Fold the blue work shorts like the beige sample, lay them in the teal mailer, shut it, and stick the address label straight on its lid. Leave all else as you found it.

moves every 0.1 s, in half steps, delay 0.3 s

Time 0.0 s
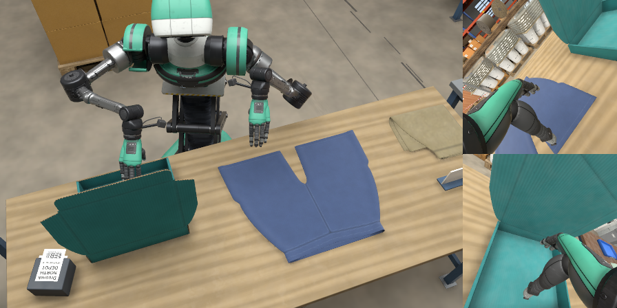C554 R413803453500600500493500400096t515488623i521606624m504606625r487607622l472604602e349773530 L515800494500600500506500600096t515512623i521394624m504394625r487393622l472396602e564812556

hold
E510500
E535499
E569497
E602496
E623495
E627495
E612496
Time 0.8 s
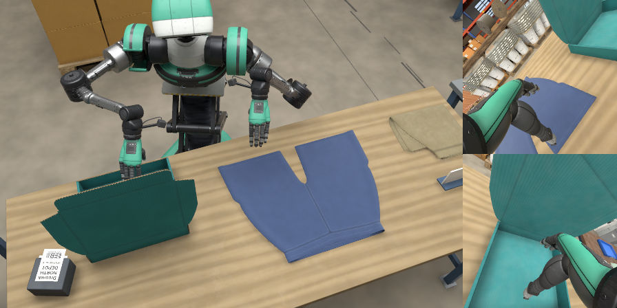C554 R413803453500600500493500400096t515488623i521606624m504606625r487607622l472604602e349773530 L515800494500600500506500600096t515512623i521394624m504394625r487393622l472396602e564812556

E579497
hold
hold
hold
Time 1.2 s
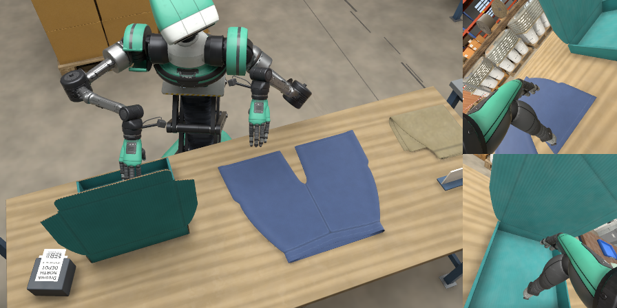C554 R413803453500600500493500400096t515488623i521606624m504606625r487607622l472604602e349773530 L515800494500600500506500600096t515512623i521394624m504394625r487393622l472396602e564812556

hold
hold
hold
hold
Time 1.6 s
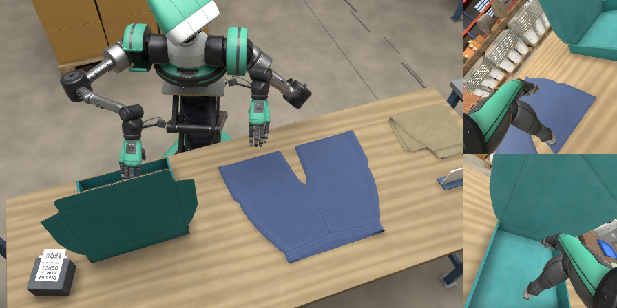C554 R413803453500600500493500400096t515488623i521606624m504606625r487607622l472604602e349773530 L515800494500600500506500600096t515512623i521394624m504394625r487393622l472396602e564812556

E492498
E470492
E438484
E403474
E373467
E353462
E346460
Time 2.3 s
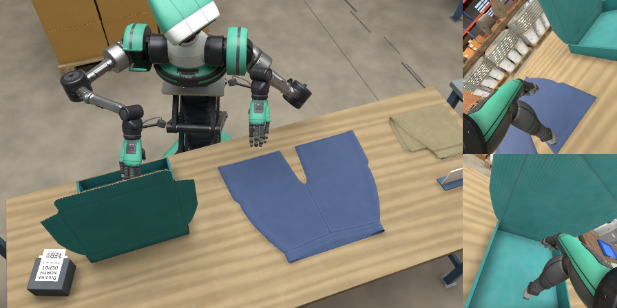C554 R413803453500600500493500400096t515488623i521606624m504606625r487607622l472604602e349773530 L515800494500600500506500600096t515512623i521394624m504394625r487393622l472396602e564812556

E352462
E371467
E401474
E438484
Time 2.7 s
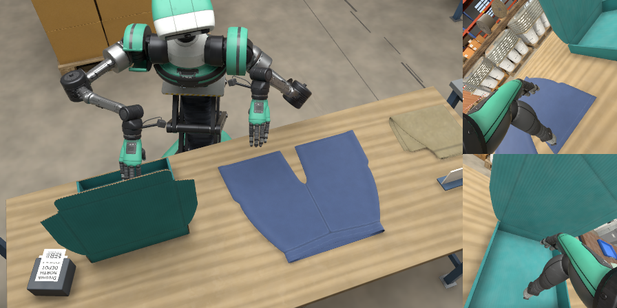C554 R413803453500600500493500400096t515488623i521606624m504606625r487607622l472604602e349773530 L515800494500600500506500600096t515512623i521394624m504394625r487393622l472396602e564812556

hold
hold
hold
hold
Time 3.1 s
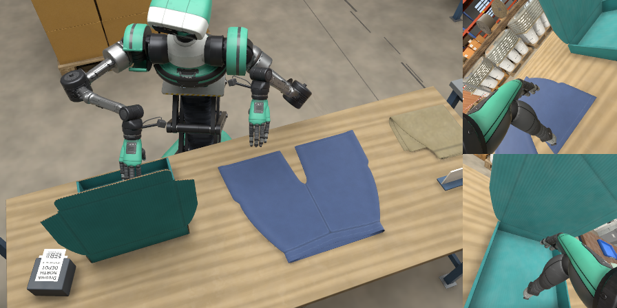C554 R413803453500600500493500400096t515488623i521606624m504606625r487607622l472604602e349773530 L515800494500600500506500600096t515512623i521394624m504394625r487393622l472396602e564812556

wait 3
B500504502
B499510506
B498519512
B496527517
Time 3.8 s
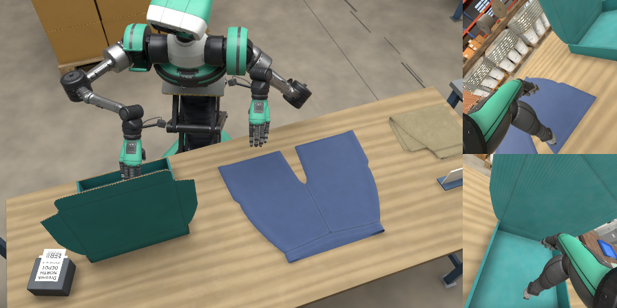C554 R413803453500600500493500400096t515488623i521606624m504606625r487607622l472604602e349773530 L515800494500600500506500600096t515512623i521394624m504394625r487393622l472396602e564812556

B495535522
B494542526
R503498501 B494548530
B493553533
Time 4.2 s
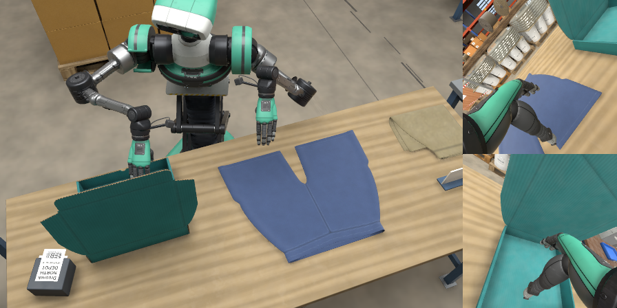C554 R423803452501600500496500400096t515488623i521606624m504606625r487607622l472604602e358773527 L524800496500600500503500600096t515512623i521394624m504394625r487393622l472396602e572812559

B492556535
B491559537
B491561538
B491561538
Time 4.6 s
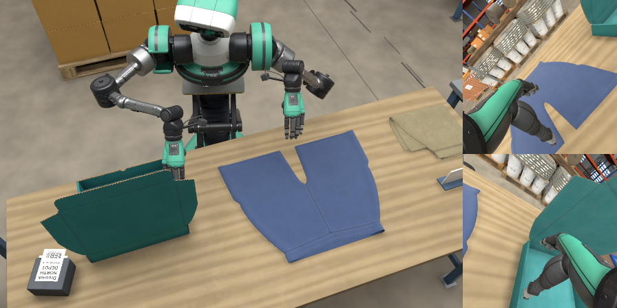C554 R450803452500600500503500400096t515488623i521606624m504606625r487607622l472604602e382773522 L547800503500600500497500600096t515512623i521394624m504394625r487393622l472396602e593812571

B492560537
B492558536
B493554534
B493549531
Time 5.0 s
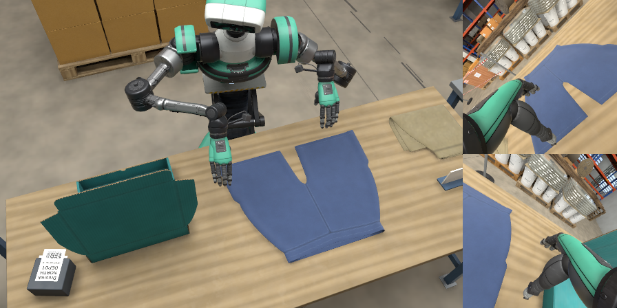C554 R489803455500600500513500401096t515488623i521606624m504606625r487607622l472604602e415773517 L581800516500600500486500599096t515512623i521394624m504394625r487393622l472396602e619812588

B494543527
B495537522
B497529518
B498521513
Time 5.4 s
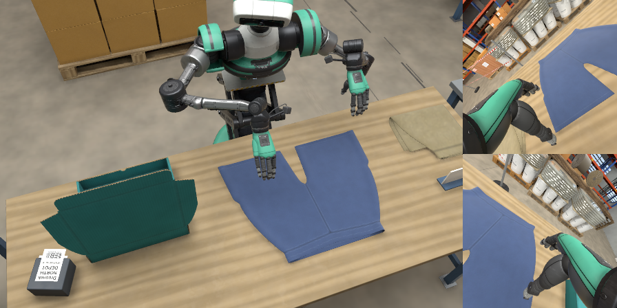C554 R530803462500600500524500403096t515488623i521606624m504606625r487607622l472604602e445773516 L614800533499600500476500597096t515512623i521394624m504394625r487393622l472396602e641812606

B499513508
hold
hold
hold
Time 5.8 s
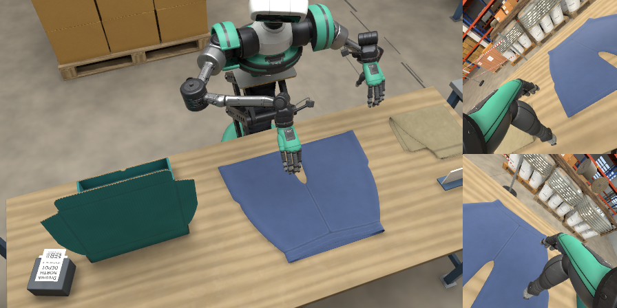C554 R550803468500600500529500404096t515488623i521606624m504606625r487607622l472604602e462773517 L630800543499600499470500596096t515512623i521394624m504394625r487393622l472396602e653812617

L498498500
hold
hold
hold
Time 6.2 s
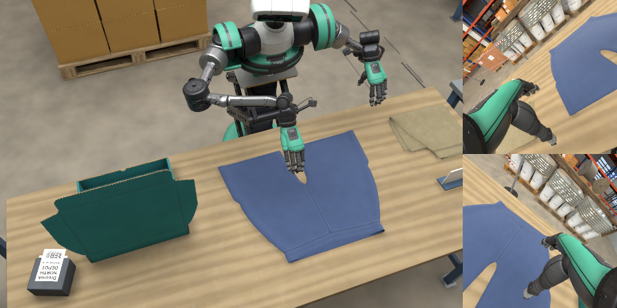C554 R551803468500600500529500404096t515488623i521606624m504606625r487607622l472604602e464773517 L631800544500600500470500595096t515512623i521394624m504394625r487393622l472396602e655812618

hold
E504501
E523504
E554511
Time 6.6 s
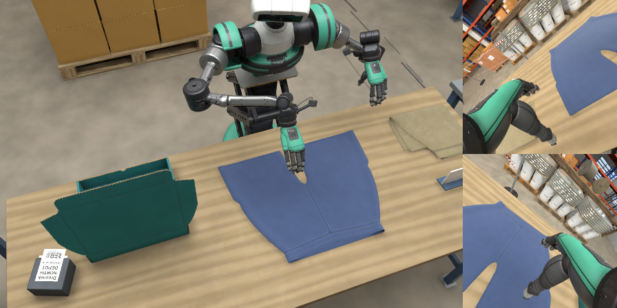C554 R551803468500600500529500404096t515488623i521606624m504606625r487607622l472604602e464773517 L631800544500600500470500595096t515512623i521394624m504394625r487393622l472396602e655812618

E590518
E621524
E640528
E645529
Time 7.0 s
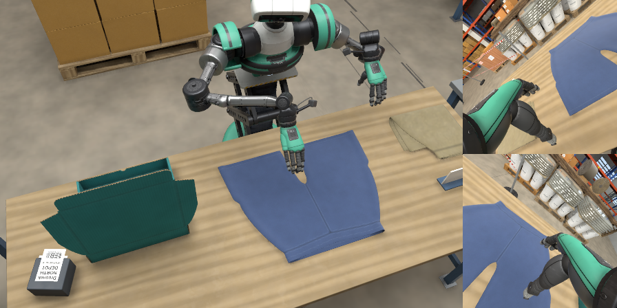C554 R551803468500600500529500404096t515488623i521606624m504606625r487607622l472604602e463773517 L631800544500600500470500595096t515512623i521394624m504394625r487393622l472396602e655812618

E635527
E611522
E576515
hold
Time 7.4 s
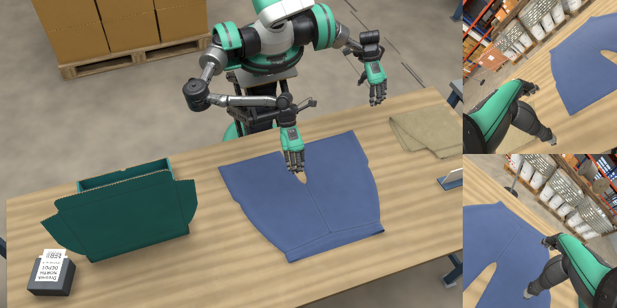C554 R551803468500600500529500404096t515488623i521606624m504606625r487607622l472604602e463773517 L631800544500600500470500595096t515512623i521394624m504394625r487393622l472396602e655812618

hold
hold
hold
hold
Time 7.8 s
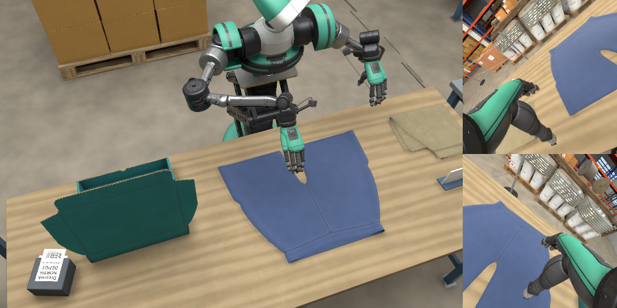C554 R551803468500600500529500404096t515488623i521606624m504606625r487607622l472604602e463773517 L631800544500600500470500595096t515512623i521394624m504394625r487393622l472396602e655812618

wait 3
R503502505503500498500
R506506510507500493500
R513512518512498490500
R518516524518498487500e494506502
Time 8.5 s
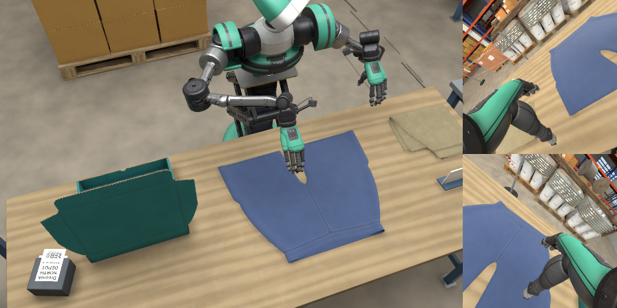C554 R551803468500600500529500404096t515488623i521606624m504606625r487607622l472604602e463773517 L631800544500600500470500595096t515512623i521394624m504394625r487393622l472396602e655812618

R523518533522498482500e494506502
R527518540527498479500e492510503
R533516548533498474500e492516503
R537514555540500470500e490516504
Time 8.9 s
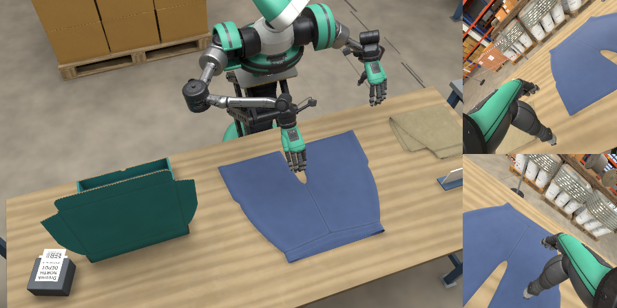C554 R554806472508599510531507405096t515488623i521606624m504606625r487607622l472604602e463774517 L631800544500600500470500595096t515512623i521394624m504394625r487393622l472396602e655812618

R538510561545502467500e489518505
R540500564549504462500e487520506
R542490566555508460500e485522507
R542480566562510459500e485524507
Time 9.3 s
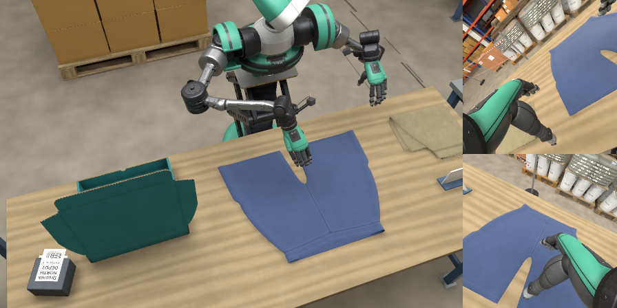C554 R561808482523593529534521408096t515488623i521606624m504606625r487607622l472604602e462776517 L631800544500600500470500595096t515512623i521394624m504394625r487393622l472396602e655812618

R539466563567514456500e484524508
R537456555573518454500e482528509
R531442542578522455500e483528511
R526432526584524457500e483526511
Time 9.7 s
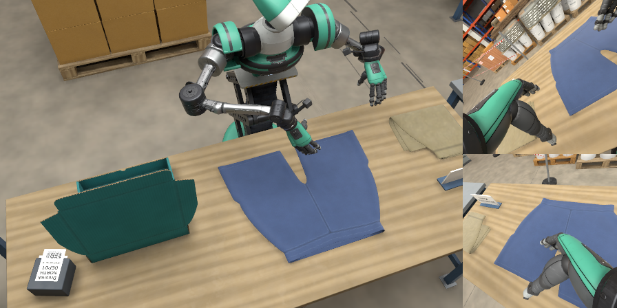C554 R572805498550562561539546420096t515488623i521606624m504606625r487607622l472604602e459780519 L631800544500600500470500595096t515512623i521394624m504394625r487393622l472396602e654812618

R517424508588528456500e482526513
R509426487594530458500e481528514
R501426464598532460500e481526514
R498434444596534461500e486524511
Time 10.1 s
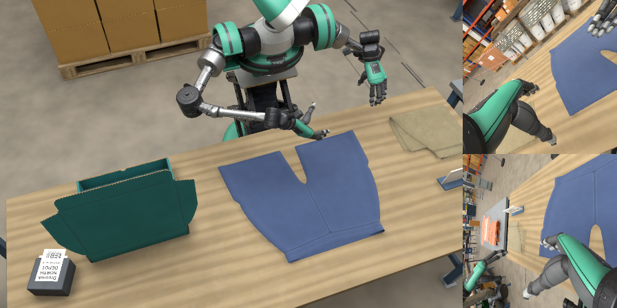C554 R579791505572505569547570446096t515488623i521606624m504606625r487607622l472604602e456785520 L631800544500600500470500595096t515512623i521394624m504394625r487393622l472396602e655812618

R502438428589538461500e494520509
R505450414584542464500e502514503
R504472405581544471500e507512500
R499504401582546479500e509512499
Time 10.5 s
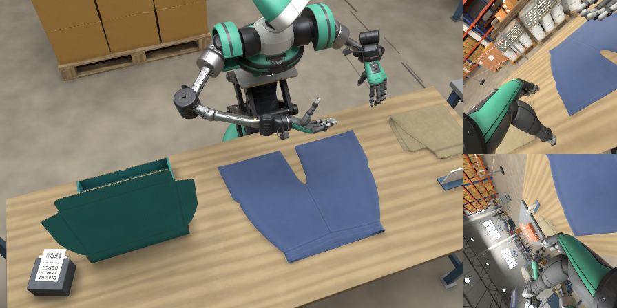C554 R580774496577447536561578483096t515488623i521606624m504606625r487607622l472604602e453790523 L631800544500600500470500595096t515512623i521394624m504394625r487393622l472396602e655812618

R495536402583546490500e509510499
R492570413585544501500e509512499
R490596428585540508500e510510496
R491622451588536516500e510508496
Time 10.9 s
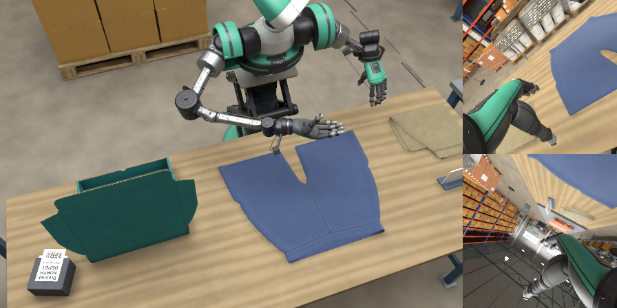C554 R579770475567429477573568503096t515488623i521606624m504606625r487607622l472604602e454793523 L631800544500600500470500595096t515512623i521394624m504394625r487393622l472396602e654812618

R487632475588532523500e511506498
R480634498589526525500e506504498
R464620511592526522500e502500499
R447596514596532518500e496494500
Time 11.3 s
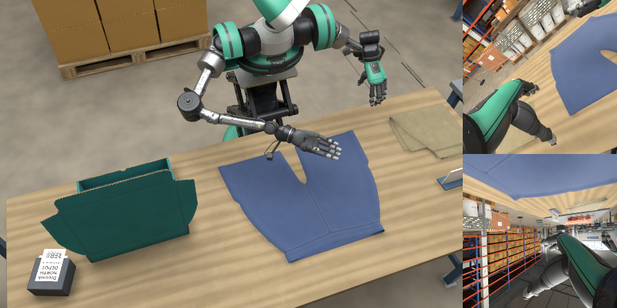C554 R577791460556463426573564523096t515488623i521606624m504606625r487607622l472604602e455795523 L631800544500600500470500595096t515512623i521394624m504394625r487393622l472396602e655812618

R437568523597534512500
R436552538595534511500
R439538553590532512500
R444522561584528513500
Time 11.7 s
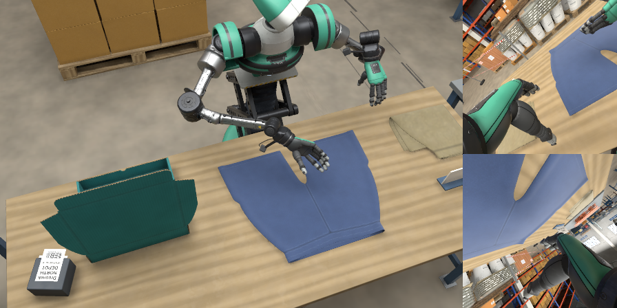C554 R570814461544516412571553545096t515488623i521606624m504606625r487607622l472604602e456795523 L631800544500600500470500595096t515512623i521394624m504394625r487393622l472396602e655812618

R448510568578524515500
R453498572571518515500
R457490570563514514500
R459484566556510514500
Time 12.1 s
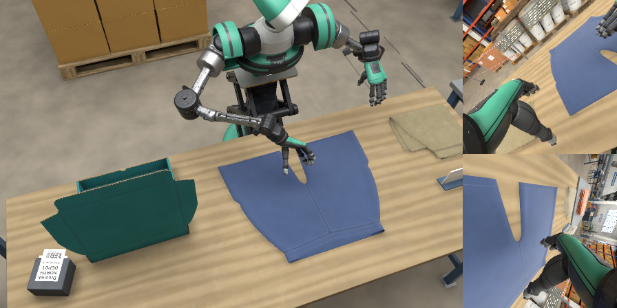C554 R556826474521574436580524555096t515488623i521606624m504606625r487607622l472604602e453792524 L631800544500600500470500595096t515512623i521394624m504394625r487393622l472396602e654812618

R465478560549508514500
R468476554542506514500
R474476545535504511500
R477478535530502510500
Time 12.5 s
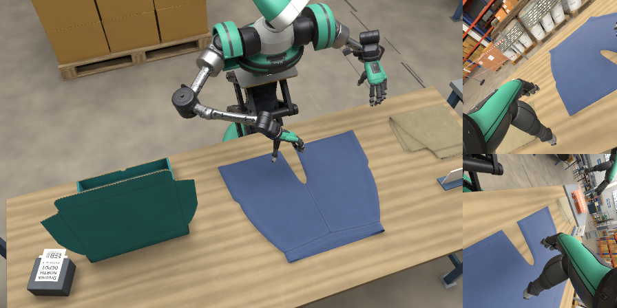C554 R547825489509595472584508554096t515488623i521606624m504606625r487607622l472604602e451790524 L631800544500600500470500595096t515512623i521394624m504394625r487393622l472396602e654812618

R482482528521502508500
R487486517515500505500
R492492510508500502500
R498496504504500502500
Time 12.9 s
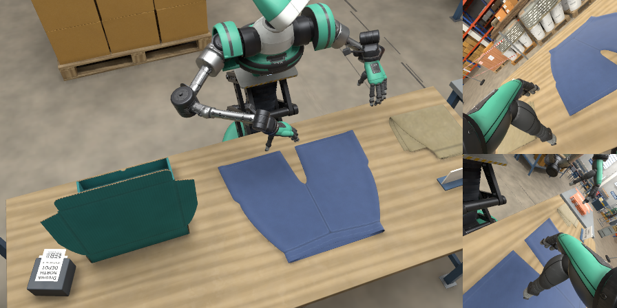C554 R541820499502600495584501554096t515488623i521606624m504606625r487607622l472604602e450789524 L631800544500600500470500595096t515512623i521394624m504394625r487393622l472396602e654812618

hold
hold
hold
B502501495
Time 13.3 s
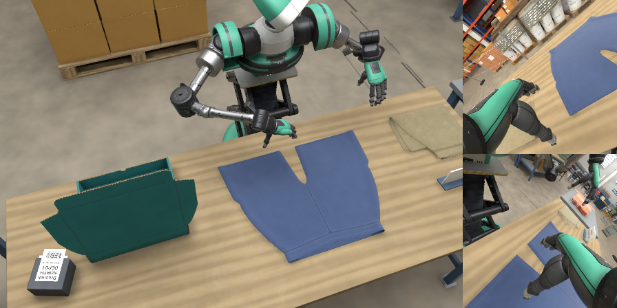C554 R540819502500600500584500554096t515488623i521606624m504606625r487607622l472604602e450789524 L631800544500600500470500595096t515512623i521394624m504394625r487393622l472396602e654812618

B508502481
B515503462
B520504450
B520504450
B515503462
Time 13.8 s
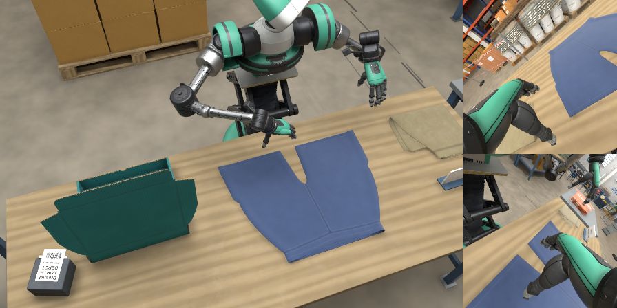C554 R539819501500600500585500553096t515488623i521606624m504606625r487607622l472604602e449789525 L631800543500600499471500596096t515512623i521394624m504394625r487393622l472396602e655812615

B507501480
B502500493
B501500498
B502501496
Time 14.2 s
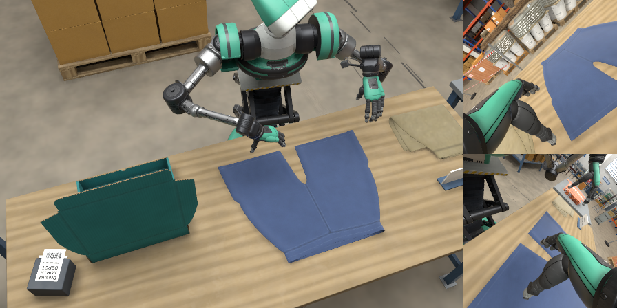C554 R528820494500600500591500541096t515488623i521606624m504606625r487607622l472604602e442789530 L624800523500600500483500599096t515512623i521394624m504394625r487393622l472396602e657812593

B502501495
B503501493
B503500492
B504501490
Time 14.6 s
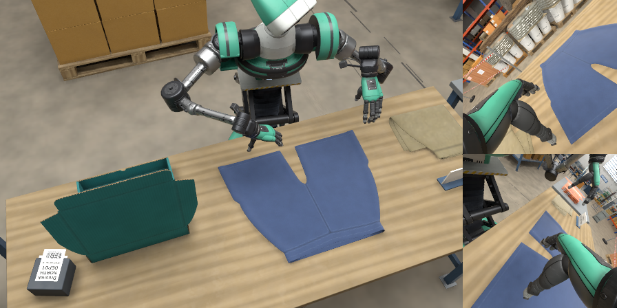C554 R525819494500600500592500539096t515488623i521606624m504606625r487607622l472604602e441789531 L622799521500600499486500599096t515512623i521394624m504394625r487393622l472396602e657812590

B504501489
B505501487
B506501486
B506502485
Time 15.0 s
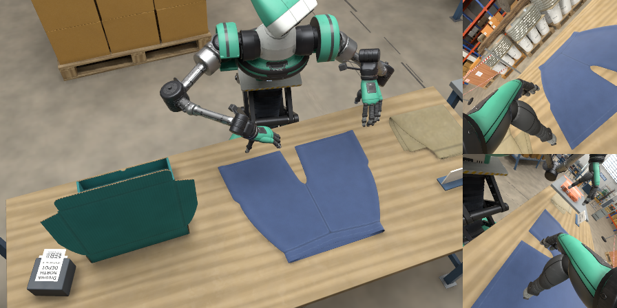C554 R523819493500600500593500537096t515488623i521606624m504606625r487607622l472604602e439789532 L621800517500600500488500599096t515512623i521394624m504394625r487393622l472396602e657812586

B506502484
B506501483
B507501482
B508501482
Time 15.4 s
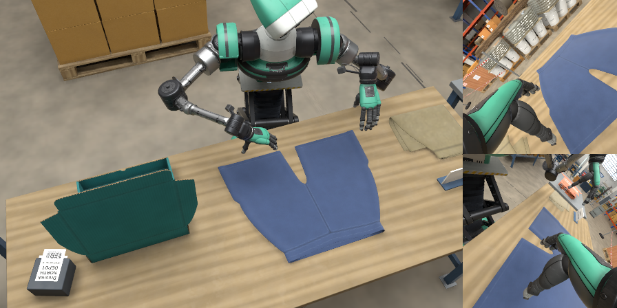C554 R520819492500600500594500534096t515488623i521606624m504606625r487607622l472604602e437789533 L618800513500600500491500600096t515512623i521394624m504394625r487393622l472396602e657812580

B508502482
B508502481
B507502481
B507501481
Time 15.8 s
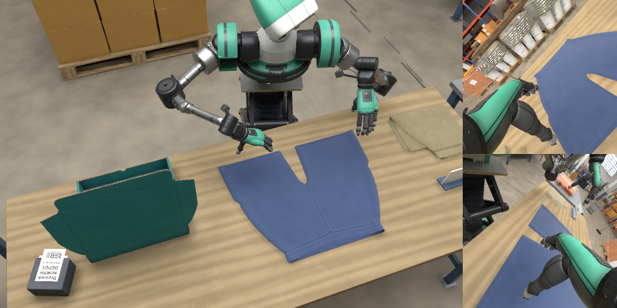C554 R515819490500600500596500529096t515488623i521606624m504606625r487607622l472604602e435789536 L614800506500600500497500600096t515512623i521394624m504394625r487393622l472396602e657812571

B507501481
B508502481
B508502482
B507502482
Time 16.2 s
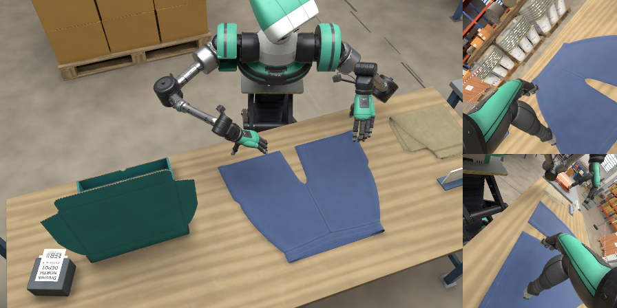C554 R510819488500600500597500524096t515488623i521606624m504606625r487607622l472604602e432789538 L610800499500600500502500600096t515512623i521394624m504394625r487393622l472396602e656812562

B506501483
B506501484
B506501485
B506502486
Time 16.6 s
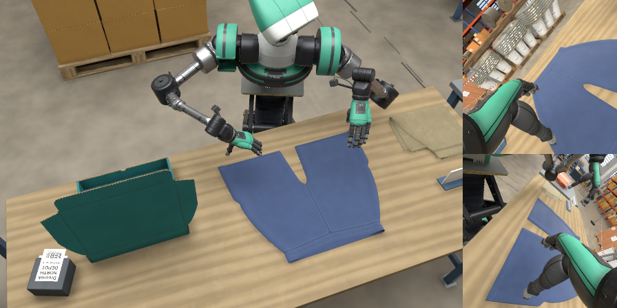C554 R505819487500600500598500518096t515488623i521606624m504606625r487607622l472604602e430789541 L605800492500600500507500600096t515512623i521394624m504394625r487393622l472396602e654812553

B505501487
B505501488
B504501490
B503501492
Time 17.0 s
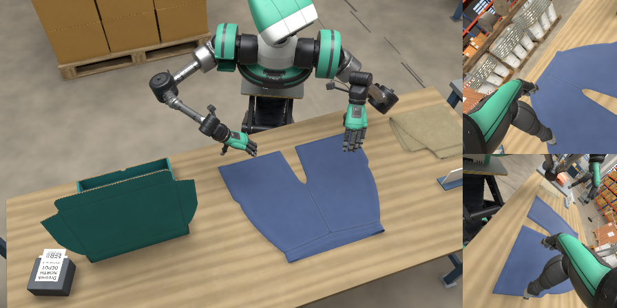C554 R500819486500600500599500514096t515488623i521606624m504606625r487607622l472604602e428789544 L600800487500600500512500599096t515512623i521394624m504394625r487393622l472396602e652812546

B502500493
B502500494
B502501496
hold
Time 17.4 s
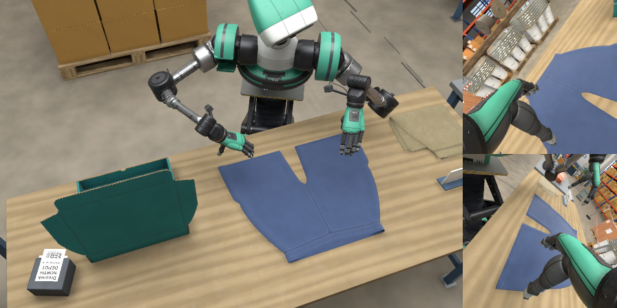C554 R497819486500600500599500511096t515488623i521606624m504606625r487607622l472604602e426789545 L598800484500600500515500599096t515512623i521394624m504394625r487393622l472396602e651812541

hold
hold
hold
hold
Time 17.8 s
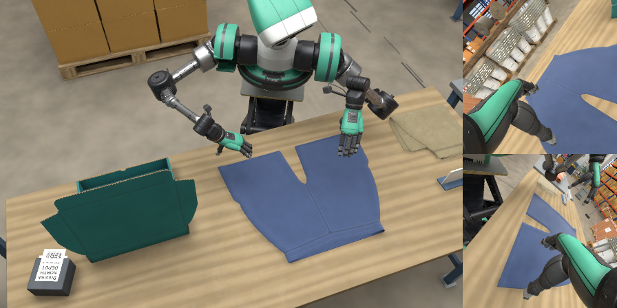C554 R496819486500600500599500510096t515488623i521606624m504606625r487607622l472604602e426789546 L596800483500600500516500599096t515512623i521394624m504394625r487393622l472396602e651812539

hold
hold
hold
hold
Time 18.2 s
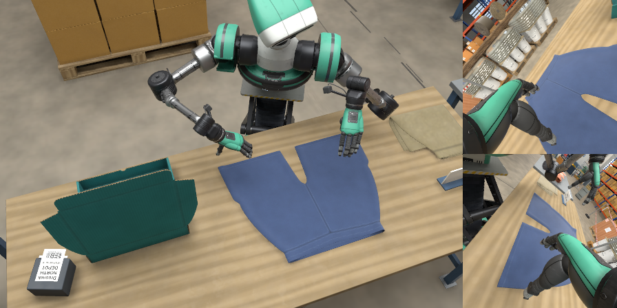C554 R496819486500600500599500510096t515488623i521606624m504606625r487607622l472604602e426789546 L597800483500600500516500599096t515512623i521394624m504394625r487393622l472396602e651812539

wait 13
E493500
E471502
E438505
E406508
E388510
E391509
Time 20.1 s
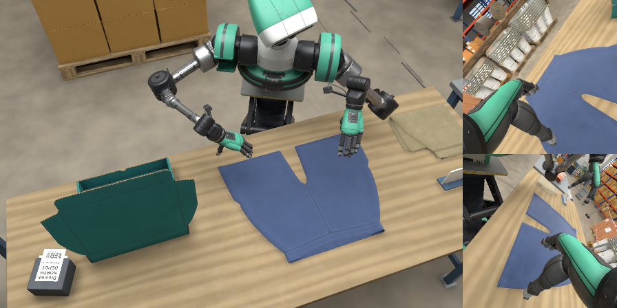C554 R496819486500600500599500510096t515488623i521606624m504606625r487607622l472604602e426789546 L597800483500600500516500599096t515512623i521394624m504394625r487393622l472396602e651812539

E416507
hold
hold
hold
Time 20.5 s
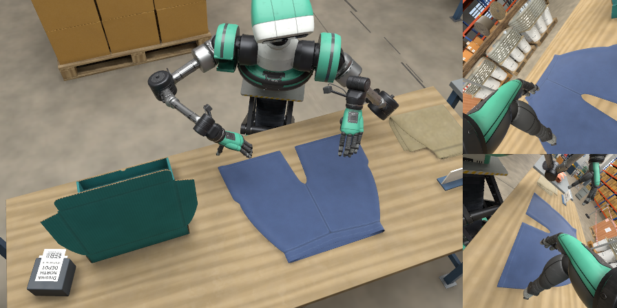C554 R496819486500600500599500510096t515488623i521606624m504606625r487607622l472604602e426789546 L597800483500600500516500599096t515512623i521394624m504394625r487393622l472396602e651812539

hold
hold
hold
hold
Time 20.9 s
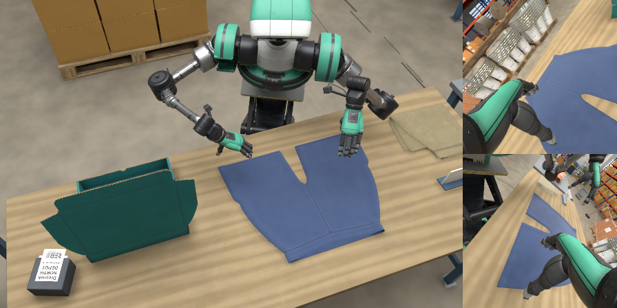C554 R496819486500600500599500510096t515488623i521606624m504606625r487607622l472604602e426789546 L597800483500600500516500599096t515512623i521394624m504394625r487393622l472396602e651812539

R500502500m500499500 L496502492500502500500r500501500e506490500
R498504500t500502501i500498501m500498500r500498500l500499501 L489504483r500502500l500501501e512480497
R498506502t500507502i500496501 L482508471500506498500t500493502i500504501m500502500e516466493
R498508502t500502501i500498501m500498500 L476510461498508498500t500498501i500502501r500502500e518458491
R498510502t500506501i500496501m500497500r500498500l500499501 L469512450498510498500t500493502i500504501m500503500r500502500l500501501e515452483
R496512502t500501500i500498500r500497500 L467514444498510498500t500499500r500502500e501468472
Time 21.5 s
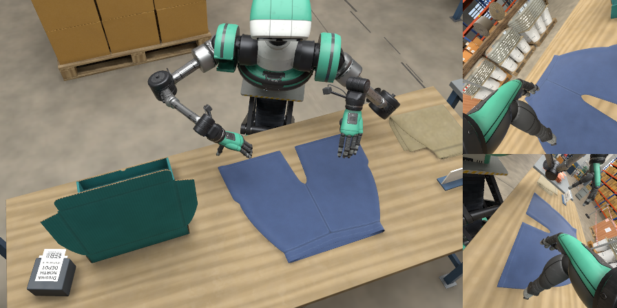C554 R496820486500600500599500510096t515488623i521605624m504605625r488606622l472604602e426789546 L596800481500600500517500599096t515512623i521394624m504394625r487394622l472396602e652810539

R496514500t500503501i500497501m500499500r500497500l500497501 L467516440498510498500t500497501i500503501m500501500r500503500l500502501
R496514500500498500500t500511502i500494501m500497500r500496500l500497502 L465518440498512498500t500489502i500506501m500503500r500504500l500503501
R496514502t500501500i500499500m500499500 L463518440498512498500t500499500i500502500m500504500
R496514502t500509502i500495501m500496501r500496500l500499500 L465520442496512498500t500490502i500504501r500504500l500501501
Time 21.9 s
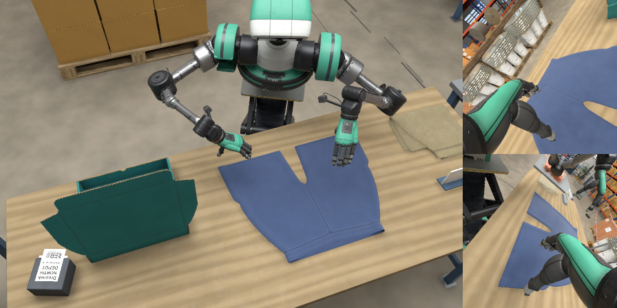C554 R495821486500600500599500510092t515494624i521600626m504602625r488603622l472602604e426790547 L590803472502600499523500597093t515506625i521399626m504397625r488397622l472398604e654802535

R496514502t500494498i500502499m500498500r500498500 L465520442496512498500t500505498i500498499m500502500r500502500
R498512502t500499500i500501500m500499500r500496500l500498501 L465520442498512496500t500501500i500499500r500504500l500501500
R498514502t500513501i500494501m500496500 L465520442498512496500t500487501i500507501m500505501l500501501
R496514502t500499499i500498499m500496500r500496500l500497502 L465520442496512496500t500501499i500502499m500505500r500504500
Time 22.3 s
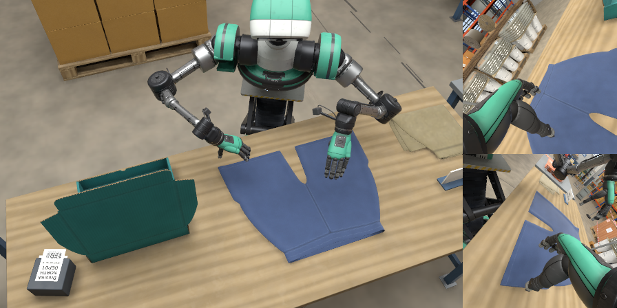C554 R495824486500600500599500511084t515499626i521597626m504601625r488599622l472599605e425791548 L584806461504600499529500596084t515501626i521403626m504400625r488401622l473404606e647804527

R496516502i500500499m500496500l500499501 L465522442496514498500m500505500l500502501
R496514502500498500500t500494498i500502499m500495500r500496500l500497501 L465522442496514498500t500506498i500498499m500504500r500504500l500504502
R496516502t500499499i500497500m500495500l500497501 L467526444498514496500i500503500m500504500l500502501
R496516502t500504500i500497500m500495500r500495500l500497501 L465526444498514496500t500496500i500505500m500505500r500505500l500505502
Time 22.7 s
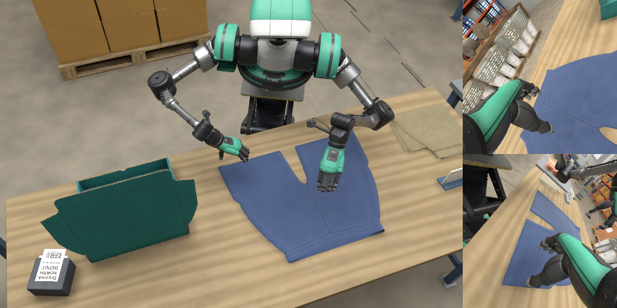C554 R494827487500600500599500511074t515505627i521593627m504597626r488595622l472597606e425792549 L578811450507600498537500593074t515494627i521407627m504404626r488405622l472404606e639806519

R496516502t500503500i500497500m500496500l500496501 L465528444496516496500m500505500
R496516502t500503500i500497500m500495500r500496500l500495501 L465528444496516496500t500495500i500504500m500505500r500505500l500505501
R496518502t500503500r500497500 L467530446496516496500t500498500i500504500r500503500
R496520502i500497500m500496500r500497500l500497501 L467532446496516496500t500498500i500504500m500503500r500503500l500502500
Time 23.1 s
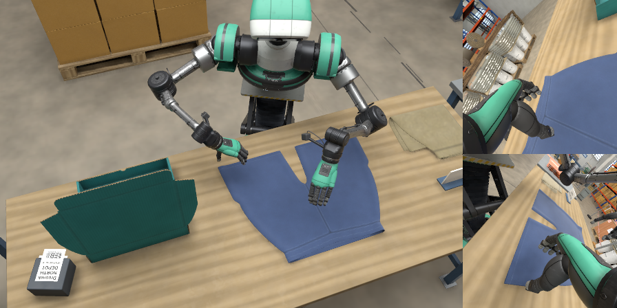C554 R493830487500600500599500512076t515500625i521593626m504591626r488591622l472593608e425793549 L571816438509599496546500589076t515500625i521408626m504409626r488409621l472407608e631806513

R496520502500498500500t500502500i500497500m500498500 L467536448496514498500t500498500i500504500
R496520502t500503500m500498500r500497500l500498500 L467536448496514498500i500504500m500503500r500502500l500502500
R498520504i500497500r500498500 L467538450496514498500t500498500m500502500
R496518504t500503500i500497500m500497500r500497500l500498500 L469538450496514498500t500497500i500503500m500502500r500503500l500502500
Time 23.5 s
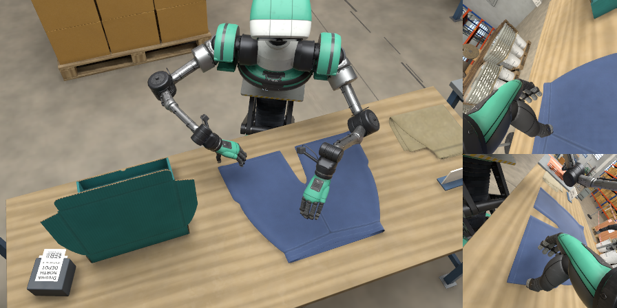C554 R493834487500600500599500512068t515504625i521589626m504585626r488586622l472587609e425794550 L565821427512599493555500583066t515495625i521413626m504415626r488414621l472413609e622806509

R496518502t500503500 L469540450496514500500
R496520502i500497500m500497500r500497500l500497500 L469542452496514500500t500497500i500503500m500503500r500503500l500502500
R498522502500498500500t500503500i500496500 L469546454496514498500t500497500l500502500
R498522502t500503500m500498500r500498500l500498500 L470548458496514498500i500503500m500503500r500502500l500503500
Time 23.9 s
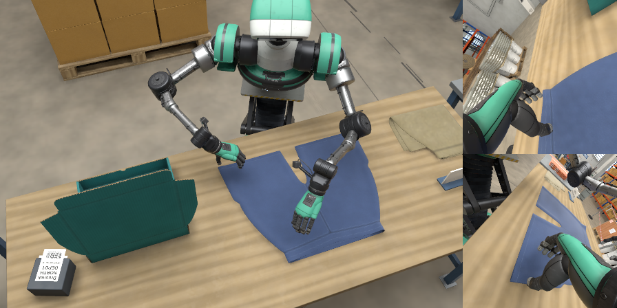C554 R492838488500600500599500513062t515507625i521586626m504583626r488583622l472585609e425795551 L558829416513599490563500578061t515493625i521417626m504417626r488416622l472415609e613805505

R498520502t500504500i500496500 L474548463496514498500t500497500
R498518504t500504500i500497500m500498500r500498500l500499500 L478544469496514498500t500497500m500502500r500502500
R498514502t500504500 L485534479498512498500t500496500
R498510502t500509499i500494499m500496499 L489524487498508500500i500502500
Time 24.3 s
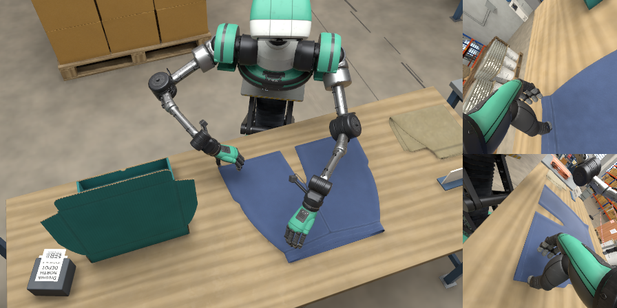C554 R491843488499600500599500513055t515511625i521581626m504580626r488580622l472582609e425796552 L552839405513598487571500570054t515489625i521421626m504421626r488420622l472418609e602802501

Rt501517497i500490498m500495499 L494512494498504500500t500489498i500507499m500503499
Rt500499500i500501500m500501500 Lt500499500i501500500m500500499
Lt500501500i500498500m500499500
Rt499491501
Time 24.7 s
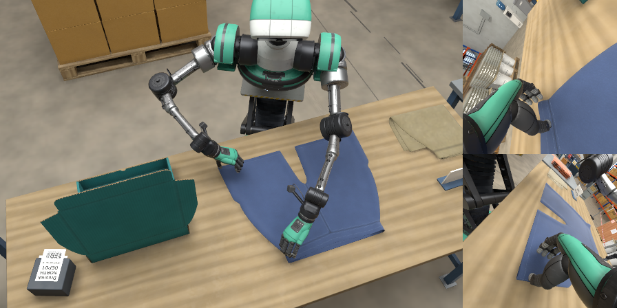C554 R491846489500600500599500514045t515516625i521577626m504577625r488578622l472581609e425797552 L550846400513598485576500565048t515486625i521422626m504422626r488422622l472419609e593798499

R500500500 L500500500
hold
hold
R500500500 L500500500
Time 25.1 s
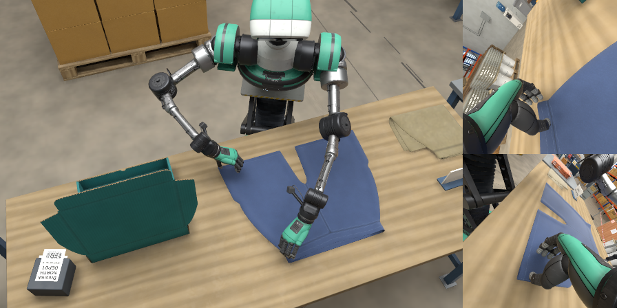C554 R491846489499600500599500513046t515517625i521577626m504578625r488578622l472581609e425797553 L549846400513598484577500564046t515483625i521423625m504422625r488422622l472419609e593798500

R500502502 L500502502
R500506502 L502506502
R500510500 L504510502498500500500
R502512500 L504512500498500502500
R502514500500500498500 L502512500
R502514502 L502512502
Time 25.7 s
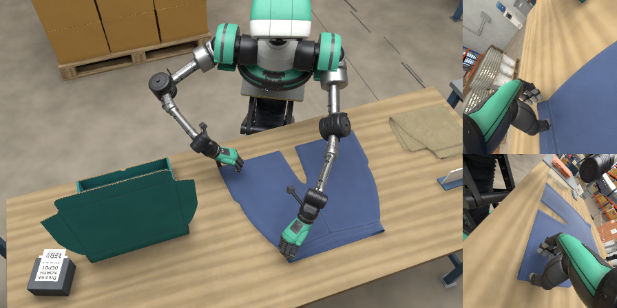C554 R491847489499600500599500513047t515516624i521578626m504578625r488578622l472581609e425798553 L549847400513598484577500564046t515484625i521423625m504422625r488422622l472419609e593798500

R500514502 L500512502498500502500
R500512500e500498498 L502512502
R500510500 L502512502
R500506500 L502508500
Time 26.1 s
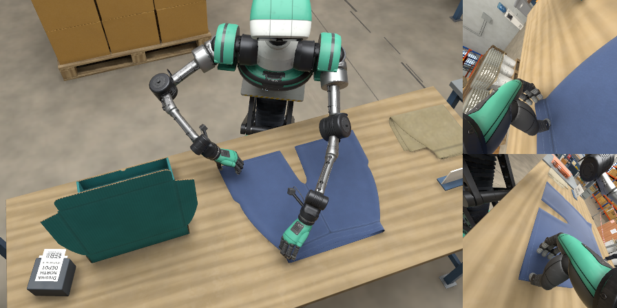C554 R491850489500600500599500513047t515516624i521578626m504578625r488578622l472581609e425799553 L550850400513598483577501564046t515484625i521423625m504422625r488422622l472419609e593800500

R500506502500498498500 L502504500
hold
R502500500500500500500
L500500500
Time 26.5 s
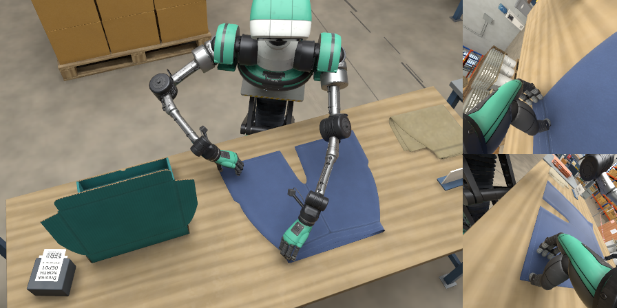C554 R491852489500600500599500513047t515516624i521578626m504578625r488578622l472581609e425799553 L550852400512598483577502564046t515484625i521423625m504422625r488422622l472419609e594802501

hold
hold
hold
R498502500 L500500500
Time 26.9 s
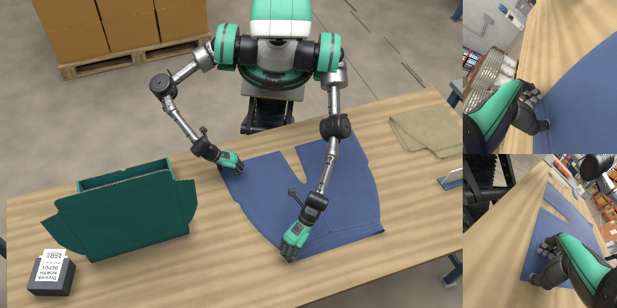C554 R491853489501600500599499514047t515516624i521578626m504578625r488578622l472581609e425799553 L550852400512598483577502564046t515484625i521423625m504422625r488422622l472419609e594802501

R500504500 L500504500
hold
R500502502
hold
hold
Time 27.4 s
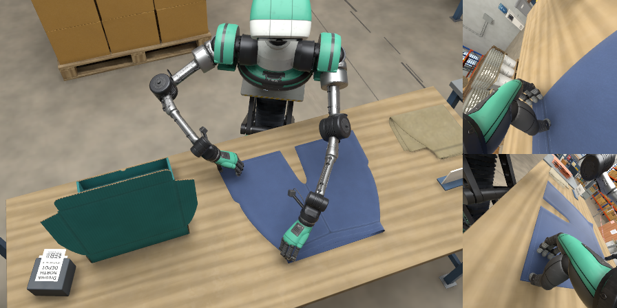C554 R491853489501600500599499514047t515516624i521578626m504578625r488578622l472581609e425799553 L550853400512598483577502564046t515484625i521423625m504422625r488422622l472419609e593801501

hold
R500504500i501500500m499500500 L500502502
R500506500 L500504502
Lt500501500
Rt500501500
hold
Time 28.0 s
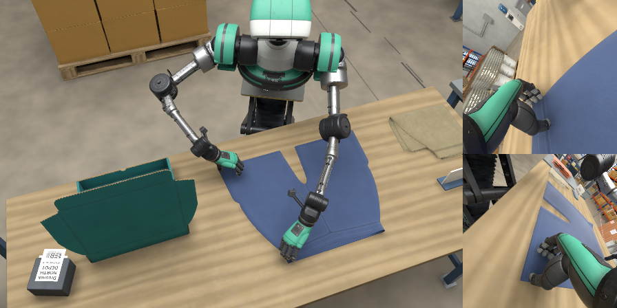C554 R491853489501600500599499514047t515516624i521578626m504578625r488578622l472581609e425799553 L550853400512598483577502564046t515484625i521423625m504422625r488422622l472419609e593802501

hold
R500504500t501506500i500497500m500499500r500496500l500495500 Lt501495500i500503500m500501500r500505500l500505500
Rt502521496i500489498m500495499r500494500l500494500 L502502500t502482497i500509499m500505499r500506500l500507500
R502502502t503535490i499481496m501490498l500495500 Lt503467491i500517497m500509498
Rt504540483i499476494m501486497r500495500l500495500 L502502502t505458483i500523494m500514497r500505500l500505500
R502502500t503527487i499482494m501487497r500494500l500493500 L502500502i499519494m500513497r500506500l500506500
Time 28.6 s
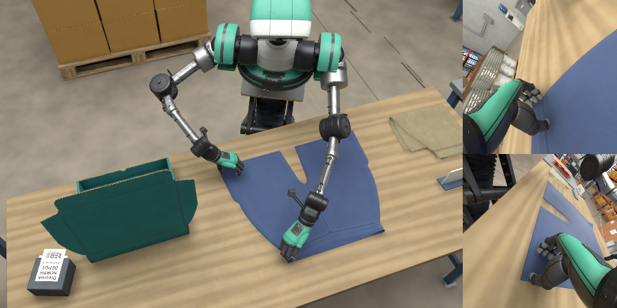C554 R491853489501600500599499514046t515516624i521577625m504578625r488577622l472579609e425799553 L550853400512598483577502564045t515483624i521423625m504422625r488423622l472421609e593802501

R502500500t501510497i500489497m500492499r500492500l500492500 Lt501488495i499511497r500508500l500508500
Rt500503501i500490498r500493500l501493500 L504500502t500496500i499509498m500504500r500507500l500507500
R502500502t500498503i500492499m500498501r500494500l501494500 Lt500501502i500507499m500502501r500506500l500506500
R502500500t499495503i500493499r500495500l500495500 Lt499504503i500505499r500505500l500504500
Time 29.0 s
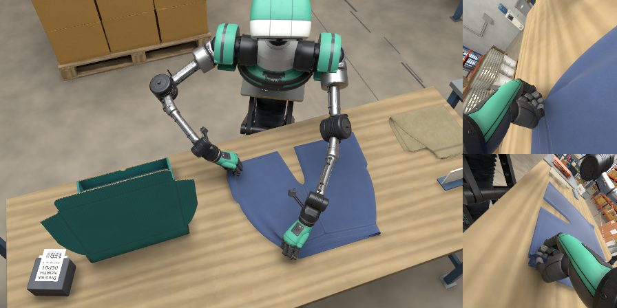C554 R492854489501600500599499514000t517549615i520562623m505563622r488568622l472570609e425800553 L551854401512598483577502564000t517452616i521438623m504437623r488432622l472430609e594803501

R502502500t499494504i500494499m500499501r500496500l500496500 L502500500t499505503m500501501r500504500l500503500
R502502500t499494503i500496499r500496500 L502500502t499504503i500503500l500502500
R502502502t500498501i500496499m500499500l500498500 L504500502t500501501i500503500m500501500r500502500l500502500
R502502502t501508497i500492498m500496499 Lt501490496i500508498m500504499r500502500l501502500
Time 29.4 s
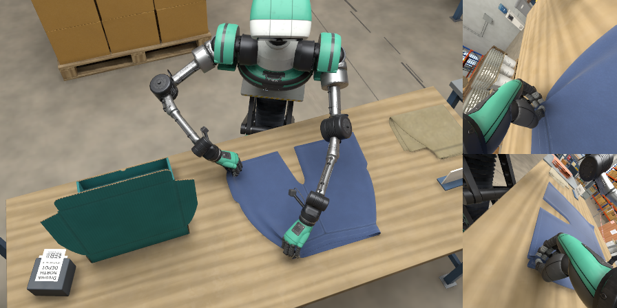C554 R492853489501600500599499514000t516547618i520562624m505562623r488562622l473563609e425800553 L551854401512598482577502564002t517455619i520439624m504438624r488439622l472437609e595803501

R502502502t502515494i500489497m500495499r500498499 L502500502t502482492i500512496m500507498r500503500l501502500
R504502502t504526486i499482493m500492497l500499500 L502500502t503475487i500516494m500509497l500502500
Rt505528483i499480491m500491496r500497500l500498500 L502500502t504473485i499518493m500509497
Rt505528483i499479491m500490496l500498500 L502502502t504470482i499521491m500509496r500502500l500502500
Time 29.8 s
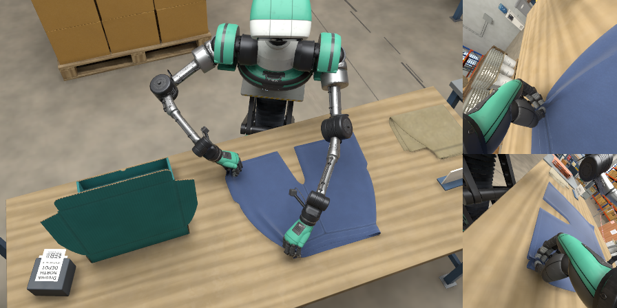C554 R493853489501600500599499514001t515543620i521559624m505560624r488559622l472560609e426800552 L551853401512598483577502564001t516457621i520442624m504440624r488442622l472440609e596803501

R502502502t505528483r500497500l500498500 L502502502t504469481i499522490m501509496r500502500l500502500
R504502502i498478490l500498500 L504500502i501523490m501509496r500503500l500502500
Rt505528483i498477490m501490496r500497499 Lt506469481i504524490l500502500
Rt505528483m501489496l500498500 Lm500509496
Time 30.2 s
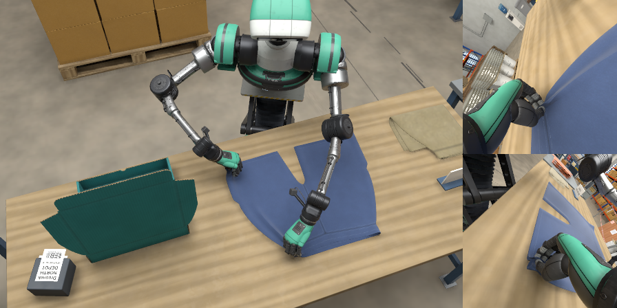C554 R493853489501600500599499514000t515546620i521559625m504558624r488556622l472558609e426800552 L552853402512598483577502564000t515455621i516441625m504444623r488444622l472442609e596804502

L500502502500502500500i497524489
Rt505528483i496477490m500488495r500498500 Li498525489m501509496r500501500l500501500
Rt506529483r500497500l500499500 L502502500t504470481
Ri496477489 Lr500501500l500501500
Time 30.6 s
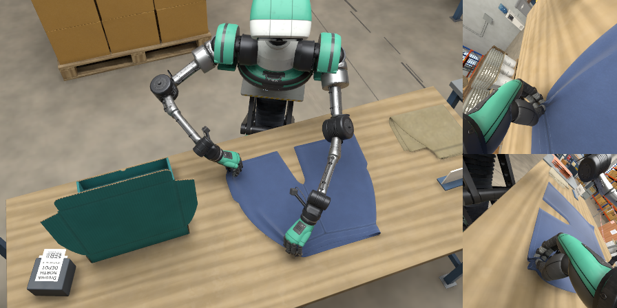C554 R493853489501600500599499514000t515547620i523558625m504558625r488554622l472555609e426800552 L552853402512598483577502564000t517454621i521440625m504445623r488447622l472445609e597804502

Rt506530482i496476489l501498500 Lt504469480m500509496
Rm501487494r500498499 Lr500501499
hold
Rt506530481i496475488r500497499l500499500 Li498526489r500501500l500501500
Lm501509496
Lt504468480
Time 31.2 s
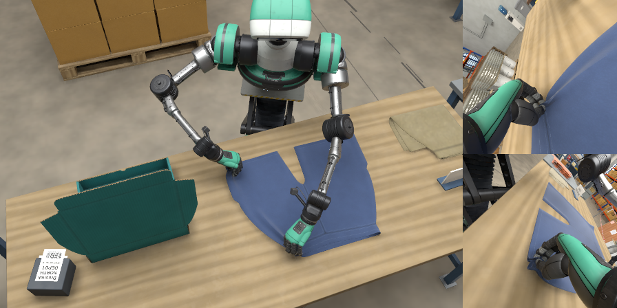C554 R493853489501600500599499514000t514548620i523557626m503557625r487553622l473553609e426800552 L552853402511598482577503563000t517454621i521441626m504445624r488448622l472446609e597804502

Rm502487494 Li498526488m501510496r500501500
R502500500 Lr500502500l501501500
R504496502 L500500500t504467479m500510495
R508488502 L502496500t504467479
R512478503500498500500 L502492500
R514468503 L504488500500502500500m500510495
R518464505 L504486502
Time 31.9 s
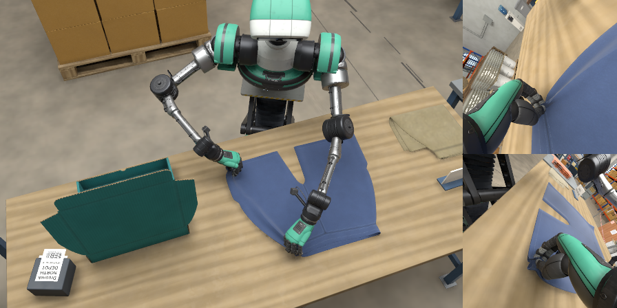C554 R494853489501600500599499514000t514548620i523557626m503557625r487552622l473552609e426800552 L552853402511598482577503563000t517454621i520441626m505446624r488449622l472447609e597804502

R520462507500498500500 L504484502500502498500i499527487
R522462507 L502484502
R522462505 L504484500502502500500
R522464507 L506486502502502500500
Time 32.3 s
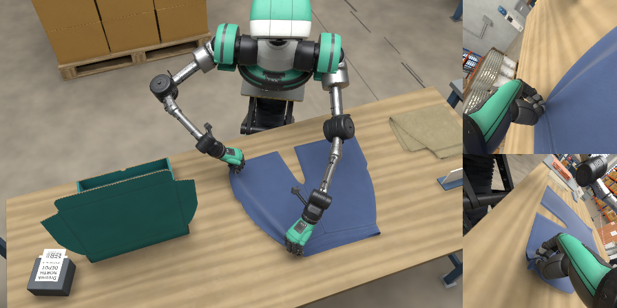C554 R496847490501600500599499515000t514548620i523557626m503557626r487551622l473552609e426799551 L553851402511598482578502563000t517454621i520441626m504446624r488450622l473448609e598804502

R520464507500498502500 L504484502
R522464507e503484486 L504484502500502498500l500501500
R522464505 L506484502
R524464507 L506484502500502500500
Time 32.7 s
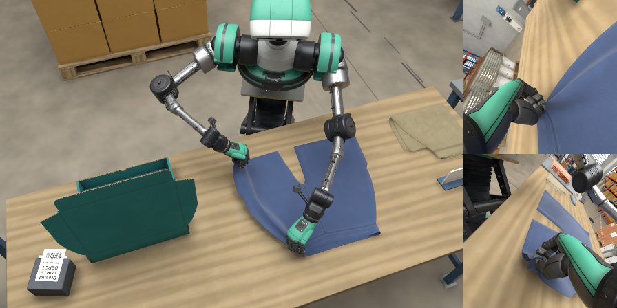C554 R501840491501600500599499516000t514548620i523557626m503557626r487551621l473552609e427797549 L554849402512598483579501562000t518454621i522441626m504447624r488450622l473448609e599803501

R524464507500498500500 L506484502500502500500
R524464507 L506486502
R524464507500498500500 L506486502500504500500
R524466507 L506484502
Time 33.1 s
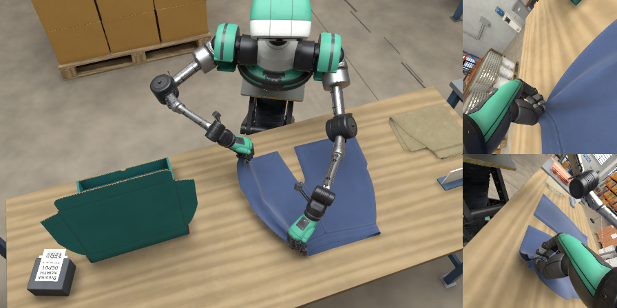C554 R505833492500600500599500516000t514548620i523557626m503557626r487551621l473552609e428794546 L554845403512598483579501561000t518454621i522441626m504447624r488450622l473449609e600802501

R524466507500498502500 L506484502500504502500
R526466507t506530481 L506484502500504502500
R526466509498496502500i496475488 L508486502500504502500
R526468509 L510484501498504502500
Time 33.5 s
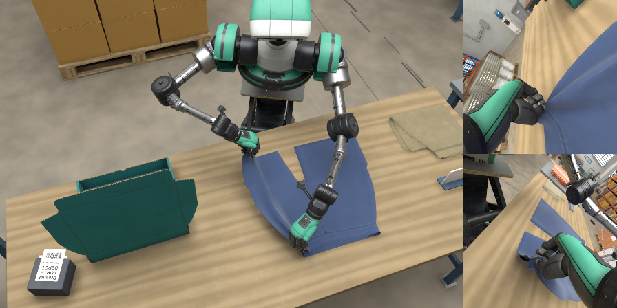C554 R510826493500600500598500518000t514548620i523557626m503557626r487551621l473552609e429793543 L556843403512598483580501559000t518454621i522441626m504447624r488450622l473449609e601802501

R526466509498498502500r500499500 L510486501498504502500
R528466506500498504500 L508486504498504502500
R528466507 L508486502500504502500
R528468506500498502500 L510486501500504502500
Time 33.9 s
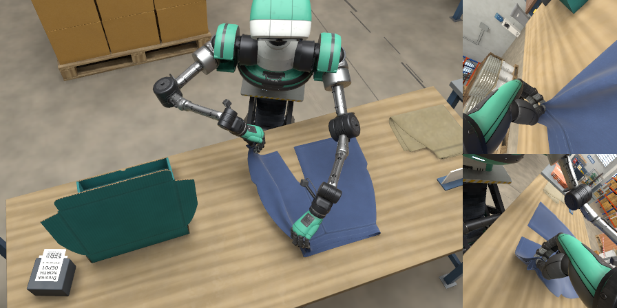C554 R515820494498600499598502520000t514548620i523557626m503557626r487551621l473552609e432791539 L557840403510598483582502557000t518454621i522441626m504447624r488450622l473449609e603801501

R528468508498498502500 L510484501500504502500
R528470508e517478479 L508484504498504502500
R528470508498498502500 L508484502498504502500
R528468506 L510486501500504502500
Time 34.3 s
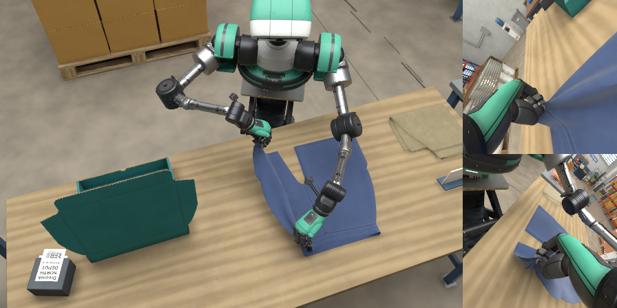C554 R521812496496600499598504521000t514548620i522557626m503557626r487550622l473552609e436788534 L559837403508598482584503555000t518454621i522441626m504447624r488450622l473449609e604801501

R530468508500498502500 L510486501500504502500
R530468508500498502500 L510486501498504502500
R528472508 L508486502
R524474507 L508488502500502502500
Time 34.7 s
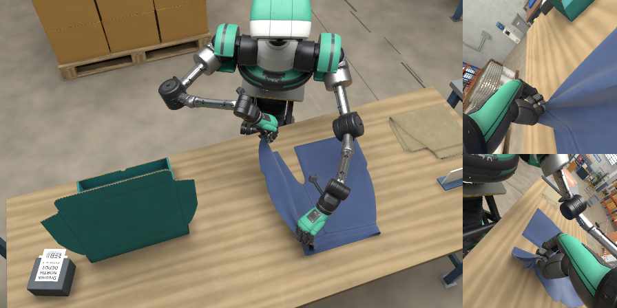C554 R527806497495600498597505522000t514548620i522557626m503557626r487550622l473552609e440784530 L560834403506598481585505552000t518454621i522441626m504447624r488450622l473449609e606801501

R518480507500498500500 L506490502500502502500
R514484505 L504492502
R508490504 L502494502
R504494502
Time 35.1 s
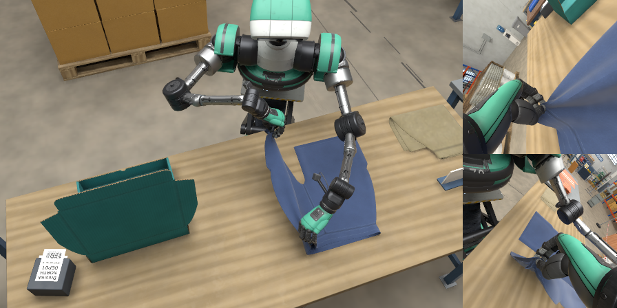C554 R533801499494600498597506523000t514548620i522557626m503557626r487550622l473552609e444781526 L562832404505598480586506551000t518454621i522441626m504447624r488450622l473449609e608800501

hold
hold
hold
hold
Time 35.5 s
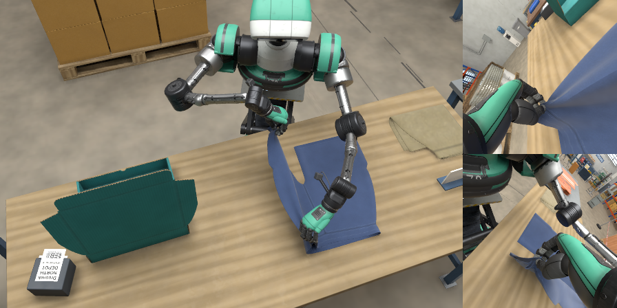C554 R535799499494600498597506524000t514548620i522557626m503557626r487550622l473552609e446780525 L563831404504598480586507550000t518454621i522441626m504447624r488450622l473449609e608800501

hold
hold
hold
hold
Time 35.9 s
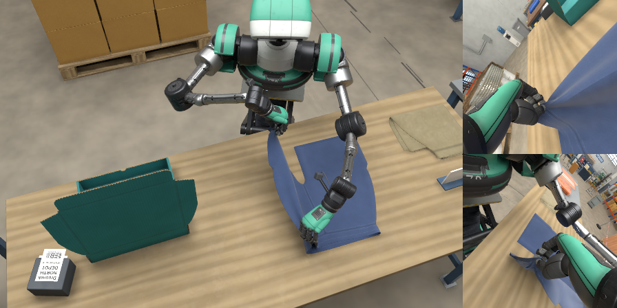C554 R535799499494600498597506524000t514548620i522557626m503557626r487550622l473552609e446780525 L563831404504598480586507550000t518454621i522441626m504447624r488450622l473449609e608800501

hold
B498504500
B493512500
R502498502498500502500 B488521500
B483529500
B480536500
R504500502 B476542500
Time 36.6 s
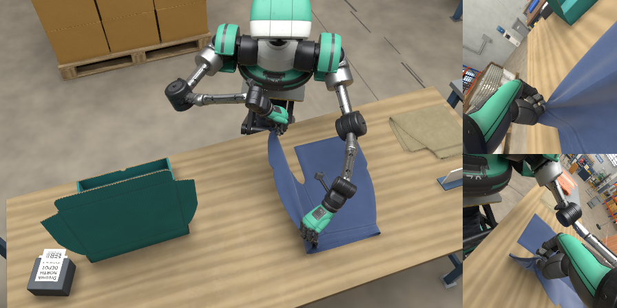C554 R536799500494600498597506524000t514548620i522557626m503557626r487550622l473552609e448780526 L564831404504598480586506550000t518454621i522441626m504447624r488450622l473449609e610800502

B474545500
B473547500
L502498502 B474546500
B476543500
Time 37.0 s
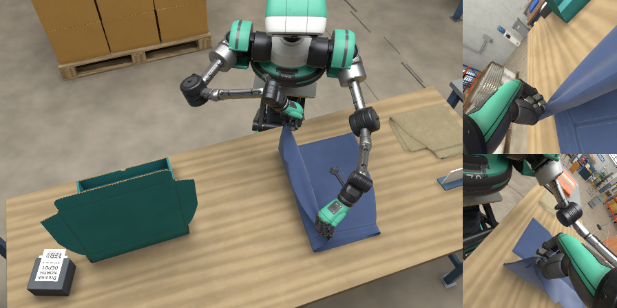C554 R551799505493600497597507524000t514548620i522557626m503557626r487550622l473552609e463780531 L579831410504598480586507550000t518454621i522441626m504447624r488450622l473449609e625800508

B478538500
B482532500
B487524501
B492514501
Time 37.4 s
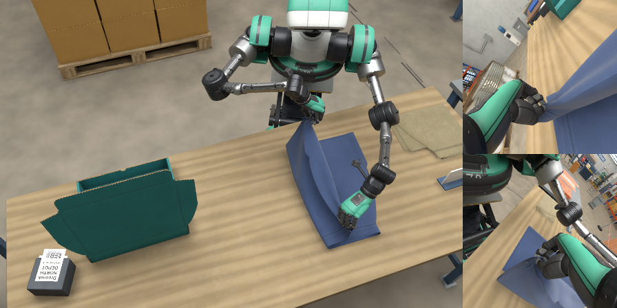C554 R571799513493600497597507524000t514548620i522557626m503557626r487550622l473552609e482780538 L600831418504598480586507550000t518454621i522441626m504447624r488450622l473449609e645800515

hold
hold
R494498500
hold
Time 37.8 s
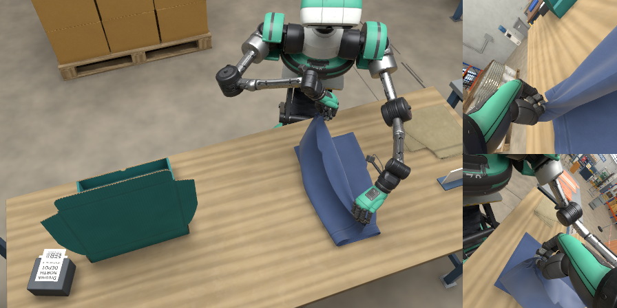C554 R582799517493600497597508524000t514548620i522557626m503557626r487550622l473552609e493780542 L611830422504598480586507550000t518454621i522441626m504447624r488450622l473449609e656800519

hold
hold
hold
hold
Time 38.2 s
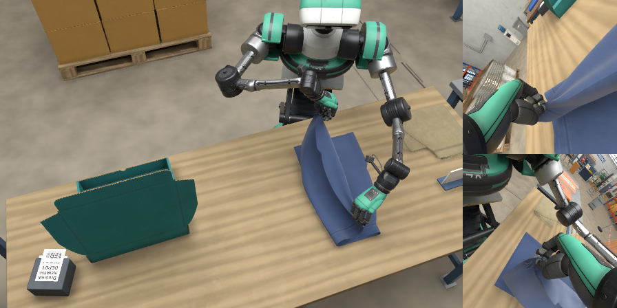C554 R582799517493600498597507524000t514548620i522557626m503557626r487550622l473552609e494780542 L610831422504598480586507550000t518454621i522441626m504447624r488450622l473449609e656800519

hold
hold
hold
hold
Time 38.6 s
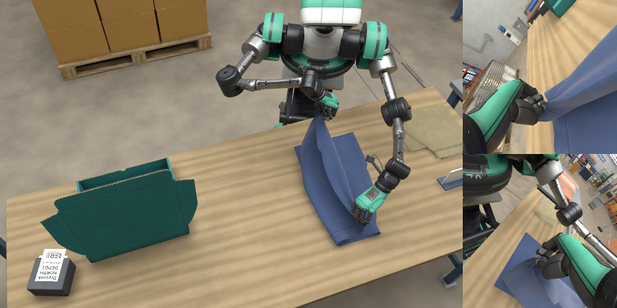C554 R582799517493600498597507524000t514548620i522557626m503557626r487550622l473552609e494780542 L611831422504598480586507550000t518454621i522441626m504447624r488450622l473449609e656800519

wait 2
R504504502 L502500500
R508508504500500502500 L504502502498502502500
R514516505498500504500 L506504502496502506500
R520520507498498504500 L508506502496502508500
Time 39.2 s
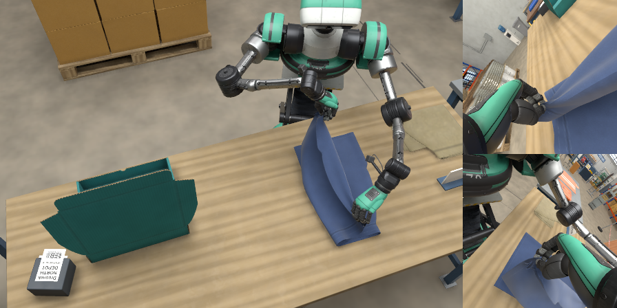C554 R582799517493600498597507524000t514548620i522557626m503557626r487550622l473552609e494780542 L611831422504598480586507550000t518454621i522441626m504447624r488450622l473449609e656800519

R524526509498498506500 L510506499496502508500
R526530509498500506500 L510508499494504508500
R528532509498500506500 L510510501495504510500
R528532509496498506500 L510510501495504510500
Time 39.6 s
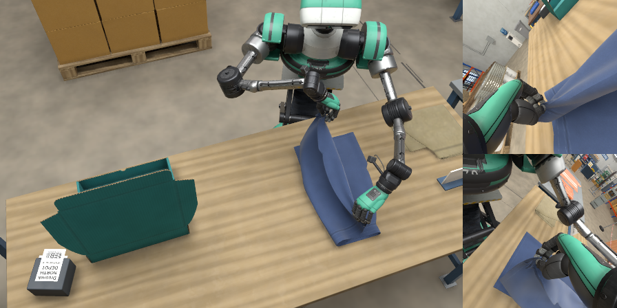C554 R584801518491600497597509524000t514548620i522557626m503557626r487550622l473552609e495781541 L611832422501598479586510549000t518454621i522441626m504447624r488450622l473449609e657802520

R528532509496498506500 L510508501495504510500
R527532511498498506500 L510510501495504510500
R527534511498500506500 L510510501495504510500
R526534509496500506500 L510512501495504510500
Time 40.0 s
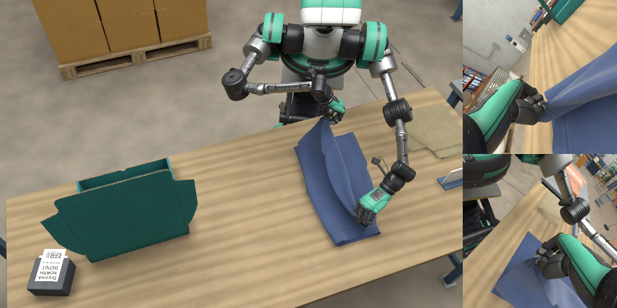C554 R590808519487599496596514525000t514548620i522557626m503557626r487550622l473552609e500782539 L613834422494597475587518546000t518454621i522441626m504447624r488450622l473449609e659805522

R526534509496498508500 L508510502495504510500
R526532509498498508500 L508512502495504510500
R526534509498498506500 L508510500495504510500
R526534509498500506500e526500491 L508512502495504512500
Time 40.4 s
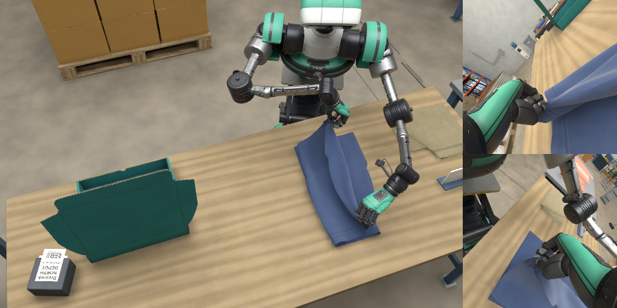C554 R595815521482598494595519525000t514548620i522557626m503557626r487550622l473552609e505783537 L615836422486595472587525543000t518453621i522441626m504447624r488450622l473449609e661808524

R526534509496498508500 L506512502495504512500
R526534509496498508500 L508514502495502510500
R526534509496498508500 L508514502495502510500
R526534509497500510500 L508512502495502510500
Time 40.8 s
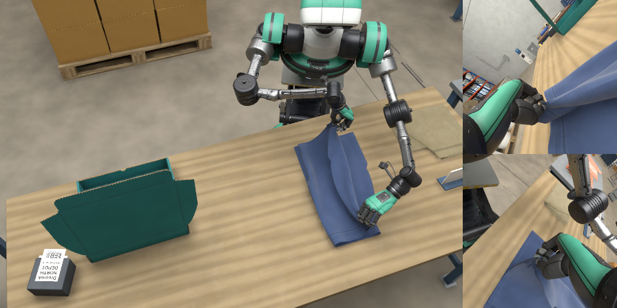C554 R601822522477597493593524526000t514548620i522557626m503557626r487550622l473552609e510784535 L616838422478593469586533539000t518453621i522441626m504447624r488450622l473449609e662810525

R524534509497500510500 L508512500495502510500
R524534509497498510500 L508514500495502510500
R524536507497498510500t507530481 L508514502493502512500
R526536507497498510500 L506514502493502512500
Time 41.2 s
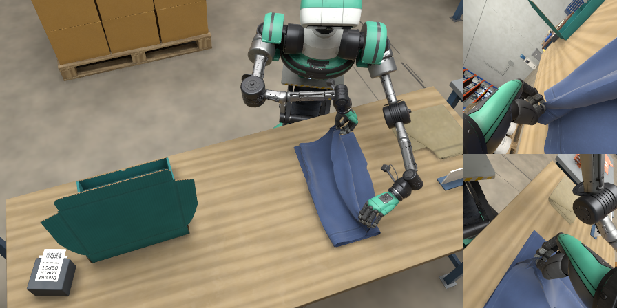C554 R606829524470595491591531527000t514548620i522557626m503557626r487550622l473552609e517785533 L617841422471590466584541537000t518453621i522441626m504447624r488450622l473449609e662813527

R526536507497498510500 L506516502495502512500
R524536509497498510500i497474488 L506514500495502510500
R522536509497500510500 L506516500493502510500
R522536509497500510500m502486494l500499500 L506516500493502510500
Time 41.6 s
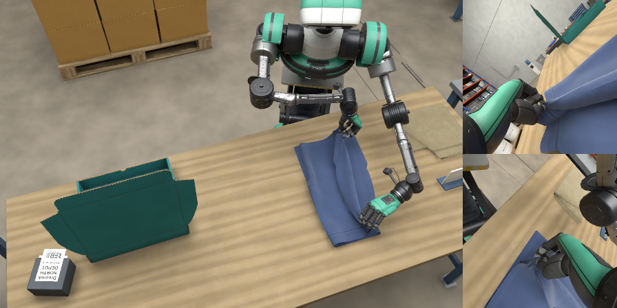C554 R611836525464592488588538527000t514548620i522557626m503557626r487550622l473552609e525786532 L618844422463585463580549533000t518453621i522441626m504447624r488450622l473449609e661815528

R522534507496498508500m502486493 L506514502495502510500
R520528505496498506500t507531480m501486493 L504512502497502510500
R514522503498498506500e524520507 L502510500496502508500
R508514504e516524507 L500508500
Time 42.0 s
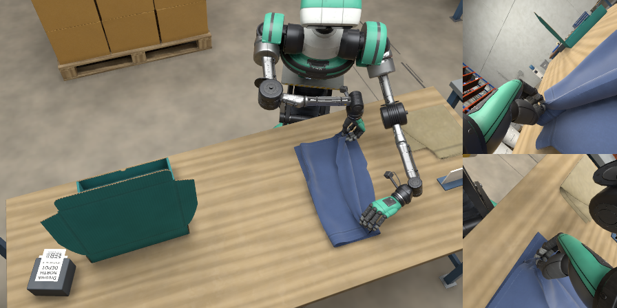C554 R615844526457589487585545527000t514548620i522557626m504557626r487550622l472552609e534788532 L619847422456581460577556530000t518453621i522441626m504447624r488450622l473449609e660816528

R504508502r500499500 L502502500498500502500
R502502502498500500500i498473487
L500500500
hold
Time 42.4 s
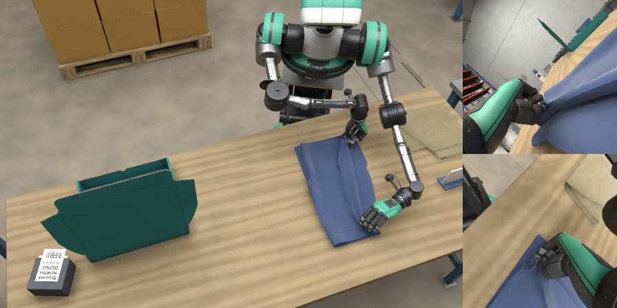C554 R618849527453587485583550527000t514548620i521558626m503557626r487550622l472551609e539791533 L620849422451577459574561527000t518453621i522441626m504447624r488450622l473449609e658815528

hold
R494494498500500498500 L498496500500500498500
R488486497502500496500 L498494500502498496500
R480476495502500494500 L496490500504498494500
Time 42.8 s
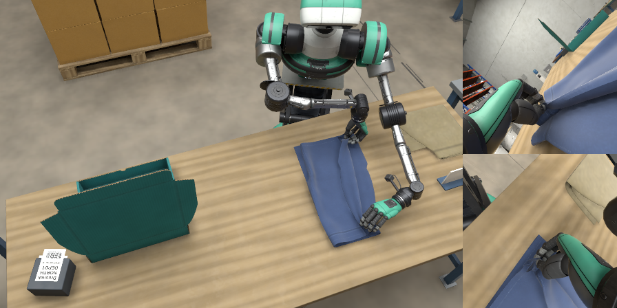C554 R618849527453587484583550527000t513548620i521558626m503557626r487549622l472551609e539791533 L620849422451577459574562528000t518453621i522441626m504447624r488450622l473449609e658815528

R474470493504502494500 L494488500506498492500
R470464492504502492500 L492484498505498490500
R465460490503502490500 L490484499507496490500
R463456488503502488500 L490482501507496490500
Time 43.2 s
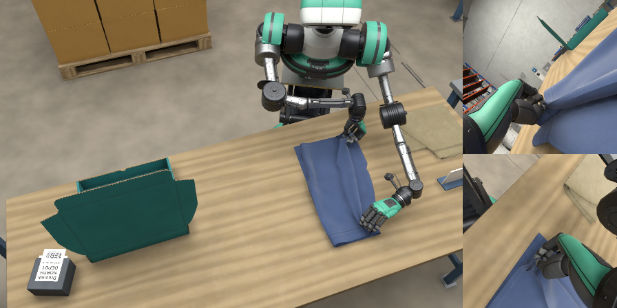C554 R616847527455588485584548527000t513548620i521558626m503557626r487549622l472551609e536791533 L619848422453579459575559529000t518453621i522441626m504447624r488450622l473449609e659816528

R461456488503502488500 L490482501507496488500
R461458488503502490500 L490482499507496488500
R461458488503502490500 L490480499507496488500
R463456488503502490500 L488480499507496488500
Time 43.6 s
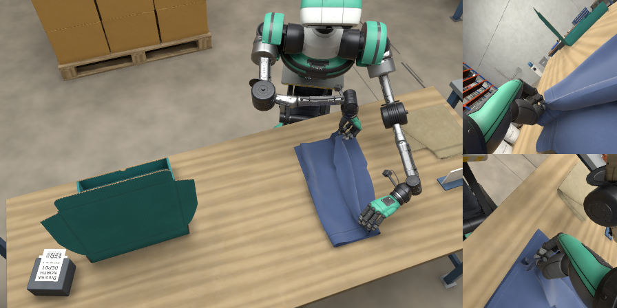C554 R609838524462592488588540527000t513548620i521558626m503557626r487549622l472551609e526790533 L618845422461584463579551534000t518453621i522441626m504447624r488450622l473449609e660816529

R463456488503500490500 L488482499507496488500
R461458488503500490500 L488482499507496490500
R461458488503502490500 L488482499507496490500
R461458488503502490500 L490482497505496488500
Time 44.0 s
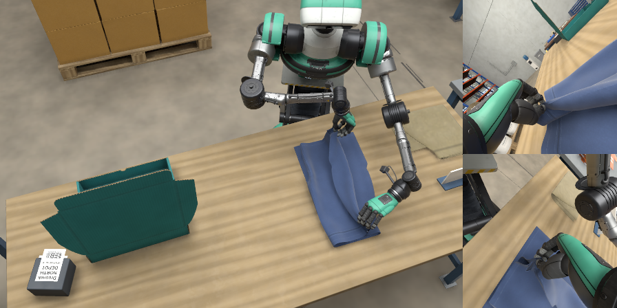C554 R603831522469594490591533526000t513548620i521558626m503557626r487549622l472551609e516789534 L616842422469589465582543538000t518453621i522441626m504447624r488450622l473449609e661814528

R461458488503502490500t507531481 L490482497503496488500
R461458488504502492500 L488482497503496490500
R463458488504502492500 L488482497503496490500
R463458488504502492500e469486512 L486482497503496490500
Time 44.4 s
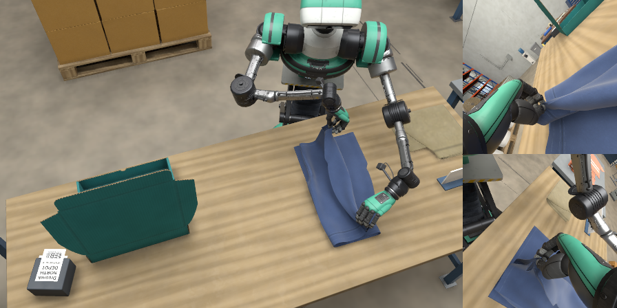C554 R594821520477597492593524526000t513548620i521558626m503557626r487549622l472551609e507788537 L614838421478593469584534543000t518453621i522441626m504447624r488450622l473449609e661811526

R461460488504502492500e469486514 L486482497505494490500
R461458488504502492500 L484484497505494490500
R461458488504502492500 L486480497503496490500
R461460488502502492500 L486484497503496490500
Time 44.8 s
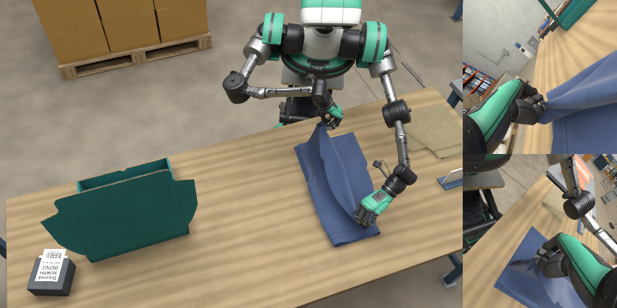C554 R587813517483598494595518526000t513549621i521558626m503557626r487549622l472551609e500786540 L612835421486595471585527546000t518453621i522441626m504447624r488450622l473449609e660808524

R463460486502502492500 L486482497503494490500
R465464488504502494500 L486484497503494490500
R469468490504502494500 L488484497504496492500
R478474493 L490488499502498494500
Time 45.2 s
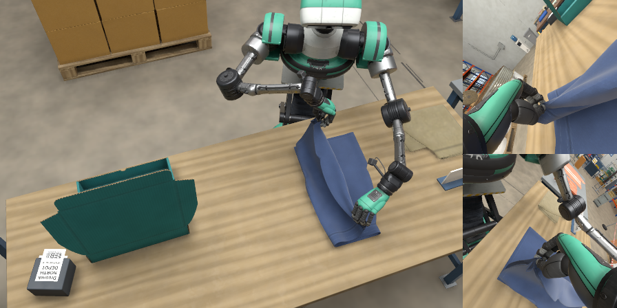C554 R580806515488599496596512525000t513549621i521558626m503557626r487549622l472551609e494785543 L610832420492596473585521549000t518453621i522441626m504447624r488450622l473449609e657805522

R484482495500500498500 L494492498502498496500
R492490498
hold
L500500502
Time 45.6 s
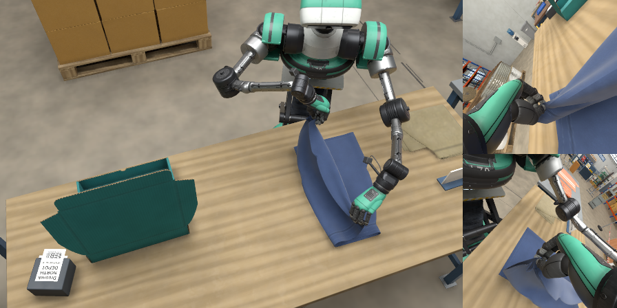C554 R574799513493600498597507524000t513549621i521558626m503557626r487549622l472551609e491784545 L607829419499597475584514552000t518453621i522441626m504447624r488450622l473449609e655802520

hold
hold
hold
hold
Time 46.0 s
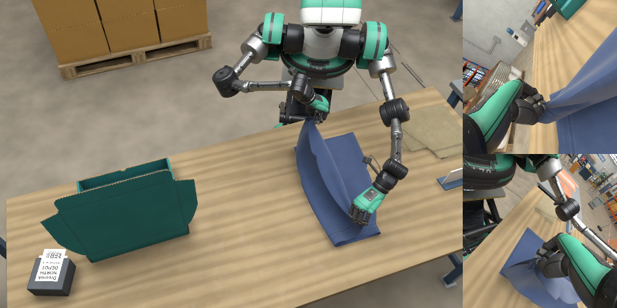C554 R573798512493600498597507524000t513549621i521558626m503557626r487549622l472551609e490783545 L607829419500597475584514553000t518453621i522441626m504447624r488450622l473449609e654801519

L502498500
R502498502
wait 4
R498496500 L498498500500500498500
R494492498 L494496500
R492488496 L490492501500498498500
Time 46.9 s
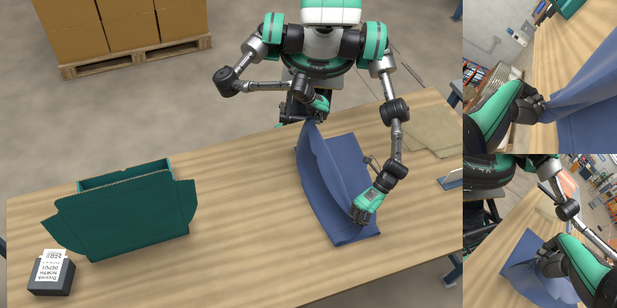C554 R573798513493600498597507524000t513549621i521558626m503557626r487549622l472551609e491783545 L607829419500597475584514553000t518453621i522441626m504447624r488450622l473449609e655801520

R490484497 L490492499
R488482497 L486490499502498498500
R486480495 L486488497502498498500
R488480495 L484488497502496496500
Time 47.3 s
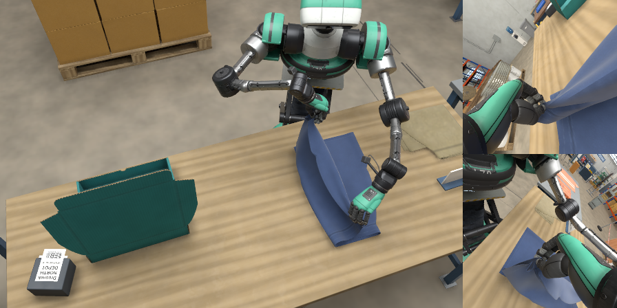C554 R572797512493600498597507524000t513549621i521558626m503557626r487549622l472551609e490783545 L607828419501597475584513553000t518453621i522441626m504447624r488450622l473449609e654801519

R490482497t507530480 L488490497
R492488498 L490492499
R494490498 L494494500
hold
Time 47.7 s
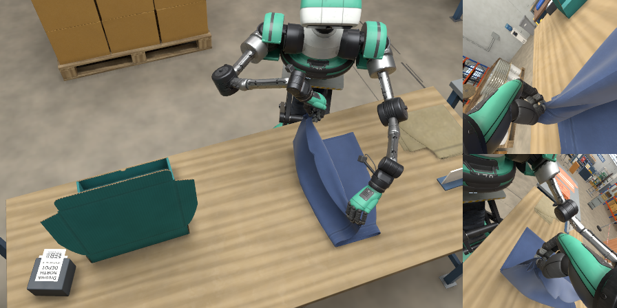C554 R570793511493600497597507524000t513549621i521558626m503557626r487549622l472551609e490781545 L604826418503597477583510555000t518453621i522441626m504447624r488450622l473449609e651798518

hold
hold
hold
hold
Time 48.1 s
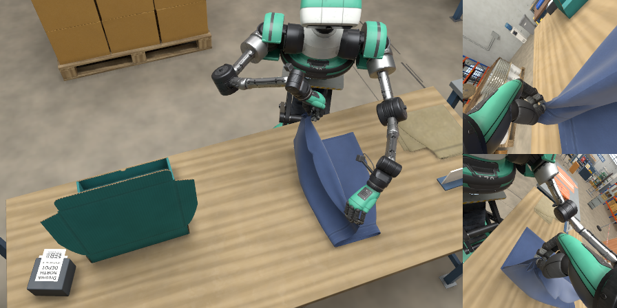C554 R569791511493600498597507524000t513549621i521558626m503557626r487549622l472551609e490780545 L602825418503597477583510555000t518453621i522441626m504447624r488450622l473449609e650797518

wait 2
R504504504 L502500500
R510508505 L504502502498500502500
R516516507500500502500 L508506504498502504500
R522522507498500504500 L512510503498502506500
R527528511498498506500e510500493 L514510503498504508500
R531530512498498506500 L516512505496504508500
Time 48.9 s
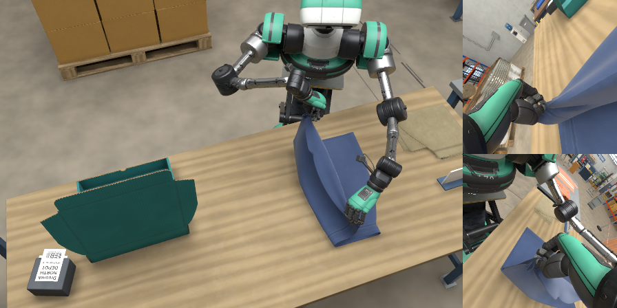C554 R569792511493600497597507524000t513549621i521558626m503557626r487549622l472551609e490781545 L603826418503597476583511555000t518453621i522441626m504447624r488450622l473449609e651798518

R533530512498500506500 L518512505496504508500
R533532512498500506500 L518514505496504508500e523516511
R531532512496498506500 L516512503496504508500e522512509
R533532512496498506500 L516514503496504508500
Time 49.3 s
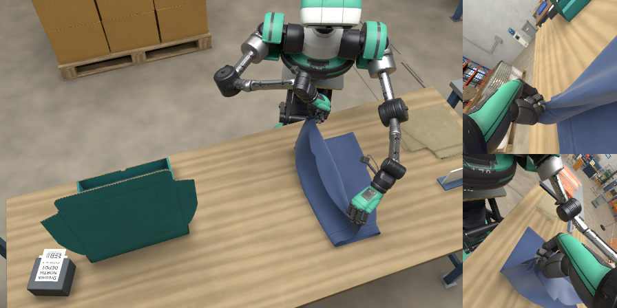C554 R574798513489599497596511525000t513549621i521558626m503557626r487549622l472551609e492781544 L605828419498597475583516553000t518453621i522441626m504447624r488450622l473449609e654801519

R533532512498498506500 L514512503497504510500
R533532512498500506500 L514512505497504510500
R531534512498500506500 L514514505496506508500
R531534512496500506500 L514514503494506508500
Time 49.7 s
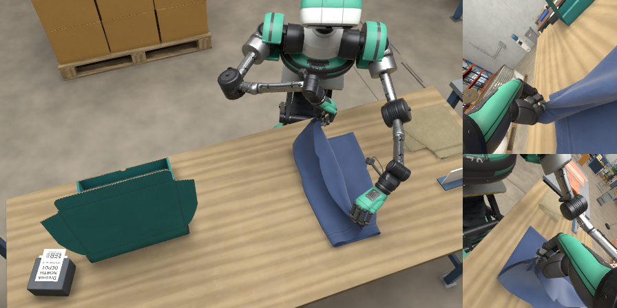C554 R581804515485599495595516525000t513549621i521558626m503557626r487549622l472551609e496783541 L608831420492596473584522550000t518453621i522441626m504447624r488450622l473449609e658804521

R531534512496498506500 L514516503496504508500
R531532512498498506500 L514514503497504510500
R531532512498498506500 L514514503497504510500
R531534510496500506500 L512512503495504510500
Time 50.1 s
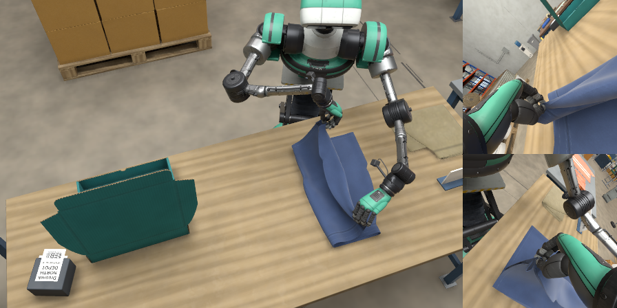C554 R587811517480598494594521525000t513549621i521558626m503557626r487549622l472551609e501785539 L611834420484594471584528546000t518453621i522441626m504447624r488450622l473449609e660807523

R533534510496498506500 L510514503494504508500
R531534510498500508500e530500490 L512514503494504508500
R531534512498498508500e532498490 L512514503496504508500
R531534512496498508500 L512514501495504510500
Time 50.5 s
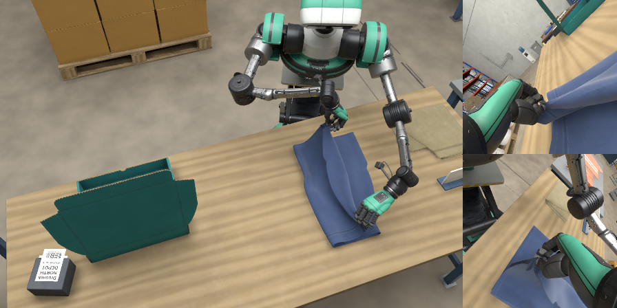C554 R592817519476597492593525526000t513549621i521558626m503557626r487549622l472551609e506786537 L613837421478593469583534544000t518453621i522441626m504447624r488450622l473449609e661810525

R531536512496498508500 L510514501494504508500
R529536511496500508500 L510514501494502508500
R529534511496500508500 L510514503494502508500
R531534510498498506500 L510514503495502510500
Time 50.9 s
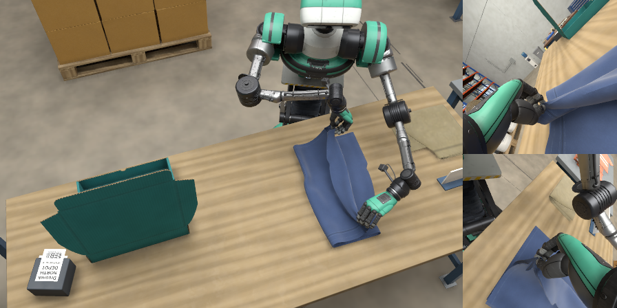C554 R599825521470595490591532527000t513549621i521558626m503557626r487549622l472551609e513786535 L615840421471590466582541539000t518453621i522441626m504447624r488450622l473449609e661812527

R531536512498498508500 L508514504495504510500
R531536510496498508500 L508514502494504508500
R529536511496500508500 L508514502494504508500
R529536511496500508500 L508514502494502508500
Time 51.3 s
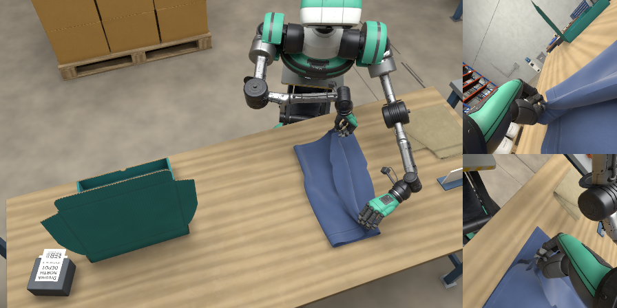C554 R605833523464593489589537527000t513549621i521558626m503557626r487549622l472551609e520788533 L617843422465586464580548536000t517453621i522441626m504447624r488450622l473449609e661814528

R529536511496498508500 L508514502495502510500
R529534511496498508500 L508512502493502510500
R527532511498498506500 L508512502494502508500
R522528509498498506500 L504512502494502506500
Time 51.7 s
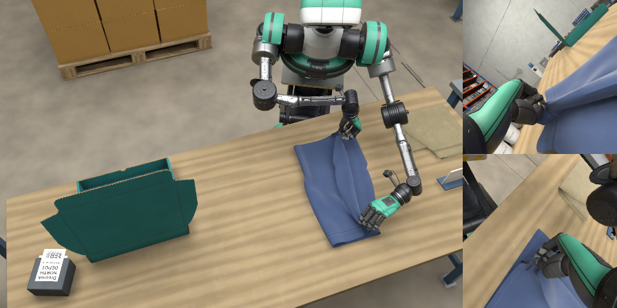C554 R610839525460591487587542527000t513549621i521558626m503557626r487549622l472551609e528790532 L618845422459583462578553533000t517453621i522441626m504447624r488450622l473449609e660815528

R516522507498500504500 L502508502496502506500
R512514505498500504500 L502506500498502504500
R506508504 L502502500
hold
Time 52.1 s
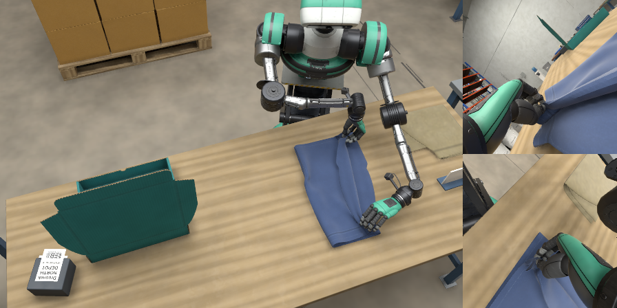C554 R616847527454588485583548527000t513549621i521558626m503557626r487549622l472551609e536791533 L619848422453578459575560529000t517453621i522441626m504447624r488450622l473449609e659815528

hold
hold
hold
hold
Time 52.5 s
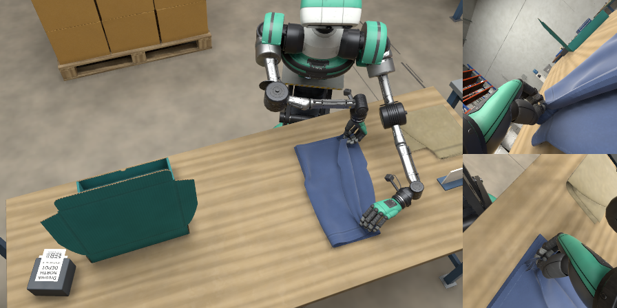C554 R617849527452587485582550527000t513549621i521558626m503557626r487549622l472551609e538792533 L620849422451577459574561528000t517453621i522441626m504447624r488450622l473449609e659815528

R500498500t507530481i498473487 L500498500t504468480
R500498500500500498500t505521488i498479490m501489494r500502500l500502500 L500496500500500498500t502477487i497521491m501506497r500498500l500498500
R500498500502500496500t503501499i499491496m501496497r500507500l500505500 Lt499497499i498509497m500499500r500493500l499493500
R502498502t502489504i499498499m501499499r500508500l500507500 L500496500500500496500t499510503i501503499m500496501r500492500l500493500
R502498502502500498500t502482504i498505499m501505499r501508500l500508500 L500496500t499516503i503498499m500491501r500492499l500492500
R502498502500500498500i499502499m501502499r500504500 L502496500502500498500t498513503i502501499m500496501r500497500l500496500
R500498500500500496500t501487501i500507500m500507500r500508500l500507500 L502498502502500498500t499512501i501494500m500493501r500494500l500493500
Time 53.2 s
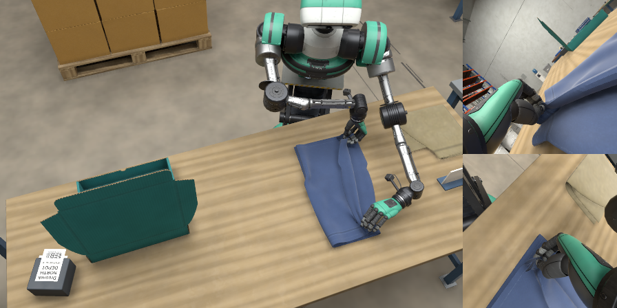C554 R617849527454587485583549527000t514548621i523558626m503558626r487552622l473553609e538792533 L620849422452578459575561528000t516453621i517440626m504446624r488447622l473446609e659815528

R502498500t500497500i500502500m500502500r500504500l500504500 L502496502502500496500t500503500i501498500m500498500r500497500l500496500
R502498502502500498500t499496500i500506500m500506500r500508500l500508500 L502498502t500505500i500493500m500494500r500492500l500492500
R504500504502500496500t499500500i500502500m500502500r500503500l500504500 L502498502502500496500t500500499i500498500m500499500r500498500l500498500
R506500502503500490500t500497500i500504500m500504500r500504500l500505500 L506498502504500492500t500504500i500495500m500496500r500495500l500495500
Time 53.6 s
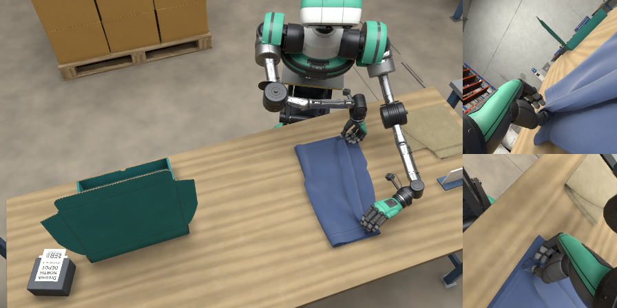C554 R618849527455588485584547527015t516530625i521561625m504561625r487560622l472562609e537793533 L620848422454579460576559528015t515469625i521440625m504439626r488440622l472438609e659815528

R510500501505500486500t500498500l500502500 L508498504503498488500t500501500i500498500m500498500r500498500l500498500
R516500505505500484500t500497500i500503500m500503500r500503500l500502500e488508501 L514498505505498486500t500503500i500497500m500497500r500497500l500497500
R522502507505500484500l500502500 L518500509507498486500m500498500r500498500
R528502509505500482500i500502500 L524498509507498486500t500502500i500498500m500498500l500498500
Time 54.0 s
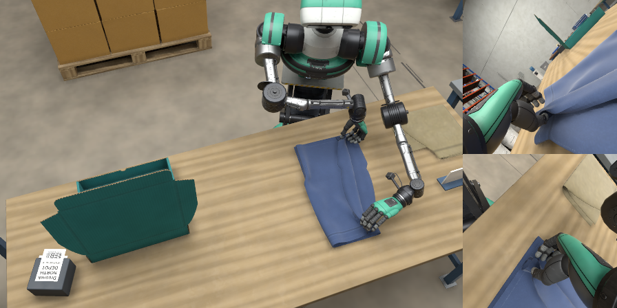C554 R619849528457589486585545528022t515528625i521565625m504565625r488566622l472568609e536794533 L621848423456580460577557529022t515472624i521435625m504435626r488434622l472432609e660815528

R530502508507500482500t500498500m500502500r500501500l500502500 L528498509505498486500t500502500m500498500r500498500l500498500
R530500508507500482500 L529498511505498484500r500499500
R530500508505500482500t500499500m500501500 L529498511507498484500
R530500508505500484500 L529498511507498486500
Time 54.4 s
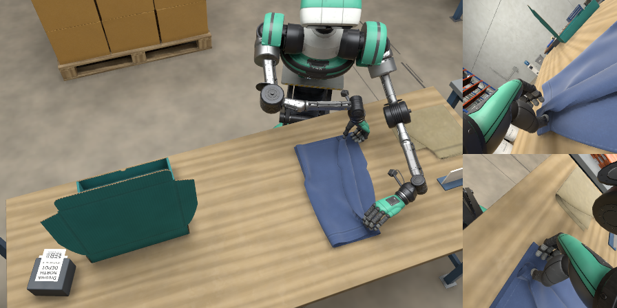C554 R624849529469595490590532529028t515525625i521569625m504569625r487569622l472571609e535796534 L625848424466586463582547532028t515475624i521432625m504431626r488431622l472429609e664815530

R533500510505500484500 L531498510505496488500
R535498510505500486500 L533500512505496490500
R535498510503500486500 L535498512505496490500
R533498510503500486500 L535498514505496488500
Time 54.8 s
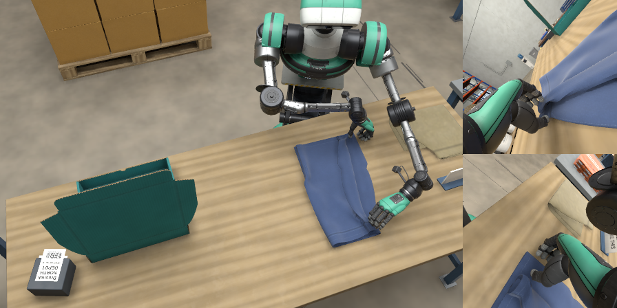C554 R630850530481598494593520530031t515524625i521569625m504570625r487570622l472572609e535800535 L631848426476591467586536535031t515476624i522431625m504430626r488430622l472428609e668814531

R530498508505500486500 L535498514505494488500
R522498507505500486500 L533500514505494488500
R514498505505500486500 L529498513505496490500
R502492504503500486500e482504501 L527494513506496492500
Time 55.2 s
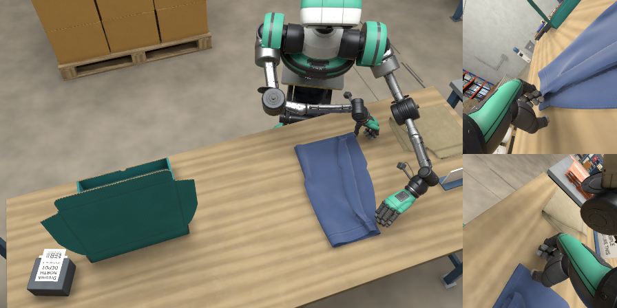C554 R637850532490599497595511531031t515524625i521569625m504570625r487570622l472572609e537803536 L638848428482593469587529539031t515476624i521431625m504430626r488430622l472428609e673814533

R496486506503500488500e478492495 L523486513506494494500
R488474509503500490500e472480491 L523476517506494496500
R485468511504500492500e470484494 L519470519508494496500
R479458513504500492500e464488496 L519460521508494496500e529482511
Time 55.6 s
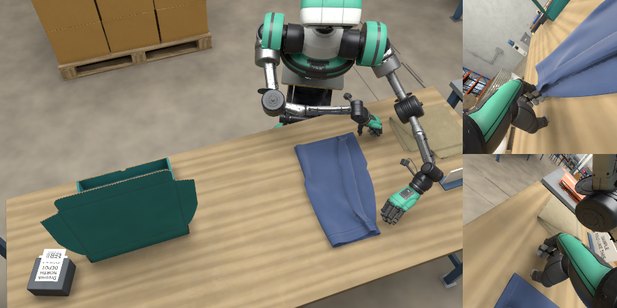C554 R641849534499600500595500531031t515524625i521569625m504570625r487570622l472572609e537806537 L644848431491596472588521543031t515476624i522431625m504430626r488430622l472428609e677813535

R475458513504500492500 L513460519506494496500
R480470507502500494500 L509472514
hold
R500498500
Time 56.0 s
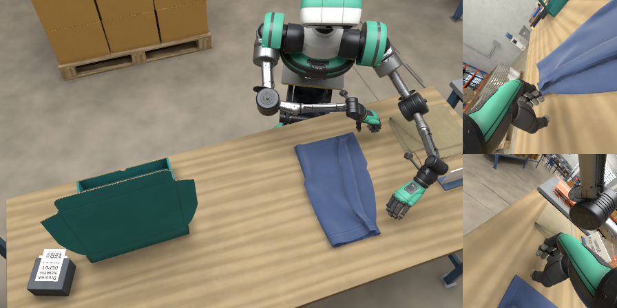C554 R639843536507600502595492531031t515524625i521569625m504570625r487570622l472572609e530803536 L649842435496597476586515548031t515476624i522431625m504430626r488430622l472428609e682811537

hold
L500498500
R489500491t500503499r500499500l500499500 L488498501502502498500t500497500i499501500m500501500r500501500l500501500
R474500471500504502500t501509498i500497499m500498499 L468498502502506496500t501492499i499504499m500503499
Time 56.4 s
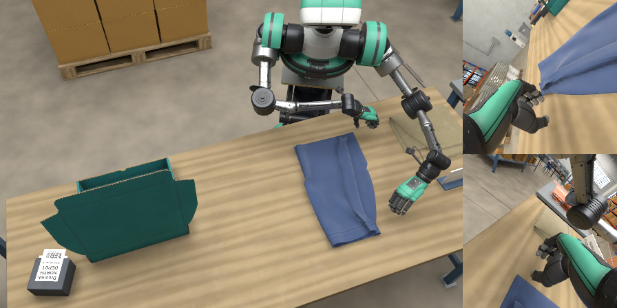C554 R636839537510599503595489531031t515524625i521569625m504570625r487570622l472572609e527802536 L651839436497597477586514550031t515476624i521431625m504430626r488430622l472428609e684810538

R460500456500506504500t500502500i500500501m499500500r500498500l500497500 L452498502502508496500t500498500i500501500m500501500r500502500l500503500
R455498450498506506500t501511497i500494499m500497499 L446500503502508496500t501490498i500505499m500504499r500502500
R455498450498504506500t500498501i500500501m500499501r500498500 L446500503502508496500t500501500i500500501m500502500r500502500
R457500452498504506500t500502500i500497499r500498500l500498500 L446500505502508496500t500494499i500503500r500502500l500502500
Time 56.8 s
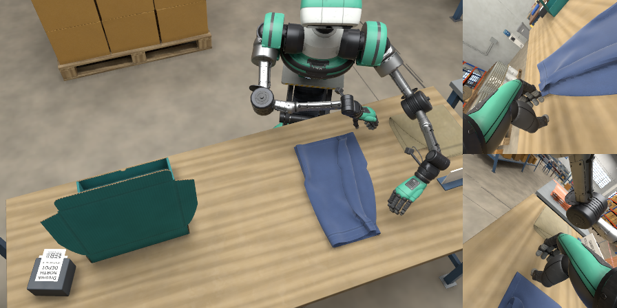C554 R634839534510599503595490530027t515527624i521569625m504570625r488569622l472572609e525802536 L648839436498598478587513548026t515473624i521432625m504431625r488430622l472428609e683810537

R457500452498504504500t501511497i500493498m500497499r500497500l500497500 L448500505504508496500t501486496i500508498m500504499r500503500l500503500
R455500452498506504500t500499501i500498500m500496500 L446498505504508496500t500501500i500502499m500501500
R455498450498506504500t500505499i500497500m500497499r500497500l500497500 L444498505502508496500t501494498i500505499m500503499r500503500l501502500
R455500450498506506500t499493502i500503501m500500501e480484499 L444498505502508496500t499509503i500497502m500500501
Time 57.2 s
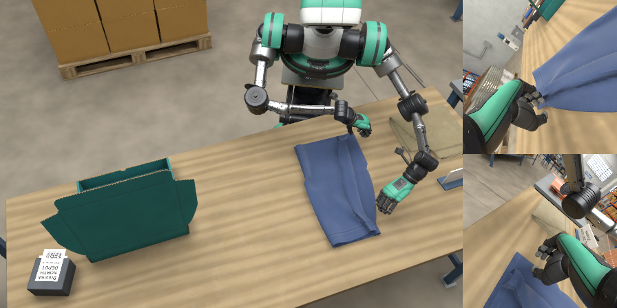C554 R625839524506600502596494527021t515530624i521566625m504568625r488567622l472569609e520801537 L637839437500598479590509543019t515469623i521435625m504434625r488433622l472431610e679810534

R457500450498504506500t500498500i500501500m500500501r500497500l500498500 L446498505502510496500t500502501i500498501r500502500l500502500
R457500452498504506500t501509497i500495498m500497499 L446500505502510496500t501489496i500505498m500504499
R455502448500504504500t500499501i500500501m500498500l500499500 L442504507502508496500t500502501i500501500m501500500r500502500l500502500
R449506445500506502500t500502500i500500501m500498499 L436506507502506498500t500495499i500504499m500502499r500501500
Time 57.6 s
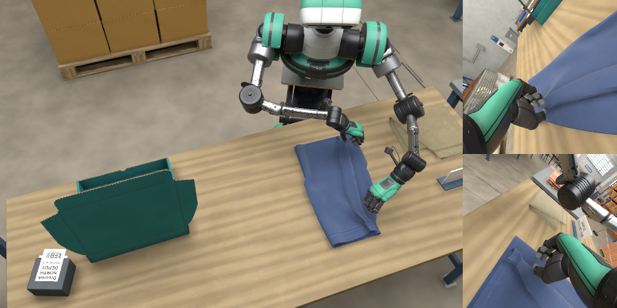C554 R616839514503600500597497523013t516535623i521562625m504565625r488564622l472566609e515799537 L626839438502598481592506539009t516463622i521440624m504437624r488436622l473434610e674810531

R447512441500508500500t501510497i500495499m500496499l500499500 L432512509502506498500t499508503i500497502m500500501r500501500
R445518441t500499501i500499500m500500501 L430518510502506498500t500498500i500501500m500501500
R451524448500506500500t500504499i500496499m500499500r500499500 L438522509500508496500t501492497i500504498m500503499l500501500
R464524460500508500500t499491503i500502501m500500501 L452524506500508498500t500503501i500499500m500501500
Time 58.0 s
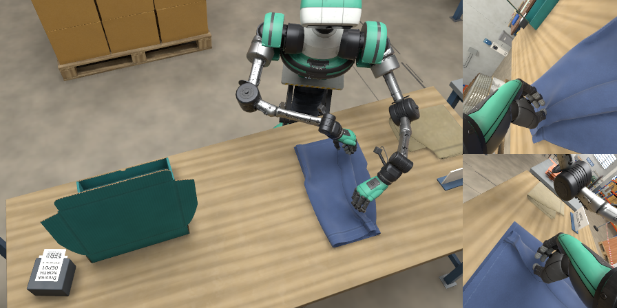C554 R607839504500600500598500520012t516536623i521562625m504563625r488562622l472564609e512798538 L615840439503598483594503533008t516462623i521441624m504438625r488438622l472436609e668810528

R479524475 L470524506500506498500t499507502m500500501
R491526488 L488524503
R498526498e500504500 L498524502500500500500
R502526502 L500526500
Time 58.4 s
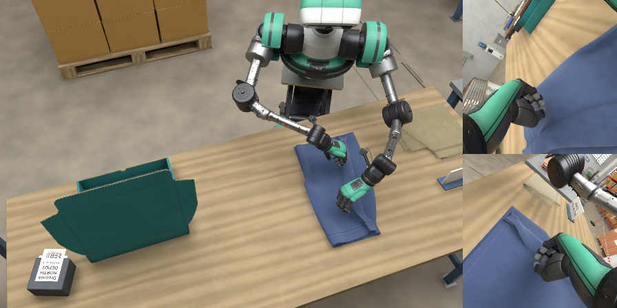C554 R597844494501600501599499515005t516539623i521558624m504561625r488561622l472564609e509799539 L603844441505598483596500528002t516459622i521443624m504440624r488438622l472437609e662811526

R500520500 L500522500
R500518500 L500516500
R502510500 L502510502
R506504502 L504504502
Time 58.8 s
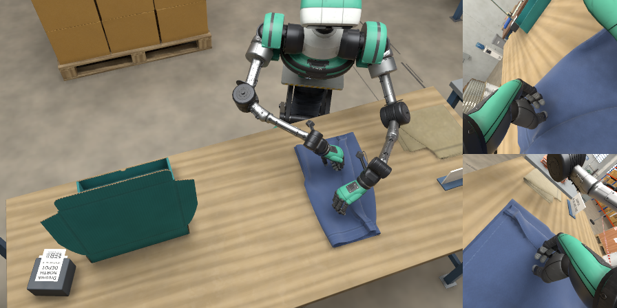C554 R596849492500600500599499514012t515533625i521560625m504561625r488561622l472564609e509801540 L601849441505598483596500527012t515467624i521439625m504439625r488439622l472437609e660813527

R510500501 L508500502
R514500501 L514498501
R522500503 L518500501
R528498503 L524498501
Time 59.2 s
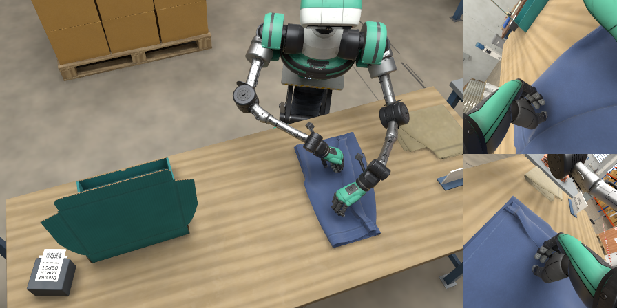C554 R596852492501600500599499514012t515533625i521560625m504561625r488561622l472564609e510802540 L601852441505598483596500527013t515467624i521439625m504439625r488439622l472437609e660814527

R532498504 L528498501
R536498504 L532498500
R540500504 L534500502
R542498504 L536500504
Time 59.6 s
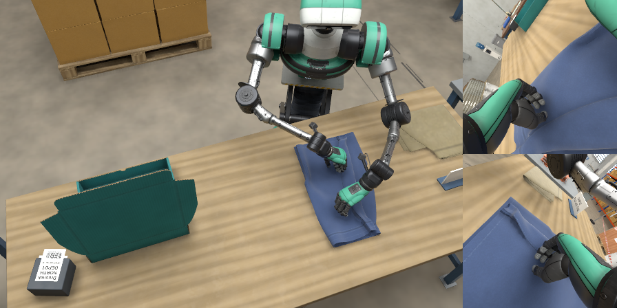C554 R599852492500600500599499514012t515533625i521560625m504561625r488561622l472564609e513802539 L604852441505598483596500527013t515467624i521439625m504439625r488439622l472437609e662814528

R546498504 L540500504
R546498504 L540498502
R538500504 L534498502
hold
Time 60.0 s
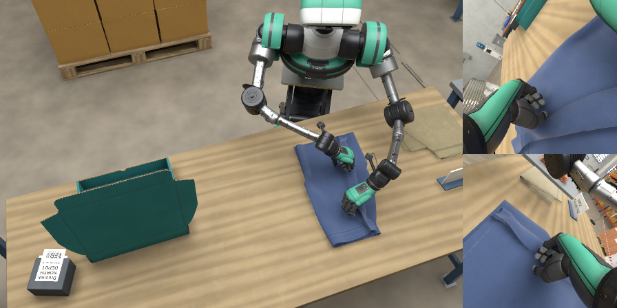C554 R608852493500600501599500514012t515533625i521560625m504561625r488561622l472564609e519802537 L611852442505598483596500527013t515467624i521439625m504439625r488439622l472437609e666814530

R504500502
hold
hold
hold
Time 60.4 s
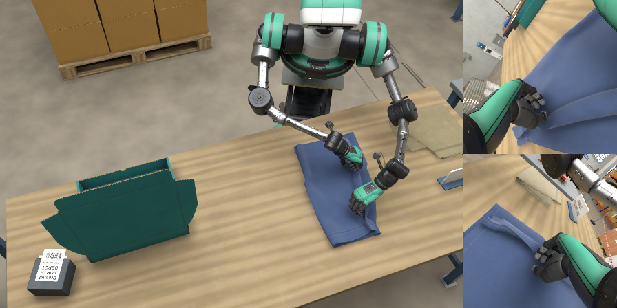C554 R615852494500600500599500514012t515533625i521560625m504561625r488561622l472564609e525802536 L618851442505598483596500527013t515467624i521439625m504439625r488439622l472437609e669814531

hold
hold
hold
hold
hold
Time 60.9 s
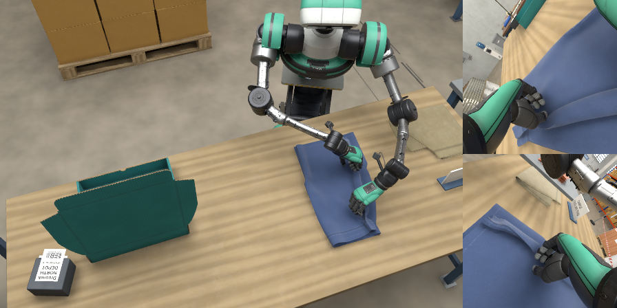C554 R615852494501600500599499514012t515533625i521560625m504561625r488561622l472564609e524802536 L618851442505599483596500527013t515467624i521439625m504439625r488439622l472437609e669814531

hold
R520498501e516490495 L518500501
R538498504 L534500502
R550498505 L544498502
R548500506e538488494 L542498502
R544500506e536480492 L540498502e524492509
R542500506e536482494 L536500504
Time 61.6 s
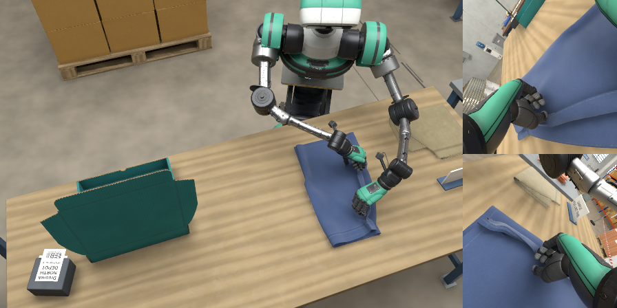C554 R620851494500600500599499514012t515533625i521560625m504561625r488561622l472564609e527801536 L622851442505598483596500527013t515467624i521439625m504439625r488439622l472437609e671814532

R542500508 L538498502
R544498508 L538500502
R548498508 L542498502
R550498507 L540498502
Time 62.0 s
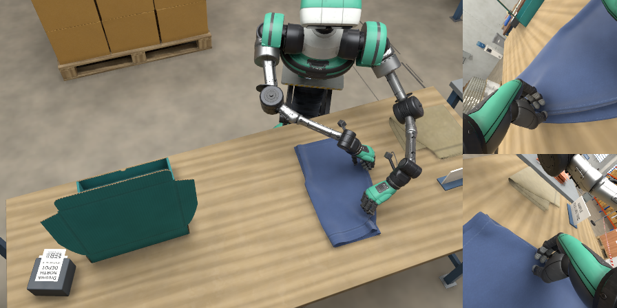C554 R629852495500600501599500514012t515533625i521560625m504560625r488561621l472564609e535798534 L630851443505598483596500527013t515467624i521439625m504439625r488438622l472437609e675813533

R549496510 L542496502
R542496508498500500500 L540496502
R534494506 L536496504
R524494505 L532494506498500500500
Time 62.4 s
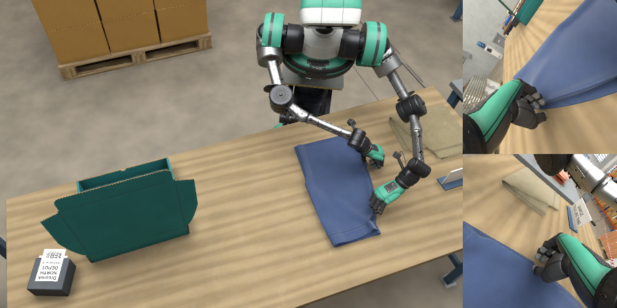C554 R639851496500600501599500514012t515533625i521560625m504561625r488561621l472564609e544797535 L638851443505599484596500527013t515467624i521439625m504439625r488438622l472437609e678812535

R514488507 L528490509498496502500
R507482510500498500500 L524484509498492504500
R501474512 L522476507498488506500
R499466516500496500500 L520470507498488506500
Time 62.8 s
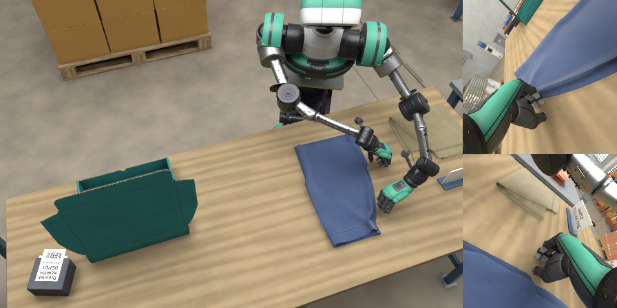C554 R645851497500600500599500514012t515533625i521560625m504561625r488561621l472564609e551796536 L645851444505598483596500528013t515467624i521439625m504439625r488439622l472437609e682811537

R495458520e479470487 L520464507498488506500
R495456522500496500500e477462485 L516464507500490506500
R495472514e484472491 L508474504500494504500
R498490508
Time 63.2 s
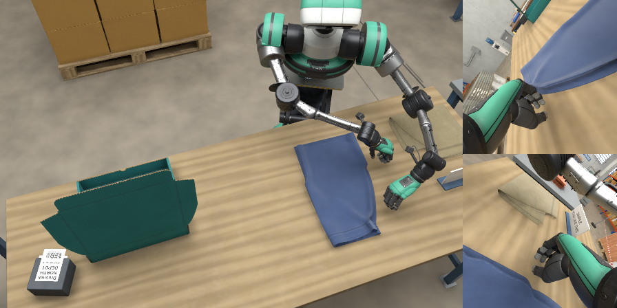C554 R645845500500600500599500516012t515533625i521560625m504561625r488561621l472564609e550795535 L650846445502598482594505535013t515467624i521439625m504439625r488438622l472437609e686811540

hold
L500500500
hold
R494498498500502500500r500501500 L500498500500498500500
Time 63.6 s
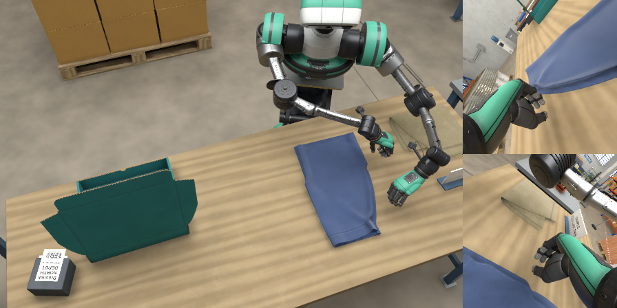C554 R645840503500600500598500517012t515533625i521560625m504561625r488561621l472564609e547789533 L651841446500598482592507539013t515467624i521439625m504439625r488438622l472437609e688810542

R486494495500504500500 L496496498
R469490486500510500500t500499500i500501500m500501500 L490492497502496500500t500501500l500499500
R455488480500514500500 L484488497502496500500m500499500
R441486473500518500500t500499500i500502500m500501500r500501500l501501500 L480486495504494500500t500502500i500499500r500499500l500498500
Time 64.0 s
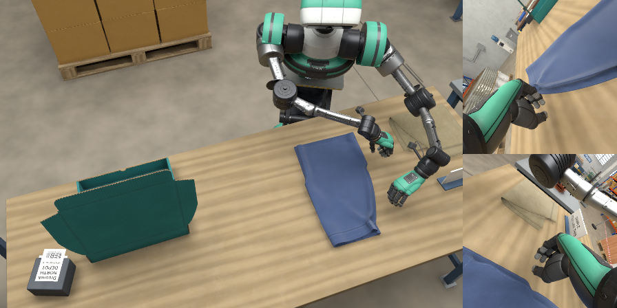C554 R644840503500600500599500517012t515533625i521560625m504561625r488561622l472564609e547789533 L651841446500598482592507539013t515467624i521439625m504439625r488439622l472437609e688810542

R432482471500520500500t500499500 L476484493504492500500t500501500
R428480468500524500500t500499500m500501500r500502500l500502500e430484496 L474484491504492500500t500501500i500498500m500499500r500498500
R426480466500524500500t500499500m500501500r500501500e432482500 L472484491504492500500t500501500m500499500l500499500
R426482464502524500500t500498500i500501500m500502500r500502500l500502500e436482503 L470484492504492500500t500502500i500498500m500498500r500498500l500499500
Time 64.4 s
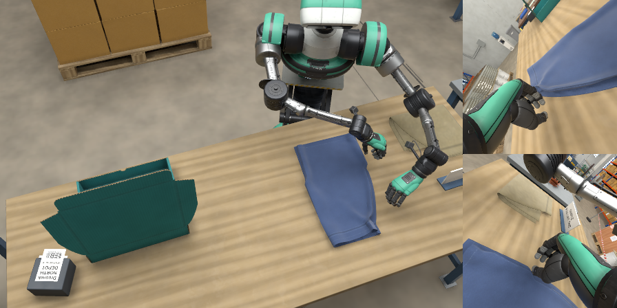C554 R635838498500600500600500506014t515532625i521562625m504562625r488562622l473564609e538789532 L648839445501599484590506542015t515468624i521439625m504438625r488438622l472436609e687810540

R426482464502526500500r500501500 L468484492506490500500
R426484464500526500500t500498500i500502500m500502500r500502500 L465484490506490500500t500502500m500498500l500498500
R428484464500526500500r500501500l500501500 L465484490504490500500i500499500r500499500
R428486462500526502500t500498500i500502500m500502500r500502500l500502500 L463486490504492500500i500498500m500498500r500498500l500498500
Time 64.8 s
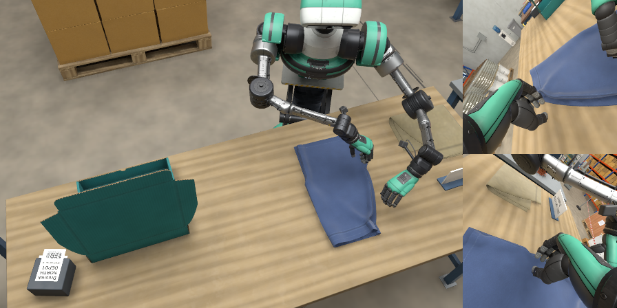C554 R620834491501600500599499489017t515530625i521563625m504563625r488564622l472566609e524786532 L642836443502599487588505548018t515470624i521437625m504437625r488436622l472434610e684809537

R428488462500528502500t500499500m500501500r500501500 L461488490504490500500m500499500
R426488460500528500500t500498500i500502500m500502500r500502500l500502500 L459488488506490500500t500502500i500498500m500498500r500498500l500498500
R428490460500528500500m500501500r500501500e457486514 L457490488506490500500m500499500
R428492458500528500500t500498500i500502500m500502500r500502500l500502500e461486514 L455492488506490500500t501502500i500499500m500498500r500499500l500498500
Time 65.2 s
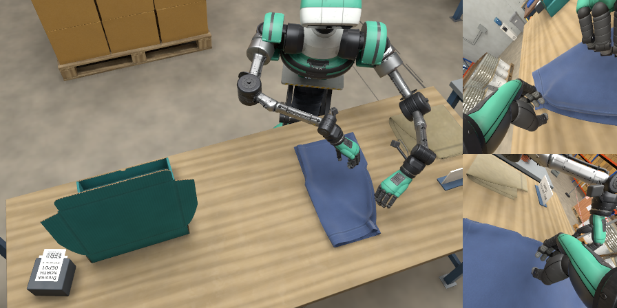C554 R605831484500600500596500471022t515528625i521565625m504565625r488566622l473568609e512783534 L635833441503600491584503554021t515471624i521435625m504435626r488434622l472432610e680808533

R428496458500530500500m500501500r500501500l500501500e465488514 L453496488504490502500i500499500m500499500r500499500
R428498458502532500500m500501500r500501500l500501500 L451498488504488502500t500501500i500499500m500499500r500499500
R430498458502532498500 L447498489504488504500t500501500
R430498454502530498500t500499500i500501500m500501500r500501500l500501500 L443498491504488504500t500502500i500499500m500499500r500499500l500499500
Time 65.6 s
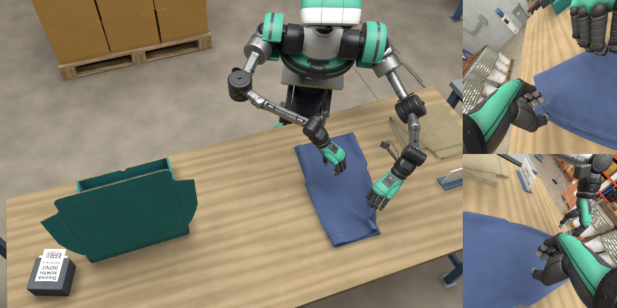C554 R592829477500600500589499455025t515527625i521567625m504567625r487567622l473569609e503781537 L628832439503600495581500559025t515473624i521433625m504433626r488433622l472431610e675807529

R429500452502530498500 L441500491504488504500t500501500
R431502451502532498500t500498500i500501500m500501500r500501500l500501500 L438500493504488504500t500501500i500499500m500499500r500499500l500499500
R433502451502532498500l500501500 L434500495504488506500t500501500i500499500r500499500
R435502451502532498500i500501500m500501500r500501500l500502500 L430498498504486506500i500499500m500499500r500499500l500499500
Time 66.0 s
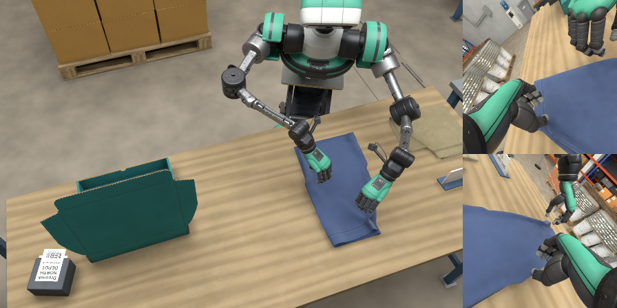C554 R576829467502600501576499435027t514526625i521568625m504568625r487569622l472570609e497781540 L616831437501600498575500566027t515475624i521432625m504432626r488431622l472430610e668806526

R437502451502532498500l500501500e496492502 L428500500504486504500t500501500i500499500r500499500
R441504451502532496500t501499500i500501500m500501500r500501500l500501500e502492498 L426500500504488504500t500501500i500499500m500499500r500499500l500498500
R443504449502532496500i500501500m500501500r500501500 L424500500504488504500t500501500i500499500r500499500
R447506453502530498500i500501500m500501500r500501500l500501500 L426498500504488504500t500501500i500499500m500499500r500499500
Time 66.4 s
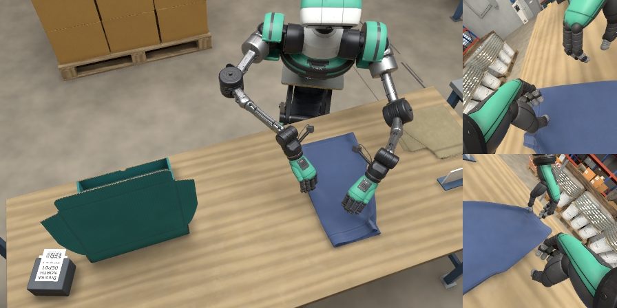C554 R562829457504600502559499419030t514524625i521569625m504569625r487570622l472572609e495781542 L602831436498600502569500573029t515475624i521431625m504431626r488430622l472429609e660806523

R454506458502526498500t500499500 L432500502502488504500t500501500
R464504466502522498500 L444500501502490504500
R477504473500516500500 L458498502
R487502485500510500500 L474498501500496502500
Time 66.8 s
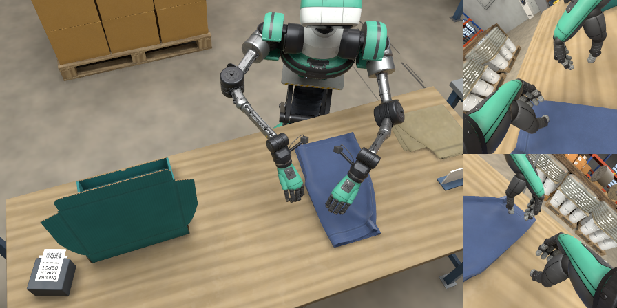C554 R551831447507600503540500409031t515524625i521570625m504570626r487571622l472573609e496780541 L587832436495600504562500578031t515476624i521430625m504430626r488429622l472427610e650805521

R494500494
hold
hold
R500500500 B500500501
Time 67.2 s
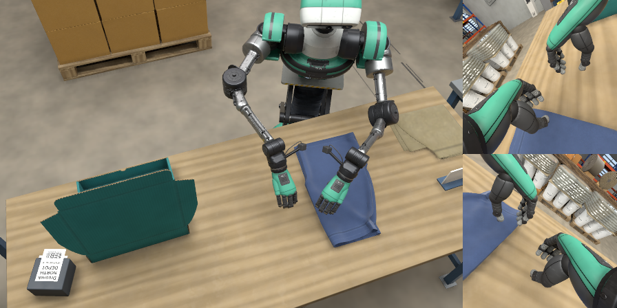C554 R546832442509600503531500405032t515523625i521570625m504570626r487571622l472573609e498780540 L579831436493600505559500581032t515477624i521430625m504430626r488429622l472427609e644804520

R500500500 B502496508
B506488522
B511478538
B516471552
B520465563
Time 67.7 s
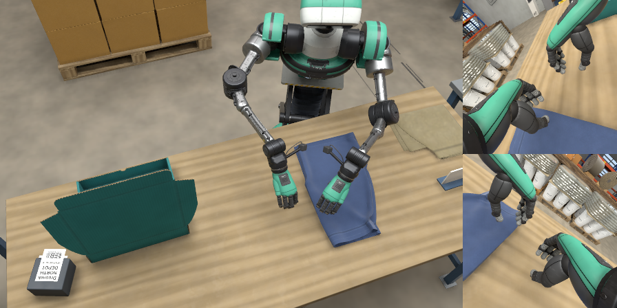C554 R548831441509600503532500405032t515523625i521570625m504570626r487571622l472573609e498780539 L581831436493600504558501582032t515477624i521430625m504430626r488429622l472427609e645804520

L498500498 B523461572
B524458577
B524458578
B523460574
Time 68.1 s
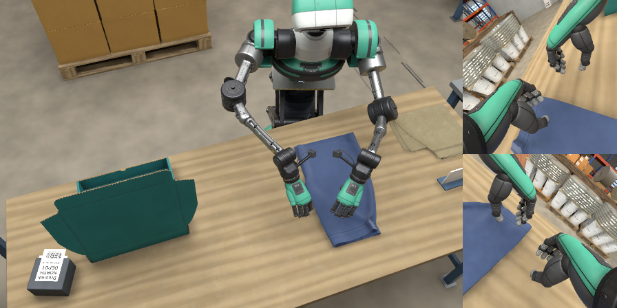C554 R561831432508600504546500411032t515523625i521570625m504570626r487571622l472573609e497780523 L594831431492600503545500589032t515477624i521430625m504430626r488429622l472427609e645804524

B520464566
B516470555
B512477541
B508486525
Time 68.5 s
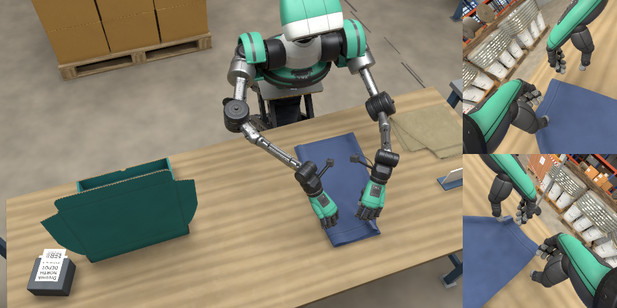C554 R581832422507600506564500423032t515523625i521570625m504570626r487571622l472573609e500780498 L614831428492600502525500597032t515477624i521430625m504430626r488429622l472427609e644804530

hold
hold
hold
hold
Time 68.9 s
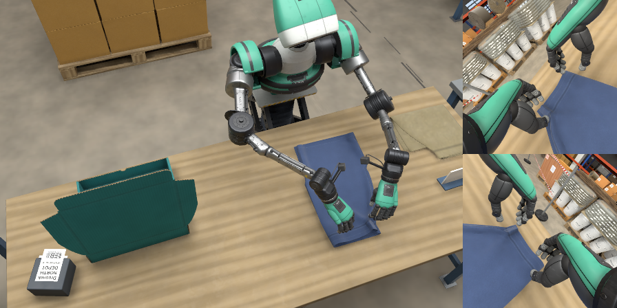C554 R592832419506600507571500430032t515523625i521570625m504570626r487571622l472573609e504780484 L623832428492600501515500599032t515477624i521430625m504430626r488429622l472427609e643804533

hold
hold
hold
hold
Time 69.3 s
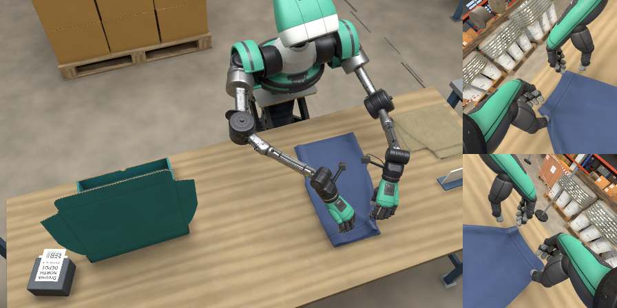C554 R592831419506600507571500430032t515523625i521570625m504570626r487571622l472573609e504780483 L624831429492600501515500599032t515477624i521430625m504430626r488429622l472427609e643804533

R501502498 L501502498
R502506495 L500508496
R504514491 L500514491
R505518489 L501516487
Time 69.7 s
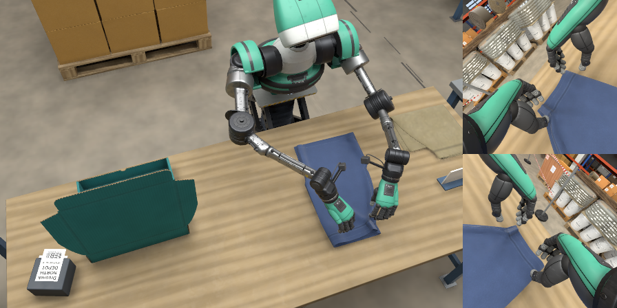C554 R592832419506600507571500430032t515523625i521570625m504570626r487571622l472573609e504780483 L624831429492600501515500599032t515477624i521430625m504430626r488429622l472427609e643804533

R507522485 L501520483
R508522482 L501522483
R508524482 L501526483
R507524484 L501526483
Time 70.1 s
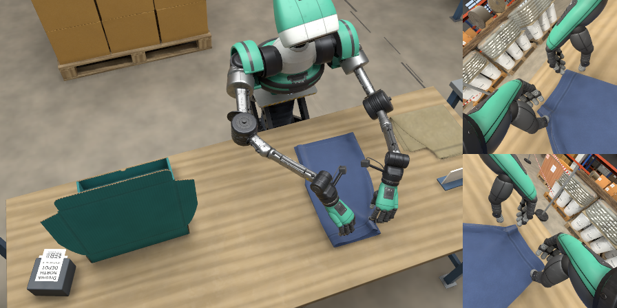C554 R592835417506600507571500430032t515523625i521570625m504570626r487571622l472573609e506782484 L624834427492600501515500599032t515477624i521430625m504430626r488429622l472427609e642804532

R507524484 L501526483
R507524484498502499500 L501526483499502502500
R507528485 L501526483
R506528487 L500528487
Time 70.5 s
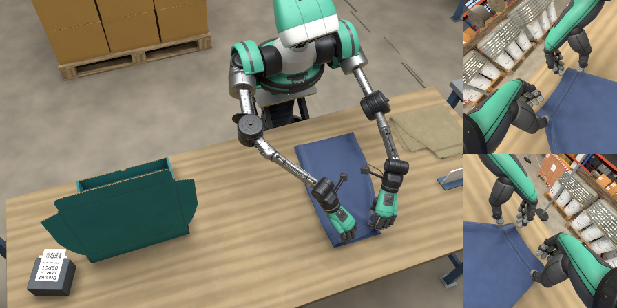C554 R594840413506600507571500430032t515523625i521570625m504570626r487571622l472573609e512784484 L624840423492600501515500599032t515477624i521430625m504430626r488429622l472427609e638802530

R504528491 L498530490
R503530493 L499530493
R502528496 L500528496
R502524496 L500524496
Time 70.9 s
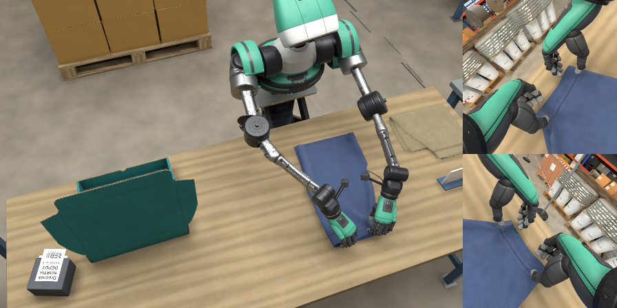C554 R595845410507600507571500429032t515523625i521570625m504570626r487571622l472573609e518787485 L625845420491600501516500599032t515477624i521430625m504430626r488429622l472427609e634800527

R499518497 L501518498
R500514500 L501512498
hold
hold
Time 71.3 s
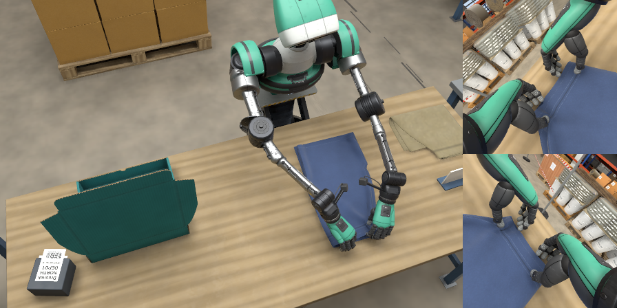C554 R596850410507600506571500429032t515523625i521570625m504570626r487571622l472573609e522790487 L624850419491600501516500599032t515477624i521430625m504430626r488429622l472427609e631800526

hold
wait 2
R501500498 L498502499t501501500
hold
hold
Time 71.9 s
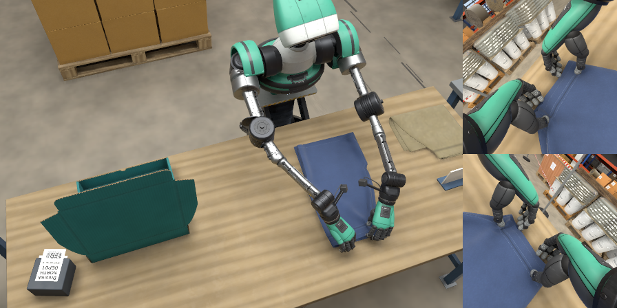C554 R596852410507600506571500429032t515523625i521570625m504570626r487571622l472573609e522791487 L625852419491600501516500599032t515477624i521430625m504430626r488429622l472427609e630799526

hold
R498502499 L500502500
R498504499 L500504500
Lt499500501
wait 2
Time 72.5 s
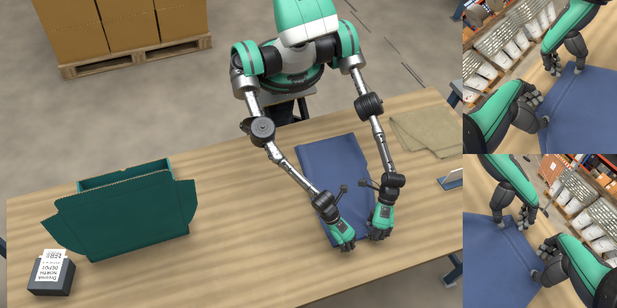C554 R596852409507600506571500429033t515522625i521570625m504570626r487571622l472573609e523791487 L624852419491600501516500599033t516478624i521430625m504430626r488429622l472427609e630799525

Rt499501499
hold
L500504500
L500506500
Rt499501500 Lt499500499
R501502498
Rt499501501
hold
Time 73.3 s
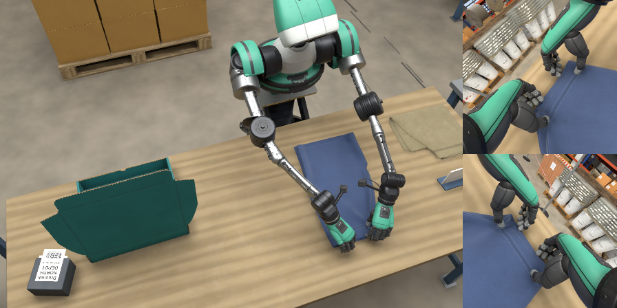C554 R596852409506600506571500429032t515523624i521570625m504570626r487571622l472573609e523791487 L624852419491600501516501599033t515477625i521430625m504430626r488429622l472427609e630799525

hold
R501504498502500505500 L500506500504500500500
R500504500507500508500t500502500i500498500m500498500r500498500l500499500 L497508501509500500500t500498500i500502500m500501499r500502500l501502500
R500504500507498508500t500508498i500497499m500498499r500494500l500494500 L497508503512502499500t501494499i500503499m500503499r500506500l501506500
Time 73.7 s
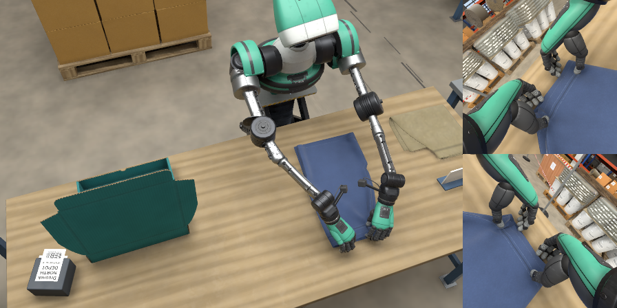C554 R596852409506600506571500429032t515523625i521570625m504570626r487571622l472573609e524791487 L624853419491600501516500599033t515477624i521430625m504430626r488429622l472427609e630799525

R499504502506498507500t501516496i499493499m500495499r500494500 L498508505510502498500t502481496i500510498m500506499e463448479
R499504502t502527491i499487497m501493498l500495500 Lt504468488i499517495m500510497r500504500
R499502502t504535485i499482495m501490497r500498500 L501504503t505462482i499521493m501512496r500503500l500503500
R497502501502500501500t503529485i500483494m500490497r500497500l500497500 Lt504472485i499517494m501511496r500504500l500504500e511512505
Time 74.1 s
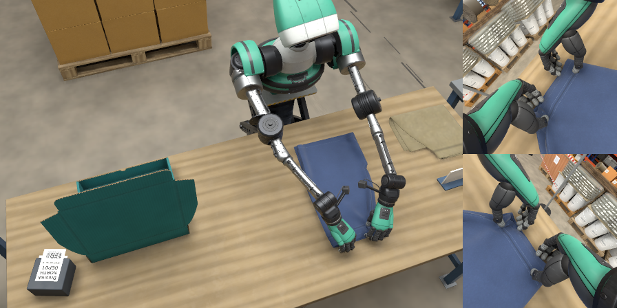C554 R595853410503599510571505429029t516525624i521569625m504569625r487569622l472571609e530790489 L624853419492600506516496599030t514475624i521431625m504431625r488431622l473429610e625793522

R497500503t502517491i500487495m500491497r500496500l500496500 L504502502t503478488r500504500l500504500e518518508
R498500504t502512495m500495499r500495500l500495500 L505502504t503479489i499519493m500511497r500504500l500504500e520520509
R497502503t498480509i500504503m500504504r500499500l500499500 L502502505m500511497r500504500l500504500e518520508
R497500503t498482508i500505502m500506504r500498500l500498500 L502502505t502479489i499522492r500504500
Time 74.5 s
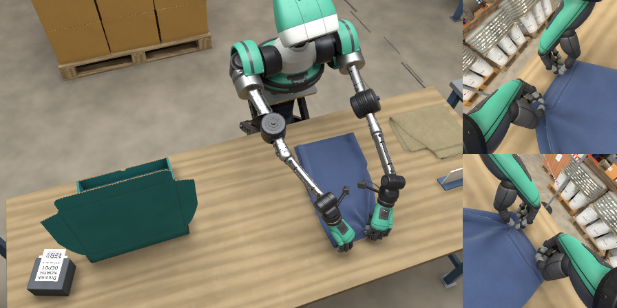C554 R595853410500599512571508430000t517553615i521559623m504558622r487563622l472565609e533789490 L624853420493599508516494598000t517453617i521438624m504438624r488437622l473436610e623790521

R497502503i500503502m500503503 L502502505t503479488i500523491m501511496r500504500l500503500
R497504503t499495502i500501501m500501501r500497500l501497500 L504504506t503478487i500524490m501511495l500503500
R497504503t500506499i499496499m500498500r500496500l501496500 L504504506t503477487i499525490m501512495r500503500l500503500
R496504505t502521492i499488496m500495498 L504504506
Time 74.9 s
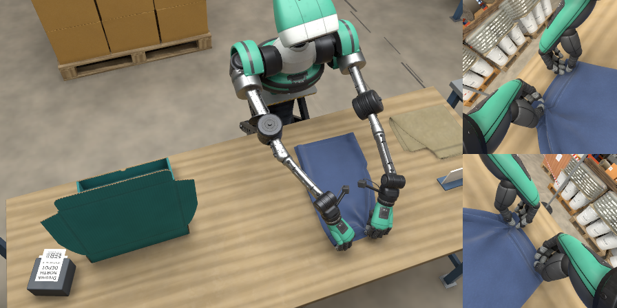C554 R594853411501599512571508430005t516540623i521561625m504559625r487560622l472562609e530789489 L624853420493599508517494598000t517451618i519437625m503441625r488442622l473440610e627794523

Rt505533483i499481492m500491496
R495504502t505532480i499480491m500490495r500498500l500499500 L505504504t503477486i504526490m502510495r500502499l500502500
Rt505526483m500491496r500498500l500499500 L504504506
Rl500498500 Lt501476485i501527489m501510495
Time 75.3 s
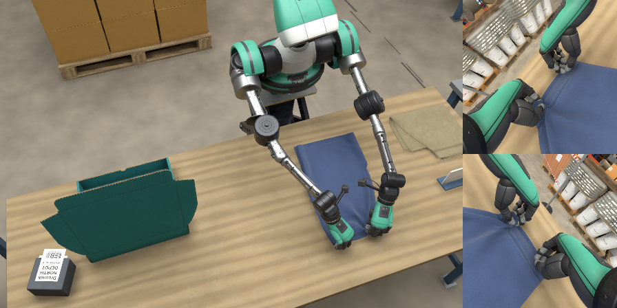C554 R594853411501599512571508430000t516546622i521558624m504558625r487556622l473558610e527790488 L624853421492599507517494598000t518450618i516437625m503443624r487445622l472443610e629796524

R499502502t500489506i499498501m500499502r500495500l500495500 Lt499476485m500509496r500502500l500501500
Rt500490506m501498502r500494500l500494500 Li495527488
Ri499497500m501497501r500494499l500494500 Lt499475485l500501500
Rt501499502i500495500m500495500 Lt499475485i496528488m500508496
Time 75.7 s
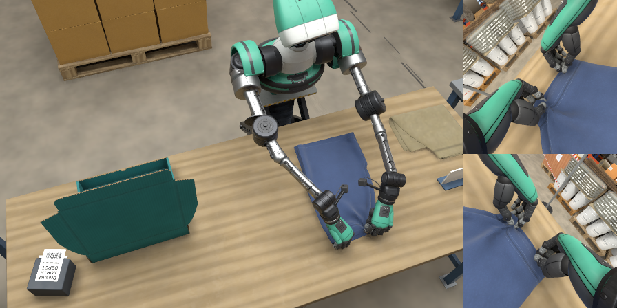C554 R594853411501599512571508430000t515554618i522556624m503554623r487554622l473556610e525790488 L625853422492599507516494598000t522450618i525438626m505446623r487446621l472445610e631798525

Ri500494500m500495500 Lr500501500
Ri500493499m500495499 Li499529488m501509496l500501500
Rt500502500i499492498m500497499 Lm501509496r500501500
Rt502517493i498487495m501493496 Lt501475484i499530487r500501500
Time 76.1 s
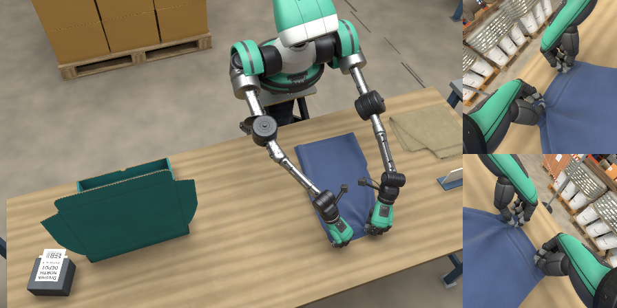C554 R593852412501599512571508430000t515547624i522555626m504551626r487548621l472549610e525790488 L625853422492599508517494598000t520450619i520437626m504447623r487448622l472446610e631798525

Rt502514494i498488496m501495497l500501500 Lt500478487i498528489m500508497
R499502502t502504497i499495497m501500498r500504501l500504500 L504504502t497491496i499519493m500503498r500498500l500497500
R499498502t501494500i499500499m500505500r500507500l499506500 L504502502t495509504i499507498m500495501r500493500l500493500
R500496500t501486501i500509500m500509500r500511501l500509500 L502502501t494515505i498503498m500492501r500492500l500492500
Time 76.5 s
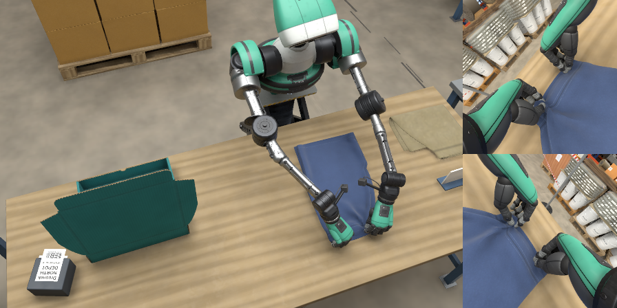C554 R593852412501599512571508430000t514548624i522553626m504549625r487548621l472549610e525790488 L625853422492599508517494598000t521450619i521437626m504448624r487448622l472447610e631797525

R500496500t500489502i499501499m500505501r500505500l500505500 L504500502t493519505i499502498m500491501r500492500
R500494500t500485502i500506499m500508501r500507500l500508500 L504498502t495517503i499500499m500492501l500495500
R500492500i500502499m500504500r500503500l500505500 L504496502t496514502i500498500m500492501r500496500l500495500
R500492500t500487500i500507500m500508500r500508500l500507500 L500494500t497512500i500497500m500496500r500496500l500495500
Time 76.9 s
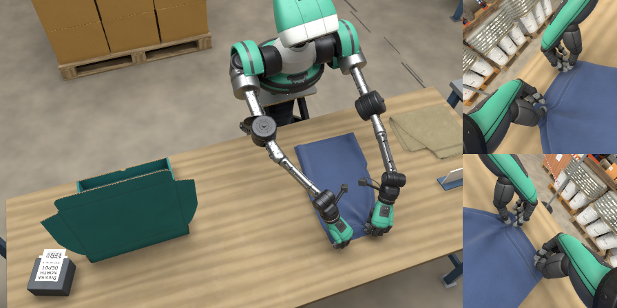C554 R593852412500599512571508430001t515540624i521558626m504555625r487556622l472556610e524790487 L625853422492599508517494598005t517461623i521439626m504442625r487441622l472440610e631798525

R500492500t500494500i500503501m500504500r500504500 L500494500t499510500i500495500m500497500r500495500l500494500
R500492500t500496499i500506500m500506500r500506500l500507500 L500494500t500507499r500496500
R500492500499502497500t500500499i500504500m500504500 L502492501499498502500t501506499i500495500m500496500r500495500l500495500
R499492502500506496500t500498500i500506500m500506500r500506500l500506500 L503490503498494504500t502499500i500496500r500496500l500496500
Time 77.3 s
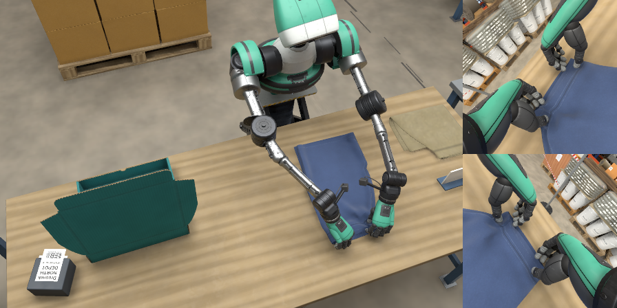C554 R593851412500599512571508430017t515529625i521561625m504561625r487561622l472563610e524789487 L625852422492599508516493598025t513475625i521437625m504434625r487436622l472434610e632797525

R498492504501510494500 L502490505498490505500t502499500i500494500m500495500r500494500l500494500
R500492504501510494500t500495500i500506500m500506500r500506500l500506500 L502490505498490505500t501498500m500496500
R498492504501510494500e475492493 L502490505498490505500t501502500i500494500m500494500r500494500l501494500
R500492504501510494500t500494500i500506500m500506500r500506500l500506500 L503488503498490505500
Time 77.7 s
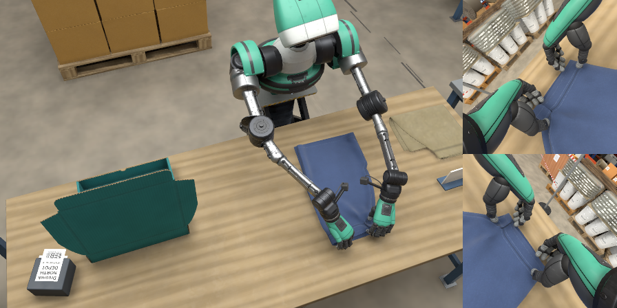C554 R593849412503599512569507428029t515524624i521569626m504569625r487569622l472571610e522789487 L626850422491599507514494599036t514481624i521430625m504430625r487430622l472428610e633798526

R500490504501512492500t500497500i500503500m500503500r500503500l500503500 L502490505498488505500t500504500i500495500m500495500r500496500l500496500
R500492509501512492500t500494500i500505500m500505500r500505500l500505500 L502488505498488505500t500504500i500496500m500496500r500496500l500497500
R499492506501510494500t500496500 L503490508498490505500t500505500i500496500m500496500r500496500l500496500
R499494506501510494500t500494500i500506500m500506500r500506500l501506500 L501490507497490507500t500505500i500496500m500496500r500495500l500496499
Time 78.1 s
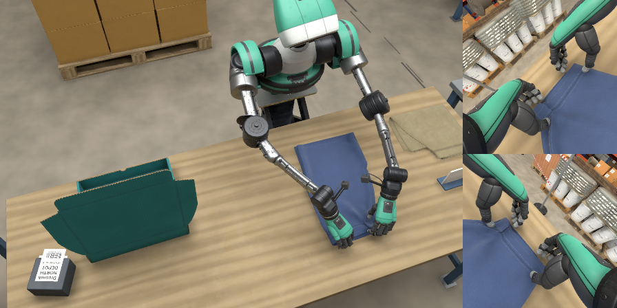C554 R594848412508599512564504423041t515519624i521575626m504575626r487576622l472578610e517788485 L626849423486599504507497600043t515482624i521424625m504424625r487423622l473421610e637802529

R499496506501510492500t500497500i500503500m500503500r500503500l501503500 L501492507497490507500t500504500i500496500m500496500l500496499
R499498506501510492500t500494500i500506500m500506500r500506500l501503500 L499494506498490505500t500505500i500495500m500495500r500495500l500495500
R499498506501510494500t500496500i500503500m500503500r500503500l500503500 L500498504498490505500
R500500504502508496500t501494500i500506500m500506500r500506500l500506499 L500498504500490504500t500505500i500496500m500496500r500495500l501499501
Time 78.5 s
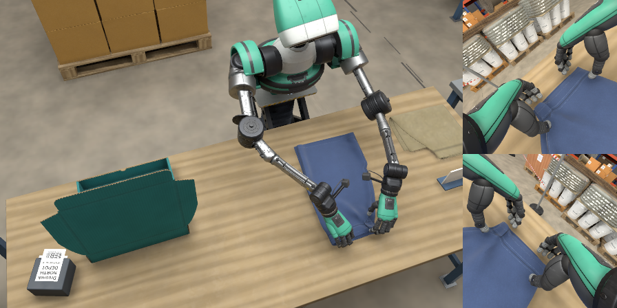C554 R594846413514598511558501419052t515513624i521581626m504581626r487581622l472584610e512787485 L626847424482598501499499600054t515488624i521419625m504418625r487418622l472416609e640805532

R500500504502508496500t501497500i500503500m500503500r500503500l500504499 L500500504500492504500i500497500m500497500l500498499
R500502504502508496500t500495500i500505500m500505500r500505500l500504499 L498500504500492504500t500505500i500496500m500496500r500496500l500496499
R499502506502508496500t500496500l500503499 L500504504498492504500i500496500m500496500r500497500l499495498
R500504504503508497500t500495500i500505500m500505500r501505500l500504499 L500504504498492504500t500504500i500495500m500496500r500496500l499494498
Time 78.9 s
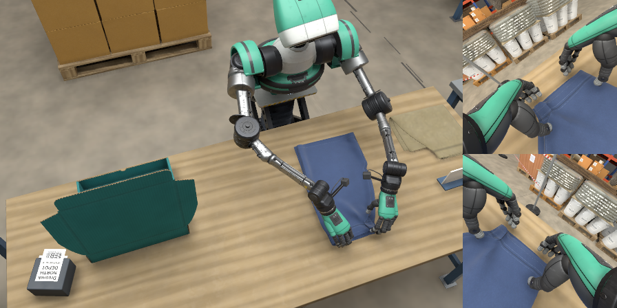C554 R594846414518598511553500415061t515508624i521585626m504585626r487586622l473588609e508787484 L626846425479598498493500600063t515492624i521414625m504414625r487413622l472411609e642807534

R500504504503508497500t500496500 L499504506500492504500t500504500i500496500m500496500r500496500l500494498
R500506504502508496500t500495500i500505500m500505500r500505500l500504499 L500506504500492504500t500504500i500496500m500496500r500496500l500494498
R499508506502508496500t500496500i500504500m500504500r500504500l500504499 L500506504500492504500t500504500i500496500m500496500r500496500l500495498
R499510506502508496500t500496500i500504500m500504500r500504499l500503499 L500508504500492504500t500504500i500496500m500496500r501496500
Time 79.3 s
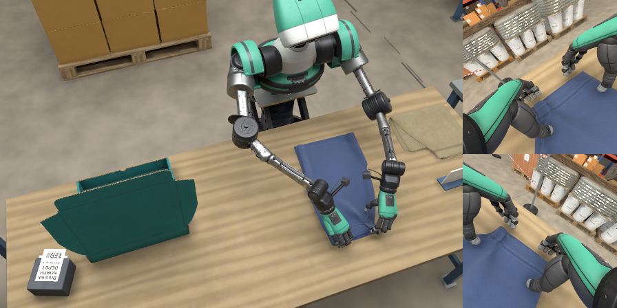C554 R594847415521597512548500412074t515502624i521591626m504591626r488592622l473593608e507788484 L625847425476597496487501599074t515498624i521408625m504408625r487408622l472409608e643809536

R500506504501506498500l500502499 L498506504l500498499
R499502502
Rr500501500
hold
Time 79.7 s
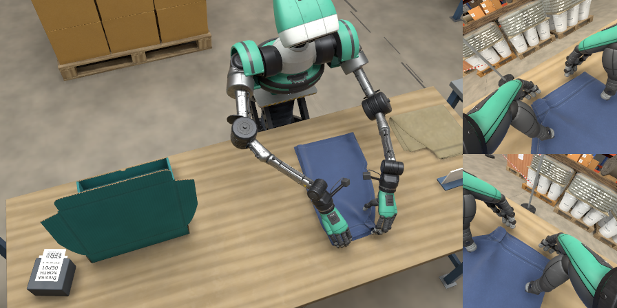C554 R594848416524596512543500410083t515498624i521596626m504596626r488596622l472597606e506788485 L625848426473596495482500598084t515502624i521403625m504404626r487403622l472403606e643811537

hold
R500500500 L499502502500498500500
R500502500 L499504502
R500506500502500501500 L500506500
R500508500 L500506500
R500510500 L500510500
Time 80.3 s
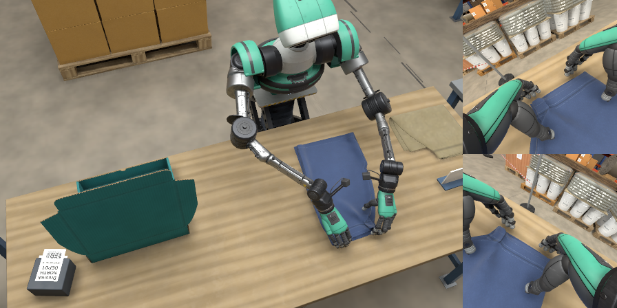C554 R594849416525596511542500409086t515496624i521597626m504597626r488598621l472598606e506788485 L625849426473596495481500598086t515504624i521402625m503403626r488402622l473404606e643811537

R502510501502498501500 L500512500
R502510501 L500510500
R500508500 L500508500
R497508501 L499508502
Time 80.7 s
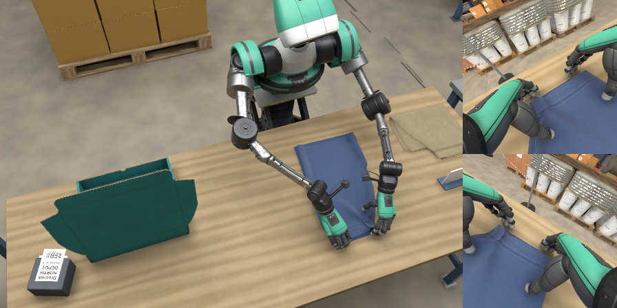C554 R594850416524596512542501409086t515496624i521597626m504597626r488598621l472598606e506789485 L625850426473596495481500598086t515504624i521402625m503403626r488402622l473404606e643812537

R499504502502500501500 L499506502502502501500
hold
R500502500 L500500500500500500500
hold
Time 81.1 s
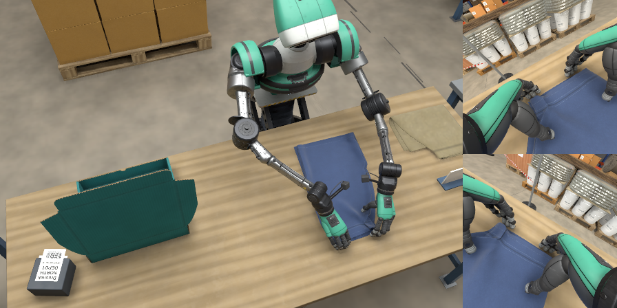C554 R594852416524596513543502410086t515496624i521597626m504597626r488598621l472598606e507790485 L625852426473596495481500598086t515504624i521402625m503403626r488402622l473404606e642812537

hold
hold
hold
L501502498
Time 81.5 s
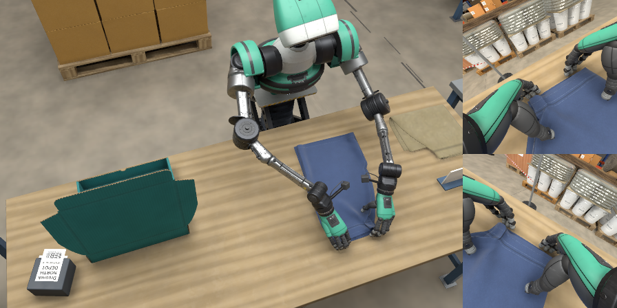C554 R594852416524596514543502410086t515496624i521597626m504597625r488598621l472598606e508790485 L625853427473596495481500598086t515504624i521402625m503403626r488402622l473404606e642812537

hold
L500502500
Lr499499499
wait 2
Rm500501500 L500504500
Lm501500500
L500504500
Lr500500501
hold
L500504500
hold
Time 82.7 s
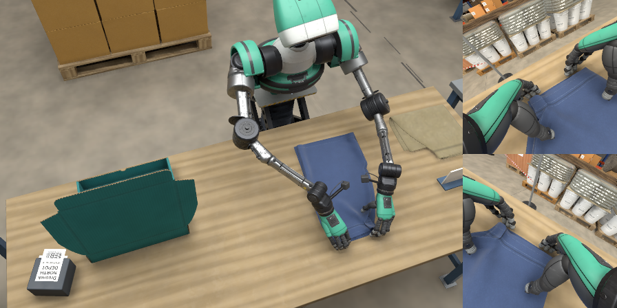C554 R594852416524596514543502410086t515496624i521597626m504598625r488598621l472598606e508790485 L625853426473596495481500598086t515504624i521402625m504403625r488402621l473404606e642812537

R499502502501500498500t500502500m500499500r500496500l500498501 Lt500496501i500502501m500501500r500505500l500502501
R498504504499500497500t500510501i500496500m500497500r500494500l500496502 L498504504t501486501i500508501m500504500r500506500l500503501
R498504505t501522501i499490501m500494500 L499504506t501475501i500514501m500507500
R498504505500502500500t502537497i499481501m500488500r500495501l500497501 L499504508t502462496i499520500m500511499r499505500
R498502505t502536494i499480500m500487500r500494501l500496501 L499504506t503458490i499523498m500514499r499507500l500503501
R498502505t502534489i500478496m500483498r500490500l500493502 L499504506t502467488i500523495m500519498r499511500l500508502
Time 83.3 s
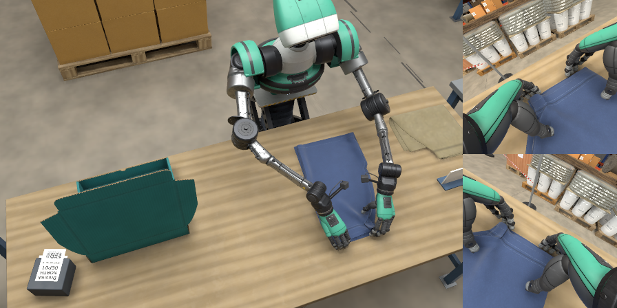C554 R594852417525596513543501410078t515502625i521595626m504597625r488595621l472595607e507790485 L625853427473596495481500598074t515495625i521408626m505405625r488404621l473406607e642812538

R498504505t501518493i500487497m500489499r499492500 L499504506t501486493i500513497m500513499
R497504507t499491502i500503500m500499500r499496500l500498501 L499504506t498512503i500496500m500501500r500505501l500502501
R497502507t498475507i501509501m500501501r499493500l500495500 L499504506t497525507i500491502m499498501r500508501l500505500
R497504507t498466506i501516501m500506501r500497500l500499500 L499504508t497534506i500484501m499492501r500503500l500501500
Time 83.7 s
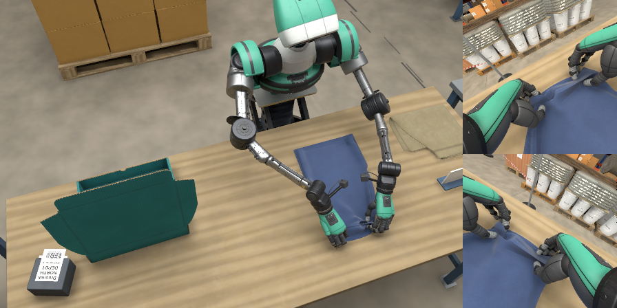C554 R594852417525596512542501409022t517540620i520572625m504582625r488590622l472590608e505790485 L625853428473596495481500598014t518455618i520432624m505420624r488410621l473410609e643813539

R498504505t499482503i501505501m500497501r500490500l500494500 L499504508t499519504i501494501m500500501r500510500l500506499
R498504505t499487501i500506501m500503501r500497500l500502500 L499504508t500513501i500494500m500496500r500504500l500498500
R497504507t499496500i500501500m499500500r500494500l500500499 L499504508i500499500m500499500r500505500l500499500
R497504507t499497500i500501499 L499504508m500498500
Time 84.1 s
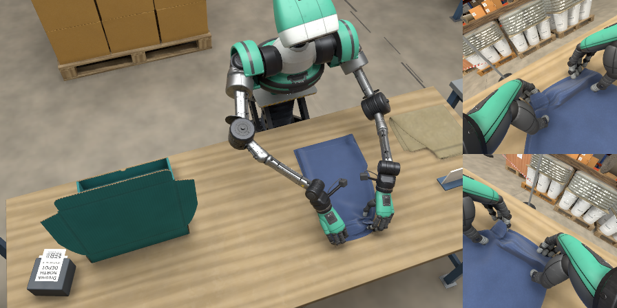C554 R593852419525596512542500409047t516518624i521580625m504581625r488585621l472585610e504790485 L624853429473596494481500598045t515481624i521421625m504420625r488416622l473416610e644814540

R497504507t500506500i500497500m500498500r500494500l500495500 L499504506t499500500i500502500m500502500r500506500l500503500
R497504507t501519497i499491499m500495499l500494500e494492499 L499504506t500492500i500504500l500503500
R497504507t502533492i499484498m500491498 L499504508t501478496i500510499m500505499l500505500
R497504507t504540485i499478495m500487497r500494500l500495500 L499504508t503463490i500518497m500509498r500504500l500505500
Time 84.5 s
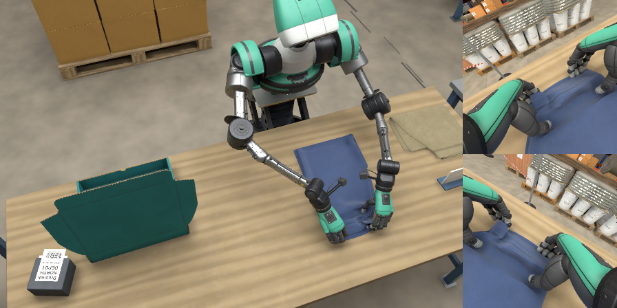C554 R593852420525596512542500409054t515512624i521582625m504581625r488581621l472584609e503790485 L624853430473596495481500598053t515488624i521419625m504419625r488419622l473416609e645815541

Rt502523492i500485497m500489499r500491500l500493500 Lt503464487i500520495m500512497r499506500l500506500
Rt500504500i500494499r500489500l500491500 Lt501483495i500513498m500510499r499508500l500507500
Rt498492505i500499501m500496501r500489500l500491500 L501504503t499501502i500505500r500510500l500509500
R499504502t498490505i500500501r500491500l500493500 Lt498507504i499503501m500504501r500509500l500508500
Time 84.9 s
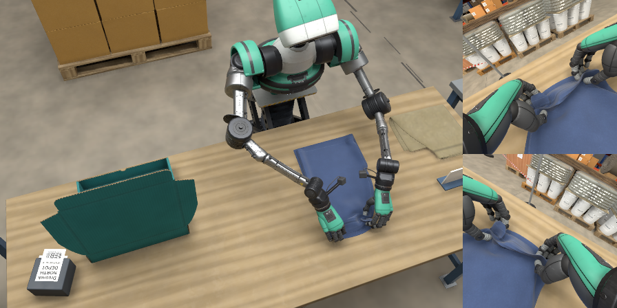C554 R592852421525596512542500409003t518548616i520563623m504570623r488577621l472576609e502789485 L624853431473596495481500598014t517459619i521433624m504426624r488423622l473423610e645815542

Rt498491504m500498501r500492500l500495500 Lt498508503i500502500r500508500l500506500
Rt499493503i501502501r500493500l500497500 Lt498507503i500501500r500506500l500504500
Rt499495502l500498500 Lt499506502i500499500m500502500r500505500l500503500
Rt499496502 Lt499505502
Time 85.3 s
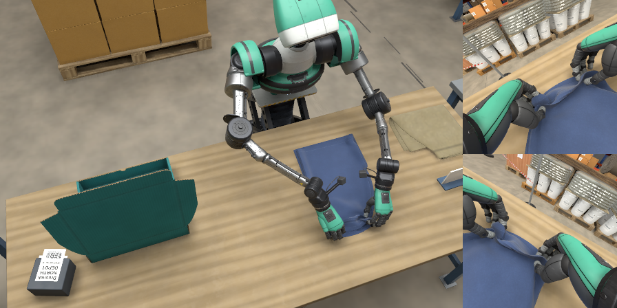C554 R592852421525596512542500409008t517540621i520562624m504564624r488567622l472566609e501789485 L624853431473596495481500598009t517459620i521437624m504433624r488433622l472433610e645815542

Rt499497501r500496499l500498500 Lt499504502i500498501
Rt499497501m500500501 Lt499504501
Rr500496499 Lm500500501l500501500
Lr500502499
Lm500501500
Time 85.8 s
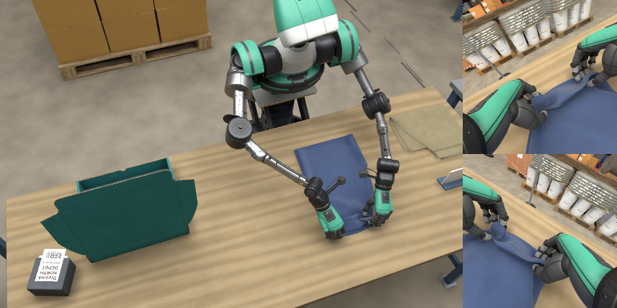C554 R592852421525596512542500409014t516535623i521564625m504563624r488564622l472563609e501789485 L624853431473596495481500598015t516466623i521436624m504434624r487437622l472436610e645815542

Ri500501501
Rt499495501i500503501m500504501r500502500l500504500 Lt500504501i500498500m500498500r500497500l500496500
Rt499490501i500506501m500507501r500506500l500510500 Lt500508501i500495500m500495500r500494500l500491500
Rt499489501i500507500m500509501l500511500 Lt500509500i500493500m500494500r500491500l501491500
Rt500490500m500509501r500507500l501509500 Lt499508500i500495500m500495500r500490500l500492500
Rt500493500m500508501r500509500 Lt499506500m500496500r500491500
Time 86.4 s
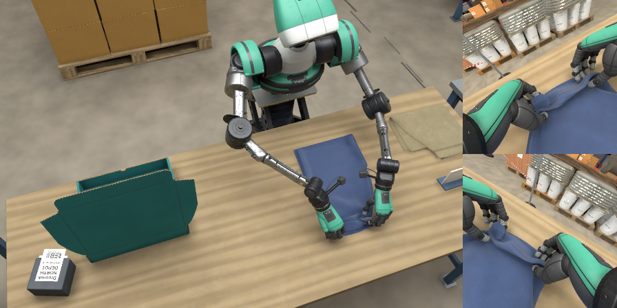C554 R592852421525596512542501409018t516532624i521566625m504563625r488563622l472564609e501789485 L624853431473596495481500598022t515470624i521434625m504433625r488437621l472435610e645815542

Rt500495500m500508501r500509500 Lm500497501
Rr500507500 Lt500503500r500496501
Rt500504500i500496500m500499501r500497500l500496500 Lt500496500i500504500m500503500r500502501l500503500
Rt501513498i499494499m500498500r500493500l500494500 Lm500505500r500503501l500504500
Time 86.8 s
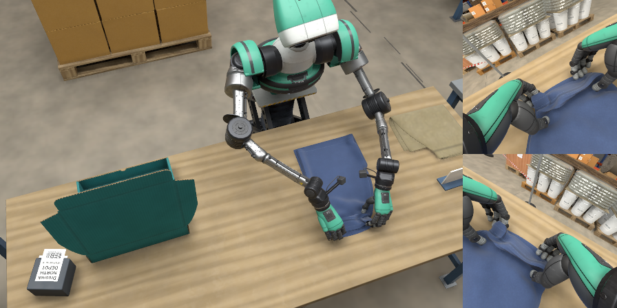C554 R592852421525596512542501409035t515521624i521572625m504570624r488572621l473575609e501789485 L624853432473596495481500598036t515479624i521428625m504427625r488427621l472426610e645815542

Rt502530491i499486496m500494498r500492500 Li500504500m500505500r500504500
Rt504541482i499479493m500489497r500494500l500496500 Lt501491498i500505499m500502499r500508500l500505500
Rt503531485r500494500l500497500 Lt502474492i499514496m500506498r500508500l500505500
Rt501514494i500491497m500494499r500494500l500496500 Lt504464485i499520493m500510496r500507500
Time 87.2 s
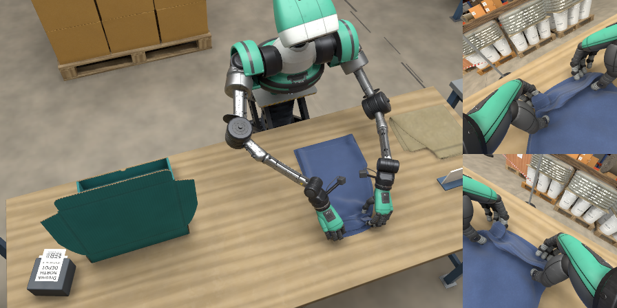C554 R592852421525596512542501409025t516528624i521567625m504570624r488571621l473570609e501789485 L624853431473596495481500598031t515476624i521431625m504430625r488427622l472428610e645815542

Rt502517492i500486495m500494499r500493500l500495500 Lt504468485i499518494m500511497r500505500l500503500
Ri500485495 Lt503475487i500517494m500510497r500505500l500504500
Rt503521489i499482494m500493499r500494500l500496500 Lt503475486i500518493m501510497r500505500l500504500
Rt503523487i498480493m500492498r500494500l500497500 Lt503474485i499520492m501511496r500505500l501504500
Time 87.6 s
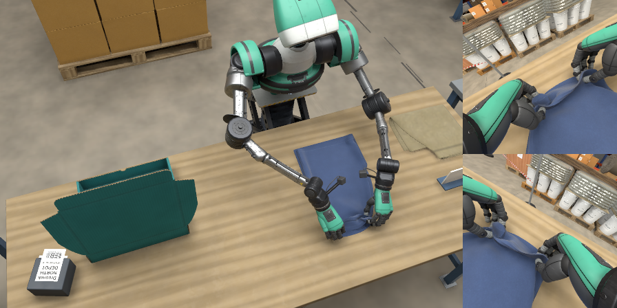C554 R592852421525596512542501409000t517547618i521561623m504561622r488566622l473566609e501789485 L624853431473596495481500598005t517458619i520440623m504436623r488435622l472434610e645815542

Rt503524486i498479492l500497500 Lt503473485i498521492r500504500l501504500
Rt504525485i499478491m500491497r500494499l500497500 Lm500511497r500504500
Ri501477491l500497500 Lt504472484i501522491m500511496l500502499
Lt504472484i502523491m501512496r500503499l500502500
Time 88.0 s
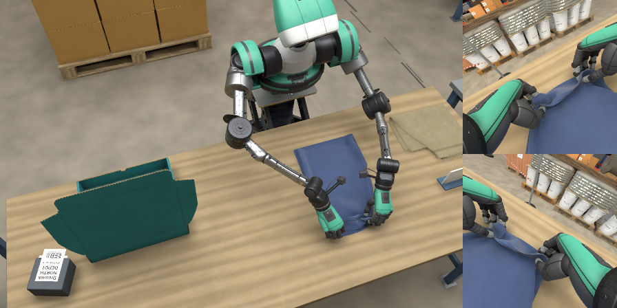C554 R592852421525596512542500409000t516548619i519561624m504559623r488561623l472561609e501789485 L624853431473596495481500598003t517457620i520439624m504438624r488440622l472439610e645815542

Rt505526484m501491497r500496499 Lr500503499l500502500
Rt505527483i503476490l500499500 Lt504471483i504524490
Rm501491496r500496499l500499500 Lt504470483m501512495r500503500l500502500
Rt504527483i501475489m501491496l500498500
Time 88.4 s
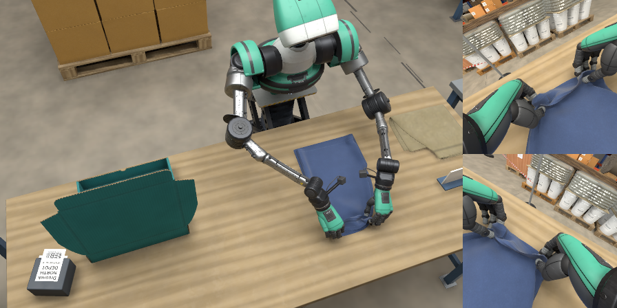C554 R592852421525596512542501409000t515548619i516560625m503558624r487559622l472558609e501789485 L624853431472596495481500598002t516456620i516440624m503439624r488442622l473441609e645815542

Rm501491496r500497500 Li504524490
Lt504470482r500502499
Rt504526484i500475489 Lm500513495
Rm501490496 Li504525490r500502499
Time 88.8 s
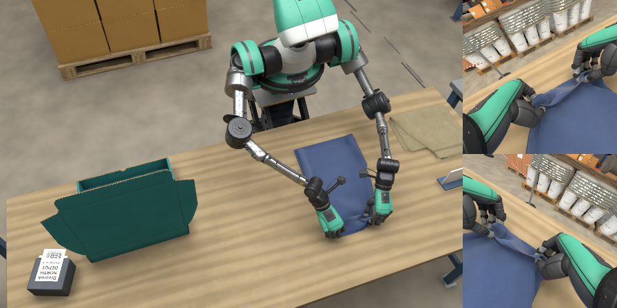C554 R592852421525596512542501409000t517549619i521560625m504557624r487556622l472556609e501789485 L624853431472596495481500598002t516456621i516440625m504440625r488444622l473444609e645815542

Lt504469482
Lr500502500l500501500
Rt504527483 Lt504468481i503526489m501513494r500503500
R499504502l500499500 L501504503m501514494l500502500
R498498504 L501500503
R498492505i500474489r500498499 L499492506t503467480i499527488r500502499
R496484509500500500500 L498484510
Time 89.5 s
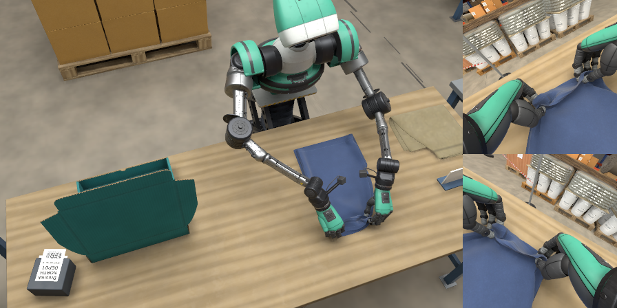C554 R592852421525596512542501409000t517549619i519561626m503557624r487555622l472555609e501789485 L624853431472596495481500598001t517457621i518440626m503440625r487445622l472445609e645815542

R495474511t502524486i499475490 L496476514t502470483i498525489m501512495r500502500l500501500
R495468515t500518491i498479492m501494498r500498500 L495470515t500476489i499521492m501510496
R494468517t498511495i497483494m501497499l500499500 L494468517t499483493i499517494m501508497
R494470517t498509497i496485495 L494468517t498486495i498515495e516492507
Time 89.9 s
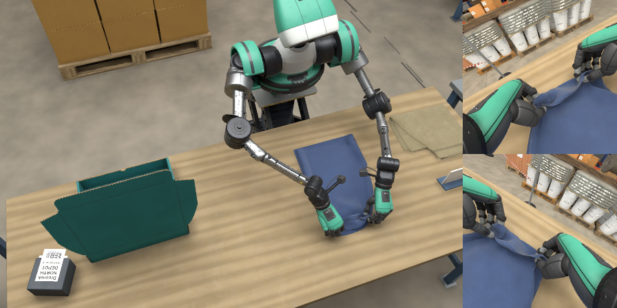C554 R592851422524596513542501409000t518550620i521561626m504556624r487554622l472554609e500788485 L624852432472596495481500598001t519457621i521440626m503441625r487447622l472446609e646816543

R494470517l500499500 L494468517i498516494r500502499l500501500
R494472519 L496468518
R493474521i498483494r500499500l500499500 L493470521
R493472521 L493472521
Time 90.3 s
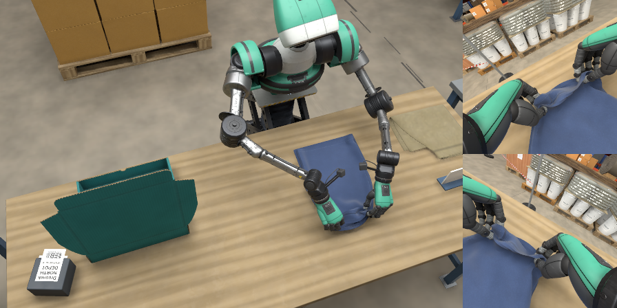C554 R591845425525596512542501409000t519549620i523561627m504554624r487552622l472554609e496786485 L623846435472596495481500598002t519458622i522440627m504441626r487448622l472447610e649815544

R493472521t499510495 L495472522501500498500
R495472522 L495472522t499484493
R494476519 L494472519
R494478517 L494476517
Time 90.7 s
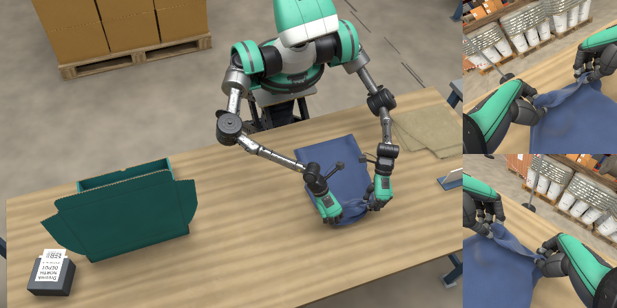C554 R589839429525596512542501409000t519549621i523561627m504555624r487551622l472553609e492783485 L621840439472596495481500598002t519458623i521441626m504442626r487450621l472448610e651815546

R494482513 L496480514
R496486509 L497486512
R499492508 L498490505
hold
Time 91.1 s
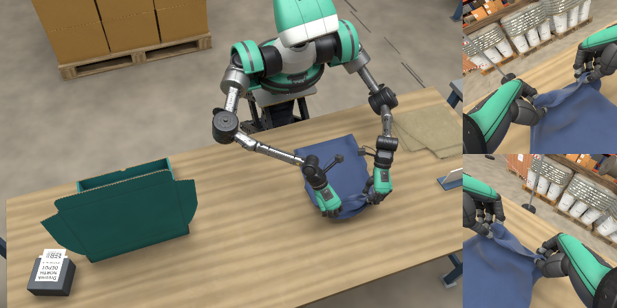C554 R588834433525596512542501409000t519549621i523561627m504555624r487551622l472553609e489781486 L620834443473596495481500598002t519458623i521441626m504442626r487450621l472448609e653814548

L500498500
hold
hold
R498494504 L500494504
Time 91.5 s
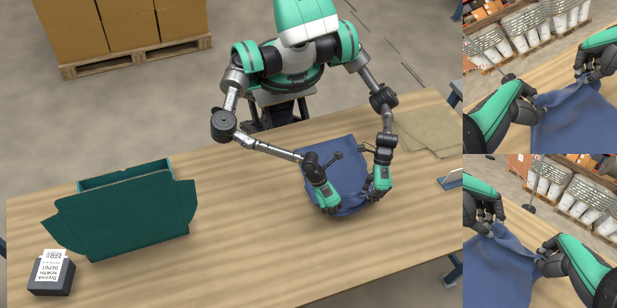C554 R588832434525596512542501409000t519549621i523561627m504555624r487551622l472553609e488781486 L620832444473596495481499598002t519458623i521441626m504442626r487450621l472448609e654814548

R497488507e496488500 L499488508
R495480511 L496482514
R494476517 L494476517
R493470521 L493472521
R494468524 L492466523
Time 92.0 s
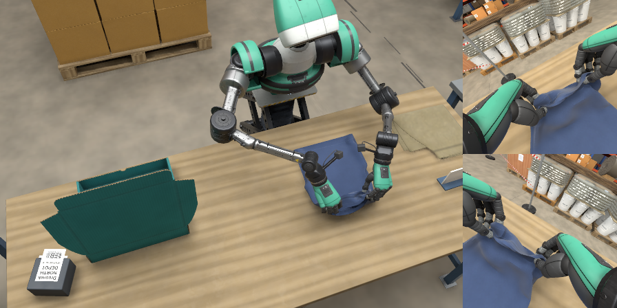C554 R588831435525596512542501409000t519549621i523561627m504555624r487551622l472553609e487780486 L620832445473596495481499598002t519458623i521441626m504442626r487450621l472448609e654814548

R492466523 L492464523
R494464524 L494464524
R493464525 L493466525
R493466525 L493466525
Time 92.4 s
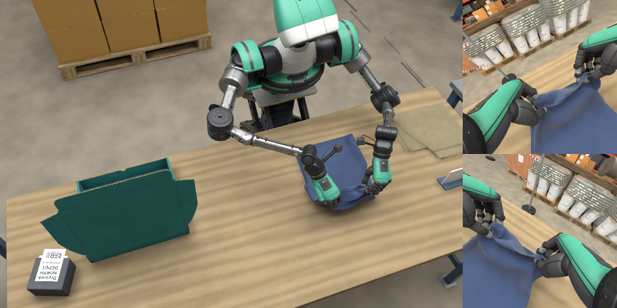C554 R587827438525596512542501409000t519549621i523561627m504555624r487551622l472553609e484777486 L619827448473596495481499598002t519458623i521441626m504442626r487450621l472448609e656813549

R493468521 L492470523
R494472517498500499500 L494472519498500499500
R494480513 L496480514
R495486511 L498484510
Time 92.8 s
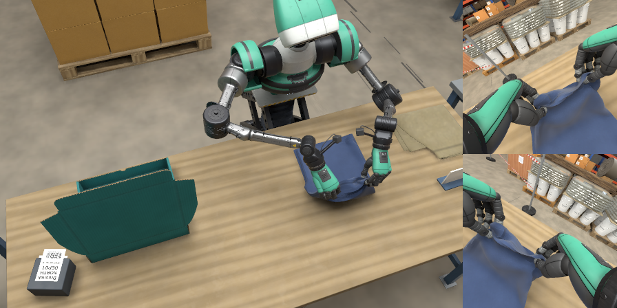C554 R585820443525596512542501409000t519549621i523561627m504555624r487551622l472552609e481775487 L617820453473596495481500598002t519458623i521441626m504442626r487450621l472448609e657812550

hold
R501496503 L499496502
hold
R500498500
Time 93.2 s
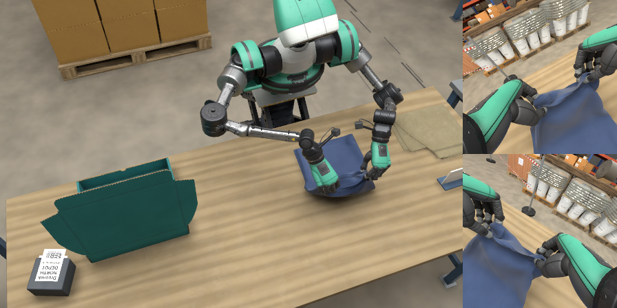C554 R584815446525596511542500409000t519549621i523561627m504555624r487551622l472553609e479774488 L616815457473596494481500598002t519458623i521441626m504442626r487450621l472448609e658811550

hold
hold
hold
R499498502 L499498502
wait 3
L500498500
B497500500
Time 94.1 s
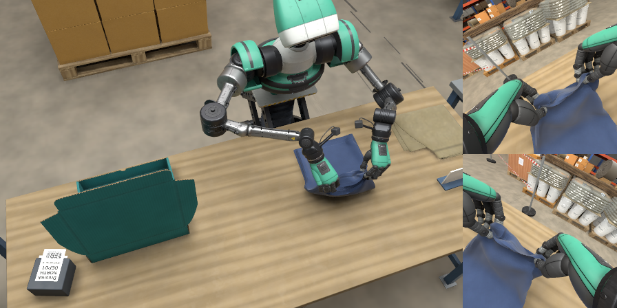C554 R584815446525596512542500409000t519549621i523561627m504555624r487551622l472553609e479774488 L616815457473596494481500598002t519458623i521441626m504442626r487450621l472448609e658811550

B487500500
B473500500
B458500500
B447501500
B439501501
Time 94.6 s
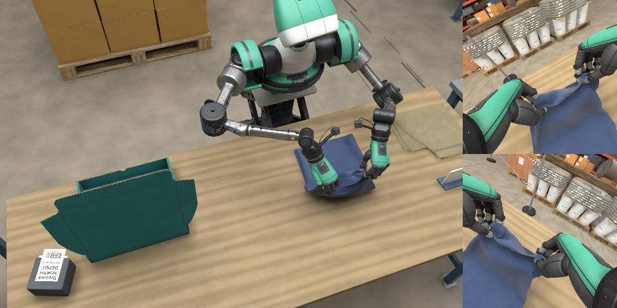C554 R584815447525596512542500409000t519549621i523561627m504555624r487551622l472553609e479774490 L615815458473596495481500598002t519458623i521441626m504442626r487450621l472448609e658811552

B436501501
B436501500
B441501500
B448501500
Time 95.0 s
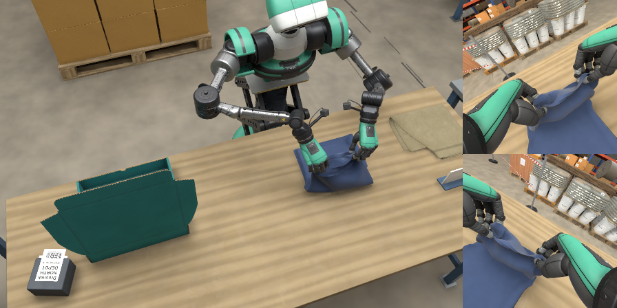C554 R577814470525596511542500409000t519549621i523561627m504555624r487551622l472553609e473773509 L608814481473596494481500598002t519458623i521441626m504442626r487450621l472448609e652811571

B460500500
B473500500
hold
hold
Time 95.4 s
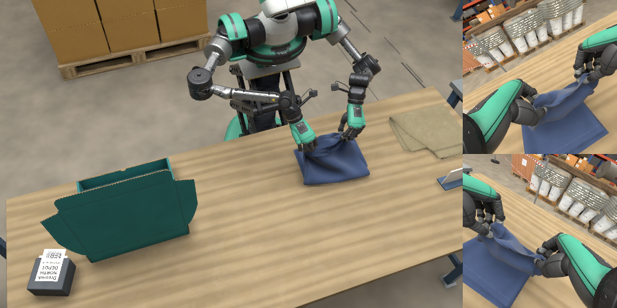C554 R569814492525596511542499409000t519549621i523561627m504555624r487551622l472553609e466774531 L601814503473596494481501598002t519458623i521441626m504442626r487450621l472448609e644811593

hold
hold
hold
hold
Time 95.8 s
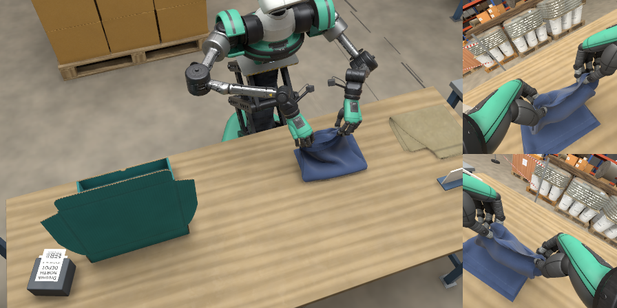C554 R568815496525596512542500409000t519549621i523561627m504555624r487551622l472552609e463774538 L600815506473596494480500598002t519458623i521441626m504442626r487450621l472448609e642811600

hold
hold
R499504502498500499500 L499504502498500499500
R498506508 L498506508496500498500
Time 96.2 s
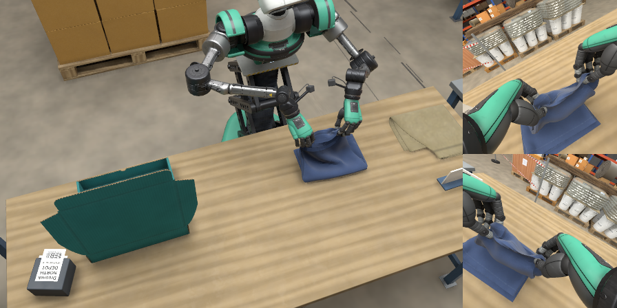C554 R568814497525596511542500409000t519549621i523561627m504555624r487551622l472552609e463773538 L600814507473596494481500598002t519458623i521441626m504442626r487450621l472448609e642811600

R495512515495500498500 L496512514495500498500
R494516517493500497500 L494518517493500497500
R491524520490500498500 L493522521490500498500
R492526523490500498500 L494526522490500498500
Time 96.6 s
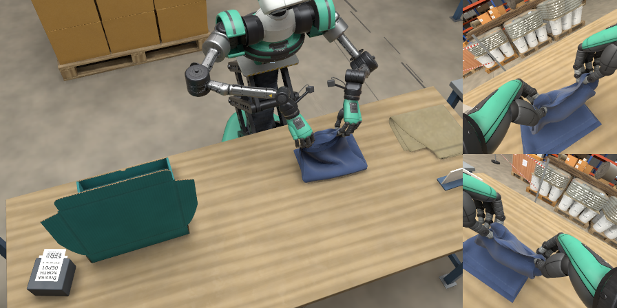C554 R568815497526596510542499409000t519549621i523561627m504555624r487551622l472552609e463774538 L600816507474596493481502598002t519458623i521441626m504442626r487450621l472448609e643812601

R491528524490500498500 L494526523490500498500
R494528523489500495500 L492528523491500496500
R492528523489500495500 L492528523489500495500
R492528523488500497500 L493528521488500497500
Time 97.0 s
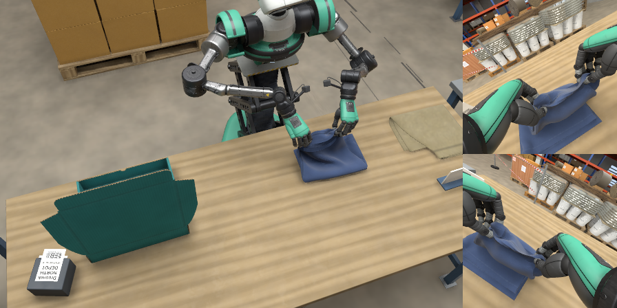C554 R567820501528596504542492410000t519549621i523561627m504555624r487551622l472552609e459776539 L599820511475596487481509598002t519458623i521441626m504442626r487450621l472448609e644815607

R492526523488500497500 L494528523488500497500
R494528523488500497500 L494528523488500497500
R494528523489500495500 L494528523489500495500
R494530523491500496500 L493528521489500495500
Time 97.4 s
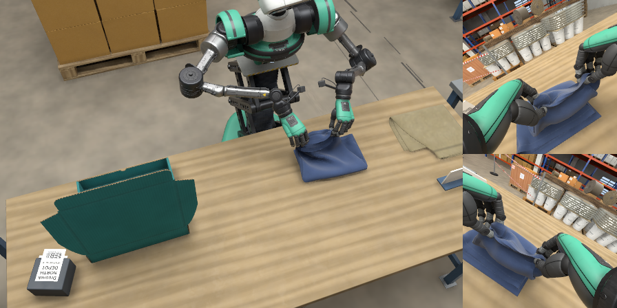C554 R565826505530595496542483411000t519549621i523561627m504555624r487551622l472552609e456780541 L597826515477595479481517597002t519458623i521441626m504442626r487450621l472448609e646819614

R492530523491500496500e490514508 L493528521489500495500
R492530523488500497500 L493528521488500497500
R492528523488500497500 L494528522488500497500
R492530523488500497500 L494530522488500497500
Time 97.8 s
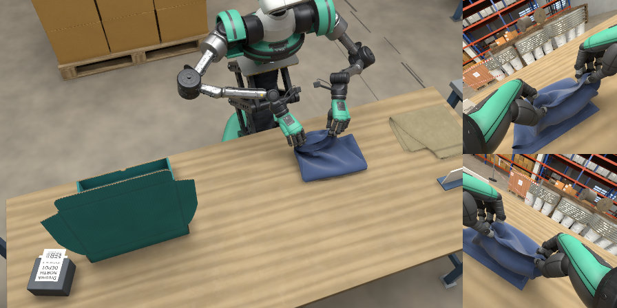C554 R564832509533594489541476412000t519549621i523561627m504555624r487551622l472552609e453784543 L596832519480594472482525595002t519458623i521441626m504442626r487450621l472448609e647822622

R493528521489500495500 L494530522488498497500
R494530522489500495500 L493530521488498497500
R493530521488500497500 L493530521489500495500e499506535
R493530521488500497500 L493530519489500495500e499504535
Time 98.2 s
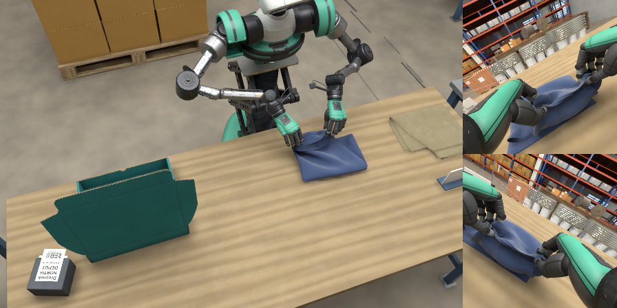C554 R563838513535592481541467415000t519549621i523561627m504555624r487551622l472552609e451788545 L595838524483592464483533593002t519458623i521441626m504442626r487450621l472448609e647824630

R493528519490500498500 L496528518488500497500
R495524515491500496500 L495524515490500498500
R496518514493500497500 L497518512493500497500
R498512510 L497512507
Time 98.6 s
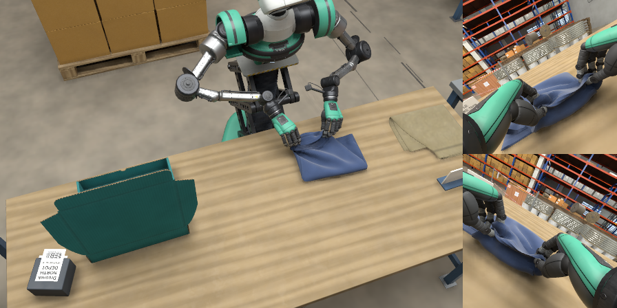C554 R561844517537589474540460418000t519549621i523561627m504555624r487551622l472552609e450793547 L593844527485589457484541590002t519458623i521440626m504442626r487450621l472448609e647826638

R498508505498500499500 L498508505
hold
hold
hold
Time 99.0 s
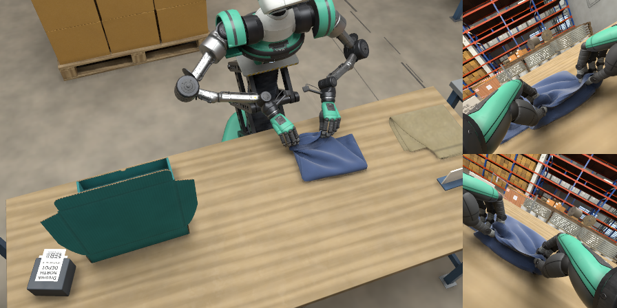C554 R561847519539587471539456419000t519549621i523561627m504555624r487551622l472552609e449796549 L592847529486587453485545588001t519458623i521440626m504442626r487450621l472448609e645827643

Rt498508497i497485495 Lt498487495i500515495r501499500l500499500
R501498498502502501500t497500500i498490497m500499500r500503500l500504500 L501498498502500501500t497495498i500509497m500504498r500496500l500496500
R501498498504502502500t497489502i499496498m500504500r500508500l501506500 L501498498504500502500t497505501i500503498m500500499r500492500l501494500
R501498498505500502500t497487503i499497498m500503500l500506500 L501500498504500502500t496507502i500500499m500499500r500492500l500492500
R500500500t497484502i499503498m500507500r500508500l500507500 L500500500504500502500t496509501i500496499m501495500r500492500
R500500500504500502500t498490502i500503500m500503501r500503500 L500500500504500502500i500497500m501497500r500496500l500495500
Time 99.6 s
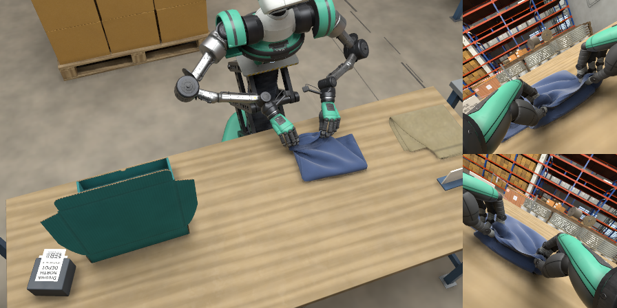C554 R561847519539587470539456419000t518548621i522561627m504555625r487552622l472553609e449796549 L592847530486588454485544588002t519459623i521441627m504442626r487448621l472447609e645827643

R500500500504500502500t499493500i500506500m500506500r500506500l500508500 L500498500504500502500t498509500i500494500m500494500r500494500l500493500
R500498500504500502500t500498500i500503501m500503500r500504500l500505500 L500500500504500502500t499505500i500498500m500498500r500498500l500496500
R500498500504500502500t500496500i500506501m500505500r500506500l500506500 L500498500504500502500t499508500i500496500m500495500r500494500l500494500
R500500500504500500500t500498500i500503500m500502500r500503500l500502500 L500500500504500500500t500502500i500498500m500498500r500497500l500497500
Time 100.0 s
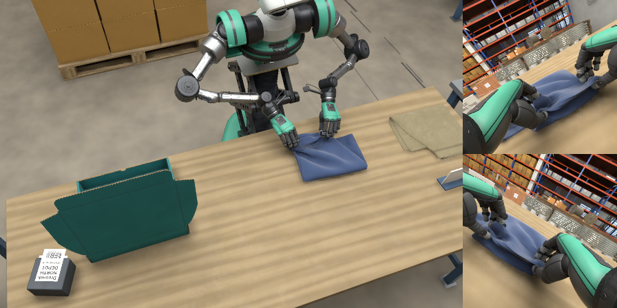C554 R561847519537589473539458418014t515531624i521561625m504561625r487561622l472562609e449796548 L592847529485589456484542590015t515468625i521438625m504438626r487439621l472439609e646827642

R501500498504500500500t500495500i500505500m500505500r500505500l500505500 L500498500504500500500t501503500i500495500m500495500r500494500l500494500
R500500500505500502500 L500500500505500502500t501501500
R500498500511498505500i500503500e503484493 L500500500511500505500
R500498500517498506500 L500500500517502506500
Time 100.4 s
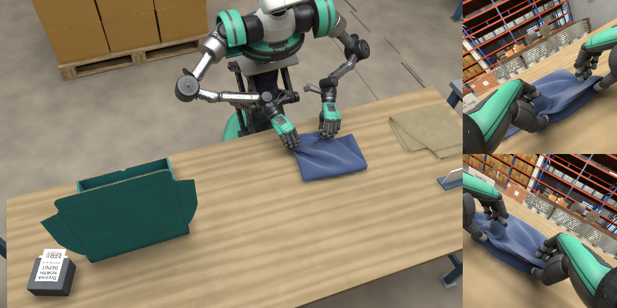C554 R561847519536590475540461417023t515528624i521566626m504566625r487566622l472568609e450795548 L592847530484589458484539590026t514475625i521434625m504434626r487434621l472432610e646827641

R500502500521498507500 L499502502522502506500
R498504504523498508500 L497504503523502506500
R499504506523498508500 L496504505523502508500
R498504505521498507500 L497504507521502507500
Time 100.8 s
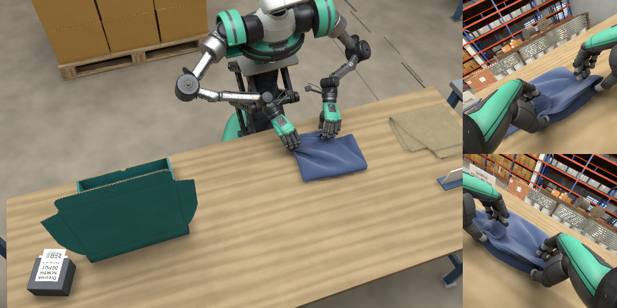C554 R561847519535592482541468415030t515524624i521570625m504570625r487570622l472572609e450793547 L592848530482592465483532593031t515477625i521430625m504430626r487429621l472428609e647826638

R498504508519498506500 L498504510517504506500
R497506512515496507500 L497504512515506505500
R495506515513496506500 L495504515514506504500
R492506518511496505500 L493506519514504504500
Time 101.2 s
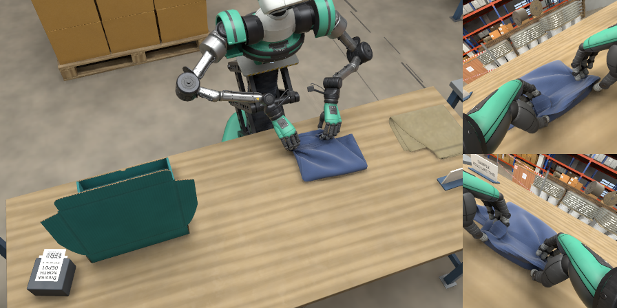C554 R560849521530595497543484411031t515524624i521570625m504570625r487571622l472572609e451790546 L592849531477595480483516597032t515477625i521430625m504430626r487429621l472428609e647825634

R493506521514494504500 L493506521514504504500
R492504523514494504500e496488500 L492504523512506503500
R490504526509494504500e496488500 L491502524510506502500m500501499
R489502530505494502500r501500500 L491502529508506502500
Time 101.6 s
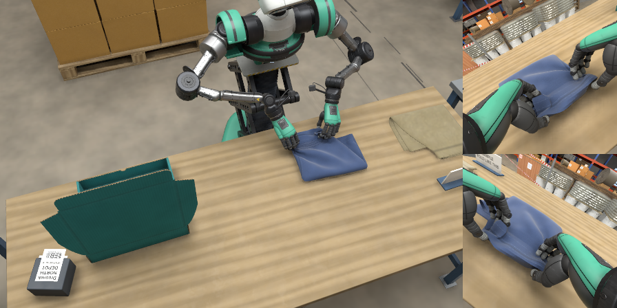C554 R559850524526596507546494411031t515524624i521570625m504570625r487571622l472572609e451789545 L591850534474596490486506599032t515477625i521430625m504430626r487429621l472428609e648824632

R489502534505494502500i500499500 L489502534505508502500
R488502536506494501500 L490502537504508502500t500499500
R489502539506492501500 L487502538505508502500e513486519
R487502538505492502500 L488502536506506501500m499500500
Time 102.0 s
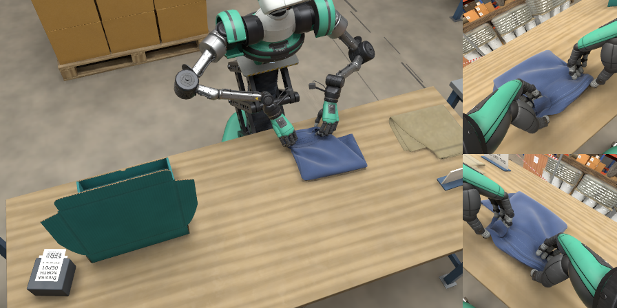C554 R558851529524596514549500413031t515524624i521570625m504570625r487571622l472572609e450787546 L589850539472596497489499599032t515477625i521430625m504430625r487429621l472428609e649823633

R489502534505492502500 L487502534506508501500
R490504531505494502500r500499499 L489502530505508502500
R494504523506494501500 L492500523505508502500
R495502515506492501500 L495500515505506502500i499500500m500501501
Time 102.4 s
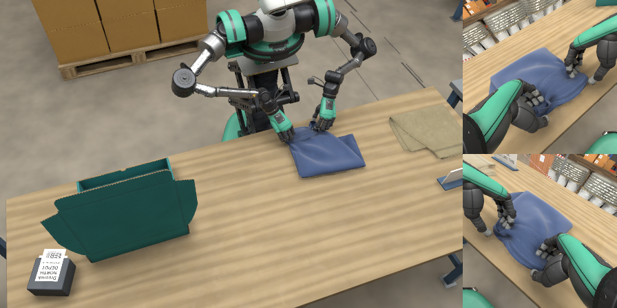C554 R555850537522596519554504416031t515524624i521570625m504571625r488571622l472572609e447786548 L587851547471596503494496600031t515476625i521430625m504430625r487429621l472428609e651820637

R494496508504492500500 L501494507504506502500
R493486501502492501500m500499500 L505486504502508501500r501501501
R490474498502494501500r500500501 L509472504500508500500m501501500
R489460495502494501500 L513460506500506500500i501500500
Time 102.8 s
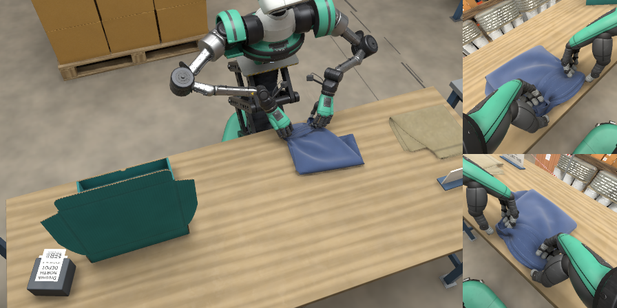C554 R554851541521595522557507418031t515524624i521570625m504570625r488570621l472572609e445786549 L585851552470595507499493600031t515476625i521430625m503429625r487429621l472428609e653819639

R485452495500494500500 L515452505500506500500r500500499
R485450495500494500500 L515452505499506502500
R490468498500496500500 L511466505
R496486498r500501500 L505486502500502500500
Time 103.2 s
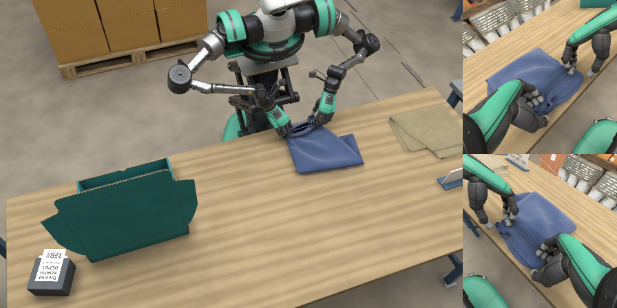C554 R552846542519595525562508422031t515524624i521569625m504570625r488570622l472572609e443783550 L587846553470595509504492600031t515476625i520430625m504430626r488430622l472428609e655816639

hold
hold
hold
R500500500
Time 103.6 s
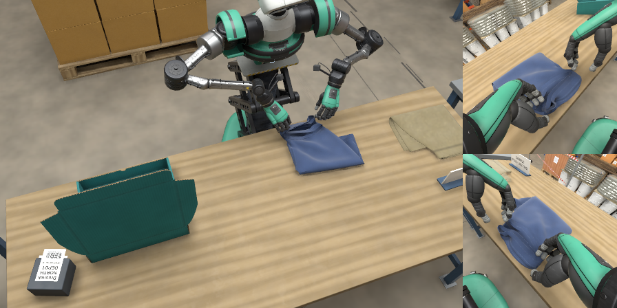C554 R550839541518595525564508424031t515524624i521569625m504569625r488570622l472572609e440781552 L589839554470595509507492599031t515476625i521430625m504430626r488430621l472428609e657813639

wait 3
R505500498498502499500t500499500i500502500m500502500r500501500l500502500 L499500497498498499500t500501500i500499500m500499500r499499500l500499500
R510500498496504498500t500497500i500503500m500503500r500502500l500503500 L498500495496496498500t500502500i500498500m500498500r499498500l500498500
R512500497495506498500t500495500i500506500m500506500r500505500l500505500 L499500493495494498500t500506500i500494500m500494500r500494500l500495500
R510500498494506499500t501498500i500502500m500502500r500502500l500502500e510498492 L499500493495492498500t500502500i500498500m500498500r500498500l500498500
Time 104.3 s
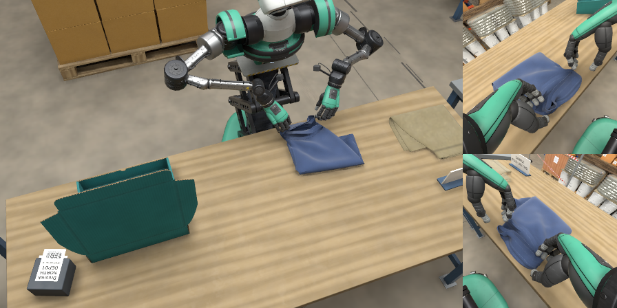C554 R550839541518595525564508424031t515524624i521569625m504569625r488571622l472572609e440781552 L589839554470595510507492599031t515476625i521430625m504430626r488430621l472428609e657813639

R510500498492508498500t501494500i500505500m500506500r500506500l500505500e513498491 L498500495495492498500t500506500i500494500m500494500r500494500l500494500
R512500499492508498500t500498500i500502500m500502500r500502500l500502500 L498500495495494498500t500502500i500499500m500499500r500499500l500498500
R509502500494506499500t500493500i500506500m500506500r500506500l501506500 L498502495493494497500t500507500i500493500m500493500r500494500l500494500
R510500498494506499500t500498500i500502500m500501500r500502500l501502500 L499502493493494497500t500501500i500499500m500499500r500499500l500499500
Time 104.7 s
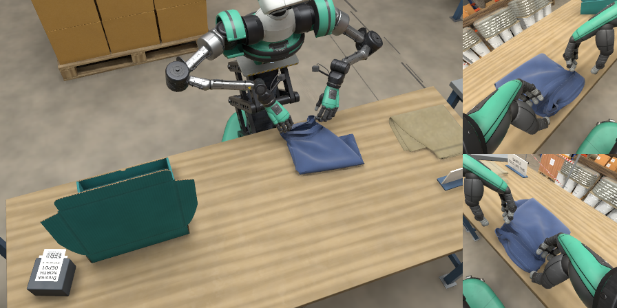C554 R552839540520596522561505421039t515520624i521574625m504574625r488575622l472577609e442781551 L589839552471596506503495600039t515480625i521426625m504426626r487425621l472424610e656814639

R510502498495506498500t500493500i500507500m500506500r500506500l501504500 L498504495495492498500t500506500i500494500m500494500r500494500l500494500
R509502500495506498500t500498500i500502500m500502500r500502500l500502500 L498504495495492498500t500502500i500499500m500499500r500498500l500499499
R507504499494506499500t500493500i500506500m500507500r500506500l500507500 L497504497495494498500t500507500i500493500m500493500r500493500l501494499
R507502499494506499500t500498500i500502500m500502500r500502500l500503500 L498502495495494498500t500502500i500498500m500498500r500499500l501499500
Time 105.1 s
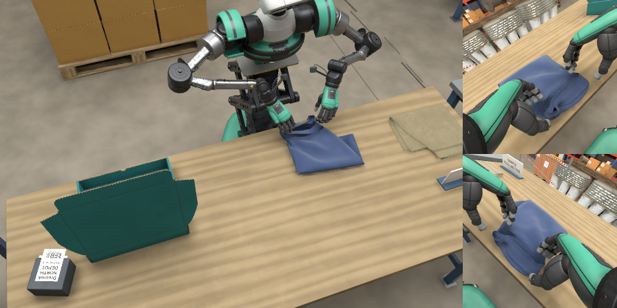C554 R554840539522596516557501418049t515515624i521579625m504579625r488580622l473582609e444782549 L589840551473596500499499600049t515485625i521421625m504421626r487421621l472419610e655815639

R507504499494508499500t500493500i500507500m500507500r500507500l500505499 L500502496495494498500t501506500i500494500m500494500r500494500l500494500
R507504499494508499500t500498500i500502500m500502500r500502500l500501500 L500504496495494498500t501502500i500498500m500498500r500498500l500498500
R507504499494506499500t500493500i500507500m500507500r500507500l500505499 L499506497495494498500t500507500i500493500m500493500r500493500l500494499
R506504501494506499500t500497500i500502500m500503500r500503500 L499506497495492498500t500503500i500498500m500498500r500497500l500498499
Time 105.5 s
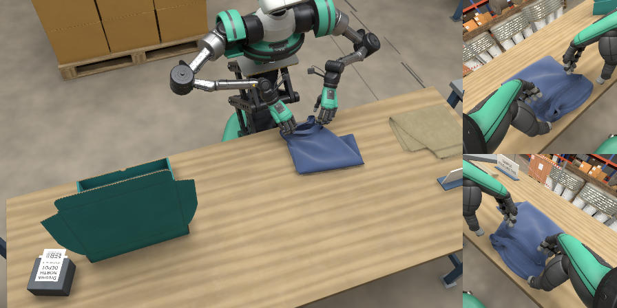C554 R555840539523597511554497416060t515509625i521584626m504585625r488585622l473588609e446783548 L588841549475597496494503600059t514490625i521416625m504416626r487416621l473414609e654816639

R504504500494506499500t500493500i500507500m500507500r500507500l500506498 L498504499493492497500t500507500i500493500m500493500r500493500l500495498
R504504500494506499500t500497500i500503500m500503500r500503500l500504498 L498504499493494497500t500504500i500497500m500497500r500497500l500498499
R504504500495506498500t500493500i500507500m500506500r500506499l499506497 L499504497495494498500t500508500i500492500m500492500r500492500l500493497
R504506502495506498500 L499506497495494498500
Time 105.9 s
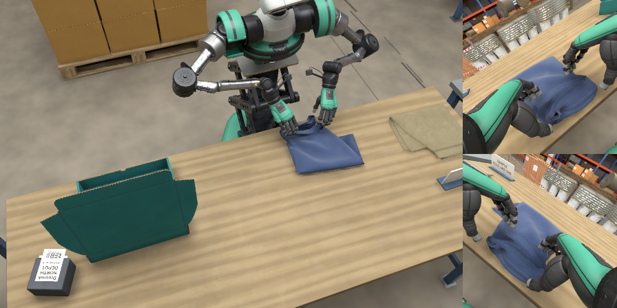C554 R557841538524597506550493414072t515503625i521590626m504591625r488591622l473591609e448785546 L588842549477597491490507599069t515495625i521411626m504411626r487410621l472409608e653818639

R503506499 L499508497
R503508499497502501500l500501500 L498508499l500499500
R503510499 L499510497
R502512501 L501512498
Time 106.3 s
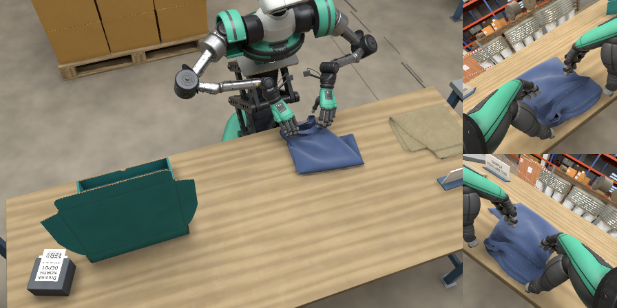C554 R558842538525597501546489412086t515496625i521598626m504597625r488597621l472597606e450787545 L588843548479597485486512598085t515503625i521403626m504403626r487402622l472402606e652820640

R501512498 L501514498
R501514498 L501514498
R501516498 L498514499
R502518501 L498516499
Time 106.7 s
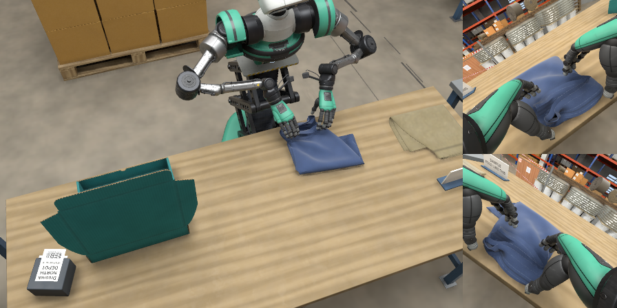C554 R558844538525597500545488412088t515495625i521598626m504598625r488598621l472599605e451788545 L588845547479597485485512598087t515504625i521402626m504402626r487401621l472401605e651820641

R502518501 L498518499500498500500
R502518501 L501520498
R500518500 L500518500
R500518500 L500516500
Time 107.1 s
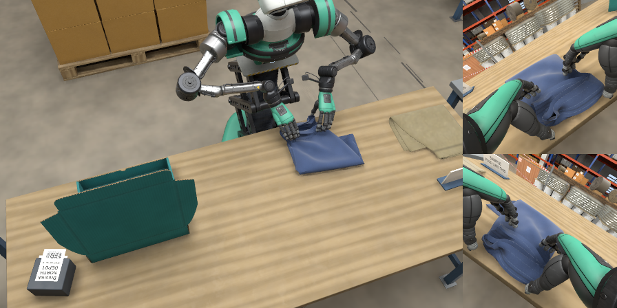C554 R559848538525597500545488412088t515495625i521598626m504598625r488598621l472598605e452790545 L588848547479597485485512598087t515504625i521402626m504402626r487401621l472401605e651821642

R500512500e503500499 L500510500
hold
hold
hold
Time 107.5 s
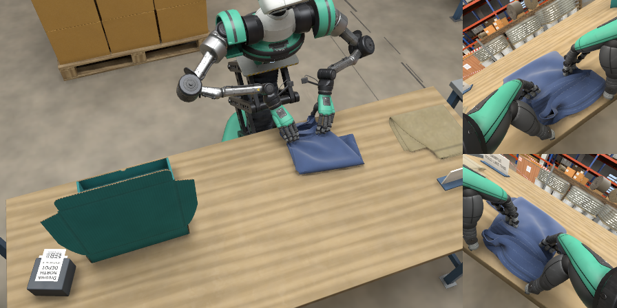C554 R559851538525597500545488412088t515495625i521598626m504598625r488598621l472598605e452792545 L588852547480597485484512598087t515504625i521402626m504402626r487401621l472401605e650822643

R499502502502500501500t500502500i500498500m500498500r500498500l500498501 L499502502504500500500t500499500i500502500m500501500r500503500l500502501
R499502502506500501500t500505501r500495500l500496502 L499502502506500501500t500496501m500500499r500505500l500504502
R499502502t501520501i499491501m500494500 L499502502t501481502i499509502m500504500
R497500501t500503500i500497500m500496500r500495501l501497501 L499500502t500498500i500503500m500503500r500504500l500503501
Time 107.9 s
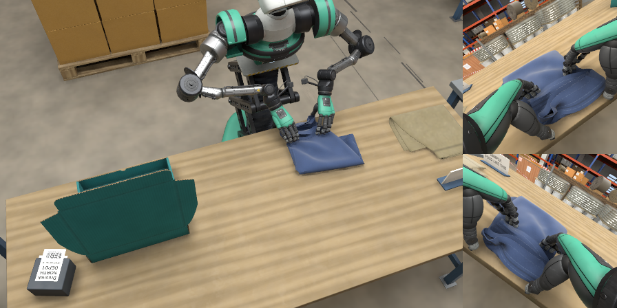C554 R559852538525597500545488412088t515495625i521598626m504598625r488598621l472598605e453791545 L588852547479597485485512598087t515504625i521402626m504402626r487401621l472401605e650822643

R498500505t500499499i500498499m500496500l501498501 L500498504t500503498i500502499m500505500r500503500l500502501
Rt500497499i500499499m500495500r500496500l500497501 L500498504t499506498m500504500r500505500l500503501
R498500504i500497500l500497501 L498500504t500500499i500503500m500504500l500503501
R498500504t500503499i500495500m500495500r500495500l500496501 L498500504t500496500i500505500m500505500r500505500l500504501
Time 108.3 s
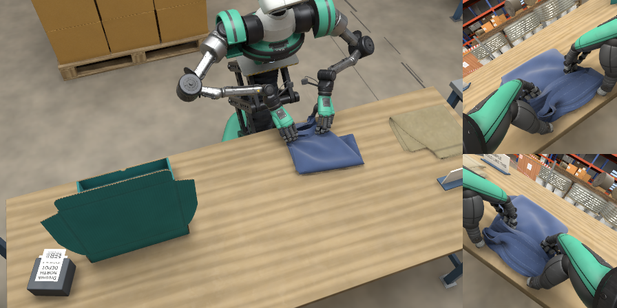C554 R558852538525597502545491411072t515505625i521592626m504593625r488593622l472594608e452791545 L588853548479597487484509598074t515495626i521408626m504405626r487407621l472406608e650822642

R498500504t500503500i500495500 Lt500495500i500505500m500505500
R498500504t500504500i500496500m500495500r500495500l500496500 L500498504t500496500i500504500m500505500r500504500l500504501
R498500504m500499500r500495500l500496500 L500500504t500496500i500505500m500505500l500503500
R498500505t501521498i500490499m500495499r500495500l500496500 L500500504t500496500i500505500m500505500r500504500l500505500
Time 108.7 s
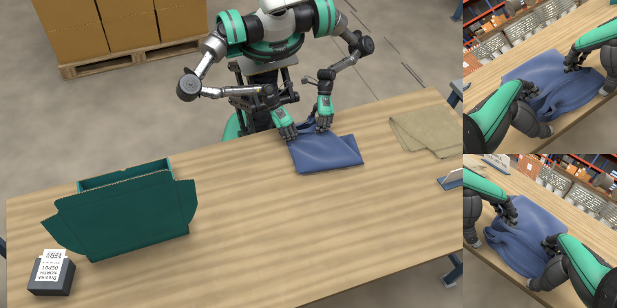C554 R558852539525597502545491411068t515505624i521588625m504588625r488588622l473589609e452791545 L588853548479597487484510598071t515497625i521411626m504411626r487413621l472411609e650822643

Rt502538492i500480498m500490498r500495500l500497500 L498500504t500496500i500505500m500505500
R498498504t503545486i499475496m500485498r500494500l500495500 L498500504t500496500i500505500m500505500r500505500l500504500
R497498503i499479495m500484498r500489500l500491500 L498500504t500496500i500504500
Rt501513495i500487497m500488499r500488500l500490500 L500500504t500496500i500505500m500505500r500505500l500504500
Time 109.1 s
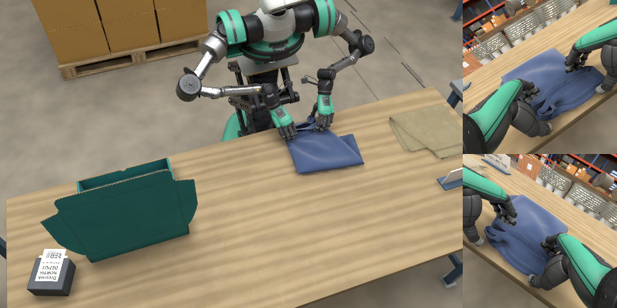C554 R558852540525597502545491411048t516518624i521580625m504583625r488583622l473584609e452791545 L588853549479597487484510598060t515492624i521417625m504417626r487417621l472416609e650822643

R498500504t500499501i500494499m500496500r500493500l500494500 L500498504t500496500
R498500504t498483506i500504501m500504501r500501500l500501500 L498498504t500496500
Rt498472508i500510502m500508502r500505500l500505500 Lt500493499i500504499m500503499r500503500l500503500
Rt498473506i501512502m500508502r500505500l500505500 L499500502t501477496i499513498m500507498r500507500l500507500
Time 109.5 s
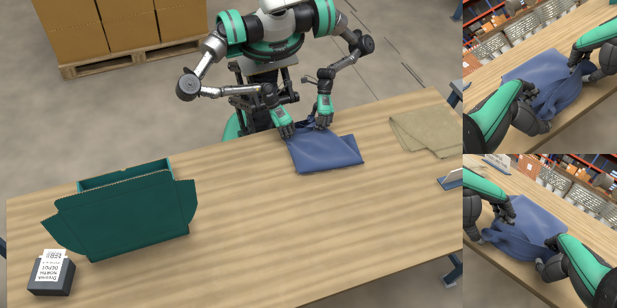C554 R557852540525597502545491411004t517547617i521565623m504568623r488572622l473574609e451791546 L587853550479597487484510598050t515487624i521422626m504422626r487422621l472420609e650822644

R500500500t499484502i501507501r500504500 Lt503466490i499519496m500511497r500507500
Rt500495500r500501500 Lt502478494i500514497m500509498r500507500l500507500
Lt500496500i500506500m500506500r500508500l500508500
Rm500501500 Lt499506503i500502501r500508500l500508500
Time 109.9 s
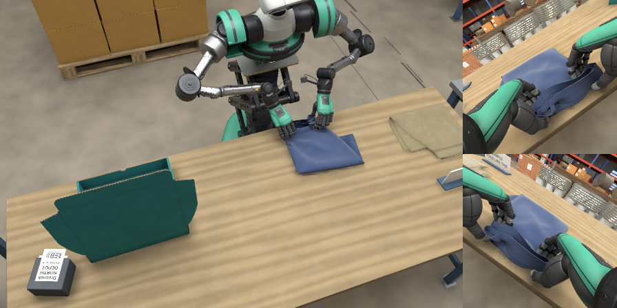C554 R557852541525597502545491411041t515519625i521575626m504575625r488576622l472578609e451791546 L587853550479597487484510598026t516471622i521432624m504428624r487427622l472426609e650821644

Lt499507503m500502501r500507500l501506500
Lt499506502m500502501r500506500l501505500
Rm500501500r499500500 Lt499505502i500500501
Lt500504501r500504500
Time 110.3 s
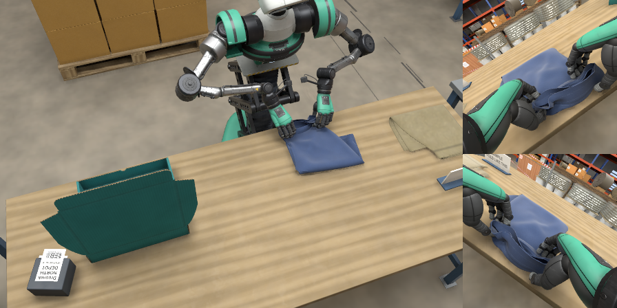C554 R557852541525597502545491411044t515517624i521576626m504576625r488577622l472579609e451791546 L587853550479597487484510598011t516463621i521438624m504436624r487436622l472435609e650821644

Lm500501500l500502500
Lt500501501m500502500r500503499
Rt500502500i500498500m500499500r500498500l500498500 Lt500501501m500501500
Rt500505500i499497500r500494500l500494500 Lt500502500i500498500m500499500r500499500l500498500
Rt501521496i499489498m500495499 Lt500506500i500493500m500493500r500492500l499491501
Rt503535489i499482496m500490498r500495500l500495500 Lt500509500i500489500m500490500r501490500l500487500
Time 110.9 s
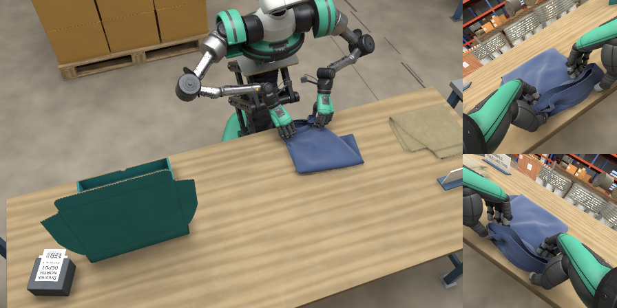C554 R557852541525597502545491411044t515517624i521576626m504576625r487577622l472579609e451791546 L587853550479597487485510598016t515470623i521438625m504438625r487441622l473440609e651821644

Ri500483496m500490498r500495500l500496500 Lm500491500r501489500
Rt501510497i500492498m500493499r500493500l500494500 Lr500491500l500492499
Rt499497503i500496500r500493500l500494500
Rt499493503i500498500m500499501r501494500l500495500 Ll500497500
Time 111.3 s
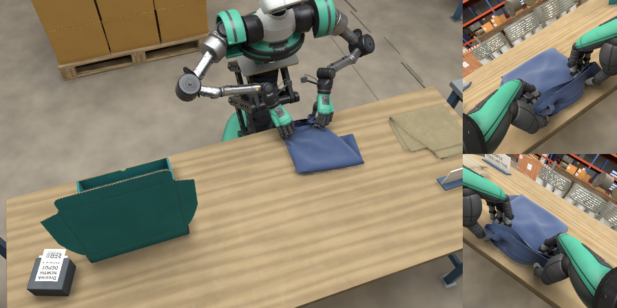C554 R557852540525597502545491411015t516537621i520565624m504571624r487571622l472572609e451791546 L587853550479597487484509598028t515475624i521432625m504432625r487435622l472432610e650821644

Rt499494503m500499501r501495500l500496500 Lt500498500i500501500m500501500r500502500l500502500
Rt499494502i500500501m500500501r500499500l500499500 Lt500493500i500502500r500506500l500505500
Rt499491502i500505501m500503501r500504500l500505500 Lt500500501i501500500r500501500l500501500
Rt499488502i500508501m500505501r500508499l500509500 Lt500493499i500504500m500502500r500503500l500503500
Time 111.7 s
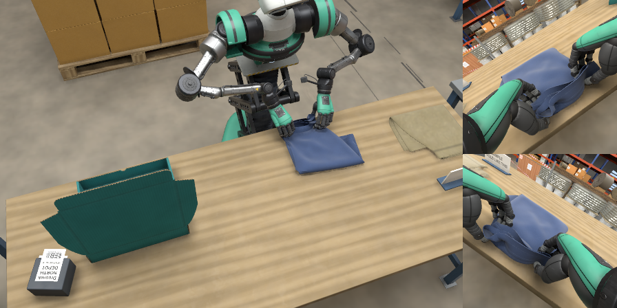C554 R557852540525597502545491411009t516539621i521562624m504565624r487564622l472565609e451791546 L587853550479597487484509598037t515479624i521427625m504427625r487426622l472424609e650821644

Rt500489502i500507501m500505501r500508499 Lt501482495i500511498m500506499r500504500l501504500
Rt500493501m500504501r500506500 Lt502476493i499513497m500507499
Rm500503500 Lt501487496i500508498r500505500l500504500
Ri500501500r500501500 Lt500500501i500502500r500505500l500505500
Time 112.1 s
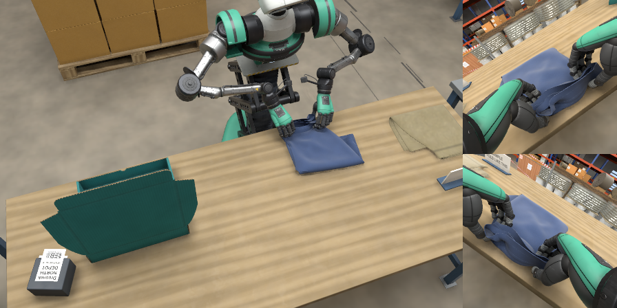C554 R557852541525597502545491411025t515527624i521568625m504568625r488568621l472571609e451791546 L587853550479597487484510598028t515473624i521430625m504429625r487430622l472428609e650821644

Rt500502500i500498500m500499500r500499500l500498500 Lt500504502i500501500m500501500
Rt500506499i500496499m500499500r500493500l500494500 Lt500505502i500500501r500501500l500501500
Rt501516496i500492498m500496499 Lt499508502i500497501m500499501r500497500l500497500
Rt502524492i500488496m500494498r500494500 Lt499510502i500495501m500497501r500495500l500494500
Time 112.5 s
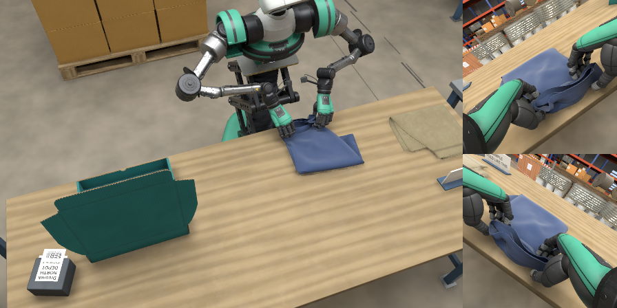C554 R557852541525597502545491411033t515523625i521570626m504571625r488572621l472573609e451791546 L587853550479597487484510598009t516461621i521437624m504435624r487437622l472435609e650821644

Rt502518495i500491498l501498500 Lt499509502r500495500
Rt501506499i500496500m500497500r500498500l500498500
Rt500501501r500498500l500497500 Lt500500501i500501500m500501500r500501500l500502500
Rt500504499i500494499m500497500r500497500l500497500 Lt501492499i500503500r500506500l500506500
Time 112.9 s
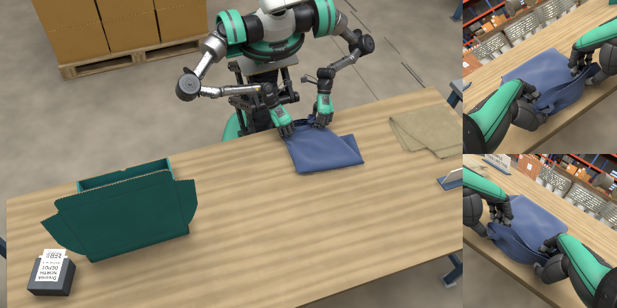C554 R557852540525597502545491411007t516541620i521561623m504566624r488565622l472567609e451791546 L587853550479597487484510598022t515470624i521434625m504433625r487434622l472431609e650821644

Rt500502500i500495499r500496500l500497500 Lt502483495i500508498m500504499
Rt500499500i500497499m500498500r500496500l500497500 Lt502477492i500511497m500506498l500504500
Lt501483494r500502500
Rt500505499i499495499m500497500 Lt502478490i499513496m500507498r500502500
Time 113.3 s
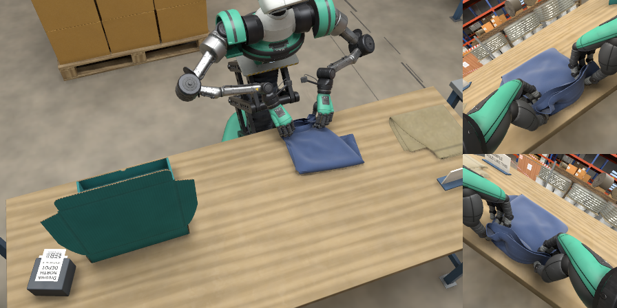C554 R557852541525597502545491411006t516541621i521561624m504565624r488563622l472564609e451791546 L587853550479597487484510598023t515471625i521434625m504433625r487434622l472433609e650821644

Rt500509497i499494498m500497499 Lt504473485i499518493m500509497l500501500
Rt502521491i499487496m500494498r500498500 Lt504472483i499520492m500509496r500502500l500502500
Rt504531482i499480491m500490496l500499500 Lt504471483i500521491m500510496r500503500l500503500
Rt504531482i499479491
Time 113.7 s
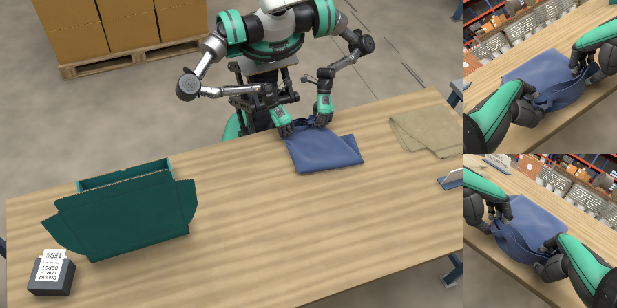C554 R557852541525597502545491411006t516540622i521560624m504563625r488560622l472561609e451791546 L587853550479597487484510598004t516457621i520438624m504438624r487438622l472437609e650821644

Ri500478491m501490496r500498499l500498500 Li499522491m501510496
Rm501490496 Lt504471482m501511496r500502499l500501500
Rt505530482i501477491m501489496r500497500l500498500
Rt504531481i497477490 Li499523491l500501500
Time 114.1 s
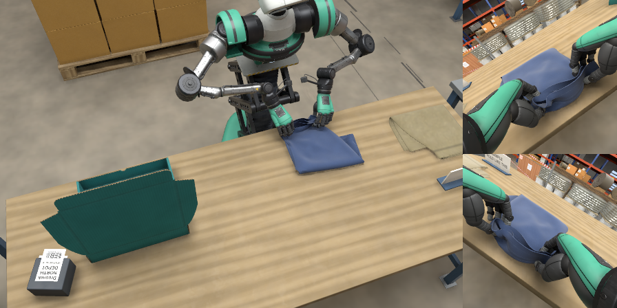C554 R557852540525597502545490411002t515544621i518560624m504561624r487559622l472560609e451791546 L587853550479597487484510598002t517455620i523438624m504438624r487441622l472439609e650821644

Rm500488495r500497500l501498500 Lr500502500
Ri496477490m500487495 Lm501511496
Ri502475489 Lt504470482m500512495l500501500
Li498523490m500512495
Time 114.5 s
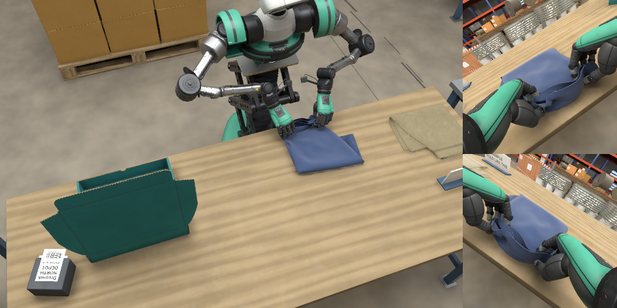C554 R557852540525597502545490411001t515545621i520560625m504561625r487557622l472558609e451791546 L587853550479597487484510598002t516455620i522438625m504438624r487442622l472441609e650821644

Rr500498499
Li497524490r500502500
Lt503469481l501501500
Rt506531481 Lm501512495
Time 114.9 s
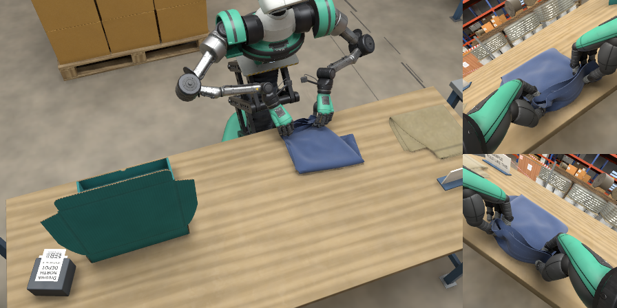C554 R557852540525597502545490411001t514545620i517561625m503560625r487556622l473557609e451791546 L587853550479597487484510598002t517456621i524438625m504439625r487442622l472441609e650821644

L500498500
R499496497 L501496498
R500492496l500499500 L502490495e506494492
R502484490 L502484490
R504478486 L503478488
R506474483497500501500 L505474485m500513495
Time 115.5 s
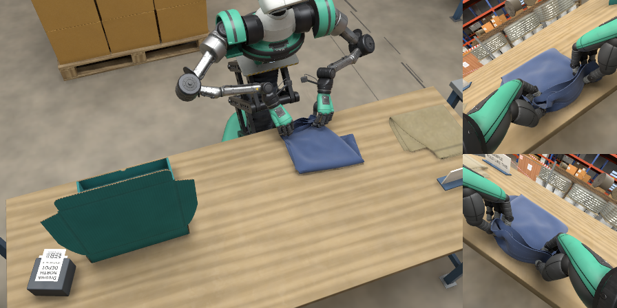C554 R557852540525597502545491411001t514545621i517561625m503560625r487556622l473557609e451791546 L587852550479597487484510598002t518456621i525439625m504439625r487443622l473443609e651821644

R506474483i503474489 L506472483498502499500
R506472481 L506472481t503468481
R507472481r500499500 L506472483r500501499l500501500
R507472481m501488495e501480494 L507472481
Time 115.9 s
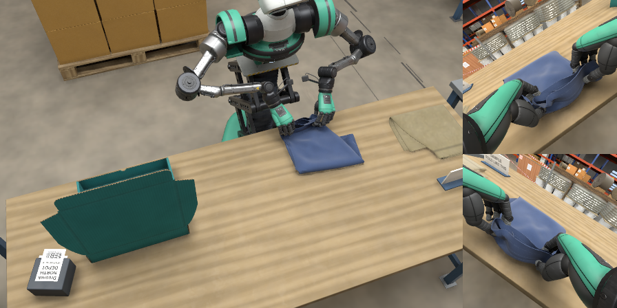C554 R558848538524597502545490411001t514545621i517561625m503560625r487555621l473556609e451789545 L588848548479597487484509598002t518456621i525439625m504439625r487444622l473443609e651821641

R506472481r500499500e503480493 L506472481i494525490m501513494r500501500
R507474481e502482495 L507472479t503468480
R507474479t505532481 L507472479t503467480r500501500l500501500
R507474479m501488495 L505472480m500514494
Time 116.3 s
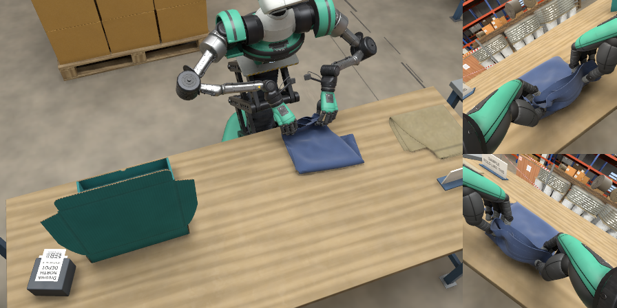C554 R559843534524597501545490411000t516545621i519561626m503560625r487555622l473556609e452787544 L589844544479597487485510598002t518456621i525439625m504439625r487445621l473443609e651820637

R507474479 L505474480r500501500
R507472479i500473488m501487494r500499500l500499500 L507474479t502466479
R507474479 L507476479r500501500l500501500
R506478483t505532480 L506476483499500502500t501465479
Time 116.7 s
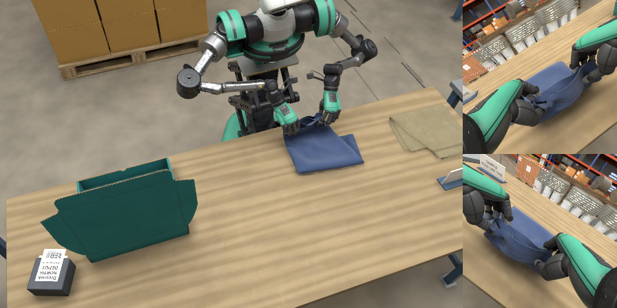C554 R561838530524597501545490411000t516545621i519561626m504560625r487554622l473556609e453783543 L591837540480597487485510598001t520456622i528440626m504440625r487446622l473444609e651820632

R504480486 L504480486
R503486488 L504484491i491525489
R503490493 L503490493m502513494r500501500
R502496496 Li493527488l500501500
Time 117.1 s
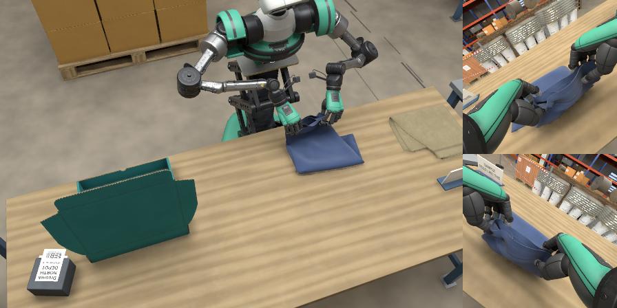C554 R562832526524597501545490411000t517545621i521561626m504559625r487554622l473555609e453781543 L592833535479597487485510598001t520456622i529440626m503441625r487447622l473445609e650819627

hold
hold
Li499529487
hold
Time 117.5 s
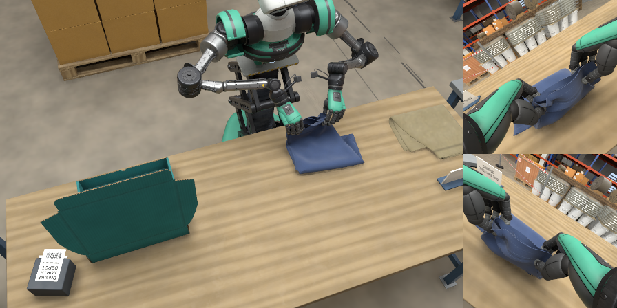C554 R563830524524597501545490411000t517545621i521561626m504559625r487553622l473555609e454780542 L593830534479597487485510598000t518455622i522437627m504443625r487448622l473445609e650819626

hold
hold
R499500502
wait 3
R502494496 L500494496
R503488488 L502488490
R507480479 L505480480
R508476473502500501500 L508476473502500501500
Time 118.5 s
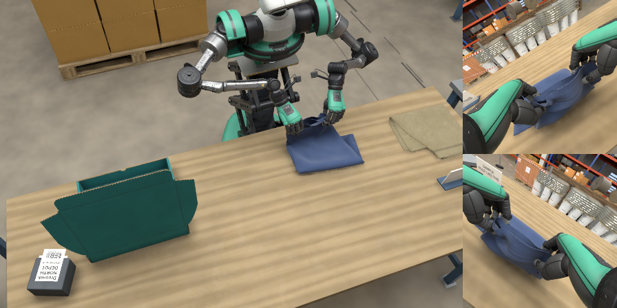C554 R563831524524597501545490411000t517545621i521561626m504559625r487553622l473555609e454781542 L593831534479597487485510598000t518455622i521437626m504443625r487448622l472446609e650819626

R509470467 L511470467
R510468463r500499500e510480493 L512468464502500501500
R512466459503500499500 L511466461502500501500
R512468459 L512466459
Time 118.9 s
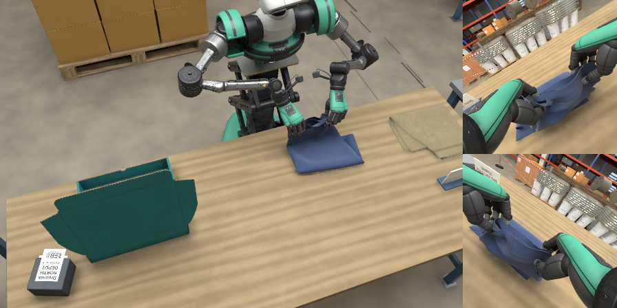C554 R564827521524597502545490411000t517545621i521561626m504559625r487553622l473555609e455779542 L594827530479597487485510598000t518455622i521437626m504443625r487448622l472446609e650818622

R511468457502500501500 L513468457502500501500
R512468459502500501500 L513468457
R513468457 L512470459502500501500
R511470457502500501500 L512470459502500501500
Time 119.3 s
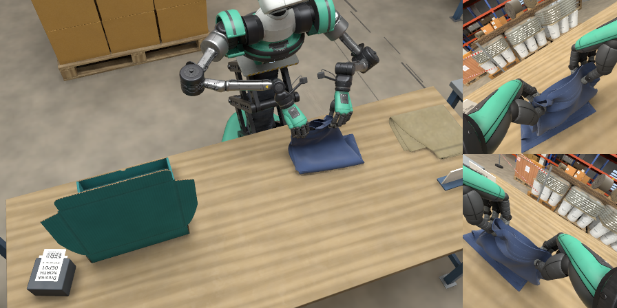C554 R566821513524597504545492411000t517545621i521561626m504559625r487553622l473555609e457776540 L596821522478597488485508598000t518455622i521437626m504443625r487448622l472446609e648816614

R512472455 L513472457
R512472455 L512472455502500501500
R514474456502502501500e524486491 L514474456
R514474456e528482491 L514474456502500501500
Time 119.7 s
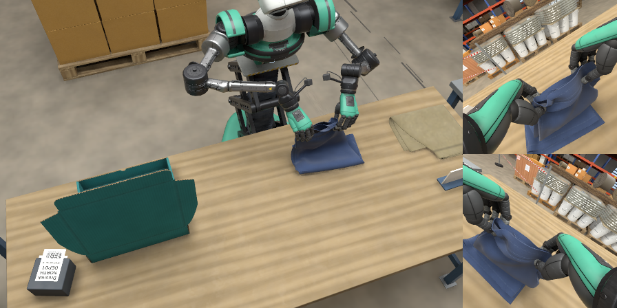C554 R568815504524597505546494411000t517545621i521561626m504559625r487553622l473555609e461774539 L598815514478597490485506599000t518455622i521437626m504443625r487448622l472446609e646813606

R515476454502500501500 L515476454
R515476454 L515476454502498501500
R513478453502500501500 L513478453
R513478453 L513478453502500501500
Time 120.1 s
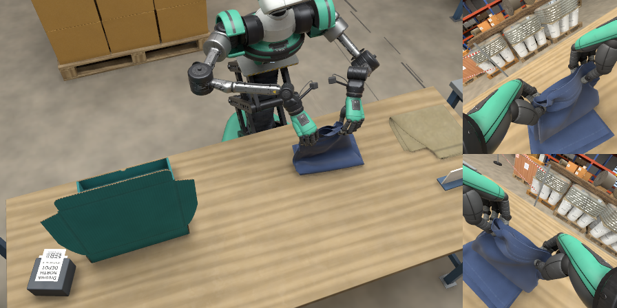C554 R571810495523597507545495411000t517545621i521561626m504559625r487553622l473555609e466771537 L601810505477597492485505599000t518455622i521437626m504443625r487448622l472446609e643808598

R515478454 L515478454
R515478454502500501500 L515478454502500501500
R515480452 L515480454
R515480452 L513482453
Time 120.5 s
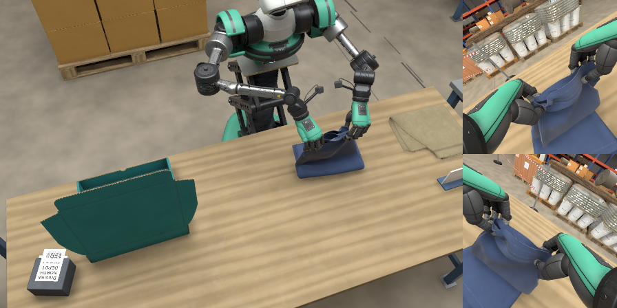C554 R574805484522597508545497411000t517545621i521561626m504559625r487553622l473555609e472770535 L604805494477597494485502599000t518455622i521437626m504443625r487448622l472446609e639803591

R515482452500500500500 L513482453500500500500
R515482454502502501500 L513482453502500501500
R513486457e545488498 L514484456
R511486461e542488499 L511488461
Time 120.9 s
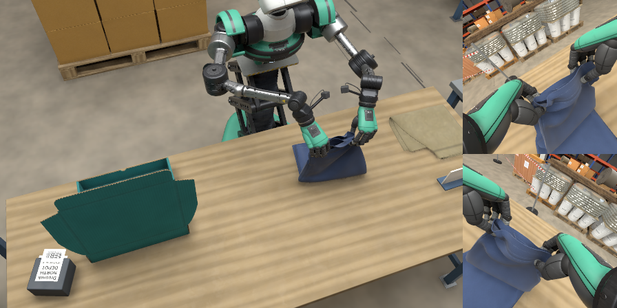C554 R577801475522597510546498411000t517545621i521561626m504559625r487553622l473555609e481769534 L607801484477597495485501599000t518455622i521437626m504443625r487448622l472446609e635796584

R509488471500500500500e532492502 L509490471500500500500
R507492481 L505490480
R502496490
hold
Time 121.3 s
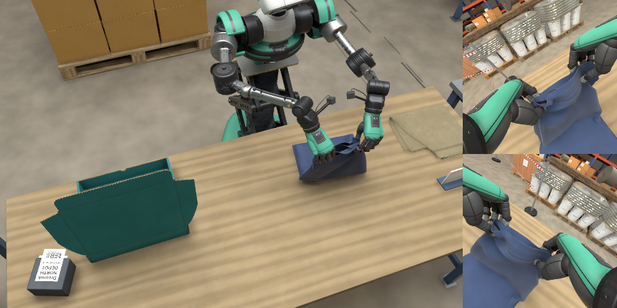C554 R579799467521597511545500411000t517545621i521561626m504559625r487553622l473555609e490767533 L610799477476597496485500599000t518455622i521437626m504443625r487448622l472446609e629789579

L500498500
hold
hold
hold
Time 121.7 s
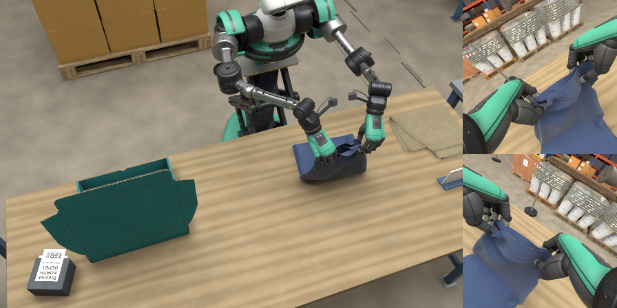C554 R580798464521597511545500411000t517545621i521561626m504559625r487553622l473555609e493767533 L611798474476597496485500599000t518455622i521437626m504443625r487448622l472446609e627786577

hold
hold
hold
hold
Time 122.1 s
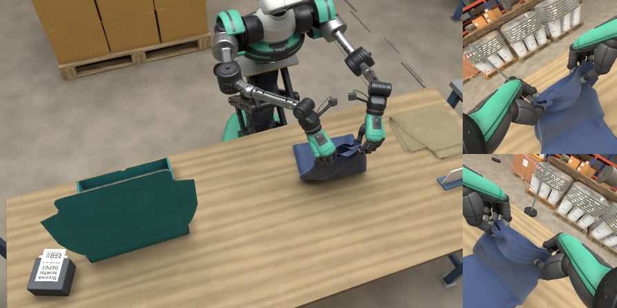C554 R580798464521597511545500411000t517545621i521561626m504559625r487553622l473555609e493767533 L611798474476597496485500599000t518455622i521437626m504443625r487448622l472446609e627786577

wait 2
R499500502 L499498502
R498502505498500499500 L498502505
R495506511496500498500 L495506511498500499500
R491512520495500498500 L493512519494500499500
R489516528495500498500 L490514526492500498500
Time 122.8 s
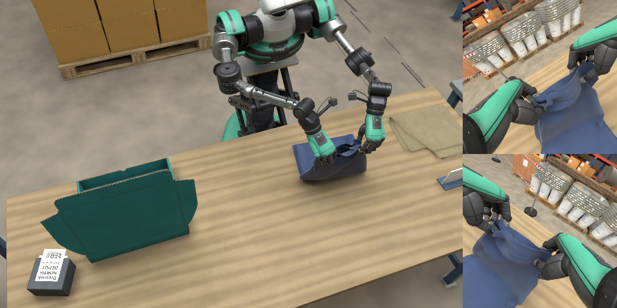C554 R580798464521597511545500411000t517545621i521561626m504559625r487553622l473555609e493767533 L611798474476597496485500599000t518455622i521437626m504443625r487448622l472446609e627786577

R487520534492502498500 L489520530490500498500
R486522535490502498500 L487522534491502496500
R483526536488502497500 L486526535491502496500e530540536
R484528539491502496500 L486524535490502498500e529538537
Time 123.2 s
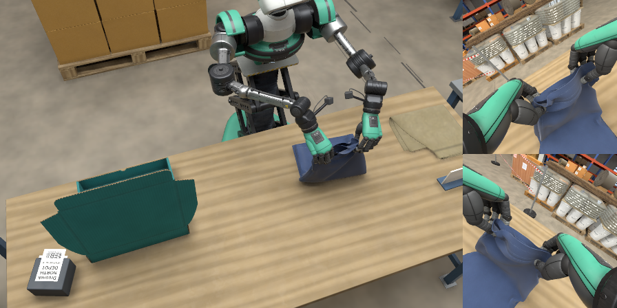C554 R578801468523597507545496411000t517545621i521561626m504559625r487553622l473555609e487768533 L609801478477597492485504599000t518455622i521437626m504443625r487448622l472446609e630792580

R484526539491500496500 L486526535490502498500e524538539
R485526537490500498500 L488526536488502497500
R485526537488502497500 L487526538488502497500
R486528540490502498500 L485526537490500498500
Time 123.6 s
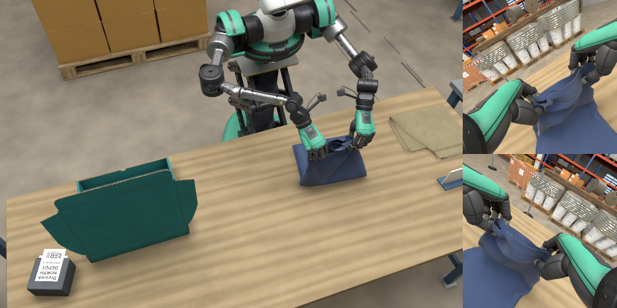C554 R575806475525597499543488411000t517545621i521561626m504559625r487553622l473555609e477771534 L606806484479597485486512598000t518455622i521437626m504443625r487448622l472446609e636800587

R487528538490502498500 L486526535491502496500
R487526538490502498500e472508509 L487528534491502496500
R487528538489500495500i498472488e469510510 L489528534490502498500
R487526538489500495500 L488526536488502497500
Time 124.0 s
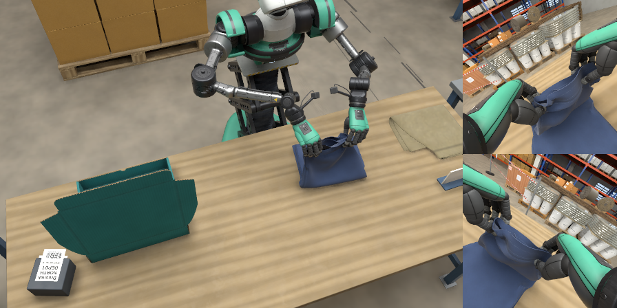C554 R573812483527596491542480411000t517546621i521561626m504559625r487553622l473555609e469773536 L603811491481596478488520597000t518455622i521437627m504443625r487448622l472446609e640808595

R487530538490502498500 L490528537488502497500
R488526536490502498500m501487494 L489528534490500498500
R488528536490502498500 L489528534490500498500
R487528538488502497500l500499500 L489528534488502497500
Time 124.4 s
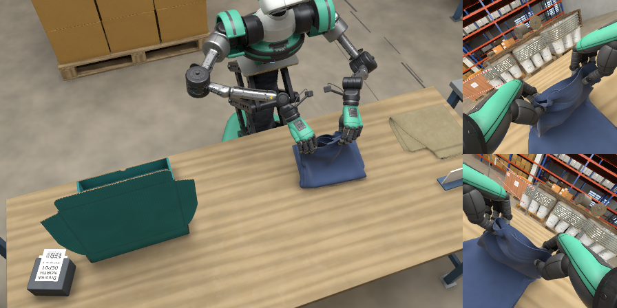C554 R570817490530594484541472413000t517546621i522561626m504559625r487553622l473555609e463776538 L601817498483594471490528595000t518455622i521437627m504443625r487448622l472446609e643814603

R487530538488502497500 L489528534488502497500
R489530539488500497500 L490530535488500497500e511514549
R490530537488500497500 L490530535488500497500
R490528537488500497500 L490530535488502497500
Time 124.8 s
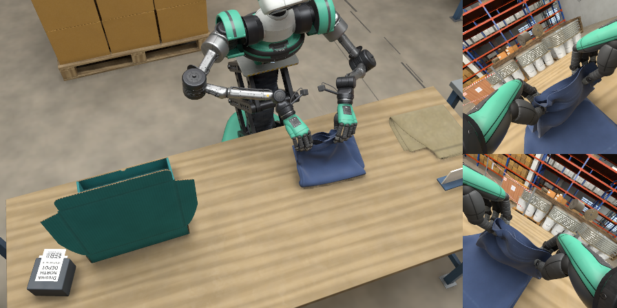C554 R568823497531592476539465415000t517546621i522561626m504559625r487553622l473554609e459780540 L598823505484592463492536593000t519454622i521437627m504443625r487448622l472446609e645819612

R490530537488502497500 L490530535488502497500
R490530537488502497500e492522507 L490528535486500496500
R490530537486502496500e497522507 L493530534486500496500
R490530537486500496500 L493530534488500497500
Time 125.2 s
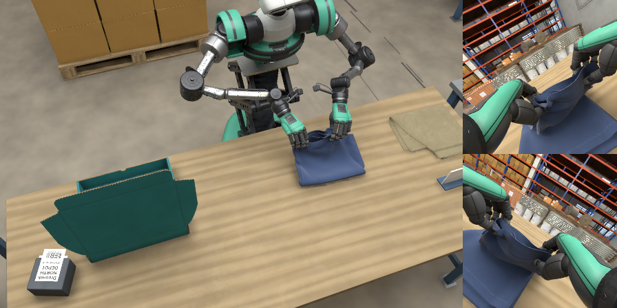C554 R566829504533589468537457418000t517546621i522561626m504559625r487553622l473554609e456785542 L597829512486589456493543590000t519454622i521437627m504443625r487448622l472446609e647822622

R491530538488500497500 L493530534488500497500
R492532536487502499500 L490530535488500497500
R492530536487502499500 L493530534488500497500
R492530536488500497500 L493530534486502496500
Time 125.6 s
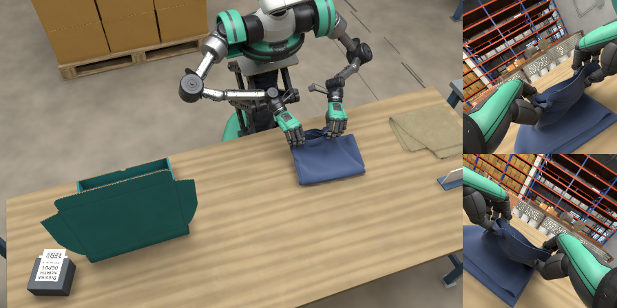C554 R564835511535585460536449422000t517546621i522561627m504559625r487553622l473554609e454790544 L595835518488585449495551586000t519454622i521437627m504443625r487448622l472446609e647825632

R492530536488500497500 L495532535486502496500
R491530538488502497500e506526507 L493532534488500497500
R493528534488502497500e508524506 L495528531488500497500
R496524529490500498500e506522505 L495524526490500498500
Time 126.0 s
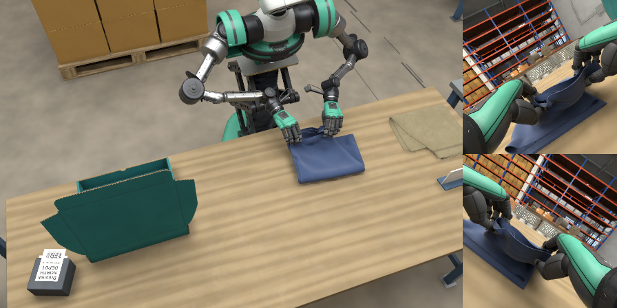C554 R562841518536580453534442426000t517546621i522562627m504559625r487553622l473554609e454796545 L593841525489580441497559581000t519454622i521437627m504443625r487448622l472446609e645828643

R496520523493500497500e506520505 L497520521493500497500
R495514515495502498500r500499500 L498514514495500498500
L498506508
hold
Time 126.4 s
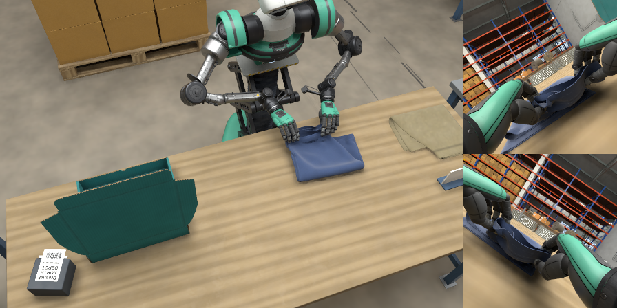C554 R561846524537576447533436430000t517546621i522562627m504559625r487553622l473554609e455801547 L592846531490576436498564577000t519454622i521437627m504443625r487448622l472446609e640830654

hold
Ri498471487
hold
Rt503529483i498473488m501488494l500501500 Lt502470482i498528489
Rt501515494i499482494m500492497r501502500l500503500 Lt499484492i499520493m500507497r500498500l500497500
R499500502t498495502i500494498m500499499r501507500l500507500 Lt496505501i498508497m500500499r500493500l500493500
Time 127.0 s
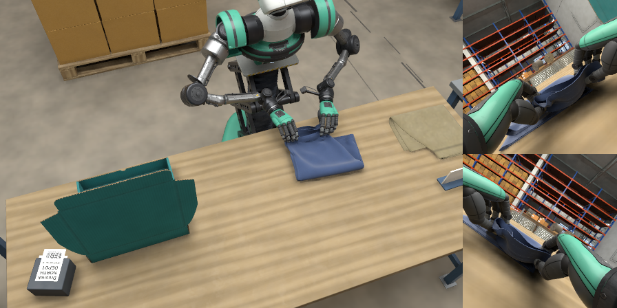C554 R561848525537575445531434432000t517546621i522562627m504559626r487552622l473554609e456803547 L592848532490575434499566575000t519454622i521437627m504442625r487448622l472446609e638831657

Rt497489503i499498499m500501500r500508500l500507500 Lt495511503i497503499m500498500r500492500
Rt498488502l500505500 Lt496511502i499503498l500495500
Rt498492501i500499499 Lt497508501i500502499m500498500l500497500
Rt499495500l500501500 Lm500499500
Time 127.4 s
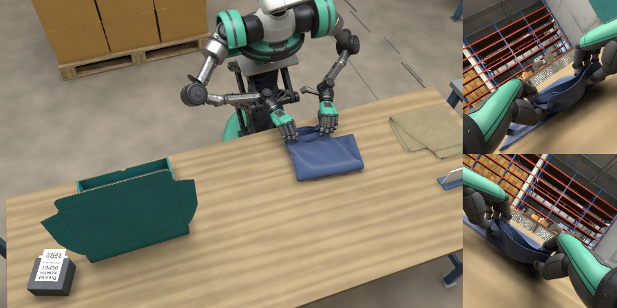C554 R561848525537575445531434432004t516541623i521561626m504559626r488557622l473559609e456803547 L592848532491575434499566575004t518459623i521439626m504442625r487444621l472442609e638831657

Li500500501
Rt500496500i500503500m500502500r500502500l500503500 Lt499503500i500497501m500498500r500497500l500497500
Rt501500500 Lt500502500i500497500
R499498502t501502500 Lt501499500
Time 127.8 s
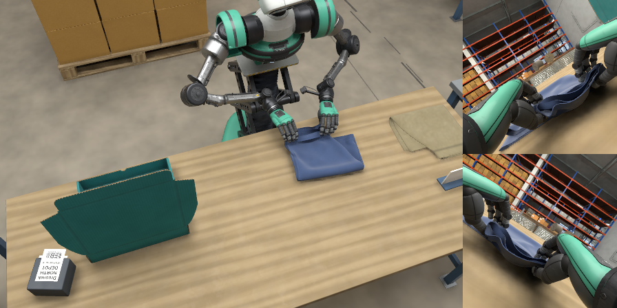C554 R561848526537575445531434432014t514530625i521559625m504560626r487561622l473562609e456803547 L592848532491575434499566575014t514469625i521441625m504440625r487440622l472438609e638831657

hold
Rt500499500i500503501m500503500r500503500l500503500 L501500503t501500500i500497500m500497500r500497500l500497500
R499500502 Li500497500
Ri500503500
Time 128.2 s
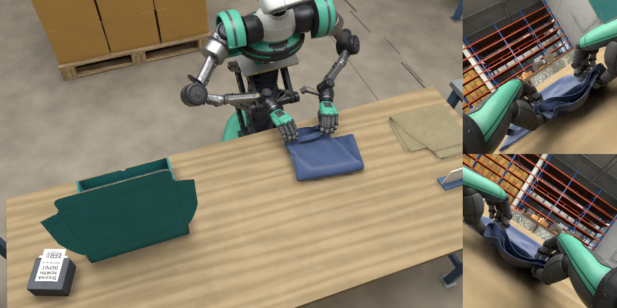C554 R561848526537575445531434432017t515530625i521562625m504562626r487562622l472565609e456803547 L592848532491575434499566575018t514471625i521438625m504438625r487437622l472435609e638831657

hold
hold
hold
Rt500498500i500502500m500503500r500503500l500503500 L499498502t500503499i500497500m500497500r500498500l500497500
hold
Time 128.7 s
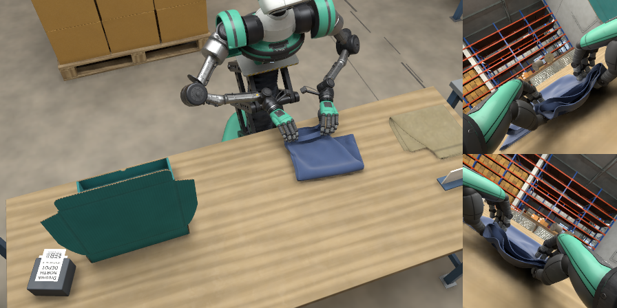C554 R561848526537575445531434432022t515528625i521565625m504565626r487565622l472568609e456803547 L592848533491575434499566575021t515471625i521435625m504435625r487434622l472432609e638831657

R498498504499498502500t500498500i500502500 L498500504t500502500l500498500
R497498507500496504500 L498500508502504496500
R491500511500494504500 L500498513504506495500
R487500514502494505500 L502498519504508495500
R482500516501494507500 L505500522504506495500e528470511
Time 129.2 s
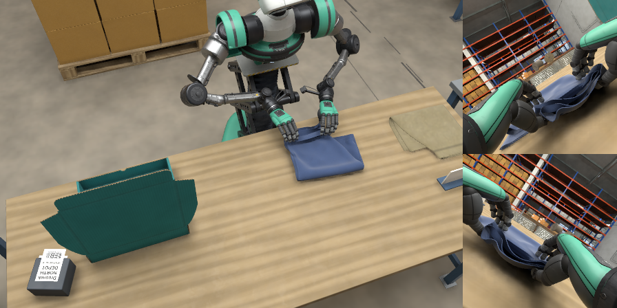C554 R561848526537575445532434432026t515526625i521567625m504568626r487568622l472570609e456803548 L592848533491575434499566575027t515474624i521432625m504432625r487432622l472430609e638831658

R481498518501492507500 L508500526502506495500e529466513
R480498515501492507500 L512498523502506495500e529466513
R479500512502494505500 L513500519504508495500e528468511
R477500507501492507500 L516500514507510494500e534460502
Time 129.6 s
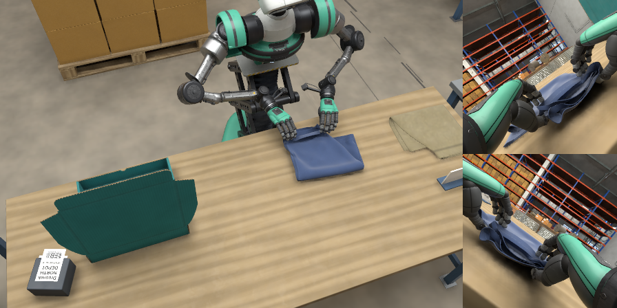C554 R558848529536577447537436433027t515526625i521568625m504568626r487568622l472570609e453802549 L592848537490577437505564577027t515474625i521432625m504432625r487432622l472430609e643826659

R474500504502488510500 L520498509508514493500e543448493
R472498498505484513500 L525496507509516491500e550434488
R467498496505482513500 L531498510509516489500
R463498494504482515500 L534498511509518489500
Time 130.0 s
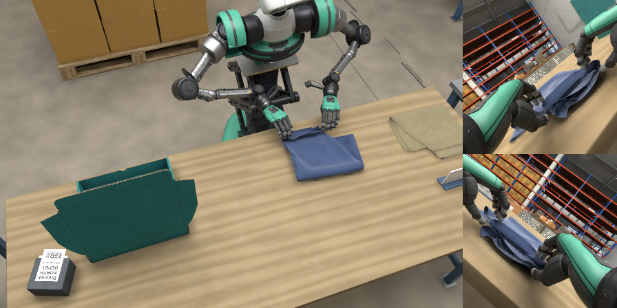C554 R554848532535579450544438434027t515526625i521568625m504568626r487568622l472570609e447799551 L595848541490579440511561578027t515474625i521432625m504432625r487432622l472430609e649819661

R461498493504484515500 L534498511509518489500
R462496491505484513500 L533496511511518490500
R465496490505484513500 L531496510511518490500
R470494489508486512500 L531494505512514492500
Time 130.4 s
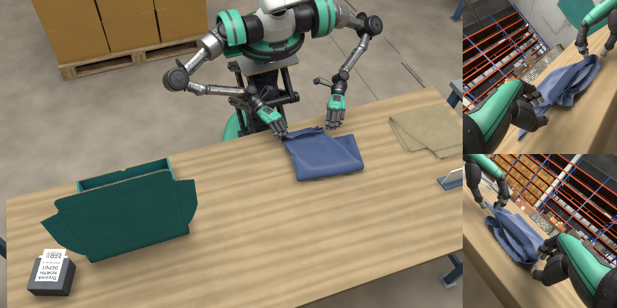C554 R547848531532584457558446439027t515526625i521568625m504568626r487568622l472570609e438791556 L602848543489584447526554580027t515474625i521432625m504432625r487432622l472430609e658806659

R475490487514494508500 L530492503516506499500
R479484479518500504500 L528486495518498504500
R481478474521504503500 L530480487520496505500
R486472467521504503500 L531472481521498507500
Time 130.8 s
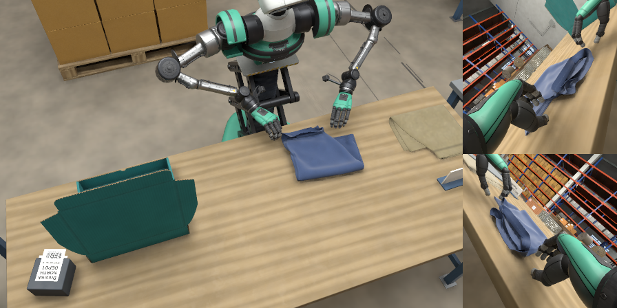C554 R540847529529589464569454443027t515526625i521568625m504568626r487568622l472570609e430784564 L609847545489588454537546581027t515474625i521432625m504432625r487432622l472430609e664791656

R489466462521504503500 L530466474521498507500
R492464459520504505500 L529462469521498507500
R494460455518504504500 L527458466519498507500
R497466463514502502500 L521464472515498507500
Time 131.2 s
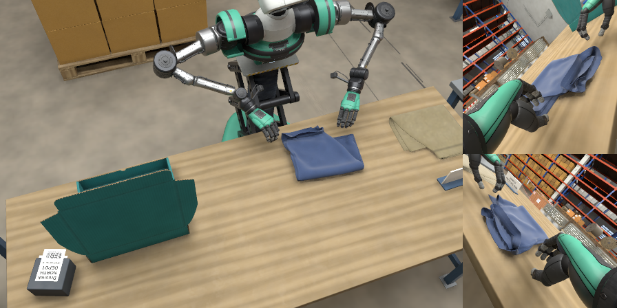C554 R536843524527593476568464436027t515526625i521568625m504568626r487568622l472570609e427780567 L616843542487593466533536587027t515474625i521432625m504432625r487432622l472430609e666786654

R499480482509502500500 L511480485
hold
hold
hold
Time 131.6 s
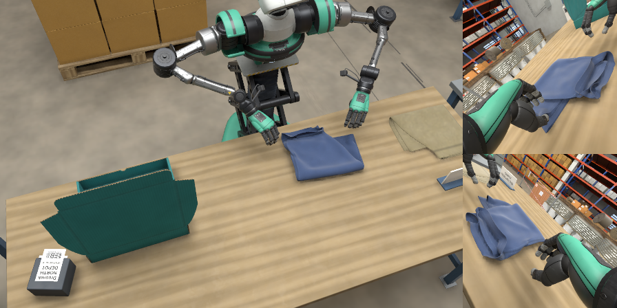C554 R535836517525596486567473431027t515526625i521568625m504568626r487568622l472570609e428777566 L621836536484596477530527591027t515474625i521432625m504432625r487432622l472430609e666787648

hold
hold
L500502500
hold
hold
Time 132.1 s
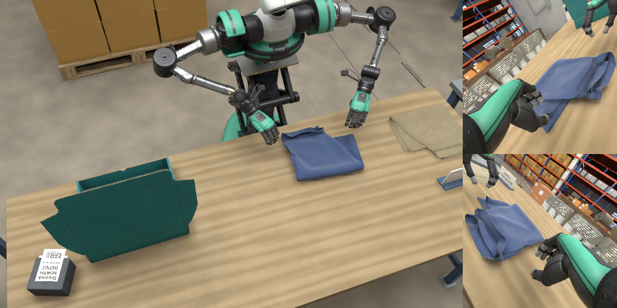C554 R535836517525596486567473431027t515526625i521568625m504568626r487568622l472570609e428777566 L621835536484596477530527591027t515474625i521432625m504432625r487432622l472430609e666788648

hold
R524500487505502502500t500501500i500499500m500499500r500499500l500499500 L504494482504494500500t500502500i500498500m500498500r500498500l500498500
R547500475511506505500t500502500i500497500m500498500r500498500l500497500e546488438 L510490465508490502500
R562500471513510506500t501507498m500498499e564482424 L513488453510486502500t500503500i500497500m500497500r500497500l500497500
R561500473513510506500t500503500m500497500r500497500e564484432 L515490454510486502500
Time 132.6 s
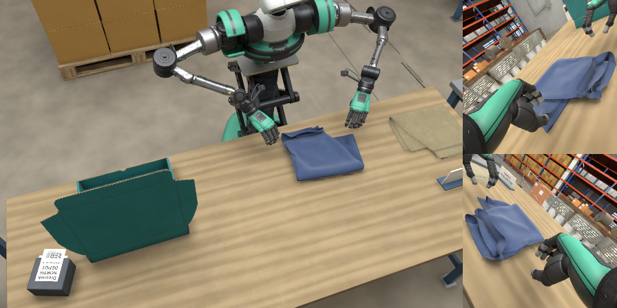C554 R535836517525596486567473431027t515526625i521568625m504568626r487568622l472570609e428777566 L621836536484596477530527591027t515474625i521432625m504432625r487432622l472430609e666788648

R558500478514510504500t500505499i500498499m500498499l500499500 L511490457508484502500t500503500i500497500m500497500r500497500l500497500
R557498482514510504500t501512497i500493498m500496499r500498500l500498500 L509488460508484502500i500498500m500499500l500498500
R556502488513510506500t500501500i500499500m500499500 L509492462508486502500t500504500i500497500m500497500r500497500l500497500
R556502493513510506500t501507498i500496499m500497499r500498500l500497500 L509492460508486502500t500502500i500499500m500498500
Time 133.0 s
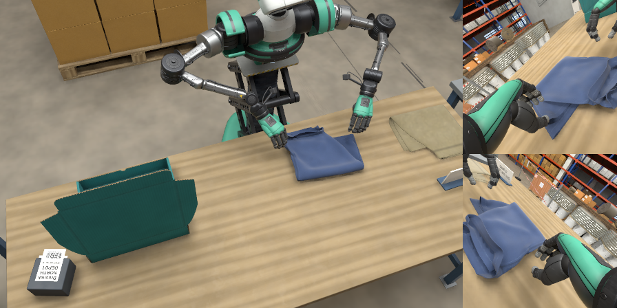C554 R546836512521598493564481425019t515531624i521565625m504565625r487566622l472568609e439774553 L623834528484597482522521595032t515477625i521429625m504429625r487429622l472427609e665793640

R555504499511510505500t499495502i500502501m500499501 L509496460508486502500t501503500i500497500m500497500r500497500l500497500
R553502504511508505500t500501500i500499500m500499500r500498500l500498500 L508496459508486502500i500498500
R554506512513508506500t501512496i499494498m500496499 L506496463509486500500t500504500i500497500m500497500r500497500l500497500
R559510516512508508500t500497501i500500501m499500500r500498500l500499500e572494472 L505498465511484501500t500502500m500498500l500499500
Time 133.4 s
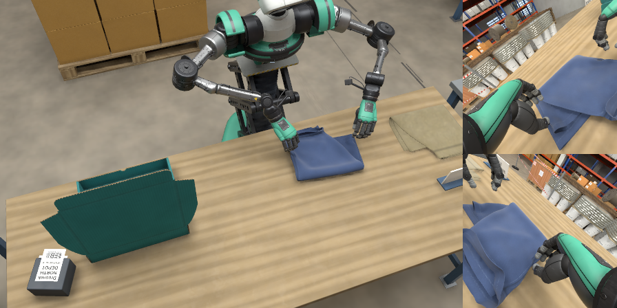C554 R557836509517599502559491420010t516536623i521561624m504563625r487564622l472565609e452773543 L625833521484598486512516598039t514480625i521426625m504426625r487426622l472423609e663797631

R562518519511506509500t500502500i500499500m500499500e578496474 L506498463511486501500t500503500i500497500m500497500r500497500l500497500
R562524519513506510500t499492503i500503502m500500501l500499500e578500479 L506502463509488500500
R551526514513506510500t500499500i500499500 L504502462509490500500t500504500i500497500m500497500r500497500l501497500
R537524510511506509500t500507498i500495499m500498499 L502504461509490500500t500502500
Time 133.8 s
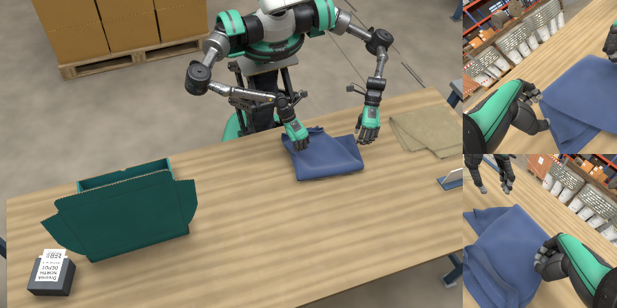C554 R568838512513599510554501416001t516542621i521558624m504560624r487561622l472563609e465773537 L626832513485598491502509600045t515483625i521423625m504423625r487423622l472421609e660799621

R519522507506504505500t500498501i500499500m500499500 L500504461509490500500t500503500i500497500m500497500r500497500l500497500
R507522508 L500508461510490498500l500498500
R498522508i500503501m500501501 L500508462510490498500t500503500i500497500m500497500r500497500l500497500
R498522510 L500508467509490500500
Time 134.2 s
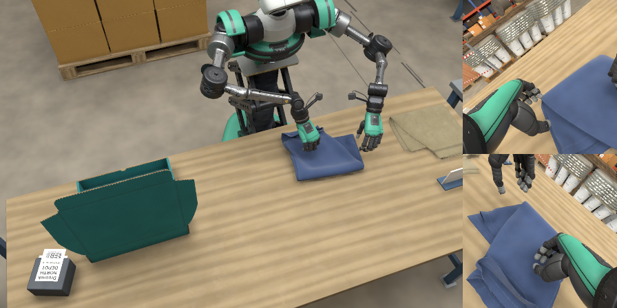C554 R578843515507598518551512415005t516539623i521558625m504559625r487560622l472562609e479773534 L627833505485599497494502600051t515486625i521420625m504420625r487420622l473417609e657799612

R497518512 L501506470509490500500t500503500i500497500m500497500r500497500l500498500
R498512514 L499506473509490500500
R496506518 L496506480510490498500t500503500i500497500m500497500r500497500l500498500
R495504524 L497506488510492498500
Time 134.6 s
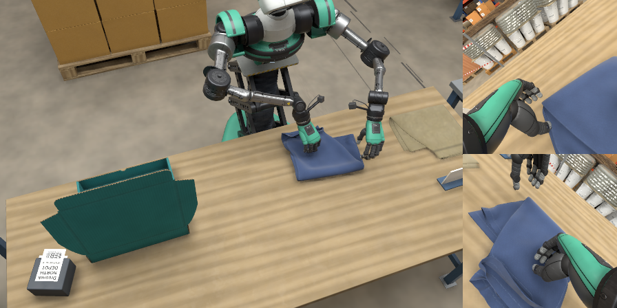C554 R579847516506598519550514414009t515535625i521559625m504559625r487560622l472562609e481776533 L627834499485599502488496599056t515489625i521417625m504417625r487417622l472414609e651799603

R493504530 L496502494
R493504534 L497502497
R491502538e496496500 L496502498
R490502542e496494500 L496504498500498500500e500496500
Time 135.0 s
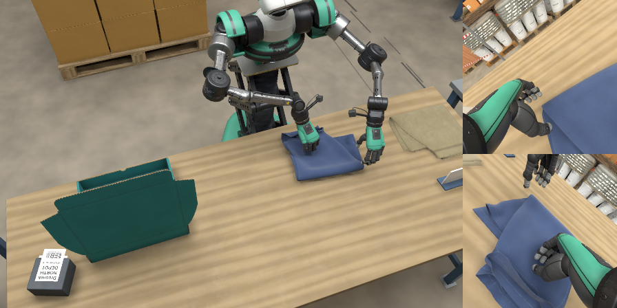C554 R579849520506598519550513414009t515535625i521560625m504560625r487560622l472562609e480777533 L627836494486599509481488597063t515492625i521414625m504414625r487413622l472411609e647798596

R489502543t500499500
R490500542 L498500499
R490502542 L498502499
R487502543 L496502498
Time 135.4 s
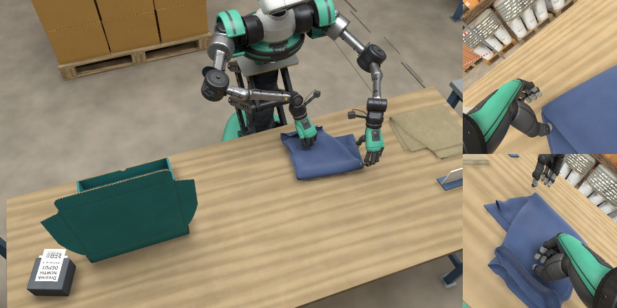C554 R577850527506598519550513414010t515535625i521560626m504560626r487560622l472562609e479776533 L626837493486598510480487597064t515492625i521414625m504413625r487413622l472411609e646798595

R486500544 L496502498
R487500543
R490500535e500498500 L498502499
R493498525t500499500m500501500e500494500 L498502499
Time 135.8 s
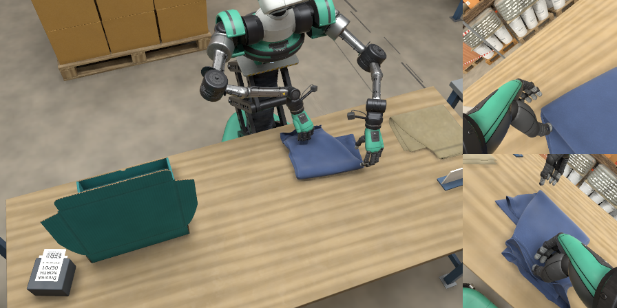C554 R575851536506598519550513414010t515534624i521560626m504560626r487560622l472562609e478777534 L626837493486598510479487597064t515492625i521414625m504413625r487413622l472411609e646797595

R495490511 L498502499
R496482500t500498500i500501500m500501500r500501500l500501500 L497500501
R493470492 L497502501
R490462489t500498500i500502500m500501500r500502500l500502500 L498502499
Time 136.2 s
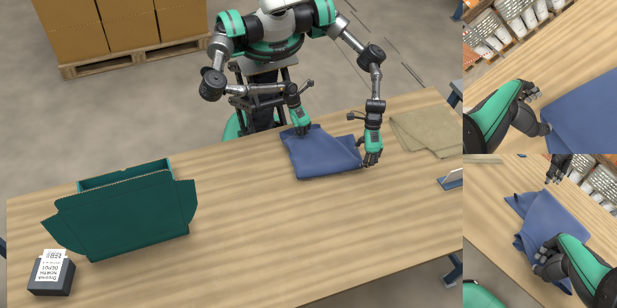C554 R573850543506598519550513414011t515534625i521560626m504560626r487560622l472562609e477777534 L625837493486598510479487597064t515492625i521414625m504413625r487413622l472411609e646797595

R489460486t500499500 L498502499
R490466484
R493478490
hold
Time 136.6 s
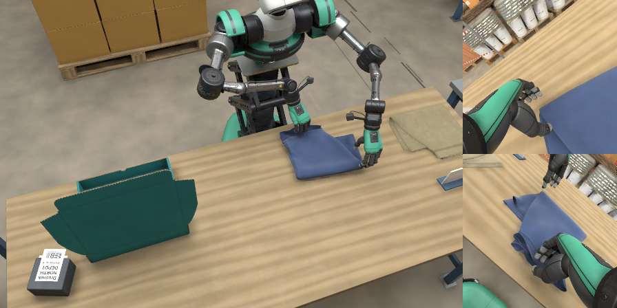C554 R571845542506598519550513414014t515532625i521561626m504561626r487562622l472564609e474775534 L625838493486598510479487597064t515492625i521414625m504413625r487413622l472411609e645798594

hold
R500500500
hold
hold
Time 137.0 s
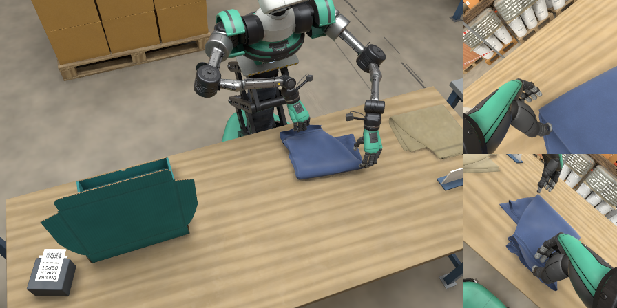C554 R570841540506598519550513414015t515532625i521562626m504562626r487563622l472565609e472772535 L625838492486598510479487597064t515492625i521414625m504413625r487413622l472411609e645798594

R497494488500504500500t500497500i500503500m500503500r500503500l501503500 L498500499
R494488475500510500500t500498500i500502500m500502500r500502500l501502500
R492484459499512502500t500494500i500505500m500506500r500506500l500506500e493486501 L498502499
R494484451499512502500t500498500i500502500m500502500r500502500l500502500e493486501
R498484442497512501500t500494500i500506500m500506500r500506500l500506500e497490501 L498502499
R499486436498512499500t500499500i500502500m500501500r500501499l500501500e499494502
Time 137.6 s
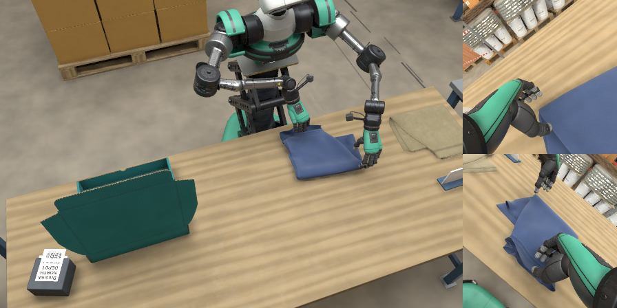C554 R570840538507598519548513413018t515530625i521563626m504563626r487564622l473566609e471772535 L625838492486598510479487597064t515492625i521414625m504413625r487413622l472411609e645798594

R500488432500512500500t500494500i500506500m500506500r500506499l500506500e504494500 L497502501
R502488428500512500500t500498500i500501500m500501500r500501500l500501500
R504490429497512501500t500493500i500506500m500506500r500506500l500506500
R503492431497510501500t500499500i500501500m500501500r500501500l500501500 L500500500
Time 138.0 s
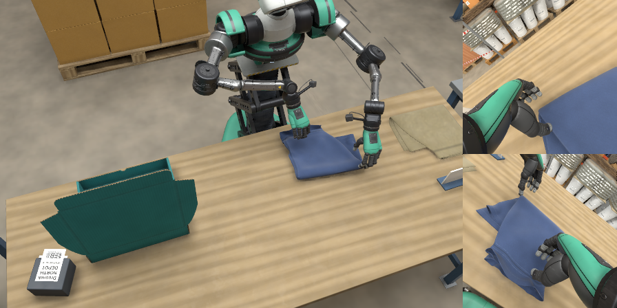C554 R569837526508598517540513409029t515525625i521569626m504569626r487570622l473572609e470770535 L624839492486598510479487597064t515492625i521414625m504413625r487413622l472411609e645798594

R503496435497510501500t500494500i500506500m500506500r500506500l500506500 L498502499
R504496443497512501500t500499500i500501500m500502500r500501500l500501500
R506498448t500493500i500506500m500507500r500506500l500506500e520498496
R506500452498506499500t500499500i500501500m500501500r500501500l500501500e517498497 L499500502
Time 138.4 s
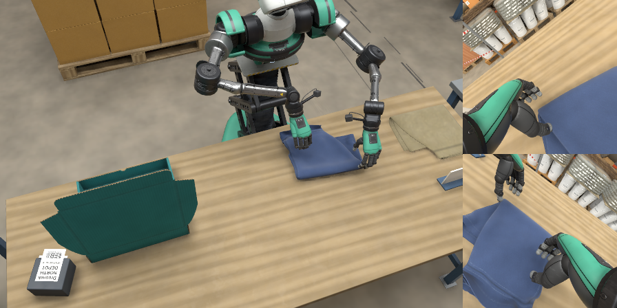C554 R569835512508598517532513406038t515520625i521574626m504573626r487574621l472576609e472770535 L624839492486598510479487597064t515492625i521414625m504413625r487413622l472411609e645798594

R506504454500504500500t500494500i500506500m500506500r500506500l500505500e517502497
R505508456500506500500t500499500i500501500m500501500r500502500l500501500e517508497 L498500499
R507510457t500494500i500505500m500505500r500505500l500506500e521506497 L498502499
R508512458498504499500t501498500i500502500m500501500r500501500l500502500
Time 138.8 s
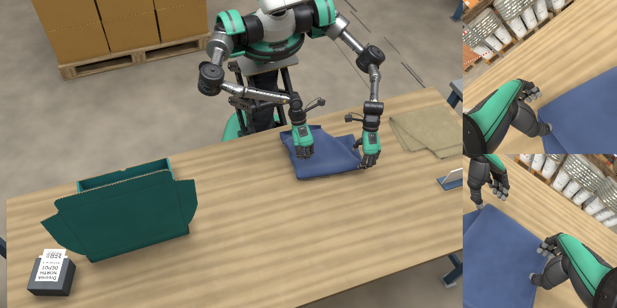C554 R570835501509598515527512404048t515515625i521578626m504579626r487579621l472581609e476770534 L624839492486598510479487597064t515492625i521414625m504413625r487413622l472411609e645798594

R508512459498504499500t501495500i500505500m500504500r500504500l500504500
R509516462499504502500t500498500i500502500m500502500r500502500l500501500 L500502500
R509518462499504502500t500496500i500503500m500504500r500504500l500503500
R509518467498504499500
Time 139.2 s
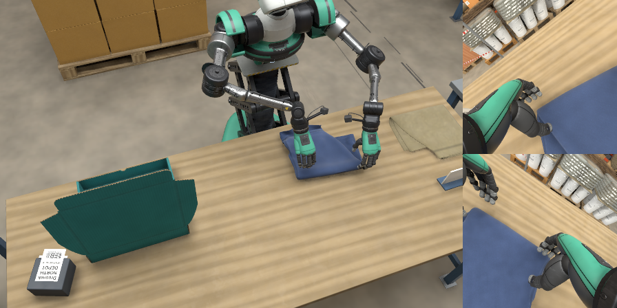C554 R571836493509598515524513404055t514512625i521582626m504582626r487582622l472585609e480771534 L624840492486599510479487597064t515492625i521414625m504413625r487413622l472411609e645798594

R506510478 L499500502
hold
R500498500
hold
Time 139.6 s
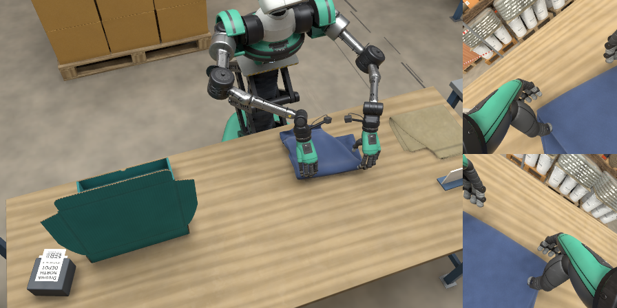C554 R573840485509598515521513403062t515508625i521585626m504586626r487586622l472589609e485774533 L624840492486599510479488597064t515492625i521414625m504413625r487413622l472411609e645798594

hold
R503504499502500501500t500502500m500499500r501499500l501499500 L497506497499500502500t500498500i500502500m500501500r500501500l500501500
R504508495503502499500t500511500i500496500m500497500r501498500l501498500 L494510495501500503500t501491500i500505500m500503500r500503500l500502500
R505510494t500502500i500500499m500499500r500498500l500498500 L492514494t500497500i500502500m500501500
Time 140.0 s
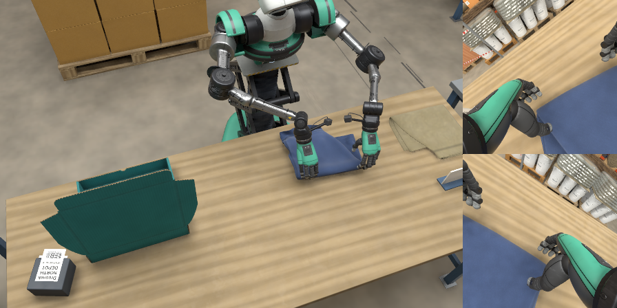C554 R573841483510599514521512403064t515507625i521586626m504587626r487587622l472589609e485774533 L624840492486599510479488597064t515492625i521414625m504413625r487413622l472411609e645798594

R505510494502502496500t501513499i500493500m500495499r500497500l500498500 L492514494501500503500t501487499i499508500m500505500r500503500l500502500
R503510497t500498500i500499500m500498500 L492514494501502503500t500502500i500501500m500502500
R503512497503500499500t500498500i500498500m500497500r500498500l500499500 L494514495501500503500t500502500i500501500m500502500r500502500l500502500
R502512496503500499500r500498500l500499500 L495512496501500503500i500498500m500501500
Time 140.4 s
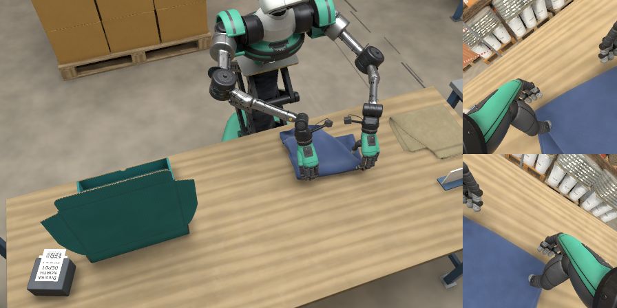C554 R574842482510598515520513403056t515513625i521584626m504585626r488586622l473587610e487775533 L623841491485598510479487597057t515488625i521417625m504415625r487415622l472413609e644799593

R501512498 L496514498501500503500l500501500
R500512500501502498500 L498514499
R500512500 L500514500
R500514500 L500514500
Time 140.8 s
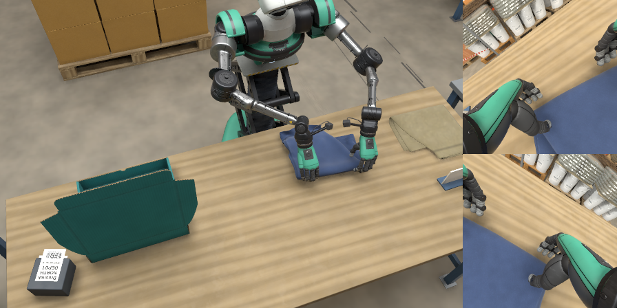C554 R575844481511598517520514403053t515513625i521581625m504582626r488583622l473585610e488777533 L621844490483598511480486597053t515487625i521419625m504418626r487417622l472415609e642800592

R499514502 L499514502
R501516503 L499514502
R501514503 L501514503
R499516502 L501516503
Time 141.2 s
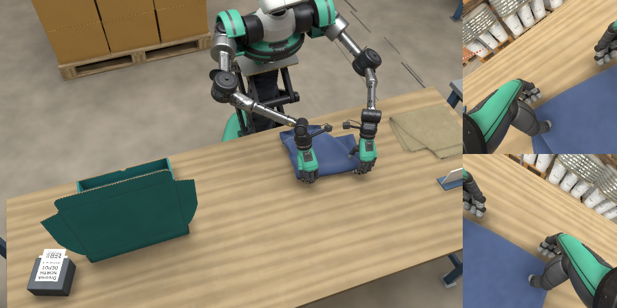C554 R575847481512598517519515403054t515512625i521581625m504581626r488582622l473584610e488778533 L621847490482598511480485597054t515487625i521419625m504418626r487418622l472416609e641801592

R498514504e500500500 L499514502
R498510504 L499508502
hold
hold
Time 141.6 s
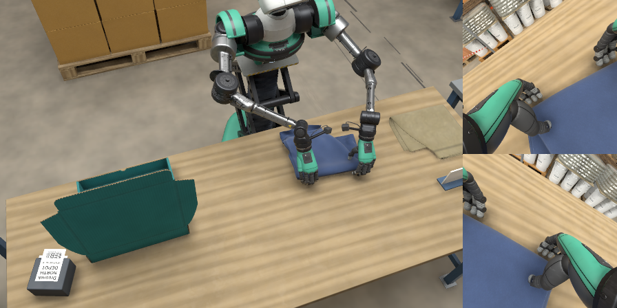C554 R575850481512598517519515403054t515512625i521581625m504581626r488582622l473584610e488780533 L621851490482598511480485597054t515487625i521419625m504418626r487418622l472416609e641802593

hold
R500502500m500501500 L500502500
R500504500
Rm501501500 L500502500
hold
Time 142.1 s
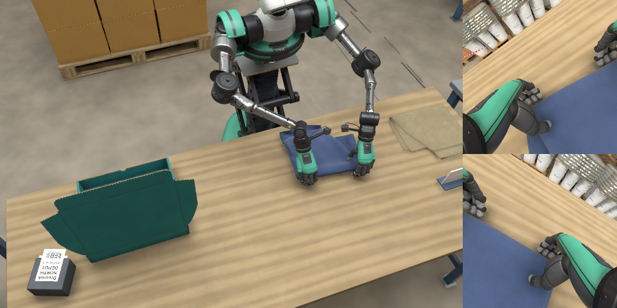C554 R575852482512598517519515403053t515512625i521581625m504581625r488582622l473584610e488780533 L621852491482598511480485597054t515487625i521419625m504418626r487418622l472416609e641803593

Rt500500499
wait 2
R500504500m500502501 L500502500
L500504500
Rt499500501
hold
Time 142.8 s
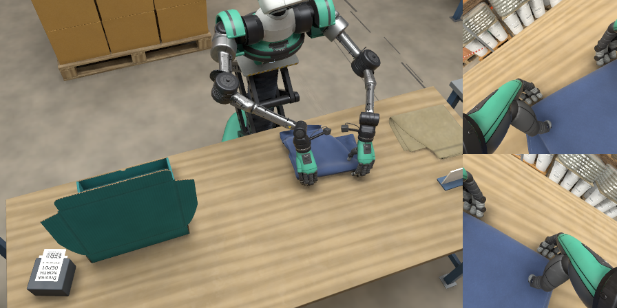C554 R574852482512598517519514403053t515512624i521581625m504580625r488582622l473584610e488780533 L621852490482598511480485597054t515487625i521419625m504419625r487418622l472416609e641803593

R502506501m499503501
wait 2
Rm500504501 L500504500m501500500
L500506500
hold
Rm501504501
hold
Rt500500499 Lm500499501r501500500
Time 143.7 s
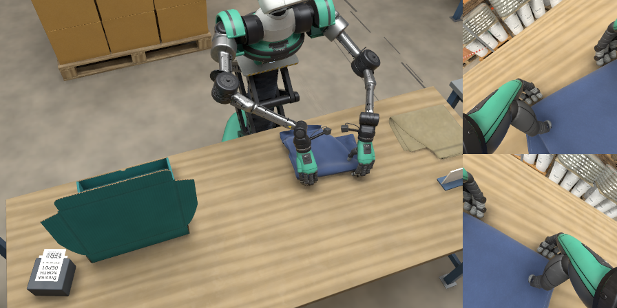C554 R575852482512598517519514403053t515512625i521581625m503580625r488582622l473584610e489780533 L621853490482598511480486597053t515487625i521419625m504419625r487418622l472416609e641803593

hold
R499506502t501503500i500498500m500501501r500495500l500496500 L499506502t500497500i500502500m499500501r500505500l500505500
R498506504498498499500t501513499i500493500m500497500r500494500l500493500 L498506504499500502500t500486498i500507499m500503499r500506500l500506500
R499506506t502524496i500487498m500493499r500495500 L499506506497500501500t501474495i500513498m500507499l500505500
R499506506t503537489i499480496m500488498r500496500l500496500 L499506506t503462488i500521496m500512498r500505500l500504500
R498504504t503534487i499480495m500486498r500494500l500494500 L499502506t503466487i500520496m500513498r500506500l500506500
R498502504t502522491i500485496m500488498r500492500l500492500 Lt502479491i499515496m500512498r500509500l500508500
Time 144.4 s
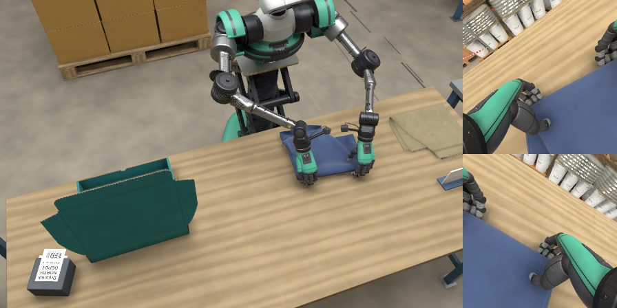C554 R574852482512598515520513403043t516520624i521576625m504580625r488577622l473579610e488780533 L621853491482598510480487597042t515479624i521424625m504421624r488423622l472421609e641804593

R498502504t500506499i500491499m500493500r500491500l500491500 L500502504t500494499i499509498m500507499r500509500l500509500
R498502504t499499502i500493500m500497501r500492500l500493500 L500502504t499501502i500506500m500504501r500508500l500508500
R498502505t499498502i500494499r500495500 L499502506t499503502i500505500m500502501r500504500l500504500
Rt498492504i500499500m500501501r499500500l500501500 L499504506t498509503i500501500m500499501r500499500l500499500
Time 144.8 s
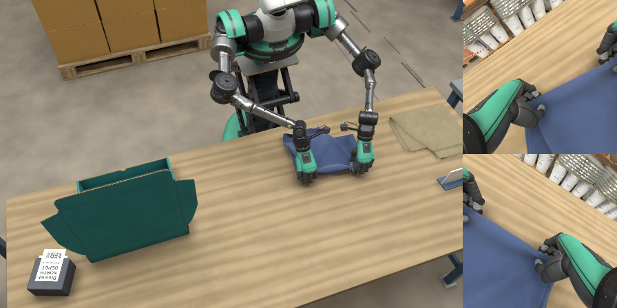C554 R574852483512598516520513403004t518545617i521564623m504565623r488570622l473571610e488780533 L621853492482598509480487597003t518454617i521436623m504434623r488431622l472429609e642804595

R498502505t498487505i500502501m500502501r500502500 L501504507t498514504i500498501m500498501l500497500
R498502505t498486504i500503501m500502501l500503499 L501504507t498514504i500496501r500497500
R499502506t499495502i500501500r500496500l500497499 L499502506t499504502i500499500r500503500l500503500
R499502506t499505499i500496499m500497499r500494500l500495500 L498500505t500490497i500506498m500503499r500505500l500504500
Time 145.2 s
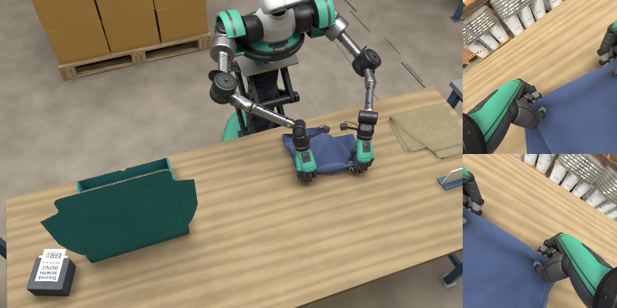C554 R574852484513598516520513403010t517539621i521564624m504565625r487565622l473567610e487780533 L620853492482598509480487597010t516461621i521437624m504435624r488435622l472433609e643804595

R499502506t501518494i500489497m500494498 L498500505t502475491i500513496m500507498
R498502505t503530486i499483494m500490497 Lt504465482i499519493m500510496
R498502504t504533481i499481492m501490496l500498500 L500502504t504470483i499518493m500509496r500502500l501502500
R498502504t504531482i499481492r500498499 L500502504t504472484i499519493m501508497l501502500
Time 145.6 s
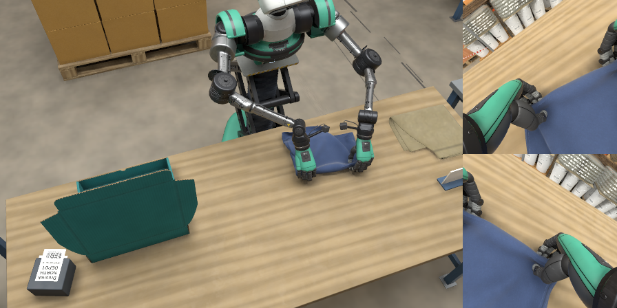C554 R574852485513598516520513403015t516535623i521565625m504566625r487563622l472565609e486780533 L620853493482598509480487597015t516466623i521436624m504434625r488436622l472435609e643805596

R498504504m500491497l500498500 L500502504t504472484m501509497r500503500l500502500
R498504504i500479492r500497500 L500500504t504472483i500521492l500502500
R498504504r500497500l500498500 L500502504t504471483i500522492m500510497r500503500l500503500
R499504506t503530483i499478491m501490496 L500502504i500522491m500511496r500503499
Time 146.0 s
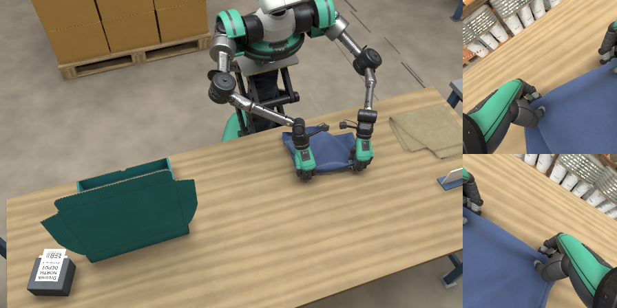C554 R574852486513598516520513403003t517543620i520562624m505561624r487562622l472562609e486780533 L620853494482598509480487597003t516456620i520438624m504438623r488439622l473437609e644805597

Ri498477491m501489496r500497499l500498500 Lt505470482i500523491r500503499l500502500
Rt503529483 L501502503m501511496r500503499
Rr500497499 Ll500501500
Rt502530482i495476490m501488495r500496499l500499500 Lt505469482
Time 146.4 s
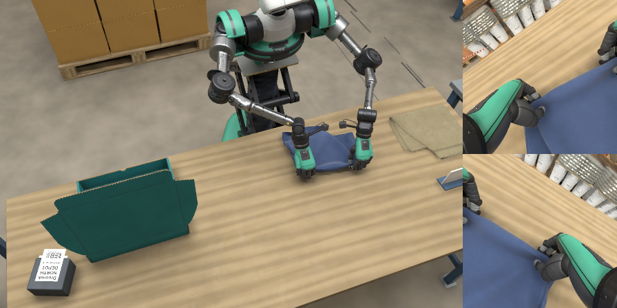C554 R574852486513598516520513403002t518545620i522563625m504561624r487560622l472560609e485780533 L620853495482598509481487597002t516456621i519438625m504439624r488441622l472440609e644805597

Li504523491r500502500l500501500
Rl500499500 Lm501511495r500503500
R498504499500502500500 Lt505468481i504524490m501512495l500501500
Ll500501500
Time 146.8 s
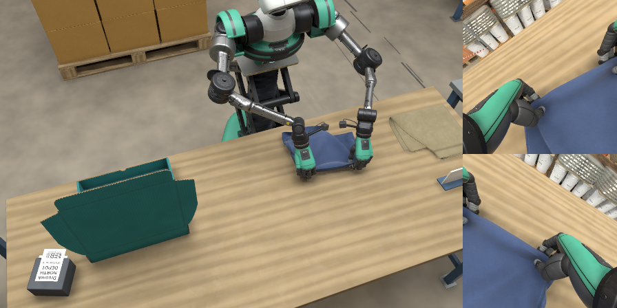C554 R574852487513598516520513403001t517546620i520564625m504561625r487559622l472559609e485780533 L620853495482598509481487597002t515456621i516439625m504440625r487442622l472442609e644805598

Lm500513495l500501500
Lt501467480i493523490r500503499l500501500
Ll500501500
R498504499 Lm500513494r500503499
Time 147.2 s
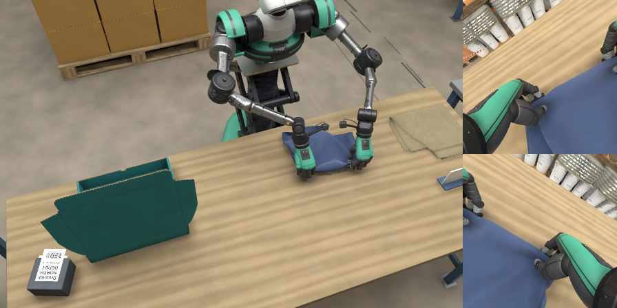C554 R574852487513598516520513403001t517546620i516564625m504561625r487558622l472558609e485780533 L620853495482598509480487597002t521456622i528440625m505439625r487443622l472443609e644805598

Li494525490
Li494525489l500501500
R497500501 L499498502i497526489m501513494r501502500
R497496501 L499494502r501502500
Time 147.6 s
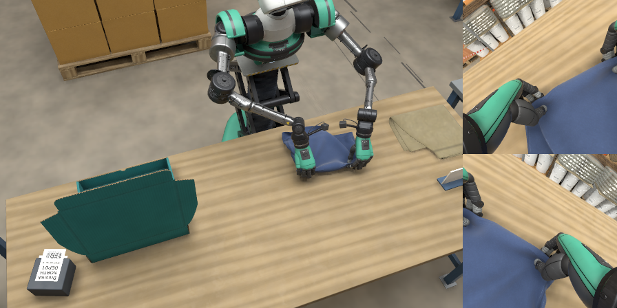C554 R574852487513598516520513403001t518546620i516564625m504561625r487558622l472558609e485780533 L620853495482598509480487597001t520456622i525439626m504440625r487444622l472444609e644805598

R498488504 L498486504t502467479
R498480505 L498478508
R496472509 L499470511
R497470512500502500500e494480499 L499466513500502500500i500527488
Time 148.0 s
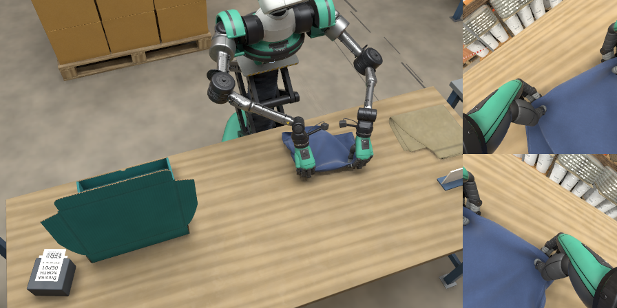C554 R574852487513598516520513403001t518546620i516564625m504561625r487558622l472558609e485780533 L620852496482598509481487597001t518455622i520438626m504441625r488445622l472445609e645805598

R497470512 L499466513e513484506
R497470512 L496468514e515484507
R496468514i504474490 L498468514
R495468515 L497468516498500499500
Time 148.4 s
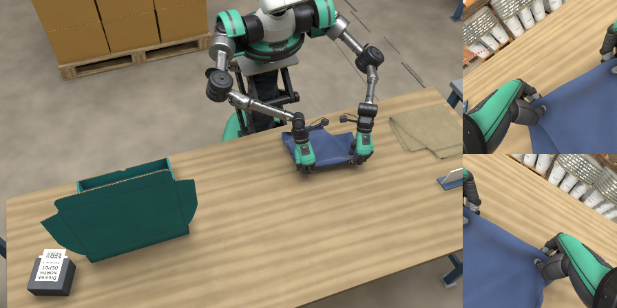C554 R573847489513598516520513403001t518546620i516564625m504560625r487557622l472558609e483777533 L620847497482598509481487597001t518455622i520438626m504441625r488446622l472445609e646804599

R494468517497500501500m500489495 L496468518
R495472520t503529482m500489495l500499500 L497470521
R496470518 L497470521
R496470518r501498500 L498470519500500500500
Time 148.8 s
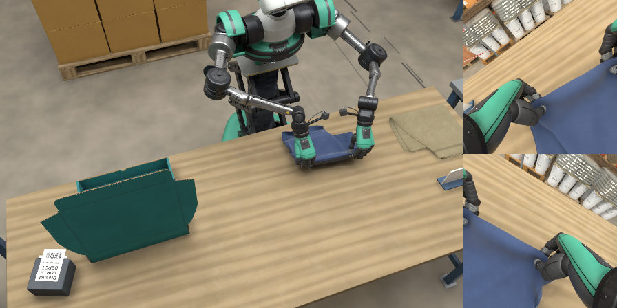C554 R573841491513598516519513403001t518546620i516563625m504560625r487557622l472558609e481774533 L619841500482598509481488597001t518455621i519438626m504441625r488446622l472445609e649801601

R495472520500500500500 L498470519
R493472519 L497470521
R493470519 L497470521498500499500
R495470520498502499500e492480503 L498470519
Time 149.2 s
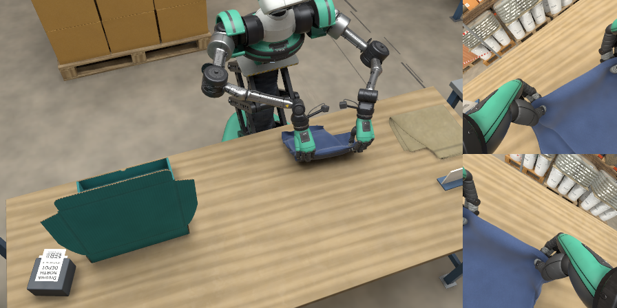C554 R572835495513598514519512403000t518546620i516563625m503560624r487556622l472557609e479771534 L618835504482598508481489598001t518455621i519438626m504441625r488446622l472445609e652800603

R496474518 L499474517
R497478516 L500476515
R497484512 L500482513
R497488507 L500486509
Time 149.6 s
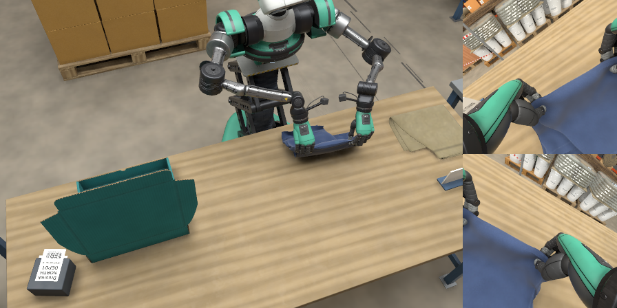C554 R571829499514598513519510402000t518546620i516564625m503560624r488556622l472557609e476769534 L617829508482598507481490598001t518455621i519438626m504441625r488446622l472445609e654798605

R497492503 L500492504
hold
hold
hold
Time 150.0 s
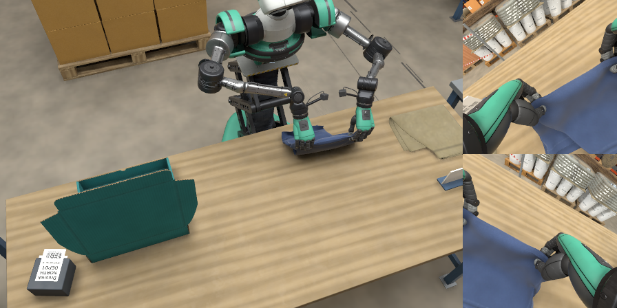C554 R571826502514598513519510402000t518546620i516564625m503560624r488556622l472557609e475767535 L617826510482598507481489598001t518455621i519438626m504441625r488446622l472445609e655797607

hold
R498496505 L502494505
R498492510 L500490509
R496484518497500501500 L499482517498500499500
R494478523 L499478522
R493472530 L498472528496498498500
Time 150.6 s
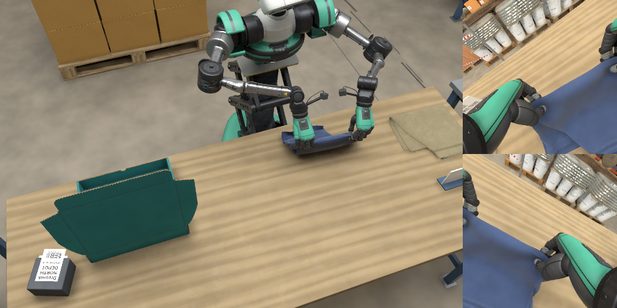C554 R571825502514598513519510402000t518546620i516564625m503560624r488556622l472557609e475766535 L617825511482598507481489598001t518455622i519438626m504441625r488446622l472445609e655797607

R492468532498500499500 L497468530
R490466531 L496464529
R490466531498498499500 L496464529498500499500
R491464529497498501500e490478507 L496462529
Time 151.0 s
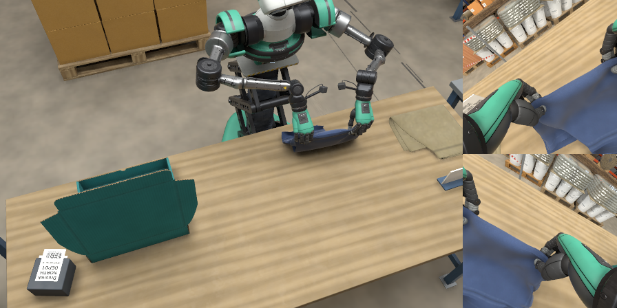C554 R570821507514598512519509402000t518546620i516564625m503560624r488556622l472557609e473765535 L616821515483598505481491598001t518455621i519438626m504441625r488446622l472445609e657796610

R489462528497500501500e488476508 L496462529498498499500
R491460524497500501500e490480507 L496458527496498498500
R492458523e489484506 L495460526
R493458521497500501500e493482506 L496458523
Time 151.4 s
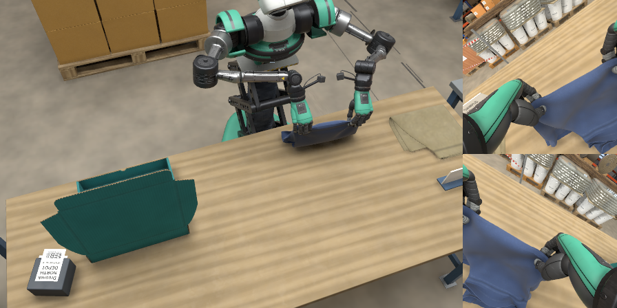C554 R568814513514599510520507402000t518546620i516564625m503560624r488556622l472557609e471762536 L614814521483598504481493598001t518455621i519438626m504441625r488446622l472445609e659794613

R493458516e493480506 L496456523498498499500
R494458513498500499500e496482505 L497454521496498498500
R494454508498500499500e494482508 L495456520
R493452506494498499500 L496454518496498498500e504478500
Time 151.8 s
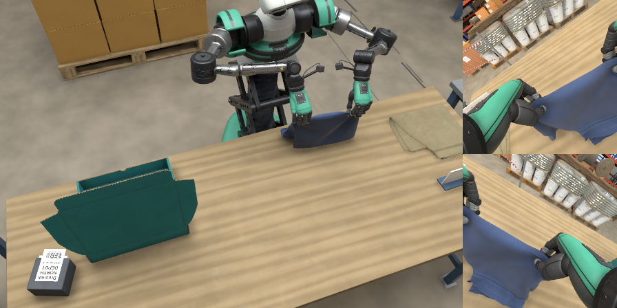C554 R567806517514599508521505402000t518546620i516564625m503560624r488556622l472557609e469758538 L613806525483599502480495598001t518455621i519438626m504441625r488446622l472445609e660791615

R492456503494496499500 L494456517495496498500
R491452500494494499500 L493452516493494497500
R488452501494494499500 L492454514493492497500
R488452501492494498500 L491454511494492499500
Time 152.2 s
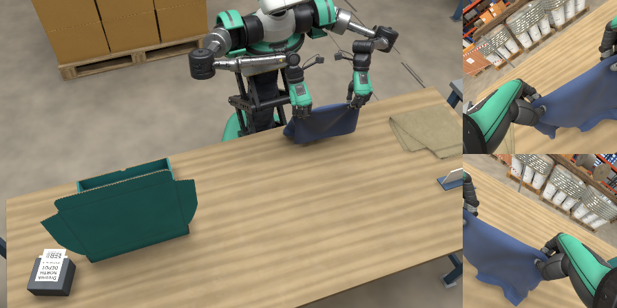C554 R566798519515599506521503402000t518546620i516564625m503560624r488556622l472557609e468754539 L612799529484599500479497598001t518455621i519438626m504441625r488446622l472445609e661788615

R487452499492496498500 L490452508494494499500
R489452495494496499500t503529482 L491452505495494498500
R490454493494496499500 L493452501493494497500
R491454491495496498500e486484511 L495452498495496498500
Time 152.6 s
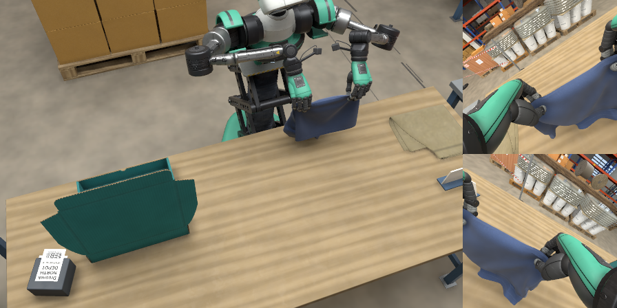C554 R565788519516599501526497404000t518546620i516564625m503560624r488556622l472557609e465752541 L610789531485599493474503597001t518455621i519438626m504441625r488446622l472445609e661785614

R492454488495498498500m501489495 L495452496495496498500
R493456486496498498500 L496456494496496498500
R496464485496498500500 L497464492496496498500
R495472487 L499472493
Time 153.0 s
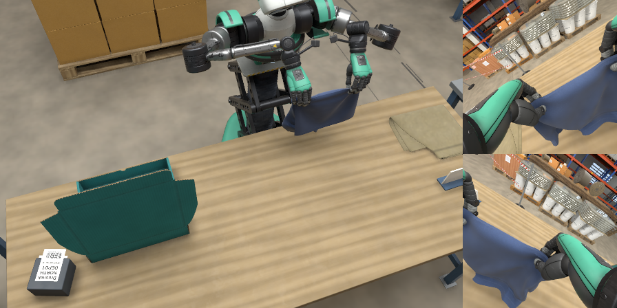C554 R563780518517599498529493405000t518547620i516564625m503560625r488556622l472557609e463750542 L608781531487599489472507596001t518455621i519438626m504441625r488446622l472445609e660781610

R496480489498500499500 L500478496498498499500
R496488494
hold
hold
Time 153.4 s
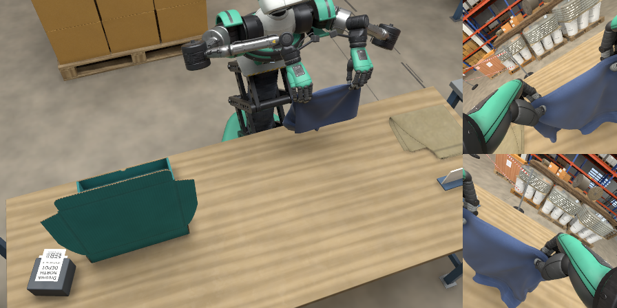C554 R563773516518598496531490405000t518547620i516564625m503560625r488556622l472557609e463748543 L607773530488598486470510595001t518455621i519438626m504441625r488446622l472445609e658778606

hold
hold
hold
hold
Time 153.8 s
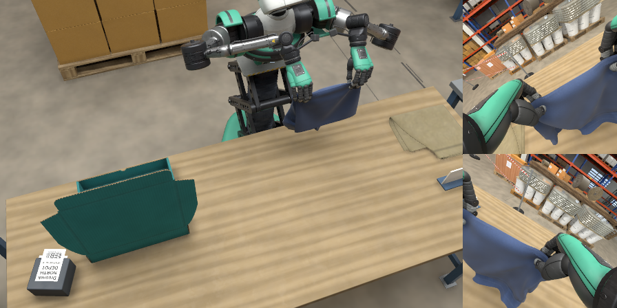C554 R563772515518598495531490405000t518547620i516564625m503560625r488556622l472557609e462748543 L607772530488598486470510595001t518455621i519438626m504441625r488446622l472445609e658777605

hold
hold
hold
hold
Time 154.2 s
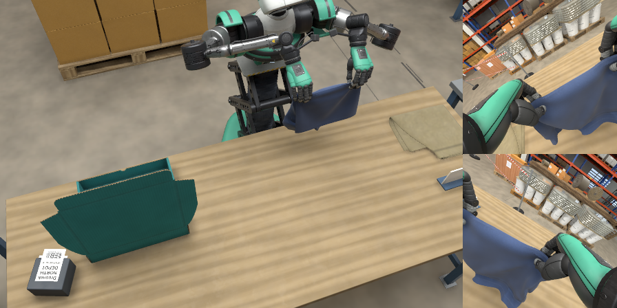C554 R563772515518598495531490405000t518547620i516564625m503560625r488556622l472557609e462748543 L607772529488598486470510595001t518455621i519438626m504441625r488446622l472445609e658777605

hold
hold
B499499500
B499496500
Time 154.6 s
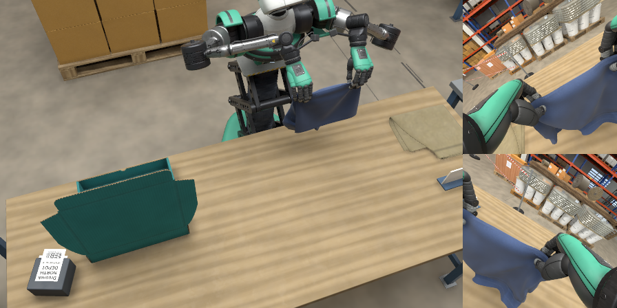C554 R563772515518598495531490405000t518547620i516564625m503560625r488556622l472557609e462748543 L607772529488598486470510595001t518455621i519438626m504441625r488446622l472445609e658777605

B500491500
B500486500
B500481500
L499498497 B500476500
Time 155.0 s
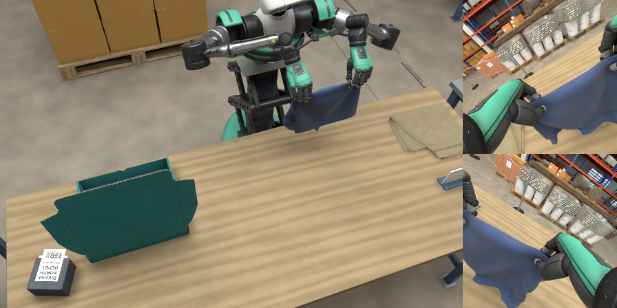C554 R562772515518598495531490405000t518547620i516564625m503560625r488556622l472557609e462748544 L607772530488598486470510595001t518455621i519438626m504441625r488446622l472445609e657777605

B500470500
B499466499
B499462499
B499458499
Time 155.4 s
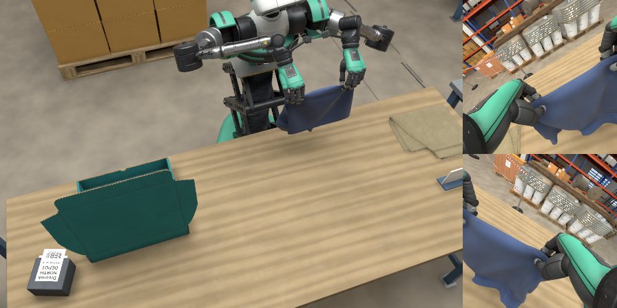C554 R555772513518598495531490405000t518547620i516564625m503560625r488556622l472557609e455748541 L600772527488598486470510595001t518455621i519438626m504441625r488446622l472445609e651777603

R496498498 B500453500
B500449500
B499446500
B499443499
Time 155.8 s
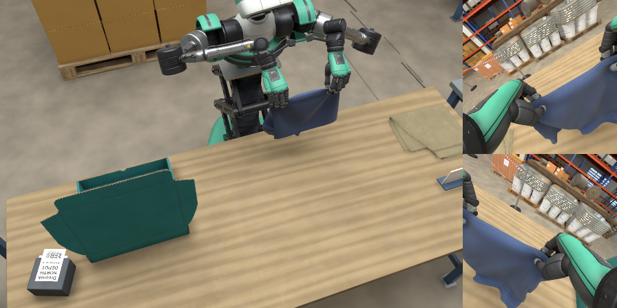C554 R539772508518598495531490405000t518547620i516564625m503560625r488556622l472557609e441748537 L583772522488598486470510595001t518455621i519438626m504441625r488446622l472445609e636777598

B499440499
B499437499
B499434500
B500432500
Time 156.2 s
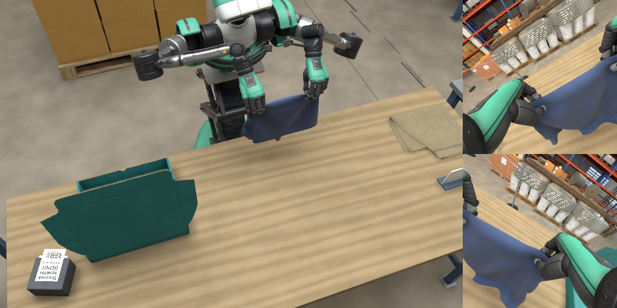C554 R520772502518598495531490405000t518547620i516564625m503560625r488556622l472557609e420748530 L565772516488598486470510595001t518455621i519438626m504441625r488446622l472445609e616777592

B499431500
B499430499
B499428499
B499427499
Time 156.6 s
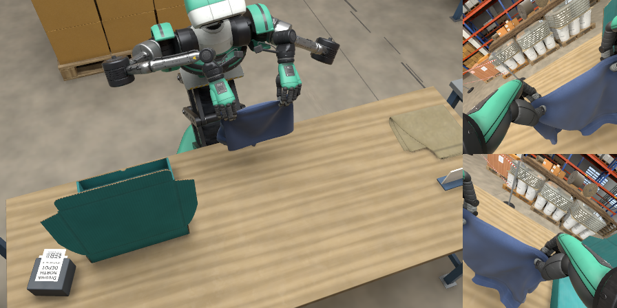C554 R492772493518598495531490405000t518547620i516564625m503560625r488556622l472557609e395748522 L536772507488598486470510595001t518455621i519438626m504441625r488446622l472445609e591777583

B499427499
B499428499
B499428499
B499429500
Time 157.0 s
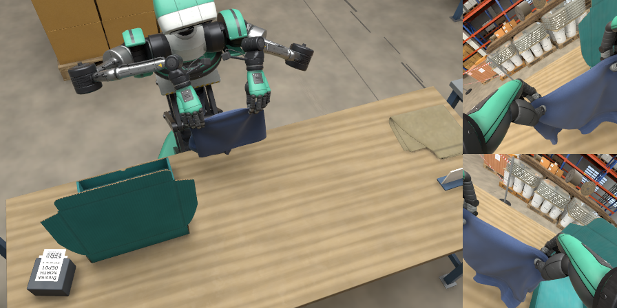C554 R468772485518598495530490405000t518547620i516564625m503560625r488556622l472557609e367748514 L512772499488598486470510595001t518455621i519438626m504441625r488446622l472445609e563777575

B499430500
B499432499
B499433499
B499435499
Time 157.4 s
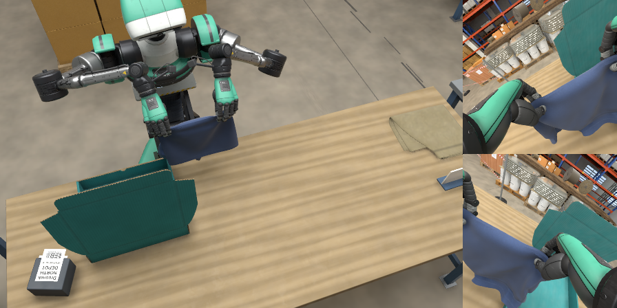C554 R436772475518598495530490405000t518547620i516564626m503560625r488556622l472557609e340748505 L481772489488598486470510595001t518455621i519438626m504441625r488446622l472445609e536777565

B499438500
B499441499
B499444500
B499448499
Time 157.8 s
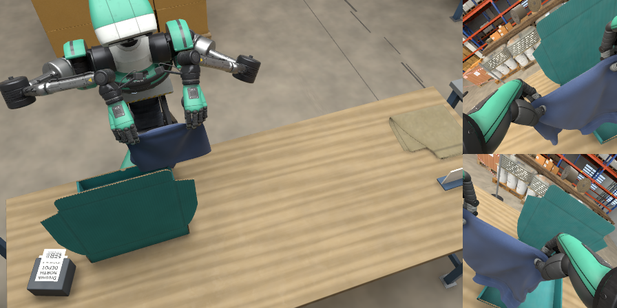C554 R410772467518598495530490405000t518547620i516564626m503560625r488556622l472557609e314748497 L455772481488598486471510595001t518455621i519438626m504441625r488446622l472445609e510777557

B500452500
B500455499
B500459500
B499464499
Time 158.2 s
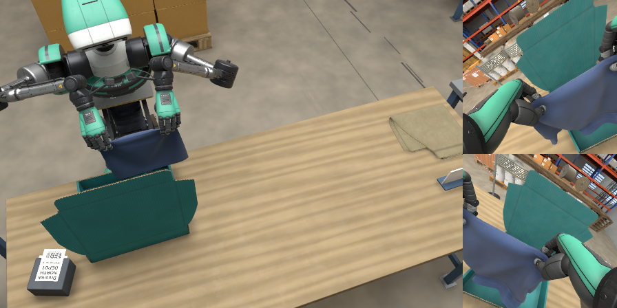C554 R389772461518598495530490405000t518547620i516564626m503560625r488556622l472557609e292748491 L433772474488598486471510595001t518455621i519438626m504441625r488446622l472445609e488777550

B499469500
B499473500
B500478500
B500483500
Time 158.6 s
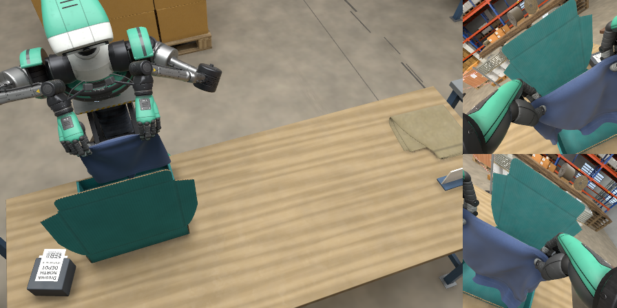C554 R373772456518598495530490405000t518547620i516564626m503560625r488556622l472557609e276748486 L418772469488598486471510595001t518455621i519438626m504441625r488446622l472445609e472777545

B500488500
B500493500
hold
hold
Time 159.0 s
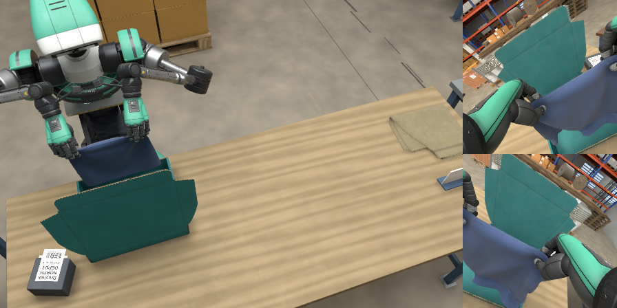C554 R365772453518598495530490405000t518547620i516564626m503560625r488556622l472557609e267748483 L410772467488598486471510595001t518455621i519438626m504441625r488446622l472445609e463777542

hold
hold
hold
R497500501500500500500 L497498501
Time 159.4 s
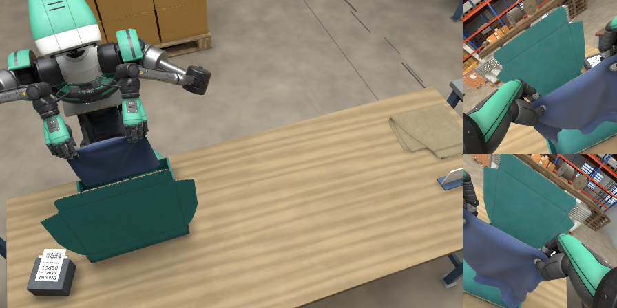C554 R365772453518598495530490405000t518547620i516564626m503560625r488556622l472557609e265748483 L409772467488598486471510595001t518455621i519438626m504441625r488446622l472445609e461777542

hold
R500498500
hold
hold
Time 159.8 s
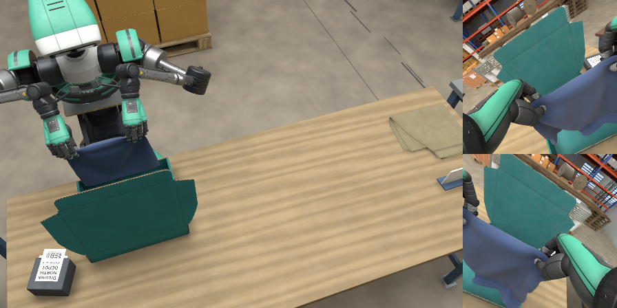C554 R365772453518598495530490405000t518547620i516564626m503560625r488556622l472557609e265748483 L409772467488598486471510595001t518455621i519438626m504441625r488446622l472445609e461777542

Ri504473489
hold
Rt502529482
Rm501489495l500499500
hold
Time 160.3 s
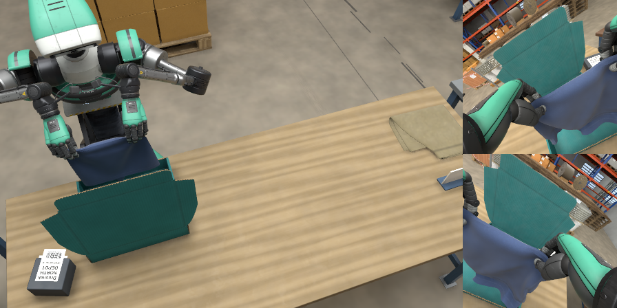C554 R365772453518598495530490405000t518547620i516564626m503560625r488556622l472557609e265748483 L409772467488598486471510595001t518455621i519438626m504441625r488446622l472445609e461777542

hold
hold
hold
hold
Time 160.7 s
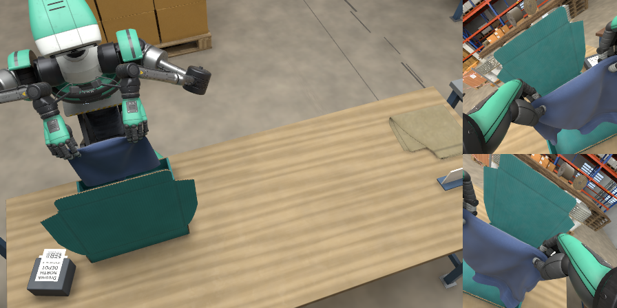C554 R365772453518598495530490405000t522547620i523564626m503559625r488556622l472557609e265748483 L409772467488598486471510595001t518455621i519438626m504441625r488446622l472445609e461777542

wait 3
Rt499530482
hold
Rm501489495r500498500 L502500501
R503502499 L504504500
R506508496502500501500i497472488 L508508497502500501500
R510516491504500502500t499530481 L511514494504500502500
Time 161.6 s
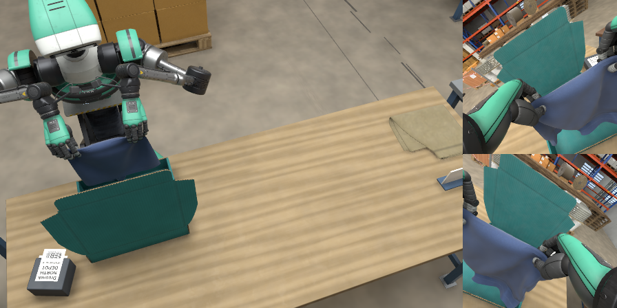C554 R365772453518598495530490405000t522547621i523564626m503559625r488556622l472556609e265748483 L409772467488598486471510595001t518455621i519438626m504441625r488446622l472445609e461777542

R513520490505500502500 L515520491505500502500
R516524488505500502500i500471488 L517524490506498501500
R516528488505500502500m502489495 L517526490506498501500
R515530487506500501500 L517530492505498502500
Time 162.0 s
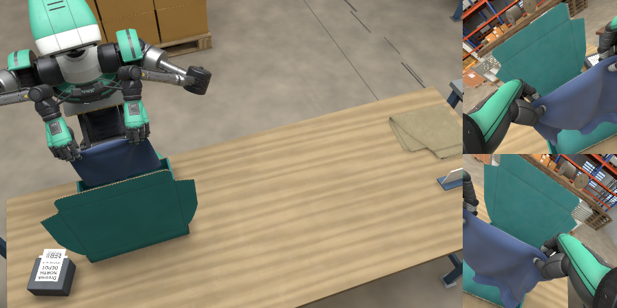C554 R366775452518598497530492405000t521547621i519565626m503558625r488555622l472556609e266748482 L411775466487598488471508595001t518455621i519438626m504441625r488446622l472445609e462778542

R511532490506500501500l500499500 L514532493507498503500
R508532492508500501500 L511534494508498501500
R504536495507500503500 L506536496508500501500
R503536497505500502500 L503536497505500502500
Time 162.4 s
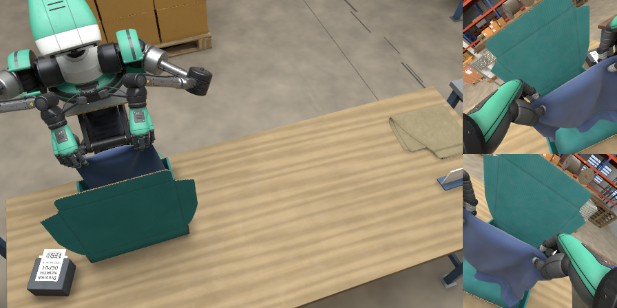C554 R369781450516599501530496405000t523547621i523564626m505558625r488555622l472556609e269750480 L414781464486599492470504595001t518455621i519438626m504441625r488446622l472445609e462781544

R501536498505500502500e499508497 L501536498505500502500
R500536500 L500536500
R498536499505500502500 L500536500506500501500
R500536500505500502500 L500536500
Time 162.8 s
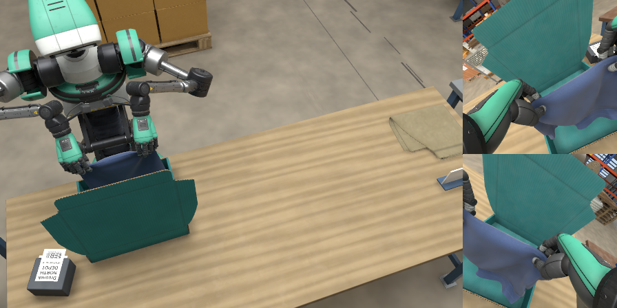C554 R370788448515599506531501405000t523547621i523564626m505558625r488555622l472555609e271753478 L415788463484599497469498595001t518455621i519438626m504441625r488446622l472445609e462784545

R500536500506500501500 L500536500505500502500
R500536500504500500500 L501536498
R499536497504500502500 L501536498504500502500
R501536494 L501536494m501513494
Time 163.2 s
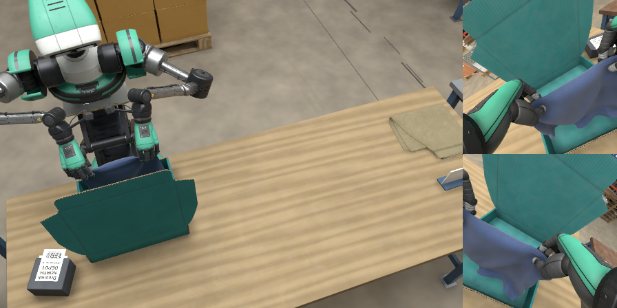C554 R370796448513599510531505405000t523547621i523564626m505558625r488555622l472555609e271755478 L415796463484599500470495595001t518455621i519438626m504441625r488446622l472445609e463786546

R503536493502500501500 L503536493504498500500e500506504
R505534489502500501500 L505534489
R504532486502500501500 L506532487502500501500
R505534485 L505532485
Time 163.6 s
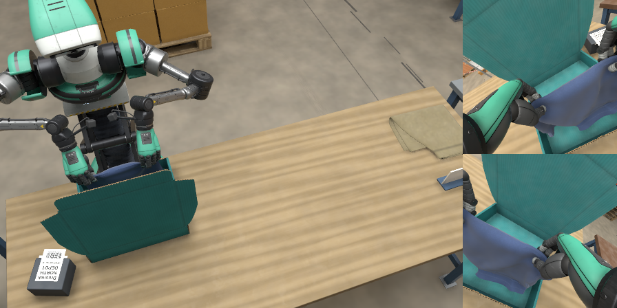C554 R371802448512599512531508405000t523547621i523564626m505558625r488555622l472555609e272759477 L415803462483598502470493595001t518455622i519438626m504441625r488446622l472445609e463789548

R505534485502500501500e506510496 L505532483502500501500
R505532483e506510496 L505532483
R504530480e511508496 L506532481
R506530481 L506530481
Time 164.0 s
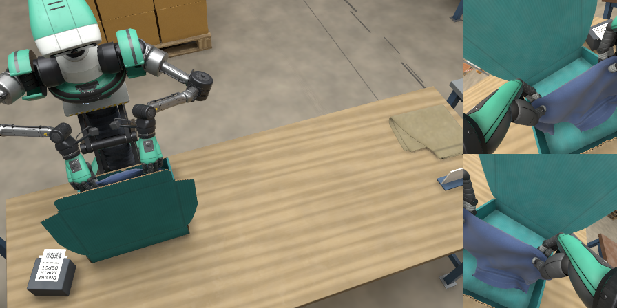C554 R372810445512598513531509405000t523547621i523564626m505558625r488555622l472555609e273762476 L417810459482598504470491595001t518455622i519438626m504441625r488446622l472445609e462791548

R507528479 L505528478
R507528479498500499500 L507528479498500499500
R507526475 L509526475
R507524475496500498500 L507524475497500501500
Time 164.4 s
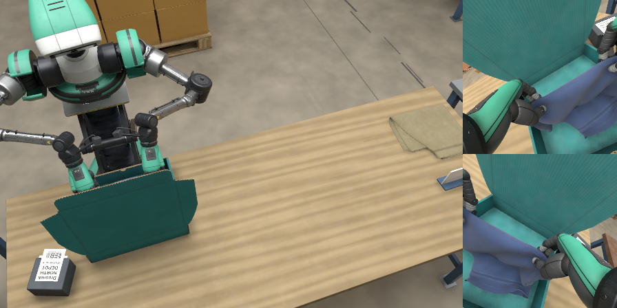C554 R373817441512598514531510405000t523547621i523564626m505558625r488555622l472555609e275764475 L418817455482598505469490595001t518455622i519438626m504441625r488446622l472445609e461793547

R509522474 L508522473496500500500
R509520475 L509520475
R507516479 L507516479
R505512485498502499500 L505510485
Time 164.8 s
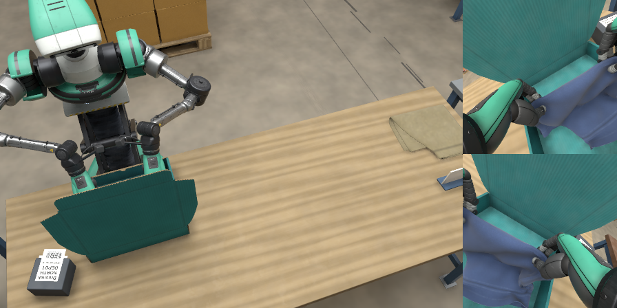C554 R374823436512599512531508405000t523547621i523564626m505558625r488555622l472555609e277767474 L419822450482598503470491595001t518455622i519438626m504441625r488446622l472445609e460796545

R503506488 L503506488
hold
L501500498498498499500
hold
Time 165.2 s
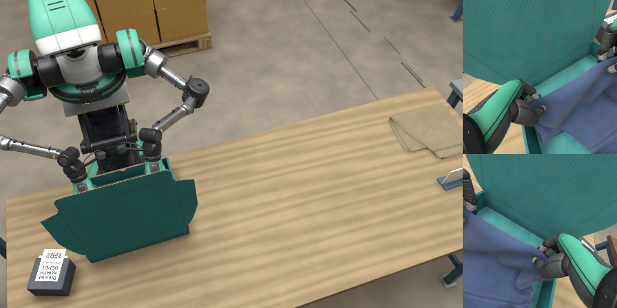C554 R376826432512599512531507405000t523547621i523564626m505558625r488555622l472555609e280769473 L421826446483598502470492595001t518455622i519438626m504441625r488446622l472445609e458797544

hold
hold
R500500500
R502502496498500499500 L501502498
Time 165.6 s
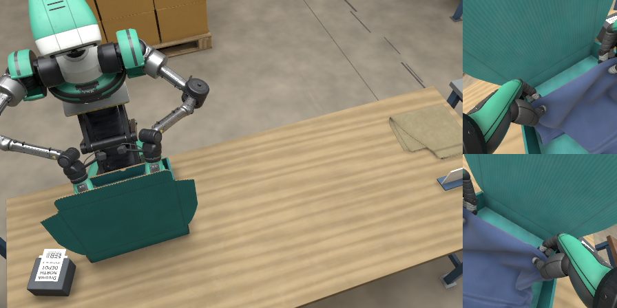C554 R376826431513599511530507405000t523547621i523564626m505558625r488555622l472555609e280769473 L421826446483599501469493595001t518455621i519438626m504441625r488446622l472445609e458797543

R501504492 L502506495498500499500
R503510488498498499500 L503510488
R505514485496498498500 L505514485496500498500
R506518481495500498500 L506516481495500498500
R507518479495500498500 L507520479495498498500
R508520477495500498500e512506499 L505520478494498499500
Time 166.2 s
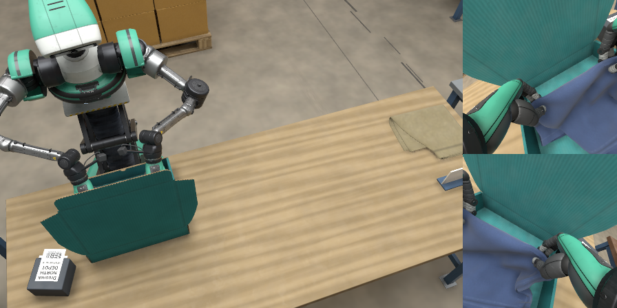C554 R376827430513599511531506405000t523547621i523564626m505558625r488555622l472555609e281770473 L421827445483599501469494595001t518455621i519438626m504441625r488446622l472445609e458798543

R508520477493498497500e510508498 L505522478494498499500
R506520476493500497500e510508498 L507520479493498497500
R506522476494500499500 L507520479493498497500
R508520477495500498500 L508520477493498497500
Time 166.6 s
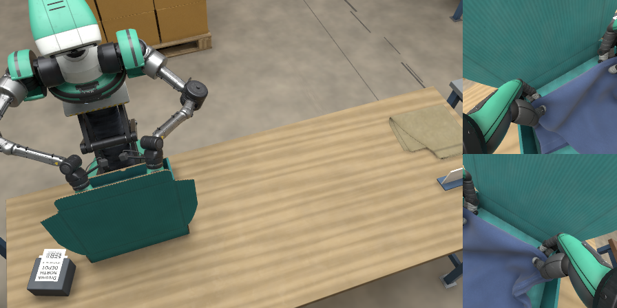C554 R378831425514599507532502405000t523547621i523564626m505558625r488555622l472555609e282772472 L423831440485599497468498595001t518455621i519438626m504441625r488446622l472445609e456799542

R508520477493498497500 L507522479494500499500
R508520477493498497500 L507522479494500499500
R506522476493500497500 L507520479493498497500e495502496
R508522477493500497500 L505522478493498497500
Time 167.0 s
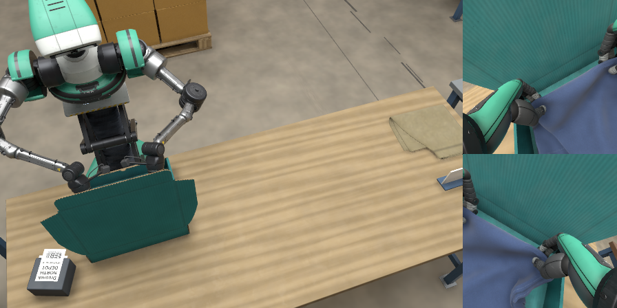C554 R379835421515599503532498405000t523547621i523564626m505558625r488555622l472555609e285774472 L424835436486599493468502595001t518455621i519438626m504441625r488446622l472445609e455801541

R508522477493498497500 L507520479493498497500
R507522479492498499500 L506524481494498499500
R507520479493498497500 L507522479492498499500
R508520477493500497500 L505522478493498497500
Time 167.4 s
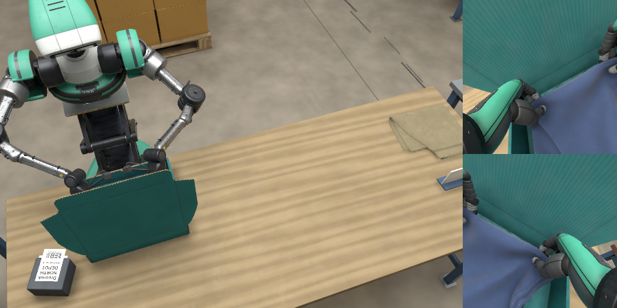C554 R381839416517598499533493406000t523547621i523564626m505558625r488555622l472555609e287777472 L426839431488599489467507594001t518455621i519438626m504441625r488446622l472445609e454802540

R506520476493500497500 L506520481493498497500
R506520481 L505520483493498497500
R505518485495498498500 L505518485495498498500
R504512486 L503514488495498498500
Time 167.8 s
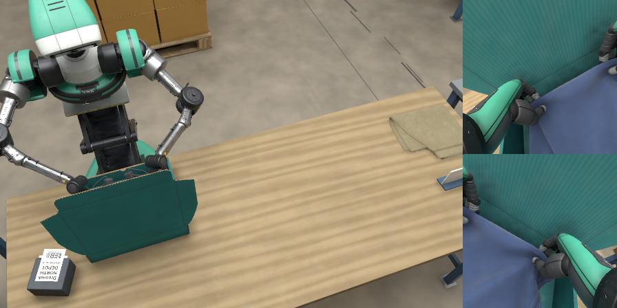C554 R383844411519598494534488407000t523547621i523564626m505558625r488555622l472555609e290780472 L427844426489598483467512593001t518455621i519438626m504441625r488446622l472445609e452804539

R502508490496500498500 L503508493
R501504494
hold
L500500500
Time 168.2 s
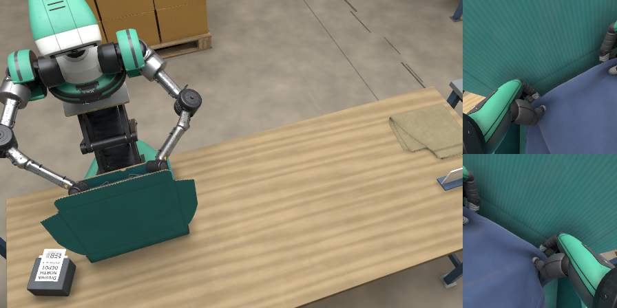C554 R384848407520597491535484408000t523547621i523564626m505558625r488555622l472555609e292783472 L428848423491598480466516593001t518455621i519438626m504441625r488446622l472445609e450806538

hold
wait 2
R500500500498500499500t498527483i496473489 L500500500498500499500t503470482i501525489m500512494
R500500500496500498500t497524487i496475491m500490496 L500500500496500500500t502473485i501523491m500511495
R500500500495500498500t494516492i494480493m500492497r500500499l500502500 L499500502494500499500t501481491i502518493m500508496r500500499l500499500
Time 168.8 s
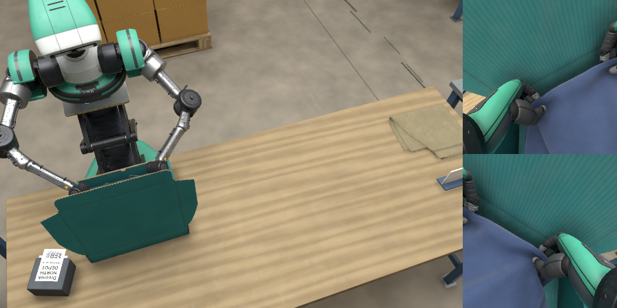C554 R384849406521597490534483408000t523547621i523564626m505558625r488555622l472555609e292784472 L428849423492597479466517592001t518455621i519438626m504441625r488446622l472445609e450807538

R502500501495500498500t491500500i494488496m499498499r500504499l500505500 L499498502495500498500t498498499i502509497m501503499r500496499l500495500
R499498502495502498500t492486503i500497498m499505500r500508500l499508500 L499498502496500498500t496511503i500501499m501498500r500492499l500494500
R497498501495502498500t492487503i500496498m500503500r500505500l500505500e498496499 L500498500496500498500t496511503m501499500r500494500l500494500
Rt492484502i500502499m500507500r500507500l500507500 L500498500495500498500t496515502i500496500m500494500r500493500l500492500
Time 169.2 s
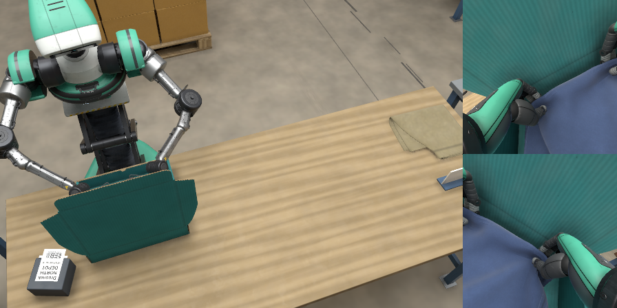C554 R384849406522597488534481408000t523547621i521564627m505557625r488554622l472556609e292784472 L428849422492597476466520592001t519456622i521438626m503441625r488445622l472445609e450807538

R499498502496500498500i500502500m500505500r500503500l501503500 L500498500495500498500t497508501i500498500m500498500r500499500l501497500
R501498503496500498500t496488500i500506500m500509500r500506500l500506500 L499498502496500498500t499508500i500494500m500494500r500495500l501494500
R500496500495500498500i500503500r500503500l500503500 L500498500496500498500t500501500i500499500m500499500r500499500l500498500
R500496500495500498500t499490500i500505500m500510500r500506500l500506500 L500498500495500498500t501506499i500494500m500494500r500494500l500493500
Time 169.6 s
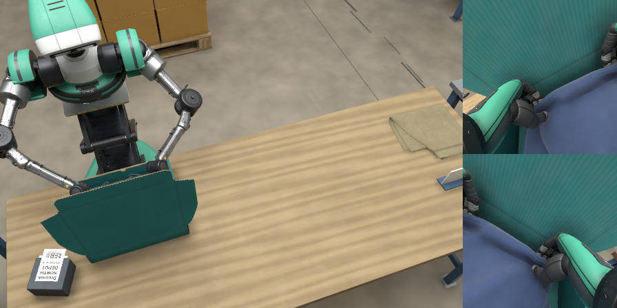C554 R384848406523596484533477409017t515530624i521563625m504562625r488563621l472565609e291784472 L428848422493596473466523591018t515470625i521437625m504437626r488436621l472435609e450807539

R499496502495500498500i500504500m500508500 L500498500495500498500t501503499i500499500m500499500r500498500l500498500
R499498502496500500500t501492500i500505500m500510500r500505500l500506500 L499496502495500498500t501508499i500494500m500494500r500493500l500494500
R500496500496500500500t501495500 L500494500
R500494500t501497500m500505501r500502500l500502500 L500492500498502499500t500503501
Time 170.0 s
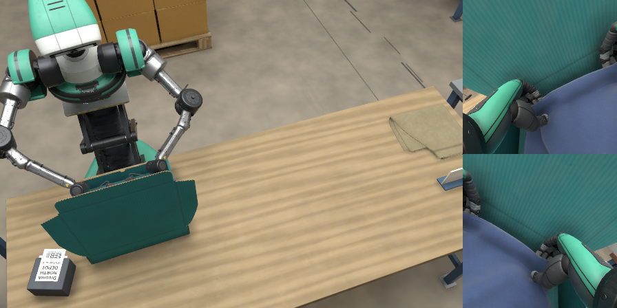C554 R384848406524595481533473409032t513521624i521567625m504569625r488568622l472570609e290784472 L428848422495595470467526591025t514474625i521433626m504433626r488434621l472431609e451808540

R499490502t502510499i500496500m500499500r500496500l500496500 L500490500t500500501
R499484502500502500500t503526495i499489498m500493499r500496500 L502484501
R499478502t504539488i499482495m500488497 L502478501t500499500
R499474502t504534487i499483494m500488497r500498500l500497500 L501472498
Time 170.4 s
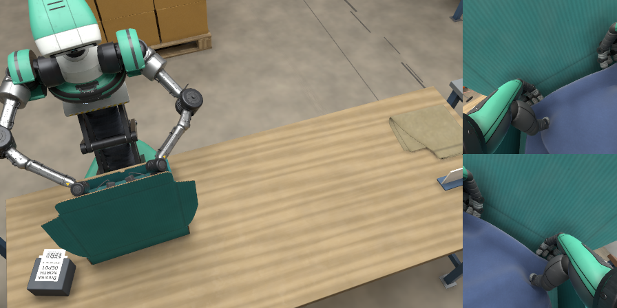C554 R384847406524594478533471410044t514516624i521572625m504578625r488573622l472575609e289785473 L428847422495595468468529590038t515480624i521428626m504428626r488427621l472425609e451808541

R499470502t498481505i501512503m500502502r500504500l500504500 L498472499500502500500
R501468503500502500500i501515504m500506503 L498468499
R499466502 L502466501500502500500
R496464505502502501500 L503462503
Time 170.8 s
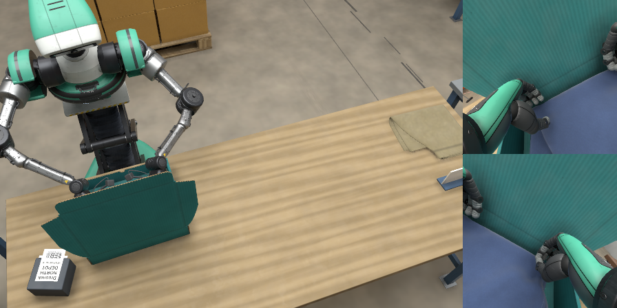C554 R384843406524594478532471410000t517550616i520558622m504565622r488568622l472570610e288783472 L429843422495595468468529590037t515479625i521428626m504428626r488427621l472425609e452807541

R490460507e487472499 L502462510502502501500e514478502
R484456511504500500500 L505456518504502502500
R475452513504502502500 L511450525504502502500
R470446519504502502500 L514446532504502502500
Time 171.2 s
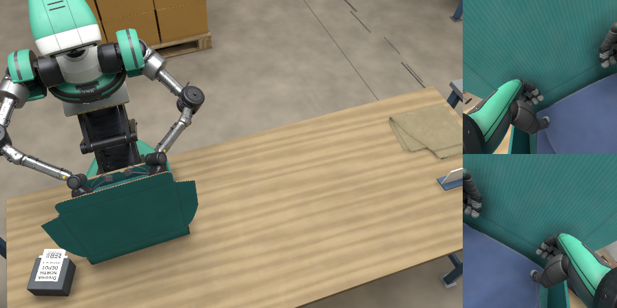C554 R384836407524595478531471409035t514522624i521572626m504572625r488573622l472575609e287780472 L429836422495595468469529591037t515479624i521428626m504428626r488427621l472425609e453805541

R464444523504500502500 L516442538504502502500
R461440524505500502500 L518438543504502502500
R461440524e456468511 L517440540504502500500
R473458517e473476508 L512460527
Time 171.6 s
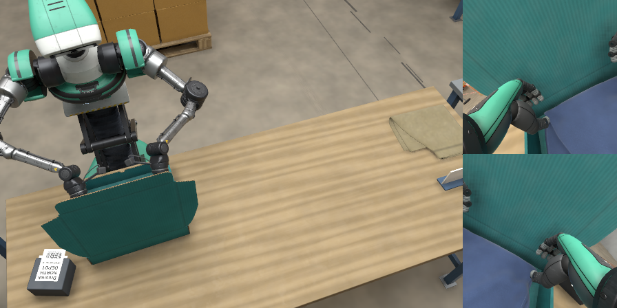C554 R379827410523595479530473409036t514521624i521573626m504572626r488573622l472575609e282775472 L431828427494595470469527591037t515479624i521428626m504427626r488427621l472425609e457800543

R489484506502500501500e489488504
hold
L501500498
hold
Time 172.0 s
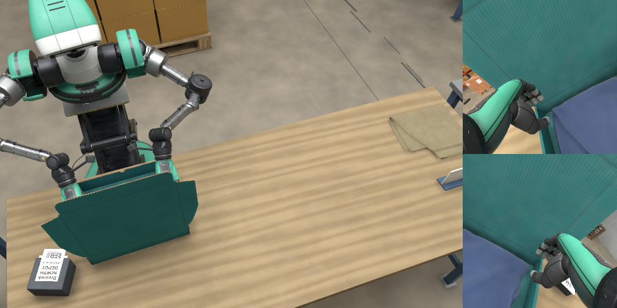C554 R372816415522596481530475408036t514521624i521573626m504572626r488573622l472575609e273769474 L434817435493596472470524592037t515479624i521428626m504428626r488427621l472425609e461796548

hold
hold
R498498499 L500496500
hold
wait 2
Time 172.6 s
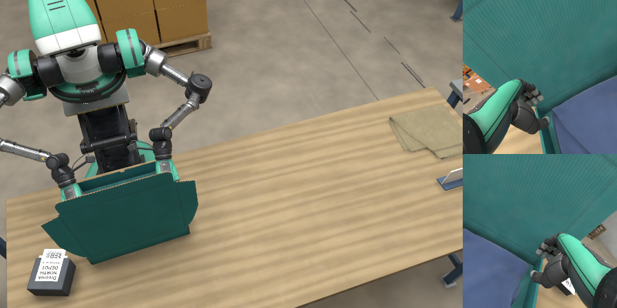C554 R372817414522596482530476408036t514521624i521573626m504572626r488573622l472575609e273769475 L434817434493596473470524592037t515479624i521428626m504428626r488427621l472425609e461796548

R500494504498502499500m500501500r500501500 L501496503501504498500
R499488508496502498500t501498500i500501500m500502500r500502500l500502500 L502492505503508497500t500501500i500499500m500499500r500499500l500499500
R499478513494500499500 L503486508505514493500
R499472517491500500500i500502500 L503484512507518488500i500498500m500498500r500499500l500498500
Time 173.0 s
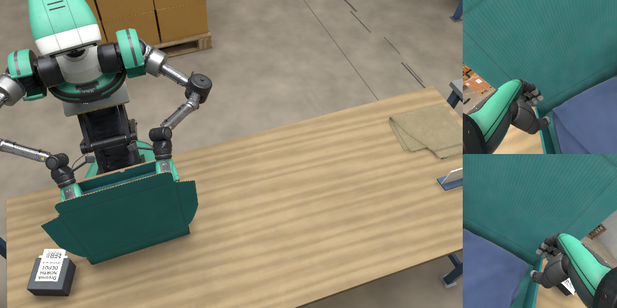C554 R372816414522596482530476408036t514521624i521573626m504572626r488573622l472575609e273769475 L434816434493596473470524592037t515479624i521428626m504428626r488427621l472425609e461795548

R499464522491500500500t500498500m500501500r500501500l500501500 L506480516510522487500t500501500i500499500r500499500
R501460522489502500500i500502500m500502500r500502500l500502500 L510478517511526485500t500502500i500498500m500498500r500498500l500498500
R502456521489502500500t500498500i500502500m500502500r500502500 L512476516511528485500i500499500
R506456520487500499500t500498500m500502500r500502500l500502500e501480503 L512478516512528483500t500502500i500499500l500498500
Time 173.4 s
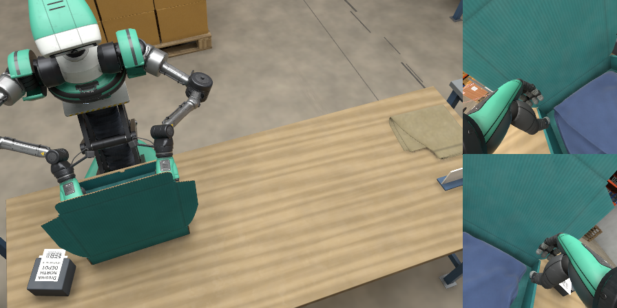C554 R372812417522595477529471409039t515519624i521574626m504574626r488575622l472577610e272768475 L435814436496597477481522596039t515480624i521426626m504426626r487426621l472424609e462794548

R508456517487500499500t500498500i500502500m500502500r500502500l500502500 L511478516512526483500i500499500r500499500
R509454515487502499500t500498500r500502500 L511480516512526483500t500502500i500498500m500499500r500499500
R509452515489502500500t500498500i500503500m500502500r500502500l500502500 L512480516513526486500t500501500r500499500l500499500
R511452514489500500500t500498500 L514480517513528486500t500502500i500498500m500498500r500498500l500498500
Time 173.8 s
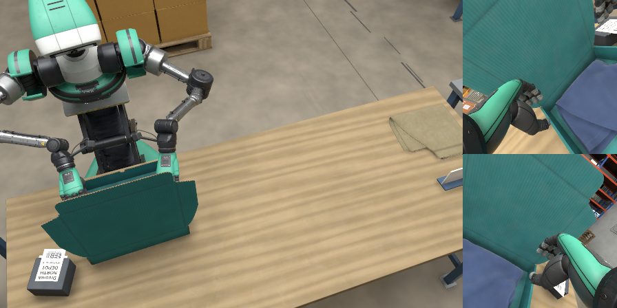C554 R373803420523592469529464411044t515517624i521576626m504577626r488577622l472579610e270765476 L438809440504599485502515599042t515482624i521425626m504424626r487424621l472422609e463790548

R512452512489500500500t500497500i500503500m500503500r500502500l500503500 L514480517511528485500
R513452510489502500500r500502500 L515480515509528484500t500502500m500498500r500498500
R513454506489502500500t500497500i500502500m500502500r500503500l500502500e513476501 L515482515503528488500i500499500
R514458504489502500500i500502500m500502500l500502500 L513484515496530489500t500502500i500498500m500498500r500498500l500498500e510490517
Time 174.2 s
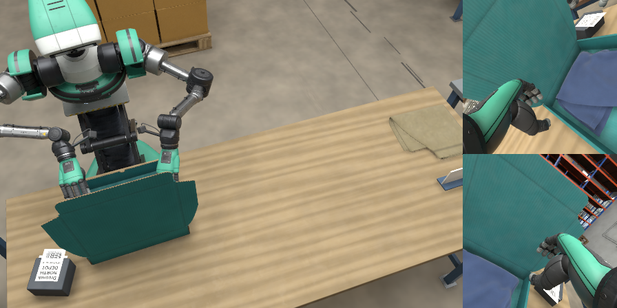C554 R375794423523590462528456414049t515515624i521579626m504579626r488579622l472581610e271762476 L441806443512599492521505598046t515484624i521422626m504423626r487422621l472420610e463786547

R516458503489502500500t500498500i500502500m500502500r500502500 L514488517491530491500t500501500
R517452505489502500500t500498500i500502500m500502500r500502500l500502500 L515486515491530491500t500502500i500498500m500498500r500498500
R520452504489502500500t500498500i500502500m500502500r500502500 L516490518492530492500r500499500
R519452502489502500500t500498500i500502500m500502500r500502500l500502500 L517488516492532492500t500502500r500499500l500498500
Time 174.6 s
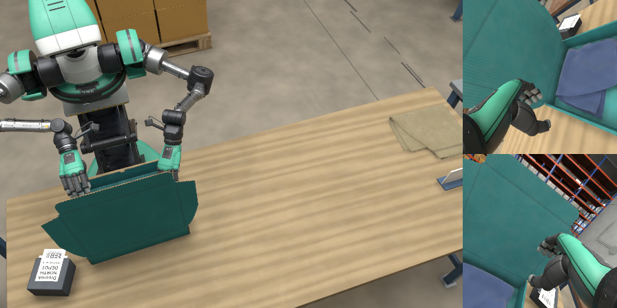C554 R377785424523586455526450417054t515512624i521582626m504582626r487582622l472585610e274758476 L444802446519598490541501591050t515486624i521421626m504421626r487420621l472418610e464784548

R522452501490500498500t500498500i500502500m500502500r500502500 L517486516491532491500i500499500r500499500
R523450502490500498500t500497500i500502500m500502500r500503500l500502500 L520488515491530491500t500502500i500498500m500498500r500498500
R524450500489502500500i500502500m500502500 L519488517492530492500l501499500
R524452500489502500500t500497500i500502500m500503500r500502500l500502499e527478503 L519488517492530492500t500502500i500498500r500498500l501498500
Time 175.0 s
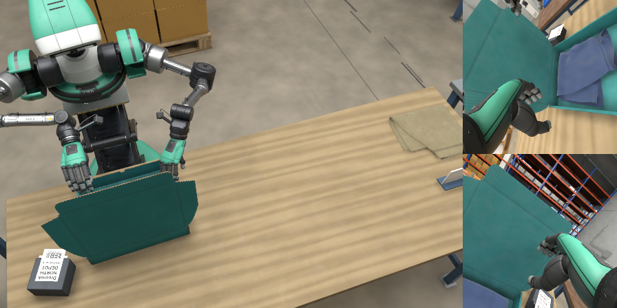C554 R381775424522583449525444421059t515510624i521584626m504584626r487584622l472587610e278754476 L447800449521596479559504580053t515487624i521420626m504419626r487419621l472416610e466784553

R524454500489502500500i500502500r500502500e526476505 L520488515492532492500
R524456500490502498500t500498500i500503500m500502500r500502500l500502499e526478505 L520490515492532492500t500502500i500498500m500498500r500498500
R521458496490502498500r500502500 L519490513492530492500
R521460496490502498500t501498500i500502500m500502500r500502500l499505498 L519488513491530491500i500498500m500498500r500498500l500499500
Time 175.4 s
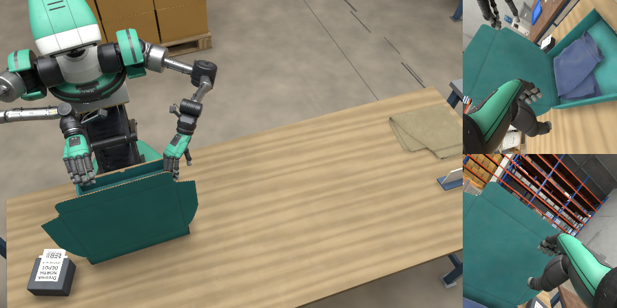C554 R386765424522579443524439425065t515507624i521586626m504587626r487587622l472588610e283751476 L451797452522593469575504566057t515489625i521417626m504418626r487417621l473414610e467784557

R519468495489502500500 L517490512491532491500r500499500
R519472495489502500500t500497500i500502500m500502500r500502500l499506498 L517490512491532491500t500502500m500498500r500499500l500498500
R520476494489500500500t500498500 L517492510491530491500r500499500
R520476489492500499500m500502500 L520490509488528493500i500499500
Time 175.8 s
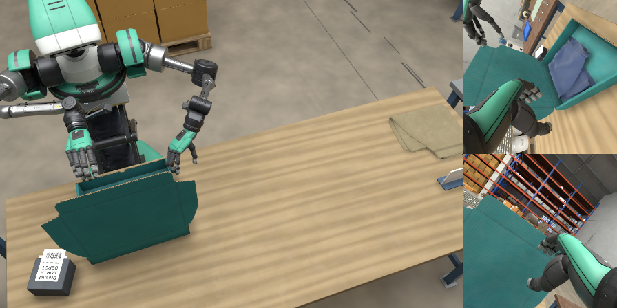C554 R391757423522575437522433429069t515505624i521589626m504589626r487590622l473588610e288747477 L455795454519589460588503548060t515491625i521415626m504416626r487415621l473413610e468784558

R522476484493500497500m500501500r500501500 L522488510483524495500r500499500
R526476476495500498500t500499500 L523488512477522497500t500501500i500498500m500499500r500499500l500499500
R528478471495500498500 L525490513476522496500r500499500
R529478465494500499500i499501500m500501500l500502499e535496505 L527490512476522496500t500502500m500499500r500498500e506500522
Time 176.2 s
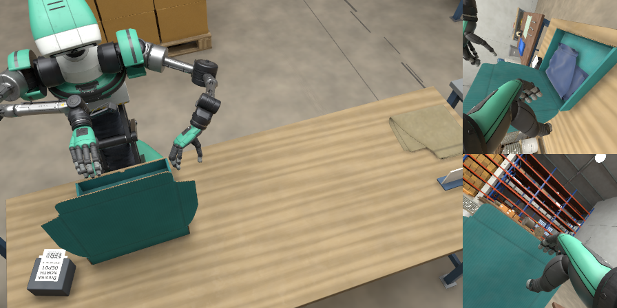C554 R395752421522570433522429433073t515503624i522591626m504591626r487591622l472591608e293746477 L459793456515585449596500528063t515492625i521414626m504414626r487414621l473411609e468784559

R529482460495500498500e537496505 L525490509476522496500r500499500
R527486457495500498500r500501500 L522490510475522498500i500499500m500499500r500499500l500498499
R525490459495500498500 L516494507478520499500
R520494461495500498500 L515496506481516498500
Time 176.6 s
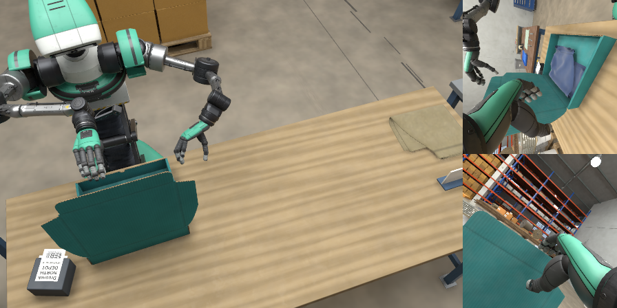C554 R400747414523568430521427436074t515502624i521591626m504591626r487592622l473591609e299746478 L463791457508575434599501513065t515493625i521413626m504413626r487412621l473411609e469785563

R515496467495500498500 L511496505486512498500
R509498475 L507498505490510498500l499497499
R505498489 L504498502
L500500500498502499500
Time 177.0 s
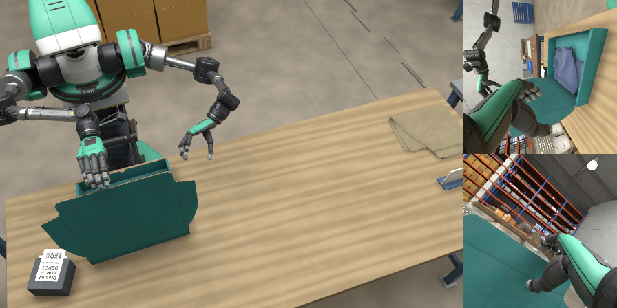C554 R405746407523566428520425437074t515502624i521592626m504592626r487592622l473590609e306747479 L466789458500565424600501501067t515494625i521412626m504412626r487412621l473413610e469787566

hold
hold
hold
E499492
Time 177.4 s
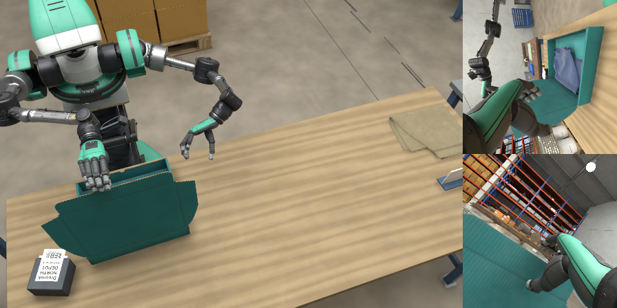C554 R406745403524564427520423439074t515502624i521592626m504592626r487592622l473590609e309748479 L467789459497561421600500496067t515494625i521412626m504412626r487412621l473413610e469787566

L500498500 E498471
E496445
E496430
E496438
hold
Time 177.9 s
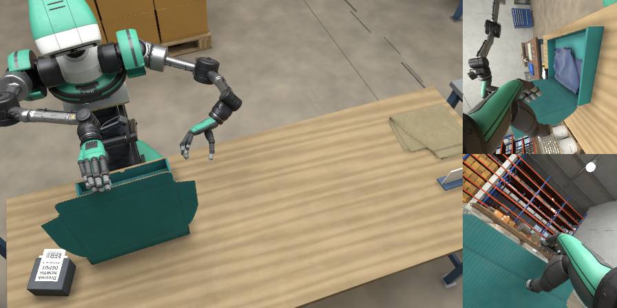C554 R406745403524564427520423439074t515502624i521592626m504592626r487592622l473590609e309748479 L467789459497562421600500496067t515494625i521412626m504412626r487412621l473413610e469787566

hold
hold
hold
hold
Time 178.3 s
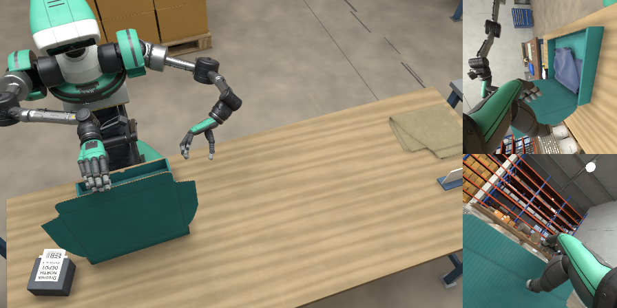C554 R406745403524564427520423439074t515502624i521592626m504592626r487592622l473590609e309748479 L467789459497562421600500496067t515494625i521412626m504412626r487412621l473413610e469787566

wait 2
R501504492500498500500
R505508483500496500500
R506514481502496501500
R504516486502496501500
R502520494500496500500
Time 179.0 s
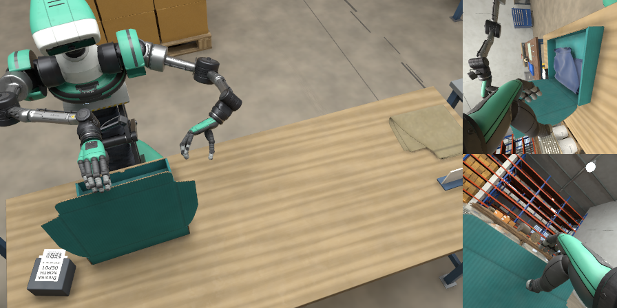C554 R406746403524564427520423439074t515502624i521592626m504592626r487592622l473590609e309748479 L467789459497562421600500496067t515494625i521412626m504412626r487412621l473413610e469787566

R498522499e493502497
R497528501
R499530502
R500530500
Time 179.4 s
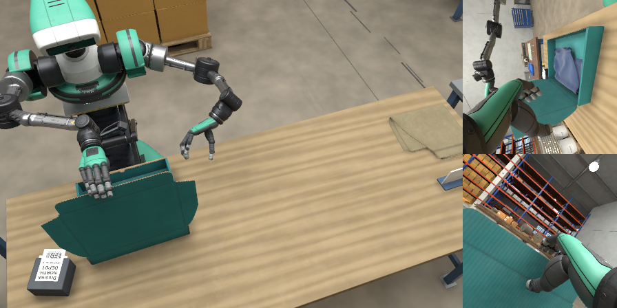C554 R407748400525565429522424439074t515502624i521592626m504592626r487592622l473590609e309750478 L467789458497562421600500496067t515494625i521412626m504412626r487412621l473413610e469787566

R500520500t500502500i500499500m500498500r500498500l499502499
R499516502493500497500t500504500m500499500l499500500
R500516504485500494500t500509500i500497500m500498499r500497500l499498501
R500516504480500492500t500510500i500496500m500497499
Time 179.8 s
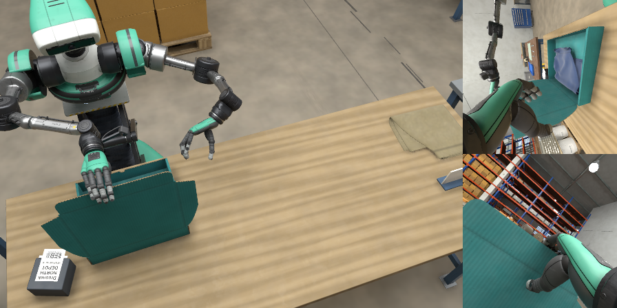C554 R407754400526564428522424439074t515502624i521592626m504592626r487592622l473592608e308752477 L467789459497562421600500496067t515494625i521412626m504412626r487412621l473413610e469787566

R500514506480500490500t500510500i500495500m500496500r500497500l499498501
R498514510480500490500t500509500i500494500m500495501r500493500l500499500
R497514512480500490500t500496500i500502500m500498501r500498500l500499500
R495514511478500491500t500493500i501498500m500498500r500499500l500491503e493514495
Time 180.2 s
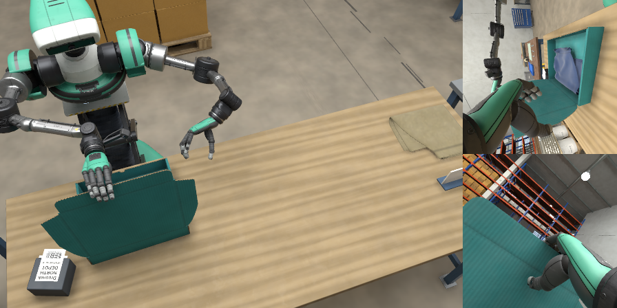C554 R407755401527558423521419445066t515508625i521590626m504590625r487590622l473594607e306754476 L467789459497561421600500496067t515494625i521412626m504412626r487412621l473413610e469787566

R496516509478498491500t500497500i501501500m500498500r500499500l499498501
R498518510480498490500t500508499i500496500r500496500l499497501
R500520506480500490500
R500518506480500490500l500499501
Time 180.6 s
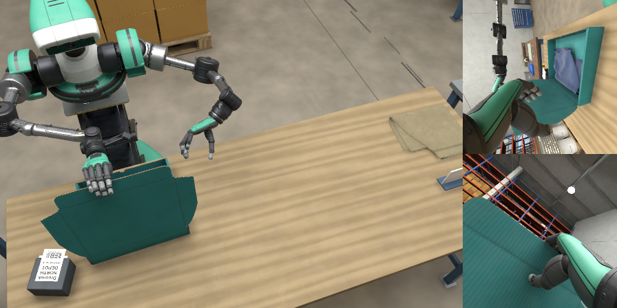C554 R406755403530542415515409460060t515512625i521588626m504585626r487586622l473596607e304757475 L467789459497561421600500496067t515494625i521412626m504412626r487412621l473413610e469787566

R500518504480500490500r500499500
R500518504479500489500t501504500l500496502
R501518503478500491500t501498500m500501499r500502500l500493503
R501518503478500491500t501494500i500495500r500503500l499493503e513520499
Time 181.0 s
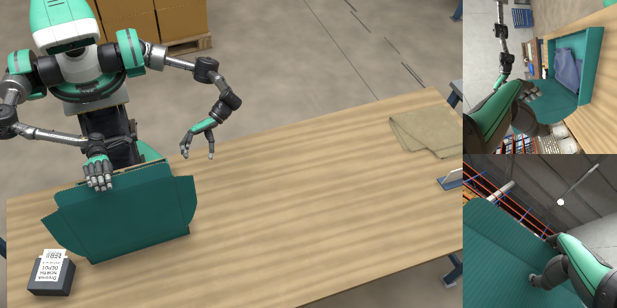C554 R405756406532528410510404474056t515514624i521588625m504583626r487582622l473597606e304760474 L467789459497561421600500496067t515494625i521412626m504412626r487412621l473413610e469787566

R499520502478500491500t501494500m500502500r500503500l499493503e515518500
R500522500478500491500t501493500i500495500l499493502e517520501
R500524500478500491500t501494501r500501500l500490503
R500524500478500491500t501494501i500494501l500489503
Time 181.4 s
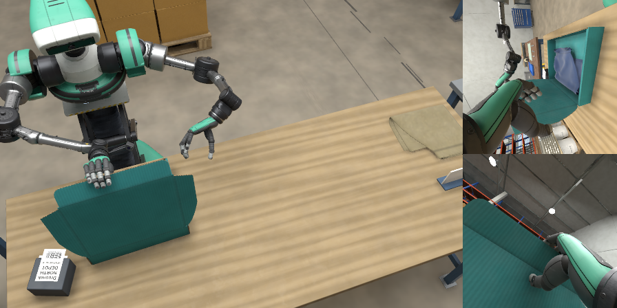C554 R405756407534513407505401488057t514514624i521589625m504584625r487584622l472596607e305763474 L467789459497561421600500496067t515494625i521412626m504412626r487412621l473413610e469787566

R500524500478500491500t501494501m500501500r500501500l500491502
R501524498478498491500l500491503
R501524498480498490500t500497500m500501500r500501500l500491503
R501524498482500490500t500504500i500496500m500498500r500497500l500493502
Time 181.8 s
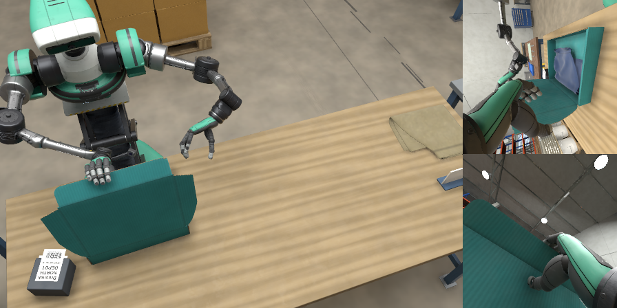C554 R404757409534498406500400502063t515508624i521588625m504585625r487586622l472593608e307766474 L467789459497561421600500496067t515494625i521412626m504412626r487412621l473413610e469787566

R500524500484500491500t500516499i500492500m500495499r500495500l500495501
R499524502483500493500t501526497i500488499m500493499l500496501
R499524502483500493500t500495500i500503500m500504500r500505500l500498501
R499524502485500494500i500506500m500507501
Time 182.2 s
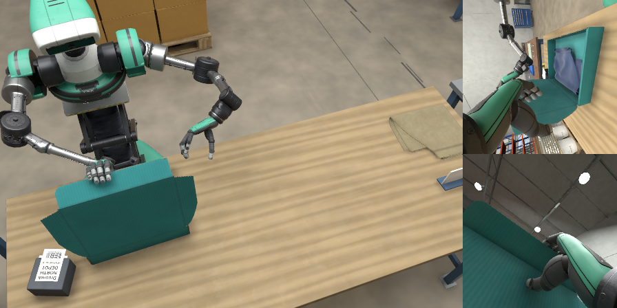C554 R404759410534483407495401516066t515505625i521586626m504586625r487586622l472591608e311770474 L467789459497561421600500496067t515494625i521412626m504412626r487412621l473413610e469787566

R501524503486500492500i500507500
hold
hold
Ri500498501l501493502
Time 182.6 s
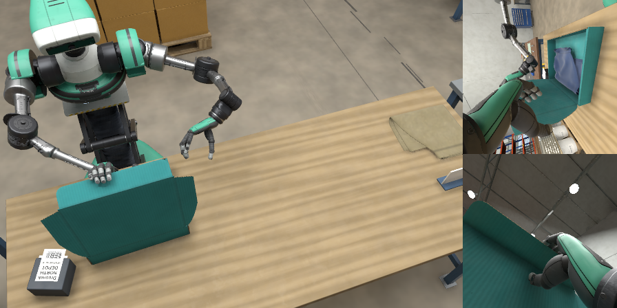C554 R404761410533473410491404526054t516516625i521587625m504584625r487586622l472593608e314775475 L467789459497561421600500496067t515494625i521412626m504412626r487412621l473413610e469787566

R501506498i500497501l501493502
Rl500493502
R500510500t500504500m500499500r500496500
R499516502t500513499i500493500m500496499l500495502
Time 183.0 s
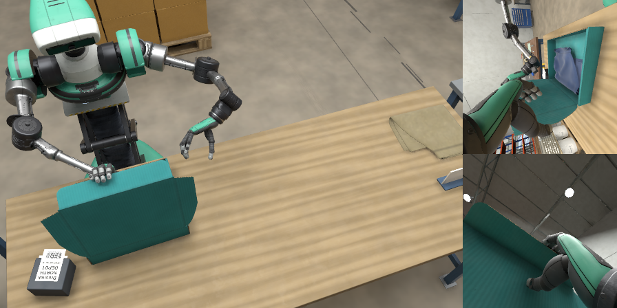C554 R403763411532467411489405531069t515505625i521592625m504588625r487589622l472593608e316777476 L467789459497561421600500496067t515494625i521412626m504412626r487412621l473413610e469787566

R498522504t500514499i500492500
R498526504t500495500i500499500m500502500r500504500l500499500e506506502
R498526504498500499500t500488501m500504501
R499524502t500489500i500502500l500499500
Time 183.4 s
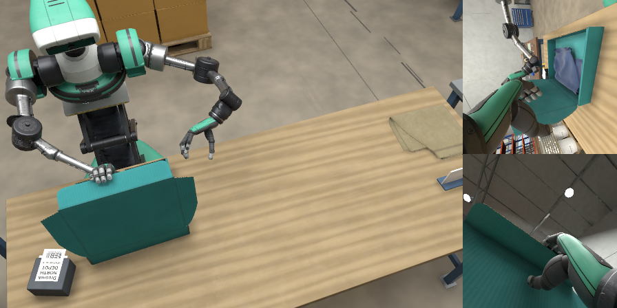C554 R403764411532467411489405531059t515513624i521589626m504586625r487585622l472593608e316777476 L467789459497561421600500496067t515494625i521412626m504412626r487412621l473413610e469787566

R500524500t500497499i500499499r500501500l500498501
R501522498
R501522498i500499500r500497500
R501522498503500499500t500501501i500497501m500498500r500498500
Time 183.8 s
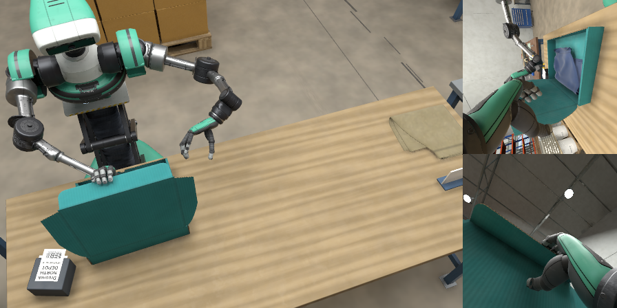C554 R403768412532467411489406532069t515505625i521590626m504589626r487589622l473592608e317778476 L467789459497561421600500496067t515494625i521412626m504412626r487412621l473413610e469787566

R501524498t500505501i500495501m500499500r500499500l500499500
R502524496t500513500i500491500m500496499
R502520494502500501500t501526497i499484500m500492499r500497500l500498501
Rt502537491i499476498m500488498r501495500l499499501
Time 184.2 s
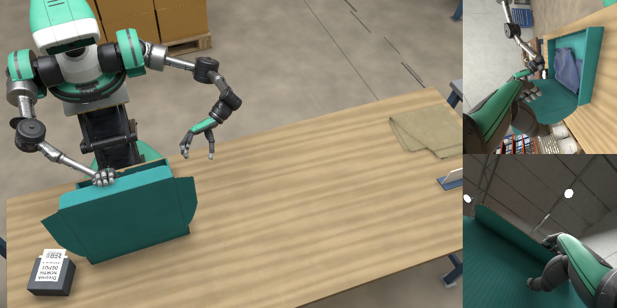C554 R403772412532467411489406531069t515506625i521590625m504590626r487590622l473592608e317780476 L467789459497561421600500496067t515494625i521412626m504412626r487412621l473413610e469787566

Rt499488500i500497500m500496500r500497500l499502499
R501508498r500499500l499501500
Ri500503499l499503499
Ri500499500
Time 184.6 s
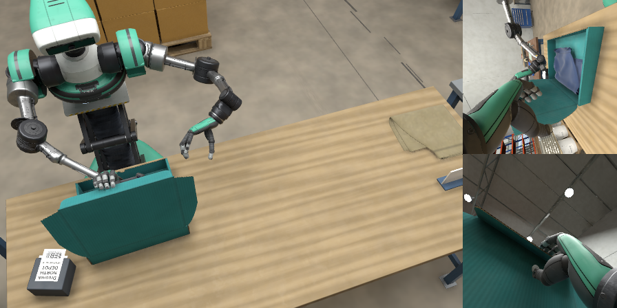C554 R403774412532468411489405531031t517537620i521582626m504584625r488587622l473588609e318782477 L467789459497561421600500496067t515494625i521412626m504412626r487412621l473413610e469787566

Rm501497500l500501499 L500500500
R498502499t500498500i500498500m501498499r500499500
R499494502504500502500i500498500r500499500
R497486507507500503500t500498500i500499500r500501500l499504499
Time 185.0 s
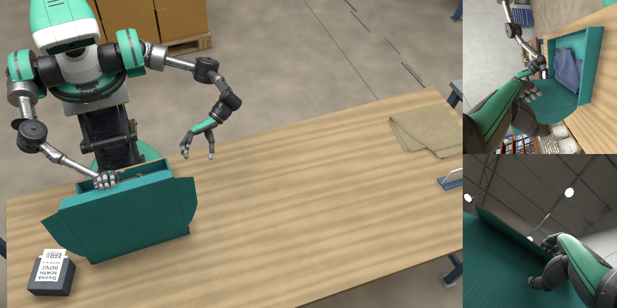C554 R403774412532468411489405530065t515508624i521589625m504589626r487588622l472589609e318782477 L467789459497561421600500496067t515494625i521412626m504412626r487412621l473413610e469787566

R495480513510500502500m500498500l500502499
R493480517510500502500t500498500i500500501m500499500r500502500l499505498
R494486519509500504500m500499500l500503499
R492488520509500504500m500499500
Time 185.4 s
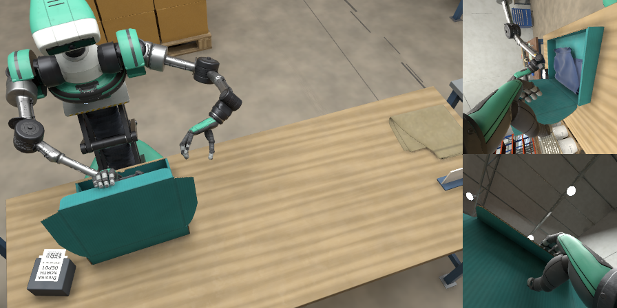C554 R403772413533471410490404527068t515506624i521589625m504589625r487589622l473589609e316780476 L467789459497561421600500496067t515494625i521412626m504412626r487412621l473413610e469787566

R488494523513502505500i499499500e473476493
R485494526517506505500e473476493
R477498529521508507500e464476494
R468498530521506507500i500498500
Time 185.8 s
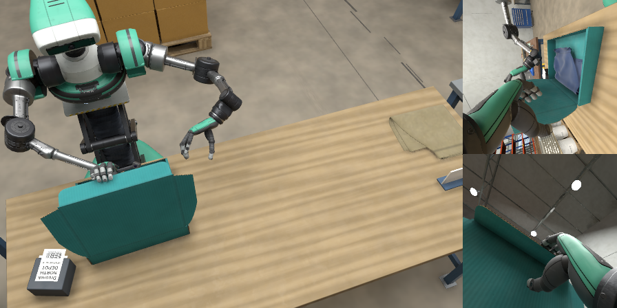C554 R402770416533477409492403522070t514505624i521590626m504590625r487591622l473593608e310776474 L467789459497561421600500496067t515494625i521412626m504412626r487412621l473413610e469787566

R462498530521506507500
R456500532521506507500
R454502537520506508500
R453502535518506508500e457484499
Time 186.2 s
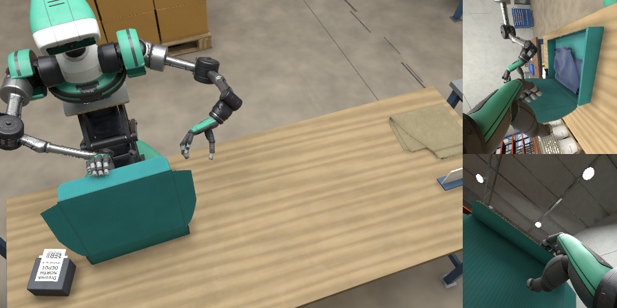C554 R397770423530493405498400507070t514504624i521590626m504590625r487591622l473592608e303771472 L467789459497561421600500496067t515494625i521412626m504412626r487412621l473413610e469787566

R468502524514504504500m499499500
Ri500499499
hold
Ri500501500m500501500
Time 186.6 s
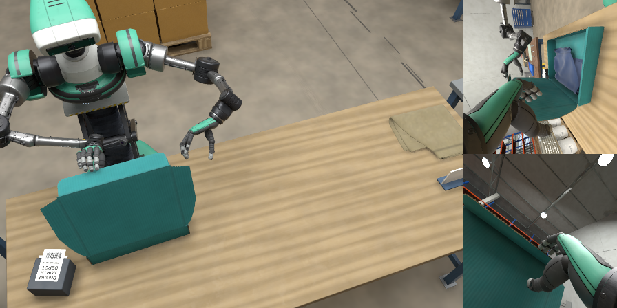C554 R387771429526507404503400493070t514504624i521590626m504589625r487591622l473592608e293769472 L467789459497562421600500496067t515494625i521412626m504412626r487412621l473413610e469787566

R500498500
hold
hold
R494500500503502503500
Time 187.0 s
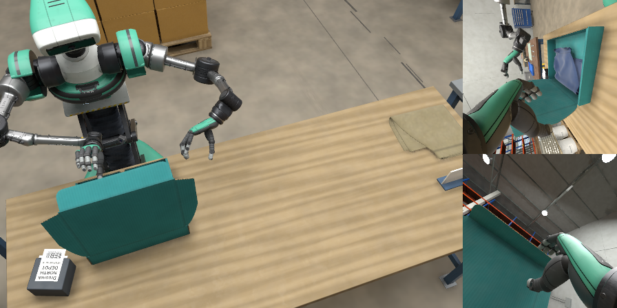C554 R387771430526509404503400491069t514504624i521589625m504589625r487591622l473592608e292768472 L467789459497562421600500496067t515494625i521412626m504412626r487412621l473413610e469787566

R489504500508502506500
R480504500516502509500
R474506500523504512500
R468508500528504516500e461482505
R466510499532504518500e460480507
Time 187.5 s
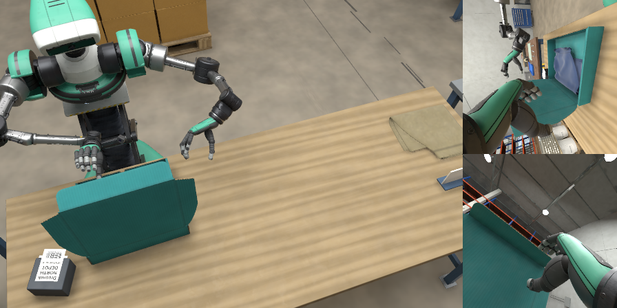C554 R386771430525512404504401489070t514504624i521589625m504590625r487591622l473592608e290768472 L467789459497562421600500496067t515494625i521412626m504412626r487412621l473413610e469787566

R466510499534504518500e458480508
R466508499534506518500e464482509
R467508497533506520500e470482509
R467508495533506520500e470482509
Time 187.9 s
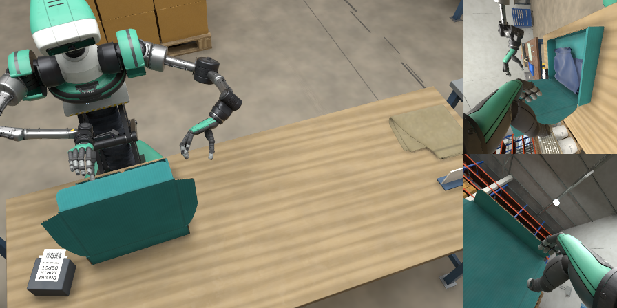C554 R380774430521531407514405471070t514504624i521589625m504590625r487591622l473592608e283765473 L467789459497561421600500496067t515494625i521412626m504412626r487412621l473413610e469787566

R470508494534504518500e476484510
R472506495532504518500
R473504493531504519500
R473506491528500520500
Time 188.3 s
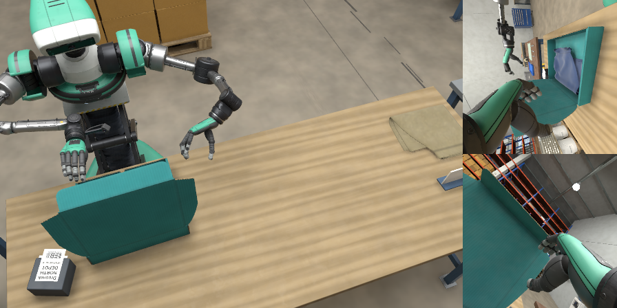C554 R374776429513551415523415452070t514504624i521589625m504590625r487591622l473592608e276761475 L467789459497562421600500496067t515494625i521412626m504412626r487412621l473413610e469787566

R473504491519490521500
R475506492512480524500
R475506492507474525500
R477504493504472526500
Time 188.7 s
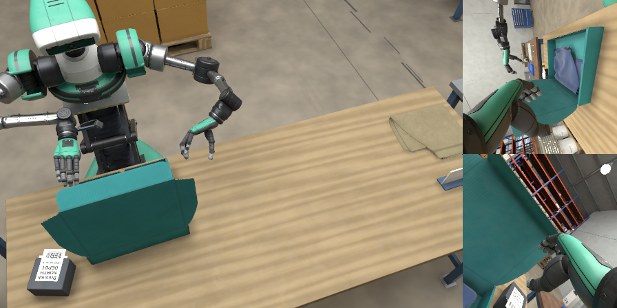C554 R367779428502572430533434433070t514504624i521589625m504590625r487591622l473592608e272759477 L467789459497561421600500496067t515494625i521412626m504412626r487412621l473413610e469787566

R477506493504472526500e457492521 Le501500498
R479506493506472526500
R480504492507472525500
R482504492505472524500
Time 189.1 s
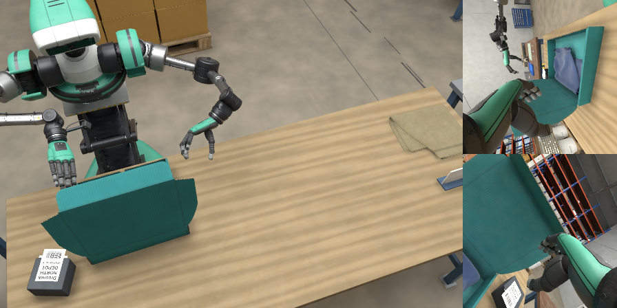C554 R363780427500576435551444435070t514504624i521589625m504590625r487591622l473592608e263758480 L467789459497562421600500496067t515494625i521412626m504412626r487412621l473413610e469787566

R481504494505472524500
R481504494505470524500
R480502492505472524500
R480504492505472524500
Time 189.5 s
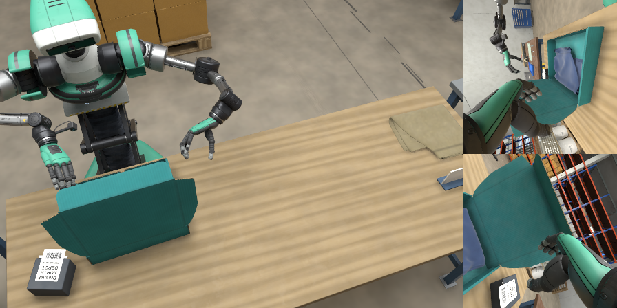C554 R358782426498578438574459447070t514504624i521589625m504590625r487591622l473592608e257757484 L467789459497562421600500496067t515494625i521412626m504412626r487412621l473413610e469787566

R479504493506472526500
R479504493506472526500
R477504493504472526500
R477504493505472524500e498492504
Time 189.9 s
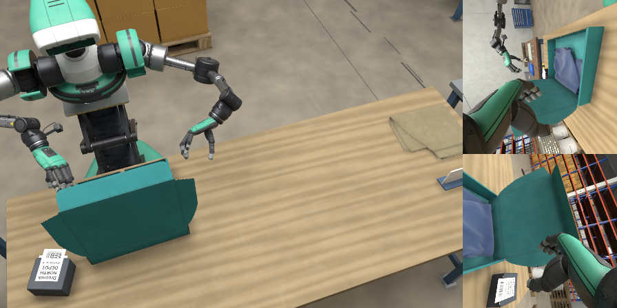C554 R354783424497580440589475462070t514504624i521589625m504590625r487591622l473592608e253756486 L467789459497562421600500496067t515494625i521412626m504412626r487412621l473413610e469787566

R475504492500470520500
R473504493496468514500
R468508493493466506500
R466506492489466500500
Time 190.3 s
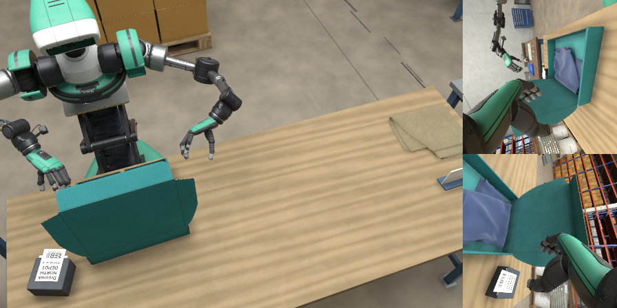C554 R350784423494581442597490477070t514504624i521589625m504590625r487591622l473592608e252755487 L467789459497562421600500496067t515494625i521412626m504412626r487412621l473413610e469787566

R463510491486466496500
R462508493486464496500
R462508493486464496500
R463508491486464496500
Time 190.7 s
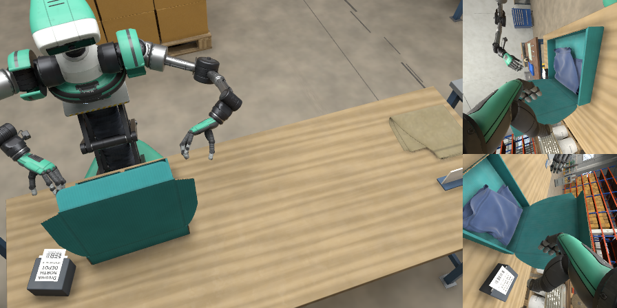C554 R344785421503579438600498503070t514504624i521589625m504590625r487591622l473592608e247759490 L467789459497562421600500496067t515494625i521412626m504412626r487412621l473413610e469787566

R459510489486466496500
R456510490486466496500
R456508490485464494500
R458508491485464494500
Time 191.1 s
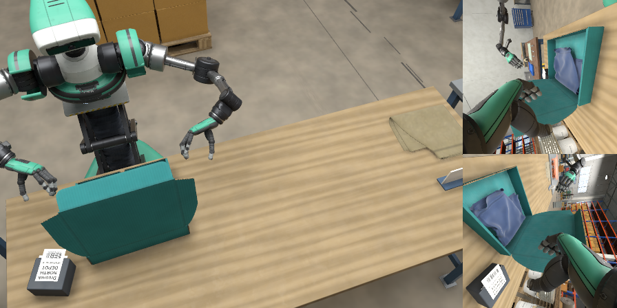C554 R337786420521572434596497527070t514504624i521589625m504590625r487591622l473592608e241765494 L467789459497562421600500496067t515494625i521412626m504412626r487412621l473413610e469787566

R461506490486468496500
R467506491488472497500
R474504494492478499500
R483504495494484498500
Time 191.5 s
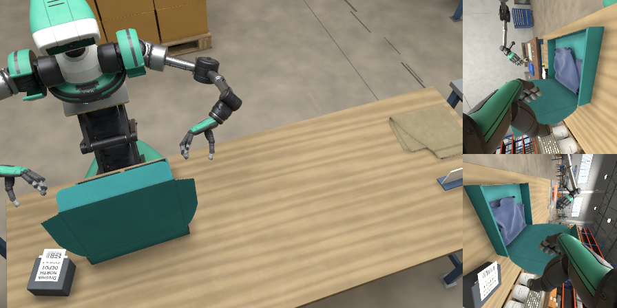C554 R329788418540564434587497550070t514504624i521589625m504590625r487591622l473592608e237770497 L467789459497562421600500496067t515494625i521412626m504412626r487412621l473413610e469787566

R490502498
hold
hold
hold
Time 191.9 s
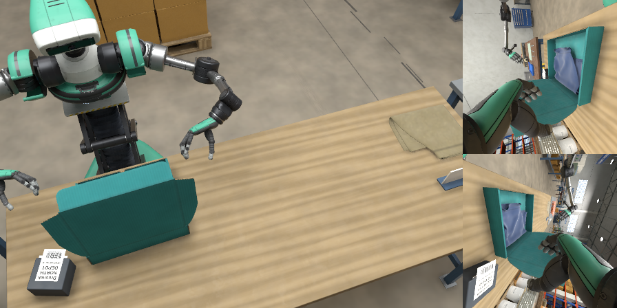C554 R324789417551559438577499563070t514504624i521589625m504590625r487591622l473592608e237772497 L467789459497562421600500496067t515494625i521412626m504412626r487412621l473413610e469787566

hold
hold
R500500500
R500502500
hold
R500500500
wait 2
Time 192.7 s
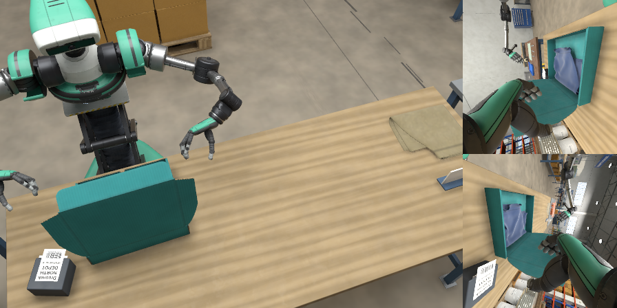C554 R323789416552559438577499564070t514504624i521589625m504590625r487591622l473592608e237772497 L467789459497562421600500496067t515494625i521412626m504412626r487412621l473413610e469787566

B502501500
B509505500
B518511501
B526517501
B531520501
B533521501
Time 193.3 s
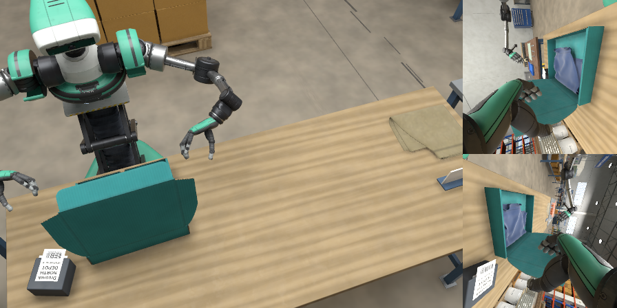C554 R324789416552558438577499564070t514504624i521589625m504590625r487591622l473592608e238772496 L468788458498561421600500496067t515494625i521412626m504412626r487412621l473413610e470787565

B530519502
B524515501
B515509500
hold
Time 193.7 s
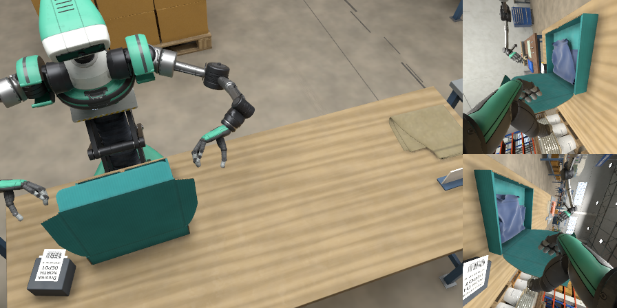C554 R336789406552559438577499564070t514504624i521589625m504590625r487591622l473592608e249772487 L480789449498562421600500497067t515494625i521412626m504412626r487412621l473413610e481787556

hold
hold
hold
hold
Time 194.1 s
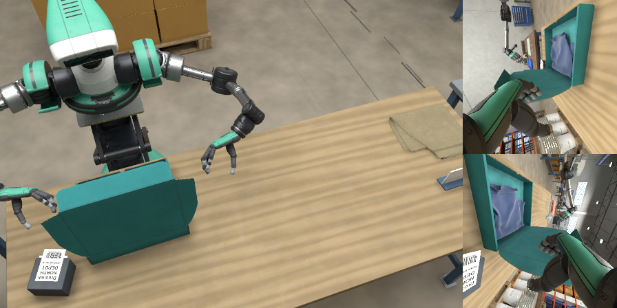C554 R343789401552559438577499564070t514504624i521589625m504590625r487591622l473592608e255772482 L486789444497562421600500497067t515494625i521412626m504412626r487412621l473413610e487787551

hold
hold
hold
R500500500 L494498500
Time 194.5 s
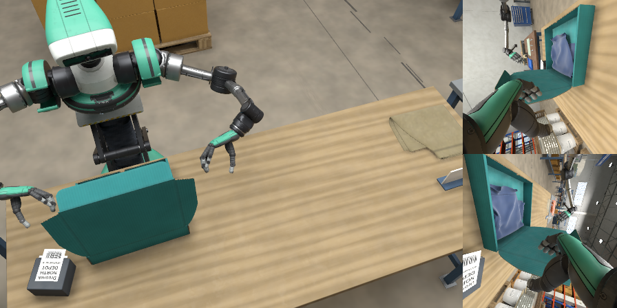C554 R342789401552559438577499564070t514504624i521589625m504590625r487591622l473592608e255772482 L485789444498562421600500497067t515494625i521412626m504412626r487412621l473413610e487787552

R504500500500498500500 L491500496500502500500
R507500499 L483502495
R510500498498496499500 L477502492497504501500m500499500r500499500l499496499
R510502498498494499500 L471502492496504500500
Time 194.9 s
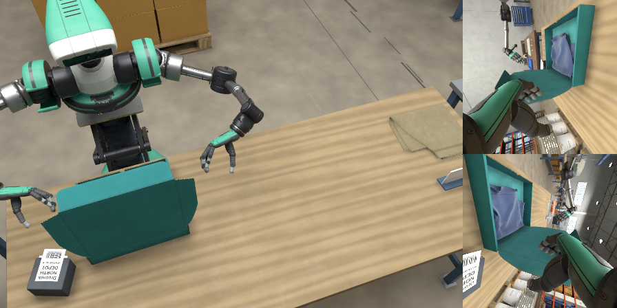C554 R342789401552559438577499564070t514504624i521589625m504590625r487591622l473592608e255772482 L485789444498561421600500497067t515494625i521412626m504412626r487412621l473413610e487787552

R512502497499494497500 L467502490496506500500
R514500497499494497500 L468502489
R514500497498494499500 L466500488497506501500t500501500i500499500
R512502497498494499500 L465500490497506501500
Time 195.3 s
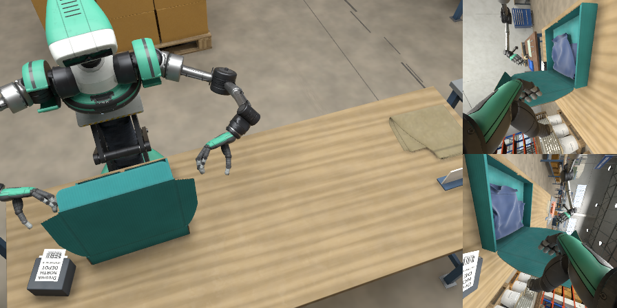C554 R343789401554558439575500566070t514504624i521589625m504590625r487591622l473592608e257772480 L482789443496561421600500495067t515494625i521412626m504412626r487411621l473411609e487788551

R513502495498494499500 L467500490497506501500
R513502495499494497500 L468502489496506500500
R515500495499492497500 L468502489496506500500m500499500r500499500
R514502493497492497500 L468502489496508500500
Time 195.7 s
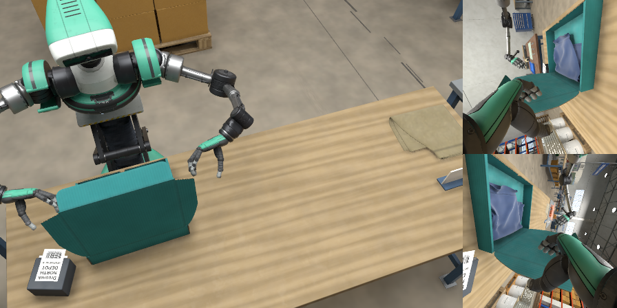C554 R347790400557557441572500569070t514504624i521589625m504590625r487591622l473592608e259772478 L474790440493559420600500491068t515495625i521412626m504412626r487411621l472409609e486789549

R515500491496492498500 L466500488496508500500t500501500i500499500l500499500
R516500487496490498500 L467502486495510502500
R518500484496488498500 L471502486493512501500e494504482
R520502478497488497500 L484502482495512502500
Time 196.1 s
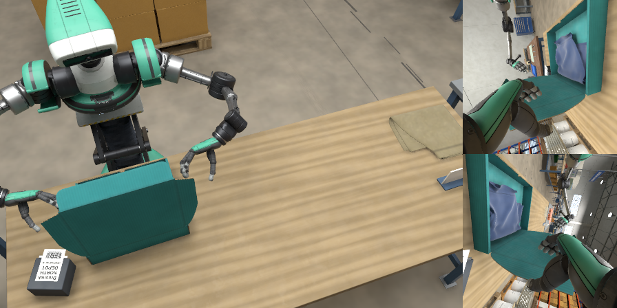C554 R350790399561555443568499573070t514504624i521589625m504590625r487591622l473592608e261773476 L467790438489557418599500486069t515495625i521411626m504411626r487410621l472409609e485791547

R520500474498490499500 L496498479497510501500
R517498470500492500500 L504496471498508499500
R515494469500494500500 L508496466500506500500
R515496469500494500500e545504476 L508498465500506500500
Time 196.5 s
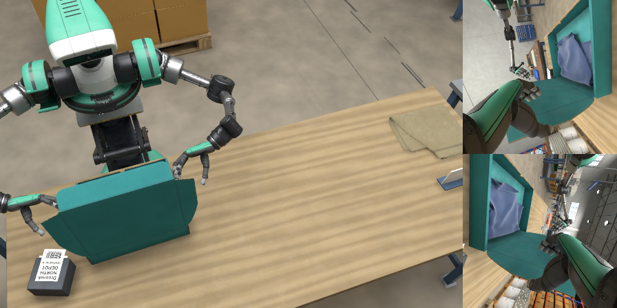C554 R353790397566553447563500578070t514504624i521589625m504590625r487591622l473592608e267774471 L461790435483554417598500480070t515495625i521411626m504411626r487410621l472409609e484792543

R514496471500494500500e547508476 L508498466500506500500
R516498477e542508479 L504498469
R518498484500498500500e535508484 L501496472
R517498490e524502490 L495498481500500500500
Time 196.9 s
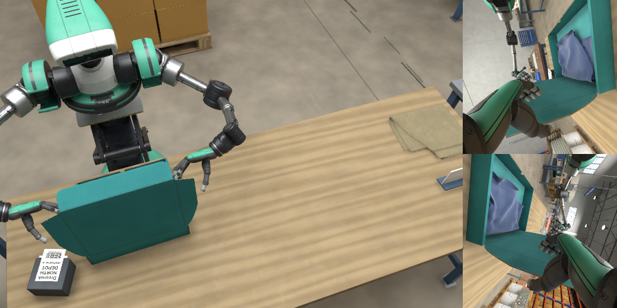C554 R357790390569553451558500581070t514504624i521589625m504590625r487591622l473592608e276774465 L462790428478553418596500474070t515496625i521411626m504411626r487410621l472409609e480791534

R512498497 L492496488
R507500499
hold
R500498500
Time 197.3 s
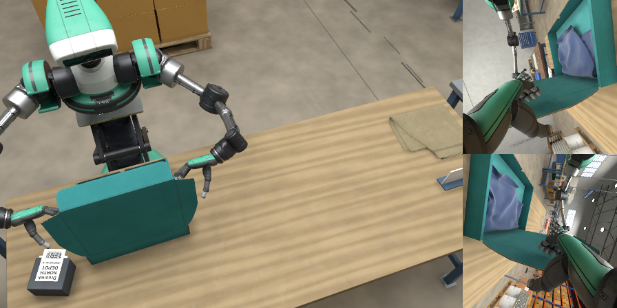C554 R360789386570553453556499583070t514504624i521589625m504590625r487591622l473592608e283775462 L462789423476553419596500472070t515496625i521411626m504411626r487410621l472409609e477789528

hold
hold
hold
hold
L500500500
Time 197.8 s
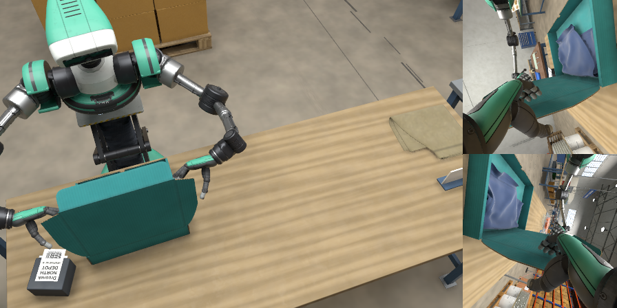C554 R361789386570553452556500583070t514504624i521589625m504590625r487591622l473592608e284775462 L462789422476553419596500472070t515496625i521411626m504411626r487410621l472409609e477789527

hold
L500500500
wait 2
R507500505500502500500t501501500i500499500m500499500r500498500l500499501 L492500499500496500500t501498500m500501500r500501500l501500500
R515500511500506500500t501502500i500498500m500498500r500497500l500498501 L483500499500494500500t501490500i499505500m500503500r500502500l500501500
R518500514500508500500t501508500i500496500 L478500501500492500500t500498500i499500500m500501500
R515498515498508499500t500502500i500498500m500498500r500498500l500498501 L480498502500492500500t500487499i500507500m500505499r500502500l500502500
R512498514500508500500t500507500i500497500m500497500r500498500 L482498501500492500500t500503500i500501500m500501500l500501500
R510500513500510500500t499498500i501500500m500498500 L484500502500490500500
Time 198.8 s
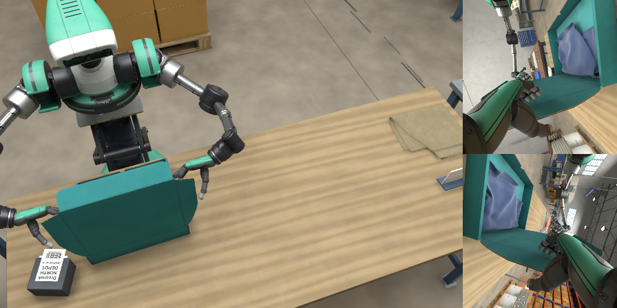C554 R362790387569553451558500582068t515505624i521588625m504589625r487589622l473591609e283775462 L460790422478553418597500474066t515492625i521412626m504412626r487411621l473410609e477790528

R508502512500514500500 L485500505500486500500t500507500
R505502513500520500500i500501500 L488500508500480500500t500503500
R505500515500522500500t500499500 L488500508500478500500
R505500515500524500500t501501500 L490500509500476500500
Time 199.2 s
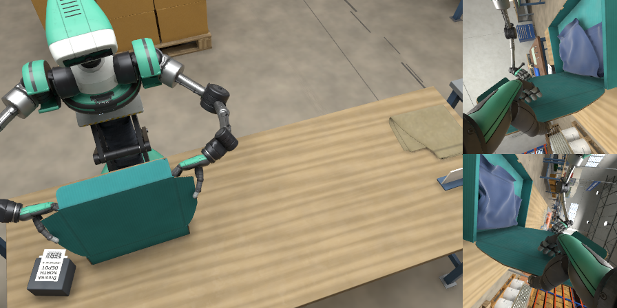C554 R365789389566553447563500578060t515510624i521585625m504586625r487587622l473589609e279776464 L457790422483553417598500480062t515491625i521415626m504414625r487413621l473412609e479792531

R503500512500524500500 L490502509500476500500t501497500e516494535
R504500510500524500500m500501500 L488500508500476500500t501497500m500501500r500502500l500501500
R504500510500526500500t501505501r499499500 L488500508500476500500t501488501i500504500m500503500r500506500l500505500
R503500512500526500500 L488502508500476500500t501477499i500509499m500506499
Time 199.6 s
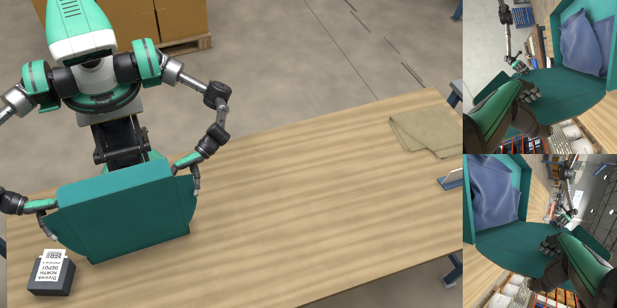C554 R365790391558553438573500568066t514504624i521586625m504586625r488587621l473589609e272776468 L455790423496553415600500495068t514497624i521414626m504414626r487413621l473412609e481793537

R504502510500526500500t502507501e481480514 L488502508500476500500t502471498i500512499m500506499
R506502511500526500500t502510501i500497500m500498500r499494501l500497500 L486502507500476500500t502479499i500506500m500503499
R508502512500526500500t502522500i500491500m500495500r500494501l500494500 L483502504500476500500t502488499i500502500m500503500r500506500l500504500
R508502512500524500500t503536496i500484499m500491499 L480502502502476501500t501494500i500498500m500501500
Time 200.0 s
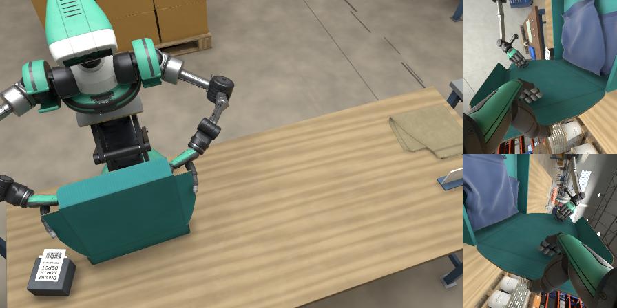C554 R365790393546553429584500555069t514502624i521586625m504587625r488588621l473589609e267775471 L454790425510553416599500511062t514495624i521419625m504417625r488415621l473416609e484791543

R508502512502524501500t504543492i499482498m500490499 L480502502502476501500t501497500i500497500m500499500r500501500l500501500
R513502514502524501500t503532494i499490498m500495499 L481504503502476501500t501499500i500495500r500498500l500497500
R516502513500524500500t502512498i500501500m501500500l499502500 L486504503500476500500t501503500i500492500m500494500r500493500l500494500
R516500513500524500500t500494501i501507501m500501500r500497500l499498500 L487504501500476500500t501500501i500495501m500497501r500496500
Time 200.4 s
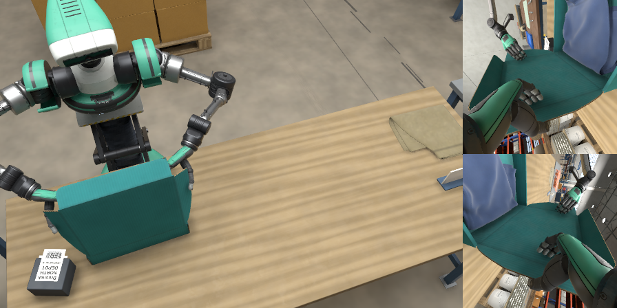C554 R365790395534552422592500540052t514511624i521577625m504581625r488583622l473582610e264771474 L453790426524553418596500528048t515486624i521425625m504421625r487422621l473420609e485790546

R514498513500524500500t499481502i501515501m500506501r500502500l500502500 L484502502500476500500t502499501i500497501m500497501r500496500
R512498512500522500500t500480502i500513501m500507501r500504500l500504500 L484502502500476500500i500499500l500499500
R508498508500516500500t500483501l500504500 L489500500500484500500m500501500r500498501l500501500
Rt501491500r499504500 L494500500500492500500t503487500i500504500m500503500r500503501l500505500
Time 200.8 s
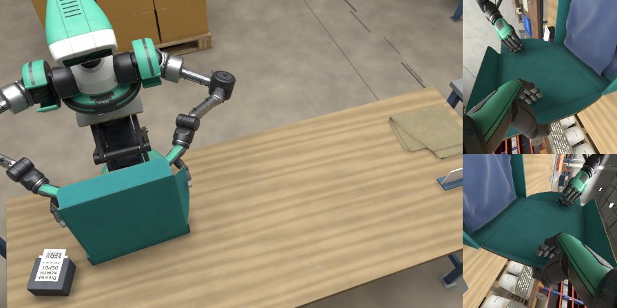C554 R367791397521553418597500524030t515528623i521571624m504577624r488581622l472583609e263768474 L451790427536553423591500542062t513493624i521417625m504417625r488419621l472415609e485789546

Ri500501500 Lt503475498i500510499m500506499
Rt502502500i500499500r499500500l500498500 Lt503465494i500515498m500508498
Rt502516501i500494500m500497500r500494500l500493500 Lt501502500i500495500m500497500r500495500l501497500
Rt502530498i500487499m500493499 Lt501513501
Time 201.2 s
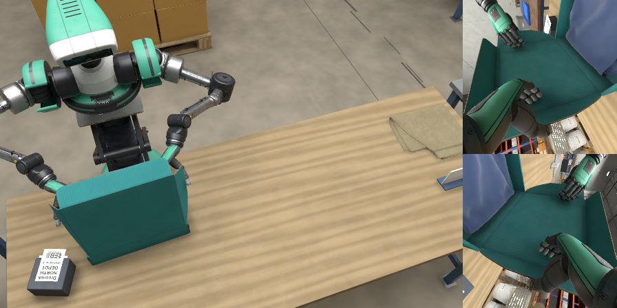C554 R368791398512553416599499514065t514503624i521583625m504584625r488584622l472587609e265767473 L449790427544553427586500552062t513494624i521417626m504417625r488418622l472416609e485790544

Rt503543493i500482497m500490498 Lt501519501
Rt500499500i500507500m500503500r500505500l500506500 Lt502508500l500498500
Rt500485501m500507501 Lm500499500l499498500
Rt500479501 Lt502497500
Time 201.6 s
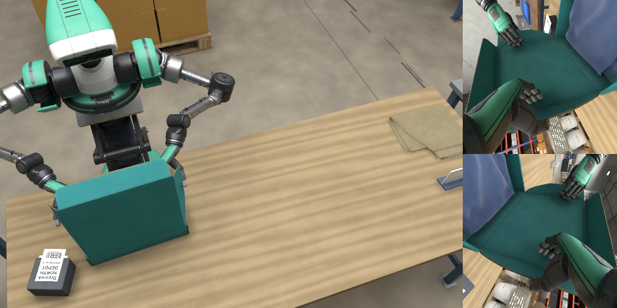C554 R368791398512553416599499514053t515510625i521577625m504581625r487580622l472580610e265767473 L449790427544553427585500552055t514488624i521419625m504418625r488417622l473416609e485790544

Rt501489499 Lt502494500r499500500
R498498499t501495500 Lt502493501
Rt501499500 Lt502492501
Rt501503500 Lt502491501
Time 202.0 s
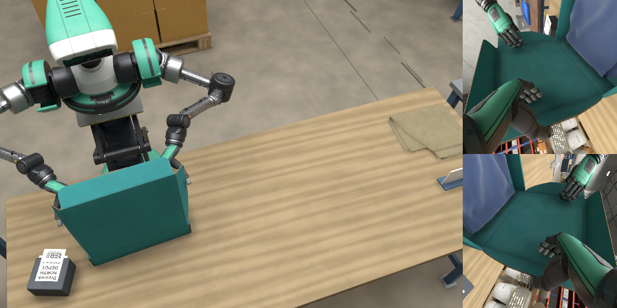C554 R368791398512553416599499514057t514510624i521582625m504583625r487584622l472586610e265767473 L449790427544553427585500552068t514499624i521416625m504416625r488415622l473414609e485790544

Rt500506500 Lt502491500
Rt500506500 Lt501493500
Lr500501499
hold
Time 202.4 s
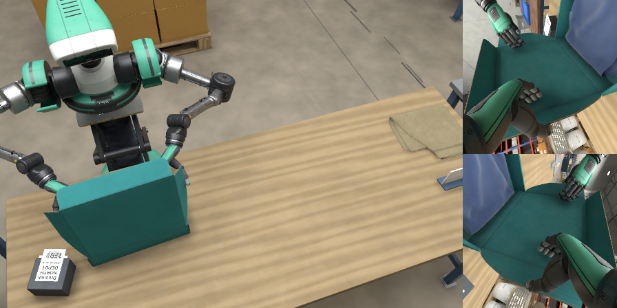C554 R368791398512553416599500514066t515502624i521584625m504584625r487584622l472587610e265767473 L449790427544553427586500552064t515495624i521416625m504416625r487415622l472414609e485790544

hold
Lr500500501
hold
Lt500498500
hold
Lr500499500
hold
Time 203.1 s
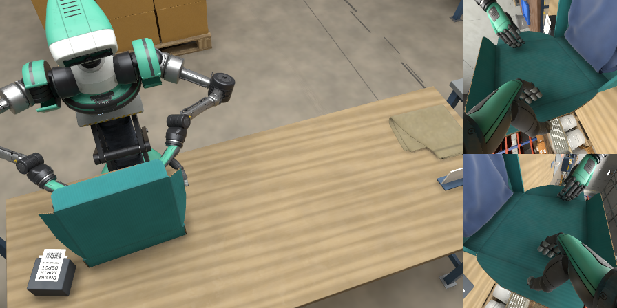C554 R368791398512553416599500514060t515509624i521584625m504584625r487584622l472587610e265767473 L449791427544553428585500552058t515490625i521416625m504416625r487415622l472414609e485790544

Lt500498499
hold
R488498502500496500500 L500500504500502500500t500499499
R473498502498492499500 L504498510500506500500t500499500
R463500500500488500500 L506498516500510500500
R462502497500488500500 L507498514500512500500
R467500495500484500500 L509500510500514500500t500501500
R473500491500480500500 L511500505500516500500
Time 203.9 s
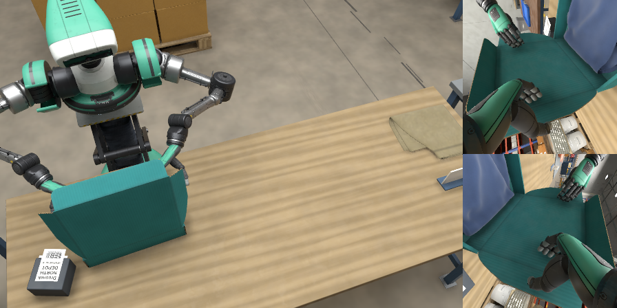C554 R365790398515553416599500517060t515509624i521584625m504584625r487584622l472587610e263767475 L449790428542553426587500550058t515489624i521416625m504416625r487415622l472414609e485790545

R475498487500478500500 L511500505500520500500
R478500484500478500500e497504503 L509498504500520500500
R482498486500476500500 L509498504500520500500
R488498486500476500500 L507498503500520500500
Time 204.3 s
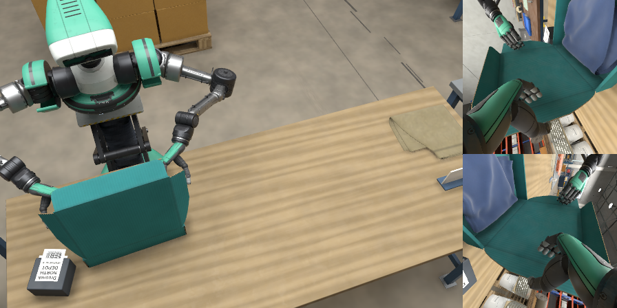C554 R359790397525553419596500529060t515509624i521584625m504584625r487584622l472587610e259769478 L451791430535553422591500541059t515490624i521416625m504416625r487415622l472414609e486789549

R492500488502474501500 L508500501500522500500e500498500
R497498486500472500500 L507498499500526500500e499500493
R499498487500470500500 L508498497500530500500
R500500485499470502500 L509498495500532500500
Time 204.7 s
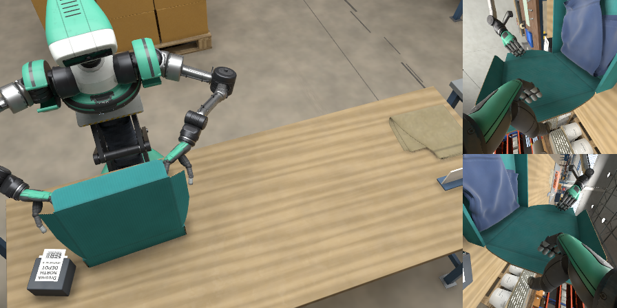C554 R356790395536553423591500542060t515509624i521584625m504584625r487584622l473587610e259771478 L452790431525553419596500529059t515490624i521416625m504416625r487415622l472414609e486788551

R500498485499470502500 L510498491500530500500
R502498486500472500500 L508496491500530500500
R504498491500478500500 L505498489500524500500
R508500492500486500500 L499498491500514500500
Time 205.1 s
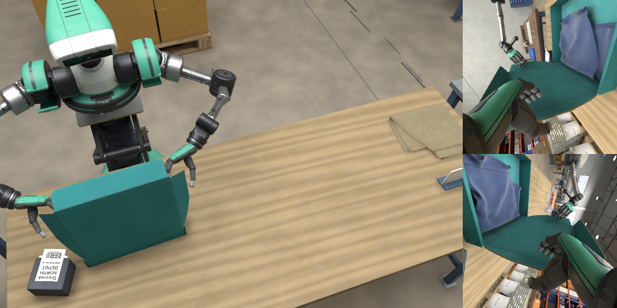C554 R356790392550553432580500559060t515509624i521584625m504584625r487584622l473587610e263773474 L453790430509553416599500510059t515490624i521416625m504416625r487415622l472414609e486789549

R512498497500492500500 L493498491500506500500
R518498499500496500500 L488498488500504500500
R523498501500496500500 L482500486500506500500
R525498502500496500500 L481500483
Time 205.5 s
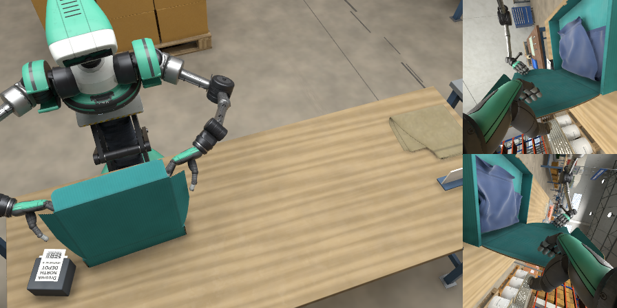C554 R358790390561553441569500572060t515509624i521584625m504584625r487584622l473587610e269774469 L453790428494553415600500493059t515490624i521416625m504416625r487415622l472414609e484791542

R521500502500496500500 L484498487500504500500
R510500502
hold
Lt500500501
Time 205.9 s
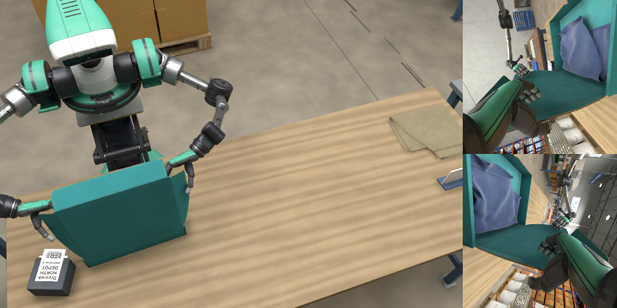C554 R362790391563553443567500574060t515509624i521584625m504584625r487584622l473587610e273774467 L450790425492553416600500490059t515490624i521416625m504416625r487415622l472414609e482792538

R499498502
R502498501500502500500 L500500500500496500500
R503498503500512500500 L496500500500486500500
R507500505500522500500e477490514 L492500499500478500500
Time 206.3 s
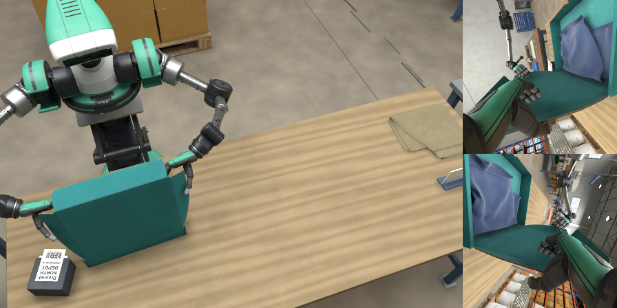C554 R363790391563553443567500574060t515509624i521584625m504584625r487584622l473587610e274774467 L449790424491553416599500489060t515491624i521416625m504416625r487415622l472414609e481792537

R508500508500528500500 L487500499500474500500t500499500
R508500508500528500500 L487500499500472500500
R508500508500528500500t500501500 L486502498500470500500t499498500
R509500508500528500500t500502501 L486500498500472500500e509484515
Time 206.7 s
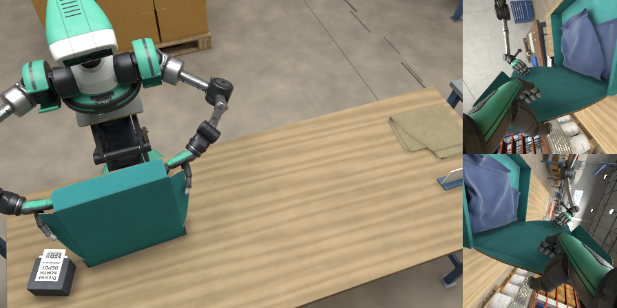C554 R364790391557553437574500567060t515509624i521584625m504584625r487584622l473587610e271773468 L449790424500553415600500500061t515492625i521416625m504416625r487415622l472414609e482791539

R511500511498526499500 L486500498500474500500t500497500
R509500510498524499500t500502501 L485500500500476500500t501496500
R509500510500522500500 L484500502500478500500
R511500511500522500500t500503500r499501500 L484502502500478500500t501496500
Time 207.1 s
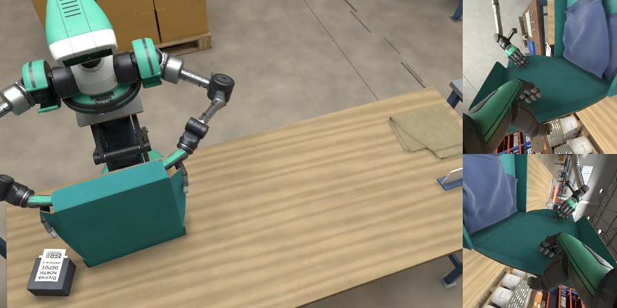C554 R365790392544553428586500552060t515508624i521584625m504584625r488584622l473587610e267771471 L447790424516553417598500519061t514492625i521416625m504416625r487415622l472414609e484789542

R511500511500522500500r499502500e498470506 L484502502500478500500t501496500
R512500512500522500500 L482502501500478500500
R512500512500520500500t501503500r499503500 L482500501500480500500t502496500
R515500511500516500500r499503500 L482500501500482500500
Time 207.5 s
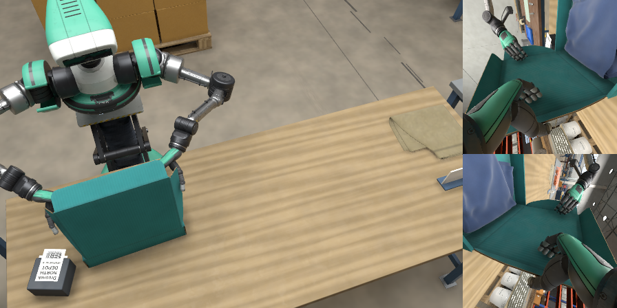C554 R366790394532553421592500538060t514508625i521584625m504584625r488583621l473587610e265768473 L445790424529553420594500534060t514492624i521416625m504416625r487415622l472414609e485788543

R515500511501516503500r499504500 L481500499501484498500
R516500509501516503500t501504500 L481500499501484498500t502496500
R516500509499516502500 L480500496500484500500
R518498510500514500500 L482500497500486500500t502496500
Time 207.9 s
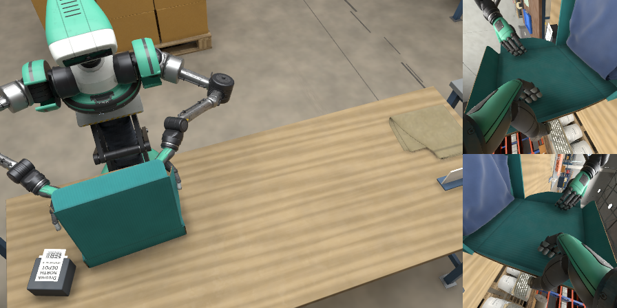C554 R368790396524553418596499528060t514509624i521584625m504584625r488583621l473587610e265763474 L443790424537553424590500544060t514491624i521416625m504416625r487415622l472414609e484788541

R518498510r500503501e514490493 L480498496500492500500
R518498508e511490494 L480498496
R518498508499500502500t502504500e512494492 L478498495500502500500
R520498509499498502500e512498492 L478500495
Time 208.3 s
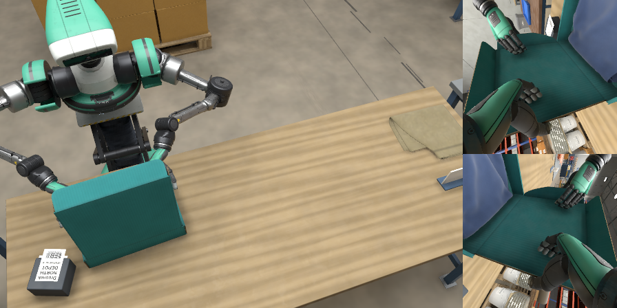C554 R371790398515553417598499517059t515509624i521584625m504584625r487585621l473587610e266761473 L439791424545553429584500554060t515491624i521416625m504416625r488416622l472414609e482789537

R519498506500496500500t502506500e511494494 L481498494500504500500t502493501
R517500505500494500500t501508500r499501500 L483500495500506500500t502491501
R516498504500494500500 L485498494500508500500t502489500
R514498504500494500500t501511500 L487500495500508500500t502488500
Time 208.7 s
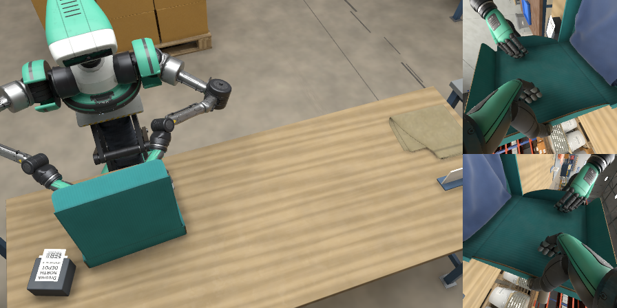C554 R374790399515553417598500518062t515506624i521584625m504584625r488586622l473587610e268760472 L436790423545553428585500553063t515494624i521416625m504416625r487415622l472414609e481789534

R510498502500496500500t501512500r500498500 L489500495t502487500
Rt501513500r501498500 Lt502487500
Lt502486500
Rt501514499 Lt502486499
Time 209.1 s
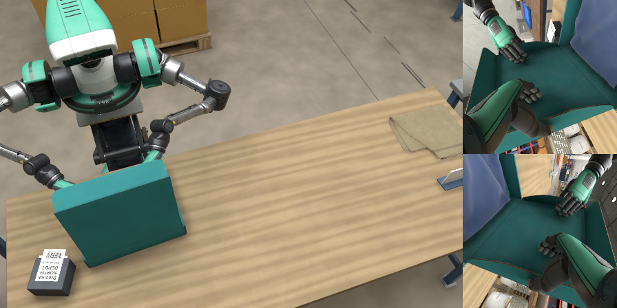C554 R376790400518553417598499521064t515505624i521584625m504584625r487587622l473587610e270759471 L434790422542553426587500550064t515495625i521416625m504416625r487415622l472414609e480789533

Lt502486499
Rt501514499
Lt501488499
hold
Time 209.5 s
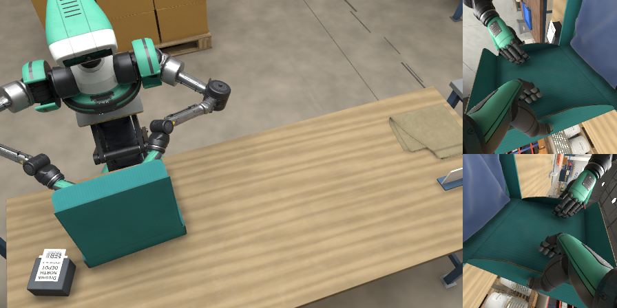C554 R377790400519553417598499522062t515507624i521584625m504584625r488585622l473587610e270759471 L433790421542553426587500549061t515492625i521416625m504416625r487415622l472414609e480789533

hold
hold
R486500496500496500500 L515498506500504500500
R470500489500494500500t501512500 L531498513500506500500t500490499
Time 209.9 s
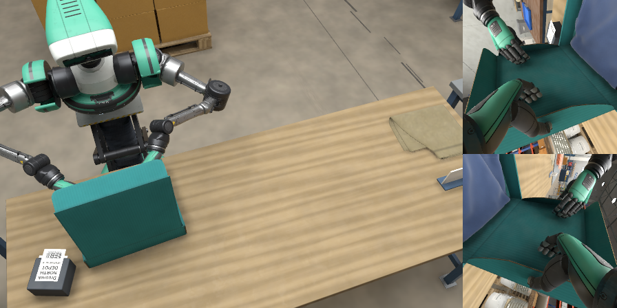C554 R377790400519553417598499522059t515509624i521584625m504584625r488585622l473587610e270759471 L433790421542553426587500549059t516490624i521416625m504416625r487415622l472414609e480789533

R459498485499492502500 L543500516500508500500
R459498485499492502500t501507500 L539500516500508500500t500495500
R461500485500492500500t501503500 L537500516500508500500t500498500
R474502489t501500500 L524500510t500500501
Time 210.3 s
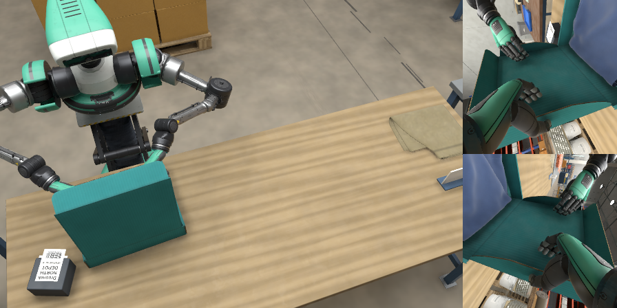C554 R373790398521553418597499525053t515515624i521584625m504584625r488585622l473587610e268760472 L437790423540553425588500547054t516485624i521416625m504416625r487415622l472414609e482789536

Rt500498500 L511500505t499502500
Rt500497500 Lt499503500
Rt500496500 Lt499504500
Rt500495500 Lt500504500
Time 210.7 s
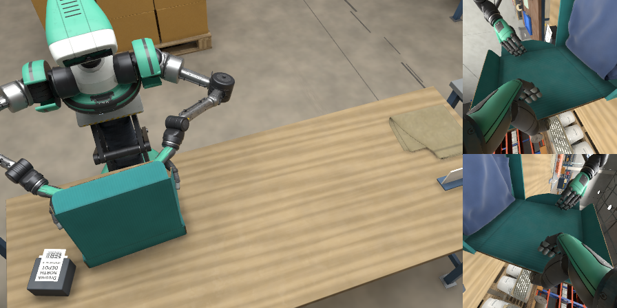C554 R367790396525553419596499529051t516518624i521584625m504584625r488585622l473587610e264763475 L443790426537553423590500543053t516484624i521416625m504416625r487415622l472414609e484788542

Rt500495500 Lt500504500
Rt500496500
hold
hold
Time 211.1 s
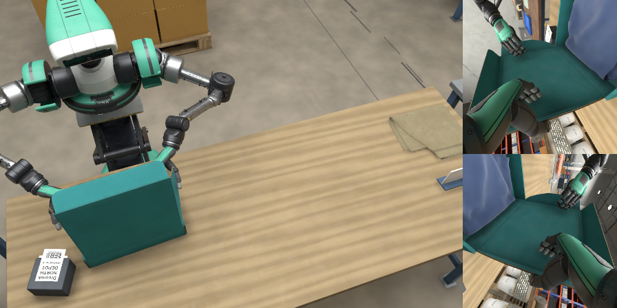C554 R367790396525553419596500529056t515512624i521584625m504584625r488585622l473587610e264763475 L443790426537553423590500543057t515488624i521416625m504416625r487415622l472414609e484788542

hold
R492498499500498500500t500506500i500494500m500495500r500495500l500495500 L509500504500502500500t500494500i500505500m500506500r500505500l500506500
R482498497t500498500i500503500m500503500r500502500l500501500 L518500510t500503500i500497500m500497500r500498500l500500501
R478500495500496500500l500504499 L521500511500504500500m500496500l500496500
R480500496 L517498511500504500500i500496500
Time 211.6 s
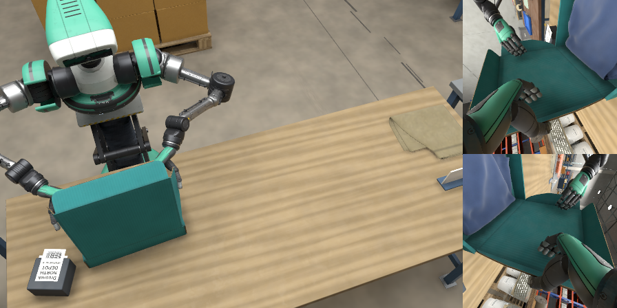C554 R367790396525553419596500529059t515509624i521584625m504584625r488585622l473587610e264763475 L443790426537553423590500543059t515490624i521416625m504416625r487415622l472414609e484788542

R480500502500494500500l500502500 L513500516500506500500
R478502510502494501500 L510500524500506500500
R477502518500492500500 L505500530500508500500
R478500526500492500500t500501500i500499500r500499500l500498500 L499500534500508500500t500498500i500501500m500502500r500501500l500501500
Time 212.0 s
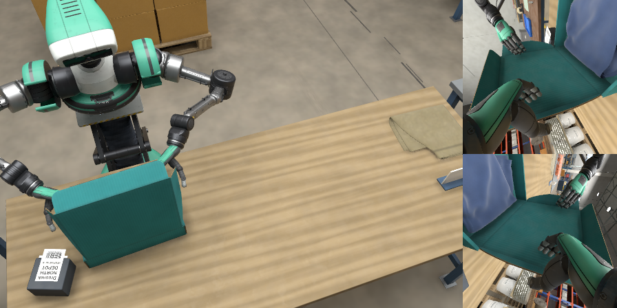C554 R363790395526552419595500531063t515508624i521586625m504586625r488586622l473588609e262765476 L447790427535553423591500541064t515492624i521414626m504414625r487413622l472412609e486787546

R478502532500490500500t500506500i500497500m500499500 L493502536500510500500t501494500i500502500m500501500
R481500535500488500500t500503500m500498500r500498500 L490502539500512500500t500497500m500502500r500502500l500502500
R480502537500488500500t500506500i500496500r500498500l500498500 L488502543501514498500t500494500i500503500m500502500r500503500l500502500
R482500538502488501500t501516499i500491500m500494500r500496500l500496500 L487502542503514499500t501485499i500508500m500505500r500504500l500503500
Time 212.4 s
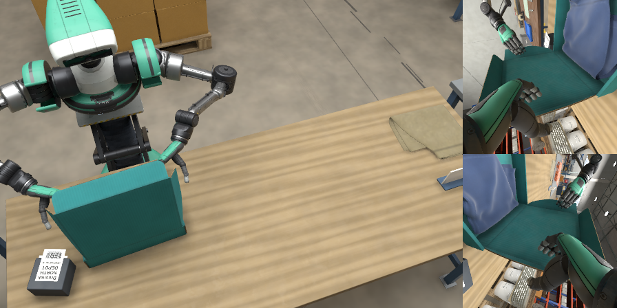C554 R359791398530553421593500536064t515508624i521586625m504587625r488586622l473588609e258767479 L448791433531553421593500537064t515493624i521414626m504414625r487413622l472412609e487786552

R482500532502486501500t500501500i500498500m500496500l500497500 L490502535502514501500t500499500i501500500m500501500
R486500522503486499500t500508499i500494500m500496500r500496500l500496500 L494500524500512504500t500490499i500506500m500505500r500504500l500504500
R488498508511492489500t499495500i500501500m500497500 L503494512500508515500t499505501i500501500m500503500
R487490495520498478500t500499500i500498500r500498500 L509490504501504529500t500501500i500502500
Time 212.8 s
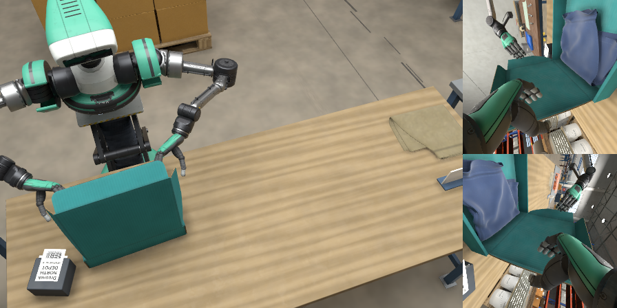C554 R355791406537553423590500543050t515516624i521580625m504584625r488584622l473585609e253770485 L445791441524553419596500528051t515484624i521418626m504417625r487417622l472415609e488784560

R484482487527500472500t499500500i500499500m500499500r500496500l500497500 L517482501501500538500t500502500i500501500r500503500l500503500
R484474482528500470500t500510499i500494500m500499500r500494500l500495500 L522476499502498542500t501492499i500505500m500502500r500506500l500505500
R481468479528502470500t500502500i500497500m500495500r500496500 L527468498500500541500t500499500i500503500r500502500l500501500
R480468476528502470500t500502500i500496500r500495500l500496500 L532464496501500539500t500497500i500506500m500505500r500505500l500505500
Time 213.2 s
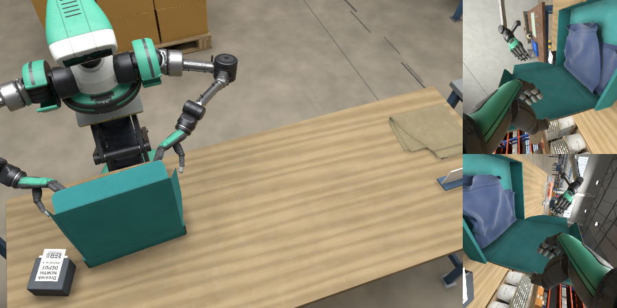C554 R353790409545555429587490548045t515518624i521578625m504579625r488580622l473581609e251771487 L445790444514555418597509523046t515482624i521422626m504421625r488420622l472419609e489783565

R480466476527502472500t500499501m500495500l500497500 L534464497501500539500m500505500e499500502
R480464474527500472500t500502500i500495500m500495500r500495500l500496500 L535466495501500539500t500497500i500506500m500505500r500506500e499502502
R483468473527500472500t500503500m500495500l500496500e509512489 L533466494500498541500t500497500m500505500l500504500
R487472475528502470500t500504500m500499500r500495500l500495500e513534484 L529470493500498541500t500497500i500505500m500505500r500505500l500505500
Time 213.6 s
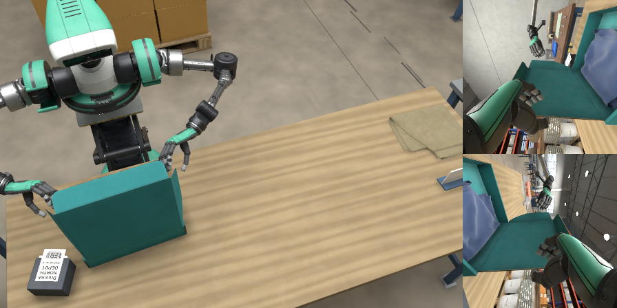C554 R349785405556557440583464543036t515522624i521573625m504575625r488574622l473576609e252773486 L450785444499557418590536523039t515479624i521426626m504423625r488425622l472423609e488783567

R492482477530502471500t502518496i500491498m500496499e516550483 L524478490501500539500t500497500m500505500l500505500e498526490
R494486478527502472500t500502500i500496500m500495500r500495500l499497500e517552485 L518484488501500538500t500497500i500504500m500505500r500505500l500505500e494536484
R498494480519498480500t500501501i500497501l499496500e520540484 L513496486502502527500t500497500m500505500e493540480
R501496481510496487500t499498502i500498501m500496501r500496500l500495500e520524483 L511496485499502517500t500496500i500504500m500505500r500505500l501504500e492532477
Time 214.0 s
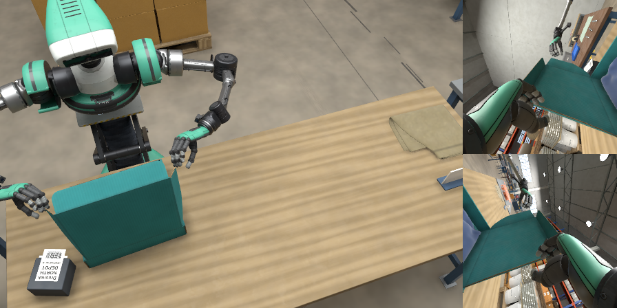C554 R346778401567555451573441534029t515525624i521568625m504570625r488569622l473571609e254776484 L456778443483555418576560525029t515476624i521432626m504430625r488431622l472429609e488785567

R505498483505496493500m500496500e521516481 L506500485500504511500m500504500e494528474
R507500483507496494500t501509497i500494498m500497499r500496500l500496500e521516481 L507500483501504509500t499496500i500504500m500505500r500504500l500504500e492526473
R508500482507496494500t500502500i500498500m500498500l500498500e524516480 L508498482501504507500t499496500m500503500l500503500e492524468
R508500482507496494500t500503499i500499500m500499500r500496500l500496500e526514480 L508498482501504507500t500496500i500505500m500504500r500504500l500504500e492522468
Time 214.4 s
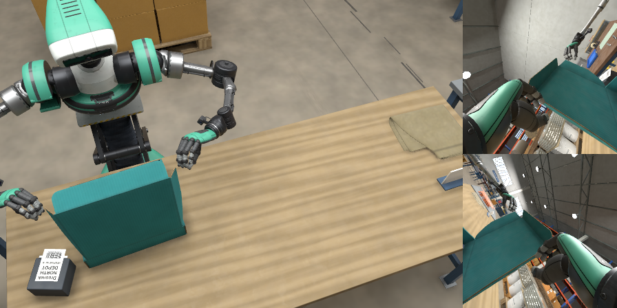C554 R346776397576551459563426525018t515531624i521563626m504565625r488564622l472566609e258784480 L459776440472551419563573524020t516472624i521437626m504437625r488436622l472434609e487791563

R510500481507496494500t501514496i500493498m500496499e526514479 L507500479501504509500t500496500l500503500e490522467
R512498481507496494500t499501501i500497500m500496500r500495500l500495500e528514479 L505500478501504509500t500496500i500505500m500505500r500505500l500505500e488520467
R515498480504496495500t499499502i500498501m500496501r500494500l500495500e533516479 L505500478501504509500t500496500i500507499m500505499r500506500l500506500
R514500482504496495500t499497502i500499501m500496500r500494499l500495500 L505500478501504509500t500496500m500506499r500506499l500506500
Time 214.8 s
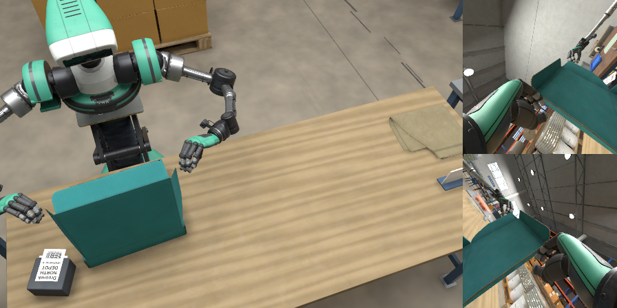C554 R347776393579550464559423523010t516535624i521559625m504562625r488559622l473562609e262787476 L460776436466550420560577523011t515467624i521441626m504441625r488441622l472439609e485796557

R509500489503498497500t500502501i500496501m500495500l500496500 L502500486t500496500m500504500
Rt500504500i500495500m500495500l500497500 L500498494t500496500i500501500
Rt500504500m500496500 Lt500495500
Rt501512496i500492497m500497499 Lt501490497i499506498m500503499
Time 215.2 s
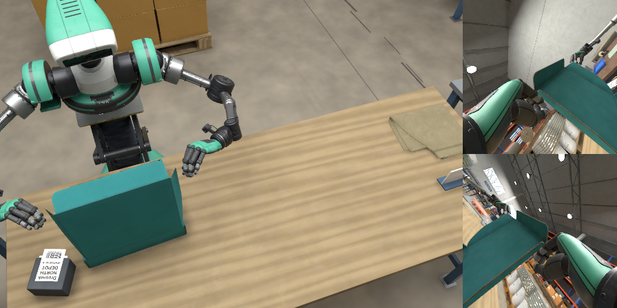C554 R350777389582548468556420522002t515538624i521556625m504557625r488553622l473556609e269790472 L460776432461548422555580522000t515462624i521449625m504447625r488448622l472445609e483800551

Rt503527487i499484493m500494496 Lt503475489i499514494m501507497
R506500502t504531484i498482492m500492496 L496500498t504471486i498517493m501508496
R516500504t503521491i497487495m500495498 L490500493t503481491i498512495m500504497
R521498507t502507497i497495498m500498499 L483500493t501493497i497505498m499501499
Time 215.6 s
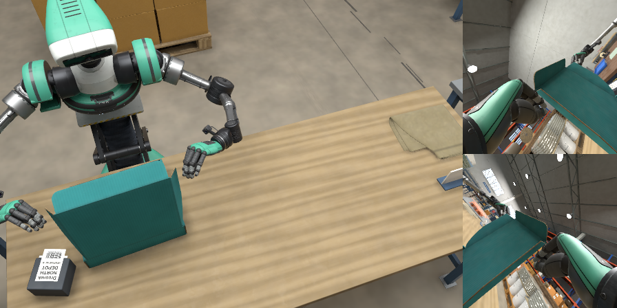C554 R350776389582548469555419521000t515542624i521552626m504551625r488551621l473553609e269790471 L460776431460548422555581521000t515459625i521449626m504450625r488449621l472447609e483800549

R523498508t501497501i498499500m501499500e510514496 L482498492t500502500i497501499m499499500
R519498506t501495501i499500500m501500500 L483498493i499502499
R517500505i500499500 L484498496
R510500507500498500500t501497500i500499500m499500500e507510499 L486500498
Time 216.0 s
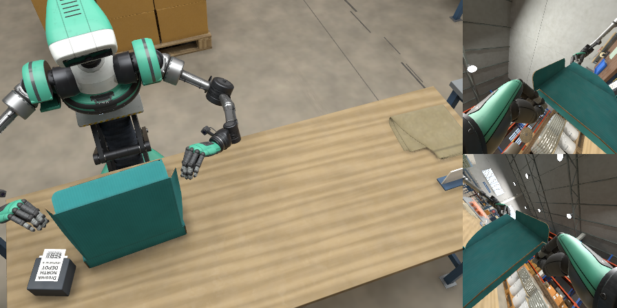C554 R353776389582548469555419521000t513550622i522549625m503552625r488551621l473553609e270790471 L459777430460548422555581522000t514454623i522449626m504451625r488449621l472447609e483800549

R507502509i501500500m499500500e504514502 L488500503
R502502516503498499500e498514506 L487502510502502501500m500501500
R497504523502498501500t501499500e488512512 L485504520t501499499i500502500
R494504530t500499500e484514517 L482506527502504501500m501501500e500510522
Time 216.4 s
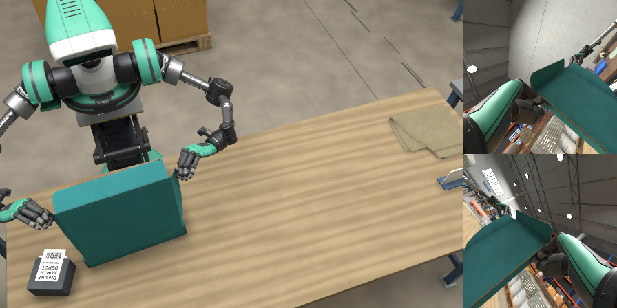C554 R356776390582548469555419521000t513547622i522550625m504552625r488551621l473553609e271792471 L456776429460548422555581521000t514457623i522448626m503450625r488449621l472447609e482800548

R493508536502496501500t500499500i501503501e481518520 L482508533e498516525
R492510540e479522524 L481510535502502501500e500512530
R491512542t500499500e478522526 L481512535502502501500e503508534
R490512544502496501500e479524528 L480512537502504501500e499512532
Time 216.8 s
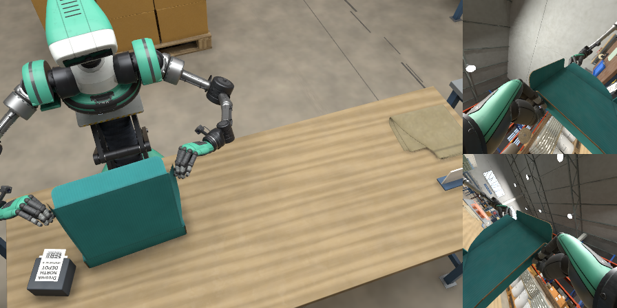C554 R356777394582548470555419521000t512546622i523548625m503552625r488551621l473553609e270795473 L453777431459548422555581522000t514458623i522449626m503451625r488449621l472447609e483801551

R491512542t500498500e482522527 L480512537t500498499e498514532
R492512540502496501500e485522526 L481514535502504501500i500500499
R492516540502496501500e487524525 L479516535502504501500
R492518540504496502500e489526526 L479518535504504502500e493516527
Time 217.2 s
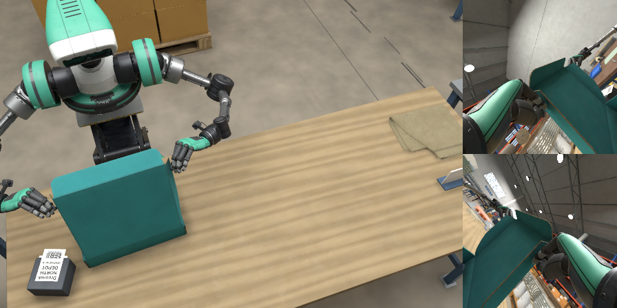C554 R354780403583549472555419521000t512545621i523548625m503552625r488551621l473553609e265800478 L449780439458549424555581522000t514459623i522450626m504451625r488449621l472447609e483804558

R492522540504496500500e490528528 L478522536504504500500i501498500e488522528
R493524543504494500500e492528529 L478524536504506502500e489518530
R493526543502494501500e494530530 L478526536t500497499
R492526540502494501500e498532530 L480528533502504501500
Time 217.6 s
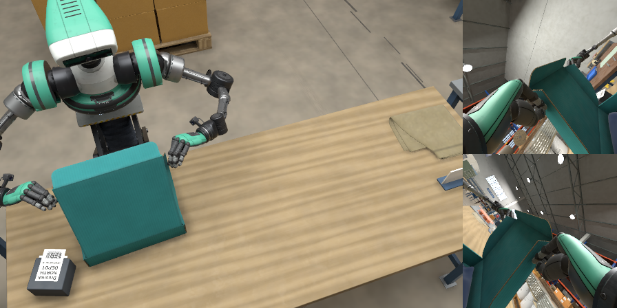C554 R352783411583550475555419521000t512544621i523548625m503552625r488551621l473553609e262804484 L445783447456550425555581521000t513460623i521452625m504451625r488449621l472447609e482806564

R492528535504496502500m501499500e496528529 L480528531504504500500t500498499i501496501e485522524
R492528534504496502500 L483528530504506500500e483528521
R494528530504494502500 L484528528504506502500
R493526527 L487526525
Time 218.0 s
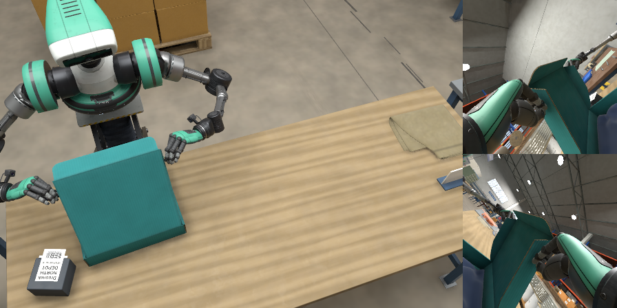C554 R350788419583551478555419522000t512544621i523548625m503552625r488551621l473553609e261810490 L441788454453551427554581521000t513460623i522453625m504451625r488449621l472447609e480808571

R493526527502496501500 L488524523502504501500
R495526528504496502500m500499499 L488526523504504502500
R495526526504494502500 L488526523504506502500
R495526522504494502500e506522518 L489528521
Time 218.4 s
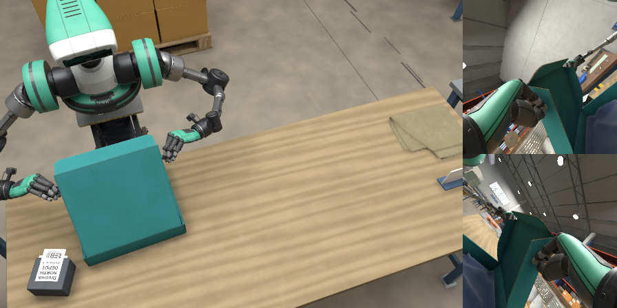C554 R349793425584552482555419521000t512544621i523548625m504552626r488551621l473553609e259813495 L438793460451552430555581521000t513460623i522453625m504451625r488449621l472447609e477813576

R493528521e512528518 L490526519502504501500
R494528519502496501500e507522518 L490528518504504502500
R497528518504494502500e500510515 L493528517504506502500
R499522513e499504508 L495522511
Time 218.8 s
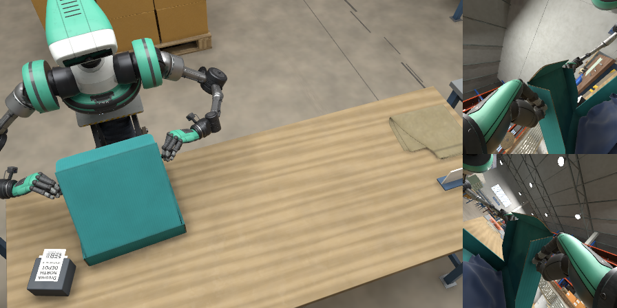C554 R347798430583553485555419521000t512544621i523548625m504552625r488551621l473553609e258815499 L435798464448553433555581521000t513460623i522453625m504451625r488449621l472447609e475815580

R500512506 L496512505
hold
hold
hold
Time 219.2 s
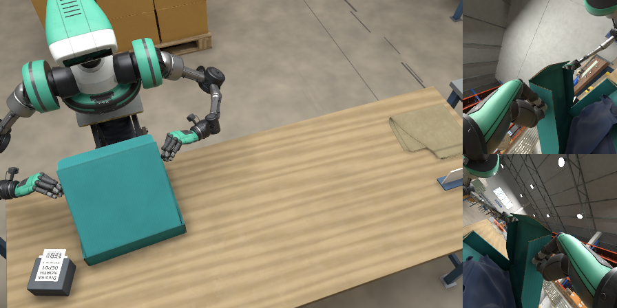C554 R346803433583554488555419521000t512544621i523548625m504552625r488551621l473553609e258818503 L434803468446553435555581521000t513460623i522453625m504451625r488449621l472447609e473817582

E500509
E500533
E500565
E500592
E500601
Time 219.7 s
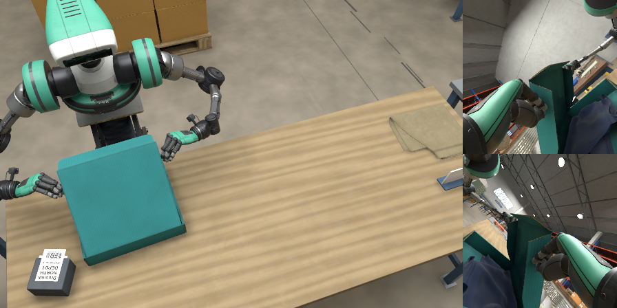C554 R346804434583554489555419521000t512544621i523548625m504552625r488551621l473553609e258818503 L434804468446553435555581521000t513460623i522453625m504451625r488449621l472447609e472817583

Rm500498499 E500587
Lt500498499
hold
hold
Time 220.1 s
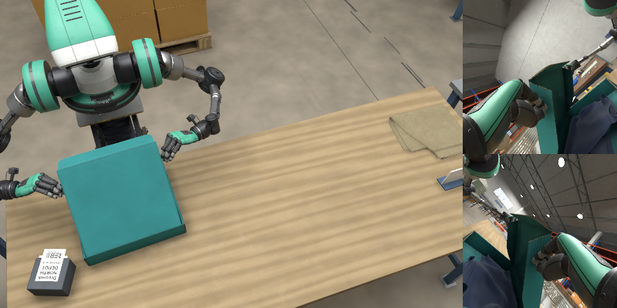C554 R346804434583554489555419521000t512544621i523548625m504552625r488551621l473553609e258818503 L434804468446554435555581521000t513460623i522453625m504451625r488449621l472447609e472817583

hold
hold
hold
hold
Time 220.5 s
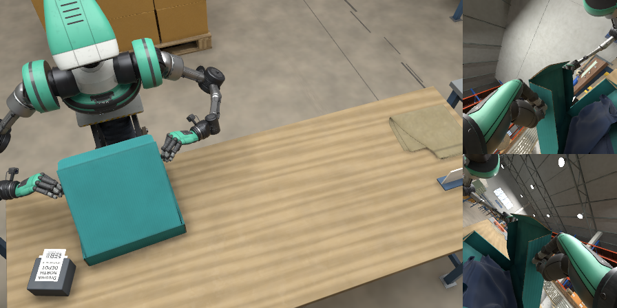C554 R346804434583554489555419521000t512544621i523548625m503552625r488551621l473553609e258818503 L434804468446554435555581521000t513461623i522453625m504451625r488449621l472447609e473817583

R499516508501498498500 L497514507502502501500
R496530516503496499500 L494528515e493502517
R493538521504496502500 L492538518502504501500
R494536519504496502500 L492536518502504501500
R494538519 L493536517504504502500
R493538517502496501500 L494536515504504502500
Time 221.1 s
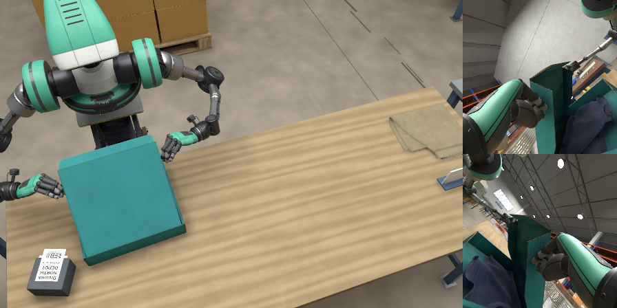C554 R346807435584554490554419522000t512544621i523548625m503552625r488551621l473553609e259820504 L433807469445554436555581521000t513461623i522452625m504451625r488449621l472447609e472818584

R494538515504496502500 L496536514
R495534511504496502500e497500507 L497534512502504501500
R500522506 L498522506
R501508503499498502500
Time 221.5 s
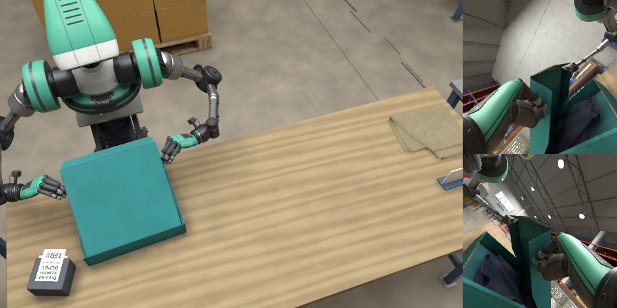C554 R344814439584554493554419521000t512544621i523548625m503552625r488551621l473553609e259822508 L432814473443554439554581521000t513461623i522452625m504451625r488449621l472447609e469820587

Rt500501500i499500500 L500502500
R500500500i499499500 L500500500t500497499
hold
Lt500497500
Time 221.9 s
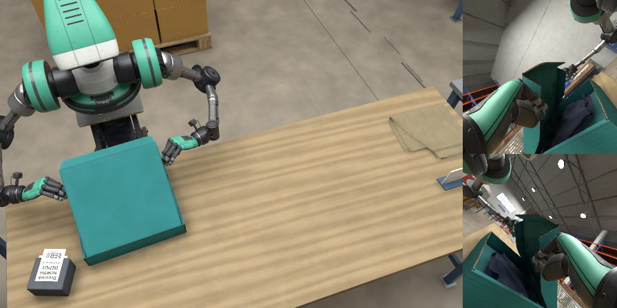C554 R343819441583555495555419522000t513543621i524551626m503551625r488551621l473553609e258822509 L431819475441555440554581521000t513460623i522452625m504452625r488449621l472447609e467821588

Li500498500
hold
R498500499i500499500 L502500501
R494500498t499501500i499498500 L506500502
R493500497 L507500503
R493500497 L507500503
R493498497 L509500504
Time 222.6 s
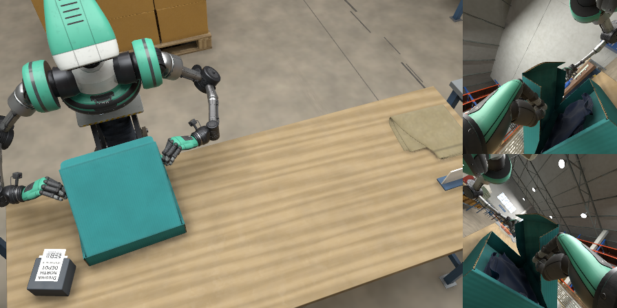C554 R343819441583555496555419522000t513544621i523551626m503551625r488551621l473553609e258822509 L431819475441555440554581521000t513460623i522452625m504451625r488449621l472447609e467821588

R491498496 L509500504
R491500496 L509500504e506490502
R493500497 L507500503e506490502
R494500498 L506500502e504494502
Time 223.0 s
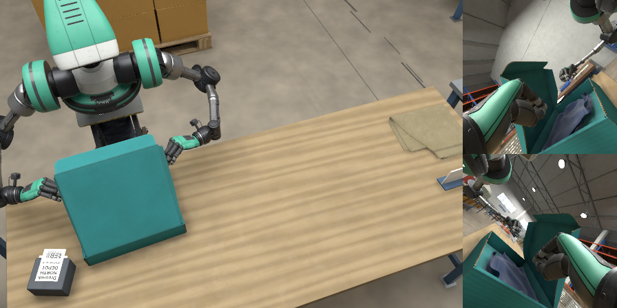C554 R342819440583555496555419522000t512544622i522550626m503551625r488551621l473553609e258822509 L433819475441555440554581521000t513460623i522452625m504451625r488449621l472447609e467821589

hold
Ri500498500
L500498500
Ri499497499
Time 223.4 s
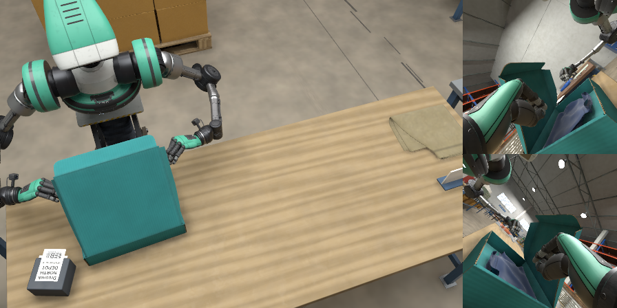C554 R340819439583555496555419522000t512544622i522550626m503551625r488551621l473553609e258821509 L434819476441555440555581521000t513460623i522452625m504451625r488449621l472447609e468820589

B498499498
B488497491
B472494480
B460492471
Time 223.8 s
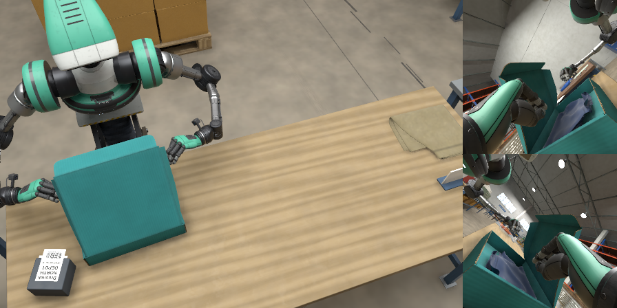C554 R340819439583555496555419522000t512544622i522549625m503551625r488551621l473553609e258821509 L435819476441555440554581521000t513460623i522452625m504451625r488449621l472447609e468820589

Ri500499500 B458491470
B466493476
B481496487
L508506488502500501500
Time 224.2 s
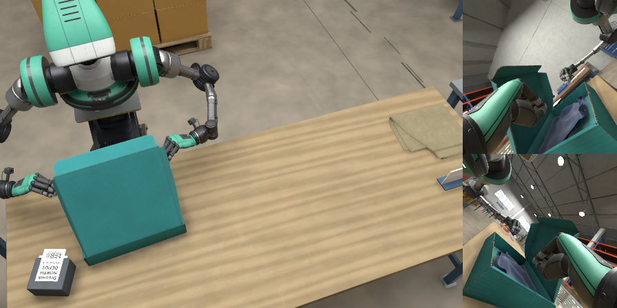C554 R330820448583556492556419519000t512543622i522549625m503551625r488551621l473553609e251821522 L426820480438555443555581519000t513460623i522452625m504451625r488449621l472447609e464820592

hold
hold
hold
hold
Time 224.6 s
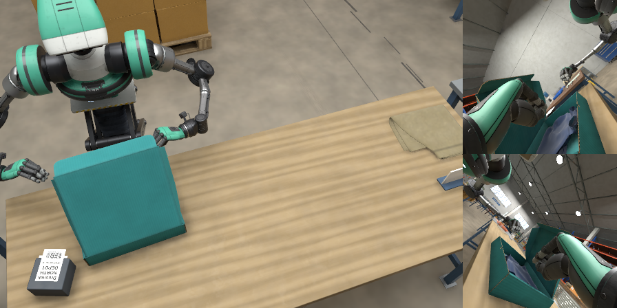C554 R320819458582555488557419517000t512544622i522550626m503551625r488551621l473553609e245821535 L417819486436555446556581516000t513460623i522452625m504451625r488449621l472447609e461820596

hold
hold
hold
hold
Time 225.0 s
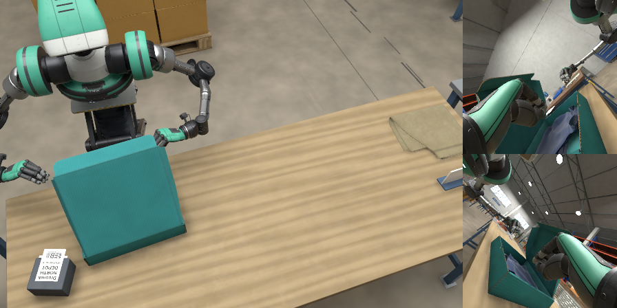C554 R320819458582555488557419517000t512544622i522550626m503551625r488551621l473553609e244821535 L417819486436555446556581516000t513460623i522452625m504451625r488449621l472447609e461820595

hold
R502496494502500501500 L506496500502500501500
R504494487504500501500 L516494497504498501500
R507488477508500502500t500499500i499500500m501500500r500501500l500501500 L528488492506498502500t500499499i501495501m500499500r500499500l500499500
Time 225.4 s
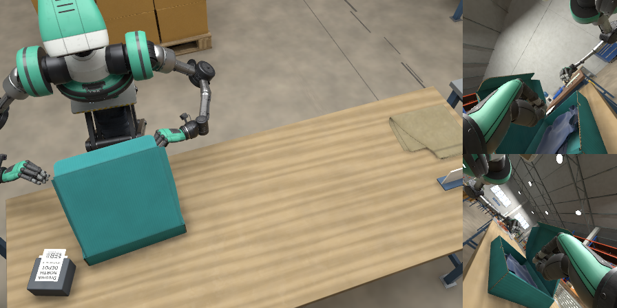C554 R320819458582555488557419516000t512544622i522550626m503551625r488551621l473553609e245821535 L417819486436555446556581516000t513460623i522452625m504451625r488449621l472447609e461820595

R509484471509502505500t500495501i500504501m500503500r500504500l500504500 L537486491510498503500t500502500i501491502m500496500r500497500l500497500
R513480464511502506500t499491501i500509501m500505500r500506500l500506500 L545480489512496502500t500506501i501491501m500493500r500493500l500495500e512490487
R515478459513502506500i500506500 L548478488514496502500t500504501i501490502m500495500r500496500e509494484
R516476455513502506500t501494501i500507500m500505500r500505501l500505500 L551478485515496505500t501505500i500490500m500494500r500495501l500494500
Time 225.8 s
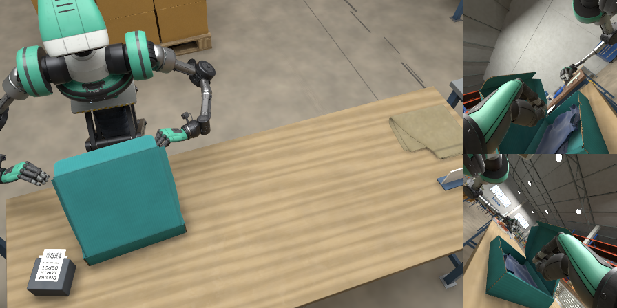C554 R321818455582556490557419514000t512544622i522550626m504552625r488551621l473553609e245821532 L420818485436556447556581519000t513460623i522451625m504450625r488449621l472447609e462819595

R516476455513502506500m500503500 L551476485515496505500t501503500i499496499m500497500
R516476455515502505500t502497501i500509500m500504500r500504500l500504500 L552476483516494503500t501504500i499498499m500496500r500496500l500495500
R516474455517502505500i500504499 L550474482518494504500i499499499m500496500r500496500e519480479
R517472453517502507500t501497500i500503499m500503500r500503500l500503500 L547472479517494505500t501503501i499497500r500496500l500497500e518480476
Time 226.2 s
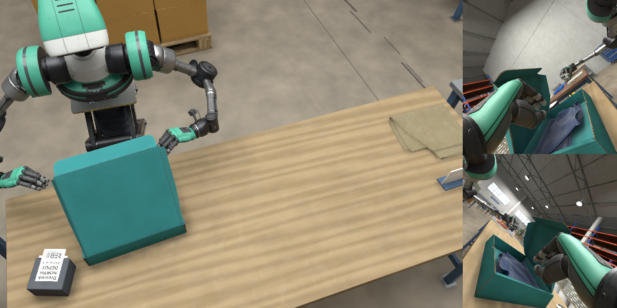C554 R323814448580560494561421507006t511535623i521555627m504557625r488558621l473559609e246818523 L430814483436559451553580527008t513465624i523441627m504443625r488443621l472441609e464817592

R517470453517502507500t501498500m500503500l500503500 L545472479519494506500t500503501i500497500m500496501r500496500l500497500e517482472
R519468454518502508500t501497500i500504500m500504500r500504500l500504500 L541470475520494504500t501503501i500497500r500497500l500496500e520474471
R519468454520502509500t501497500 L538470472522494505500t501502500m500497500r500497500
R519466454520502509500t501496501i500504500m501504500r500504500l500504500 L531466468522494505500t501503500i500497500m500496500r500496500l500496500
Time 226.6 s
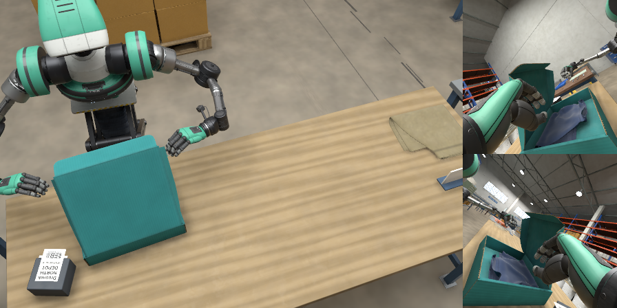C554 R327810439577564501564423498014t513532624i521561625m504561625r488562621l473564609e251815513 L440809479436563455549578539015t514469624i521438626m504439625r488438622l472436609e468813587

R519466454520504510500 L525466468523492507500t500501500i500499500m500498500r500499500l500499500
R520466458520504510500t501496500i500504500m500504500r500504500l500504500 L517466468523492507500t500504500i500496500m500496500r500496500l500496500
R518466464522502509500t500498500m500502500r500502500l499502500 L512468468523492505500t500502500i500498500m500499500r500499500l501498500
R519468468522502509500t500496500i500505500m500504500r500504500l499504500 L508468467523492505500t500505500i500495500m500495500r500495500l501495500
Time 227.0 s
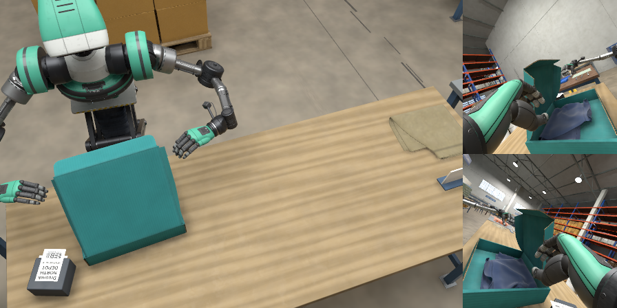C554 R330804430574567508567427488021t514529624i521565625m504565625r488565622l473567609e257810502 L447804474435566461545574550021t515471625i521435626m504435625r488435622l472432609e473806581

R518468470522502509500t500498500i500502500m500502500l500502500 L504468468523492505500t500501500i500499500m500499500r500499500l500499500
R522468471522504509500t500495500i500504500m500505500r500505500l500505500 L500468466523492507500t500505500i500495500m500495500r500495500l500495500
R523468474522504511500t500498500i500502500m500502500r500502500l500502500 L500468466521492507500t500502500i500499500m500499500r500499500l500499500
R529470476518502510500t500496500i500504500m500504500r500503500l500504500 L497470463520492504500t500505500i500496500m500496500r500496500l500496500
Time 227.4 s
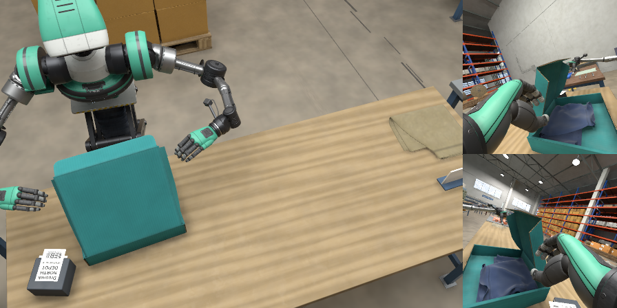C554 R334798423570569518572434476029t515525624i521569625m504569625r488569622l473571609e264803493 L451798468434569469539566564028t515475625i521432626m504432626r487431622l473429609e476800574

R533472477515500507500m500502500r500502500 L493474462516494503500r500497500
R537478482 L487478462
R537482489502502501500e523480488 L482482465
R532488493e513488494 L481488473500500500500
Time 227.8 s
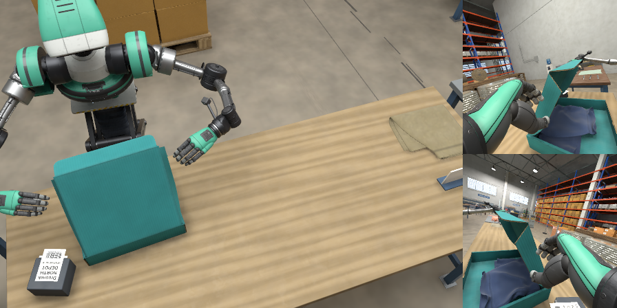C554 R338791417565570528575444465037t515521624i521573625m504573625r488573622l472576609e272795486 L451791462432570477533557576035t515478625i521428626m504428626r487427622l473425609e476797566

R520490496 L485490483
R511496499
L497496497
hold
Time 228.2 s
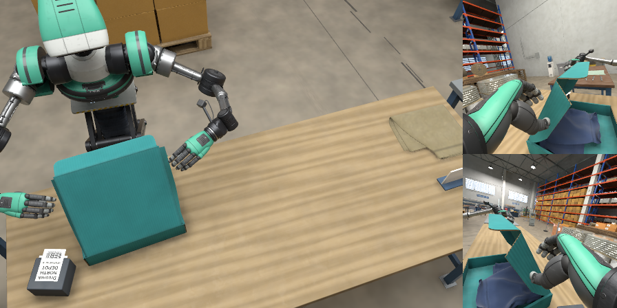C554 R346787414564570531576447462041t515519624i522575625m504575625r488575622l473578609e277791483 L448787454432570480531553579041t515481625i521425626m504425626r487424622l472423610e474797558

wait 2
E503493
E510475
E518456
E520451
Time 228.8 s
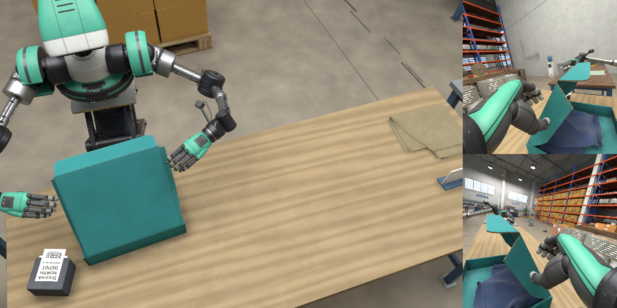C554 R347787414564570531576447462041t515519624i522575625m504575625r488575622l473578609e278790482 L446787452432570480531553579041t515481625i521425626m504425626r487424622l472423610e474797556

hold
hold
hold
hold
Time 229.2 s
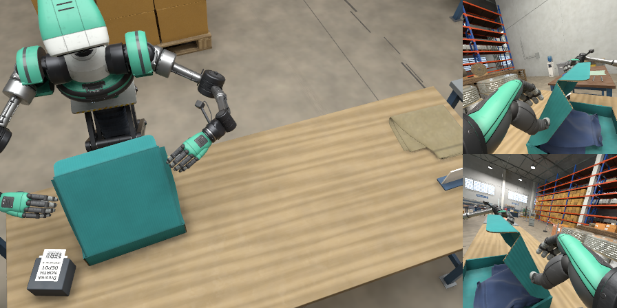C554 R347787414564570531576447462041t515519624i522575625m504575625r488575622l473578609e278790482 L446787452432570480531553579041t515481625i521425626m504425626r487424622l472423610e474797556

hold
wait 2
R515498506 L484500496
R531496515 L471500491
R537494520 L464500487
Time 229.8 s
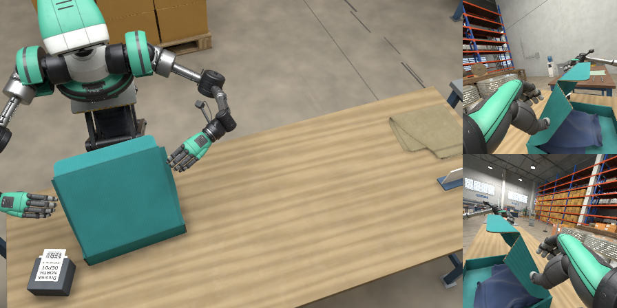C554 R347787414564570531576447462041t515519624i522575625m504575625r488575622l473578609e278790482 L446787452432570480531553579041t515481625i521425626m504425626r487424622l472423610e474797556

R534494518 L469500487
R527496518 L470502490
R522498520 L473502491
R514500519 L481502494
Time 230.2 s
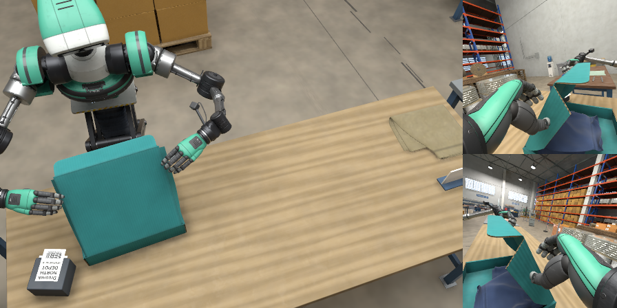C554 R353786416564570531576447462041t515519624i522575625m504575625r488575622l473578609e278792483 L441787450432570480531553579041t515481625i521425626m504425626r487424622l472423610e473798555

R510500517 L483504495
R506502517499500497500t503502500 L486508503497500501500t501497500
R502506520497498497500t504503500 L485512509496500500500t501495500
R499512523495498496500t505504500 L487514516494500500500
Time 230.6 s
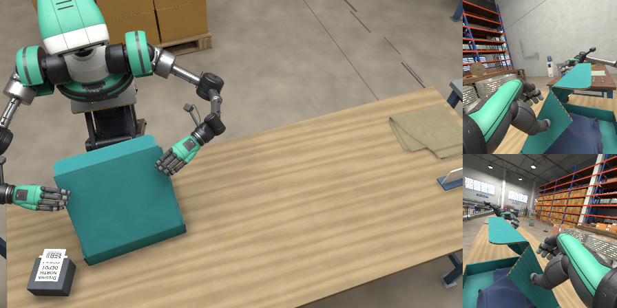C554 R357786420564570531576447462043t512517624i522575625m504575625r488575622l473578609e277794483 L437787449432570480531553579044t514485625i521425626m504425626r487424622l472423610e473799554

R496516524495498496500t506505500 L485516520494500500500t501494499e508502529
R495518522495500496500 L487518521494500500500t501494499
R496516520495500496500t507506500 L490516520494502500500t502494499
R496514520495498496500 L491516518494502500500t502494500
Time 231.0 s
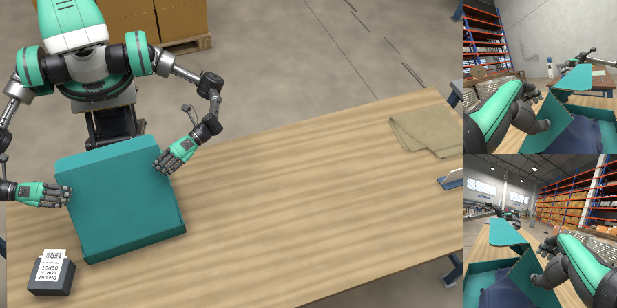C554 R357788423565570530576445465044t512516624i522575625m504575625r488575622l473578609e275797485 L434789451432570478531555578044t514484625i521425626m504425626r487424622l472423610e473800556

R496514520495498496500t506506500 L491516516494502500500t503494500
R496516520495498496500 L491516516494502500500
R495516517497498497500t505506500e481512514 L491516516494502500500
R497510512e487506510 L494510510496500500500
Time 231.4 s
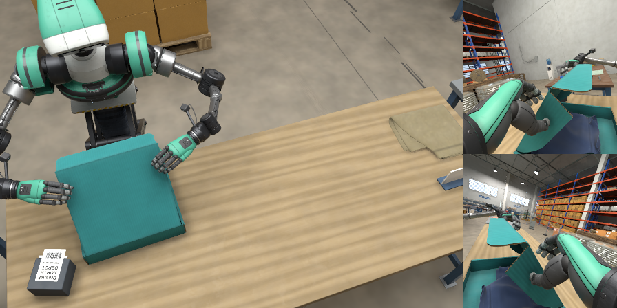C554 R355791427566570527575442467043t514517624i522575625m504575625r488575622l473578609e271801488 L433793454433570476533558575041t514482624i521425626m504425626r487424622l472423610e474800562

R500504506499500497500t505505500e494502504 L494504504
R503498503 Lt503496500
hold
Rt504505499
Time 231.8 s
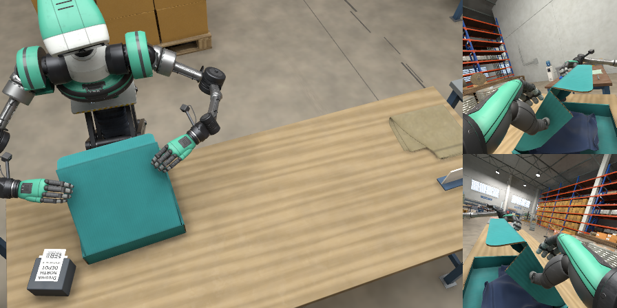C554 R354794429567570526574440469041t515519625i522575625m504575625r488575622l473578609e268803491 L432795457433569474533560573041t514481624i521425626m504425626r487424622l472423610e474802565

hold
R500504506 L495506507497500501500t504496500
R496512516497498497500 L492514514494502500500
R493520523493498495500t504504500 L491524522492502499500t504497500
R491524527492498493500 L488526525492502499500
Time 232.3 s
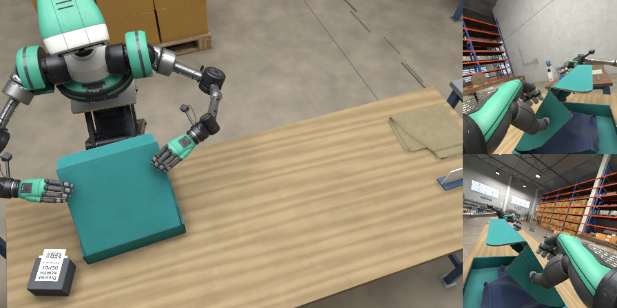C554 R354793429567569526574440469041t516519624i522575625m504575625r488575622l473578609e268803491 L432795457433569474533560573040t514481624i521425626m504425626r487424622l472423610e474802566

R491528527492498493500t503504500 L488528525490502498500
R492530525491498494500 L488530525489502500500t503499500e498510532
R492532525491498494500 L488532523489502500500e496512531
R493534523490496494500t502503500 L489534521490504498500e493516527
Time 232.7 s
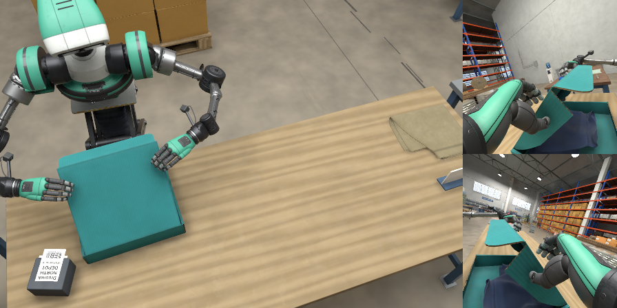C554 R353797433569569524573437472041t516519624i522575625m504575625r488575622l473578609e265807494 L431799460433569471535563570039t515480624i521425626m504425626r487424622l472423610e474803570

R493534523490496492500 L489534521488504497500e488522523
R494534521490496492500 L489536521488504497500t503499500e486526524
R494536521490498494500 L490536520486504498500e485528522
R494536519488496493500 L491536518486504498500
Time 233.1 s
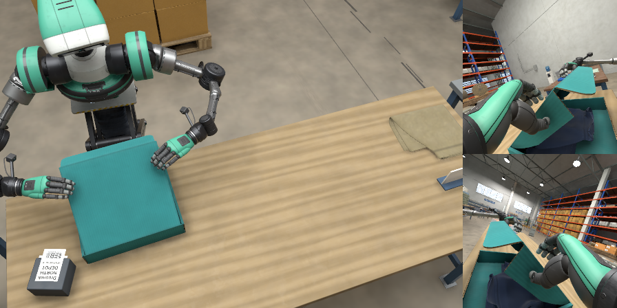C554 R351802437571568521571433477040t516519624i522575625m504575625r488575622l473578609e262811499 L429804464434567467536567565040t515480624i521425626m504425626r487424622l472423610e473805576

R495536517488496493500t501503499 L492536519486502497500t503499500
R497538518488496493500 L491538518488502497500
R495538517488496493500t501502500 L491540516488504497500
R496538516490496494500t500502500 L492538514488504497500
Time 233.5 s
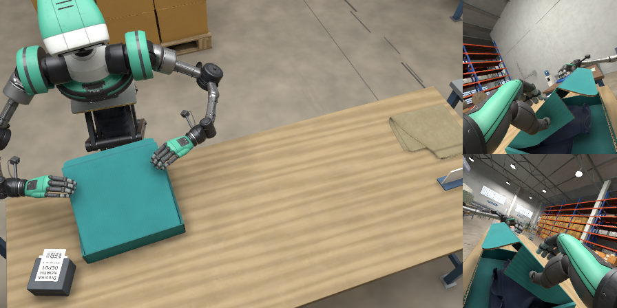C554 R350810441574566517568428485041t516519625i522575625m504575625r488575622l473578609e260816504 L428812468434565463539572557041t516481624i521425626m504425626r487424622l472423610e471811580

R497534512490496494500 L493536512488504497500
R498532510491498494500 L494532510490502498500
R499528508493498495500 L494528509492502499500t502499500
R499526508493498495500 L495526507492502499500
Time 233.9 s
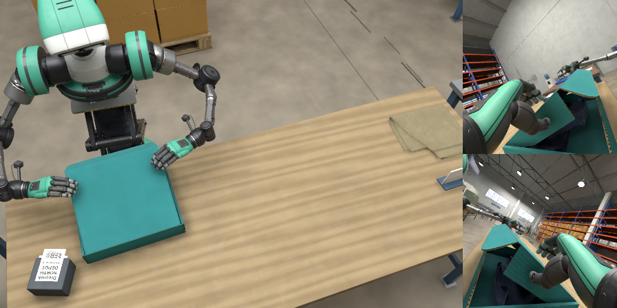C554 R349817444576564514565424492041t516519624i522575625m504575625r488575622l473578609e260820509 L426819471435564459542576550041t516482624i521425626m504425626r487424622l472423610e467816584

R500522506493498495500t500502500e501506507 L496524505492502499500
R500520504493498495500 L498520506493502497500t502498500
R501514503494498498500 L498514504494502498500
L497508501
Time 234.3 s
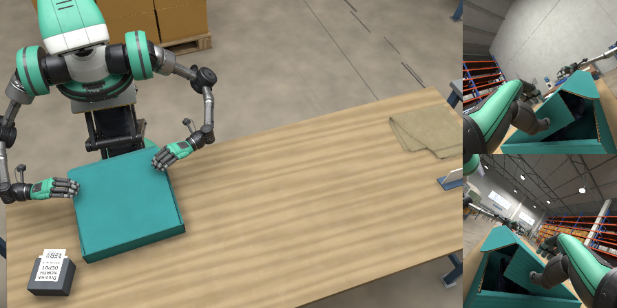C554 R348823445578562511563422498041t515519624i522575625m504575625r488575622l473578609e261823511 L426825473435562456544578544042t515482624i521425626m504425626r487424622l472423610e463821585

R502504501
hold
Lt501497500
Le504496500
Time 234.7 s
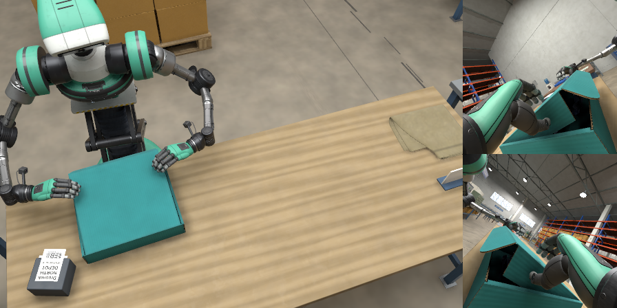C554 R348826446579561510561421501041t515518624i522575625m504575625r488575622l473578609e261824512 L425828474436561454546579541042t516482624i521425626m504425626r487424622l472423610e461823586

R497500501497500501500 L500502500499502497500
R493500501495500502500 L502506501498504495500
R493500501494500504500 L502506501499504493500t501496500
R493500501493500506500 L502504501499504491500
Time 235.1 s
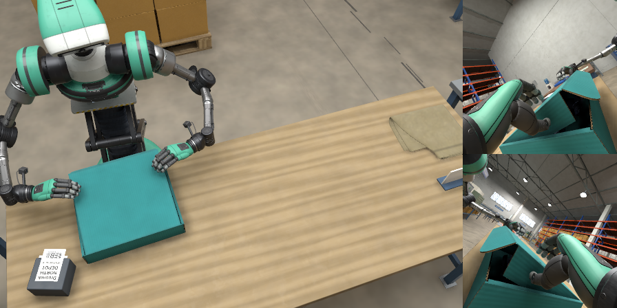C554 R348826446578561510561421501041t515518624i522575625m504575625r488575622l473578609e261824512 L425828474436561454546579541042t515483624i521425626m504425626r487424622l472423610e462822586

R494498500493496512500 L500500500503506486500
R494494498494492519500 L501498498507508483500
R498490495495490524500t500499500 L501496498510508480500t500500499
R498490495494492526500t500498500 L501494498510506480500
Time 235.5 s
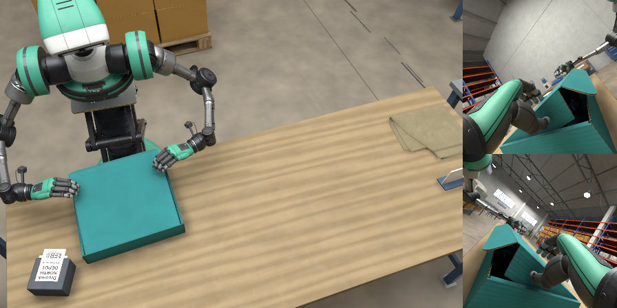C554 R346826446576565507564424505040t515520624i522575625m504575625r488575622l473578609e259823512 L426829474438565455552576539039t516480624i521425626m504425626r487424622l472423610e463821585

R500488496494492526500 L501490498510506480500t499502500
R499486497495492524500 L501490498508506481500
R502482496497492518500 L501492498505506487500t499502501
R502480496499494513500
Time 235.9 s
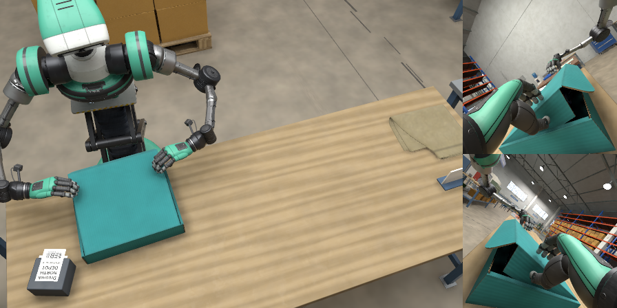C554 R345825445564576509575435512041t515519624i522575625m504575625r488575622l473578609e259818508 L427828474445575463563566541039t516479624i521425626m504425626r487424622l472423610e468815582

R505470498499494513500
R506466500500494515500
R509466504501500518500
R512474507501508518500
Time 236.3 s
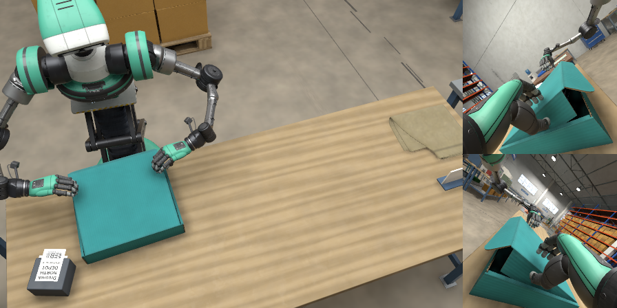C554 R345822445554584510582445517041t515519624i522575625m504575625r488575622l473578609e260813503 L427827474450580467569560541041t515481625i521425626m504425626r487424622l472423610e470811579

R515480515502516516500
R520484521504522512500e475482507
R523488529504524512500
R527490535504524512500
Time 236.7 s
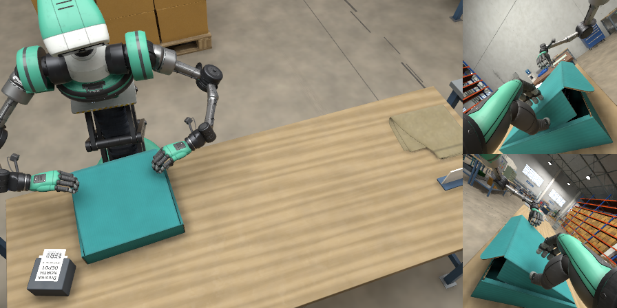C554 R347816446544589510588455515041t515519624i522575625m504575625r488575622l473578609e260809499 L427827474450580467569560541041t515481625i521425626m504425626r487424622l472423610e470811579

R530492538503524514500
R531494536503524514500
R531496534504524512500
R531496534504524510500
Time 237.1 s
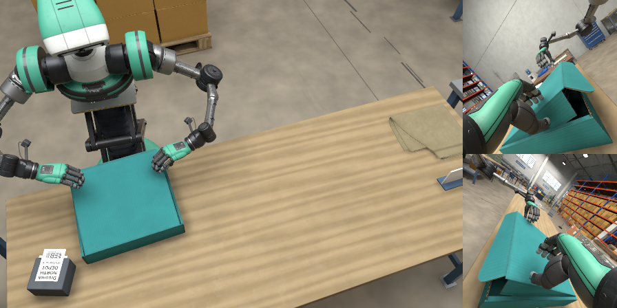C554 R352814451536593506593464499041t515519624i522575625m504575625r488575622l473578609e256806500 L427827474450580467569560541041t515481625i521425626m504425626r487424622l472423610e470811579

R532498537505524509500
R534500538505526509500
R538502539505526509500
R540504540505526509500
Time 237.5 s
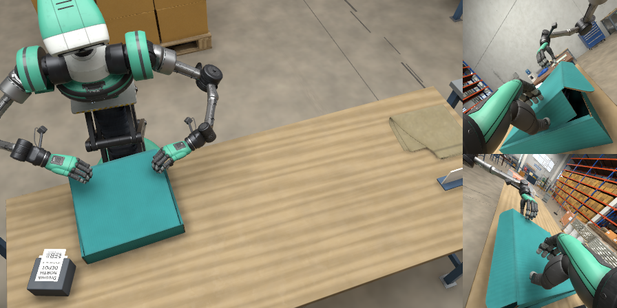C554 R358813458529596504594472482041t515519624i522575625m504575625r488575622l473578609e254803500 L427827474450580467569560541041t515481625i521425626m504425626r487424622l472423610e470811579

R538504539507524509500
R537506537508524507500
R535508530504520506500
R529514525503514503500
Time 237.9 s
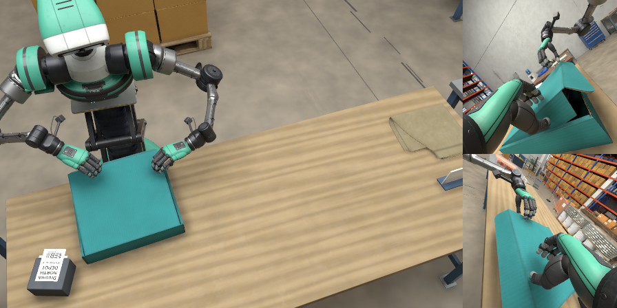C554 R365814466523597503591479464041t515519624i522575625m504575625r488575622l473578609e257803498 L427827474450580467569560541041t515481625i521425626m504425626r487424622l472423610e470811579

R519516516
R511514509500502500500
R507508505
hold
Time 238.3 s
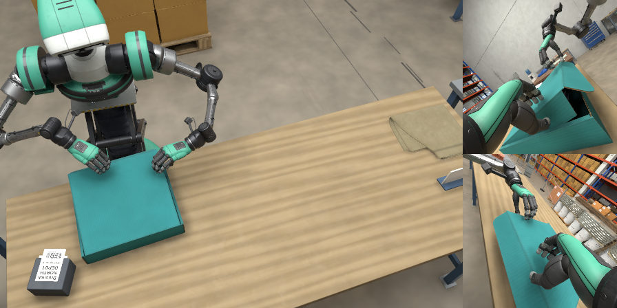C554 R371816471520598503587484453041t515519624i522575625m504575625r488575622l473578609e263804494 L427827474450580467569560541041t515481625i521425626m504425626r487424622l472423610e470811579

hold
hold
R497506501
R497512503499500497500
R498516504498500495500
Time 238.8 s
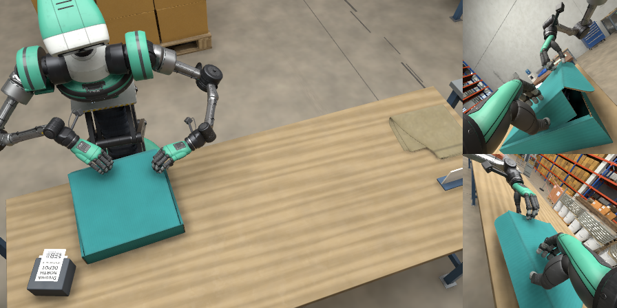C554 R373818473520598503587484453041t515519624i522575625m504575625r488575622l473578609e264806494 L427827474450580467569560541041t515481625i521425626m504425626r487424622l472423610e470811579

R499512502496502494500
R499510502495502491500
R497508501493502486500
R498508499493502484500
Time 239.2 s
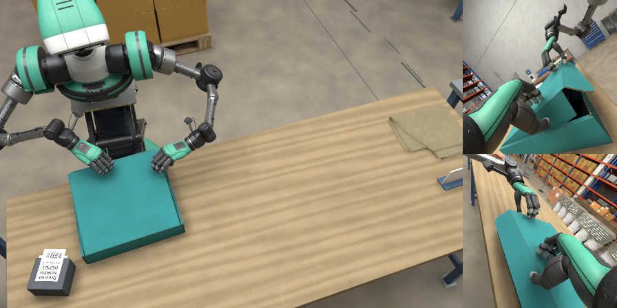C554 R373820473522597502586481453041t515519624i522575625m504575625r488575622l473578609e262807496 L427827474450580467569560541041t515481625i521425626m504425626r487424622l472423610e470811579

R498506499492504484500t499501500
R501506498492504484500t498502500
R501506498492502484500t498503500
R501506498492502484500t498504500
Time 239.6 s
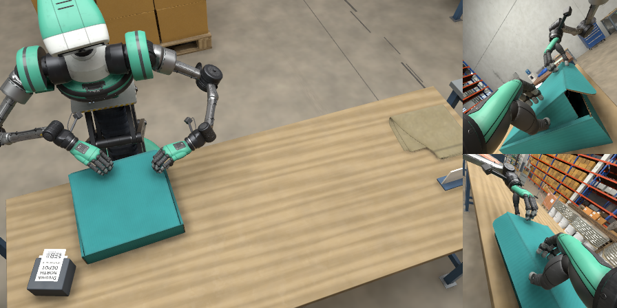C554 R373822473530595497583472452043t516516624i522575625m504575625r488575622l473578609e258808500 L427827474450580467569560540041t515481625i521425626m504425626r487424622l472423610e470811579

R501506498492502484500e481502520
R501506498493502486500t499504500
R501506498493502486500
R501506498493504484500
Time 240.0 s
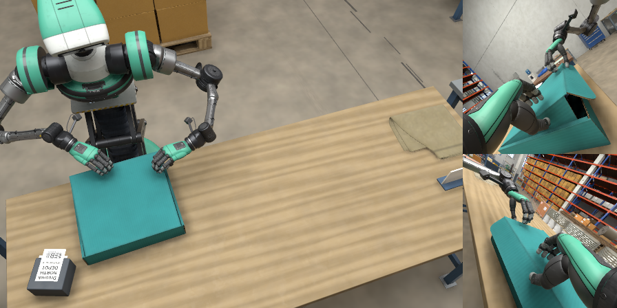C554 R373822473539592492579462453043t515517625i522575625m504575625r488575622l473578609e254810505 L427827474450580467569560541041t515481625i521425626m504425626r487424622l472423610e470811579

R502506496493504484500
R503506497493502486500
R503508497491502485500t498502499
R502508496492502484500
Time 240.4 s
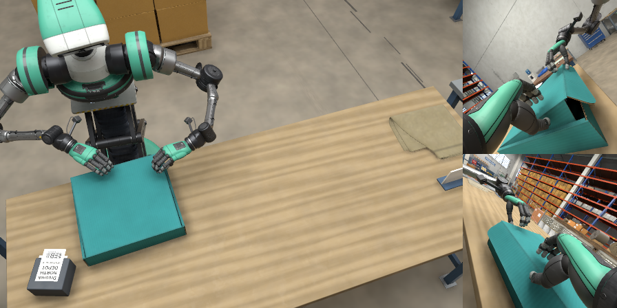C554 R373823472548587486574452453041t515519625i522575625m504575625r488575622l473578609e251811509 L427827474450580467569560541041t515481625i521425626m504425626r487424622l472423610e470811579

R501506498493502486500
R501504498495502491500t499500500
hold
hold
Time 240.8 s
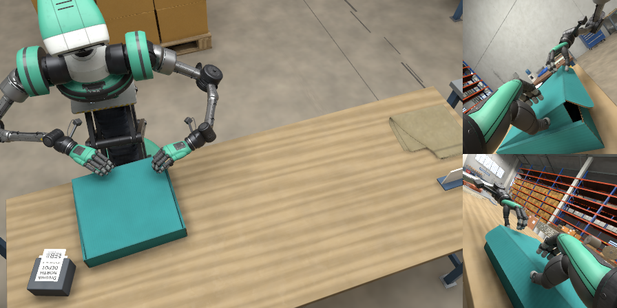C554 R374824472558579481567441455040t515520624i522575625m504575625r488575622l473578609e250814513 L427827474450580467569560541041t515481625i521425626m504425626r487424622l472423610e470811579

Rt499500500
hold
R507506505
R513510510
R517512516
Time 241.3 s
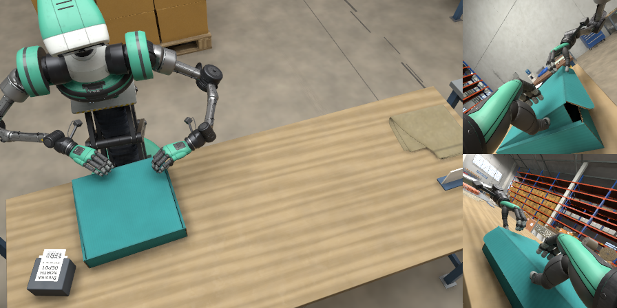C554 R374824472559578479565438456041t515519624i522575625m504575625r488575622l473578609e249816516 L427827474450580467569560541041t515481625i521425626m504425626r487424622l472423610e470811579

R516512513t501500500
R515512515
R515512515
R517510516
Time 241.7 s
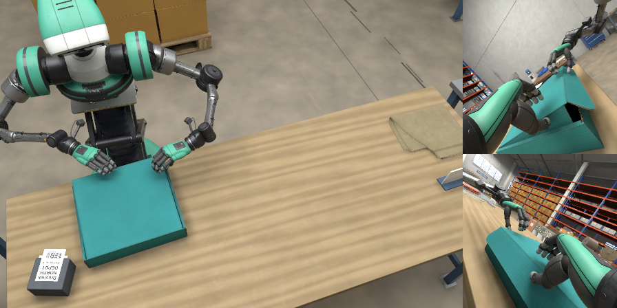C554 R376826473559578479565438456041t514519624i522575625m504575625r488575622l473578609e251818516 L427827474450580467569560541041t515481625i521425626m504425626r487424622l472423610e470811579

R515510515
hold
R503502503
hold
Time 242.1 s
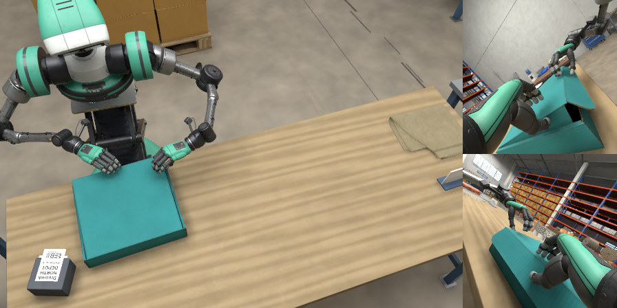C554 R380829476559578479565438456041t515519624i522575625m504575625r488575622l473578609e254822518 L427827474450580467569560541041t515481625i521425626m504425626r487424622l472423610e470811579

hold
Rt500499500 L501492498499498497500
L500482494499498493500
L501470487497498486500
L499466480497498481500
L501470470495498476500
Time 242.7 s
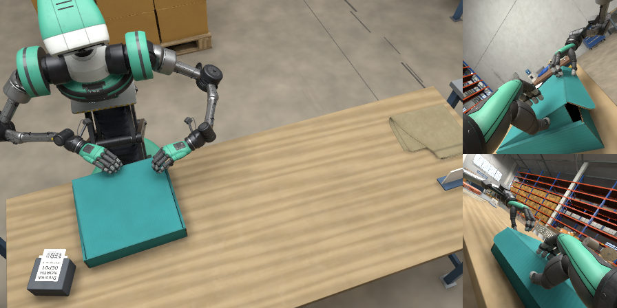C554 R380829477559578479565438456041t515519624i522575625m504575625r488575622l473578609e255824518 L427827474450580467569560541041t515481625i521425626m504425626r487424622l472423610e471811579

L501478460494496474500
L499488450492496471500
L496494440494496474500
L493498432494496474500
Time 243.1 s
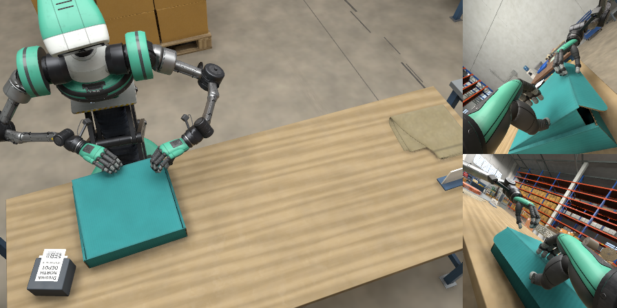C554 R380829477559578479565438456042t515518624i522575625m504575625r488575622l473578609e255824518 L428821470461585464575552540041t515481625i521425626m504425626r487424622l472423610e473807576

L488500428494496474500
L486500427493496475500
L486500427493496475500
L485502427493496475500
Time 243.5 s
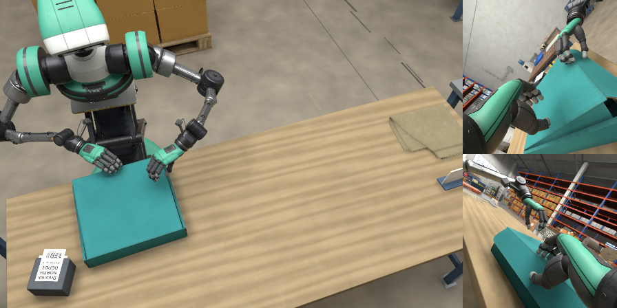C554 R380829477559578479565438456042t515518624i522575625m504575625r488575622l473578609e255824518 L428820458478589460583538540041t515481625i521425626m504425626r487424622l472423610e472806564

Rt500501500 L483502426493496475500
L483502426495496481500
L484504429496496483500
L482506428496498488500
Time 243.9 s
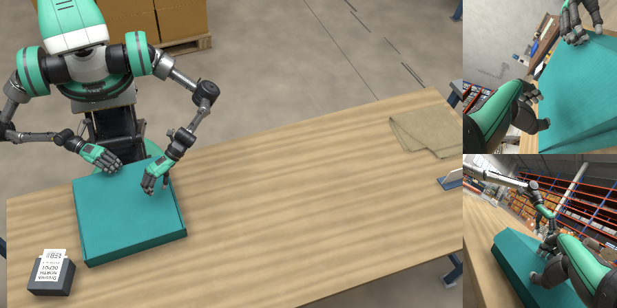C554 R380829477559578479565438456042t515518624i522575625m504575625r488575622l473578609e255824518 L426820443495590456588525541041t515481625i521425626m504425626r487424622l472423610e467807549

Rt499500500 L479508429496498488500
L477510428496498488500
L477512430496498488500
L477514430496500490500
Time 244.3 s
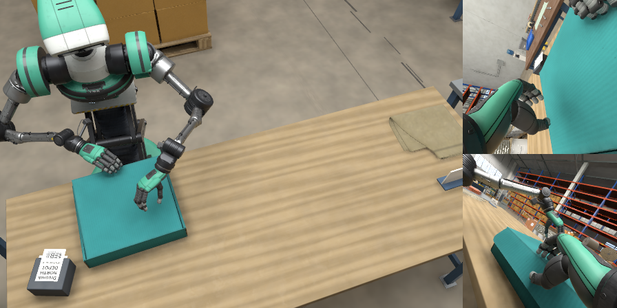C554 R380829477559578479565438456041t515519624i522575625m504575625r488575622l473578609e255824518 L423821430506588454589516542041t515481625i521425626m504425626r487424622l472423610e460805536

L477516430496498490500
L477520430496498488500
L477522430496498488500
L479528431496498488500
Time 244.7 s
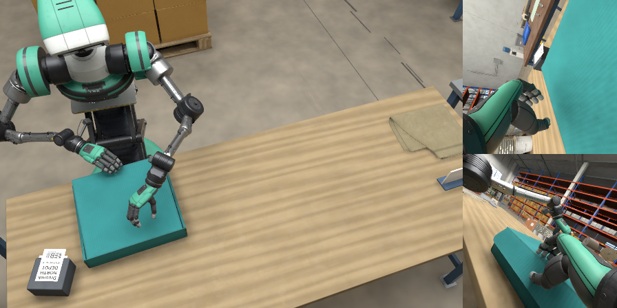C554 R380829477559578479565438456041t515519624i522575625m504575625r488575622l473578609e255824518 L419822414515586452590508542041t515481625i521425626m504425626r487424622l472423610e451802524

L482536434495498485500
L490550446495498487500
L498560458496500490500
L502564475
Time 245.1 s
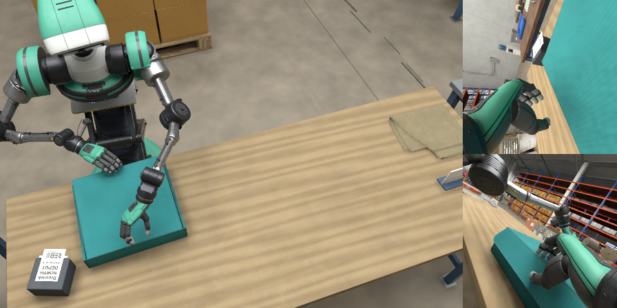C554 R380829477559578479565438456041t515519624i522575625m504575625r488575622l473578609e255824518 L416826401522584451590502543041t515481625i521425626m504425626r487424622l472423610e438797513

L501560487
Rt499500501 L500550500
L498534506
L498516506
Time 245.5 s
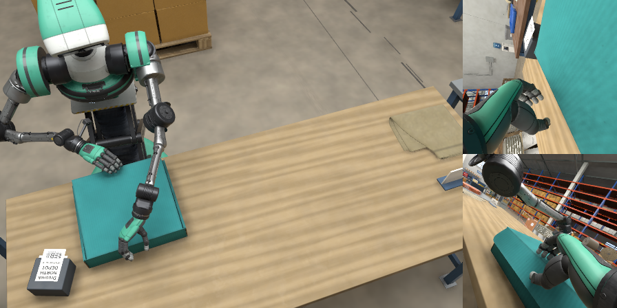C554 R380829477559578479565438456041t515519624i522575625m504575625r488575622l473578609e255824518 L415835391530581449590495544041t515481625i521425626m504425626r487424622l472423610e425793507

hold
hold
R501502498t500499499 L498500504
R502504496 L498500506
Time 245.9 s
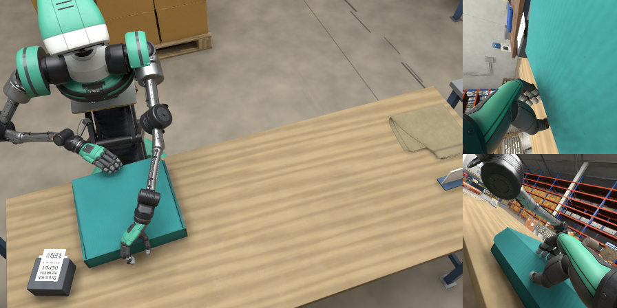C554 R380829477559578479565438456041t515519625i522575625m504575625r488575622l473578609e255824518 L415843391530580448590495544041t515481625i521425626m504425626r487424622l472423610e423795507

R502504494 L500500506
R502504494499502497500 L500500506
R502502494 L500500506
R502500494499500497500t498500500 L497500507
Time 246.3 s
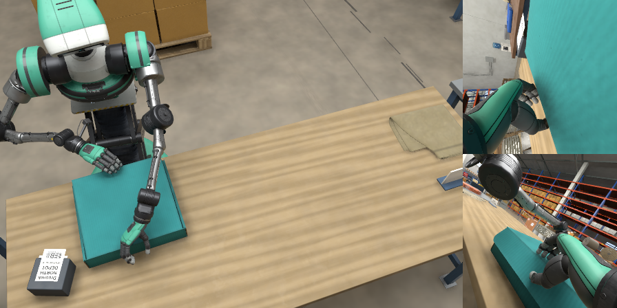C554 R380830477559578479565438456041t515519624i522575625m504575625r488575622l473578609e255824518 L414843391530580448590495544041t515481625i521425626m504425626r487424622l472423610e424796508

R502496494499500497500
R503496493t498502500
R503492493499500497500
R502488494t498503500
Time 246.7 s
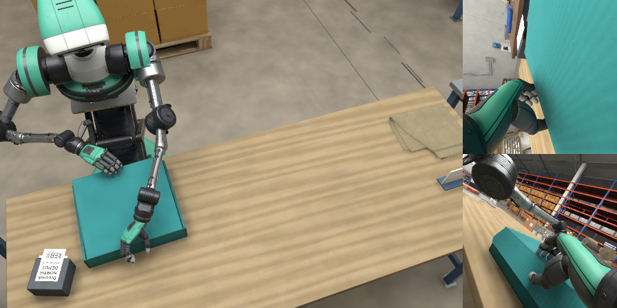C554 R381830476560577478564437456043t516517624i522575625m504575625r488575622l473578609e256825518 L414843393530580448590495544041t515481625i521425626m504425626r487424622l472423610e427798509

R500484494497500497500
R502484494t498503500 Li499499500
R502486494t498503499
R502488494499500497500
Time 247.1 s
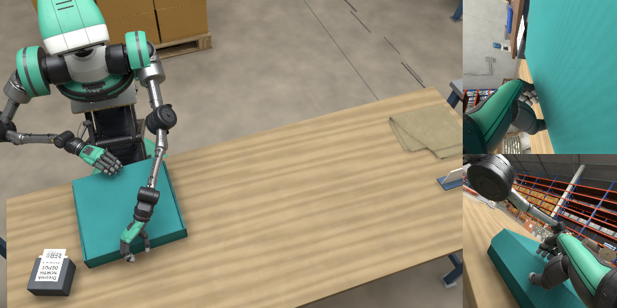C554 R381828475561576478563436456043t515517625i522575625m504575625r488575622l473578609e256825518 L414843393530580448590495544041t515481625i521425626m504425626r487424622l472423610e427798509

R502492494
R502496494t499502500
R503498493 Li501500500
R503500493
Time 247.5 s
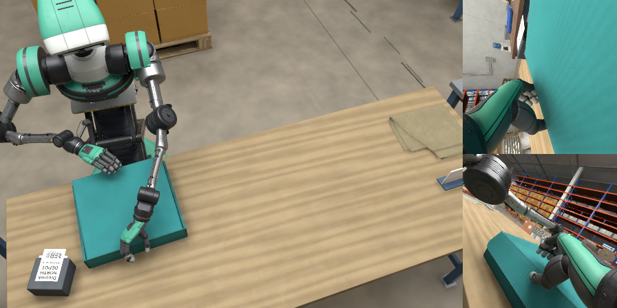C554 R382825474562575477562435456041t515518624i522575625m504575625r488575622l473578609e257824517 L414843393530580448590495544041t515482625i520425626m504425626r487424622l472423610e427798509

R502500494
hold
Rt497503500 Li500501500
hold
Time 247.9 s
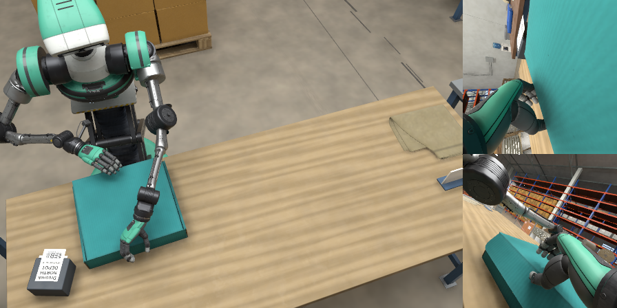C554 R382825473563574477562435456041t516518624i522575625m504575625r488575622l473578609e257824516 L414843393530580448590495544042t515482625i521425626m504425626r487424622l472423610e427798509

hold
R500502500t497501500i499502500m500502500r500502500l500501500
R500504506499500502500t496500499m500503500r500503500l500502500
R499504508t496498499i500503500m500503500r500503500l500503500
R498504510l500502500 Li501500500
R498504510502500501500t499495500i500503500m500503500r500503500l500503500 Li501500499
R499504513t500496500i500502500m500502500r500502500
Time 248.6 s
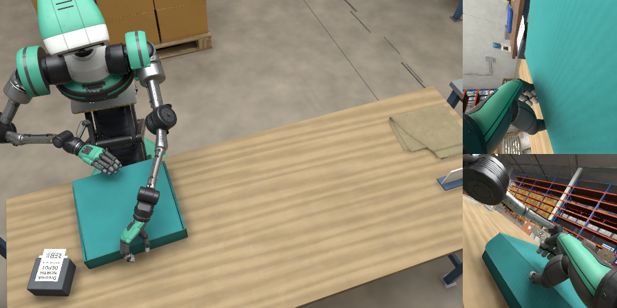C554 R382825473562575477562435456042t515519625i521577625m504577625r488577622l473579609e257824516 L414843393530580448590495544041t515482625i521425626m504425626r487424622l472423610e427798509

R499506513t502495500i500504500m500504500r500504500l500504500 L501500503
R498506514t502497500i500502500m500502500r500502500l500502500 L500500504i500499500
R498506514t502495500i500505500m500505500r500505500l500503500 L498500506
R498506514t501498500i500502500m500502500r500502500 L497500507
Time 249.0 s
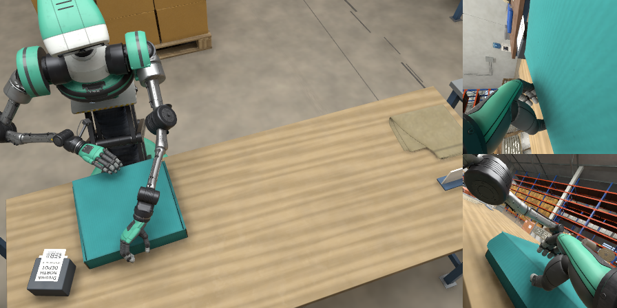C554 R382826474562575477562436456049t512515624i521579625m504580625r488580622l473582609e257825517 L414843393529580448590495544041t515482625i521426625m504425626r487424622l472423610e427798509

R497508512t501494500i500505500m500505500r500506500l500505499 L497500507
R497508512t500498500i500502500m500502500r500502500l500502500 L498500506
R498508510t500494500i500506500m500506500r500506500l500505499 L498500506i501500501
R501508509t500498500i500502500m500502500r500501500l500501500 L498500506
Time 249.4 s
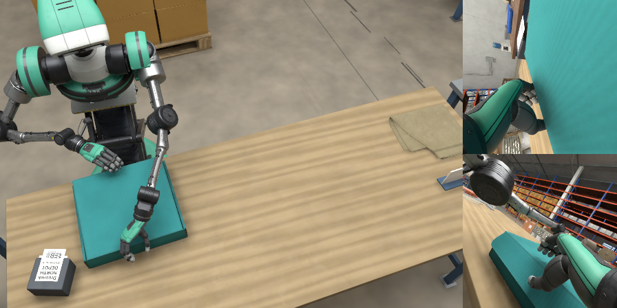C554 R381827478562575477563436456059t515510624i521584625m504584625r488584622l473586609e256826520 L414843393529580448590495544041t515481625i521425625m504425626r487424622l472423610e428799510

R501508507t500495500i500505500m500505500r500505500l500504499 L498500506e511498505
R502510505t500498500i500501500m500501500r500502500l500501500 L500500506e511498505
R501510503t500496500i500504500m500504500r500504500l500503499 L500498506501500498500
R501510503t500498500i500502500m500502500r500502500 L499500508
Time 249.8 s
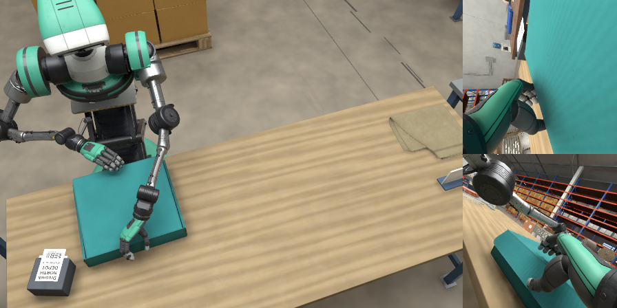C554 R381829479562575477563436456069t515505624i521589625m504589625r488589622l473591608e256827522 L413843394529581449590495544042t515481625i521424626m504425626r487424622l472423610e429801511

R501510503t500497500i500503500m500504500r500503500l500503499
R501510503m500502500
R499512502t500496500i500503500m500503500r500503500l500503499 Li500501500
R499512502
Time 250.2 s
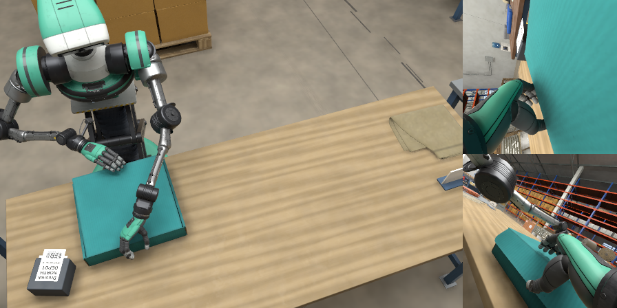C554 R381831480562575477563436456076t515501624i521593626m504592625r487593622l473594607e256827523 L413843396530581449590495544041t515481625i521425626m504425626r487424622l472423610e431800511

hold
hold
Rt500501500 L500500500
Lt501500499
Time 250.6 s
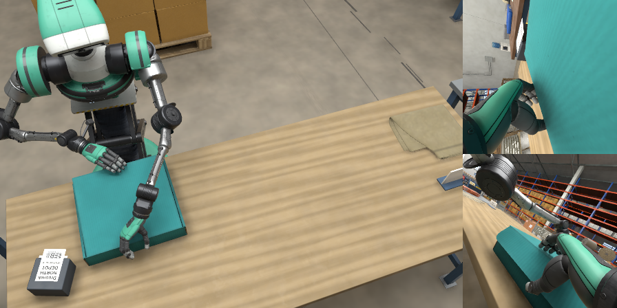C554 R381833480562576477563436456082t515498624i521595626m504595625r487596622l473596607e256828524 L413843396530581449590495544041t515481625i521425626m504425626r487424622l472423610e431800511

Li500501499
hold
Rt500498500i500502500m500502500r500502500l499502499
R500500500 Li501499500
R500502500t500498500 Lt501501501
R501504498t500498500i500502500m500502500r500502500l500504498
Rt500498500 Li501499501
R503502499t500497500i500502500m500503500r500503500l499504498
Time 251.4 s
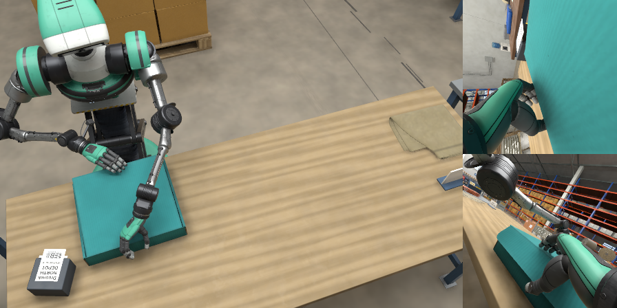C554 R381834481562575477563436456086t515496624i521598626m504597625r487598622l473596607e256828525 L413843396530581449590495544040t515481624i521426625m504425626r487424622l472423610e431800511

R503502499
R502502496t500497500i500502500m500503500r500503500l499504498
R502502494
R505502489
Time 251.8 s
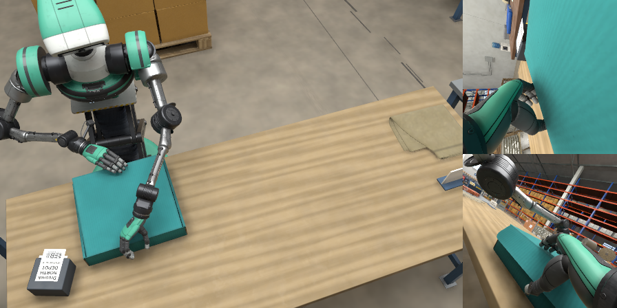C554 R382834480562575477563436456091t515494624i521600626m504600625r487600622l473598606e256828525 L413843396530581449590495544042t515482625i521424626m504425626r487424622l472423610e431800511

R506502485
R506502481 Lt500499500i500501500
R506500481
R504494484
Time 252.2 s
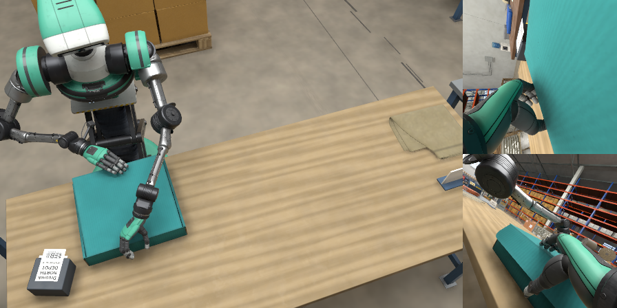C554 R382835479562575477563436456096t515491624i521602625m504602625r487603622l472601604e257828524 L413843396530581449590495544042t515482625i521424626m504425626r487424622l472423610e431800511

R504488491t499502501
R503484493t499509502i499497501m500498500r500496500l500498501
R502480496t499521504i499491502m500494500r500495500l500497502
R501480498t499528505i499487503m500492501
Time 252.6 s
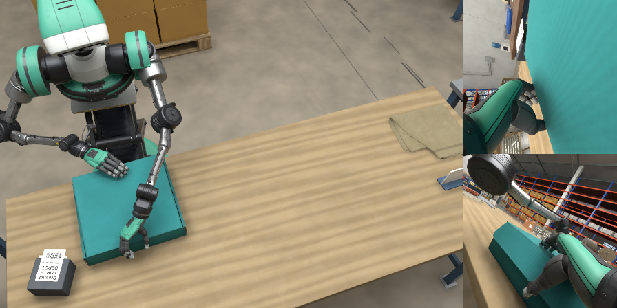C554 R383835476562575478563436456096t516489623i521602625m504603625r487603622l472601604e258828521 L413843396530581449590495544042t515482625i521425626m504425626r487424622l472423610e431800511

R501480498t499516503i500493502m500495501 Li500500499
R501482498t498505501m500497500r500497500l500498501
R500484500t497496499i500499500m500500499
R500486500t498495499i500504499m500504500r500506500l500504498
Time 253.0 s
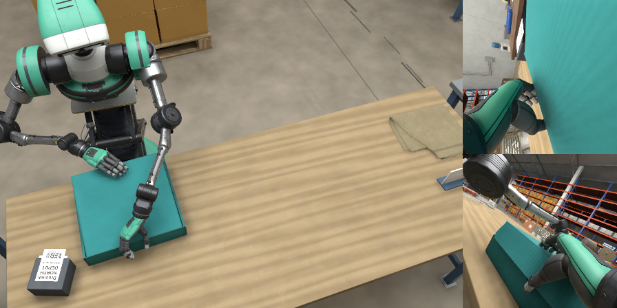C554 R384831475562575477562436456083t517500626i521598626m504599626r487598622l472598606e259827519 L413843396530581449590495544041t515482625i521425626m504425626r487424622l472423610e431800511

R500486500t498486497i500509498m500507500
Rt497487497 Lt500500499
Rt497488496 Li501500501
hold
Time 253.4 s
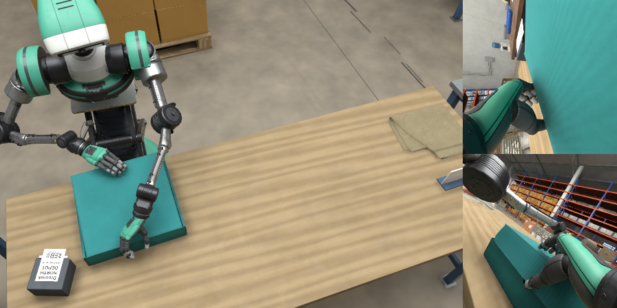C554 R384828475562575478562436456080t517500626i521594628m504598625r487598622l472598606e259826518 L413843396530581449590495544041t515481625i521425625m504425626r487424622l472423610e431800511

Rt497497499
hold
Rt498502501 Lt500500501
R501496498t498504501
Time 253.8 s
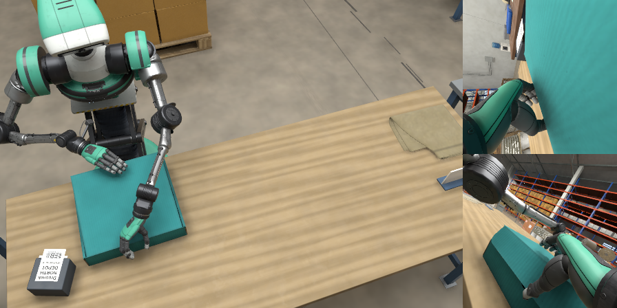C554 R384827475562575477562436456096t516486622i521602625m504603626r487603622l472602604e259826517 L413843396530581449590495544041t515481624i521425625m504425626r487424622l472423610e431800511

R500490494t498505501
R503486493t498505502
R502486494t498506502
R502488496t498506502
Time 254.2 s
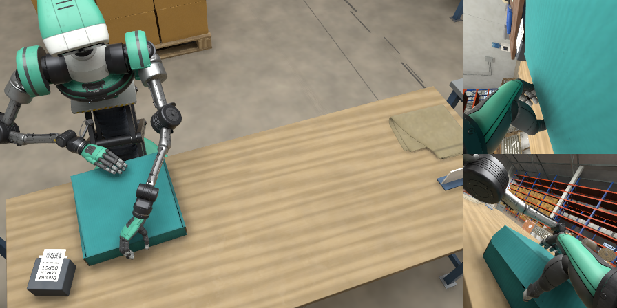C554 R384827475562576478563436456096t515485622i521602625m504603626r487603622l472602604e259826517 L413843396530581449590495544041t515482624i521425626m504425626r487424622l472423610e431800511

Rt499508502
R499498502t500506502i500498501r500496500l500497501
R499502508t500519504i500490502m500495500r500494500l500496502
R496506516t501530504i500484503m500492500
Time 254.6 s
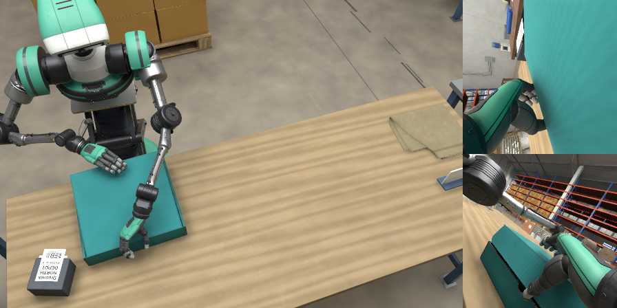C554 R384824474562576477563436456096t515487623i521602625m504603626r487603622l472602604e259825516 L413843396530581449590495544041t515481625i521425626m504425626r487424622l472423610e431800511

R492508520t501534502i500485502m500491500
R491508522t500529500i500489499m500491500r500498500l500499501 Li500500499
R491506522t499511500i500497498m500496500r500497500l500497501
R491502518t499506498i500485495m500485499r500494500l500495502
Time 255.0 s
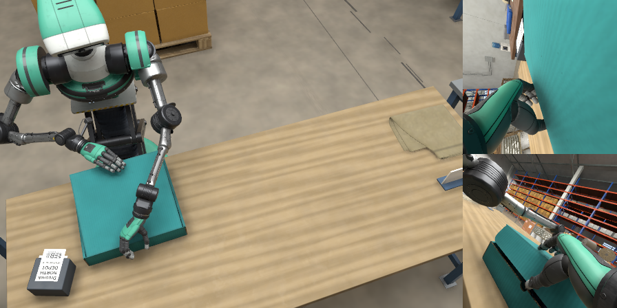C554 R383825476562575477562436456069t516507627i521587629m504597626r487598622l472598606e259826517 L413843396530581449590495544041t515481625i521425626m504425626r487424622l472423610e431800511

R491500516t500509494i500484495m500480498r500490500l500492503
R492502514t500505495i500489497m500485499
R493502512t499491499i500505500m500500501r500497500l499500500e490494503 Lt501501500i501499501
R494500509t499487502m500502501r500492500l499495500
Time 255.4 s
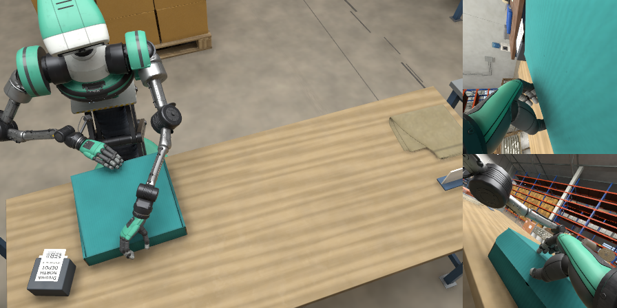C554 R382826479562575477562436456042t516526627i521578627m504588625r487594622l473592608e257826520 L413843396530581449590495544041t515481625i521426625m504425626r487424622l472423610e431800511

R496498505t499482502i500514501m500507500r500497500l500498500
R497494503t499491501i500506501m500502500r500495500l500495500 Lt501500499
R497492503t500491500i500506500m500505500r500502500l499504498
R497490501t500499500i501500500m501500500r500498500l499501498
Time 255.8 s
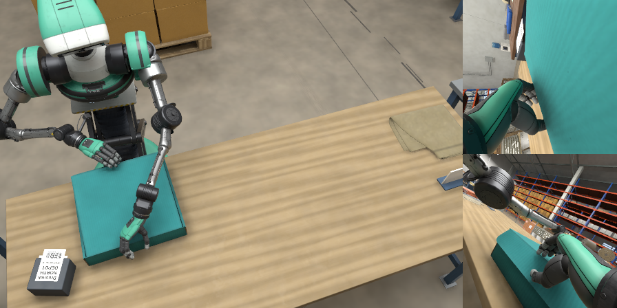C554 R380826482562575477563436456040t515521624i521575625m504578625r487583622l473583611e255825521 L413843396530581449590495544042t515482625i521424626m504425626r487424622l472423610e431801511

R499490502i500499500l499504498
R500494500m500499500l500497499
Rl500502499 Lt500501501
hold
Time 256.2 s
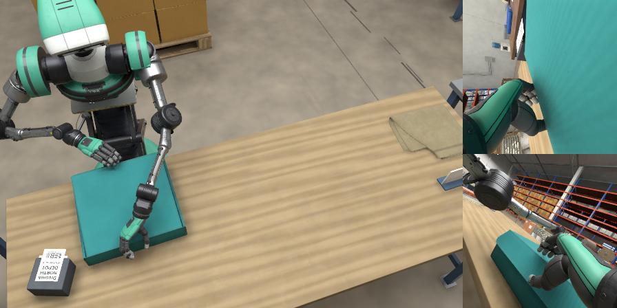C554 R379825482562575477563436456054t515512624i521581625m504582625r487582622l473581611e254825521 L413843396530581449590495544041t515481624i521424626m504425626r487424622l472423610e431801511

Li500500499
Rt500503500i500499500m500499500r500499500l500499500
R500498500t500511499i500495500m500497500
Rt500501500i500499500m500499500r500497500l500497500
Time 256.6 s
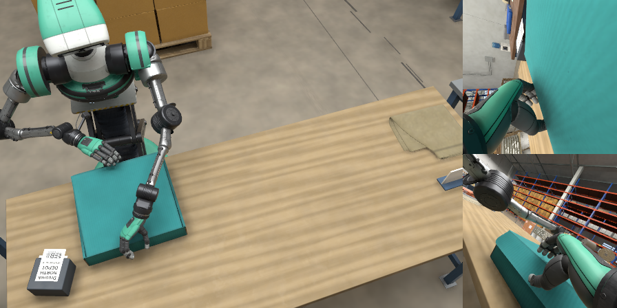C554 R380824482562575477563436456052t515513625i521580625m504581625r487581622l473583609e254824521 L413843396530581449590495544042t515482624i521425625m504425626r487424622l472423610e431801511

R500496500t501512498i500492499m500495499 Lt500499500i500500501
R501498498t500499500i500498500m500498500l499499500
R501498498t500504500i500497500r500498499l499498500
R501500498t499495501i500502501m500499501
Ri500501500m500498500
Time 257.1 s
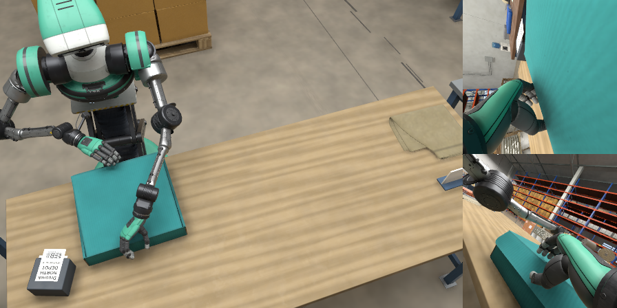C554 R380824482562575477563436456042t515520624i521576625m504578625r487578622l473580609e254824521 L413843396530581449590495544042t515482625i521425625m504425626r487424622l472423610e431801511

hold
R500498500
hold
Rt500497500i500503500m500502500r500502500l500502500 Li501500500
R500500500
R502502501m500502500
R504502502t500497500i500503500m500503500r500503500l500503500
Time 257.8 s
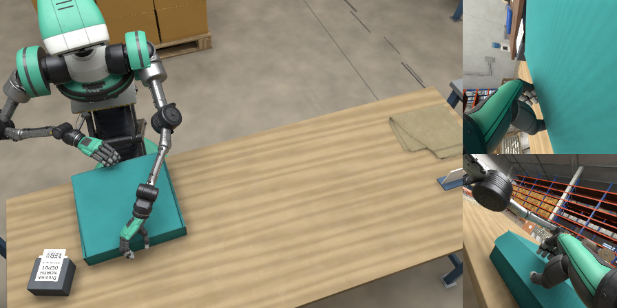C554 R380824481562575477563436456042t515518625i521576625m504575625r487576621l472579609e254824520 L413843396530581449590495544041t515482624i521425626m504425626r487424622l472423610e431801511

R504502502i500502500l500502500
R504502502t500496500i500504500m500504500r500504500l500504500
R503502499t500498500i500502500m500502500r500502500l500502500
R503504499t500495500i500504500m500505500r500504500l500504500
R503504499
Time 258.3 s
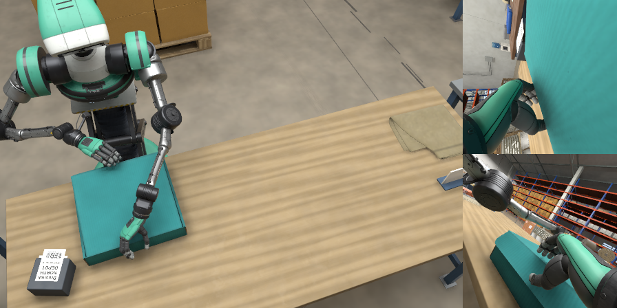C554 R380824482562575477563436456049t515515625i521579625m504579625r487580621l472582609e255825520 L413843396530581449590495544041t515482624i521425626m504425626r487424622l472423610e431801511

R504506495
R505506489i500501500
R504506484
R505504483 Li500501500
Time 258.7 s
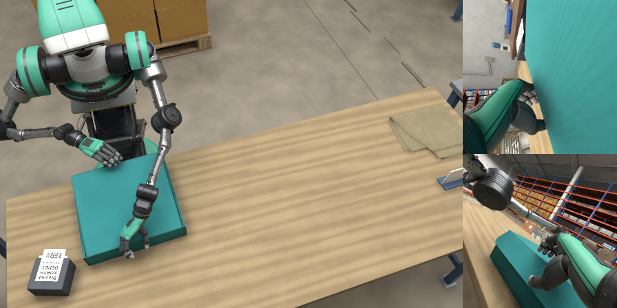C554 R381825481562575477563436456057t514511625i521583625m504583625r487583621l472586609e255825520 L413843396530581449590495544041t515482624i521425626m504425626r487424622l472423610e431801511

R505502483 Li500501499
R507500483
R506500485t499502500
R506500485
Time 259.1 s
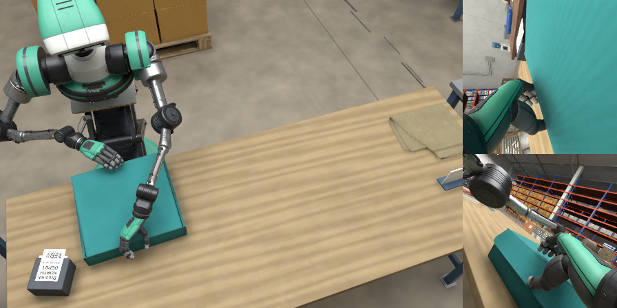C554 R382826479562575478563436456061t516508625i521584625m504585625r487584621l472587609e256825519 L413843396530581449590495544041t515481624i521425626m504425626r487424622l472423610e431801511

R505500487t498504500
R505498487 Li501499501
R505496489t497505499
R503494488t497506499
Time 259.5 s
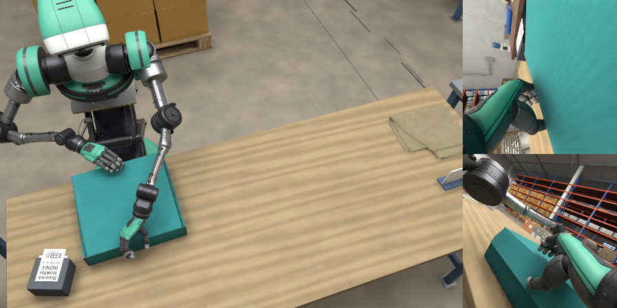C554 R383826476562576478563436456063t517507625i521584625m504585625r487584621l472587609e258825517 L413843396530581449590495544041t515481624i521426625m504425626r487424622l472423610e431801511

R502492490t496506499 Lt501500499
R501488492t496506500
R503484493t496506500
R503484493t495506500
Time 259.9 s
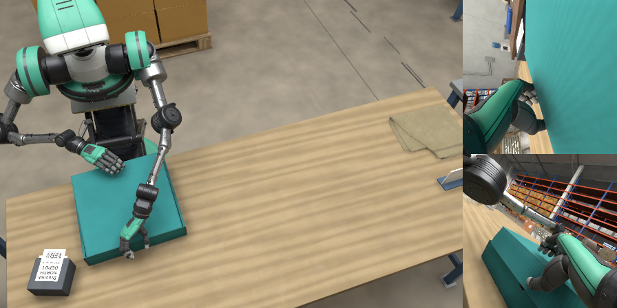C554 R384826474562576478563436456062t517507624i521584625m504585625r487584621l472587609e259825516 L413843396530581449590495544041t515481624i521425626m504425626r487424622l472423610e431801511

R502490494
Rt496507500 Lt500501501
Rt496506500
Rt496506500
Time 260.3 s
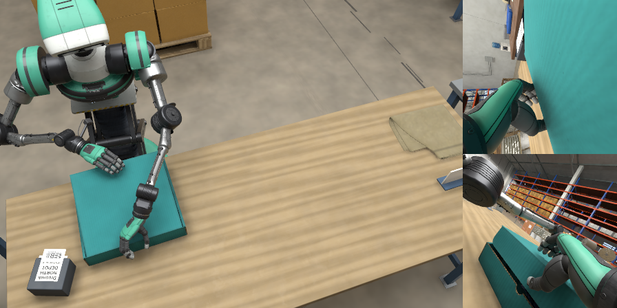C554 R384823473562576478563436455061t516508624i521584625m504585625r487584621l472587609e259824514 L413843396530581449590495544041t515481624i521425626m504425626r487424622l472423610e431801511

R501498498t496506500
R502498496
R501498492
R502500490
R502502490 Lt501499500
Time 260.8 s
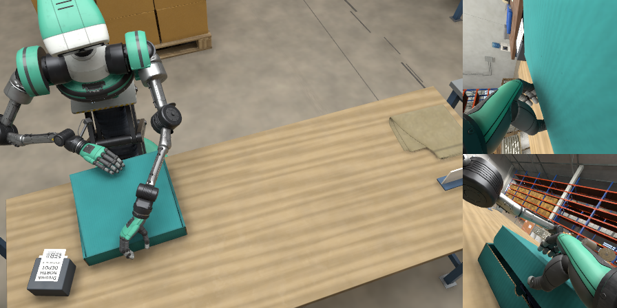C554 R384823473562576478563436455060t515509624i521584625m504585625r487584621l472587609e259824514 L413843396530581449590495544042t515482624i521425626m504425626r487424622l472423610e431801511

R503504493
R502508494
R502514496 Li500500499
R501518498
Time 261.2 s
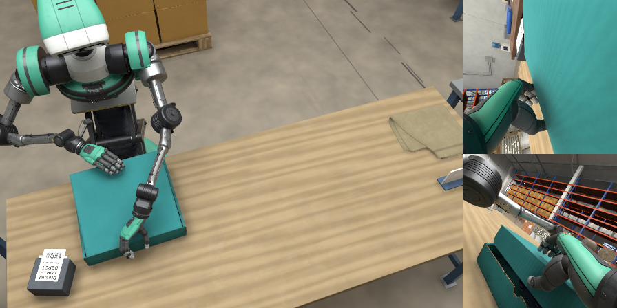C554 R384823472562576478563436456060t515510624i521584625m504585625r487584621l472587609e260824513 L413843396530581449590495544042t515482624i521425626m504425626r487424622l472423610e431801511

R501518498t496504500
R502516496
R502516496 Li500499501
R502516496
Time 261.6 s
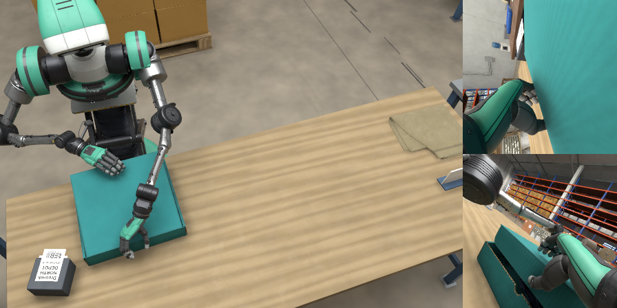C554 R384825471562576478563436456059t515510624i521584625m504585625r487584621l472587609e260824514 L413843396530581449590495544041t515482624i521425625m504425626r487424622l472423610e431801511

R501514498
R501512498t496504499
R499510497 Li501501500
hold
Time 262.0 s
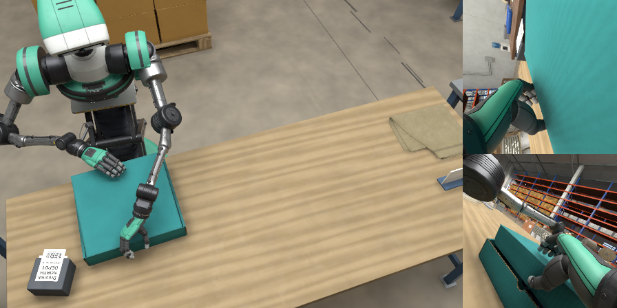C554 R384827471562576478563436456059t515510625i521584625m504585625r487584621l472587609e260825515 L413843396530581449590495544041t515481624i521425625m504425626r487424622l472423610e431801511

Rt497502500 Lt500499500
Lt500500499
R502502496 Lt500500499
R502502496499500502500 Lt500501500
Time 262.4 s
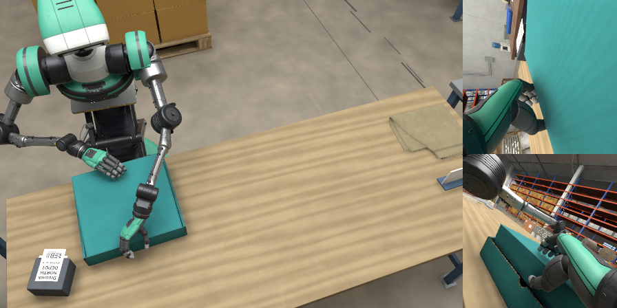C554 R384829472562575478563436456058t515511624i521584625m504585625r487584621l472587609e259826516 L413843396530581449590495544041t515481624i521424626m504425626r487424622l472423610e431801511

R504506495501498507500t497502500
R506508496504498512500t496502500 Li501501500
R507508494506498517500t496502500
R506506496506496517500t496502500
R506504496505496519500
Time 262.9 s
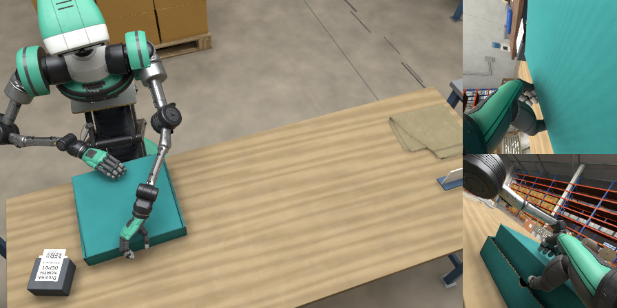C554 R384829471561576478563436455059t515510624i521584625m504585625r487584621l472587609e260825515 L413843396530581449590495544041t515482624i521425625m504425626r487424622l472423610e431801511

R505504498505496519500 Lt501499501
R505504498504496521500
R505504498504496521500t496504500m500499500
R503504499505498519500t499508500i500497500r500496500l500496500
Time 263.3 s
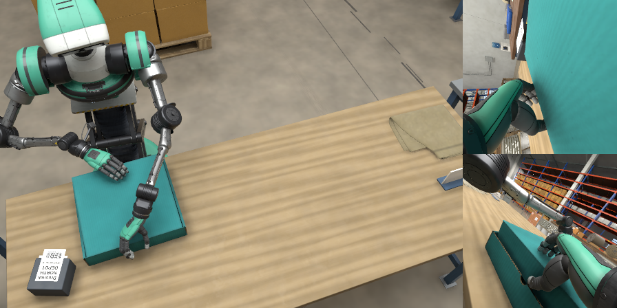C554 R385831471551584483571447454061t515508624i521584625m504585625r487584621l472587609e262822509 L413843396530581449590495544042t515482624i521425626m504425626r487424622l472423610e431801511

R497506501505498519500t500510500i500496500m500498500r500495500l500495500
R490506504505498519500i500497500
R484504507505496519500i500496500 Lt501500500
R484504508505498519500t498509499i500495500m500496500l500499500 Lt501500499
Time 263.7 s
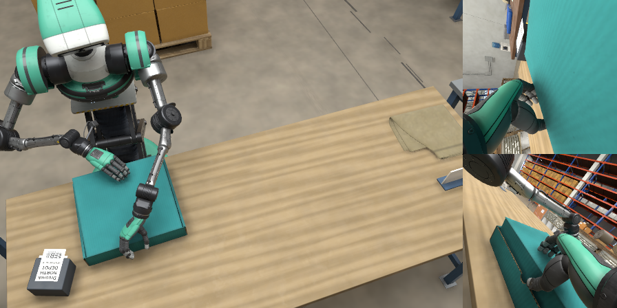C554 R386831471540590487578458454064t516506625i521584625m504586625r487584621l472586610e266820503 L413843396530581449590495544041t515481625i521425626m504425626r487424622l472423610e431801511

R488506508505498519500t498508499i500493500m500495500r500498500l500498500e508480480
R493506508504498517500t499509499i500491500m500494500r500496500l500496500
R498506506502498512500t500505500i500496500m500497500r500506500l500506500 Li500500499
R500510506501498509500t500505500i500493500m500494500r500495500l500495500
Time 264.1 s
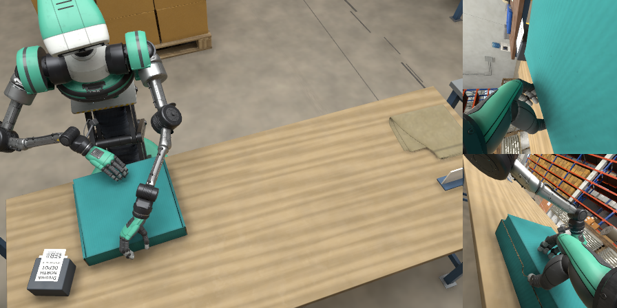C554 R383832473529595490583469454054t517515625i521583625m504585625r487580621l472582609e268817500 L413843396530581449590495544041t515481625i521425626m504425626r487424622l472423610e431801511

R500510506501500509500t499502500r500493500l500492500 Li500499500
R498510504501500509500t499493500i500504500m500504500r500505500l500505499 Lt500501500
R499512502501500509500t499491500
R501514503501498509500t500495500i500501500m500499500r500502500l500502499
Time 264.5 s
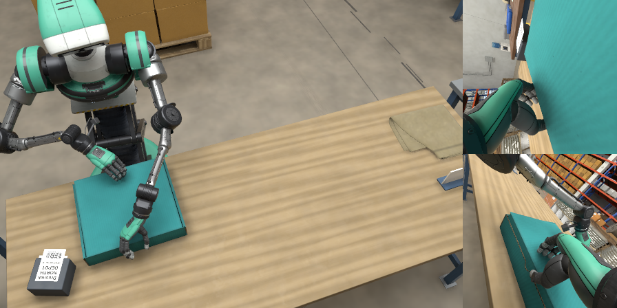C554 R382833474522597492586477454043t516521624i520578625m504580625r487581621l472583610e269815497 L413843396530581449590495544040t515481624i521426625m504425626r487424622l472423610e431800511

R501514503501500509500t500493500i501504500m500501500r500501500l500501500 Lt501501500
R502508501500500506500t500494500i501506500m500503500r500502500l500503500
R500504500m500505500l501503500 Lt501501500
Rt500497500l500502500
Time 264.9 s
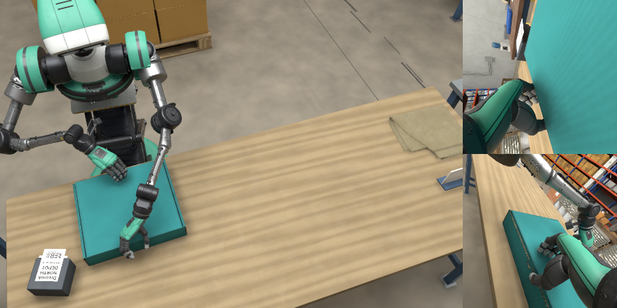C554 R381836475515599492587483454050t515516624i520580625m504581625r487583621l472584609e271815496 L413843396530581449590495544041t515481624i521425625m504425626r487424622l472423610e431800511

Ri499500500m501504501r500501500
Ri500499500
Ri500499500 Lt501501501
R502502501 Li501500501
R500504500
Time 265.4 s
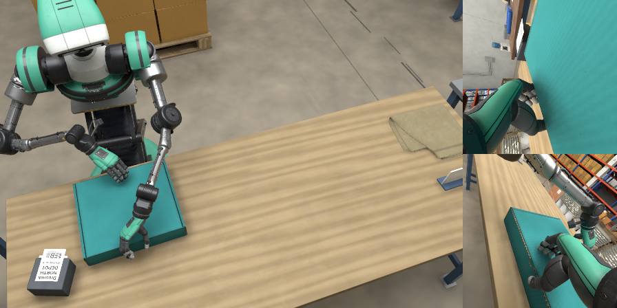C554 R381837475513599492588485454060t515509624i521586625m504584625r487584621l472587609e272815496 L413843396530581449590495544041t515481624i521425625m504425626r487424622l472423610e431800511

R500506500
R500506500m499501500 Li501501500
Rm499500500
hold
Li500501499
Rm500499500 Lt500499499
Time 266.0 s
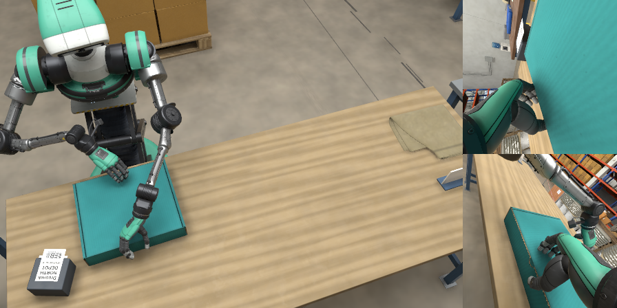C554 R381837475513599492588485454061t515509624i521585625m505586625r487585621l472588609e272815496 L413843396530581449590495544043t515483625i521424626m504425626r487424622l472423610e431800511

R500502500
R500500500t500501500m500500501l500499500
R500492500i500499500m500498501 L501496498
R498480499i500498500m500497500r500499500l500498500 L502490496t501500500
R496462498t500506500i500497500m500498500l500499500 L503480493
R491450496t501514499i500494499m500497499r500498500l500498500 L502472490t500499500i500501500m500501499r500501500l500501500
R482448491494506493500t500501500i500499500m500498500r500498500 L502464494t500495500i500502500m500502499
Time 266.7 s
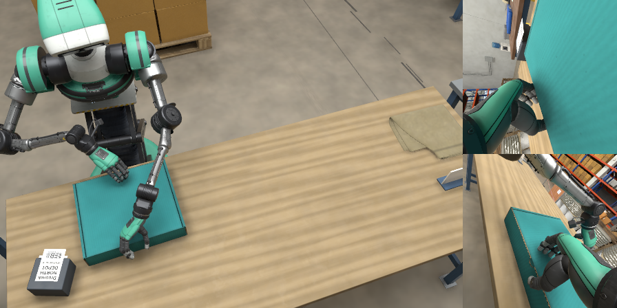C554 R381837475513599492588485454060t515509624i521585625m504585626r487585621l472587609e272815496 L413843396530581449590495544041t515481624i521425625m504425626r487424622l472423610e431800511

R471452482487512488500t500498500i500499500m500498500r500497500l500498500 L502460501t500499500i500501500m500502500r500503500
R460460471485516485500r500498500 L503456508t500494499i500503500m500502500l500502500
R453466461486516486500t500499500i500499500m500498500r500498500l500498500 L504458510t501483496i500509498m500505499r500503500l500503500
R452472454486514486500t500504500i500498500m500499500l500499500 L505464513t500501500i500500501m499500500
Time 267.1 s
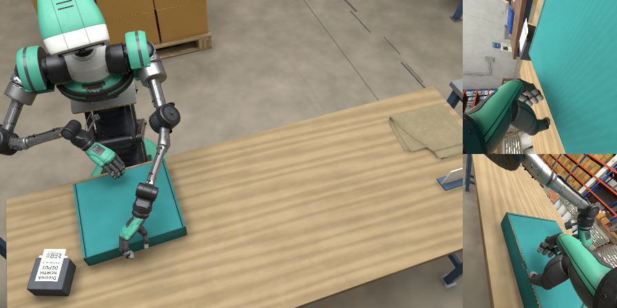C554 R380830474513599492588485454048t515518624i521580625m504582625r487583621l473585609e271812494 L414840394530581449590495544040t515481624i521426625m504426625r487425622l472423610e430798510

R451478450486512486500t500501500m500498500r500498500l500498500 L505468515t500492499i500504500m500503500r500503500l500503500
R450482447488512487500t500506500i500497500l500499500 L507474516t499506502i500499501m500501501r500502500
R449488449487514488500t500500501i500498500m500498500r500498500l500499500 L508478516501502503500t500496500i500503499m500501500r500503500l500503500
R450492447486516488500t500504500i500498500l500499500 L511478520504502506500t501486496i499509498m500505499
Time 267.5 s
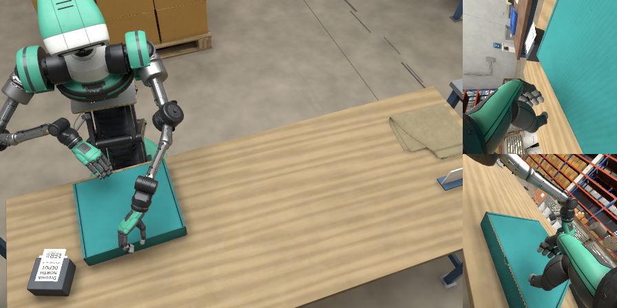C554 R371821466522595479579470447050t515515624i521580625m504580625r487581622l473582609e261810499 L414830396530580449590495544023t516469622i521432624m504430624r487428622l472426610e434796511

R450496447485516485500t500499500m500498500r500498500l500498500 L514478523505502509500t500499500i500501500m500501500r500502500l500503500
R448500447485516485500 L517476528506504507500t501492498i500505499m500504499
R448504448485516485500t500499500i500499500m500498500r500498500l500498500 L519480532506504507500t499509503i500496502m500499501r500502500l500502500
R448506448485514485500t500505500i500498500m500499500 L521480532506504507500t500499500i500501500m500501500
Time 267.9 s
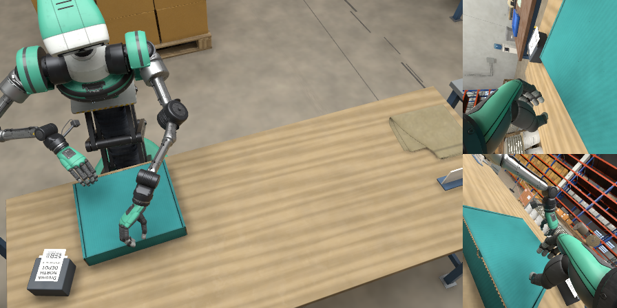C554 R362818457527591469572459444045t515517625i521577625m504578625r487579622l473581609e251807506 L415826399529581449590495543023t515470623i521433625m504431625r487431622l472429610e438796513

R448508447485514485500t500502500m500498500r500498500l500498500e473492534 L521482532505504509500t499506502i500499501m500501501r500502500l500502500
R449510445486516486500t500509499i500495500m500497500 L519484534505504509500t500499500i500502500m500501500r500502500
R453510446485516485500t499500500i500498500m500498500r500498500l500498500 L518488535508502507500t501489497i500506498m500503499r500503500l500503500
R456512443485516485500t500504500i500498500 L517490537508502507500t500502501i501500500m500501500
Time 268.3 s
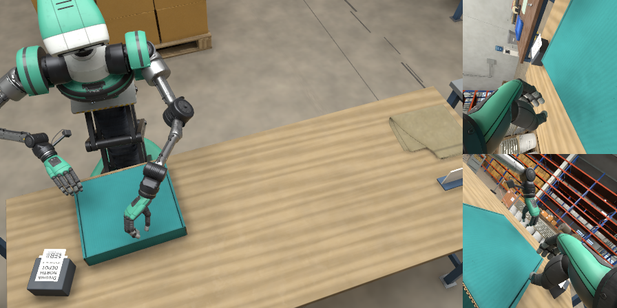C554 R352818445533584457561446441043t515518624i521576625m504576625r487577622l473579609e243805514 L419822404523584452591498542017t516466623i521436625m504434625r488433622l472432610e444797516

R459514442485516483500t500498500r500498500l500498500 L515492537506504507500t500493498i500504499m500503499r500504500l501504500
R465516438485516485500m500499500 L513496538507506509500t499506502i500498501m500501500r500502500
R471520439486516486500t500498500m500498500r500498500l500498500 L508500538509506510500t499500502i500502501m500504501r500504500l500504500
R480526438487512488500r500499500 L506500539508504512500t500502502m500503501
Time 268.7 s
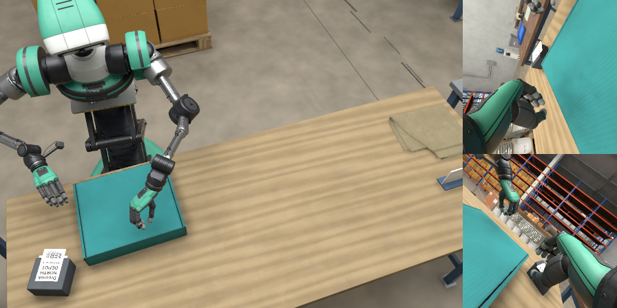C554 R341820433536574444547433442035t515523624i521572625m504574625r487574622l473577609e241807520 L422819412517588455592502539009t516462622i521440624m504436625r488437622l472435610e449798520

R484532437490510492500m499500500r500499500 L506504539508504512500t500498500i500504500m500504500r500504500l500503500
R488540439491508494500t500505500i500498500m500499500 L504504538508504512500t501494498m500502499
R494542441492508493500t500499500i500501500m500501500 L502506538509506510500t502484494i499508497m500504498r500504500l500504500e518504520
R498540447494508493500t500504500i500498500m500498500 L499506534508504507500t500497500i500504500m500504500r500505500l500506500
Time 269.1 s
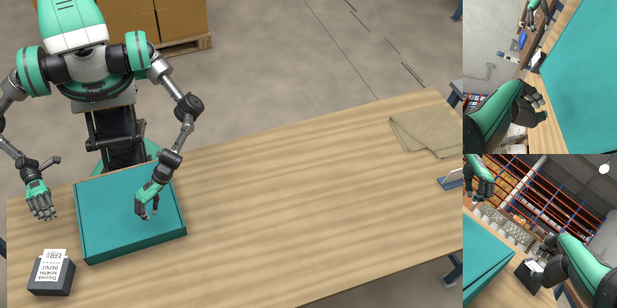C554 R335823420537565434534424445035t515522624i521572625m504572625r488572622l473575609e248819523 L424819420509591459593507536010t515465625i521440625m504439626r488441622l472439610e453800525

R501536455493506495500t500498500i500501500m500499500 L499506528508504507500t499502502m500503501r500505500l500506500
R501528466495504496500t500499500i500499500 L500506522506502507500t499503502i500502501m500503501
R501522477497504497500 L500504515502502505500t500499501i500504500m500504500
L498502510501502503500t500498499i500502499m500501499
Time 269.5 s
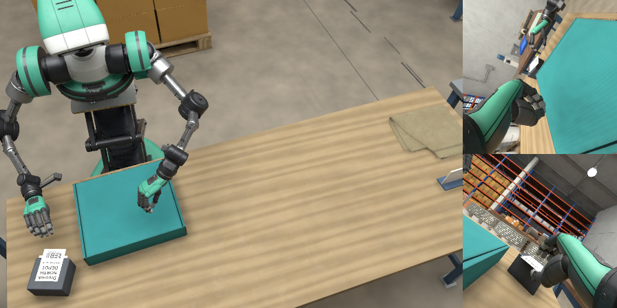C554 R333832408537560429528420447033t515523624i521571625m504572625r488572622l473574609e259829522 L424820428502593464593512534000t516456622i521445625m504444624r487445622l472444610e457802529

L498500504t502483493i499509496m500504498
Ri500501500 Lt504469484i498517492m501508496
R500500500 Lt505466481i498520491m501509496
Lt504477488i497515493m500506497
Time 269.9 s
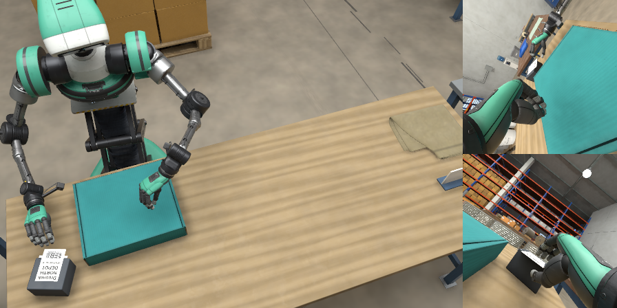C554 R333836402536557427525418448033t515523624i521570625m504571625r488572622l473574609e266833522 L424821431498594466593514533000t515459624i521447625m504447625r488449622l472447610e458803532

R502500494i500499500r500499500l500499500 Lt502491495i496506497m500504498
R508498486i500499500 Lt501499499i498502499m500502499
R513500479t500502500 Lt500507502i499498501m500500501
R512502477t501508499i500497500m500498500 Lt500507502m500499501
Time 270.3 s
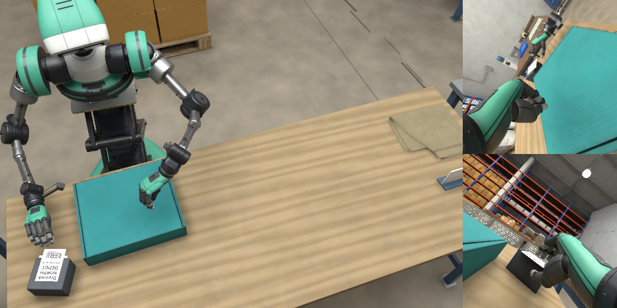C554 R333836402536557426525418448033t515522624i521571625m504571625r488572622l473574609e266834522 L424821431498594466593514533000t514448620i523452624m504448624r488449622l472447610e458803531

R511502479t500502500i500499500m500499500l499499500 Lt500506501i500499501
R510500480t500499500 Li501499501
R510500480r500499500l500498500 Lt500505501
R509500482l500499500 Lt500505501
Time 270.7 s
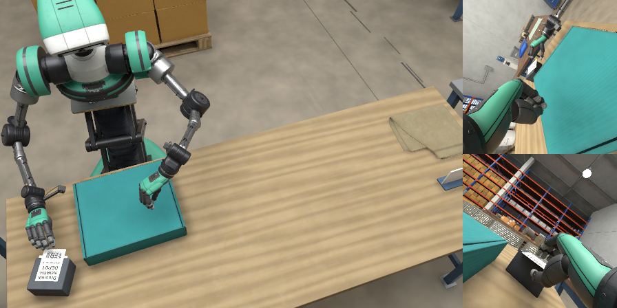C554 R335837399536557426525418448030t515525624i521570625m504570625r488571622l473573609e269833519 L424821431498594466593514533000t513451621i522449625m503448625r488449622l472447610e458803531

R509500484t500502500i500499500m500499500r500498500l500499500
R509500484t501510498i500495499m500497499l500499500
R505500487t500503500i500498500m500499500
R502500494t500498500i500501500 Lt502486494i499508496m500504498
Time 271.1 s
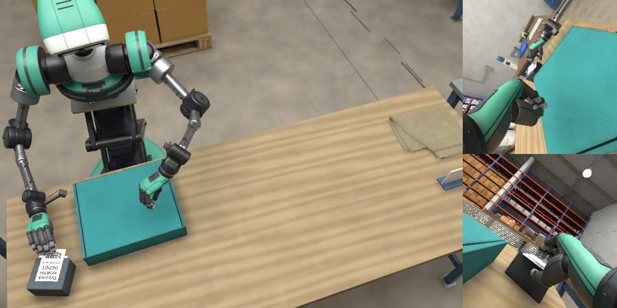C554 R337837394536557426525418448030t515524624i521569625m504570625r488570621l472572609e272833515 L424821431498594466593514533000t513454621i523448626m504447625r488449622l472447610e458803531

Rt499495501 Lt505471485i497517491m500509495
Lt505468482i497518491m501510495
Lt504479489i500513494m501507496
Rt500502500i500498500m500498500r500497500l500497500 Lt506487493i505508497m502506497
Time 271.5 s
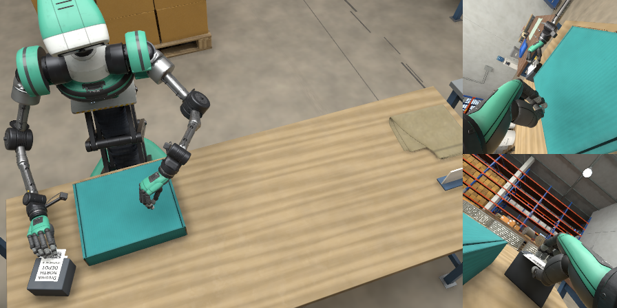C554 R338837392536557426525418448024t515528624i521567625m504568625r488569621l473571609e274832513 L424821431498594466593514533000t513455621i523449625m504447625r488449622l472447610e458803531

Rt500504500i500496500m500495500r500495500l500495500 Lt503496498i501502500m501504499
Rt500504500r500495500l500495500 Lt499511504i499492504m501500501
Rt500504500i500496500m500495500r500495500l500495500 Lt498513506i499492503m501499501
Rt500503500i500496500m500495500r500495500l500495500 Lt499512504i500495501m501499500
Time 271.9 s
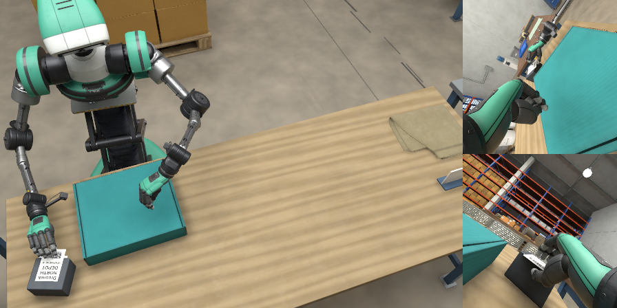C554 R339837392536557426525418448027t515526624i521568625m504568625r488568621l473570609e274832513 L424821431498594466593514533000t514444617i524457622m502448624r487449622l472447610e458803531

Rt500503500i500496500m500495500r500495500l500495500 Lt498511504i501496501
Rt500503500i500496500m500495500r500495500l500495500 Lt498512504
Rt500504500i500496500m500495500r500495500l500495500 Lt497512504i502495502
Rt500504500i500496500m500495500r500495500l500495500 Lt497512503
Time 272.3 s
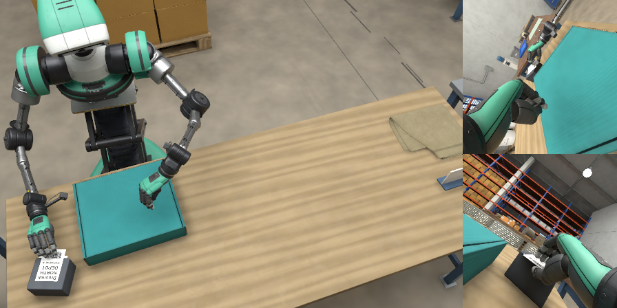C554 R339837392536557426525418448016t515531624i521563625m504561625r488561622l473564609e274832513 L424821431498594466593514533000t514446617i523451625m503448625r487449622l472447610e458803531

Rt500504500i500495500m500495500r500495500l500495500
Rt500504500i500495500m500495500r500496500l500496500 Lt496512503
Rt500504500i500495500m500500499 Li502494501
Rt500505500i500495500m500500499 Lt496521504i503493502m500500501
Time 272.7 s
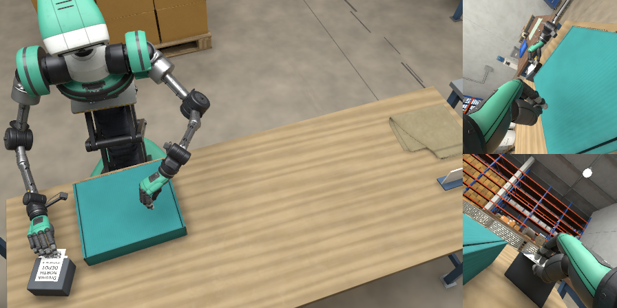C554 R339837392536557426525418448006t515535624i521558625m504555625r488555622l473557609e274832513 L424821431498594466593514533000t514447617i524451625m504448625r487449622l472447610e458803531

Rt500504499i500498499m500497499r500496500l500496500 Lt495519505
Rt501509497i499495498m500495499 Lt495517504
Rt502514494i499492496m500494498 Lt499507502i499500500
Rt502514495r501497499 Lt502502502i498502500
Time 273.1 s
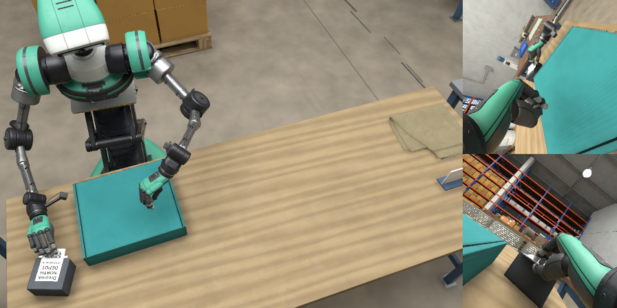C554 R338837392536557426525418448002t515537625i521554626m504554625r488551622l473553609e274832513 L424821431498594466593514533000t515451616i525449625m504450624r487449622l472447610e458803531

Rt502512496r501496498 Li498502500
Rm501495498 Lt503496499i497507498m501503499
Rt501511496i500492497r500497498 Lt504479492i497515494m501507496
Lt506465483i496521489m501511494
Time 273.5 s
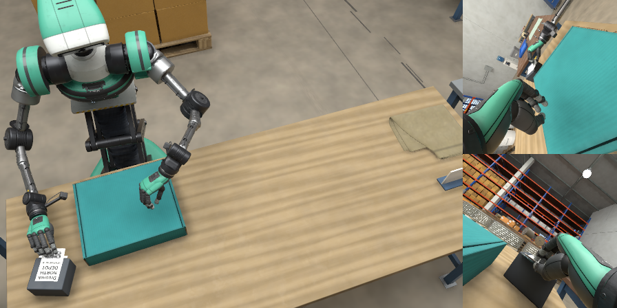C554 R338836392536557426525418449000t515540624i521554625m503552626r487549622l473550609e274832513 L424821431498594466593514533007t511469621i525445627m504449625r487449622l472447610e458803531

Lt505468483i497516491m501509495
Lt505478489i498510494m501507496
Lt504487494i501507497m499506497
R500502500 Lt503495498i503504499m497504498
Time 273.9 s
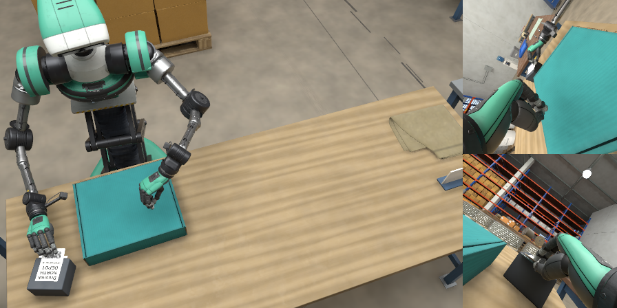C554 R338836392536557426525418449000t515540624i521554625m504552626r487549622l473550609e274832513 L424821431498594466593514533000t513458619i522457623m504453624r487449622l472447610e458803531

R501496498 Lt502504501i503499501m498502499
R501490498 Lt500510503i499493502m500499500
R499486497
R500482496i499491496r501499500l500499500 Lm500499500
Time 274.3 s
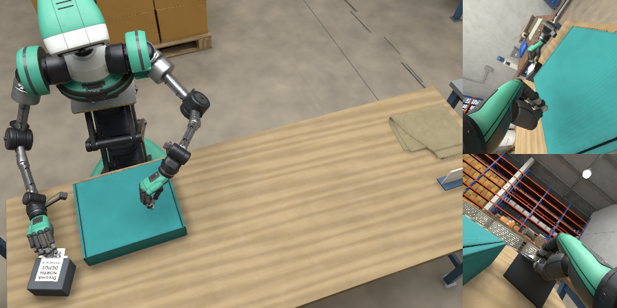C554 R338836392536557426525418449000t515540624i522554625m504552626r487549621l473550609e274832513 L424821431498594466593514533000t512456618i524456623m504450625r487449622l472447610e458803531

R500482496 Lt503488496i500504498m501504498
R500482496 Lt505471487i499513493m501509495
R500484496 Lt506465481i498516491m501510494
R500484494 Lt505476487i500512493m500507496
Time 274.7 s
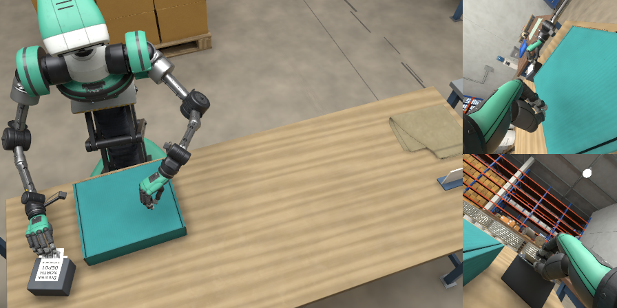C554 R338834391536557426525418448000t515541623i522553625m504551625r488546620l473549609e272831512 L424822431498594466593514533000t512465621i522454624m504450625r487449622l472447610e458803531

R500486494 Lt505485493i504509496m501505498
R499484493 Lt504494497i504504499m501503499
R499484493 Lt503503500i502499501m501501500
R500486496 Lt501511503i499492503m500499501
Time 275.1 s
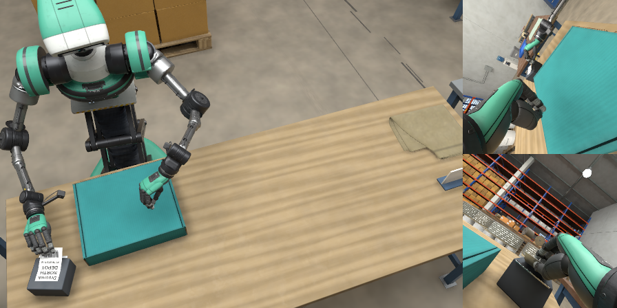C554 R338831390536557426525418448000t515541623i521553625m504550625r488547621l473549609e271829510 L424821431498594466593514533000t510456619i518454624m503451624r487449622l472447610e458803531

hold
hold
Lt502487495i499507497m500504497
Lt504470487i498517492m501509495
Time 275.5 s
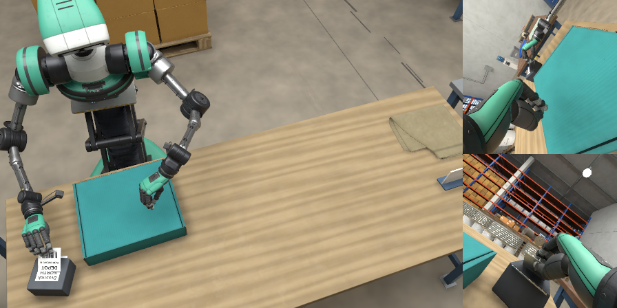C554 R338828389536557426525418448000t515541623i521553625m504551625r488547621l473549609e270827508 L424822431498594466593514533000t512459619i523453625m504450625r487449622l472447610e458803531

R500498500 Lt506465481i497519489m501511493
R500490496 Lt505477488i500514492m501507496
R499480493 Lt505486493i504510495m499505497
R499468491 Lt503495497i503505498m497504498
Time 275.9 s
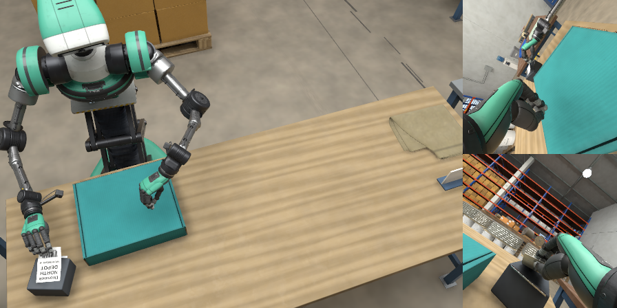C554 R338827389536557426525418448000t515541623i521553625m504551625r488547621l473549609e270827508 L424821431498594466593514533000t513460620i522454624m504452624r487449622l472447610e458803531

R500458494 Lt502503501i501499501m499501500
R503446499500498500500 Lt500511504i499492504m500499501
R509442510500494500500e469458481
R520450525500494500500e470466488
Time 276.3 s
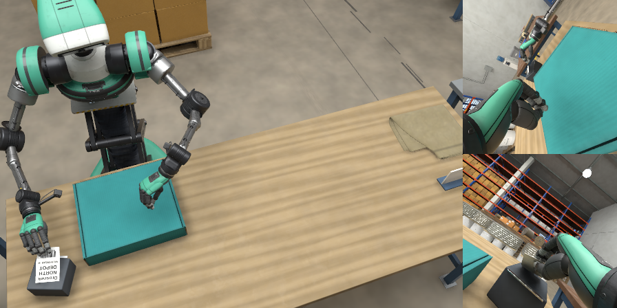C554 R338824388536557426525418448000t515541623i521553625m504551625r488547621l473549609e269824506 L424821431498594466593514533000t513455618i524457623m504450625r487449622l472447610e458803531

R529464540500492500500 Lt502487495i499507497m501504498
R536478549500492500500 Lt505471486i498516492m501509495
R538484550500492500500 Lt506466481i497518490m501511494
R540492551500492500500 Lt505477488i500513493m501507496
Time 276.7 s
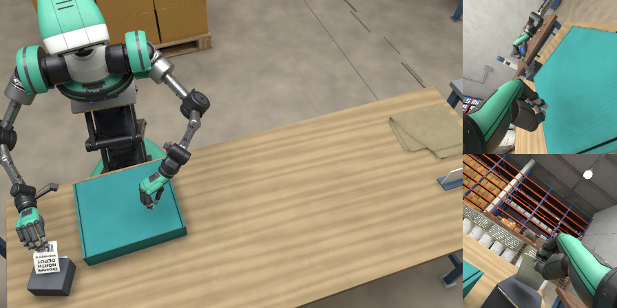C554 R340813389538557427526418449000t515541623i521553625m504551625r488547621l473549609e264817503 L424821431498594466593514533000t513465622i523450625m504449626r487449622l472447610e458803531

R542496552500490500500 Lt505486493i503509496m501505497
R542498552500490500500 Lt504494497i503504499m501503499
R542500552500492500500 Lt502503500i503499500m500501499
R542500552500492500500 Lt500511503i500493503m500499501
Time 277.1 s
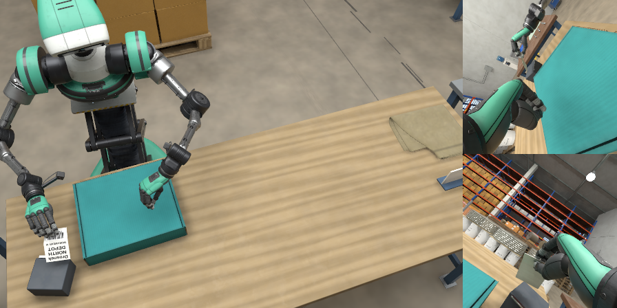C554 R348810399542557429529418451000t515541623i521553625m504551625r488547621l473549609e262818504 L424821431498594466593514533000t511456619i518454624m503451625r487449622l472447610e458803531

R544498550500492500500
R544500550500492500500 Li500495502
R544500550500492500500 Lt503487496i499506498m501504498
R542500550500492500500 Lt505470487i498516492m501509495
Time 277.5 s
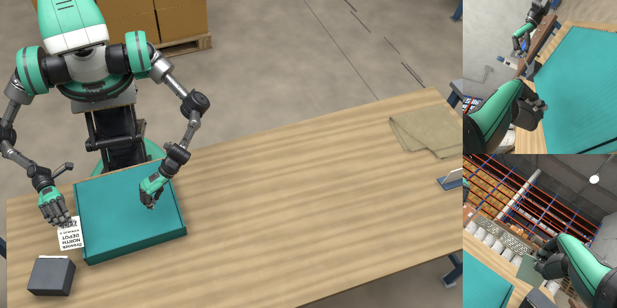C554 R356810408545557431531418452000t515541623i521553625m504551625r488547621l473549609e262820506 L424821431498594466593514533000t512458619i523454624m504451625r487449622l472447610e458803531

R543498548500490500500 Lt506465481i497520489m501510493
R545498549500490500500 Lt505474486i500517491m501508495
R545500549500492500500e513508499 Lt506483491i503513494m501506497
R545502549500492500500 Lt504491495i503507497m501504498
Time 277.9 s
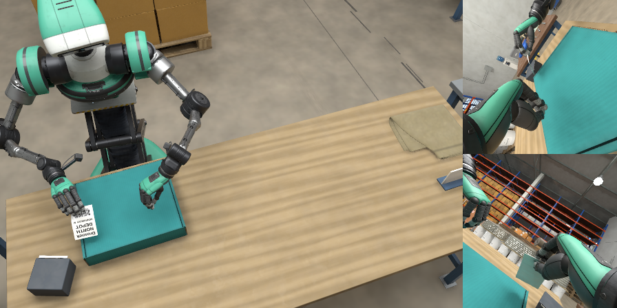C554 R366810420549557434534418454000t515541623i521553625m504551625r488547621l473549609e265823508 L424821431498594466593514533000t513458619i520453625m504452625r487449622l472447610e458803531

R545500549500492500500 Lt503499498i505503499m500502499
R546502547500492500500 Lt502507501i505498501m501499500
R546504547500492500500 Lt501511503i501495502m501498501
R546506547500492500500
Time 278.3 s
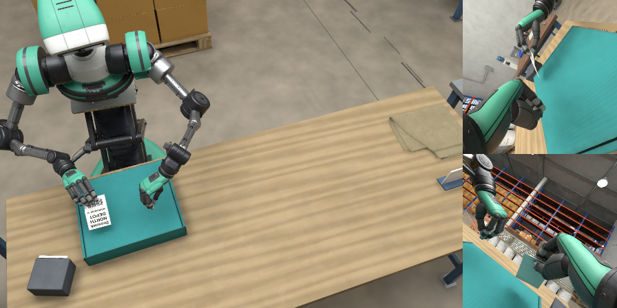C554 R374810428552557437537418456000t515541623i521553625m504551625r488547621l473549609e267825508 L424821431498594466593514533000t511456619i517452624m503451625r487449622l472447610e458803531

R544506546500492500500 Lt501498500i499502500m500501500
R542508541500492500500 Lt503478492i498513494m501506497
R537506537 Lt506465482i497521489m501510494
R528506527500496500500 Lt505470482i497517490m501509494
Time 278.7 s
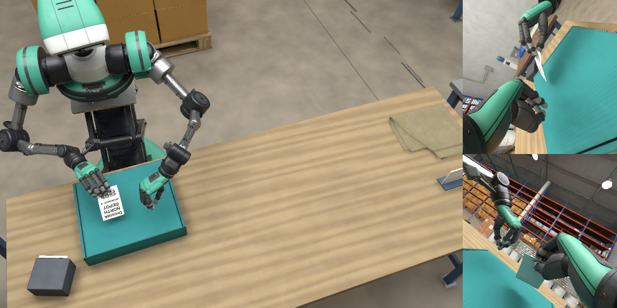C554 R384811439556557440539418458000t515541623i521553625m504551625r488547621l473549609e272828509 L424821431498594466593514533001t513465621i523448626m504450625r487449622l472447610e458803531

R520502519500496500500 Lt504479489i498511494m501507496
R509500510 Lt504488494i501508496m502505498
Lt503496498i503504499m502503499
R500500500 Lt502504501i503499501m500501500
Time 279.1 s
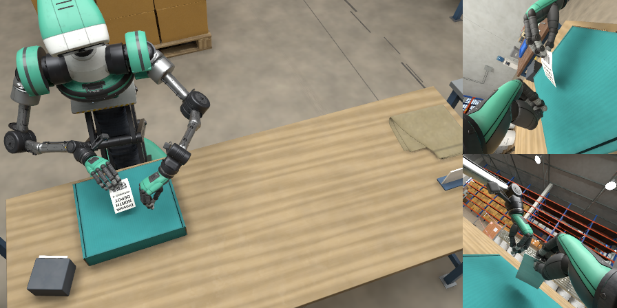C554 R392813446558557442541418460000t515541623i521553625m504551625r488547621l473549609e277832510 L424821431498594466593514533000t512455618i520454624m503452624r487449622l472447610e458803531

Lt499512503i499493503m500499501
hold
R502500501501502498500
R503504497502506494500 Lt502488496i499507498m500504498
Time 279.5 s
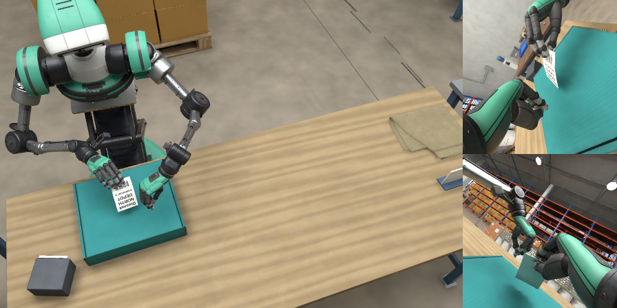C554 R393813447559557443542418460000t515541623i521553625m504551625r488547621l473549609e278832510 L424821431498594466593514533000t513456619i524453624m504451625r487449622l472447610e458803531

R505508493503510493500e523520518 Lt505471487i498516492m501509495
R506508491503512493500 Lt506465481i497519489m501511493
R504508491500512494500 Lt505474486i500516491m501508495
R506508491500512494500 Lt505482491i503512494m499506496
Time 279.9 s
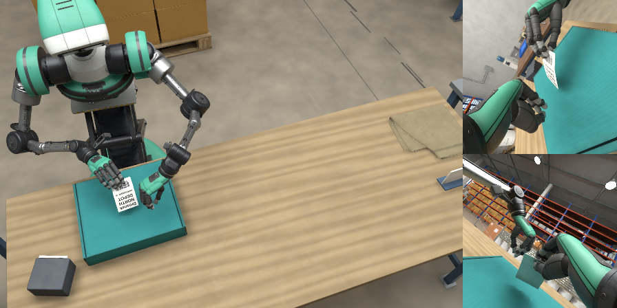C554 R394813447559557443541418460000t515541623i521553625m504551625r488547621l473549609e279833511 L424821431498594466593514533001t512466621i523450626m504450626r487449622l472447610e458803531

R506508491503512493500 Lt504491495i503506497m498505497
R506508491503512493500 Lt503499499i505502500m500502499
R506508491503512493500 Lt502508502i505498502m501500501
R506508491501512492500 Lt500511503i501495502m500499501
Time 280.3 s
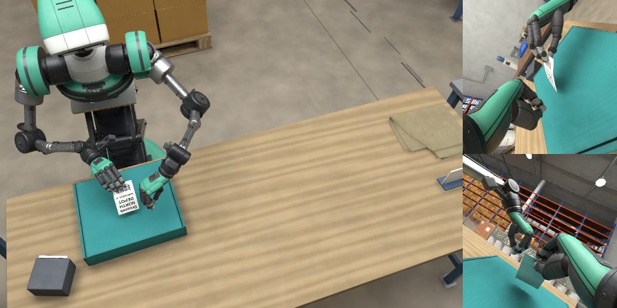C554 R395815445557555439532417455000t515541623i521553625m504551625r488547621l473549609e285837515 L424821431498594466593514533000t511456618i517453624m504451625r487449622l472447610e458803531

R503506493502510494500
Lt502490497i499506498m500503498
Lt505471487i498515492m501508495
Lt506465482i497518490m501510494
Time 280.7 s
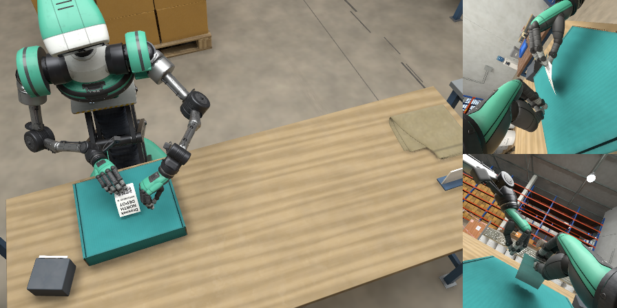C554 R396816443555553436525416452000t515541623i521552625m504551625r488547621l473549609e291841521 L424821431498594466593514533000t513460619i523451625m504451625r487449622l472447610e458803531

Lt506474485i500515491m501508495
R502500501 Lt506482491i503510494m502505497
R500506500 Lt504491495i503505498m502504498
R497512501501498498500 Lt504500499i505501501m502502500
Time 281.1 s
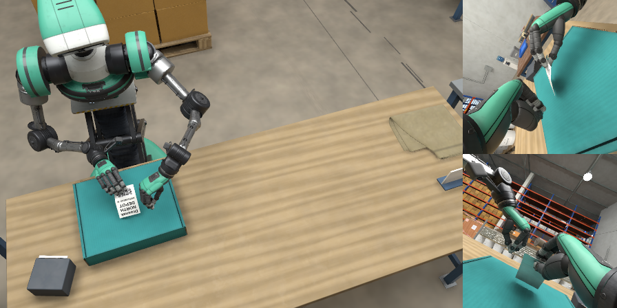C554 R396817443554553434522416450000t515541623i521552625m504551625r488547621l473549609e293842522 L424821431498594466593514533000t510457619i518454624m502452624r487449622l472447610e458803531

R496514500 Lt503508502i505497502m501500501
R496514500501498498500 Lt501511503i501495502m500499501
R497514503 Lm500499500
R498514506t501509497i499491497m500495498 Lt502490497i499507498m501503498
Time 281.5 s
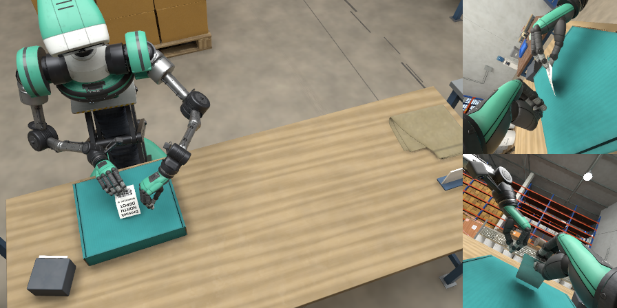C554 R396818443554553435522416450000t515541623i521552625m504551625r488547621l473549609e293842523 L424821431498594466593514533000t512456618i522453624m503451625r487449622l472447610e458803531

R496512509 Lt504471487i498517492m501508495
R495512513502500501500 Lt506465482i497520489m501510494
R494512515 Lt505475486i501516491m501508496
R496512516502500501500 Lt505483491i503513494m502505497
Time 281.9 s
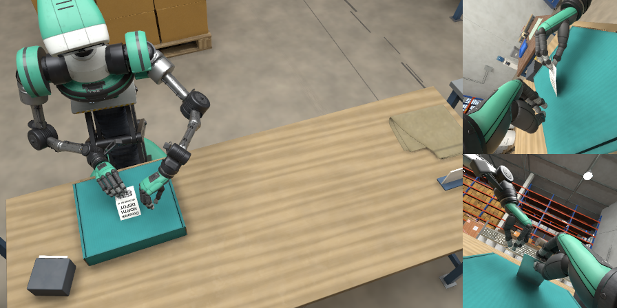C554 R395821443555553435522416450000t515541623i521552625m504551625r488547621l473549609e292843525 L424821431498594466593514533000t513464620i523450625m504451625r487449622l472447610e458803531

R497514512504500502500 Lt504492495i503508497m502503498
R496516509506500502500 Lt503499499i505503500m500501500
R497516507506500502500 Lt501508502i505499501m500499501
R497516507506500500500 Lt500511503i501496502m500498501
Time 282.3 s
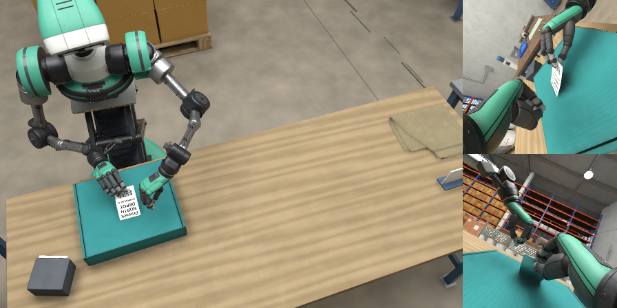C554 R394824446555554436522417449000t515540624i521552625m504551626r488547621l473549609e291844528 L424821431498594466593514533000t512456618i517451624m503452624r487449622l472447610e458803531

R497514507506500500500
R498514506507500503500 Lt502490496i499506497m500503498
R500514506509498504500 Lt504471487i498517492m501509495
R498514504509498504500e489492485 Lt506465482i497520489m501510494
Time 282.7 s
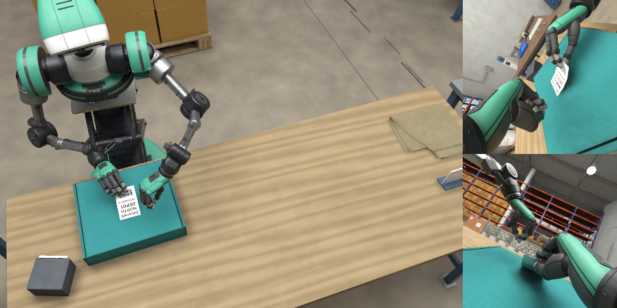C554 R394827447554556438523419447000t515540624i521552625m504551626r488547621l473549609e290844529 L424821431498594466593514533000t513460619i523451625m504451625r487449622l472447610e458803531

R498512504509500504500e491492485 Lt505475487i500516492m501508496
R499510502511500505500 Lt504483491i503513494m501505497
R499510502511500505500 Lt503492495i502508497m501503498
R499510502511500505500 Lt502500499i505504500m500501500
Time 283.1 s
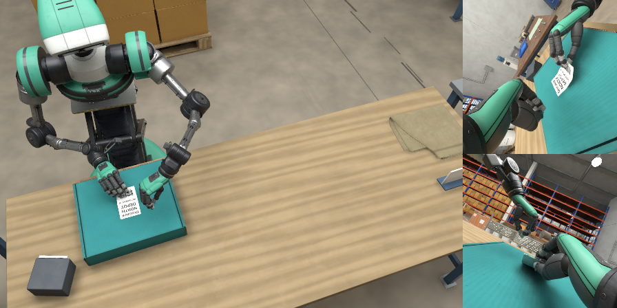C554 R393830449554561441525422442000t515540624i521552625m504551626r488547621l473549609e288844528 L424821431498594466593514533000t513457618i517452624m504452624r487449622l472447610e458803531

R499506502 Lt501508502i505499501m500499501
R499502502 Lt500511503i501496502m500498502
Lm500498500
Lt502490496i499507497m500503498
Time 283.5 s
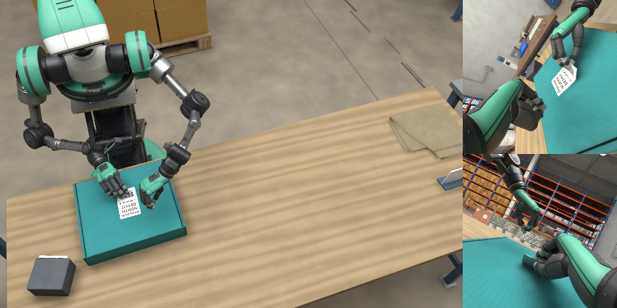C554 R393833449552567447527428436000t515540624i521552625m504551626r488547621l473549609e287842526 L424822431498594466593514533000t514457618i522451625m504452624r487449622l472447610e458803531

Lt504471487i498517492m501508495
L496498500502500501500t505465482i498519489m501510494
L489498500504500500500t505476489i500513493m501506497
L480500501506500500500t505485493i503508496m501504498
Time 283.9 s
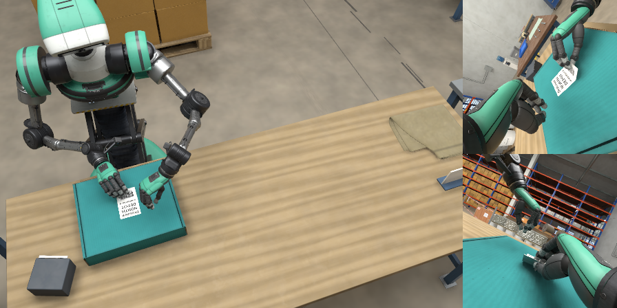C554 R393833449552567447527429435000t515540624i521551625m504551626r488547621l473549609e287842525 L424821431498594466593514533001t514466621i522449626m504450625r487449622l472447610e458803531

L470502501511502500500t504495497i503504498m501502499
L461506499514502502500t502503500i502500500m500501500
Rr500498499 L458508498517502500500t500511503i501495502m500498501
L456512497519502501500
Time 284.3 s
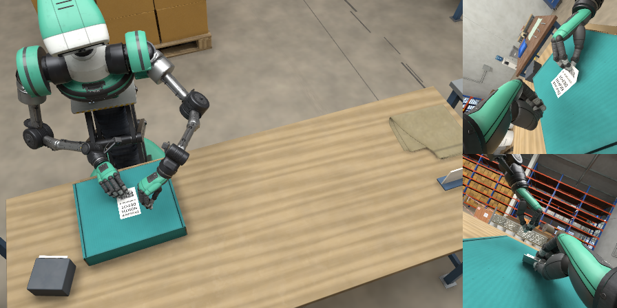C554 R393833449552568447527429435000t515540624i521551625m504551626r488547621l473549609e287842525 L422821431498595468593513533000t512456619i519452624m503452624r487449622l472447610e457803530

L454514496519504501500t500507503i500498501
L454516496517504500500t502487496i498508497m500504498
L457518495515502500500t505470486i497518491m501509495
L458520496511502500500t506465481i497520489m501510494
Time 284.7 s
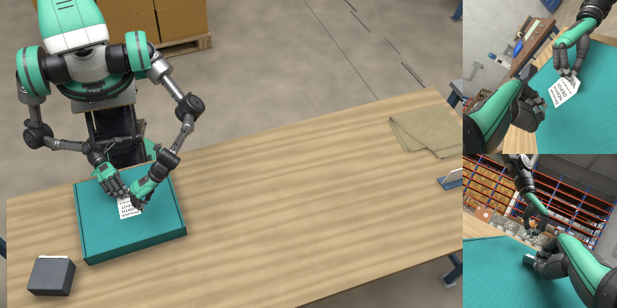C554 R393833449552568447527429435000t515540624i521551625m504551626r488547621l473549609e287842525 L415823431497597478594511533000t513463620i523450625m504451625r487449622l472447610e453801525

L458524496t505474486i499517491m501507496
L465530496502500501500t504483491i501513494m502505497
L477534497t503492496i501508497m502503499
Rr501497498 L488530497t502500499i503504499m501501500
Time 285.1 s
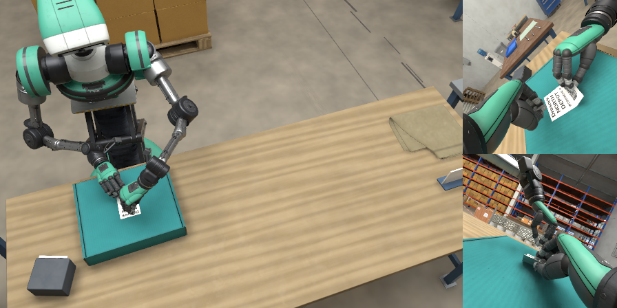C554 R393833449552568447527429435000t515540624i521551625m504551626r488547621l473549609e287842525 L405827431496599490594507532000t513456618i519452624m503453624r487449622l472447610e446801520

L496524498t501507502i504499501m500499501
L499516502t500511502i501496501m500498501
hold
Lt501498499i499503499m500501499
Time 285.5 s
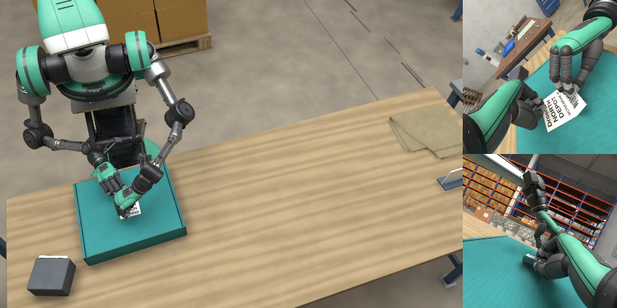C554 R393833449552568447527429435000t515540624i521551625m504551626r488547621l473549609e287842525 L400833430496600491594507532000t514456619i522451625m504452624r487449622l472447610e443803519

Lt503478492i499511495m500506496
Lt505465483i498518490m501510494
Lt504472486i497514492m501508496
L500502500t504483492i498508496m501505498
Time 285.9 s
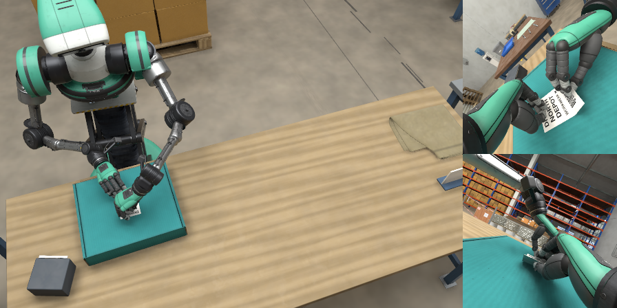C554 R393833449552568447527429435000t515540624i521551625m504551626r488547621l473549609e287842525 L399836431496600491594507532000t514465620i522452625m504451625r487449622l472447610e443804519

L500504500t503492496i501506498m500503499
L500504500t501501499i499501500m500501499
Lt499510503i498495502m500499501
Lt499511503i499494502
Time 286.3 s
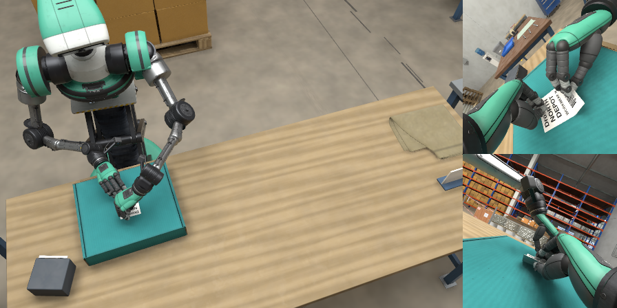C554 R393833449552567447527429435000t515540624i521551625m504551626r488547621l473549609e287842525 L399836431496600491594507532000t513455618i521454624m504452624r487449622l472447610e443804519

hold
Lt501498499i499502499m500501499
L500500500t503479491i498513494m501506496
L500504500t506465482i497520489m501510494
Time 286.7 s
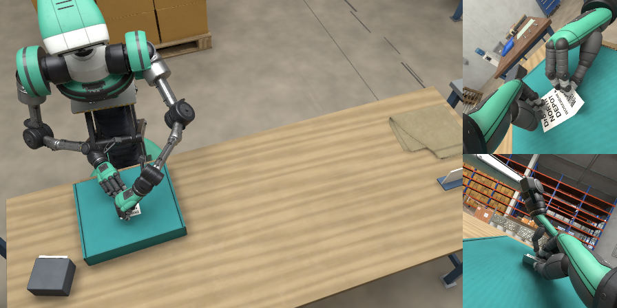C554 R393833449552568447527429435000t515540624i521551625m504551626r488547621l473549609e287842525 L400836430496600491594507532000t513459619i523452625m504451625r487449622l472447610e443804519

Lt505472486i497515492
Lt503484492i497508496m501506497
Lt503493497i501506498m502504498
Lt502501500i502502500m502502499
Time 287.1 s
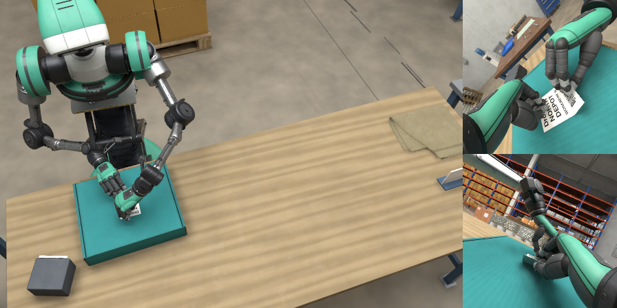C554 R393833449552568447527429435000t515540624i521551625m504551626r488547621l473549609e287842525 L400837430496600491594507532000t514455618i523455623m503452624r487449622l472447610e443805519

L500500500t500510502i500497501m501500500
Lt499512503i499495502m501499501
L500504500
L500506500
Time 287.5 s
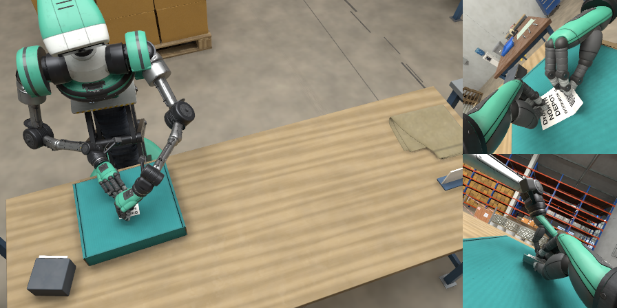C554 R393833450552568447527429435000t515540624i521551625m504551626r488547620l473549609e287842525 L400837430496600491594507532000t514453618i524454624m503452624r487449622l472447610e443805519

Lt502487496i500505498m500504498
Lt504471487i498514493m501508495
Lt506466481i497518490m501510494
Lt505476488i499513493m500507496
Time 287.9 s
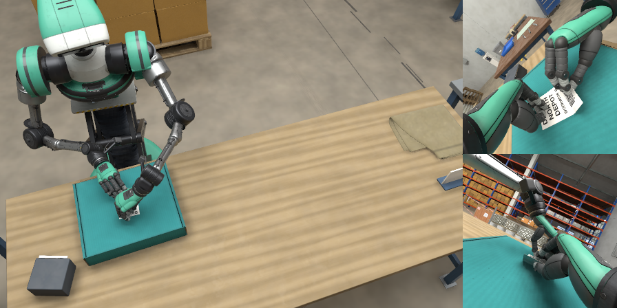C554 R393833450551568447527429435000t515540624i521551625m504550625r488547620l473549609e287842525 L400837430496599491594507532000t513465621i522452625m504451625r487449622l472447610e443805519

Lt505485493i503509496m500505497
R500498500t500505498i499496498m500498499r500499499 Lt504494497i503504499m501503499
R500496500t500499500i500499500m500500501r500500501 Lt502503500i501499501m501501500
Ri500501500m500501500r500501500l500501500 Lt500511503i499492503m500499501
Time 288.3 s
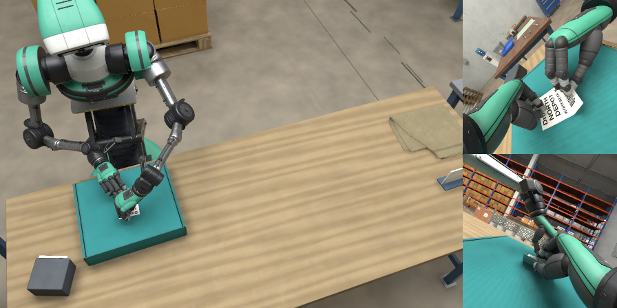C554 R393833450552568447527429435000t515540624i521551625m504550625r488547620l473549609e287842525 L399837430496599491594507532000t511456619i519454624m503452624r487449622l472447610e443805519

R500494500t500499500i500502500m500502500r500502500l500502500
Ri500501500m500501500r500501500l500501500
R500494500i500501500m500501500r500502500l500502500 Lt501495499i500499500m500501499
R499496502t501494500i500507500m500509500r500509500l499508500 Lt503477491i499509496m501506497
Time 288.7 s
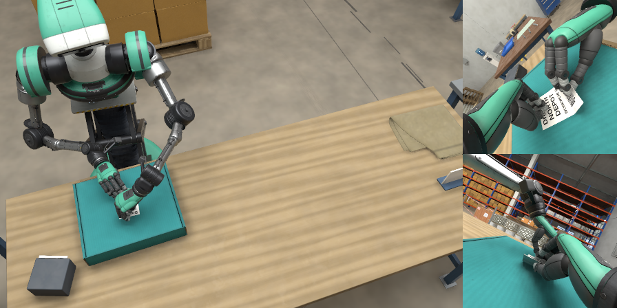C554 R393833449551568447527429435000t515539624i521552625m504551626r488547621l473549609e287842525 L399837430496599491594507532000t513458619i523454624m504451625r487449622l472447610e443805519

R498494506t501489499i500511500m500513499r500511500l499514500 Lt506465481i498517490m501510494
R496496509t501488499r500514501 Lt505472484i497515491m501508495
R495496511t500491499l500507500 Lt503484491i497509495m502506496
R495496513i500503501r499506501l501505500 Lt503493496i502505498m502504498
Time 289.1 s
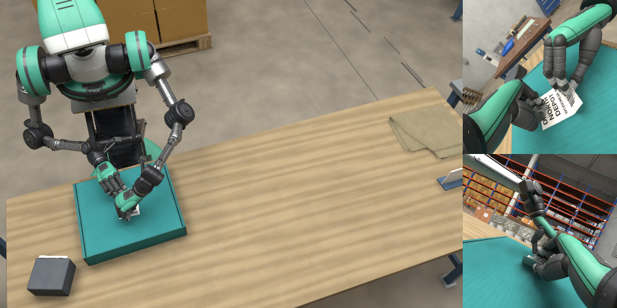C554 R393833449552568447527429435001t515536624i521553625m504552626r488549620l473551609e287842525 L399837430496599491594507532000t513462621i522453624m504452624r487449622l472447610e443805519

R493496517t501497500 Lt503500499i504500501m501503499
R492496519t501502500i500501500r500502500l500503500 Lt502508502i504495502m500501500
R494498521t501504501r500501500 Lt500512503i501493503m500500501
R493498523t501507500i500495499m500499500r500496500l500496500 Lm500499501
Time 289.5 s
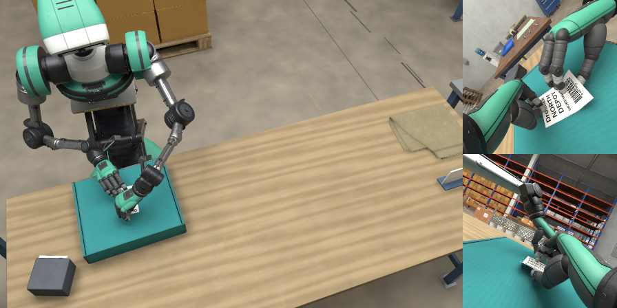C554 R393832451552567447527429435026t515523623i521564625m504565625r488564621l472564609e287842526 L399837430496599491594507532000t510455618i518455623m504450624r487449622l472447610e443805519

R491498527t502516497i499490498m500496499r500493500l500493500
R493498523t502502500i500502500m500501500r500501500l500501500 Lt502487496i499505498m501504498
Lt504470487i497515493m501508495
Rt500494502l500505500 Lt506465482i497520489m501510494
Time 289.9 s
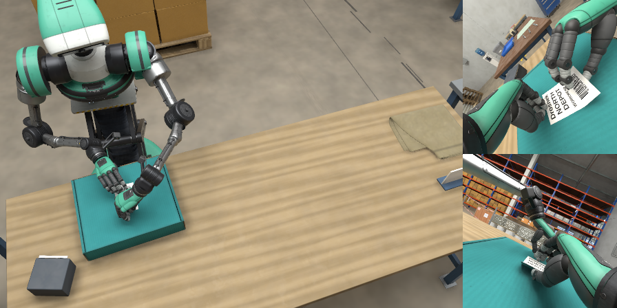C554 R391832455552567447527429435024t514525624i521564625m504565625r487565622l473567609e285843529 L399837430496599491594507532000t513464620i523452625m504451625r487449622l472447610e443805519

R501500498r500502500 Lt505475486i500516491m501508495
Lt505483491i503512494m501506496
Lt504491495i504507497m501504498
R501500498 Lt503499499i505502500m500502499
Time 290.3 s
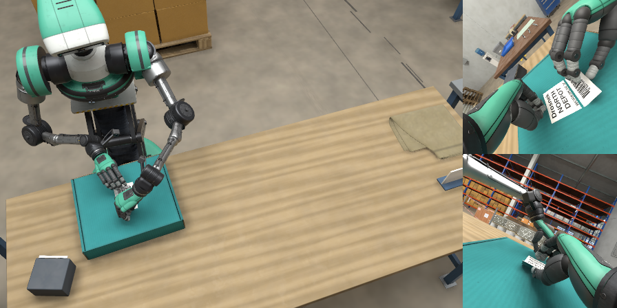C554 R390831458552567447527429435022t515528624i521566625m504566625r487566622l473568609e284843531 L399837431496599491594507532000t511456618i517453624m503452624r487449622l472447610e443805519

R502500496 Lt502507502i505498502m500500501
R502500494 Lt500511503i501495502m500499501
Lt500509502
R500500496 Lt501498499i500499500m500501499
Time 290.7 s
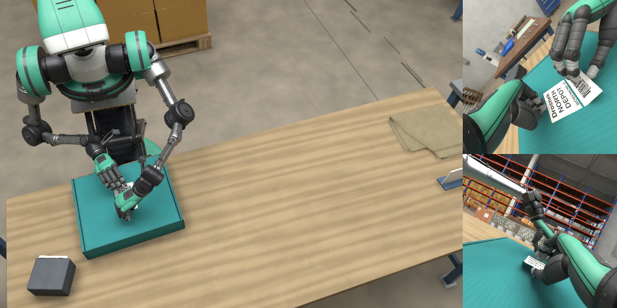C554 R390831458552568447527429435023t515527625i521566625m504566625r487566622l473568609e284843530 L400837430496599491594507532000t513456618i522453624m504451624r487449622l472447610e443805519

R500500494 Lt503478492i499509496m501506497
Lt506465482i498517490m501510494
Lt505472485i498513492
Lt504482491i497508495m502505497
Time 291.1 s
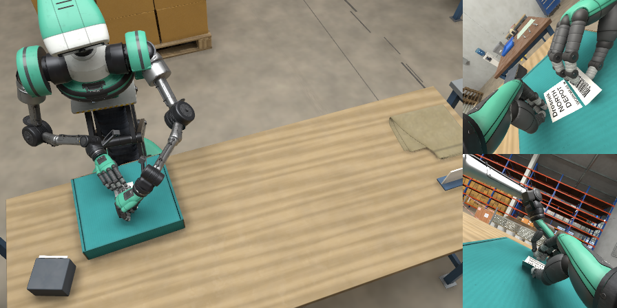C554 R391831457552568447527429435023t515527625i521566625m504566625r487566622l473568609e284843530 L400837430496599491594507532000t513465620i522453625m503451625r487449622l472447610e443805519

Lt504492496i502504498m502504498
R500500500 Lt503500499i504500501m502502499
Lt502508502i504496502m500501500
R499500502 L499504502t500511503i501493503m500499501
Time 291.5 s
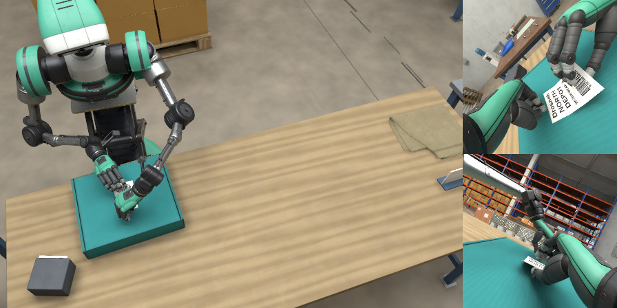C554 R391831456552568447527429435023t515527625i521566625m504566625r487566622l473568609e284843530 L399837430496599491594507532000t511455618i518455623m502451624r487448622l472447610e443805519

R498500504 Lm500499501
R498502506
R498502506 Lt502487495i500503498m501503498
R498502506 Lt505471487i499513494m501508496
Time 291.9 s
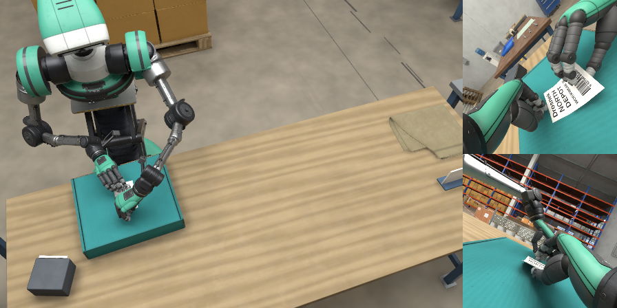C554 R391831456552568447527429435023t515527625i521566625m504566625r487566622l473568609e284843530 L400837430496599491594507532000t512459619i522454624m503451624r487449622l472447610e443805519

R498502506 Lt506465482i498517490m501510494
R498502506 Lt505476488i501512493m501507496
R500502506 Lt505485493i504507497m501505498
R498500504 Lt504494497i505503499m500503498
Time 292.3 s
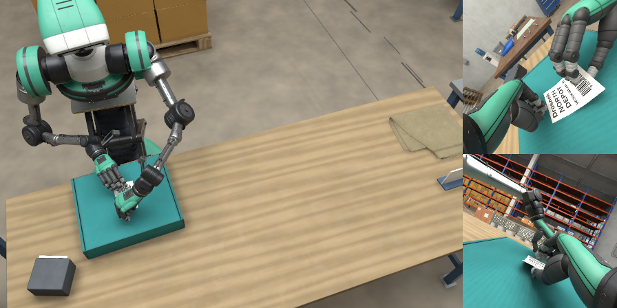C554 R390832458552568447527429435023t515527625i521566625m504566625r487566622l473568609e284843531 L399837430496599491594507532000t512459619i520455624m504452624r487449622l472447610e443805519

Lt502503500i503499501m499501499
Lt501511503i500492503m499499501
Lm500499501
R500500500
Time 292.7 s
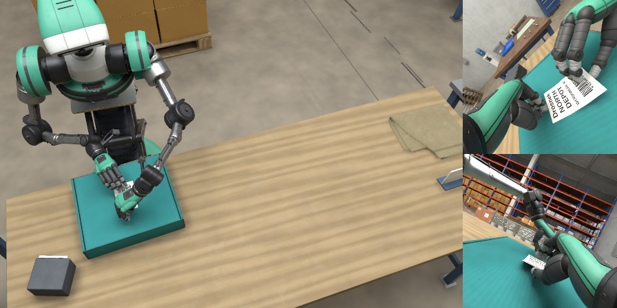C554 R390832459552568447527429435023t515527625i521566625m504566625r487566622l473568609e283844532 L399837430496599491594507532000t512456618i524456623m504451625r487449622l472447610e443805519

Lt502487495i499504498m501504498
Lt504470487i498513494m501508496
Rt500498499i500502500m500503500r500502500l500503500 L500504500t506465482i497518490m501510494
R502498496r500503500 L503498499t506474486i500516491m501508495
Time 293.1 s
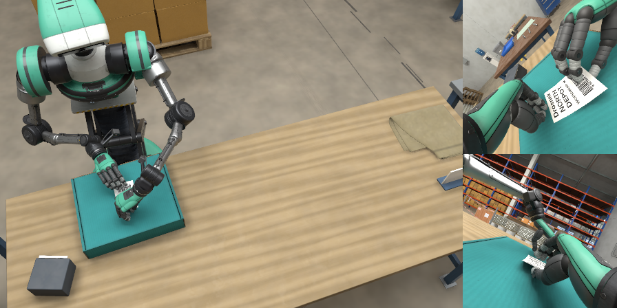C554 R390832459552568447527429435023t515527625i521566625m504566625r487566622l473568609e283844532 L400837431496599491594507532000t513466621i523453625m503450625r487449622l472447610e443805520

R503496493t500498500i500502500r500502500 L500494500t506482491i503512494m501506497
R504494491t500496500i500504500m500504500r500504500l500504500 L500490500t504491495i503507497m502503498
R503494493 L500486500t504495497i505505499m501503499
R502494494t500495500i500505500m500505500r500505500l500505500 L500488500t503499499i504501500m501500500r500499500l500498500
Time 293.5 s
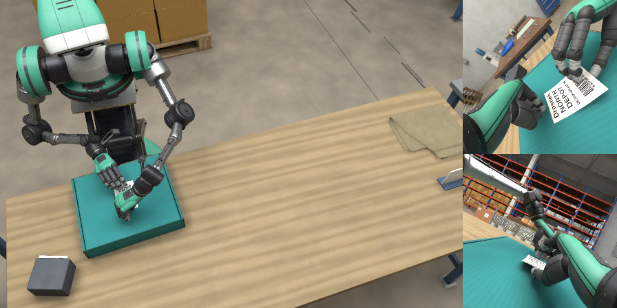C554 R390832459552568447527429435026t515526624i521568625m504568625r487568622l473570609e283844532 L399837430496600491594507532000t511455619i519453624m502452624r487449622l472447610e443805519

R502494496t500497500i500502500m500502500r500503500l500502500 L499492502t500507502i501492502m499494501r500495500l500495500
R502494496t500494500i500505500m500505500r500505500l500505500 L499494502t500513503i501485503m499489501r500492500l500493500
R502496496t500497500i500503500m500502500r500502500l500502500 L499494502t500510503i502486503m500492501r500495500
R502496494t500494500i500506500m500506500r500505500l500506500 L498494504t500509502i501486501m501492500r500493500l500494500
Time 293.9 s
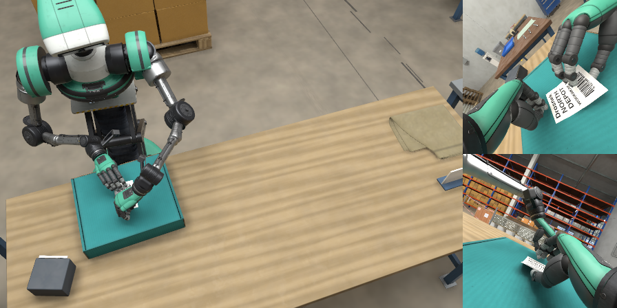C554 R390831457552568447527429435035t515522624i521572625m504572625r487572622l473575609e284843530 L399835430496600491594507532000t513457618i523453625m503451625r487448622l472447610e443804519

R502496494t500498500i500502500m500502500r500502500l500502500e500496489 Lt501503502i500492500m501497500r500497500
R502494496t500494500i500506500m500506500r500506500l500506500e501496487 L500498506t501505501i499489500m501494500r500494500l500493500
R502494496t500498500i500502500m500502500r500502500l500502500 L500498506t501503501i498495499
R502494496t500493500i500506500m500506500r500507500l500503500 L499500508t501502501i498499499m500497500
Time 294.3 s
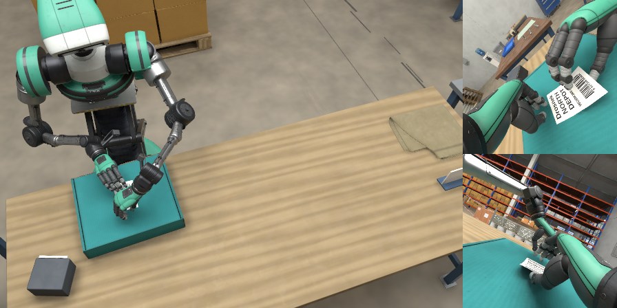C554 R391830456552568447527429435044t515517624i521577625m504577625r487577622l473579610e285843529 L399834431496599491594507532013t513469622i524441628m503441626r487441622l472440610e444804519

R502494496l500503500 L496500509t501500501
L495502511
Rl500503500 L495502511
R500500500 L496502509t500499500i500501499e510498506
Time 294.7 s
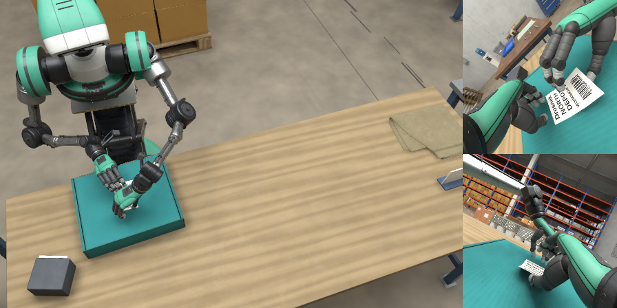C554 R391829455552568447527429435053t515513624i521581625m504581625r487581622l473584610e285843527 L399834432496600491594507532024t514473623i522433627m504435626r487435622l472433610e444804520

Lt501499501e507496503
hold
hold
L500500500
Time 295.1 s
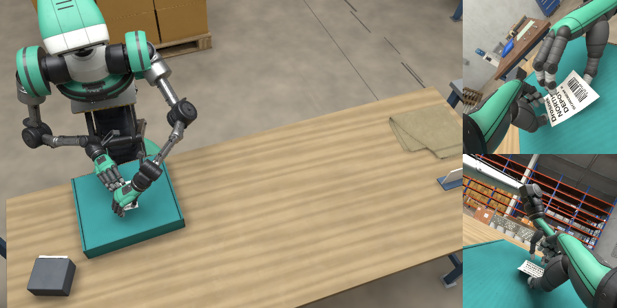C554 R391829455552568447527429435062t515508624i521585625m504585625r487586622l473589609e285843527 L398834434496600491594507532022t514472624i521435626m504435626r487435622l472433610e446805521

L498500506501500498500
L493502512503500497500
L489502517504500495500
L489504515505500493500
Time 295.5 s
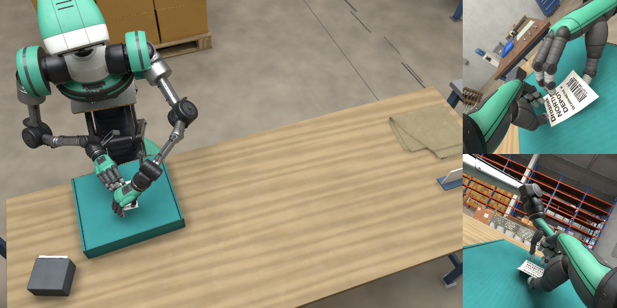C554 R391829455552568447527429435062t515508624i521585625m504585625r487586622l473589609e285843527 L398834434496600491594507532021t515471625i521435625m504435626r487435622l472433610e446805522

L493504512
L496506509
L498506506
L498506504
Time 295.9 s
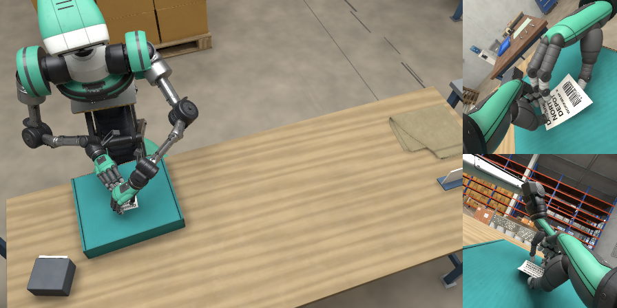C554 R391829455552568447527429435062t515508624i521585625m504585625r487586622l473589609e285843527 L397835437499600493595503532021t515471625i521435625m504435626r487435622l472433610e447805522

L499506502
L499508502
L500508500
hold
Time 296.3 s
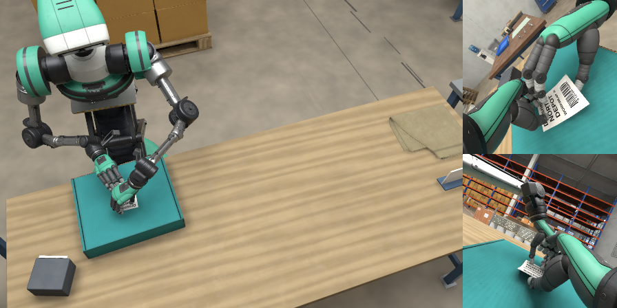C554 R391829455552568447527429435062t515508624i521585625m504585625r487586622l473589609e285843527 L396836438500600494595502532021t515471625i521435625m504435626r487435622l472433610e447806523

hold
hold
hold
hold
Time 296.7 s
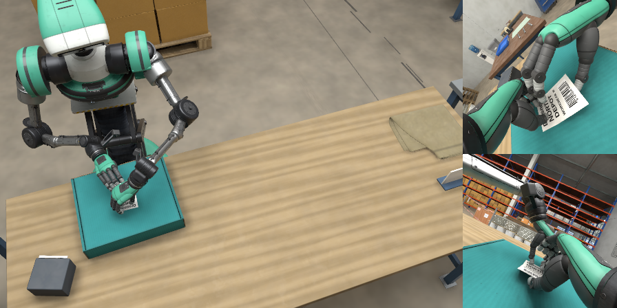C554 R391829455552567447527429435062t515508624i521585625m504585625r487586622l473589609e285843527 L396836438500600494595502532021t515471625i521435625m504435626r487435622l472433610e447806523

R499500502
R498500506 Lt500500499
R497500507
R497500507
R497500507
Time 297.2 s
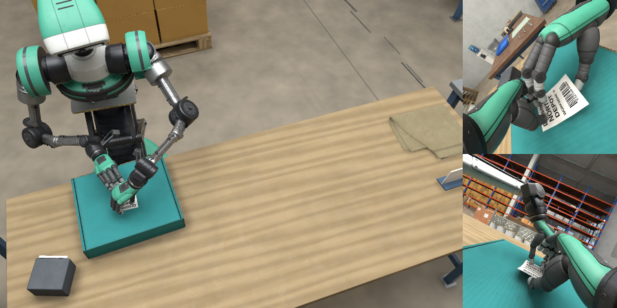C554 R391829455552567447527429435062t515508624i521585625m504585625r487586622l473589609e285843527 L396837438500600494595502532021t515471625i521435625m504435626r487435622l472433610e447806523

R497498507
R498498506 Lt500499501
R500500506
hold
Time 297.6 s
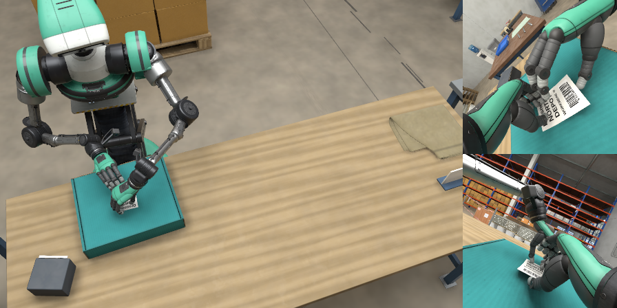C554 R391829457551568447527429435062t515508624i521585625m504585625r487586622l473589609e285843528 L396837438500600494595502532021t515472624i521435625m504435626r487435622l472433610e447806523

R499500502
hold
hold
hold
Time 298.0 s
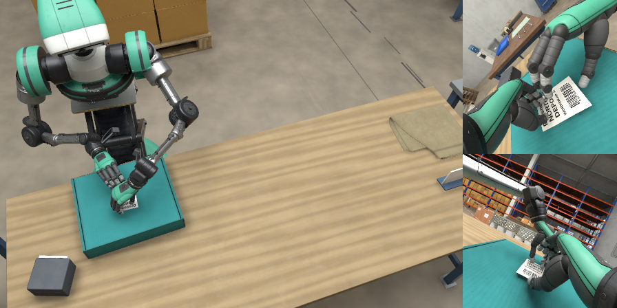C554 R390829458552568447527429435062t515508624i521585625m504585625r487586622l473589609e284843529 L396837438500600494595502532021t515471624i521435625m504435626r487435622l472433610e447806523

R494494509
R488486514
R483484515
R480486507502500501500
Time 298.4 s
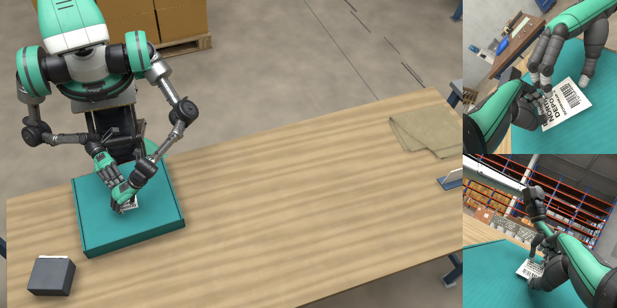C554 R390828458552568447527429435062t515508624i521585625m504585625r487586622l473589609e284843529 L396837438500600494595502532021t515471624i521435625m504435626r487435622l472433610e447806523

R474490494506500502500
R467490480512500503500 L500506500
R455492467514500503500 L500500500
R449492460515500506500e455468462 L499492502
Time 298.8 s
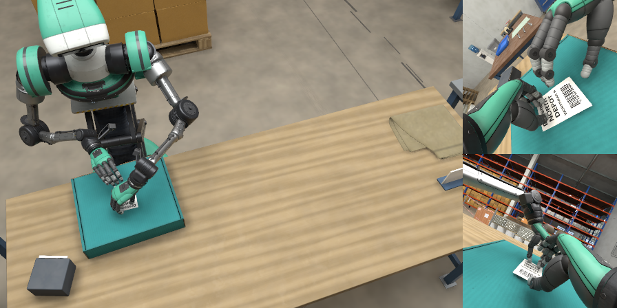C554 R387826461551568447527429435062t515508624i521585625m504585625r487586622l473589609e281843530 L396837438500600494595502532021t515471625i521435625m504435626r487435622l472433610e447806523

R448496457515500506500e455466462 L495488513
R453496461513500505500e460466466 L491486527500500500500
R460500466511500505500 L489494532
R465498470507500503500 L491498529t500501500
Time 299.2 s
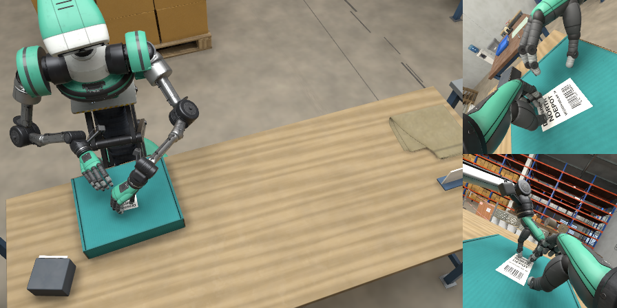C554 R379825455550573453529436429062t515508624i521585625m504585625r487586622l473589609e275839524 L396836438500600494595502532021t515471625i521435625m504435626r487435622l472433610e447806523

R470506473507500503500 L494508519
R472510473507500503500 L496512509
R475514477507500503500 L499514502
R475516477507500503500
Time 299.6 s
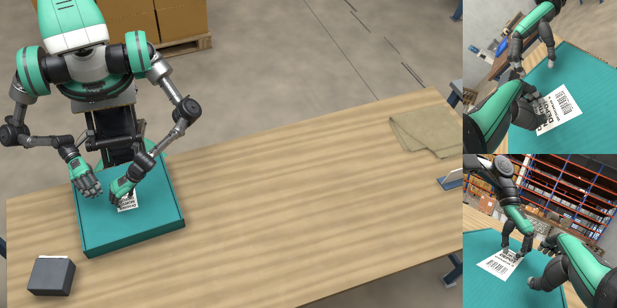C554 R370824448547578460531443424062t515508624i521585625m504585625r487586622l473589609e267833519 L394835444500600494595502532021t515471625i521435625m504435626r487435622l472433610e450807526

R480518479507500503500 L500498500
R484518481506500502500 L499492502
R490512487504500502500 L496488509
L494486519
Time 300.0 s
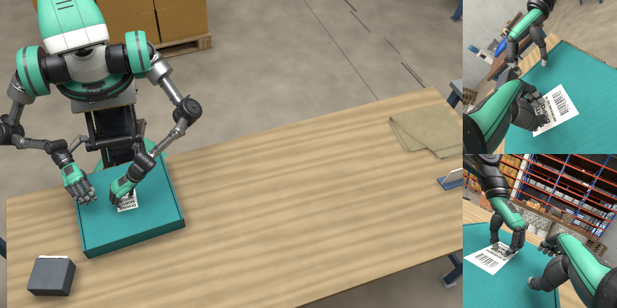C554 R364827443546581464532447421062t515508624i521585625m504585625r487586622l473589609e263829518 L394837445500600494595502532021t515471624i521435625m504435626r487435622l472433610e450808527

L493492527
L493498527
L495508517
L497514507
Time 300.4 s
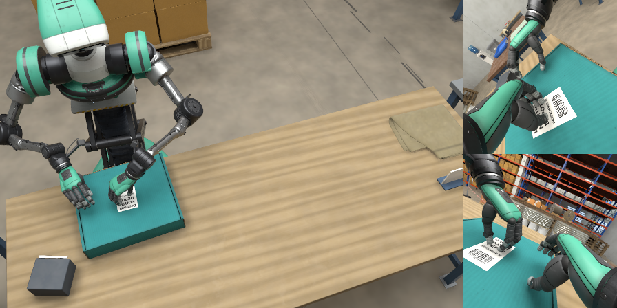C554 R363830441545583466532450420062t515508624i521585625m504585625r487586622l473589609e262828517 L393835447500600494595502532021t515471624i521435625m504435626r487435622l472433610e451808528

L497514501501500498500
L499510502
L499498502
L499492502
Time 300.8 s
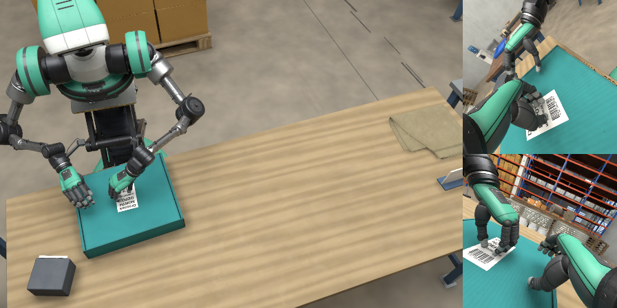C554 R363829441545583466532450420062t515508624i521585625m504585625r487586622l473589609e262828517 L392836450500600494595502532021t515471624i521435625m504435626r487435622l472433610e453809530

L497486507t501500500
L493486517
L492492525
L492500525
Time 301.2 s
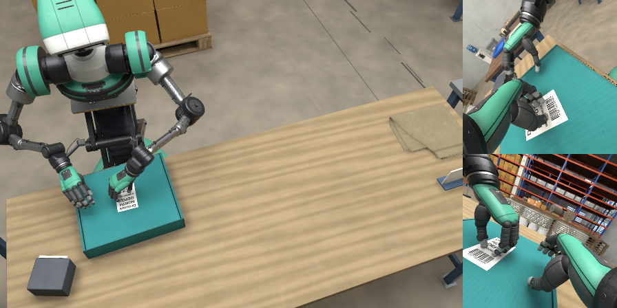C554 R363830441545583466532450420062t515508624i521585625m504585625r487586622l473589609e262828517 L392836451500600494595501532021t515471624i521435625m504435626r487435622l472433610e453809530

L495508517
L496514509
L498514504
L500510500
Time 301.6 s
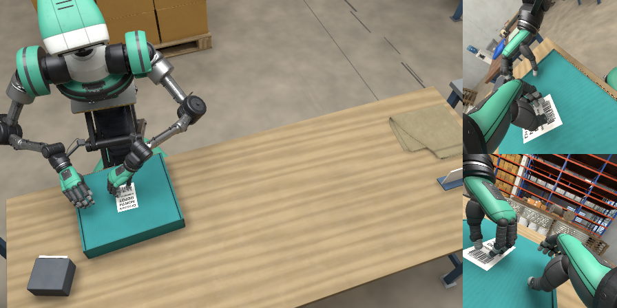C554 R363829441545583466532449420062t515508624i521585625m504585625r487586622l473589609e262828517 L390835455500600494595502532021t515471624i521435625m504435626r487435622l472433610e454810532

hold
L500504500
Lt499500500
hold
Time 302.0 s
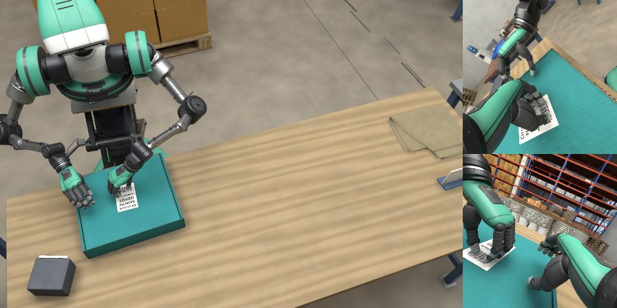C554 R363829441545583466532449420062t515508624i521585625m504585625r487586622l473589609e262828517 L390837456500600494595502532021t516471624i521435625m504435626r487435622l472433610e454811533

R500500500
R500504500
R500508500
R500512500
R500512500
R500510500
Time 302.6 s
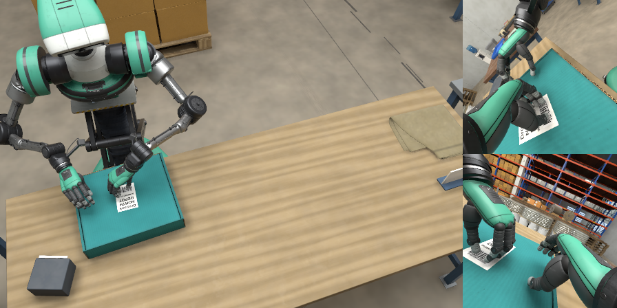C554 R363830441545583466532449420062t515508624i521585625m504585625r487586622l473589609e262828517 L390837456500600494595502532021t515471624i521435625m504435626r487435622l472433610e454811533

R500510500 L500504500
Lt499501500
hold
hold
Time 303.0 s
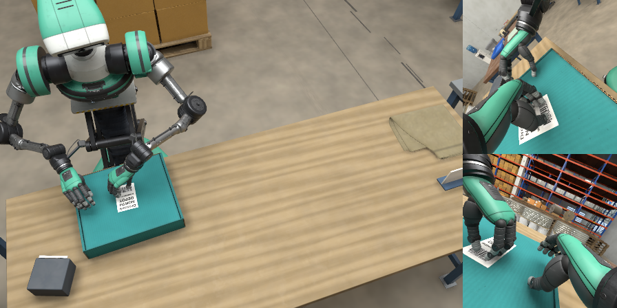C554 R363832441545582466532449420061t515509624i521585625m504585625r487586622l473589609e262829518 L390837456500600494595501532021t515471624i521435625m504435626r487435622l472433610e454811533

L498500506
Rt500498501 L497498512t501500500
L497498512
hold
L501500498
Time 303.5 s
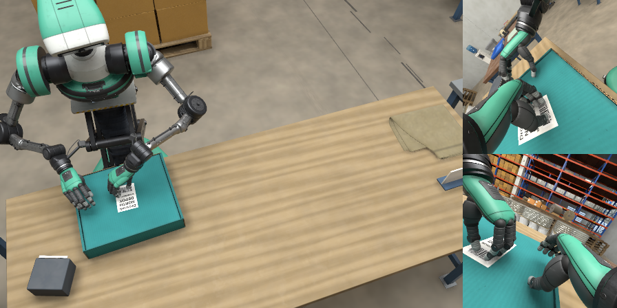C554 R362832441545583466533450420061t515509624i521585625m504585625r487586622l473589609e262829518 L390837457500600494595502532022t514472624i521435625m504435626r487435622l472433610e454811533

L504500491
L505498483
Rt500497499 L508498475
L510500470
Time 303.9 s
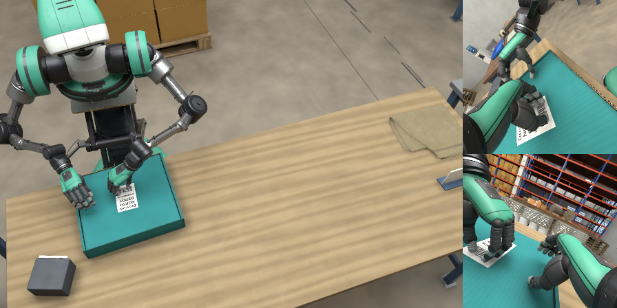C554 R362832441545583466533450420061t515509625i521585625m504585625r487586622l473589609e262829518 L390837457500600494595502532022t515472624i521435625m504435626r487435622l472433610e455811534

L511500468
Rt500497500 L511498468
L508498469
Rt500497500 L509500471
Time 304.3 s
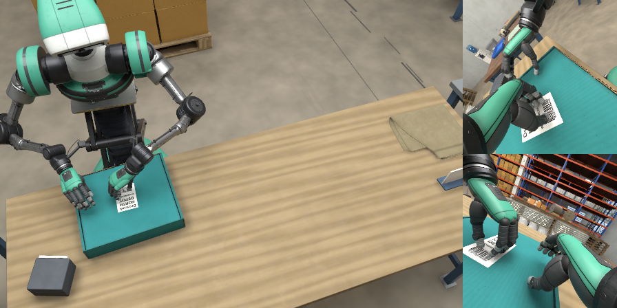C554 R362832441545583466533450420061t515509624i521585625m504585625r487586622l473589609e262829518 L391837453500600494595502532022t515472624i521435625m504435626r487435622l472433610e453810532

L509500473
L508500475
Rt499496500 L508500475499500502500
L508500475
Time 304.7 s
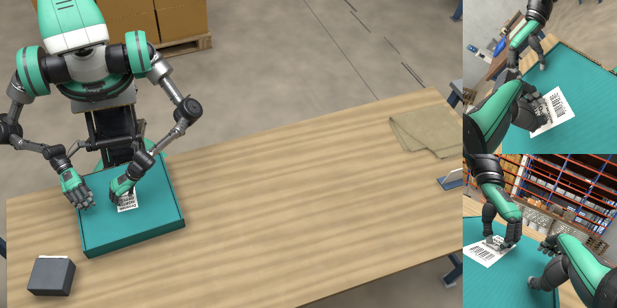C554 R362832441545583466533449420061t515509624i521585625m504585625r487586622l473589609e262829518 L393837446500600494595501532022t515472624i521435625m504435626r487435622l472433610e451809528

L508500475
L508500475
L508500475
L510498476
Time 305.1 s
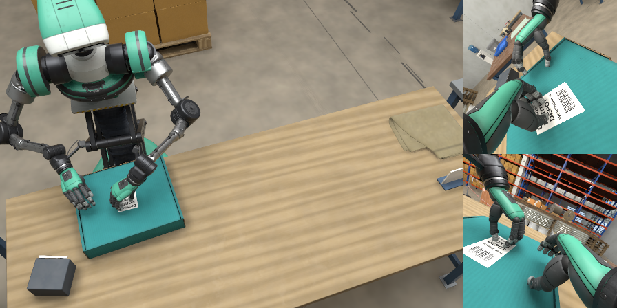C554 R363832441545583466533449420061t515508624i521585625m504585625r487586622l473589609e262829518 L395837441500600494595502532022t515472624i521435625m504435626r487435622l472433610e448808525

L509500478
hold
L500500494
Rt499496501
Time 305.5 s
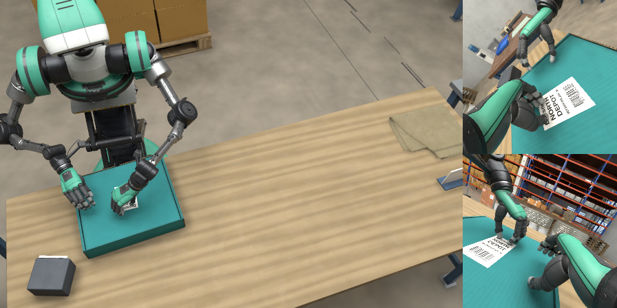C554 R363832441545583466532449420061t515508624i521585625m504585625r487586622l473589609e262829518 L397837437500600494595502532021t515472624i521435625m504435626r487435622l472433610e446806522

hold
R500506500
hold
L500502500
Rt500495499 L500504500
hold
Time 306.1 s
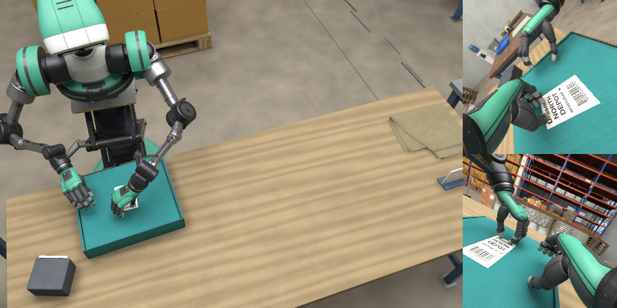C554 R363832441545583466532449420061t515509625i521585625m504585625r487586622l473589609e262829518 L397837435500600494595502532021t515472624i521435625m504435626r487435622l472433610e445805521

L501506498
Lt500499500
hold
Rt499494499
L500506500t499500500
L499506502
L499506508
Rt499494500 L495506517
L493506523
L492506525t502500501e517504516
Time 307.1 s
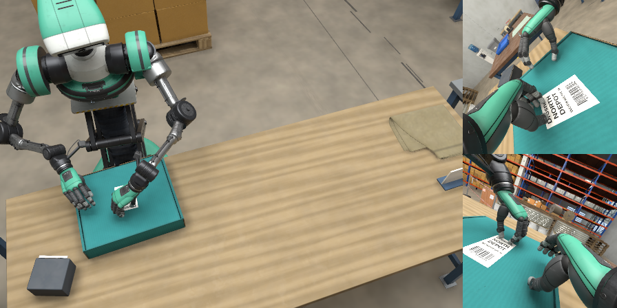C554 R363832441545583466532449420061t515508624i521585625m504585625r487586622l473589609e262829518 L397837435500600494595502532021t515471624i521435625m504435626r487435622l472433610e445805521

L493504523
Rt499494500 L493506523t503501501
L490506524t504501501
L492506525
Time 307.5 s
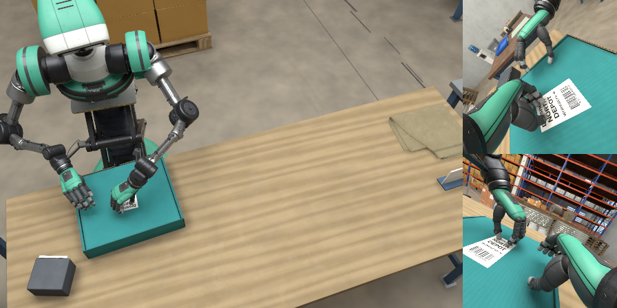C554 R363832441545583466532449420062t515508624i521585625m504585625r487586622l473589609e262829518 L396837439500600494595502532020t512470624i521435625m504435626r487435622l472433610e447807523

Rt499494500 L492506525t504502501
L492506525t504502500
L493506523
L493506523t504502500
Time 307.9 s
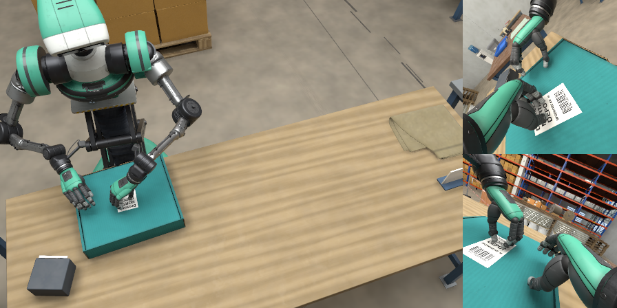C554 R363832441545582466532449420062t515508624i521585625m504585625r487586622l473589609e262829518 L394837444500600493595502532020t514470625i521435625m504435626r487435622l472433610e450808526

Rt499494500 L493506523
L492506525
L492506525
L492506525
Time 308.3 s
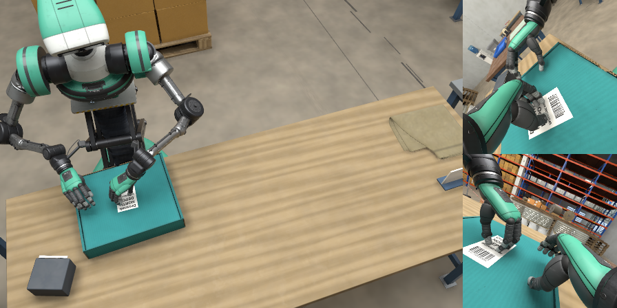C554 R363832441545583466532449420061t515508624i521585625m504585625r487586622l473589609e262829518 L392837448500600494595502532021t515471624i521435625m504435626r487435622l472433610e452809529

Rt499494500 L493506523
L493506523
L492506525
L493506523t502502501
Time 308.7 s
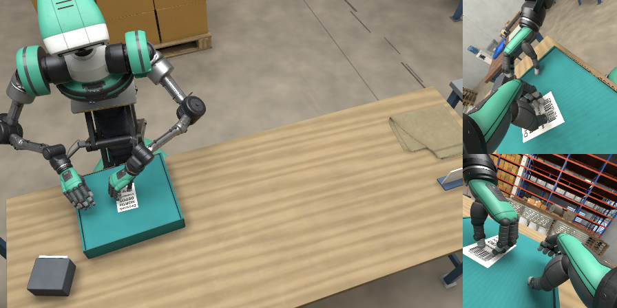C554 R363832441545583466532449420061t515508624i521585625m504585625r487586622l473589609e262829518 L391837453500600494595502532021t516471624i521435625m504435626r487435622l472433610e453810532

L494506515
Lt501502501
L499506502503500499500
Rt499493500 Lt502501500
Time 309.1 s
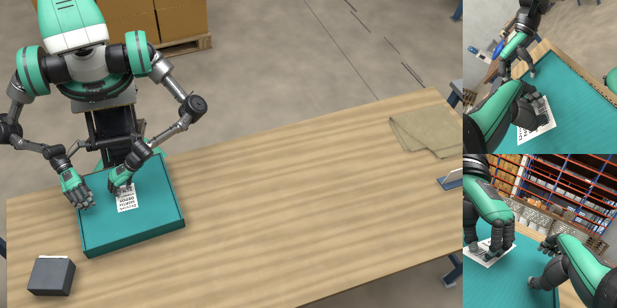C554 R362832441545583466532449420061t515508625i521585625m504585625r487586622l473589609e262829518 L390837457500600494595502532021t516471624i521435625m504435626r487435622l472433610e455811534

hold
hold
R500500500i500501500 L499496502t502502500
R500492500t499492499m500501500r500501500 L499484502t502504500i500498500m500498500r500498500l500498500
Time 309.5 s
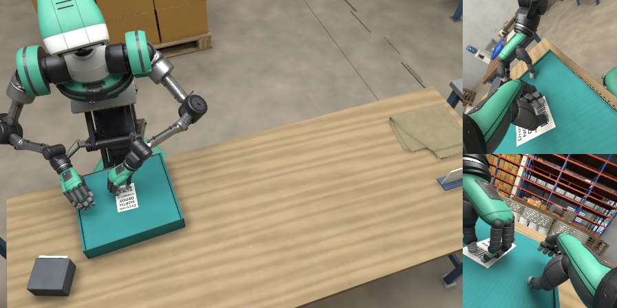C554 R362832441545582466532449420061t515508625i521585625m504585625r487586622l473589609e262829518 L389837458500600494595501532021t515471625i521435625m504435626r487435622l472433610e455811534

R500478500i500501500 L502466501
R500464500t500494499i500503500m500504500r500503500l500503499 L506452502t499502500i500497500m500498500r500497500l500497500
R496456500t501501500 L517444507t499503500i500495500m500495500r500495500l500495500
R488456497t501502500i500504500m501504500r500504500l500504499 L531444513498500499500t499501500i500497500m500497500r500497500l500497500
R478460495 L544450518t499506500i500494500m500494500r500494500l500494500
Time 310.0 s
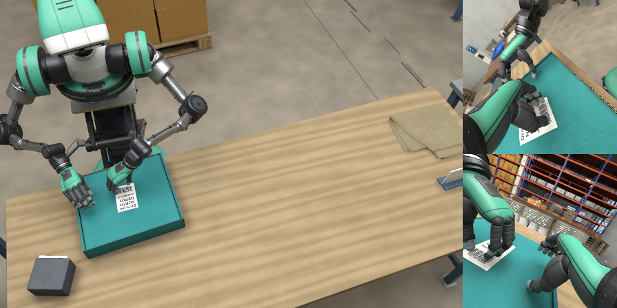C554 R363830441545583466532450420069t514502624i521586625m504586625r487587622l473589609e262828517 L389834458500600495595501532026t517474624i521434625m504433626r487433622l472431610e455810533

R473464493t500499500i500504500m500503500r500503500l500503499 L552456521t499502500i500498500m500498500r500498500l500498500
R466468493m500503500r500503500 L555462525t499507500i500494500m500494500r500494500l500494500
R463470491r500502500 L557468525t500502500i500499500m500499500r500498500l500499500
R456472491t500497500i500503500m500503500r500503500l499503499 L559470524502496501500t500506500i500494500m500494500r500494500l501494499
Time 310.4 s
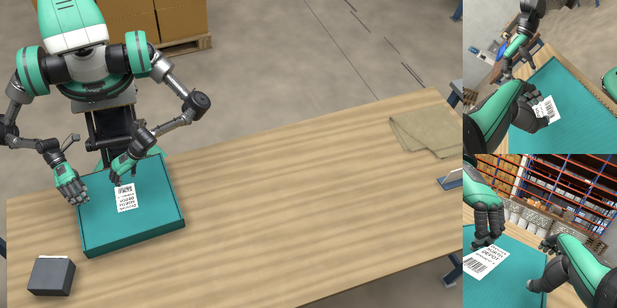C554 R360821440545583466532449420073t515502624i521590625m504590625r487591622l473592608e260825514 L396822460500600494595502532036t515478625i521428625m504428626r487427622l472425610e459806534

R453474489t500498500i500502500e459462505 L559470524500492500500t500501500i500499500m500499500r500499500l501499499
R454476490500502500500t500496500i500504500m500504500r500504500l500503499e460464508 L558470526501488498500t500506500i500494500m500493500r500494500l500494500
R456478491500504500500t500498500i500502500m500502500r500502500 L558472528501486498500t500502500i500499500m500499500r500499500l500499500e532474543
R456480491500506500500t500497500i500503500m500503500r500503500l500503499 L558474528503484499500t500507500i500493500m500494500r500494500l500495500
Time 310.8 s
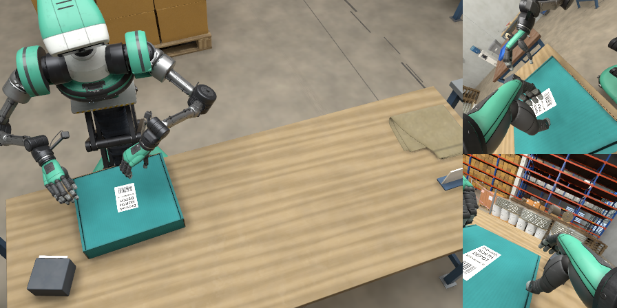C554 R352815439545583466532449420079t515499624i521594625m504594625r487595622l472595607e254820515 L408816465500600494594502534045t515483625i521423625m504423626r487422622l473420609e465803540

R457482489500506500500 L560474529502484501500t500502500i499498500m500499500r500498500l500499500
R457482489500506500500t500497500i499503500m500504500r500503500l499503499 L559476531502484501500t500506500i499494500m500494500r500493500l500493500
R454482490502506501500m500502500 L560476529500484500500t500502500i500498500m500498500r500498500l500498500
R454484490500506500500t500497500i500503500m500503500r500503500l500502499 L559478531501484498500t500507500i500493500m500493500r500493500l501497500
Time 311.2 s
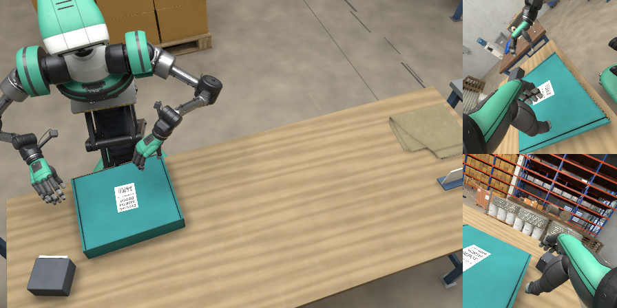C554 R343810437544582465530449419086t515496624i522598625m504597625r487598622l472598606e247813517 L420810471501600494590502544055t515488625i521418626m504418626r487418622l472416609e471798549

R453484489500506500500 L561480531501484498500t500502500i500498500m500498500r500498500l500499500
R453488489500506500500t501498500i500502500m500503500r500503500l500503498 L560484533500484500500t500507500i500494500m500493500r500493500l500493498
R453488489500506500500 L560486533500484500500t500503500i500497500m500497500r500497500l500496499
R453492489500506500500t500498499i500502499m500503500r500503500l500503499 L560486533502484501500t500508500i500492500m500492500r500493499l500493497
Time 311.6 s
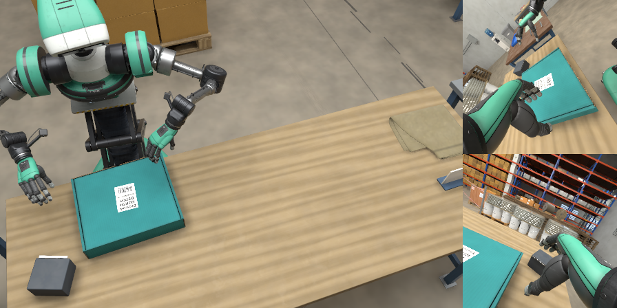C554 R334807434543582463527449418094t514492624i521602625m504601625r487601622l472600605e241808520 L432805477501600494584502554066t515493625i521412626m504413626r487412622l473411609e476793560

R453492489500506500500 L559488531503484499500t500504500i500497500m500497500r500497499l500497499
R456494491502506501500t500498499i500503499m500502500r500502500l499504498 L553492528500486500500t500508500i500493500m500492500r500493500l500494497
R462496493t500499500l500501499 L546496525500488500500t500504500i500496500m501496500r500496500l500497499
R470498494500502500500t500498500i500505499m500502500r501501500l500501500 L537498521500492500500t501507499i500494500m501491500r500492500l500494497
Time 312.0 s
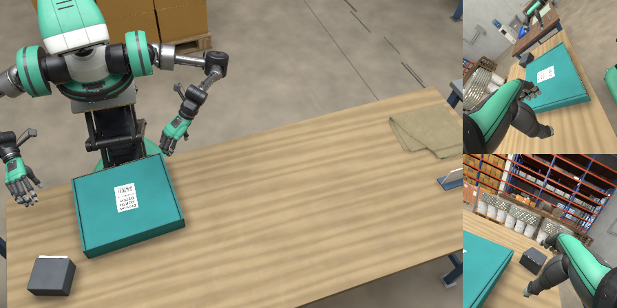C554 R324805432542582461523449417096t515490624i521602626m504604625r487605622l472602604e236801524 L445802483501600494578502563079t515500625i521406626m504406626r487406622l472405607e479786573

R478500495500502500500e491486511 L526498515501494498500t501507498i500493498m500492499r500493500l499493496
R489500495m500501500 Lr500493500
L504500502t500503499
R500500500 Lm500499500
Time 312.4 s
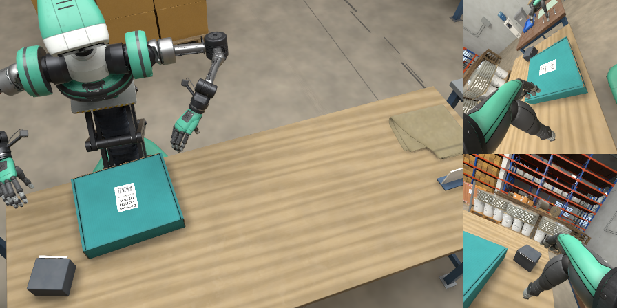C554 R317804431541582461521450416096t515488623i521604625m504606625r487606622l472604602e232796528 L453801488502600494573502568091t515506625i521400626m504400626r487400622l472401605e479772585

hold
hold
hold
hold
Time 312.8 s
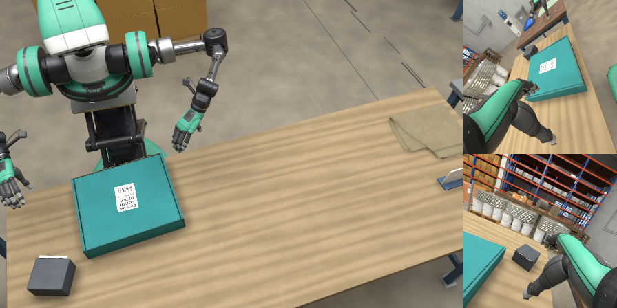C554 R316804430540583460521450416096t515488623i521606624m504606625r488607622l472604602e232794529 L455801488503600495572502569096t515512623i521395624m504394625r487393622l472399604e479769587

hold
L499502502
hold
hold
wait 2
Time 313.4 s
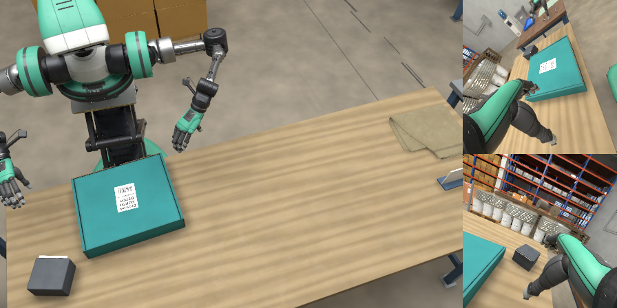C554 R316804431540583460521450416096t515488623i521606624m504606625r488607622l472604602e232795529 L455801489503600495572502569096t515512623i521394624m504393625r487393622l472399604e479769587

hold
hold
hold
hold
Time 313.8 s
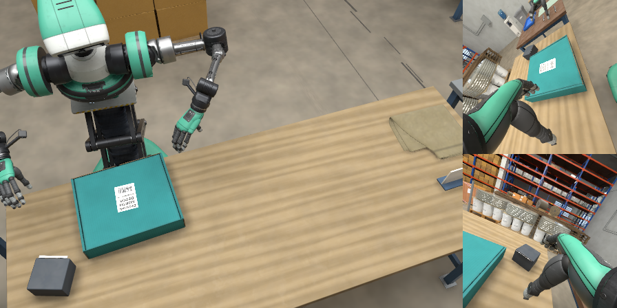C554 R316804431540583460521450416096t515488623i521606624m504606625r488607622l472604602e232795529 L455802489503600495572502569096t515512623i521394624m504393625r487393622l472399604e479768588

hold
hold
hold
hold
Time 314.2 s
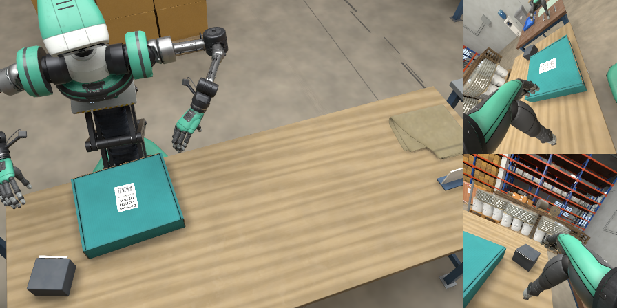C554 R316804431540583460521450416096t515488623i521606624m504606625r488607622l472604602e232795529 L455802489503600495572502569096t515512623i521394624m504393625r487393622l472399604e479768588

hold
hold
hold
hold
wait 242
done
